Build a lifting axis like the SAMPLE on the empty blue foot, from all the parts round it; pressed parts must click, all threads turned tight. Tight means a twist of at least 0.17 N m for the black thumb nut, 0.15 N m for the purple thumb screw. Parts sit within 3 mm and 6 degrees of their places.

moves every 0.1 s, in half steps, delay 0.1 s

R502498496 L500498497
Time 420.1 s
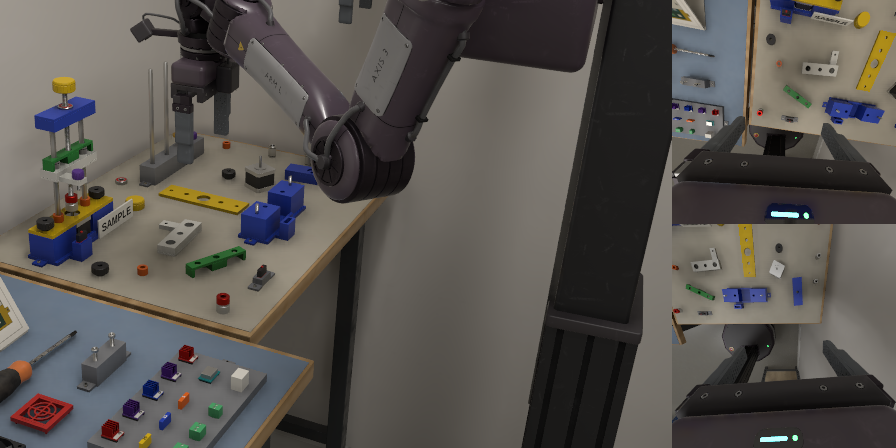C526 R512591633500600500529500596110e573476632 L460622554500600500529500596110e512594485

B500500502
B498499508
B496498517
R503498498 B495496525
L505498496 B494495533
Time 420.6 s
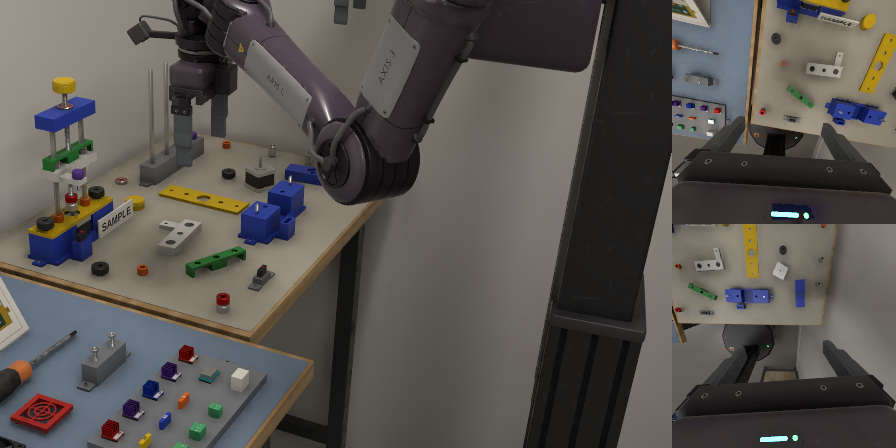C526 R508591631500600500525500597110e570476633 L460622550500600500525500597110e515594483

B492495540
B490494547
B489493554
B488491560
B487491565
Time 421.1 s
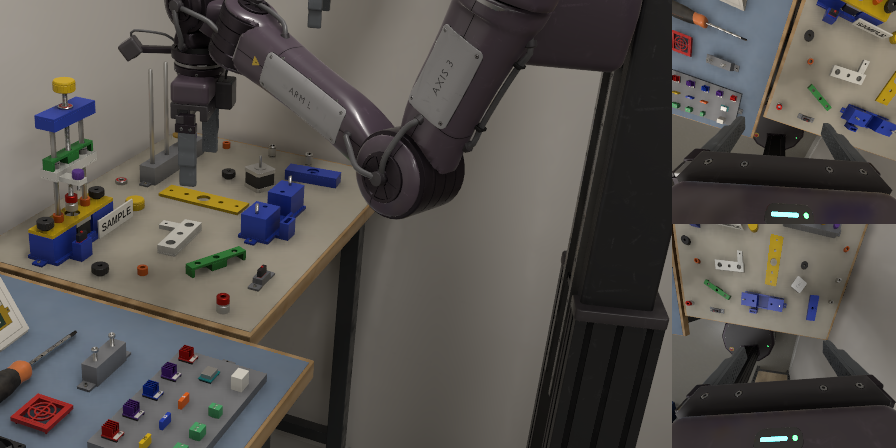C526 R496591622500600500508500600110e558476634 L461622534500600500509500600110e525594478

B486490570
B485490574
B485489577
B485489579
B484488581
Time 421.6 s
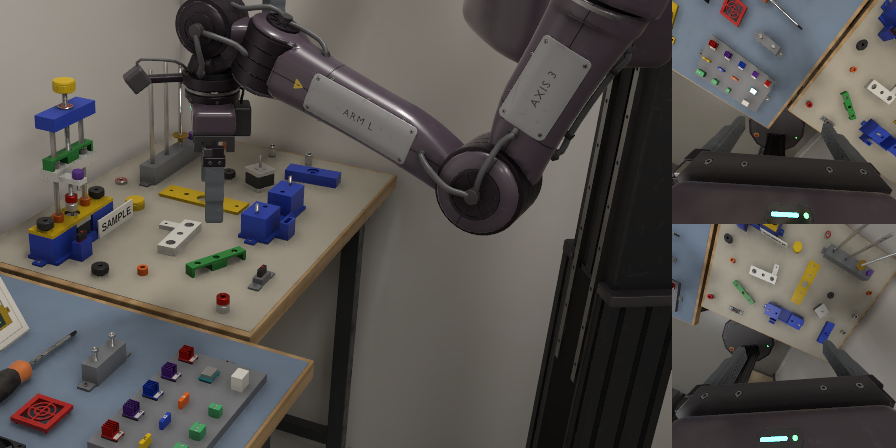C526 R476591600500600500478500597110e530476630 L470622506500600500478500597110e550594472

B484488582
B484488582
B484489581
B484489578
B485489576
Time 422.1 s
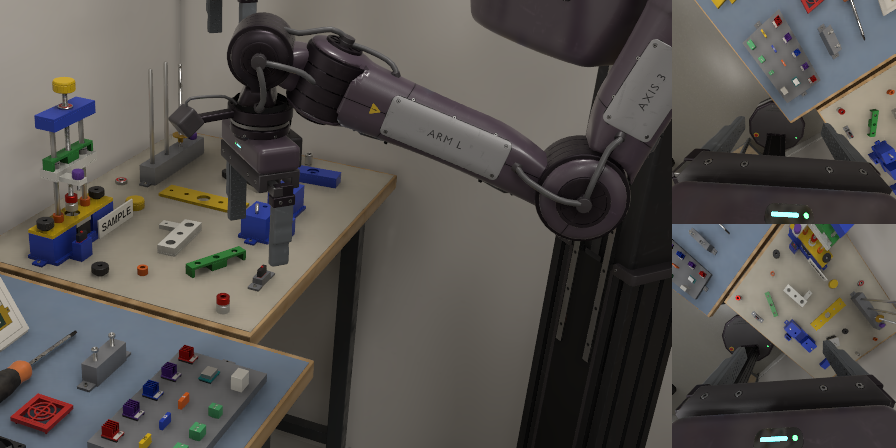C526 R464591574500600500449500586110e506476618 L487622482500600500449500586110e574594474

B486490573
B486490569
B487491564
B488492558
B490493552
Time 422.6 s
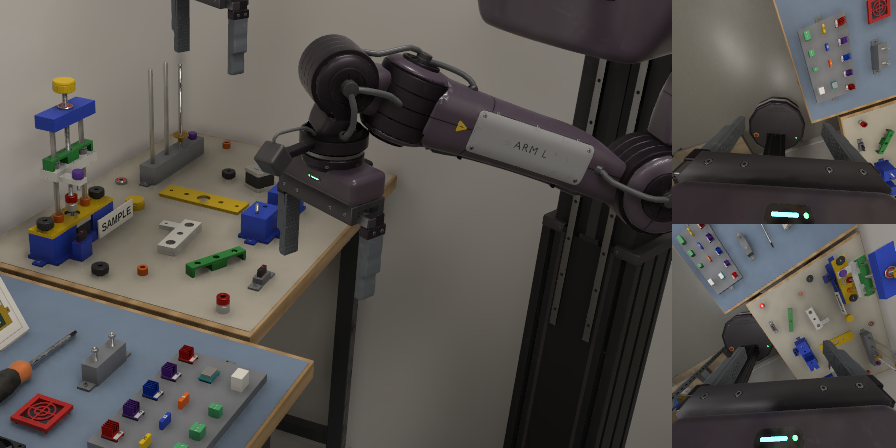C526 R461591552500600500430500572110e493476606 L505622469500600500430500572110e589594480

B491494546
B492495539
B494496531
B496497523
B497498515
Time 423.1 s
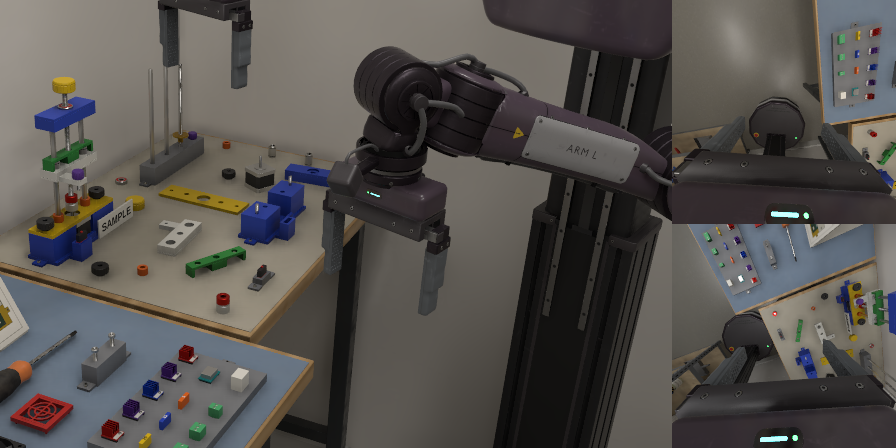C526 R462591537500600500420500560110e483476594 L518622461500600500420500560110e601594487

hold
hold
hold
hold
hold
R503490500e498494497 L503490500e497492500
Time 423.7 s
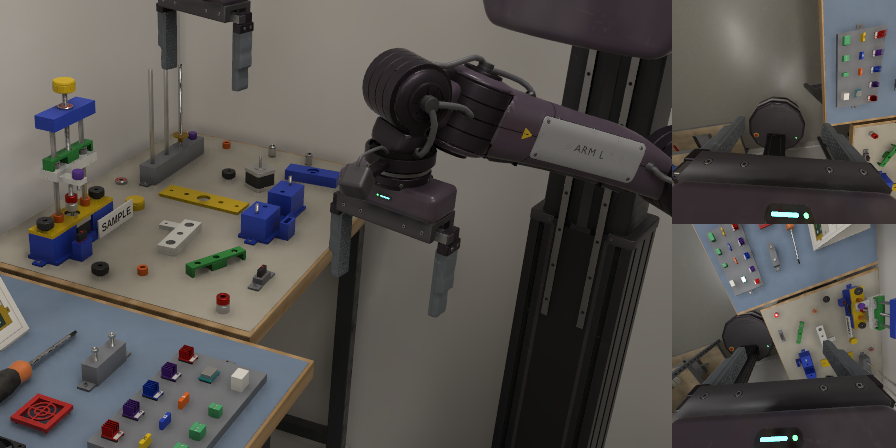C526 R462591536500600500419500559110e483476593 L519622461500600500419500559110e602594488

R504476502e498480497 L503478500e497478500
R504466502e495468496 L503466500e497466500
R504468502e495470496 L504468502e497464500
R503478500e495482496 L504480502e497478500
Re496494495
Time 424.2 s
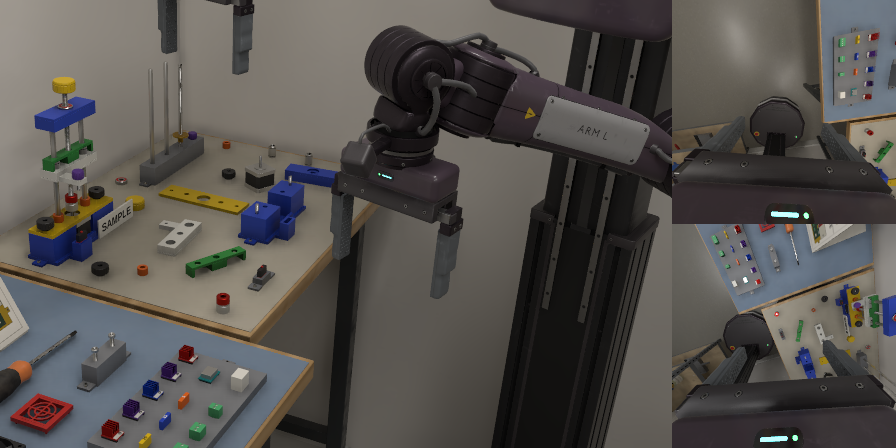C526 R462585536500600500419500559110e483470593 L519616461500600500419500559110e602588488

hold
hold
hold
hold
R508514524500502500493
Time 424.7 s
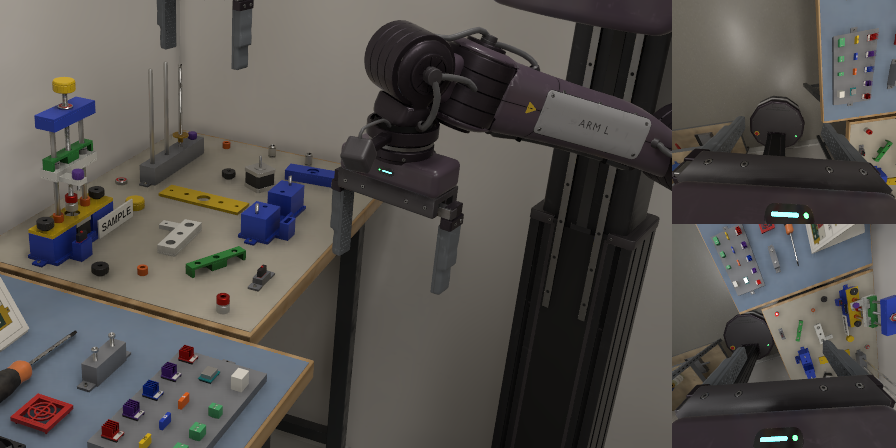C526 R462584536500600500419500559110e483469593 L519615461500600500419500559110e602587488

R509532550500504500481
R511546576500504500500 L503498500
R511558593498506501469e514506529
R512564602498506501500e514502519
R514566604501506502486
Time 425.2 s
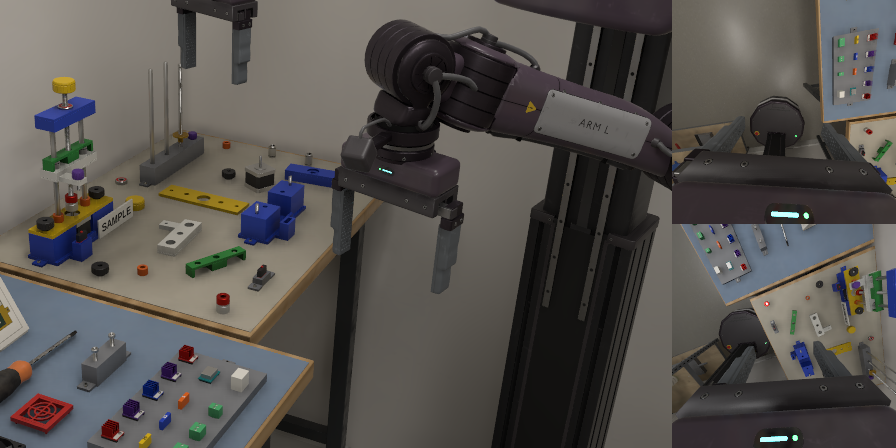C526 R464598557500600499422501562079e486471601 L519615461500600500419500559110e602587488

R515566603501506502500
R515566603500506500493
R514568604500504500500
R514568604500504500500
R516568604
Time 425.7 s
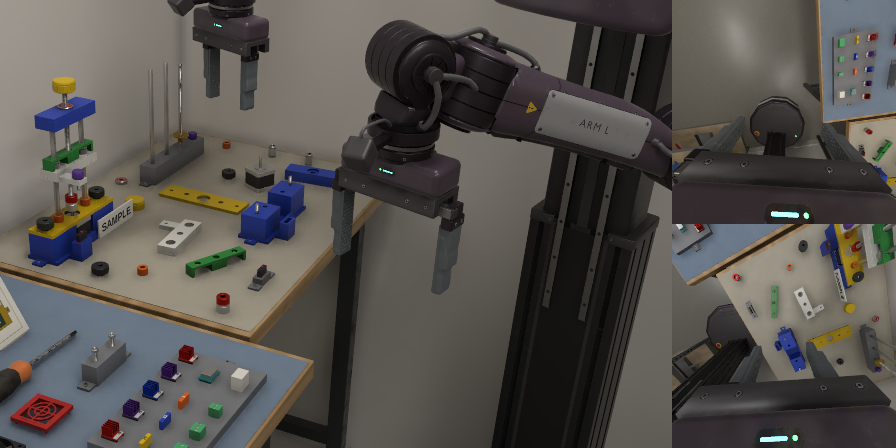C526 R467615582500600499425500566062e485474604 L519615461500600500419500559110e602587488

R517570601501502502500
R517570601501502502500
R516570600501502502497
R516570600500504500497
R518570600500506500500
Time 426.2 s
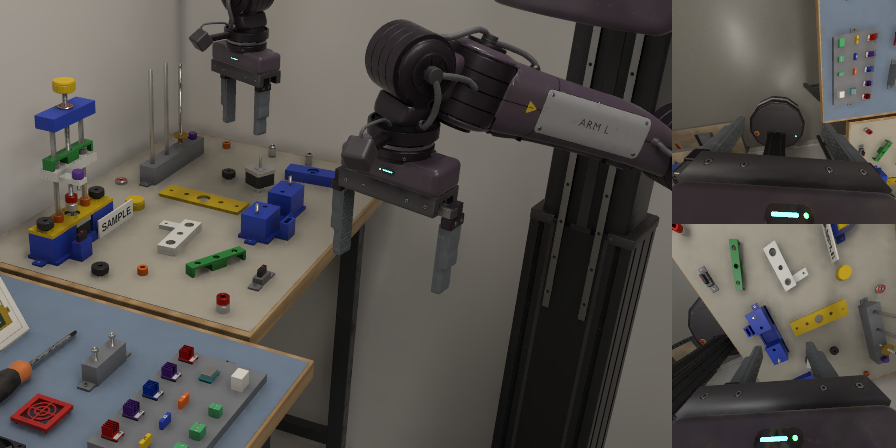C526 R470635610500600500426500567062e479488607 L519615461500600500419500559110e602587488

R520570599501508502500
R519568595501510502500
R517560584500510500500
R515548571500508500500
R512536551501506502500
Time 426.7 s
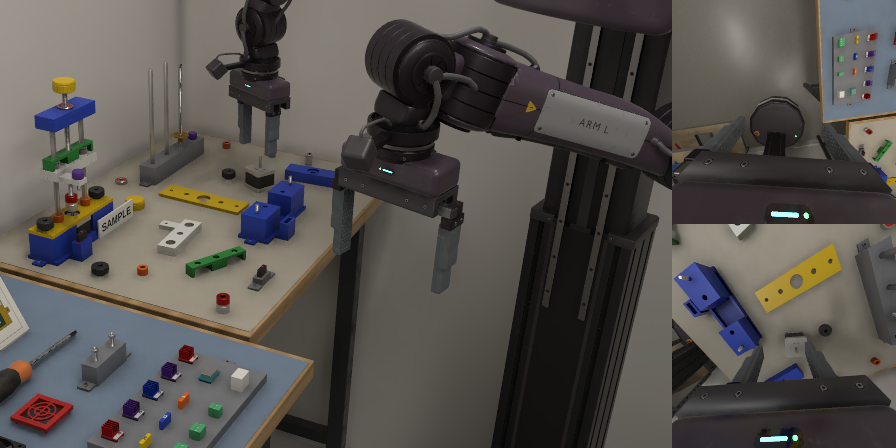C526 R474654635500600499432501573059e474510610 L519615461500600500419500559110e602587488

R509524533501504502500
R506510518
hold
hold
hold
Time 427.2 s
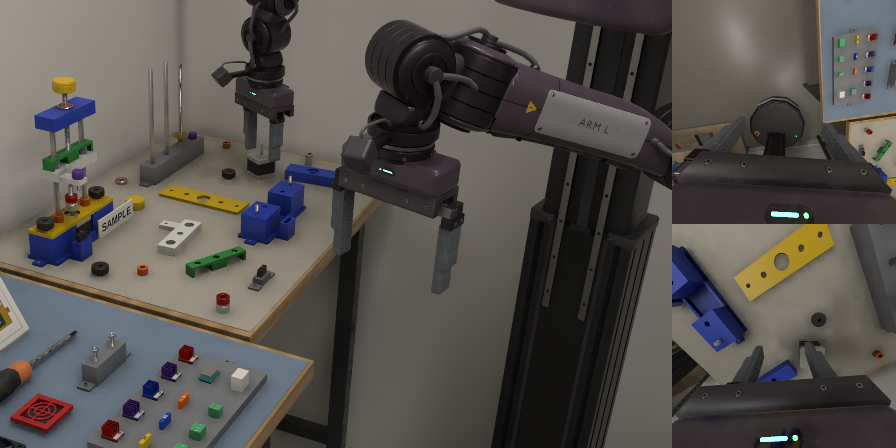C526 R475658642500600500433500575059e474519611 L519615461500600500419500559110e602587488

hold
hold
R503498500
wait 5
R504478505500502500500
R502460516500504500500
R502470540500506500500
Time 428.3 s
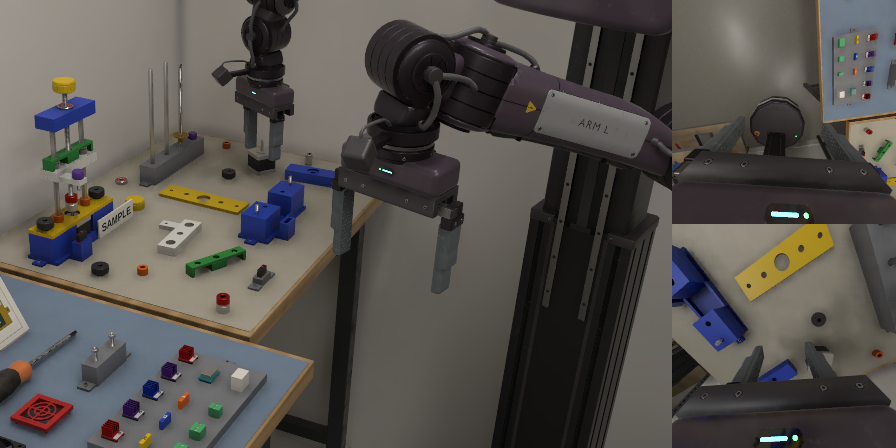C526 R475655642500600500434500575059e474516611 L519615461500600500419500559110e602587488

R500494562500510500500
R500506574500514500500
R497512574500514500500
R500520552500510500500
R502524526498506501500
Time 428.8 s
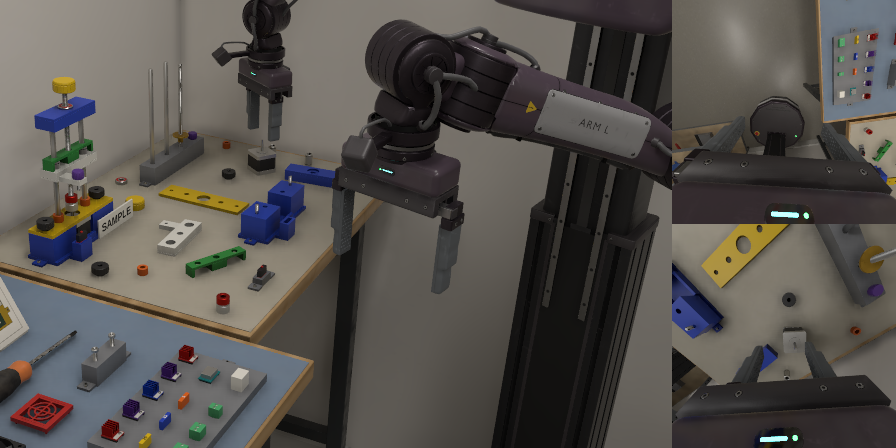C526 R474655659500600500442500582059e476527612 L519615461500600500419500559110e602587488

R503514508
R503504500501500502500
hold
hold
hold
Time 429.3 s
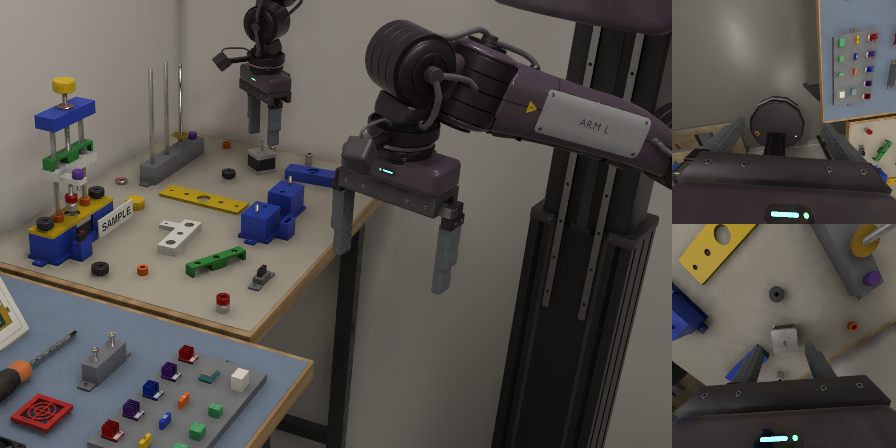C526 R474658661500600500444500583059e477531613 L519615461500600500419500559110e602587488

hold
R503498500
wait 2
R503514500
R501532502
R503540500500502500500
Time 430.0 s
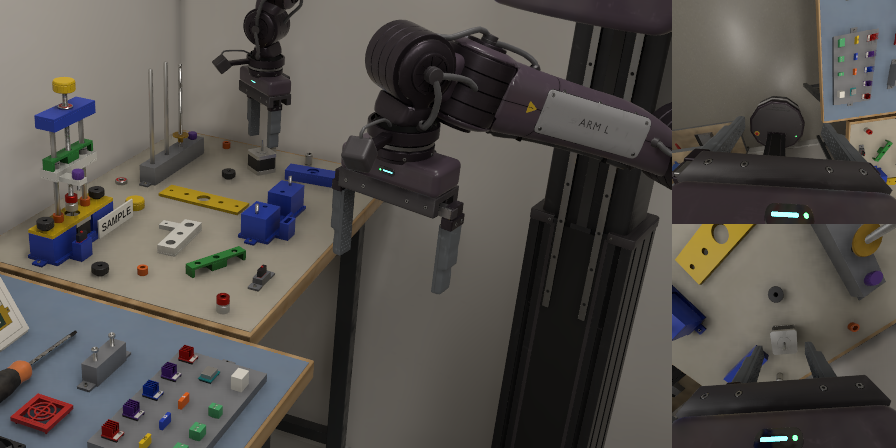C526 R474661661500600500444500583059e478532613 L519615461500600500419500559110e602587487

R504538502
R503534500
R502528499
R503514500
hold
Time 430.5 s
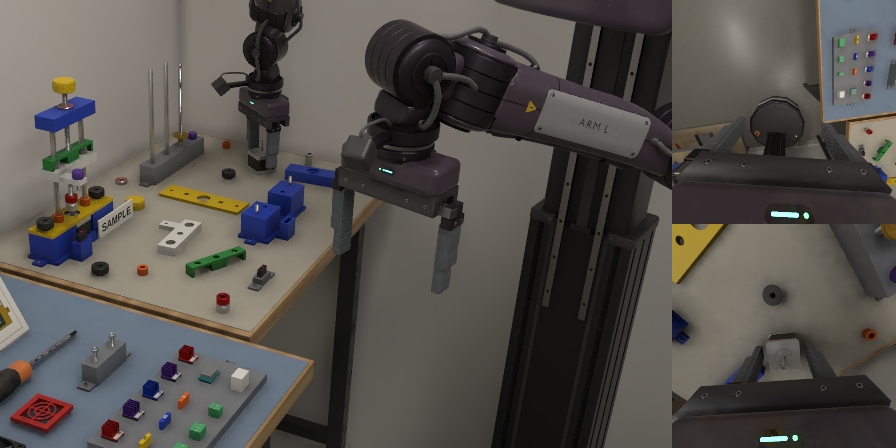C526 R474670661500600500444500583059e482542614 L519615461500600500419500559110e602587488

hold
R502498499500500500460
R502498499500500500460
R503498500500500500460
hold
R503498500500500500460
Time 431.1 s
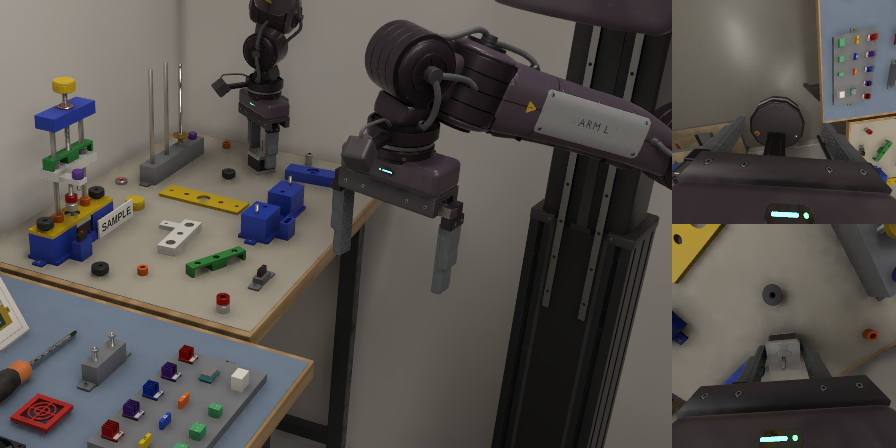C526 R474670661500600500444500583042e482542614 L519615461500600500419500559110e602587487

R503498500500500500490
R503498500500500500490
R503498500500500500490
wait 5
R501484492500498500500
R501470477500494500500
R496458451501490502500
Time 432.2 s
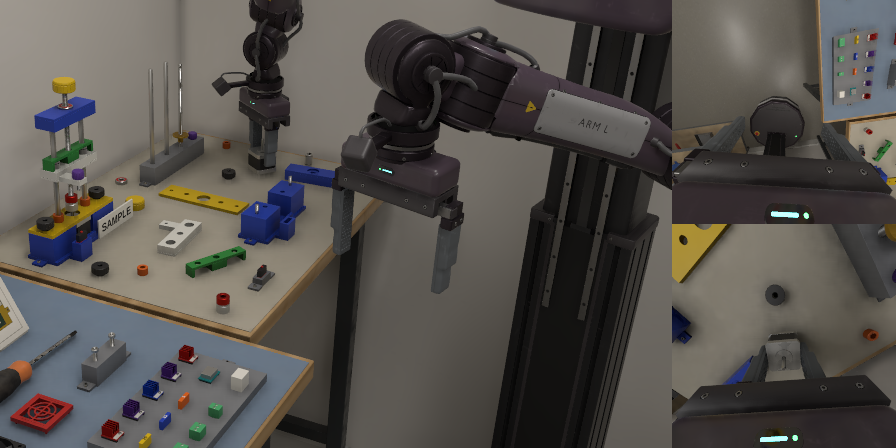C526 R474667659500600500443500582041e480538613 L519615461500600500419500559110e602587487

R498456422500486500500
R497454401500480500500
R498456392500478500500
R502462394499476498500
R507472401497474500500
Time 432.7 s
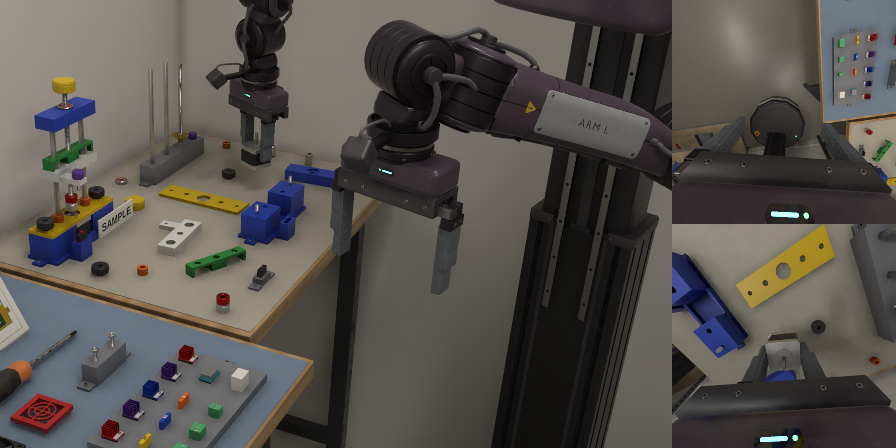C526 R473656634500600501429499570041e474514611 L519615461500600500419500559110e602587487

R520486401498468501500
R535498403500462500500
R541504413500462500500
R538506430499468498500
R529506452499476498500
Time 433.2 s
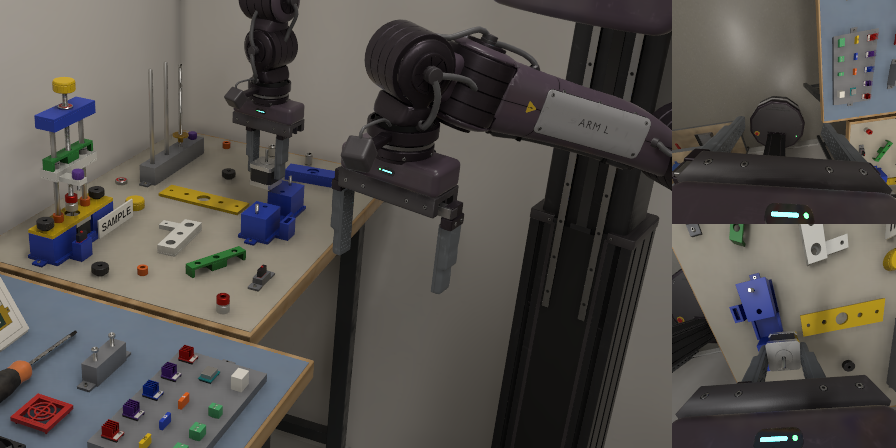C526 R480656611500600500411500546041e474510611 L519615461500600500419500559110e602587487

R519504469498484501500
R511502485
hold
R503498500500500500500
hold
R503496500
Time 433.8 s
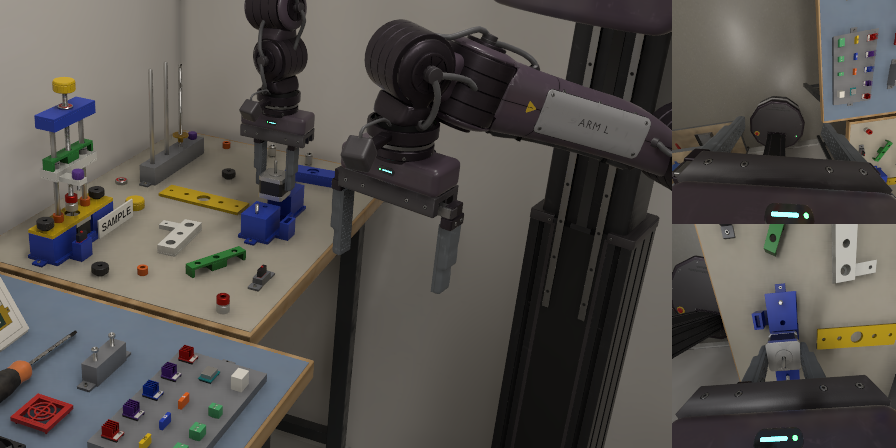C526 R483657605500600500407500537041e474512610 L519615461500600500419500559110e602587488

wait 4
R503498500
R503500500
R502504503503500500500
R502506503
R503508500
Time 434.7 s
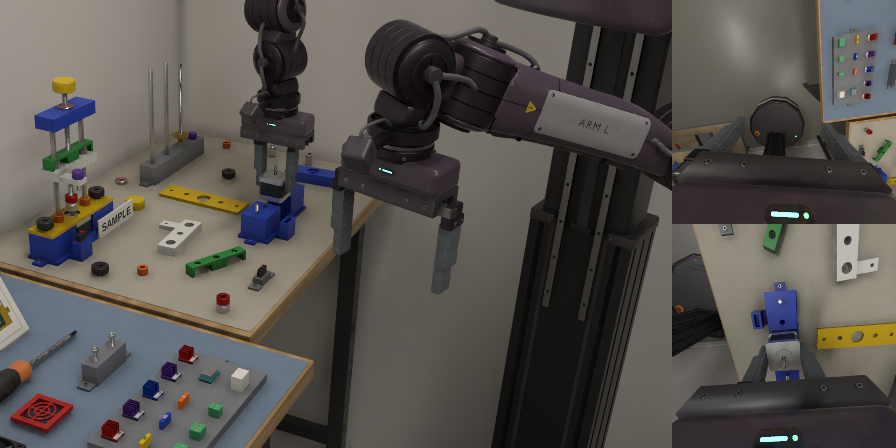C526 R483659606500600501407500537041e474514610 L519615461500600500419500559110e602587488

R503508500
R503508500
R503508500
R503506500
R503506500
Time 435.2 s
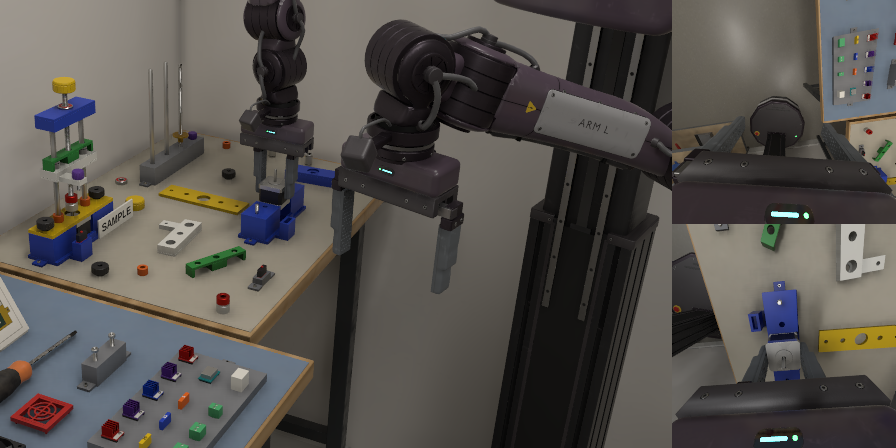C526 R483661606500600501407500537041e474516610 L519615461500600500419500559110e602587488

R503508500
R503508500
R503508500
R503508500
R503508500
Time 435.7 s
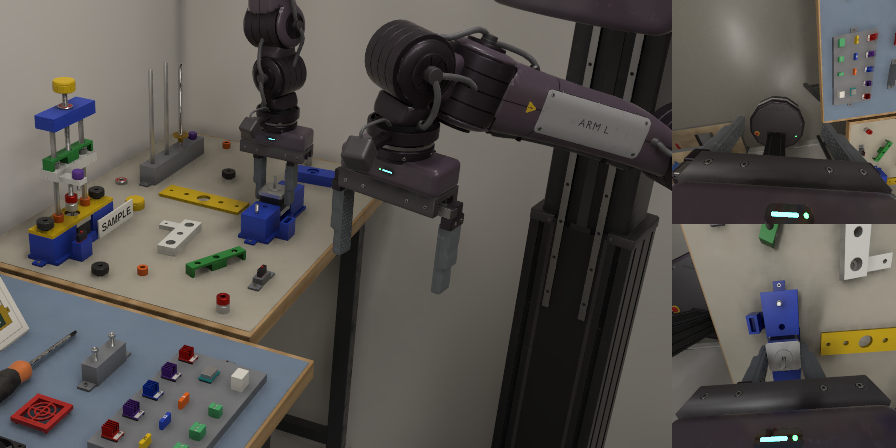C526 R483664606500600501407500537041e474519610 L519615461500600500419500559110e602587488

R503506500
R503506500
R503508500
R503508500
R503508500
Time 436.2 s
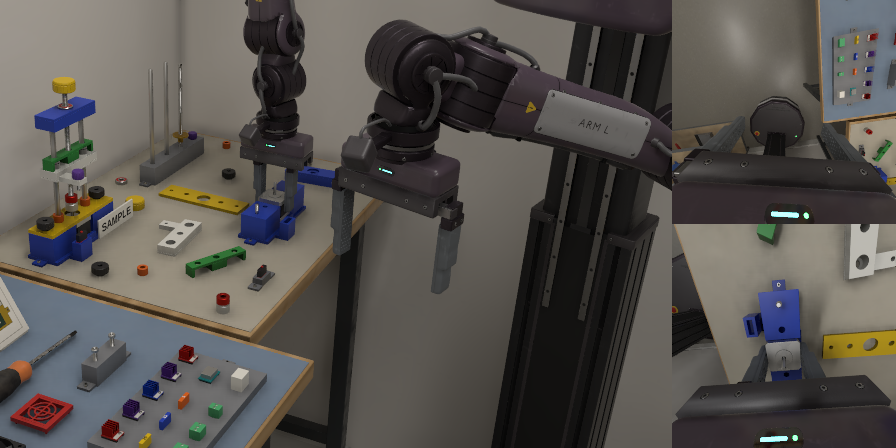C526 R483668606500600501407500537041e474523610 L519615461500600500419500559110e602587488

R503506500
R503502500
hold
hold
R503500500500500500513
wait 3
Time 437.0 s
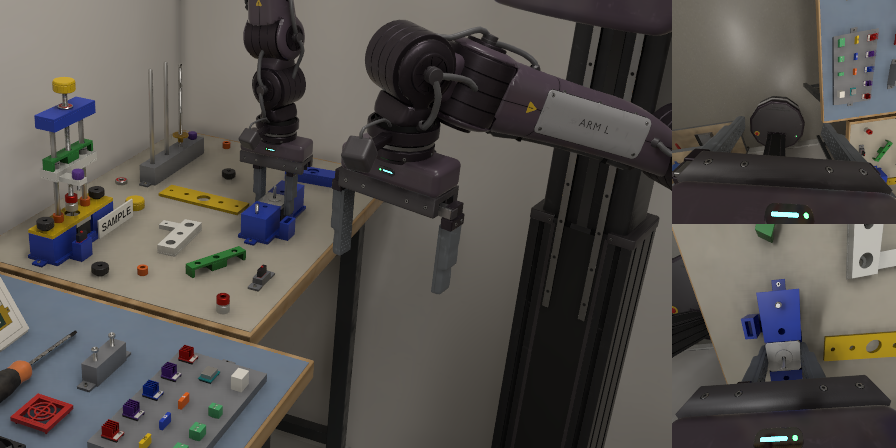C526 R483669606500600501407500537041e474524609 L519615461500600500419500559110e602587488

hold
hold
hold
hold
R502478499
R503458500
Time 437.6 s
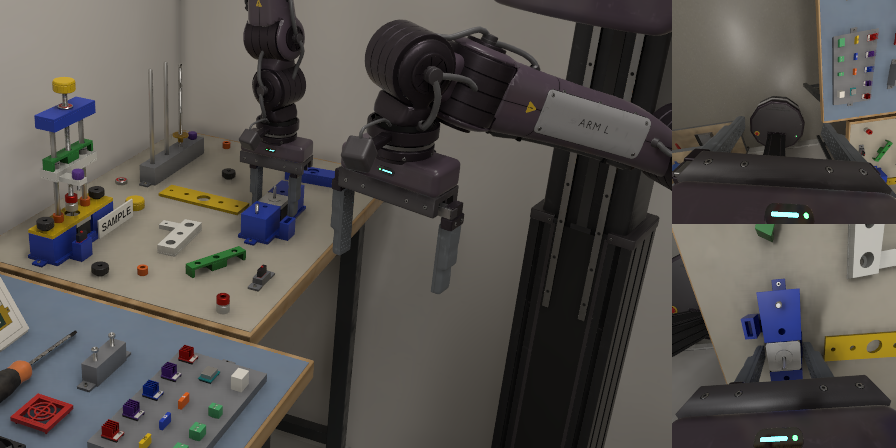C526 R483667606500600501407500537054e474522610 L519615461500600500419500559110e602587488

R501450502
R503448500500498500500
R497444502500492500500
R489446508500482500503
R475466516500460500500
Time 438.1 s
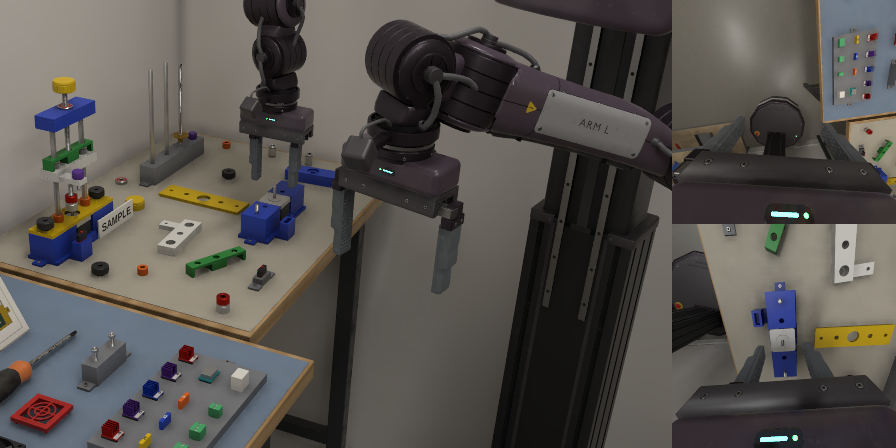C526 R482653607500600501405500530054e474508610 L519615461500600500419500559110e602587488

R460492524500440500505
R450510529499426498500
R445520533499418498500
R443522534498414501500
R442522532498414501500
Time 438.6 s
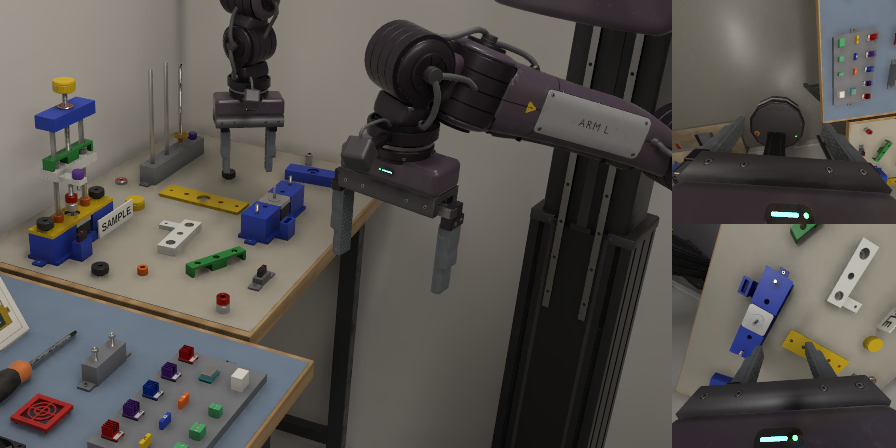C526 R469655613500600500405501470059e474509610 L519615461500600500419500559110e602587487

R445522533500414500500
R445524530500416500500
R451528528501426502500
R462534523500440503500
R479534515500464500500
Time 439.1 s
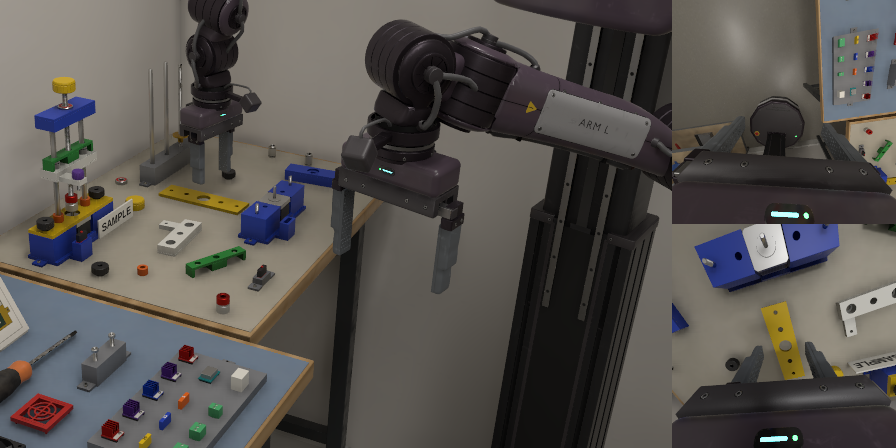C526 R453664622500600500455500411059e473521609 L519615461500600500419500559110e602587488

R492530506500484500500
R498516501
R502504499501498502500
hold
hold
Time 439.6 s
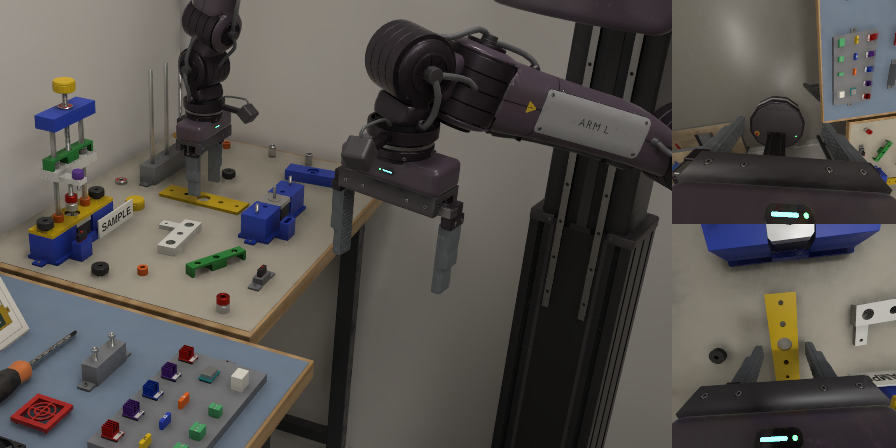C526 R452668623500600501463501407059e474526609 L519615461500600500419500559110e602587488

R501510502
R500524500
R500528500
R501520502
R503510500
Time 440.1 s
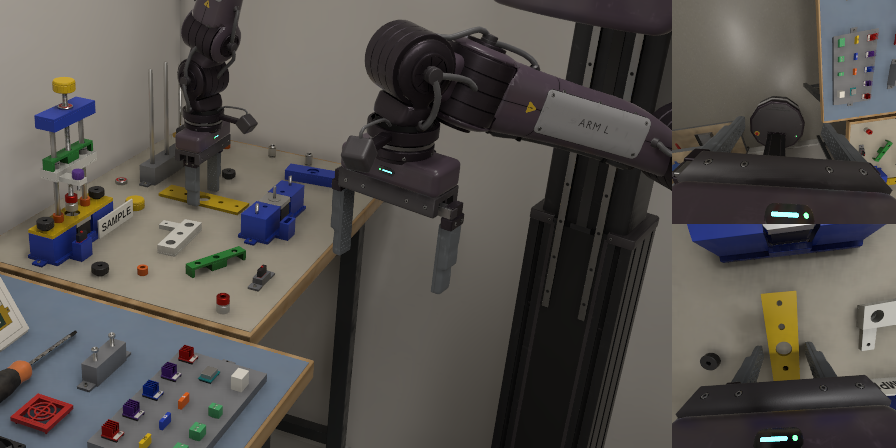C526 R451673623500600500462500407059e474531609 L519615461500600500419500559110e602587488

hold
hold
R503496500498500501460
R503498500498500501460
R503498500500500500460
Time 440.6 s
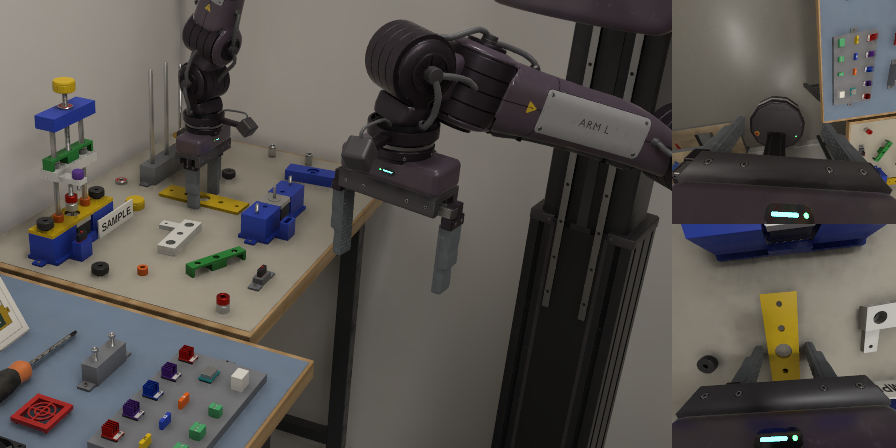C526 R451674623500600500462500407059e475532609 L519615461500600500419500559110e602587488

R503498500
hold
R503498500500500500460
R503498500500500500490
R503498500500500500490
R503498500500500500490
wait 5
R506478498500508500500
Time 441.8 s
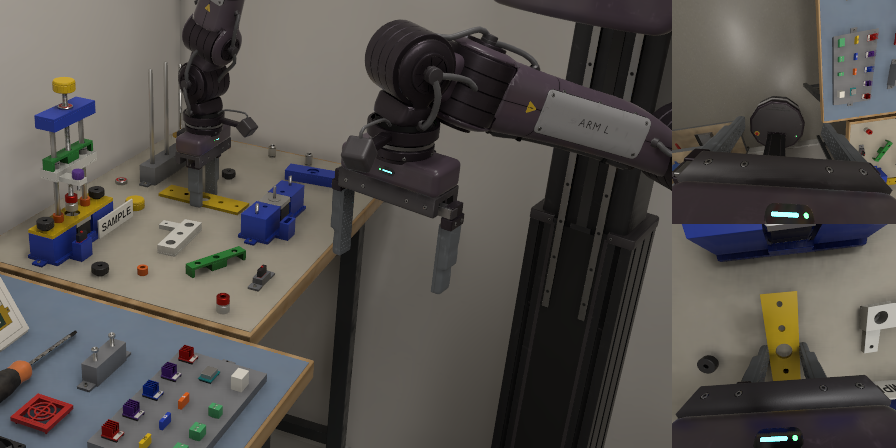C526 R452674623500600500462500407043e475532609 L519615461500600500419500559110e602587488

R511458492500520500500
R523440484500540500500
R534432475500560500500
R542432472500574500500
R548440470500580500500
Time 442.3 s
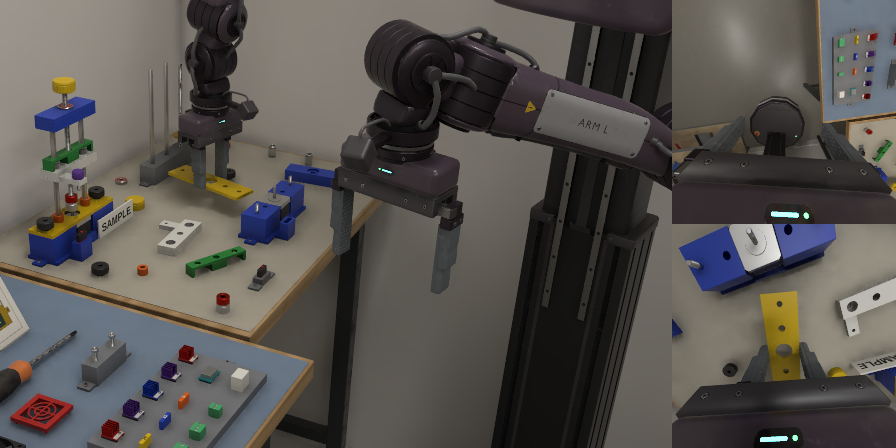C526 R456662619500600500437500422043e473519609 L519615461500600500419500559110e602587488

R553458474500582500500e509452506
R557474473500582500500
R565488470497582500500
R570496471499578498500
R566502472500570500500
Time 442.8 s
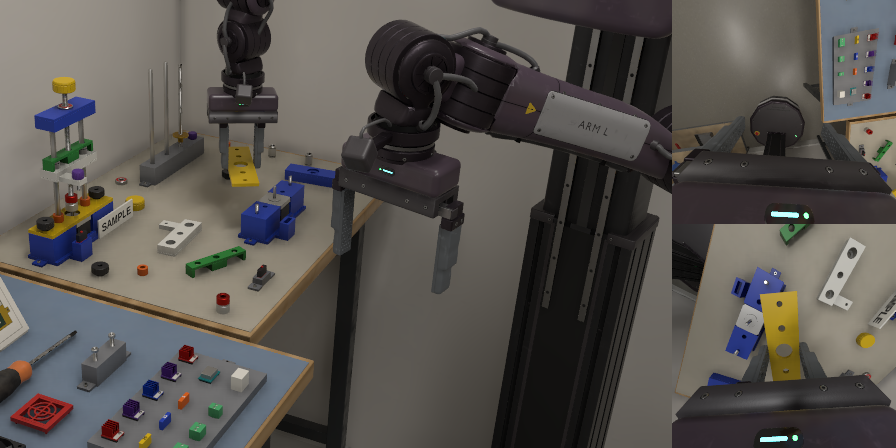C526 R472652611500600500400500496043e475507610 L519615461500600500419500559110e601588487

R556506474500558500500
R540510483500540500500
R525512490500526500500
R514508495
R506500498500504500500
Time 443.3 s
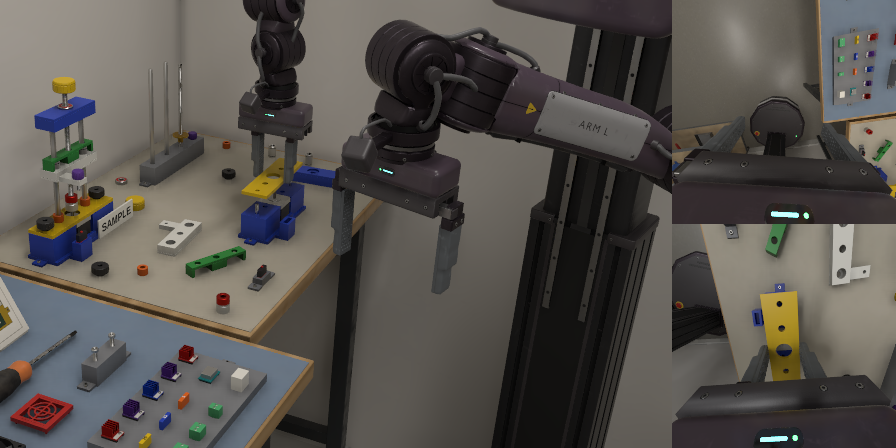C526 R483655606500600500406500535043e474510611 L519615461500600500419500559110e601588487

R503498500
hold
hold
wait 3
R503500500
R503504500
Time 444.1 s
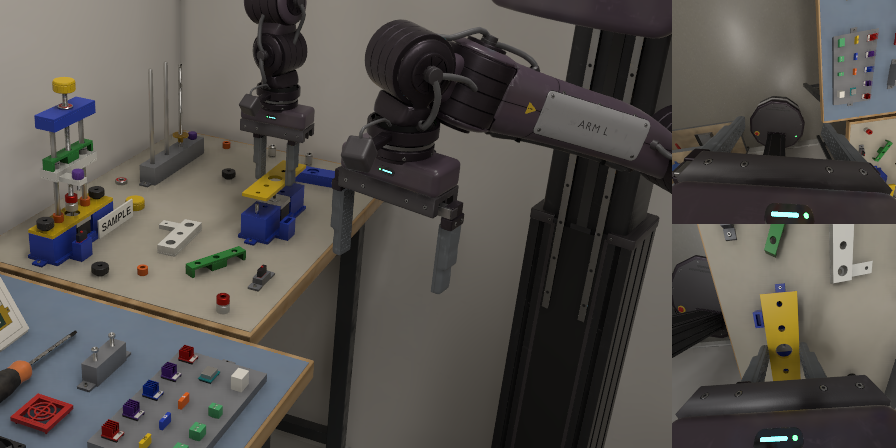C526 R483655605500600500407500537043e474510611 L519615461500600500419500559110e601588487

R502508499498500501500
R502510499
R503508500
R503508500
R503508500
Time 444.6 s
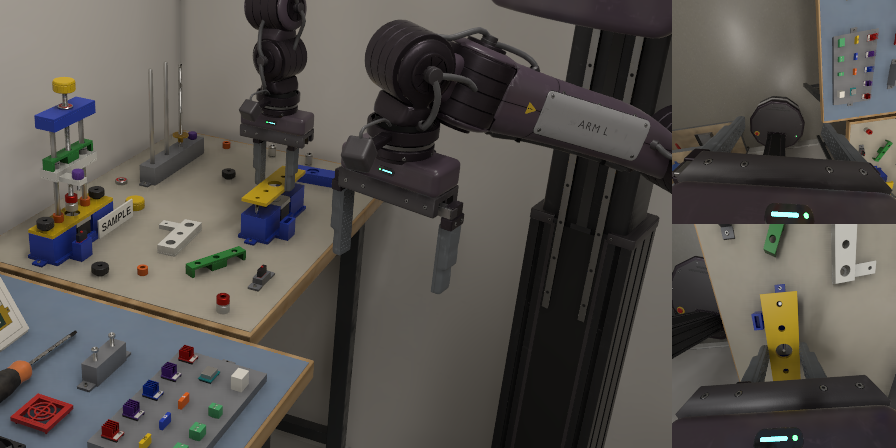C526 R483658605500600499407500537043e474513610 L519615461500600500419500559110e601588487

R503510500
R503510500
R503508500
R501508502
R503508500
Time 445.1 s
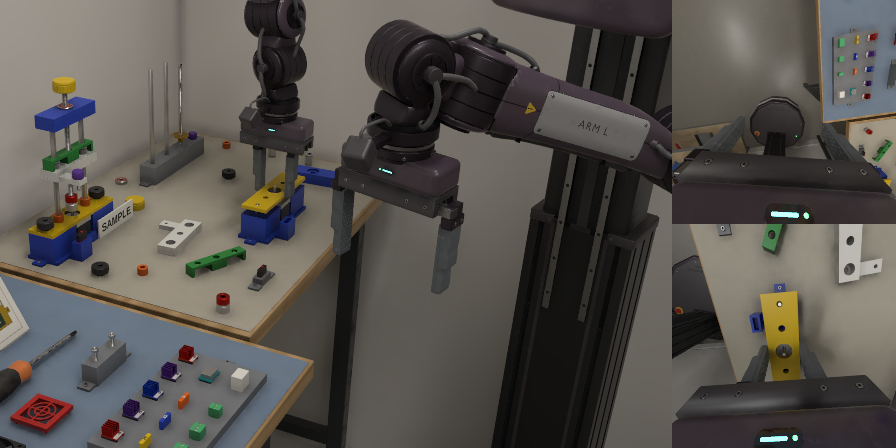C526 R483661605500600499407500537043e474516610 L519615461500600500419500559110e601588487

R503510500
R503510500
R503506500
hold
hold
hold
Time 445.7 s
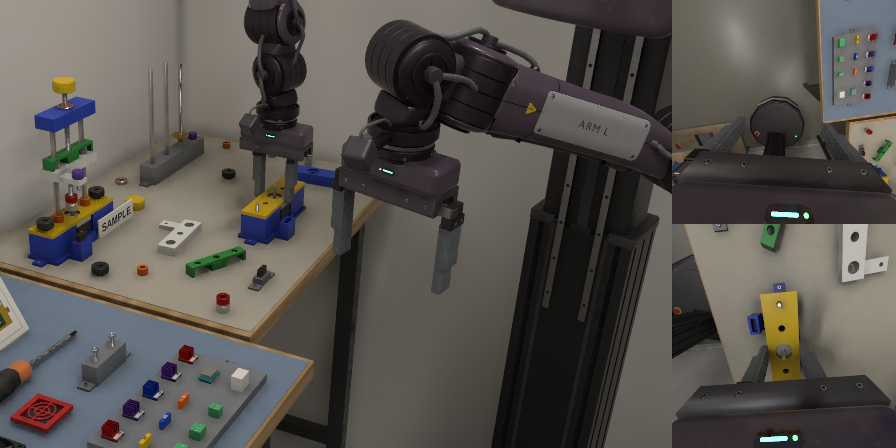C526 R483663605500600500407500537043e474518610 L519615461500600500419500559110e601588487

hold
R503502500
hold
R503498500
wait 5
R503498500500500500513
hold
hold
hold
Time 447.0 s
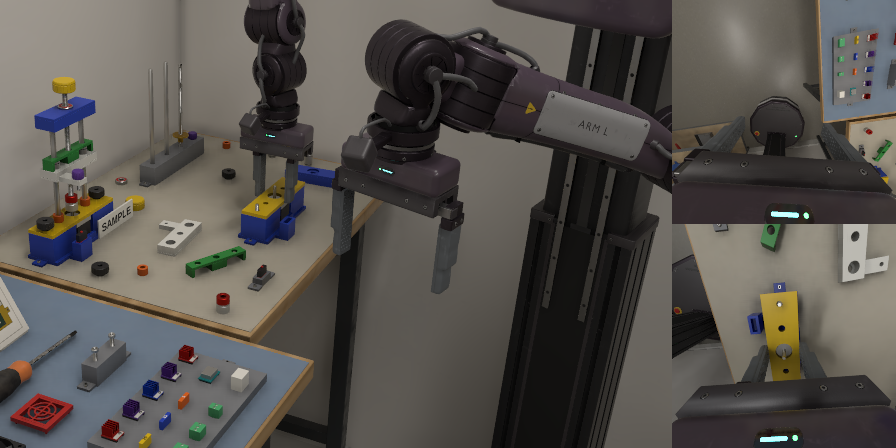C526 R483663605500600500407500537043e474518610 L519615461500600500419500559110e601588487

hold
hold
hold
hold
R503478500
R502456503500498500497
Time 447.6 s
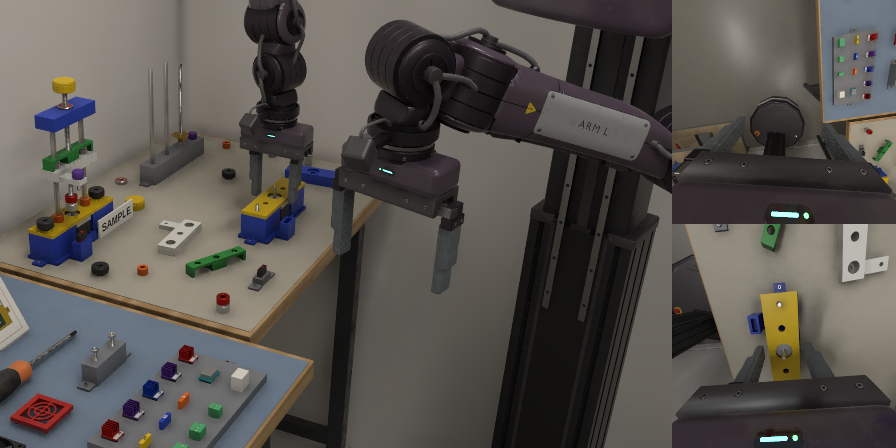C526 R483662605500600499407500537056e474516610 L519615461500600500419500559110e601588487

R497444512500494500500
R489448525500488500500
R476472549500476500490
R465498575500462500487
R452516594500452500500
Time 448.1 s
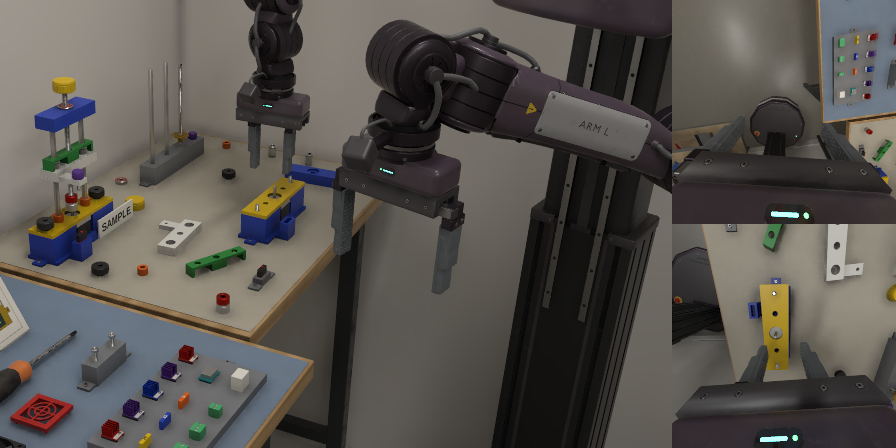C526 R479652613500600500403500523040e475507610 L520615461500600500419500559110e601588487

R448524605500448500500
R447526608500446500500
R449526604500448503500
R457526588500456503500
R467528571501464502500
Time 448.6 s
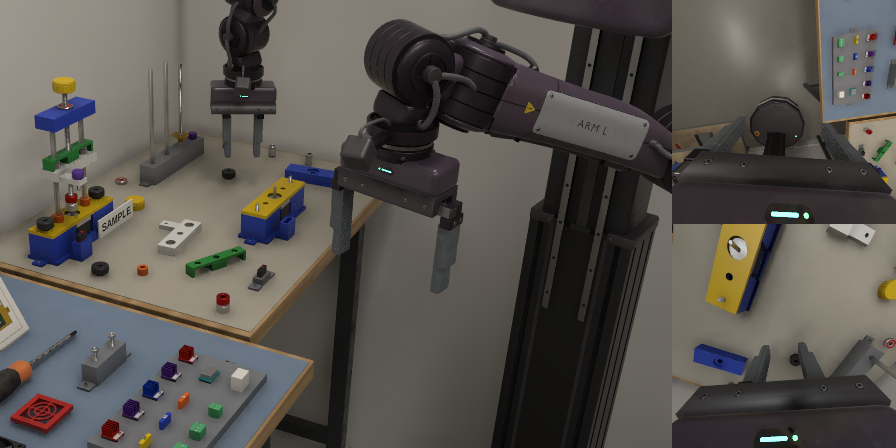C526 R464659641500600500403500475040e474522611 L519615461500600500419500559110e601588487

R480530544501478502500
R491530521500490500500
R497518507
R500504500501500502500
R502498499
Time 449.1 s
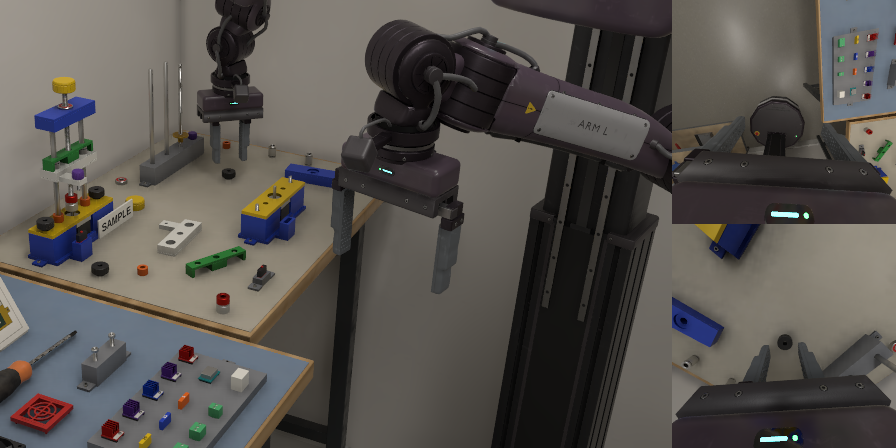C526 R460666650501600499408500461040e476532611 L519615461500600500419500559110e602588487

hold
hold
hold
R503516500
R502532499
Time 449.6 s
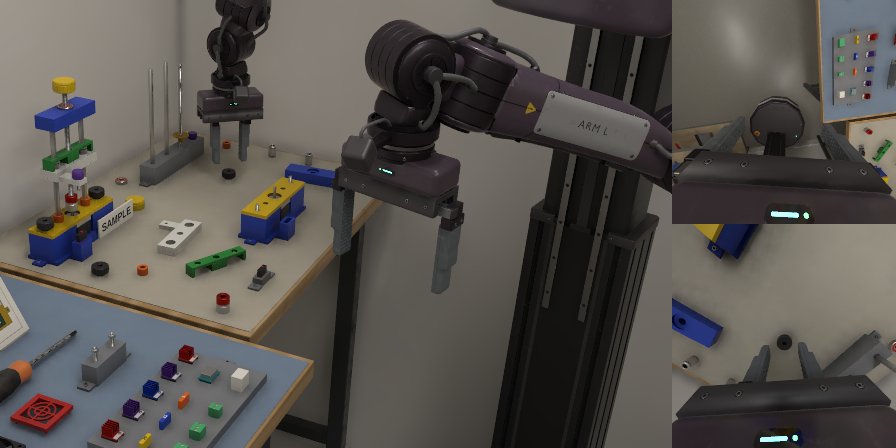C526 R460667650500600500408500461040e476533611 L519615461500600500419500559110e601588487

R502534499
R501526502
R503516500
R504504499
hold
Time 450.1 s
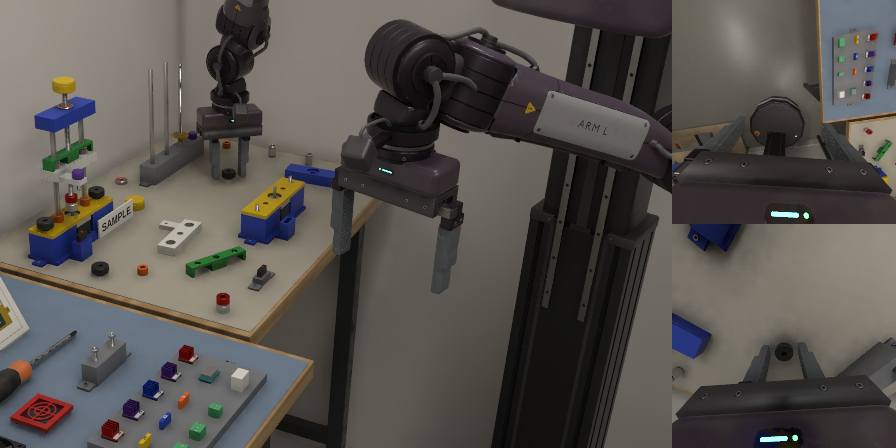C526 R460673649500600500408500461040e479540611 L519615461500600500419500559110e601588487

R503496500500500500460
hold
hold
hold
hold
hold
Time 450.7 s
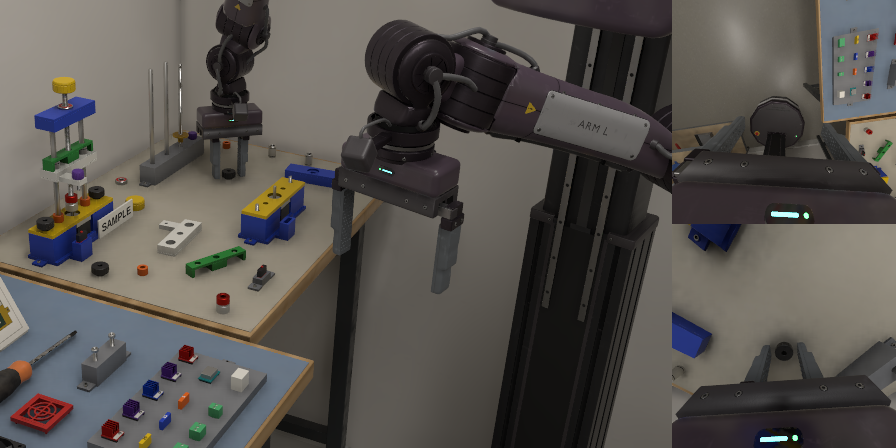C526 R460673649500600500408500461030e479540611 L519615461500600500419500559110e601588487

hold
hold
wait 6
R505472496500496500500
R508446494500486500500
R516440488500462500500
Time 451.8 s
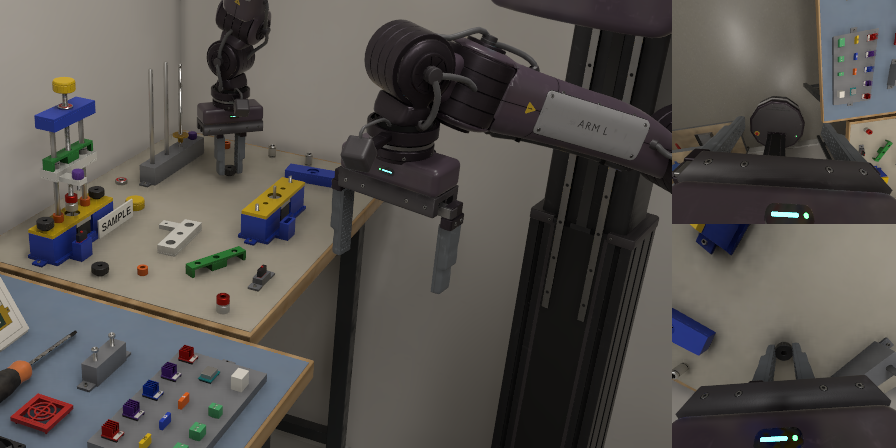C526 R460669649500600500409500459023e478537611 L519615461500600500419500559110e601588487

R528448474500438500500
R532462469500424500500
R534476468500416500500
R535484467498414501500
R536486469500414500500
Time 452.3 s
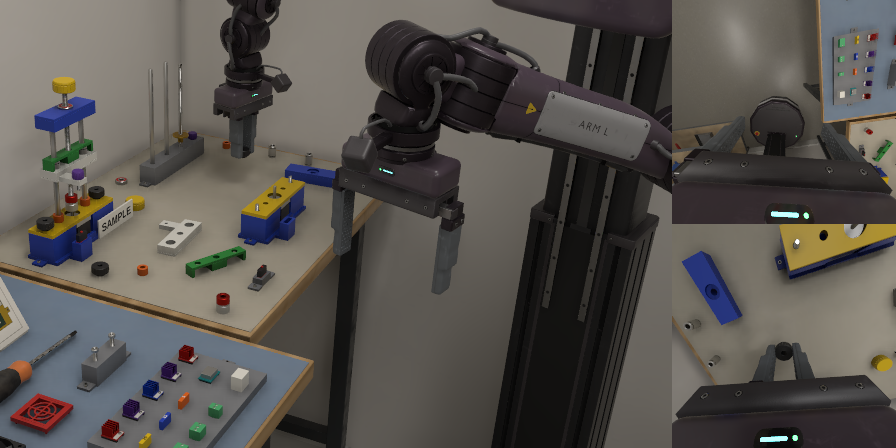C526 R467659642500600500452500412023e474521611 L519615461500600500419500559110e602588487

R536486469500414500500
R535486467499414498500
R535486467499414498500
R536486469500414500500
R535486470498414501500
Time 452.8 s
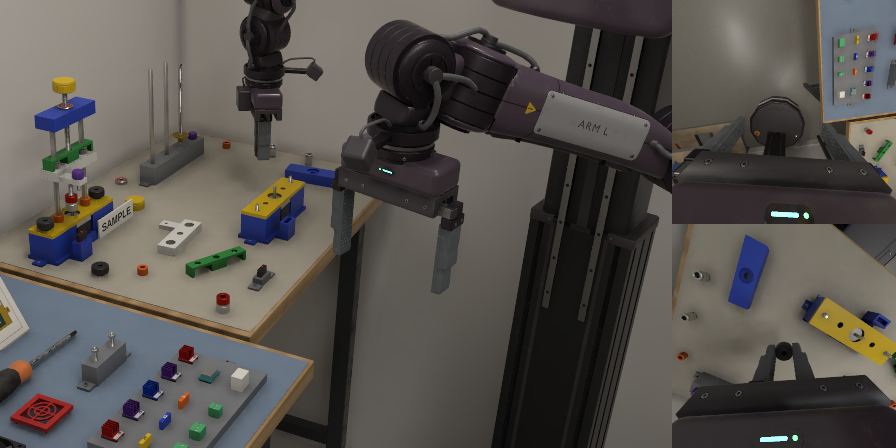C526 R476655633500600500531500405023e474514610 L519615461500600500419500559110e601588487

R536486469498414501500
R535486467500416500500
R534488468500416500500
R532494469500420500500
R530502473500428500500
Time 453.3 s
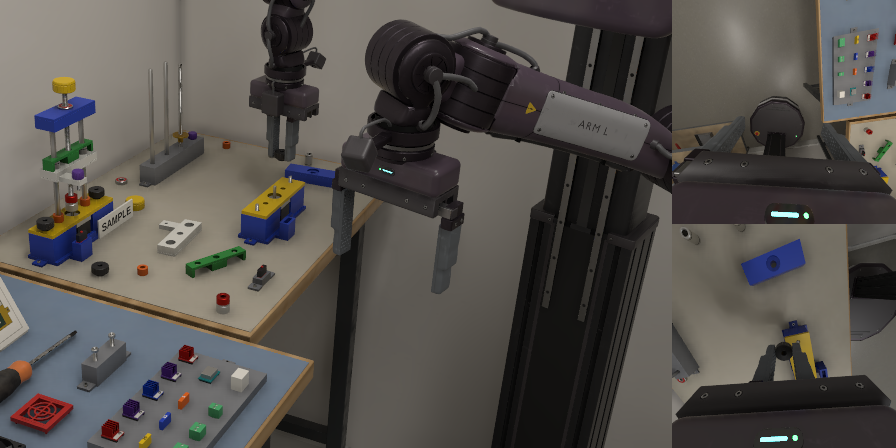C526 R485652624500600500590500456023e473510609 L519615461500600500419500559110e601588487

R521514482500450500500
R513520491500472500500
R508514497500488500500
hold
hold
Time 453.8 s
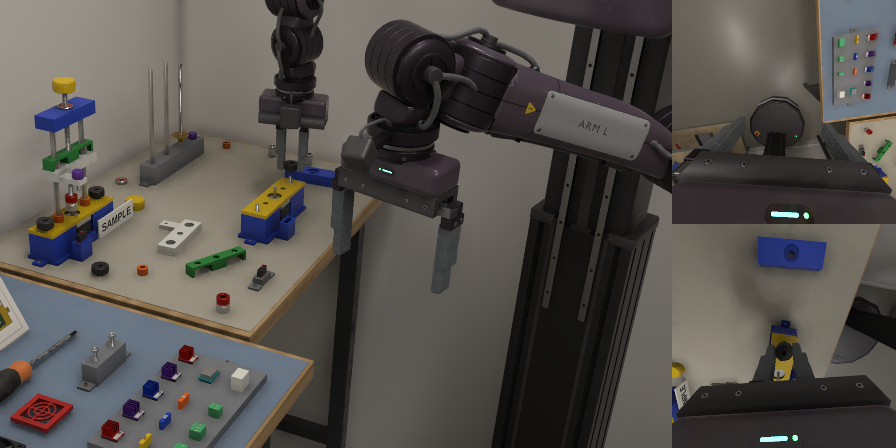C526 R489656621500600500599500488023e473513609 L519615461500600500419500559110e601588487

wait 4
R503500500
R503504500
R503506500
R502508499
R500508500
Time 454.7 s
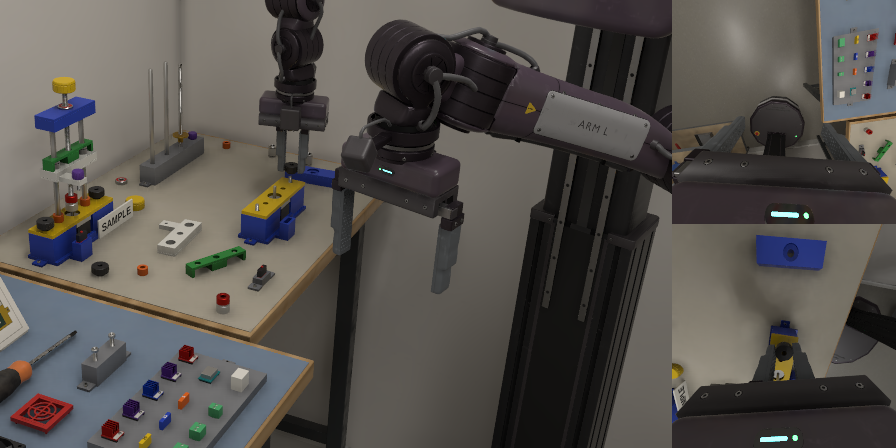C526 R489657621500600500599500487023e473514609 L519615461500600500419500559110e601588487

R501508502
R503508500
R504508499
R503504500
hold
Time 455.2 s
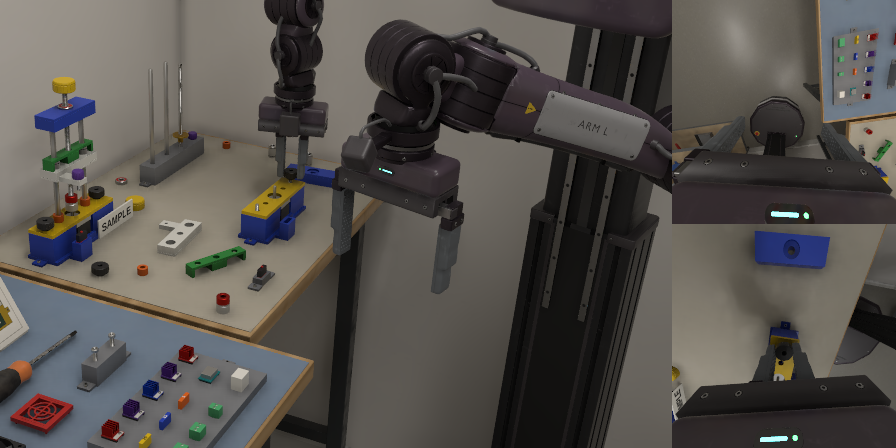C526 R489659621500600500599500487023e473516610 L519615461500600500419500559110e601588487

hold
R503498500500548500500
R503498500500596500500
R503500500500612500500
R503500500500614500500
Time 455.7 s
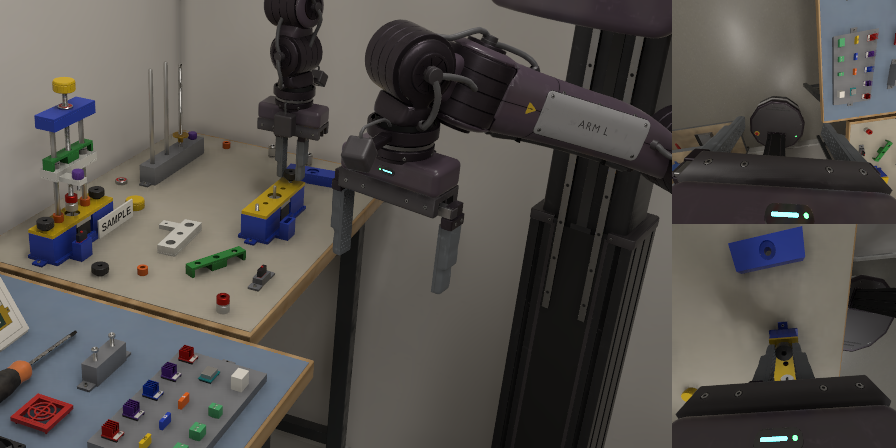C526 R489659621500600500589500454023e473517610 L519615461500600500419500559110e601588487

R503498500500614500500
R503498500500614500500
R503498500500616500500
R503496500500616500500
R503496500500614500500
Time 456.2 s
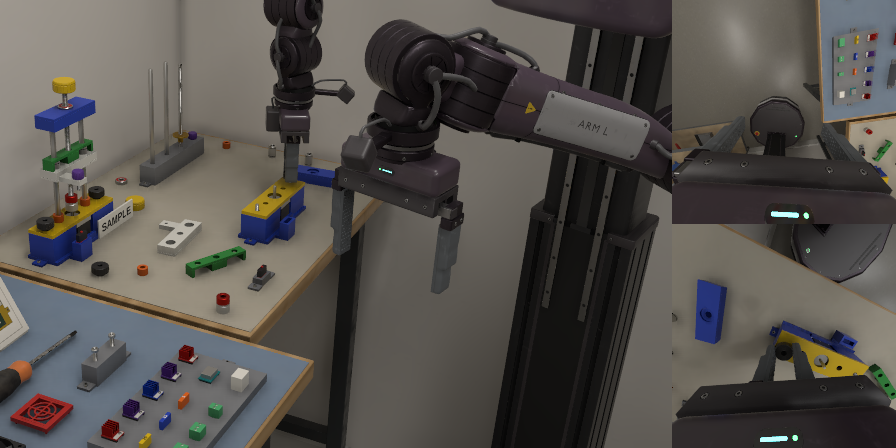C526 R489660621500600500490500401023e474517610 L519615461500600500419500559110e601588487

R503496500500614500500
R504496499500616500500
R504496499500616500500
R504496499500614500500
R503496500500614500500
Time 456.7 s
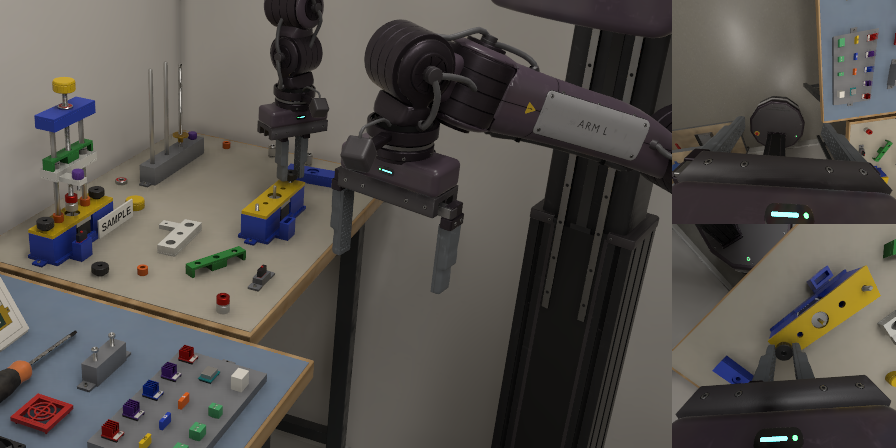C526 R489660621500600500407500462023e474517610 L519615461500600500419500559110e601588487

R503496500500616500500
R503496500500616500500
R503496500500616500500
R503496500500614500500
R503496500500614500500
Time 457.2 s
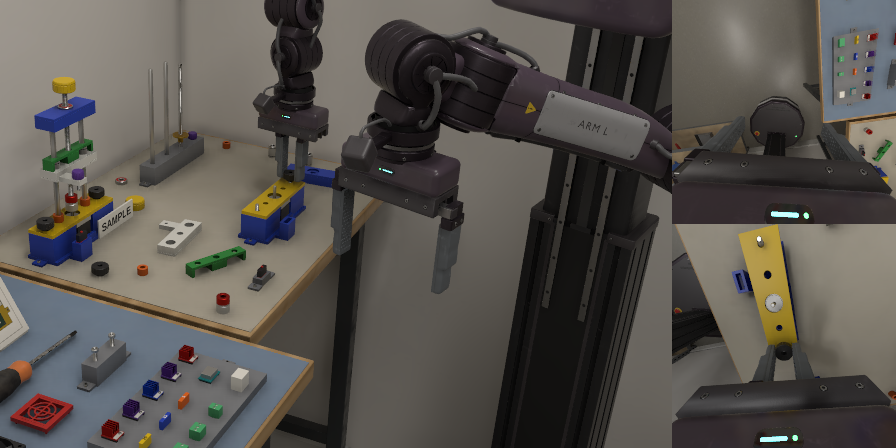C526 R489660621500600500417500556023e474517610 L519615461500600500419500559110e602588487

R503496500500616500500
R503496500500616500500
R503496500500608500500
R503496500500566500500
R503496500500524500500
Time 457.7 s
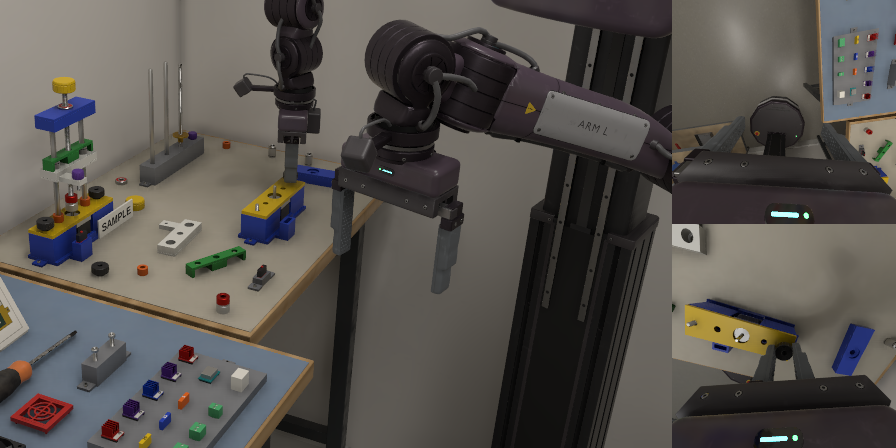C526 R489660621500600500515500599023e474517610 L519615461500600500419500559110e601588487

hold
hold
R503498500
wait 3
R503498500500500500510
R503498500500500500508
hold
hold
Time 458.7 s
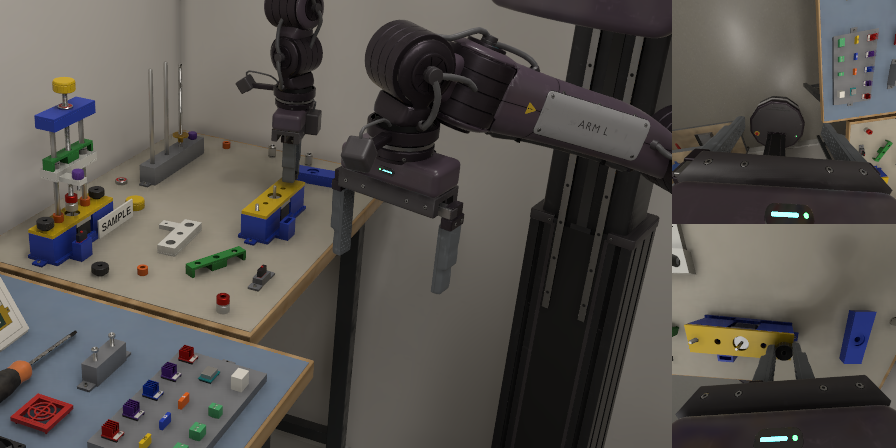C526 R489660621500600500519500598023e474517610 L519615461500600500419500559110e601588487

hold
hold
R502498499500496500500
R502498499500460500500
R503498500498414501500
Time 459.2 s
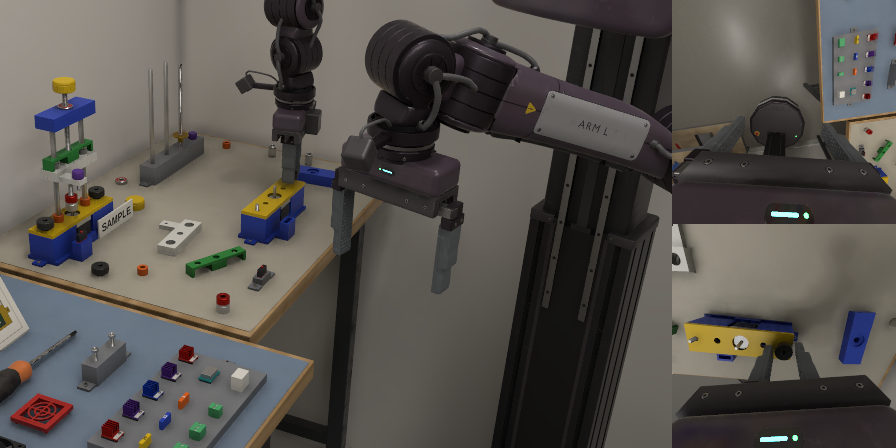C526 R489660621500600500514500599031e474517610 L519615461500600500419500559110e601588487

R503496500498390501500
R503496500500384500500
R503498500500382500500
R503500500500382500500
R501498502501382502500
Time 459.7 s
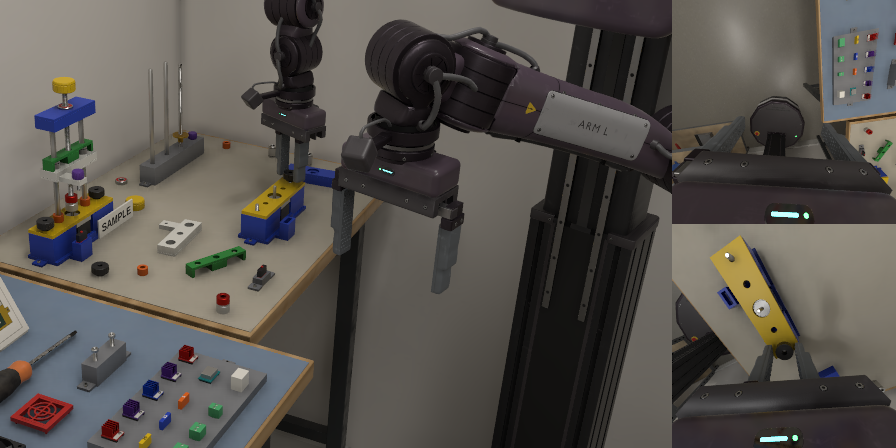C526 R489660620500600500415500553031e474517610 L519615461500600500419500559110e601588487

R502498503501382502500
R503498500500382500500
R503498500500382500500
R503498500500384500500
R503498500500384500500
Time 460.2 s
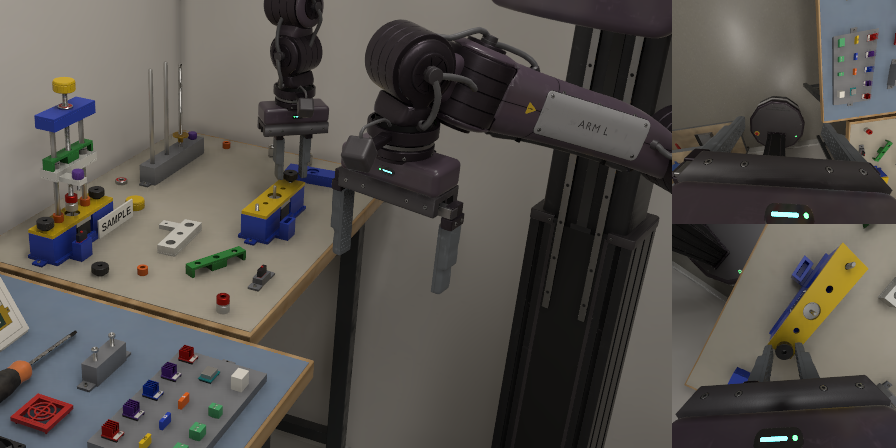C526 R489659621500600500415500448031e473517610 L519615461500600500419500559110e601588487

R503498500498382501500
R503498500498382501500
R503500500500382500500
R502498499500384500500
R503498500500384500500
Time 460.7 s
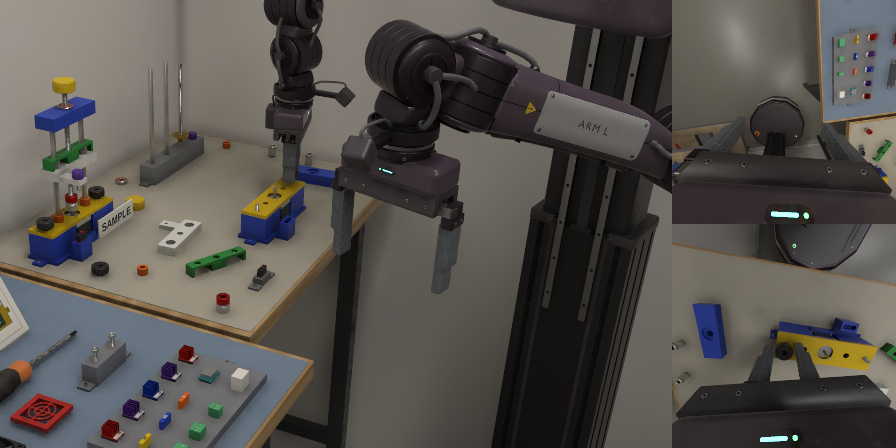C526 R489659621500600500509500400031e473517609 L519615461500600500419500559110e601588487

R503498500500382500500
R503498500498382501500
R503498500498382501500
R503498500500382500500
R503498500500384500500
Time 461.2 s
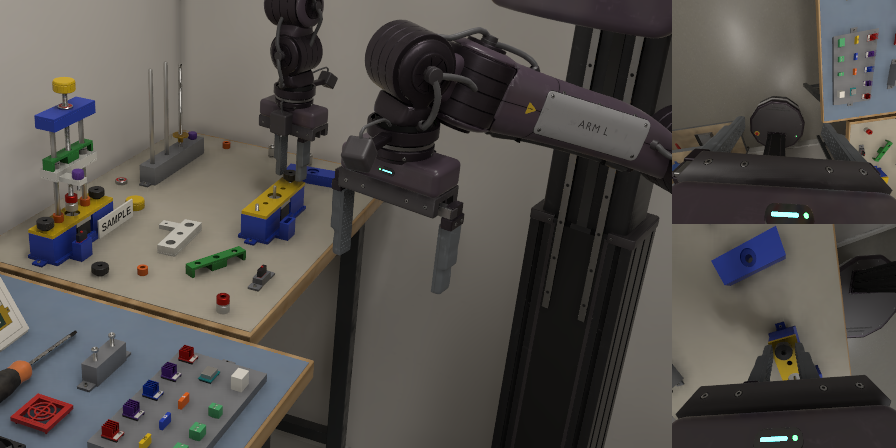C526 R489659621500600500589500454031e473517609 L519615461500600500419500559110e601588487

R501498502500384500500
R503500500498386501486
R503500500498422501500
R503498500500468500500
hold
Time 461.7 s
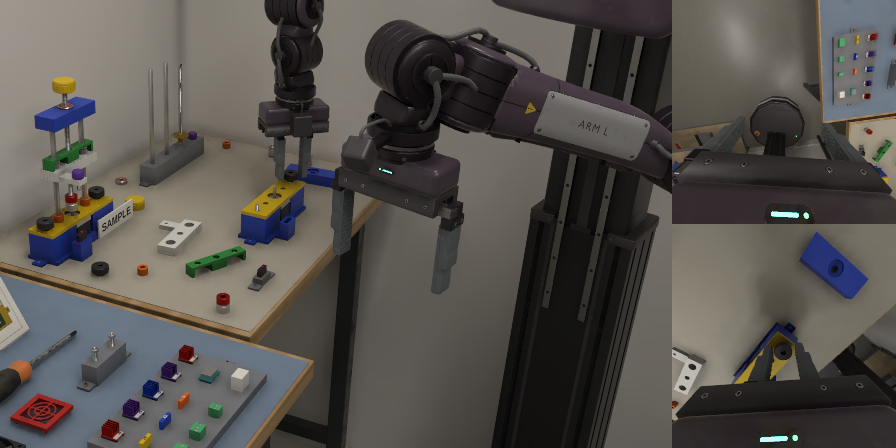C526 R489659621500600500591500541027e473517609 L519615461500600500419500559110e601588487

R502498499
hold
R504498499500504500500
R504498499500540500492
R503498500500586500500
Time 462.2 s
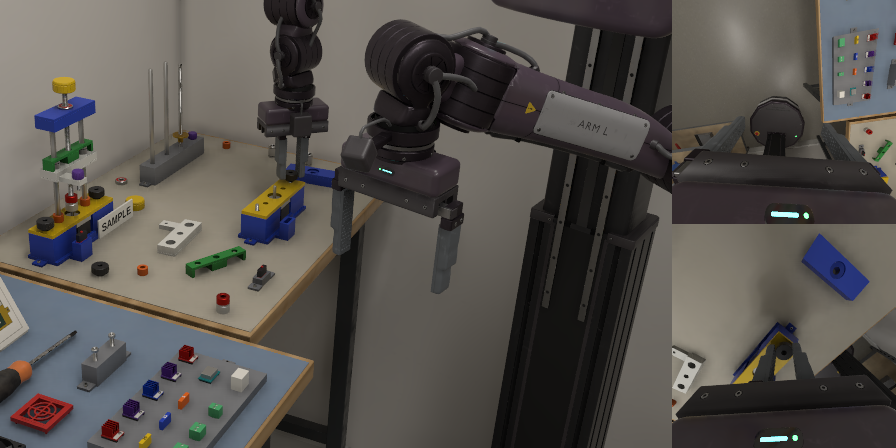C526 R489659621500600500593500537023e473517609 L519615461500600500419500559110e601588487

R503498500500612500500
R503498500500618500500
R503498500500618500500
R503498500500616500500
R503498500500616500500
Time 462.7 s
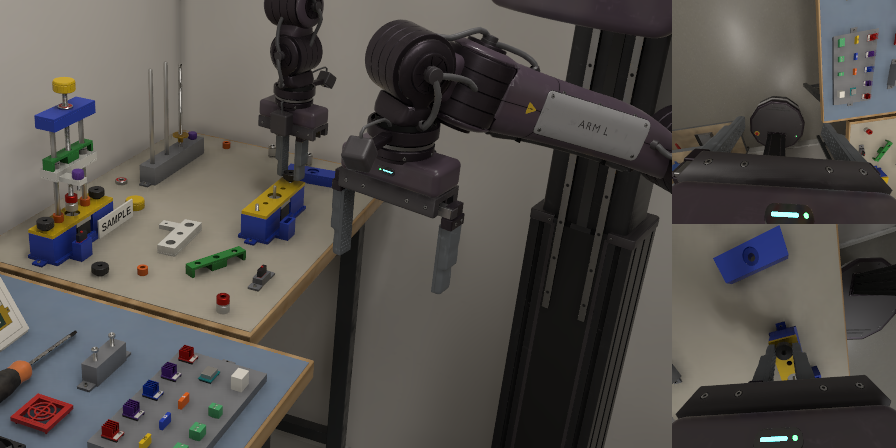C526 R489659621500600500578500438023e473517609 L519615461500600500419500559110e601588487

R503498500500618500500
R503498500500618500500
R503498500500618500500
R503498500500618500500
R503498500500618500500
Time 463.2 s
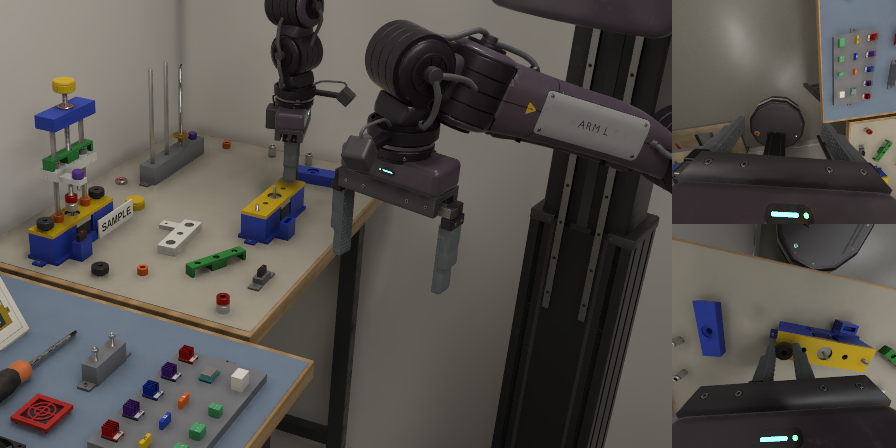C526 R489659621500600500469500405023e473517609 L519615461500600500419500559110e601588487

R503498500500618500500
R503500500500618500500
R503500500500618500500
R503500500500618500500
R503500500500618500500
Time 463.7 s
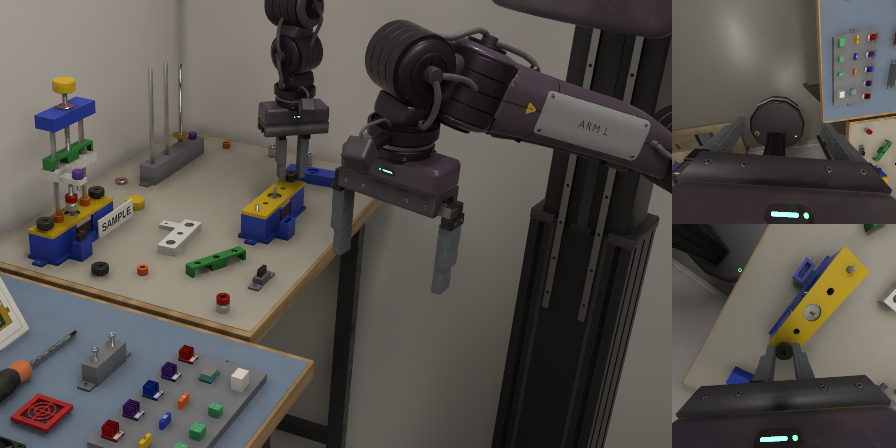C526 R489659620500600500401500486023e473517609 L519615461500600500419500559110e601588487

R503500500500618500500
R504500502500616500500
R504500502500616500500
R504500502500618500500
R504500502500618500500
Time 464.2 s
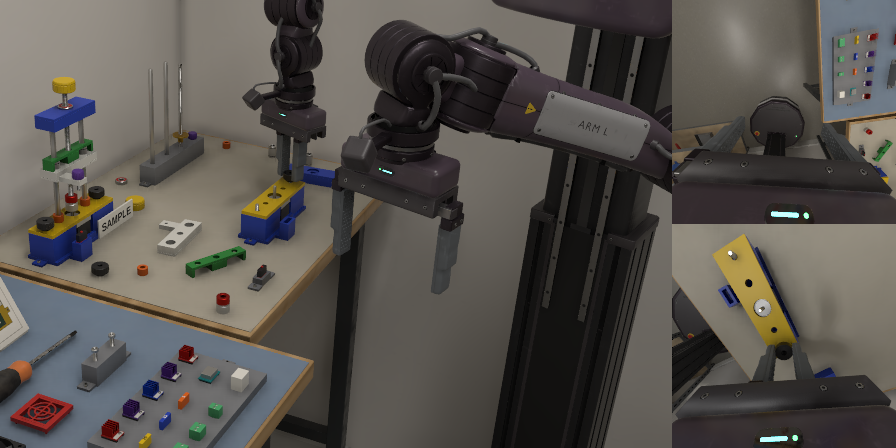C526 R489659621500600500443500582023e473517610 L519615461500600500419500559110e601588487

R504500502500618500500
R503500500500614500500
R503500500500578500500
R504500499500532500500
hold
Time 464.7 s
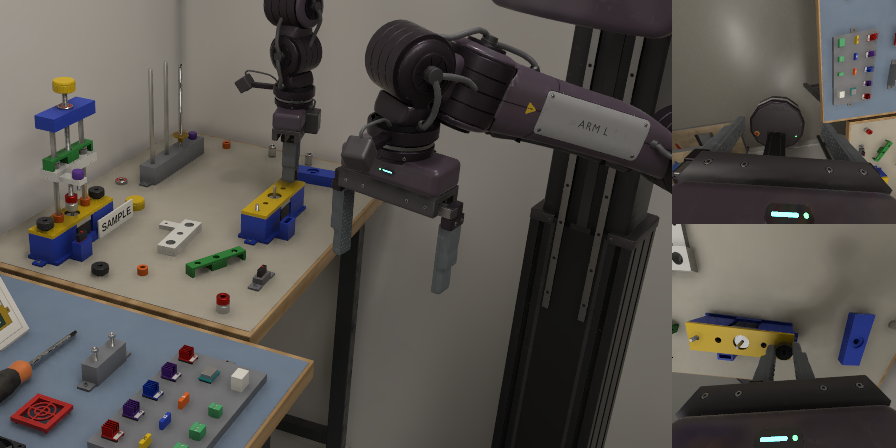C526 R489659621500600500519500598023e473517610 L519615461500600500419500559110e601588487

hold
R504500499500498500510
R504500499500498500508
hold
hold
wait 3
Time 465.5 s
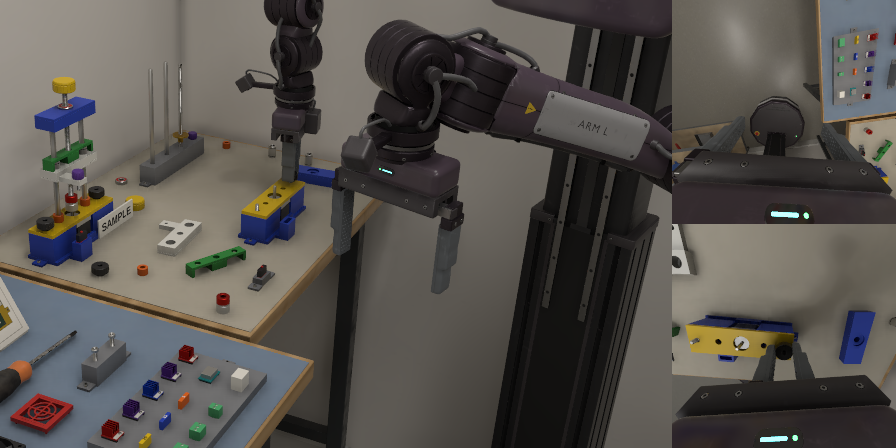C526 R489659621500600500519500598023e473517610 L519615461500600500419500559110e601588487

hold
R503498500500496500500
R501498502500460500500
R501498502500414500500
R500500500500388500500
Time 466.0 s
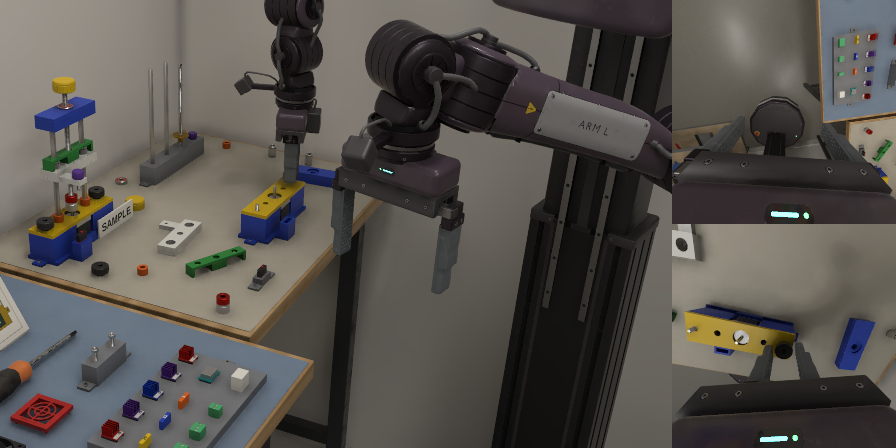C526 R489660621500600500487500599031e473517610 L519615461500600500419500559110e601588487

R500498500498384501500
R503498500500382500500
R503498500501382502500
R503500500500382500500
R503500500500382500500
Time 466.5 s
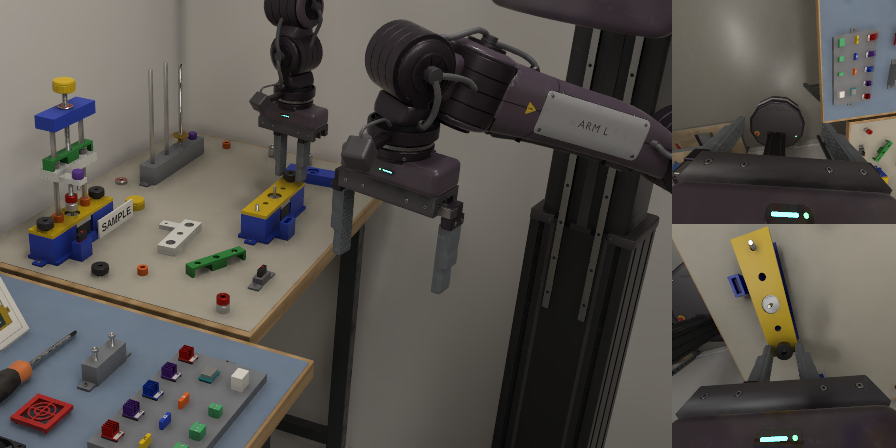C526 R489660621500600500406500533031e473517609 L519615461500600500419500559110e601588487

R503498500500382500500
R503498500500384500500
R503498500498384501500
R503500500498382501500
R503500500500382500500
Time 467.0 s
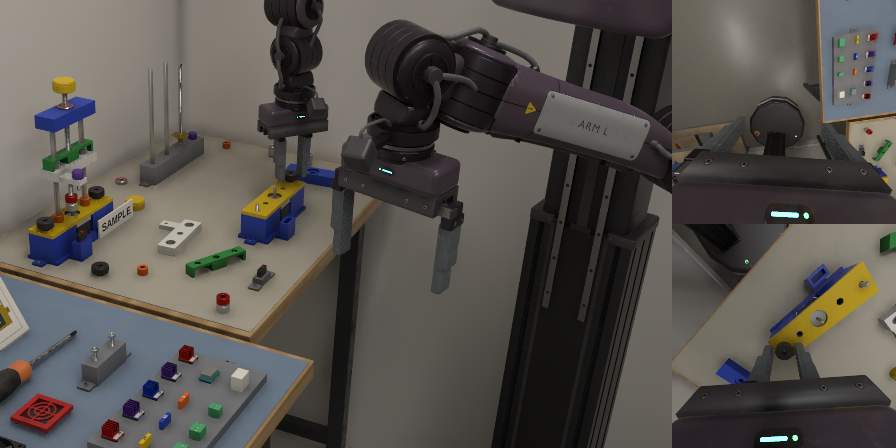C526 R489660621500600500428500430031e473517609 L519615461500600500419500559110e601588487

R503498500500382500500
R503498500500382500500
R503498500500382503500
R503500500498384501500
R503500500500384500500
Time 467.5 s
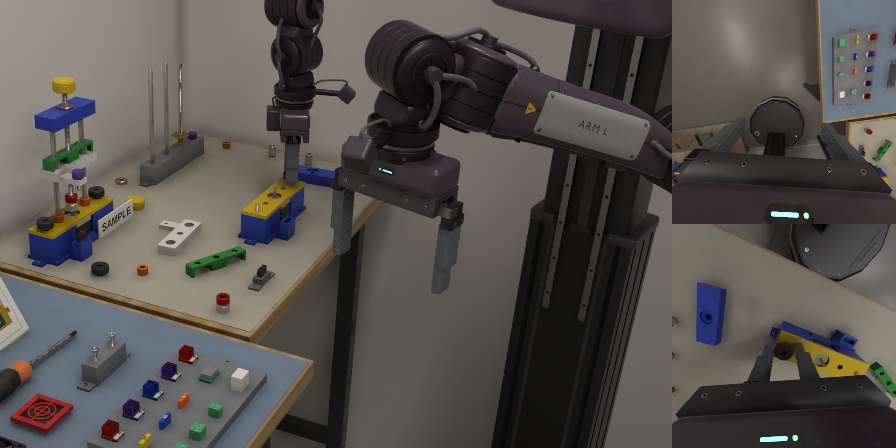C526 R489660621500600500531500405031e473517609 L519615461500600500419500559110e601588487

R501498502500382500500
R502498499500382500500
R502498499500382500500
R503498500500382500500
R503500500498384501500
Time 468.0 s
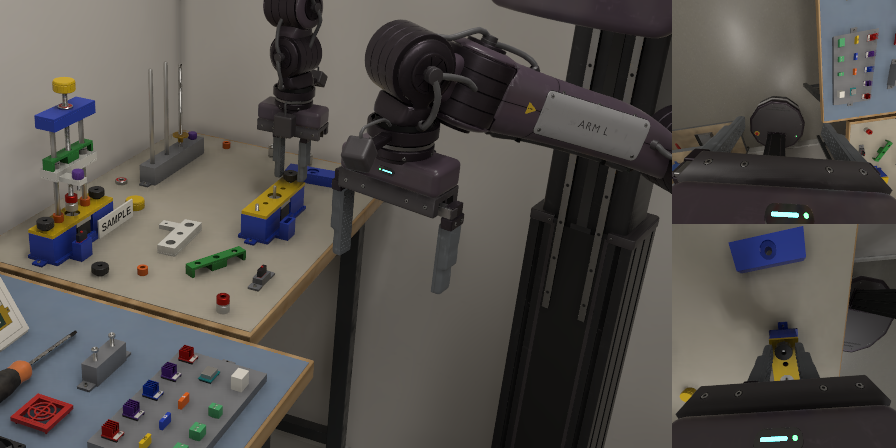C526 R489660621500600500597500475031e473517609 L519615461500600500419500559110e601588487

R503500500498386501486
R503498500500422500500
R503498500500470500500
R503498500500494500500
hold
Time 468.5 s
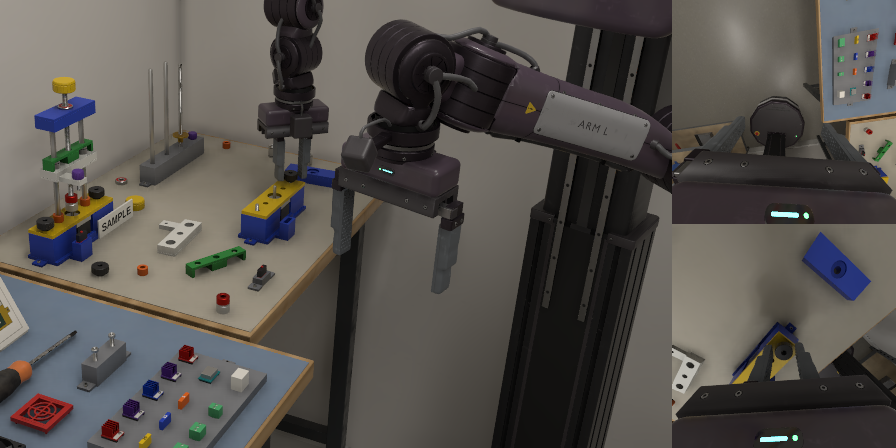C526 R489660621500600500591500541027e473517609 L519615461500600500419500559110e601588487

hold
R503498500500504500500
R503498500500540500492
R503498500500586500500
R503498500500612500500
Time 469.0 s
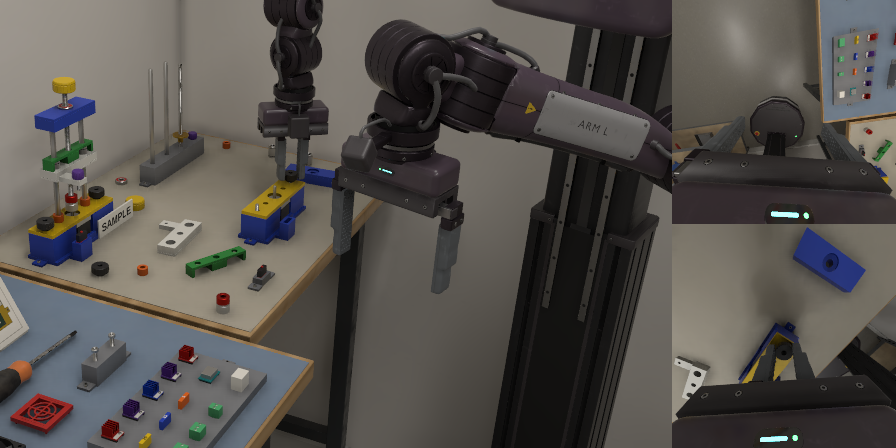C526 R489660621500600500598500521024e473517609 L519615461500600500419500559110e601588487

R503498500500618500500
R503500500500618500500
R503500500500618500500
R503500500500618500500
R503500500500616500500
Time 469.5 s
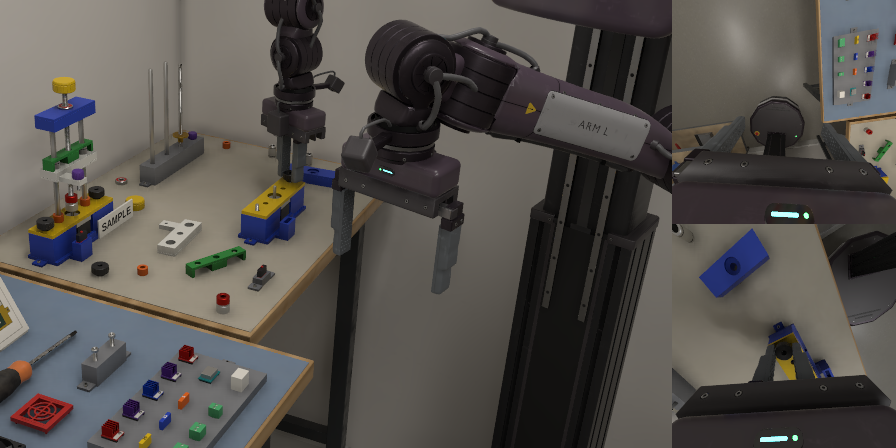C526 R489660621500600500554500416024e473517609 L519615461500600500419500559110e601588487

R503500500500616500500
R503500500500618500500
R503500500500618500500
R503500500500618500500
R503500500500618500500
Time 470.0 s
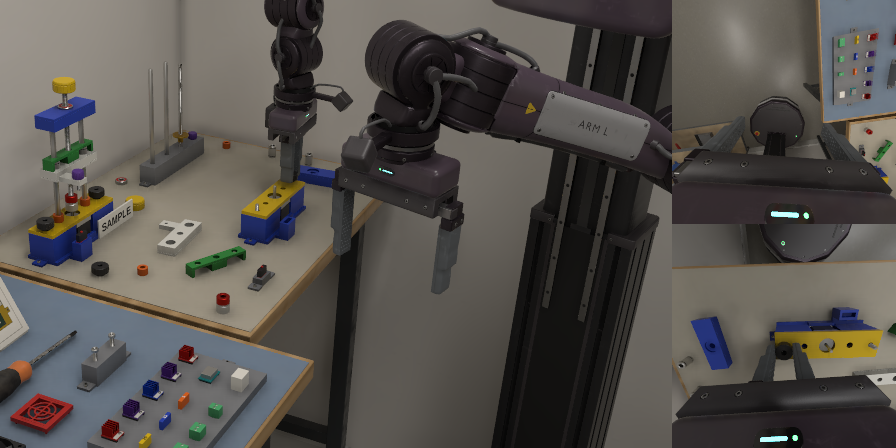C526 R489660621500600500448500414024e473517609 L519615461500600500419500559110e601588487

R503500500500618500500
R503500500500618500500
R503500500500618500500
R503500500500616500500
R503500500500616500500
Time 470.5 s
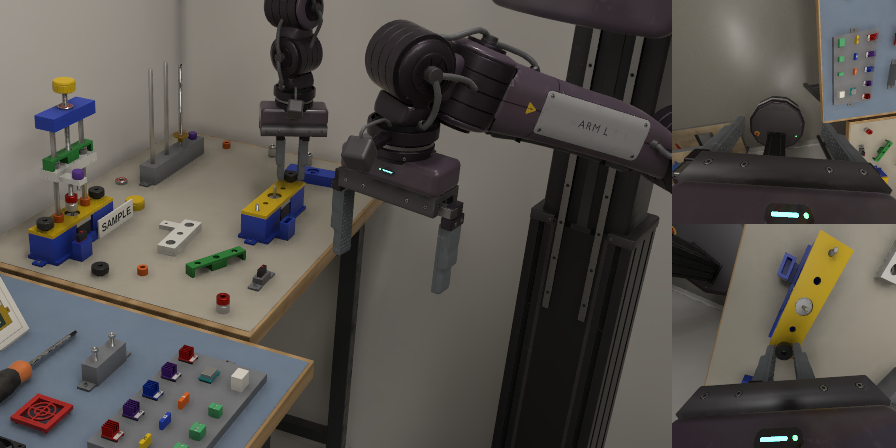C526 R489660621500600500400500508024e473517609 L519615461500600500419500559110e601588487

R503500500500618500500
R503500500498618501500
R503500500498618501500
R503500500500618500500
R503500500500618500500
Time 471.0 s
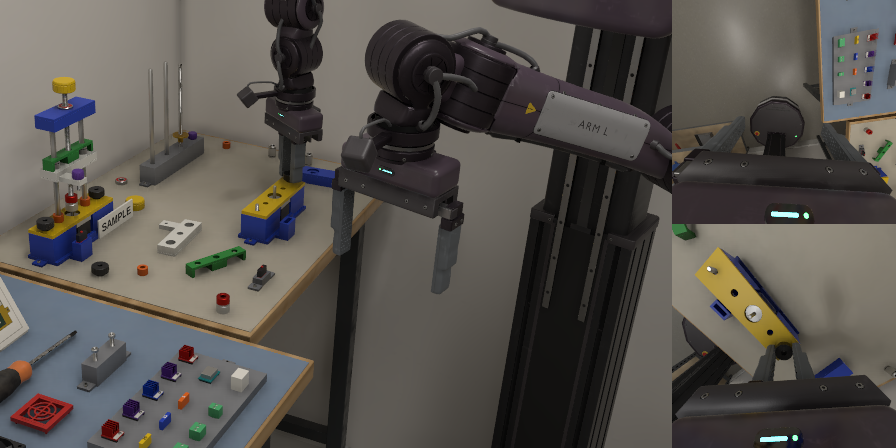C526 R489660621500600500463500593024e473517609 L519615461500600500419500559110e601588487

R503500500500614500500
R503500500500578500500
hold
R503500500500506500500
hold
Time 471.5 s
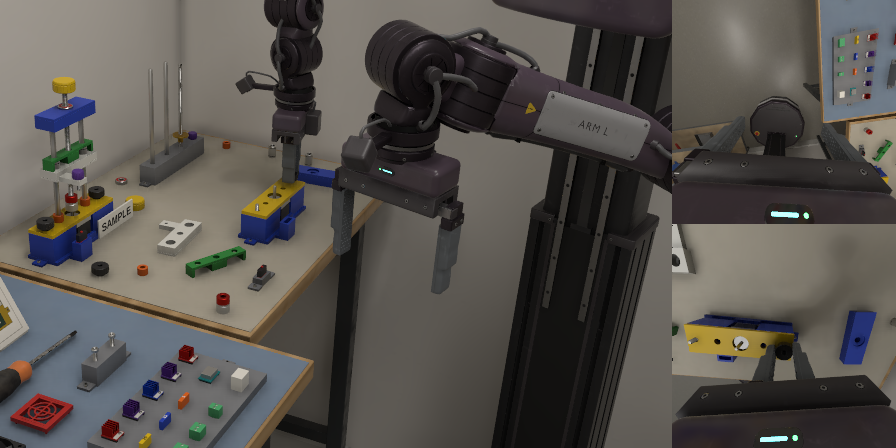C526 R489660621500600500519500598024e473517609 L519615461500600500419500559110e601588487

hold
R503500500500500500510
R503500500500500500507
hold
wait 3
R503498500500496500500
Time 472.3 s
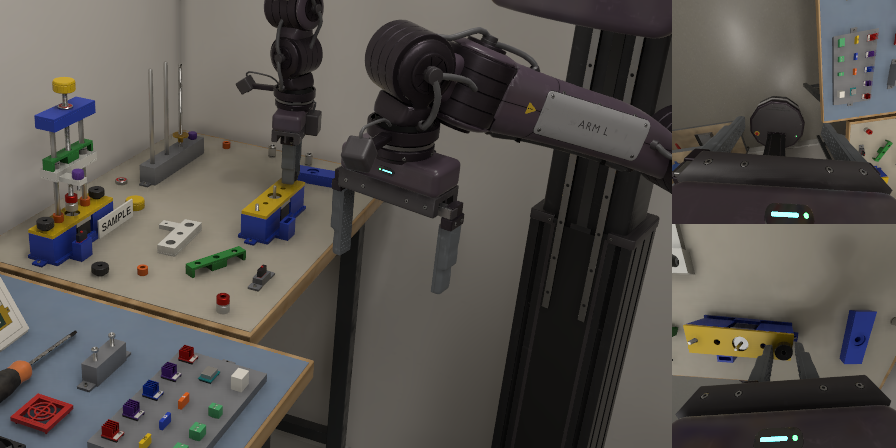C526 R489660621500600500520500598031e473518609 L519615461500600500419500559110e601588487

R503498500500460500500
R503498500500414500500
R503498500500388500500
R503498500500382500500
R503498500498382501500
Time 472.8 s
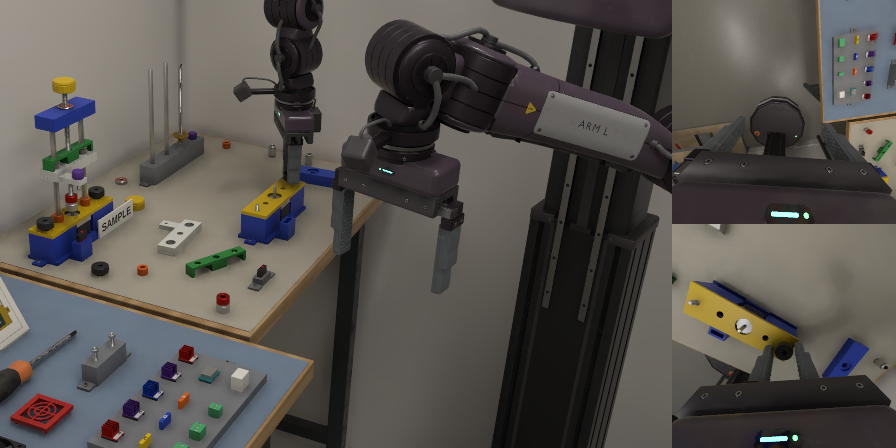C526 R489660621500600500456500590031e473517609 L519615461500600500419500559110e601588487

R501498502498382501500
R502500499500384500500
R502500499500384500500
R503498500500382500500
R503498500501382502500
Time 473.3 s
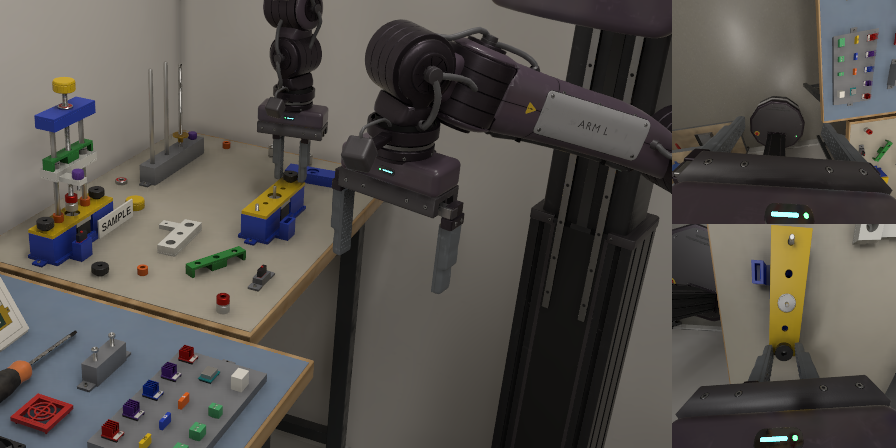C526 R489660621500600500400500500031e473518609 L519615461500600500419500559110e601588487

R503498500500382503500
R503498500500382500500
R503498500500384500500
R503500500500384500500
R503500500500382500500
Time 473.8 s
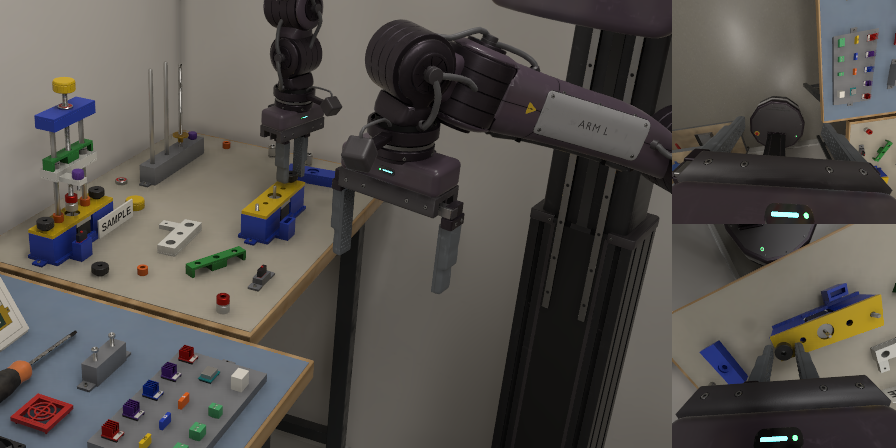C526 R489660621500600500455500411031e473518609 L519615461500600500419500559110e601588487

R503498500500382500500
R503498500500382500500
R503498500498382501500
R503498500498384501500
R503498500500384500500
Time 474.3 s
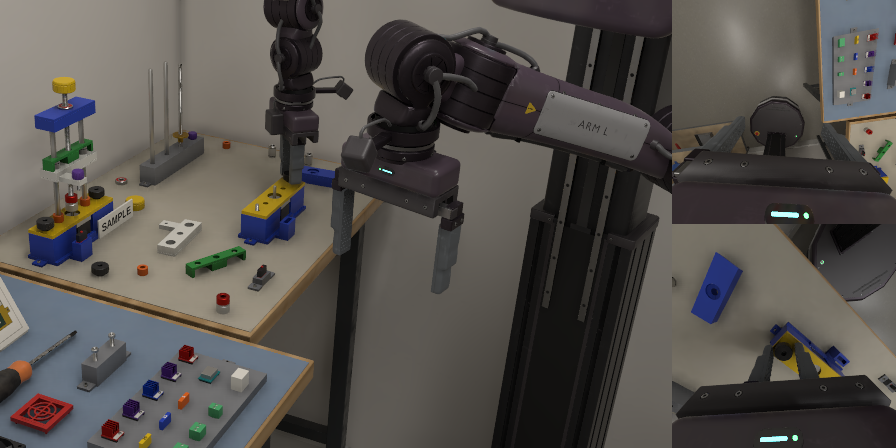C526 R489660621500600500560500420031e473518609 L519615461500600500419500559110e601588487

R502500499500382500500
R501500502500382500500
R501498502500384500500
R503498500500386500486
R504498499500422500500
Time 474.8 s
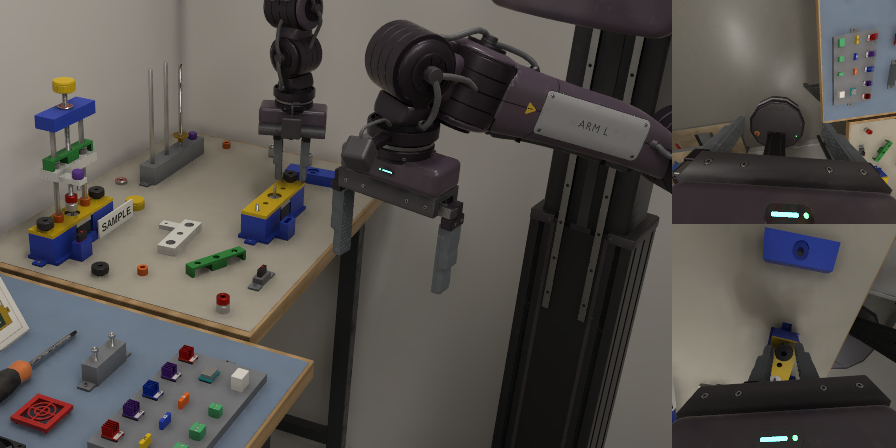C526 R489660621500600500598500518031e473518609 L519615461500600500419500559110e601588487

R503498500500470500500
hold
R503498500500502500500
R503498500500540500500
R503498500500588500492
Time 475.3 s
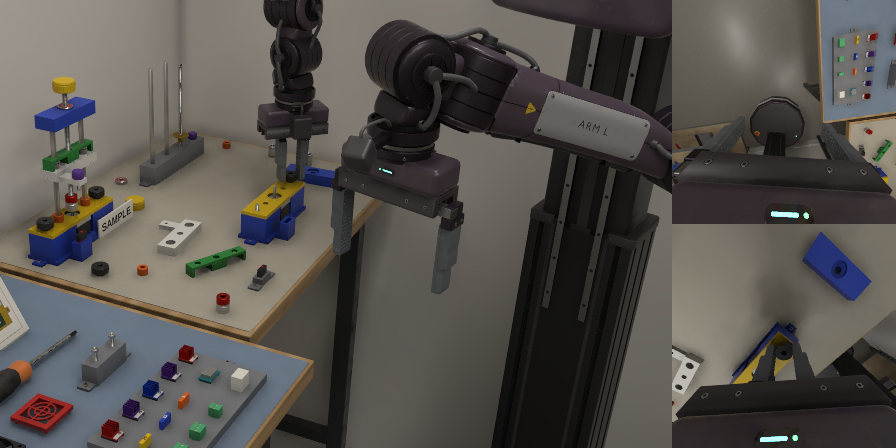C526 R489660620500600500593500537024e473518609 L519615461500600500419500559110e601588487

R503498500500612500500
R503498500500616500500
R503498500500616500500
R503498500500618500500
R503498500500618500500
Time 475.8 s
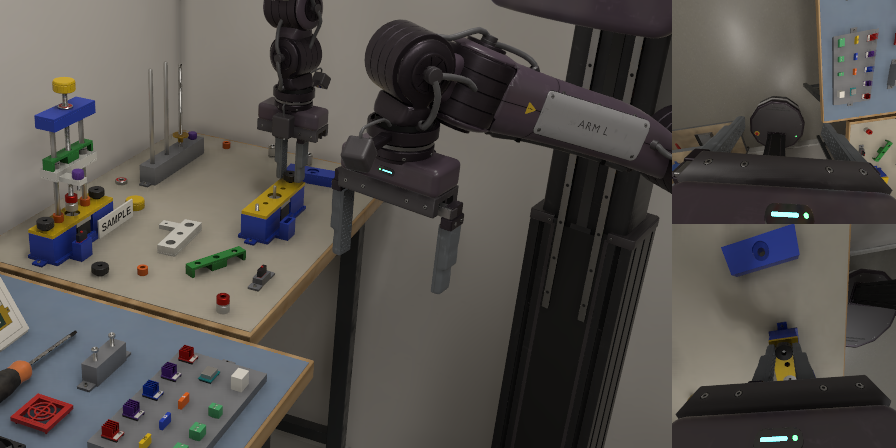C526 R489660620500600500585500447024e473518609 L519615461500600500419500559110e601588487

R503498500500618500500
R503498500500618500500
R503498500500618500500
R503500500500618500500
R503500500500618500500
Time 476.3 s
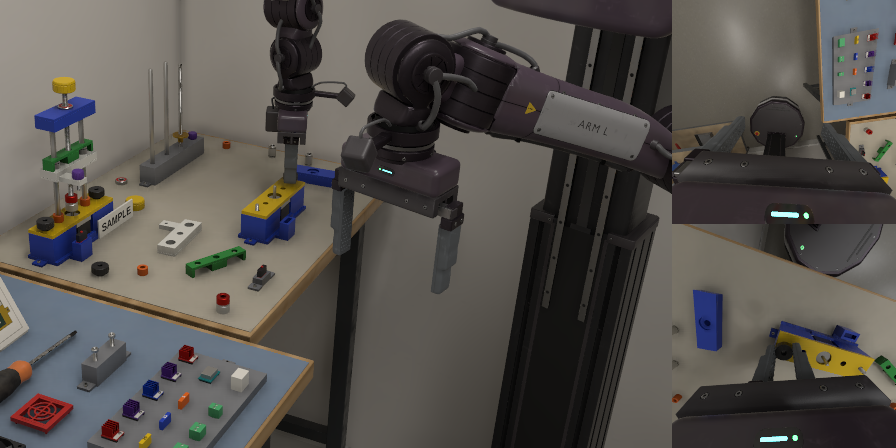C526 R489660621500600500490500400024e473518609 L519615461500600500419500559110e601588487

R503500500500618500500
R503500500500616500500
R503500500500616500500
R503500500500618500500
R503500500500618500500
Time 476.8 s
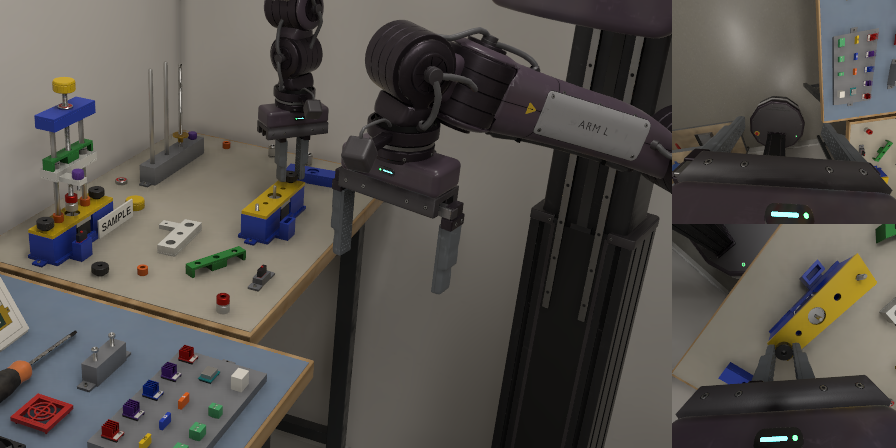C526 R489660621500600500403500475024e473518609 L519615461500600500419500559110e601588487

R503500500500618500500
R503500500500618500500
R503500500500618500500
R503500500500616500500
R503500500500616500500
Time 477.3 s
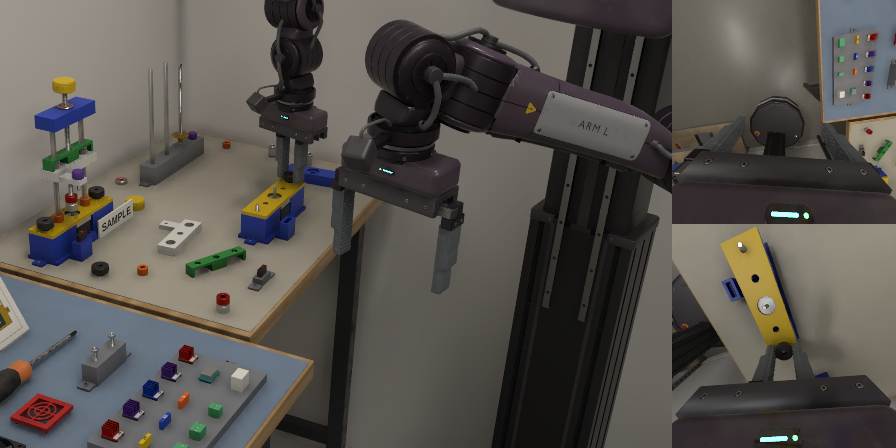C526 R489660621500600500427500568024e473518609 L519615461500600500419500559110e601588487

R503500500500618500500
R503500500500616500500
R503500500500578500500
R503500500500530500500
hold
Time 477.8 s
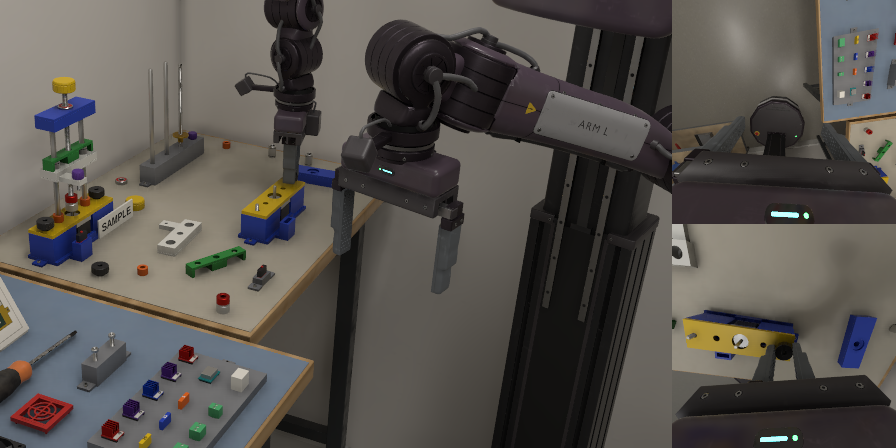C526 R489660621500600500518500598024e473518609 L519615461500600500419500559110e601588487

hold
R503500500500500500510
R503500500500500500507
hold
hold
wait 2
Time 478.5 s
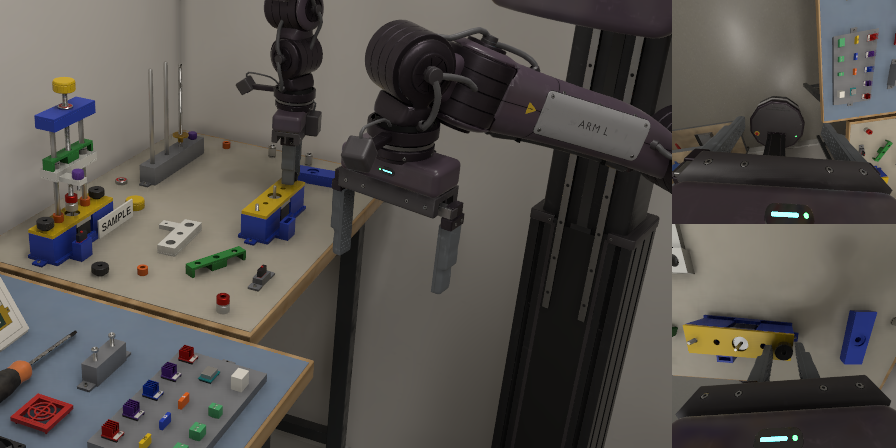C526 R489660621500600500519500598034e473518609 L519615461500600500419500559110e601588487

R503498500500482500500
R503498500500436500500
R503498500500398500500
R503498500498384501500
R503498500500382500500
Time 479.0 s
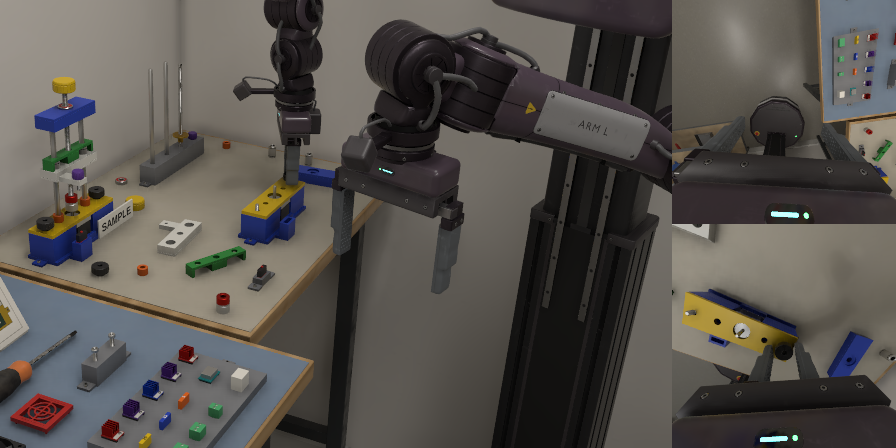C526 R489660621500600500466500594031e473518609 L519615461500600500419500559110e601588487

R503498500500384500500
R500498500500384500500
R501498502500382500500
R503498500500382500500
R503498500498382501500
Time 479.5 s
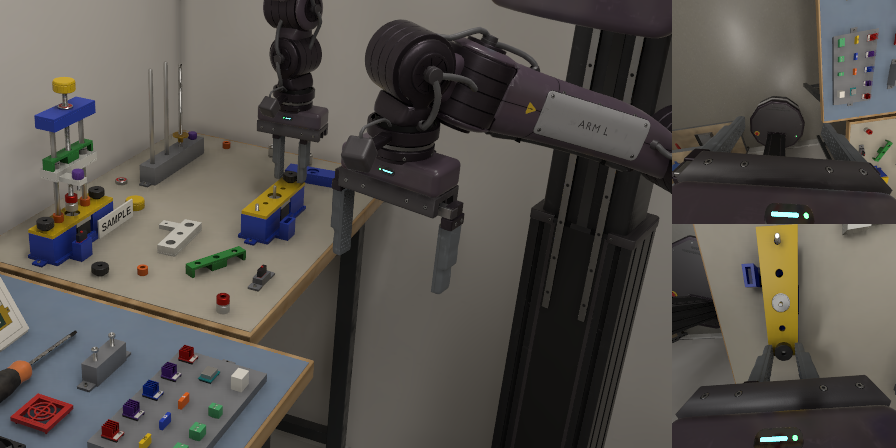C526 R489660621500600500403500523031e473518609 L519615461500600500419500559110e601588487

R503498500498382501500
R503498500501384502500
R503498500501384502500
R502498499500382500500
R502500499500382500500
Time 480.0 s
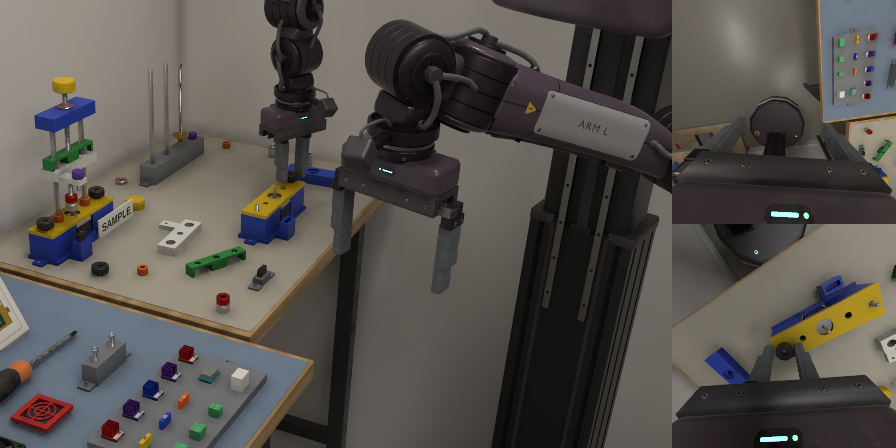C526 R489660621500600500436500423031e473518609 L519615461500600500419500559110e601588487

R503500500500382500500
R504498502500382500500
R503498500500382500500
R502498499498382501500
R503498500498382501500
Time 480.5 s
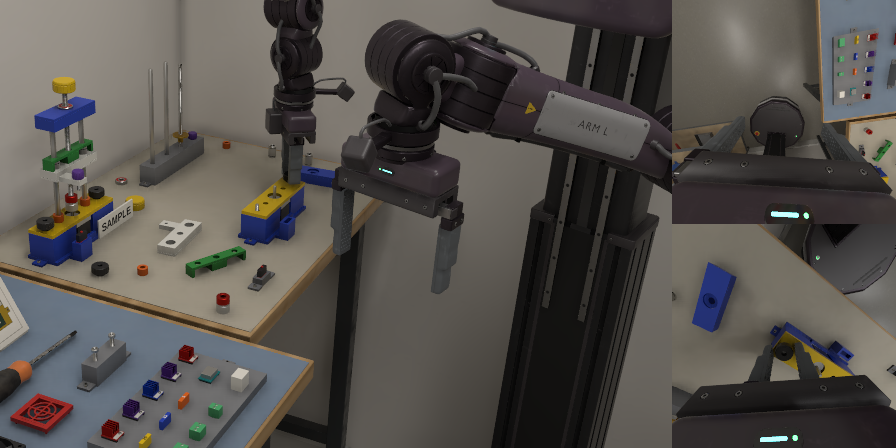C526 R489660621500600500541500409031e473518609 L519615461500600500419500559110e601588487

R503498500500384500500
R503498500500384500500
R503498500500382500500
R503498500500382500500
R503498500500400500486
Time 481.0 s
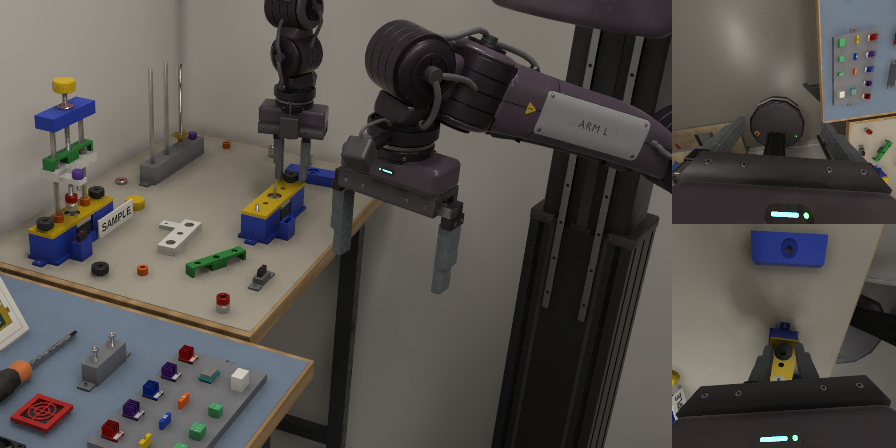C526 R489660621500600500600500507031e473518609 L519615461500600500419500559110e601588487

R501498502500446500500
hold
R503500500
hold
hold
R503500500500518500492
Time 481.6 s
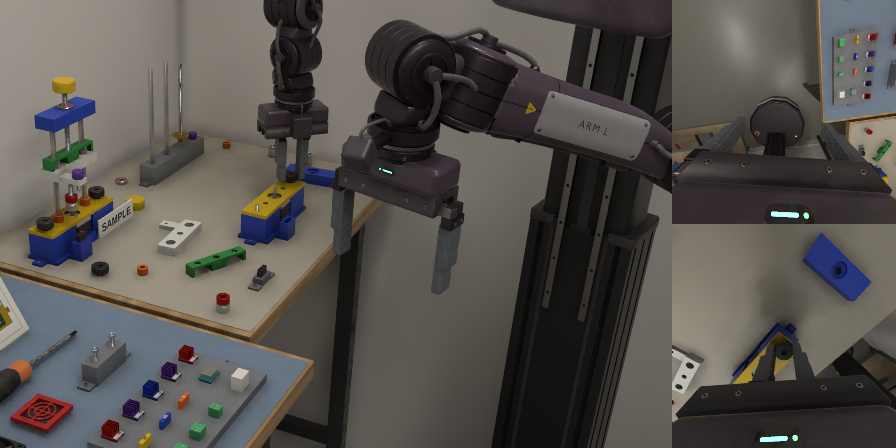C526 R489660621500600500591500541024e473518609 L519615461500600500419500559110e601588487

R503500500500564500500
R503500500500602500500
R503500500500616500500
R503500500500618500500
R503500500500616500500
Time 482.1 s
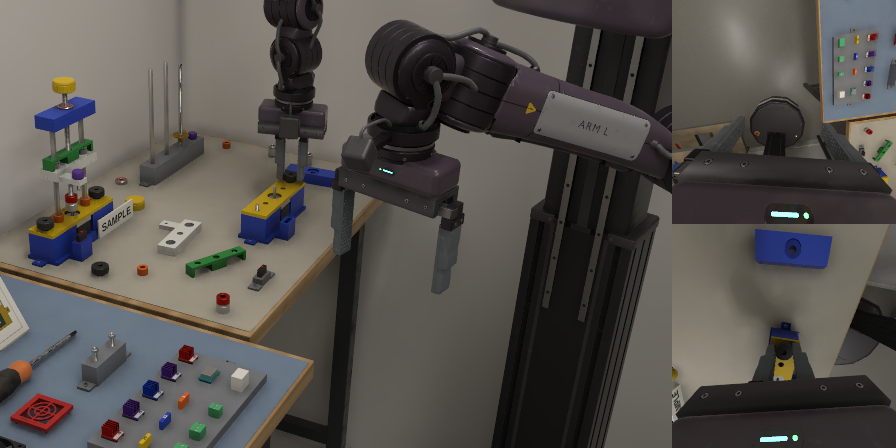C526 R489660621500600500594500467024e473518609 L519615461500600500419500559110e601588487

R503500500500616500500
R503500500500618500500
R503500500500618500500
R503500500500618500500
R503500500500618500500
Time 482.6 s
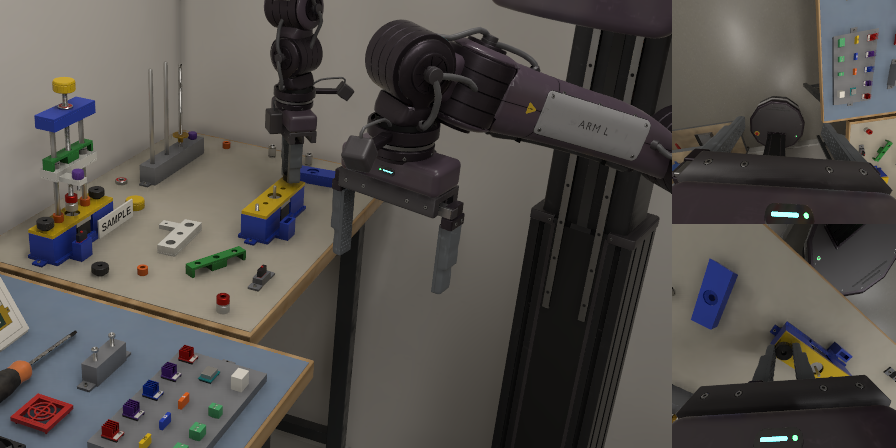C526 R489660621500600500523500403024e473518609 L519615461500600500419500559110e601588487

R503500500500618500500
R503500500500618500500
R503500500500618500500
R503500500500616500500
R503500500500616500500
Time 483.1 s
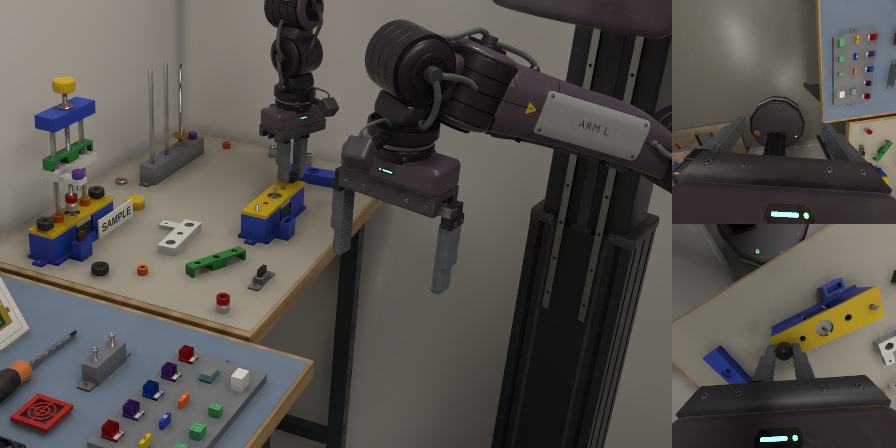C526 R489660621500600500423500436024e473518609 L519615461500600500419500559110e601588487

R503500500500618500500
R503500500500618500500
R503500500500618500500
R503500500500618500500
R503500500500618500500
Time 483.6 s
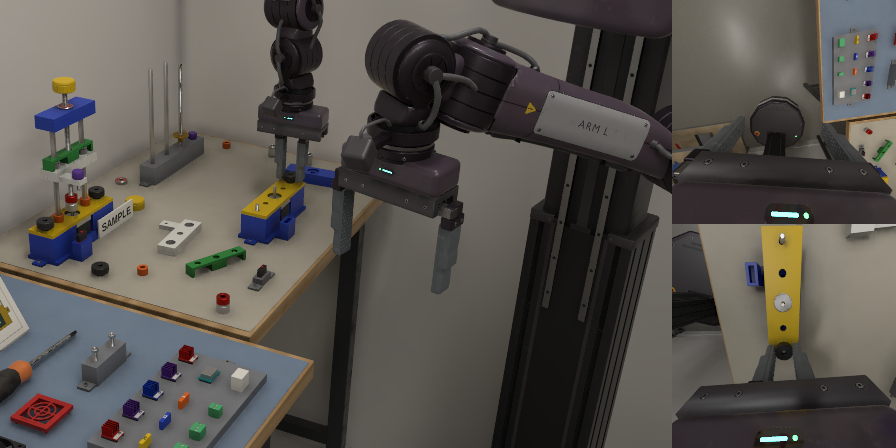C526 R489660621500600500408500540024e473518609 L519615461500600500419500559110e601588487

R503500500500618500500
R503500500500618500500
R503500500500618500500
R503500500500600500500
R503500500500556500500
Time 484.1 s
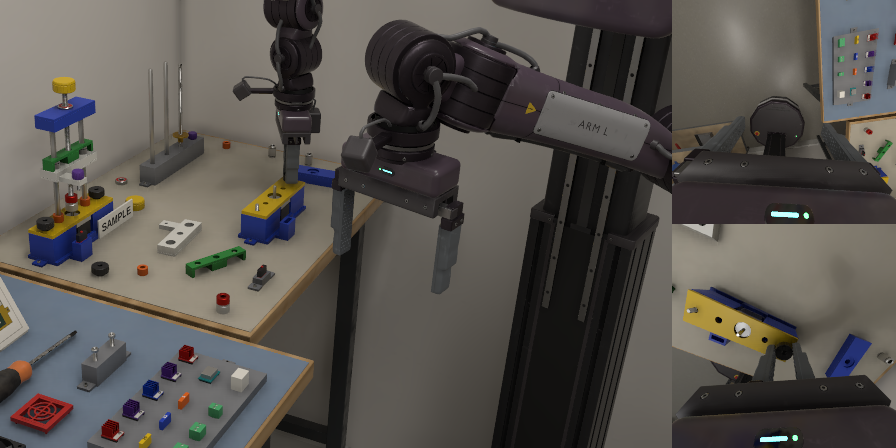C526 R489660621500600500504500600024e473518609 L519615461500600500419500559110e601588487

hold
R503500500
hold
R503500500498500501510
R503500500498500501507
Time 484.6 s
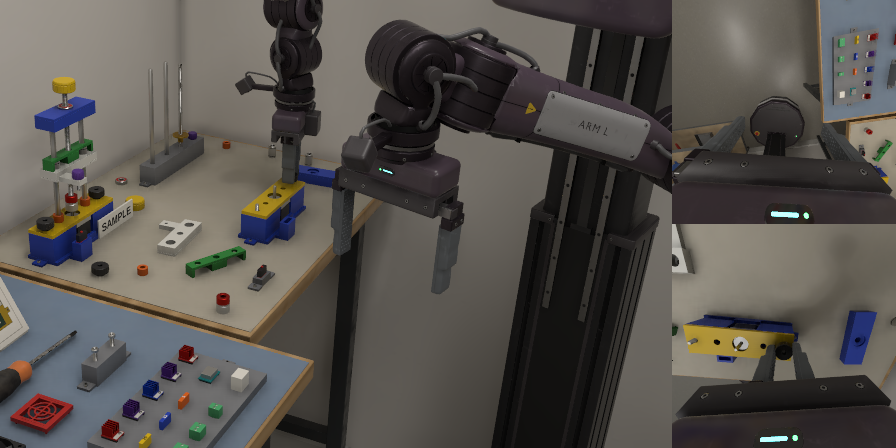C526 R489660621500600500519500598023e473518609 L519615461500600500419500559110e601588487

R503500500500500500500
hold
R503498500500482500500
R503498500500436500500
R503498500500398500500
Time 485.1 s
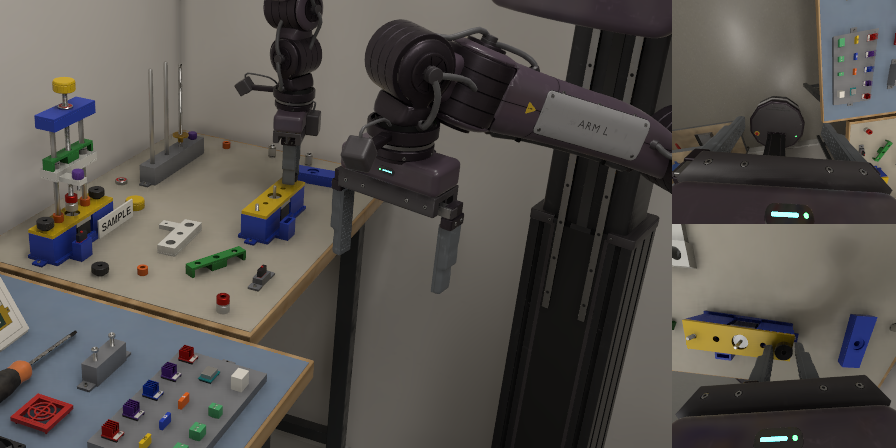C526 R489660621500600500498500600030e473518609 L519615461500600500419500559110e601588487

R503498500498384501500
R503498500498400501469
R502498499500446500500
hold
hold
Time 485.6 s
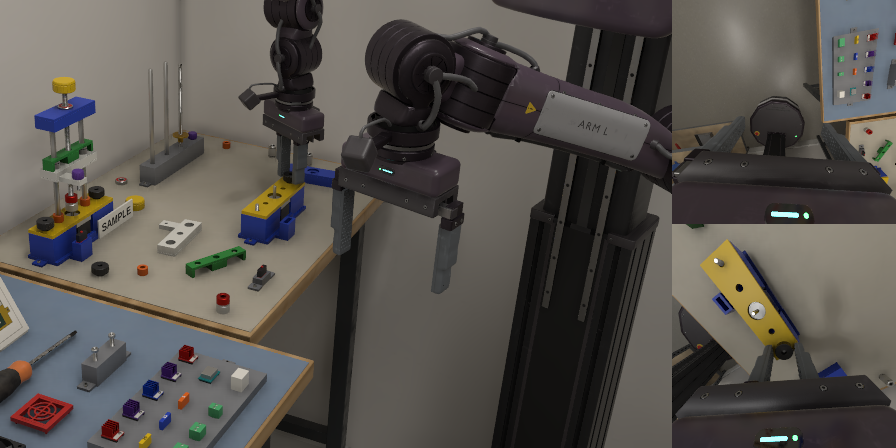C526 R489660621500600500436500577030e473518609 L519615461500600500419500559110e601588487

hold
R503500500
R503500500501518502500
R503500500500564500500
R503500500500604500500
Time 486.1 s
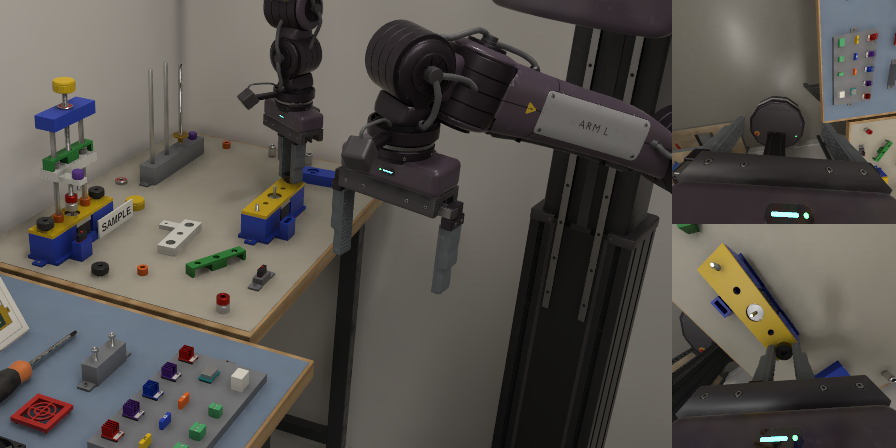C526 R489660621500600500444500583023e473518609 L519615461500600500419500559110e601588487

R503500500500618500500
R503500500500604500500
R503498500500558500500
hold
hold
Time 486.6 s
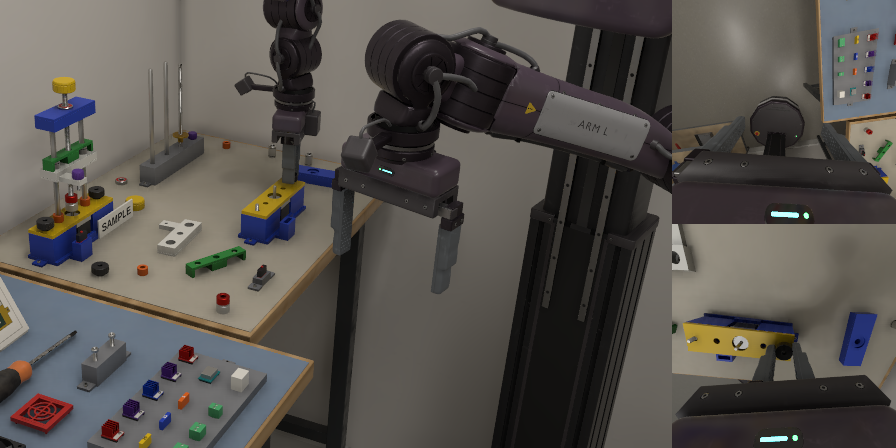C526 R489660621500600500518500598023e473518609 L519615461500600500419500559110e601588487

R503498500500504500511
hold
hold
hold
hold
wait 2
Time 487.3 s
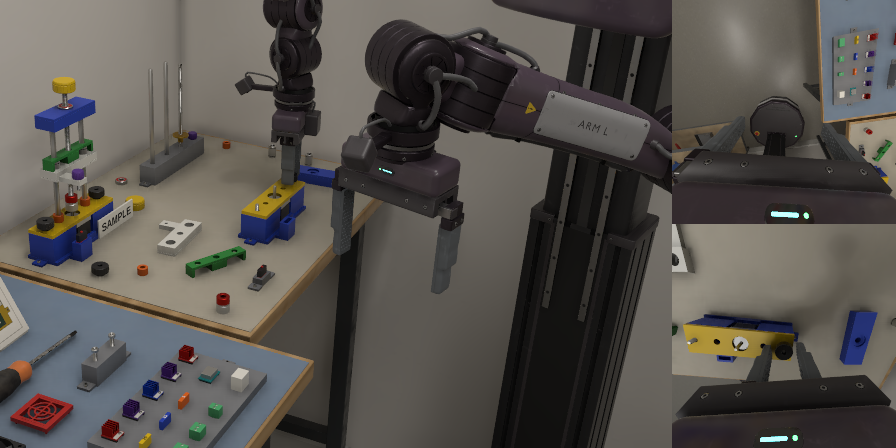C526 R489660621501600500519500598034e473518609 L519615461500600500419500559110e601588487

hold
R498484497500496503500
R490470490500490503500
R475470476500476500500
R458478459500462500503
R440484445500450500500
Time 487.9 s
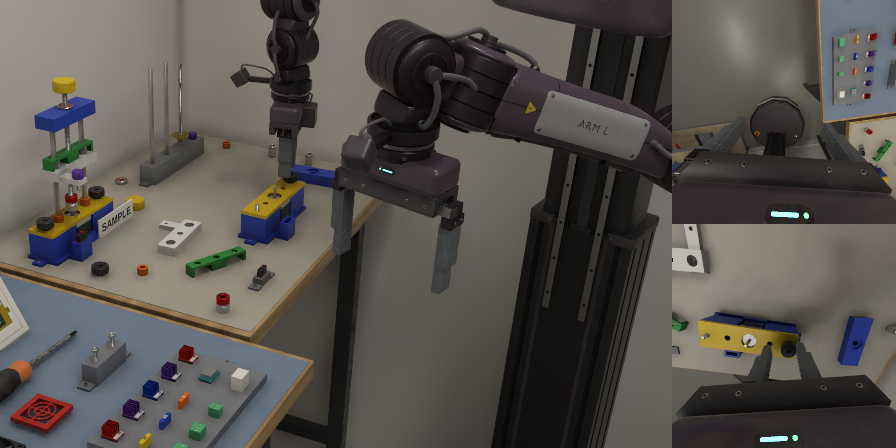C526 R486656618500600500510500600034e472513607 L519615461500600500419500559110e601588487

R429488436500440500504
R423490428500432500500
R419492423500426500500
R417494420500424500500
R419496416500422500500
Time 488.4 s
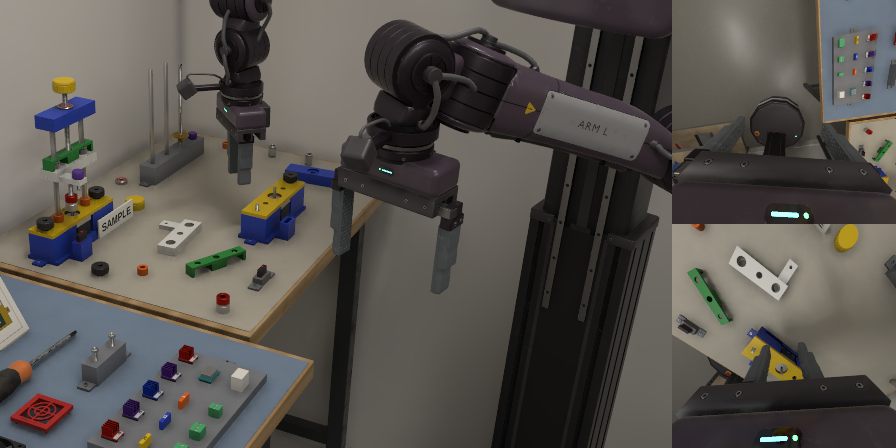C526 R464653597500600500447500585038e471508605 L519615461500600500419500559110e601588487

R422498413500422500500
R423500415501422502500
R423498415501424502500
R423496415500430500500
R426492418500444500500
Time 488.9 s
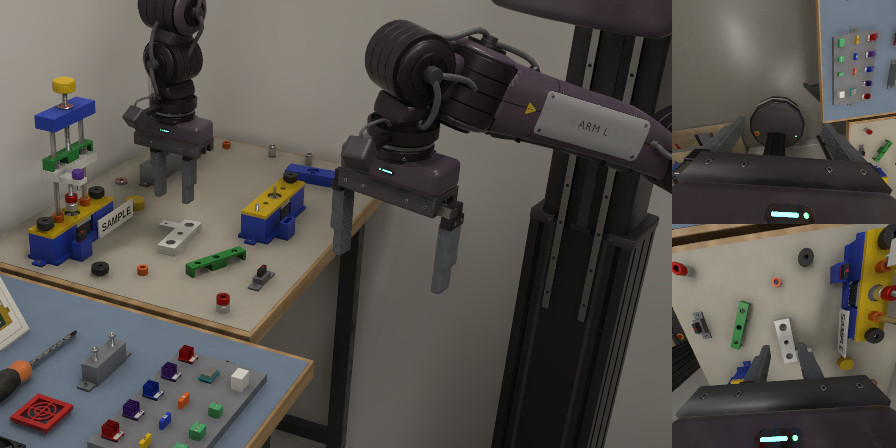C526 R443653576500600500406500534038e472520607 L519615461500600500419500559110e602588487

R429492426501458502500
R440502437501470502500
R454518450500480500500
R470540465500488500500
R483556480501494502500
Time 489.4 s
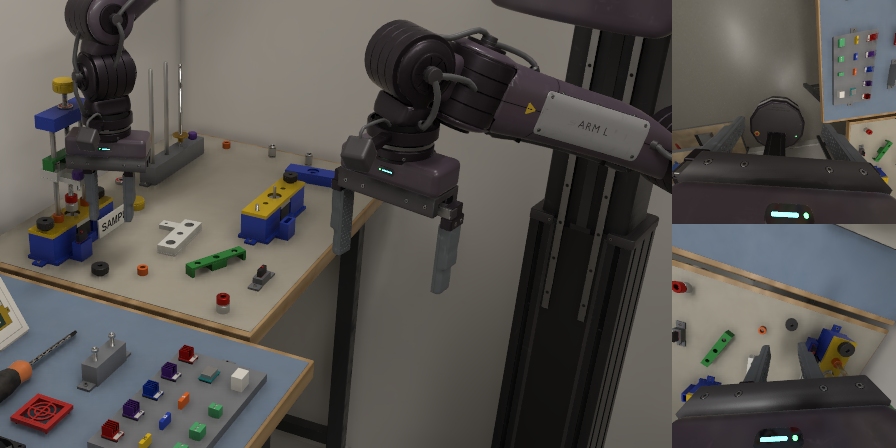C526 R425654557500600500400500498038e472544599 L519615461500600500419500559110e602588487

R493552493
R498538501501498502500
R501518502
hold
hold
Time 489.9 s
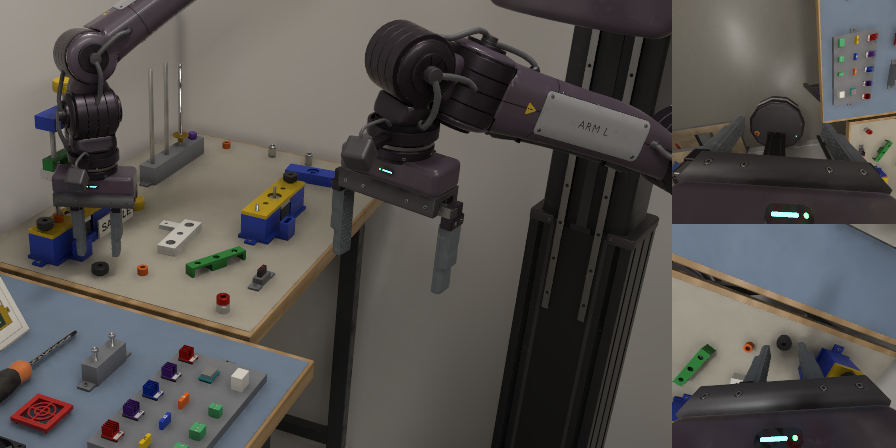C526 R422666554500600500400500494038e473554589 L519615461500600500419500559110e602588487

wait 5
R504496502
hold
hold
hold
R503514500
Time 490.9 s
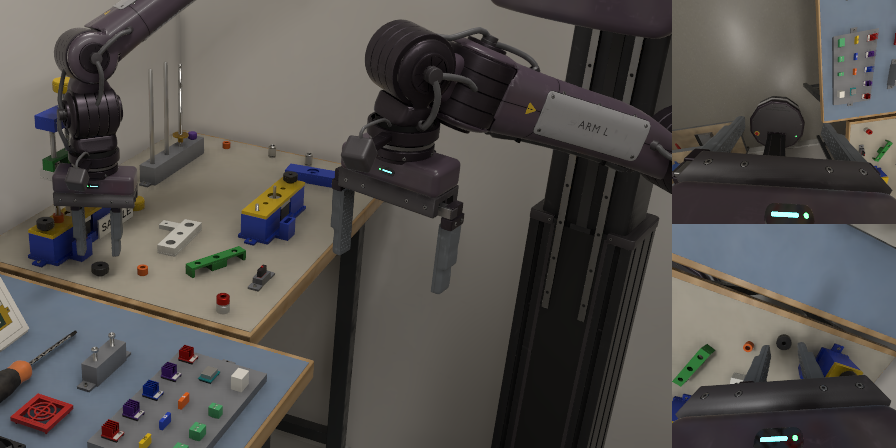C526 R422666554500600500400500494038e473554589 L519615461500600500419500559110e602588487

R504530502
R504534499
R503528500
R504514499
hold
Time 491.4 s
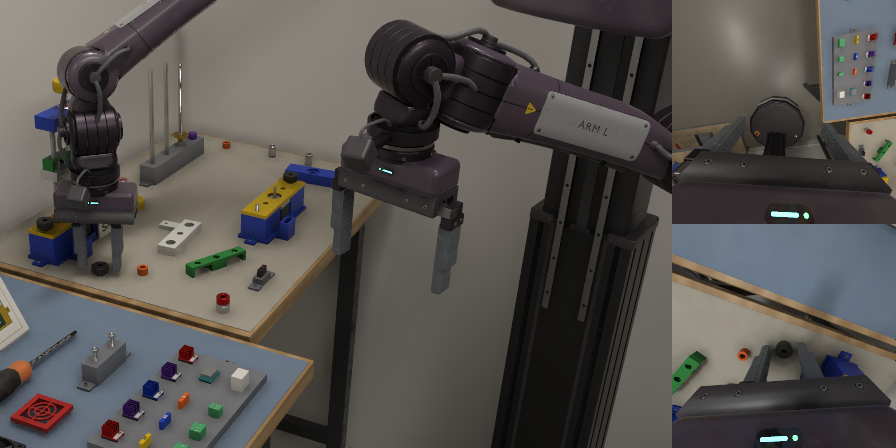C526 R422673554500600500400500494038e474558584 L519615461500600500419500559110e602588487

R504496502
R502496503500500500462
hold
hold
hold
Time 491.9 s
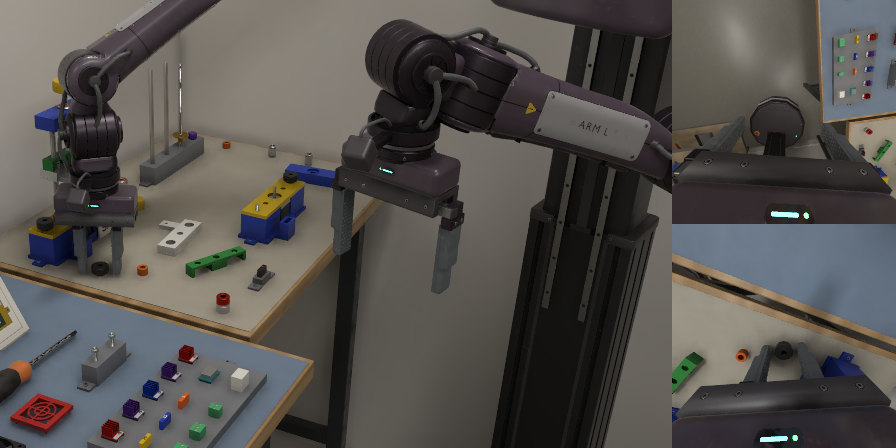C526 R422673554500600500400500494036e474558584 L519615461500600500419500559110e602588487

hold
hold
hold
hold
R511482502498492501500
R521466505498478501500
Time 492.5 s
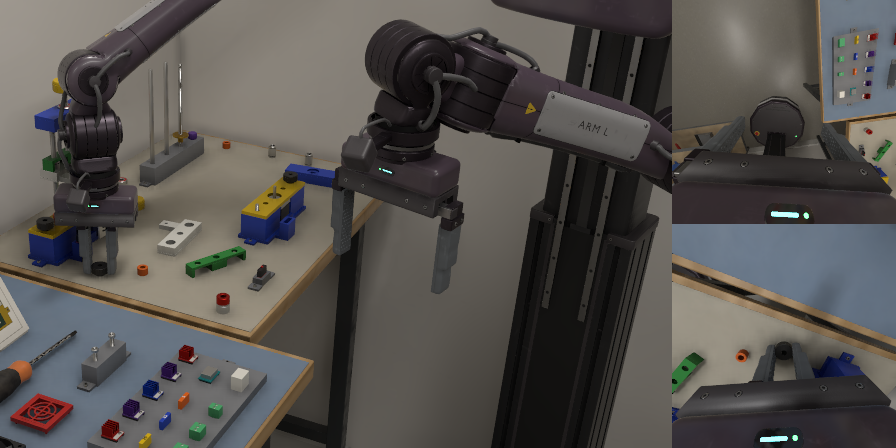C526 R422673554500600500400500494024e474558584 L519615461500600500419500559110e602588487

R541460512500454500500
R560460518500432500500
R570462521500418500500
R571464520500412500500
R567466521500412500500
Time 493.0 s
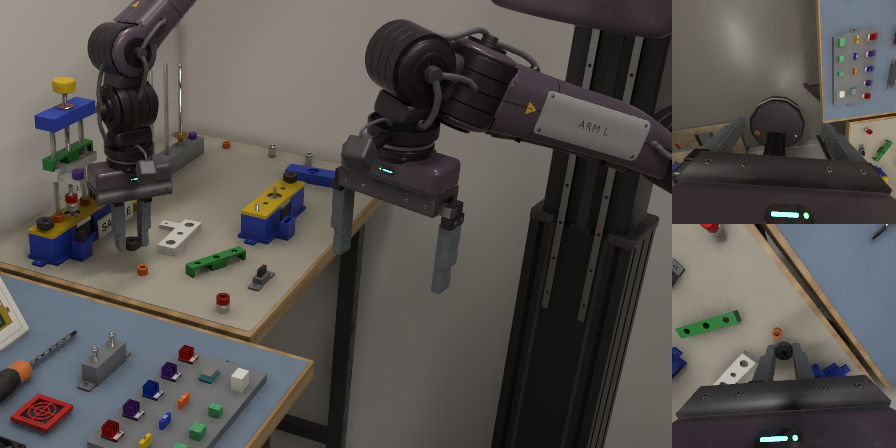C526 R435663558499600500420500440023e473545599 L519615461500600500419500559110e602588487

R562470524500412500500
R557474528502410499500
R552476531500410500500
R545478534499412498500
R543480538500412500500
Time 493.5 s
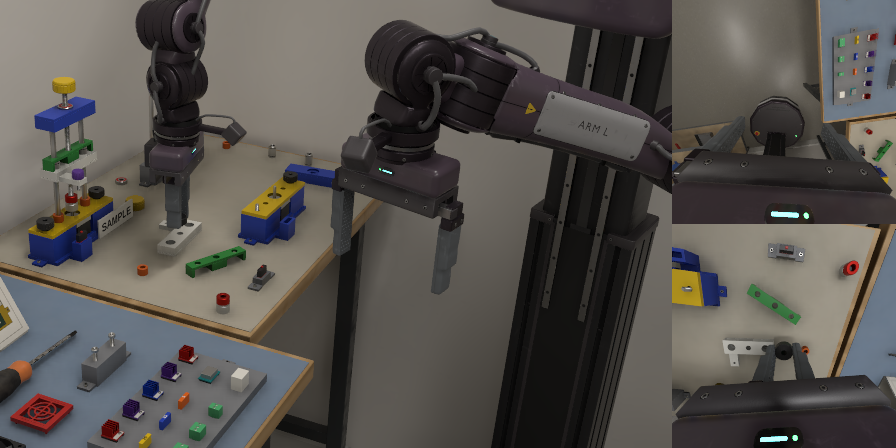C526 R450656566500600500492500400023e472528606 L519615461500600500419500559110e602588487

R541484539500410500500
R542488541500410500500
R546492543500412500500
R550496545500410500500
R552502548500410500500
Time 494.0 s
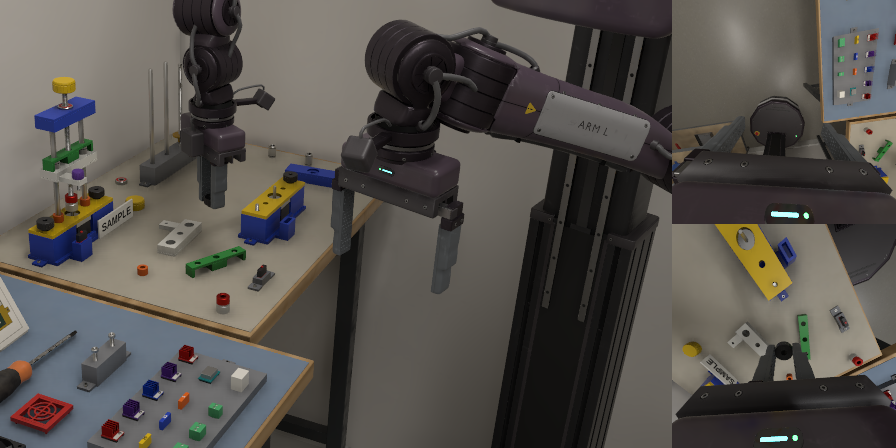C526 R462653577500600500569500428023e472515607 L519615461500600500419500559110e602588487

R555506549500412500500
R555508544500420500500
R548508539500430500500
R535508531500448500500
R524508520500464500500
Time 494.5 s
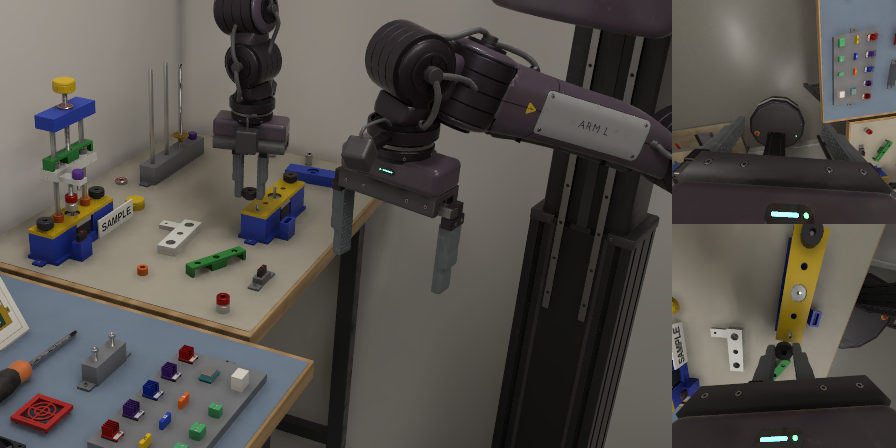C526 R475655589500600500600500493023e472512607 L519615461500600500419500559110e602588487

R514504509500482500500
hold
hold
R503498500500500500500
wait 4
R503500500
R503506500
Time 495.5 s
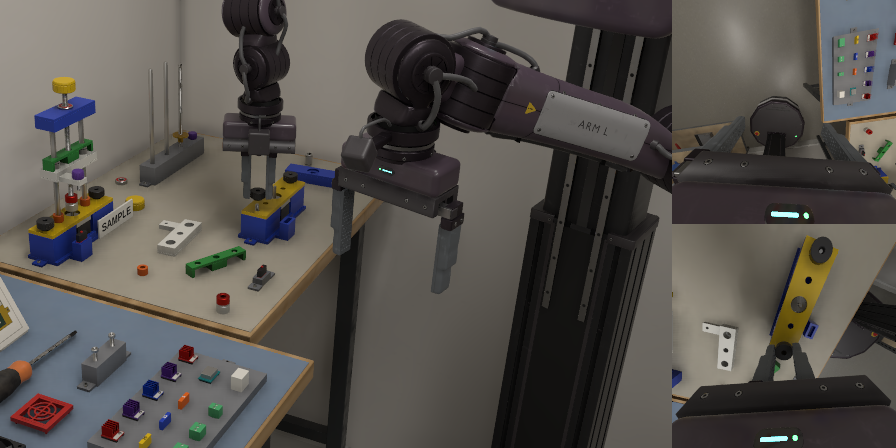C526 R477656590500600500600500505023e472512607 L519615461500600500419500559110e601588487

R503508500
R503508500
R503508500
R503508500
R503508500
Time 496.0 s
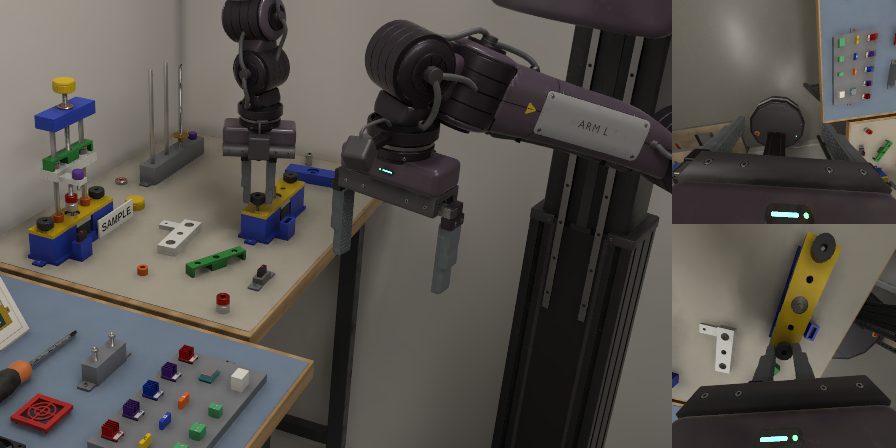C526 R477658590500600500600500505024e472515607 L519615461500600500419500559110e602588487

R503508500
R503504500498500501500
R503496500
hold
hold
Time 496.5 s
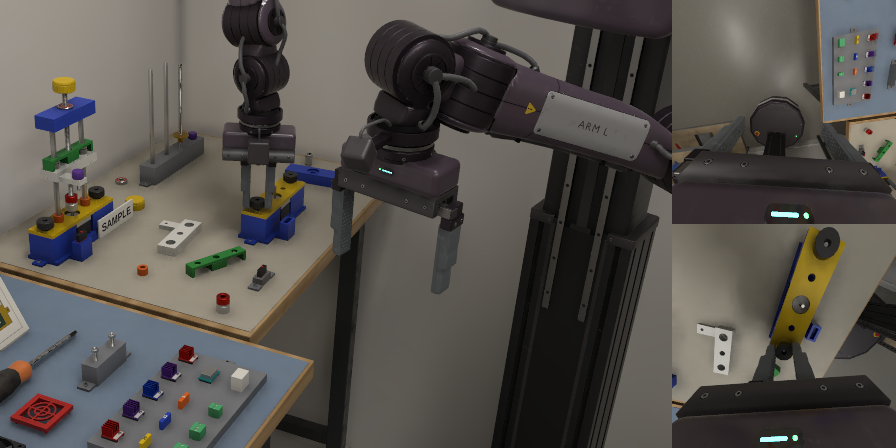C526 R477660590500600500600500505023e472516608 L519615461500600500419500559110e602588487

hold
hold
hold
R502496503500548500500
R502498503500598500500
R504498502500614500500
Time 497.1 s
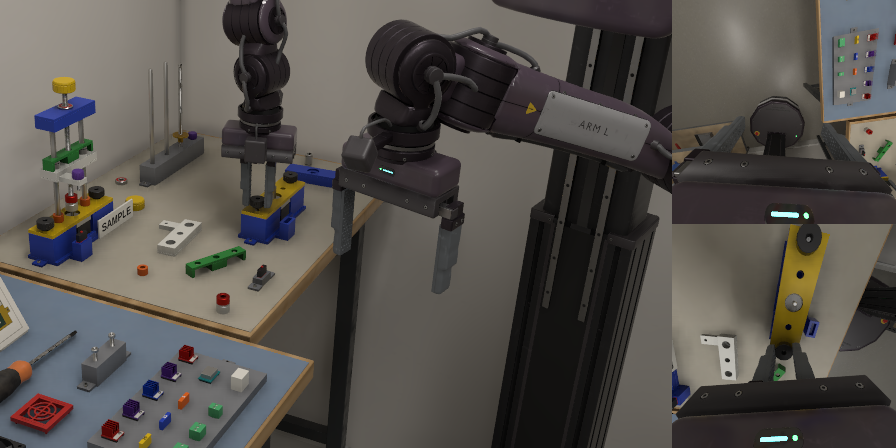C526 R477659590500600499598500480023e472516608 L519615461500600500419500559110e602588487

R504498502502616499500
R504498502502616499500
R504500502500616500500
R503500500500616500500
R503498500500618500500
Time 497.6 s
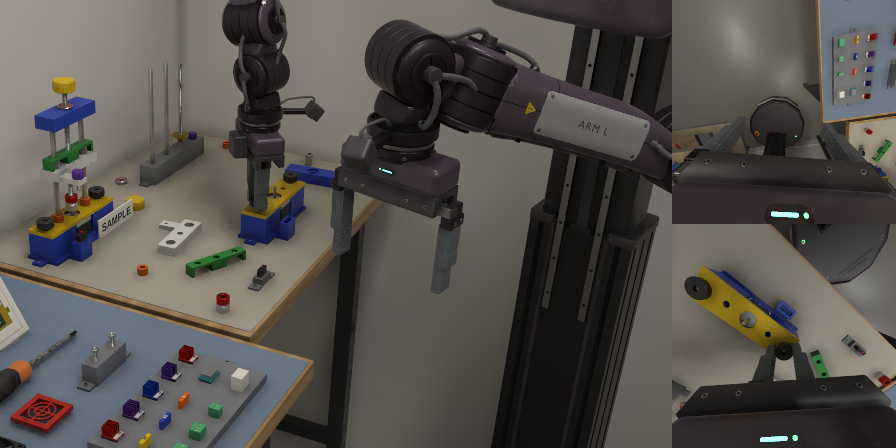C526 R477659590500600500527500404023e472516608 L519615461500600500419500559110e602588487

R503498500500616500500
R503498500500616500500
R503498500500616500500
R503498500500616500500
R503498500500616500500
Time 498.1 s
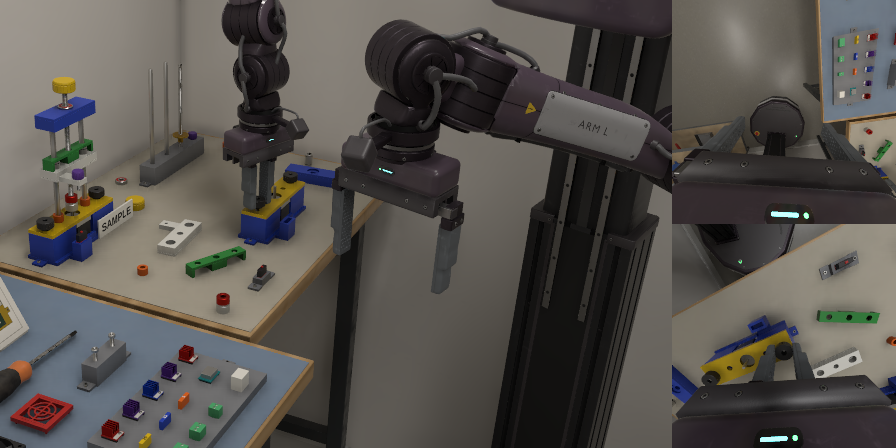C526 R477659591500600500419500441023e472516608 L519615461500600500419500559110e602588487

R503498500500616500500
R503498500500618500500
R503498500500618500500
R503498500500616500500
R502498499500616500500
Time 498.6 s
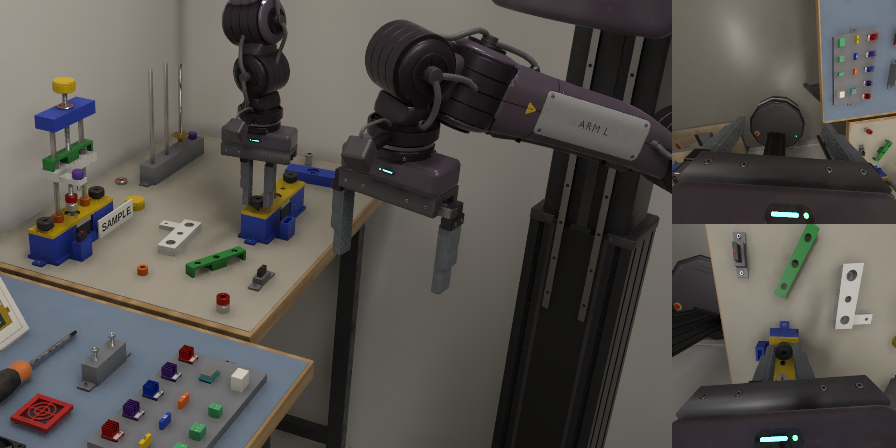C526 R477659591500600500411500545023e472516608 L519615461500600500419500559110e602588487

R502498499500616500500
R503498500500616500500
R503498500500616500500
R503498500500610500500
R503500500500568500500
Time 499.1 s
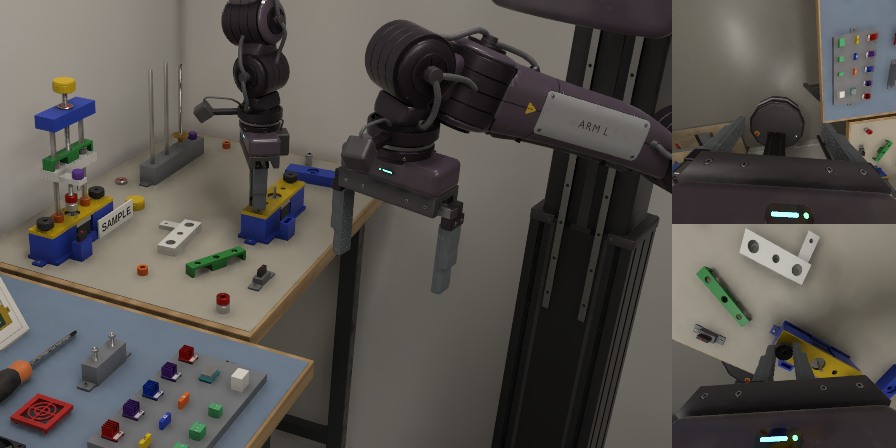C526 R477659590500600500498500600023e472516608 L519615461500600500419500559110e601588487

R503500500500524500500
hold
hold
R503498500498500501510
R503498500498500501507
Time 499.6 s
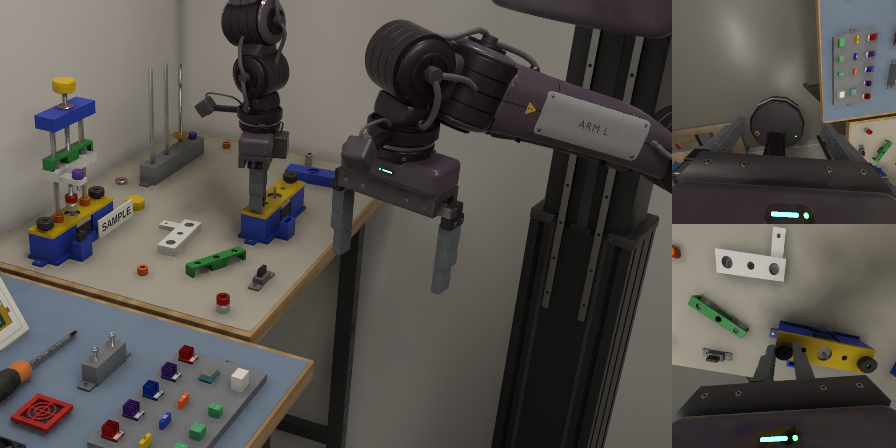C526 R477659590500600500508500600023e472516608 L519615461500600500419500559110e601588487

hold
hold
R501498502501492502500
R501498502501452502500
R502498499500408500500
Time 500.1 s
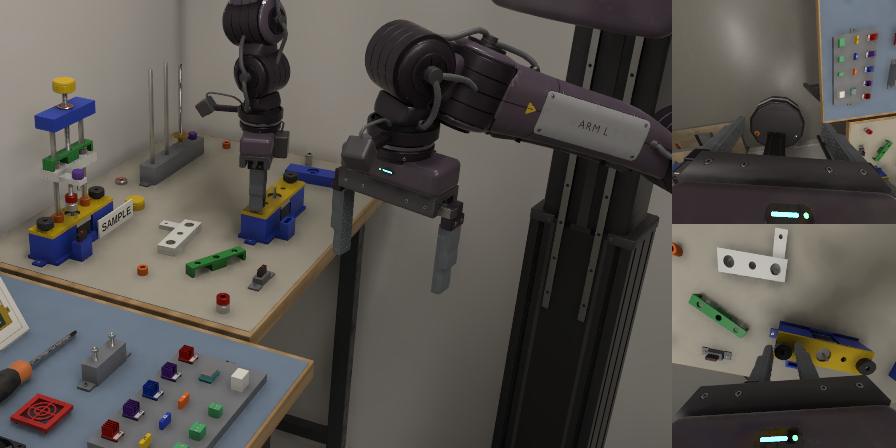C526 R477659591499600500493500600030e472516608 L519615461500600500419500559110e602588487

R502498499500386500500
R503498500500382500500
R504498502500384500500
R503500500500384500500
R503500500501382502500
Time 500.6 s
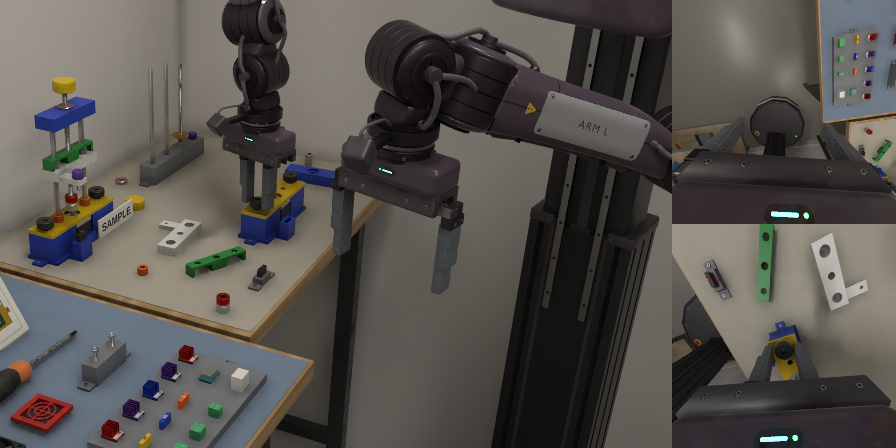C526 R477659591500600500413500550030e472516608 L519615461500600500419500559110e602588487

R503498500501382502500
R503498500500384500500
R503498500500384500500
R503498500500382500500
R503498500500382500500
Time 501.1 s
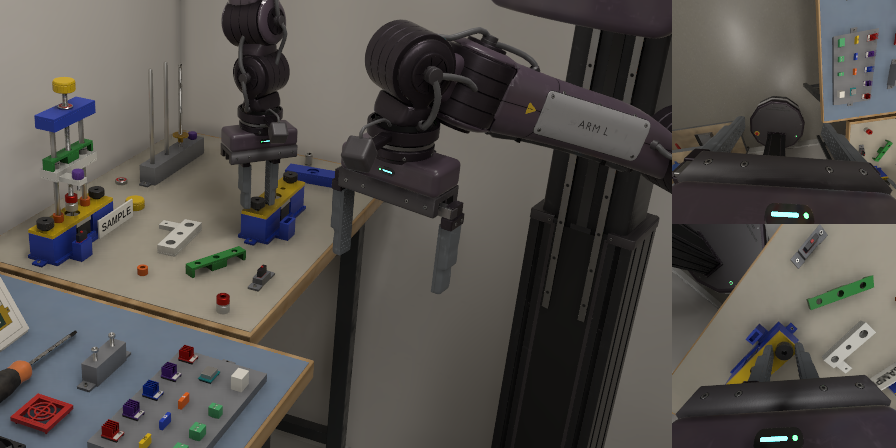C526 R477659590500600500417500445030e472516608 L519615461500600500419500559110e602588487

R503500500500384500500
R503500500498384501500
R503498500498384501500
R501498502500382500500
R502498499500382500500
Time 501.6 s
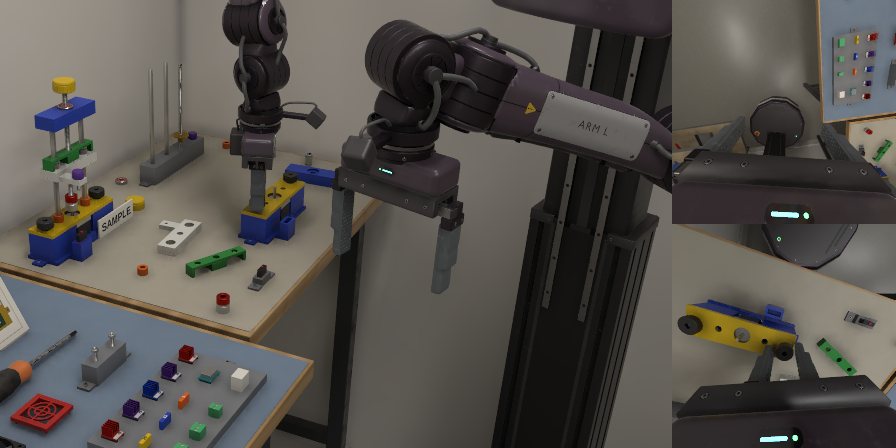C526 R477659591500600500523500403030e472516608 L519615461500600500419500559110e602588487

R503498500500384500500
R503498500500384500500
R503500500498384501500
R503500500498382501500
R503498500500382500500
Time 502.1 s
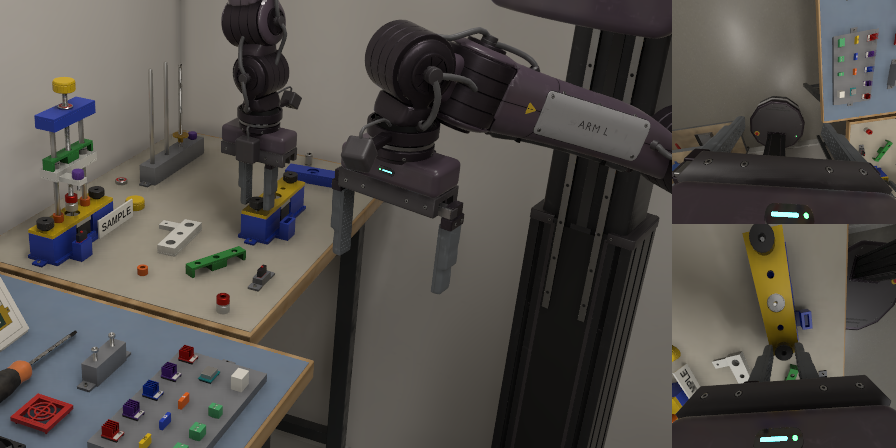C526 R477660590500600500597500477030e472516607 L519615461500600500419500559110e602588487

R503498500500384500500
R503498500500392500486
R503498500500432500500
R503498500500474500500
hold
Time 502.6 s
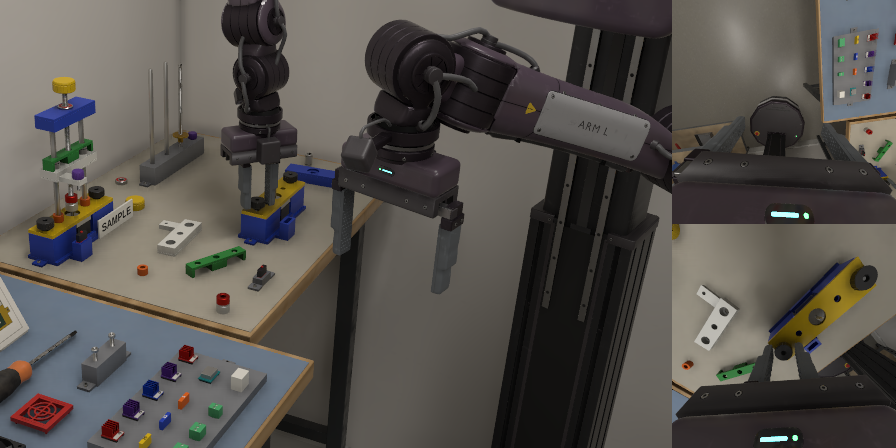C526 R477659590500600500587500549030e472516607 L519615461500600500419500559110e602588487

hold
hold
R503498500498510501500
R503498500500550500492
R503500500500594500500
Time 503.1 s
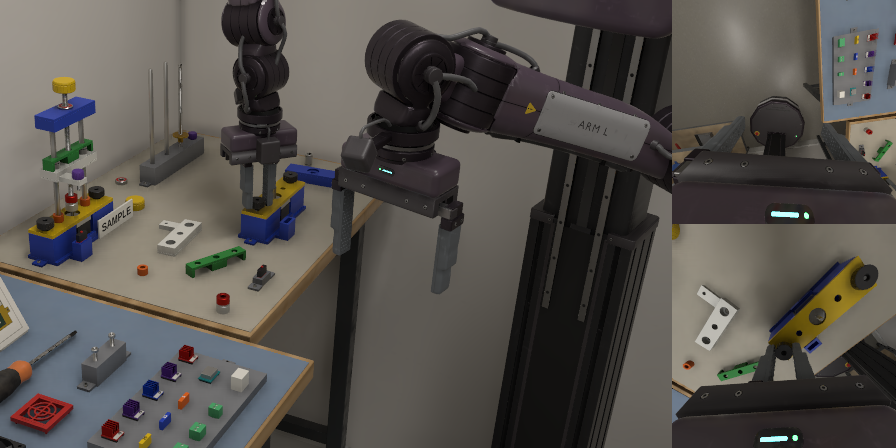C526 R477659590500600500594500535024e472516607 L519615461500600500419500559110e602588487

R503500500501614502500
R504500502500616500500
R504500502500616500500
R504500502500616500500
R504500502500618500500
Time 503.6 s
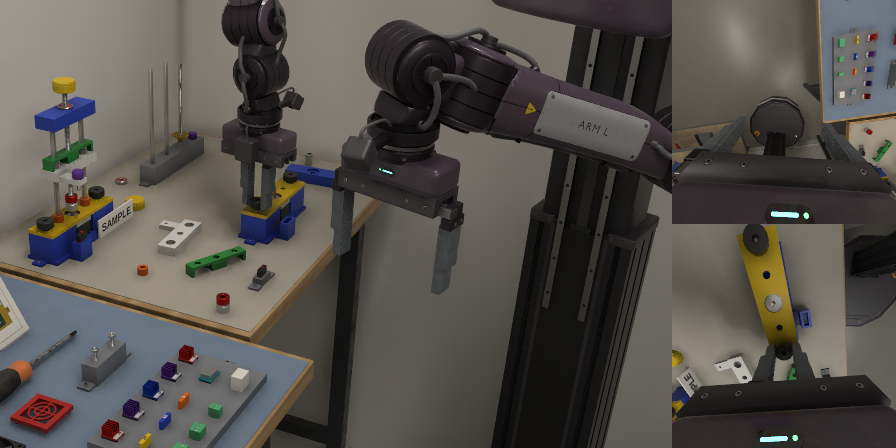C526 R477660590500600500581500442024e472516607 L519615461500600500419500559110e602588487

R504500502500618500500
R504500502500616500500
R503500500500616500500
R503500500500618500500
R503500500499618498500
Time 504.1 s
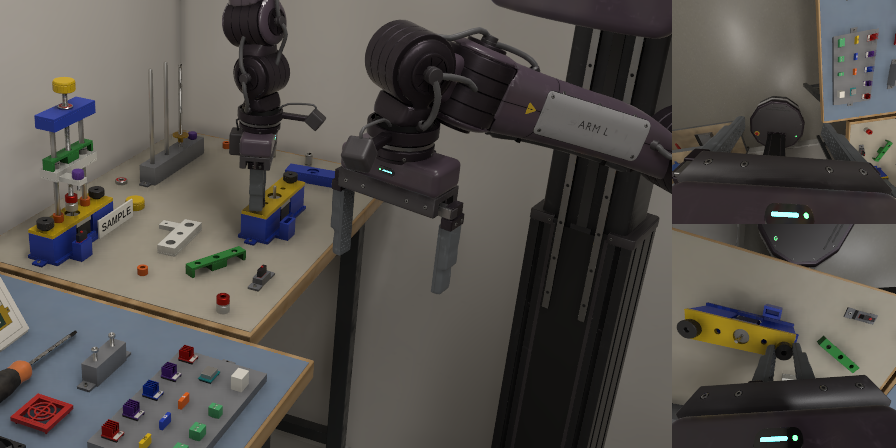C526 R477660590499600500485500401024e472516608 L519615461500600500419500559110e602588487

R503500500499616498500
R503500500500616500500
R503500500500618500500
R503500500500618500500
R503500500500616500500
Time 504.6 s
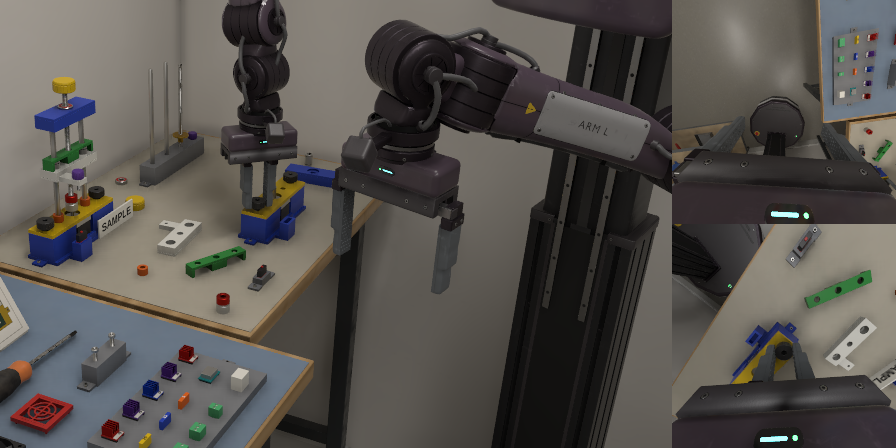C526 R477660590500600500405500470024e472516608 L519615461500600500419500559110e602588487

R503500500500616500500
R503500500500618500500
R503500500500618500500
R503500500500618500500
R503500500500616500500
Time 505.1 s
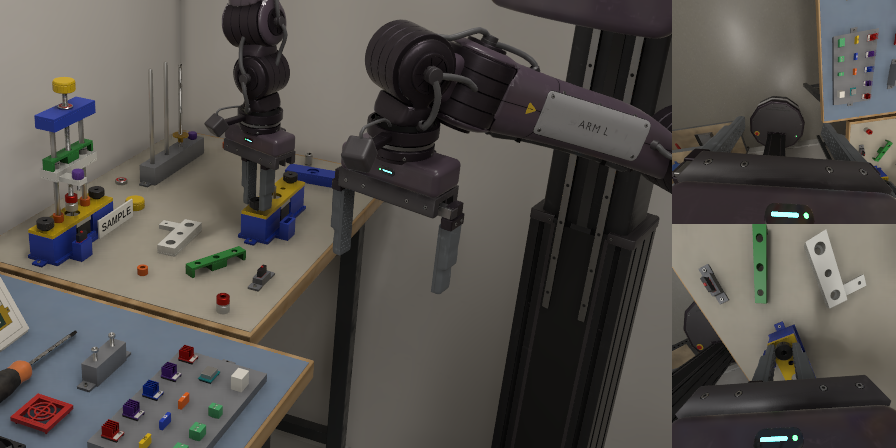C526 R477660590500600500430500572024e472516608 L519615461500600500419500559110e601588487

R503500500500618500500
R503500500500610500500
R503500500500568500500
hold
R503500500500504500500
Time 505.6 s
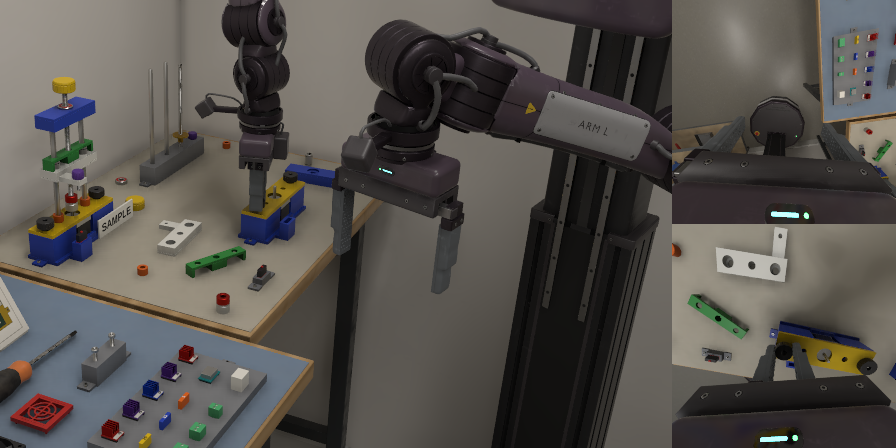C526 R477660590500600500508500600024e472516608 L519615461500600500419500559110e601588487

hold
hold
R503500500500498500510
R503500500500498500507
hold
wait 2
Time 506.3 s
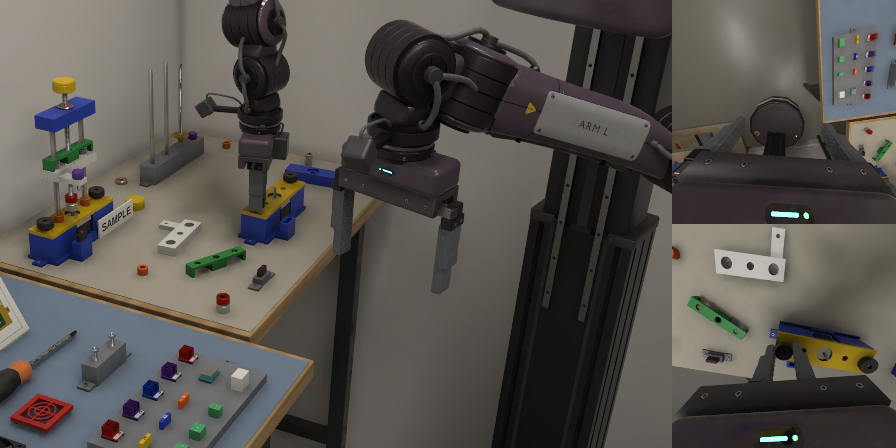C526 R477660590500600500509500600031e472517608 L519615461500600500419500559110e601588487

hold
R503498500498492501500
R503498500498450501500
R501498502500406500500
R500498500500388500500
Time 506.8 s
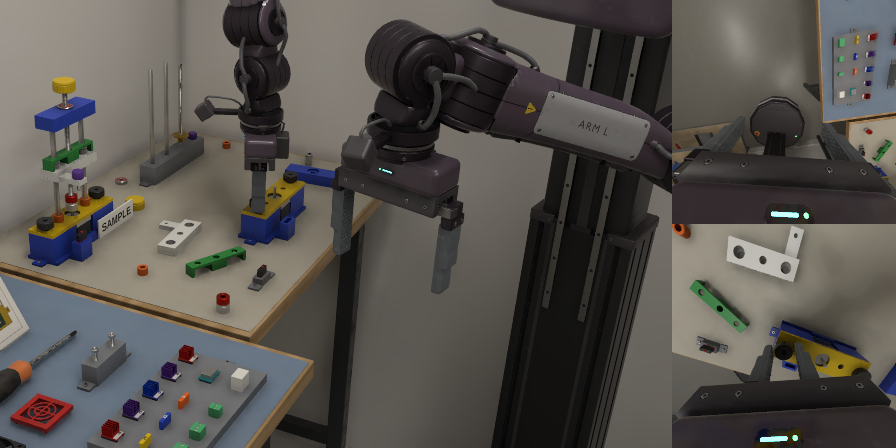C526 R477660591500600500472500596031e472517608 L519615461500600500419500559110e602588487

R502498499500384500500
R503498500501384502500
R503498500501382502500
R503498500500382500500
R503500500500382500500
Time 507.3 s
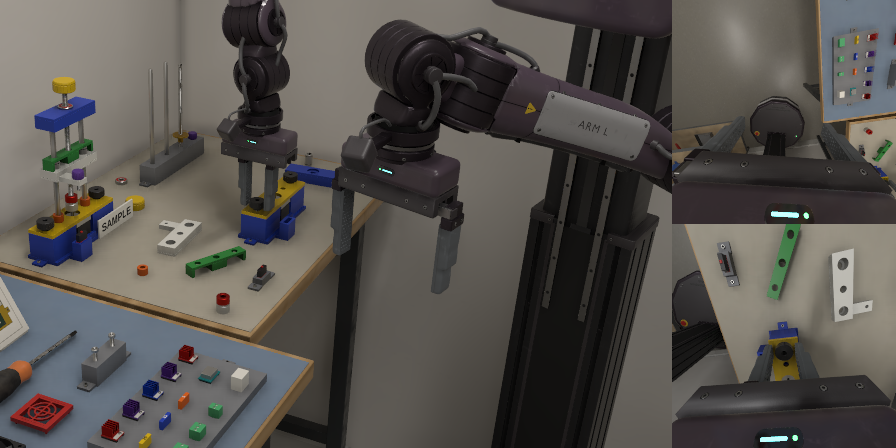C526 R477660590500600500404500529031e472517608 L519615461500600500419500559110e602588487

R503500500500384500500
R503498500500384500500
R503498500500382500500
R503498500498382501500
R503498500498384501500
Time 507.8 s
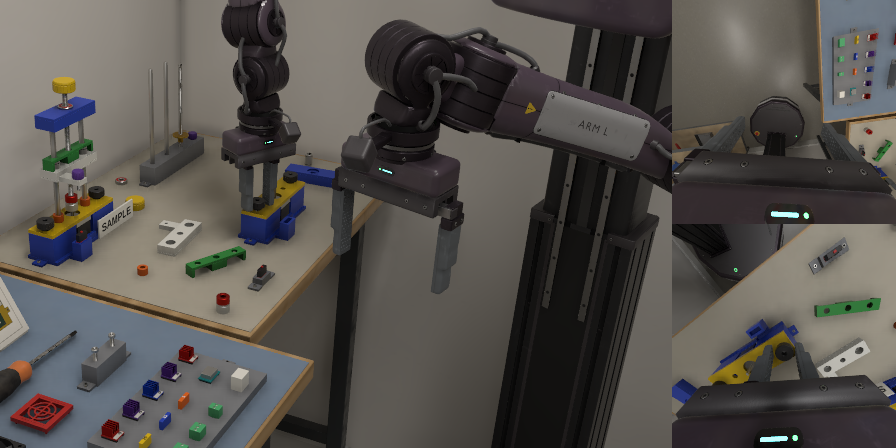C526 R477660590500600500431500428031e472517608 L519615461500600500419500559110e602588487

R503498500500384500500
R503500500500382500500
R501500502500382500500
R502498499498384501500
R503498500498384501500
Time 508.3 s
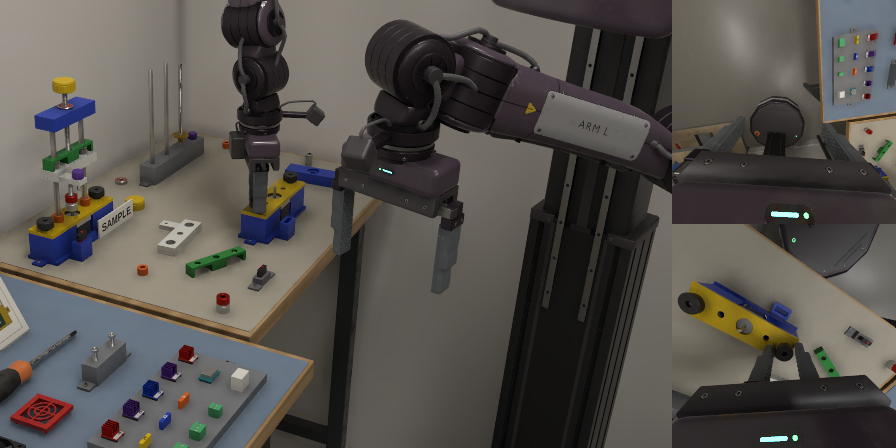C526 R477660590500600500544500410031e472517608 L519615461500600500419500559110e602588487

R503498500501384502500
R503498500501382502500
R503500500500382500500
R503500500500382500500
R503498500500384500500
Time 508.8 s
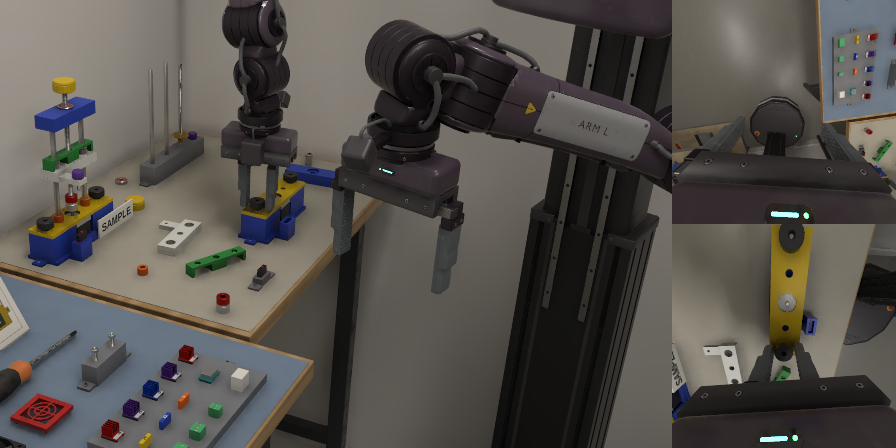C526 R477660590500600500599500488031e472517607 L519615461500600500419500559110e602588487

R503498500500392500486
R503498500500432500500
R503498500500476500500
hold
hold
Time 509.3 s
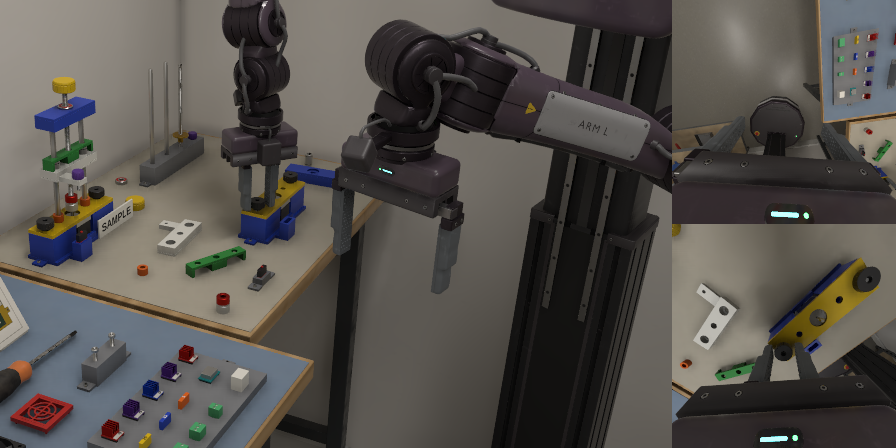C526 R477660590500600500587500549024e472517607 L519615461500600500419500559110e602588487

hold
R503498500500508500500
R503498500500550500492
R503500500500594500500
R503500500500612500500
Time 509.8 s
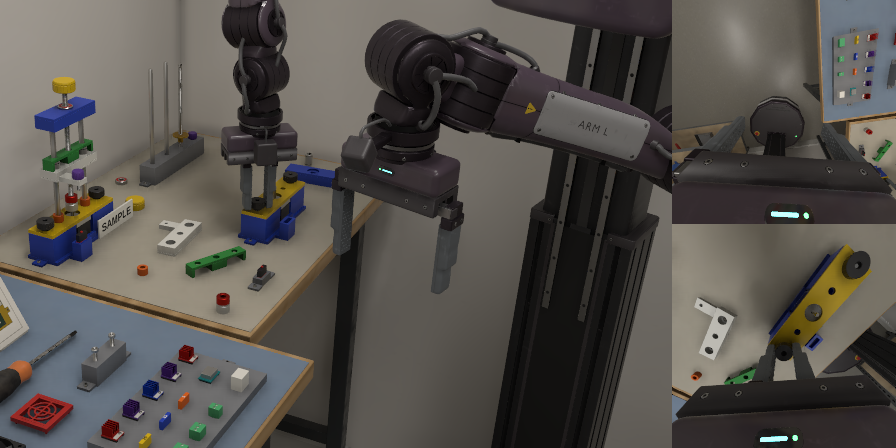C526 R477660590500600500599500515024e472517607 L519615461500600500419500559110e602588487

R503500500500616500500
R503500500500618500500
R504500502500618500500
R504500502500616500500
R504500502500616500500
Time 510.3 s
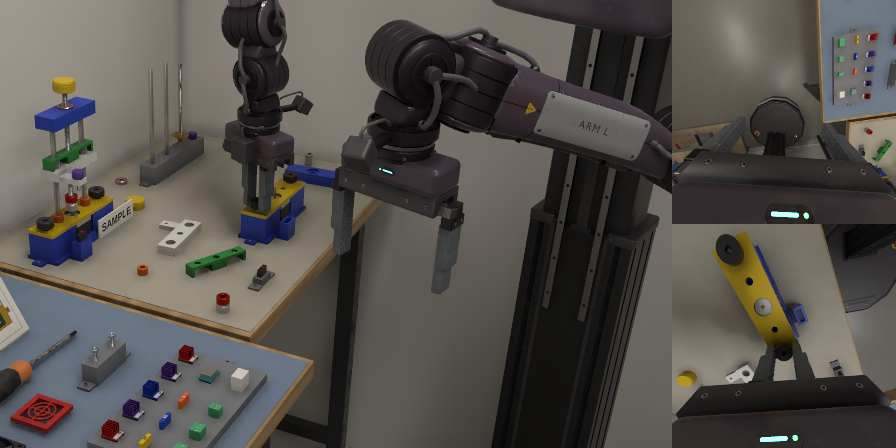C526 R477660590500600500566500425024e472517608 L519615461500600500419500559110e602588487

R503500500500618500500
R503500500500618500500
R503500500500618500500
R503500500500616500500
R503500500500616500500
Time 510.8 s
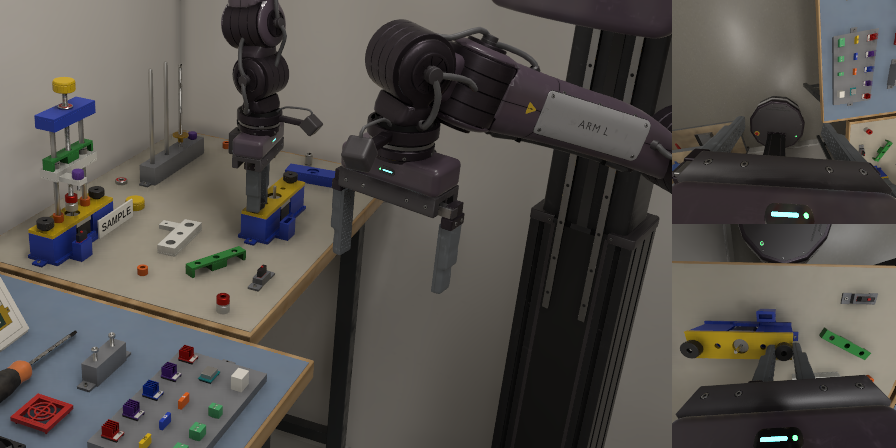C526 R477660590500600500463500407024e472517608 L519615461500600500419500559110e602588487

R503500500500616500500
R503500500500618500500
R503500500500618500500
R503500500500616500500
R503500500500616500500
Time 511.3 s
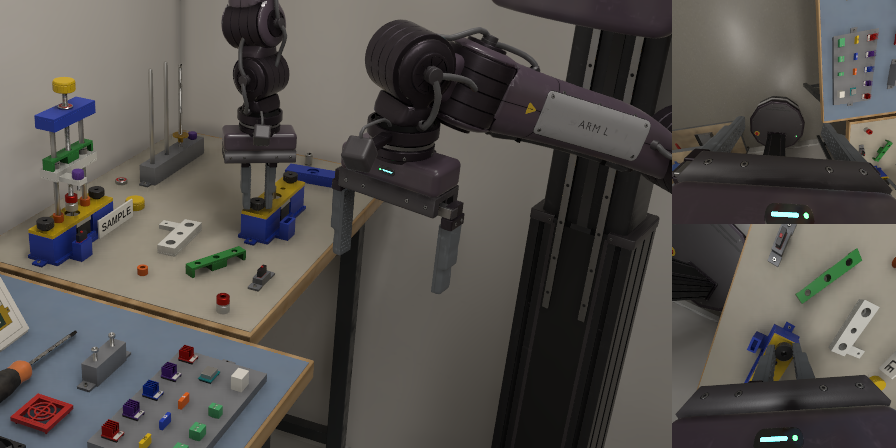C526 R477660590500600500400500491024e472517608 L519615461500600500419500559110e602588487

R503500500500618500500
R503500500500618500500
R503500500500618500500
R503500500500616500500
R503500500500616500500
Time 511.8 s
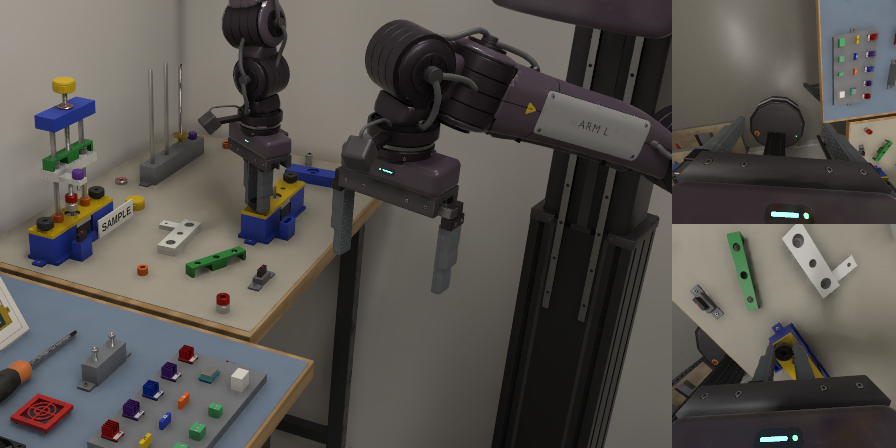C526 R477660590500600500448500585024e472517608 L519615461500600500419500559110e601588487

R503500500500610500500
R503500500500568500500
R503500500500524500500
hold
hold
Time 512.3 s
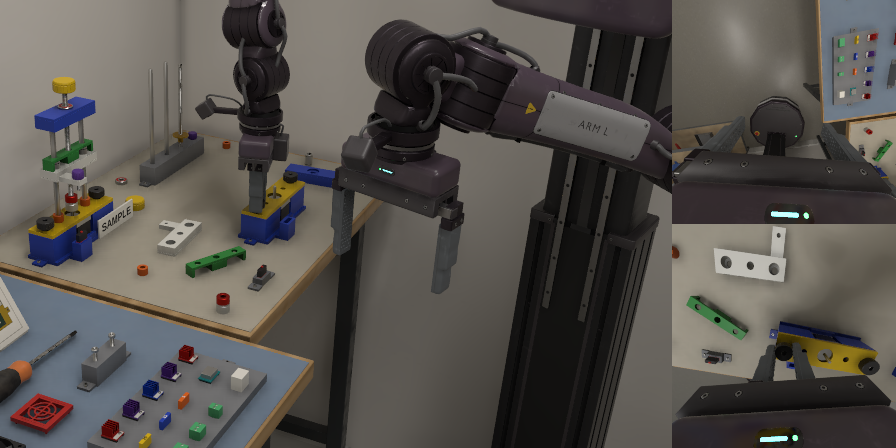C526 R477660590500600500509500600024e472517608 L519615461500600500419500559110e601588487

R503500500500500500510
R503500500500500500507
hold
hold
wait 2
R503498500500490500500
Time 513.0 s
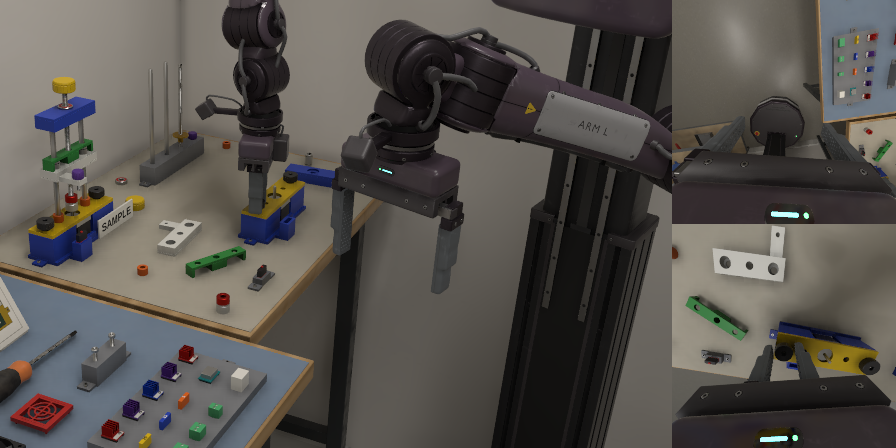C526 R477661590500600500509500600031e472517608 L519615461500600500419500559110e601588487

R503498500500450500500
R503498500500406500500
R503498500500388500500
R501498502498384501500
R501498502498382501500
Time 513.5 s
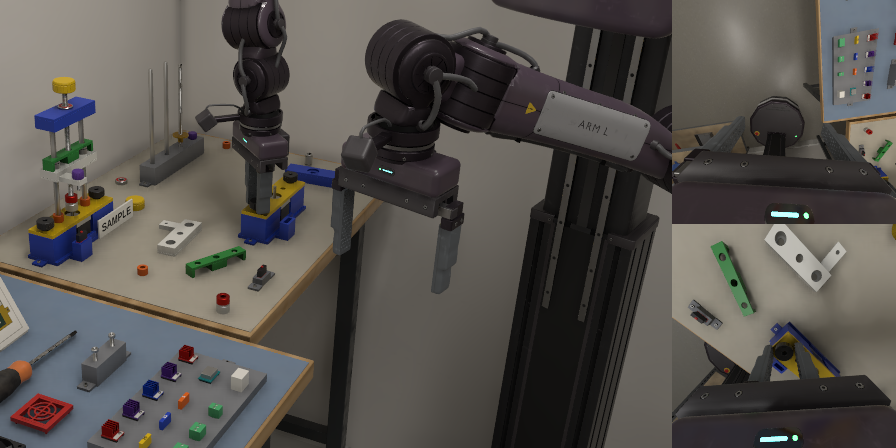C526 R477660590500600500434500575031e472517608 L519615461500600500419500559110e602588487

R503498500501382502500
R503498500501384502500
R502498499500384500500
R502498499500382500500
R503498500500382500500
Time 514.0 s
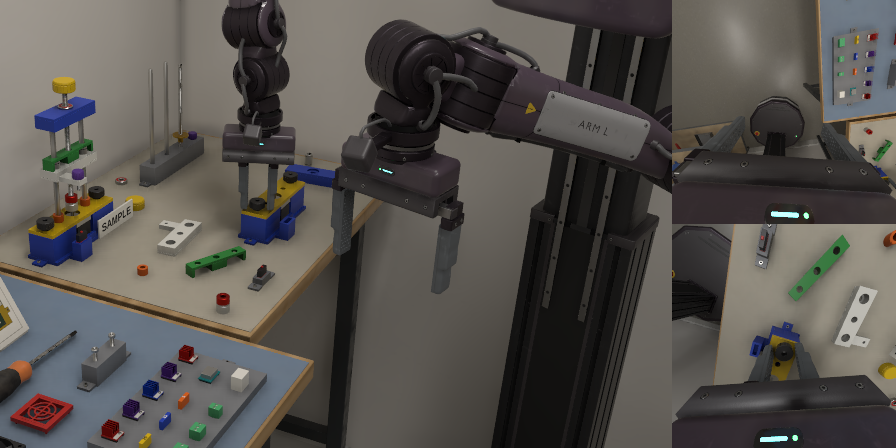C526 R477660590500600500401500486031e472517608 L519615461500600500419500559110e602588487

R503498500500384500500
R503498500500384500500
R503498500498382501500
R503498500498382501500
R503498500501384502500
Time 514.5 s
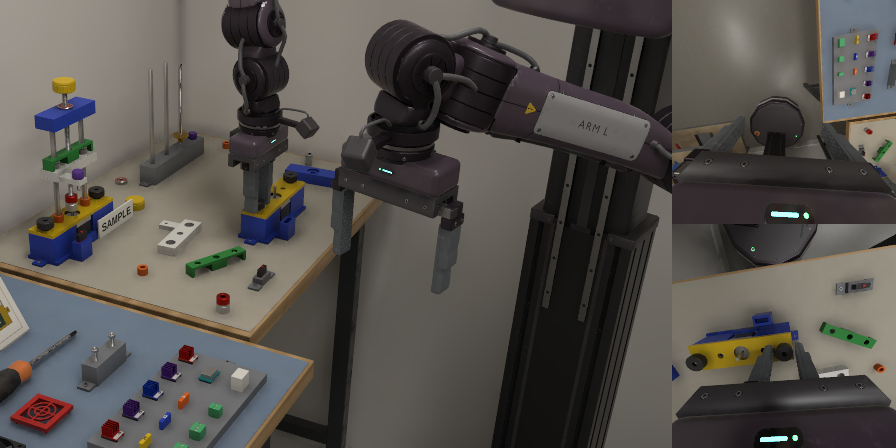C526 R477660590500600500469500405031e472517608 L519615461500600500419500559110e602588487

R503498500501384502500
R503498500500382500500
R501498502500382500500
R501498502500384500500
R503498500500384500500
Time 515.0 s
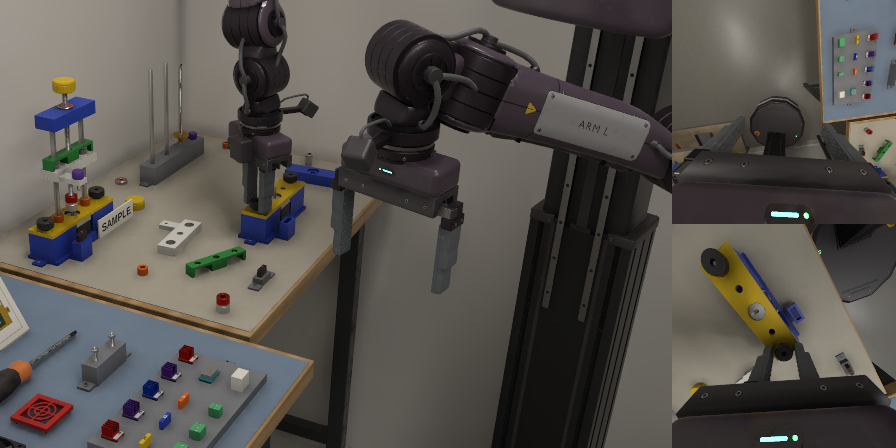C526 R477660591500600500571500429031e472517608 L519615461500600500419500559110e602588487

R503498500500382500500
R502498499500382500500
R503498500500384500500
R503498500500392500486
R503498500500432500500
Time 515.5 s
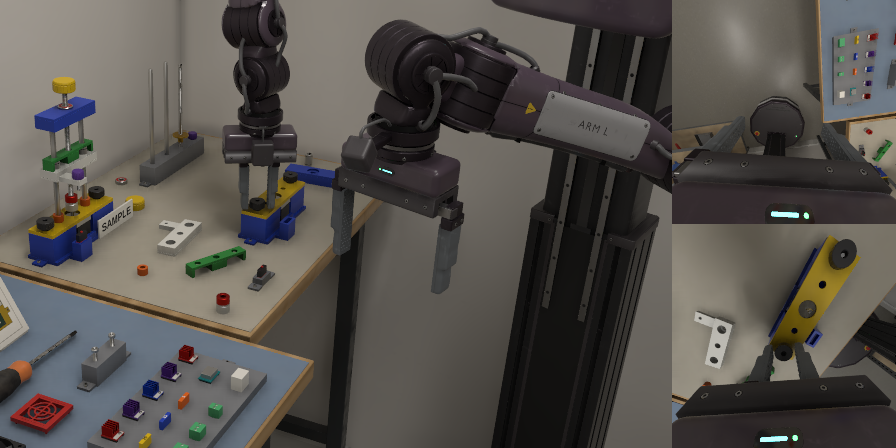C526 R477660590500600500592500539031e472517607 L519615461500600500419500559110e602588487

R503498500500476500500
hold
hold
hold
R503498500500508500492
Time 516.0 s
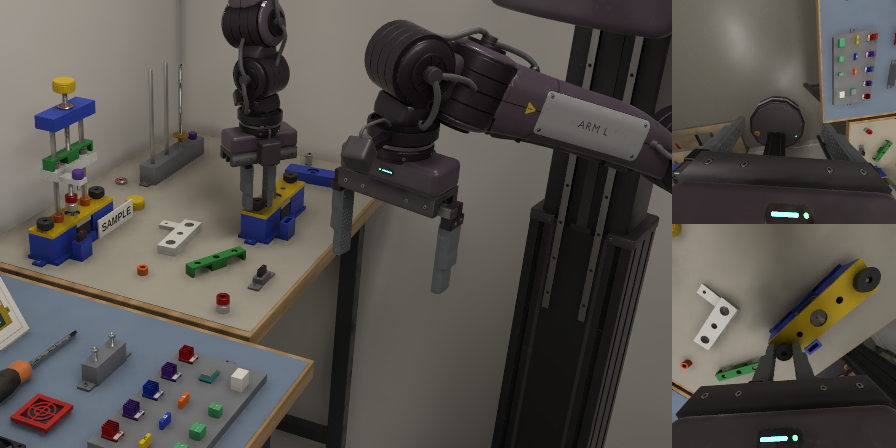C526 R477660590500600500587500549024e472517607 L519615461500600500419500559110e602588487

R503500500500550500500
R503500500500594500500
R503500500498612501500
R503500500498616501500
R503500500500618500500
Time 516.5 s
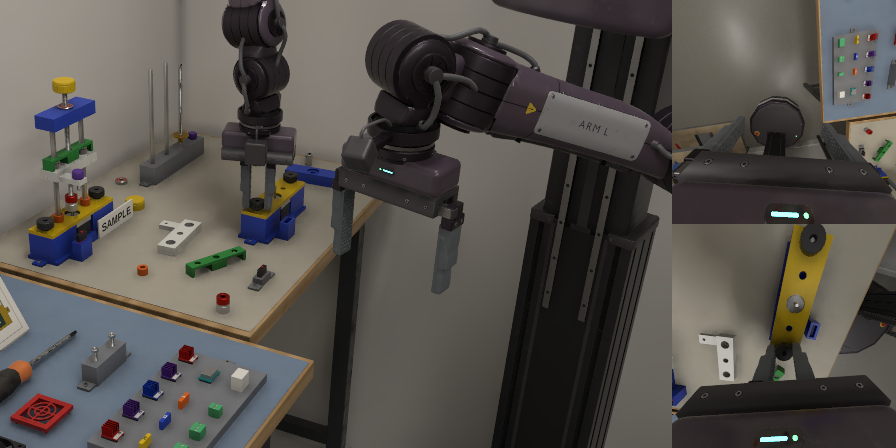C526 R477660590500600500596500472023e472517607 L519615461500600500419500559110e602588487

R503500500500618500500
R503500500500616500500
R503500500500616500500
R503500500500618500500
R503500500500618500500
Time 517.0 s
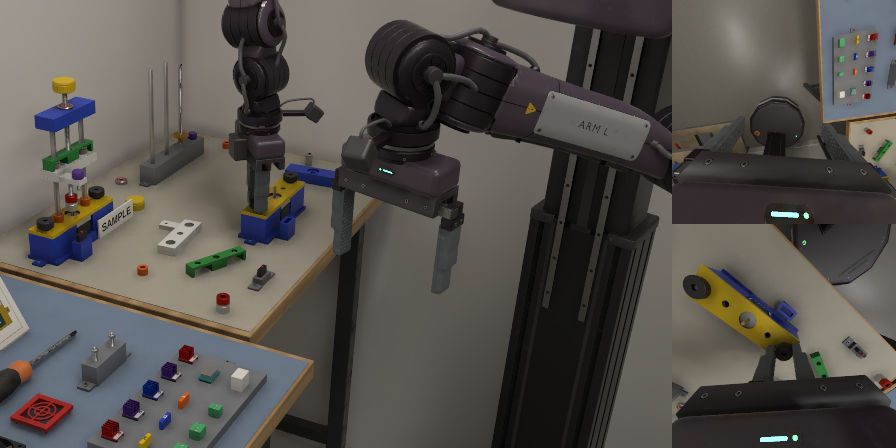C526 R477660590500600500517500401023e472517608 L519615461500600500419500559110e602588487

R503500500500616500500
R503500500500616500500
R503500500500618500500
R503500500500618500500
R503500500500616500500
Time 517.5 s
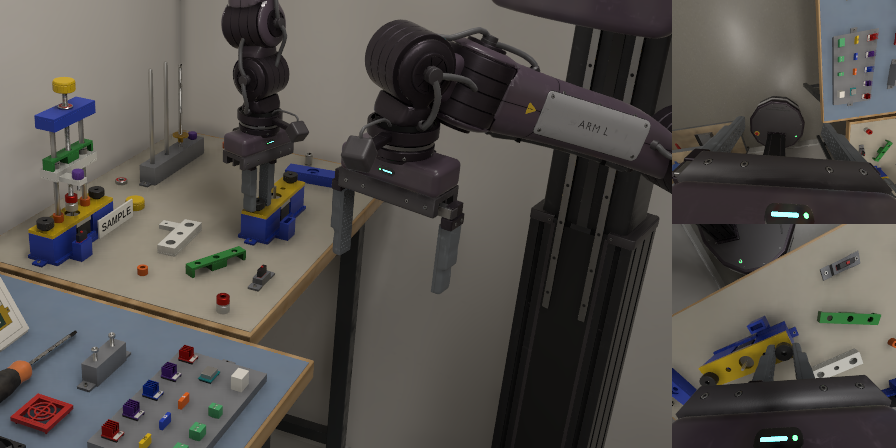C526 R477660590500600500427500432023e472517608 L519615461500600500419500559110e601588487

R503500500500618500500
R503500500500618500500
R503500500500618500500
R503500500500616500500
R503500500500616500500
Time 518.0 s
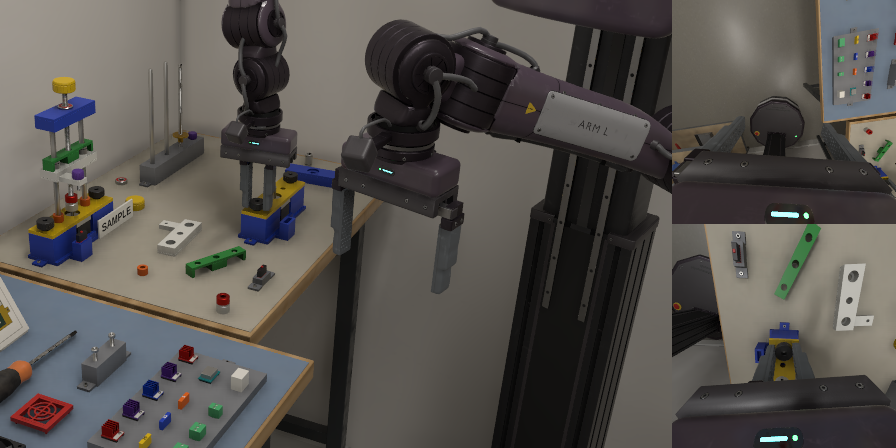C526 R477660590500600500406500535023e472517608 L519615461500600500419500559110e601588487

R503500500500618500500
R503500500500618500500
R503500500500616500500
R503500500500608500500
R503500500500568500500
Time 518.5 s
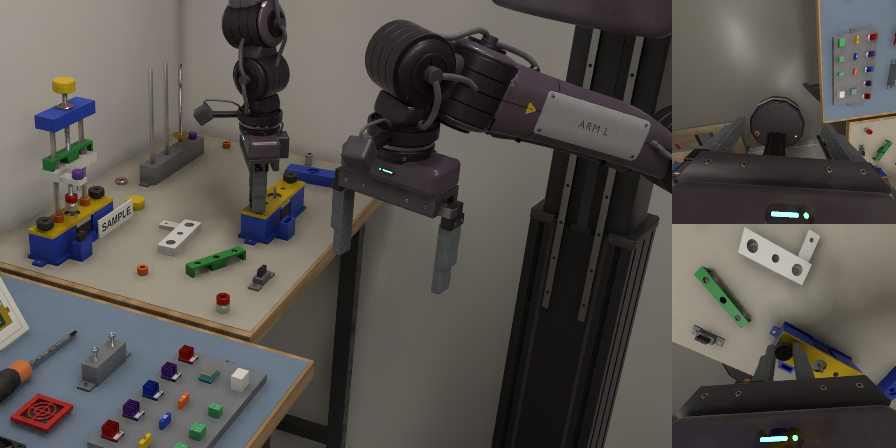C526 R477660590500600500488500599023e472517608 L519615461500600500419500559110e601588487

R503500500500526500500
hold
hold
R503500500500498500510
R503500500500498500507
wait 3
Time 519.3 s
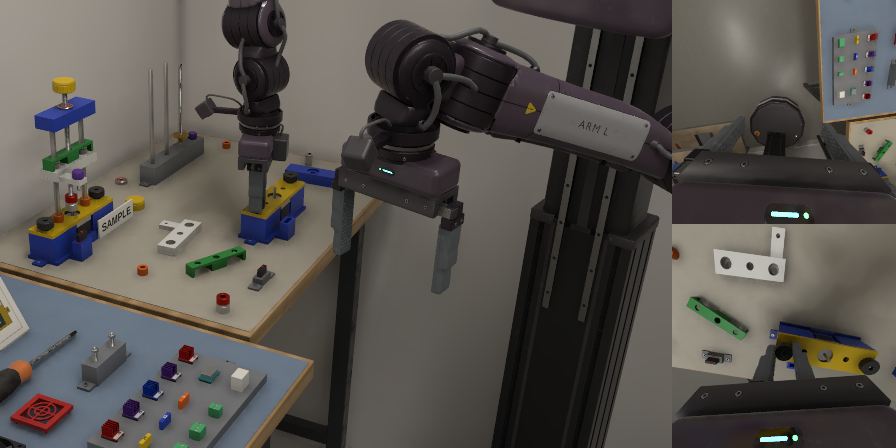C526 R477660590500600500509500600023e472517608 L519615461500600500419500559110e601588487

hold
R503498500500492500500
R503498500500450500500
R503498500500406500500
R503498500500386500500
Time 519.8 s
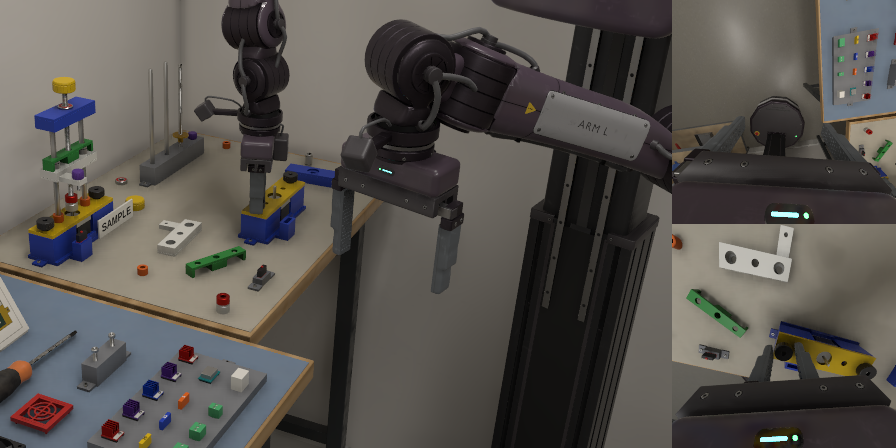C526 R477661590500600500493500600030e472517608 L519615461500600500419500559110e601588487

R503498500500384500500
R503498500500384500500
R503498500498382501500
R503498500498382501500
R503498500501384502500
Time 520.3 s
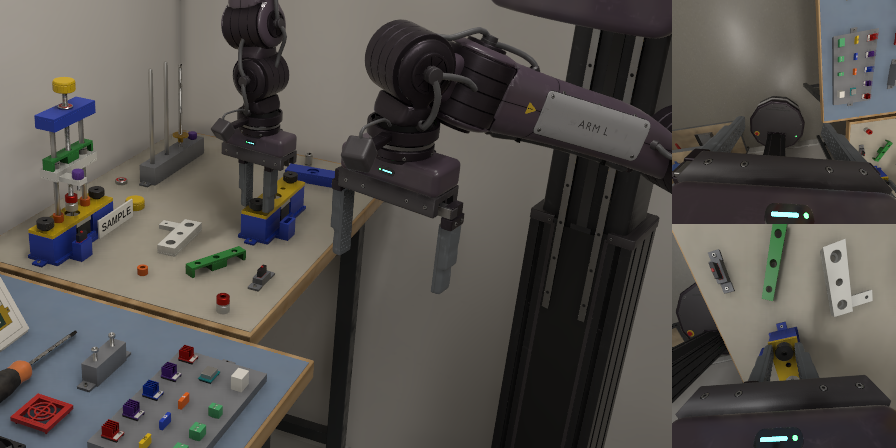C526 R477660590500600500408500540030e472517608 L519615461500600500419500559110e602588487

R503498500501384502500
R503498500500382500500
R500498500500382500500
R501500502500384500500
R503500500500384500500
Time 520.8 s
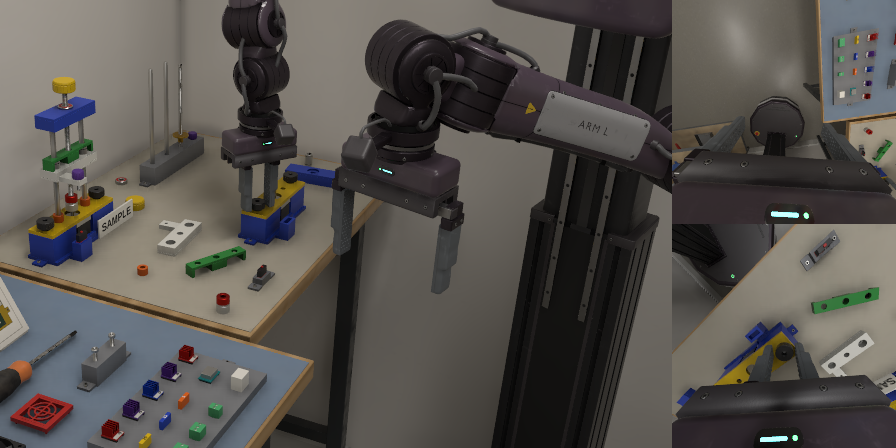C526 R477660590500600500431500428030e472517608 L519615461500600500419500559110e602588487

R503498500500384500500
R503498500498384501500
R503498500498382501500
R503498500500382500500
R503498500500382500500
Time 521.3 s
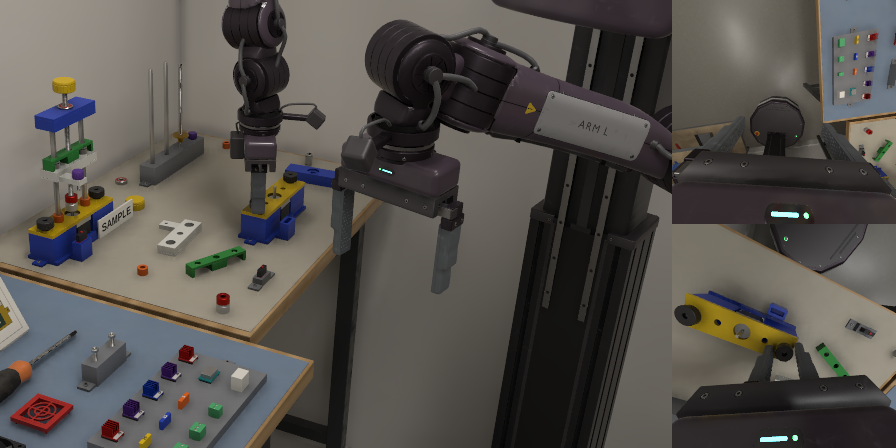C526 R477660590500600500533500406030e472517608 L519615461500600500419500559110e602588487

R503498500500382500500
R502498499498384501500
R503498500498384501500
R504498502500384500500
R503498500501382502500
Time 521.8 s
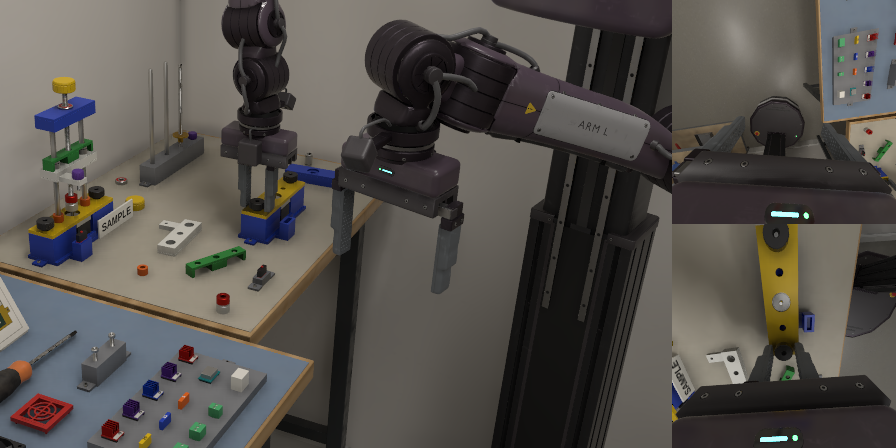C526 R477660590500600500599500487030e472517607 L519615461500600500419500559110e602588487

R502500499500390500486
R503500500500432500500
R501498502500476500500
hold
hold
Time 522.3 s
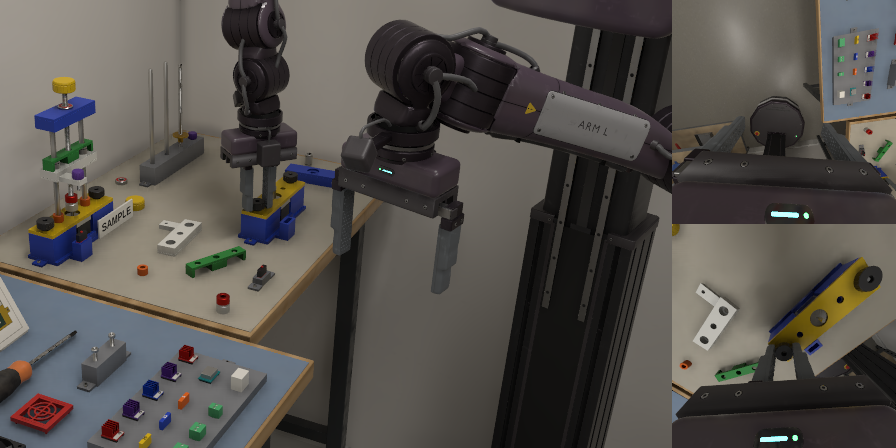C526 R477661590500600500587500549024e472517607 L519615461500600500419500559110e602588487

hold
R503498500500508500492
R503498500500550500500
R503498500500594500500
R503498500500612500500
R503498500500616500500
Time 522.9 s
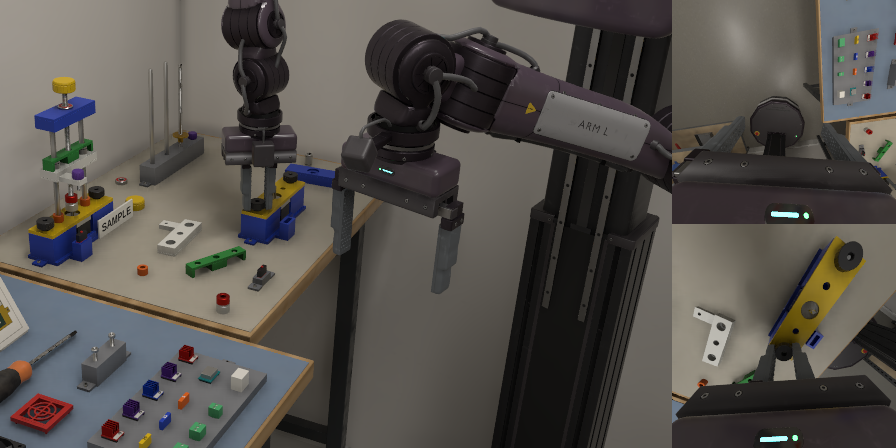C526 R477661590500600500600500504023e472517607 L519615461500600500419500559110e602588487

R503498500500618500500
R503498500500618500500
R503498500500616500500
R503498500500616500500
R503498500500618500500
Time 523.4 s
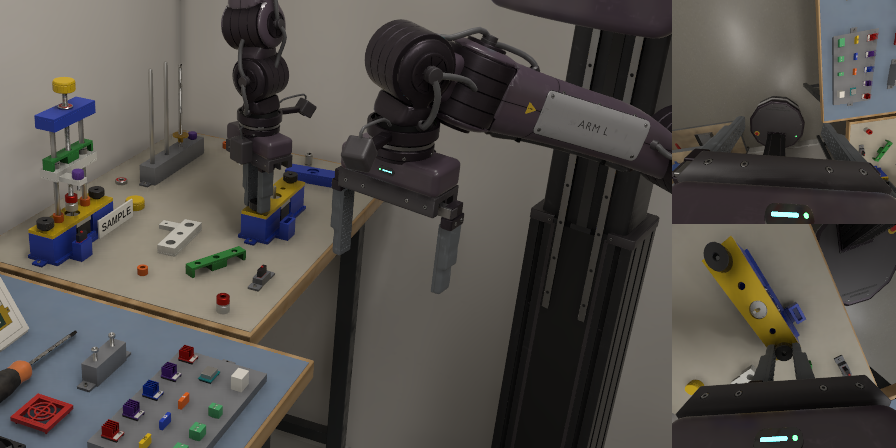C526 R477661590500600500558500419023e472517608 L519615461500600500419500559110e602588487

R503498500500618500500
R503498500500618500500
R503498500502618499500
R503498500502616499500
R503498500500616500500
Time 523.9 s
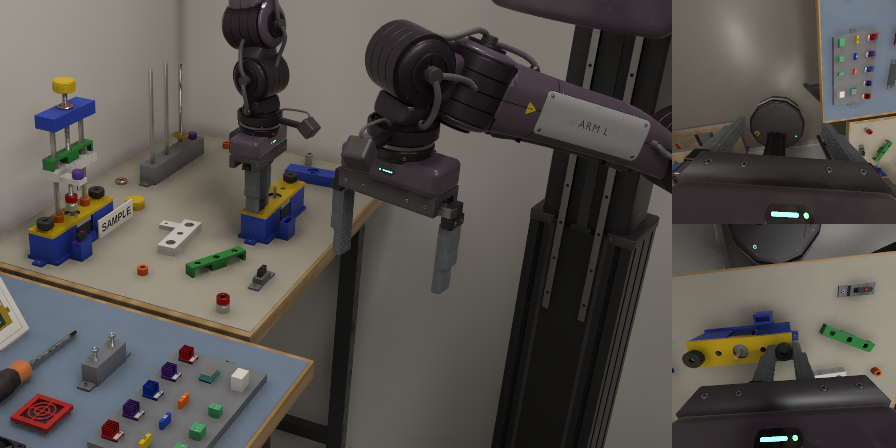C526 R477661590500600500453500412023e472517608 L519615461500600500419500559110e602588487

R503498500500618500500
R503498500500618500500
R503498500500616500500
R503498500499616498500
R503498500499618498500
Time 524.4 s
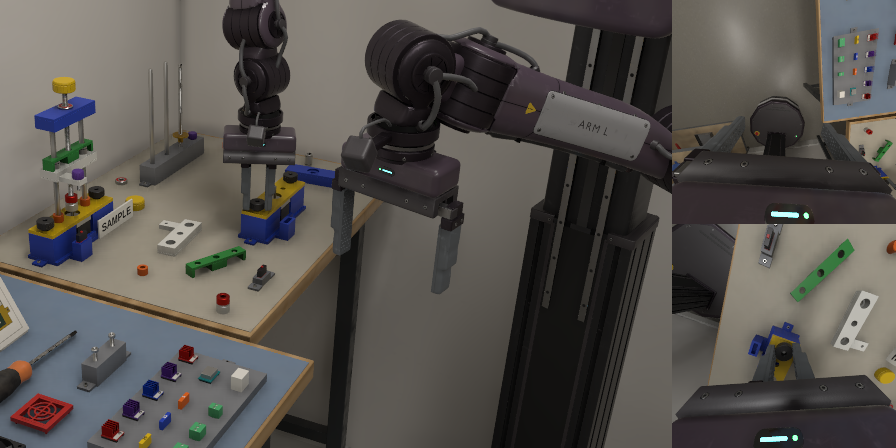C526 R477661590499600500400499502023e472517608 L519615461500600500419500559110e602588487

R503498500500618500500
R503498500500616500500
R503498500500618500500
R503498500500618500500
R503498500500608500500
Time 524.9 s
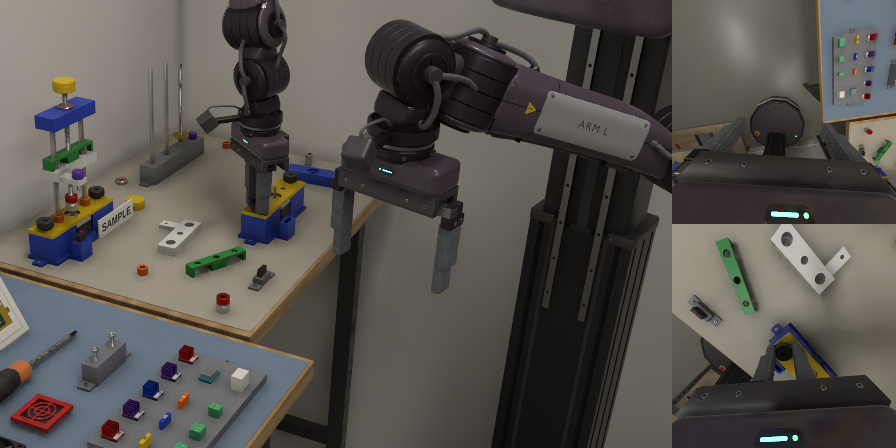C526 R477661590500600500468500595023e472517608 L519615461500600500419500559110e602588487

R503498500500568500500
hold
R503498500500504500500
hold
R503498500500500500510
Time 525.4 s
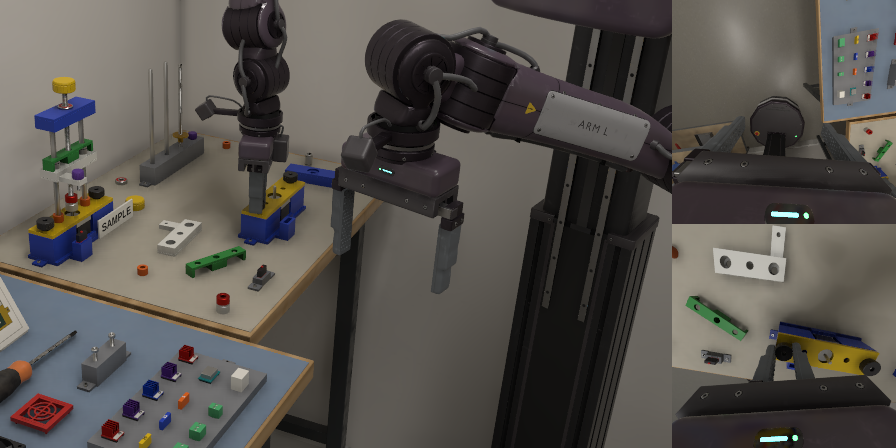C526 R477661590500600500509500600023e472517608 L519615461500600500419500559110e602588487

R503498500500500500508
hold
hold
R503498500500492500500
R503498500500450500500
R503498500500406500500
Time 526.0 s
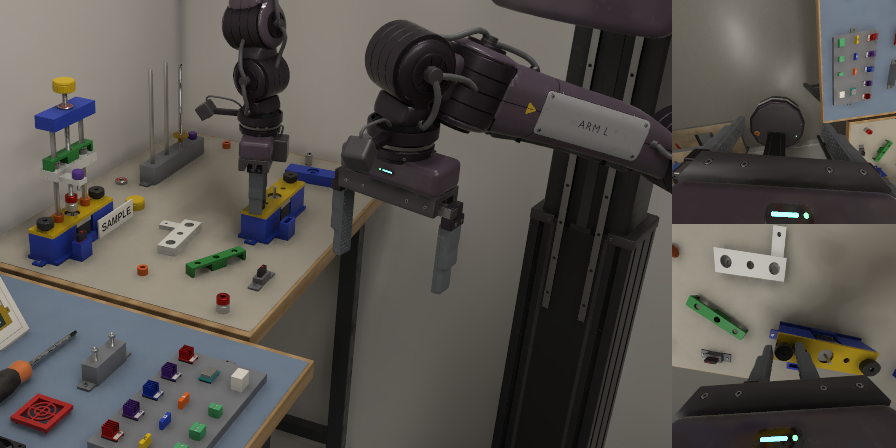C526 R477661590500600500501500600031e472517608 L519615461500600500419500559110e602588487

R501498502500386500500
R501498502501390502469
R503498500501432502500
R503498500500476500500
hold
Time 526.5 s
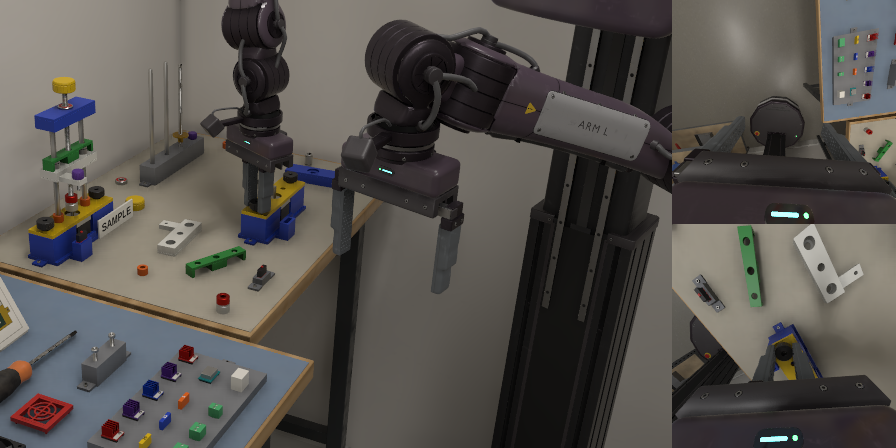C526 R477661590500600500429500570023e472517608 L519615461500600500419500559110e602588487

R503498500500508500500
R503498500500550500500
R503498500500594500500
R503498500500614500500
R503498500500610500500
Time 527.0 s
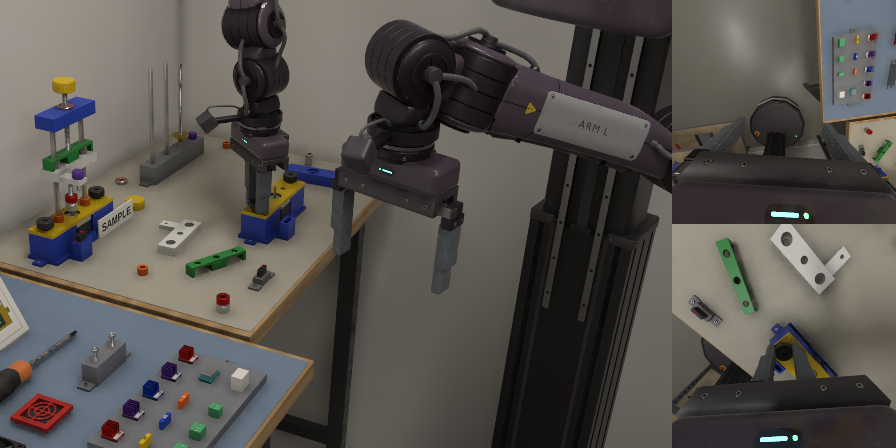C526 R477661590500600500467500594023e472517608 L519615461500600500419500559110e602588487

R503498500500568500500
R503498500500524500500
hold
hold
R503498500500500500510
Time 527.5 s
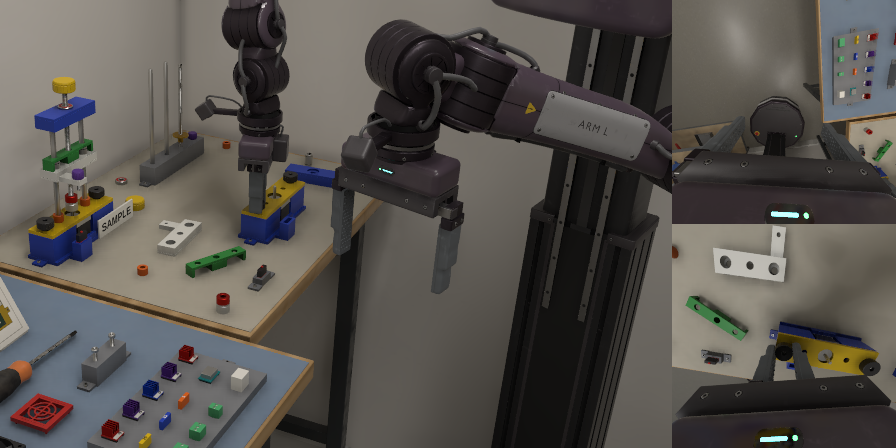C526 R477661590500600500509500600023e472517608 L519615461500600500419500559110e602588487

R503498500500500500508
hold
hold
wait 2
R503498500500492500500
R503498500500450500500
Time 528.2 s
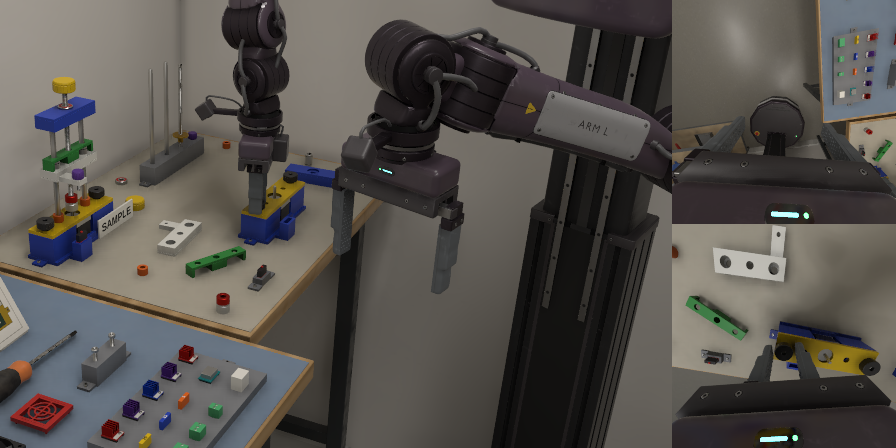C526 R477661590500600500508500600031e472517608 L519615461500600500419500559110e602588487

R503498500500406500500
R503498500500386500500
R503498500498382501500
R503498500498382501500
R503498500501382502500
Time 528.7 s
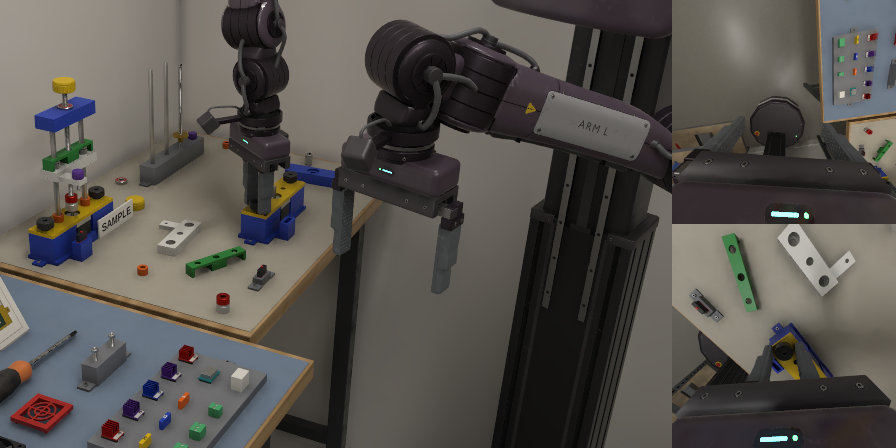C526 R477661590500600500434500575031e472517608 L519615461500600500419500559110e602588487

R501498502501384502500
R503498500500384500500
R502498499500382500500
R503498500500382500500
R503500500500382500500
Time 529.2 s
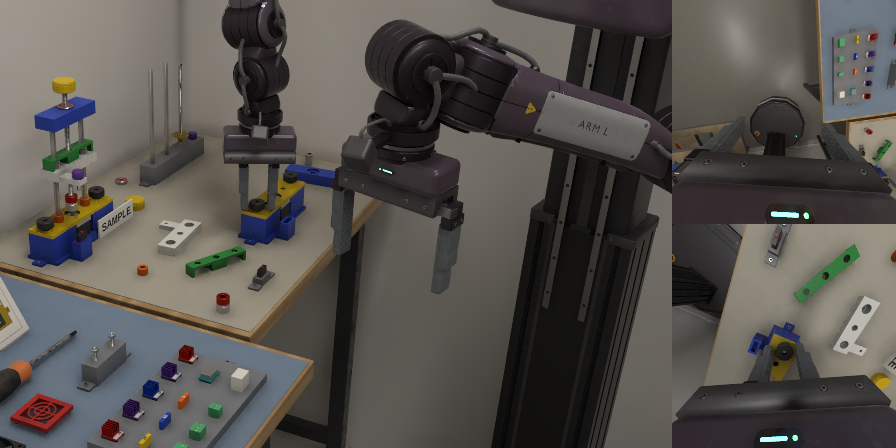C526 R477660590500600500407500463031e472517608 L519615461500600500419500559110e602588487

R501500502498382501500
R503498500498382501500
R503498500501382502500
R503498500501382502500
R503498500500382500500
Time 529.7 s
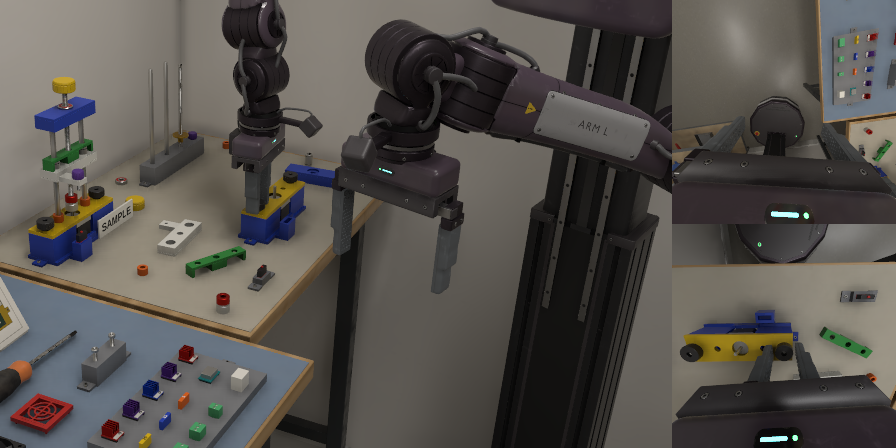C526 R477661590500600500481500402031e472517608 L519615461500600500419500559110e602588487

R503498500500384500500
R503498500500382500500
R503498500500382500500
R503498500500382500500
R503498500500382500500
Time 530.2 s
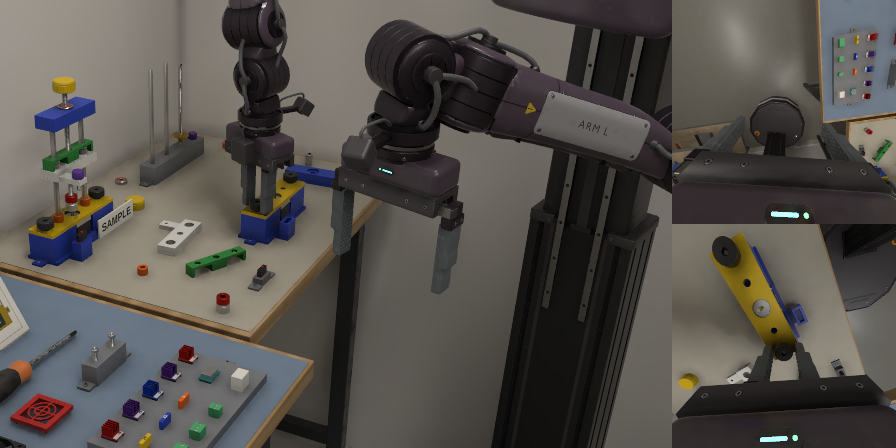C526 R477661591500600500586500448031e472517607 L519615461500600500419500559110e602588487

R502498499500382500500
R502498499500384500500
R503498500500390500469
R504498502500432500500
R501500502500476500500
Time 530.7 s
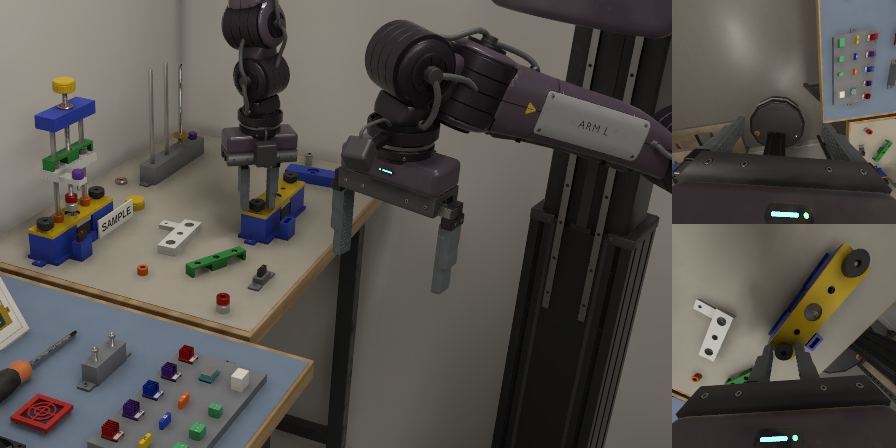C526 R477661590500600500591500542031e472517607 L519615461500600500419500559110e602588487

hold
hold
hold
R504498499500508500500
R504498499500550500500
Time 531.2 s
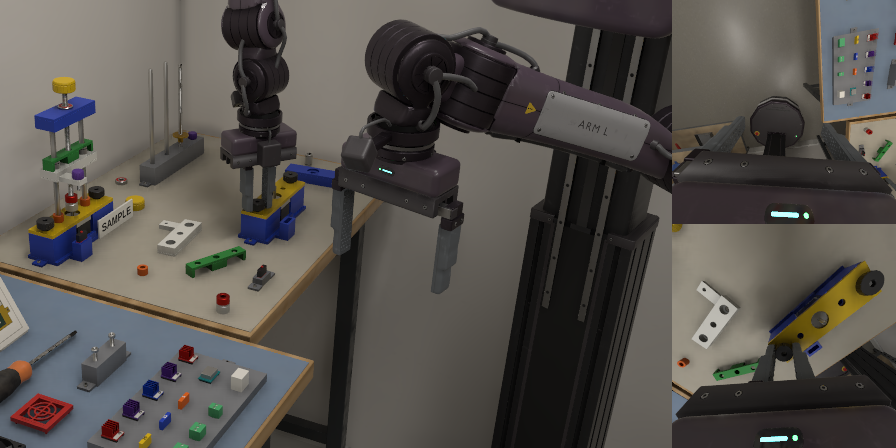C526 R477661591500600500586500552024e472517607 L519615461500600500419500559110e602588487

R504498499498594501500
R504498499498614501500
R503498500500616500500
R503498500500618500500
R503498500500618500500
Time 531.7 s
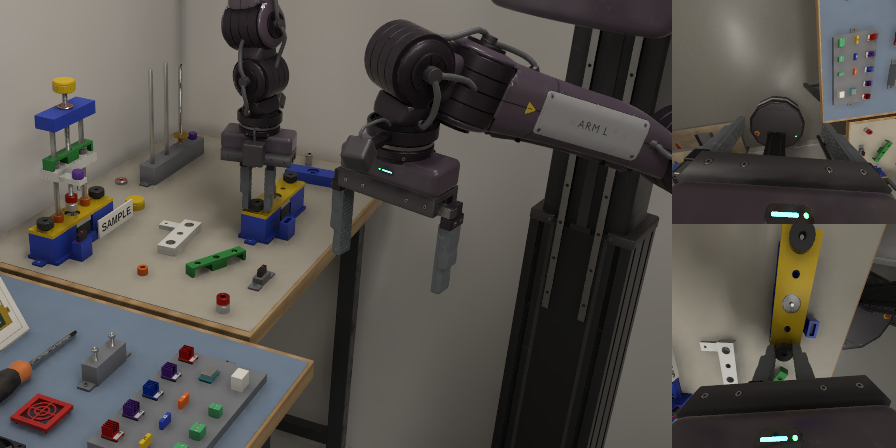C526 R477661591500600500597500474024e472517607 L519615461500600500419500559110e602588487

R503498500500618500500
R503498500500618500500
R503496500500618500500
R503496500500618500500
R503496500500618500500
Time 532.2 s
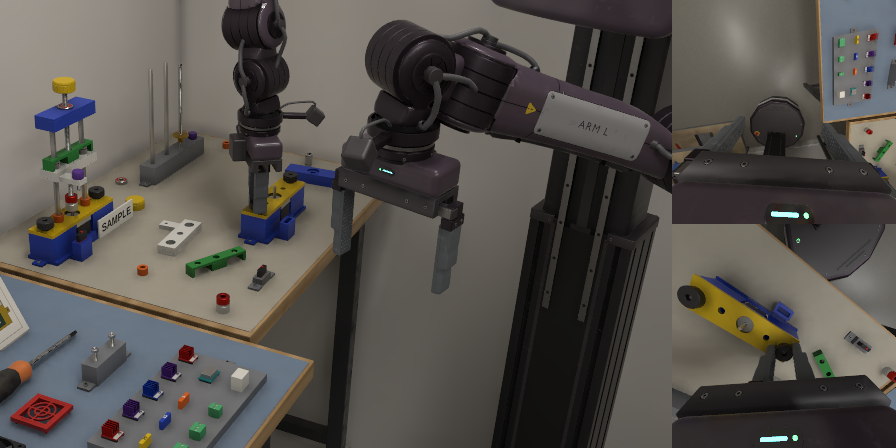C526 R477661590500600500508500400024e472517608 L519615461500600500419500559110e602588487

R503496500500618500500
R501496502500618500500
R501496502500616500500
R501496502500618500500
R501496502500618500500
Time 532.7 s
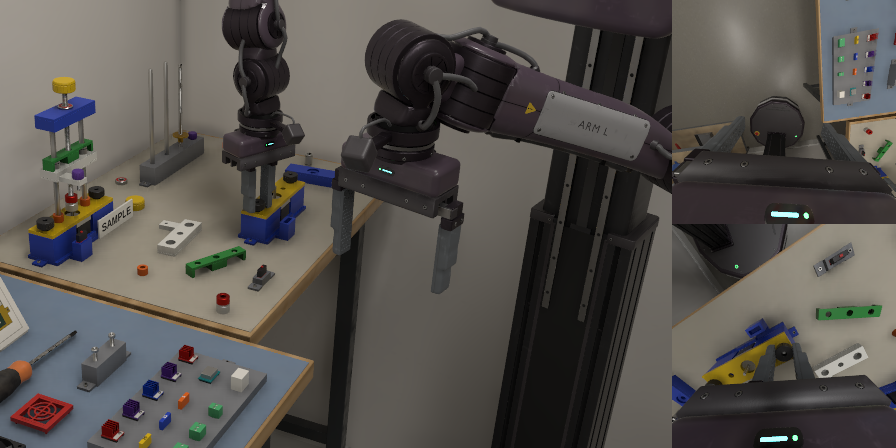C526 R477661590500600500421500439024e472517608 L519615461500600500419500559110e602588487

R504496502500618500500
R504496502500620500500
R504496499500620500500
R503496498500620500500
R502496499500622500500
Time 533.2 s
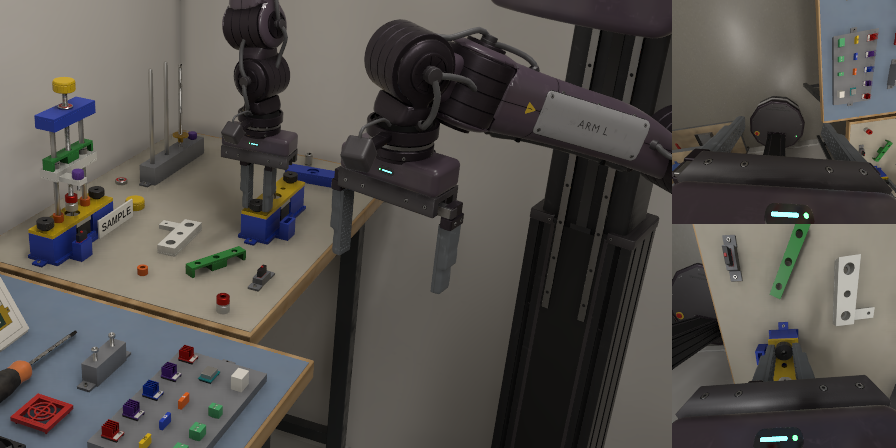C526 R477661591500600500415500552024e472517608 L519615461500600500419500559110e602588487

R503498500500622500500
R504498502500620500500
R503498500500614500500
R500498500500572500500
R501498502500528500500
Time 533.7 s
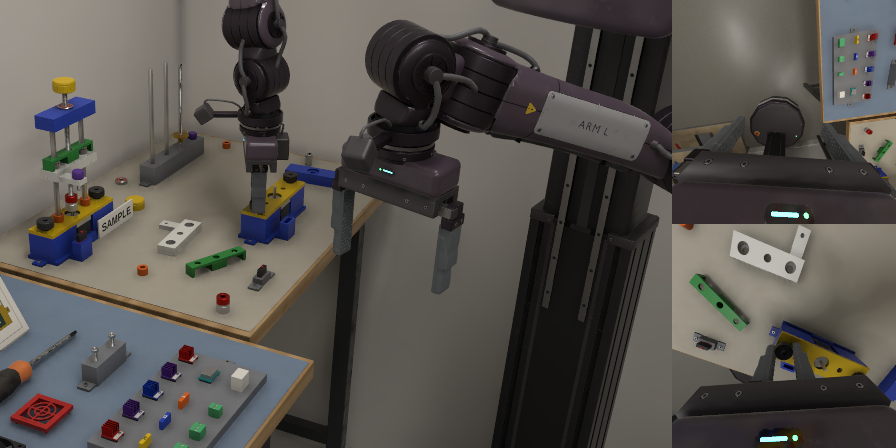C526 R477661590500600500496500600024e472517608 L519615461500600500419500559110e602588487

hold
hold
R503498500498502501510
hold
hold
R503498500500502500500
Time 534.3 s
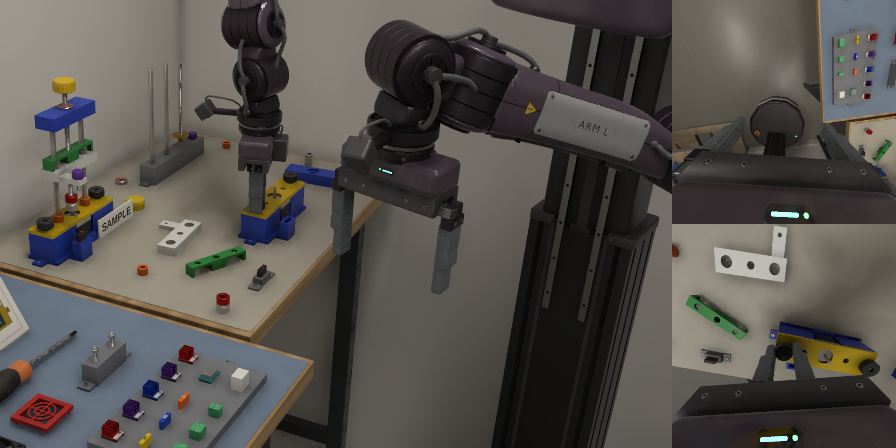C526 R477661590500600500508500600029e472517608 L519615461500600500419500559110e602588487

hold
hold
hold
R503498500
R503494500
R504476499
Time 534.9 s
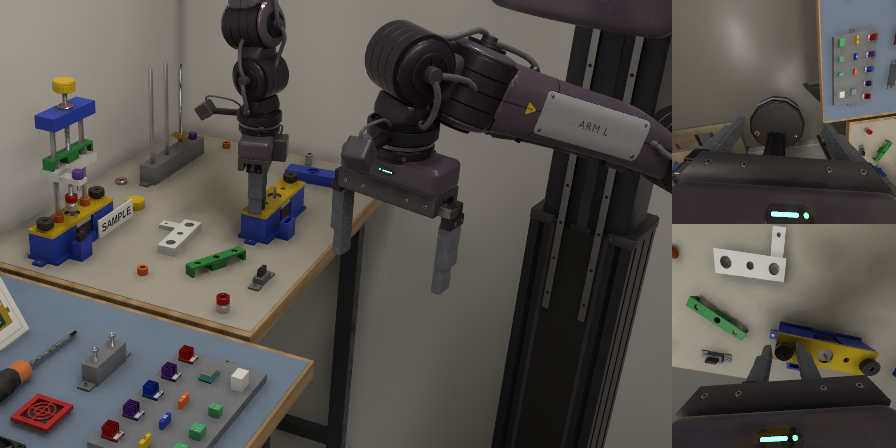C526 R477660590500600500509500600034e472517608 L519615461500600500419500559110e602588487

R503458493
R498456474500496500500
R495464449500492500500
R493484419500486500500
R488502392500482500500
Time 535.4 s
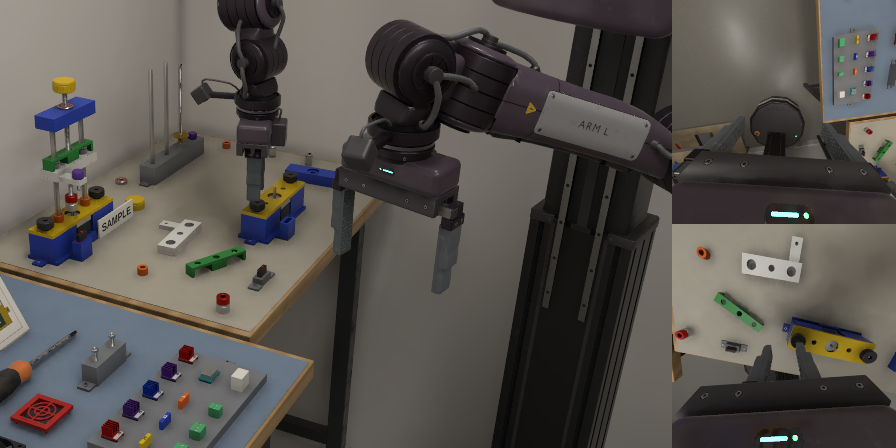C526 R476652579500600500502500600034e472511607 L519615461500600500419500559110e602588487

R487514381500482500500
R485516377501482502500
R485516377501480502500
R487516381500480500500
R491518395500484500500
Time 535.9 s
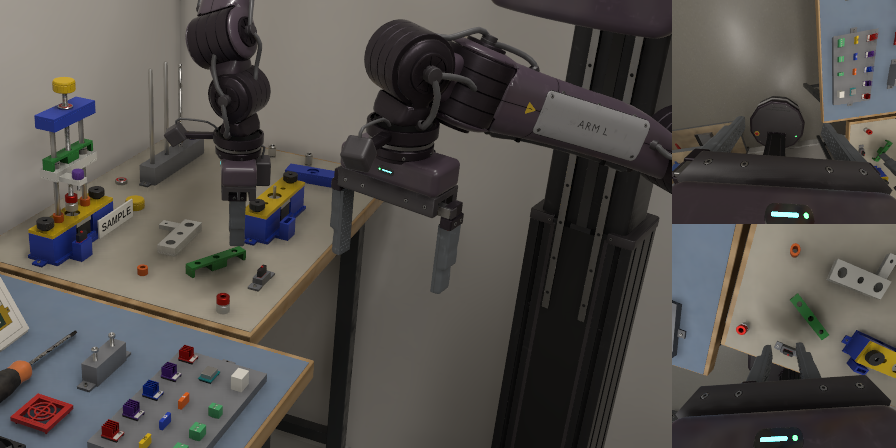C526 R472656549500600500486500599034e473532606 L519615461500600500419500559110e601588487

R493522416500486500500
R497528448
R500530476500496500500
R503518493
hold
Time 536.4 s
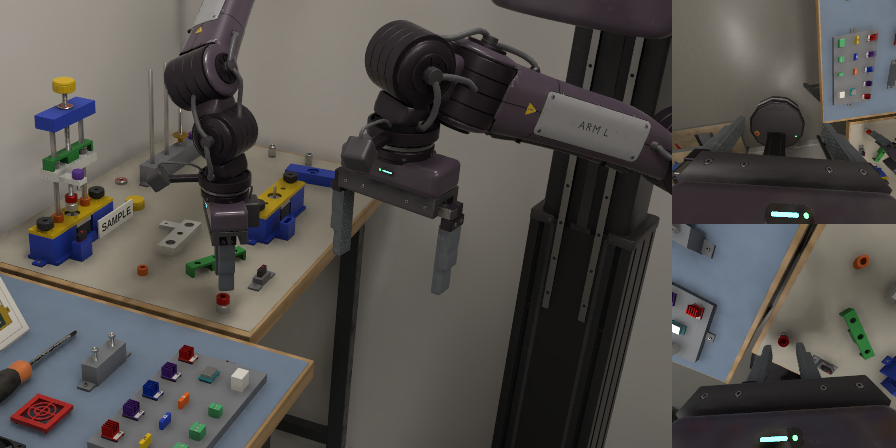C526 R470663533501600500477500597034e475553596 L519615461500600500419500559110e602588487

R501498502500500503500
hold
hold
hold
hold
R501518502
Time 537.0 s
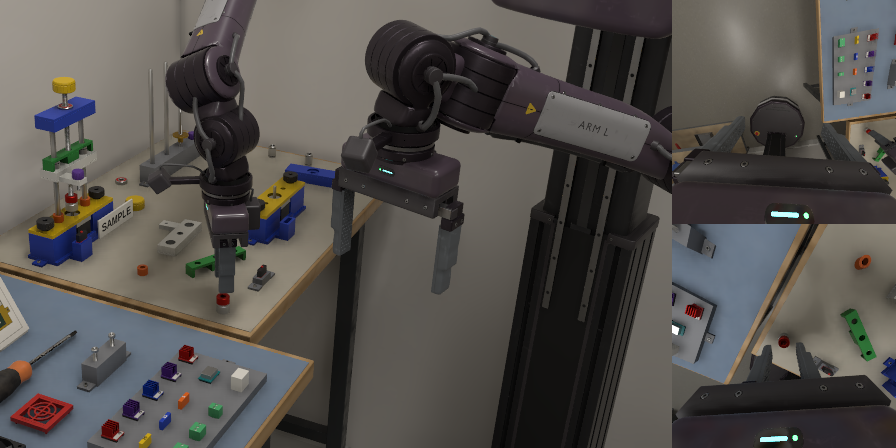C526 R470663533500600500477500597034e475553596 L519615461500600500419500559110e602588487

R500536500
R503542500
R503534500
R504520499
hold
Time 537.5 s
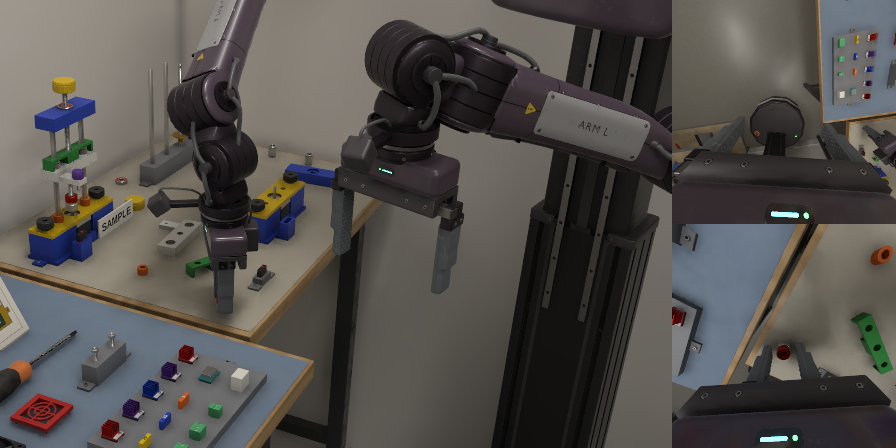C526 R470672533500600500477500597034e477557594 L519615461500600500419500559110e602588487

hold
R501496502500500500466
hold
R503498500
hold
hold
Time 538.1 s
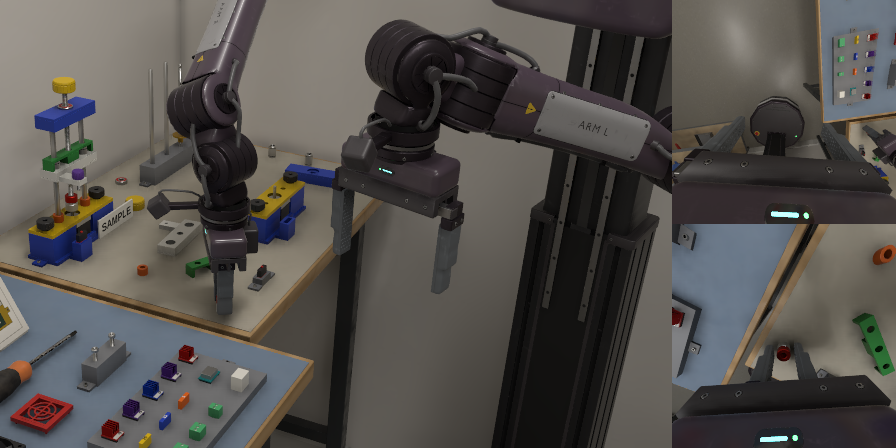C526 R470672533500600500477500597021e477558593 L519615461500600500419500559110e602588487

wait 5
R502500499
hold
hold
R502472503
R504446512e484460519
R508436539
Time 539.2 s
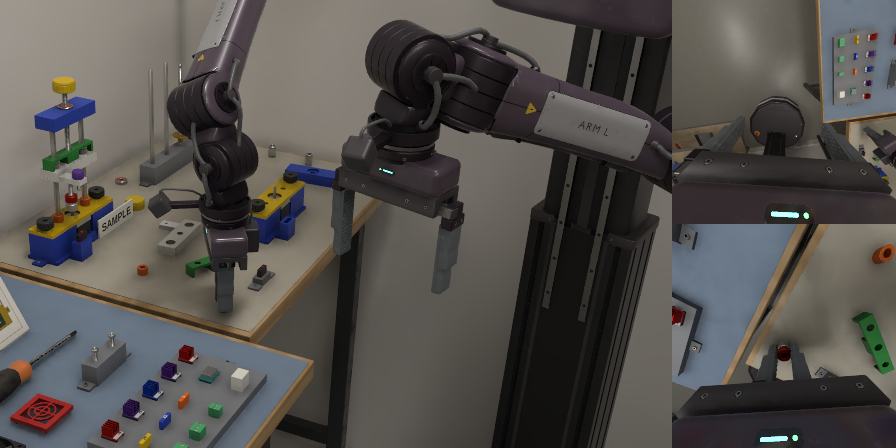C526 R470670533500600500477500597018e477557594 L519615461500600500419500559110e602588487

R515442568
R521456596
R524470611
R524478618
R524478618
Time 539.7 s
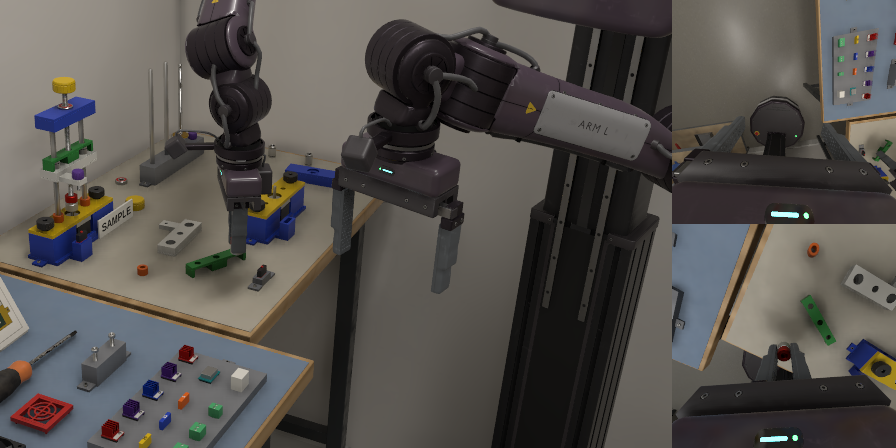C526 R473657553500600500477500597018e473534606 L519615461500600500419500559110e602588487

R524478618
R524480618
R524480618
R525480616
R521488604
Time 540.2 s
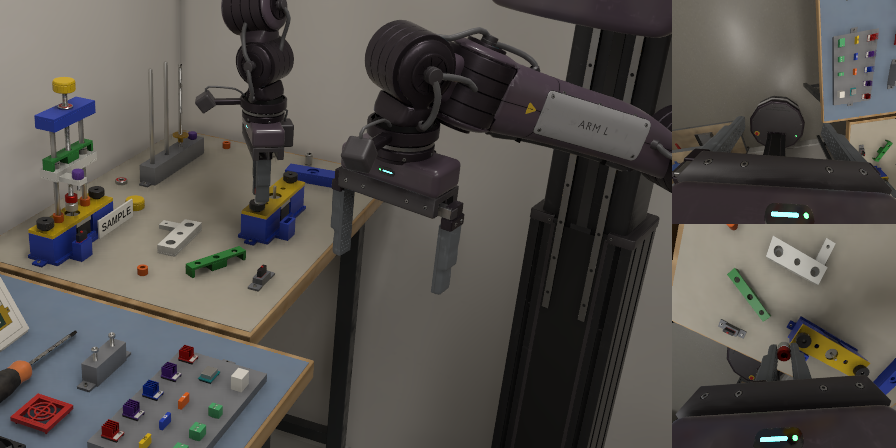C526 R480651589500600500477500597018e471507605 L519615461500600500419500559110e602588487

R517498584
R511512556
R508520529
R507516513
R502504503
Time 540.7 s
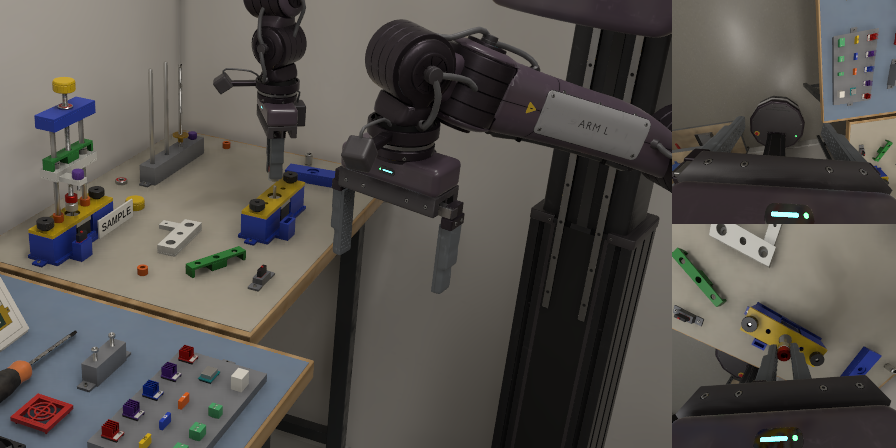C526 R483653605500600500477500597018e471509606 L519615461500600500419500559110e602588487

hold
hold
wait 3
R503500500
R503504500
R504506499
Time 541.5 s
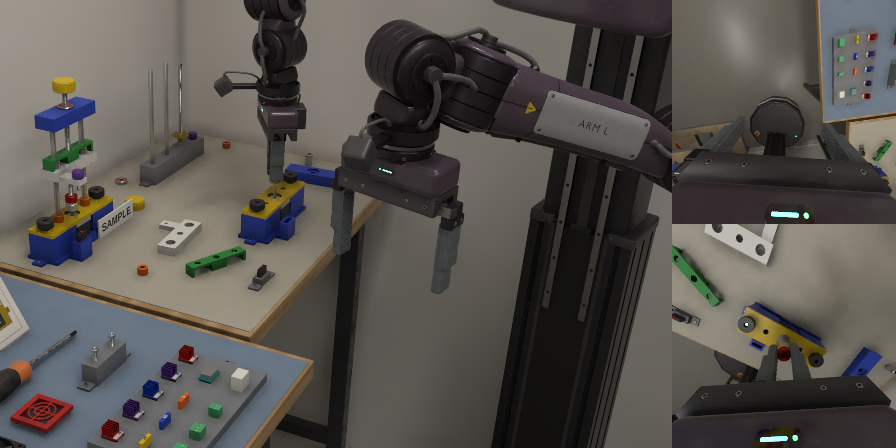C526 R483654606500600500477500597018e471510606 L519615461500600500419500559110e602588487

R502508499
R500508500
R503508500
R503510500
R503510500
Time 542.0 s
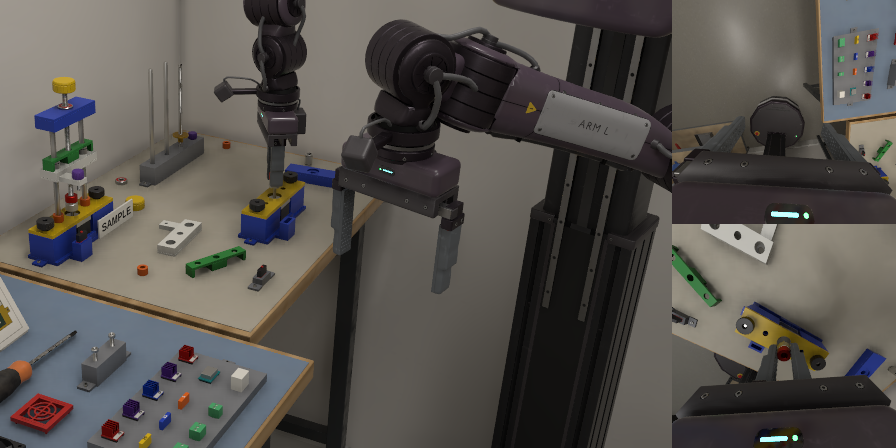C526 R483656605500600500477500597018e471511607 L519615461500600500419500559110e602588487

R503506500
hold
hold
hold
R503504500
R503510500
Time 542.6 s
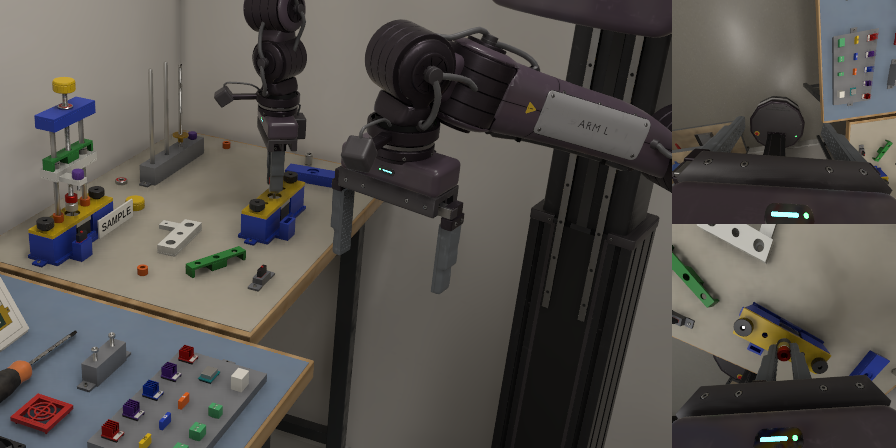C526 R483658605500600500477500597018e472513607 L519615461500600500419500559110e602588487

R503512500
R503516500
R501516502
hold
R501510502
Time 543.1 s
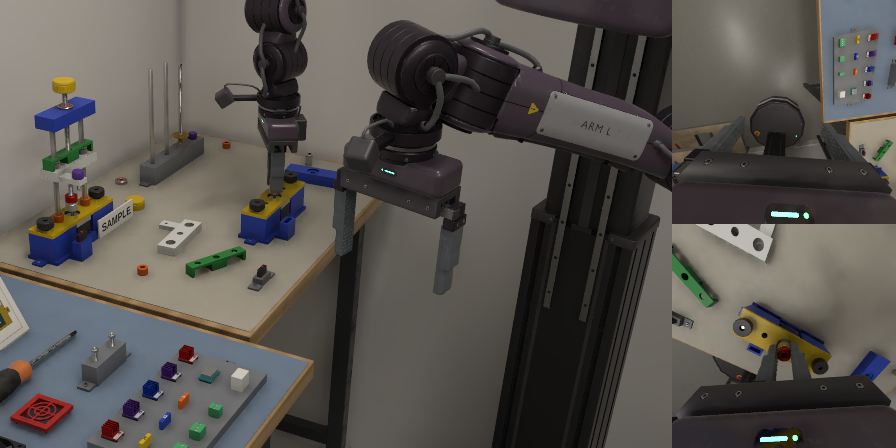C526 R483658605500600500477500597018e472514607 L520615461500600500419500559110e601587487

R501504502
hold
R503502500
hold
hold
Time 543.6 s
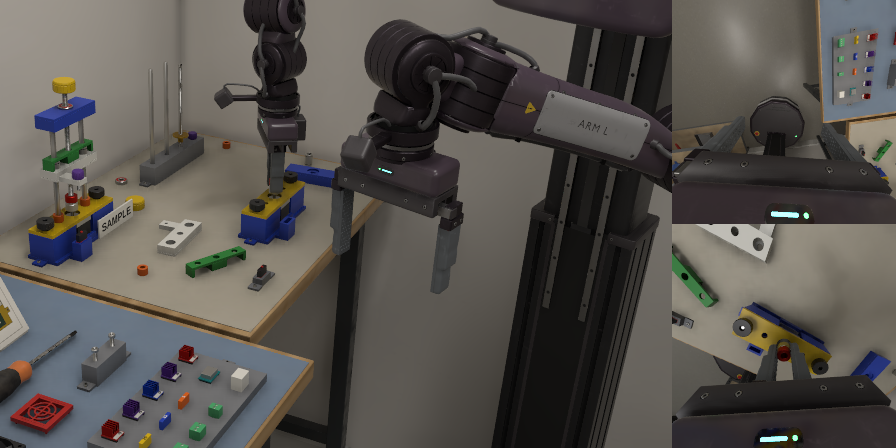C526 R483658605500600500477500597018e472514607 L519615461500600500419500559110e601588487

R503498500
hold
hold
hold
R503498500500500500512
hold
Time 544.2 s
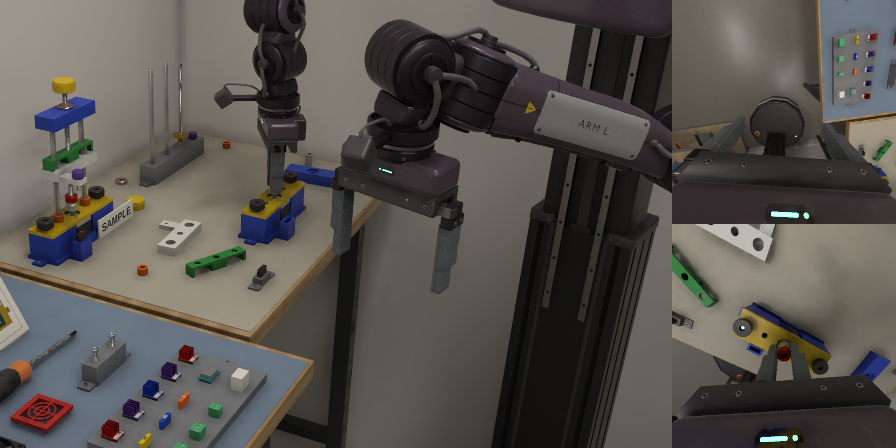C526 R483658605500600500477500597018e472514607 L519615461500600500419500559110e601588487

hold
hold
hold
hold
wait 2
R503480500
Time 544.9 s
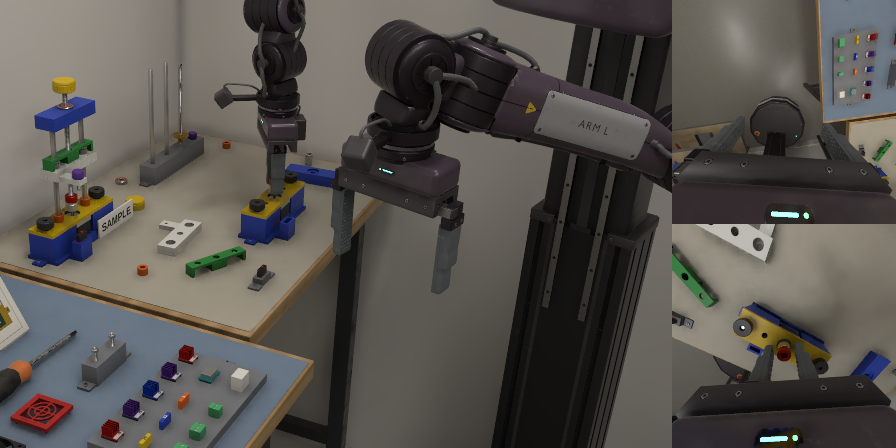C526 R483658605500600500477500597030e472514607 L519615461500600500419500559110e602588487

R500458497500498500497
R499450486500492500500
R501454467500482500500
R501476440500466500500
R502502414500452500493
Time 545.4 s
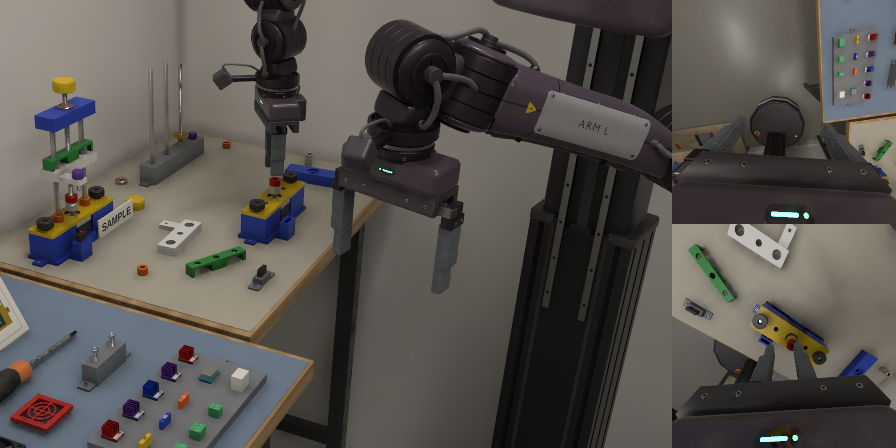C526 R483648600500600501467500594027e471504604 L519615461500600500419500559110e602588487

R500518391498442501500
R497524381498436501500
R499526380500434500500
R498526385500436500500
R498528402500444500500
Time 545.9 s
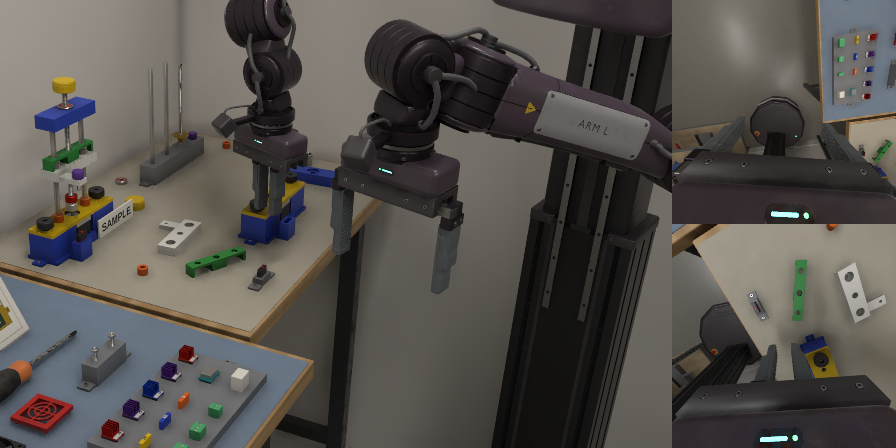C526 R482654570500600500421500561020e472516607 L519615461500600500419500559110e602588487

R502530424500456500500
R503532453501474502500
R504530478501488502500
R503518493
R502504499500498500500
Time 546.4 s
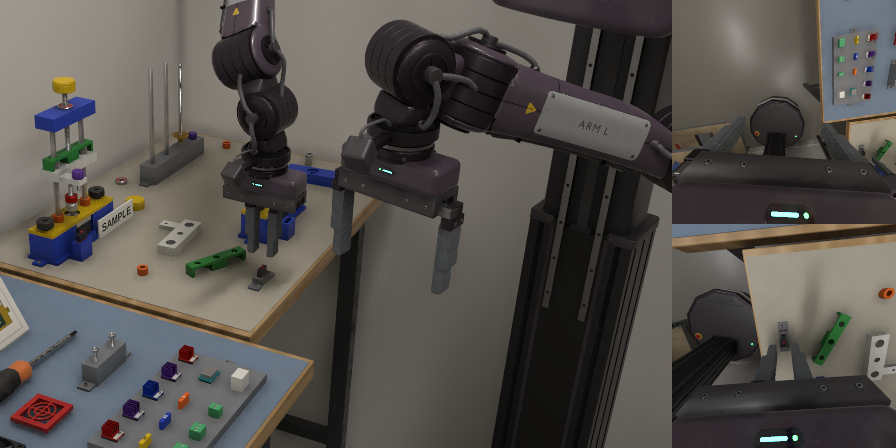C526 R482663555500600500407500536020e475538607 L519615461500600500419500559110e602588487

R503498500
hold
R503502500
R503514500
R501528502500502500500
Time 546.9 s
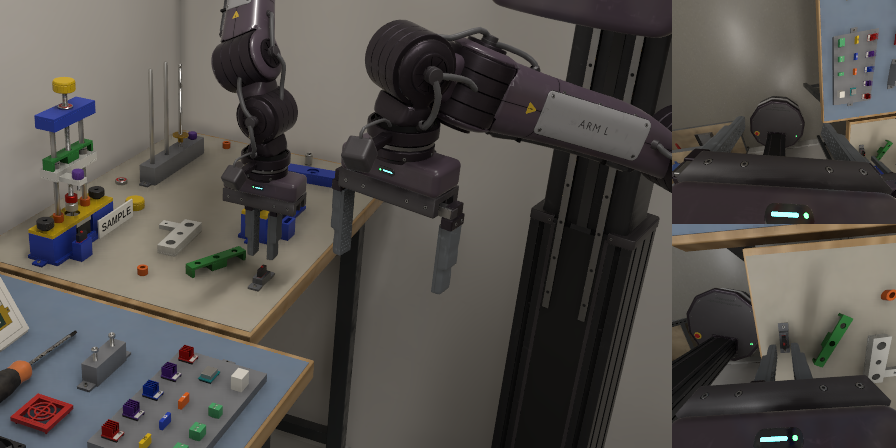C526 R482664555500600500407500536020e475539607 L519615461500600500419500559110e602588487

R501532502
R503528500
R503514500
R503502500
hold
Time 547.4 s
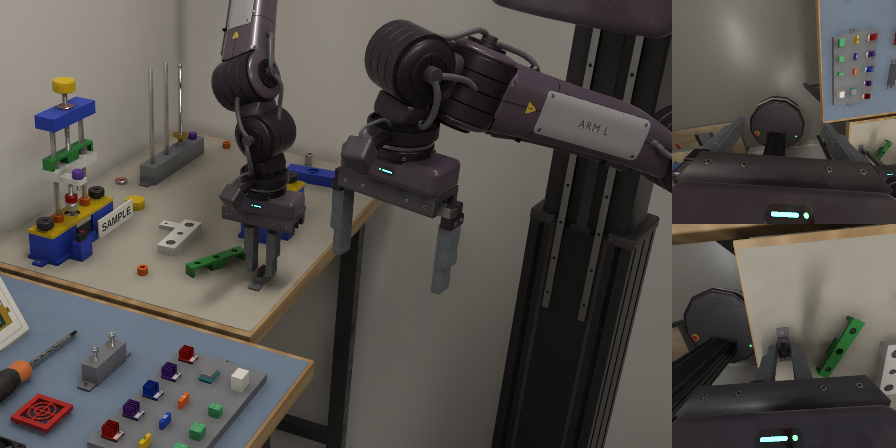C526 R481670555500600500407500536020e477544606 L519615461500600500419500559110e602588487

R503498500498500501480
hold
R503500500500500500500
hold
R503498500
hold
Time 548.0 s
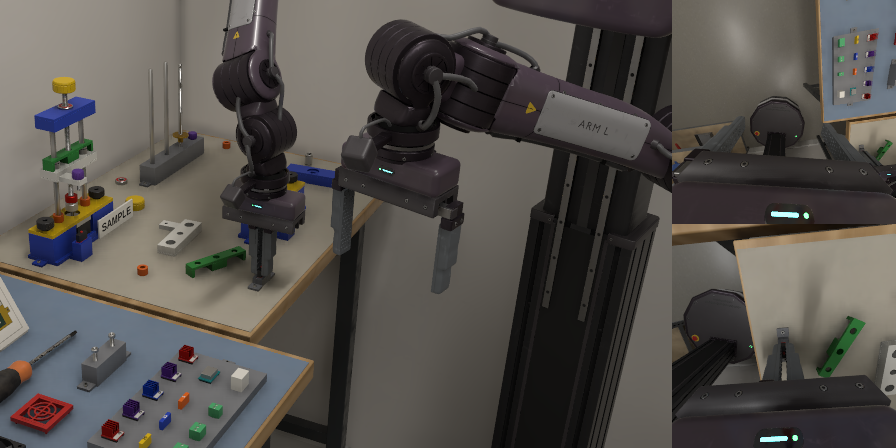C526 R482670555500600500407500536005e477544606 L519615461500600500419500559110e602588487

hold
hold
R503476500
R502452503
R505442516
R509444533
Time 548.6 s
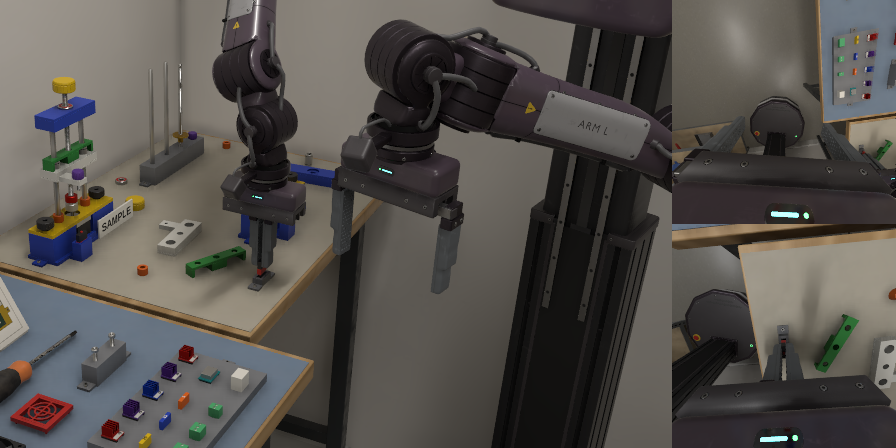C526 R482663555500600500407500536005e475536608 L519615461500600500419500559110e602588487

R515460561
R520480589
R527490609
R527494616
R524498604
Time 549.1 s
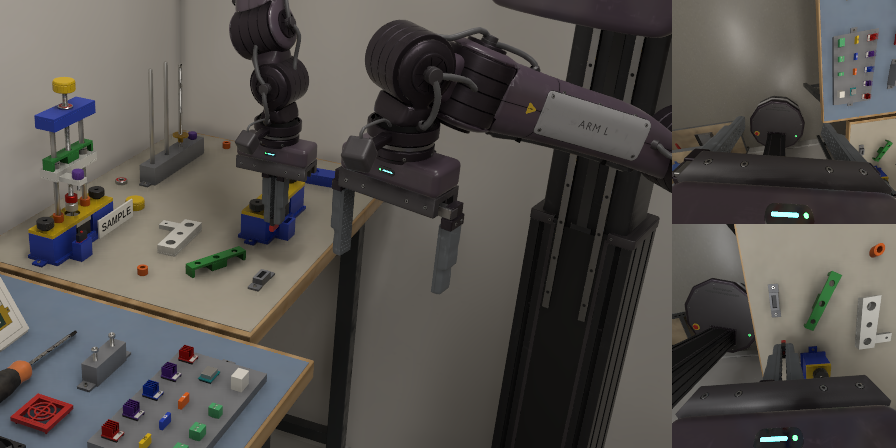C526 R486656574500600500407500536005e472519608 L519615461500600500419500559110e602588487

R518506583500502500500
R512518551
R506526525
R504518509
R504506502
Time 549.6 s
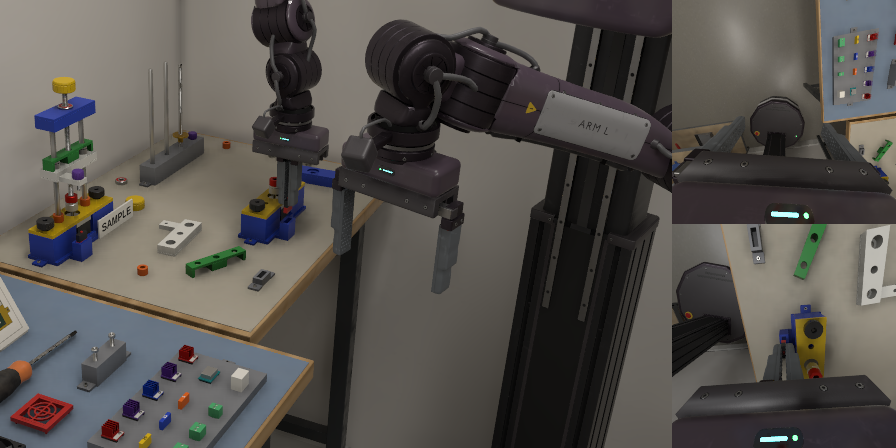C526 R489660593500600500407500537005e472517608 L519615461500600500419500559110e602588487

hold
hold
hold
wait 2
R501500502
R502504499
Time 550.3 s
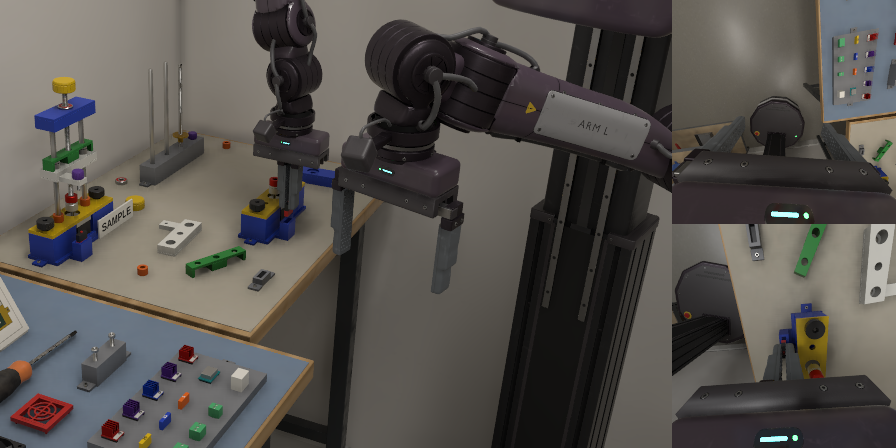C526 R489661593500600500407500537005e472518608 L519615461500600500419500559110e602588487

R502508499
R503508500
R503506500
R503506500
R503506500
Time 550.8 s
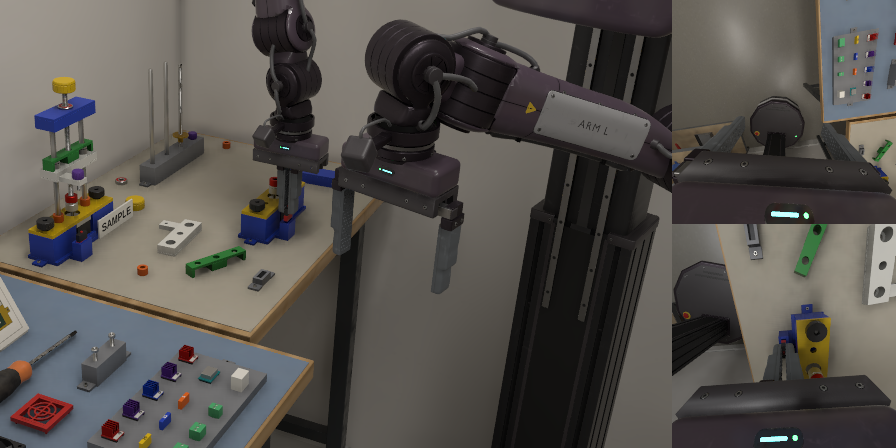C526 R489663593500600500407500537005e473520609 L519615461500600500419500559110e602588487

R503506500
R503504500
R503502500
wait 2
R503506500
R503510500
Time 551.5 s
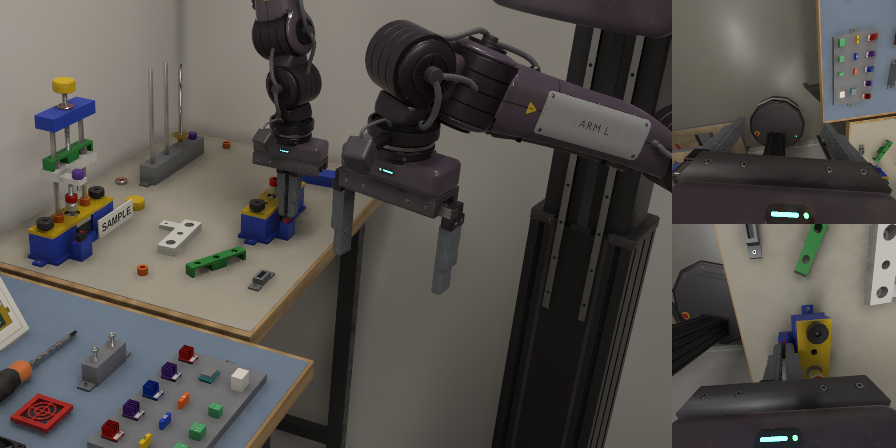C526 R489664593500600500407500537005e473522609 L519615461500600500419500559110e602588487

R503512500
R503512500
R503510500
hold
R503502500
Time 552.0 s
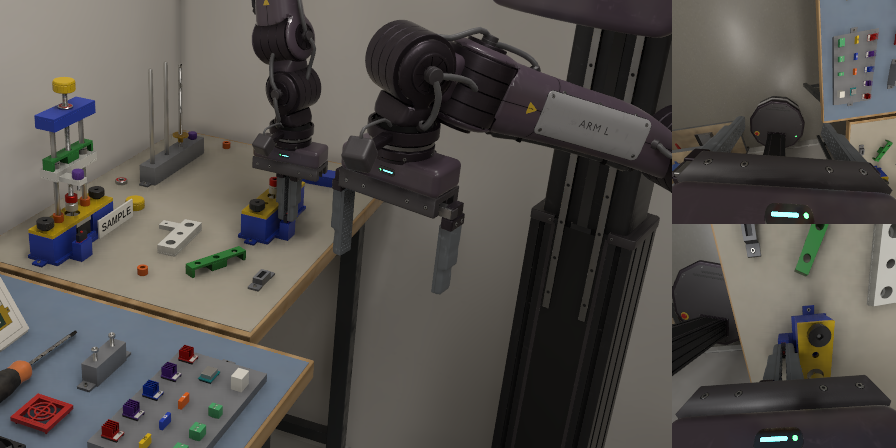C526 R489666593500600500407500537005e474523610 L519615461500600500419500559110e601588487

hold
hold
R503498500
hold
hold
hold
R503498500500500500510
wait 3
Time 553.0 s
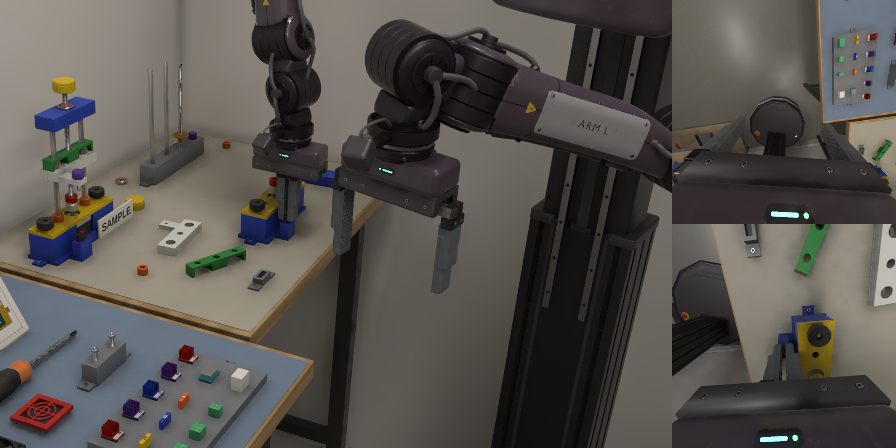C526 R489666593500600500407500537005e474523610 L519615461500600500419500559110e602588487

hold
hold
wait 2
R503482500
R503464500
R503454500
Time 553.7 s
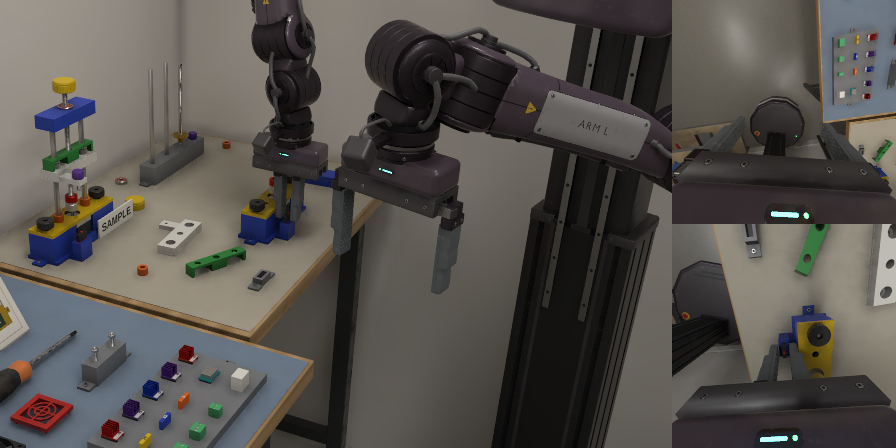C526 R489664593500600500407500537015e473522609 L519615461500600500419500559110e602588487

R503452500
R503440500
R503426500
R503416500
R503418500
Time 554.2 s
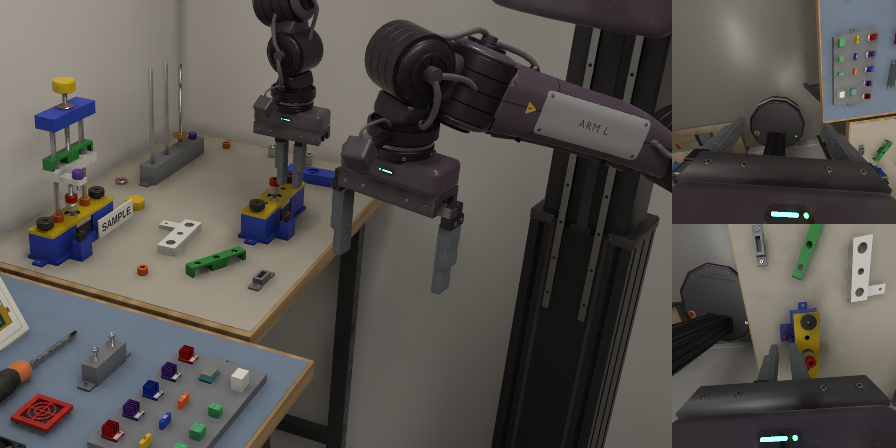C526 R489647593500600500407500537015e470501601 L519615461500600500419500559110e602588487

R503436500
R503458500
R503480500
hold
hold
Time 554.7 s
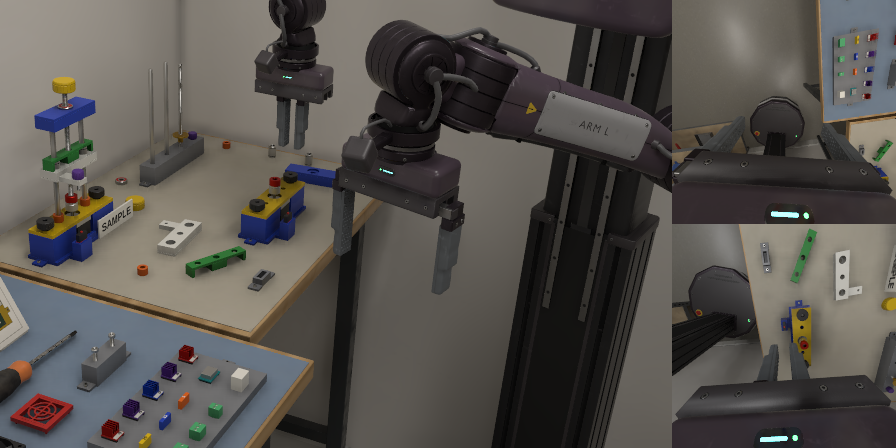C526 R489634593500600500407500537015e470491596 L519615461500600500419500559110e602588487

hold
R503498500 B500500499
B501497491
B503493476
B505489459
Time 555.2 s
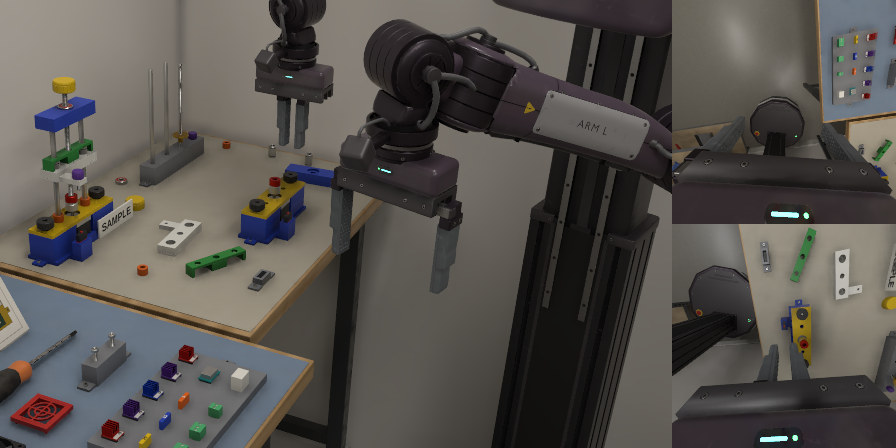C526 R490634594500600500407500538015e470491597 L518615462500600500420500560110e601588487

B507485445
B508482437
B508480434
B508481435
B507483441
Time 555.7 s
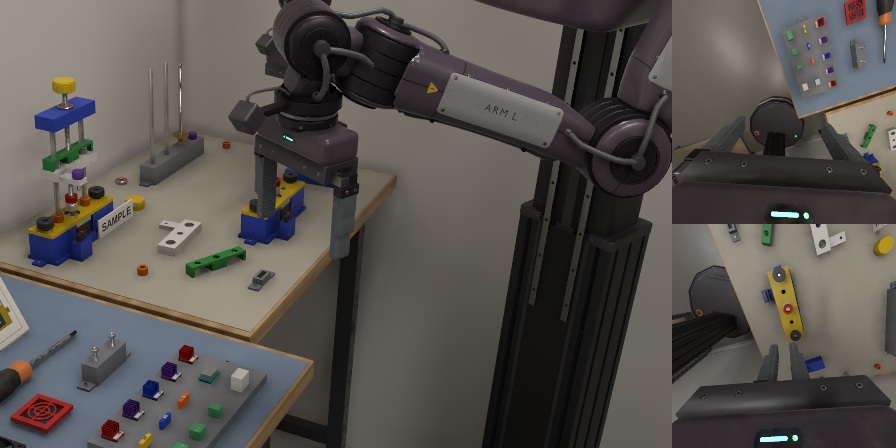C526 R493634619501600500419501558015e476491629 L490615484500600500435500576110e574588490

B505487452
R506496495501500502500 B503491467
B502496484
hold
hold
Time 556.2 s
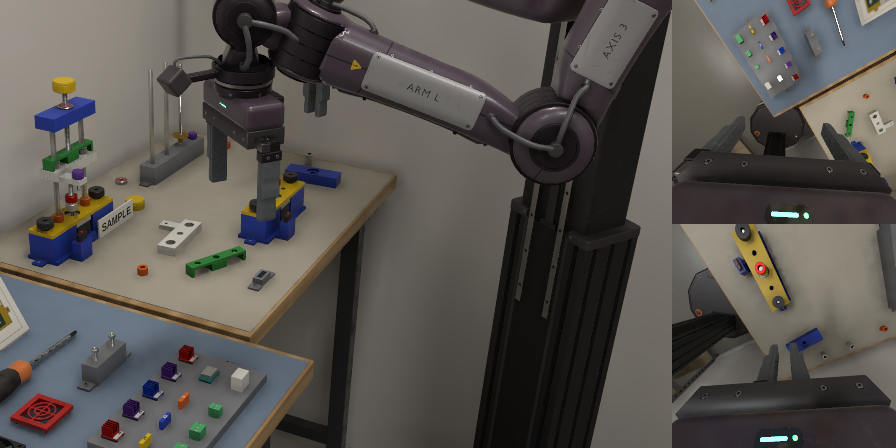C526 R498634633500600500427500568015e481491642 L478615499500600500446500584110e564588493

hold
hold
hold
hold
hold
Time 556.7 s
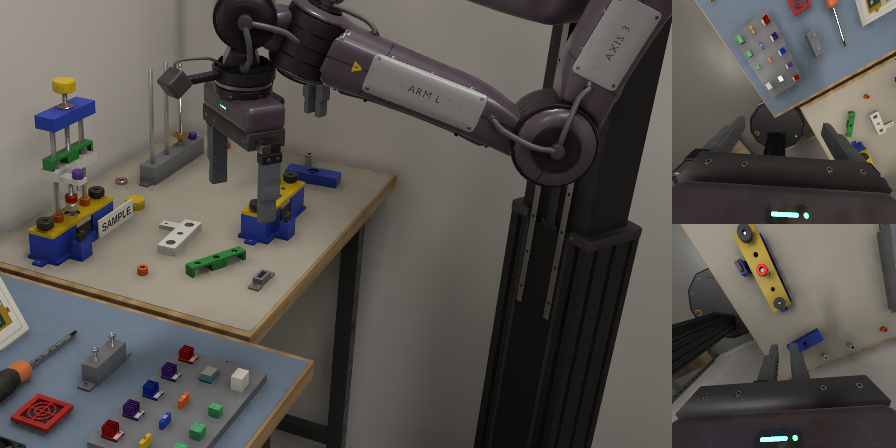C526 R498634632500600500427500568015e481491641 L478615498500600500446500584110e564588493

hold
hold
R491508514500480500504
R475520530500460500511
R462530547500440500500
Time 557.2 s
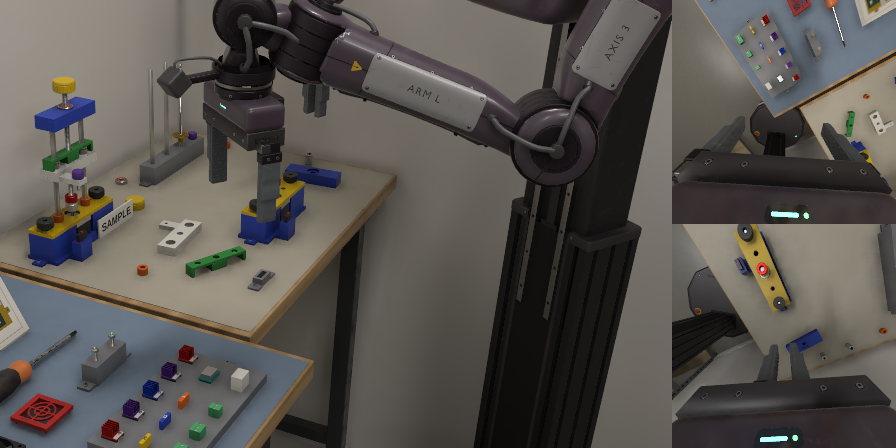C526 R496636634500600500420500560015e481493642 L478615498500600500446500584110e564588493

R452538557500424500509
R449540562500414500500
R447538563500412500500
R449534562501412502500
R450534561501412502500
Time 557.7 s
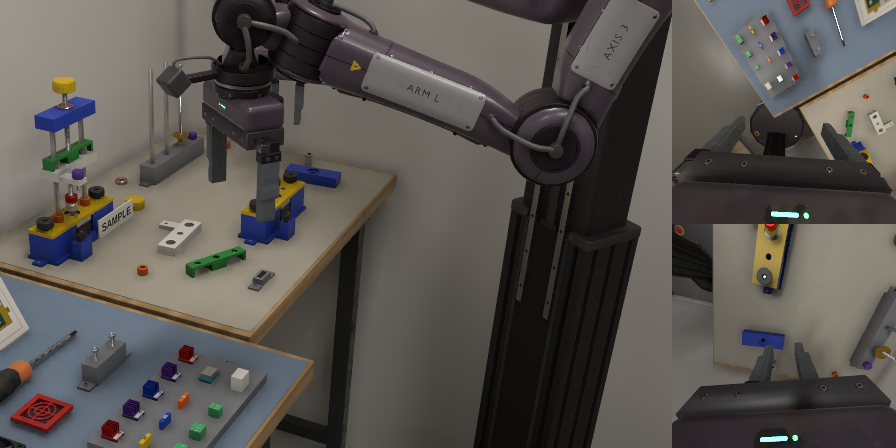C526 R483645649501600500400501498030e480500644 L478615498500600500446500584110e564588493

R453532561500412500500
R456530559500412500500
R460530557500412503500
R460528554500412503500
R463526554500410500500
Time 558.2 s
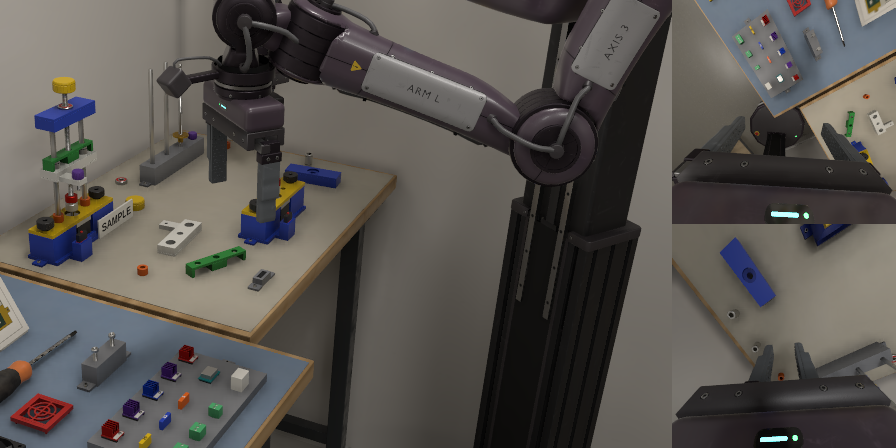C526 R469656667500600500441500420030e484514650 L478615498500600500446500584110e564588493

R466524552500410500500
R469524550501414502500
R468522548501416502500
R471520546501420502500
R475518540501426502500
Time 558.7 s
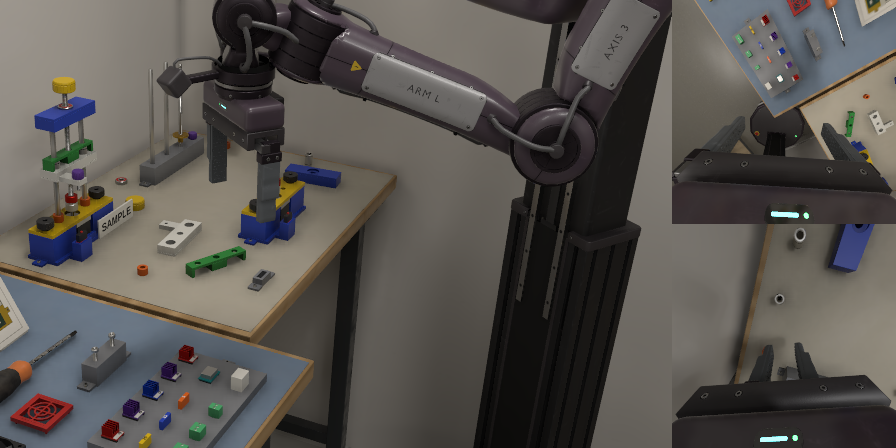C526 R459663681500600500518500402030e492530654 L478615498500600500446500584110e564588493

R482514530501442502500
R489508518500460500500
R496502508500478500500
hold
R504498499
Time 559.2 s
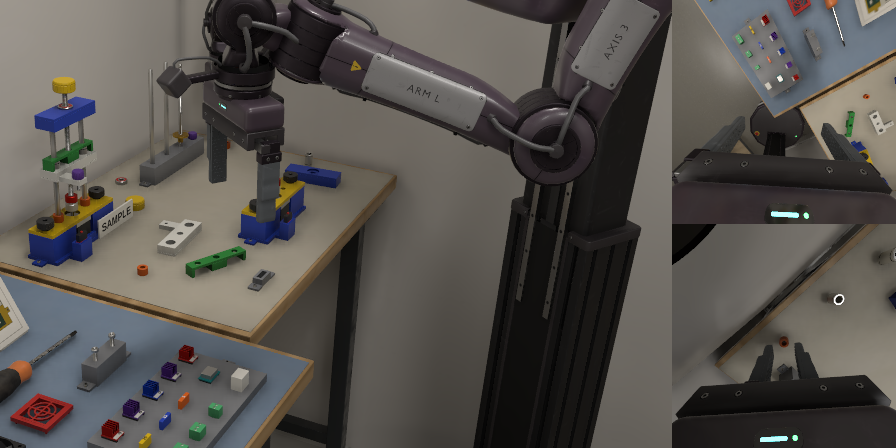C526 R455666687500600499554499416030e493538653 L478615498500600500446500584110e564588493

hold
R503498500
R503510500
R504526499
R506530498
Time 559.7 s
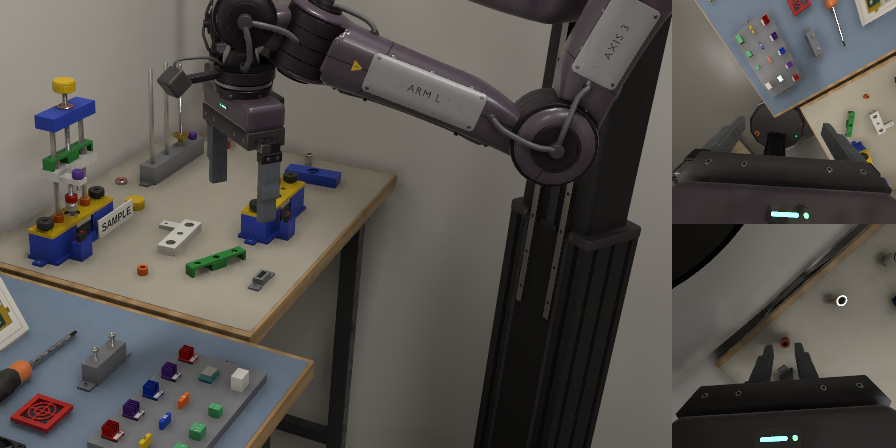C526 R455668687500600500554500416030e494540652 L478615498500600500446500584110e564588493

R503524498503500500500
R503514498
hold
hold
R503496498500500500470
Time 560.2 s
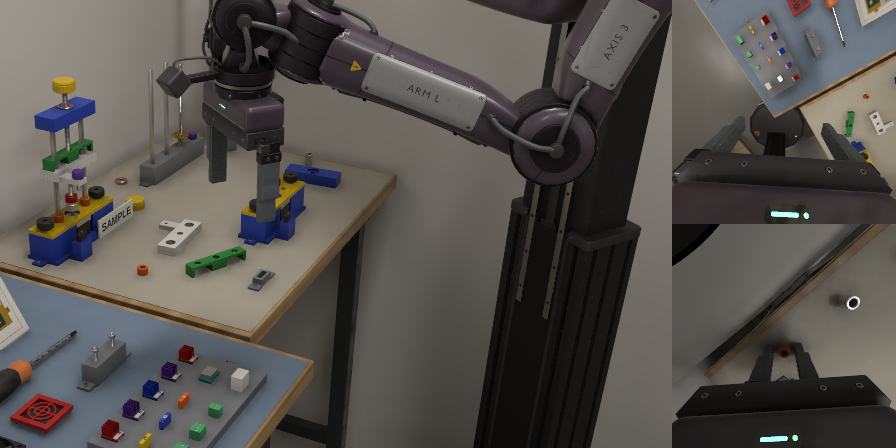C526 R455674687500600501554501416030e494548649 L478615498500600500446500584110e564588493

R503496498
hold
hold
hold
R504496499
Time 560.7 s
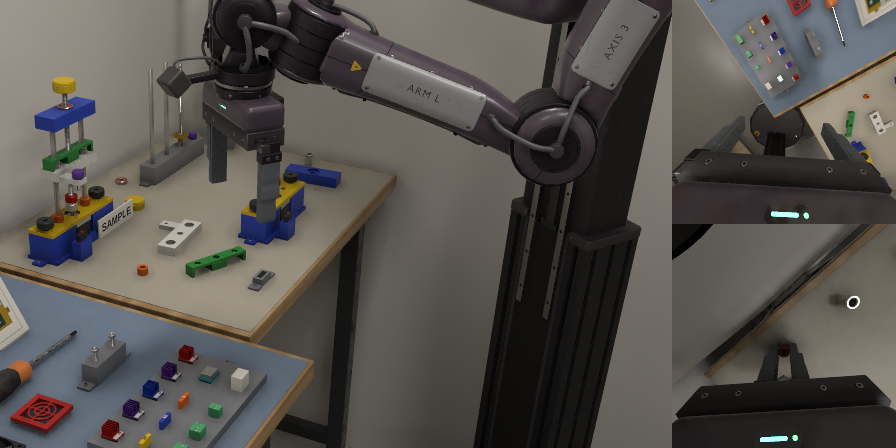C526 R455674687500600501554500416015e493548649 L478615498500600500446500584110e564588493

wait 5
R505494496
hold
hold
hold
R510482493500512500500
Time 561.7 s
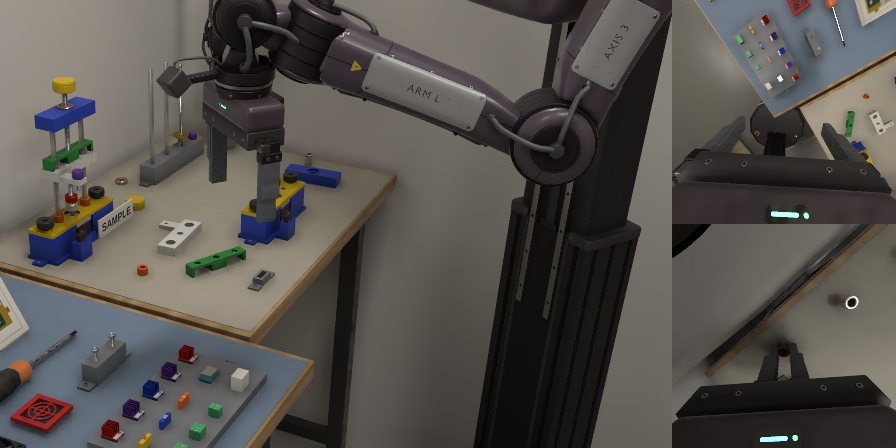C526 R455673687500600501554500416015e494547649 L478615498500600500446500584110e564588493

R512466486500526500500
R517452475501546502500
R520448463500564503500
R524446448498572501500
R528452433497574500500
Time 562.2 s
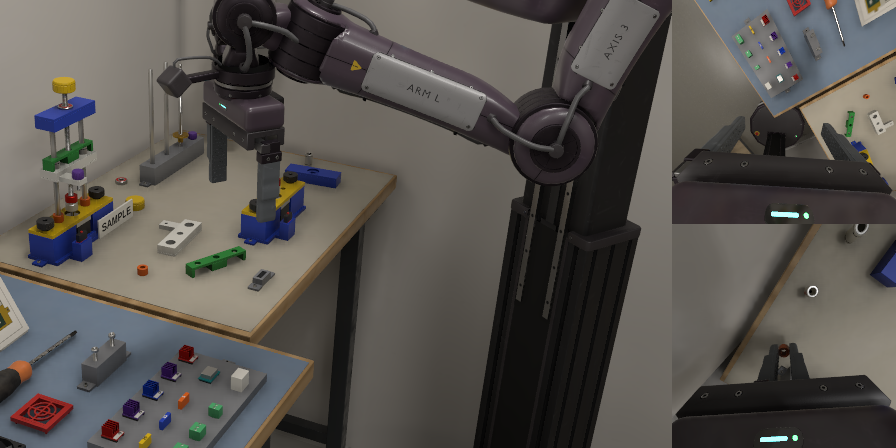C526 R457665682499600501524501403015e493531655 L478615499500600500446500584110e564588493

R533456419499574498500e449422470 Le494498499
R538462403500570500500
R540468389500566500500
R549478383499564498500
R550486382498566501500
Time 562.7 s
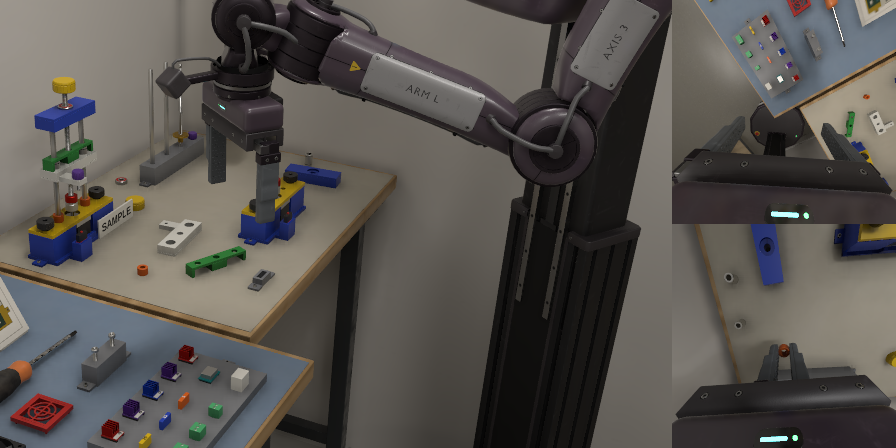C526 R467653655500600501454501411015e481508647 L478615498500600500446500584110e564588493

R553490382500572500500
R553494385500578500500
R553498392500582500500
R553506402499578498500
R543516419497564500500
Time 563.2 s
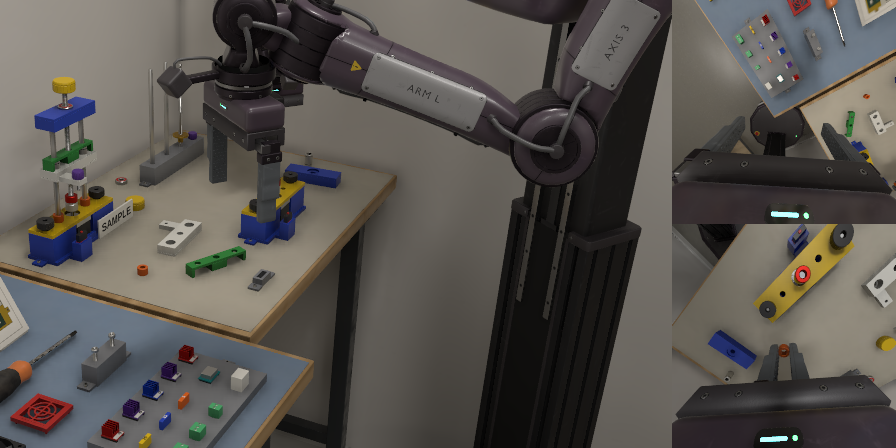C526 R479652627500600501410500456015e483510649 L478615498500600500446500584110e564588493

R534524441498548501500 L503498500
R521530465500530500500
R510526483500514500500
R505514494
hold
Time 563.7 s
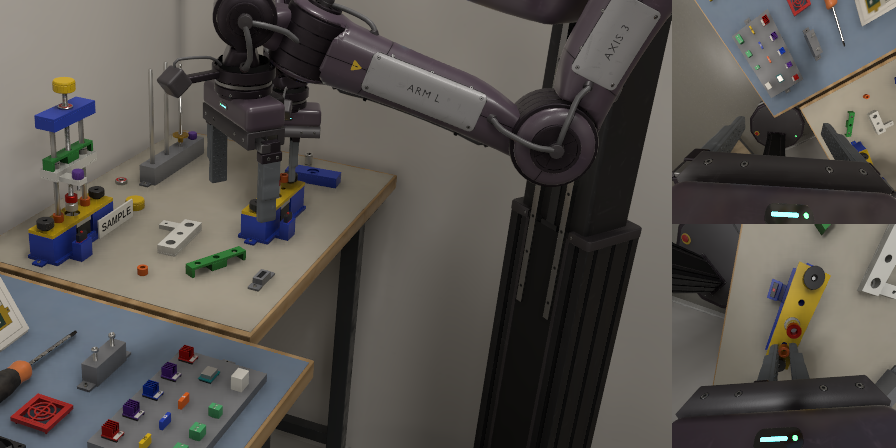C526 R487659613500600500400500494015e488524653 L478615499500600500446500584110e564588493

R503498500500500500500
hold
hold
hold
hold
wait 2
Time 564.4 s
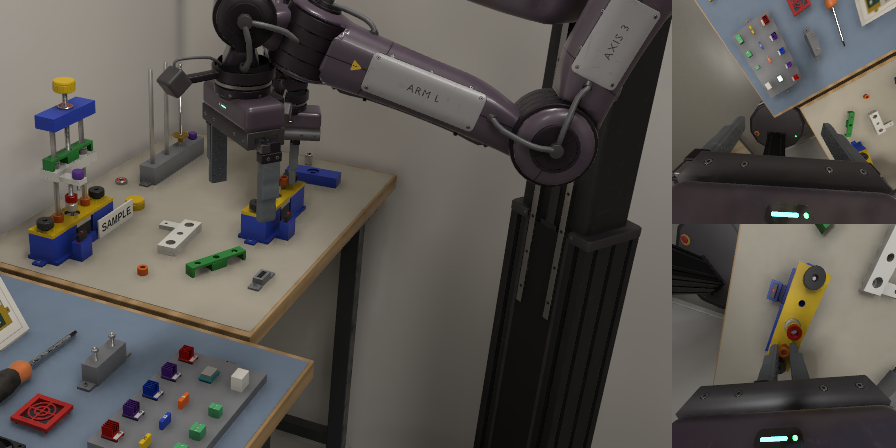C526 R486659613500600500400500494015e488524653 L478615498500600500446500584110e564588493

hold
R501500502
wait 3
R502502499
R500506500
R500508500
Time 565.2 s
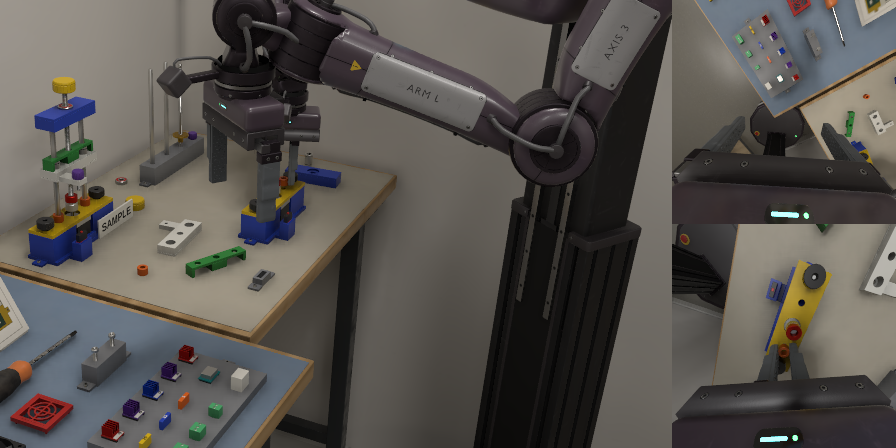C526 R486660614500600500400500494015e489525653 L478615498500600500446500584110e564588493

R500508500
hold
hold
hold
R504498499498500501511
hold
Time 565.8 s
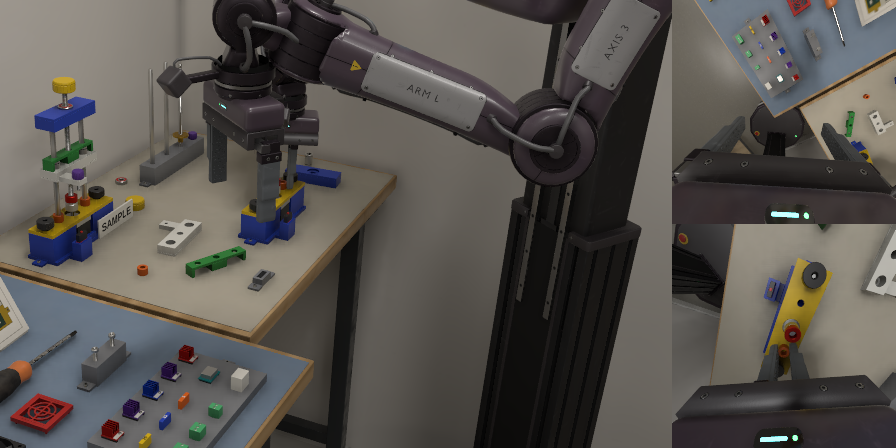C526 R486661614500600500400500494015e489526653 L478615498500600500446500584110e564588493

R503500500
hold
hold
hold
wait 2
R502478499
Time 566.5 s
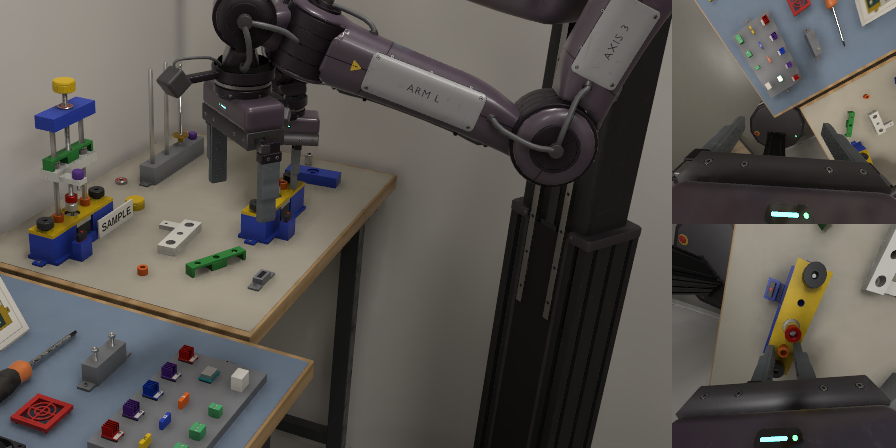C526 R486661614500600499400500494026e489526653 L478615498500600500446500584110e564588493

R500458500
R490450500
R477452502
R454464504
R434478504
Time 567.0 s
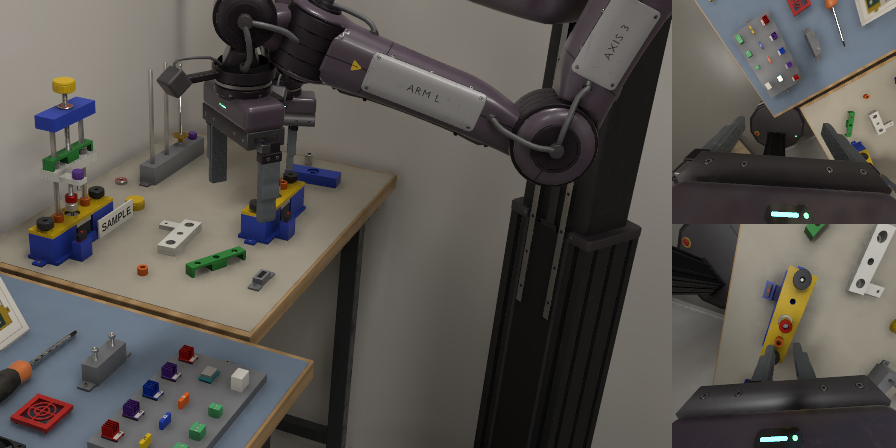C526 R483652614500600499400500494026e485515651 L478615498500600500446500584110e564588493

R418486506
R414488508
R429494505
R448502503
R471514501
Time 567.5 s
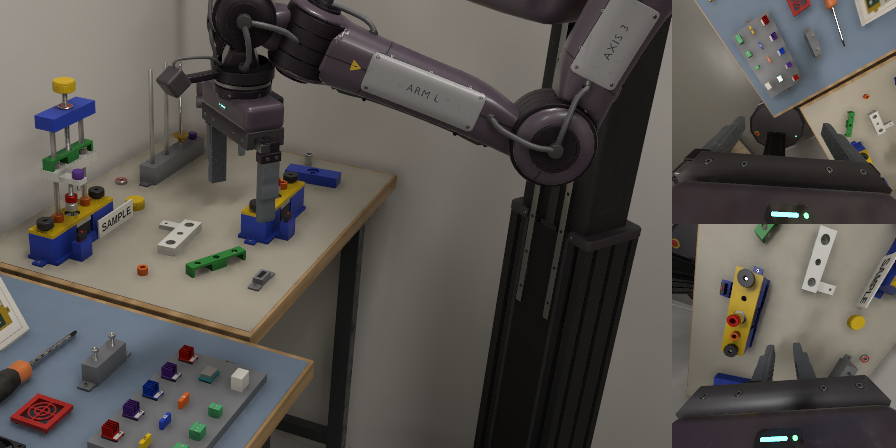C526 R461648615500600499400500494026e485517651 L478615498500600500446500584110e564588493

R488522501
R498516501
hold
hold
hold
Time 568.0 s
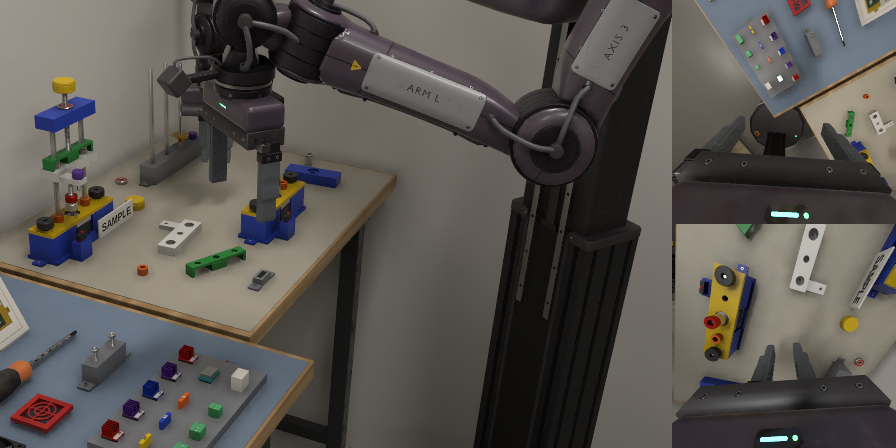C526 R457652616500600499400500494026e487523652 L478615498500600500446500584110e564588493

B498501504
B493502516
R504498499 B486504533
B479506549
B474507559
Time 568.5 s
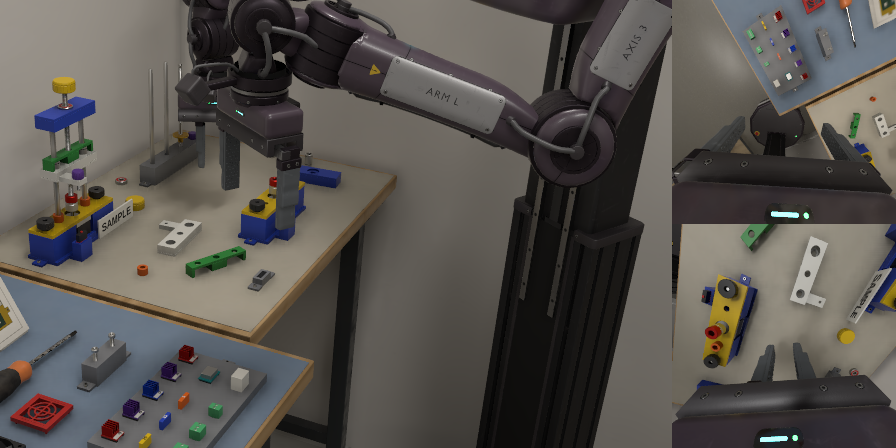C526 R457652606500600499401500485026e484522645 L488615492501600500439500579110e575588494

B472507564
B472507565
B475507560
B479506549
B485504535
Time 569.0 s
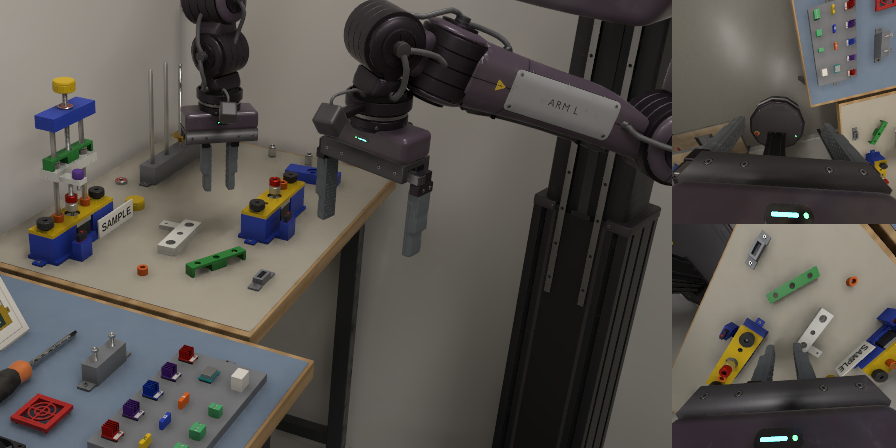C526 R463652584500600499407500463026e479523627 L519615479500600500422500563110e602588501

B492502518
hold
hold
hold
hold
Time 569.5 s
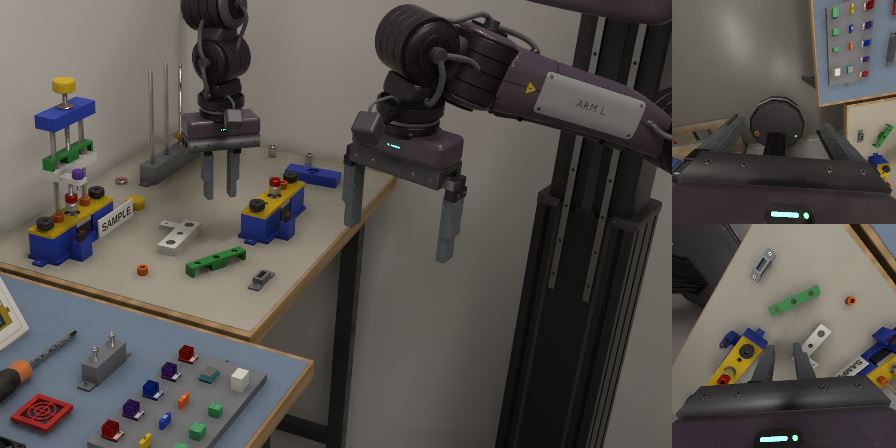C526 R463652581500600499408500461026e478523625 L522615478500600500420500561110e605587502

hold
hold
hold
hold
hold
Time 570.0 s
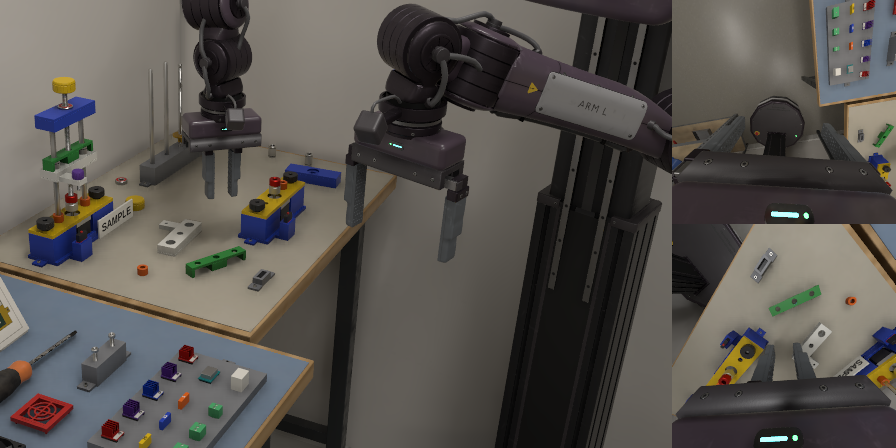C526 R463652581500600499408500460026e478523625 L523615478500600500420500560110e605588502

R502494499
R500476497
R494458492500500500503
R480468480
R464492464500500500505
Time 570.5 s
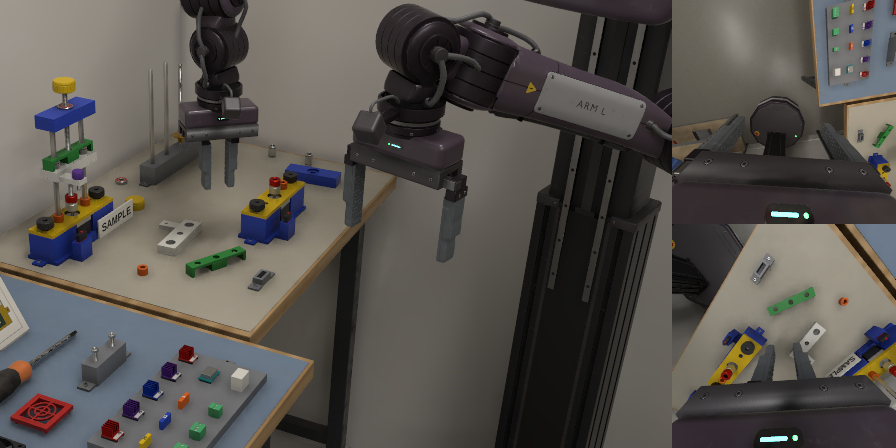C526 R462646579500600499408500460026e477518624 L523615478500600500420500560110e605588502

R442518448
R429534436
R428540429
R433542428501500502500
R450546442
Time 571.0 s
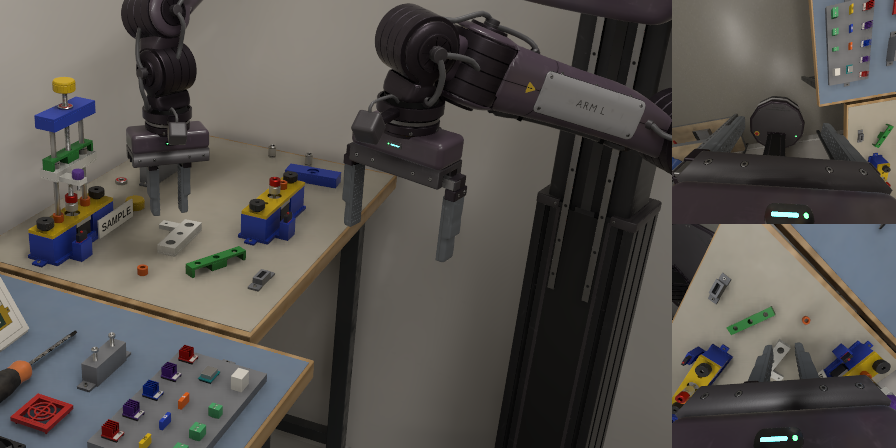C526 R444654563501600499408500461031e481545620 L522615478500600500420500561110e605588502

R467552462
R483548483
R495536496501500502500
R500518503
hold
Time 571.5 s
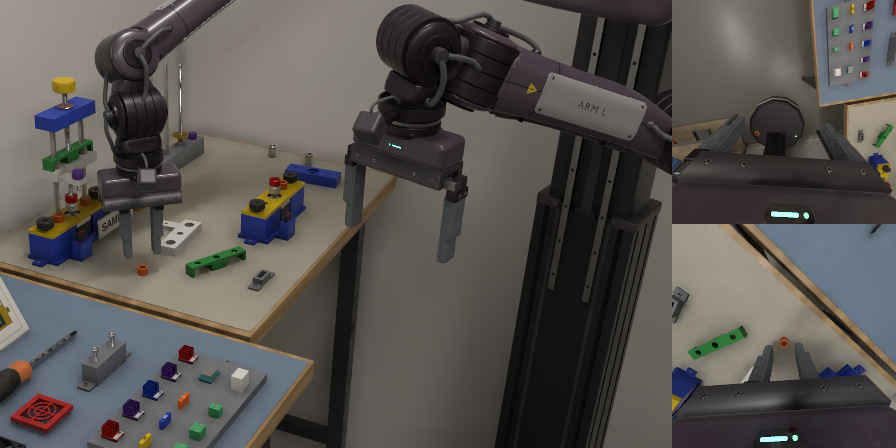C526 R437666556501600500408501460031e481559604 L523615478500600500420500560110e606588502

hold
hold
R501514502
R502528503
R504530502
R503524500
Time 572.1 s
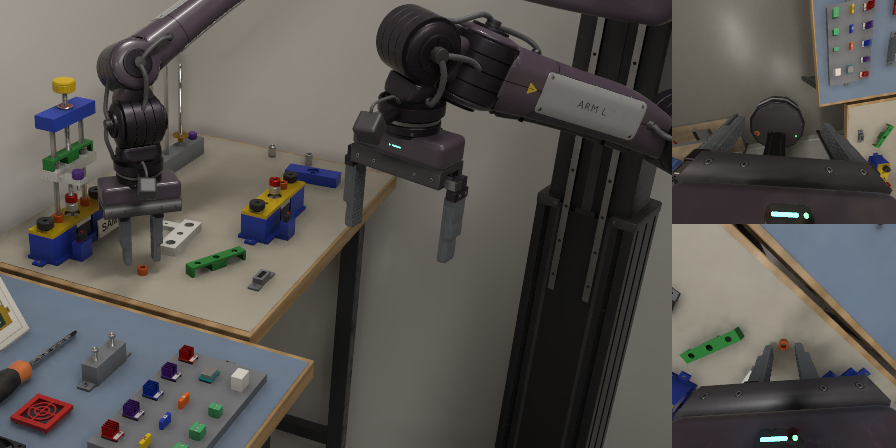C526 R437671556500600500408500461031e482562601 L522615478500600500420500560110e605588502

R504514499
hold
hold
R503496500498502501469
hold
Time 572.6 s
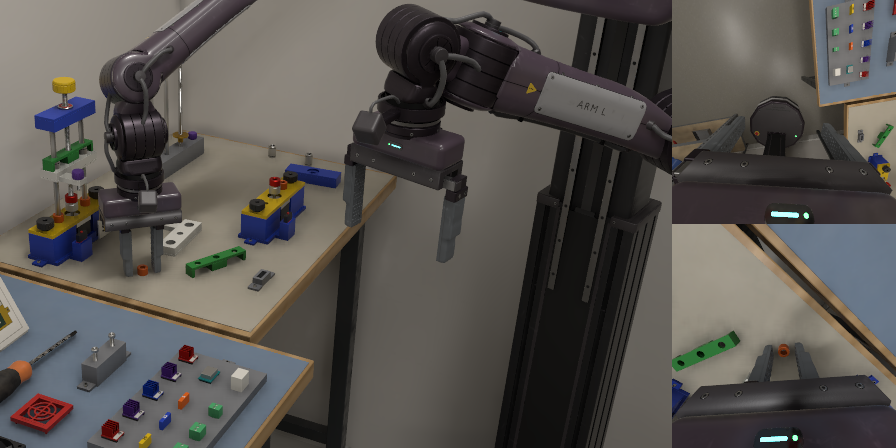C526 R437673556500600500408500461031e483563600 L522615478500600500420500560110e605588502

hold
hold
hold
hold
hold
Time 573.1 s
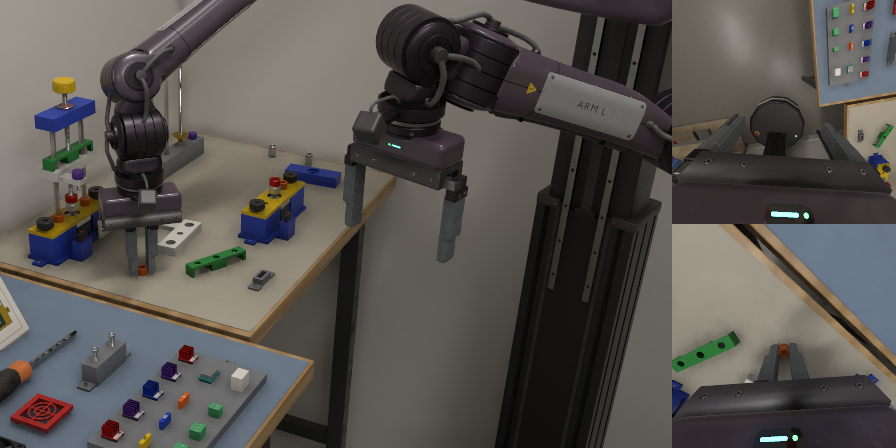C526 R437673556500600500408500461014e483563600 L522615478500600500420500560110e605588502

hold
R511486512500502500500
R522472524500508500500
R540462545500516500500
R557456565500522500500
R568452579500526500500
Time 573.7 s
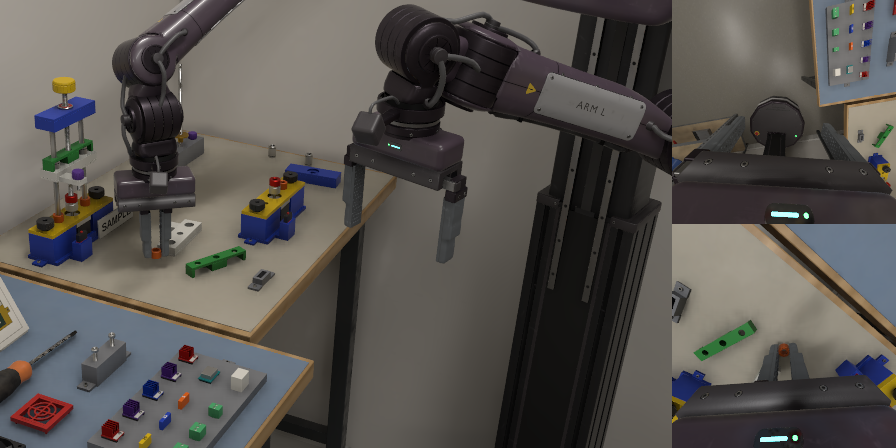C526 R443667563500600500405500470014e483559609 L522615478500600500420500560110e605588502

R572452586500526500500
R575456586500522500500
R580462583500518500500
R586472574499512498500
R589482564500510497500
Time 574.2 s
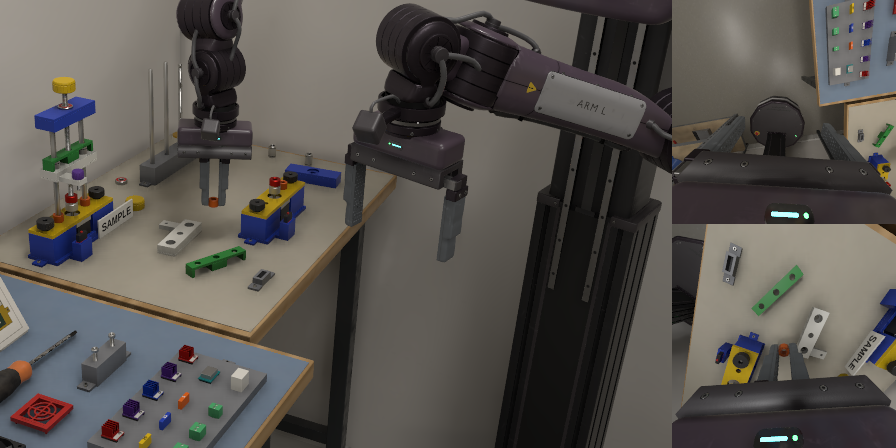C526 R465656588499600500400499490014e478522625 L523615478500600500420500560110e605588502

R582492554500508497500
R569504544500506500500
R546518529
R522524516
R509516509
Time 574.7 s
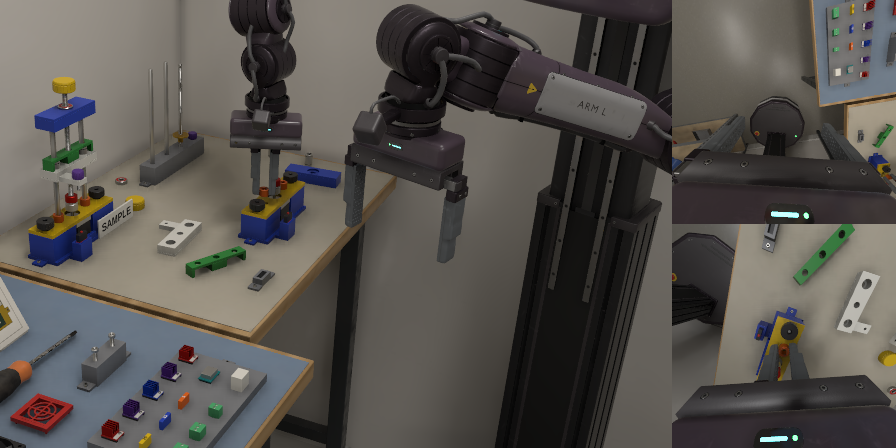C526 R480658597500600500400500495014e476517622 L523615478500600500420500560110e605588502

R504506502
hold
hold
hold
hold
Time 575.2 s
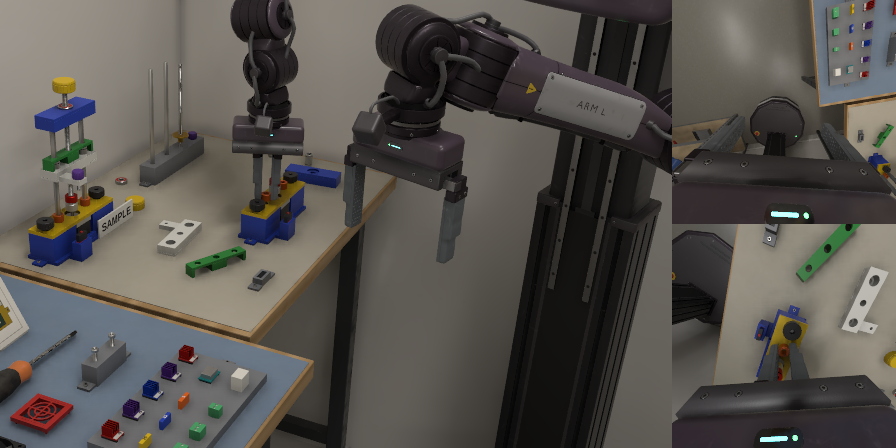C526 R480659597500600500400500495014e477518623 L522615478500600500420500560110e605588502

hold
hold
R503502500
R502504499498500501500
R500506500
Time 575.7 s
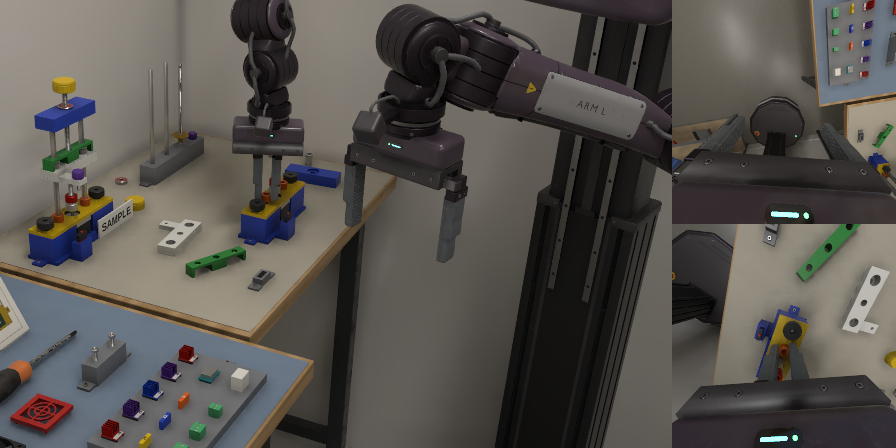C526 R480660597499600500400499495014e477519624 L522615478500600500420500560110e605588502

R501506502
R503502500
hold
hold
R503498500500500500511
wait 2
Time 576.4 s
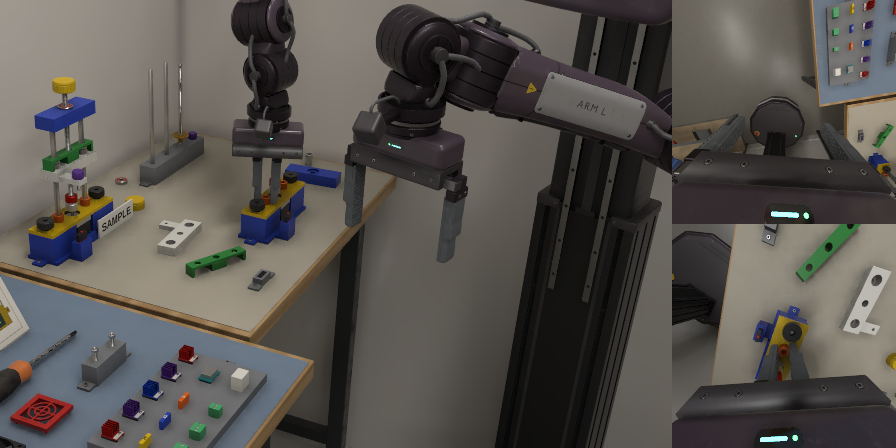C526 R480661598499600500400499495014e478520625 L522615478500600500420500560110e605588502

hold
hold
hold
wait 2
R503478500
R503458500
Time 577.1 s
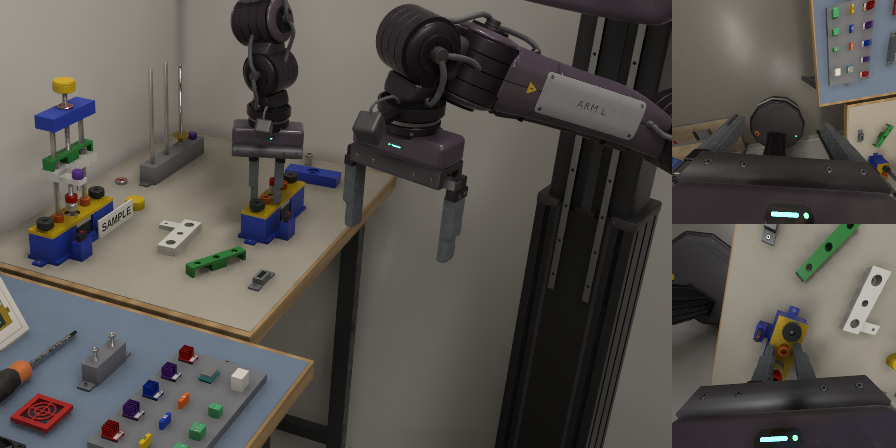C526 R480661598499600500400499495025e478520625 L522615478500600500420500560110e605588502

R501446502e479436461
R498442504500502500500e481432454
R490426510e486414443
R483414517e495404435
R467418529500504500500
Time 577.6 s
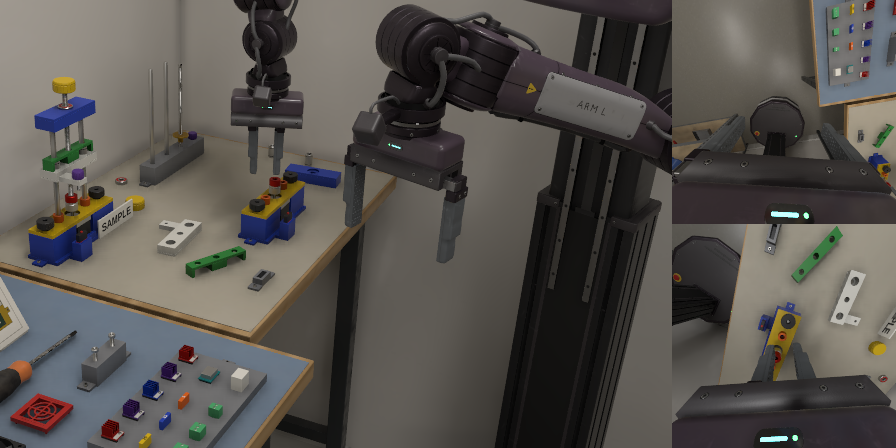C526 R479646599500600500400500496025e473502612 L522615478500600500420500560110e605588502

R453432544500506500500
R435448557499506498500
R422460566499506498500
R416466571500508500500e505488496
R417466573501508502500e501498502
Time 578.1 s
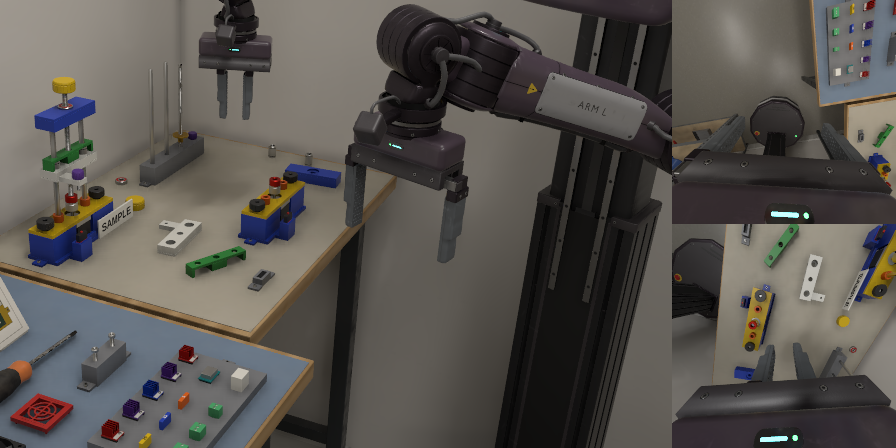C526 R461628613500600499400500501025e476484603 L523615478500600500420500560110e605588502

R419464572501508502500e501502509
R419464569500508500500e499512516
R420466570500508500500e499518518
R425468570500508500500
R434478558500506500500
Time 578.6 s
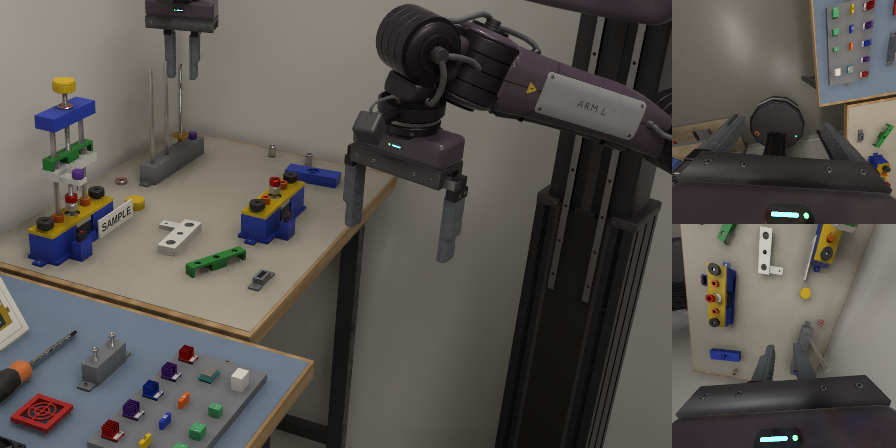C526 R440620631500600500400500508025e476485606 L522615478500600500420500560110e605588502

R445492547501504502500
R465506530
R485516516501502502500
R497512507
hold
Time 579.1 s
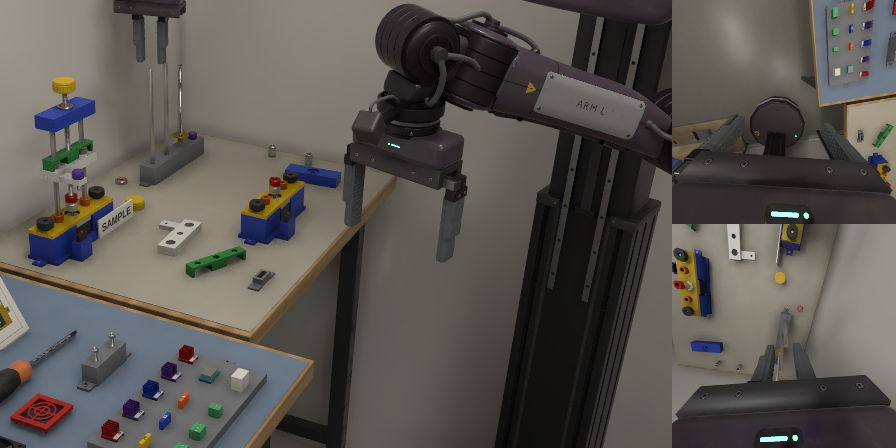C526 R426619642500600500401500512025e475493612 L522615478500600500420500560110e605588502

hold
hold
R503520500
R500542500
R503552500
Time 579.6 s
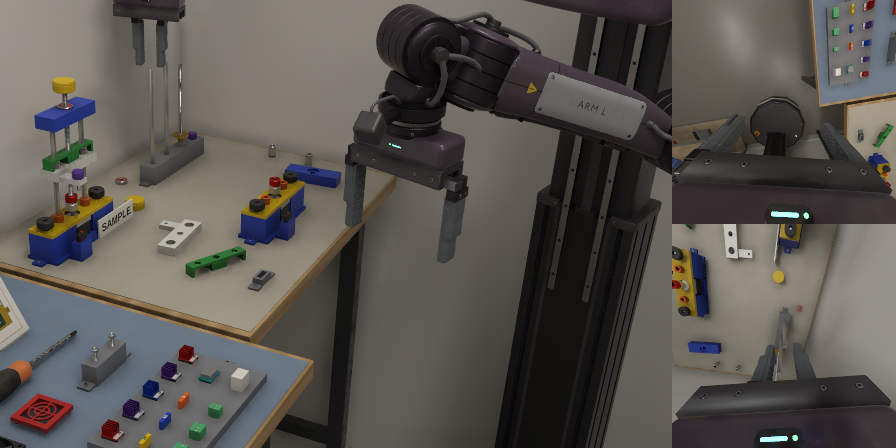C526 R426621642500600500401500512025e475495612 L523615478500600500420500560110e605588502

R503552500
R504552499
R504550499
R503546500
R503538500
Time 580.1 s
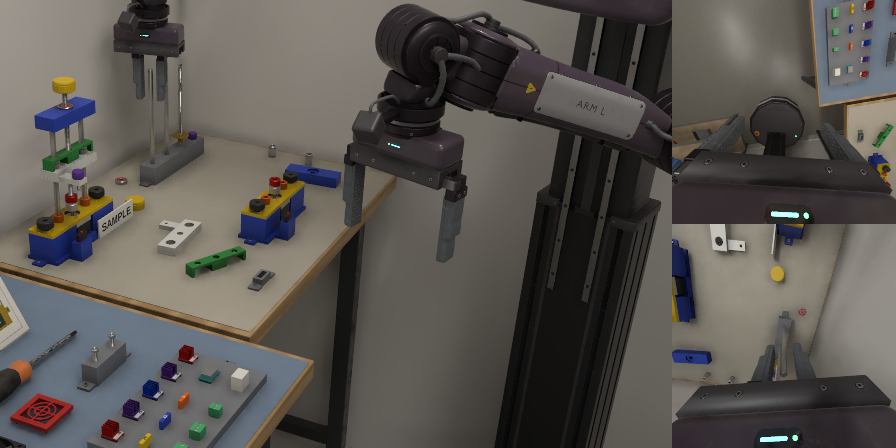C526 R426638641500600500401500512025e475511619 L522615478500600500420500560110e605588502

R506520501
hold
hold
R504494499500500500475
hold
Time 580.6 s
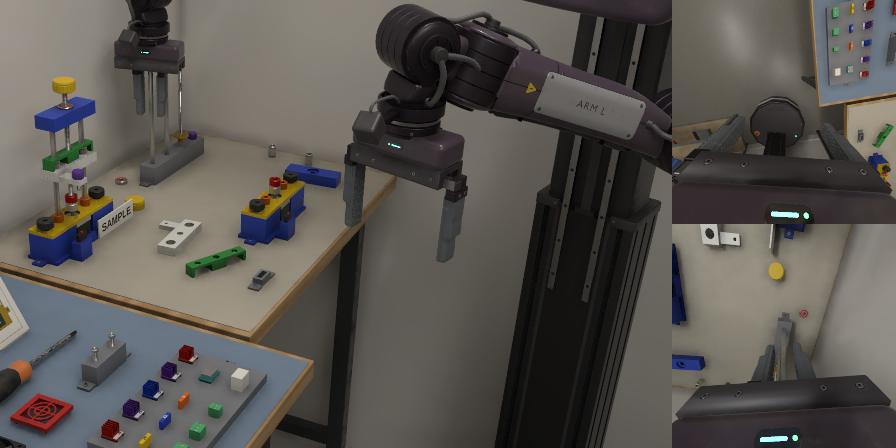C526 R426642642500600500401500512025e475514620 L522615478500600500420500560110e605588502

hold
hold
R504496499
hold
hold
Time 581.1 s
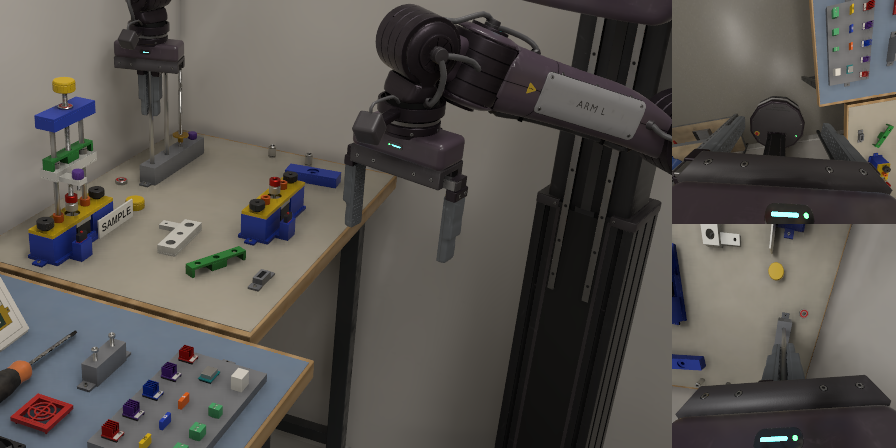C526 R426642642500600500401500512007e475514621 L522615478500600500420500560110e605588502

hold
hold
hold
R507494500
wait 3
R504474499
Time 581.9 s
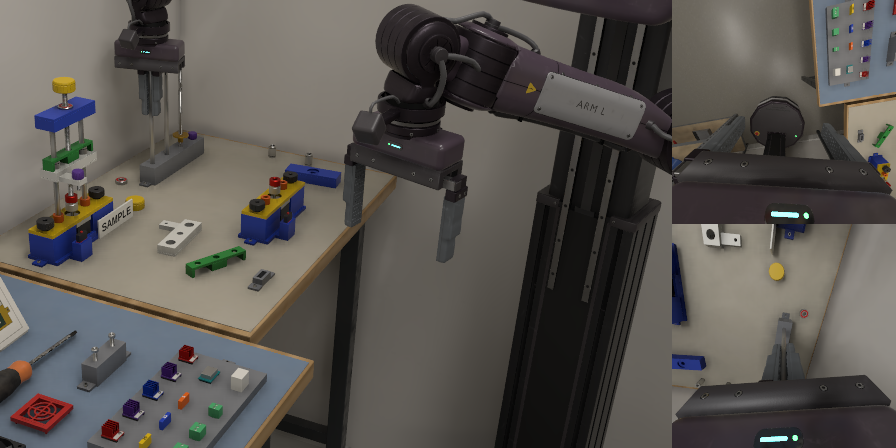C526 R426642642500600500401500512007e475513620 L522615478500600500420500560110e605588502

R504454499
R504442499e489456471
R508440497
R519438486
R536442474
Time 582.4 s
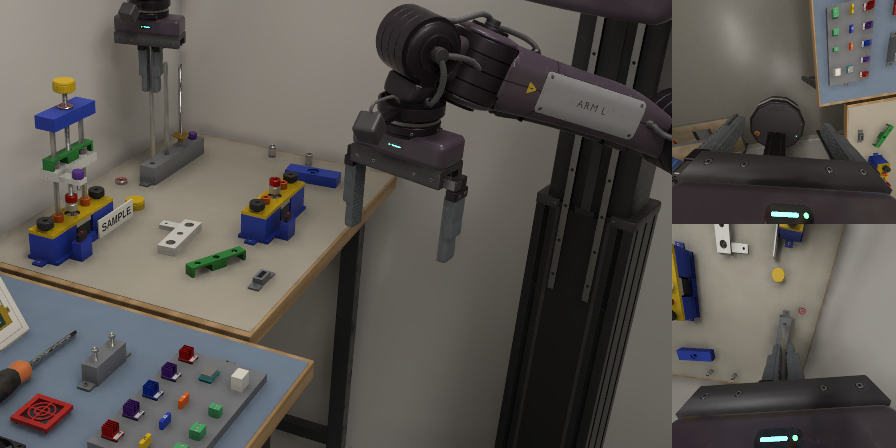C526 R427628640500600500401500512007e473499613 L522615478500600500420500560110e606588502

R561458455
R585476436
R596486425e509448464
R598490421e509456464
R598494421e510464470
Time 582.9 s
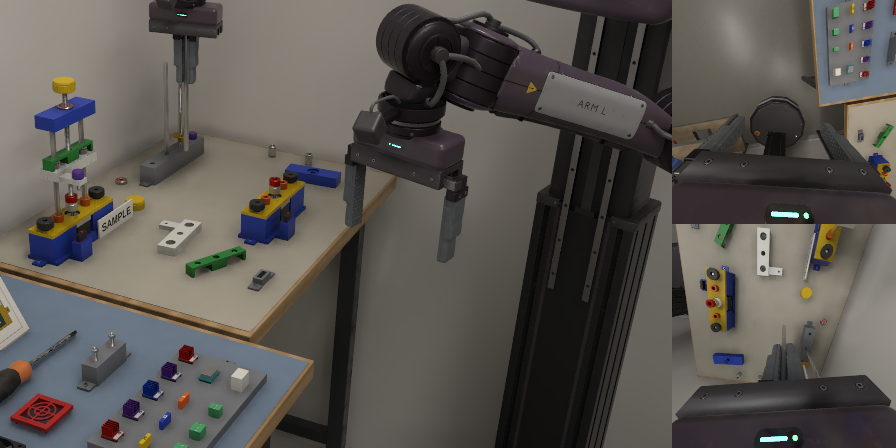C526 R446622625500600501401499512007e476485605 L523615478500600500420500560110e606587502

R598494421e511470475
R598492424e510474476
R595494426e507480483
R585500433e503494493
R570508447e496506498
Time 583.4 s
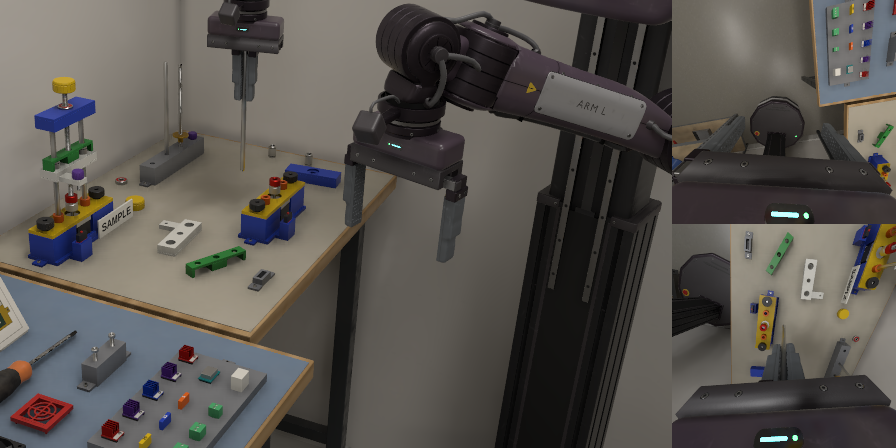C526 R472621604500600500401500512007e479476598 L522615478500600500420500560110e605588502

R546520464
R524524482
R511516495
hold
hold
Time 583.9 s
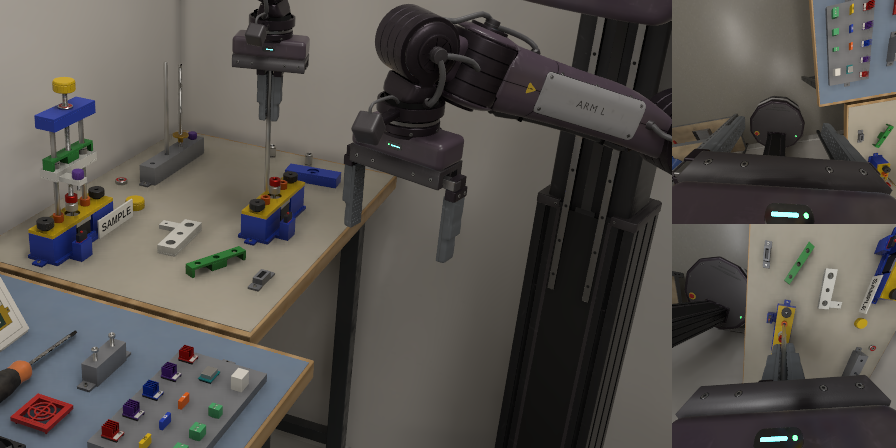C526 R480625598500600500401500512007e477480599 L522615478500600500420500560110e605588502

hold
hold
hold
hold
hold
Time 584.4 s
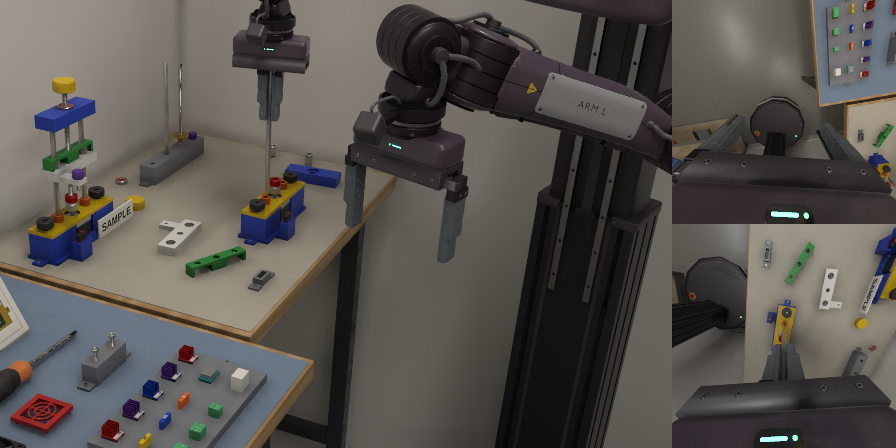C526 R480625597500600500401500512007e477480599 L523615478500600500420500560110e605588502

hold
R503500500
hold
R501500502
R501498502
hold
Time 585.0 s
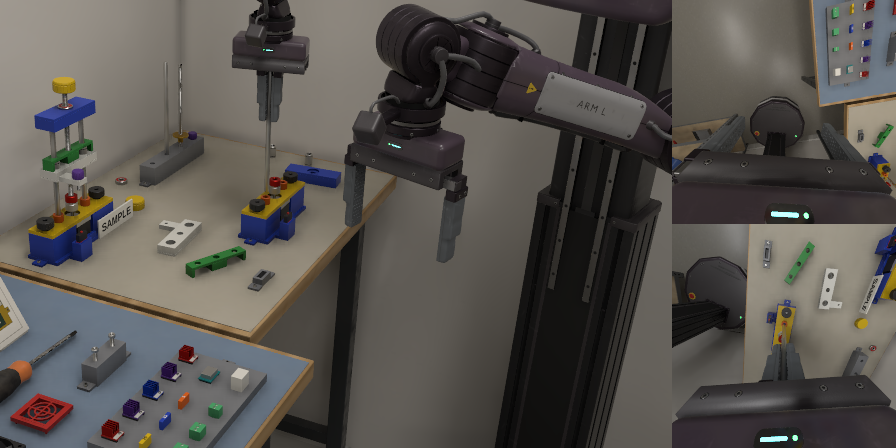C526 R480626598500600500401500512007e477480600 L522615478500600500420500560110e605588502

hold
R503500500
R503504500
R501506502
R501508502
R503508500
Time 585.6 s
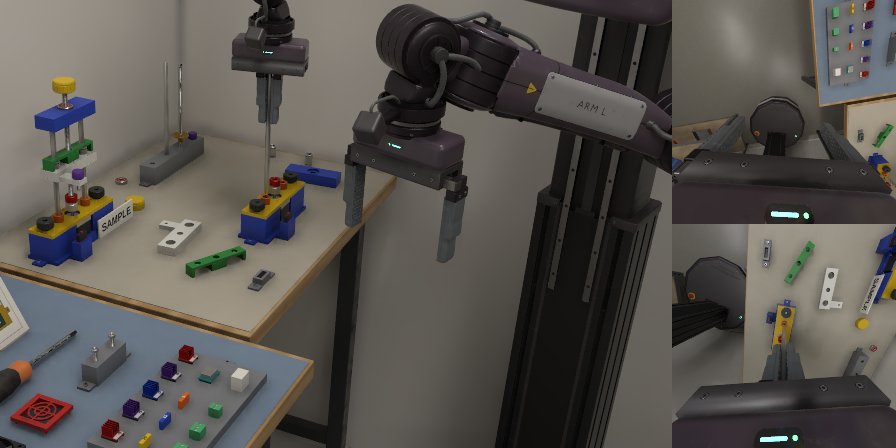C526 R480627598500600500401500512007e476482601 L522615478500600500420500560110e605588502

R503508500
R503508500
R503506500
R503506500
R503506500
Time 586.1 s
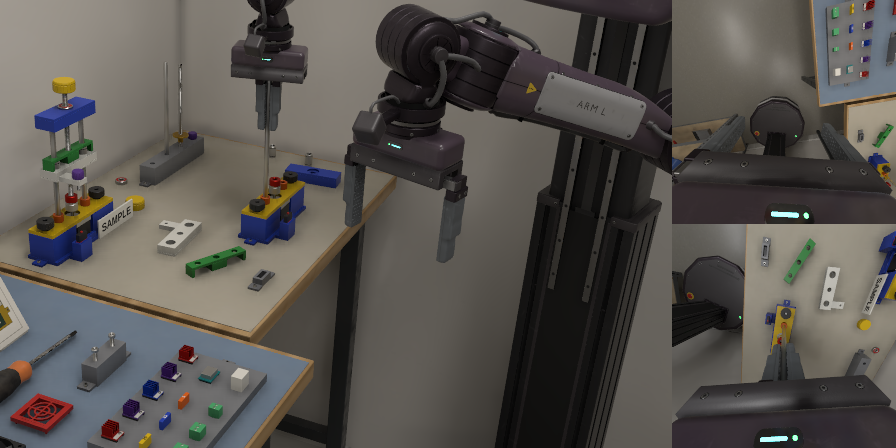C526 R480630598500600500401500512007e475485602 L522615478500600500420500560110e605588502

R503508500
R503508500
R504508502
R503508500
R503508500
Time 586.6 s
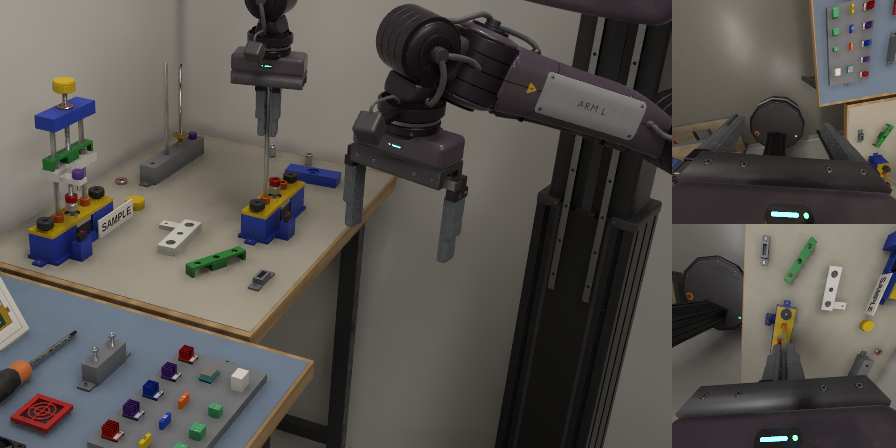C526 R480632598500600500401500512007e474488604 L522615478500600500420500560110e605588502

R503508500
R503508500
R503508500
R503510500
R503510500
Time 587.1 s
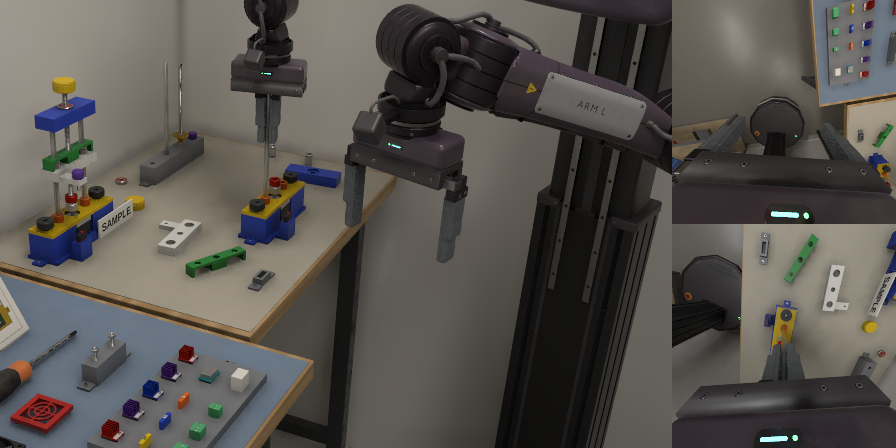C526 R480635598500600500401500512007e473491606 L522615478500600500420500560110e605588502

R501508502
R501508502
R503506500e496510498
hold
R503498500501500502500
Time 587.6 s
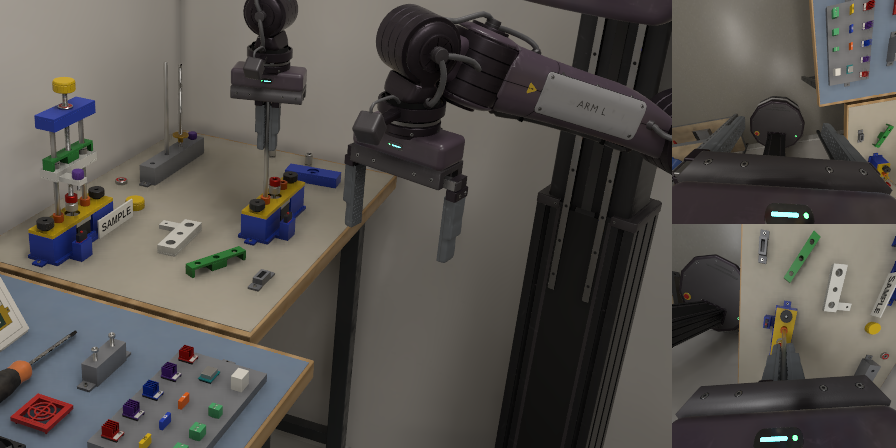C526 R480638598500600500401500512007e473493606 L523615478500600500420500560110e605588502

hold
hold
R502502503
R501508502
R501512502
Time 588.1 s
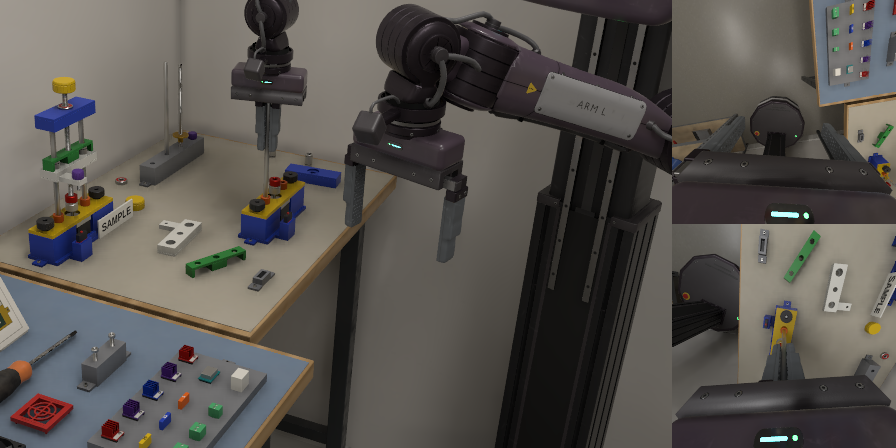C526 R480638598500600500401500512007e473494606 L522615478500600500420500560110e605588502

R501512502
R501510502
R501510502
R501510502
R501512502
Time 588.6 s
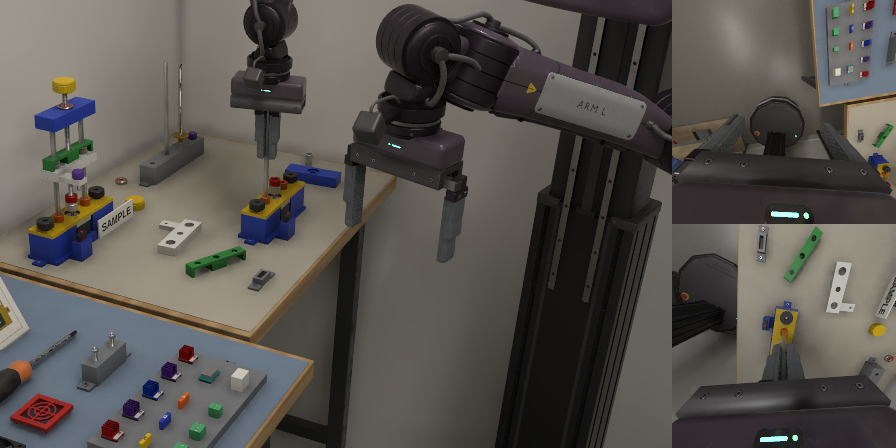C526 R480641598500600500401500512007e472497609 L523615478500600500420500560110e605588502

R501514502
R501512502
R501508502
R501502502
R501500502
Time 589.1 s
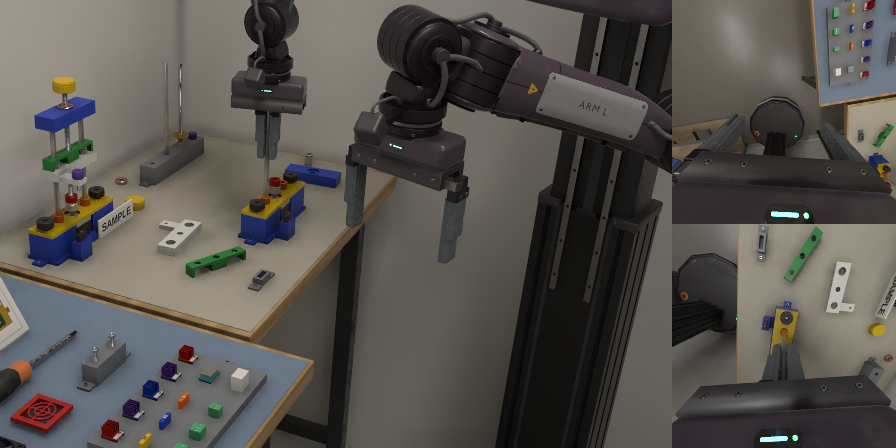C526 R480641598500600500401500512007e472497609 L523615478500600500420500560110e605588502

hold
hold
hold
R502500503501500502515
hold
hold
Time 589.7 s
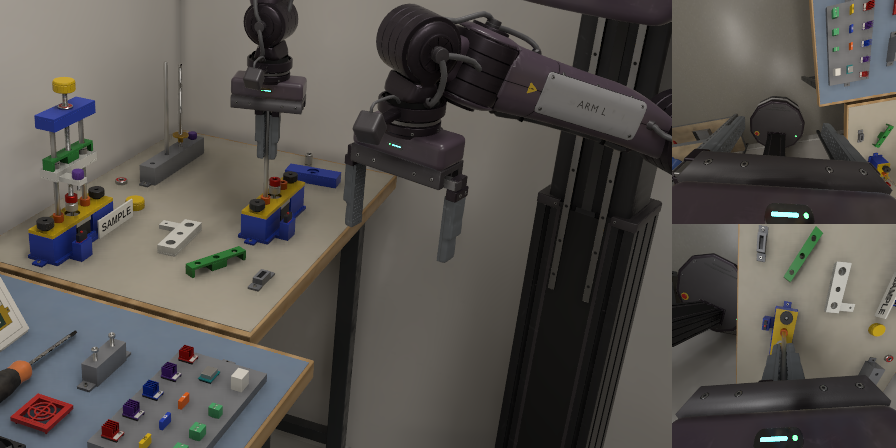C526 R480641598500600500401500512007e472497609 L523615478500600500420500560110e605588502

hold
hold
R504498499
hold
hold
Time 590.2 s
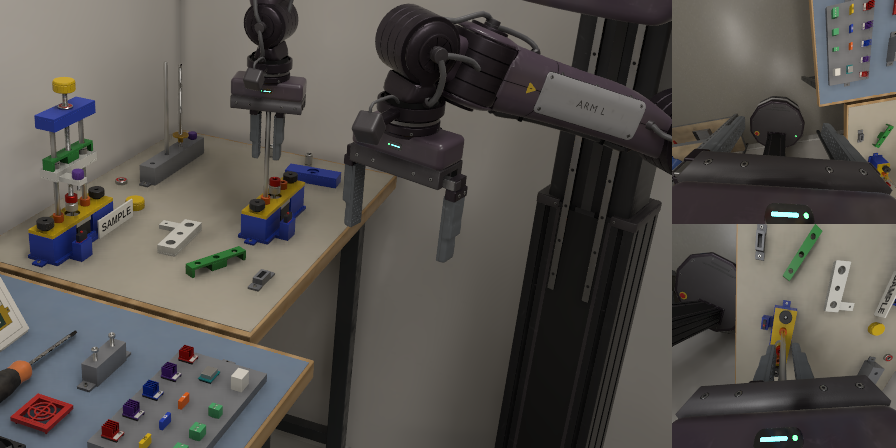C526 R480642598500600501401500512022e472497609 L522615478500600500420500560110e605588502

hold
R503472500
R503442500
R504422499e515420449
R504416499
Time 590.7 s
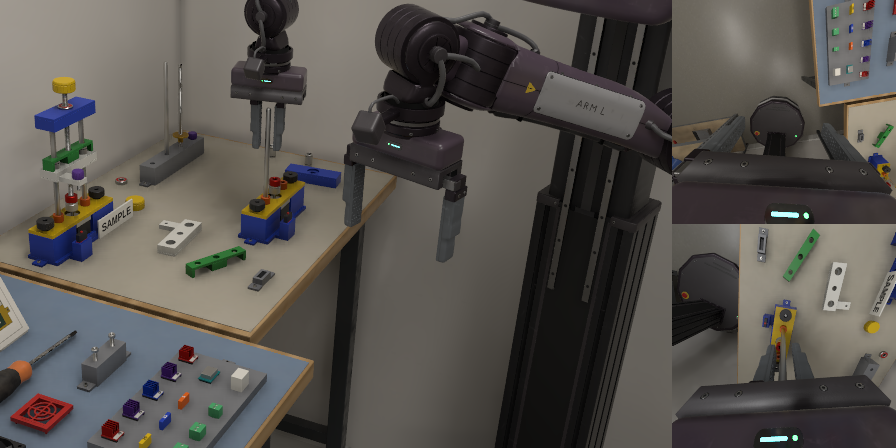C526 R480634598500600501401500512022e474486602 L522615478500600500420500560110e605588502

R501418502
R494428509
R480442530e539448499
R460458551e532466516
R440478573497500500500e511492519
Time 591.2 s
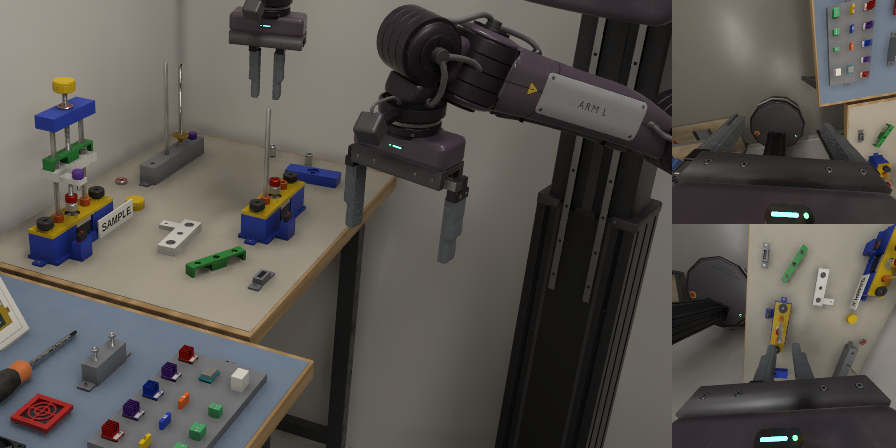C526 R477616600500600501401499512022e483470597 L523615478500600500420500560110e605588502

R427494587e494516519
R421502592e485528523
R421502592e483534527
R424502592e481538529
R424502592
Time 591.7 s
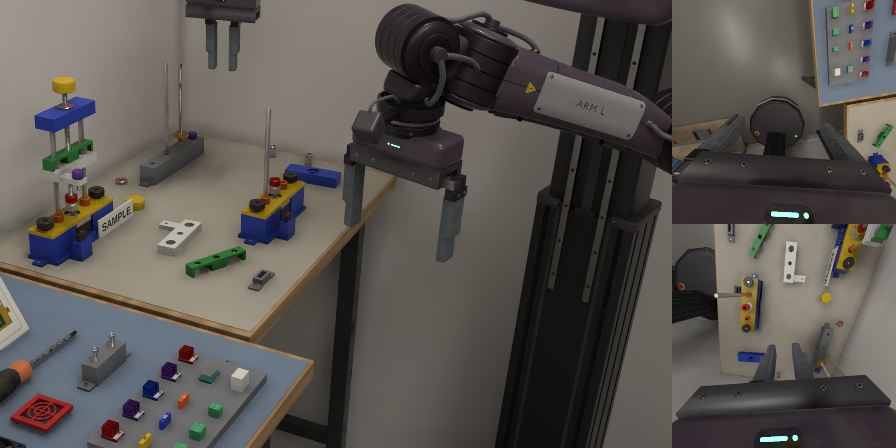C526 R457613623500600500401500512022e482474603 L522615478500600500420500560110e605588502

R424500592
R424502590
R434508580
R448516565
R466522542
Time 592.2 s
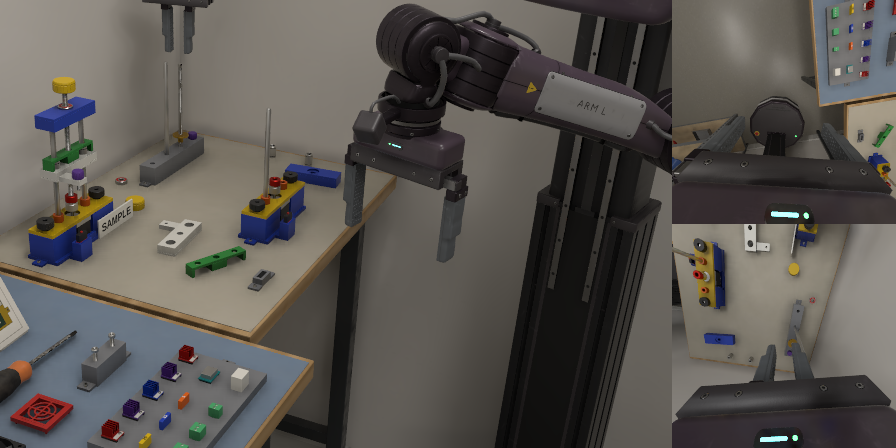C526 R435616649500600499401501512022e478490615 L522615478500600500420500560110e605588502

R482524520
R496514508
hold
hold
hold
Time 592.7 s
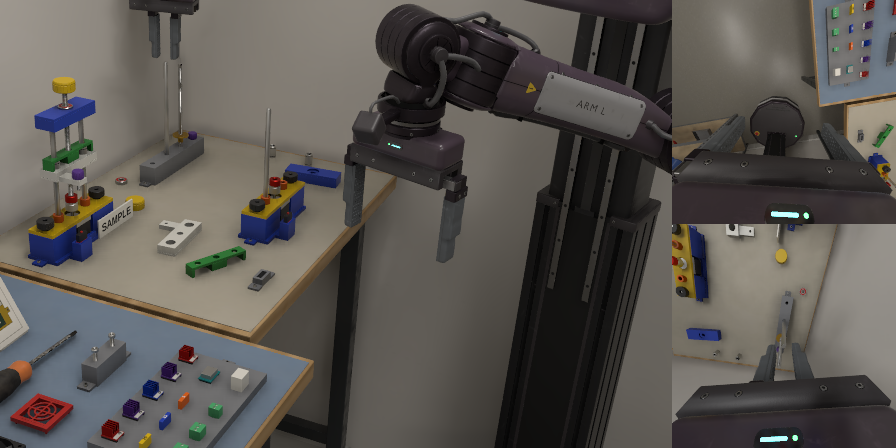C526 R431620654500600500401500512022e477495618 L522615478500600500420500560110e605588502

R503520500
R502542499
R503552500
R503552500
R504554499
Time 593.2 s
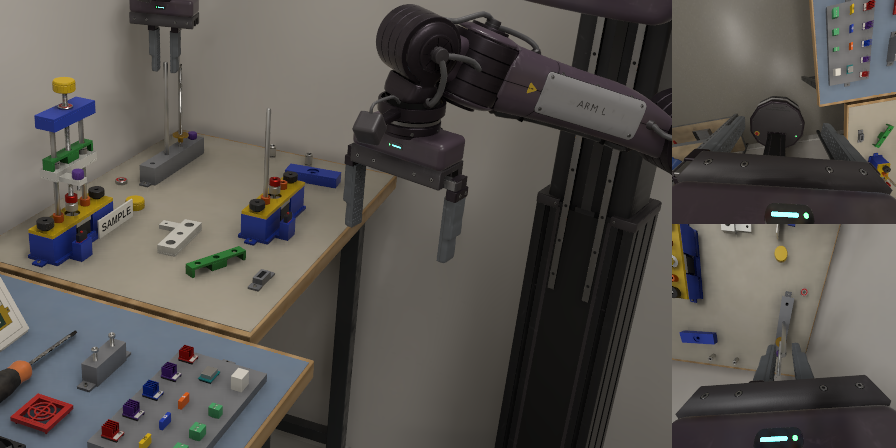C526 R430627653500600500401500512022e477502620 L522615478500600500420500560110e605588502

R504552499
R503546500
R503538500
R503520500
hold
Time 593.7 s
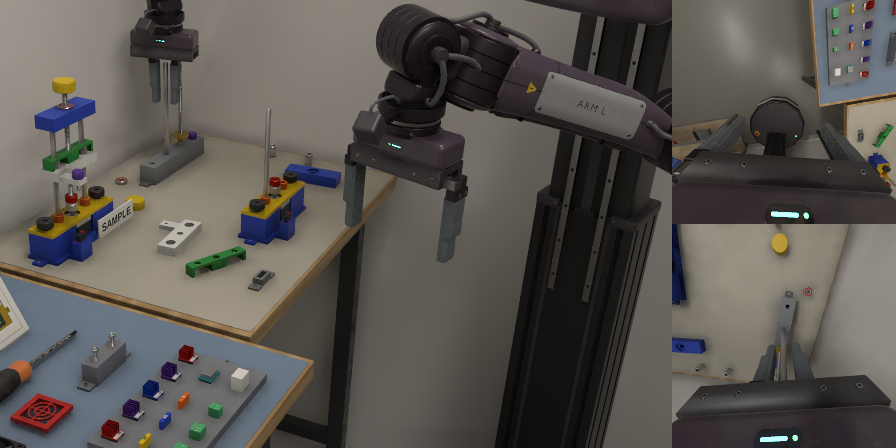C526 R430641653500600500401500512022e477514624 L522615478500600500420500560110e605588502

hold
R506496501500500500478
hold
hold
hold
hold
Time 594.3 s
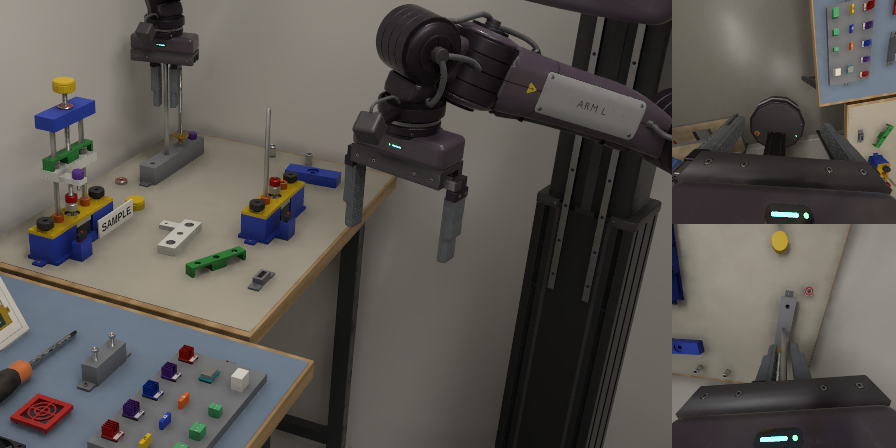C526 R430642653500600500401500512011e478515624 L523615478500600500420500560110e605588502

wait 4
R504496499
R503496498
hold
hold
hold
R503476498
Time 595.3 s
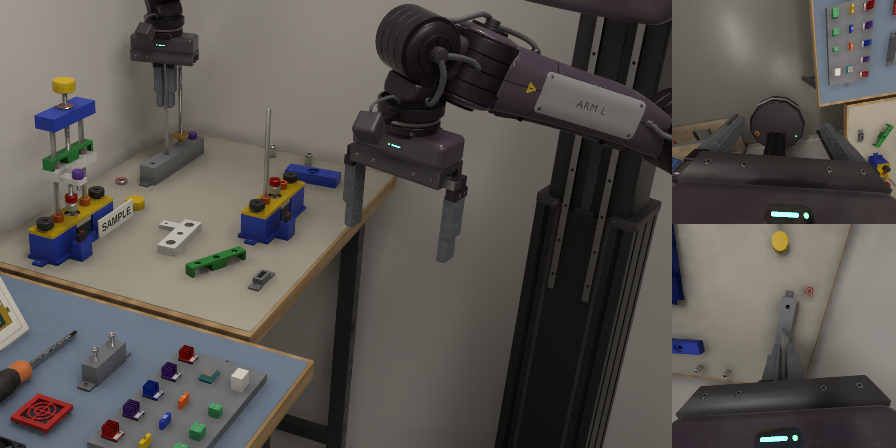C526 R430642653500600500401500512007e478515624 L522615478500600500420500560110e605588502

R503454498
R503444498
R508442497
R519440489e494446472
R536442479
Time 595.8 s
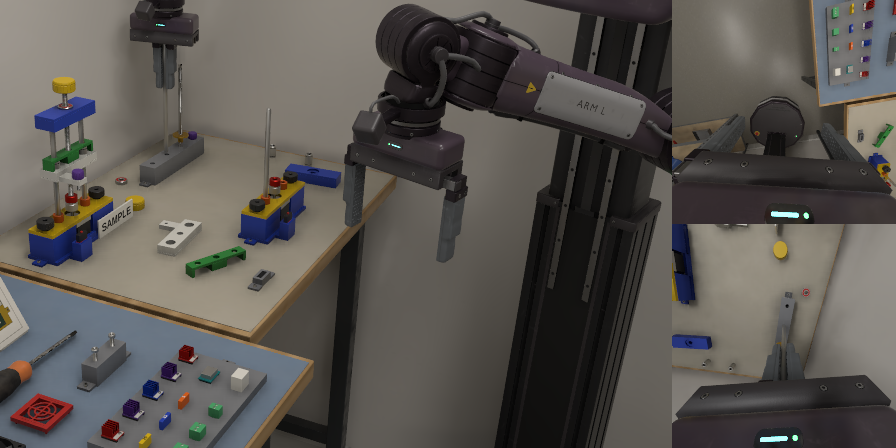C526 R431632653500600500401500512007e477505621 L522615478500600500420500560110e605588502

R562458460
R586474442
R599486433
R603490430
R601494429e508460470
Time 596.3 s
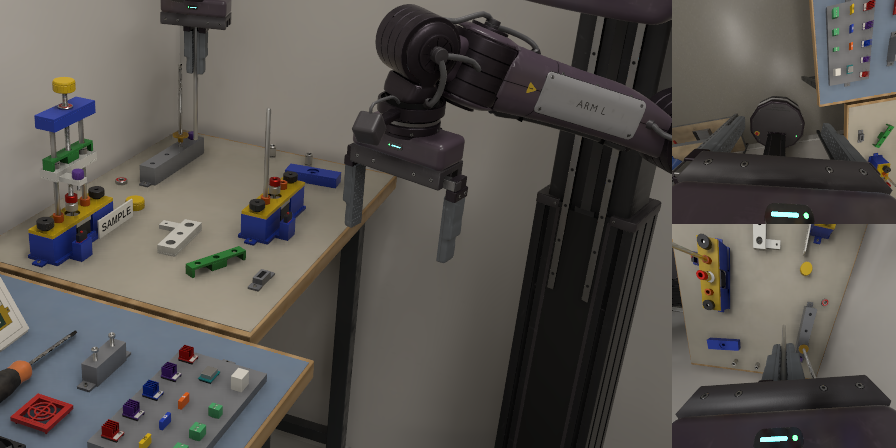C526 R451622638499600500401499513007e479484610 L523615478500600500420500560110e605588502

R601494429e506470471
R601494429e506474478
R598494431e507480485
R588500441e503492493
R571510451e498506501
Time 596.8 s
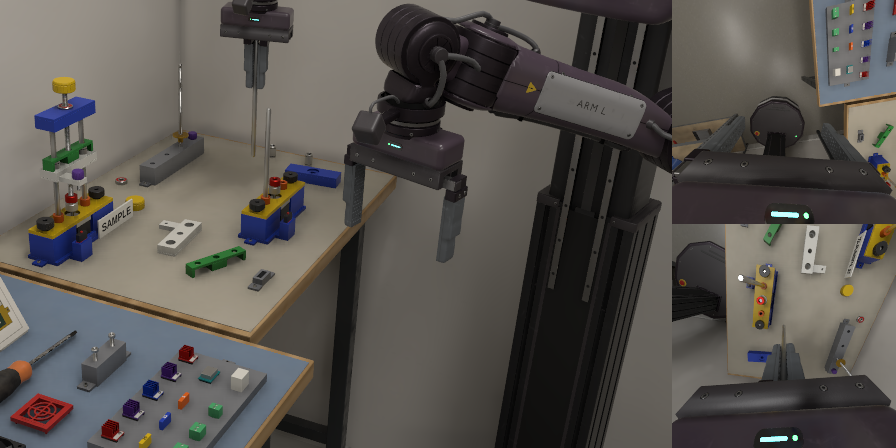C526 R475621621500600500401500512007e480477605 L522615478500600500420500560110e605587502

R546520469
R525524484
R511516495
hold
hold
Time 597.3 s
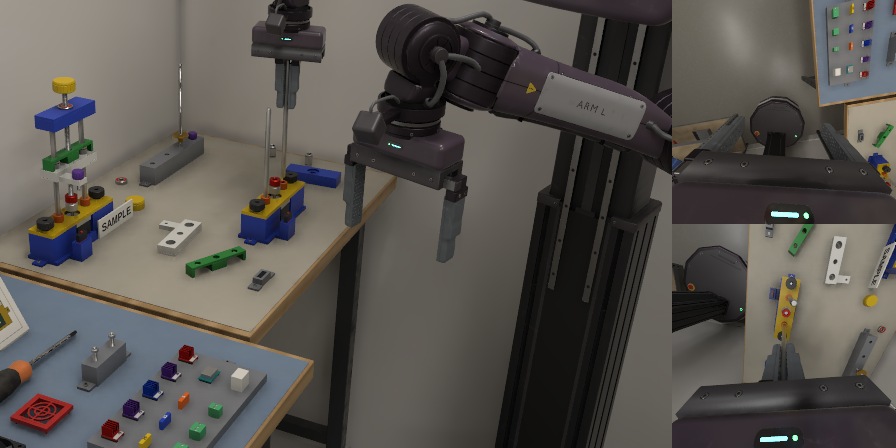C526 R486626613500600500401500512007e479481607 L522615478500600500420500560110e605588502

hold
hold
hold
hold
R503498500
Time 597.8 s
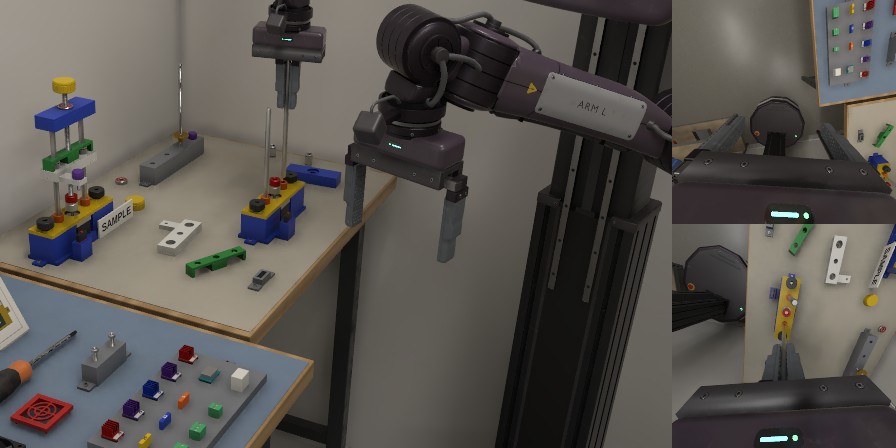C526 R486625613500600500401500512007e479481607 L523615478500600500420500560110e605588502

hold
R503500500
R503504500
R503508500
R501508502
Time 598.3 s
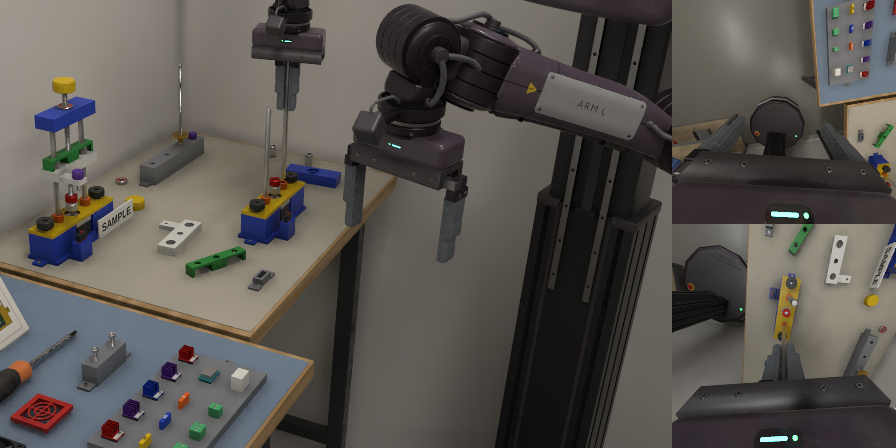C526 R486626613500600500401500512007e479481607 L523615478500600500420500560110e605588502

R501508502
R503508500
R504508499
R503506500
R503506500
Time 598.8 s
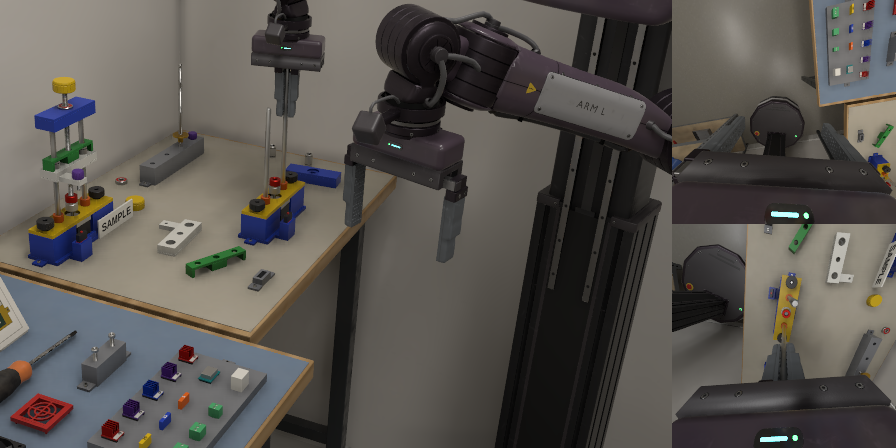C526 R486629613500600500401500512007e478485609 L522615478500600500420500560110e605588502

R503506500
R503508500
R503508500
R503508500
R503508500
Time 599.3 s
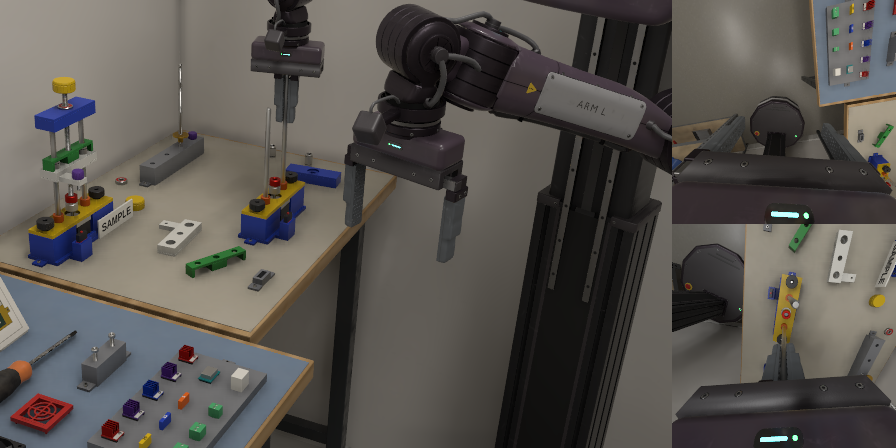C526 R486632613500600500401500512007e477487611 L522615478500600500420500560110e605588502

R503508500
R503508500
R503510500
R503510500
R503508500
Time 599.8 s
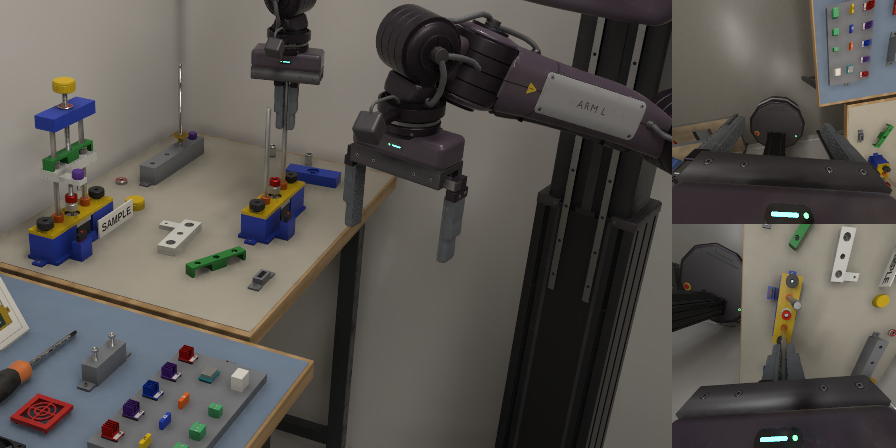C526 R486635614500600500401500512007e476490612 L522615478500600500420500560110e605588502

R503508500
R503508500
R503508500
R503506500
hold
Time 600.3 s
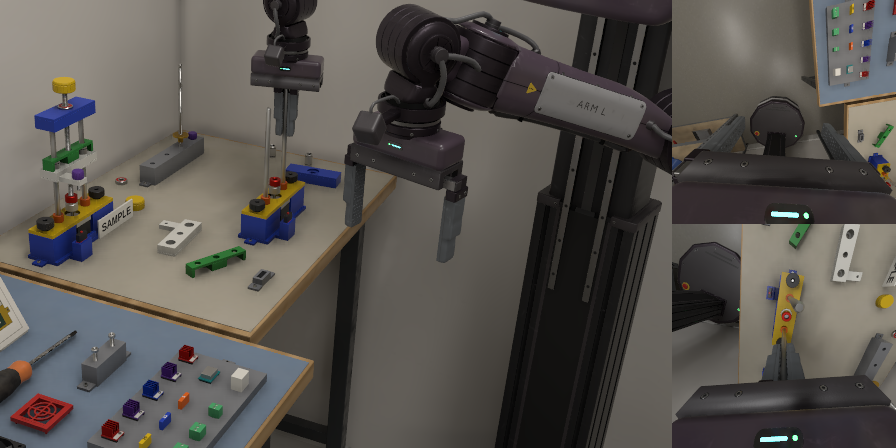C526 R486638614500600500401500512007e476492614 L522615478500600500420500560110e605588502

hold
hold
R503504500
R503508500
R503510500
R502510499
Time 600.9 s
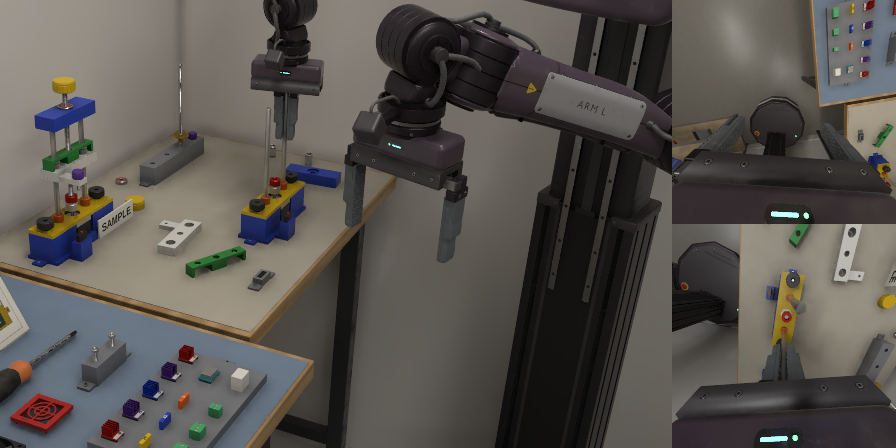C526 R486640614500600500401500512007e476495615 L522615478500600500420500560110e605588502

R502512499
R502512499
R503510500
R503512500
R503514500
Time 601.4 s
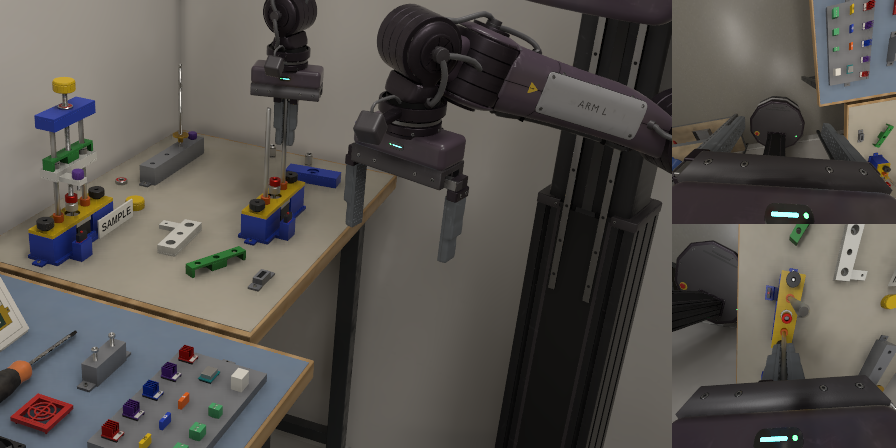C526 R486641613500600500401500512007e476497616 L523615478500600500420500560110e605588502

hold
R502508499
R502502499
R503500500
hold
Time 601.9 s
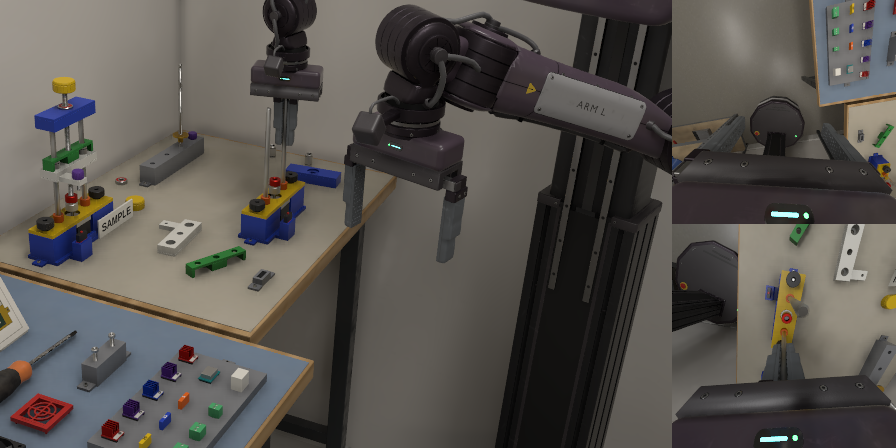C526 R486641614500600500401500512007e476497616 L522615478500600500420500560110e605588502

hold
hold
R503500500500500500515
hold
hold
hold
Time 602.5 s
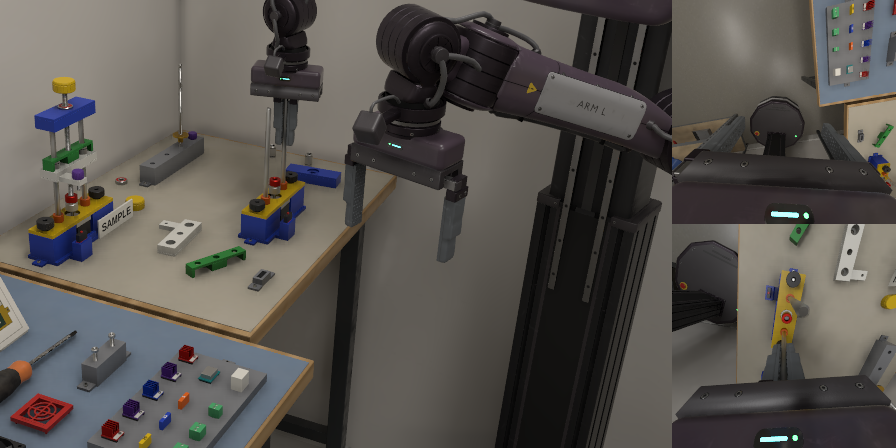C526 R486641613500600500401500512010e476497616 L522615478500600500420500560110e605588502

R503500500
hold
hold
hold
R503472500
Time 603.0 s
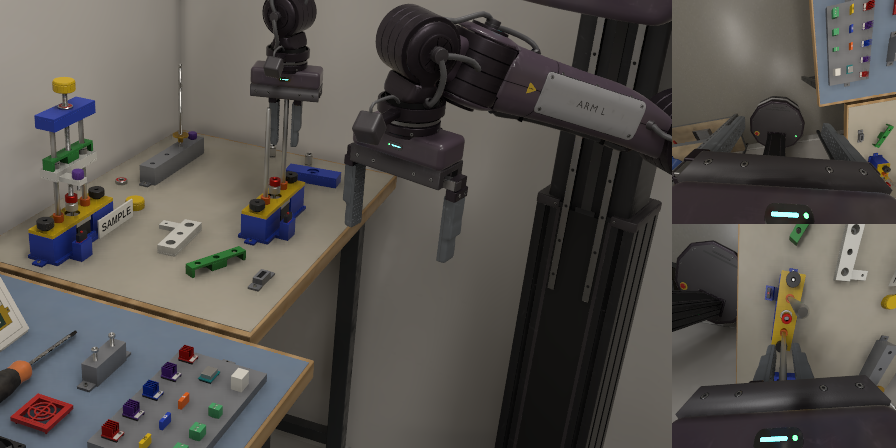C526 R486642613500600500401500512022e476497616 L522615478500600500420500560110e605588502

R503444500
R502424499
R504416499e517422448
R501418502
R496428508
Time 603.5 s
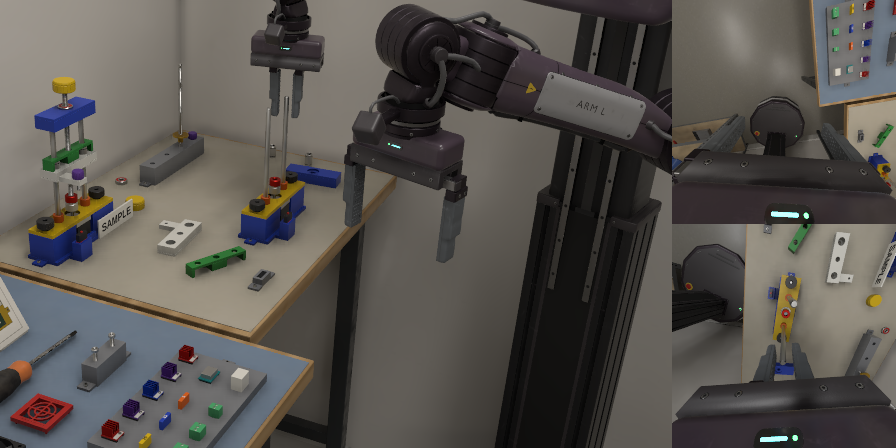C526 R486624613500600500401500512022e480478605 L523615478500600500420500560110e605588502

R479444525
R460460547
R439482566
R426500581e487524517
R417508587e480538524
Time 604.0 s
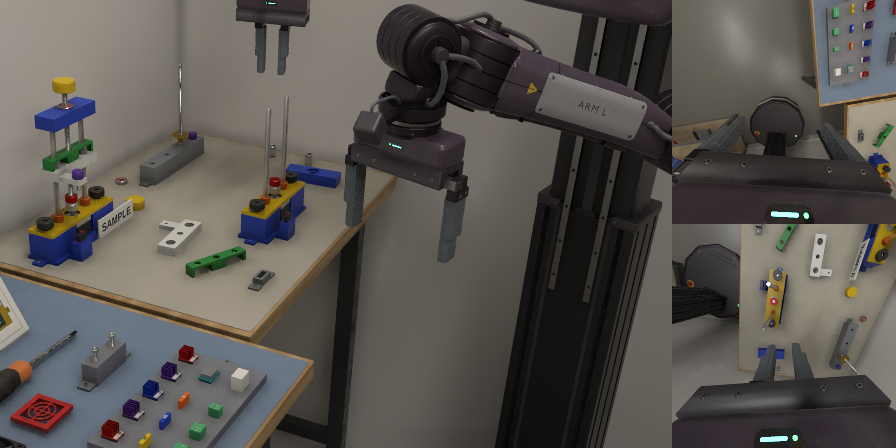C526 R477613622500600500401500512022e484471602 L523615478500600500420500560110e605588502

R416508588e482542533
R417508587e484546536
R420508588e487552539
R422508586e488558541
R421508582
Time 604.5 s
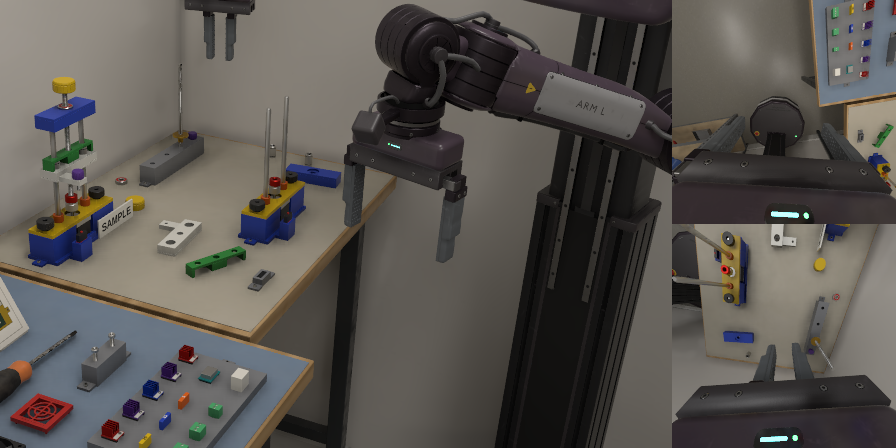C526 R453616646501600500401501512022e479483611 L522615478500600500420500560110e605588502

R430514573
R445520560
R465524537
R484524519
R495514506
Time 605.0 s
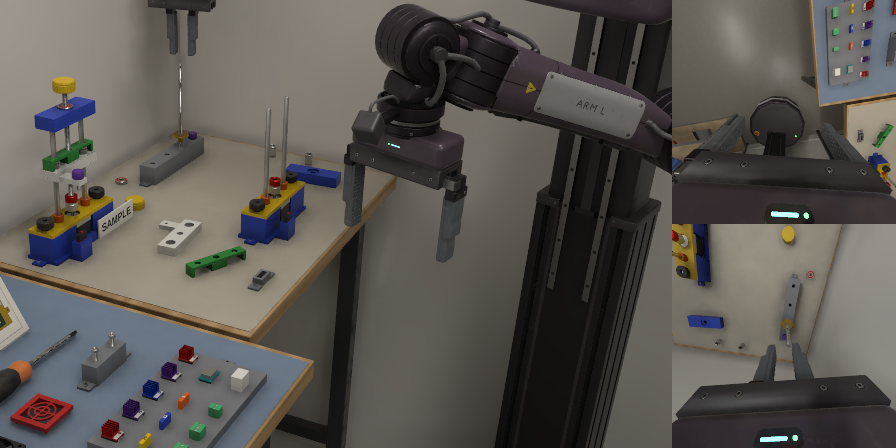C526 R436622664501600499401501512022e478501621 L522615478500600500420500560110e605588502

hold
R503498500
hold
hold
hold
hold
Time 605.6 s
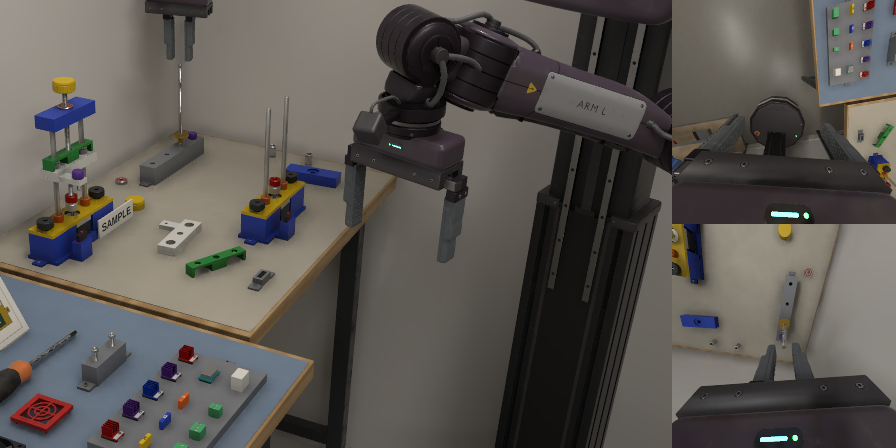C526 R435624665500600500401500512022e478502622 L522615478500600500420500560110e605588502

R504498502
hold
hold
hold
R503520500
R503542500
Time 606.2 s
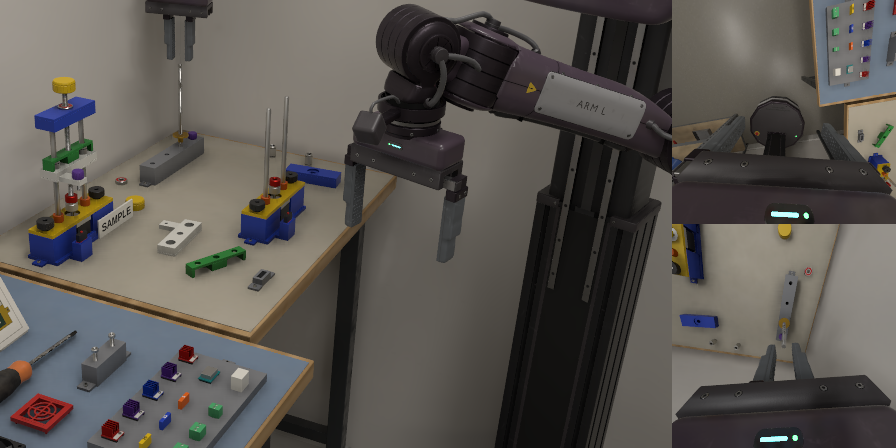C526 R435625665500600500401500512022e478503622 L523615478500600500420500560110e605588502

R504554499
R503552500
R503552500
R503550500
R504546499
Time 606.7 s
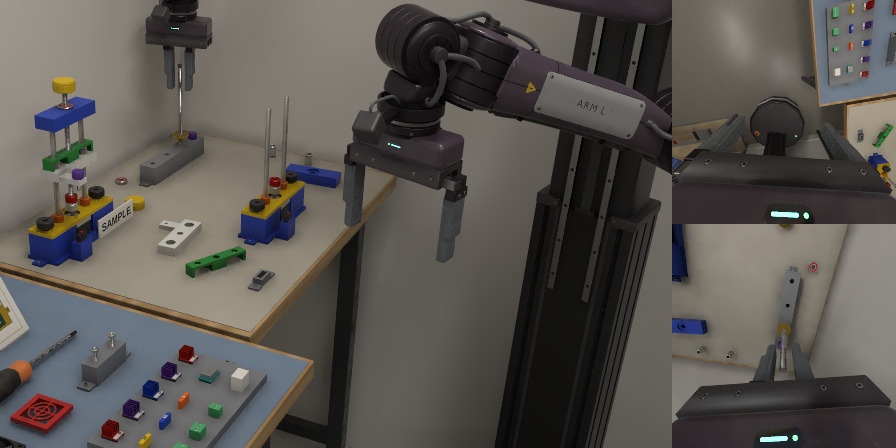C526 R435639665500600500401501512022e478513625 L522615478500600500420500560110e605588502

R504538499
R503522500
hold
hold
R504496499501500502478
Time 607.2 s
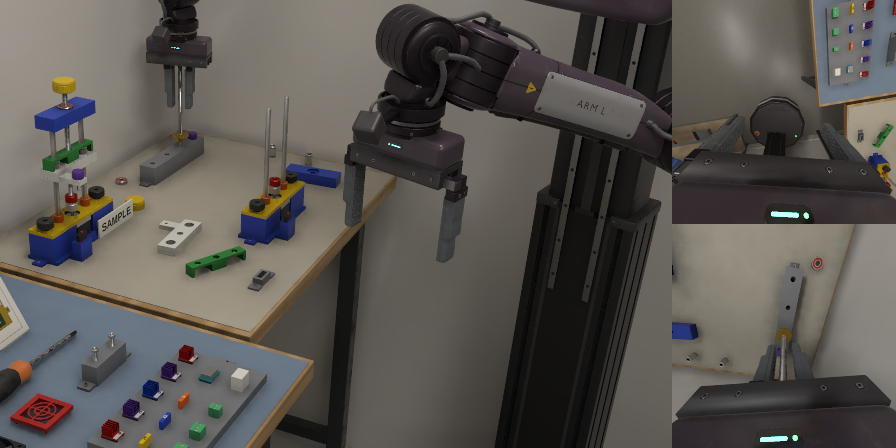C526 R435646665500600500401500512022e480522627 L522615478500600500420500560110e605588502

hold
hold
hold
R503498500
hold
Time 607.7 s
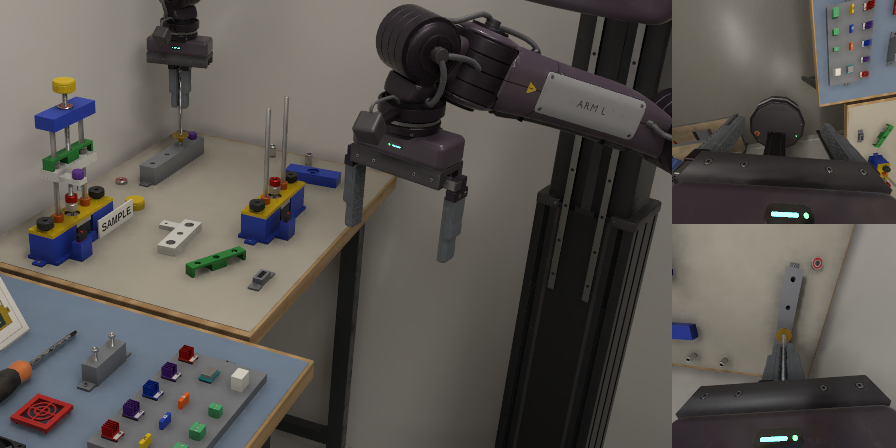C526 R435646665500600500401500513007e480521627 L522615478500600500420500560110e605588502

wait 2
R503476500
R503456500
R503442500
R506440498
R511440485
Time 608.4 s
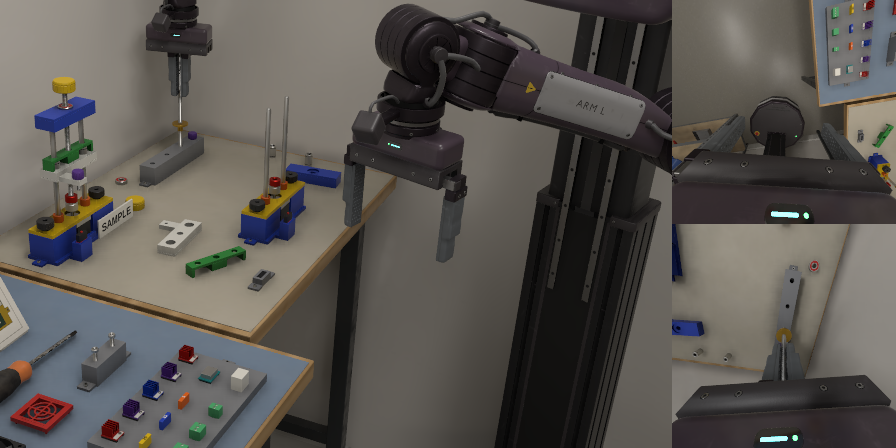C526 R435637665500600500401500512007e478511625 L522615478500600500420500560110e605588502

R518444467
R530464439
R543484412
R551496396e494454465
R552500391
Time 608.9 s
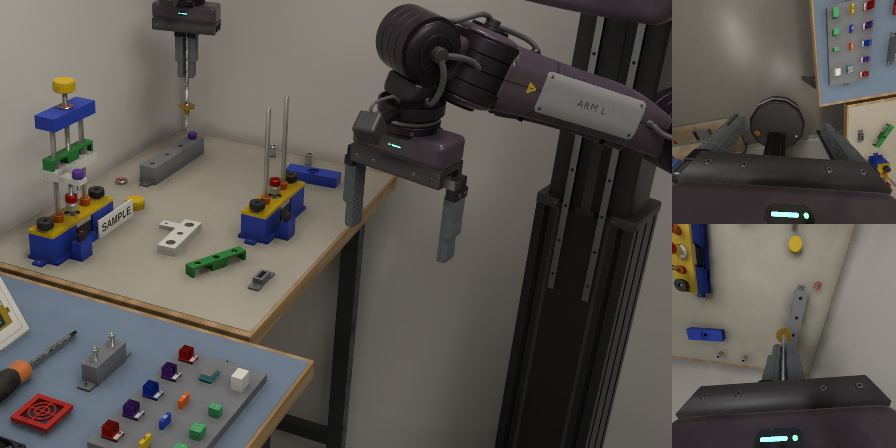C526 R442628649499600501401499513007e477494616 L522615478500600500420500560110e605588502

R552502388
R552502391
R547508404
R538514423
R525522452
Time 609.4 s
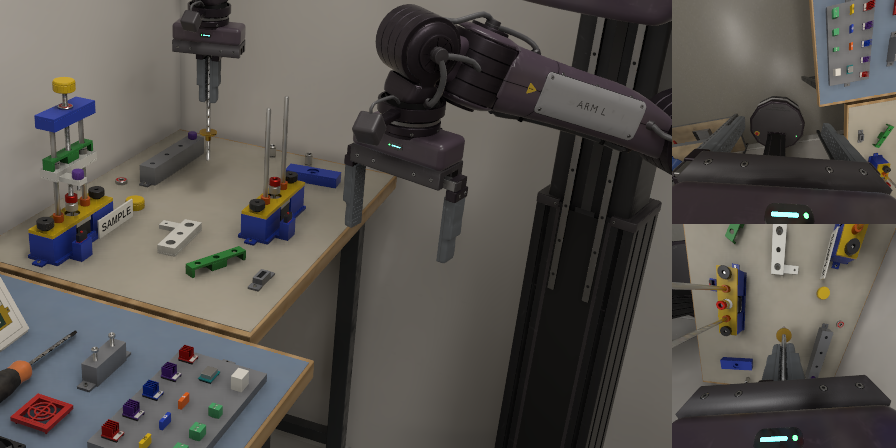C526 R455630621500600501401500512007e477487612 L523615478500600500420500560110e605588502

R514526478e491524504
R507516493
R503504498
hold
hold
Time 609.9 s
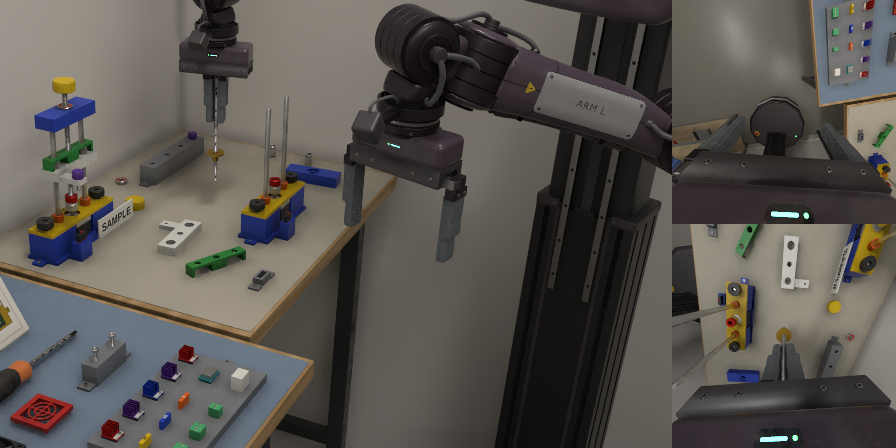C526 R457634616500600500401500513007e476491612 L522615478500600500420500560110e605588502

hold
hold
B501502496
B503507483
B507514466
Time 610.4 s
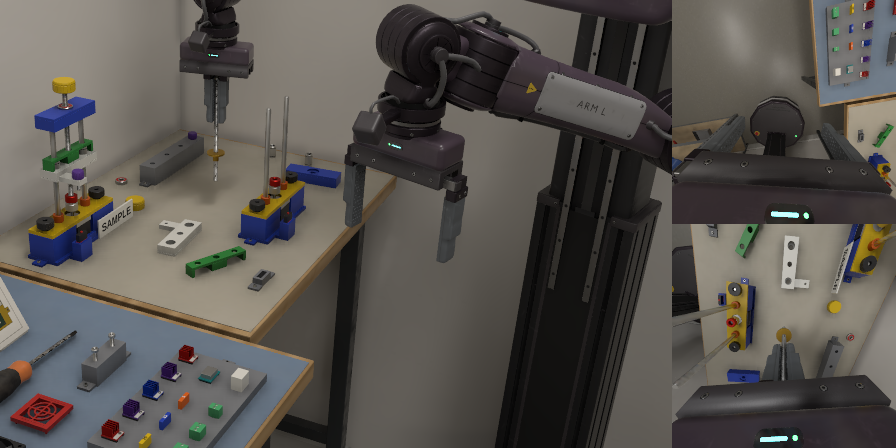C526 R458634616500600500401500513007e477491612 L522615478500600500421500561110e605588502

B510521451
B512525441
B513527436
B513526436
B512524442
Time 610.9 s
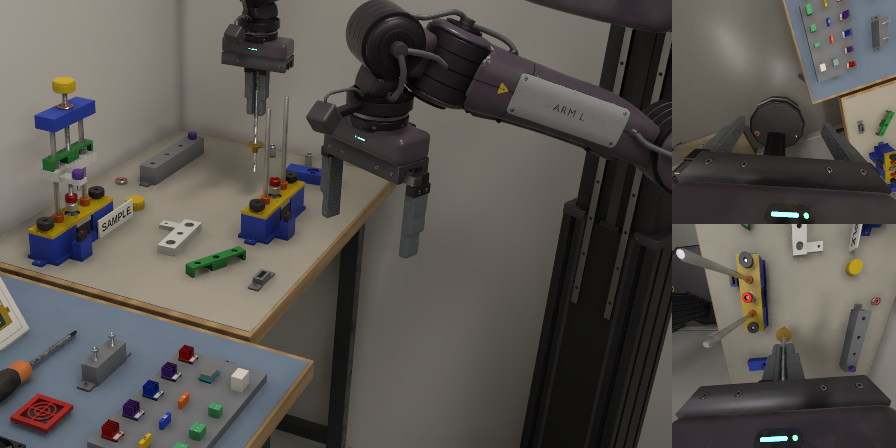C526 R476634629500600500405500531007e493490622 L513615481500600500433500574110e599588490

B510519454
B506512469
B503505487
hold
hold
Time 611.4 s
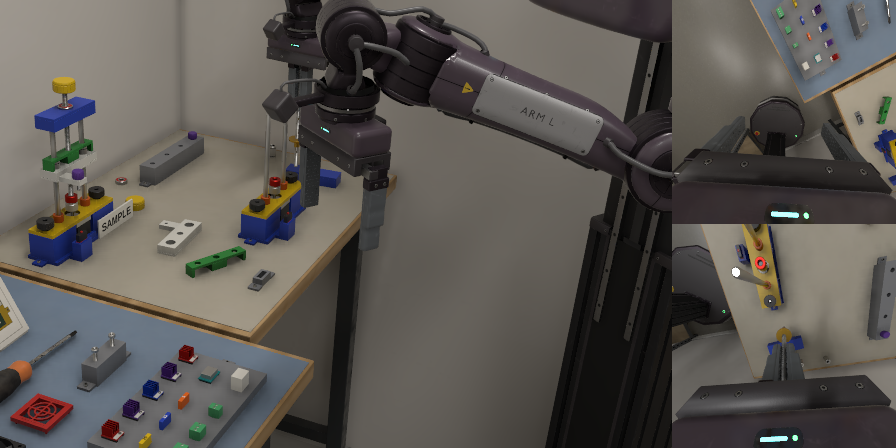C526 R491634637500600500411500545007e508491628 L506615485500600500445500584110e592587481

hold
hold
hold
hold
hold
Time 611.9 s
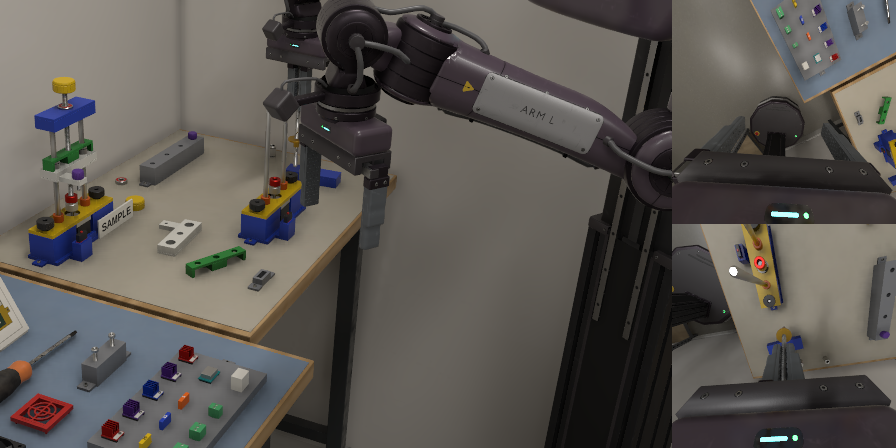C526 R491634637500600500411500545007e507491628 L506615486500600500445500583110e592588481

hold
R489488481500504500500
R472476458500510500500
R457466435500510500500
R448462419
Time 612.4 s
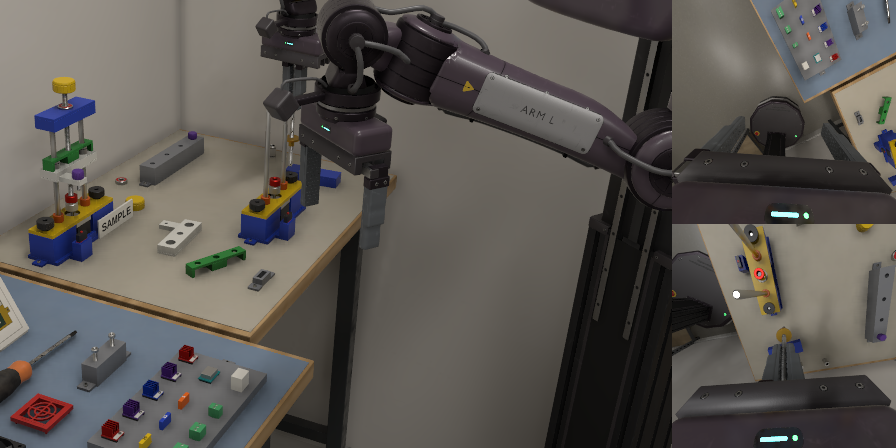C526 R487632633500600500412500548007e507489627 L506615486500600500445500583110e592588481

R455464414e494486485
R468472419500498500500
R498484432500494500500
R523492446498494501500
R532498462498496501500
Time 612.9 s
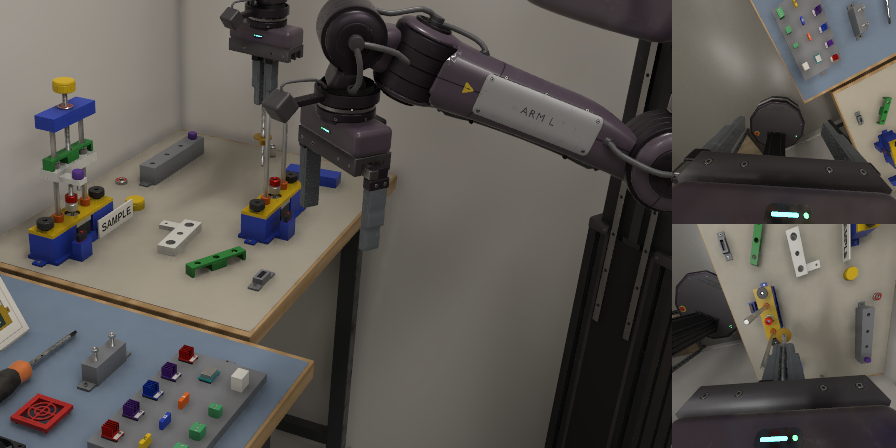C526 R478625610500600501412500547007e507485624 L506615485500600500445500583110e592588481

R528500474500496500500
R518502487
R508500494
hold
hold
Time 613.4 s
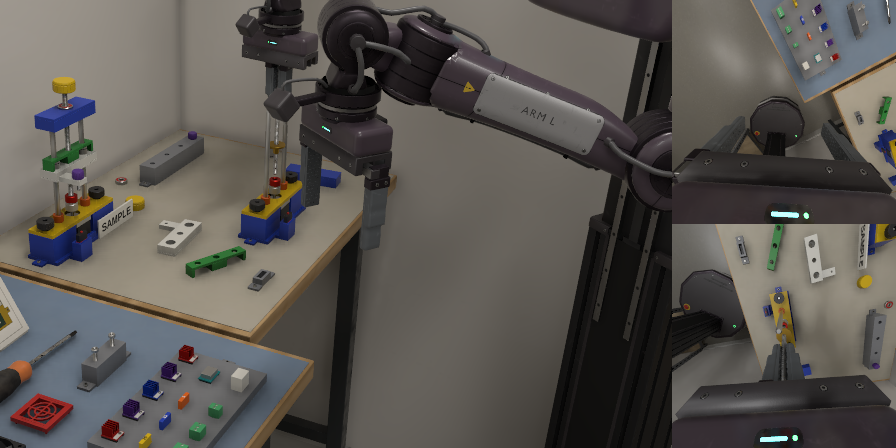C526 R483625605500600500411500545007e506486624 L506615485500600500445500583110e592588481

hold
hold
hold
R504500499
R504504499
R504506502
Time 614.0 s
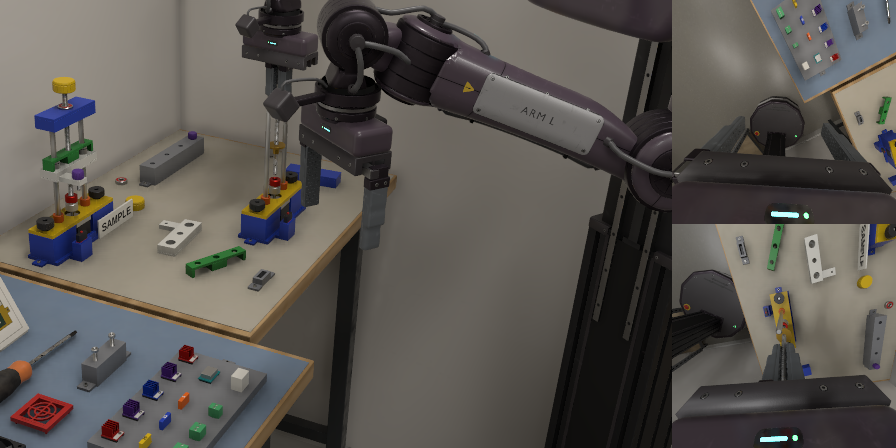C526 R483626605500600500411500545007e506486624 L506615485500600500445500583110e592588481

R503506500
R504506499
R504506499e492512499
R503508500e492510499
R503508500
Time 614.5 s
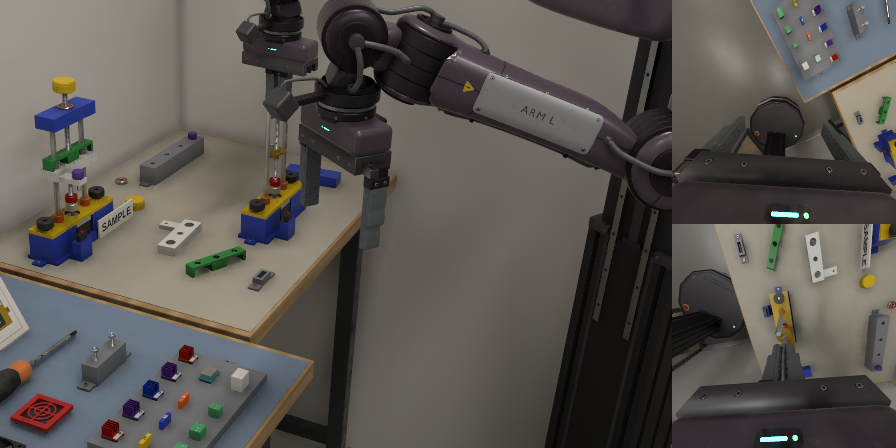C526 R483628606500600500411500545007e505488624 L506615485500600500445500583110e593587481

R503504500
R504500499
R504498499
hold
hold
R503502500
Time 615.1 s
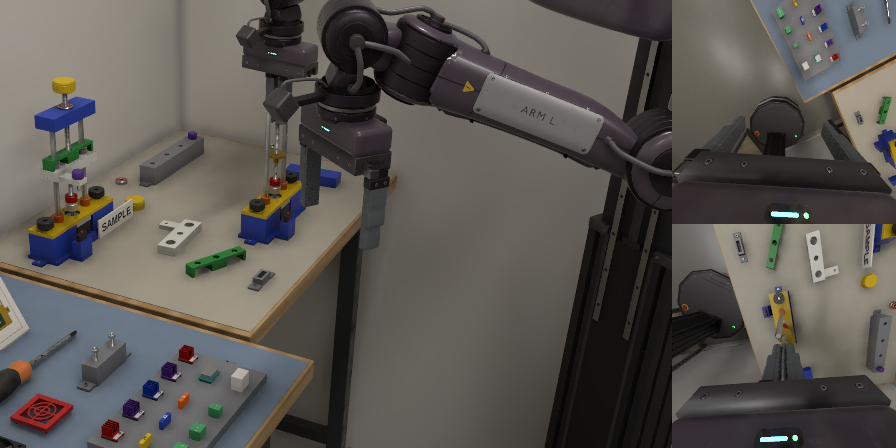C526 R483629606500600500411500545007e505489625 L506615485500600500445500583110e593587481

R503506500
R503508500
R503514500
R503518500
R503522500
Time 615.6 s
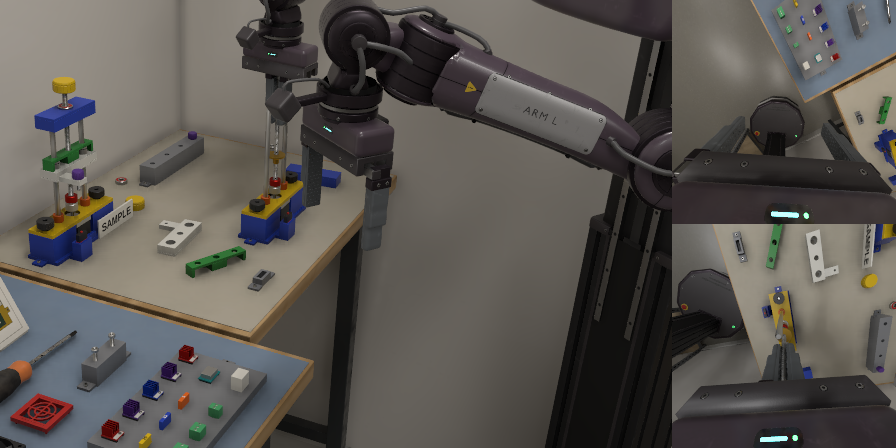C526 R483630605500600501411500545007e505491625 L507615485500600500445500583110e592587481

hold
hold
R504512502
R504504502
R503502500
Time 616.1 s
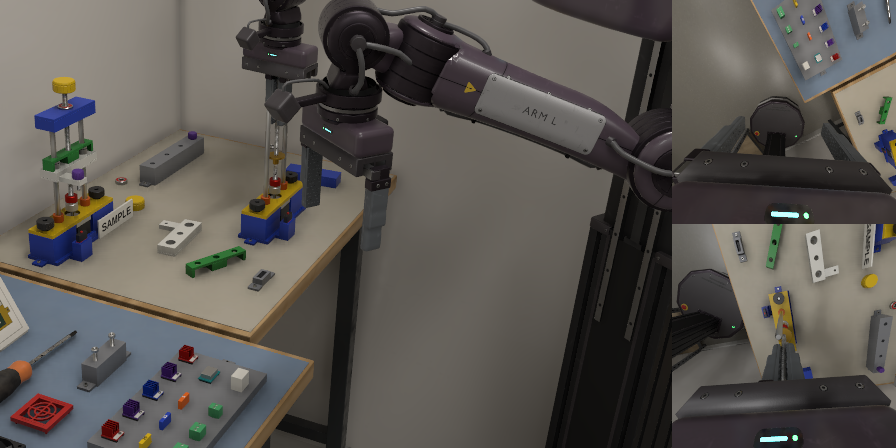C526 R483630606500600500411500545007e505490625 L506615485500600500445500583110e592587481

hold
hold
hold
R503498500500500500500
hold
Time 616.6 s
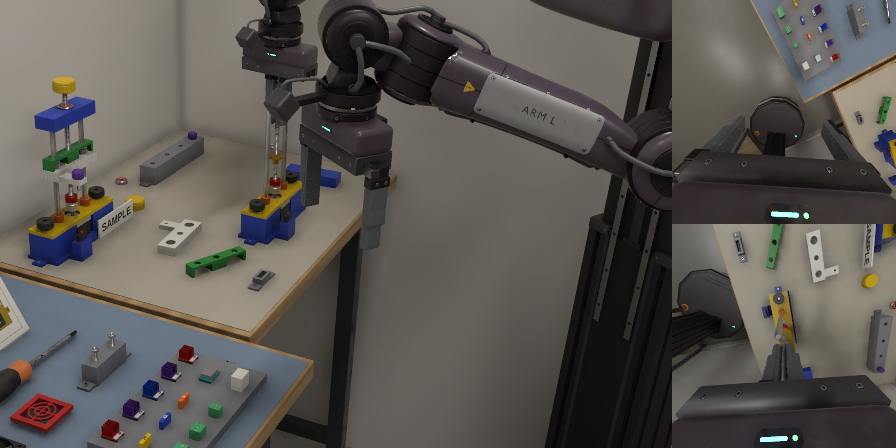C526 R483630606500600500411500545007e505490625 L506615485500600500445500583110e592587481

hold
hold
hold
R504498499500500500515
hold
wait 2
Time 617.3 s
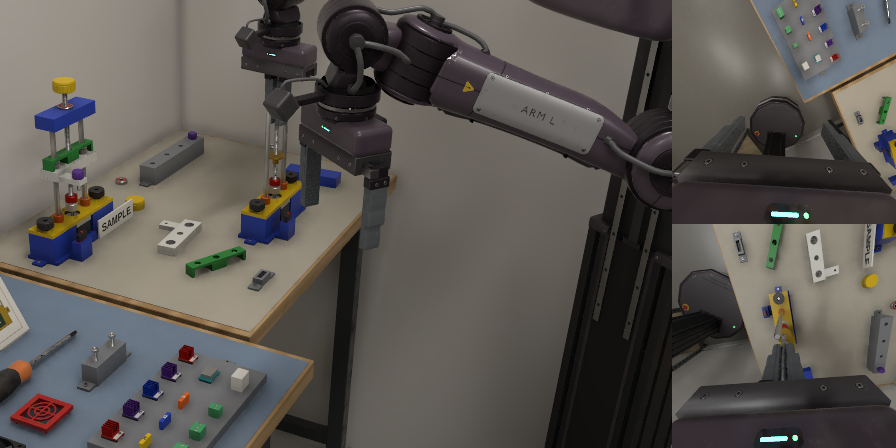C526 R483630606501600500411500545007e505490625 L506615485500600500445500583110e593587481

hold
hold
hold
hold
R503472500501500502500
R504446499
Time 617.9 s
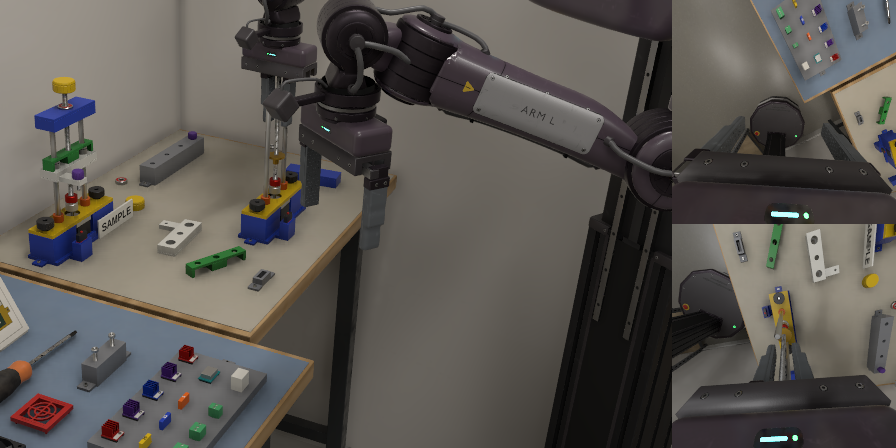C526 R483629606501600500411501545022e505490625 L506615485500600500445500583110e593587481

R503426498
R504422499e530430473
R505436504500496500500e527442476
R507458510500486500503
R514490529500464500500
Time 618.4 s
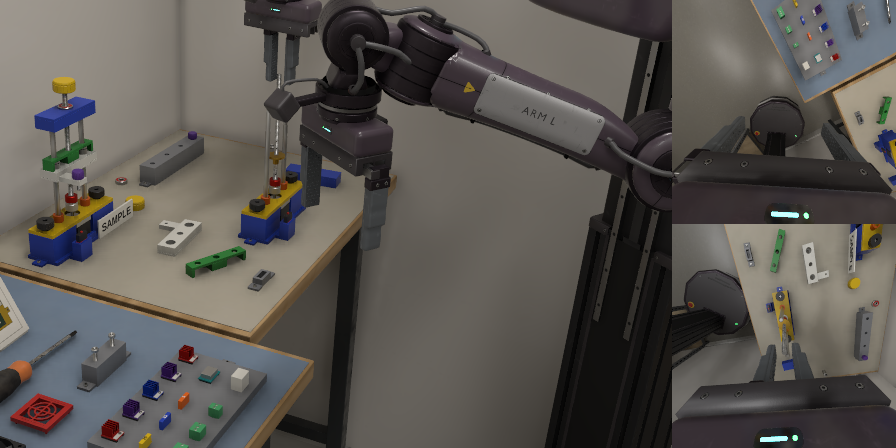C526 R484611606500600500410500543022e512473619 L506615485500600500445500583110e593588481

R521514549500442500505
R527526564500426500500e483510490
R531532569500416500500e476516490
R532536571498410501500e472528498
R531542569498408501503e470538507
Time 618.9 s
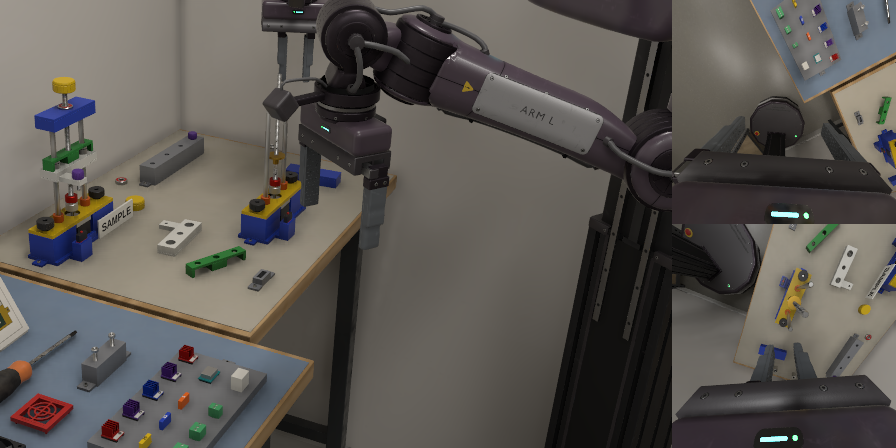C526 R490618623500600500404500473027e509475617 L506615486500600500445500583110e592587481

R529552568501410502500e468554514
R527562567501410502500e471566521
R521576566500410500500e476582532
R515586565500410500500e484596539
R511588569501410502500
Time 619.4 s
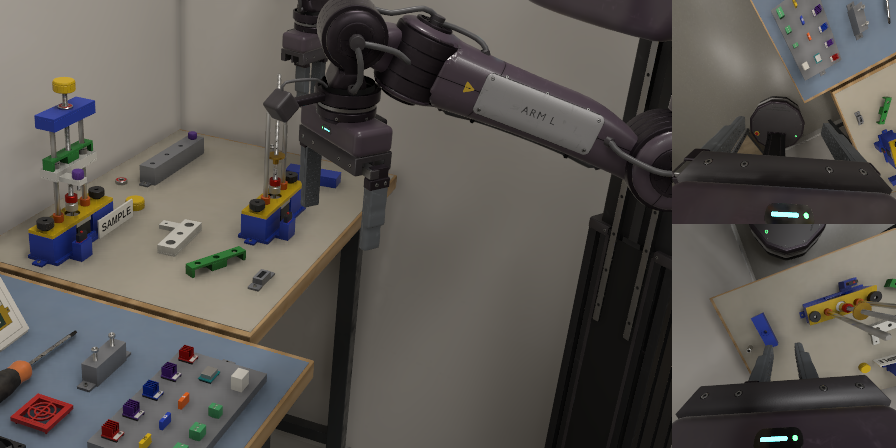C526 R495637642500600499457500410030e502494623 L506615485500600500445500583110e593587481

R508584576501410502500
R506574580501412502500e538588559
R504566581501416502500
R502556568500428503500
R503546559501442502500
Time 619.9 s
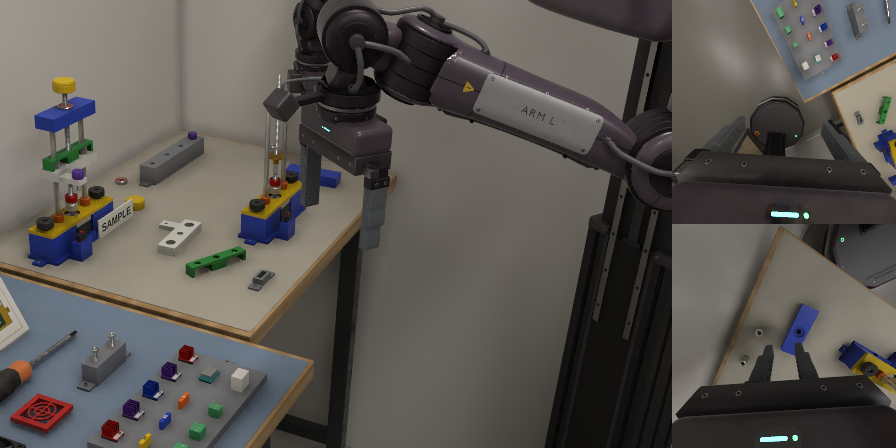C526 R496658663500600499534500406030e511517638 L506615486500600500445500583110e593588481

R501532542501458502500
R502520526500472500500
R503508510500484500500
hold
R502496499
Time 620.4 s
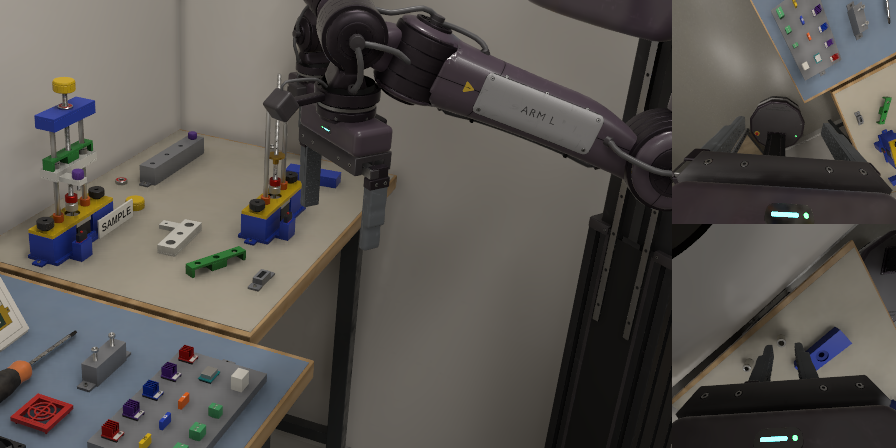C526 R496664670500600499555500417030e518525642 L506615485500600500445500583110e592588481

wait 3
R502496499
hold
R502496499
hold
hold
R502512503
R503526508
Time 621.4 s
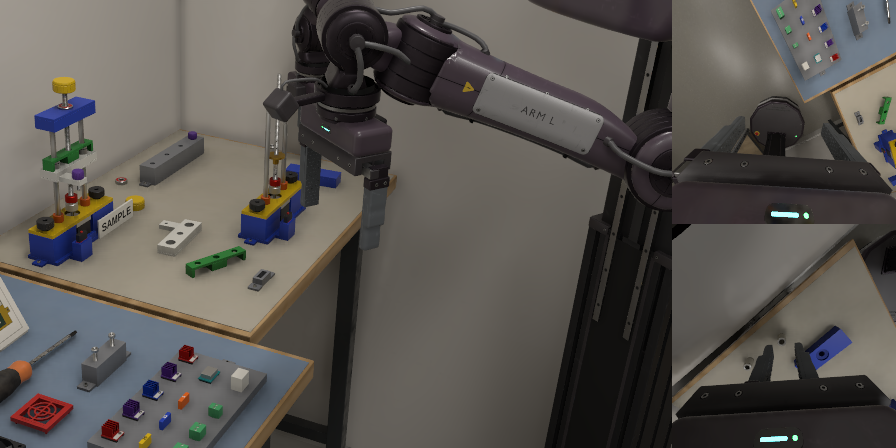C526 R496664670500600500555500417030e518525642 L506615485500600500445500583110e592588481

R505532506502502499500
R504528502
R503516498
hold
hold
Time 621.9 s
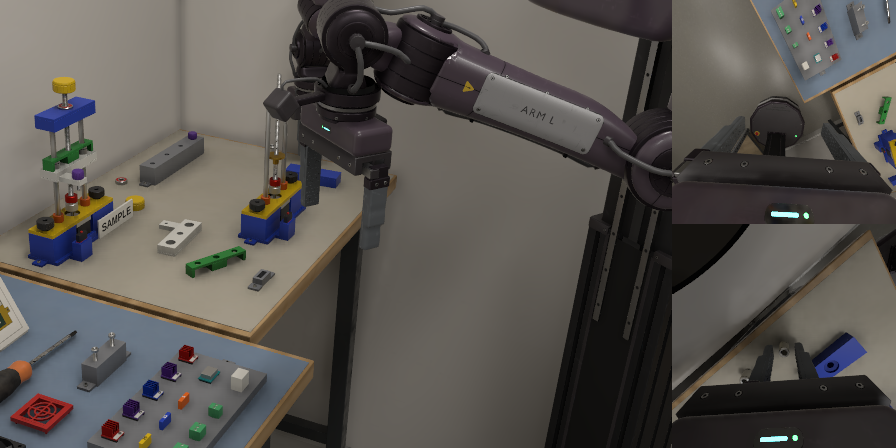C526 R496671671500600500554500416030e523534643 L506615486500600500445500583110e592588481

R502496499501500502470
hold
hold
hold
hold
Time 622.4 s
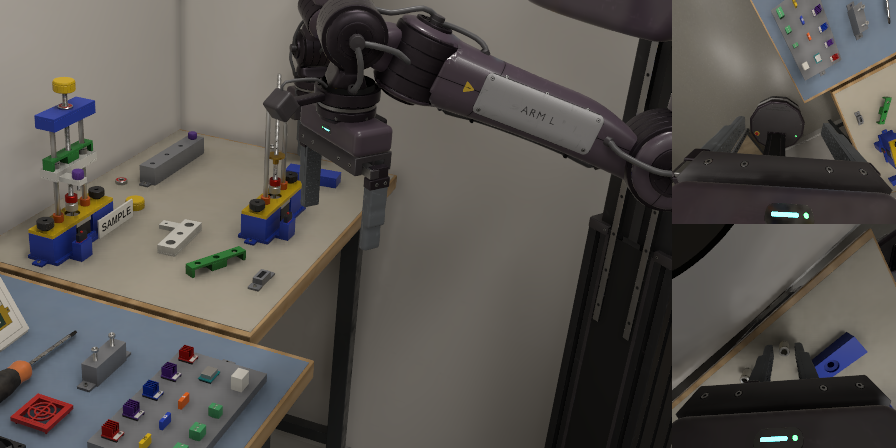C526 R496671671500600501554501416017e523534643 L506615486500600500445500583110e592588481

hold
hold
hold
R500474493
R494450482
R478448452
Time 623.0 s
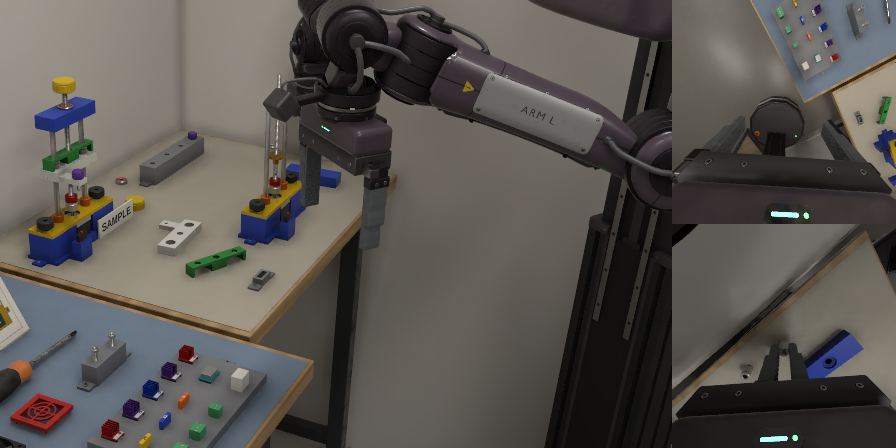C526 R495667670500600501554501416014e522531643 L506615486500600500445500583110e592588481

R462458421
R448472402
R442484394499498498500
R438490394497496500500
R435490397498494501500
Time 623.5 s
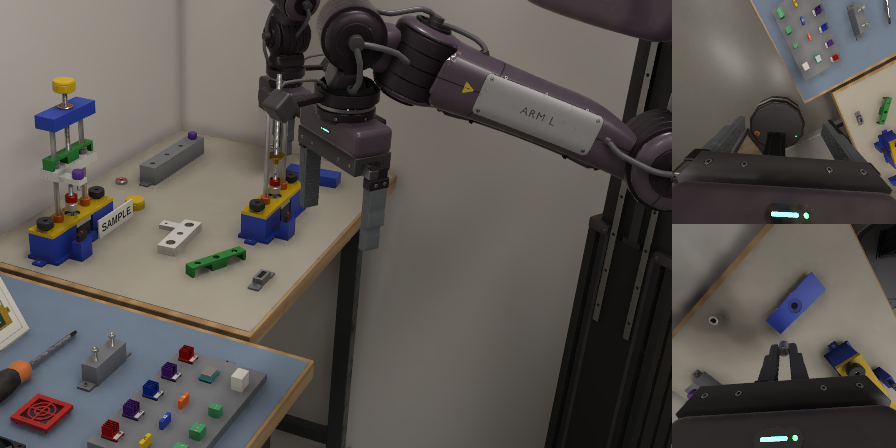C526 R480659643500600500556500417014e513521639 L506615485500600500445500583110e592588481

R433492398500494500500
R430492397500492500500
R434496395500494500500
R438500391500496500500
R443506388
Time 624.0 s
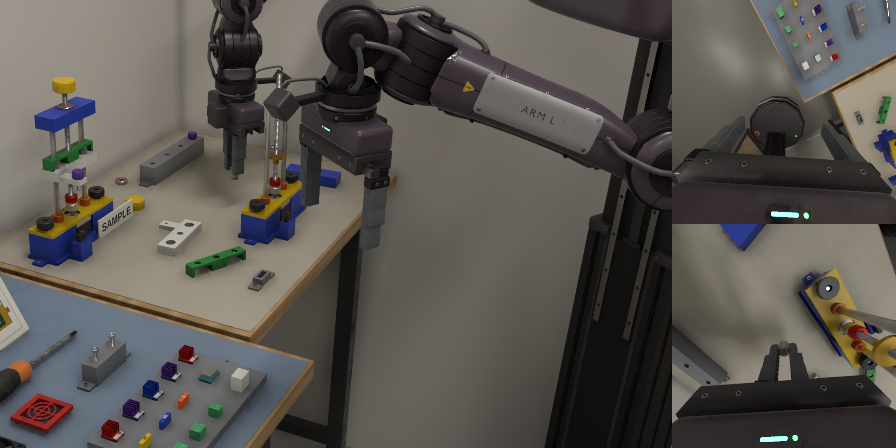C526 R463659618500600500560500420014e517538638 L506615486500600500445500583110e592588481

R447508386500502500500
R451512385500506500500
R456514389501506502500
R463514401501506502500
R470512415501506502500
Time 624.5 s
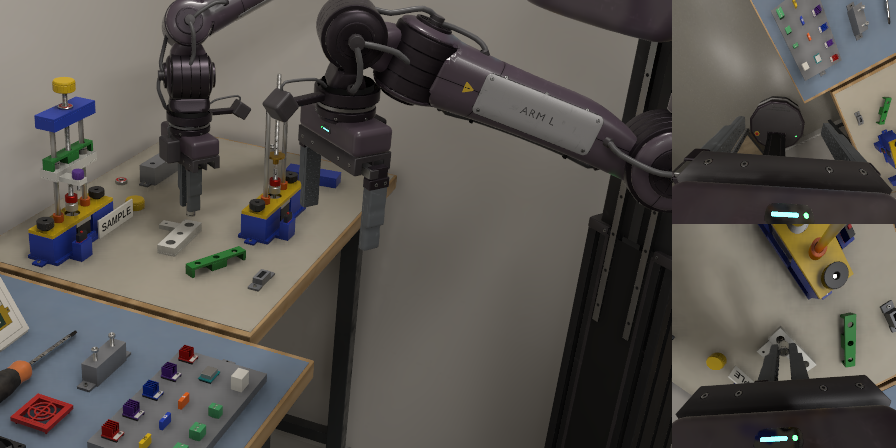C526 R448663585500600500557500418014e508560615 L506615485500600500445500583110e593588481

R480508438500506500500
R489506461
R496502481
R499498496500500503500
hold
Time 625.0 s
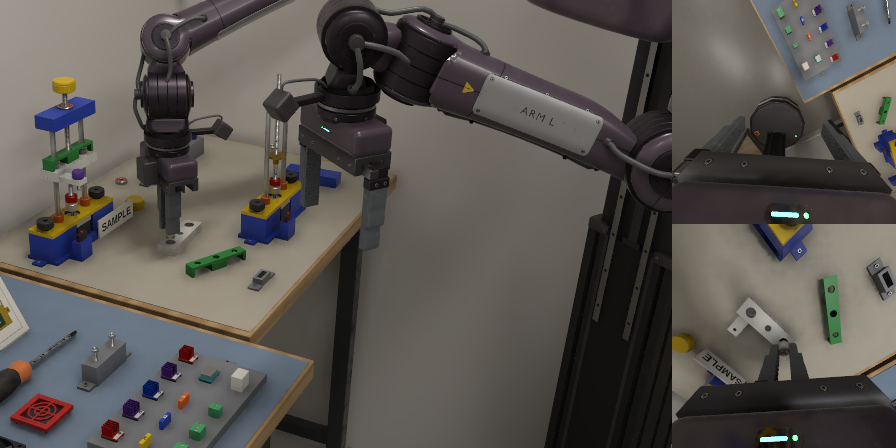C526 R444665575500600500555500416014e504563607 L506615485500600500445500583110e593588481

hold
hold
hold
hold
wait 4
R506498501
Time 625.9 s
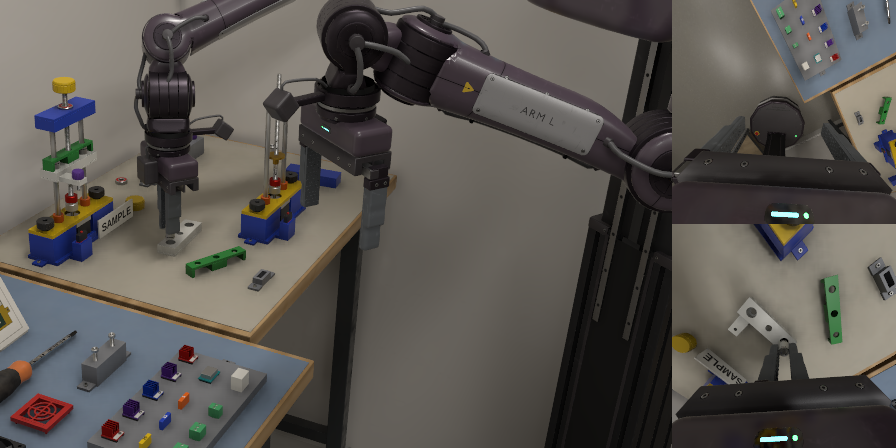C526 R444665575500600500555500416014e505563607 L506615485500600500445500583110e593588481

hold
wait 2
R503498500
R504502499
R504506499502500499500
R504506499
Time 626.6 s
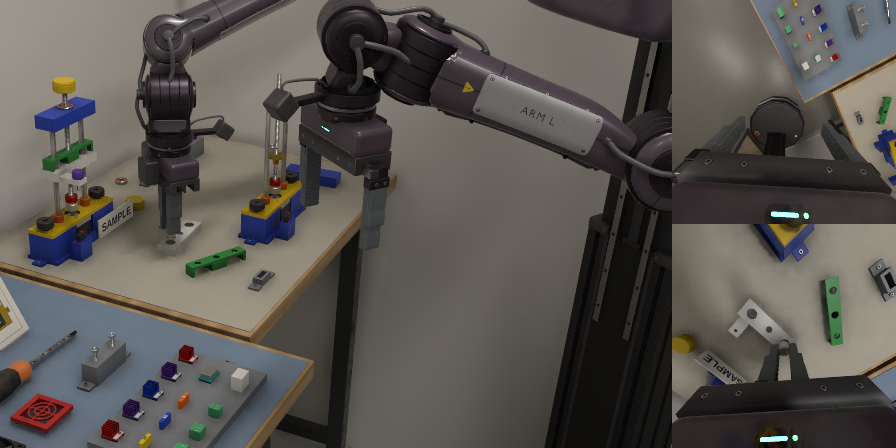C526 R445666575500600500555500416014e505563606 L506615485500600500445500583110e593588481

R502506499
R503508500
R504506502
R504506499
R504508499
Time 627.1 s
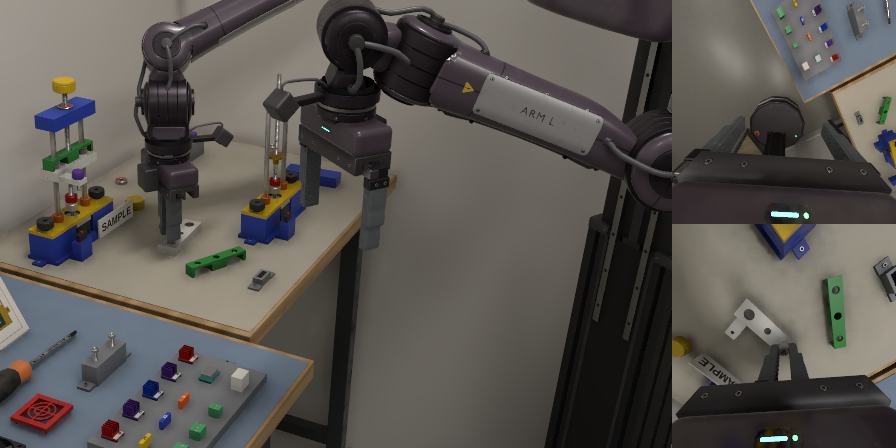C526 R445668576500600501555500416014e504564604 L506615485500600500445500583110e593588481

R504506499
R502504499
hold
hold
R504498499
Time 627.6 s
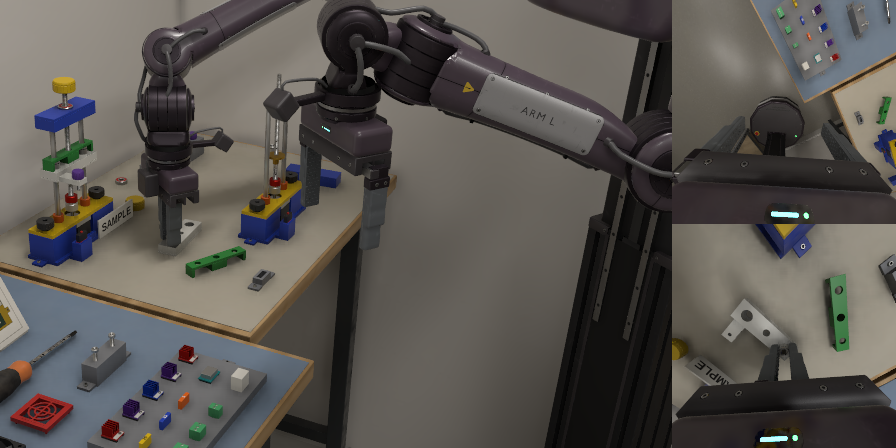C526 R445670575500600501555501416014e504565603 L506615485500600500445500583110e593588481

hold
hold
R503498500500500500512
hold
hold
hold
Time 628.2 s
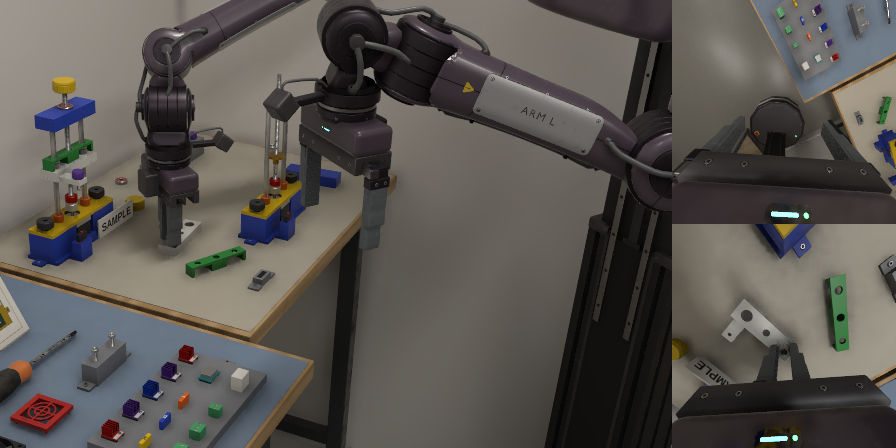C526 R445670576500600501555500416026e504565603 L506615485500600500445500583110e593588481

hold
hold
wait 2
R505476504
R507456510
R515450534
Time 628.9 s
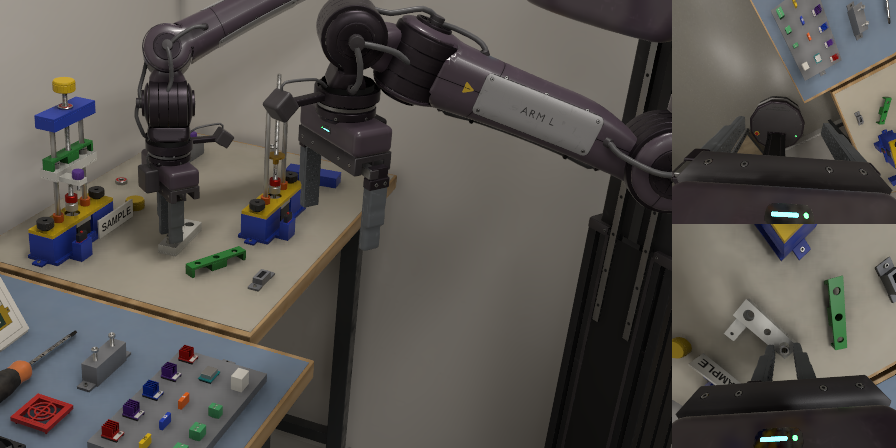C526 R445666576500600501555501416026e505563607 L506615485500600500445500583110e593588481

R525456561500498500503e522478561
R531468586498496501500
R538484603500494500500
R540492609500494500500
R540496609500494500500
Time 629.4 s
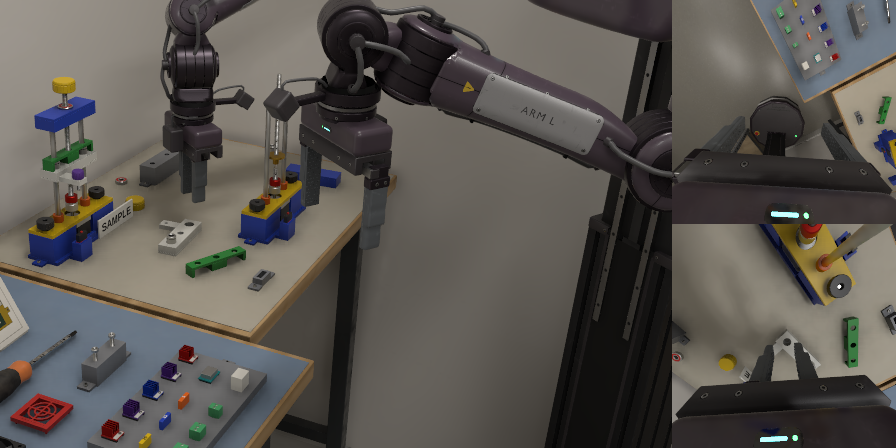C526 R453659600500600501558501418029e512553627 L506615486500600500445500583110e593588481

R538496611500494500500
R538496611
R540496609500496500500
R540496609500494500500
R539496612500494500500
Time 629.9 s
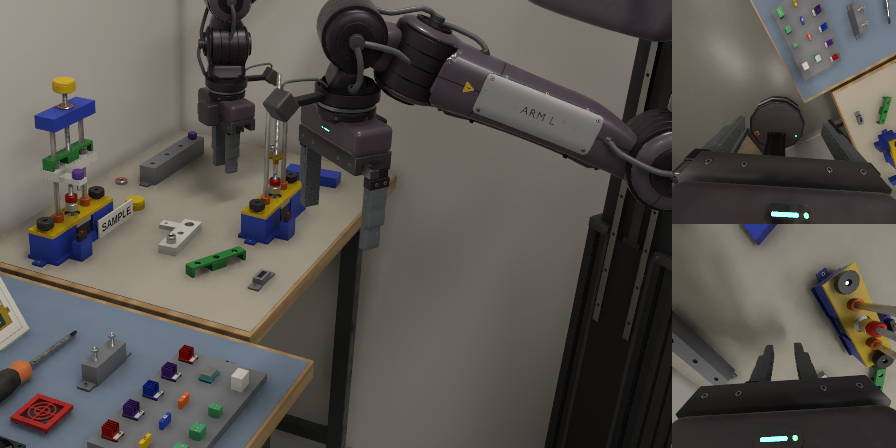C526 R462659631500600501562500422029e517538638 L506615485500600500445500583110e593588481

R539496612500494500500e511466515
R540496609500494500500e510476510
R540496609500496500500e507488507
R540496609500496500500e511500505
R542498605501494502500e512514506
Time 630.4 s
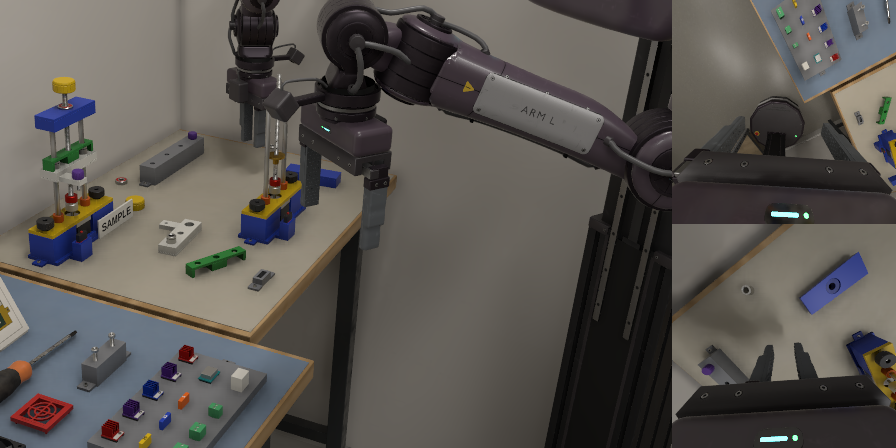C526 R471658658500600500566500424029e518531641 L506615485500600500445500583110e593588481

R536504590
R528512573500498500500
R521518546500498500500
R512520521
R507512507
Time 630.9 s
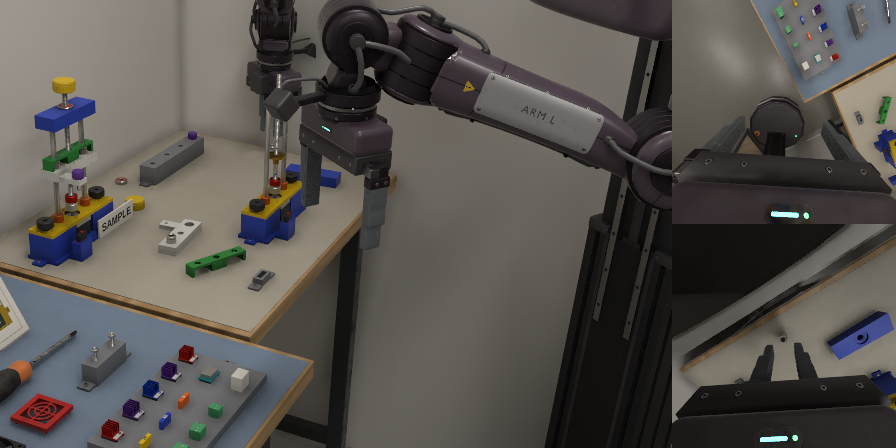C526 R478663679500600500568500427029e521542639 L506615486500600500445500583110e593587481

hold
hold
hold
hold
hold
R505494496
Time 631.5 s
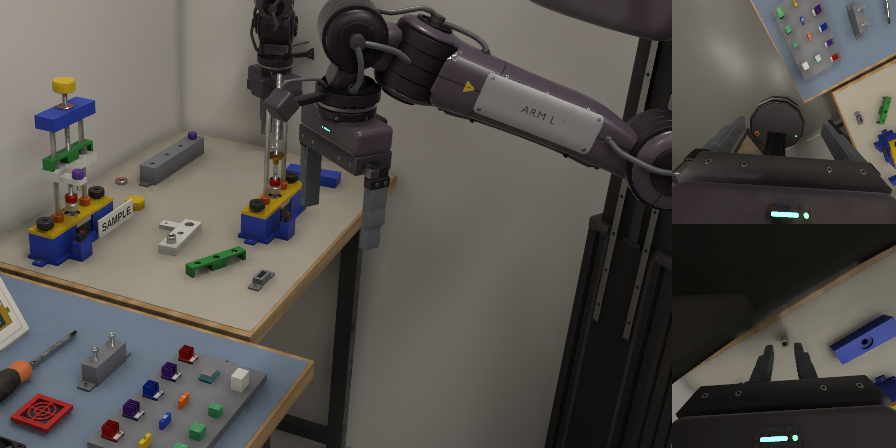C526 R478664679500600500568500427029e521543639 L506615486500600500445500583110e593587481

hold
R505494496
hold
hold
hold
R506514498
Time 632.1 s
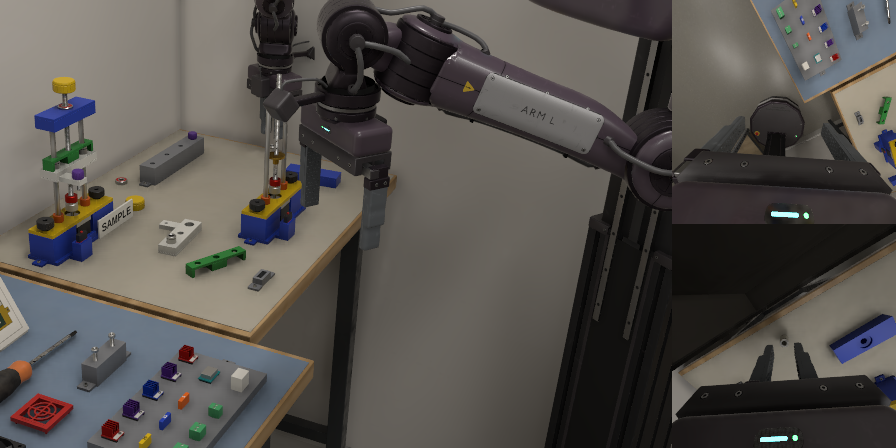C526 R478663679500600500568500427029e521543639 L506615485500600500445500583110e593587481

R508530497
R505534494
R502524496
R502512496
R503500498
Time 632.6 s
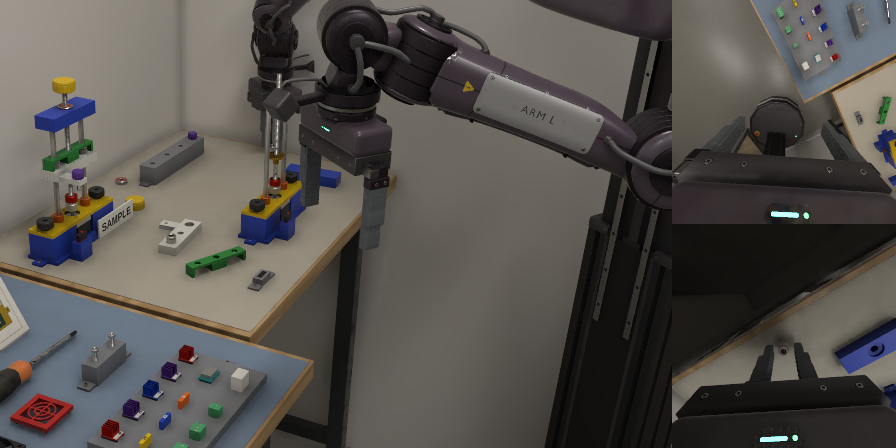C526 R478671679500600500568500427029e518554631 L506615485500600500445500583110e593587481

hold
R506494498500500500471
hold
R505496496
hold
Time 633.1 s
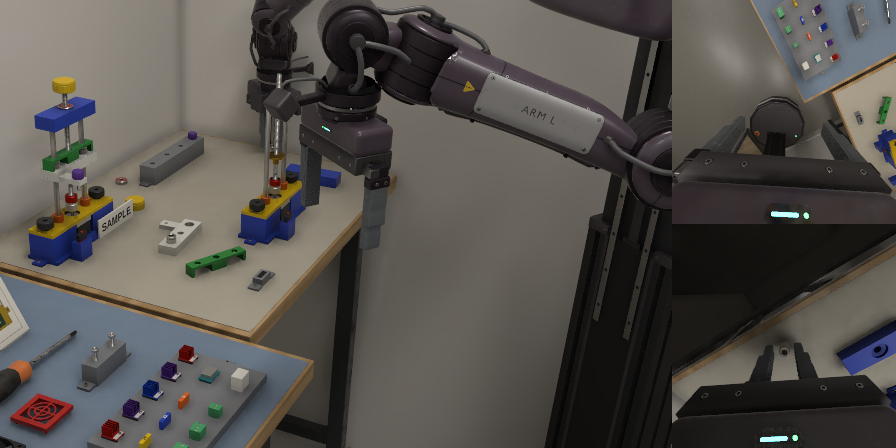C526 R478671679500600500568500427016e518554630 L506615486500600500445500583110e593587481

hold
hold
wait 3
R507476493
R503456488e520428555
R490444465e513412552
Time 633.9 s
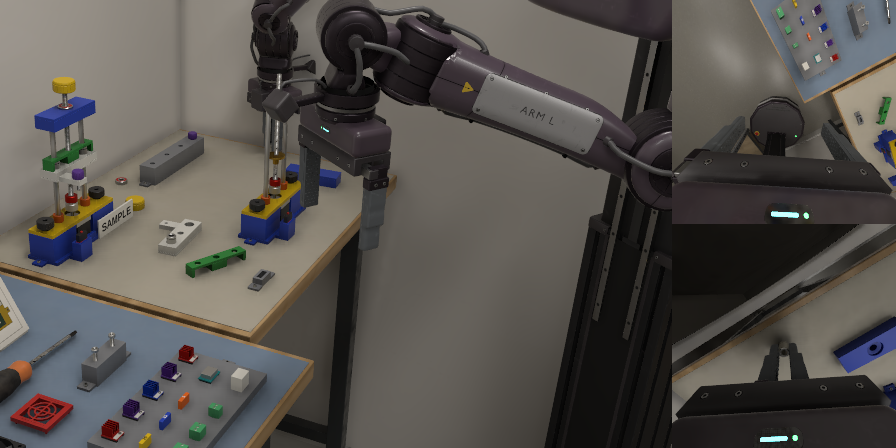C526 R478667678500600501568500427014e520546637 L506615486500600500445500583110e592588481

R483454429
R473468401
R467484383
R465492380
R465494380
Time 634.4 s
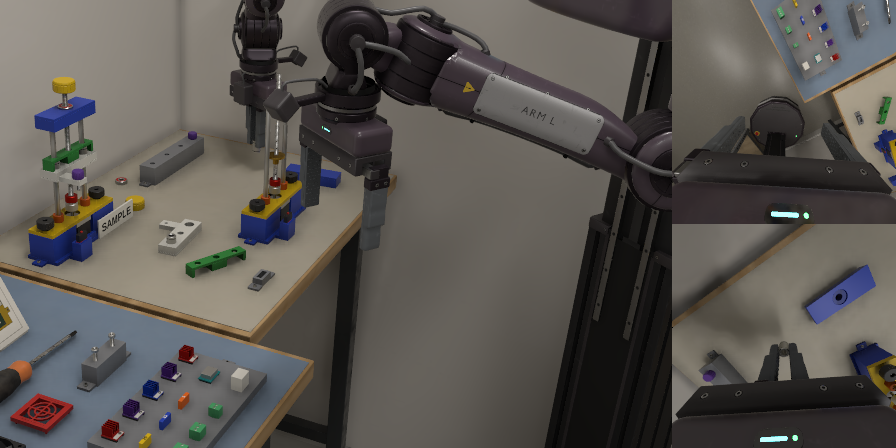C526 R469660652500600501568500427014e518533640 L506615485500600500445500583110e592588481

R466496381
R467496383
R466496381
R465496380
R465496380
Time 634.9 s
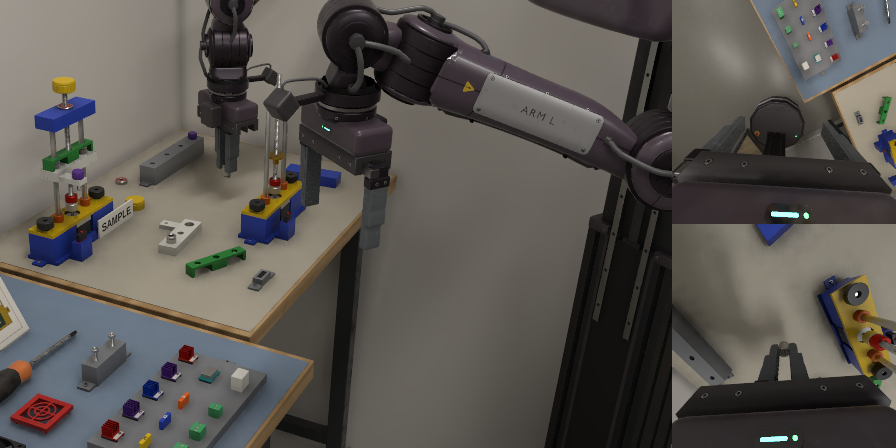C526 R460660623500600500568500427014e516541637 L506615486500600500445500583110e592588481

R464498383
R468502395
R473510411
R483518439
R493522463
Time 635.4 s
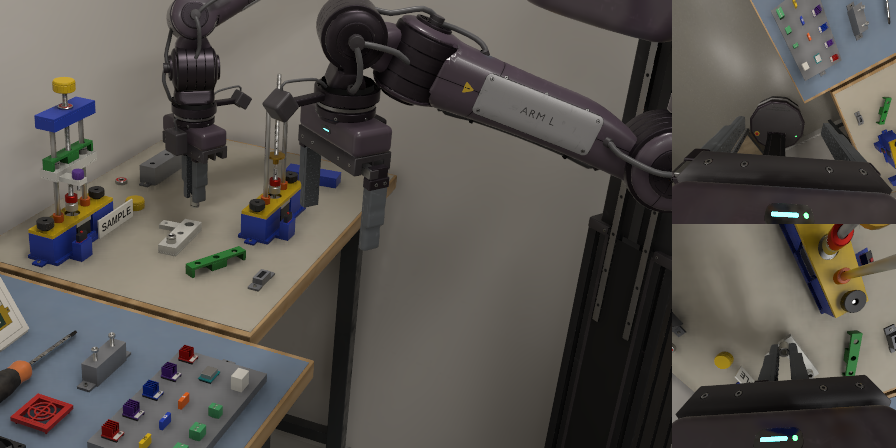C526 R451662594500600500568500427014e510555624 L506615485500600500445500583110e592588481

R498516484
R502506496
hold
hold
hold
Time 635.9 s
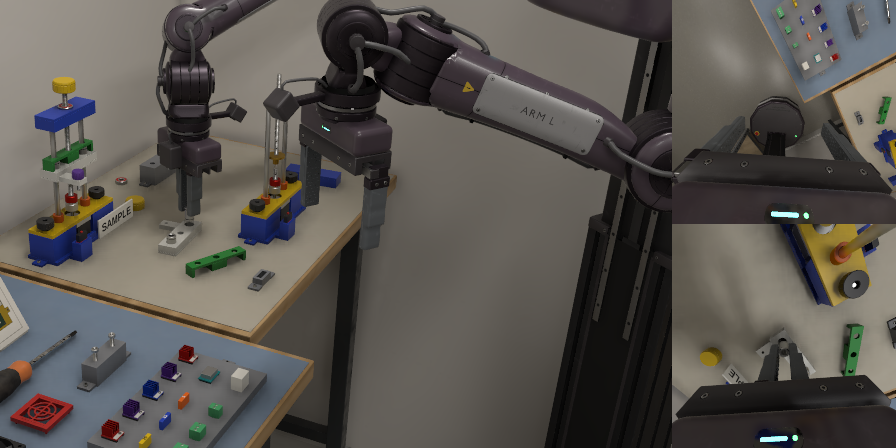C526 R450665591500600500568500427014e509558619 L506615486500600500445500583110e593588481

hold
R503498500
R501498502
hold
R503498500
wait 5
R503500500
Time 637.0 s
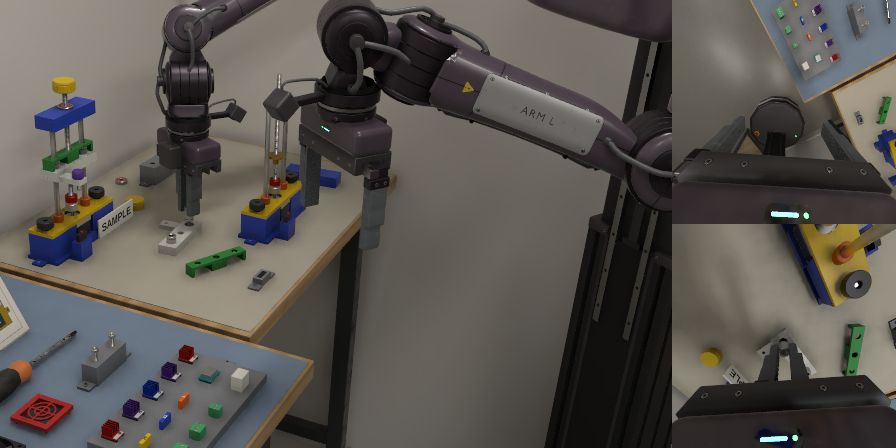C526 R450665592500600500568500427014e509558619 L506615485500600500445500583110e593588481

R504502502
R504504502
R503506500
R503508498
R504506499
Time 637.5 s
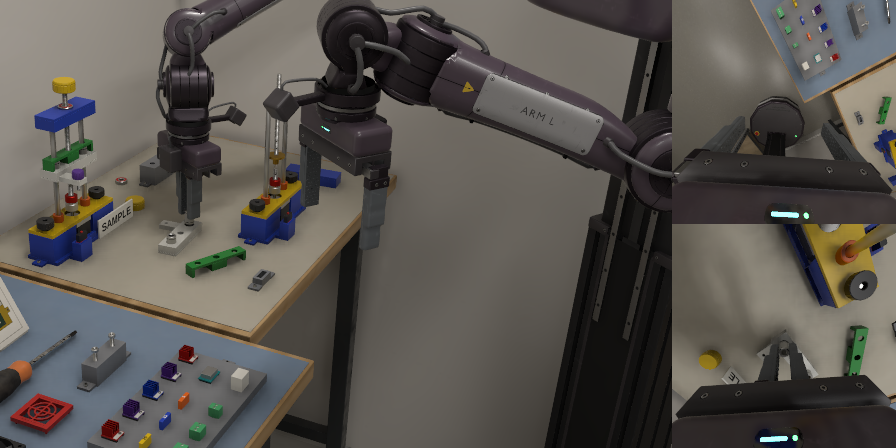C526 R450667592500600500568500427014e509559618 L506615485500600500445500583110e593588481

R503506500
R503508500
R502506499
R504506499
R504504499
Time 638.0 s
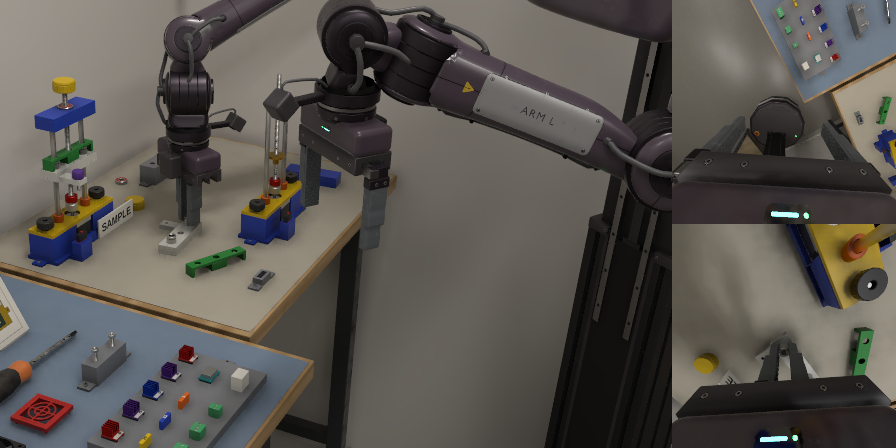C526 R450670592500600500568500427014e508560616 L506615485500600500445500583110e593588481

hold
hold
hold
R502498499500500500512
hold
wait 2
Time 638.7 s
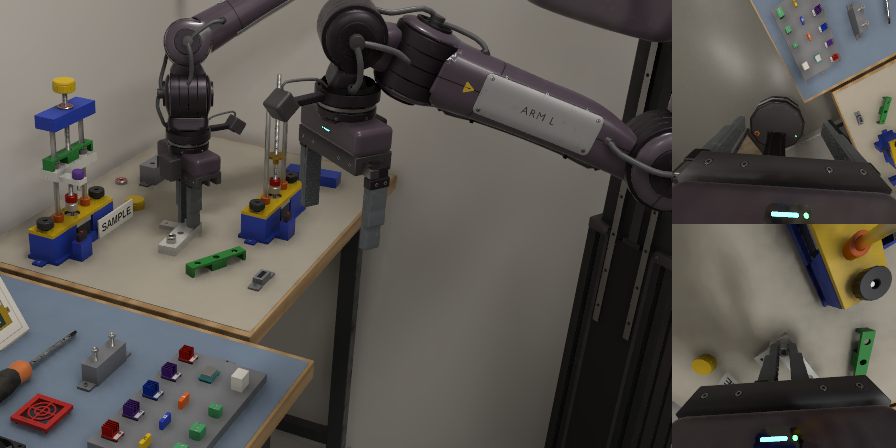C526 R450670592500600500568500427014e508561616 L506615485500600500445500583110e593588481

hold
hold
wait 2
R504476499
R506454498501500502503
R511446487
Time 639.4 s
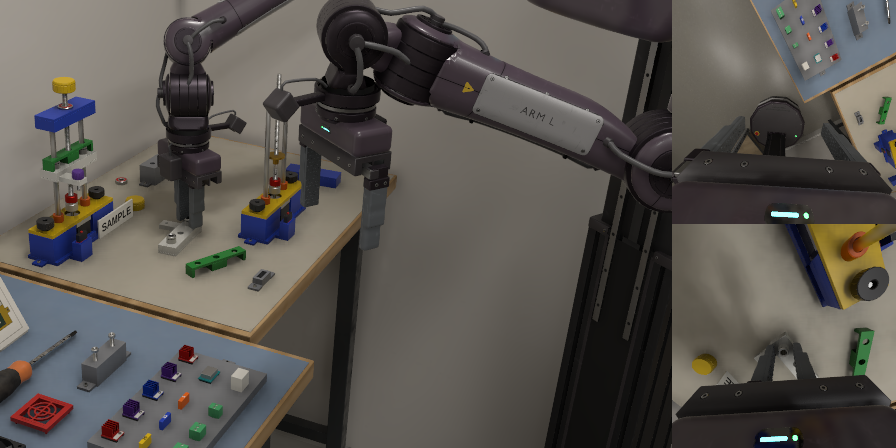C526 R450667592500600500568500427026e509558619 L506615485500600500445500583110e593588481

R518454474500500500508e504492512
R526470454
R535490435
R543498419500502500500
R545500415
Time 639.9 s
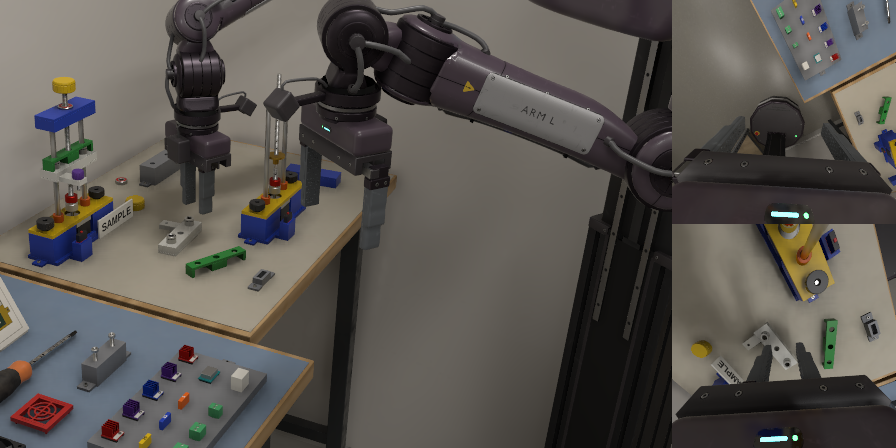C526 R455659582500600500568500427034e510558621 L506615486500600500445500583110e593588481

R540506426
R530514443
R518522467
R511526487
R505516496
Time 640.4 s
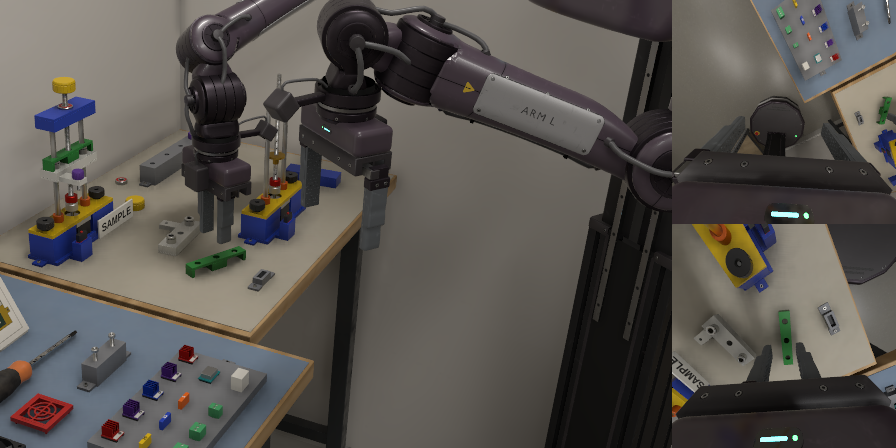C526 R463663565500600501567501426034e511564614 L506615485500600500445500583110e593588481

hold
hold
hold
R504516499
R504534499
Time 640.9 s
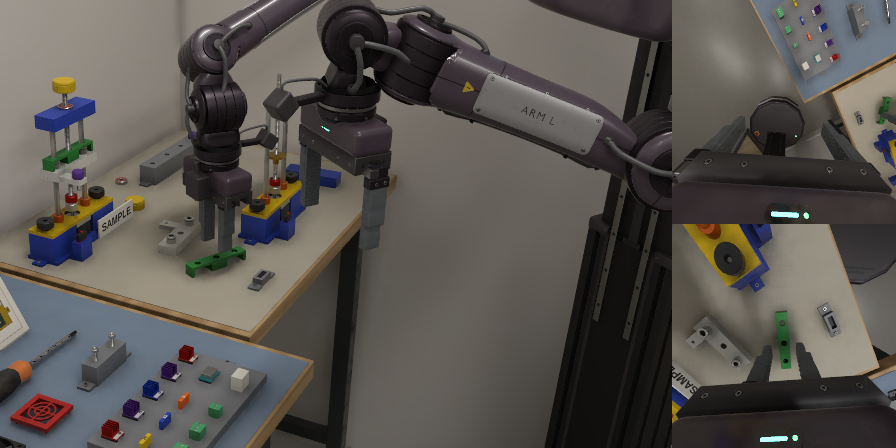C526 R463665565500600500567501426034e511564614 L506615485500600500445500583110e593588481

R502538499
R502530499498502501500
R503516500
hold
hold
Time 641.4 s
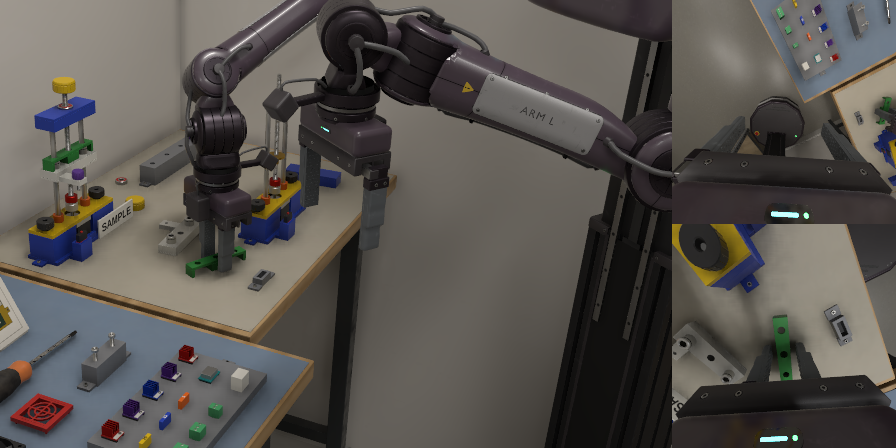C526 R464673565500600500567500426034e512567611 L506615485500600500445500583110e593588481

R502498499500500500466
R502498499
hold
hold
hold
hold
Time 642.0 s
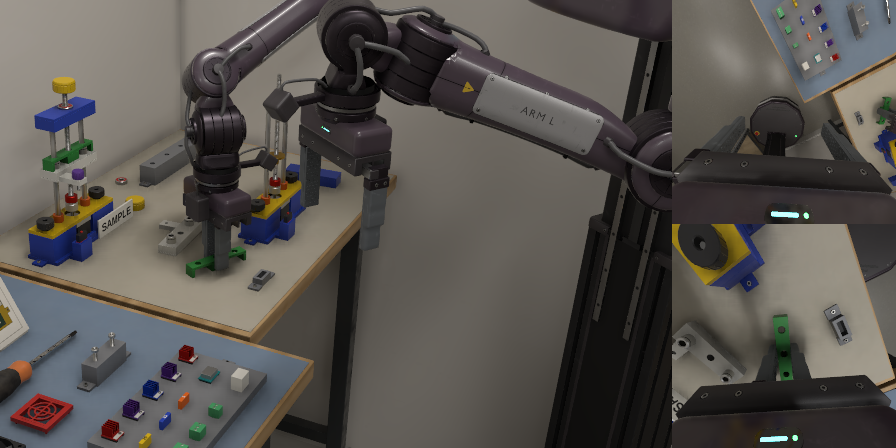C526 R464673565500600500567500426017e512567611 L506615485500600500445500583110e593588481

hold
hold
R501470502500498500500
R497446507500494500500
R485448521500482500500e493480517
R471464536500470500500
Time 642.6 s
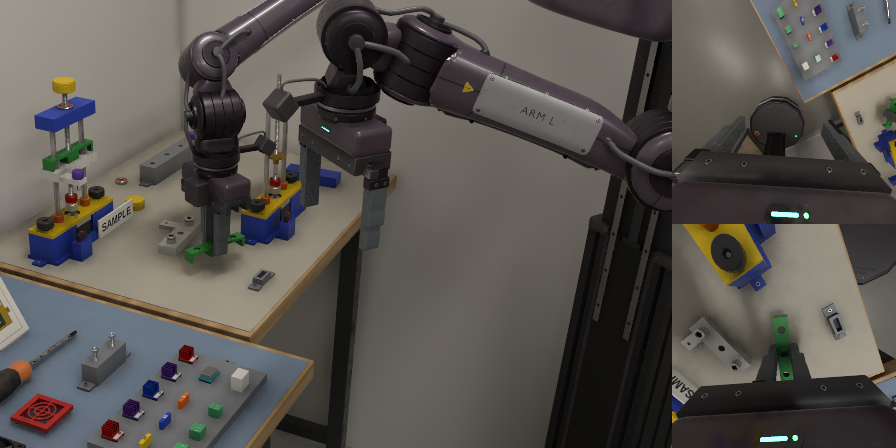C526 R463666566500600500570500428017e511565613 L506615485500600500445500583110e593587481

R457474553500456500500
R447480566500446500500
R450488561500450500500
R461494548501460502500
R478508531501474502500
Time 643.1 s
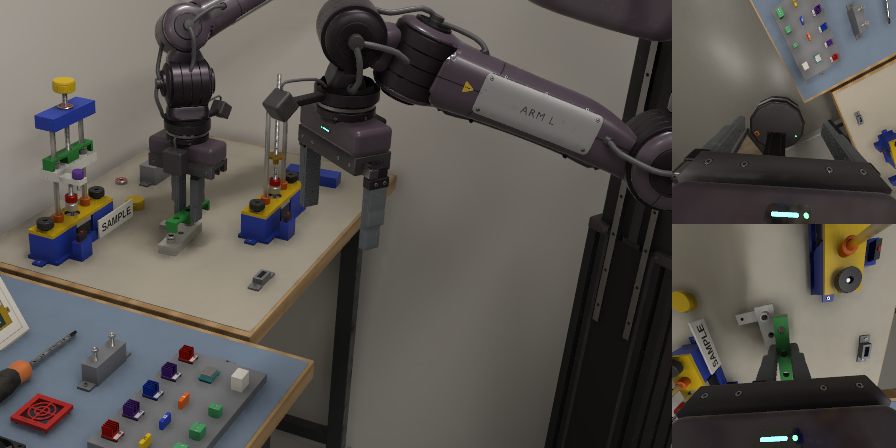C526 R449661582500600500594500466017e506557616 L506615486500600500445500583110e593587481

R489518515500486500500
R498514504500494500500
hold
hold
hold
hold
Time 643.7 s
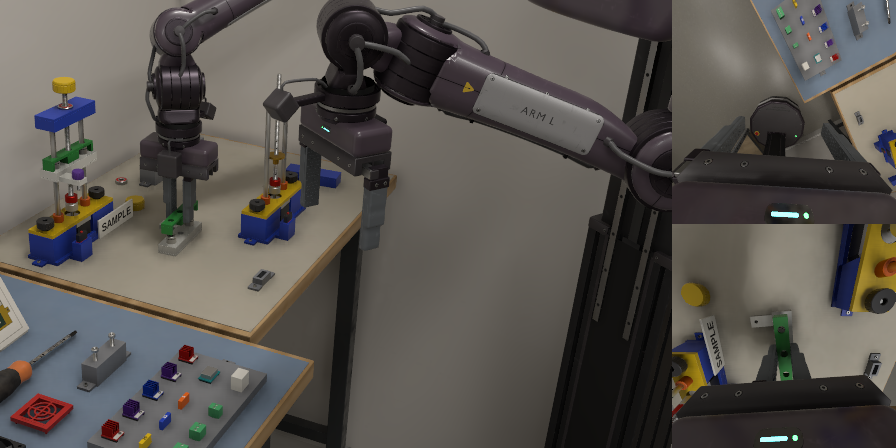C526 R447664584500600500596500472017e505558614 L506615485500600500445500583110e593588481

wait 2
R504500499
R504504499
R504506499
R503506500
R503506500
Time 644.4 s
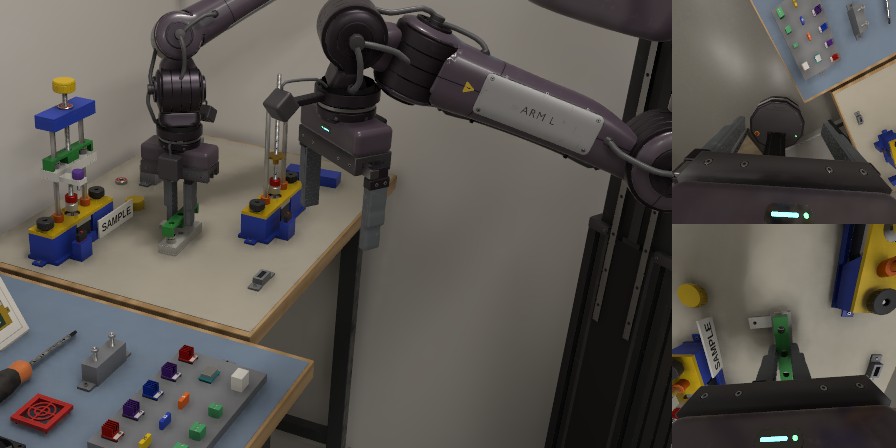C526 R447666584500600500596500472017e505558613 L506615485500600500445500583110e593588481

R503508500
R503508500
R503508498
R503504498
hold
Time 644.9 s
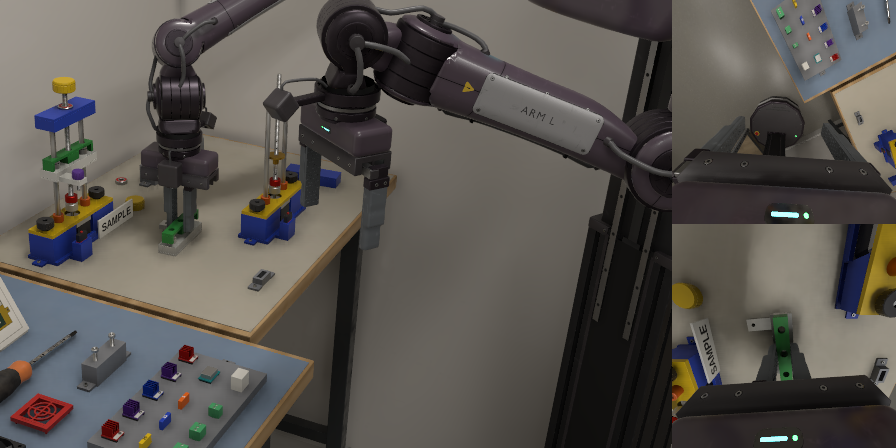C526 R447669584500600500596500472017e505560612 L506615485500600500445500583110e593588481

hold
R503502500
R503506500
R503508500
R503510500
R503514500
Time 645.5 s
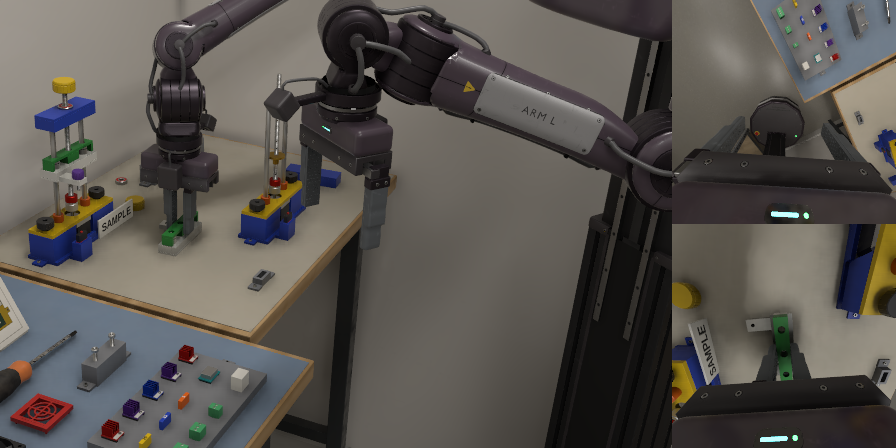C526 R447669584500600500596500472017e505560611 L506615485500600500445500583110e593587481

R503518500
R503520500
R504518499
R506510501
R503502500
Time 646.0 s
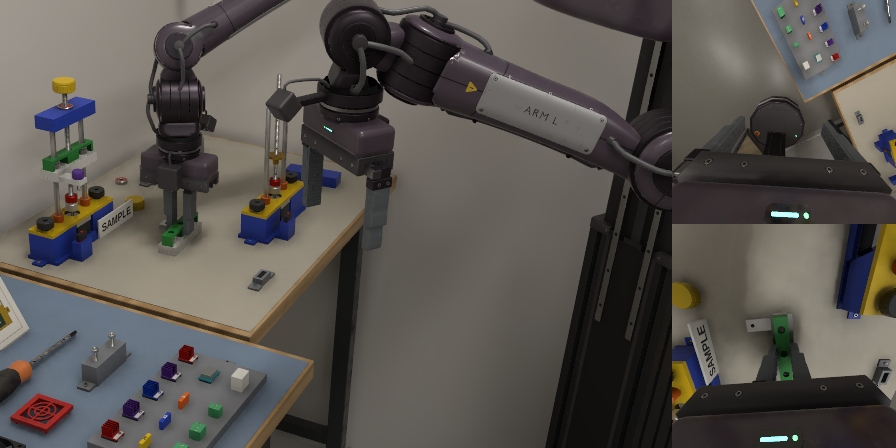C526 R447670584500600500596500472017e504560610 L507615485500600500445500583110e592587481

R503500500
hold
hold
hold
R507500500500500500513
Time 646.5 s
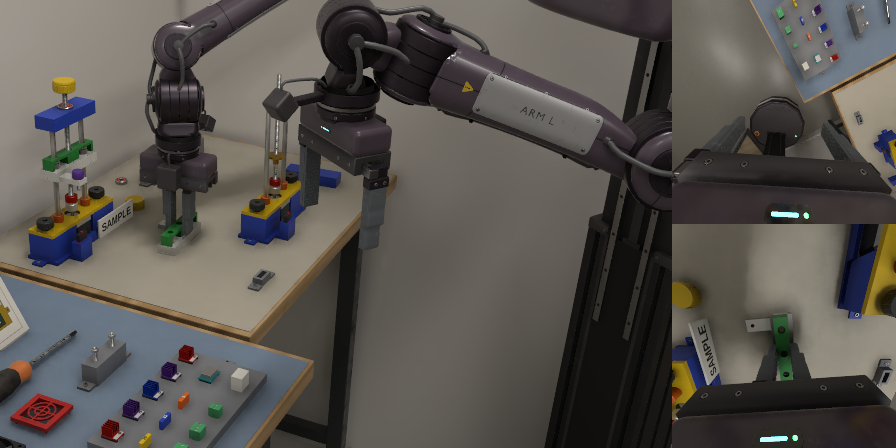C526 R447670584500600500596500472017e504560610 L506615485500600500445500583110e593588481

hold
hold
hold
hold
hold
R502478499501506502500
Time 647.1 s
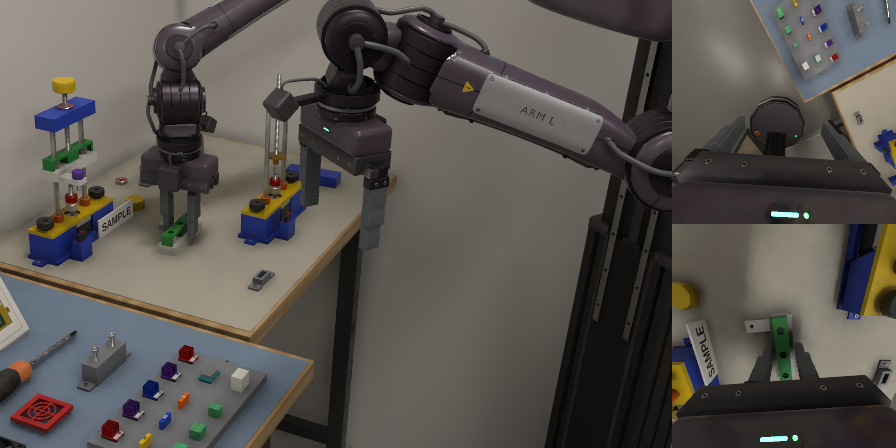C526 R447670584500600500596500472030e505560611 L506615485500600500445500583110e593588481

R502460499501516502505
R502462496500542500500
R503476493499568498509
R501486492500582500500
R500492490500586500503e511522487
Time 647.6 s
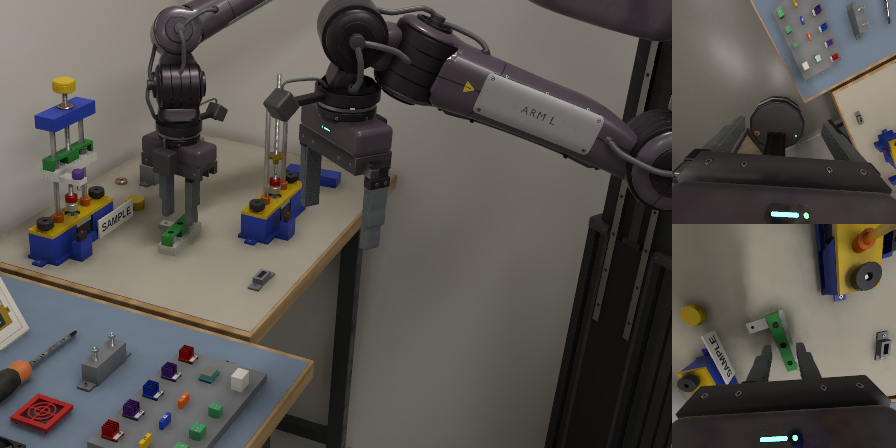C526 R447663583500600500583500444039e506559614 L506615486500600500445500583110e593588481

R503494490500588500500
R503496490500588500500
R501494492500588500500
R501494492500588500500
R500494490500586500500
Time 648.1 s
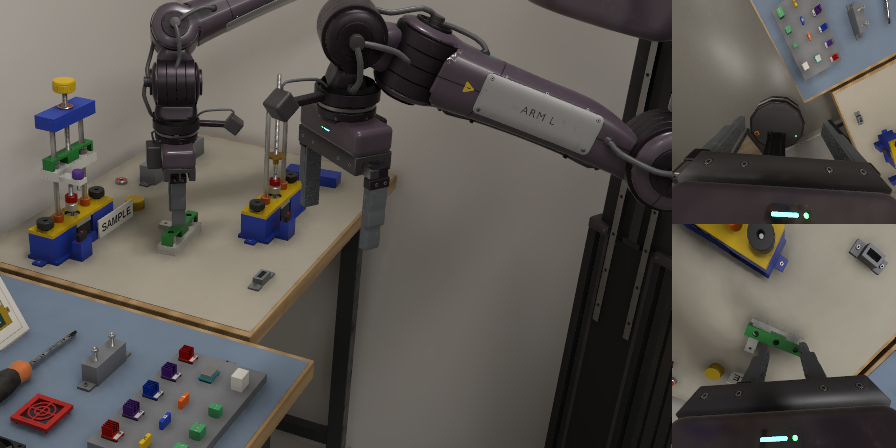C526 R446662580500600500515500401042e508564612 L506615485500600500445500583110e593588481

R500494490500586500503
R500494490500588500500
R501494492500588500500e509522479
R501494492500588500500
R501494492500586500503
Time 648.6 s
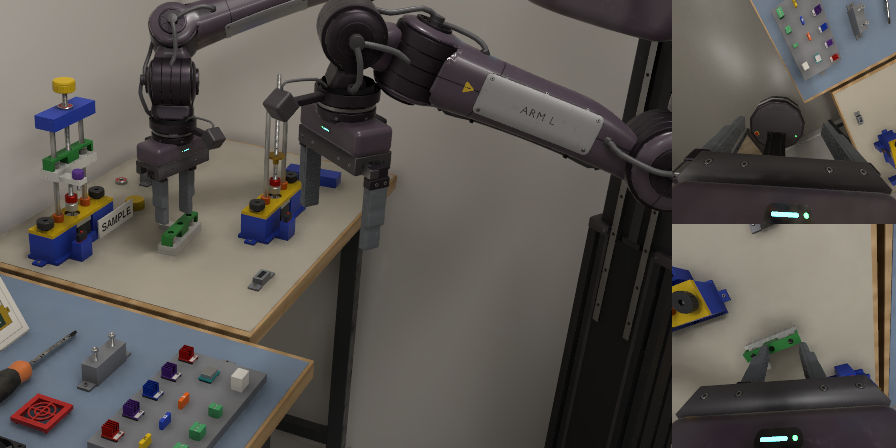C526 R446661578500600500431500428042e512570608 L506615485500600500445500583110e593587481

R499494491500586500503
R500496490500586500503
R501496492502586499503
R501496492502580499500
R503500493501564502500
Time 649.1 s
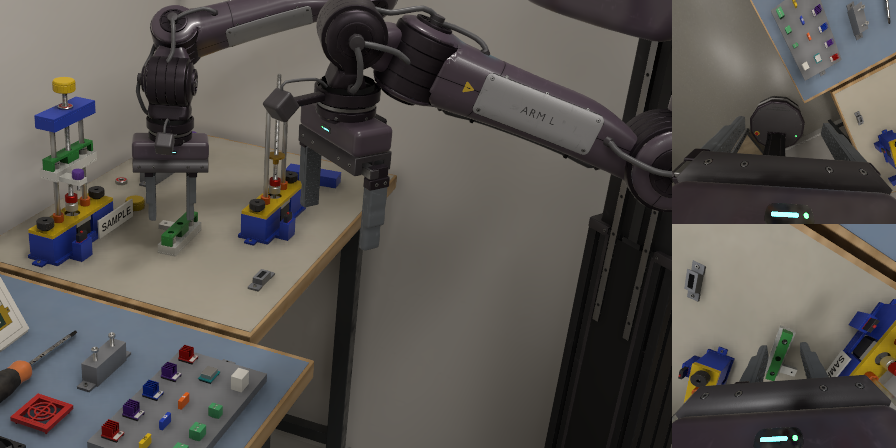C526 R445660576500600500400500493045e514573604 L506615485500600500445500583110e593587481

R502506496501544502500
R502504499500522500500
hold
hold
hold
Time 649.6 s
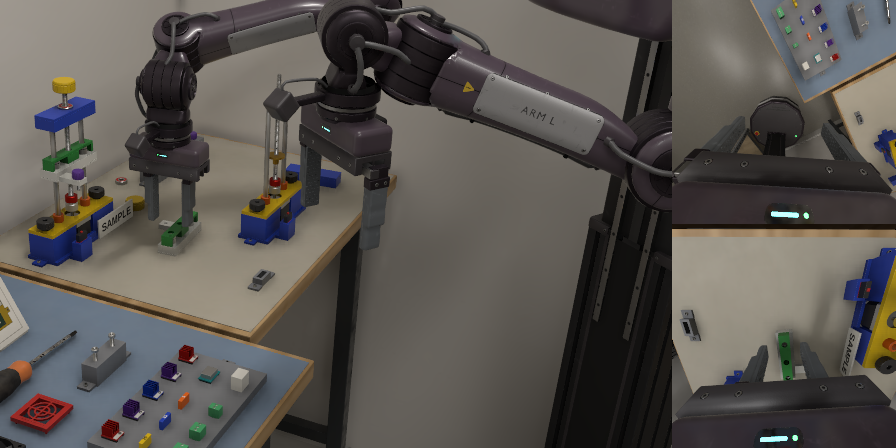C526 R445661575500600500404500528045e516575601 L506615485500600500445500583110e593587481

hold
R502512499
R503528500
R503534500
R503534500
R503530500
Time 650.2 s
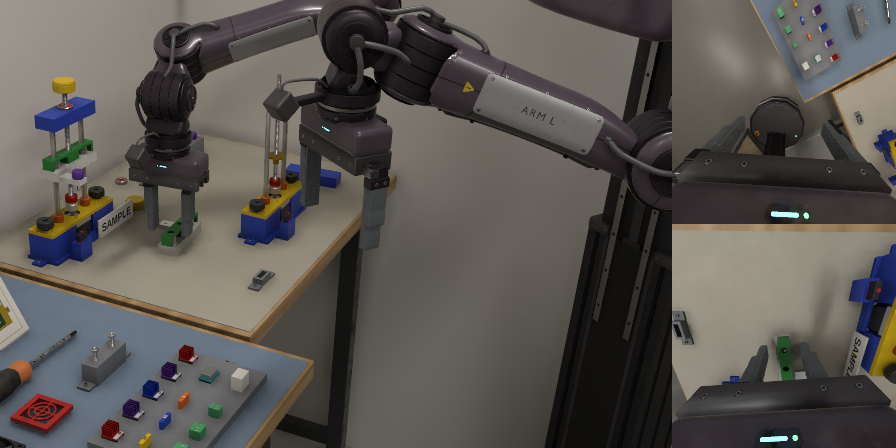C526 R445667575500600500404500528045e515575600 L506615485500600500445500583110e593587481

R502524499
R503512498
R504502499
hold
R503496500500502500460
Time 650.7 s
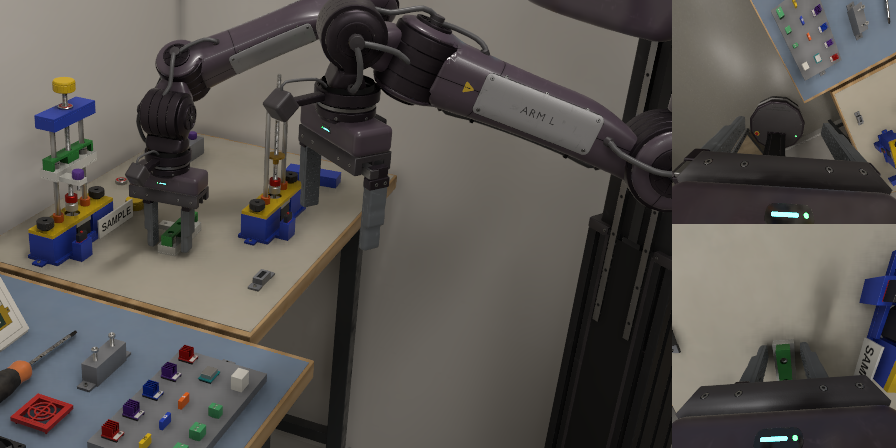C526 R444672575500600500404500528045e514575598 L506615485500600500445500583110e593587481

R503496500500502500460
R504498499500500503460
R504498499
R503498500500500500500
R502496499500500500467
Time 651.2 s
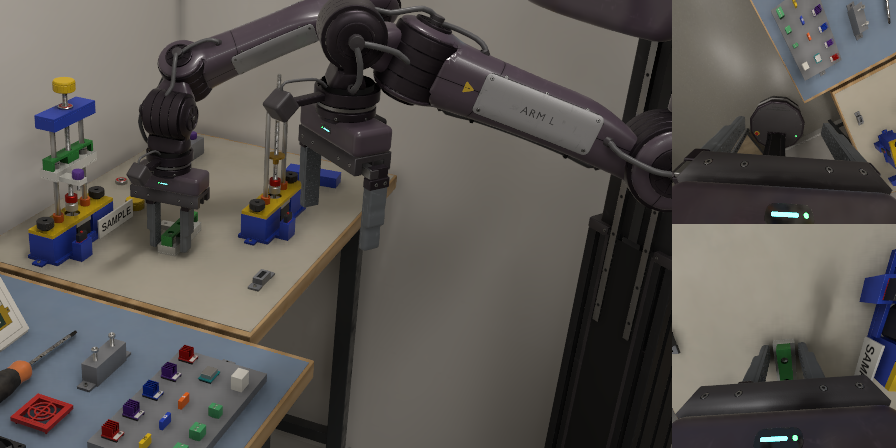C526 R445672575499600500404499528030e514576599 L506615485500600500445500583110e593587481

hold
hold
hold
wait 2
R503470500
R503442500e506502508
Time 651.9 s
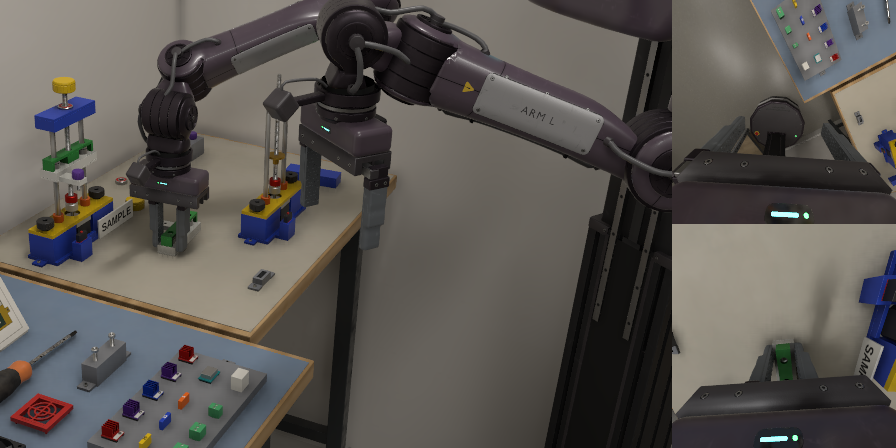C526 R445672575500600500404500528029e515576599 L506615485500600500445500583110e593587481

R503422500
R507416500
R503410500
R498414497e470474510
R494432492500498500500e449440542
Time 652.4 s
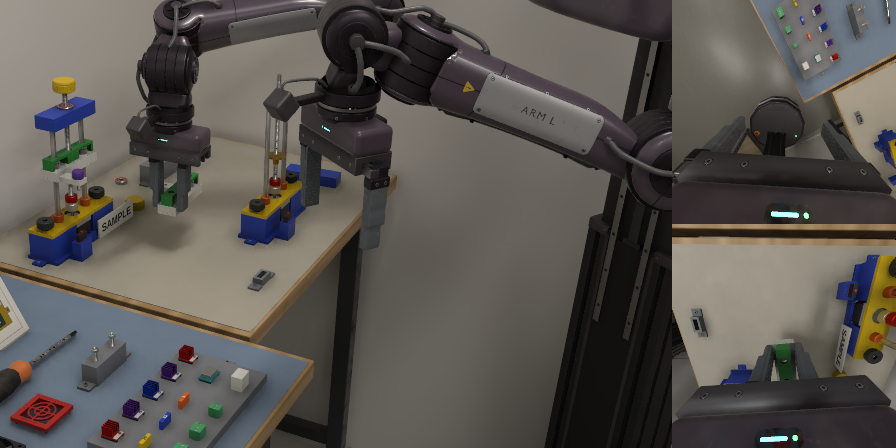C526 R445653575499600500404499528029e517576602 L506615486500600500445500583110e593587481

R503460500500500497500e448426555
R511474509e468446538
R508474504e480466520
R504472499e481466514
R504472499e481464514
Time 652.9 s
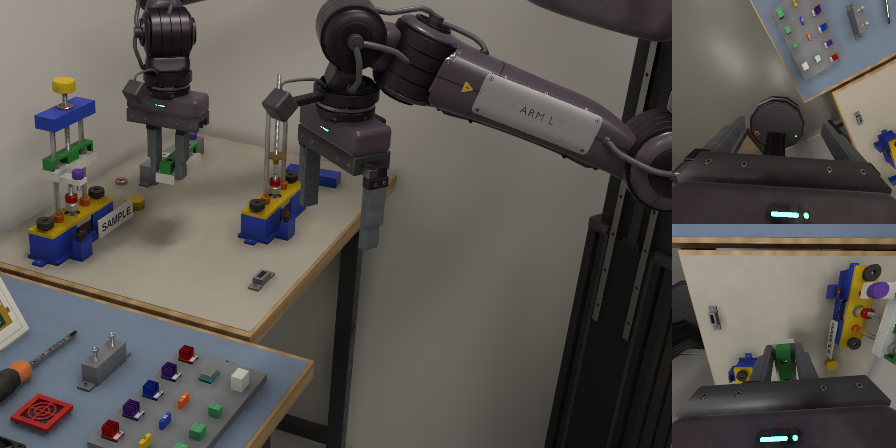C526 R444641575500600500404500528029e507561613 L506615486500600500445500583110e593588481

R503468500e481462514
R503456500e476452518
R503450500e476448518
R506468501e486468508
hold
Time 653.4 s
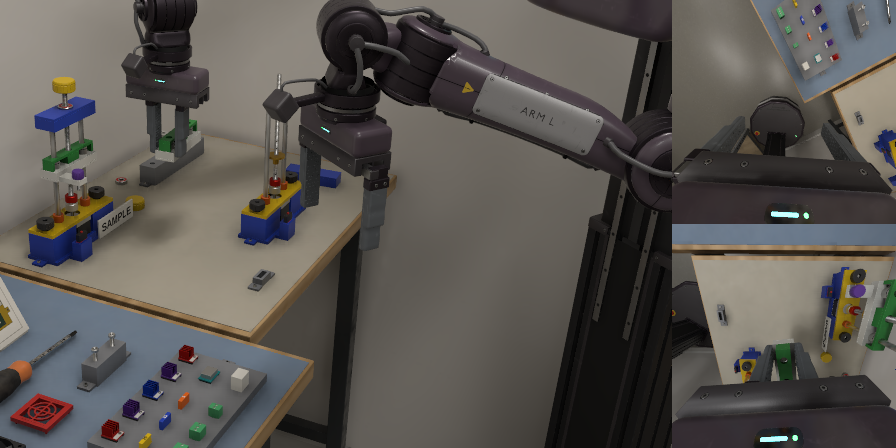C526 R444632575500600500404500528029e503550618 L506615485500600500445500583110e593588481

hold
hold
hold
R502496499
R502496496e489490495
R501496494e486478498
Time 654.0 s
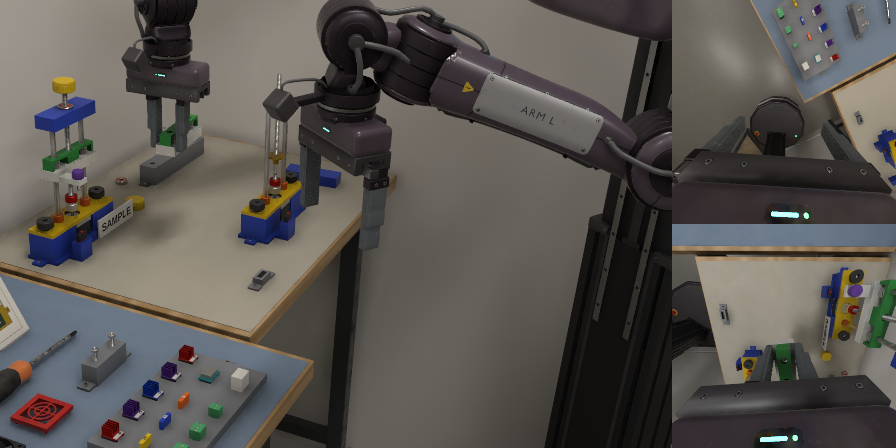C526 R444631575500600500404500528029e502548619 L506615485500600500445500583110e593588481

Re486476498
Re487472499
R505498504e488474501
R505498506e490480500
hold
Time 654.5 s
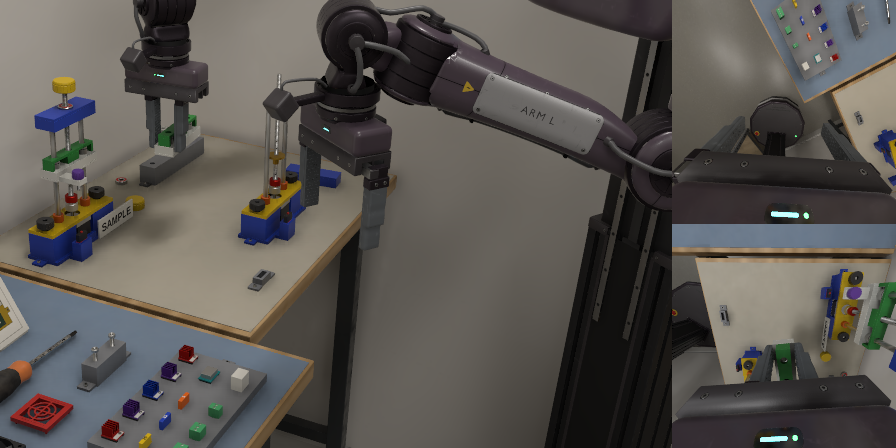C526 R444631574500600500404500528029e499542619 L506615485500600500445500583110e593587481

hold
hold
R517486510500478500500
R531474522500452500500
R544466533500432500500
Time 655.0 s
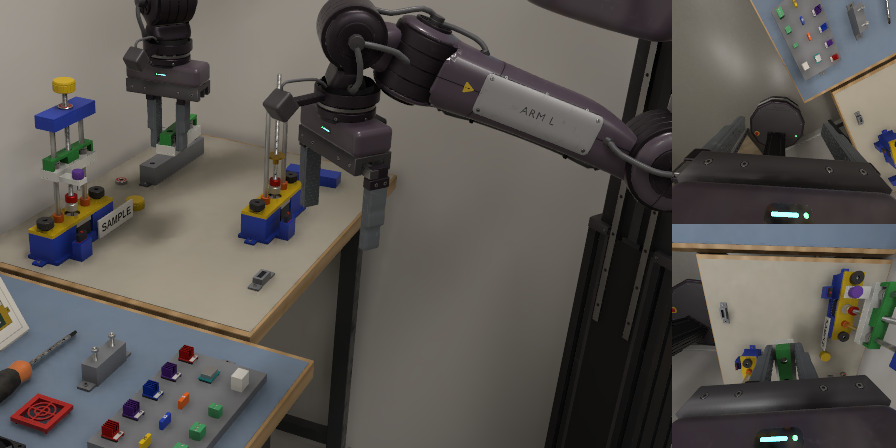C526 R445630576500600500402500522029e500539621 L506615485500600500445500583110e593588481

R551460540502418499500
R552458544500410500500
R549458544500410500500
R545456544500410500500
R540454545500410500500
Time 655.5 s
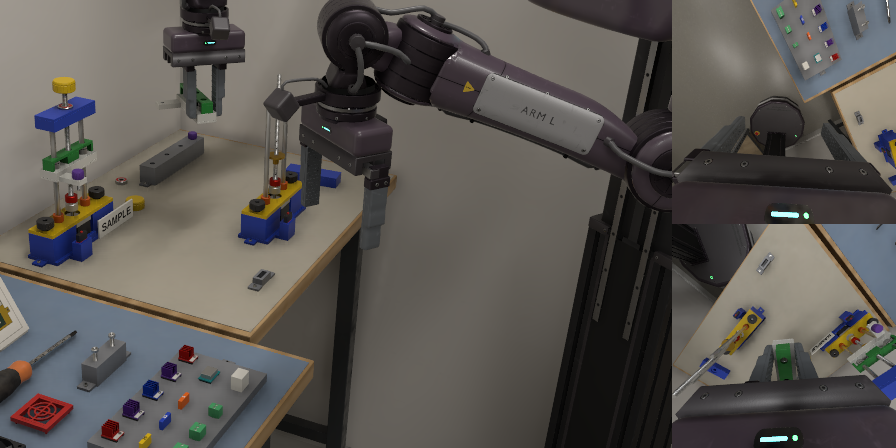C526 R457620587500600500414500448029e508525634 L506615486500600500445500583110e593588481

R539454546500410500500
R539454546500410500500
R540458545500410500500
R540464545500410500500
R542472541500408500500e540450511
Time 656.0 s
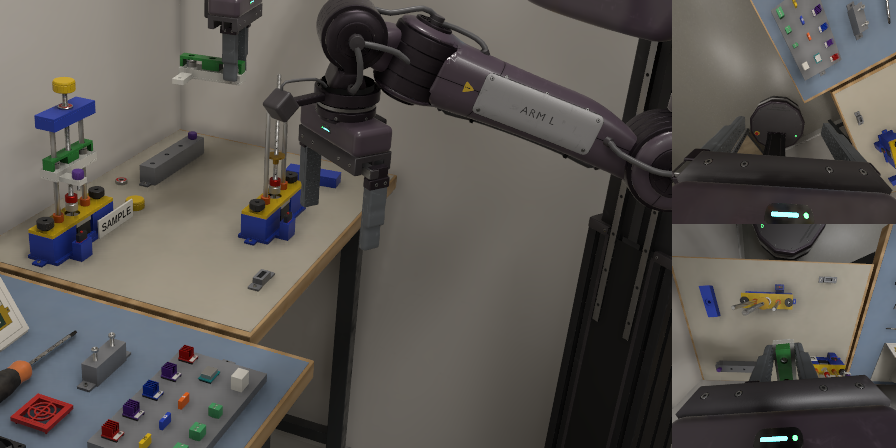C526 R467608599500600500483500401029e519507642 L506615485500600500445500583110e593588481

R544480537500408500500
R546488533500410500500
R548496532500412500500
R547500528500414500500
R545502524500422500500
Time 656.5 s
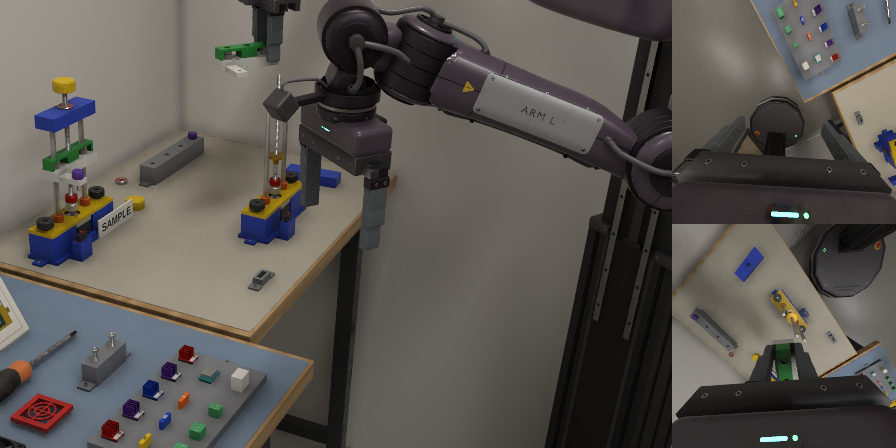C526 R480604610500600500569500428029e532490643 L506615485500600500445500583110e592587481

R536502519500440500500
R524502512500458500500
R514500505500478500500
hold
hold
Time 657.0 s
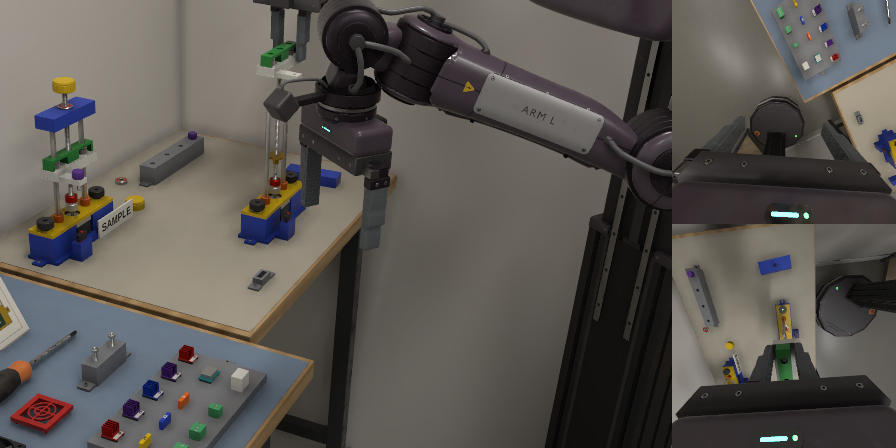C526 R487605614500600501593500463029e534485642 L506615485500600500445500583110e592587481

R502498499498500501500
hold
hold
hold
hold
R504498499
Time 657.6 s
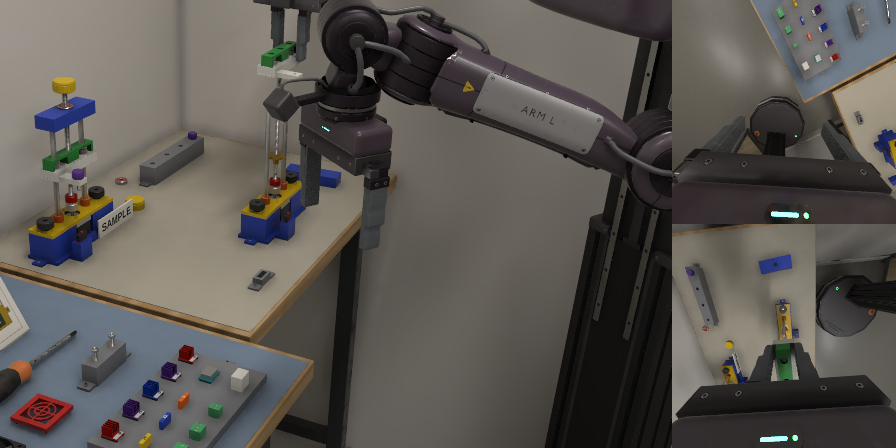C526 R487605614500600500593500463029e535485642 L506615485500600500445500583110e592587481

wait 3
R502500499
R502504499
R503506498502500499500
R504508499
R503508500501500502500
R503508500
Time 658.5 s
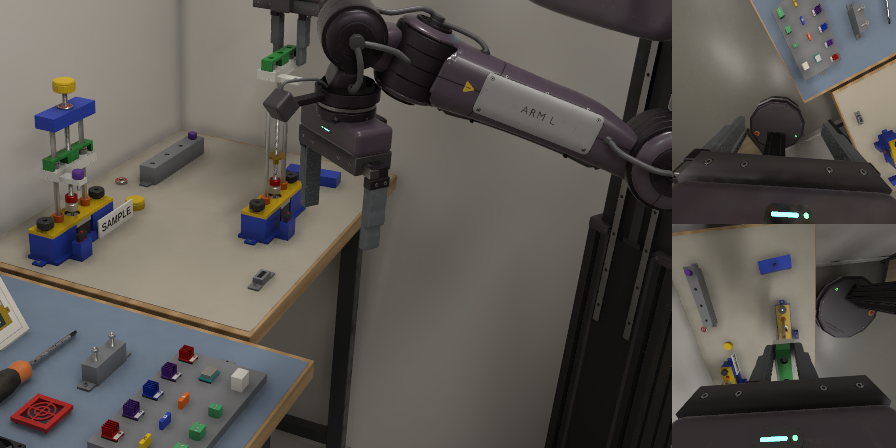C526 R486607614501600501593500463029e533486642 L506615485500600500445500583110e592587481

R503508498
R504508499
R503508500
R503508500
R504508499
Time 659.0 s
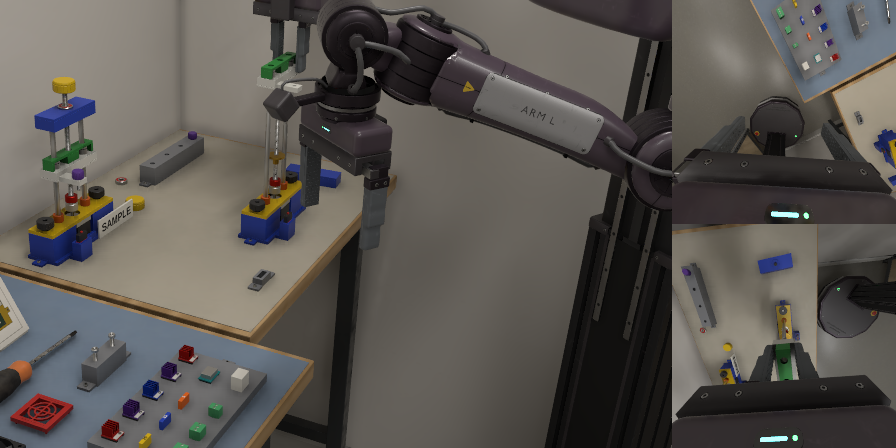C526 R486610614500600501593500463029e531488642 L506615485500600500445500583110e592587481

R504508499
R503508498
R503508498
R503506500
R503506500
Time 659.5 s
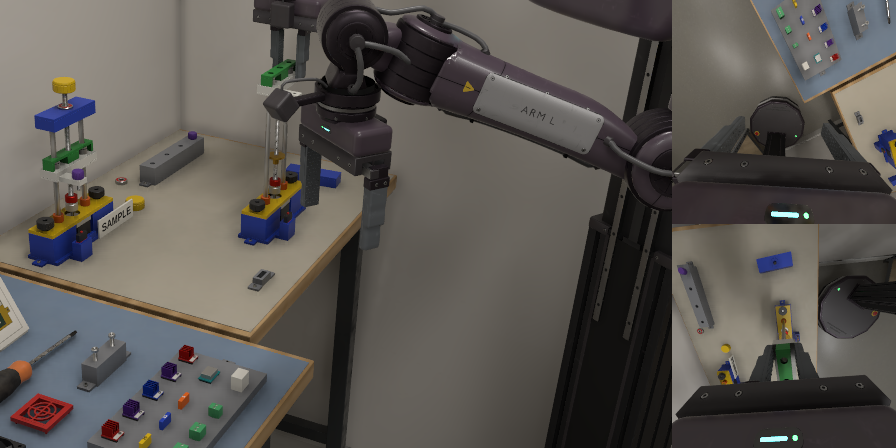C526 R487613614500600501593500463029e530489642 L506615485500600500445500583110e592587481

R503508500
R503508500
R503508498
R503508498
R504508499
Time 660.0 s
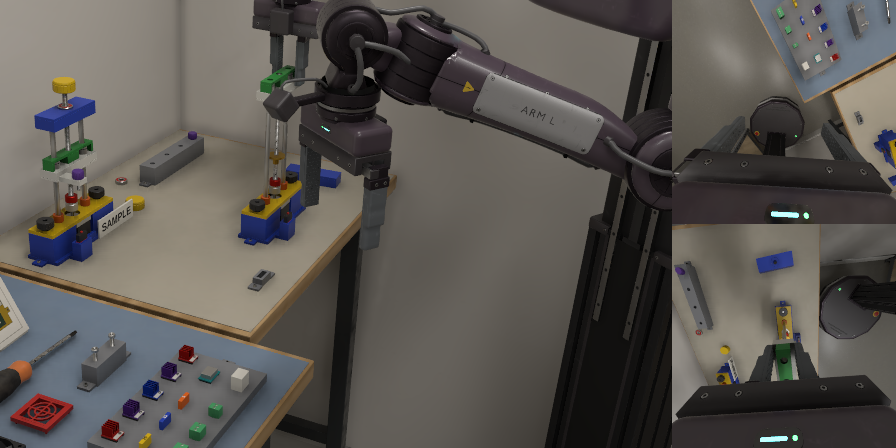C526 R486616614500600501593500463029e528491642 L506615485500600500445500583110e592587481

R503508500
R503508500
R503508500
R503508500
R503506498
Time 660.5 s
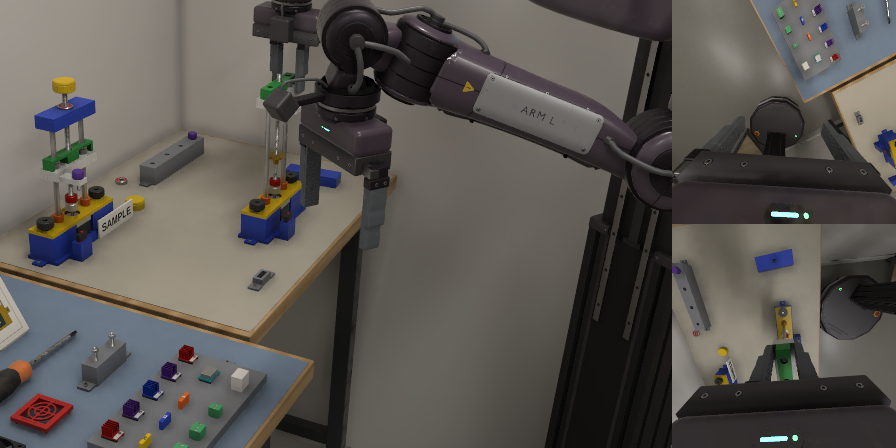C526 R486619614500600501593500463029e527493642 L506615485500600500445500583110e592587481

R503506498
R504508499
R504506499
hold
hold
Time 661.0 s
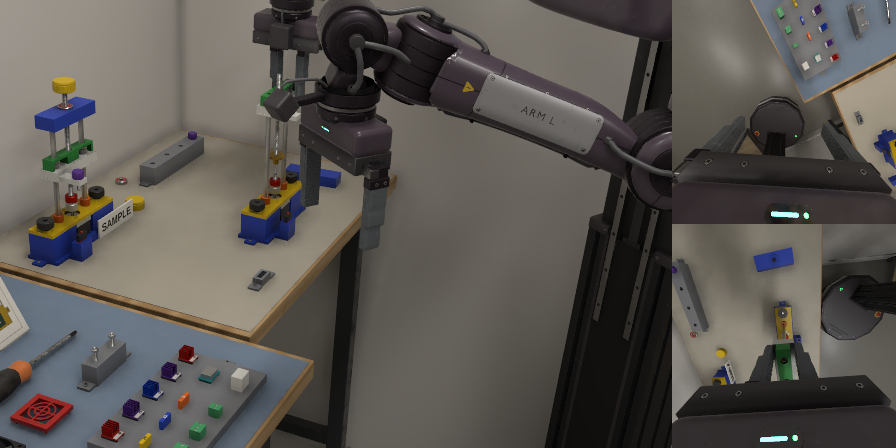C526 R487621614500600501593500463029e526494642 L506615485500600500445500583110e592587481

hold
R502512499
R502528499
R503534500
R503532500
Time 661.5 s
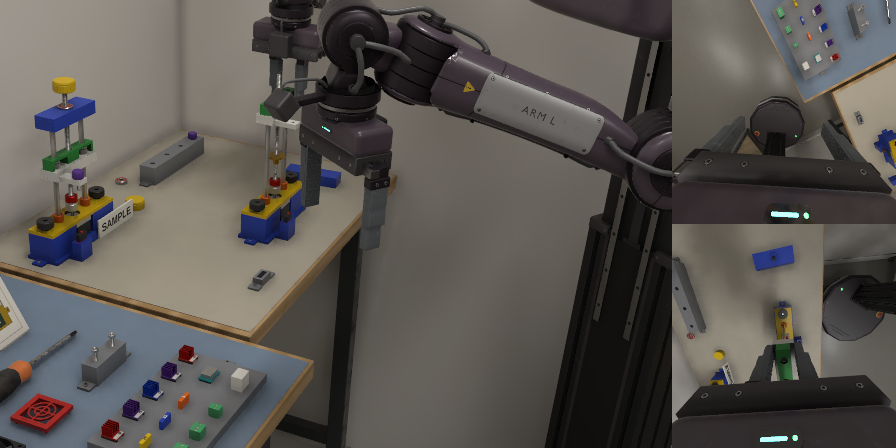C526 R486626614500600501593500463029e523498642 L506615485500600500445500583110e592587481

R503532500
R504532499
R503534498
R503532498
R502530499
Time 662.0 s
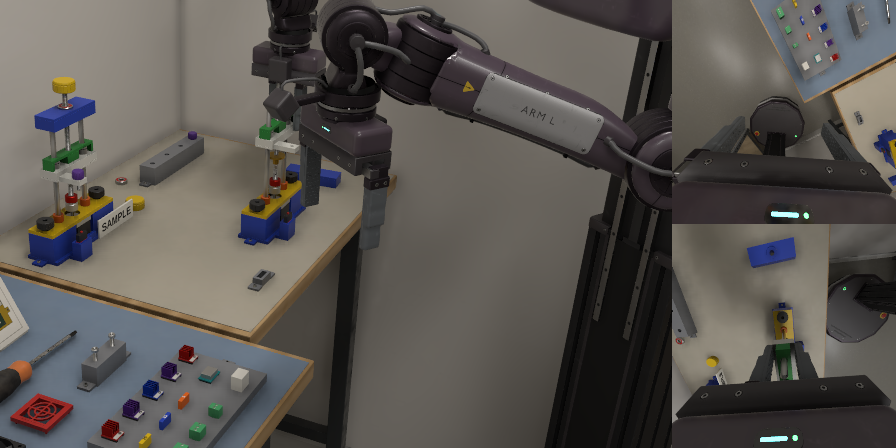C526 R487635614500600501593500463029e520503642 L506615485500600500445500583110e592587481

R503526500
R503520500
R503512500
R504506499
hold
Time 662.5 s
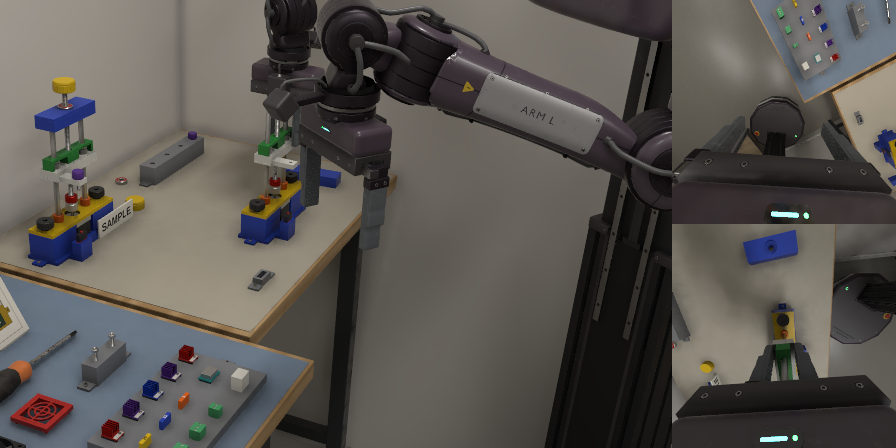C526 R486641614500600501593500463029e517509641 L506615485500600500445500583110e592587481

hold
hold
R503498500500500500513
hold
hold
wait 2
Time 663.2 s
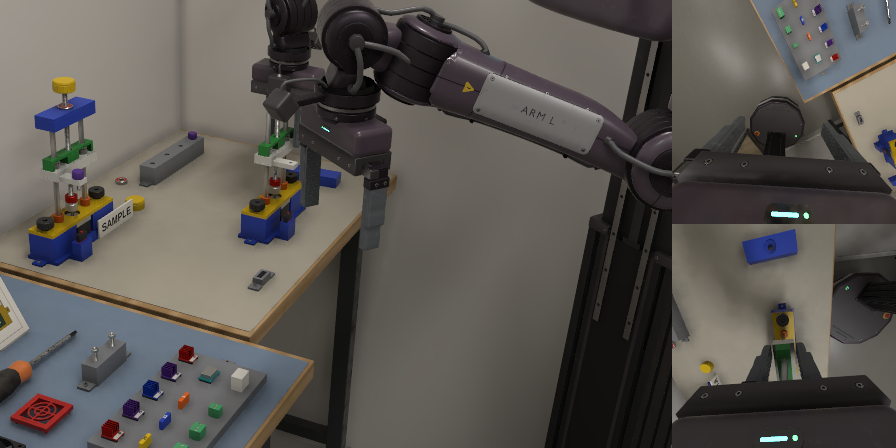C526 R486641614500600501593500463042e517509641 L506615485500600500445500583110e592587481

hold
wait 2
R503474498
R503448498
R503430500e527458507
R503422500e532456506
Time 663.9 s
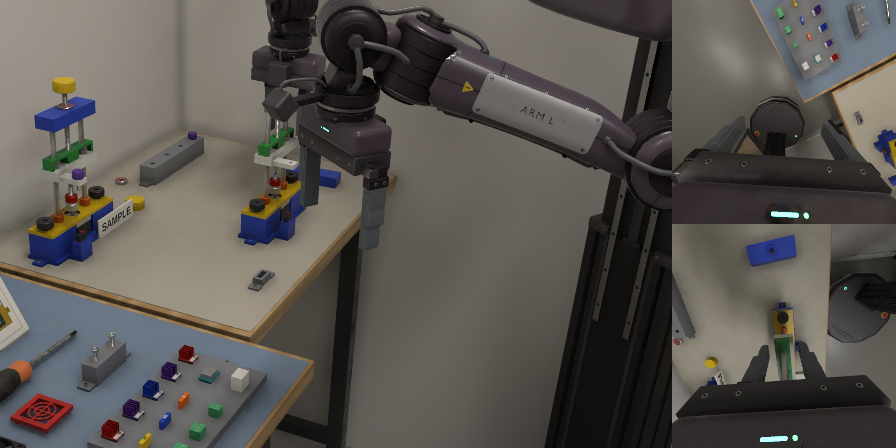C526 R486632614500600501593500463042e521502642 L506615485500600500445500583110e592587481

R503422500e532456504
R501430504
R496450518500498500500
R491476536500496500500
R482506557500494500500
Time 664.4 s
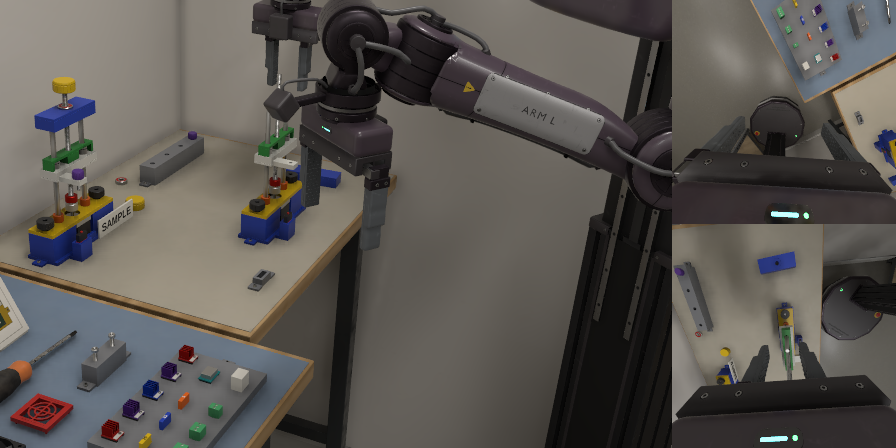C526 R486617617500600501593501464042e528492643 L506615485500600500445500583110e592587481

R473532572500494500500
R468554565500492500500
R464568549500490500500
R472570533
R482564520
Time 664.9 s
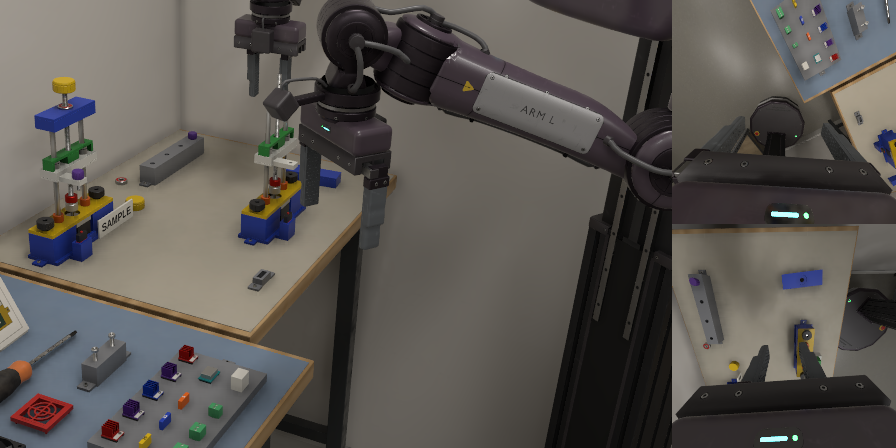C526 R477630633500600500595500470042e523499642 L506615486500600500445500583110e592587481

R493548510
R498532504
R501516502
hold
hold
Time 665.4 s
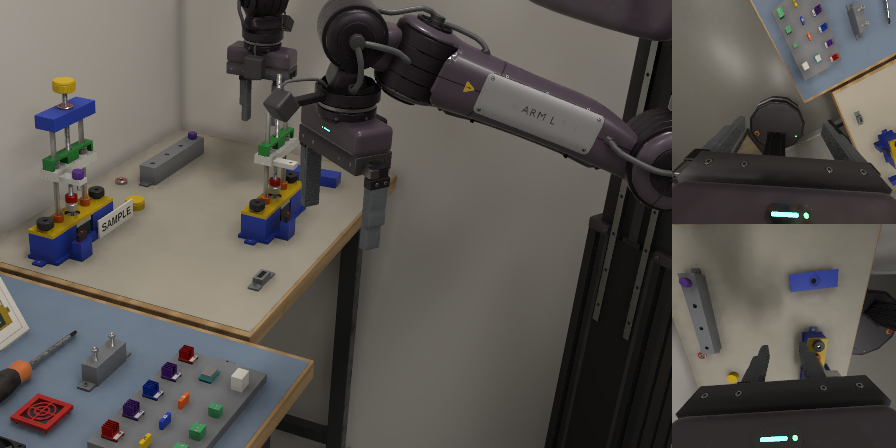C526 R474640635500600501596500470042e518509641 L506615485500600500445500583110e593587481

hold
B502497500
B508488500
B517476500
R495504504 B524465501
B528460501
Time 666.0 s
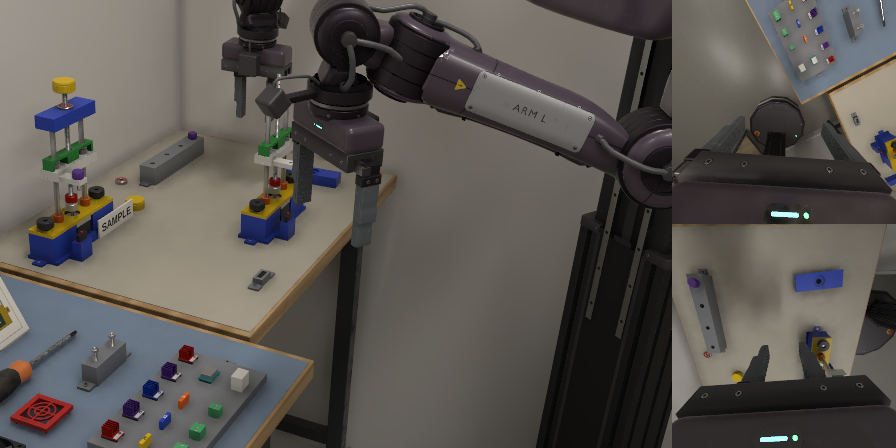C526 R470639637499600501595501470042e512509644 L502614487500600500445500583110e586587483

B528460501
B524465500
L514496495 B517475500
B508488500
hold
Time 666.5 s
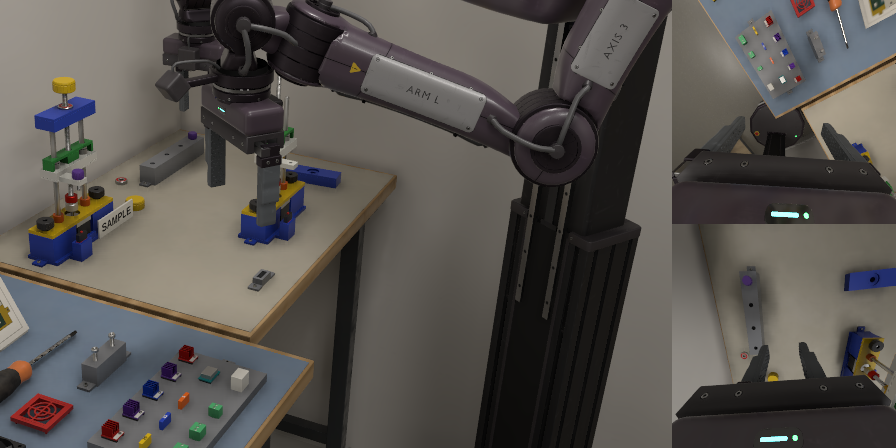C526 R444641647501600500596499470042e489508653 L476615497501600500445501583110e565588492

hold
hold
hold
hold
hold
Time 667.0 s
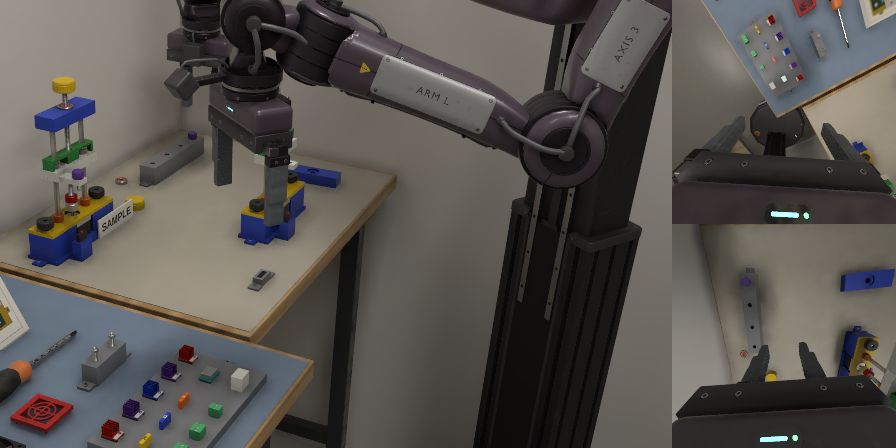C526 R447640646500600501596500471042e489509653 L479615496500600500445500583110e565587492

hold
hold
hold
R504474502 L504498499
R498458511500500500493
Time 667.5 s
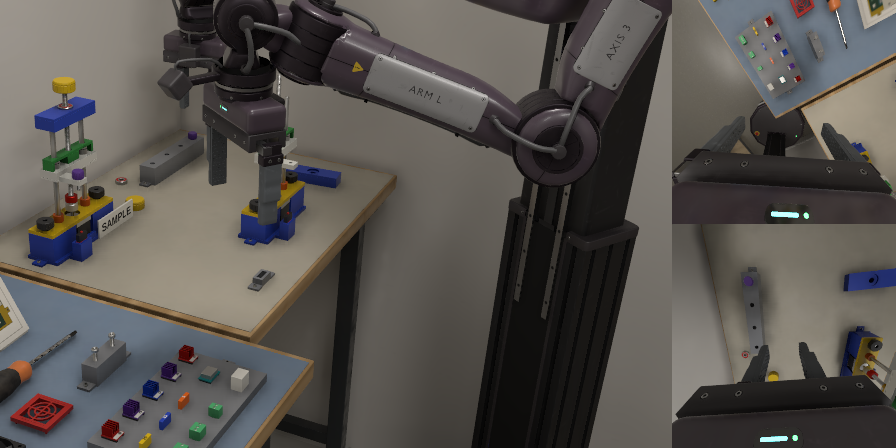C526 R446640646500600501596500471042e490507653 L478615496500600500445500583110e565588492

R493470527
R493496542500500500489
R489522567
R486540587
R485546588
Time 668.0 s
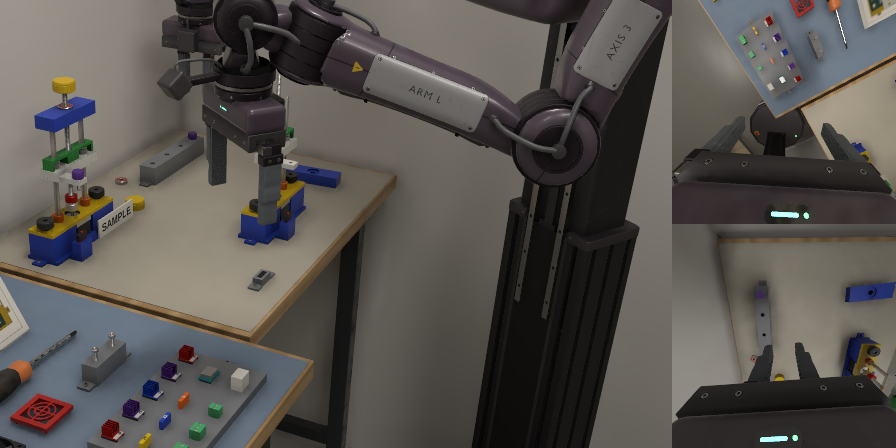C526 R443638658500600501596500470031e489509652 L478615497500600500445500583110e564587492

R486546579498500501500
R490552557
R496560535
R502554516
R502538506
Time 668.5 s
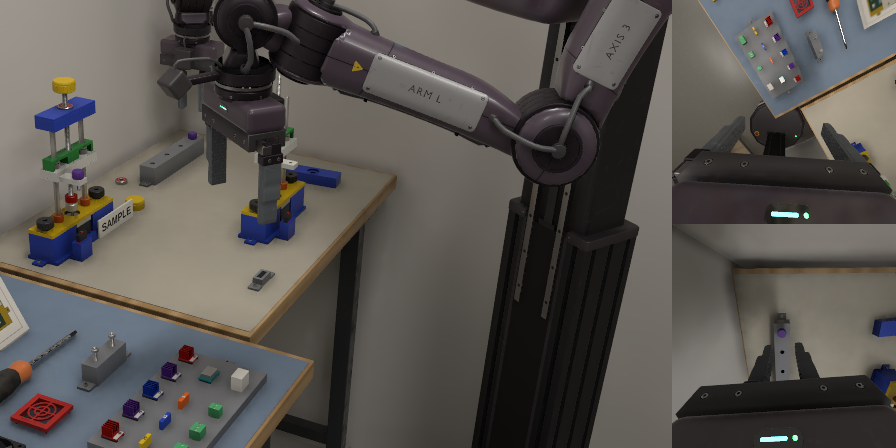C526 R440652674500600500596500470031e485524650 L478615497500600500445500583110e564587492

R503518500
hold
hold
hold
R502514499
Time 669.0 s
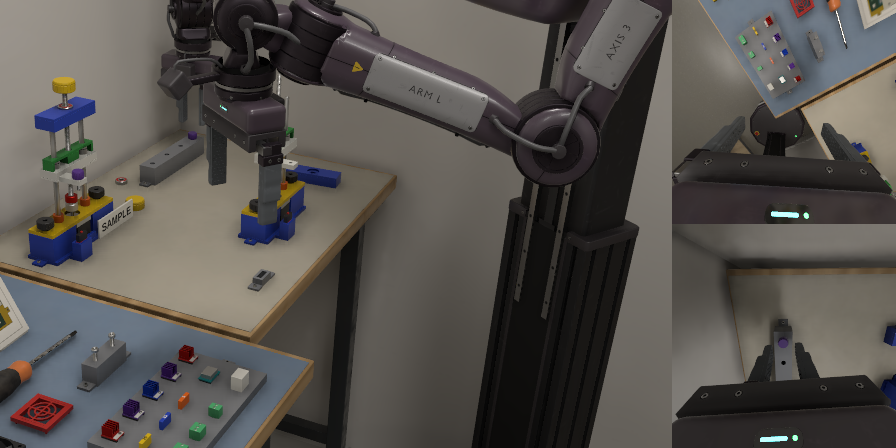C526 R440658675500600500596500470031e484529649 L478615497500600500445500583110e565587492

R499530498500498500500
R500534497
R502526499
R504514499
hold
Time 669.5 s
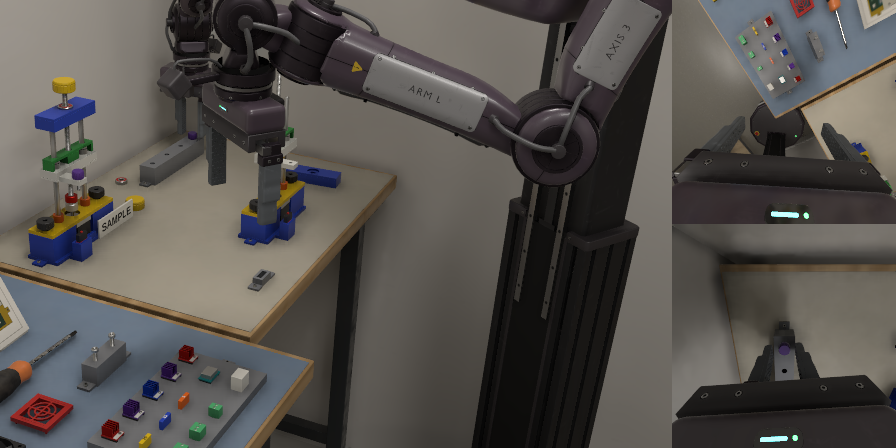C526 R439664675500600500596500471031e483537646 L478615497500600500445500583110e564587492

hold
R503496498500500500469
hold
hold
R503498500
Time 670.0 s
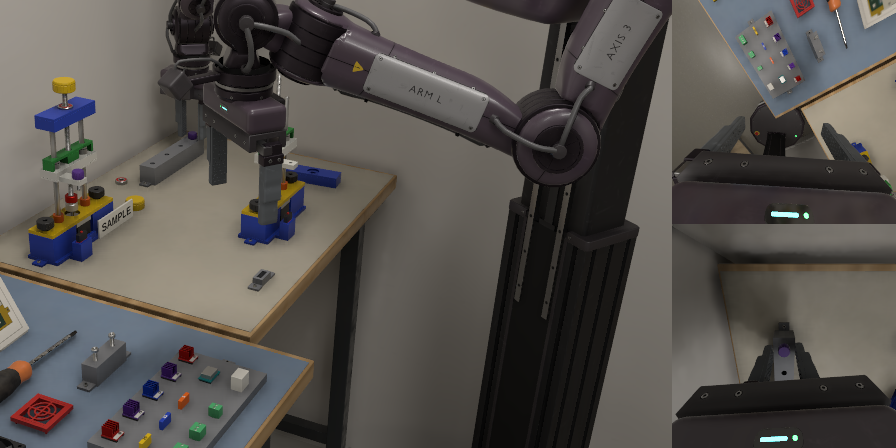C526 R439665675500600500596500471031e483538646 L478615497500600500445500583110e564587492

hold
hold
hold
hold
R504478499
R504458499
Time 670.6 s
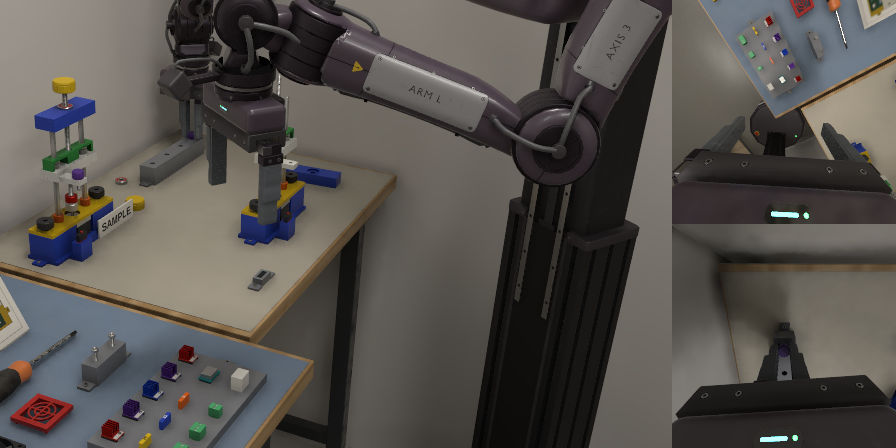C526 R439665675500600500596500471015e483536646 L478615497500600500445500583110e564587492

R504446499
R503446498
R503458498
R504472499
R503486500
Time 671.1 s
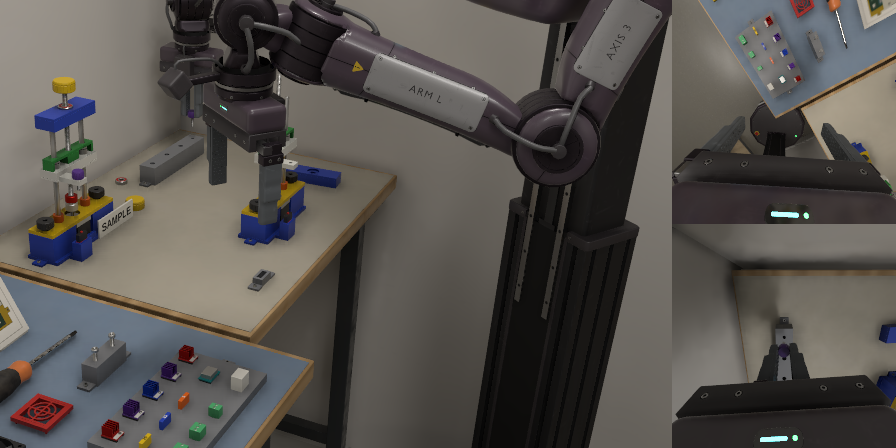C526 R440653675500600500596500471015e485524650 L478615497500600500445500583110e564587492

hold
R503498498
hold
B500501500
B495507500
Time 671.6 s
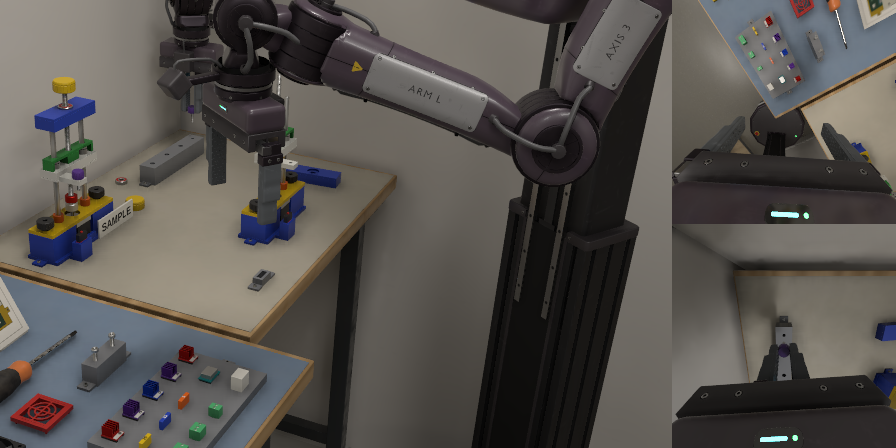C526 R439652675500600500596500471015e485524650 L478615497500600500445500583110e564587492

B486519500
R509494499501500502500 B477532500
B472540499
B471542499
B474537500
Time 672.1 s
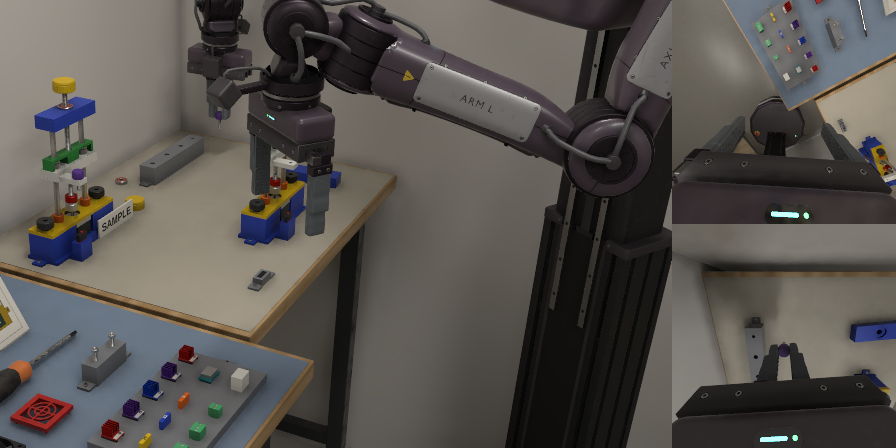C526 R456651669500600500596500471015e499522645 L495615490500600500445500583110e579588487

B481527500
B491513500
hold
hold
hold
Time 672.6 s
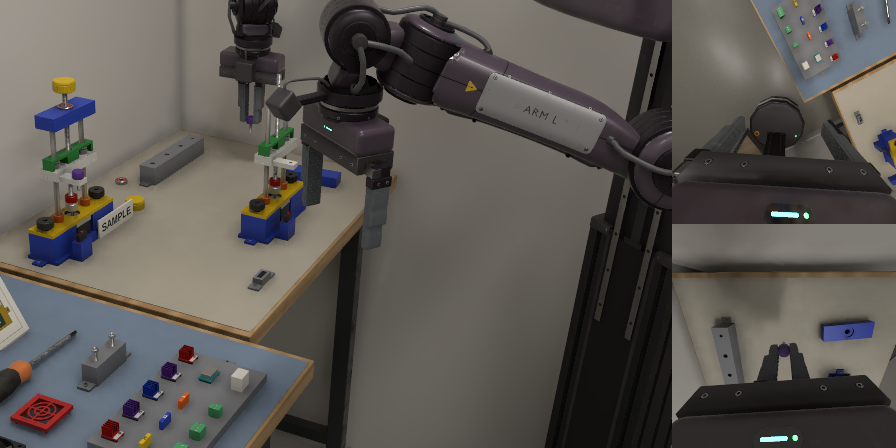C526 R467652665500600500596500471015e513525639 L506615486500600500445500583110e592587481

hold
hold
hold
hold
hold
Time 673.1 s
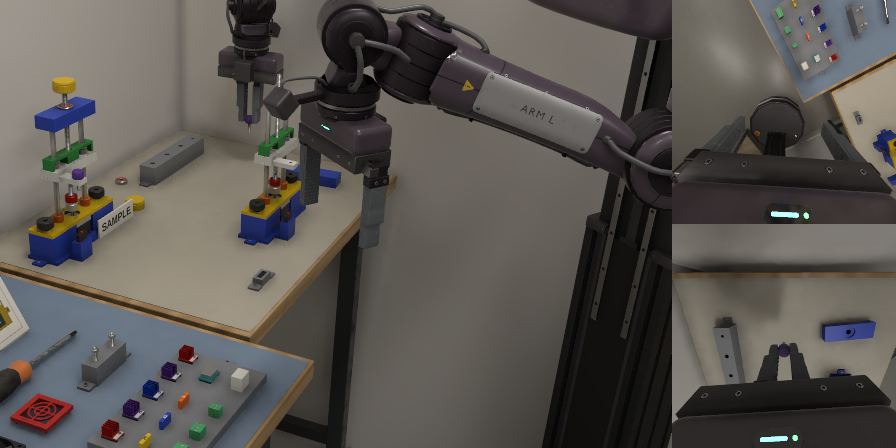C526 R468651665500600500596500471015e512523640 L506615486500600500445500583110e592588481

hold
R515492479500510500500
R536480454500522500500 L506498498
R551470431500534500500
R561466414500546500500
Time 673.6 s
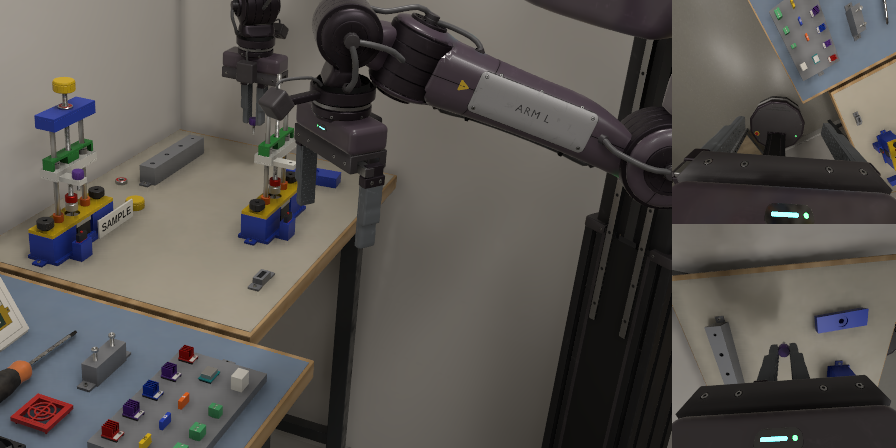C526 R473649656500600500590500457015e514515641 L505615486500600500445500583110e592588481

R565466406500556500500
R567466402500562500500
R567466402497568500500
R567466402497570500500
R561466397500572500500
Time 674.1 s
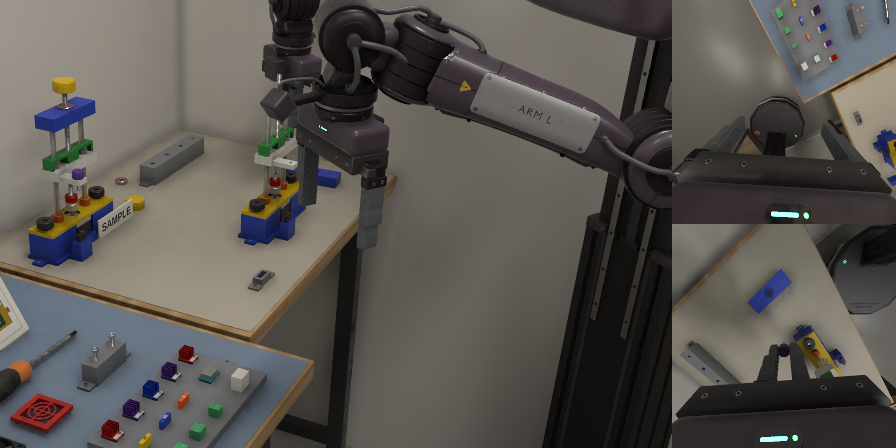C526 R489640632500600500556500417015e519503642 L505615486500600500445500583110e592587481

R550468392500572500500e515498507
R523474392499568498500
R495482395499562498500
R476490409500552500500
R469496426500540500500
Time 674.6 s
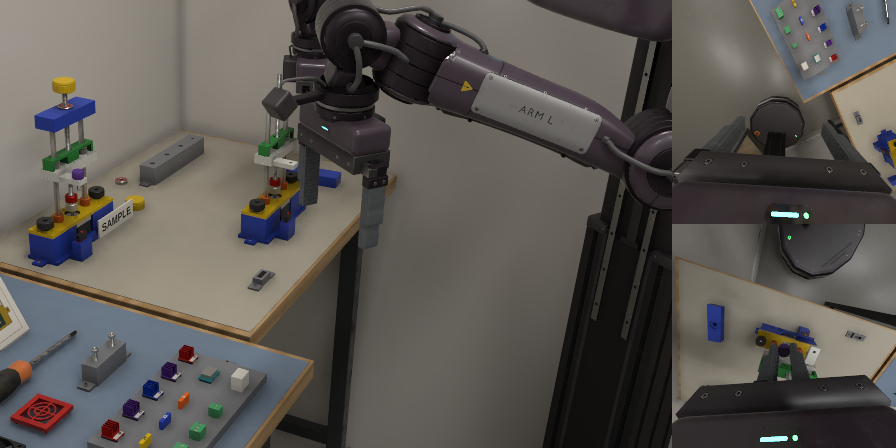C526 R495634604500600500497500400015e520503643 L506615486500600500445500583110e592588481

R474498447500526500500
R484498465500516500500
R494498482500510500500
hold
hold
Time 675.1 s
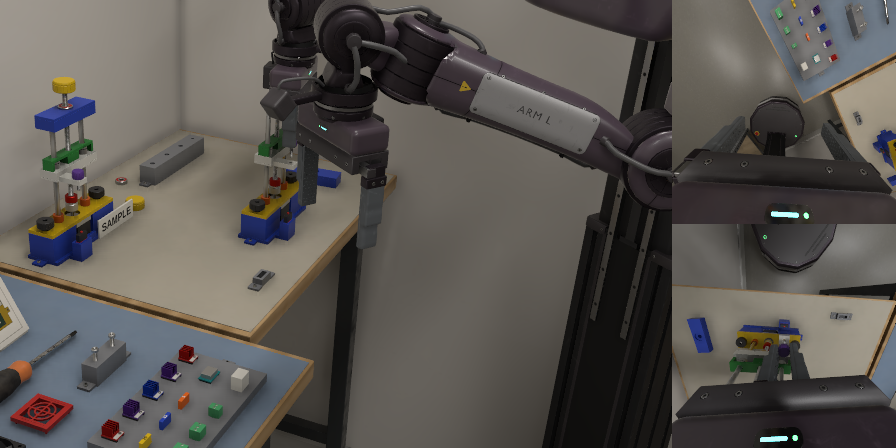C526 R489633593500600500478500403015e515513642 L505615486500600500445500583110e592588481

hold
hold
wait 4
R503502500
R503506500
R502508499500500503500
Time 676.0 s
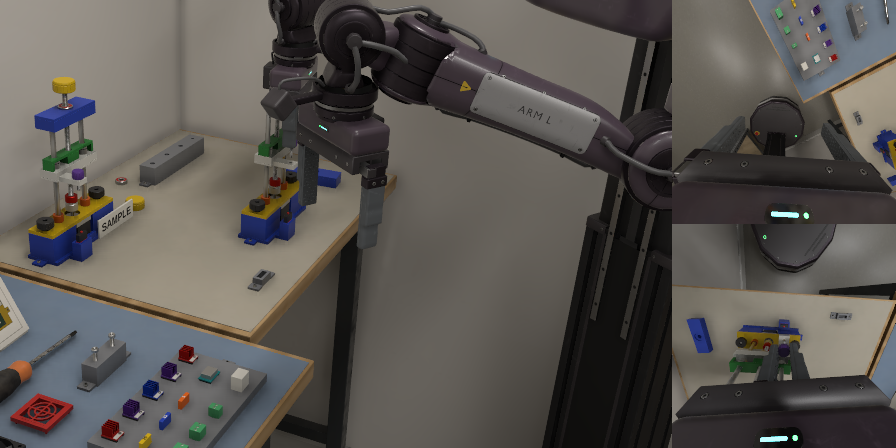C526 R489634593500600500478500403015e515513641 L506615486500600500445500583110e592588481

R502508499
R503508500
R503508500
R503508500
R504508499
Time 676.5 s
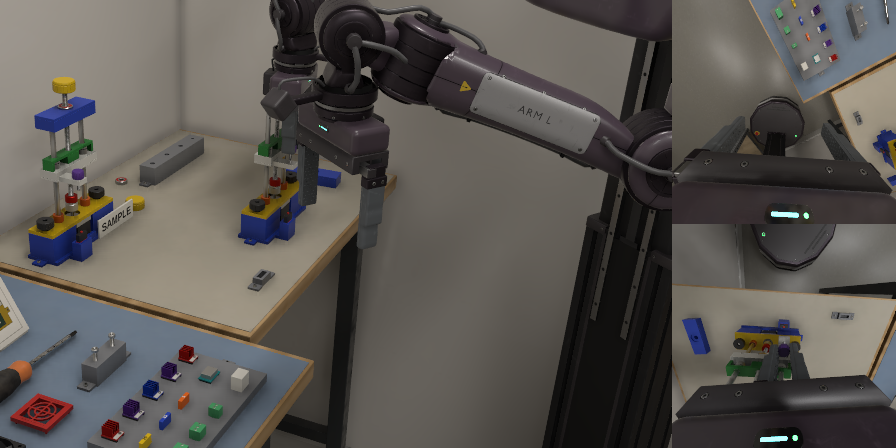C526 R489637593499600500478500403015e514515641 L506615486500600500445500583110e592588481

R504506499
R503506500
R503508500
R502508499
R502506499
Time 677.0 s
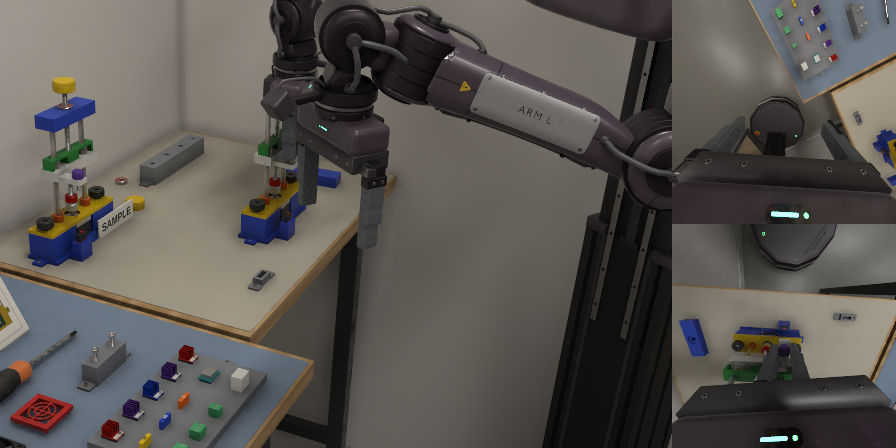C526 R489639594499600500478500402015e514516641 L506615486500600500445500583110e592588481

hold
hold
hold
R502500499499550498500
R502500499499600498500
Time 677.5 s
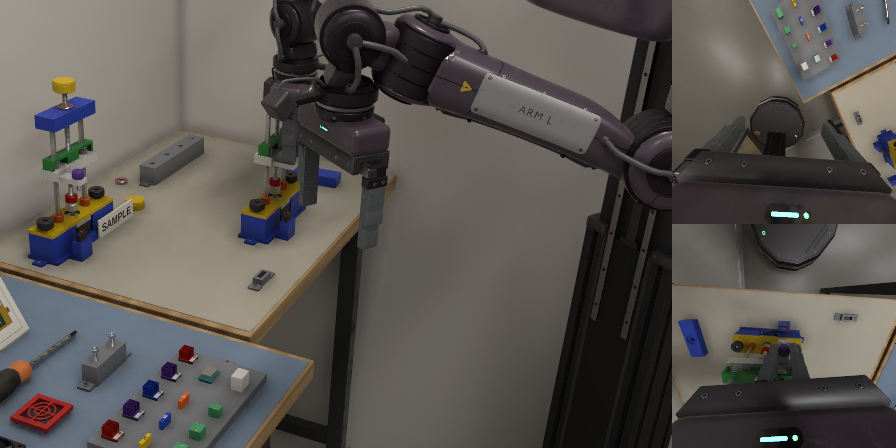C526 R489640593499600500473500404015e513517640 L506615486500600500445500583110e592588481

R504500499500618500500
R504500499500620500500
R504498499497620500500
R504498499497622500500
R504498499500622500500
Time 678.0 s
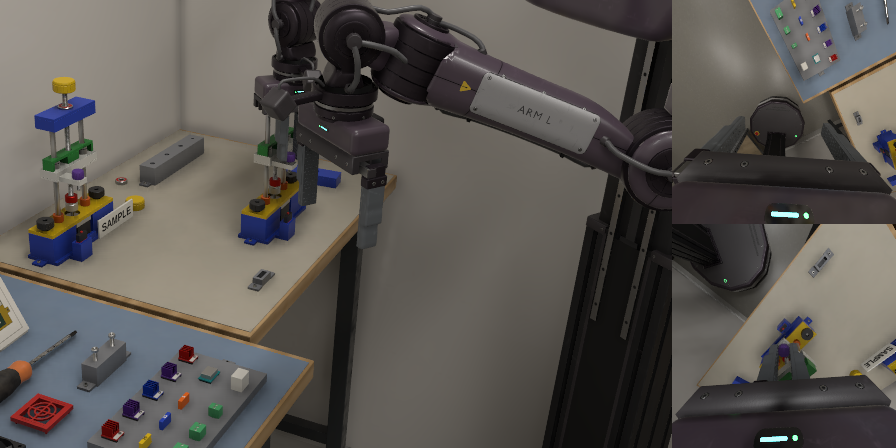C526 R489640593499600500405499469015e513517640 L505615486500600500445500583110e592588481

R504498499500610500510
R504498499499570498507
hold
R504498499500504500500
hold
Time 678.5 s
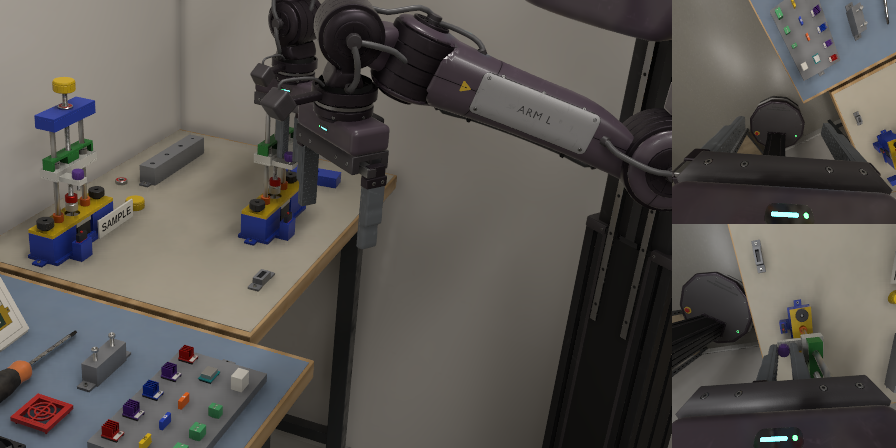C526 R489640593500600500410500543024e514517641 L505615486500600500445500583110e592588481

hold
R502498499500492500500
R502498499500450500500
R503500500500406500500
R504500499501384502500
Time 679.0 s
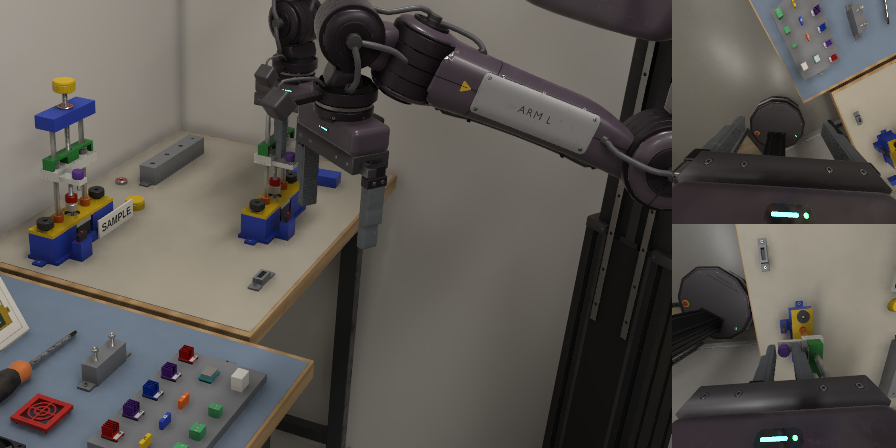C526 R489640593500600500404500529022e513517640 L506615486500600500445500583110e592588481

R503498498501382502500
R502496499500382500500
R503498500500380500500
R503498500500380500500
R502498499501390502486
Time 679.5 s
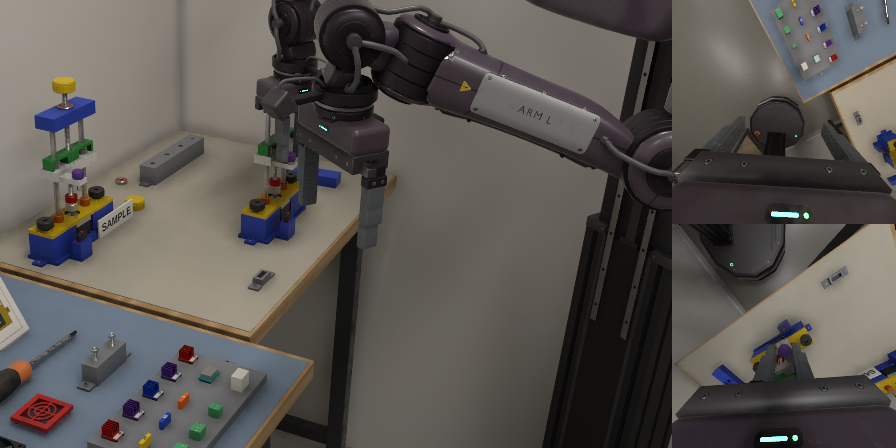C526 R489640593500600500440500420022e513517640 L506615486500600500445500583110e592588481

R502498499500430503500
hold
R504498499500496500500
R503498500500508500500
R503498500500550500500
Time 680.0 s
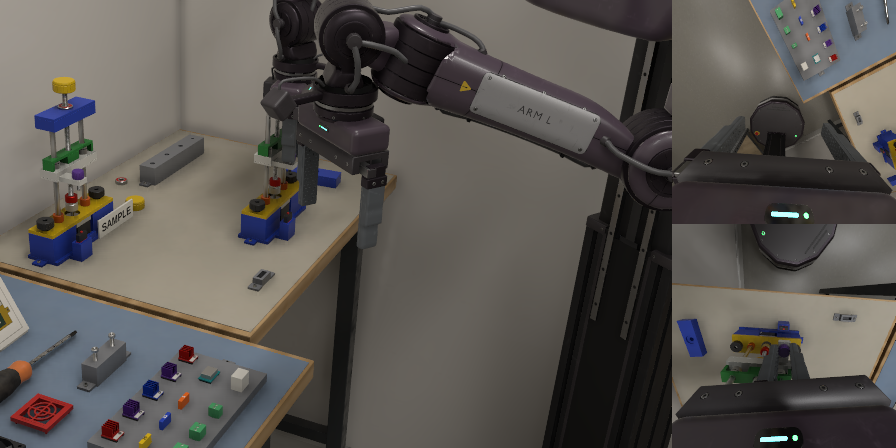C526 R489640593499600500478500402015e513516640 L506615486500600500445500583110e592588481

R504498502500596500500
R506498501499616498500
R504498499499620498500
R504500499500620500500
R504500499500620500500
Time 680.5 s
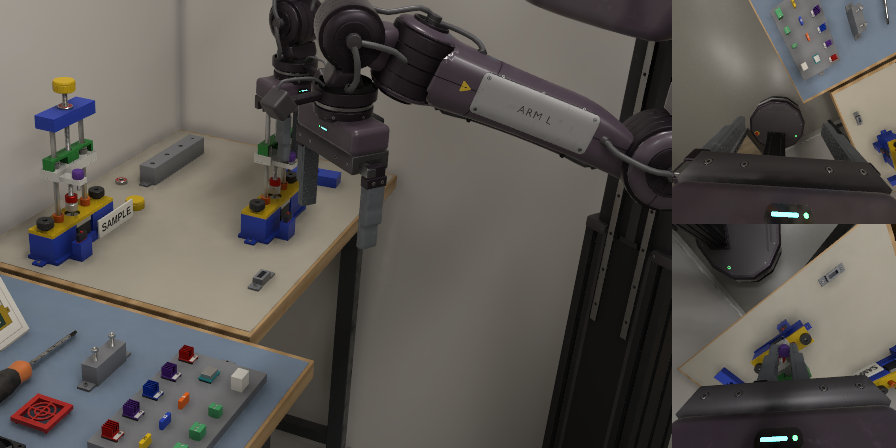C526 R489640593499600499414499449015e513516640 L505615486500600500445500583110e592588481

R504498499499620498500
R504498499499612498510
R503498500499570498507
R503498500500526500500
hold
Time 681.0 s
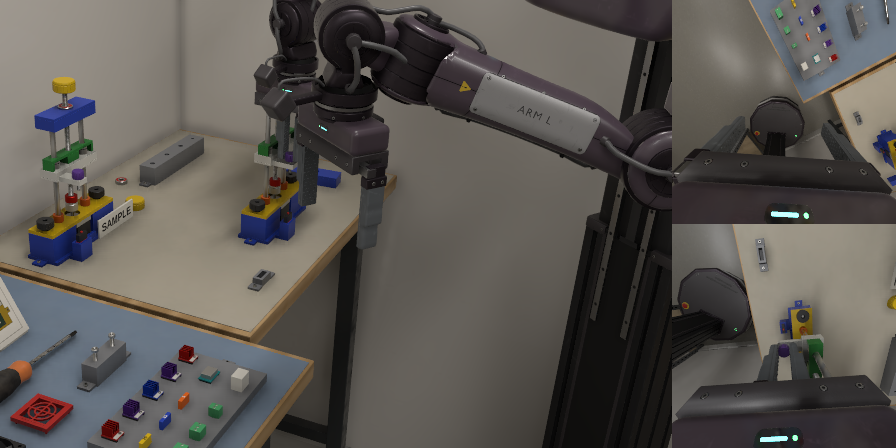C526 R489640593499600500409500542015e513516640 L505615486500600500445500583110e592588481

hold
hold
R502498499500492500500
R502498499500450500500
R503498498500404500500
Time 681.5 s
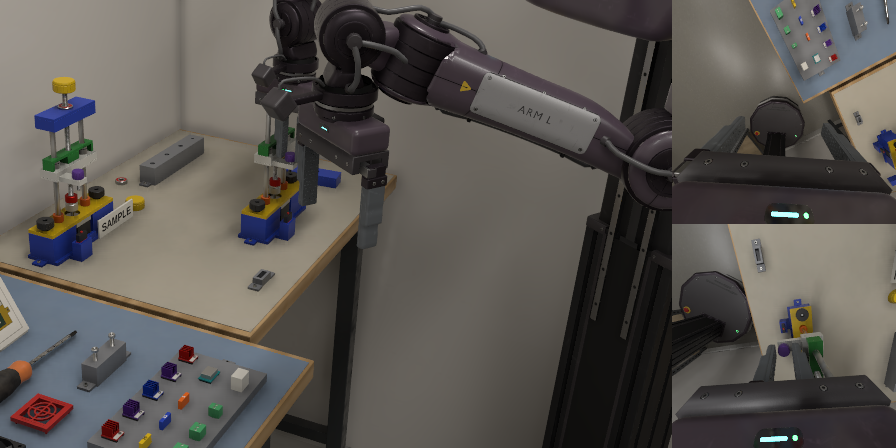C526 R489640594500600500407500537022e513516640 L506615486500600500445500583110e592588481

R503498498500384500500
R502498499500382500500
R503500500500382500500
R504500499500382500500
R502498499500380503500
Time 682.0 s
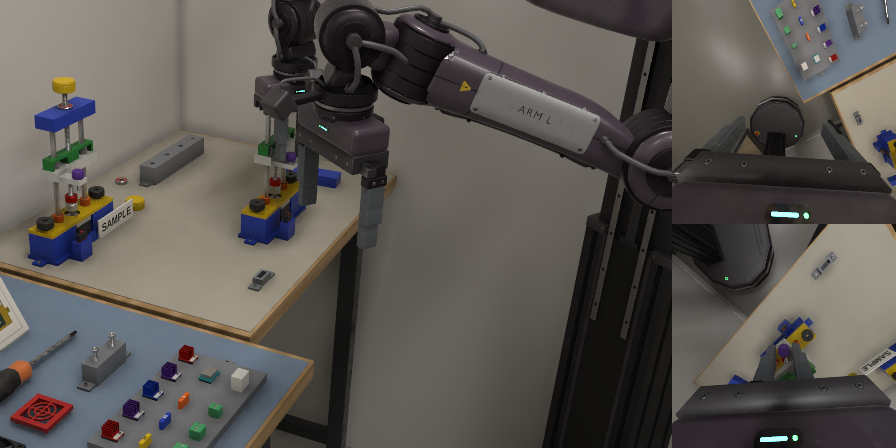C526 R489640593500600500417500445022e513516640 L506615486500600500445500583110e592588481

R503498500500388503486
R504498499500430500500
hold
hold
R503498500
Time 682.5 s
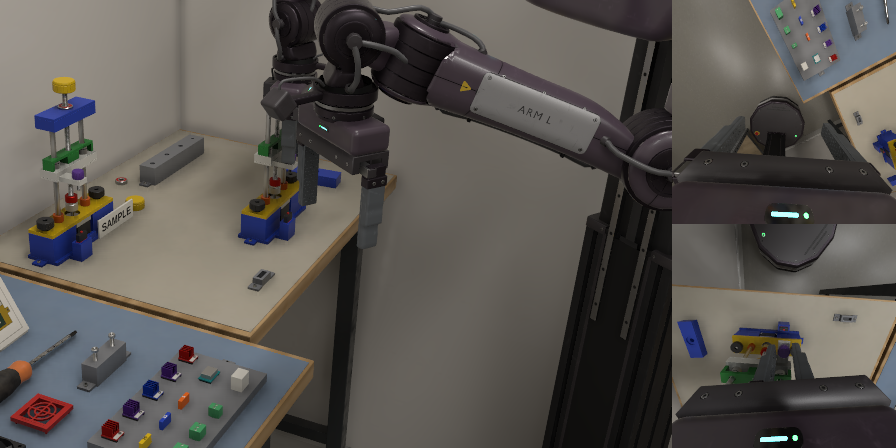C526 R489640593500600500478500402017e513516640 L506615486500600500445500583110e592588481

hold
R503498500501508502500
R503498500500550500500
R503498500500594500500
R503498500500614500500
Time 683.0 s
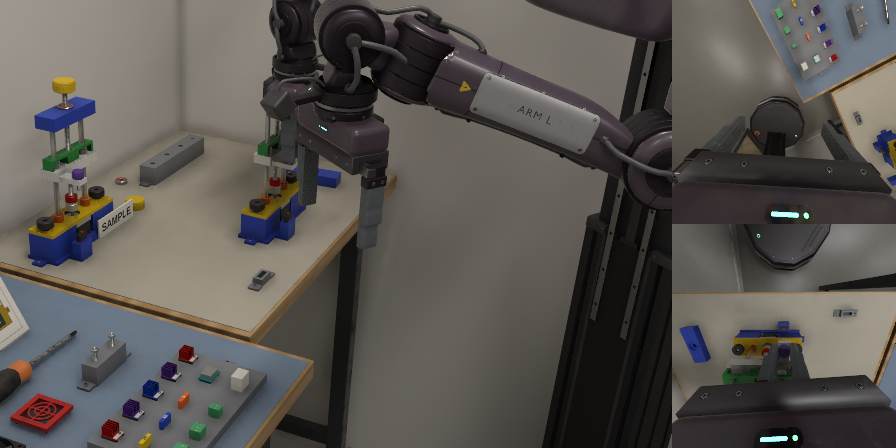C526 R489640593500600499454499411015e513516640 L505615486500600500445500583110e592588481

R503498500500620500500
R504498502500620500500
R506498501500620500500
R506498501499620498500
R503498500499612498500
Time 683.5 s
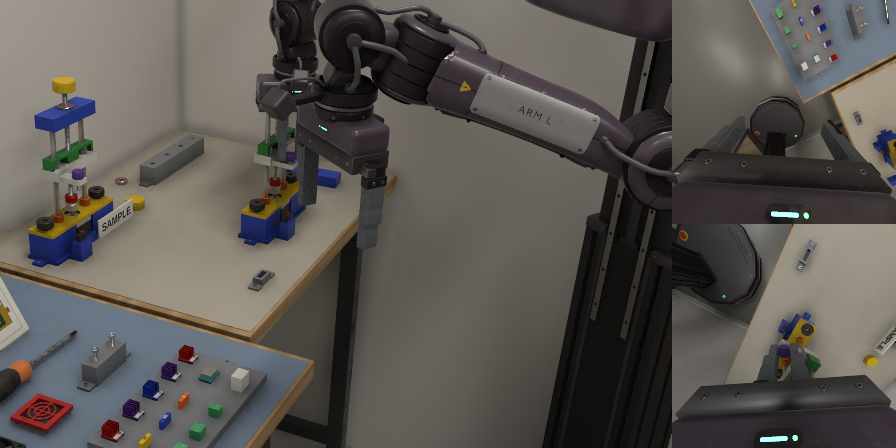C526 R489640593499600500400499491015e513516640 L505615486500600500445500583110e592588481

R503498500502570499500
R503498500502526499500
hold
hold
R504498499500500500510
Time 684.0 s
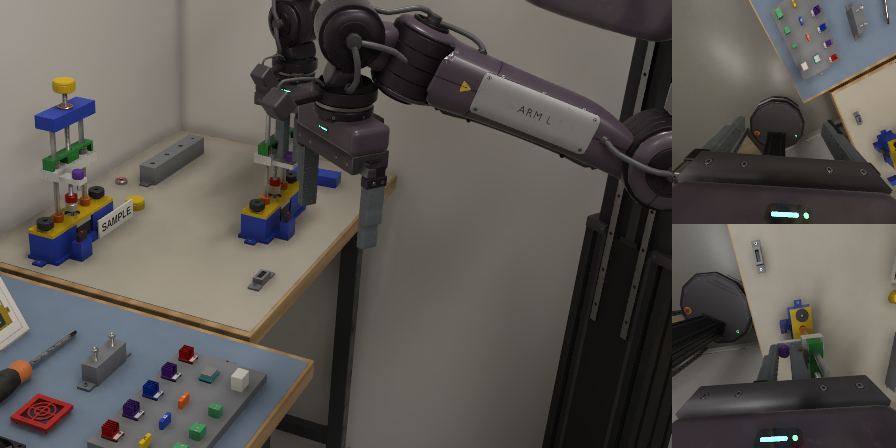C526 R489640593500600500410500544015e513516640 L505615486500600500445500583110e592588481

R504498499500500500507
hold
hold
hold
hold
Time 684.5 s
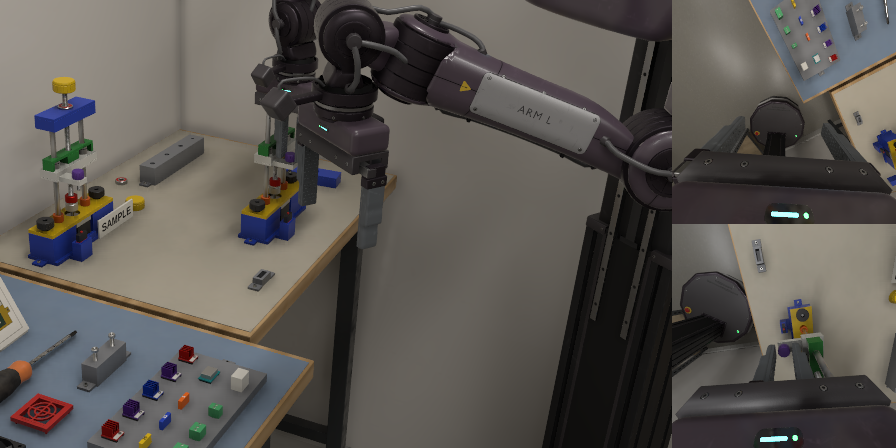C526 R489640593500600500410500543022e513516640 L506615486500600500445500583110e592588481

R502498499500492500500
R502498499500450500500
R502498499500406500500
R503498500500386503500
R503498500500382503500
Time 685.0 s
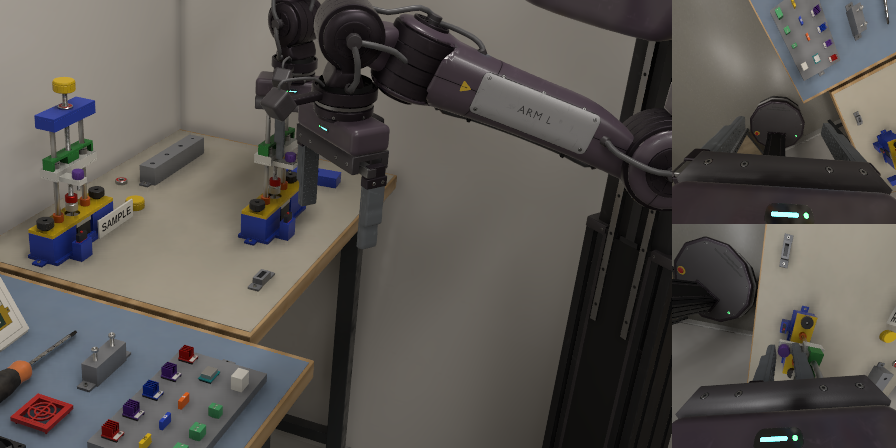C526 R489640593500600500400500497022e513516640 L505615486500600500445500583110e592588481

R504498499500380500500
R503498500500380500500
R502498499501380502500
R502498499501390502486
R504500499500432500500
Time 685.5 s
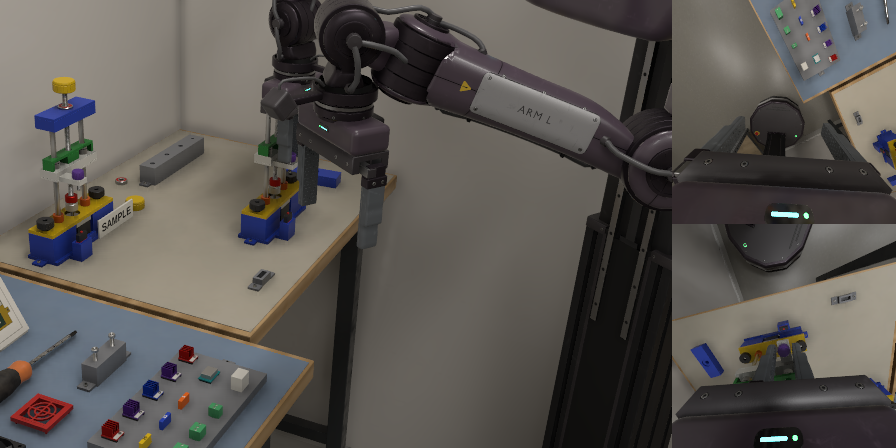C526 R489640593500600500468500405022e513516640 L505615486500600500445500583110e592588481

R503500500500476500500
R503498500
R502498499500508500500
R502498499500550500500
R503498500500596500500
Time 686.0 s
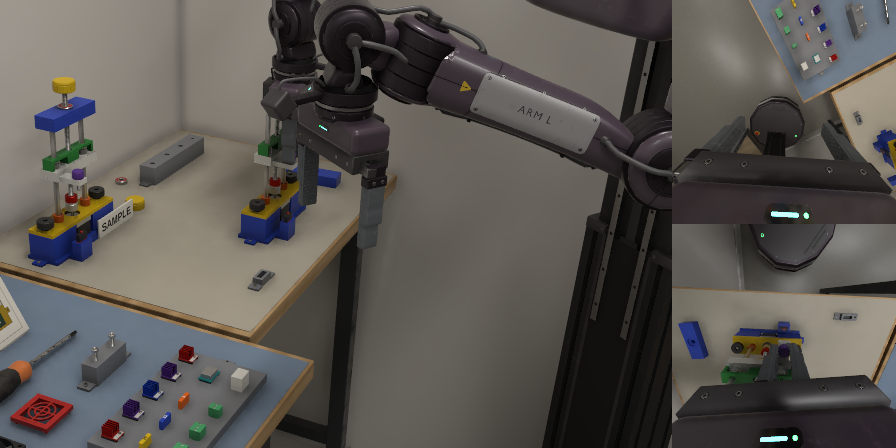C526 R489640593500600500463500407015e513516640 L505615486500600500445500583110e592588481

R506498501500616500500
R506498501500618500500
R506498501500620500500
R504498499500620500500
R504498499500620500500
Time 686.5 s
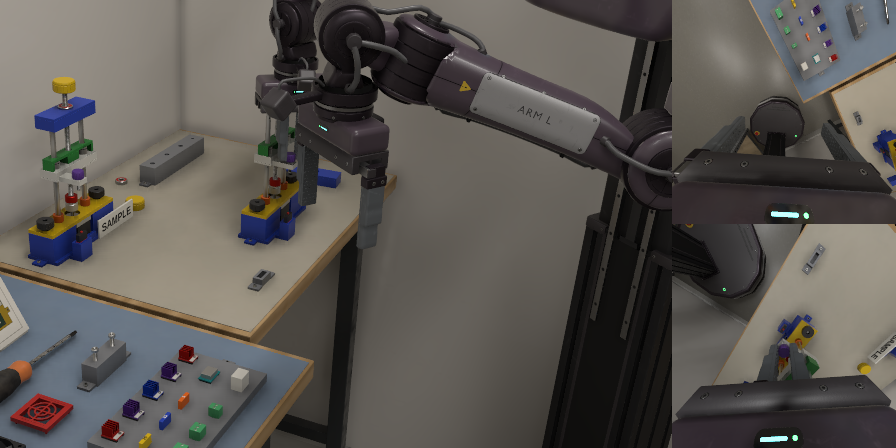C526 R489640593499600500400499491015e513516640 L505615486500600500445500583110e592588481

R504498499499612498510
R504498499499570498507
R503498500500526500500
hold
hold
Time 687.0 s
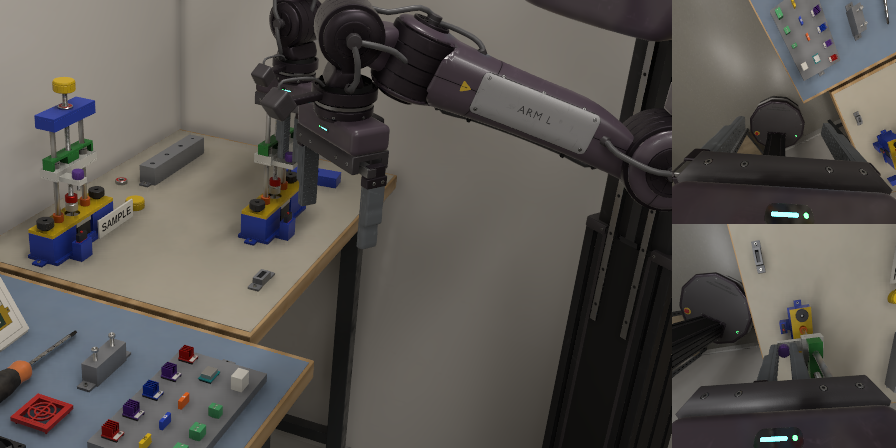C526 R489640593499600500410499544019e513516640 L505615486500600500445500583110e592588481

hold
R503498500500492500500
R502498499500450500500
R502498499500404500500
R504498499500384500500
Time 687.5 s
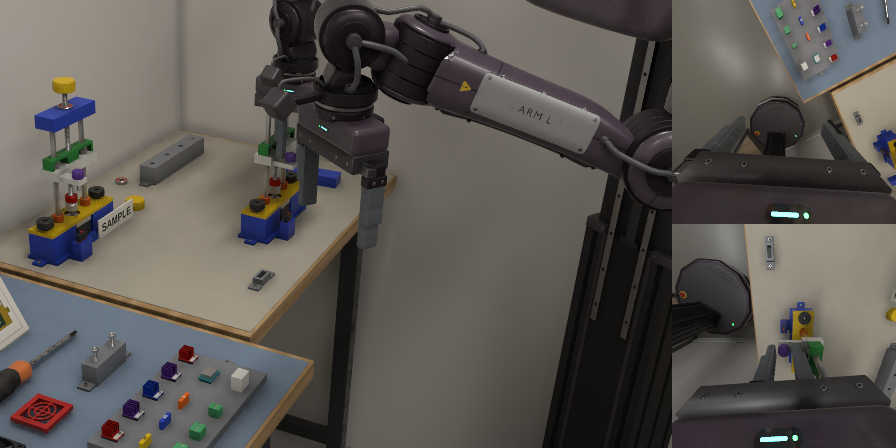C526 R489640593500600500402500519022e513516640 L506615486500600500445500583110e592588481

R504498499501382502500
R502498499501382502500
R502498499500380500500
R503498500500380500500
R503498500501390502486
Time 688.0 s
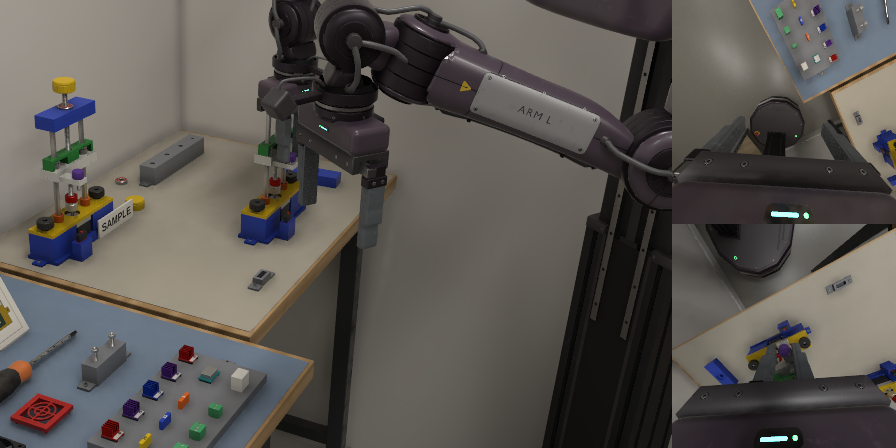C526 R489640593500600500440500420022e513516640 L506615486500600500445500583110e592588481

R502498499501432502500
R503498498500476500500
hold
hold
hold
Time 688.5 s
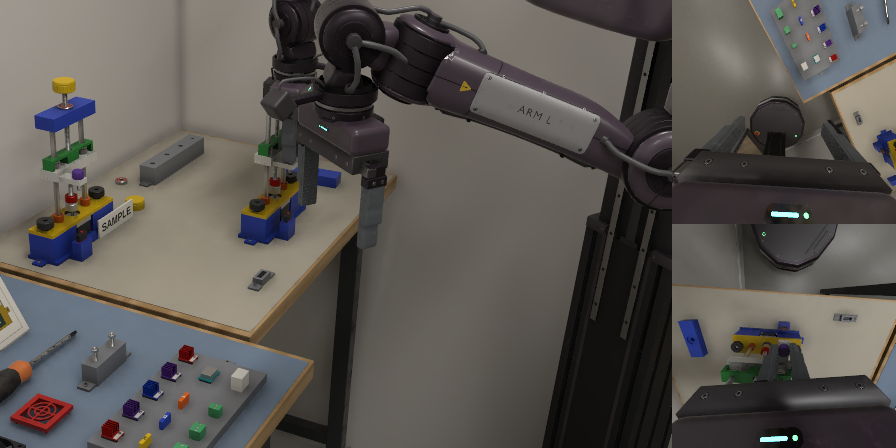C526 R489640593500600500478500402015e513516640 L506615486500600500445500583110e592588481

R503498500500508500500
R503498500500550500500
R504500499500594500500
R506500501500616500500
R506498501500620500500
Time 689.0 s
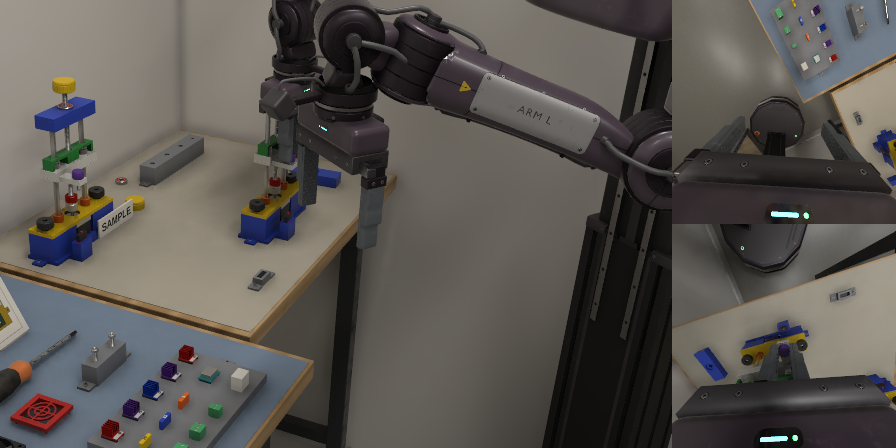C526 R489640593500600500436500423015e513516640 L505615486500600500445500583110e592588481

R503498500500620500500
R503498500500620500500
R503498500500620500500
R504498499500610500510
R504498499500570500507
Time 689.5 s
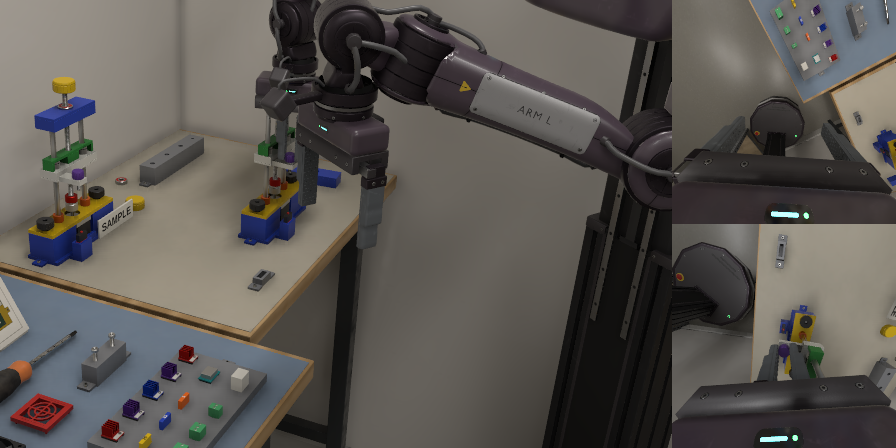C526 R489640593499600500403499524015e513516640 L505615486500600500445500583110e592588481

R504498499500526500500
hold
R503498500500492500500
R500498500500450500500
R500498500500406500500
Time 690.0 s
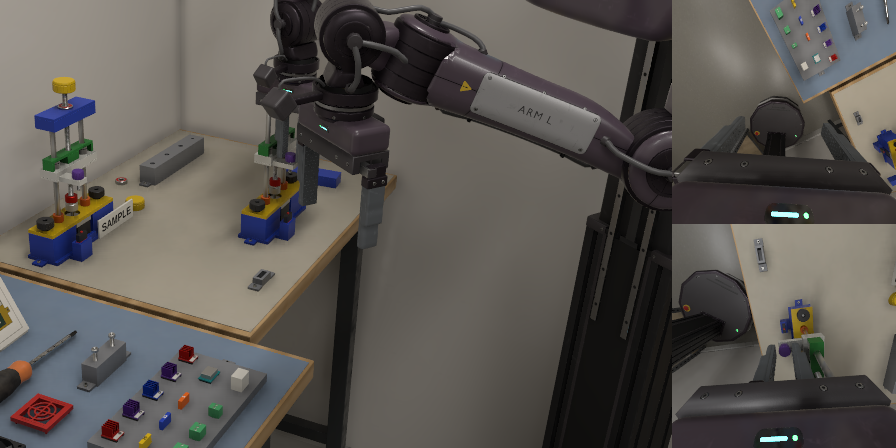C526 R489640593499600500404499529022e513516640 L506615486500600500445500583110e592588481

R502498499500386500500
R504498499500380500500
R504498499500380500500
R503498500501382502500
R503498500501382502500
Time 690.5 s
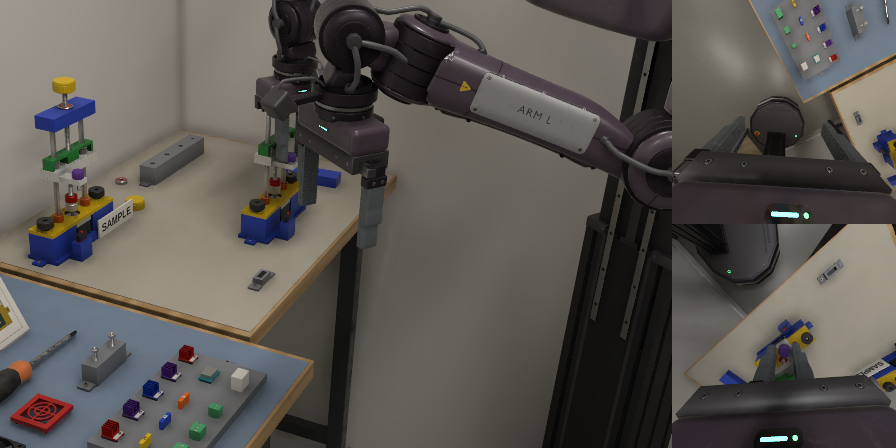C526 R489640593500600500424500435022e513516640 L506615486500600500445500583110e592588481

R504498499500388500486
R502498499500430500500
R502498499
R503498500498496501500
hold
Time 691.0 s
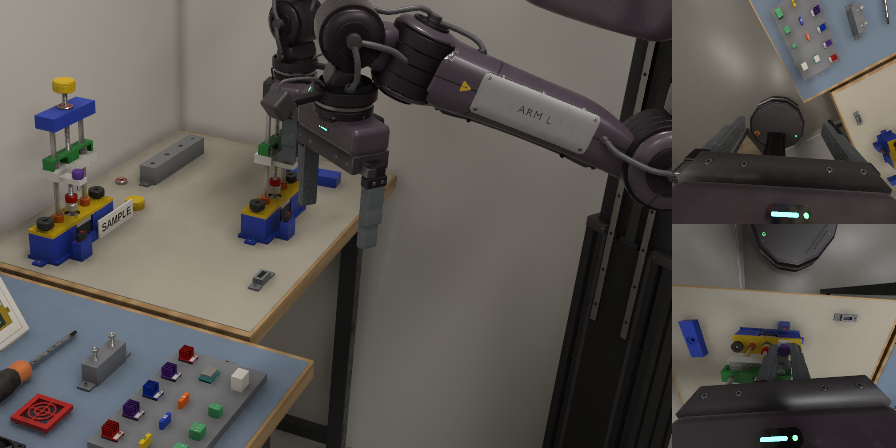C526 R489640593500600500478500402015e513515640 L505615486500600500445500583110e592588481

R503500498500500500500
R503500498500510500500
R502498499500550500500
R504498499500594500500
R504498499500616500500
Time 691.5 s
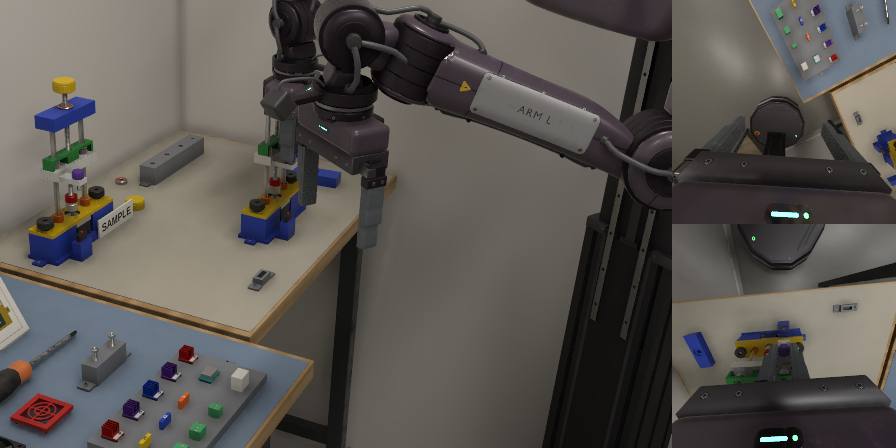C526 R489640593499600500445500416015e513515640 L505615486500600500445500583110e592588481

R504498499499620498500
R504498499499620498500
R504498499500620500500
R504500499500620500500
R504498499500612500500
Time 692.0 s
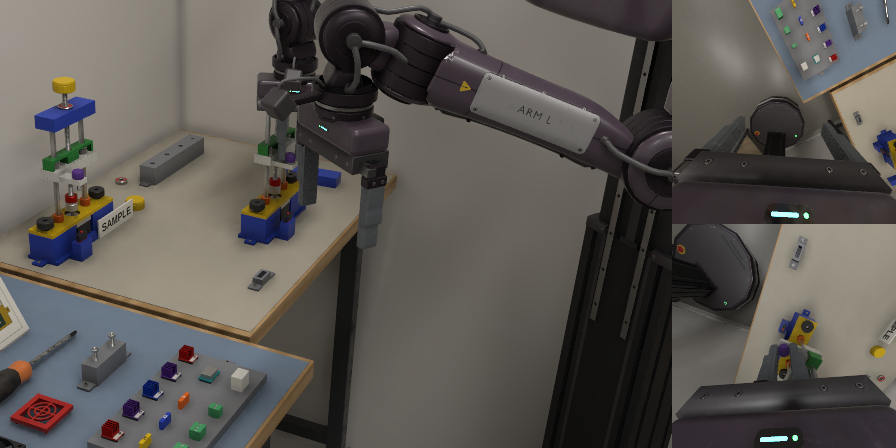C526 R489640593499600500401499514015e513516640 L505615486500600500445500583110e592588481

R504498499499570498500
R504498499499526498500
hold
hold
R504498499500500500510
R504498499500500500507
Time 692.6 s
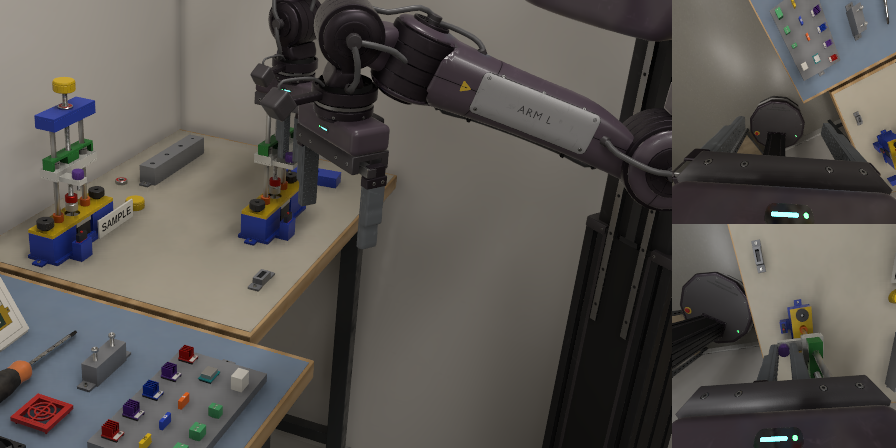C526 R489640593500600500410500543015e513516640 L505615486500600500445500583110e592588481

hold
hold
R500498500500492500500
R500500500500450500500
R502500499500406500500
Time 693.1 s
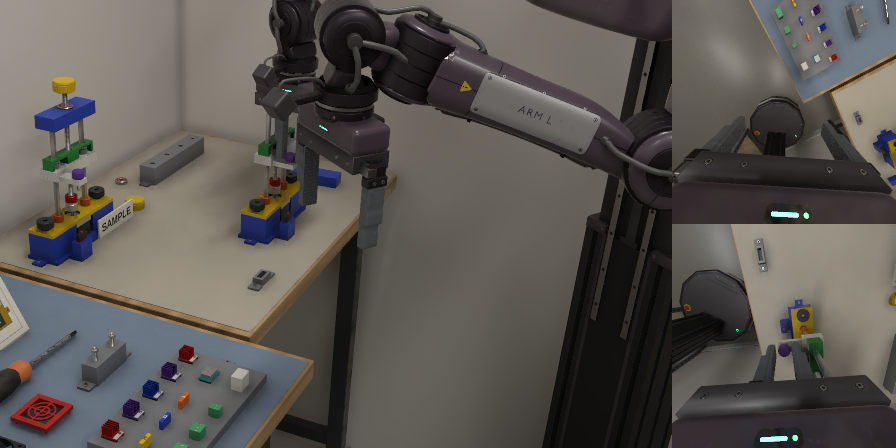C526 R489640593500600500404500528022e513516640 L506615486500600500445500583110e592588481

R504498499501386502500
R503498500500382503500
R503498500498380501500
R503498500500380500500
R502498499501382502500
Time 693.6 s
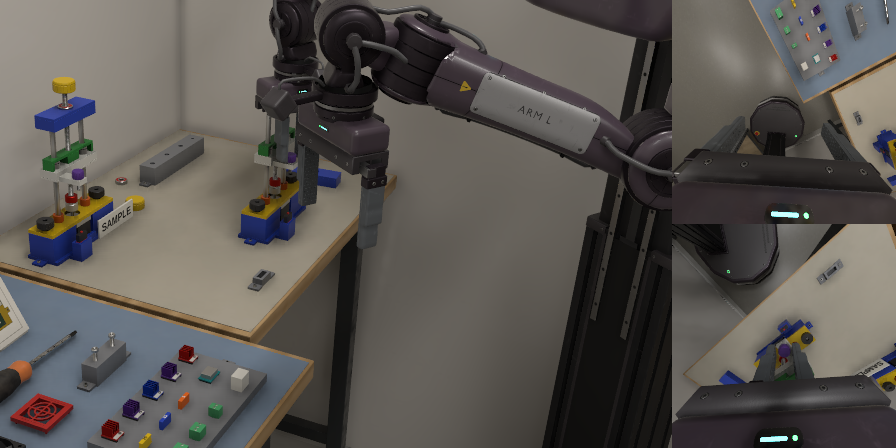C526 R489640593500600500432500427022e512515640 L506615486500600500445500583110e592588481

R502500499501390502486
R504500499500430500500
R503498500
hold
hold
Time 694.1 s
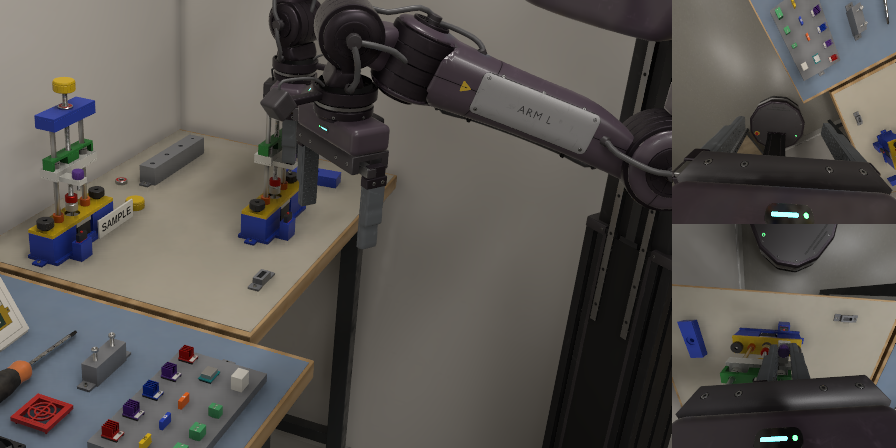C526 R489640593500600500478500402015e512516640 L505615486500600500445500583110e592588481

hold
R503498498501508502500
R503498498500550500500
R504498499500594500500
R506498501500614500500
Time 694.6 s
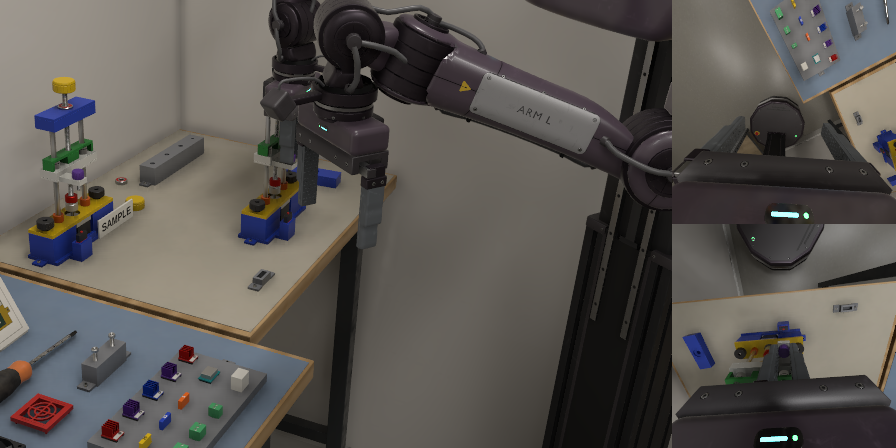C526 R489640593499600500445499417015e512516640 L505615486500600500445500583110e592588481

R506498501500620500500
R503498500499620498500
R503498500499620498500
R504498499500620500500
R504498499500612500510
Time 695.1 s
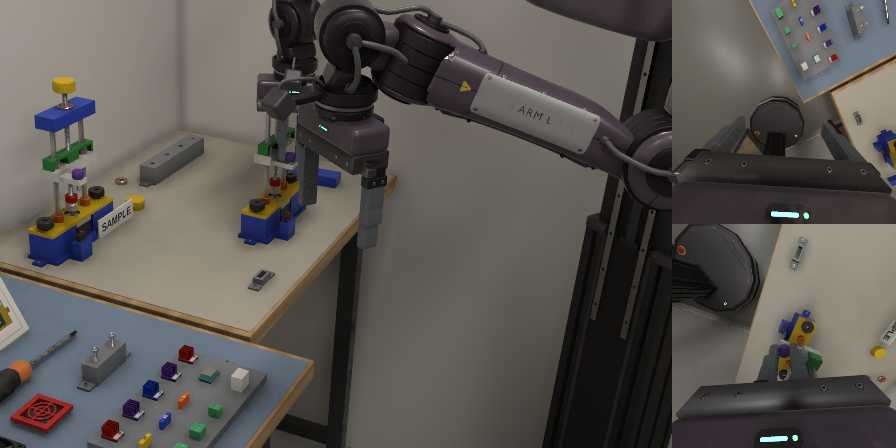C526 R489640593499600500400499502015e512515640 L506615486500600500445500583110e592588481

R504498499500570500507
R504498499500526500500
hold
hold
hold
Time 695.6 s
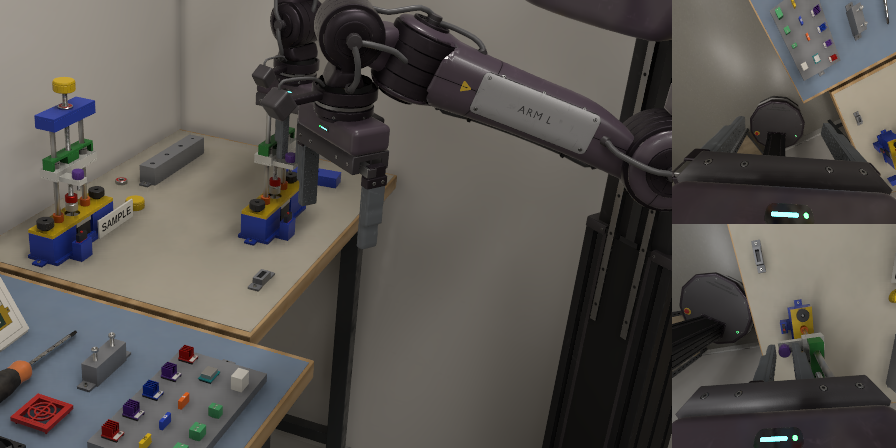C526 R490640593499600500410499544022e512516640 L506615486500600500445500583110e592588481

R500498500500492500500
R501498502500450500500
R503498500500404500500
R504498499500384500500
R503498498501382502500
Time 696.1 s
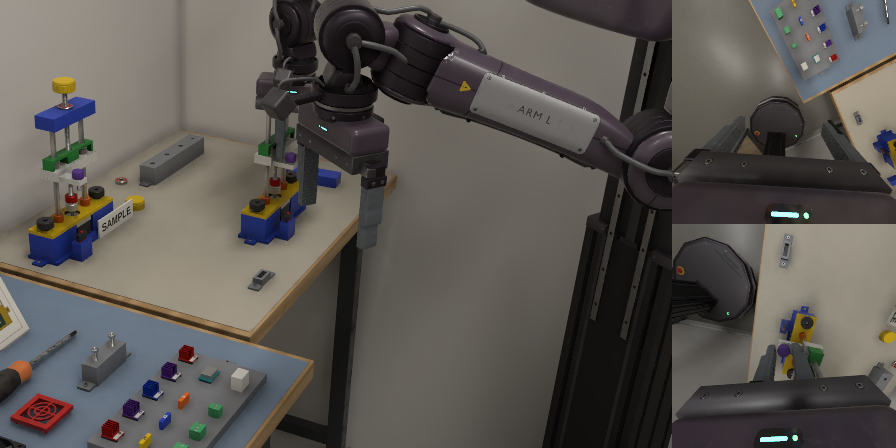C526 R489640593500600500400500497022e512515640 L505615486500600500445500583110e592588481

R502498499501382502500
R503498500500380500500
R503498500500380500500
R503498500501390502486
R503498500501430502500
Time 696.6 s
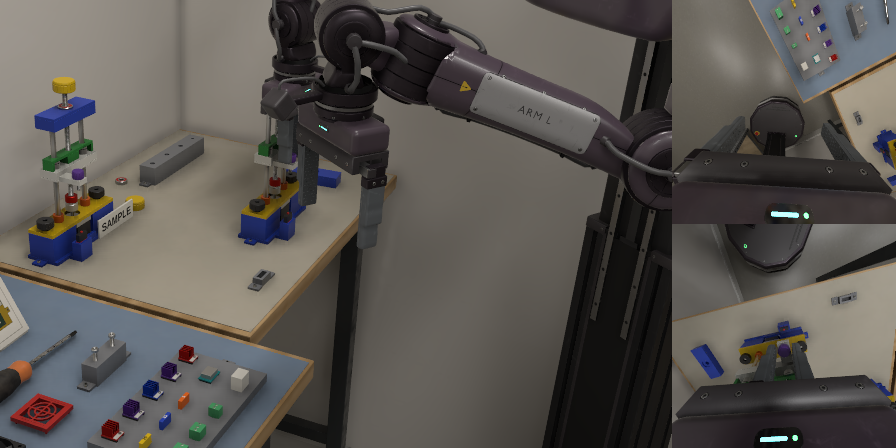C526 R489640593500600500468500405022e512515640 L505615486500600500445500583110e592588481

hold
hold
R502498499500508500500
R502498499500550500500
R504498499500596500500
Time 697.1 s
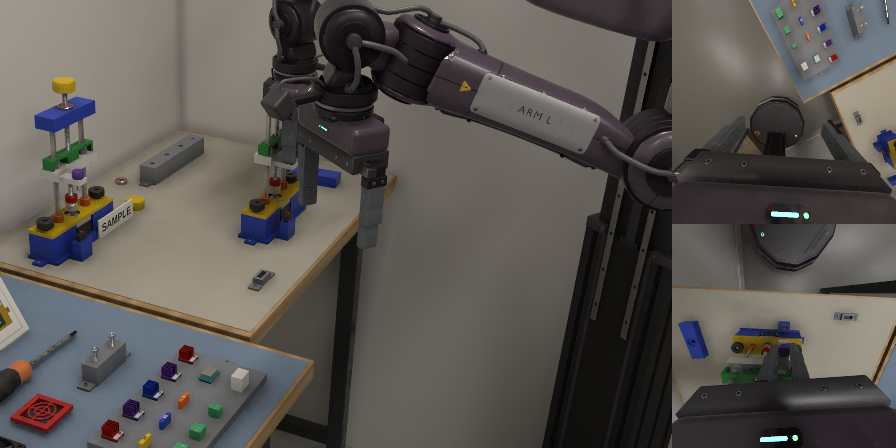C526 R489640593500600500471500404015e512515640 L506615486500600500445500583110e592588481

R506498501500616500500
R504498499500618500500
R504498499500620500500
R504498499500620500500
R504498499499620498500
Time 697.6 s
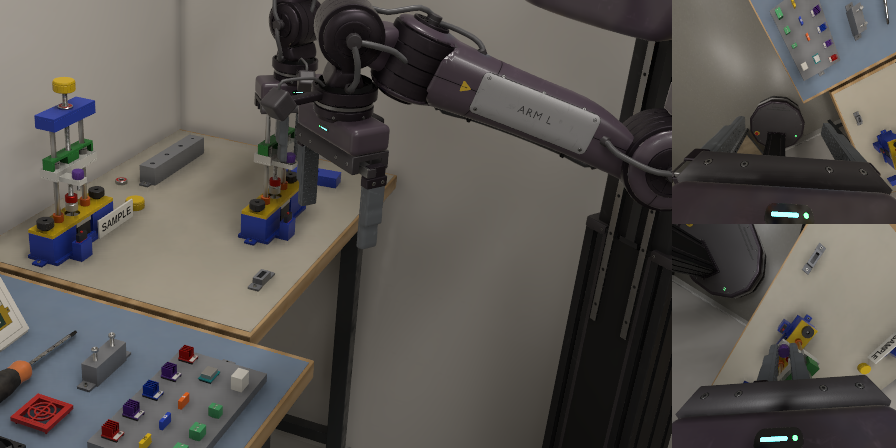C526 R489640593499600500400499491015e512516640 L505615486500600500445500583110e592588481

R504498499499612498510
R504498499500570500507
R504498499500526500500
hold
R501498502500492500500
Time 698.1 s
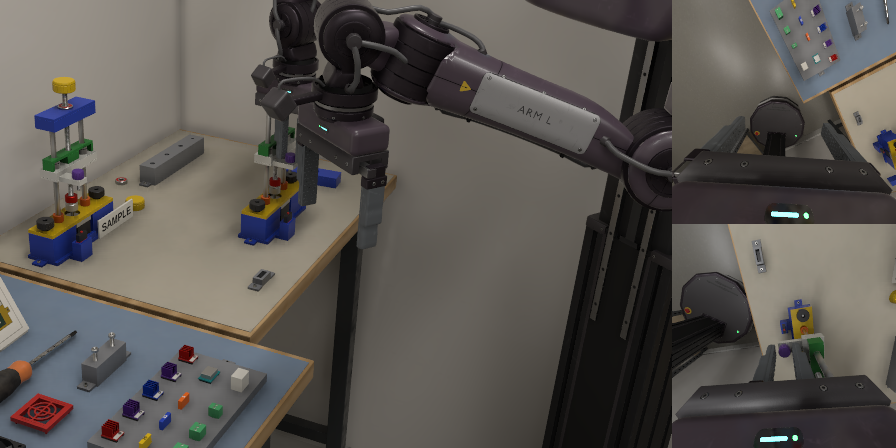C526 R490640593500600500410500544022e512516640 L506615486500600500445500583110e592588481

R501498502500450500500
R503498500501404502500
R502498499501384502500
R502498499500382500500
R503498500500382500500
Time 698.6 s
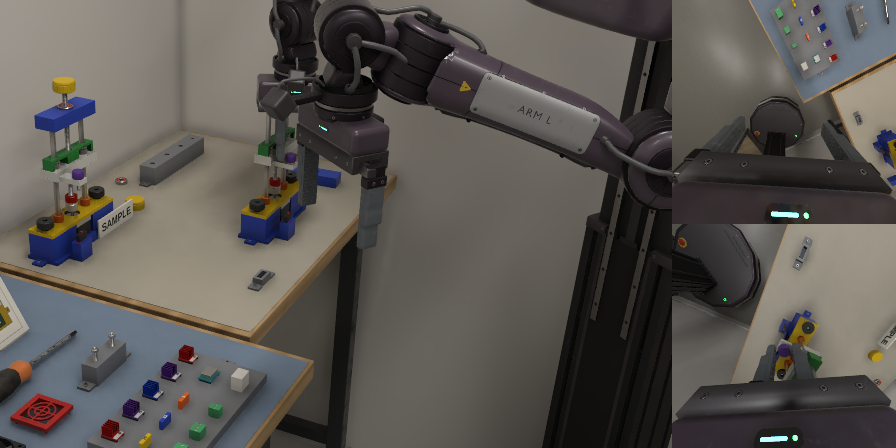C526 R489640593500600500407500464022e512516640 L506615486500600500445500583110e592588481

R504498499500380500500
R503498498501380502500
R502498499501390502486
R503498500500432500500
R503498500500476500500
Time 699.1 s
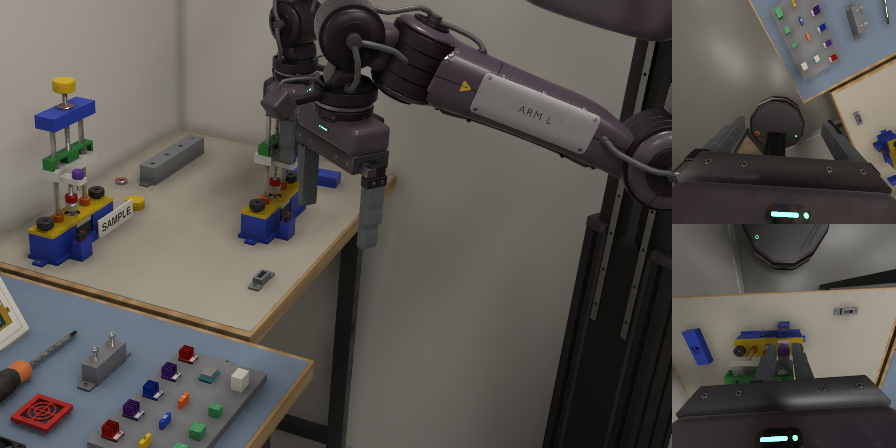C526 R489640593500600500476500403022e512515639 L506615486500600500445500583110e592588481

hold
hold
hold
R504498499500508500500
R504498499500550500500
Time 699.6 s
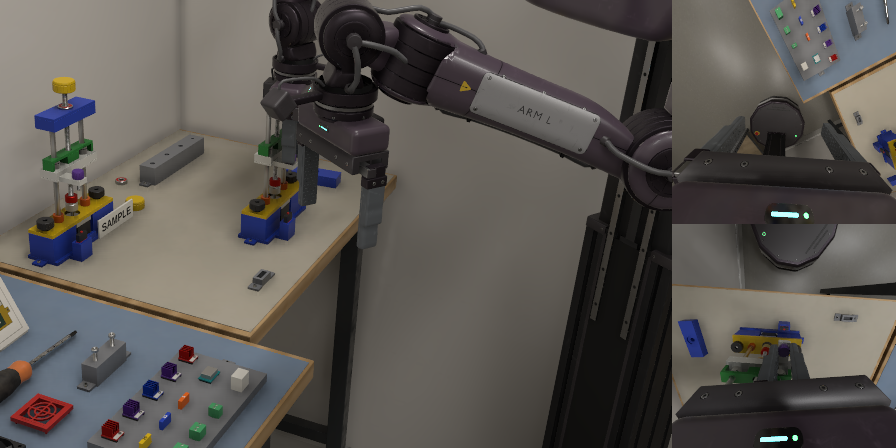C526 R489640593500600500477500403015e512515639 L506615486500600500445500583110e592588481

R504498499500594500500
R504498499500616500500
R504498499500620500500
R504498499500620500500
R504498499497620500500
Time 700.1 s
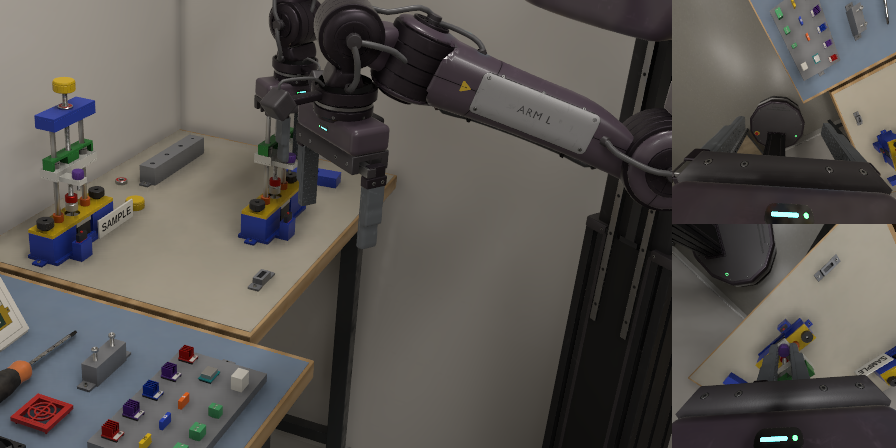C526 R489640593499600500409500459015e512516640 L505615486500600500445500583110e592588481

R504498499497620500500
R504498499500612500500
R504498499500570500500
hold
R503498500500504500500
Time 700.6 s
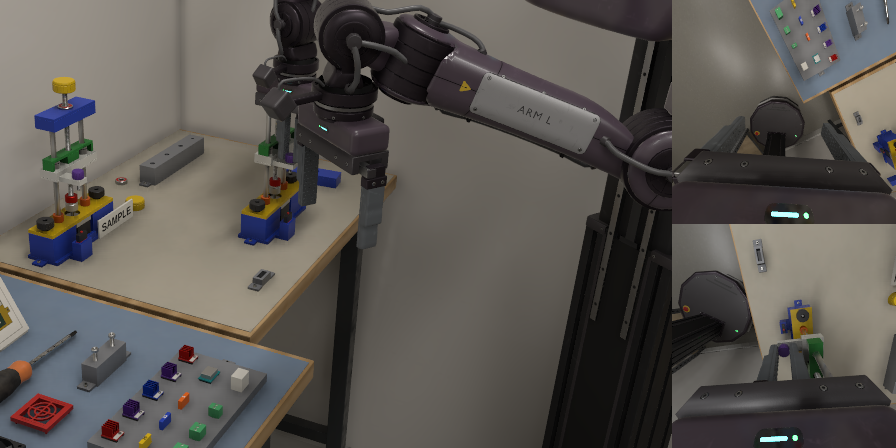C526 R489640593499600500410499543015e512515640 L505615486500600500445500583110e592588481

hold
R503498500500500500510
R503498500500500500507
hold
hold
R502498499500492500500
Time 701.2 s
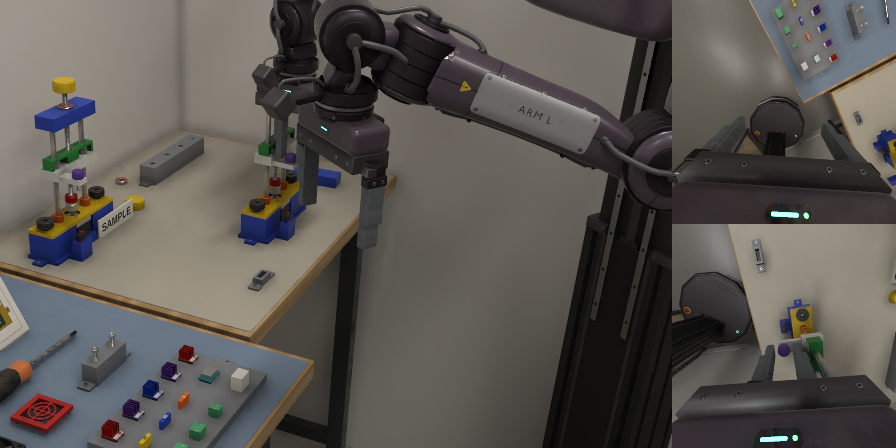C526 R489640594499600500410500543025e512515640 L506615486500600500445500583110e592588481

R502498499500450500500
R502498499500406500500
R504498499500386500500
R504498499501382502500
R502498499501380502500
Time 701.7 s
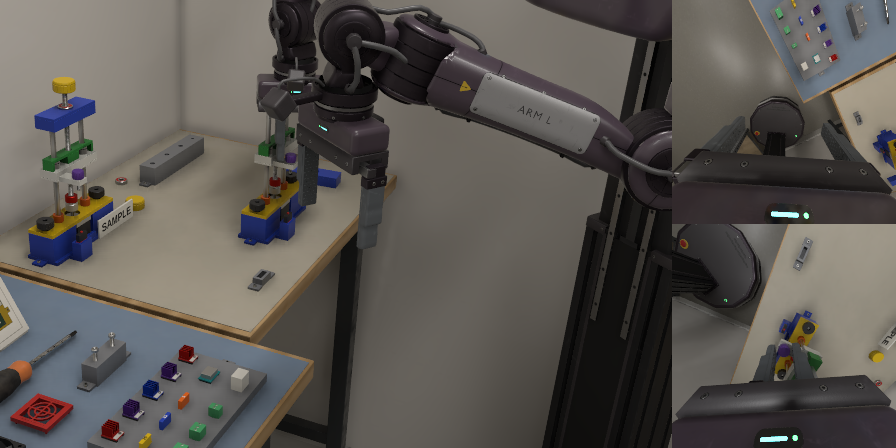C526 R490640593500600500407500464022e512515640 L505615486500600500445500583110e592588481

R502498499500382500500
R503500500500382500500
R503500500501388502486
R503498500501430502500
R504498499500476500500
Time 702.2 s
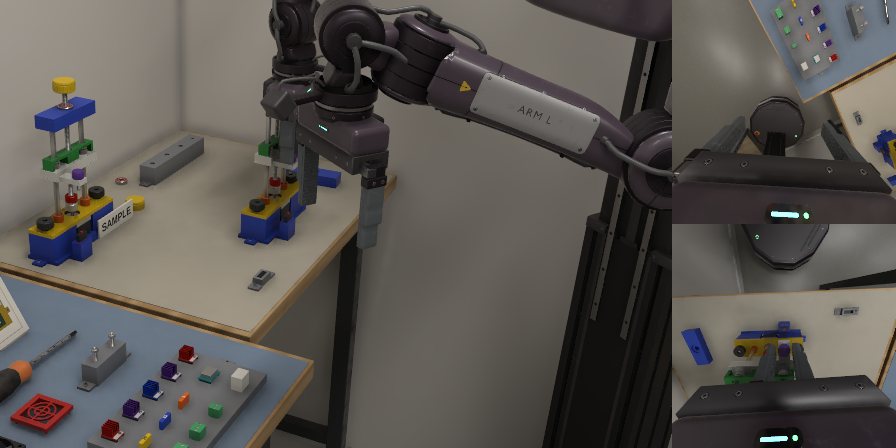C526 R489640593500600500477500403022e512515639 L505615486500600500445500583110e592588481

hold
hold
R502498499
R502498499500508500500
R502498499498550501500
R504498499500596500500
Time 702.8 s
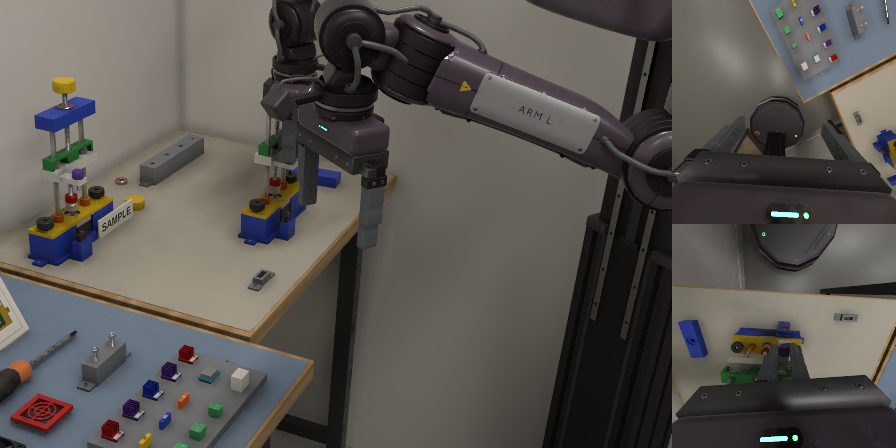C526 R489640593500600500471500404015e512515639 L505615486500600500445500583110e592588481

R506498501500616500500
R504498499500618500500
R504498499499620498500
R504498499499620498500
R504498499500620500500
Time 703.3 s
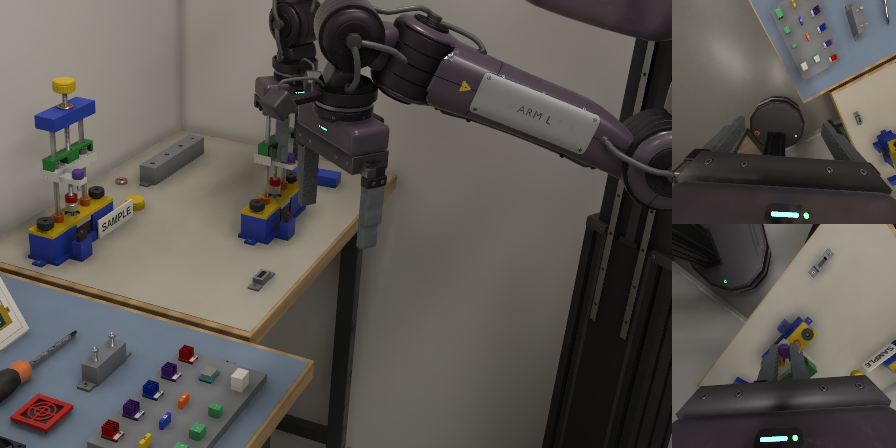C526 R489640593500600500405500469015e512515639 L505615486500600500445500583110e592588481

R504498499500612500510
R504498499500570500507
R504498499500526500500
hold
hold
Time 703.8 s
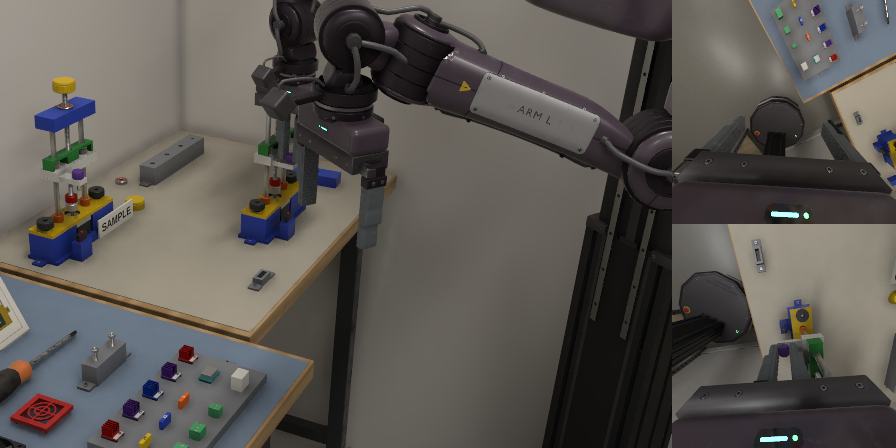C526 R490640593500600500410500544025e512515640 L506615486500600500445500583110e592588481

hold
R500498500500492500500
R500498500500450500500
R503498500500404500500
R504498499500384500500
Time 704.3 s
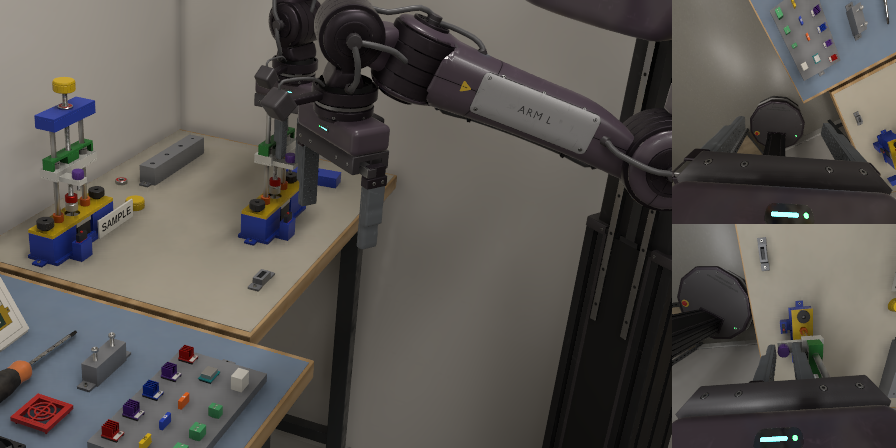C526 R489640593500600500404500529022e512516639 L506615486500600500445500583110e592588481

R504498499500382500500
R503498500501382502500
R502498499500380503500
R502498499500380500500
R503498500500390500486
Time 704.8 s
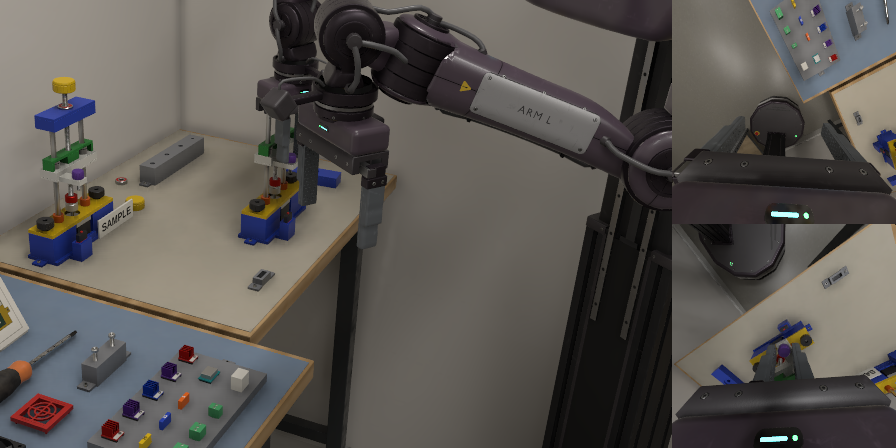C526 R489640593499600500432500427022e512515639 L506615486500600500445500583110e592588481

R503498500500432500500
R503498500500476500500
hold
hold
hold
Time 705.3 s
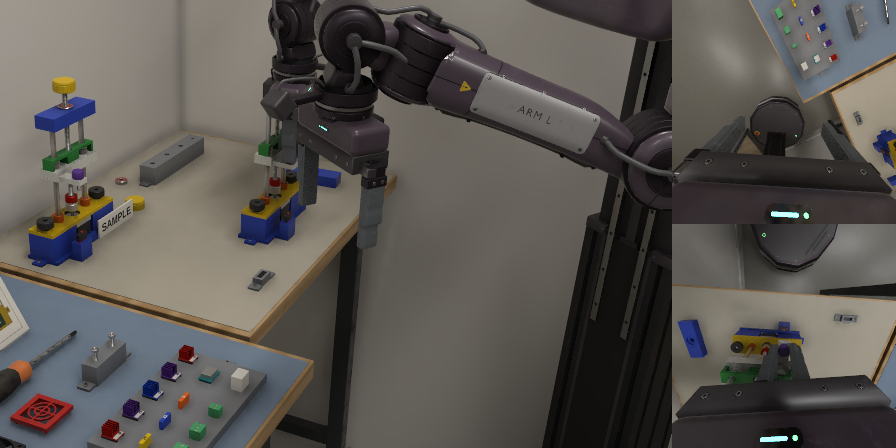C526 R489640593500600500478500402015e512515639 L506615486500600500445500583110e592588481

R503498498501508502500
R504498499500550500500
R504498499500594500500
R504498499500616500500
R504498499500620500500
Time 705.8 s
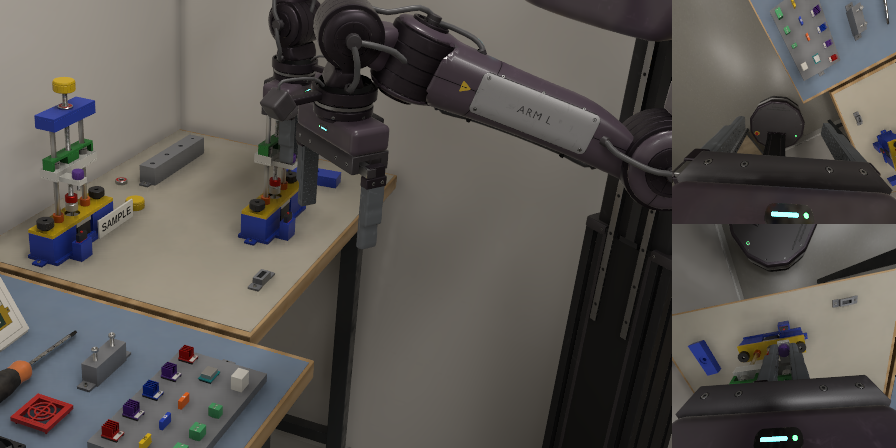C526 R489640593500600500445500417015e512515639 L505615486500600500445500583110e592588481

R504498499500620500500
R503498500500620500500
R503498500500620500500
R504498499500612500510
R504498499500570500507
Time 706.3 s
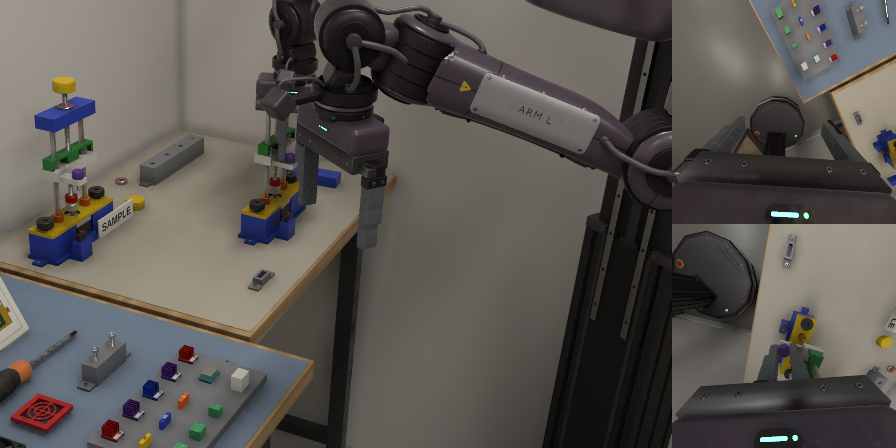C526 R489640593499600500403499524015e512516639 L505615486500600500445500583110e592588481

hold
R503498500
R503498500500492500500
R503498500500450500500
R502498499500406500500
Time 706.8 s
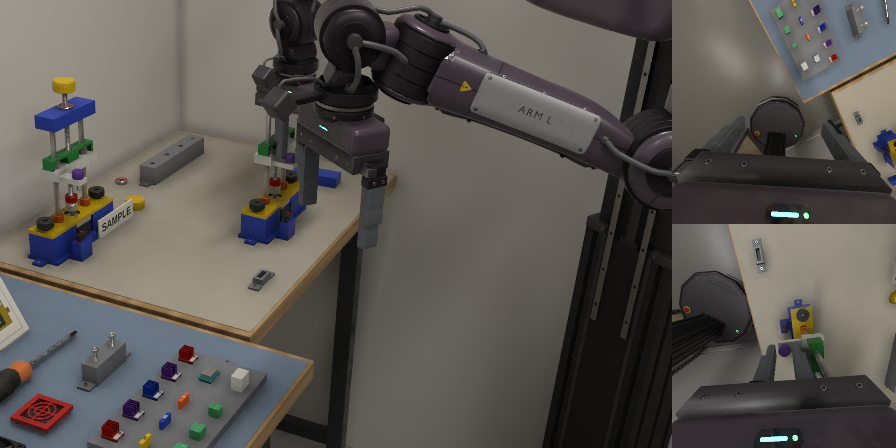C526 R490640593500600500409500541022e512515639 L506615486500600500445500583110e592588481

R502498499500386500500
R503498500500382500500
R503498500500380500500
R503498500500380503500
R504498499500380503500
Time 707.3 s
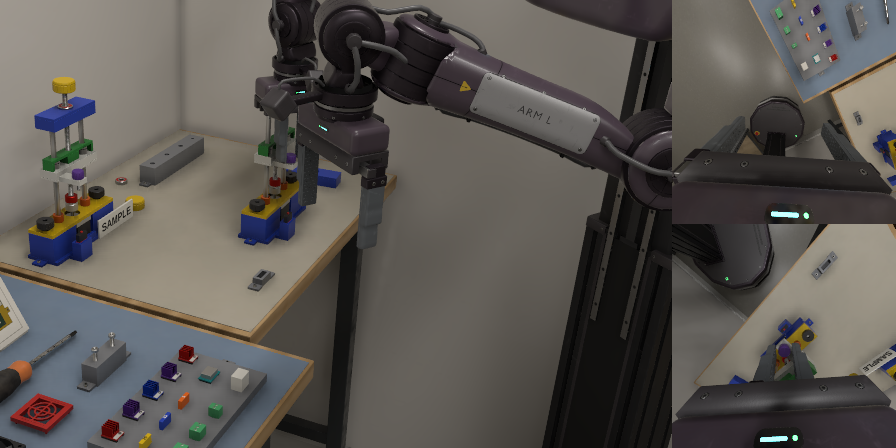C526 R489640593500600500424500436022e512515639 L506615486500600500445500583110e592588481

R504498499500388500486
R502498499500430500500
hold
hold
hold
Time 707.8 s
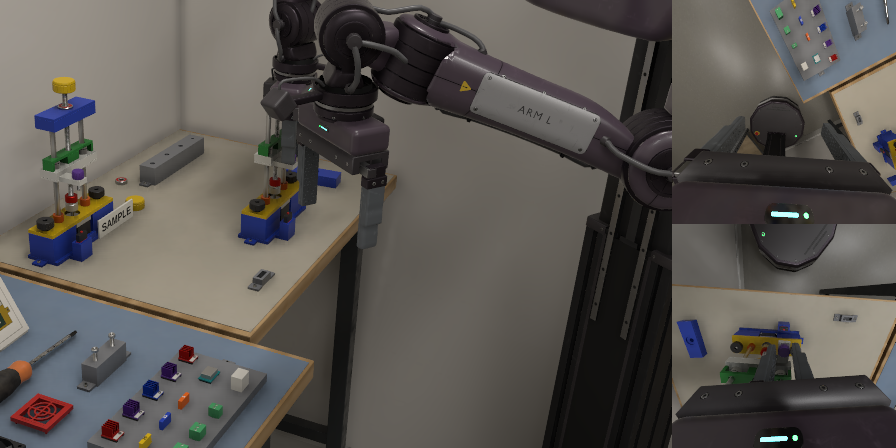C526 R489640593500600499478499402016e512515639 L505615486500600500445500583110e592588481

hold
R503498500500508500500
R503498500500550500500
R504498499500594500500
R504498499500614500500
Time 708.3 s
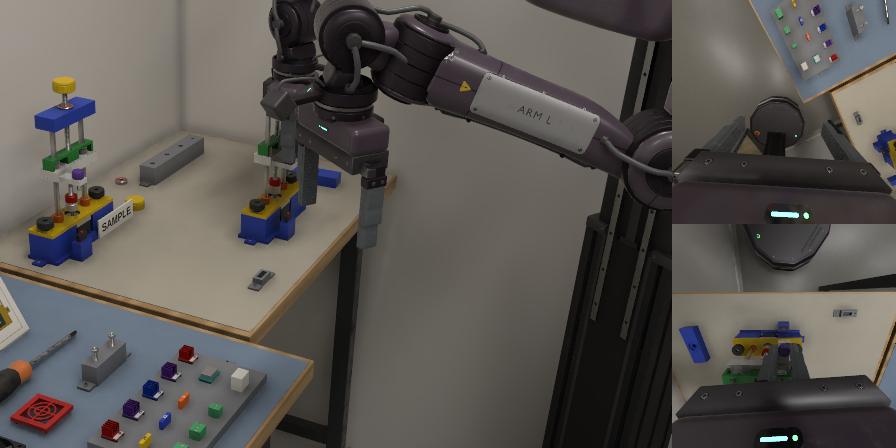C526 R489640593500600499463499407015e512515639 L505615486500600500445500583110e592588481

R504498499500620500500
R504498499499620498500
R506498501499620498500
R504498499499620498500
R504498499499612498500
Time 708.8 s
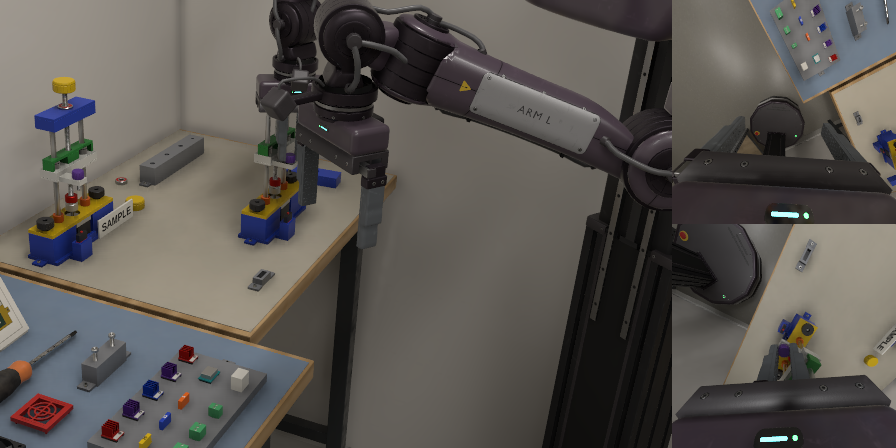C526 R489640593499600500400499503015e512515639 L505615486500600500445500583110e592588481

R504500499500570500500
R504500499500526500500
hold
R503498500
R503498500499500498510
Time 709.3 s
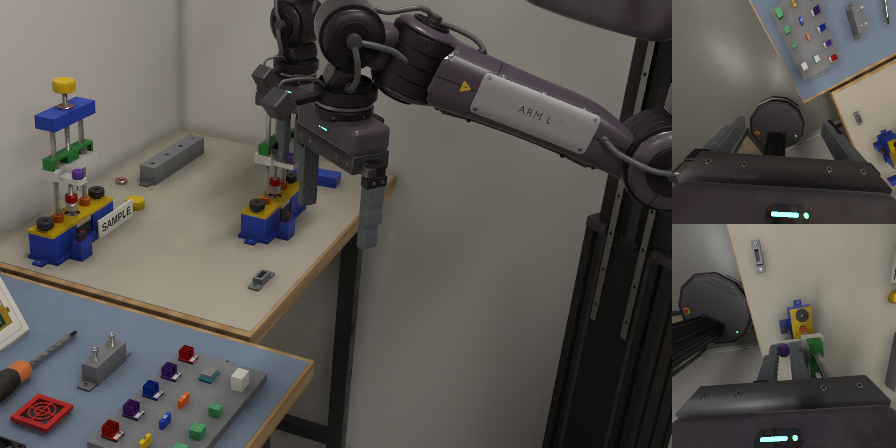C526 R489640593499600500410499544015e512515639 L506615486500600500445500583110e592588481

R503498500500500500507
R503498500500500500500
hold
hold
hold
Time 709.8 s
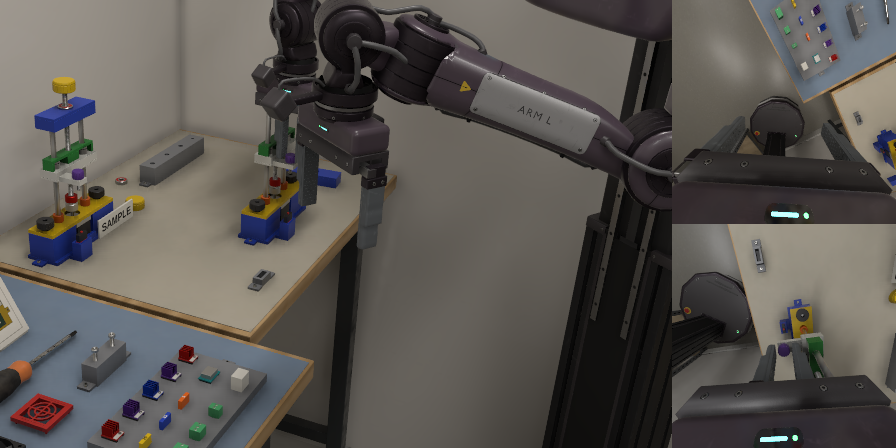C526 R489640594500600500410500543022e512515639 L506615486500600500445500583110e592588481

R503498498500492500500
R503498498500450500500
R502500499500406500500
R502500499501386502500
R503498500501382502500
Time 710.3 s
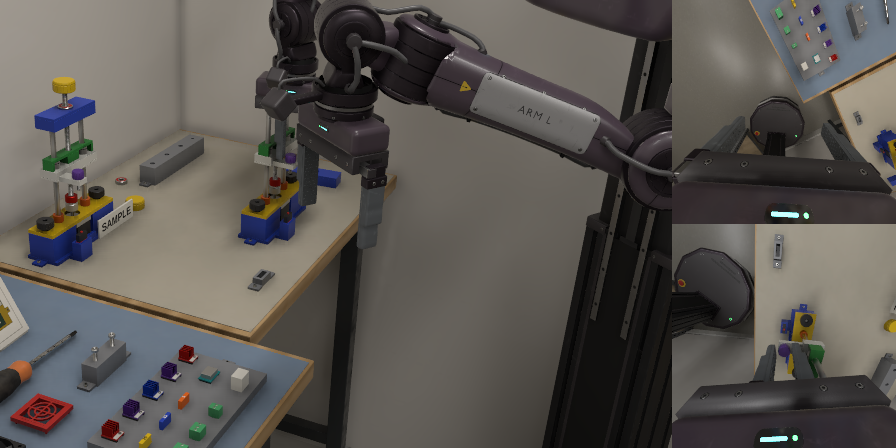C526 R489640593500600500400500497022e512515639 L506615486500600500445500583110e592588481

R503498500500380500500
R503498500500380500500
R504498499501380502500
R503498498501390502486
R502498499500432500500
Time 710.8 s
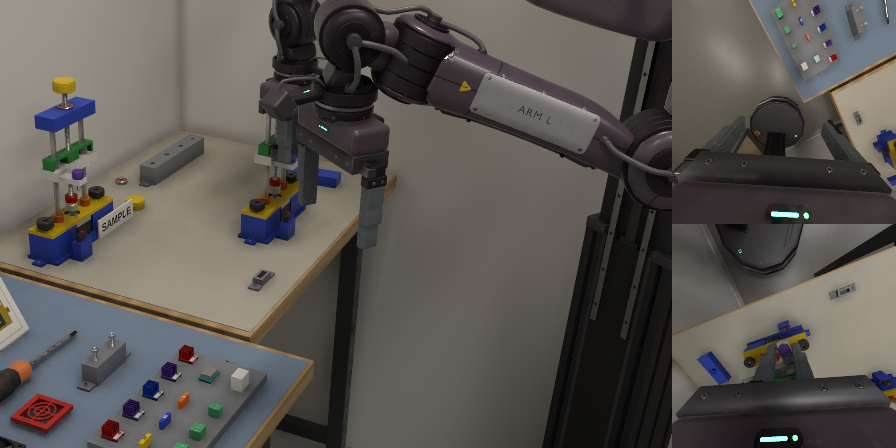C526 R489640593500600500459500409022e512515639 L505615486500600500445500583110e592588481

R503498500500476500500
hold
hold
hold
R503498500500508500500
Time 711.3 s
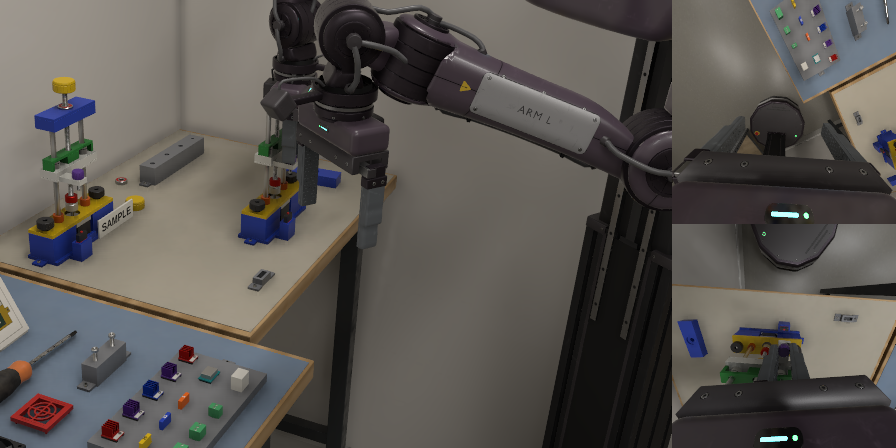C526 R489640593500600500478500402015e512515639 L506615486500600500445500583110e592588481

R503498500500550500500
R504498499500594500500
R504498499500616500500
R504498499500620500500
R504498499500620500500
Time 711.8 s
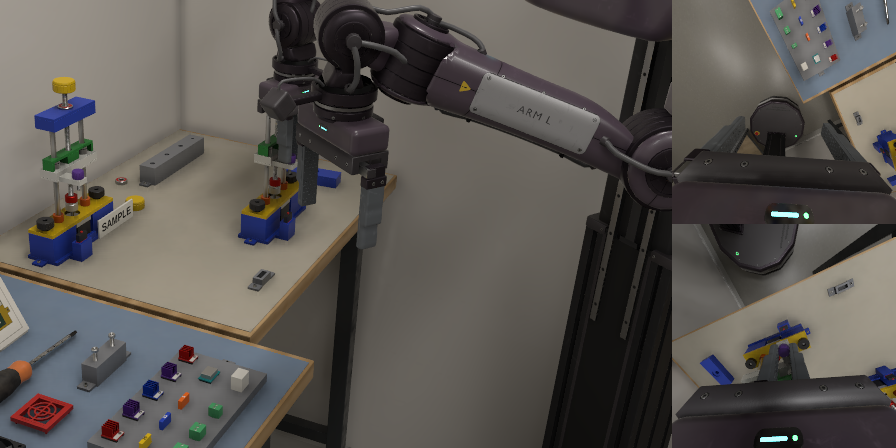C526 R489640593499600500420500440015e512515639 L505615486500600500445500583110e592588481

R504498499499620498500
R504498499497620500500
R504498499500612500510
R504500499500570500507
hold
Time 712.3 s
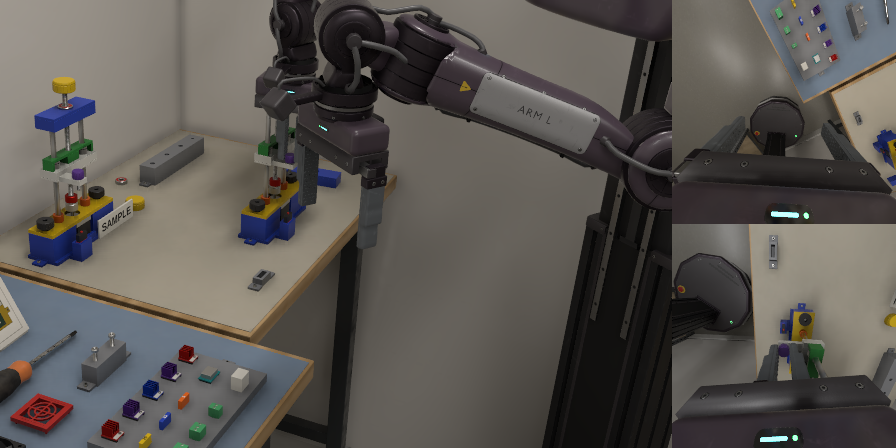C526 R489640593499600500406499533015e512515639 L505615486500600500445500583110e592588481

hold
hold
hold
R502498499500492500500
R502496499500452500500
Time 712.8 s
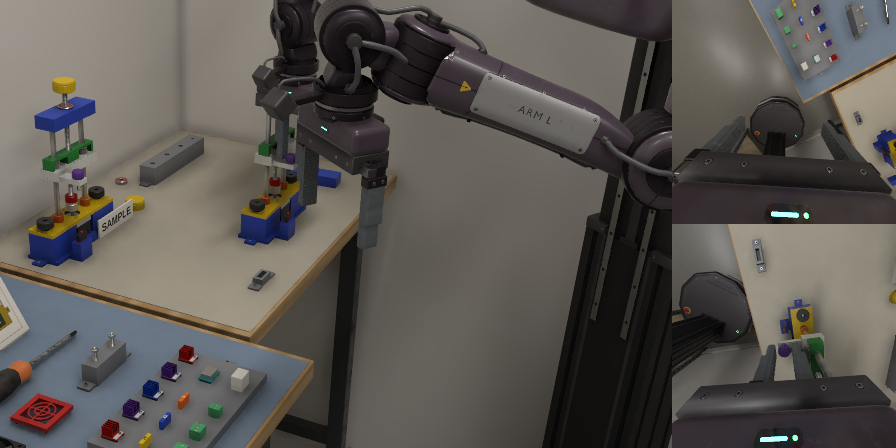C526 R490640593499600500410500543022e512515639 L506615486500600500445500583110e592588481

R502496499500406500500
R503498500500384500500
R503500500501382502500
R503498500501382502500
R503498500500380500500
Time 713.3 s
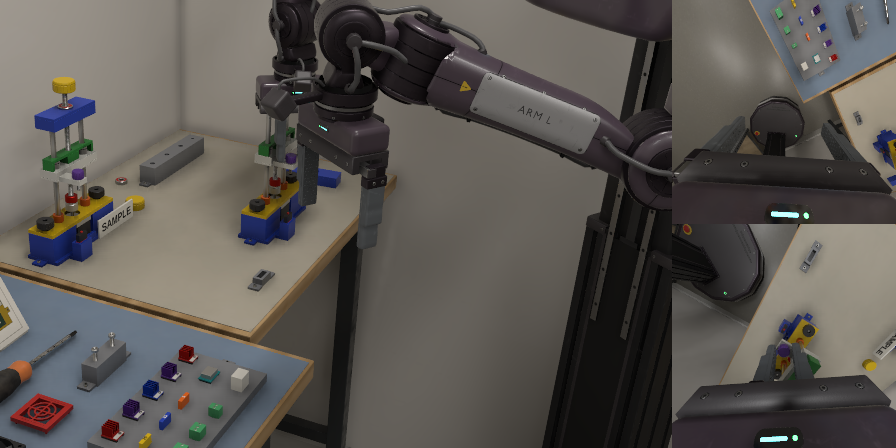C526 R489640593500600500411500454022e512515639 L506615486500600500445500583110e592588481

R502498499500380500500
R502498499500390500486
R504498499500430500500
hold
hold
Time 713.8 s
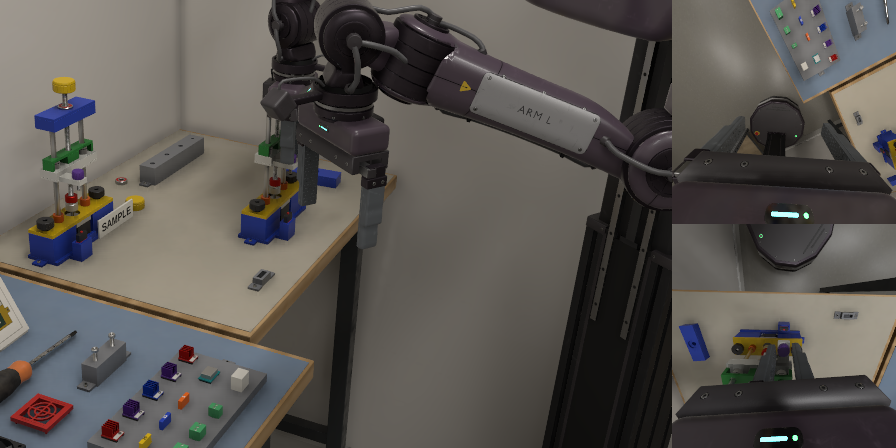C526 R489640593500600500478500402016e512515639 L505615486500600500445500583110e592588481

hold
hold
R503498500500508500500
R503498500500550500500
R503498500500596500500
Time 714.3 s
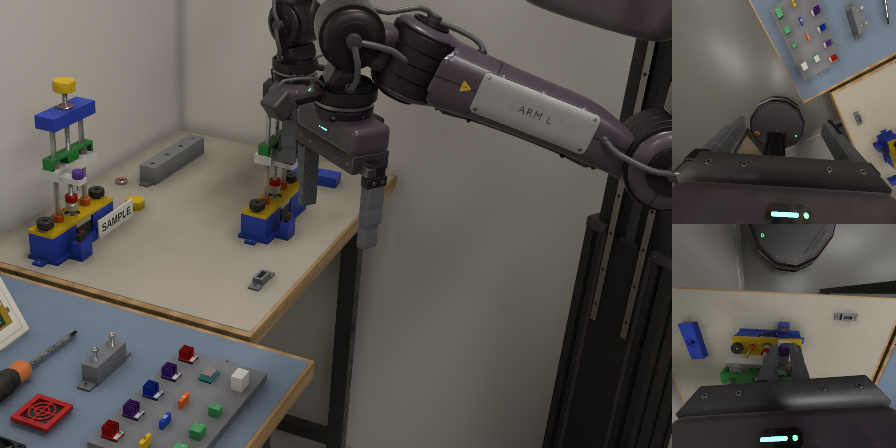C526 R489640593500600500463500407015e512515639 L505615486500600500445500583110e592588481

R504498499500616500500
R504498499500618500500
R504498499500620500500
R504498499500620500500
R504498499500620500500
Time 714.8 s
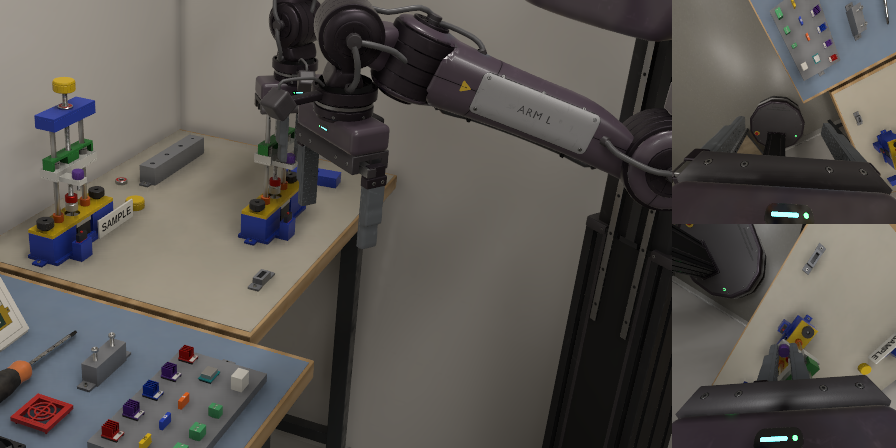C526 R489640593499600500402499480015e512515639 L505615486500600500445500583110e592588481

R503498500500612500510
R503498500499570498507
hold
R506498501500504500500
hold
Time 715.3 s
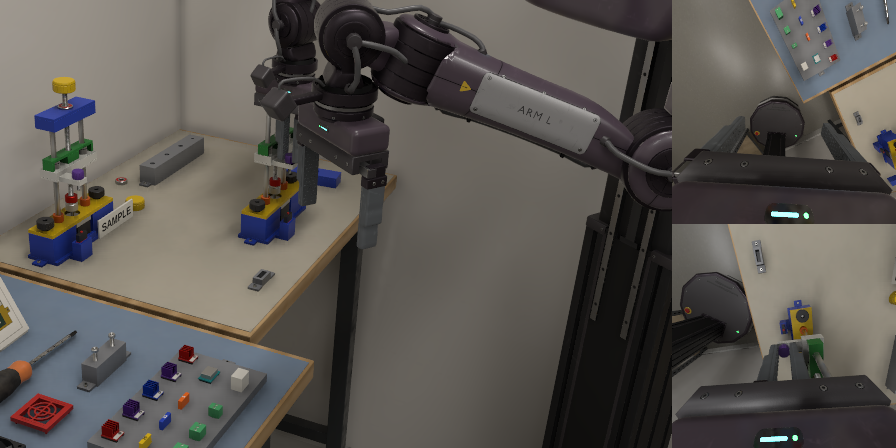C526 R489640593500600500410500543022e512515639 L506615486500600500445500583110e592588481

hold
R502498499500492500500
R502498499500450500500
R502498499501406502500
R503498500501386502500
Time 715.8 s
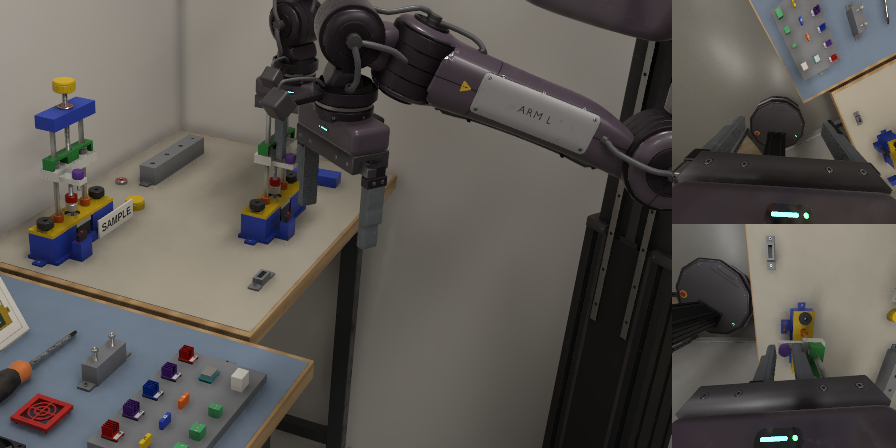C526 R489640593500600500400500508022e512515639 L505615486500600500445500583110e592588481

R502498499500382500500
R502498499500380500500
R503498500501380502500
R503498500501382502500
R504498499500390500486
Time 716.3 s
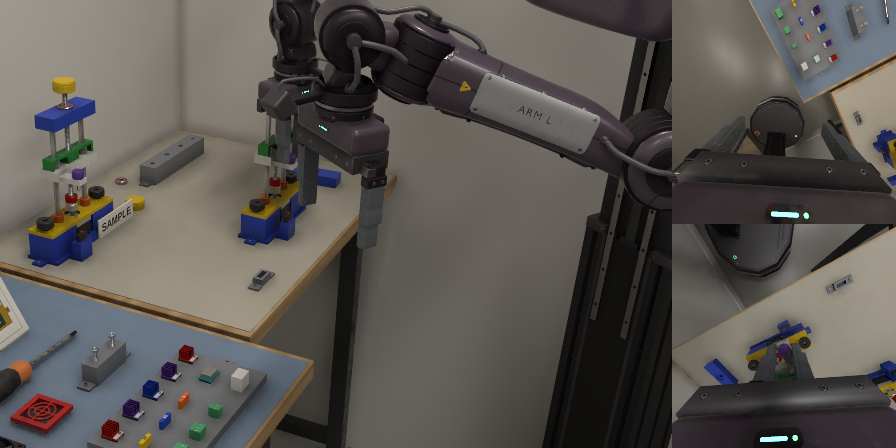C526 R489640593499600500440500420022e512515639 L505615486500600500445500583110e592588481

R503498498500430500500
R502498499
hold
R503498500500508500500
R503498500500550500500
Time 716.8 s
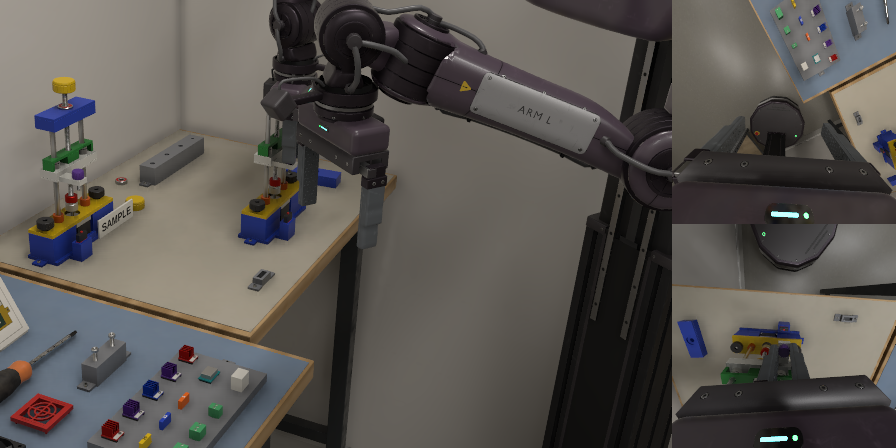C526 R489640593500600500477500403015e512515639 L506615486500600500445500583110e592588481

R503498500500594500500
R503498500500616500500
R503498500500620500500
R506498501500620500500
R506498501500620500500
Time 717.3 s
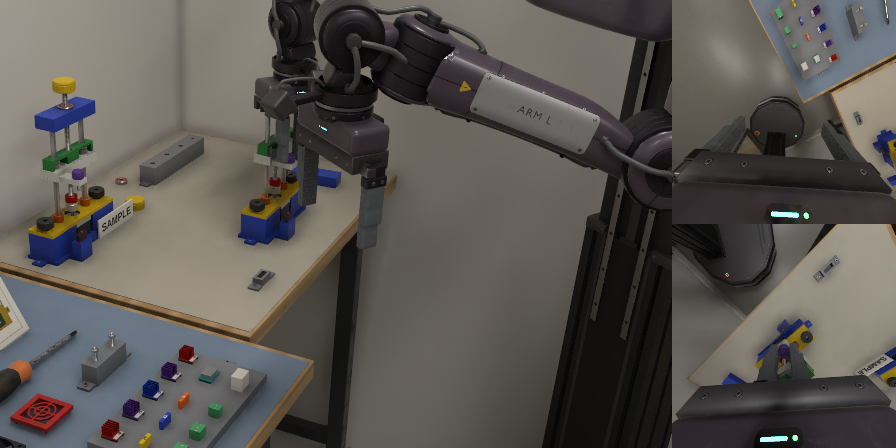C526 R489640593499600500405499469015e512515639 L505615486500600500445500583110e592588481

R506498501500620500500
R503498500500612500500
R503498500500570500500
R503498500500526500500
hold
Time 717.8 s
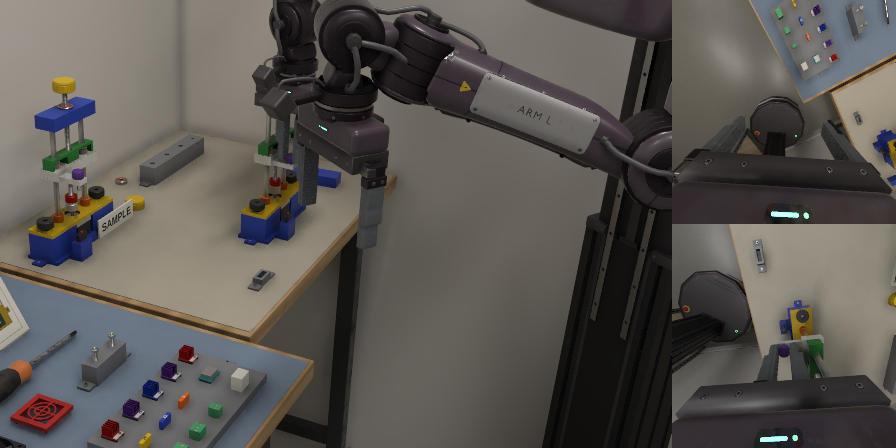C526 R489640593499600500410499543015e512515639 L505615486500600500445500583110e592588481

hold
R504498499500500500510
R504498499500500500507
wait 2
R503498500
hold
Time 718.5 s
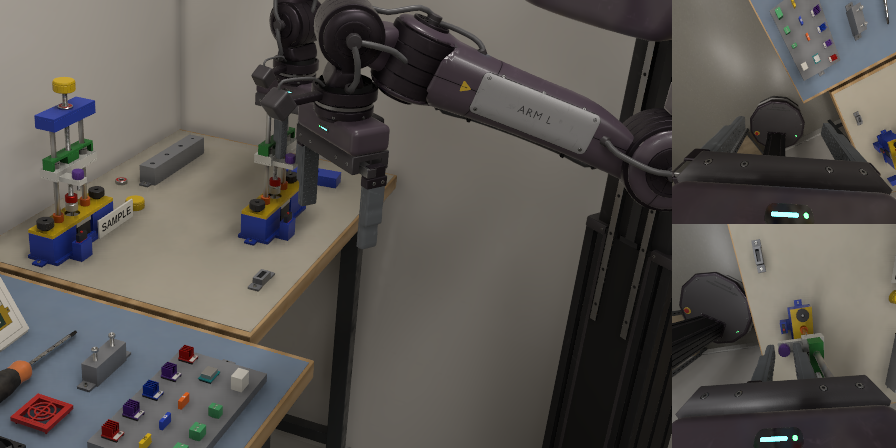C526 R490640593499600500410500543022e512515639 L506615486500600500445500583110e592588481

R502498499500492500500
R502498499500450500500
R502498499500406500500
R503498500500386500500
R503498500501382502500
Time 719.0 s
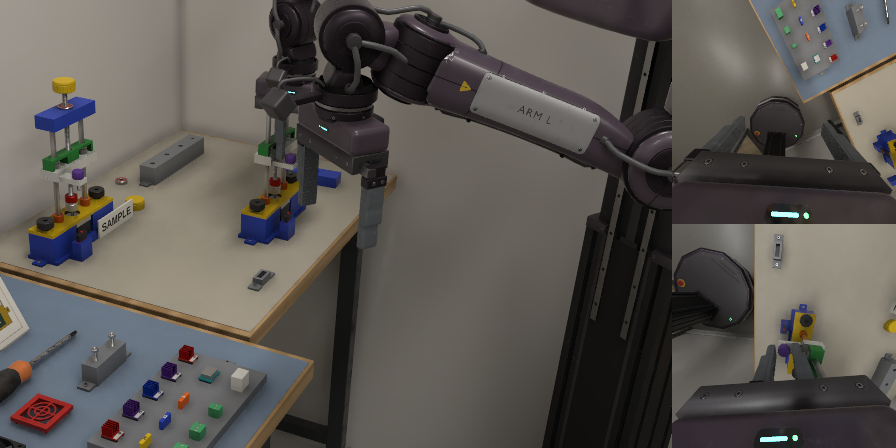C526 R489640593500600500400500497022e512515639 L505615486500600500445500583110e592588481

R503498500501380502500
R504500499500380500500
R504500499500380500500
R502498499501390502486
R502498499501432502500
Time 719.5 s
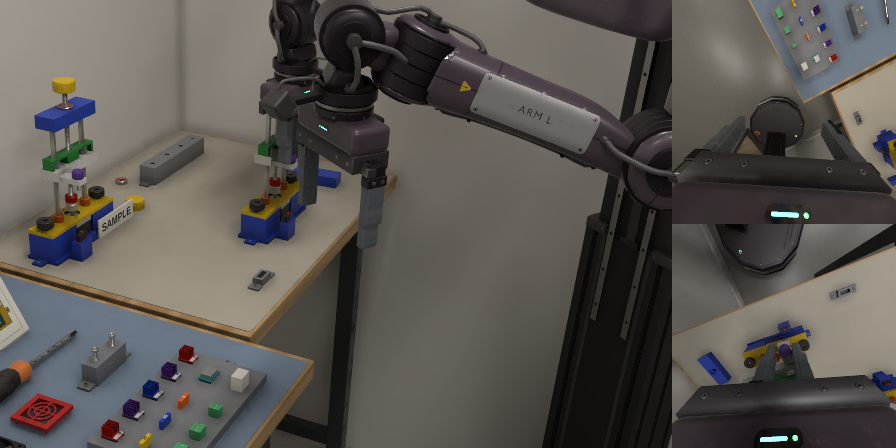C526 R489640593500600500459500409022e512515639 L506615486500600500445500583110e592588481

R504498499500476500500
hold
R503498500
R503498500500500500500
R503498500500508500500
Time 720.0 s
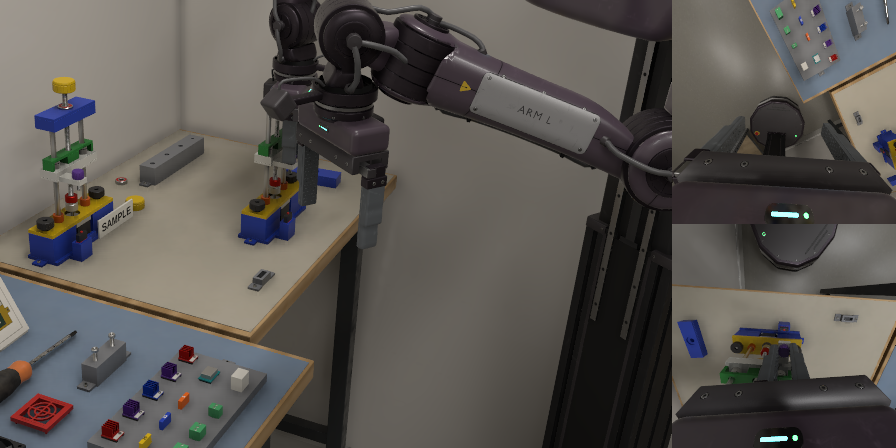C526 R489640593500600500478500402015e512515639 L506615486500600500445500583110e592588481

R503498500500550500500
R503498500500594500500
R504498499500616500500
R504498499500620500500
R504498499500620500500
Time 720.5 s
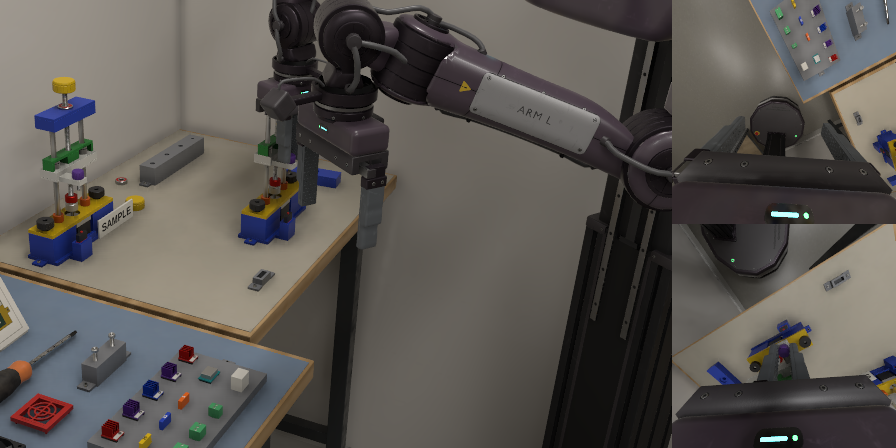C526 R489640593499600500414500449015e512515639 L505615486500600500445500583110e592588481

R504498499500620500500
R504498499499620498500
R504498499499612498510
R504498499500570500507
hold
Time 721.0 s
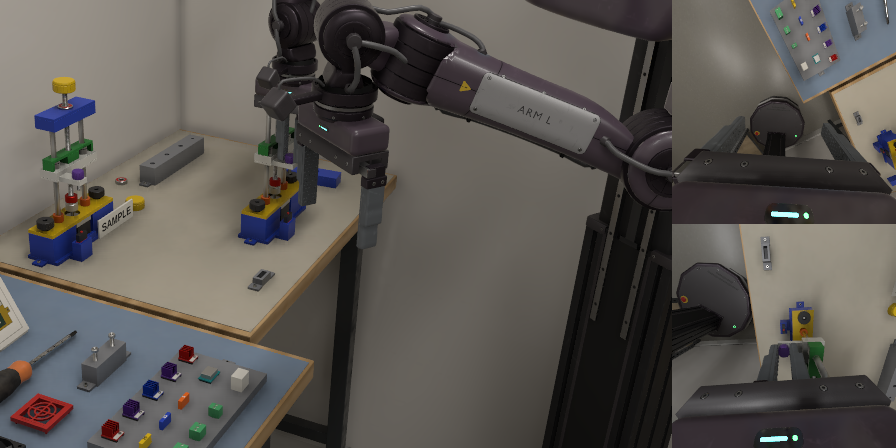C526 R489640593500600500409500542015e512515639 L505615486500600500445500583110e592588481

R503498500500504500500
hold
hold
R502498499500492500500
R502498499500450500500
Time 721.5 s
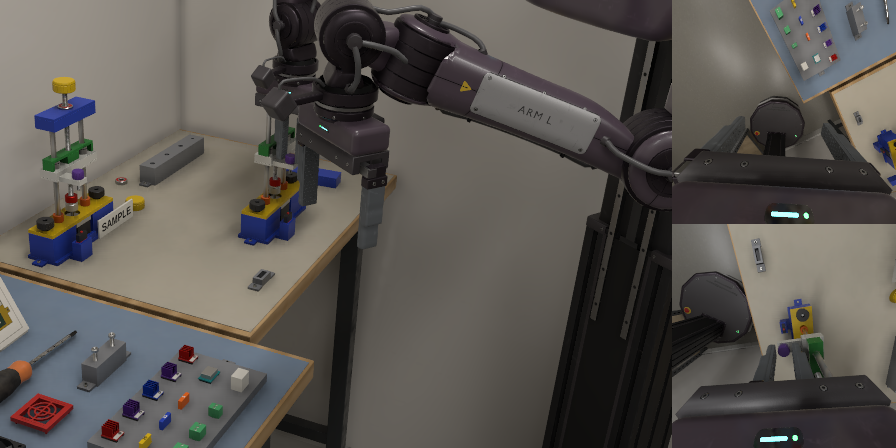C526 R489640593500600500410500543022e512515639 L506615486500600500445500583110e592588481

R503498500500406500500
R504498499500386500500
R504498499501382502500
R503498500500380503500
R503498500500380500500
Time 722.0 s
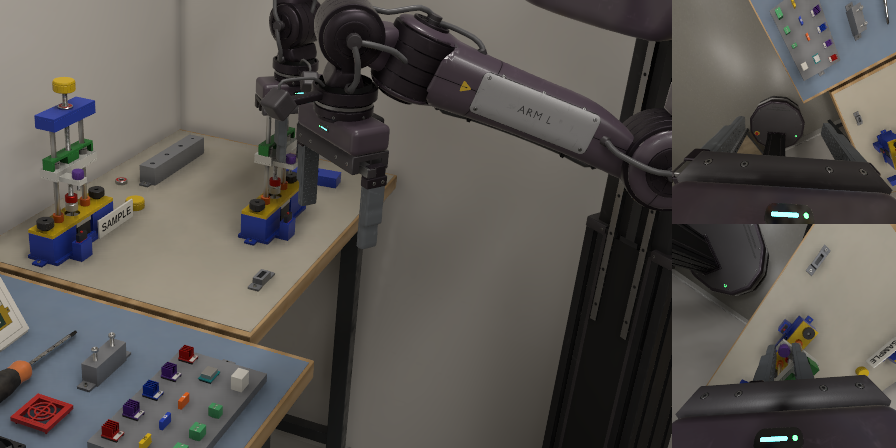C526 R489640593499600500417499444022e512515639 L506615486500600500445500583110e592588481

R502498499500380500500
R502498499500390500486
R503498500501432502500
R504498499500476500500
hold
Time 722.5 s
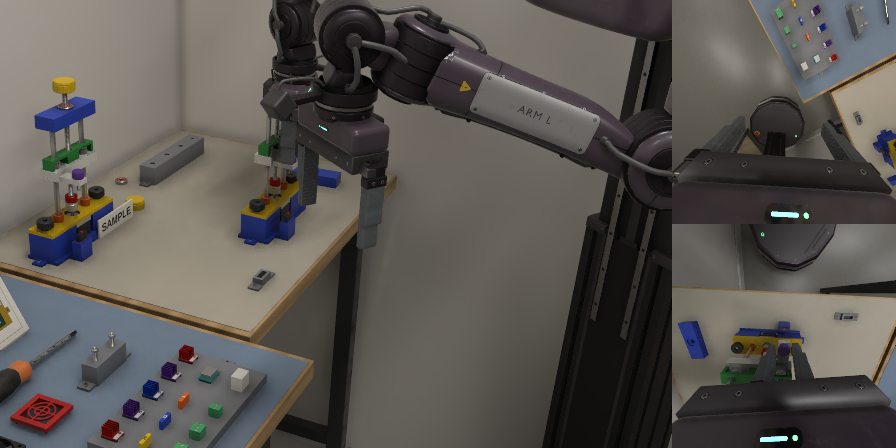C526 R489640593500600500478500402022e512515639 L505615486500600500445500583110e592588481

hold
hold
R503498500501508502500
R503498500501550502500
R504498499500594500500
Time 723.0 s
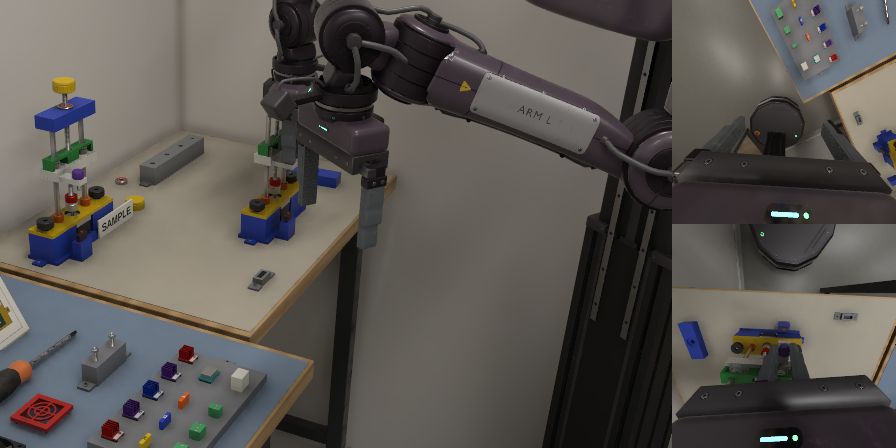C526 R489640593499600500471500404015e512515639 L505615486500600500445500583110e592588481

R504498499499616498500
R504498499499620498500
R504498499500620500500
R504498499500620500500
R504498499500620500500
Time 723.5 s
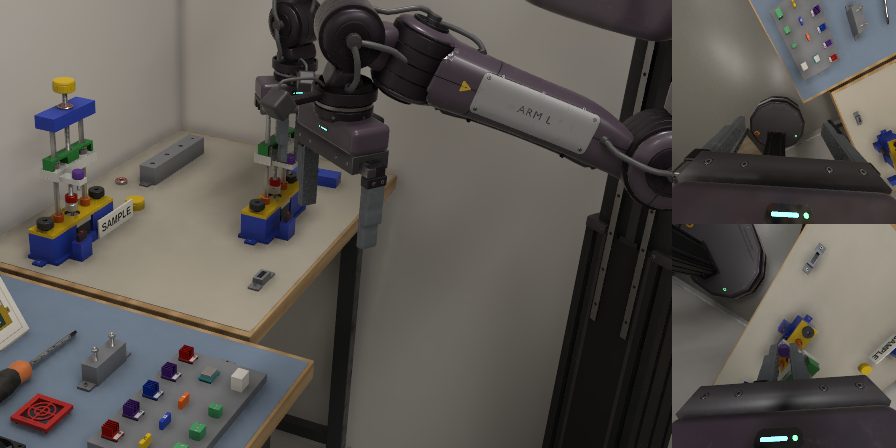C526 R489640593499600500402499480015e512515639 L505615486500600500445500583110e592588481

R503498500500610500510
R504498502500570500507
hold
hold
hold
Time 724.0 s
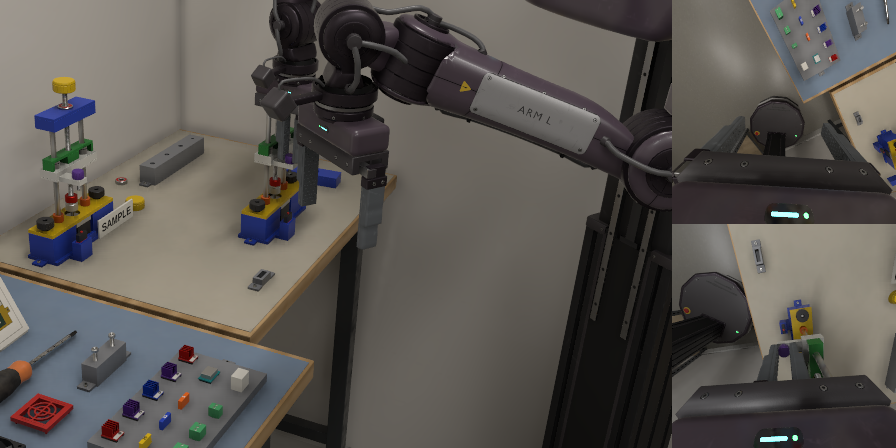C526 R489640593499600500410499543020e512515639 L506615486500600500445500583110e592588481

R502498499
R502498499500492500500
R502498499500450500500
R502498499500406500500
R503498498500386500500
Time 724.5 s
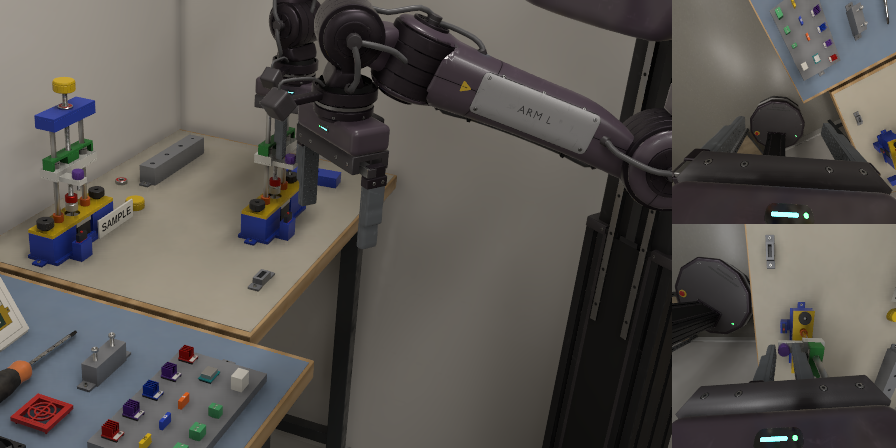C526 R489640593500600500402500519022e512515639 L506615486500600500445500583110e592588481

R504498499500382500500
R503498500501382502500
R503498500500380503500
R502498499500380500500
R502498499500390500487
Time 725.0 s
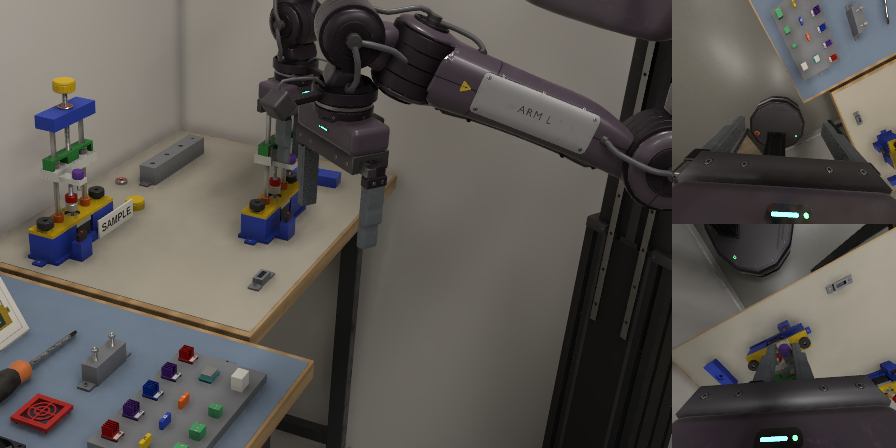C526 R489640593500600500450500414022e512515639 L506615486500600500445500583110e592588481

R504500499500432500500
R503498500501476502500
hold
R503498500500500500500
hold
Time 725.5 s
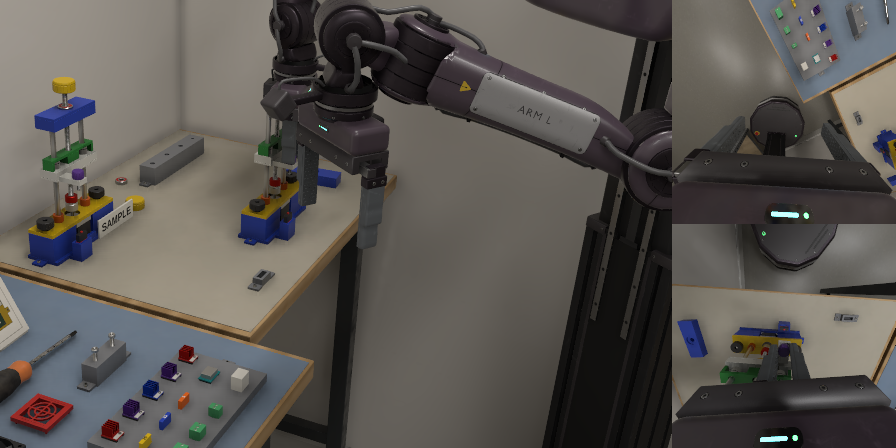C526 R489640593499600500478500402016e512515639 L506615486500600500445500583110e592588481

R504498499500508500500
R504498499500550500500
R504498499500594500500
R504498499500616500500
R504498499500620500500
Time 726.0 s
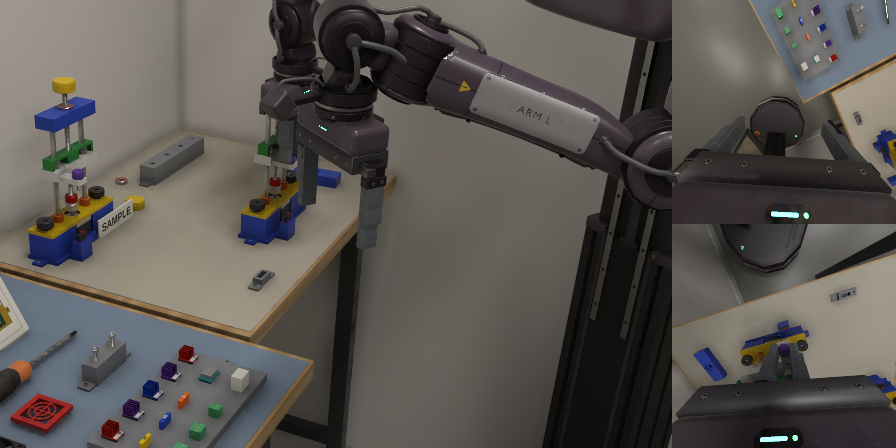C526 R489640593499600500428500431015e512515639 L505615486500600500445500583110e592588481

R504498499499620498500
R504498499497620500500
R504498499500620500500
R504498499500612500500
R503498500500570500500
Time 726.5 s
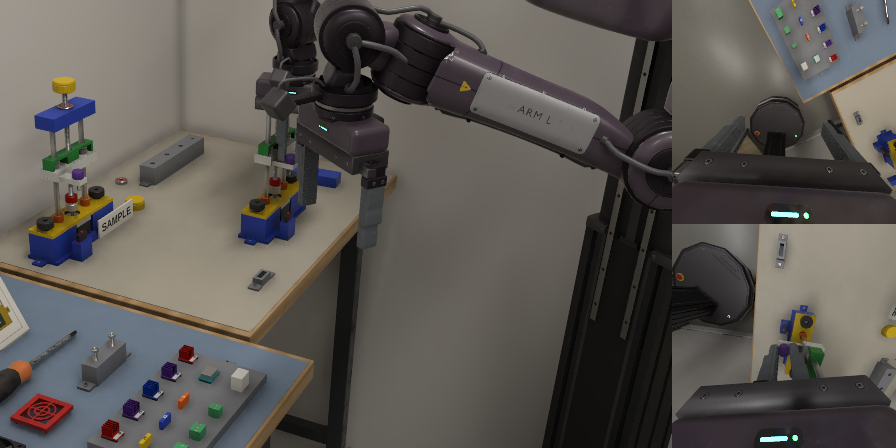C526 R489640593499600500403499524015e512515639 L505615486500600500445500583110e592588481

R503498500500526500500
hold
hold
R504498499500492500500
R504498499500486500510
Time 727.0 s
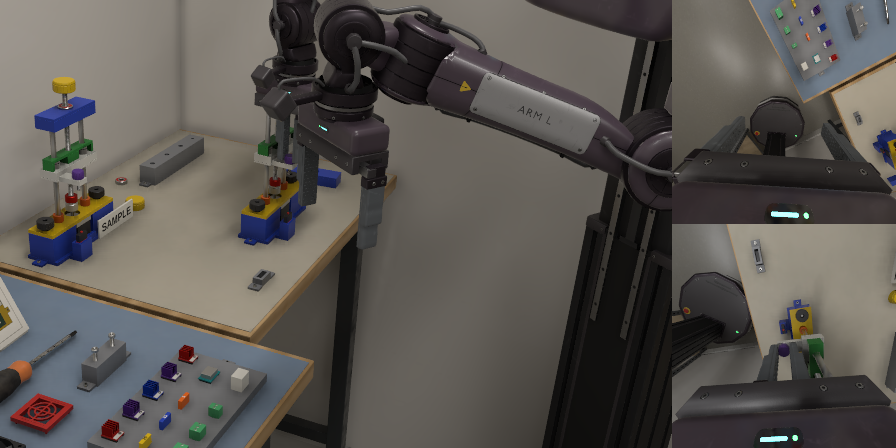C526 R489640593499600500409499541015e512515639 L506615486500600500445500583110e592588481

R502498499500490500500
R502498499
hold
hold
hold
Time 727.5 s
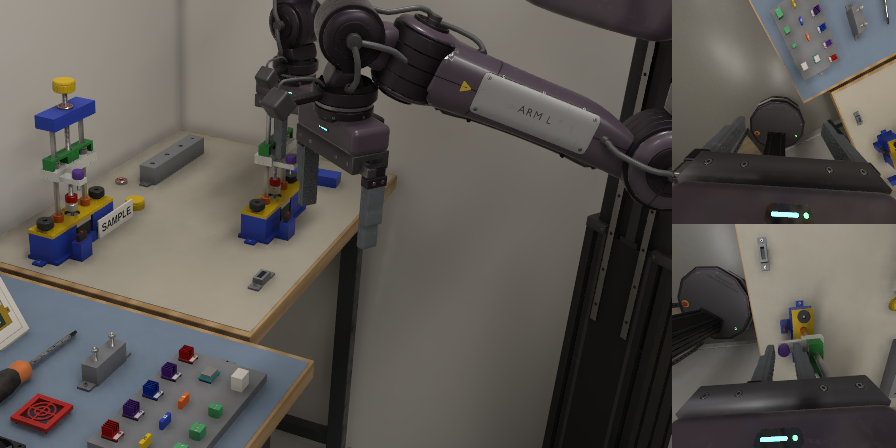C526 R489640593500600500407500537025e512515639 L506615486500600500445500583110e592588481

R503498500
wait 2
R503476500
R503452500
R504440499
R508436501500500500503e512446499
R510430507e518436497
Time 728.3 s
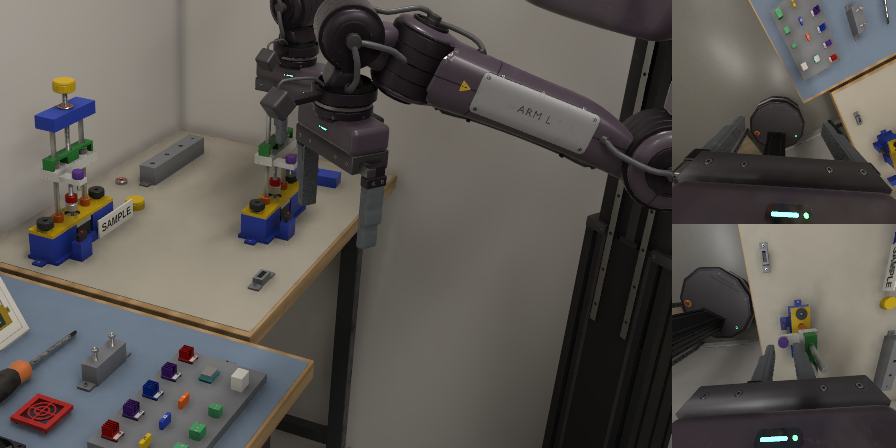C526 R490630593499600500407500537025e513504639 L505615486500600500445500583110e592587481

R515428511500502500509e525428494
R526442518500506500500
R537462527500508500517
R547502540500512500500
R552540551499518498506
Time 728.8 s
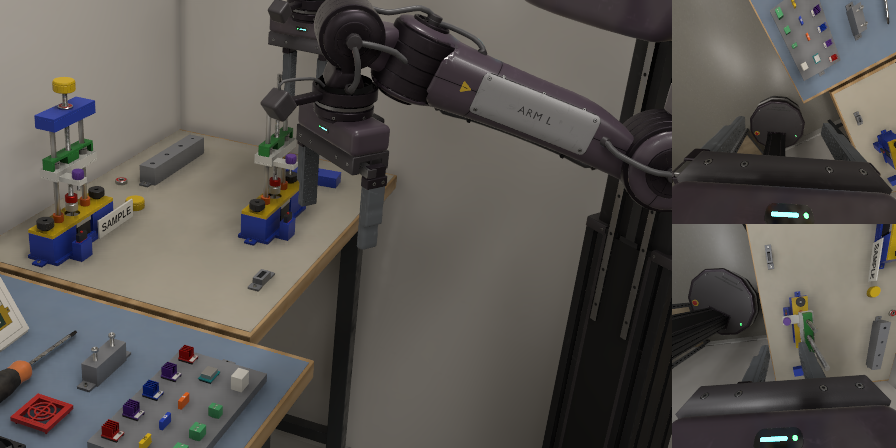C526 R495616598499600500409499541042e520488637 L506615486500600500445500583110e592588481

R544566567500532500500
R530580579500548500500
R513584587500562500500
R499582590500572500500
R490580591500580500500
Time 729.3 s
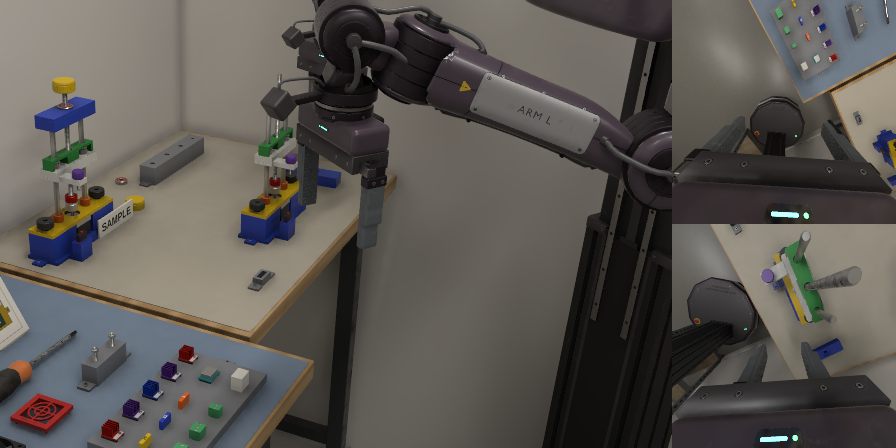C526 R503636619500600500435500576048e517497640 L505615486500600500445500583110e592588481

R488576593500582500500
R487568594501582502500
R489560590501578502500
R492552577500568500500
R496544562500554500500
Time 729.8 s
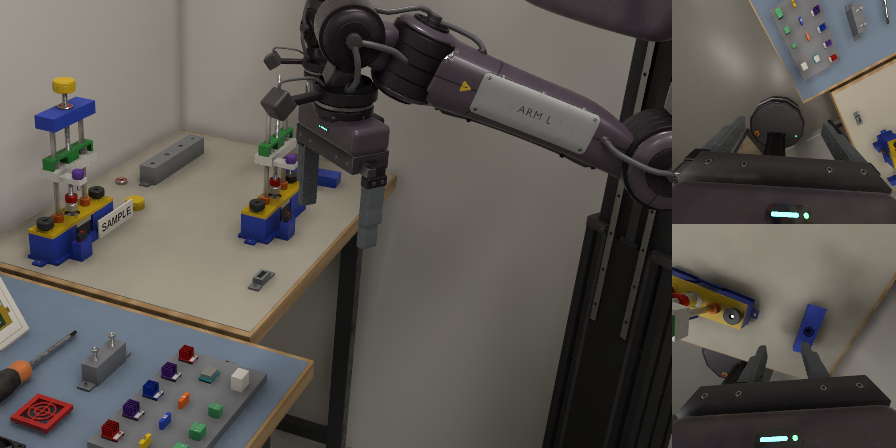C526 R499656645500600500505500600048e515513641 L505615486500600500445500583110e592588481

R499536540501534502500
R500530520501518502500
R500516507
hold
hold
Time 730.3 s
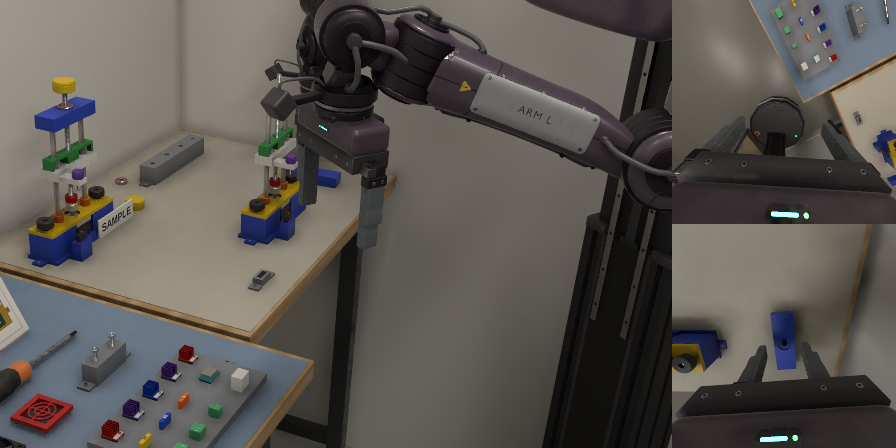C526 R498664652500600500528500596048e514521641 L506615486500600500445500583110e592588481

R504498499500500500500
R504502499
R504518499
R504534499
R503538500
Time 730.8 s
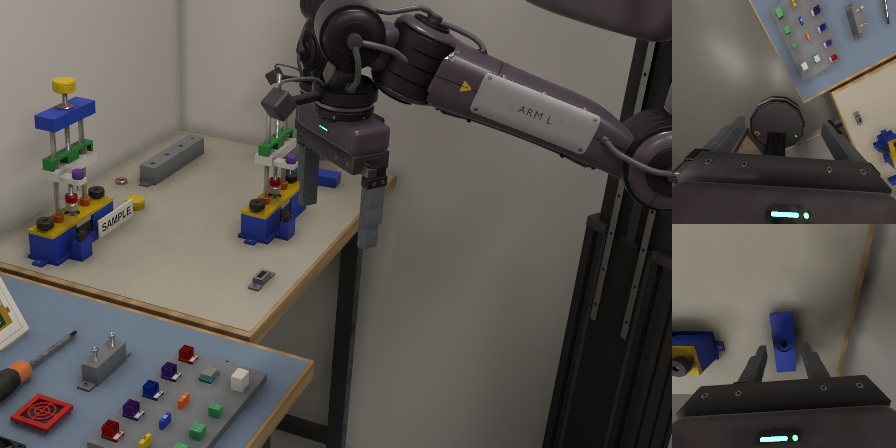C526 R499668652500600500528500596048e514525641 L506615486500600500445500583110e592588481

R503534500
R503520500
R502504499
hold
R502496499500500500460
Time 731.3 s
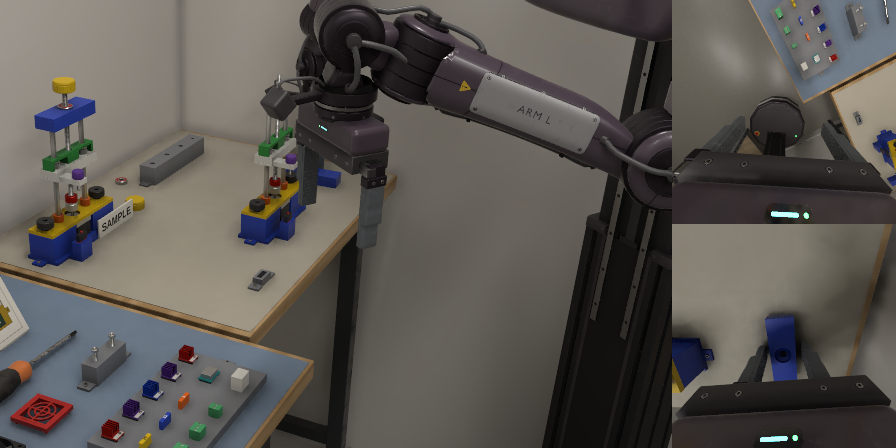C526 R499673653500600500528500596048e514530640 L506615486500600500445500583110e592588481

R502498499500500500460
R502498499500500500460
R502498499500500500460
R503498500500500500490
R503498500500500500490
R504498499500500500490
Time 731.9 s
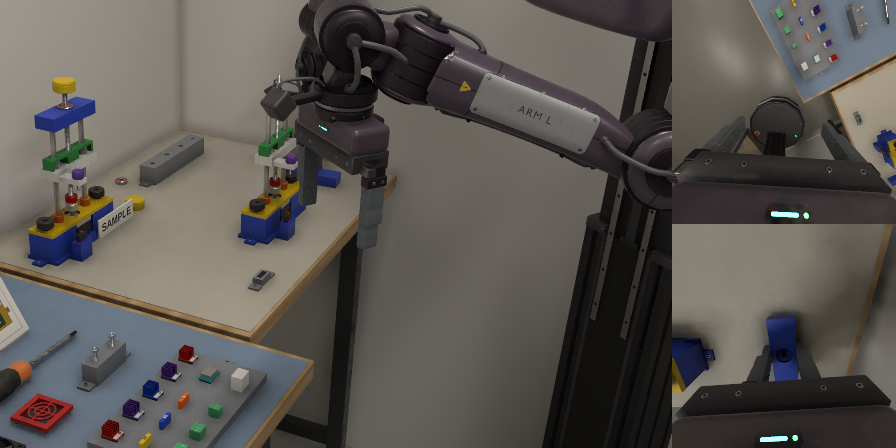C526 R499673652500600500528500596033e514530640 L506615486500600500445500583110e592588481

hold
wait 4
R502472499
R500440497500498500500
R498410494501492502500
R497392485500486500500
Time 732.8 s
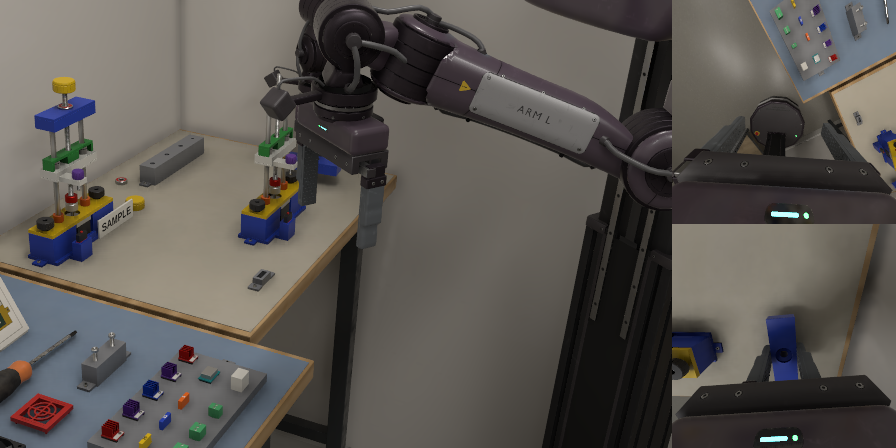C526 R498665652500600500526500596033e514524641 L505615486500600500445500583110e592588481

R491384474500474500500
R486386463500460500500
R479392451500446500500
R474398440499436498500
R471402437499434498500
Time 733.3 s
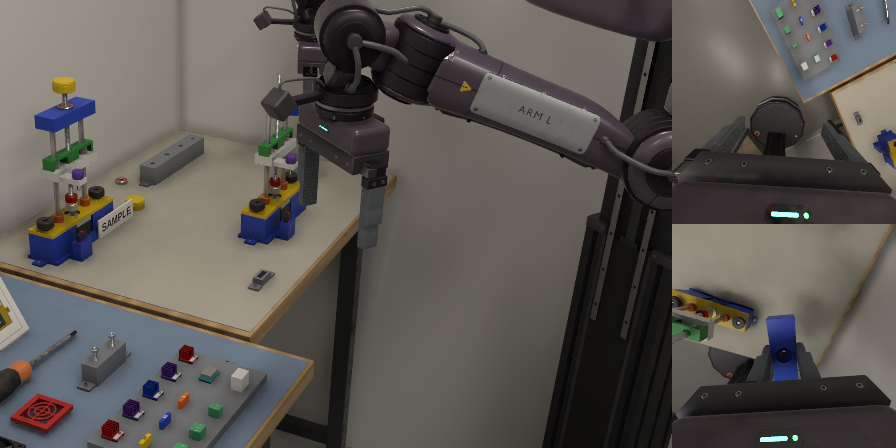C526 R493632641500600500484500599033e519490638 L506615486500600500445500583110e592588481

R470402435500434500500
R470402435500438500500
R470406435500440500500
R477426430498440501500
R484450423500440500500
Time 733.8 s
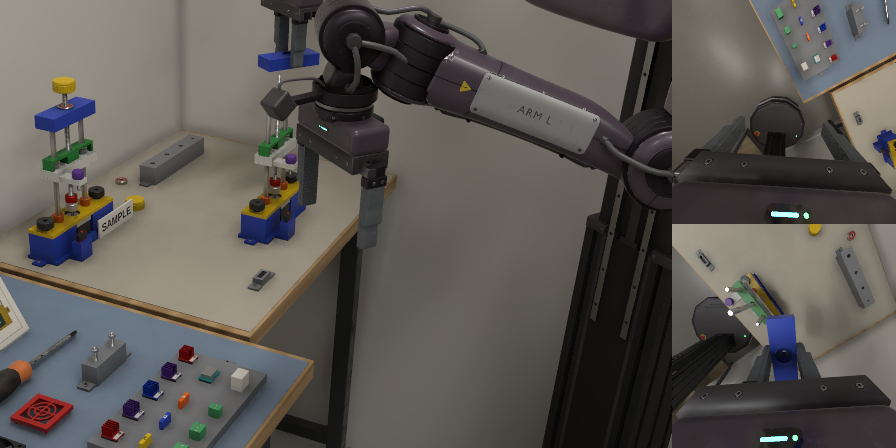C526 R485609625499600500435499576033e523475631 L506615486500600500445500583110e592588481

R491480423500444500500
R497500431499452498500
R501508447497464500500
R503504466498476501500
R504500482500486500500
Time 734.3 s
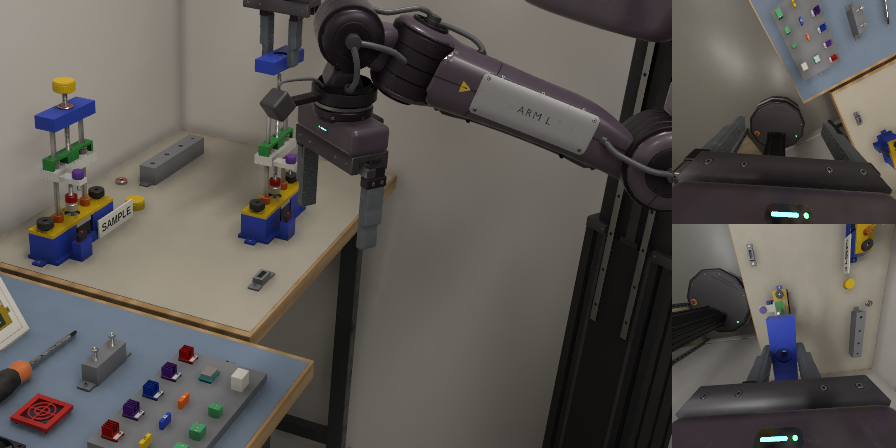C526 R483606606500600500408500539033e520473627 L505615486500600500445500583110e592588481

R505498494500496500500
R503498498
hold
hold
hold
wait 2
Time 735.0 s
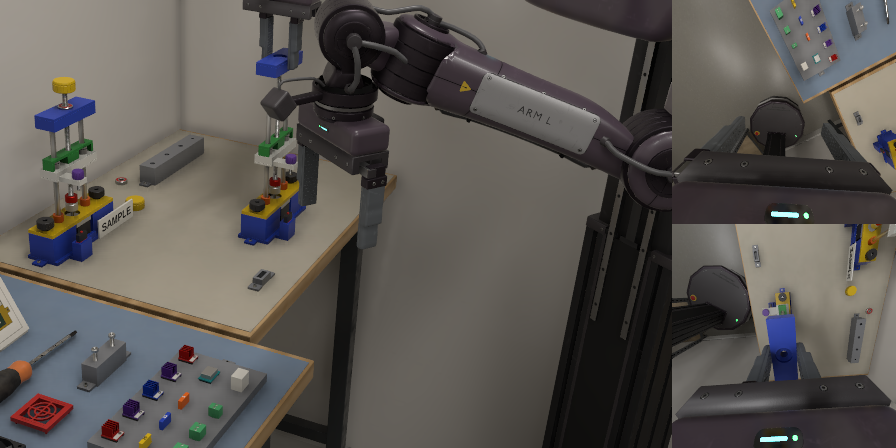C526 R483606605500600500407500537033e519473627 L505615486500600500445500583110e592588481

hold
R503500500501500502500
R502504499
R503506498e486506495
R504506499e488506497
R503508500
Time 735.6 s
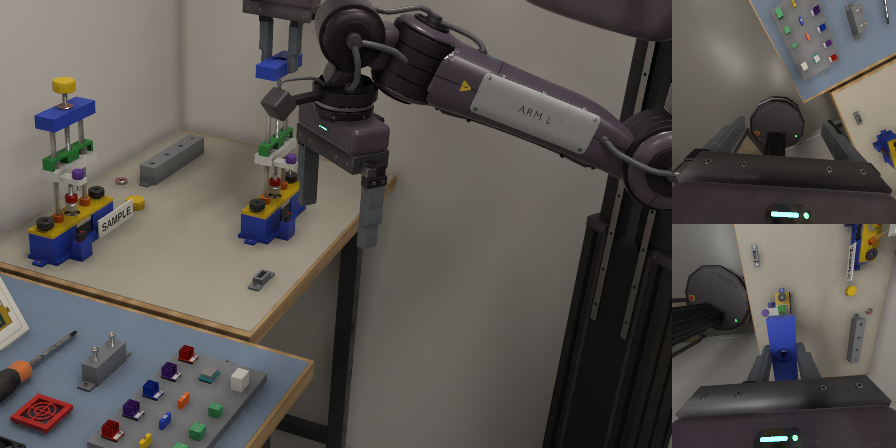C526 R483608605500600500407500537033e518474626 L505615486500600500445500583110e592588481

R503508500
R503508500
R503508500
R503508500
R504508499
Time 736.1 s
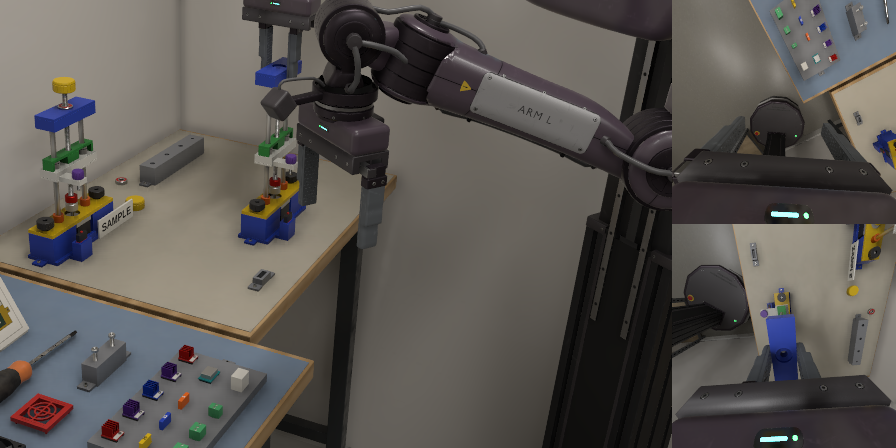C526 R483610606500600500407500537033e516476627 L506615486500600500445500583110e592588481

R504508499
R504508499
R503508500500498500500
R502508499
R502508499
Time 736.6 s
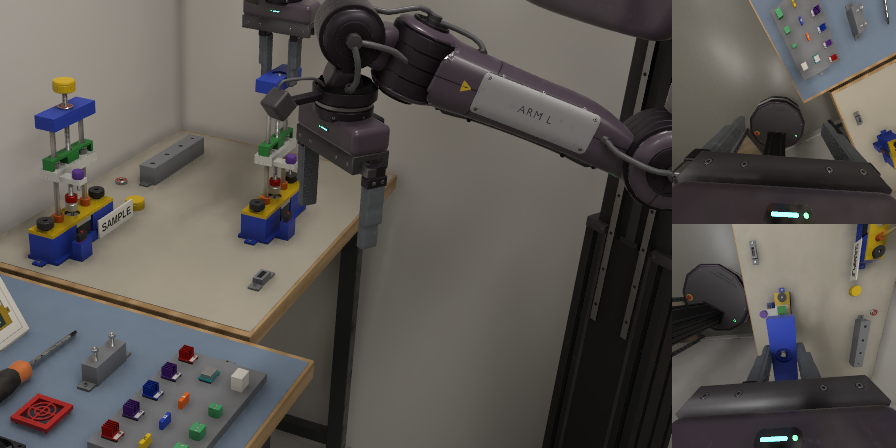C526 R483613606500600500407500536033e515478628 L506615486500600500445500583110e592588481

R503508500
R503508500
R504508499
R503506498
R502508499
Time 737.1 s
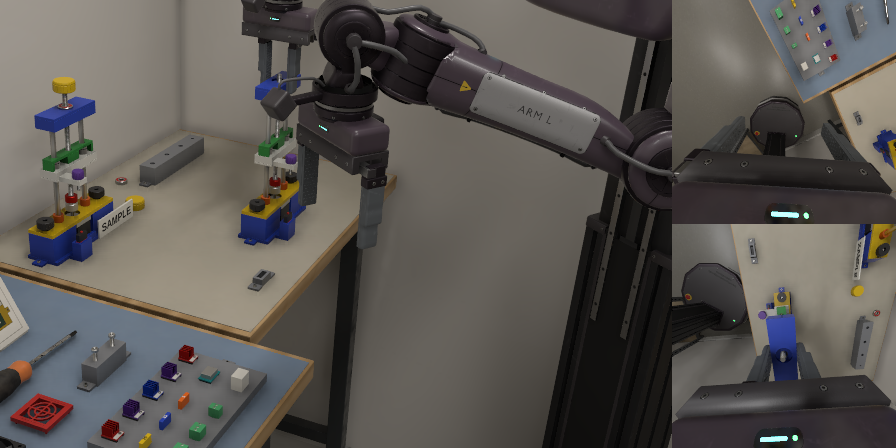C526 R483616606500600500407500536033e514481629 L505615486500600500445500583110e592588481

R503508500
R503508500
R503508500
R504508499
R504506499
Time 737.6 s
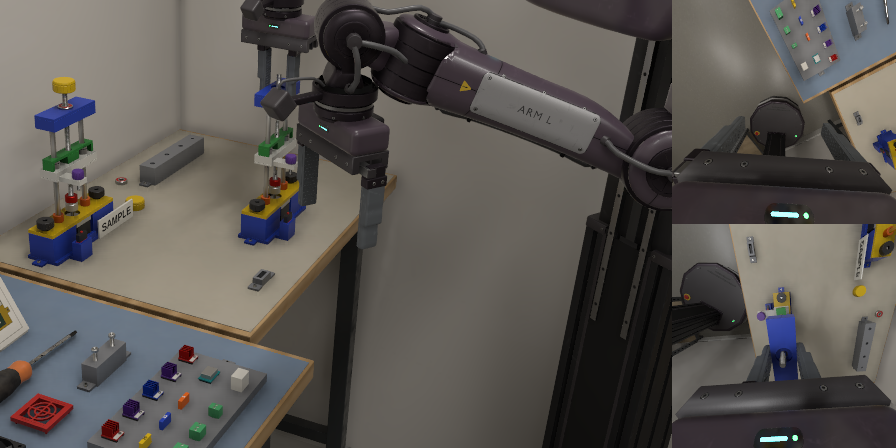C526 R483619606500600500407500536033e512484630 L505615486500600500445500583110e592588481

R503506500
R503506500
R504508499
R503508498
R502508499
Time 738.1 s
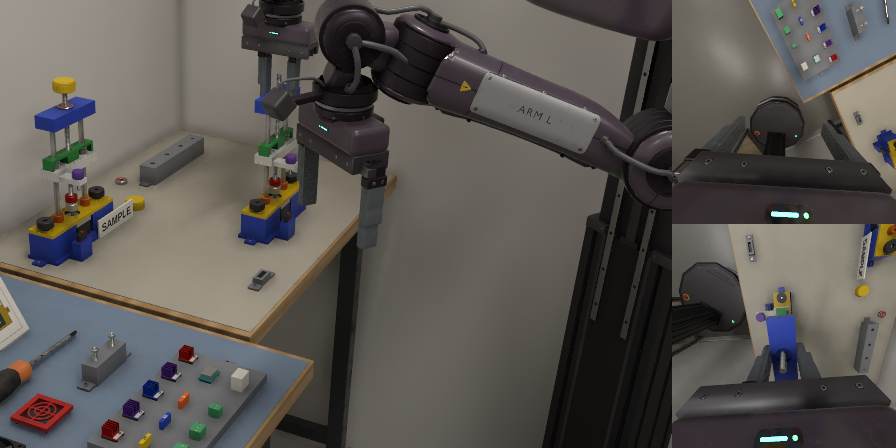C526 R483622606500600500407500536033e511486630 L506615486500600500445500583110e592588481

R503504500
hold
hold
hold
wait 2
R503498500500502500512
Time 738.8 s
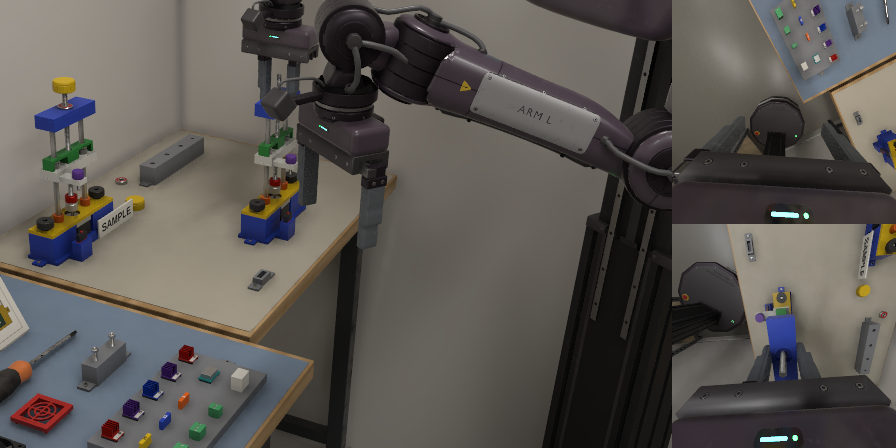C526 R483623606500600500407500536033e511487631 L506615486500600500445500583110e592588481

hold
hold
R503498498
hold
hold
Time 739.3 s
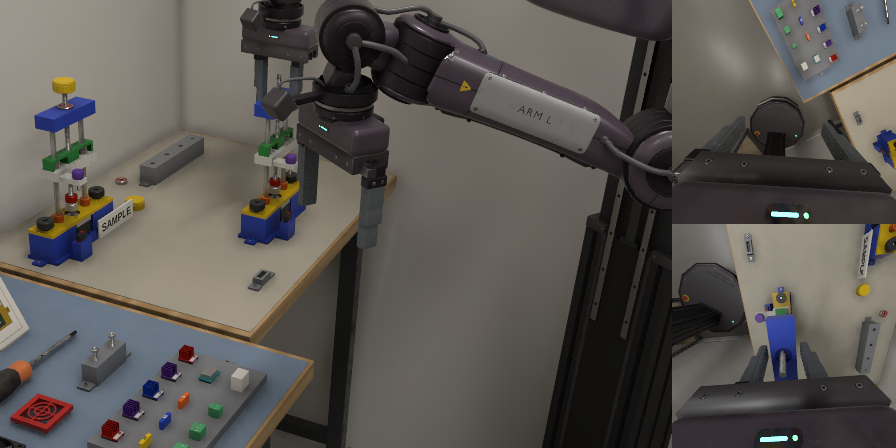C526 R483623606500600500407500537045e511488631 L506615486500600500445500583110e592588481

hold
R504472499
R504446499
R503434500e522442476
R505434504500502500500
R508444521500516500500
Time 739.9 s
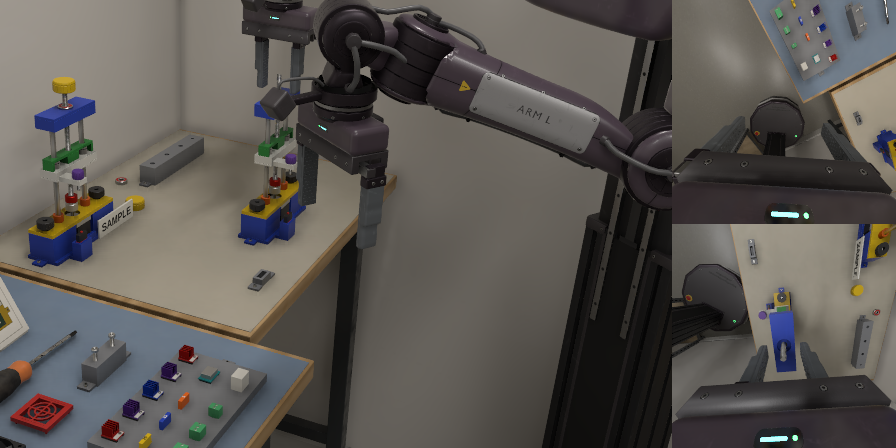C526 R483614606500600500407500537045e515479628 L505615486500600500445500583110e592588481

R513458542500534500500
R519470570500556500500
R523480590500572500500
R523494597500580500500
R522510595500584500500
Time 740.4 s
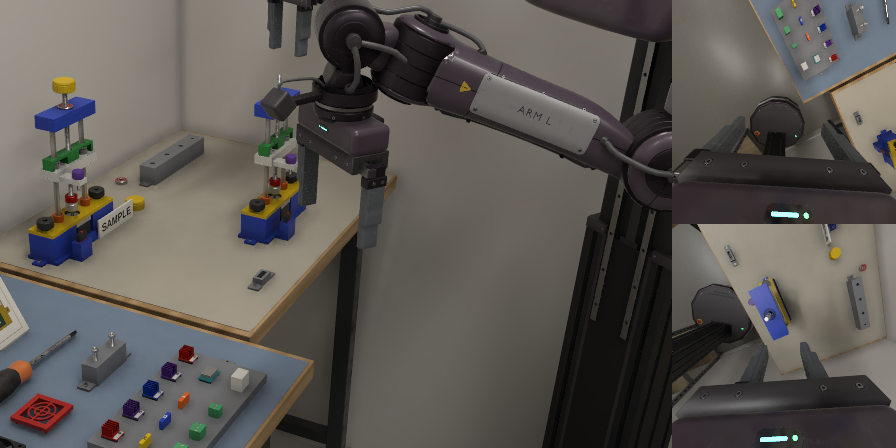C526 R487603623500600500435500576045e529469629 L506615486500600500445500583110e592588481

R517534591500584500500e501532529
R510554585500582500500
R496570570500582500500
R481576549500584500500
R468574524502582499500
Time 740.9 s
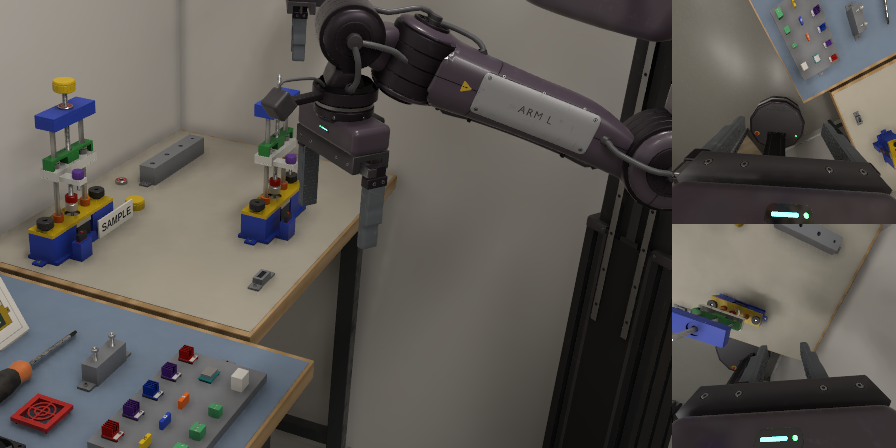C526 R488614644500600499501501600045e528479637 L506615486500600500445500583110e592588481

R458568503503578500500
R457556489501568502500
R462544485501554502500
R473532490501540502500
R483520493500526500500
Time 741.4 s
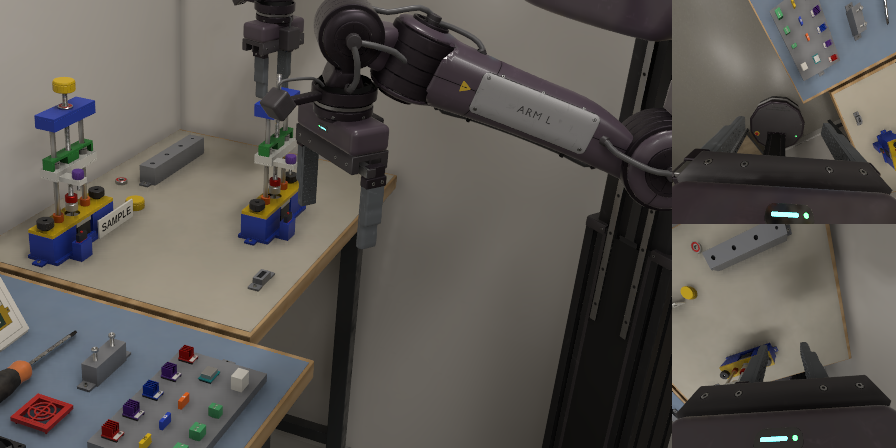C526 R477632645500600500563500578045e521499642 L505615486500600500445500583110e592588481

R492508496500512500500
hold
hold
hold
R504498499 B501498504
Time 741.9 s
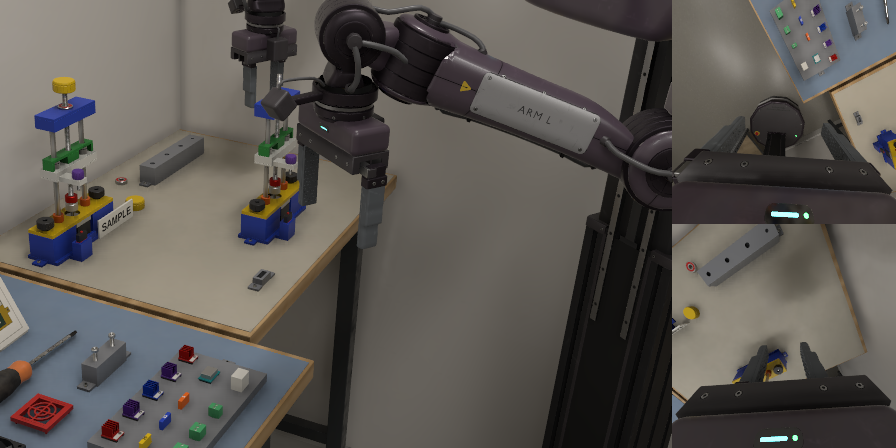C526 R475635644500600500572500569045e519503642 L506615486500600500445500583110e592588481

B504490517
B510480534
B515471549
B518465559
B519462564
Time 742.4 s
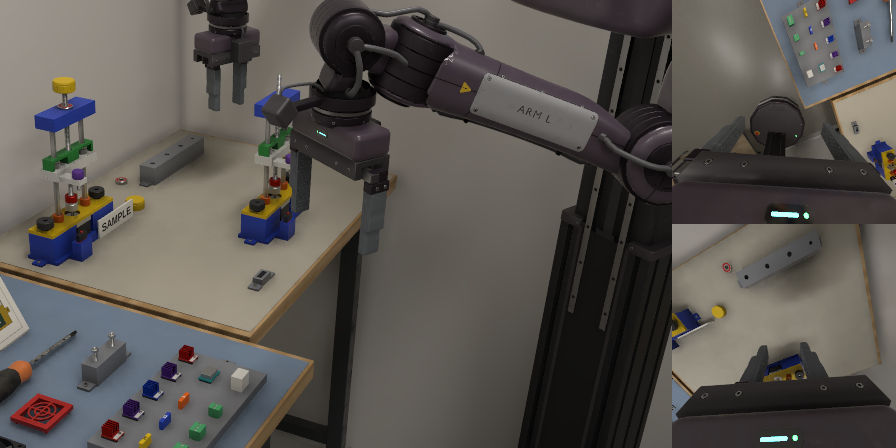C526 R450635632500600500562500579045e494504636 L503615479500600500434500575110e588588487

B519464562
B517468555
B513475543
B507485528
hold
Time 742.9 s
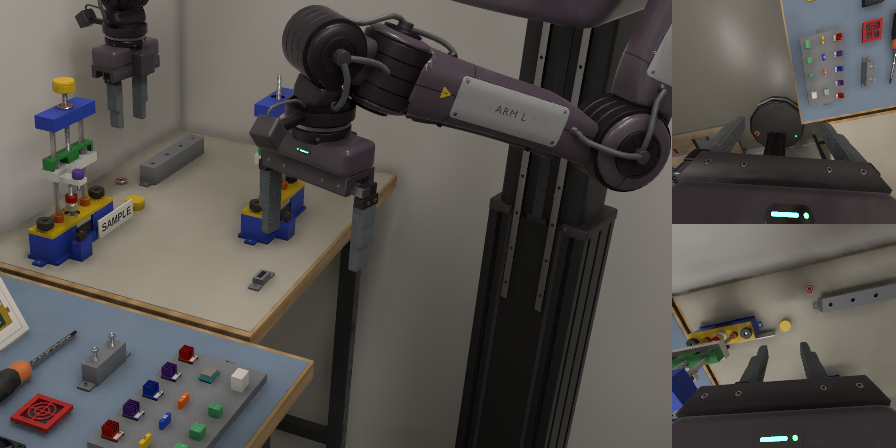C526 R420636610500600500546500589045e463503623 L500615470500600500421500561110e584588493

hold
hold
hold
hold
hold
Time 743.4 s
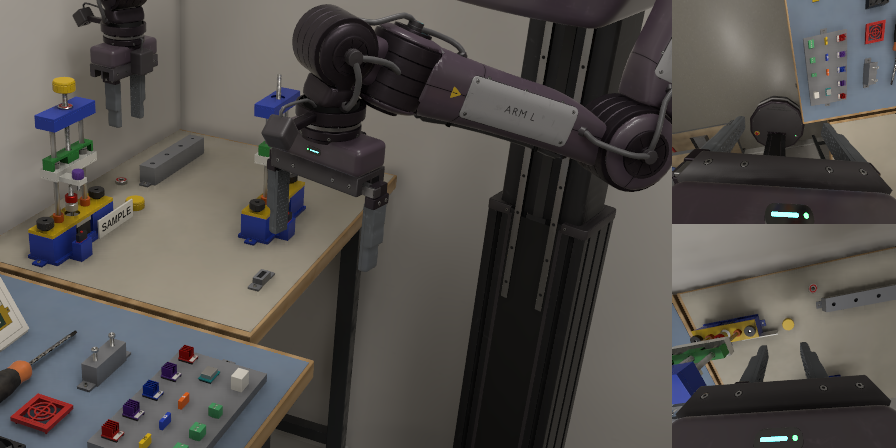C526 R421635610500600500546500589045e463503622 L501615470500600500421500561110e584588493

hold
hold
hold
hold
R499514518500492500496
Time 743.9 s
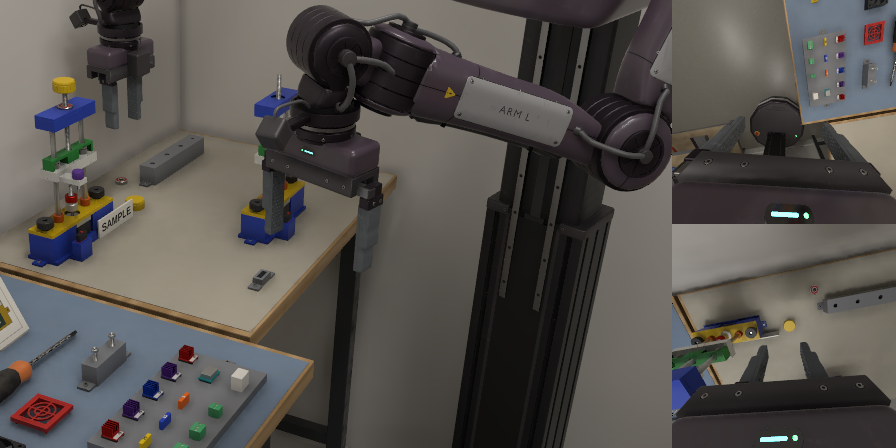C526 R421635610500600500546500589045e463503622 L501615470500600500421500561110e584588493

R491536536500482500491
R486556555500476500500
R486572569500476500500
R486582569500480503500
R488582565500484503500
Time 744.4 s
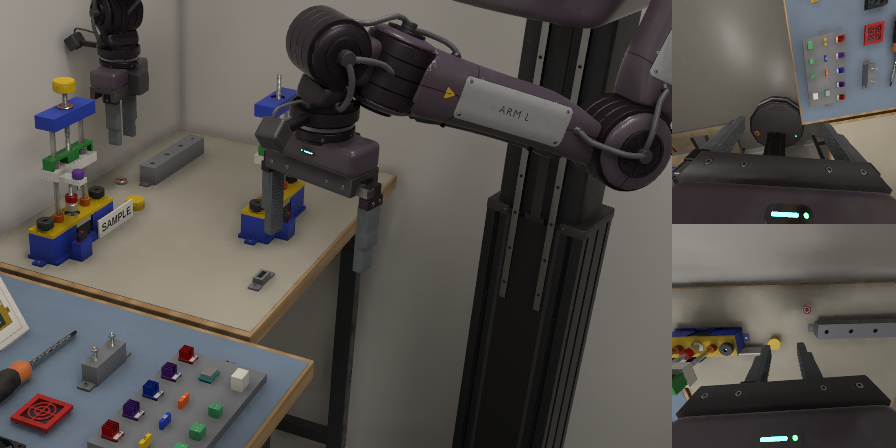C526 R416652625500600500528500596036e459518619 L500615470500600500421500561110e584588493

R487572557501482502500
R487558547501480502500
R492542533500484500500
R495526524500488500500
R498512511
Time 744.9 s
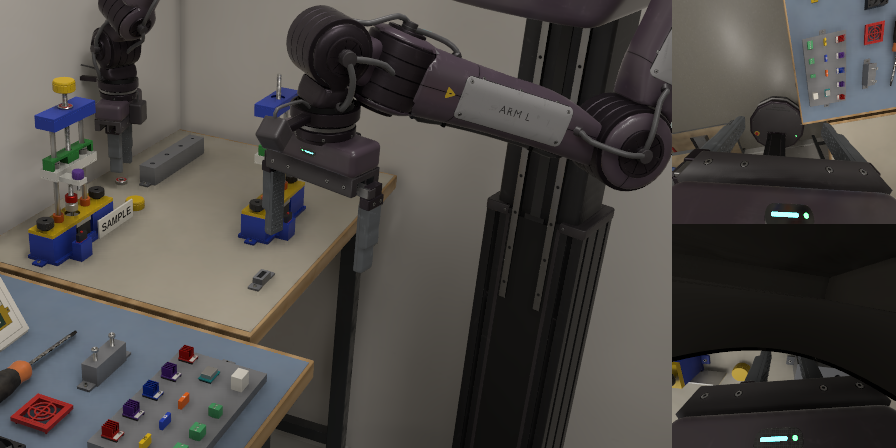C526 R413667636501600499513500599036e459537615 L500615470500600500421500561110e584588493

R502502503501498502500
R503496500
hold
R503498500
R501510502
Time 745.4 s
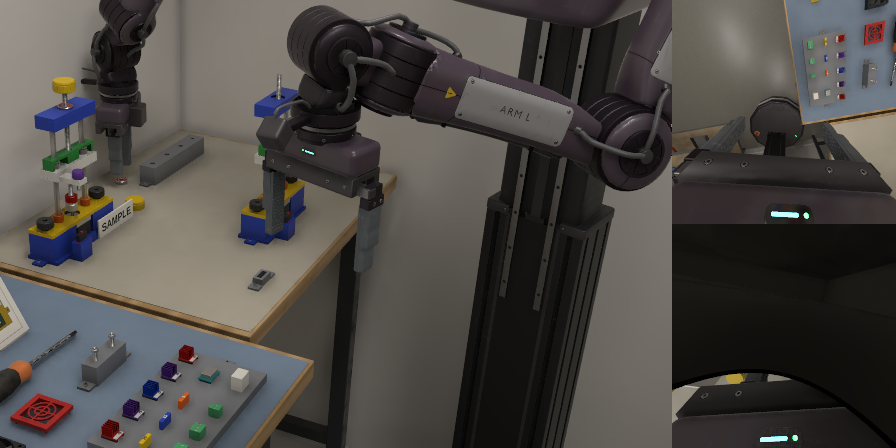C526 R413668637500600500512500599036e459538615 L501615470500600500421500561110e584588493

R501522502
R504524499
R504518499
R503508500
hold
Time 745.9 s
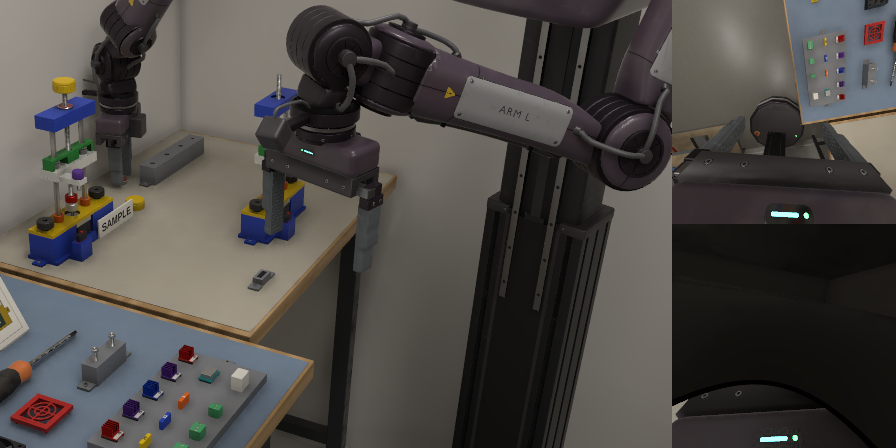C526 R413673637500600500512500599036e460545613 L500615470500600500421500561110e584588493

hold
R504498499500500500463
hold
hold
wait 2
L503498500
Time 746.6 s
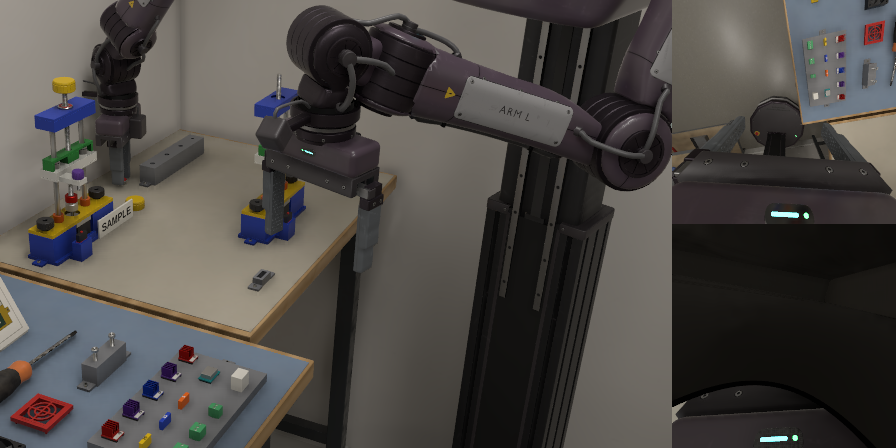C526 R413673637500600500512500599021e460545613 L501615470500600500421500561110e584588493

hold
hold
R504468499
R508440497
R523426494
R544428483
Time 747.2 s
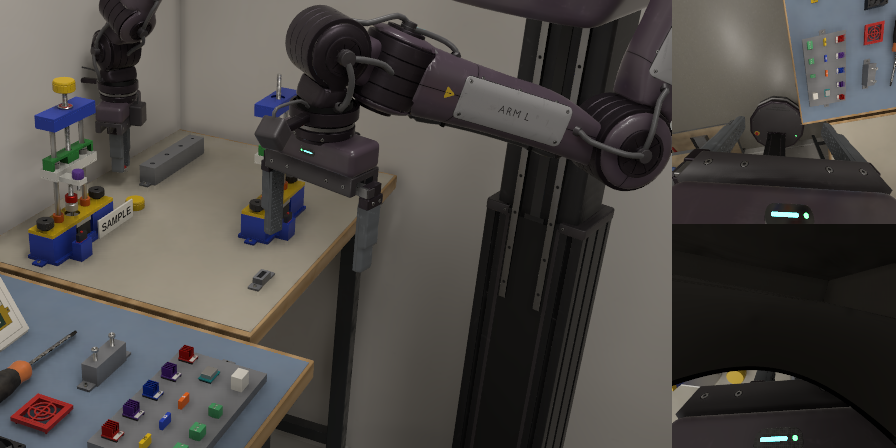C526 R415663636500600500512500599020e459531617 L500615470500600500421500561110e584588493

R568438471
R589454460
R601462456
R601464456
R591474461
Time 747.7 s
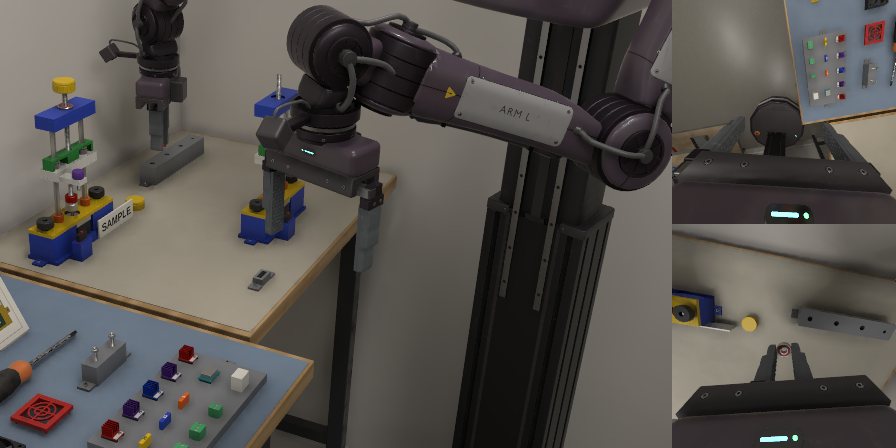C526 R437650626500600500512500599020e460508620 L501615470500600500421500561110e584588493

R571486468e509478506
R545506480
R523520491
R512516496500500500500
hold
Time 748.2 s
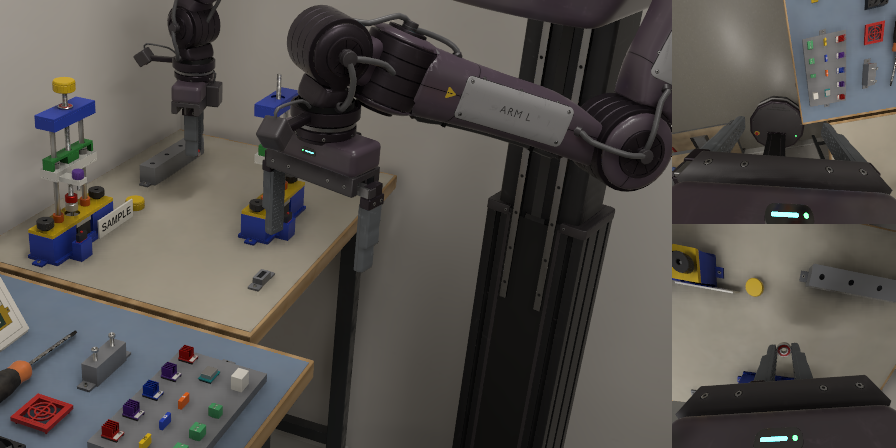C526 R448651621500600500512500599020e461506621 L500615470500600500421500561110e583588493

hold
R504498502
B500500501
B500500509
B500500524
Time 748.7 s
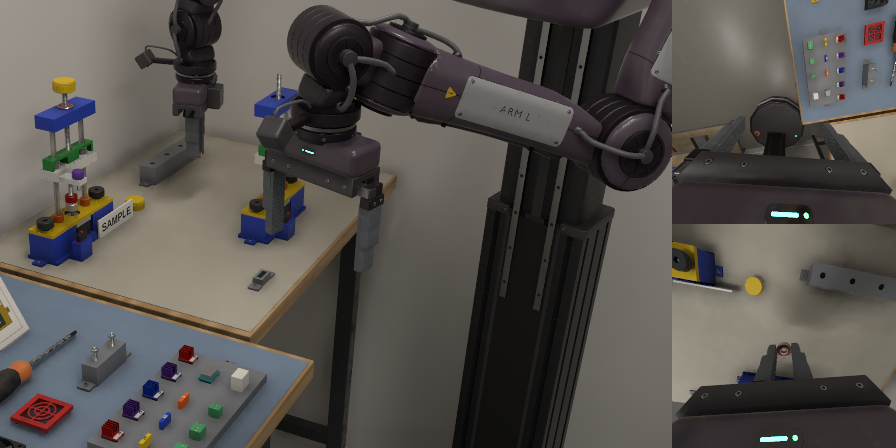C526 R447652620500600500511500599020e460507620 L501615469500600500420500561110e584588493

B500501541
B500501554
B500501563
B500501566
B500502565
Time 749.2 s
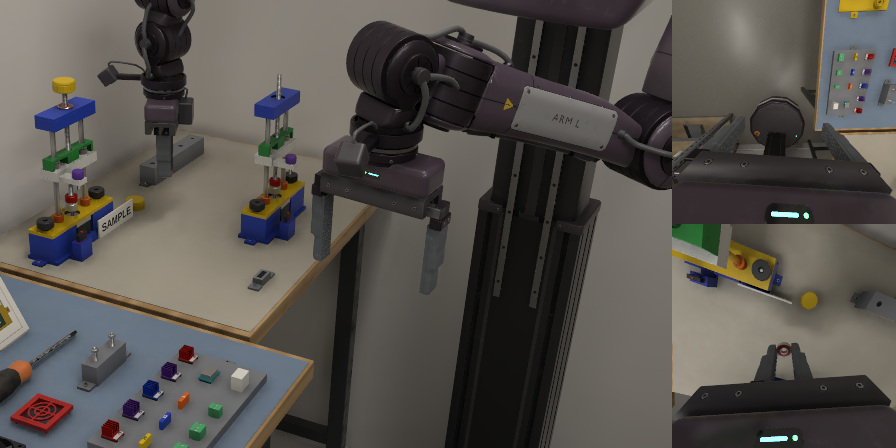C526 R437652592500600500491500600020e449507595 L520615456500600500410500543110e596588497

B500502558
B500501548
B500500533
B500500516
hold
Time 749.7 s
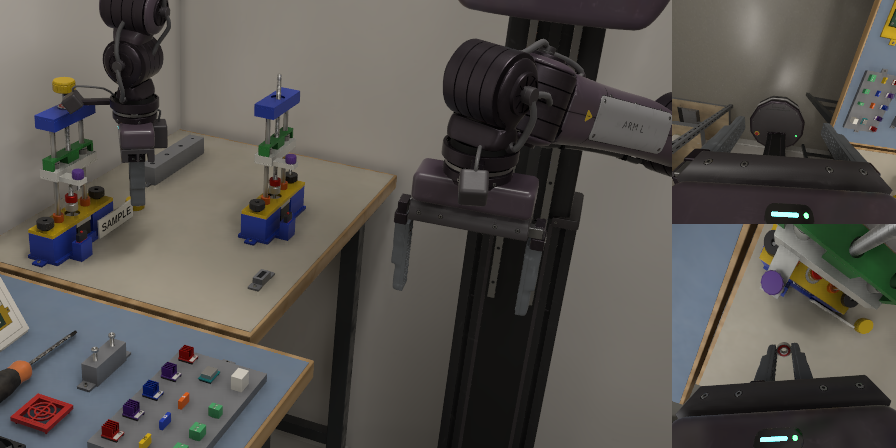C526 R433652570500600500475500597020e445507575 L537615448500600500404500528110e605588501

hold
R503498500
hold
hold
hold
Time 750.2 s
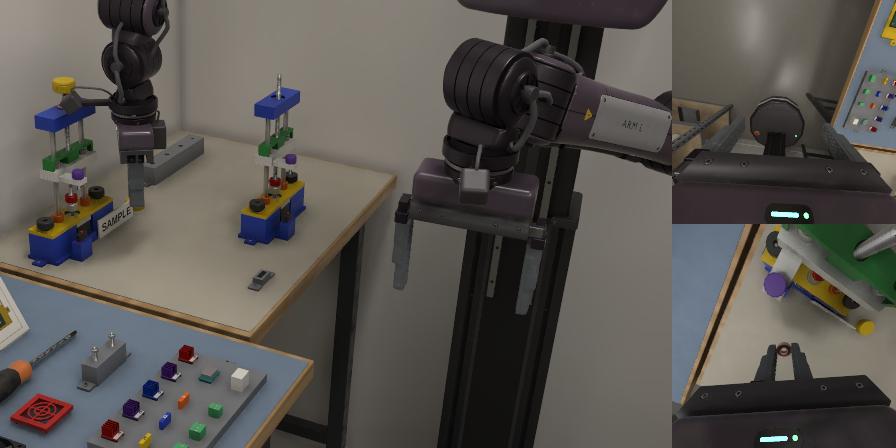C526 R433652571500600500475500597020e445507575 L536615449500600500404500529110e605588500

hold
hold
R506474505
R514448509
R531426522
R549418536
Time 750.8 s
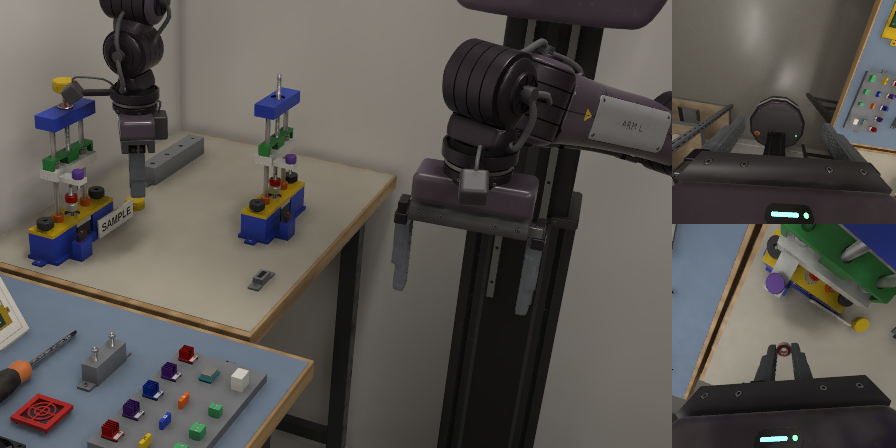C526 R434646571500600500475500597020e446502576 L536615449500600500404500529110e605588500

R562418549
R572424554
R575432559
R575436559
R578436560
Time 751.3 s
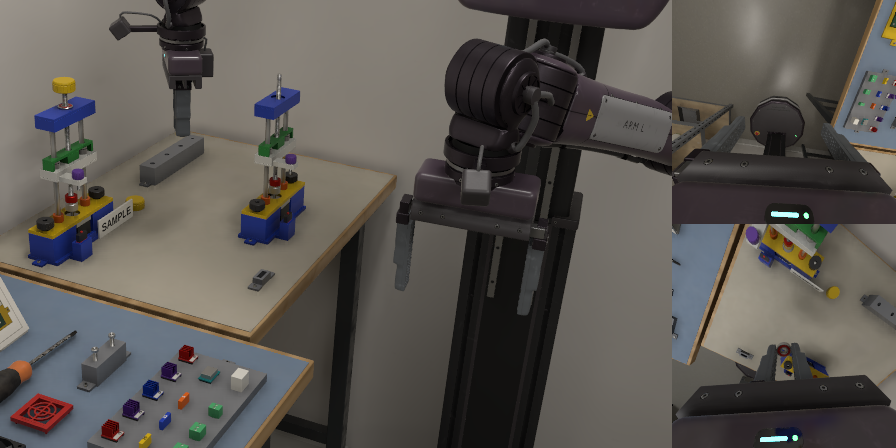C526 R452624586499600500475500597020e456478575 L536615449500600500404500529110e605588500

R580436558
R580438556500502500500
R580444553e511478482
R575460545499502498500e491502481
R566478536499502498500e484518499
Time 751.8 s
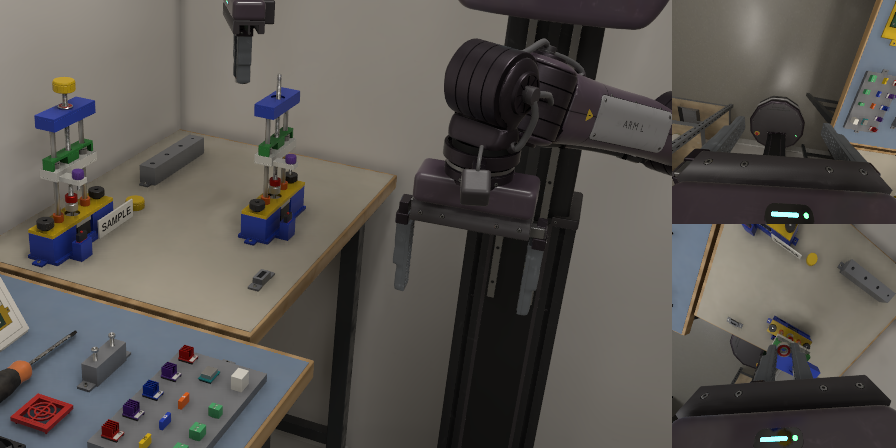C526 R471609599499600500476500597020e461470572 L536615449500600500404500529110e605588500

R552494527e489520513
R537502517e492518516
R521502509
hold
hold
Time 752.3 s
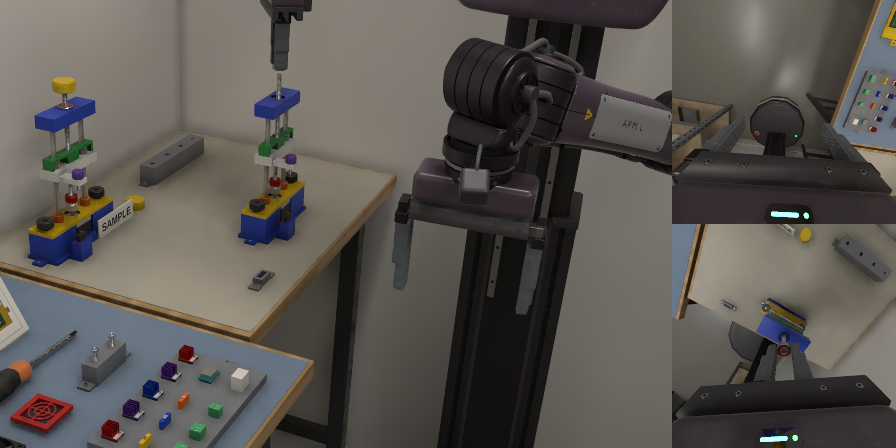C526 R483606606500600500477500597020e459474574 L536615449500600500404500529110e605588500

hold
hold
R502498503
hold
R504500505
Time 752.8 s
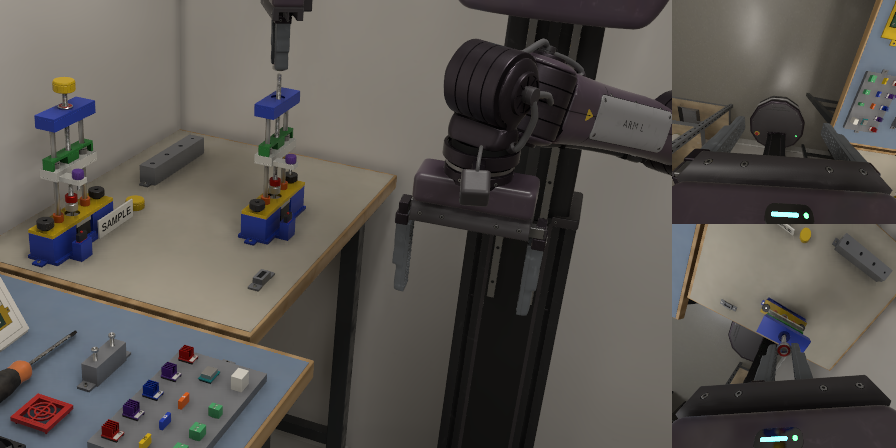C526 R483606606500600500477500597020e459474574 L536615449500600500404500529110e605588500

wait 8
R503500500
hold
hold
hold
R504500499
R503504498
R502506499
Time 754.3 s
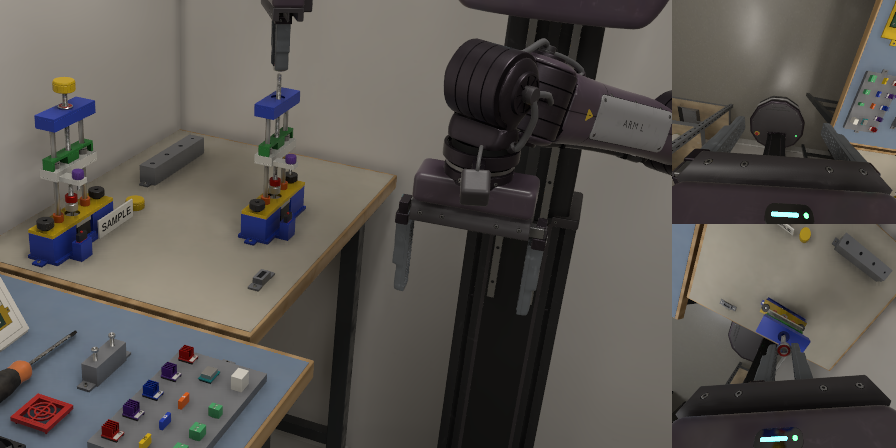C526 R483607605500600500477500597020e458474574 L536615449500600500404500529110e605588500

R501508502
R503508500
R503508500
R503510500
R504510502
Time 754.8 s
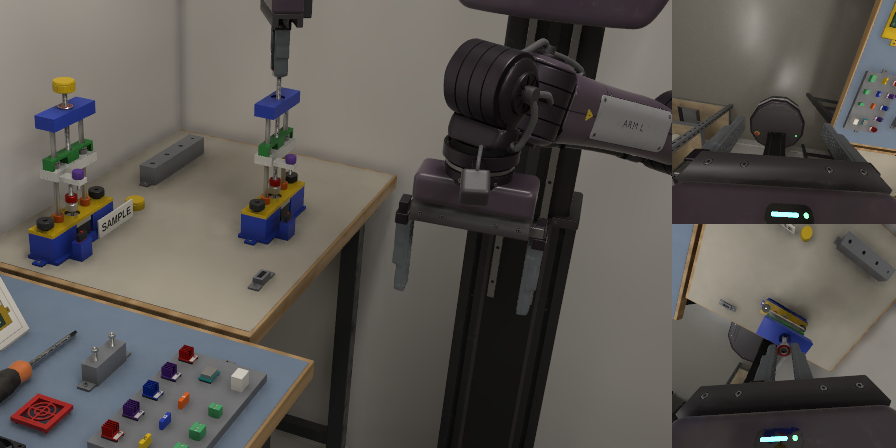C526 R483609605500600500477500597020e457476575 L536615449500600500404500529110e605588500

R504510502
R501510502e489516498
R501510502e485520493
R503510500e485520493
R503510500e486520495
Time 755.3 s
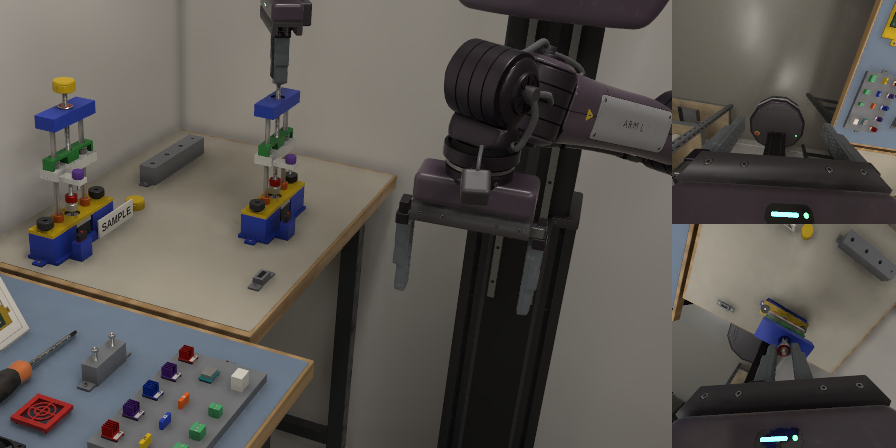C526 R483612605500600500477500597020e455480575 L536615449500600500404500529110e605588500

R504510502e486520495
R504510502e486518495
R503510500e488518494
R503510500e488518494
R503510500e489518495
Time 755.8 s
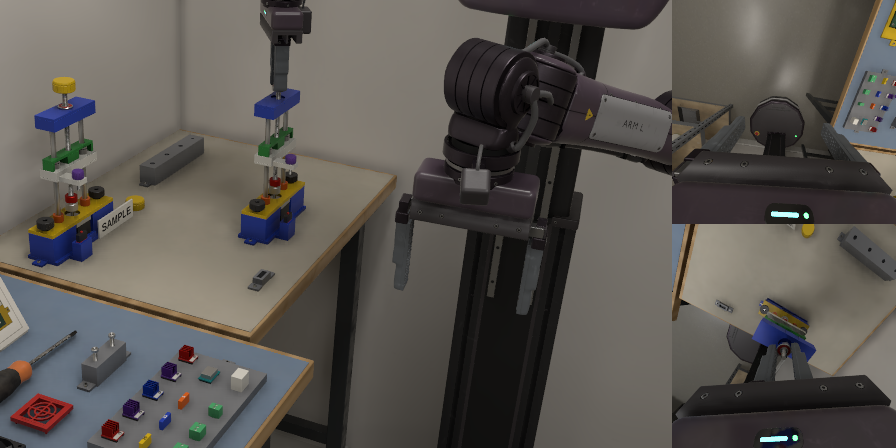C526 R483615605500600500477500597020e451486574 L536615449500600500404500529110e605588500

R502508503e489518495
R502508503e491518494
R503510500e491516494
R503510500e492516496
R503498500e502498499
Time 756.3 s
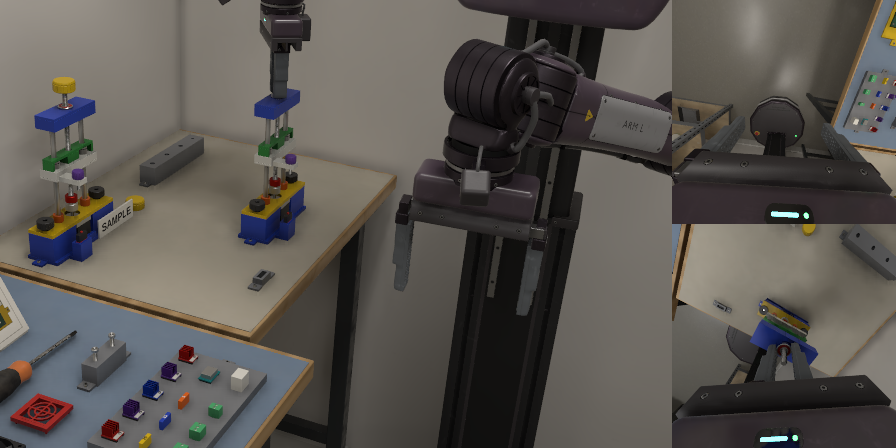C526 R483618605500600500477500597020e448491573 L536615449500600500404500529110e605588500

hold
hold
hold
hold
hold
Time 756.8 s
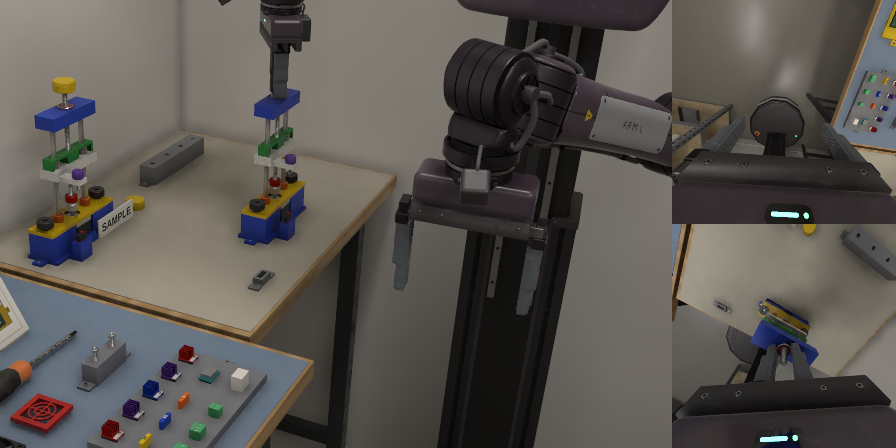C526 R483618605500600500477500597020e449491573 L536615449500600500404500529110e605588500

hold
hold
R502496503
R502494503e496502491
Re492506489
R503500500
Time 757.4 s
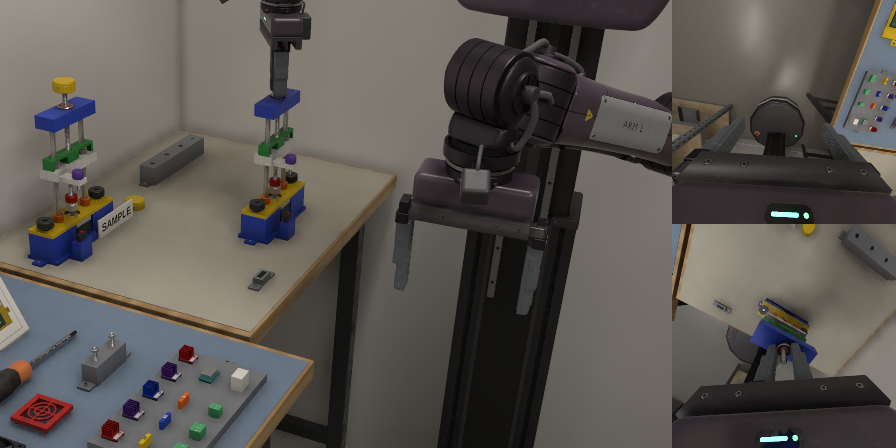C526 R483617605500600500477500597020e448491571 L536615449500600500404500529110e605588500

R503506500
R503508500
R502508503
R503498500
hold
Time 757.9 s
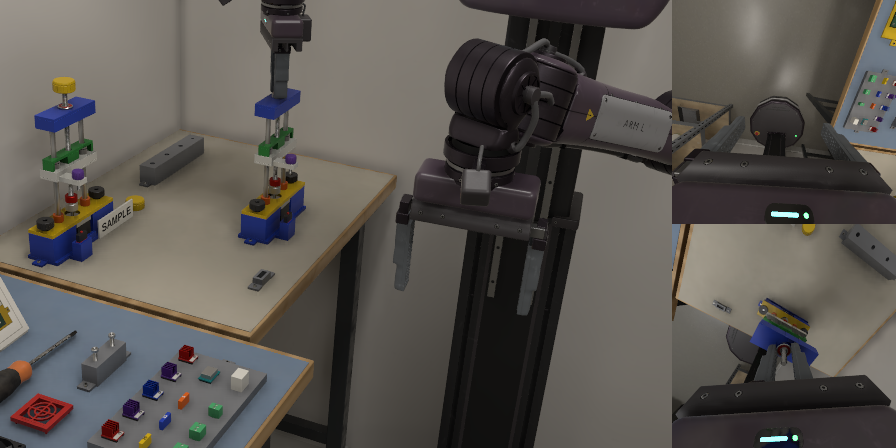C526 R483618605500600500477500597020e448493572 L536615449500600500404500529110e605588500

R501500502
hold
hold
hold
hold
R502496503
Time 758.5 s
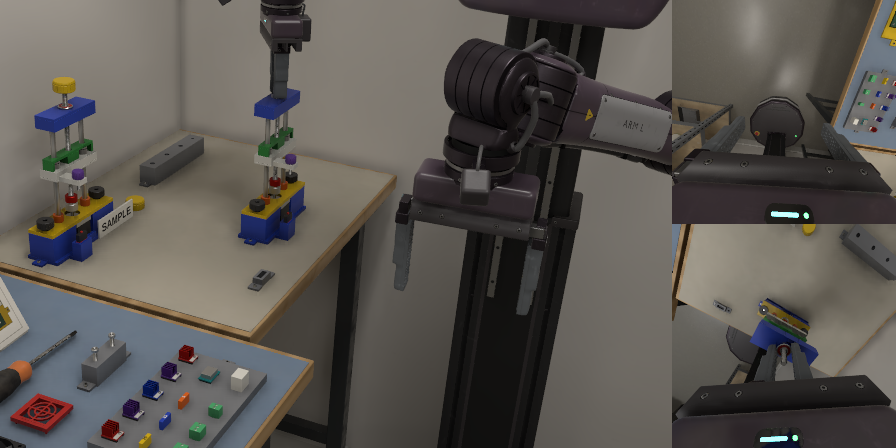C526 R483618605500600500477500597020e448492572 L536615449500600500404500529110e605588500

R502494503
R503494500502502499500
R503498500
R503504500500500500500
R504508502
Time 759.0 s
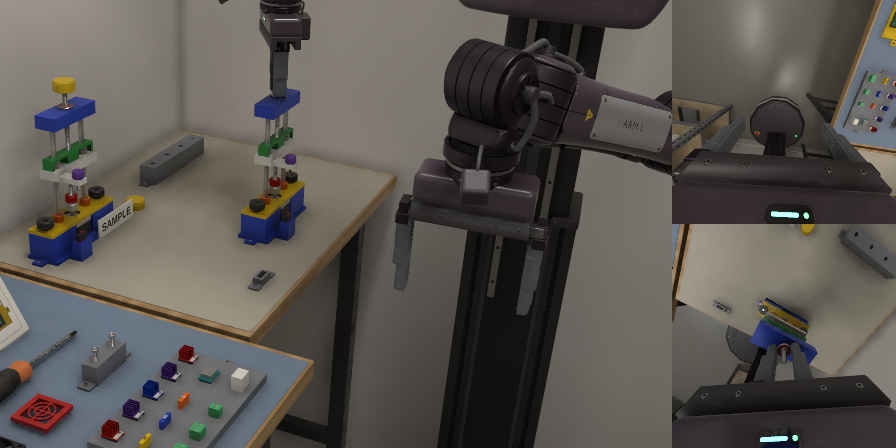C526 R483617605501600501478500598020e448491571 L536615449500600500404500529110e605588500

R502510503
R501500502
hold
hold
hold
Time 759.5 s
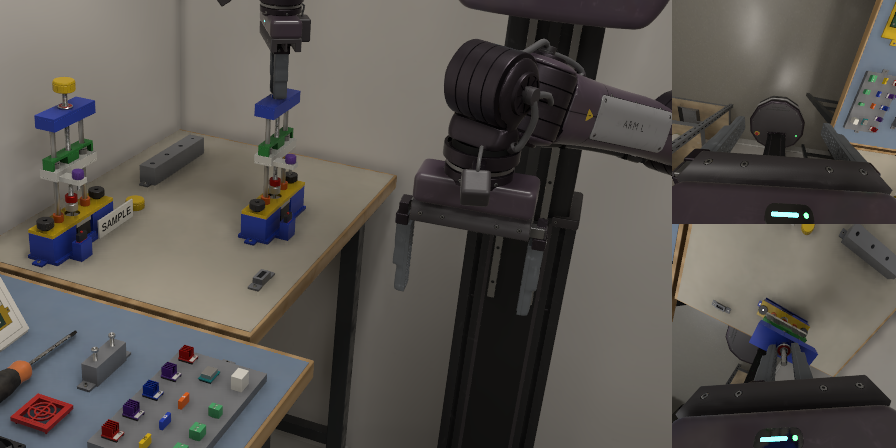C526 R483618605501600500478500597020e448492571 L536615449500600500404500529110e605588500

hold
hold
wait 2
R501496502
R501498502
R502504503
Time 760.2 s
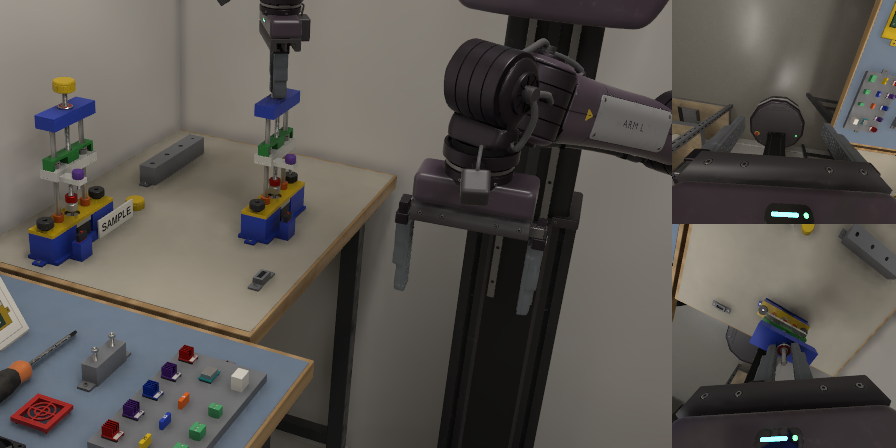C526 R483618605501600500478500597020e448492571 L536615449500600500404500529110e605588500

R502506503
R501506502
hold
hold
hold
R503502500500500500512
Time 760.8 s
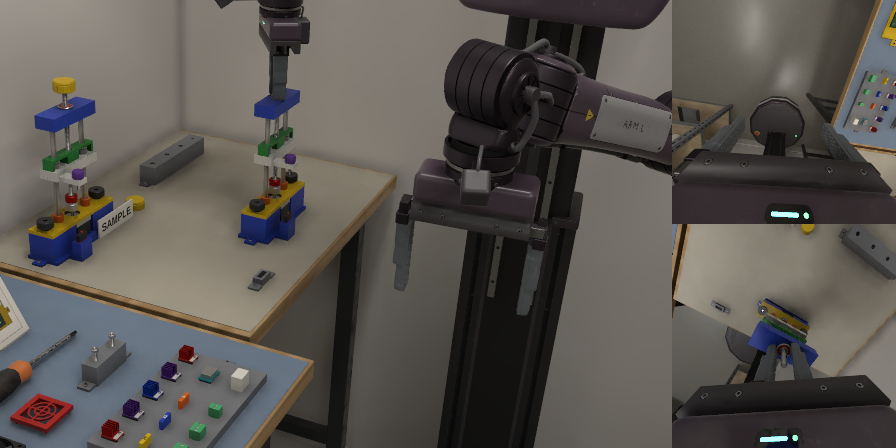C526 R483619606501600501478500597020e447493572 L536615449500600500404500529110e605588500

hold
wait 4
R506500501
hold
hold
R503480500
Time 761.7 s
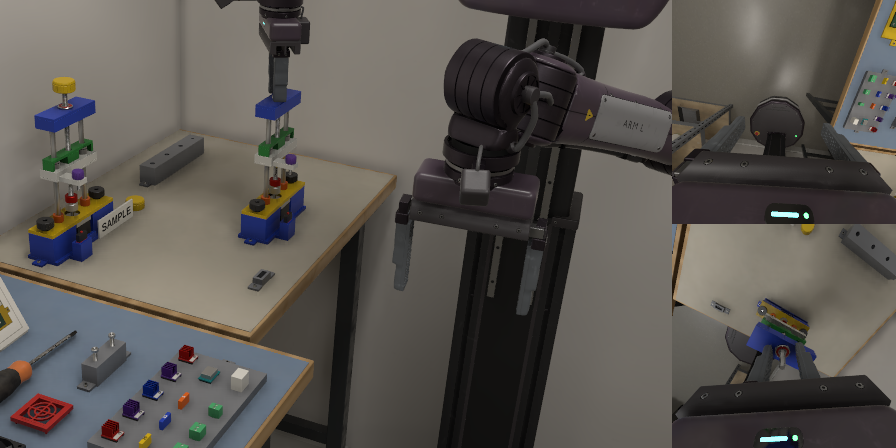C526 R483619606501600501478500597032e447493572 L536615449500600500404500529110e605588500

R503458500
R502444503
R498444501500496500504
R482456503500486500500
R461474508500476500511
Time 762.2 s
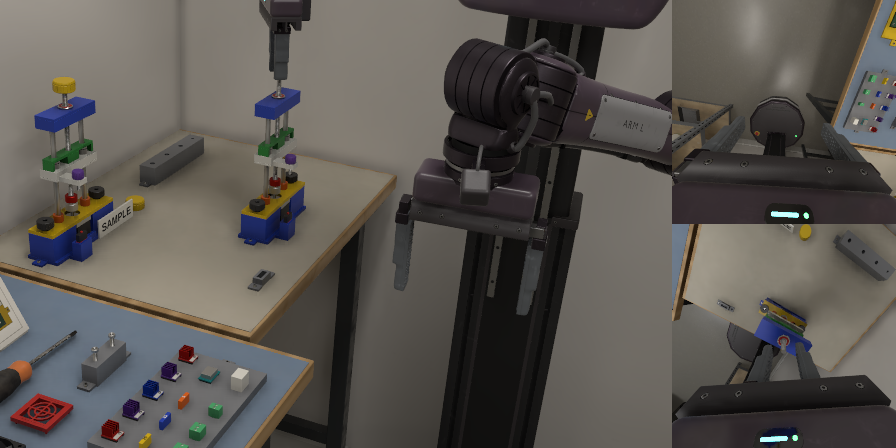C526 R482607605501600501475499597032e451481565 L536615449500600500404500529110e605588500

R437506511498462501500
R413532513498448501504
R401550513500440500500
R393554516500436500500
R395556515500436500500
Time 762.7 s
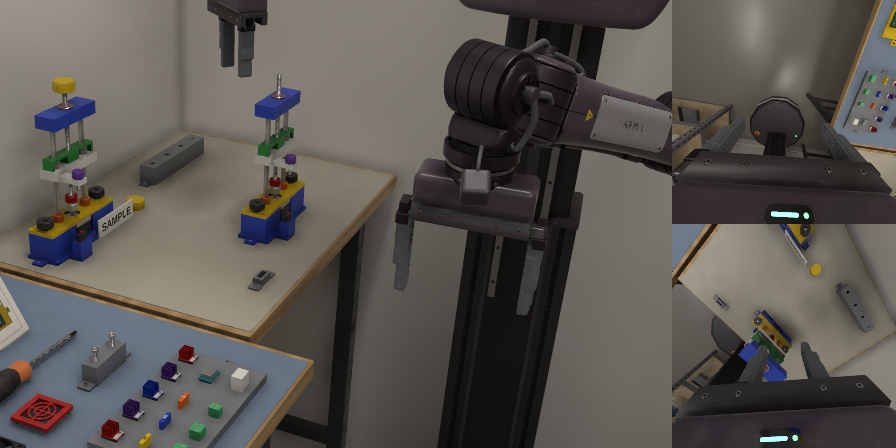C526 R460613608501600500436500576047e449484565 L536615449500600500404500529110e605588500

R396554514500436503500
R401552513500438503500
R408554513500444500500
R427568511500454500500
R444588508500466503500
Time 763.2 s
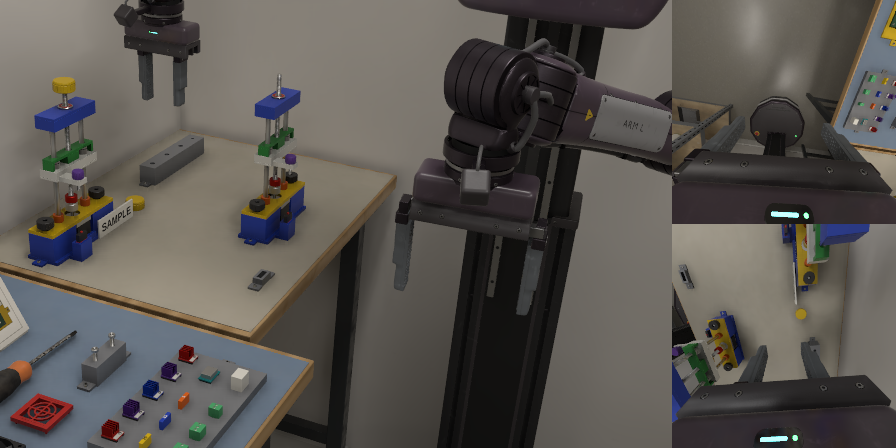C526 R432629611501600500404501529047e445500570 L536615449500600500404500529110e605588500

R465604506500478503500
R479610505501486502500
R490604503501492502500
R497588502
R501564502
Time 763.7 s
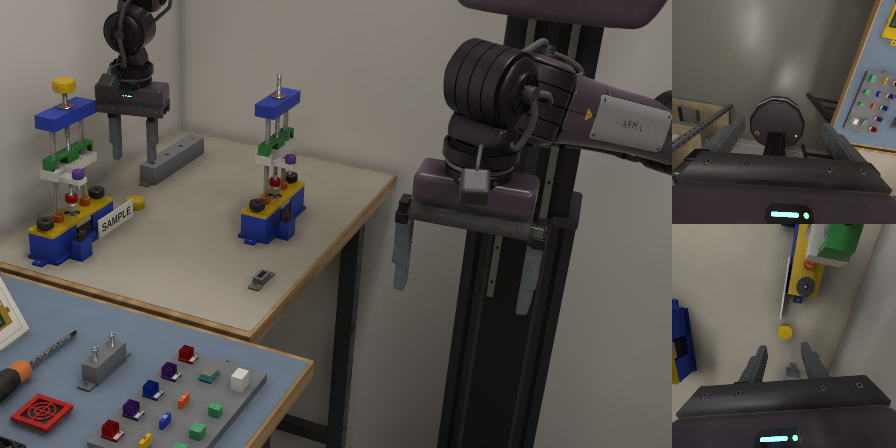C526 R424655612500600500401500513047e444522575 L536615449500600500404500529110e605588500

R503542500501500502500
R503520500
hold
hold
hold
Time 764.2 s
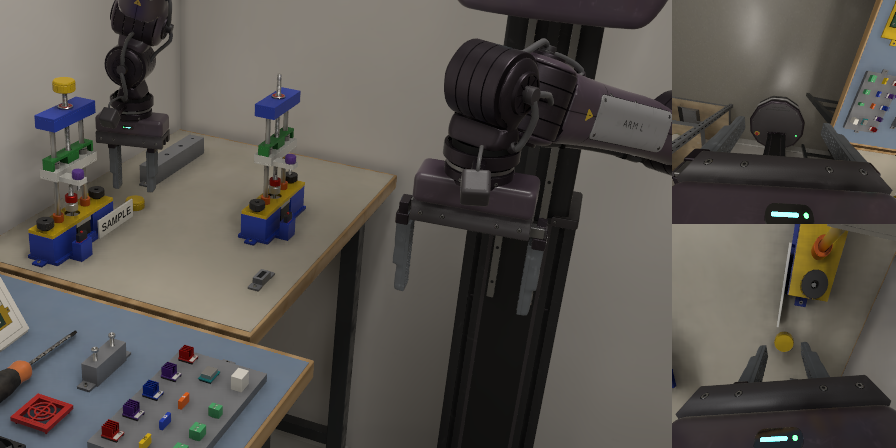C526 R424665612500600500401500512047e446532577 L536615449500600500404500529110e605588500

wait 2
R503516500
R503534500
R504538502
R501530502
R501516502
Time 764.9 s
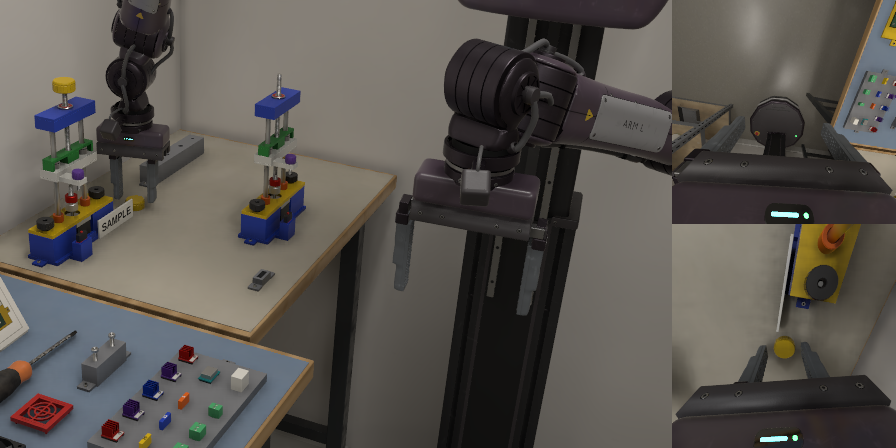C526 R424671612500600500401500512047e448538578 L536615449500600500404500529110e605588500

hold
R503498500
R503498500500500500460
R503498500500500500460
R503500500500500500460
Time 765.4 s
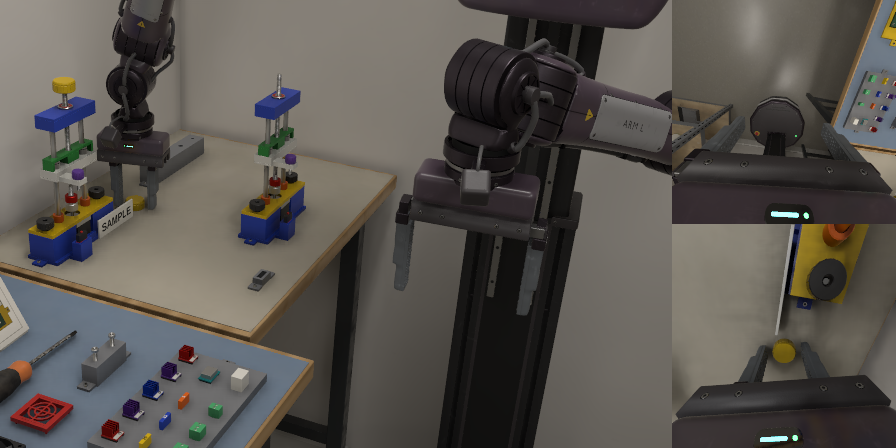C526 R424673612500600500401500512047e449540578 L536615449500600500404500529110e605588500

hold
R502498499498500501462
hold
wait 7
R501498502
hold
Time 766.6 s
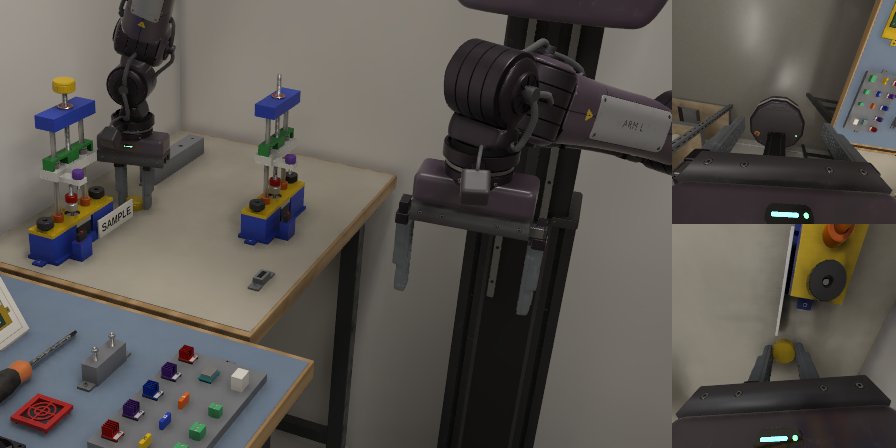C526 R424674612500600500401500512031e449540579 L536615449500600500404500529110e605588500

hold
hold
R503470500
R503440500
R503410500
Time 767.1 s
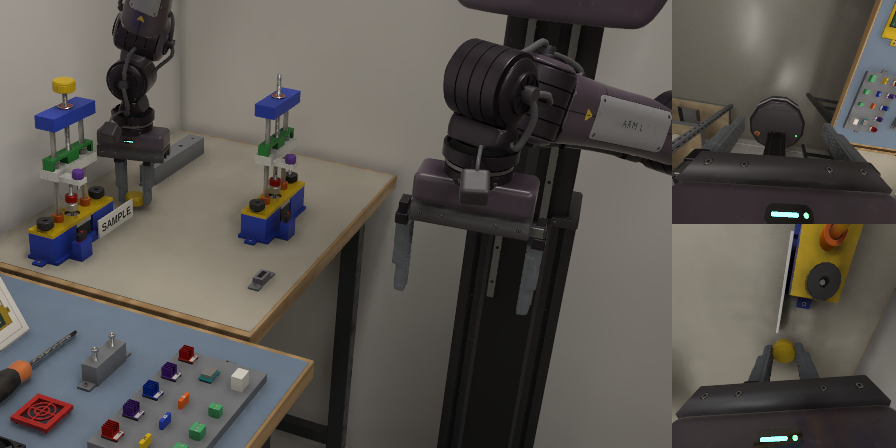C526 R423667612499600500401499513031e447534578 L536615449500600500404500529110e605588500

R510394500
R513382501
R520382500
R530386498499500498500
R542398497
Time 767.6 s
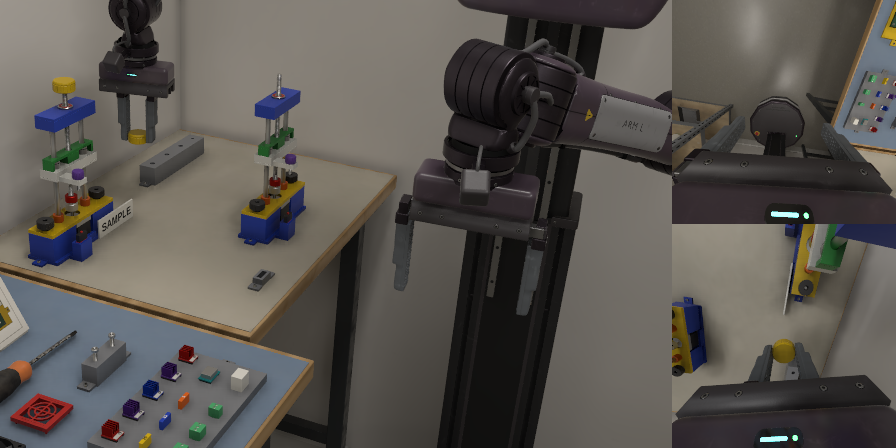C526 R427640612499600500401499512031e444511573 L536615449500600500404500529110e605588500

R561418493
R581436493
R596444492
R605446491
R608444488
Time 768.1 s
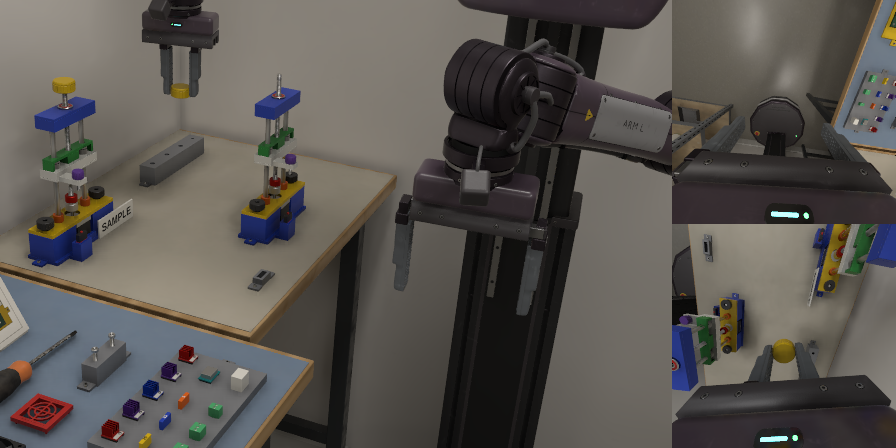C526 R447620610500600500401500512031e446492565 L536615449500600500404500529110e605588500

R608444488
R605446488
R599450490
R586462492
R570478494
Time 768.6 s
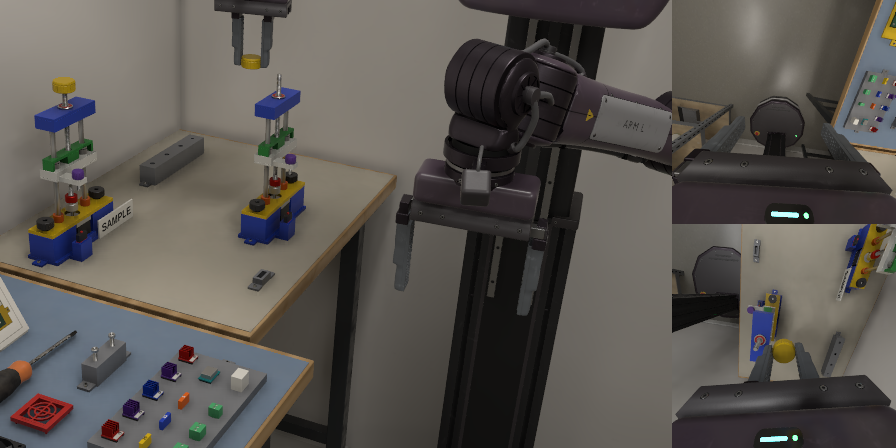C526 R474606606499600500401499513031e448485560 L536615449500600500404500529110e605588500

R548500498
R527514500
R513514501
R506504501
hold
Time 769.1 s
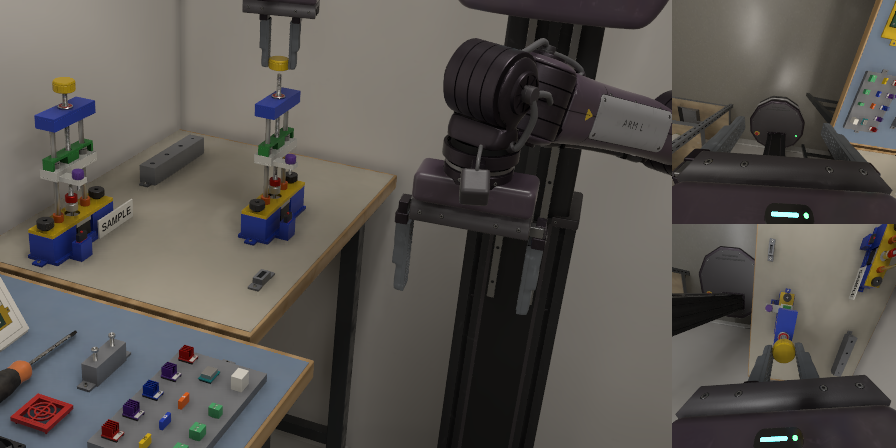C526 R483606605500600500401500512031e447489563 L536615449500600500404500529110e605588500

hold
hold
hold
R502500503
hold
R502500503
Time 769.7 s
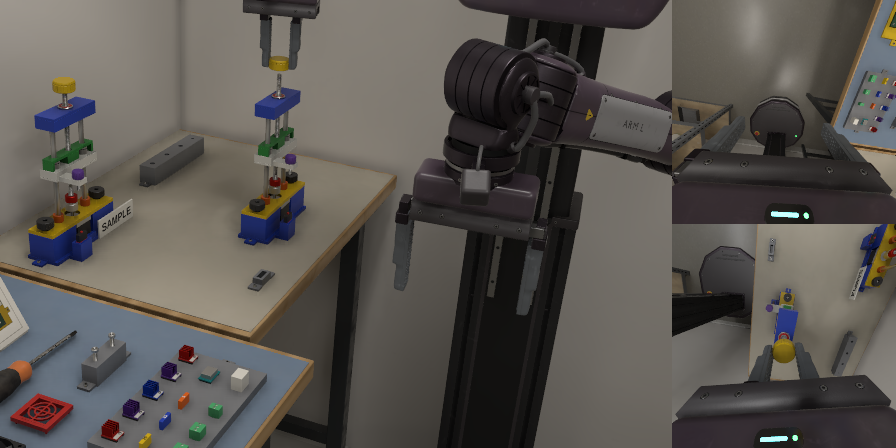C526 R483606605500600500401500512031e447489563 L536615449500600500404500529110e605588500

hold
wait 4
R504502502
R504506502
R504508502
R504508502
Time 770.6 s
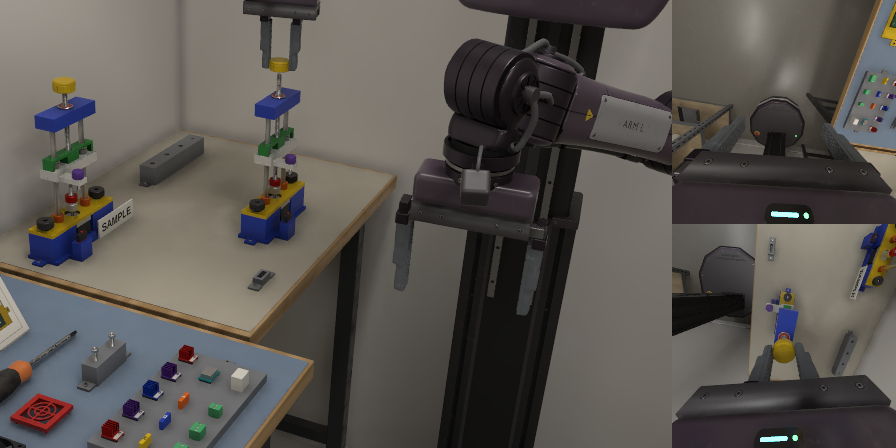C526 R483607606500600500401500513031e447490564 L536615449500600500404500529110e605588500

R504510502
R503510500
R501508502
R501508502
R503508500
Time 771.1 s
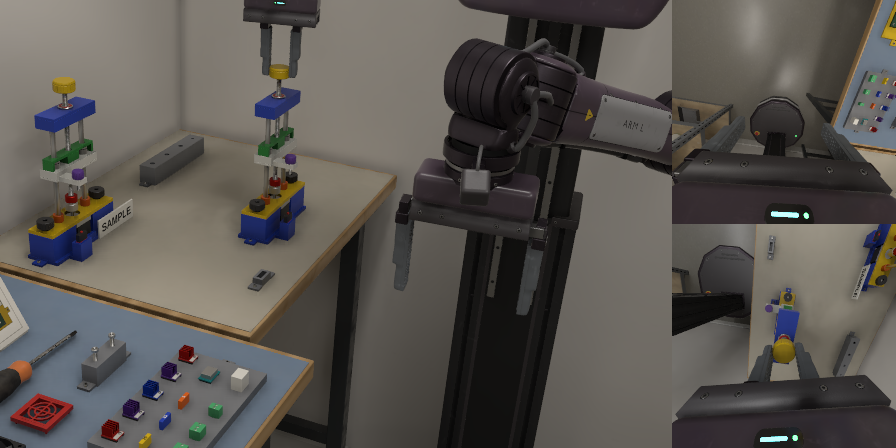C526 R483610606500600500401500513031e446492565 L536615449500600500404500529110e605588500

hold
hold
hold
R504502502
R504506502
R503508500
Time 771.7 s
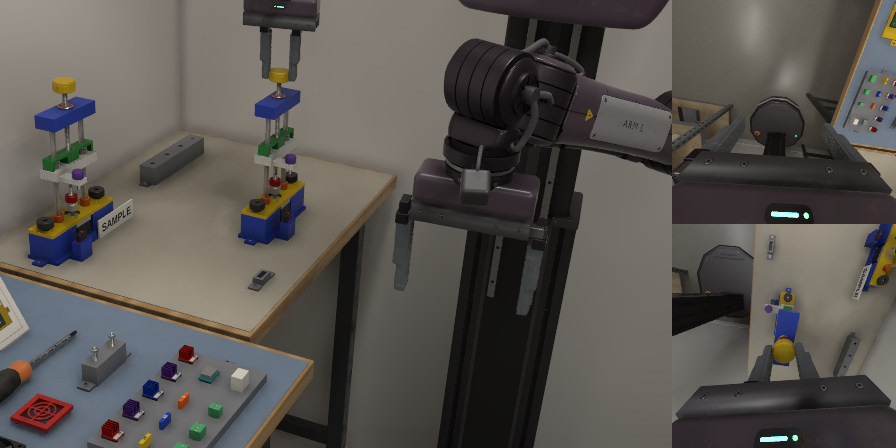C526 R483611606500600500401500512031e446493565 L536615449500600500404500529110e605588500

R503512500
R501516502
R501520502
hold
hold
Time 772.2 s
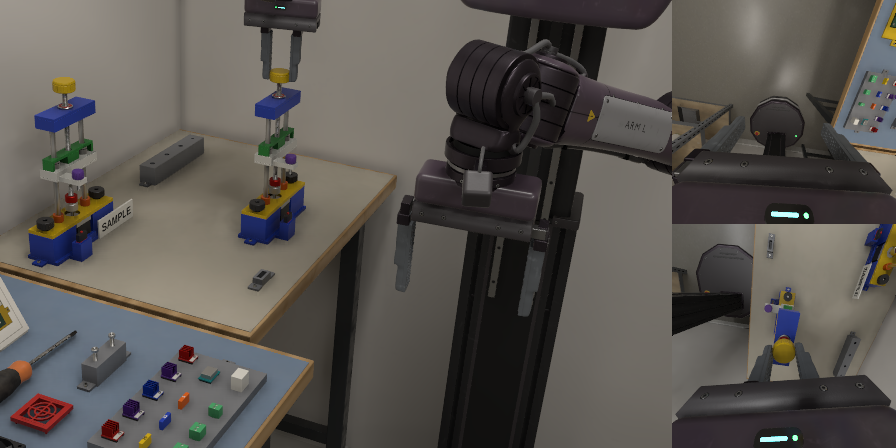C526 R483612606500600500401500513031e446493566 L537615448500600500404500529110e605588500

R502510499
R502504499
hold
R503502500
hold
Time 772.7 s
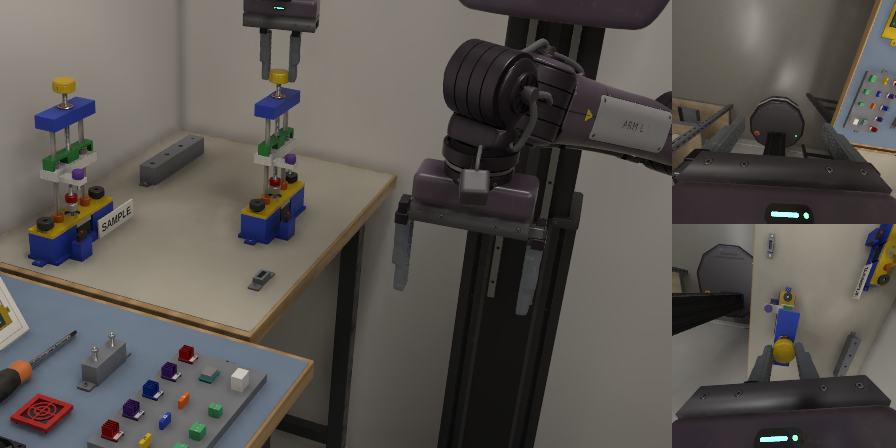C526 R483612606500600500401500513031e446493565 L536615449500600500404500529110e605588500

hold
R503498500
hold
hold
hold
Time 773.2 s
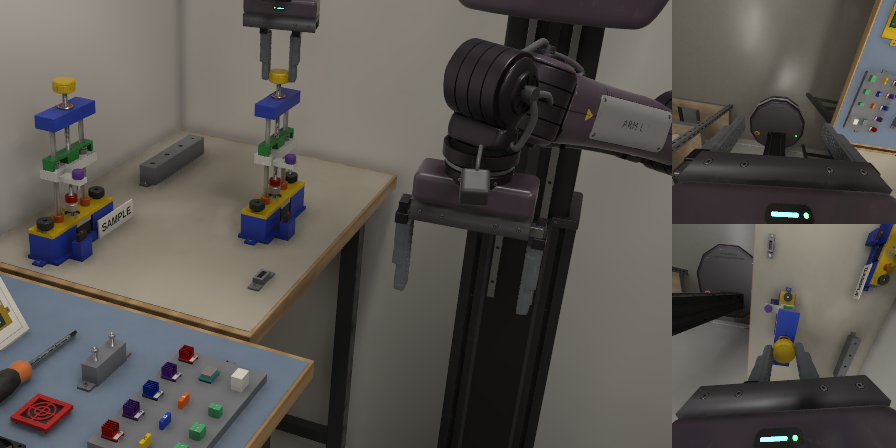C526 R483612606500600500401500512031e446493565 L536615449500600500404500529110e605588500

R504498502500500500513
hold
hold
hold
hold
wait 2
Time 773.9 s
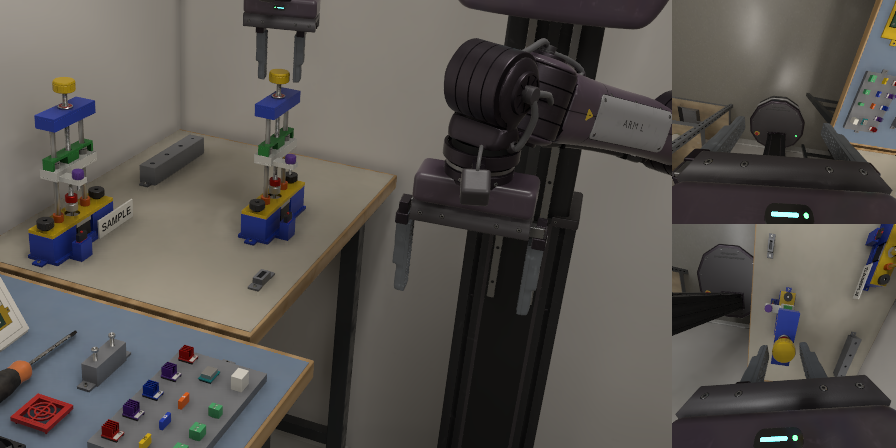C526 R483611606500600500401500513044e446493565 L536615449500600500404500529110e605588500

hold
R504486502498500501500
R505468504498500501516
R507452513
R509444519500502500500
R503440510
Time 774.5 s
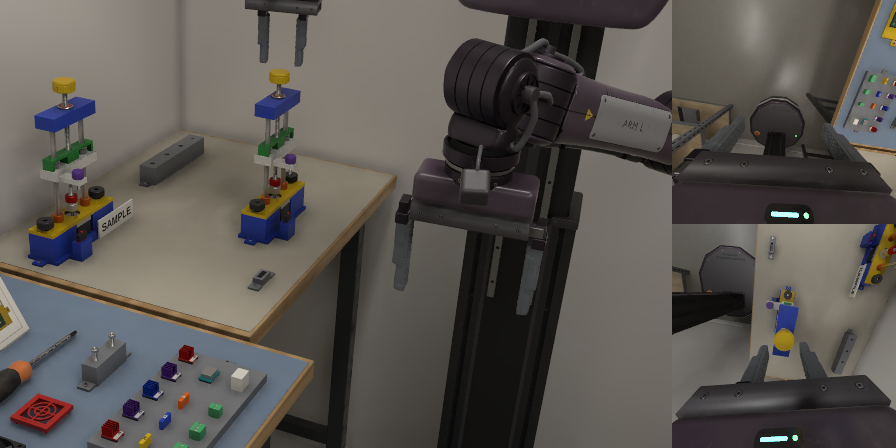C526 R484602608500600500401500513056e447489562 L536615449500600500404500529110e605588500

R496440498
R496452488
R502468486500498500500
R504484492
hold
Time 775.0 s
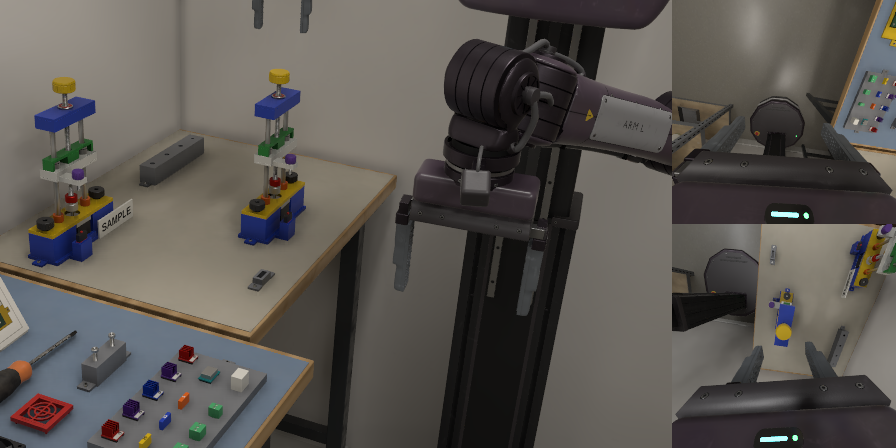C526 R483591605500600500401500512060e449482555 L536615448500600500404500529110e605588500

hold
hold
hold
hold
hold
hold
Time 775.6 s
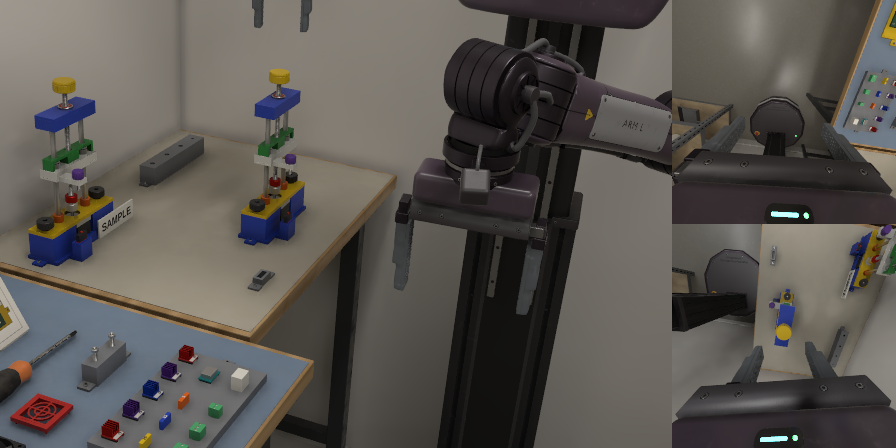C526 R483591606500600500401500512060e450482554 L536615449500600500404500529110e605588500

hold
hold
hold
hold
hold
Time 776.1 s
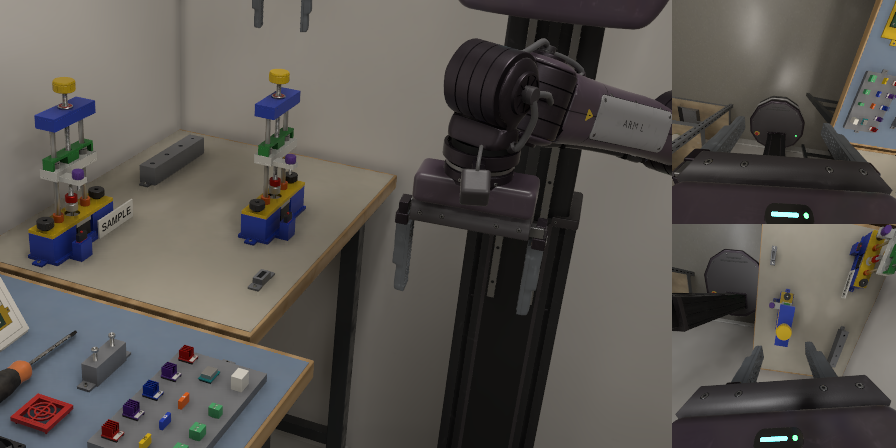C526 R483591606500600500401500512060e449482554 L536615449500600500404500529110e605588500

hold
hold
hold
hold
hold
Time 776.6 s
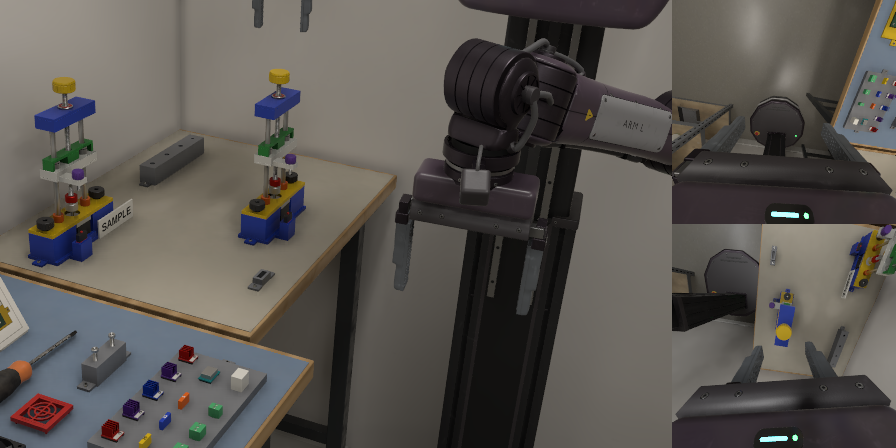C526 R483591606500600500401500512060e449482554 L536615449500600500404500529110e605588500

done
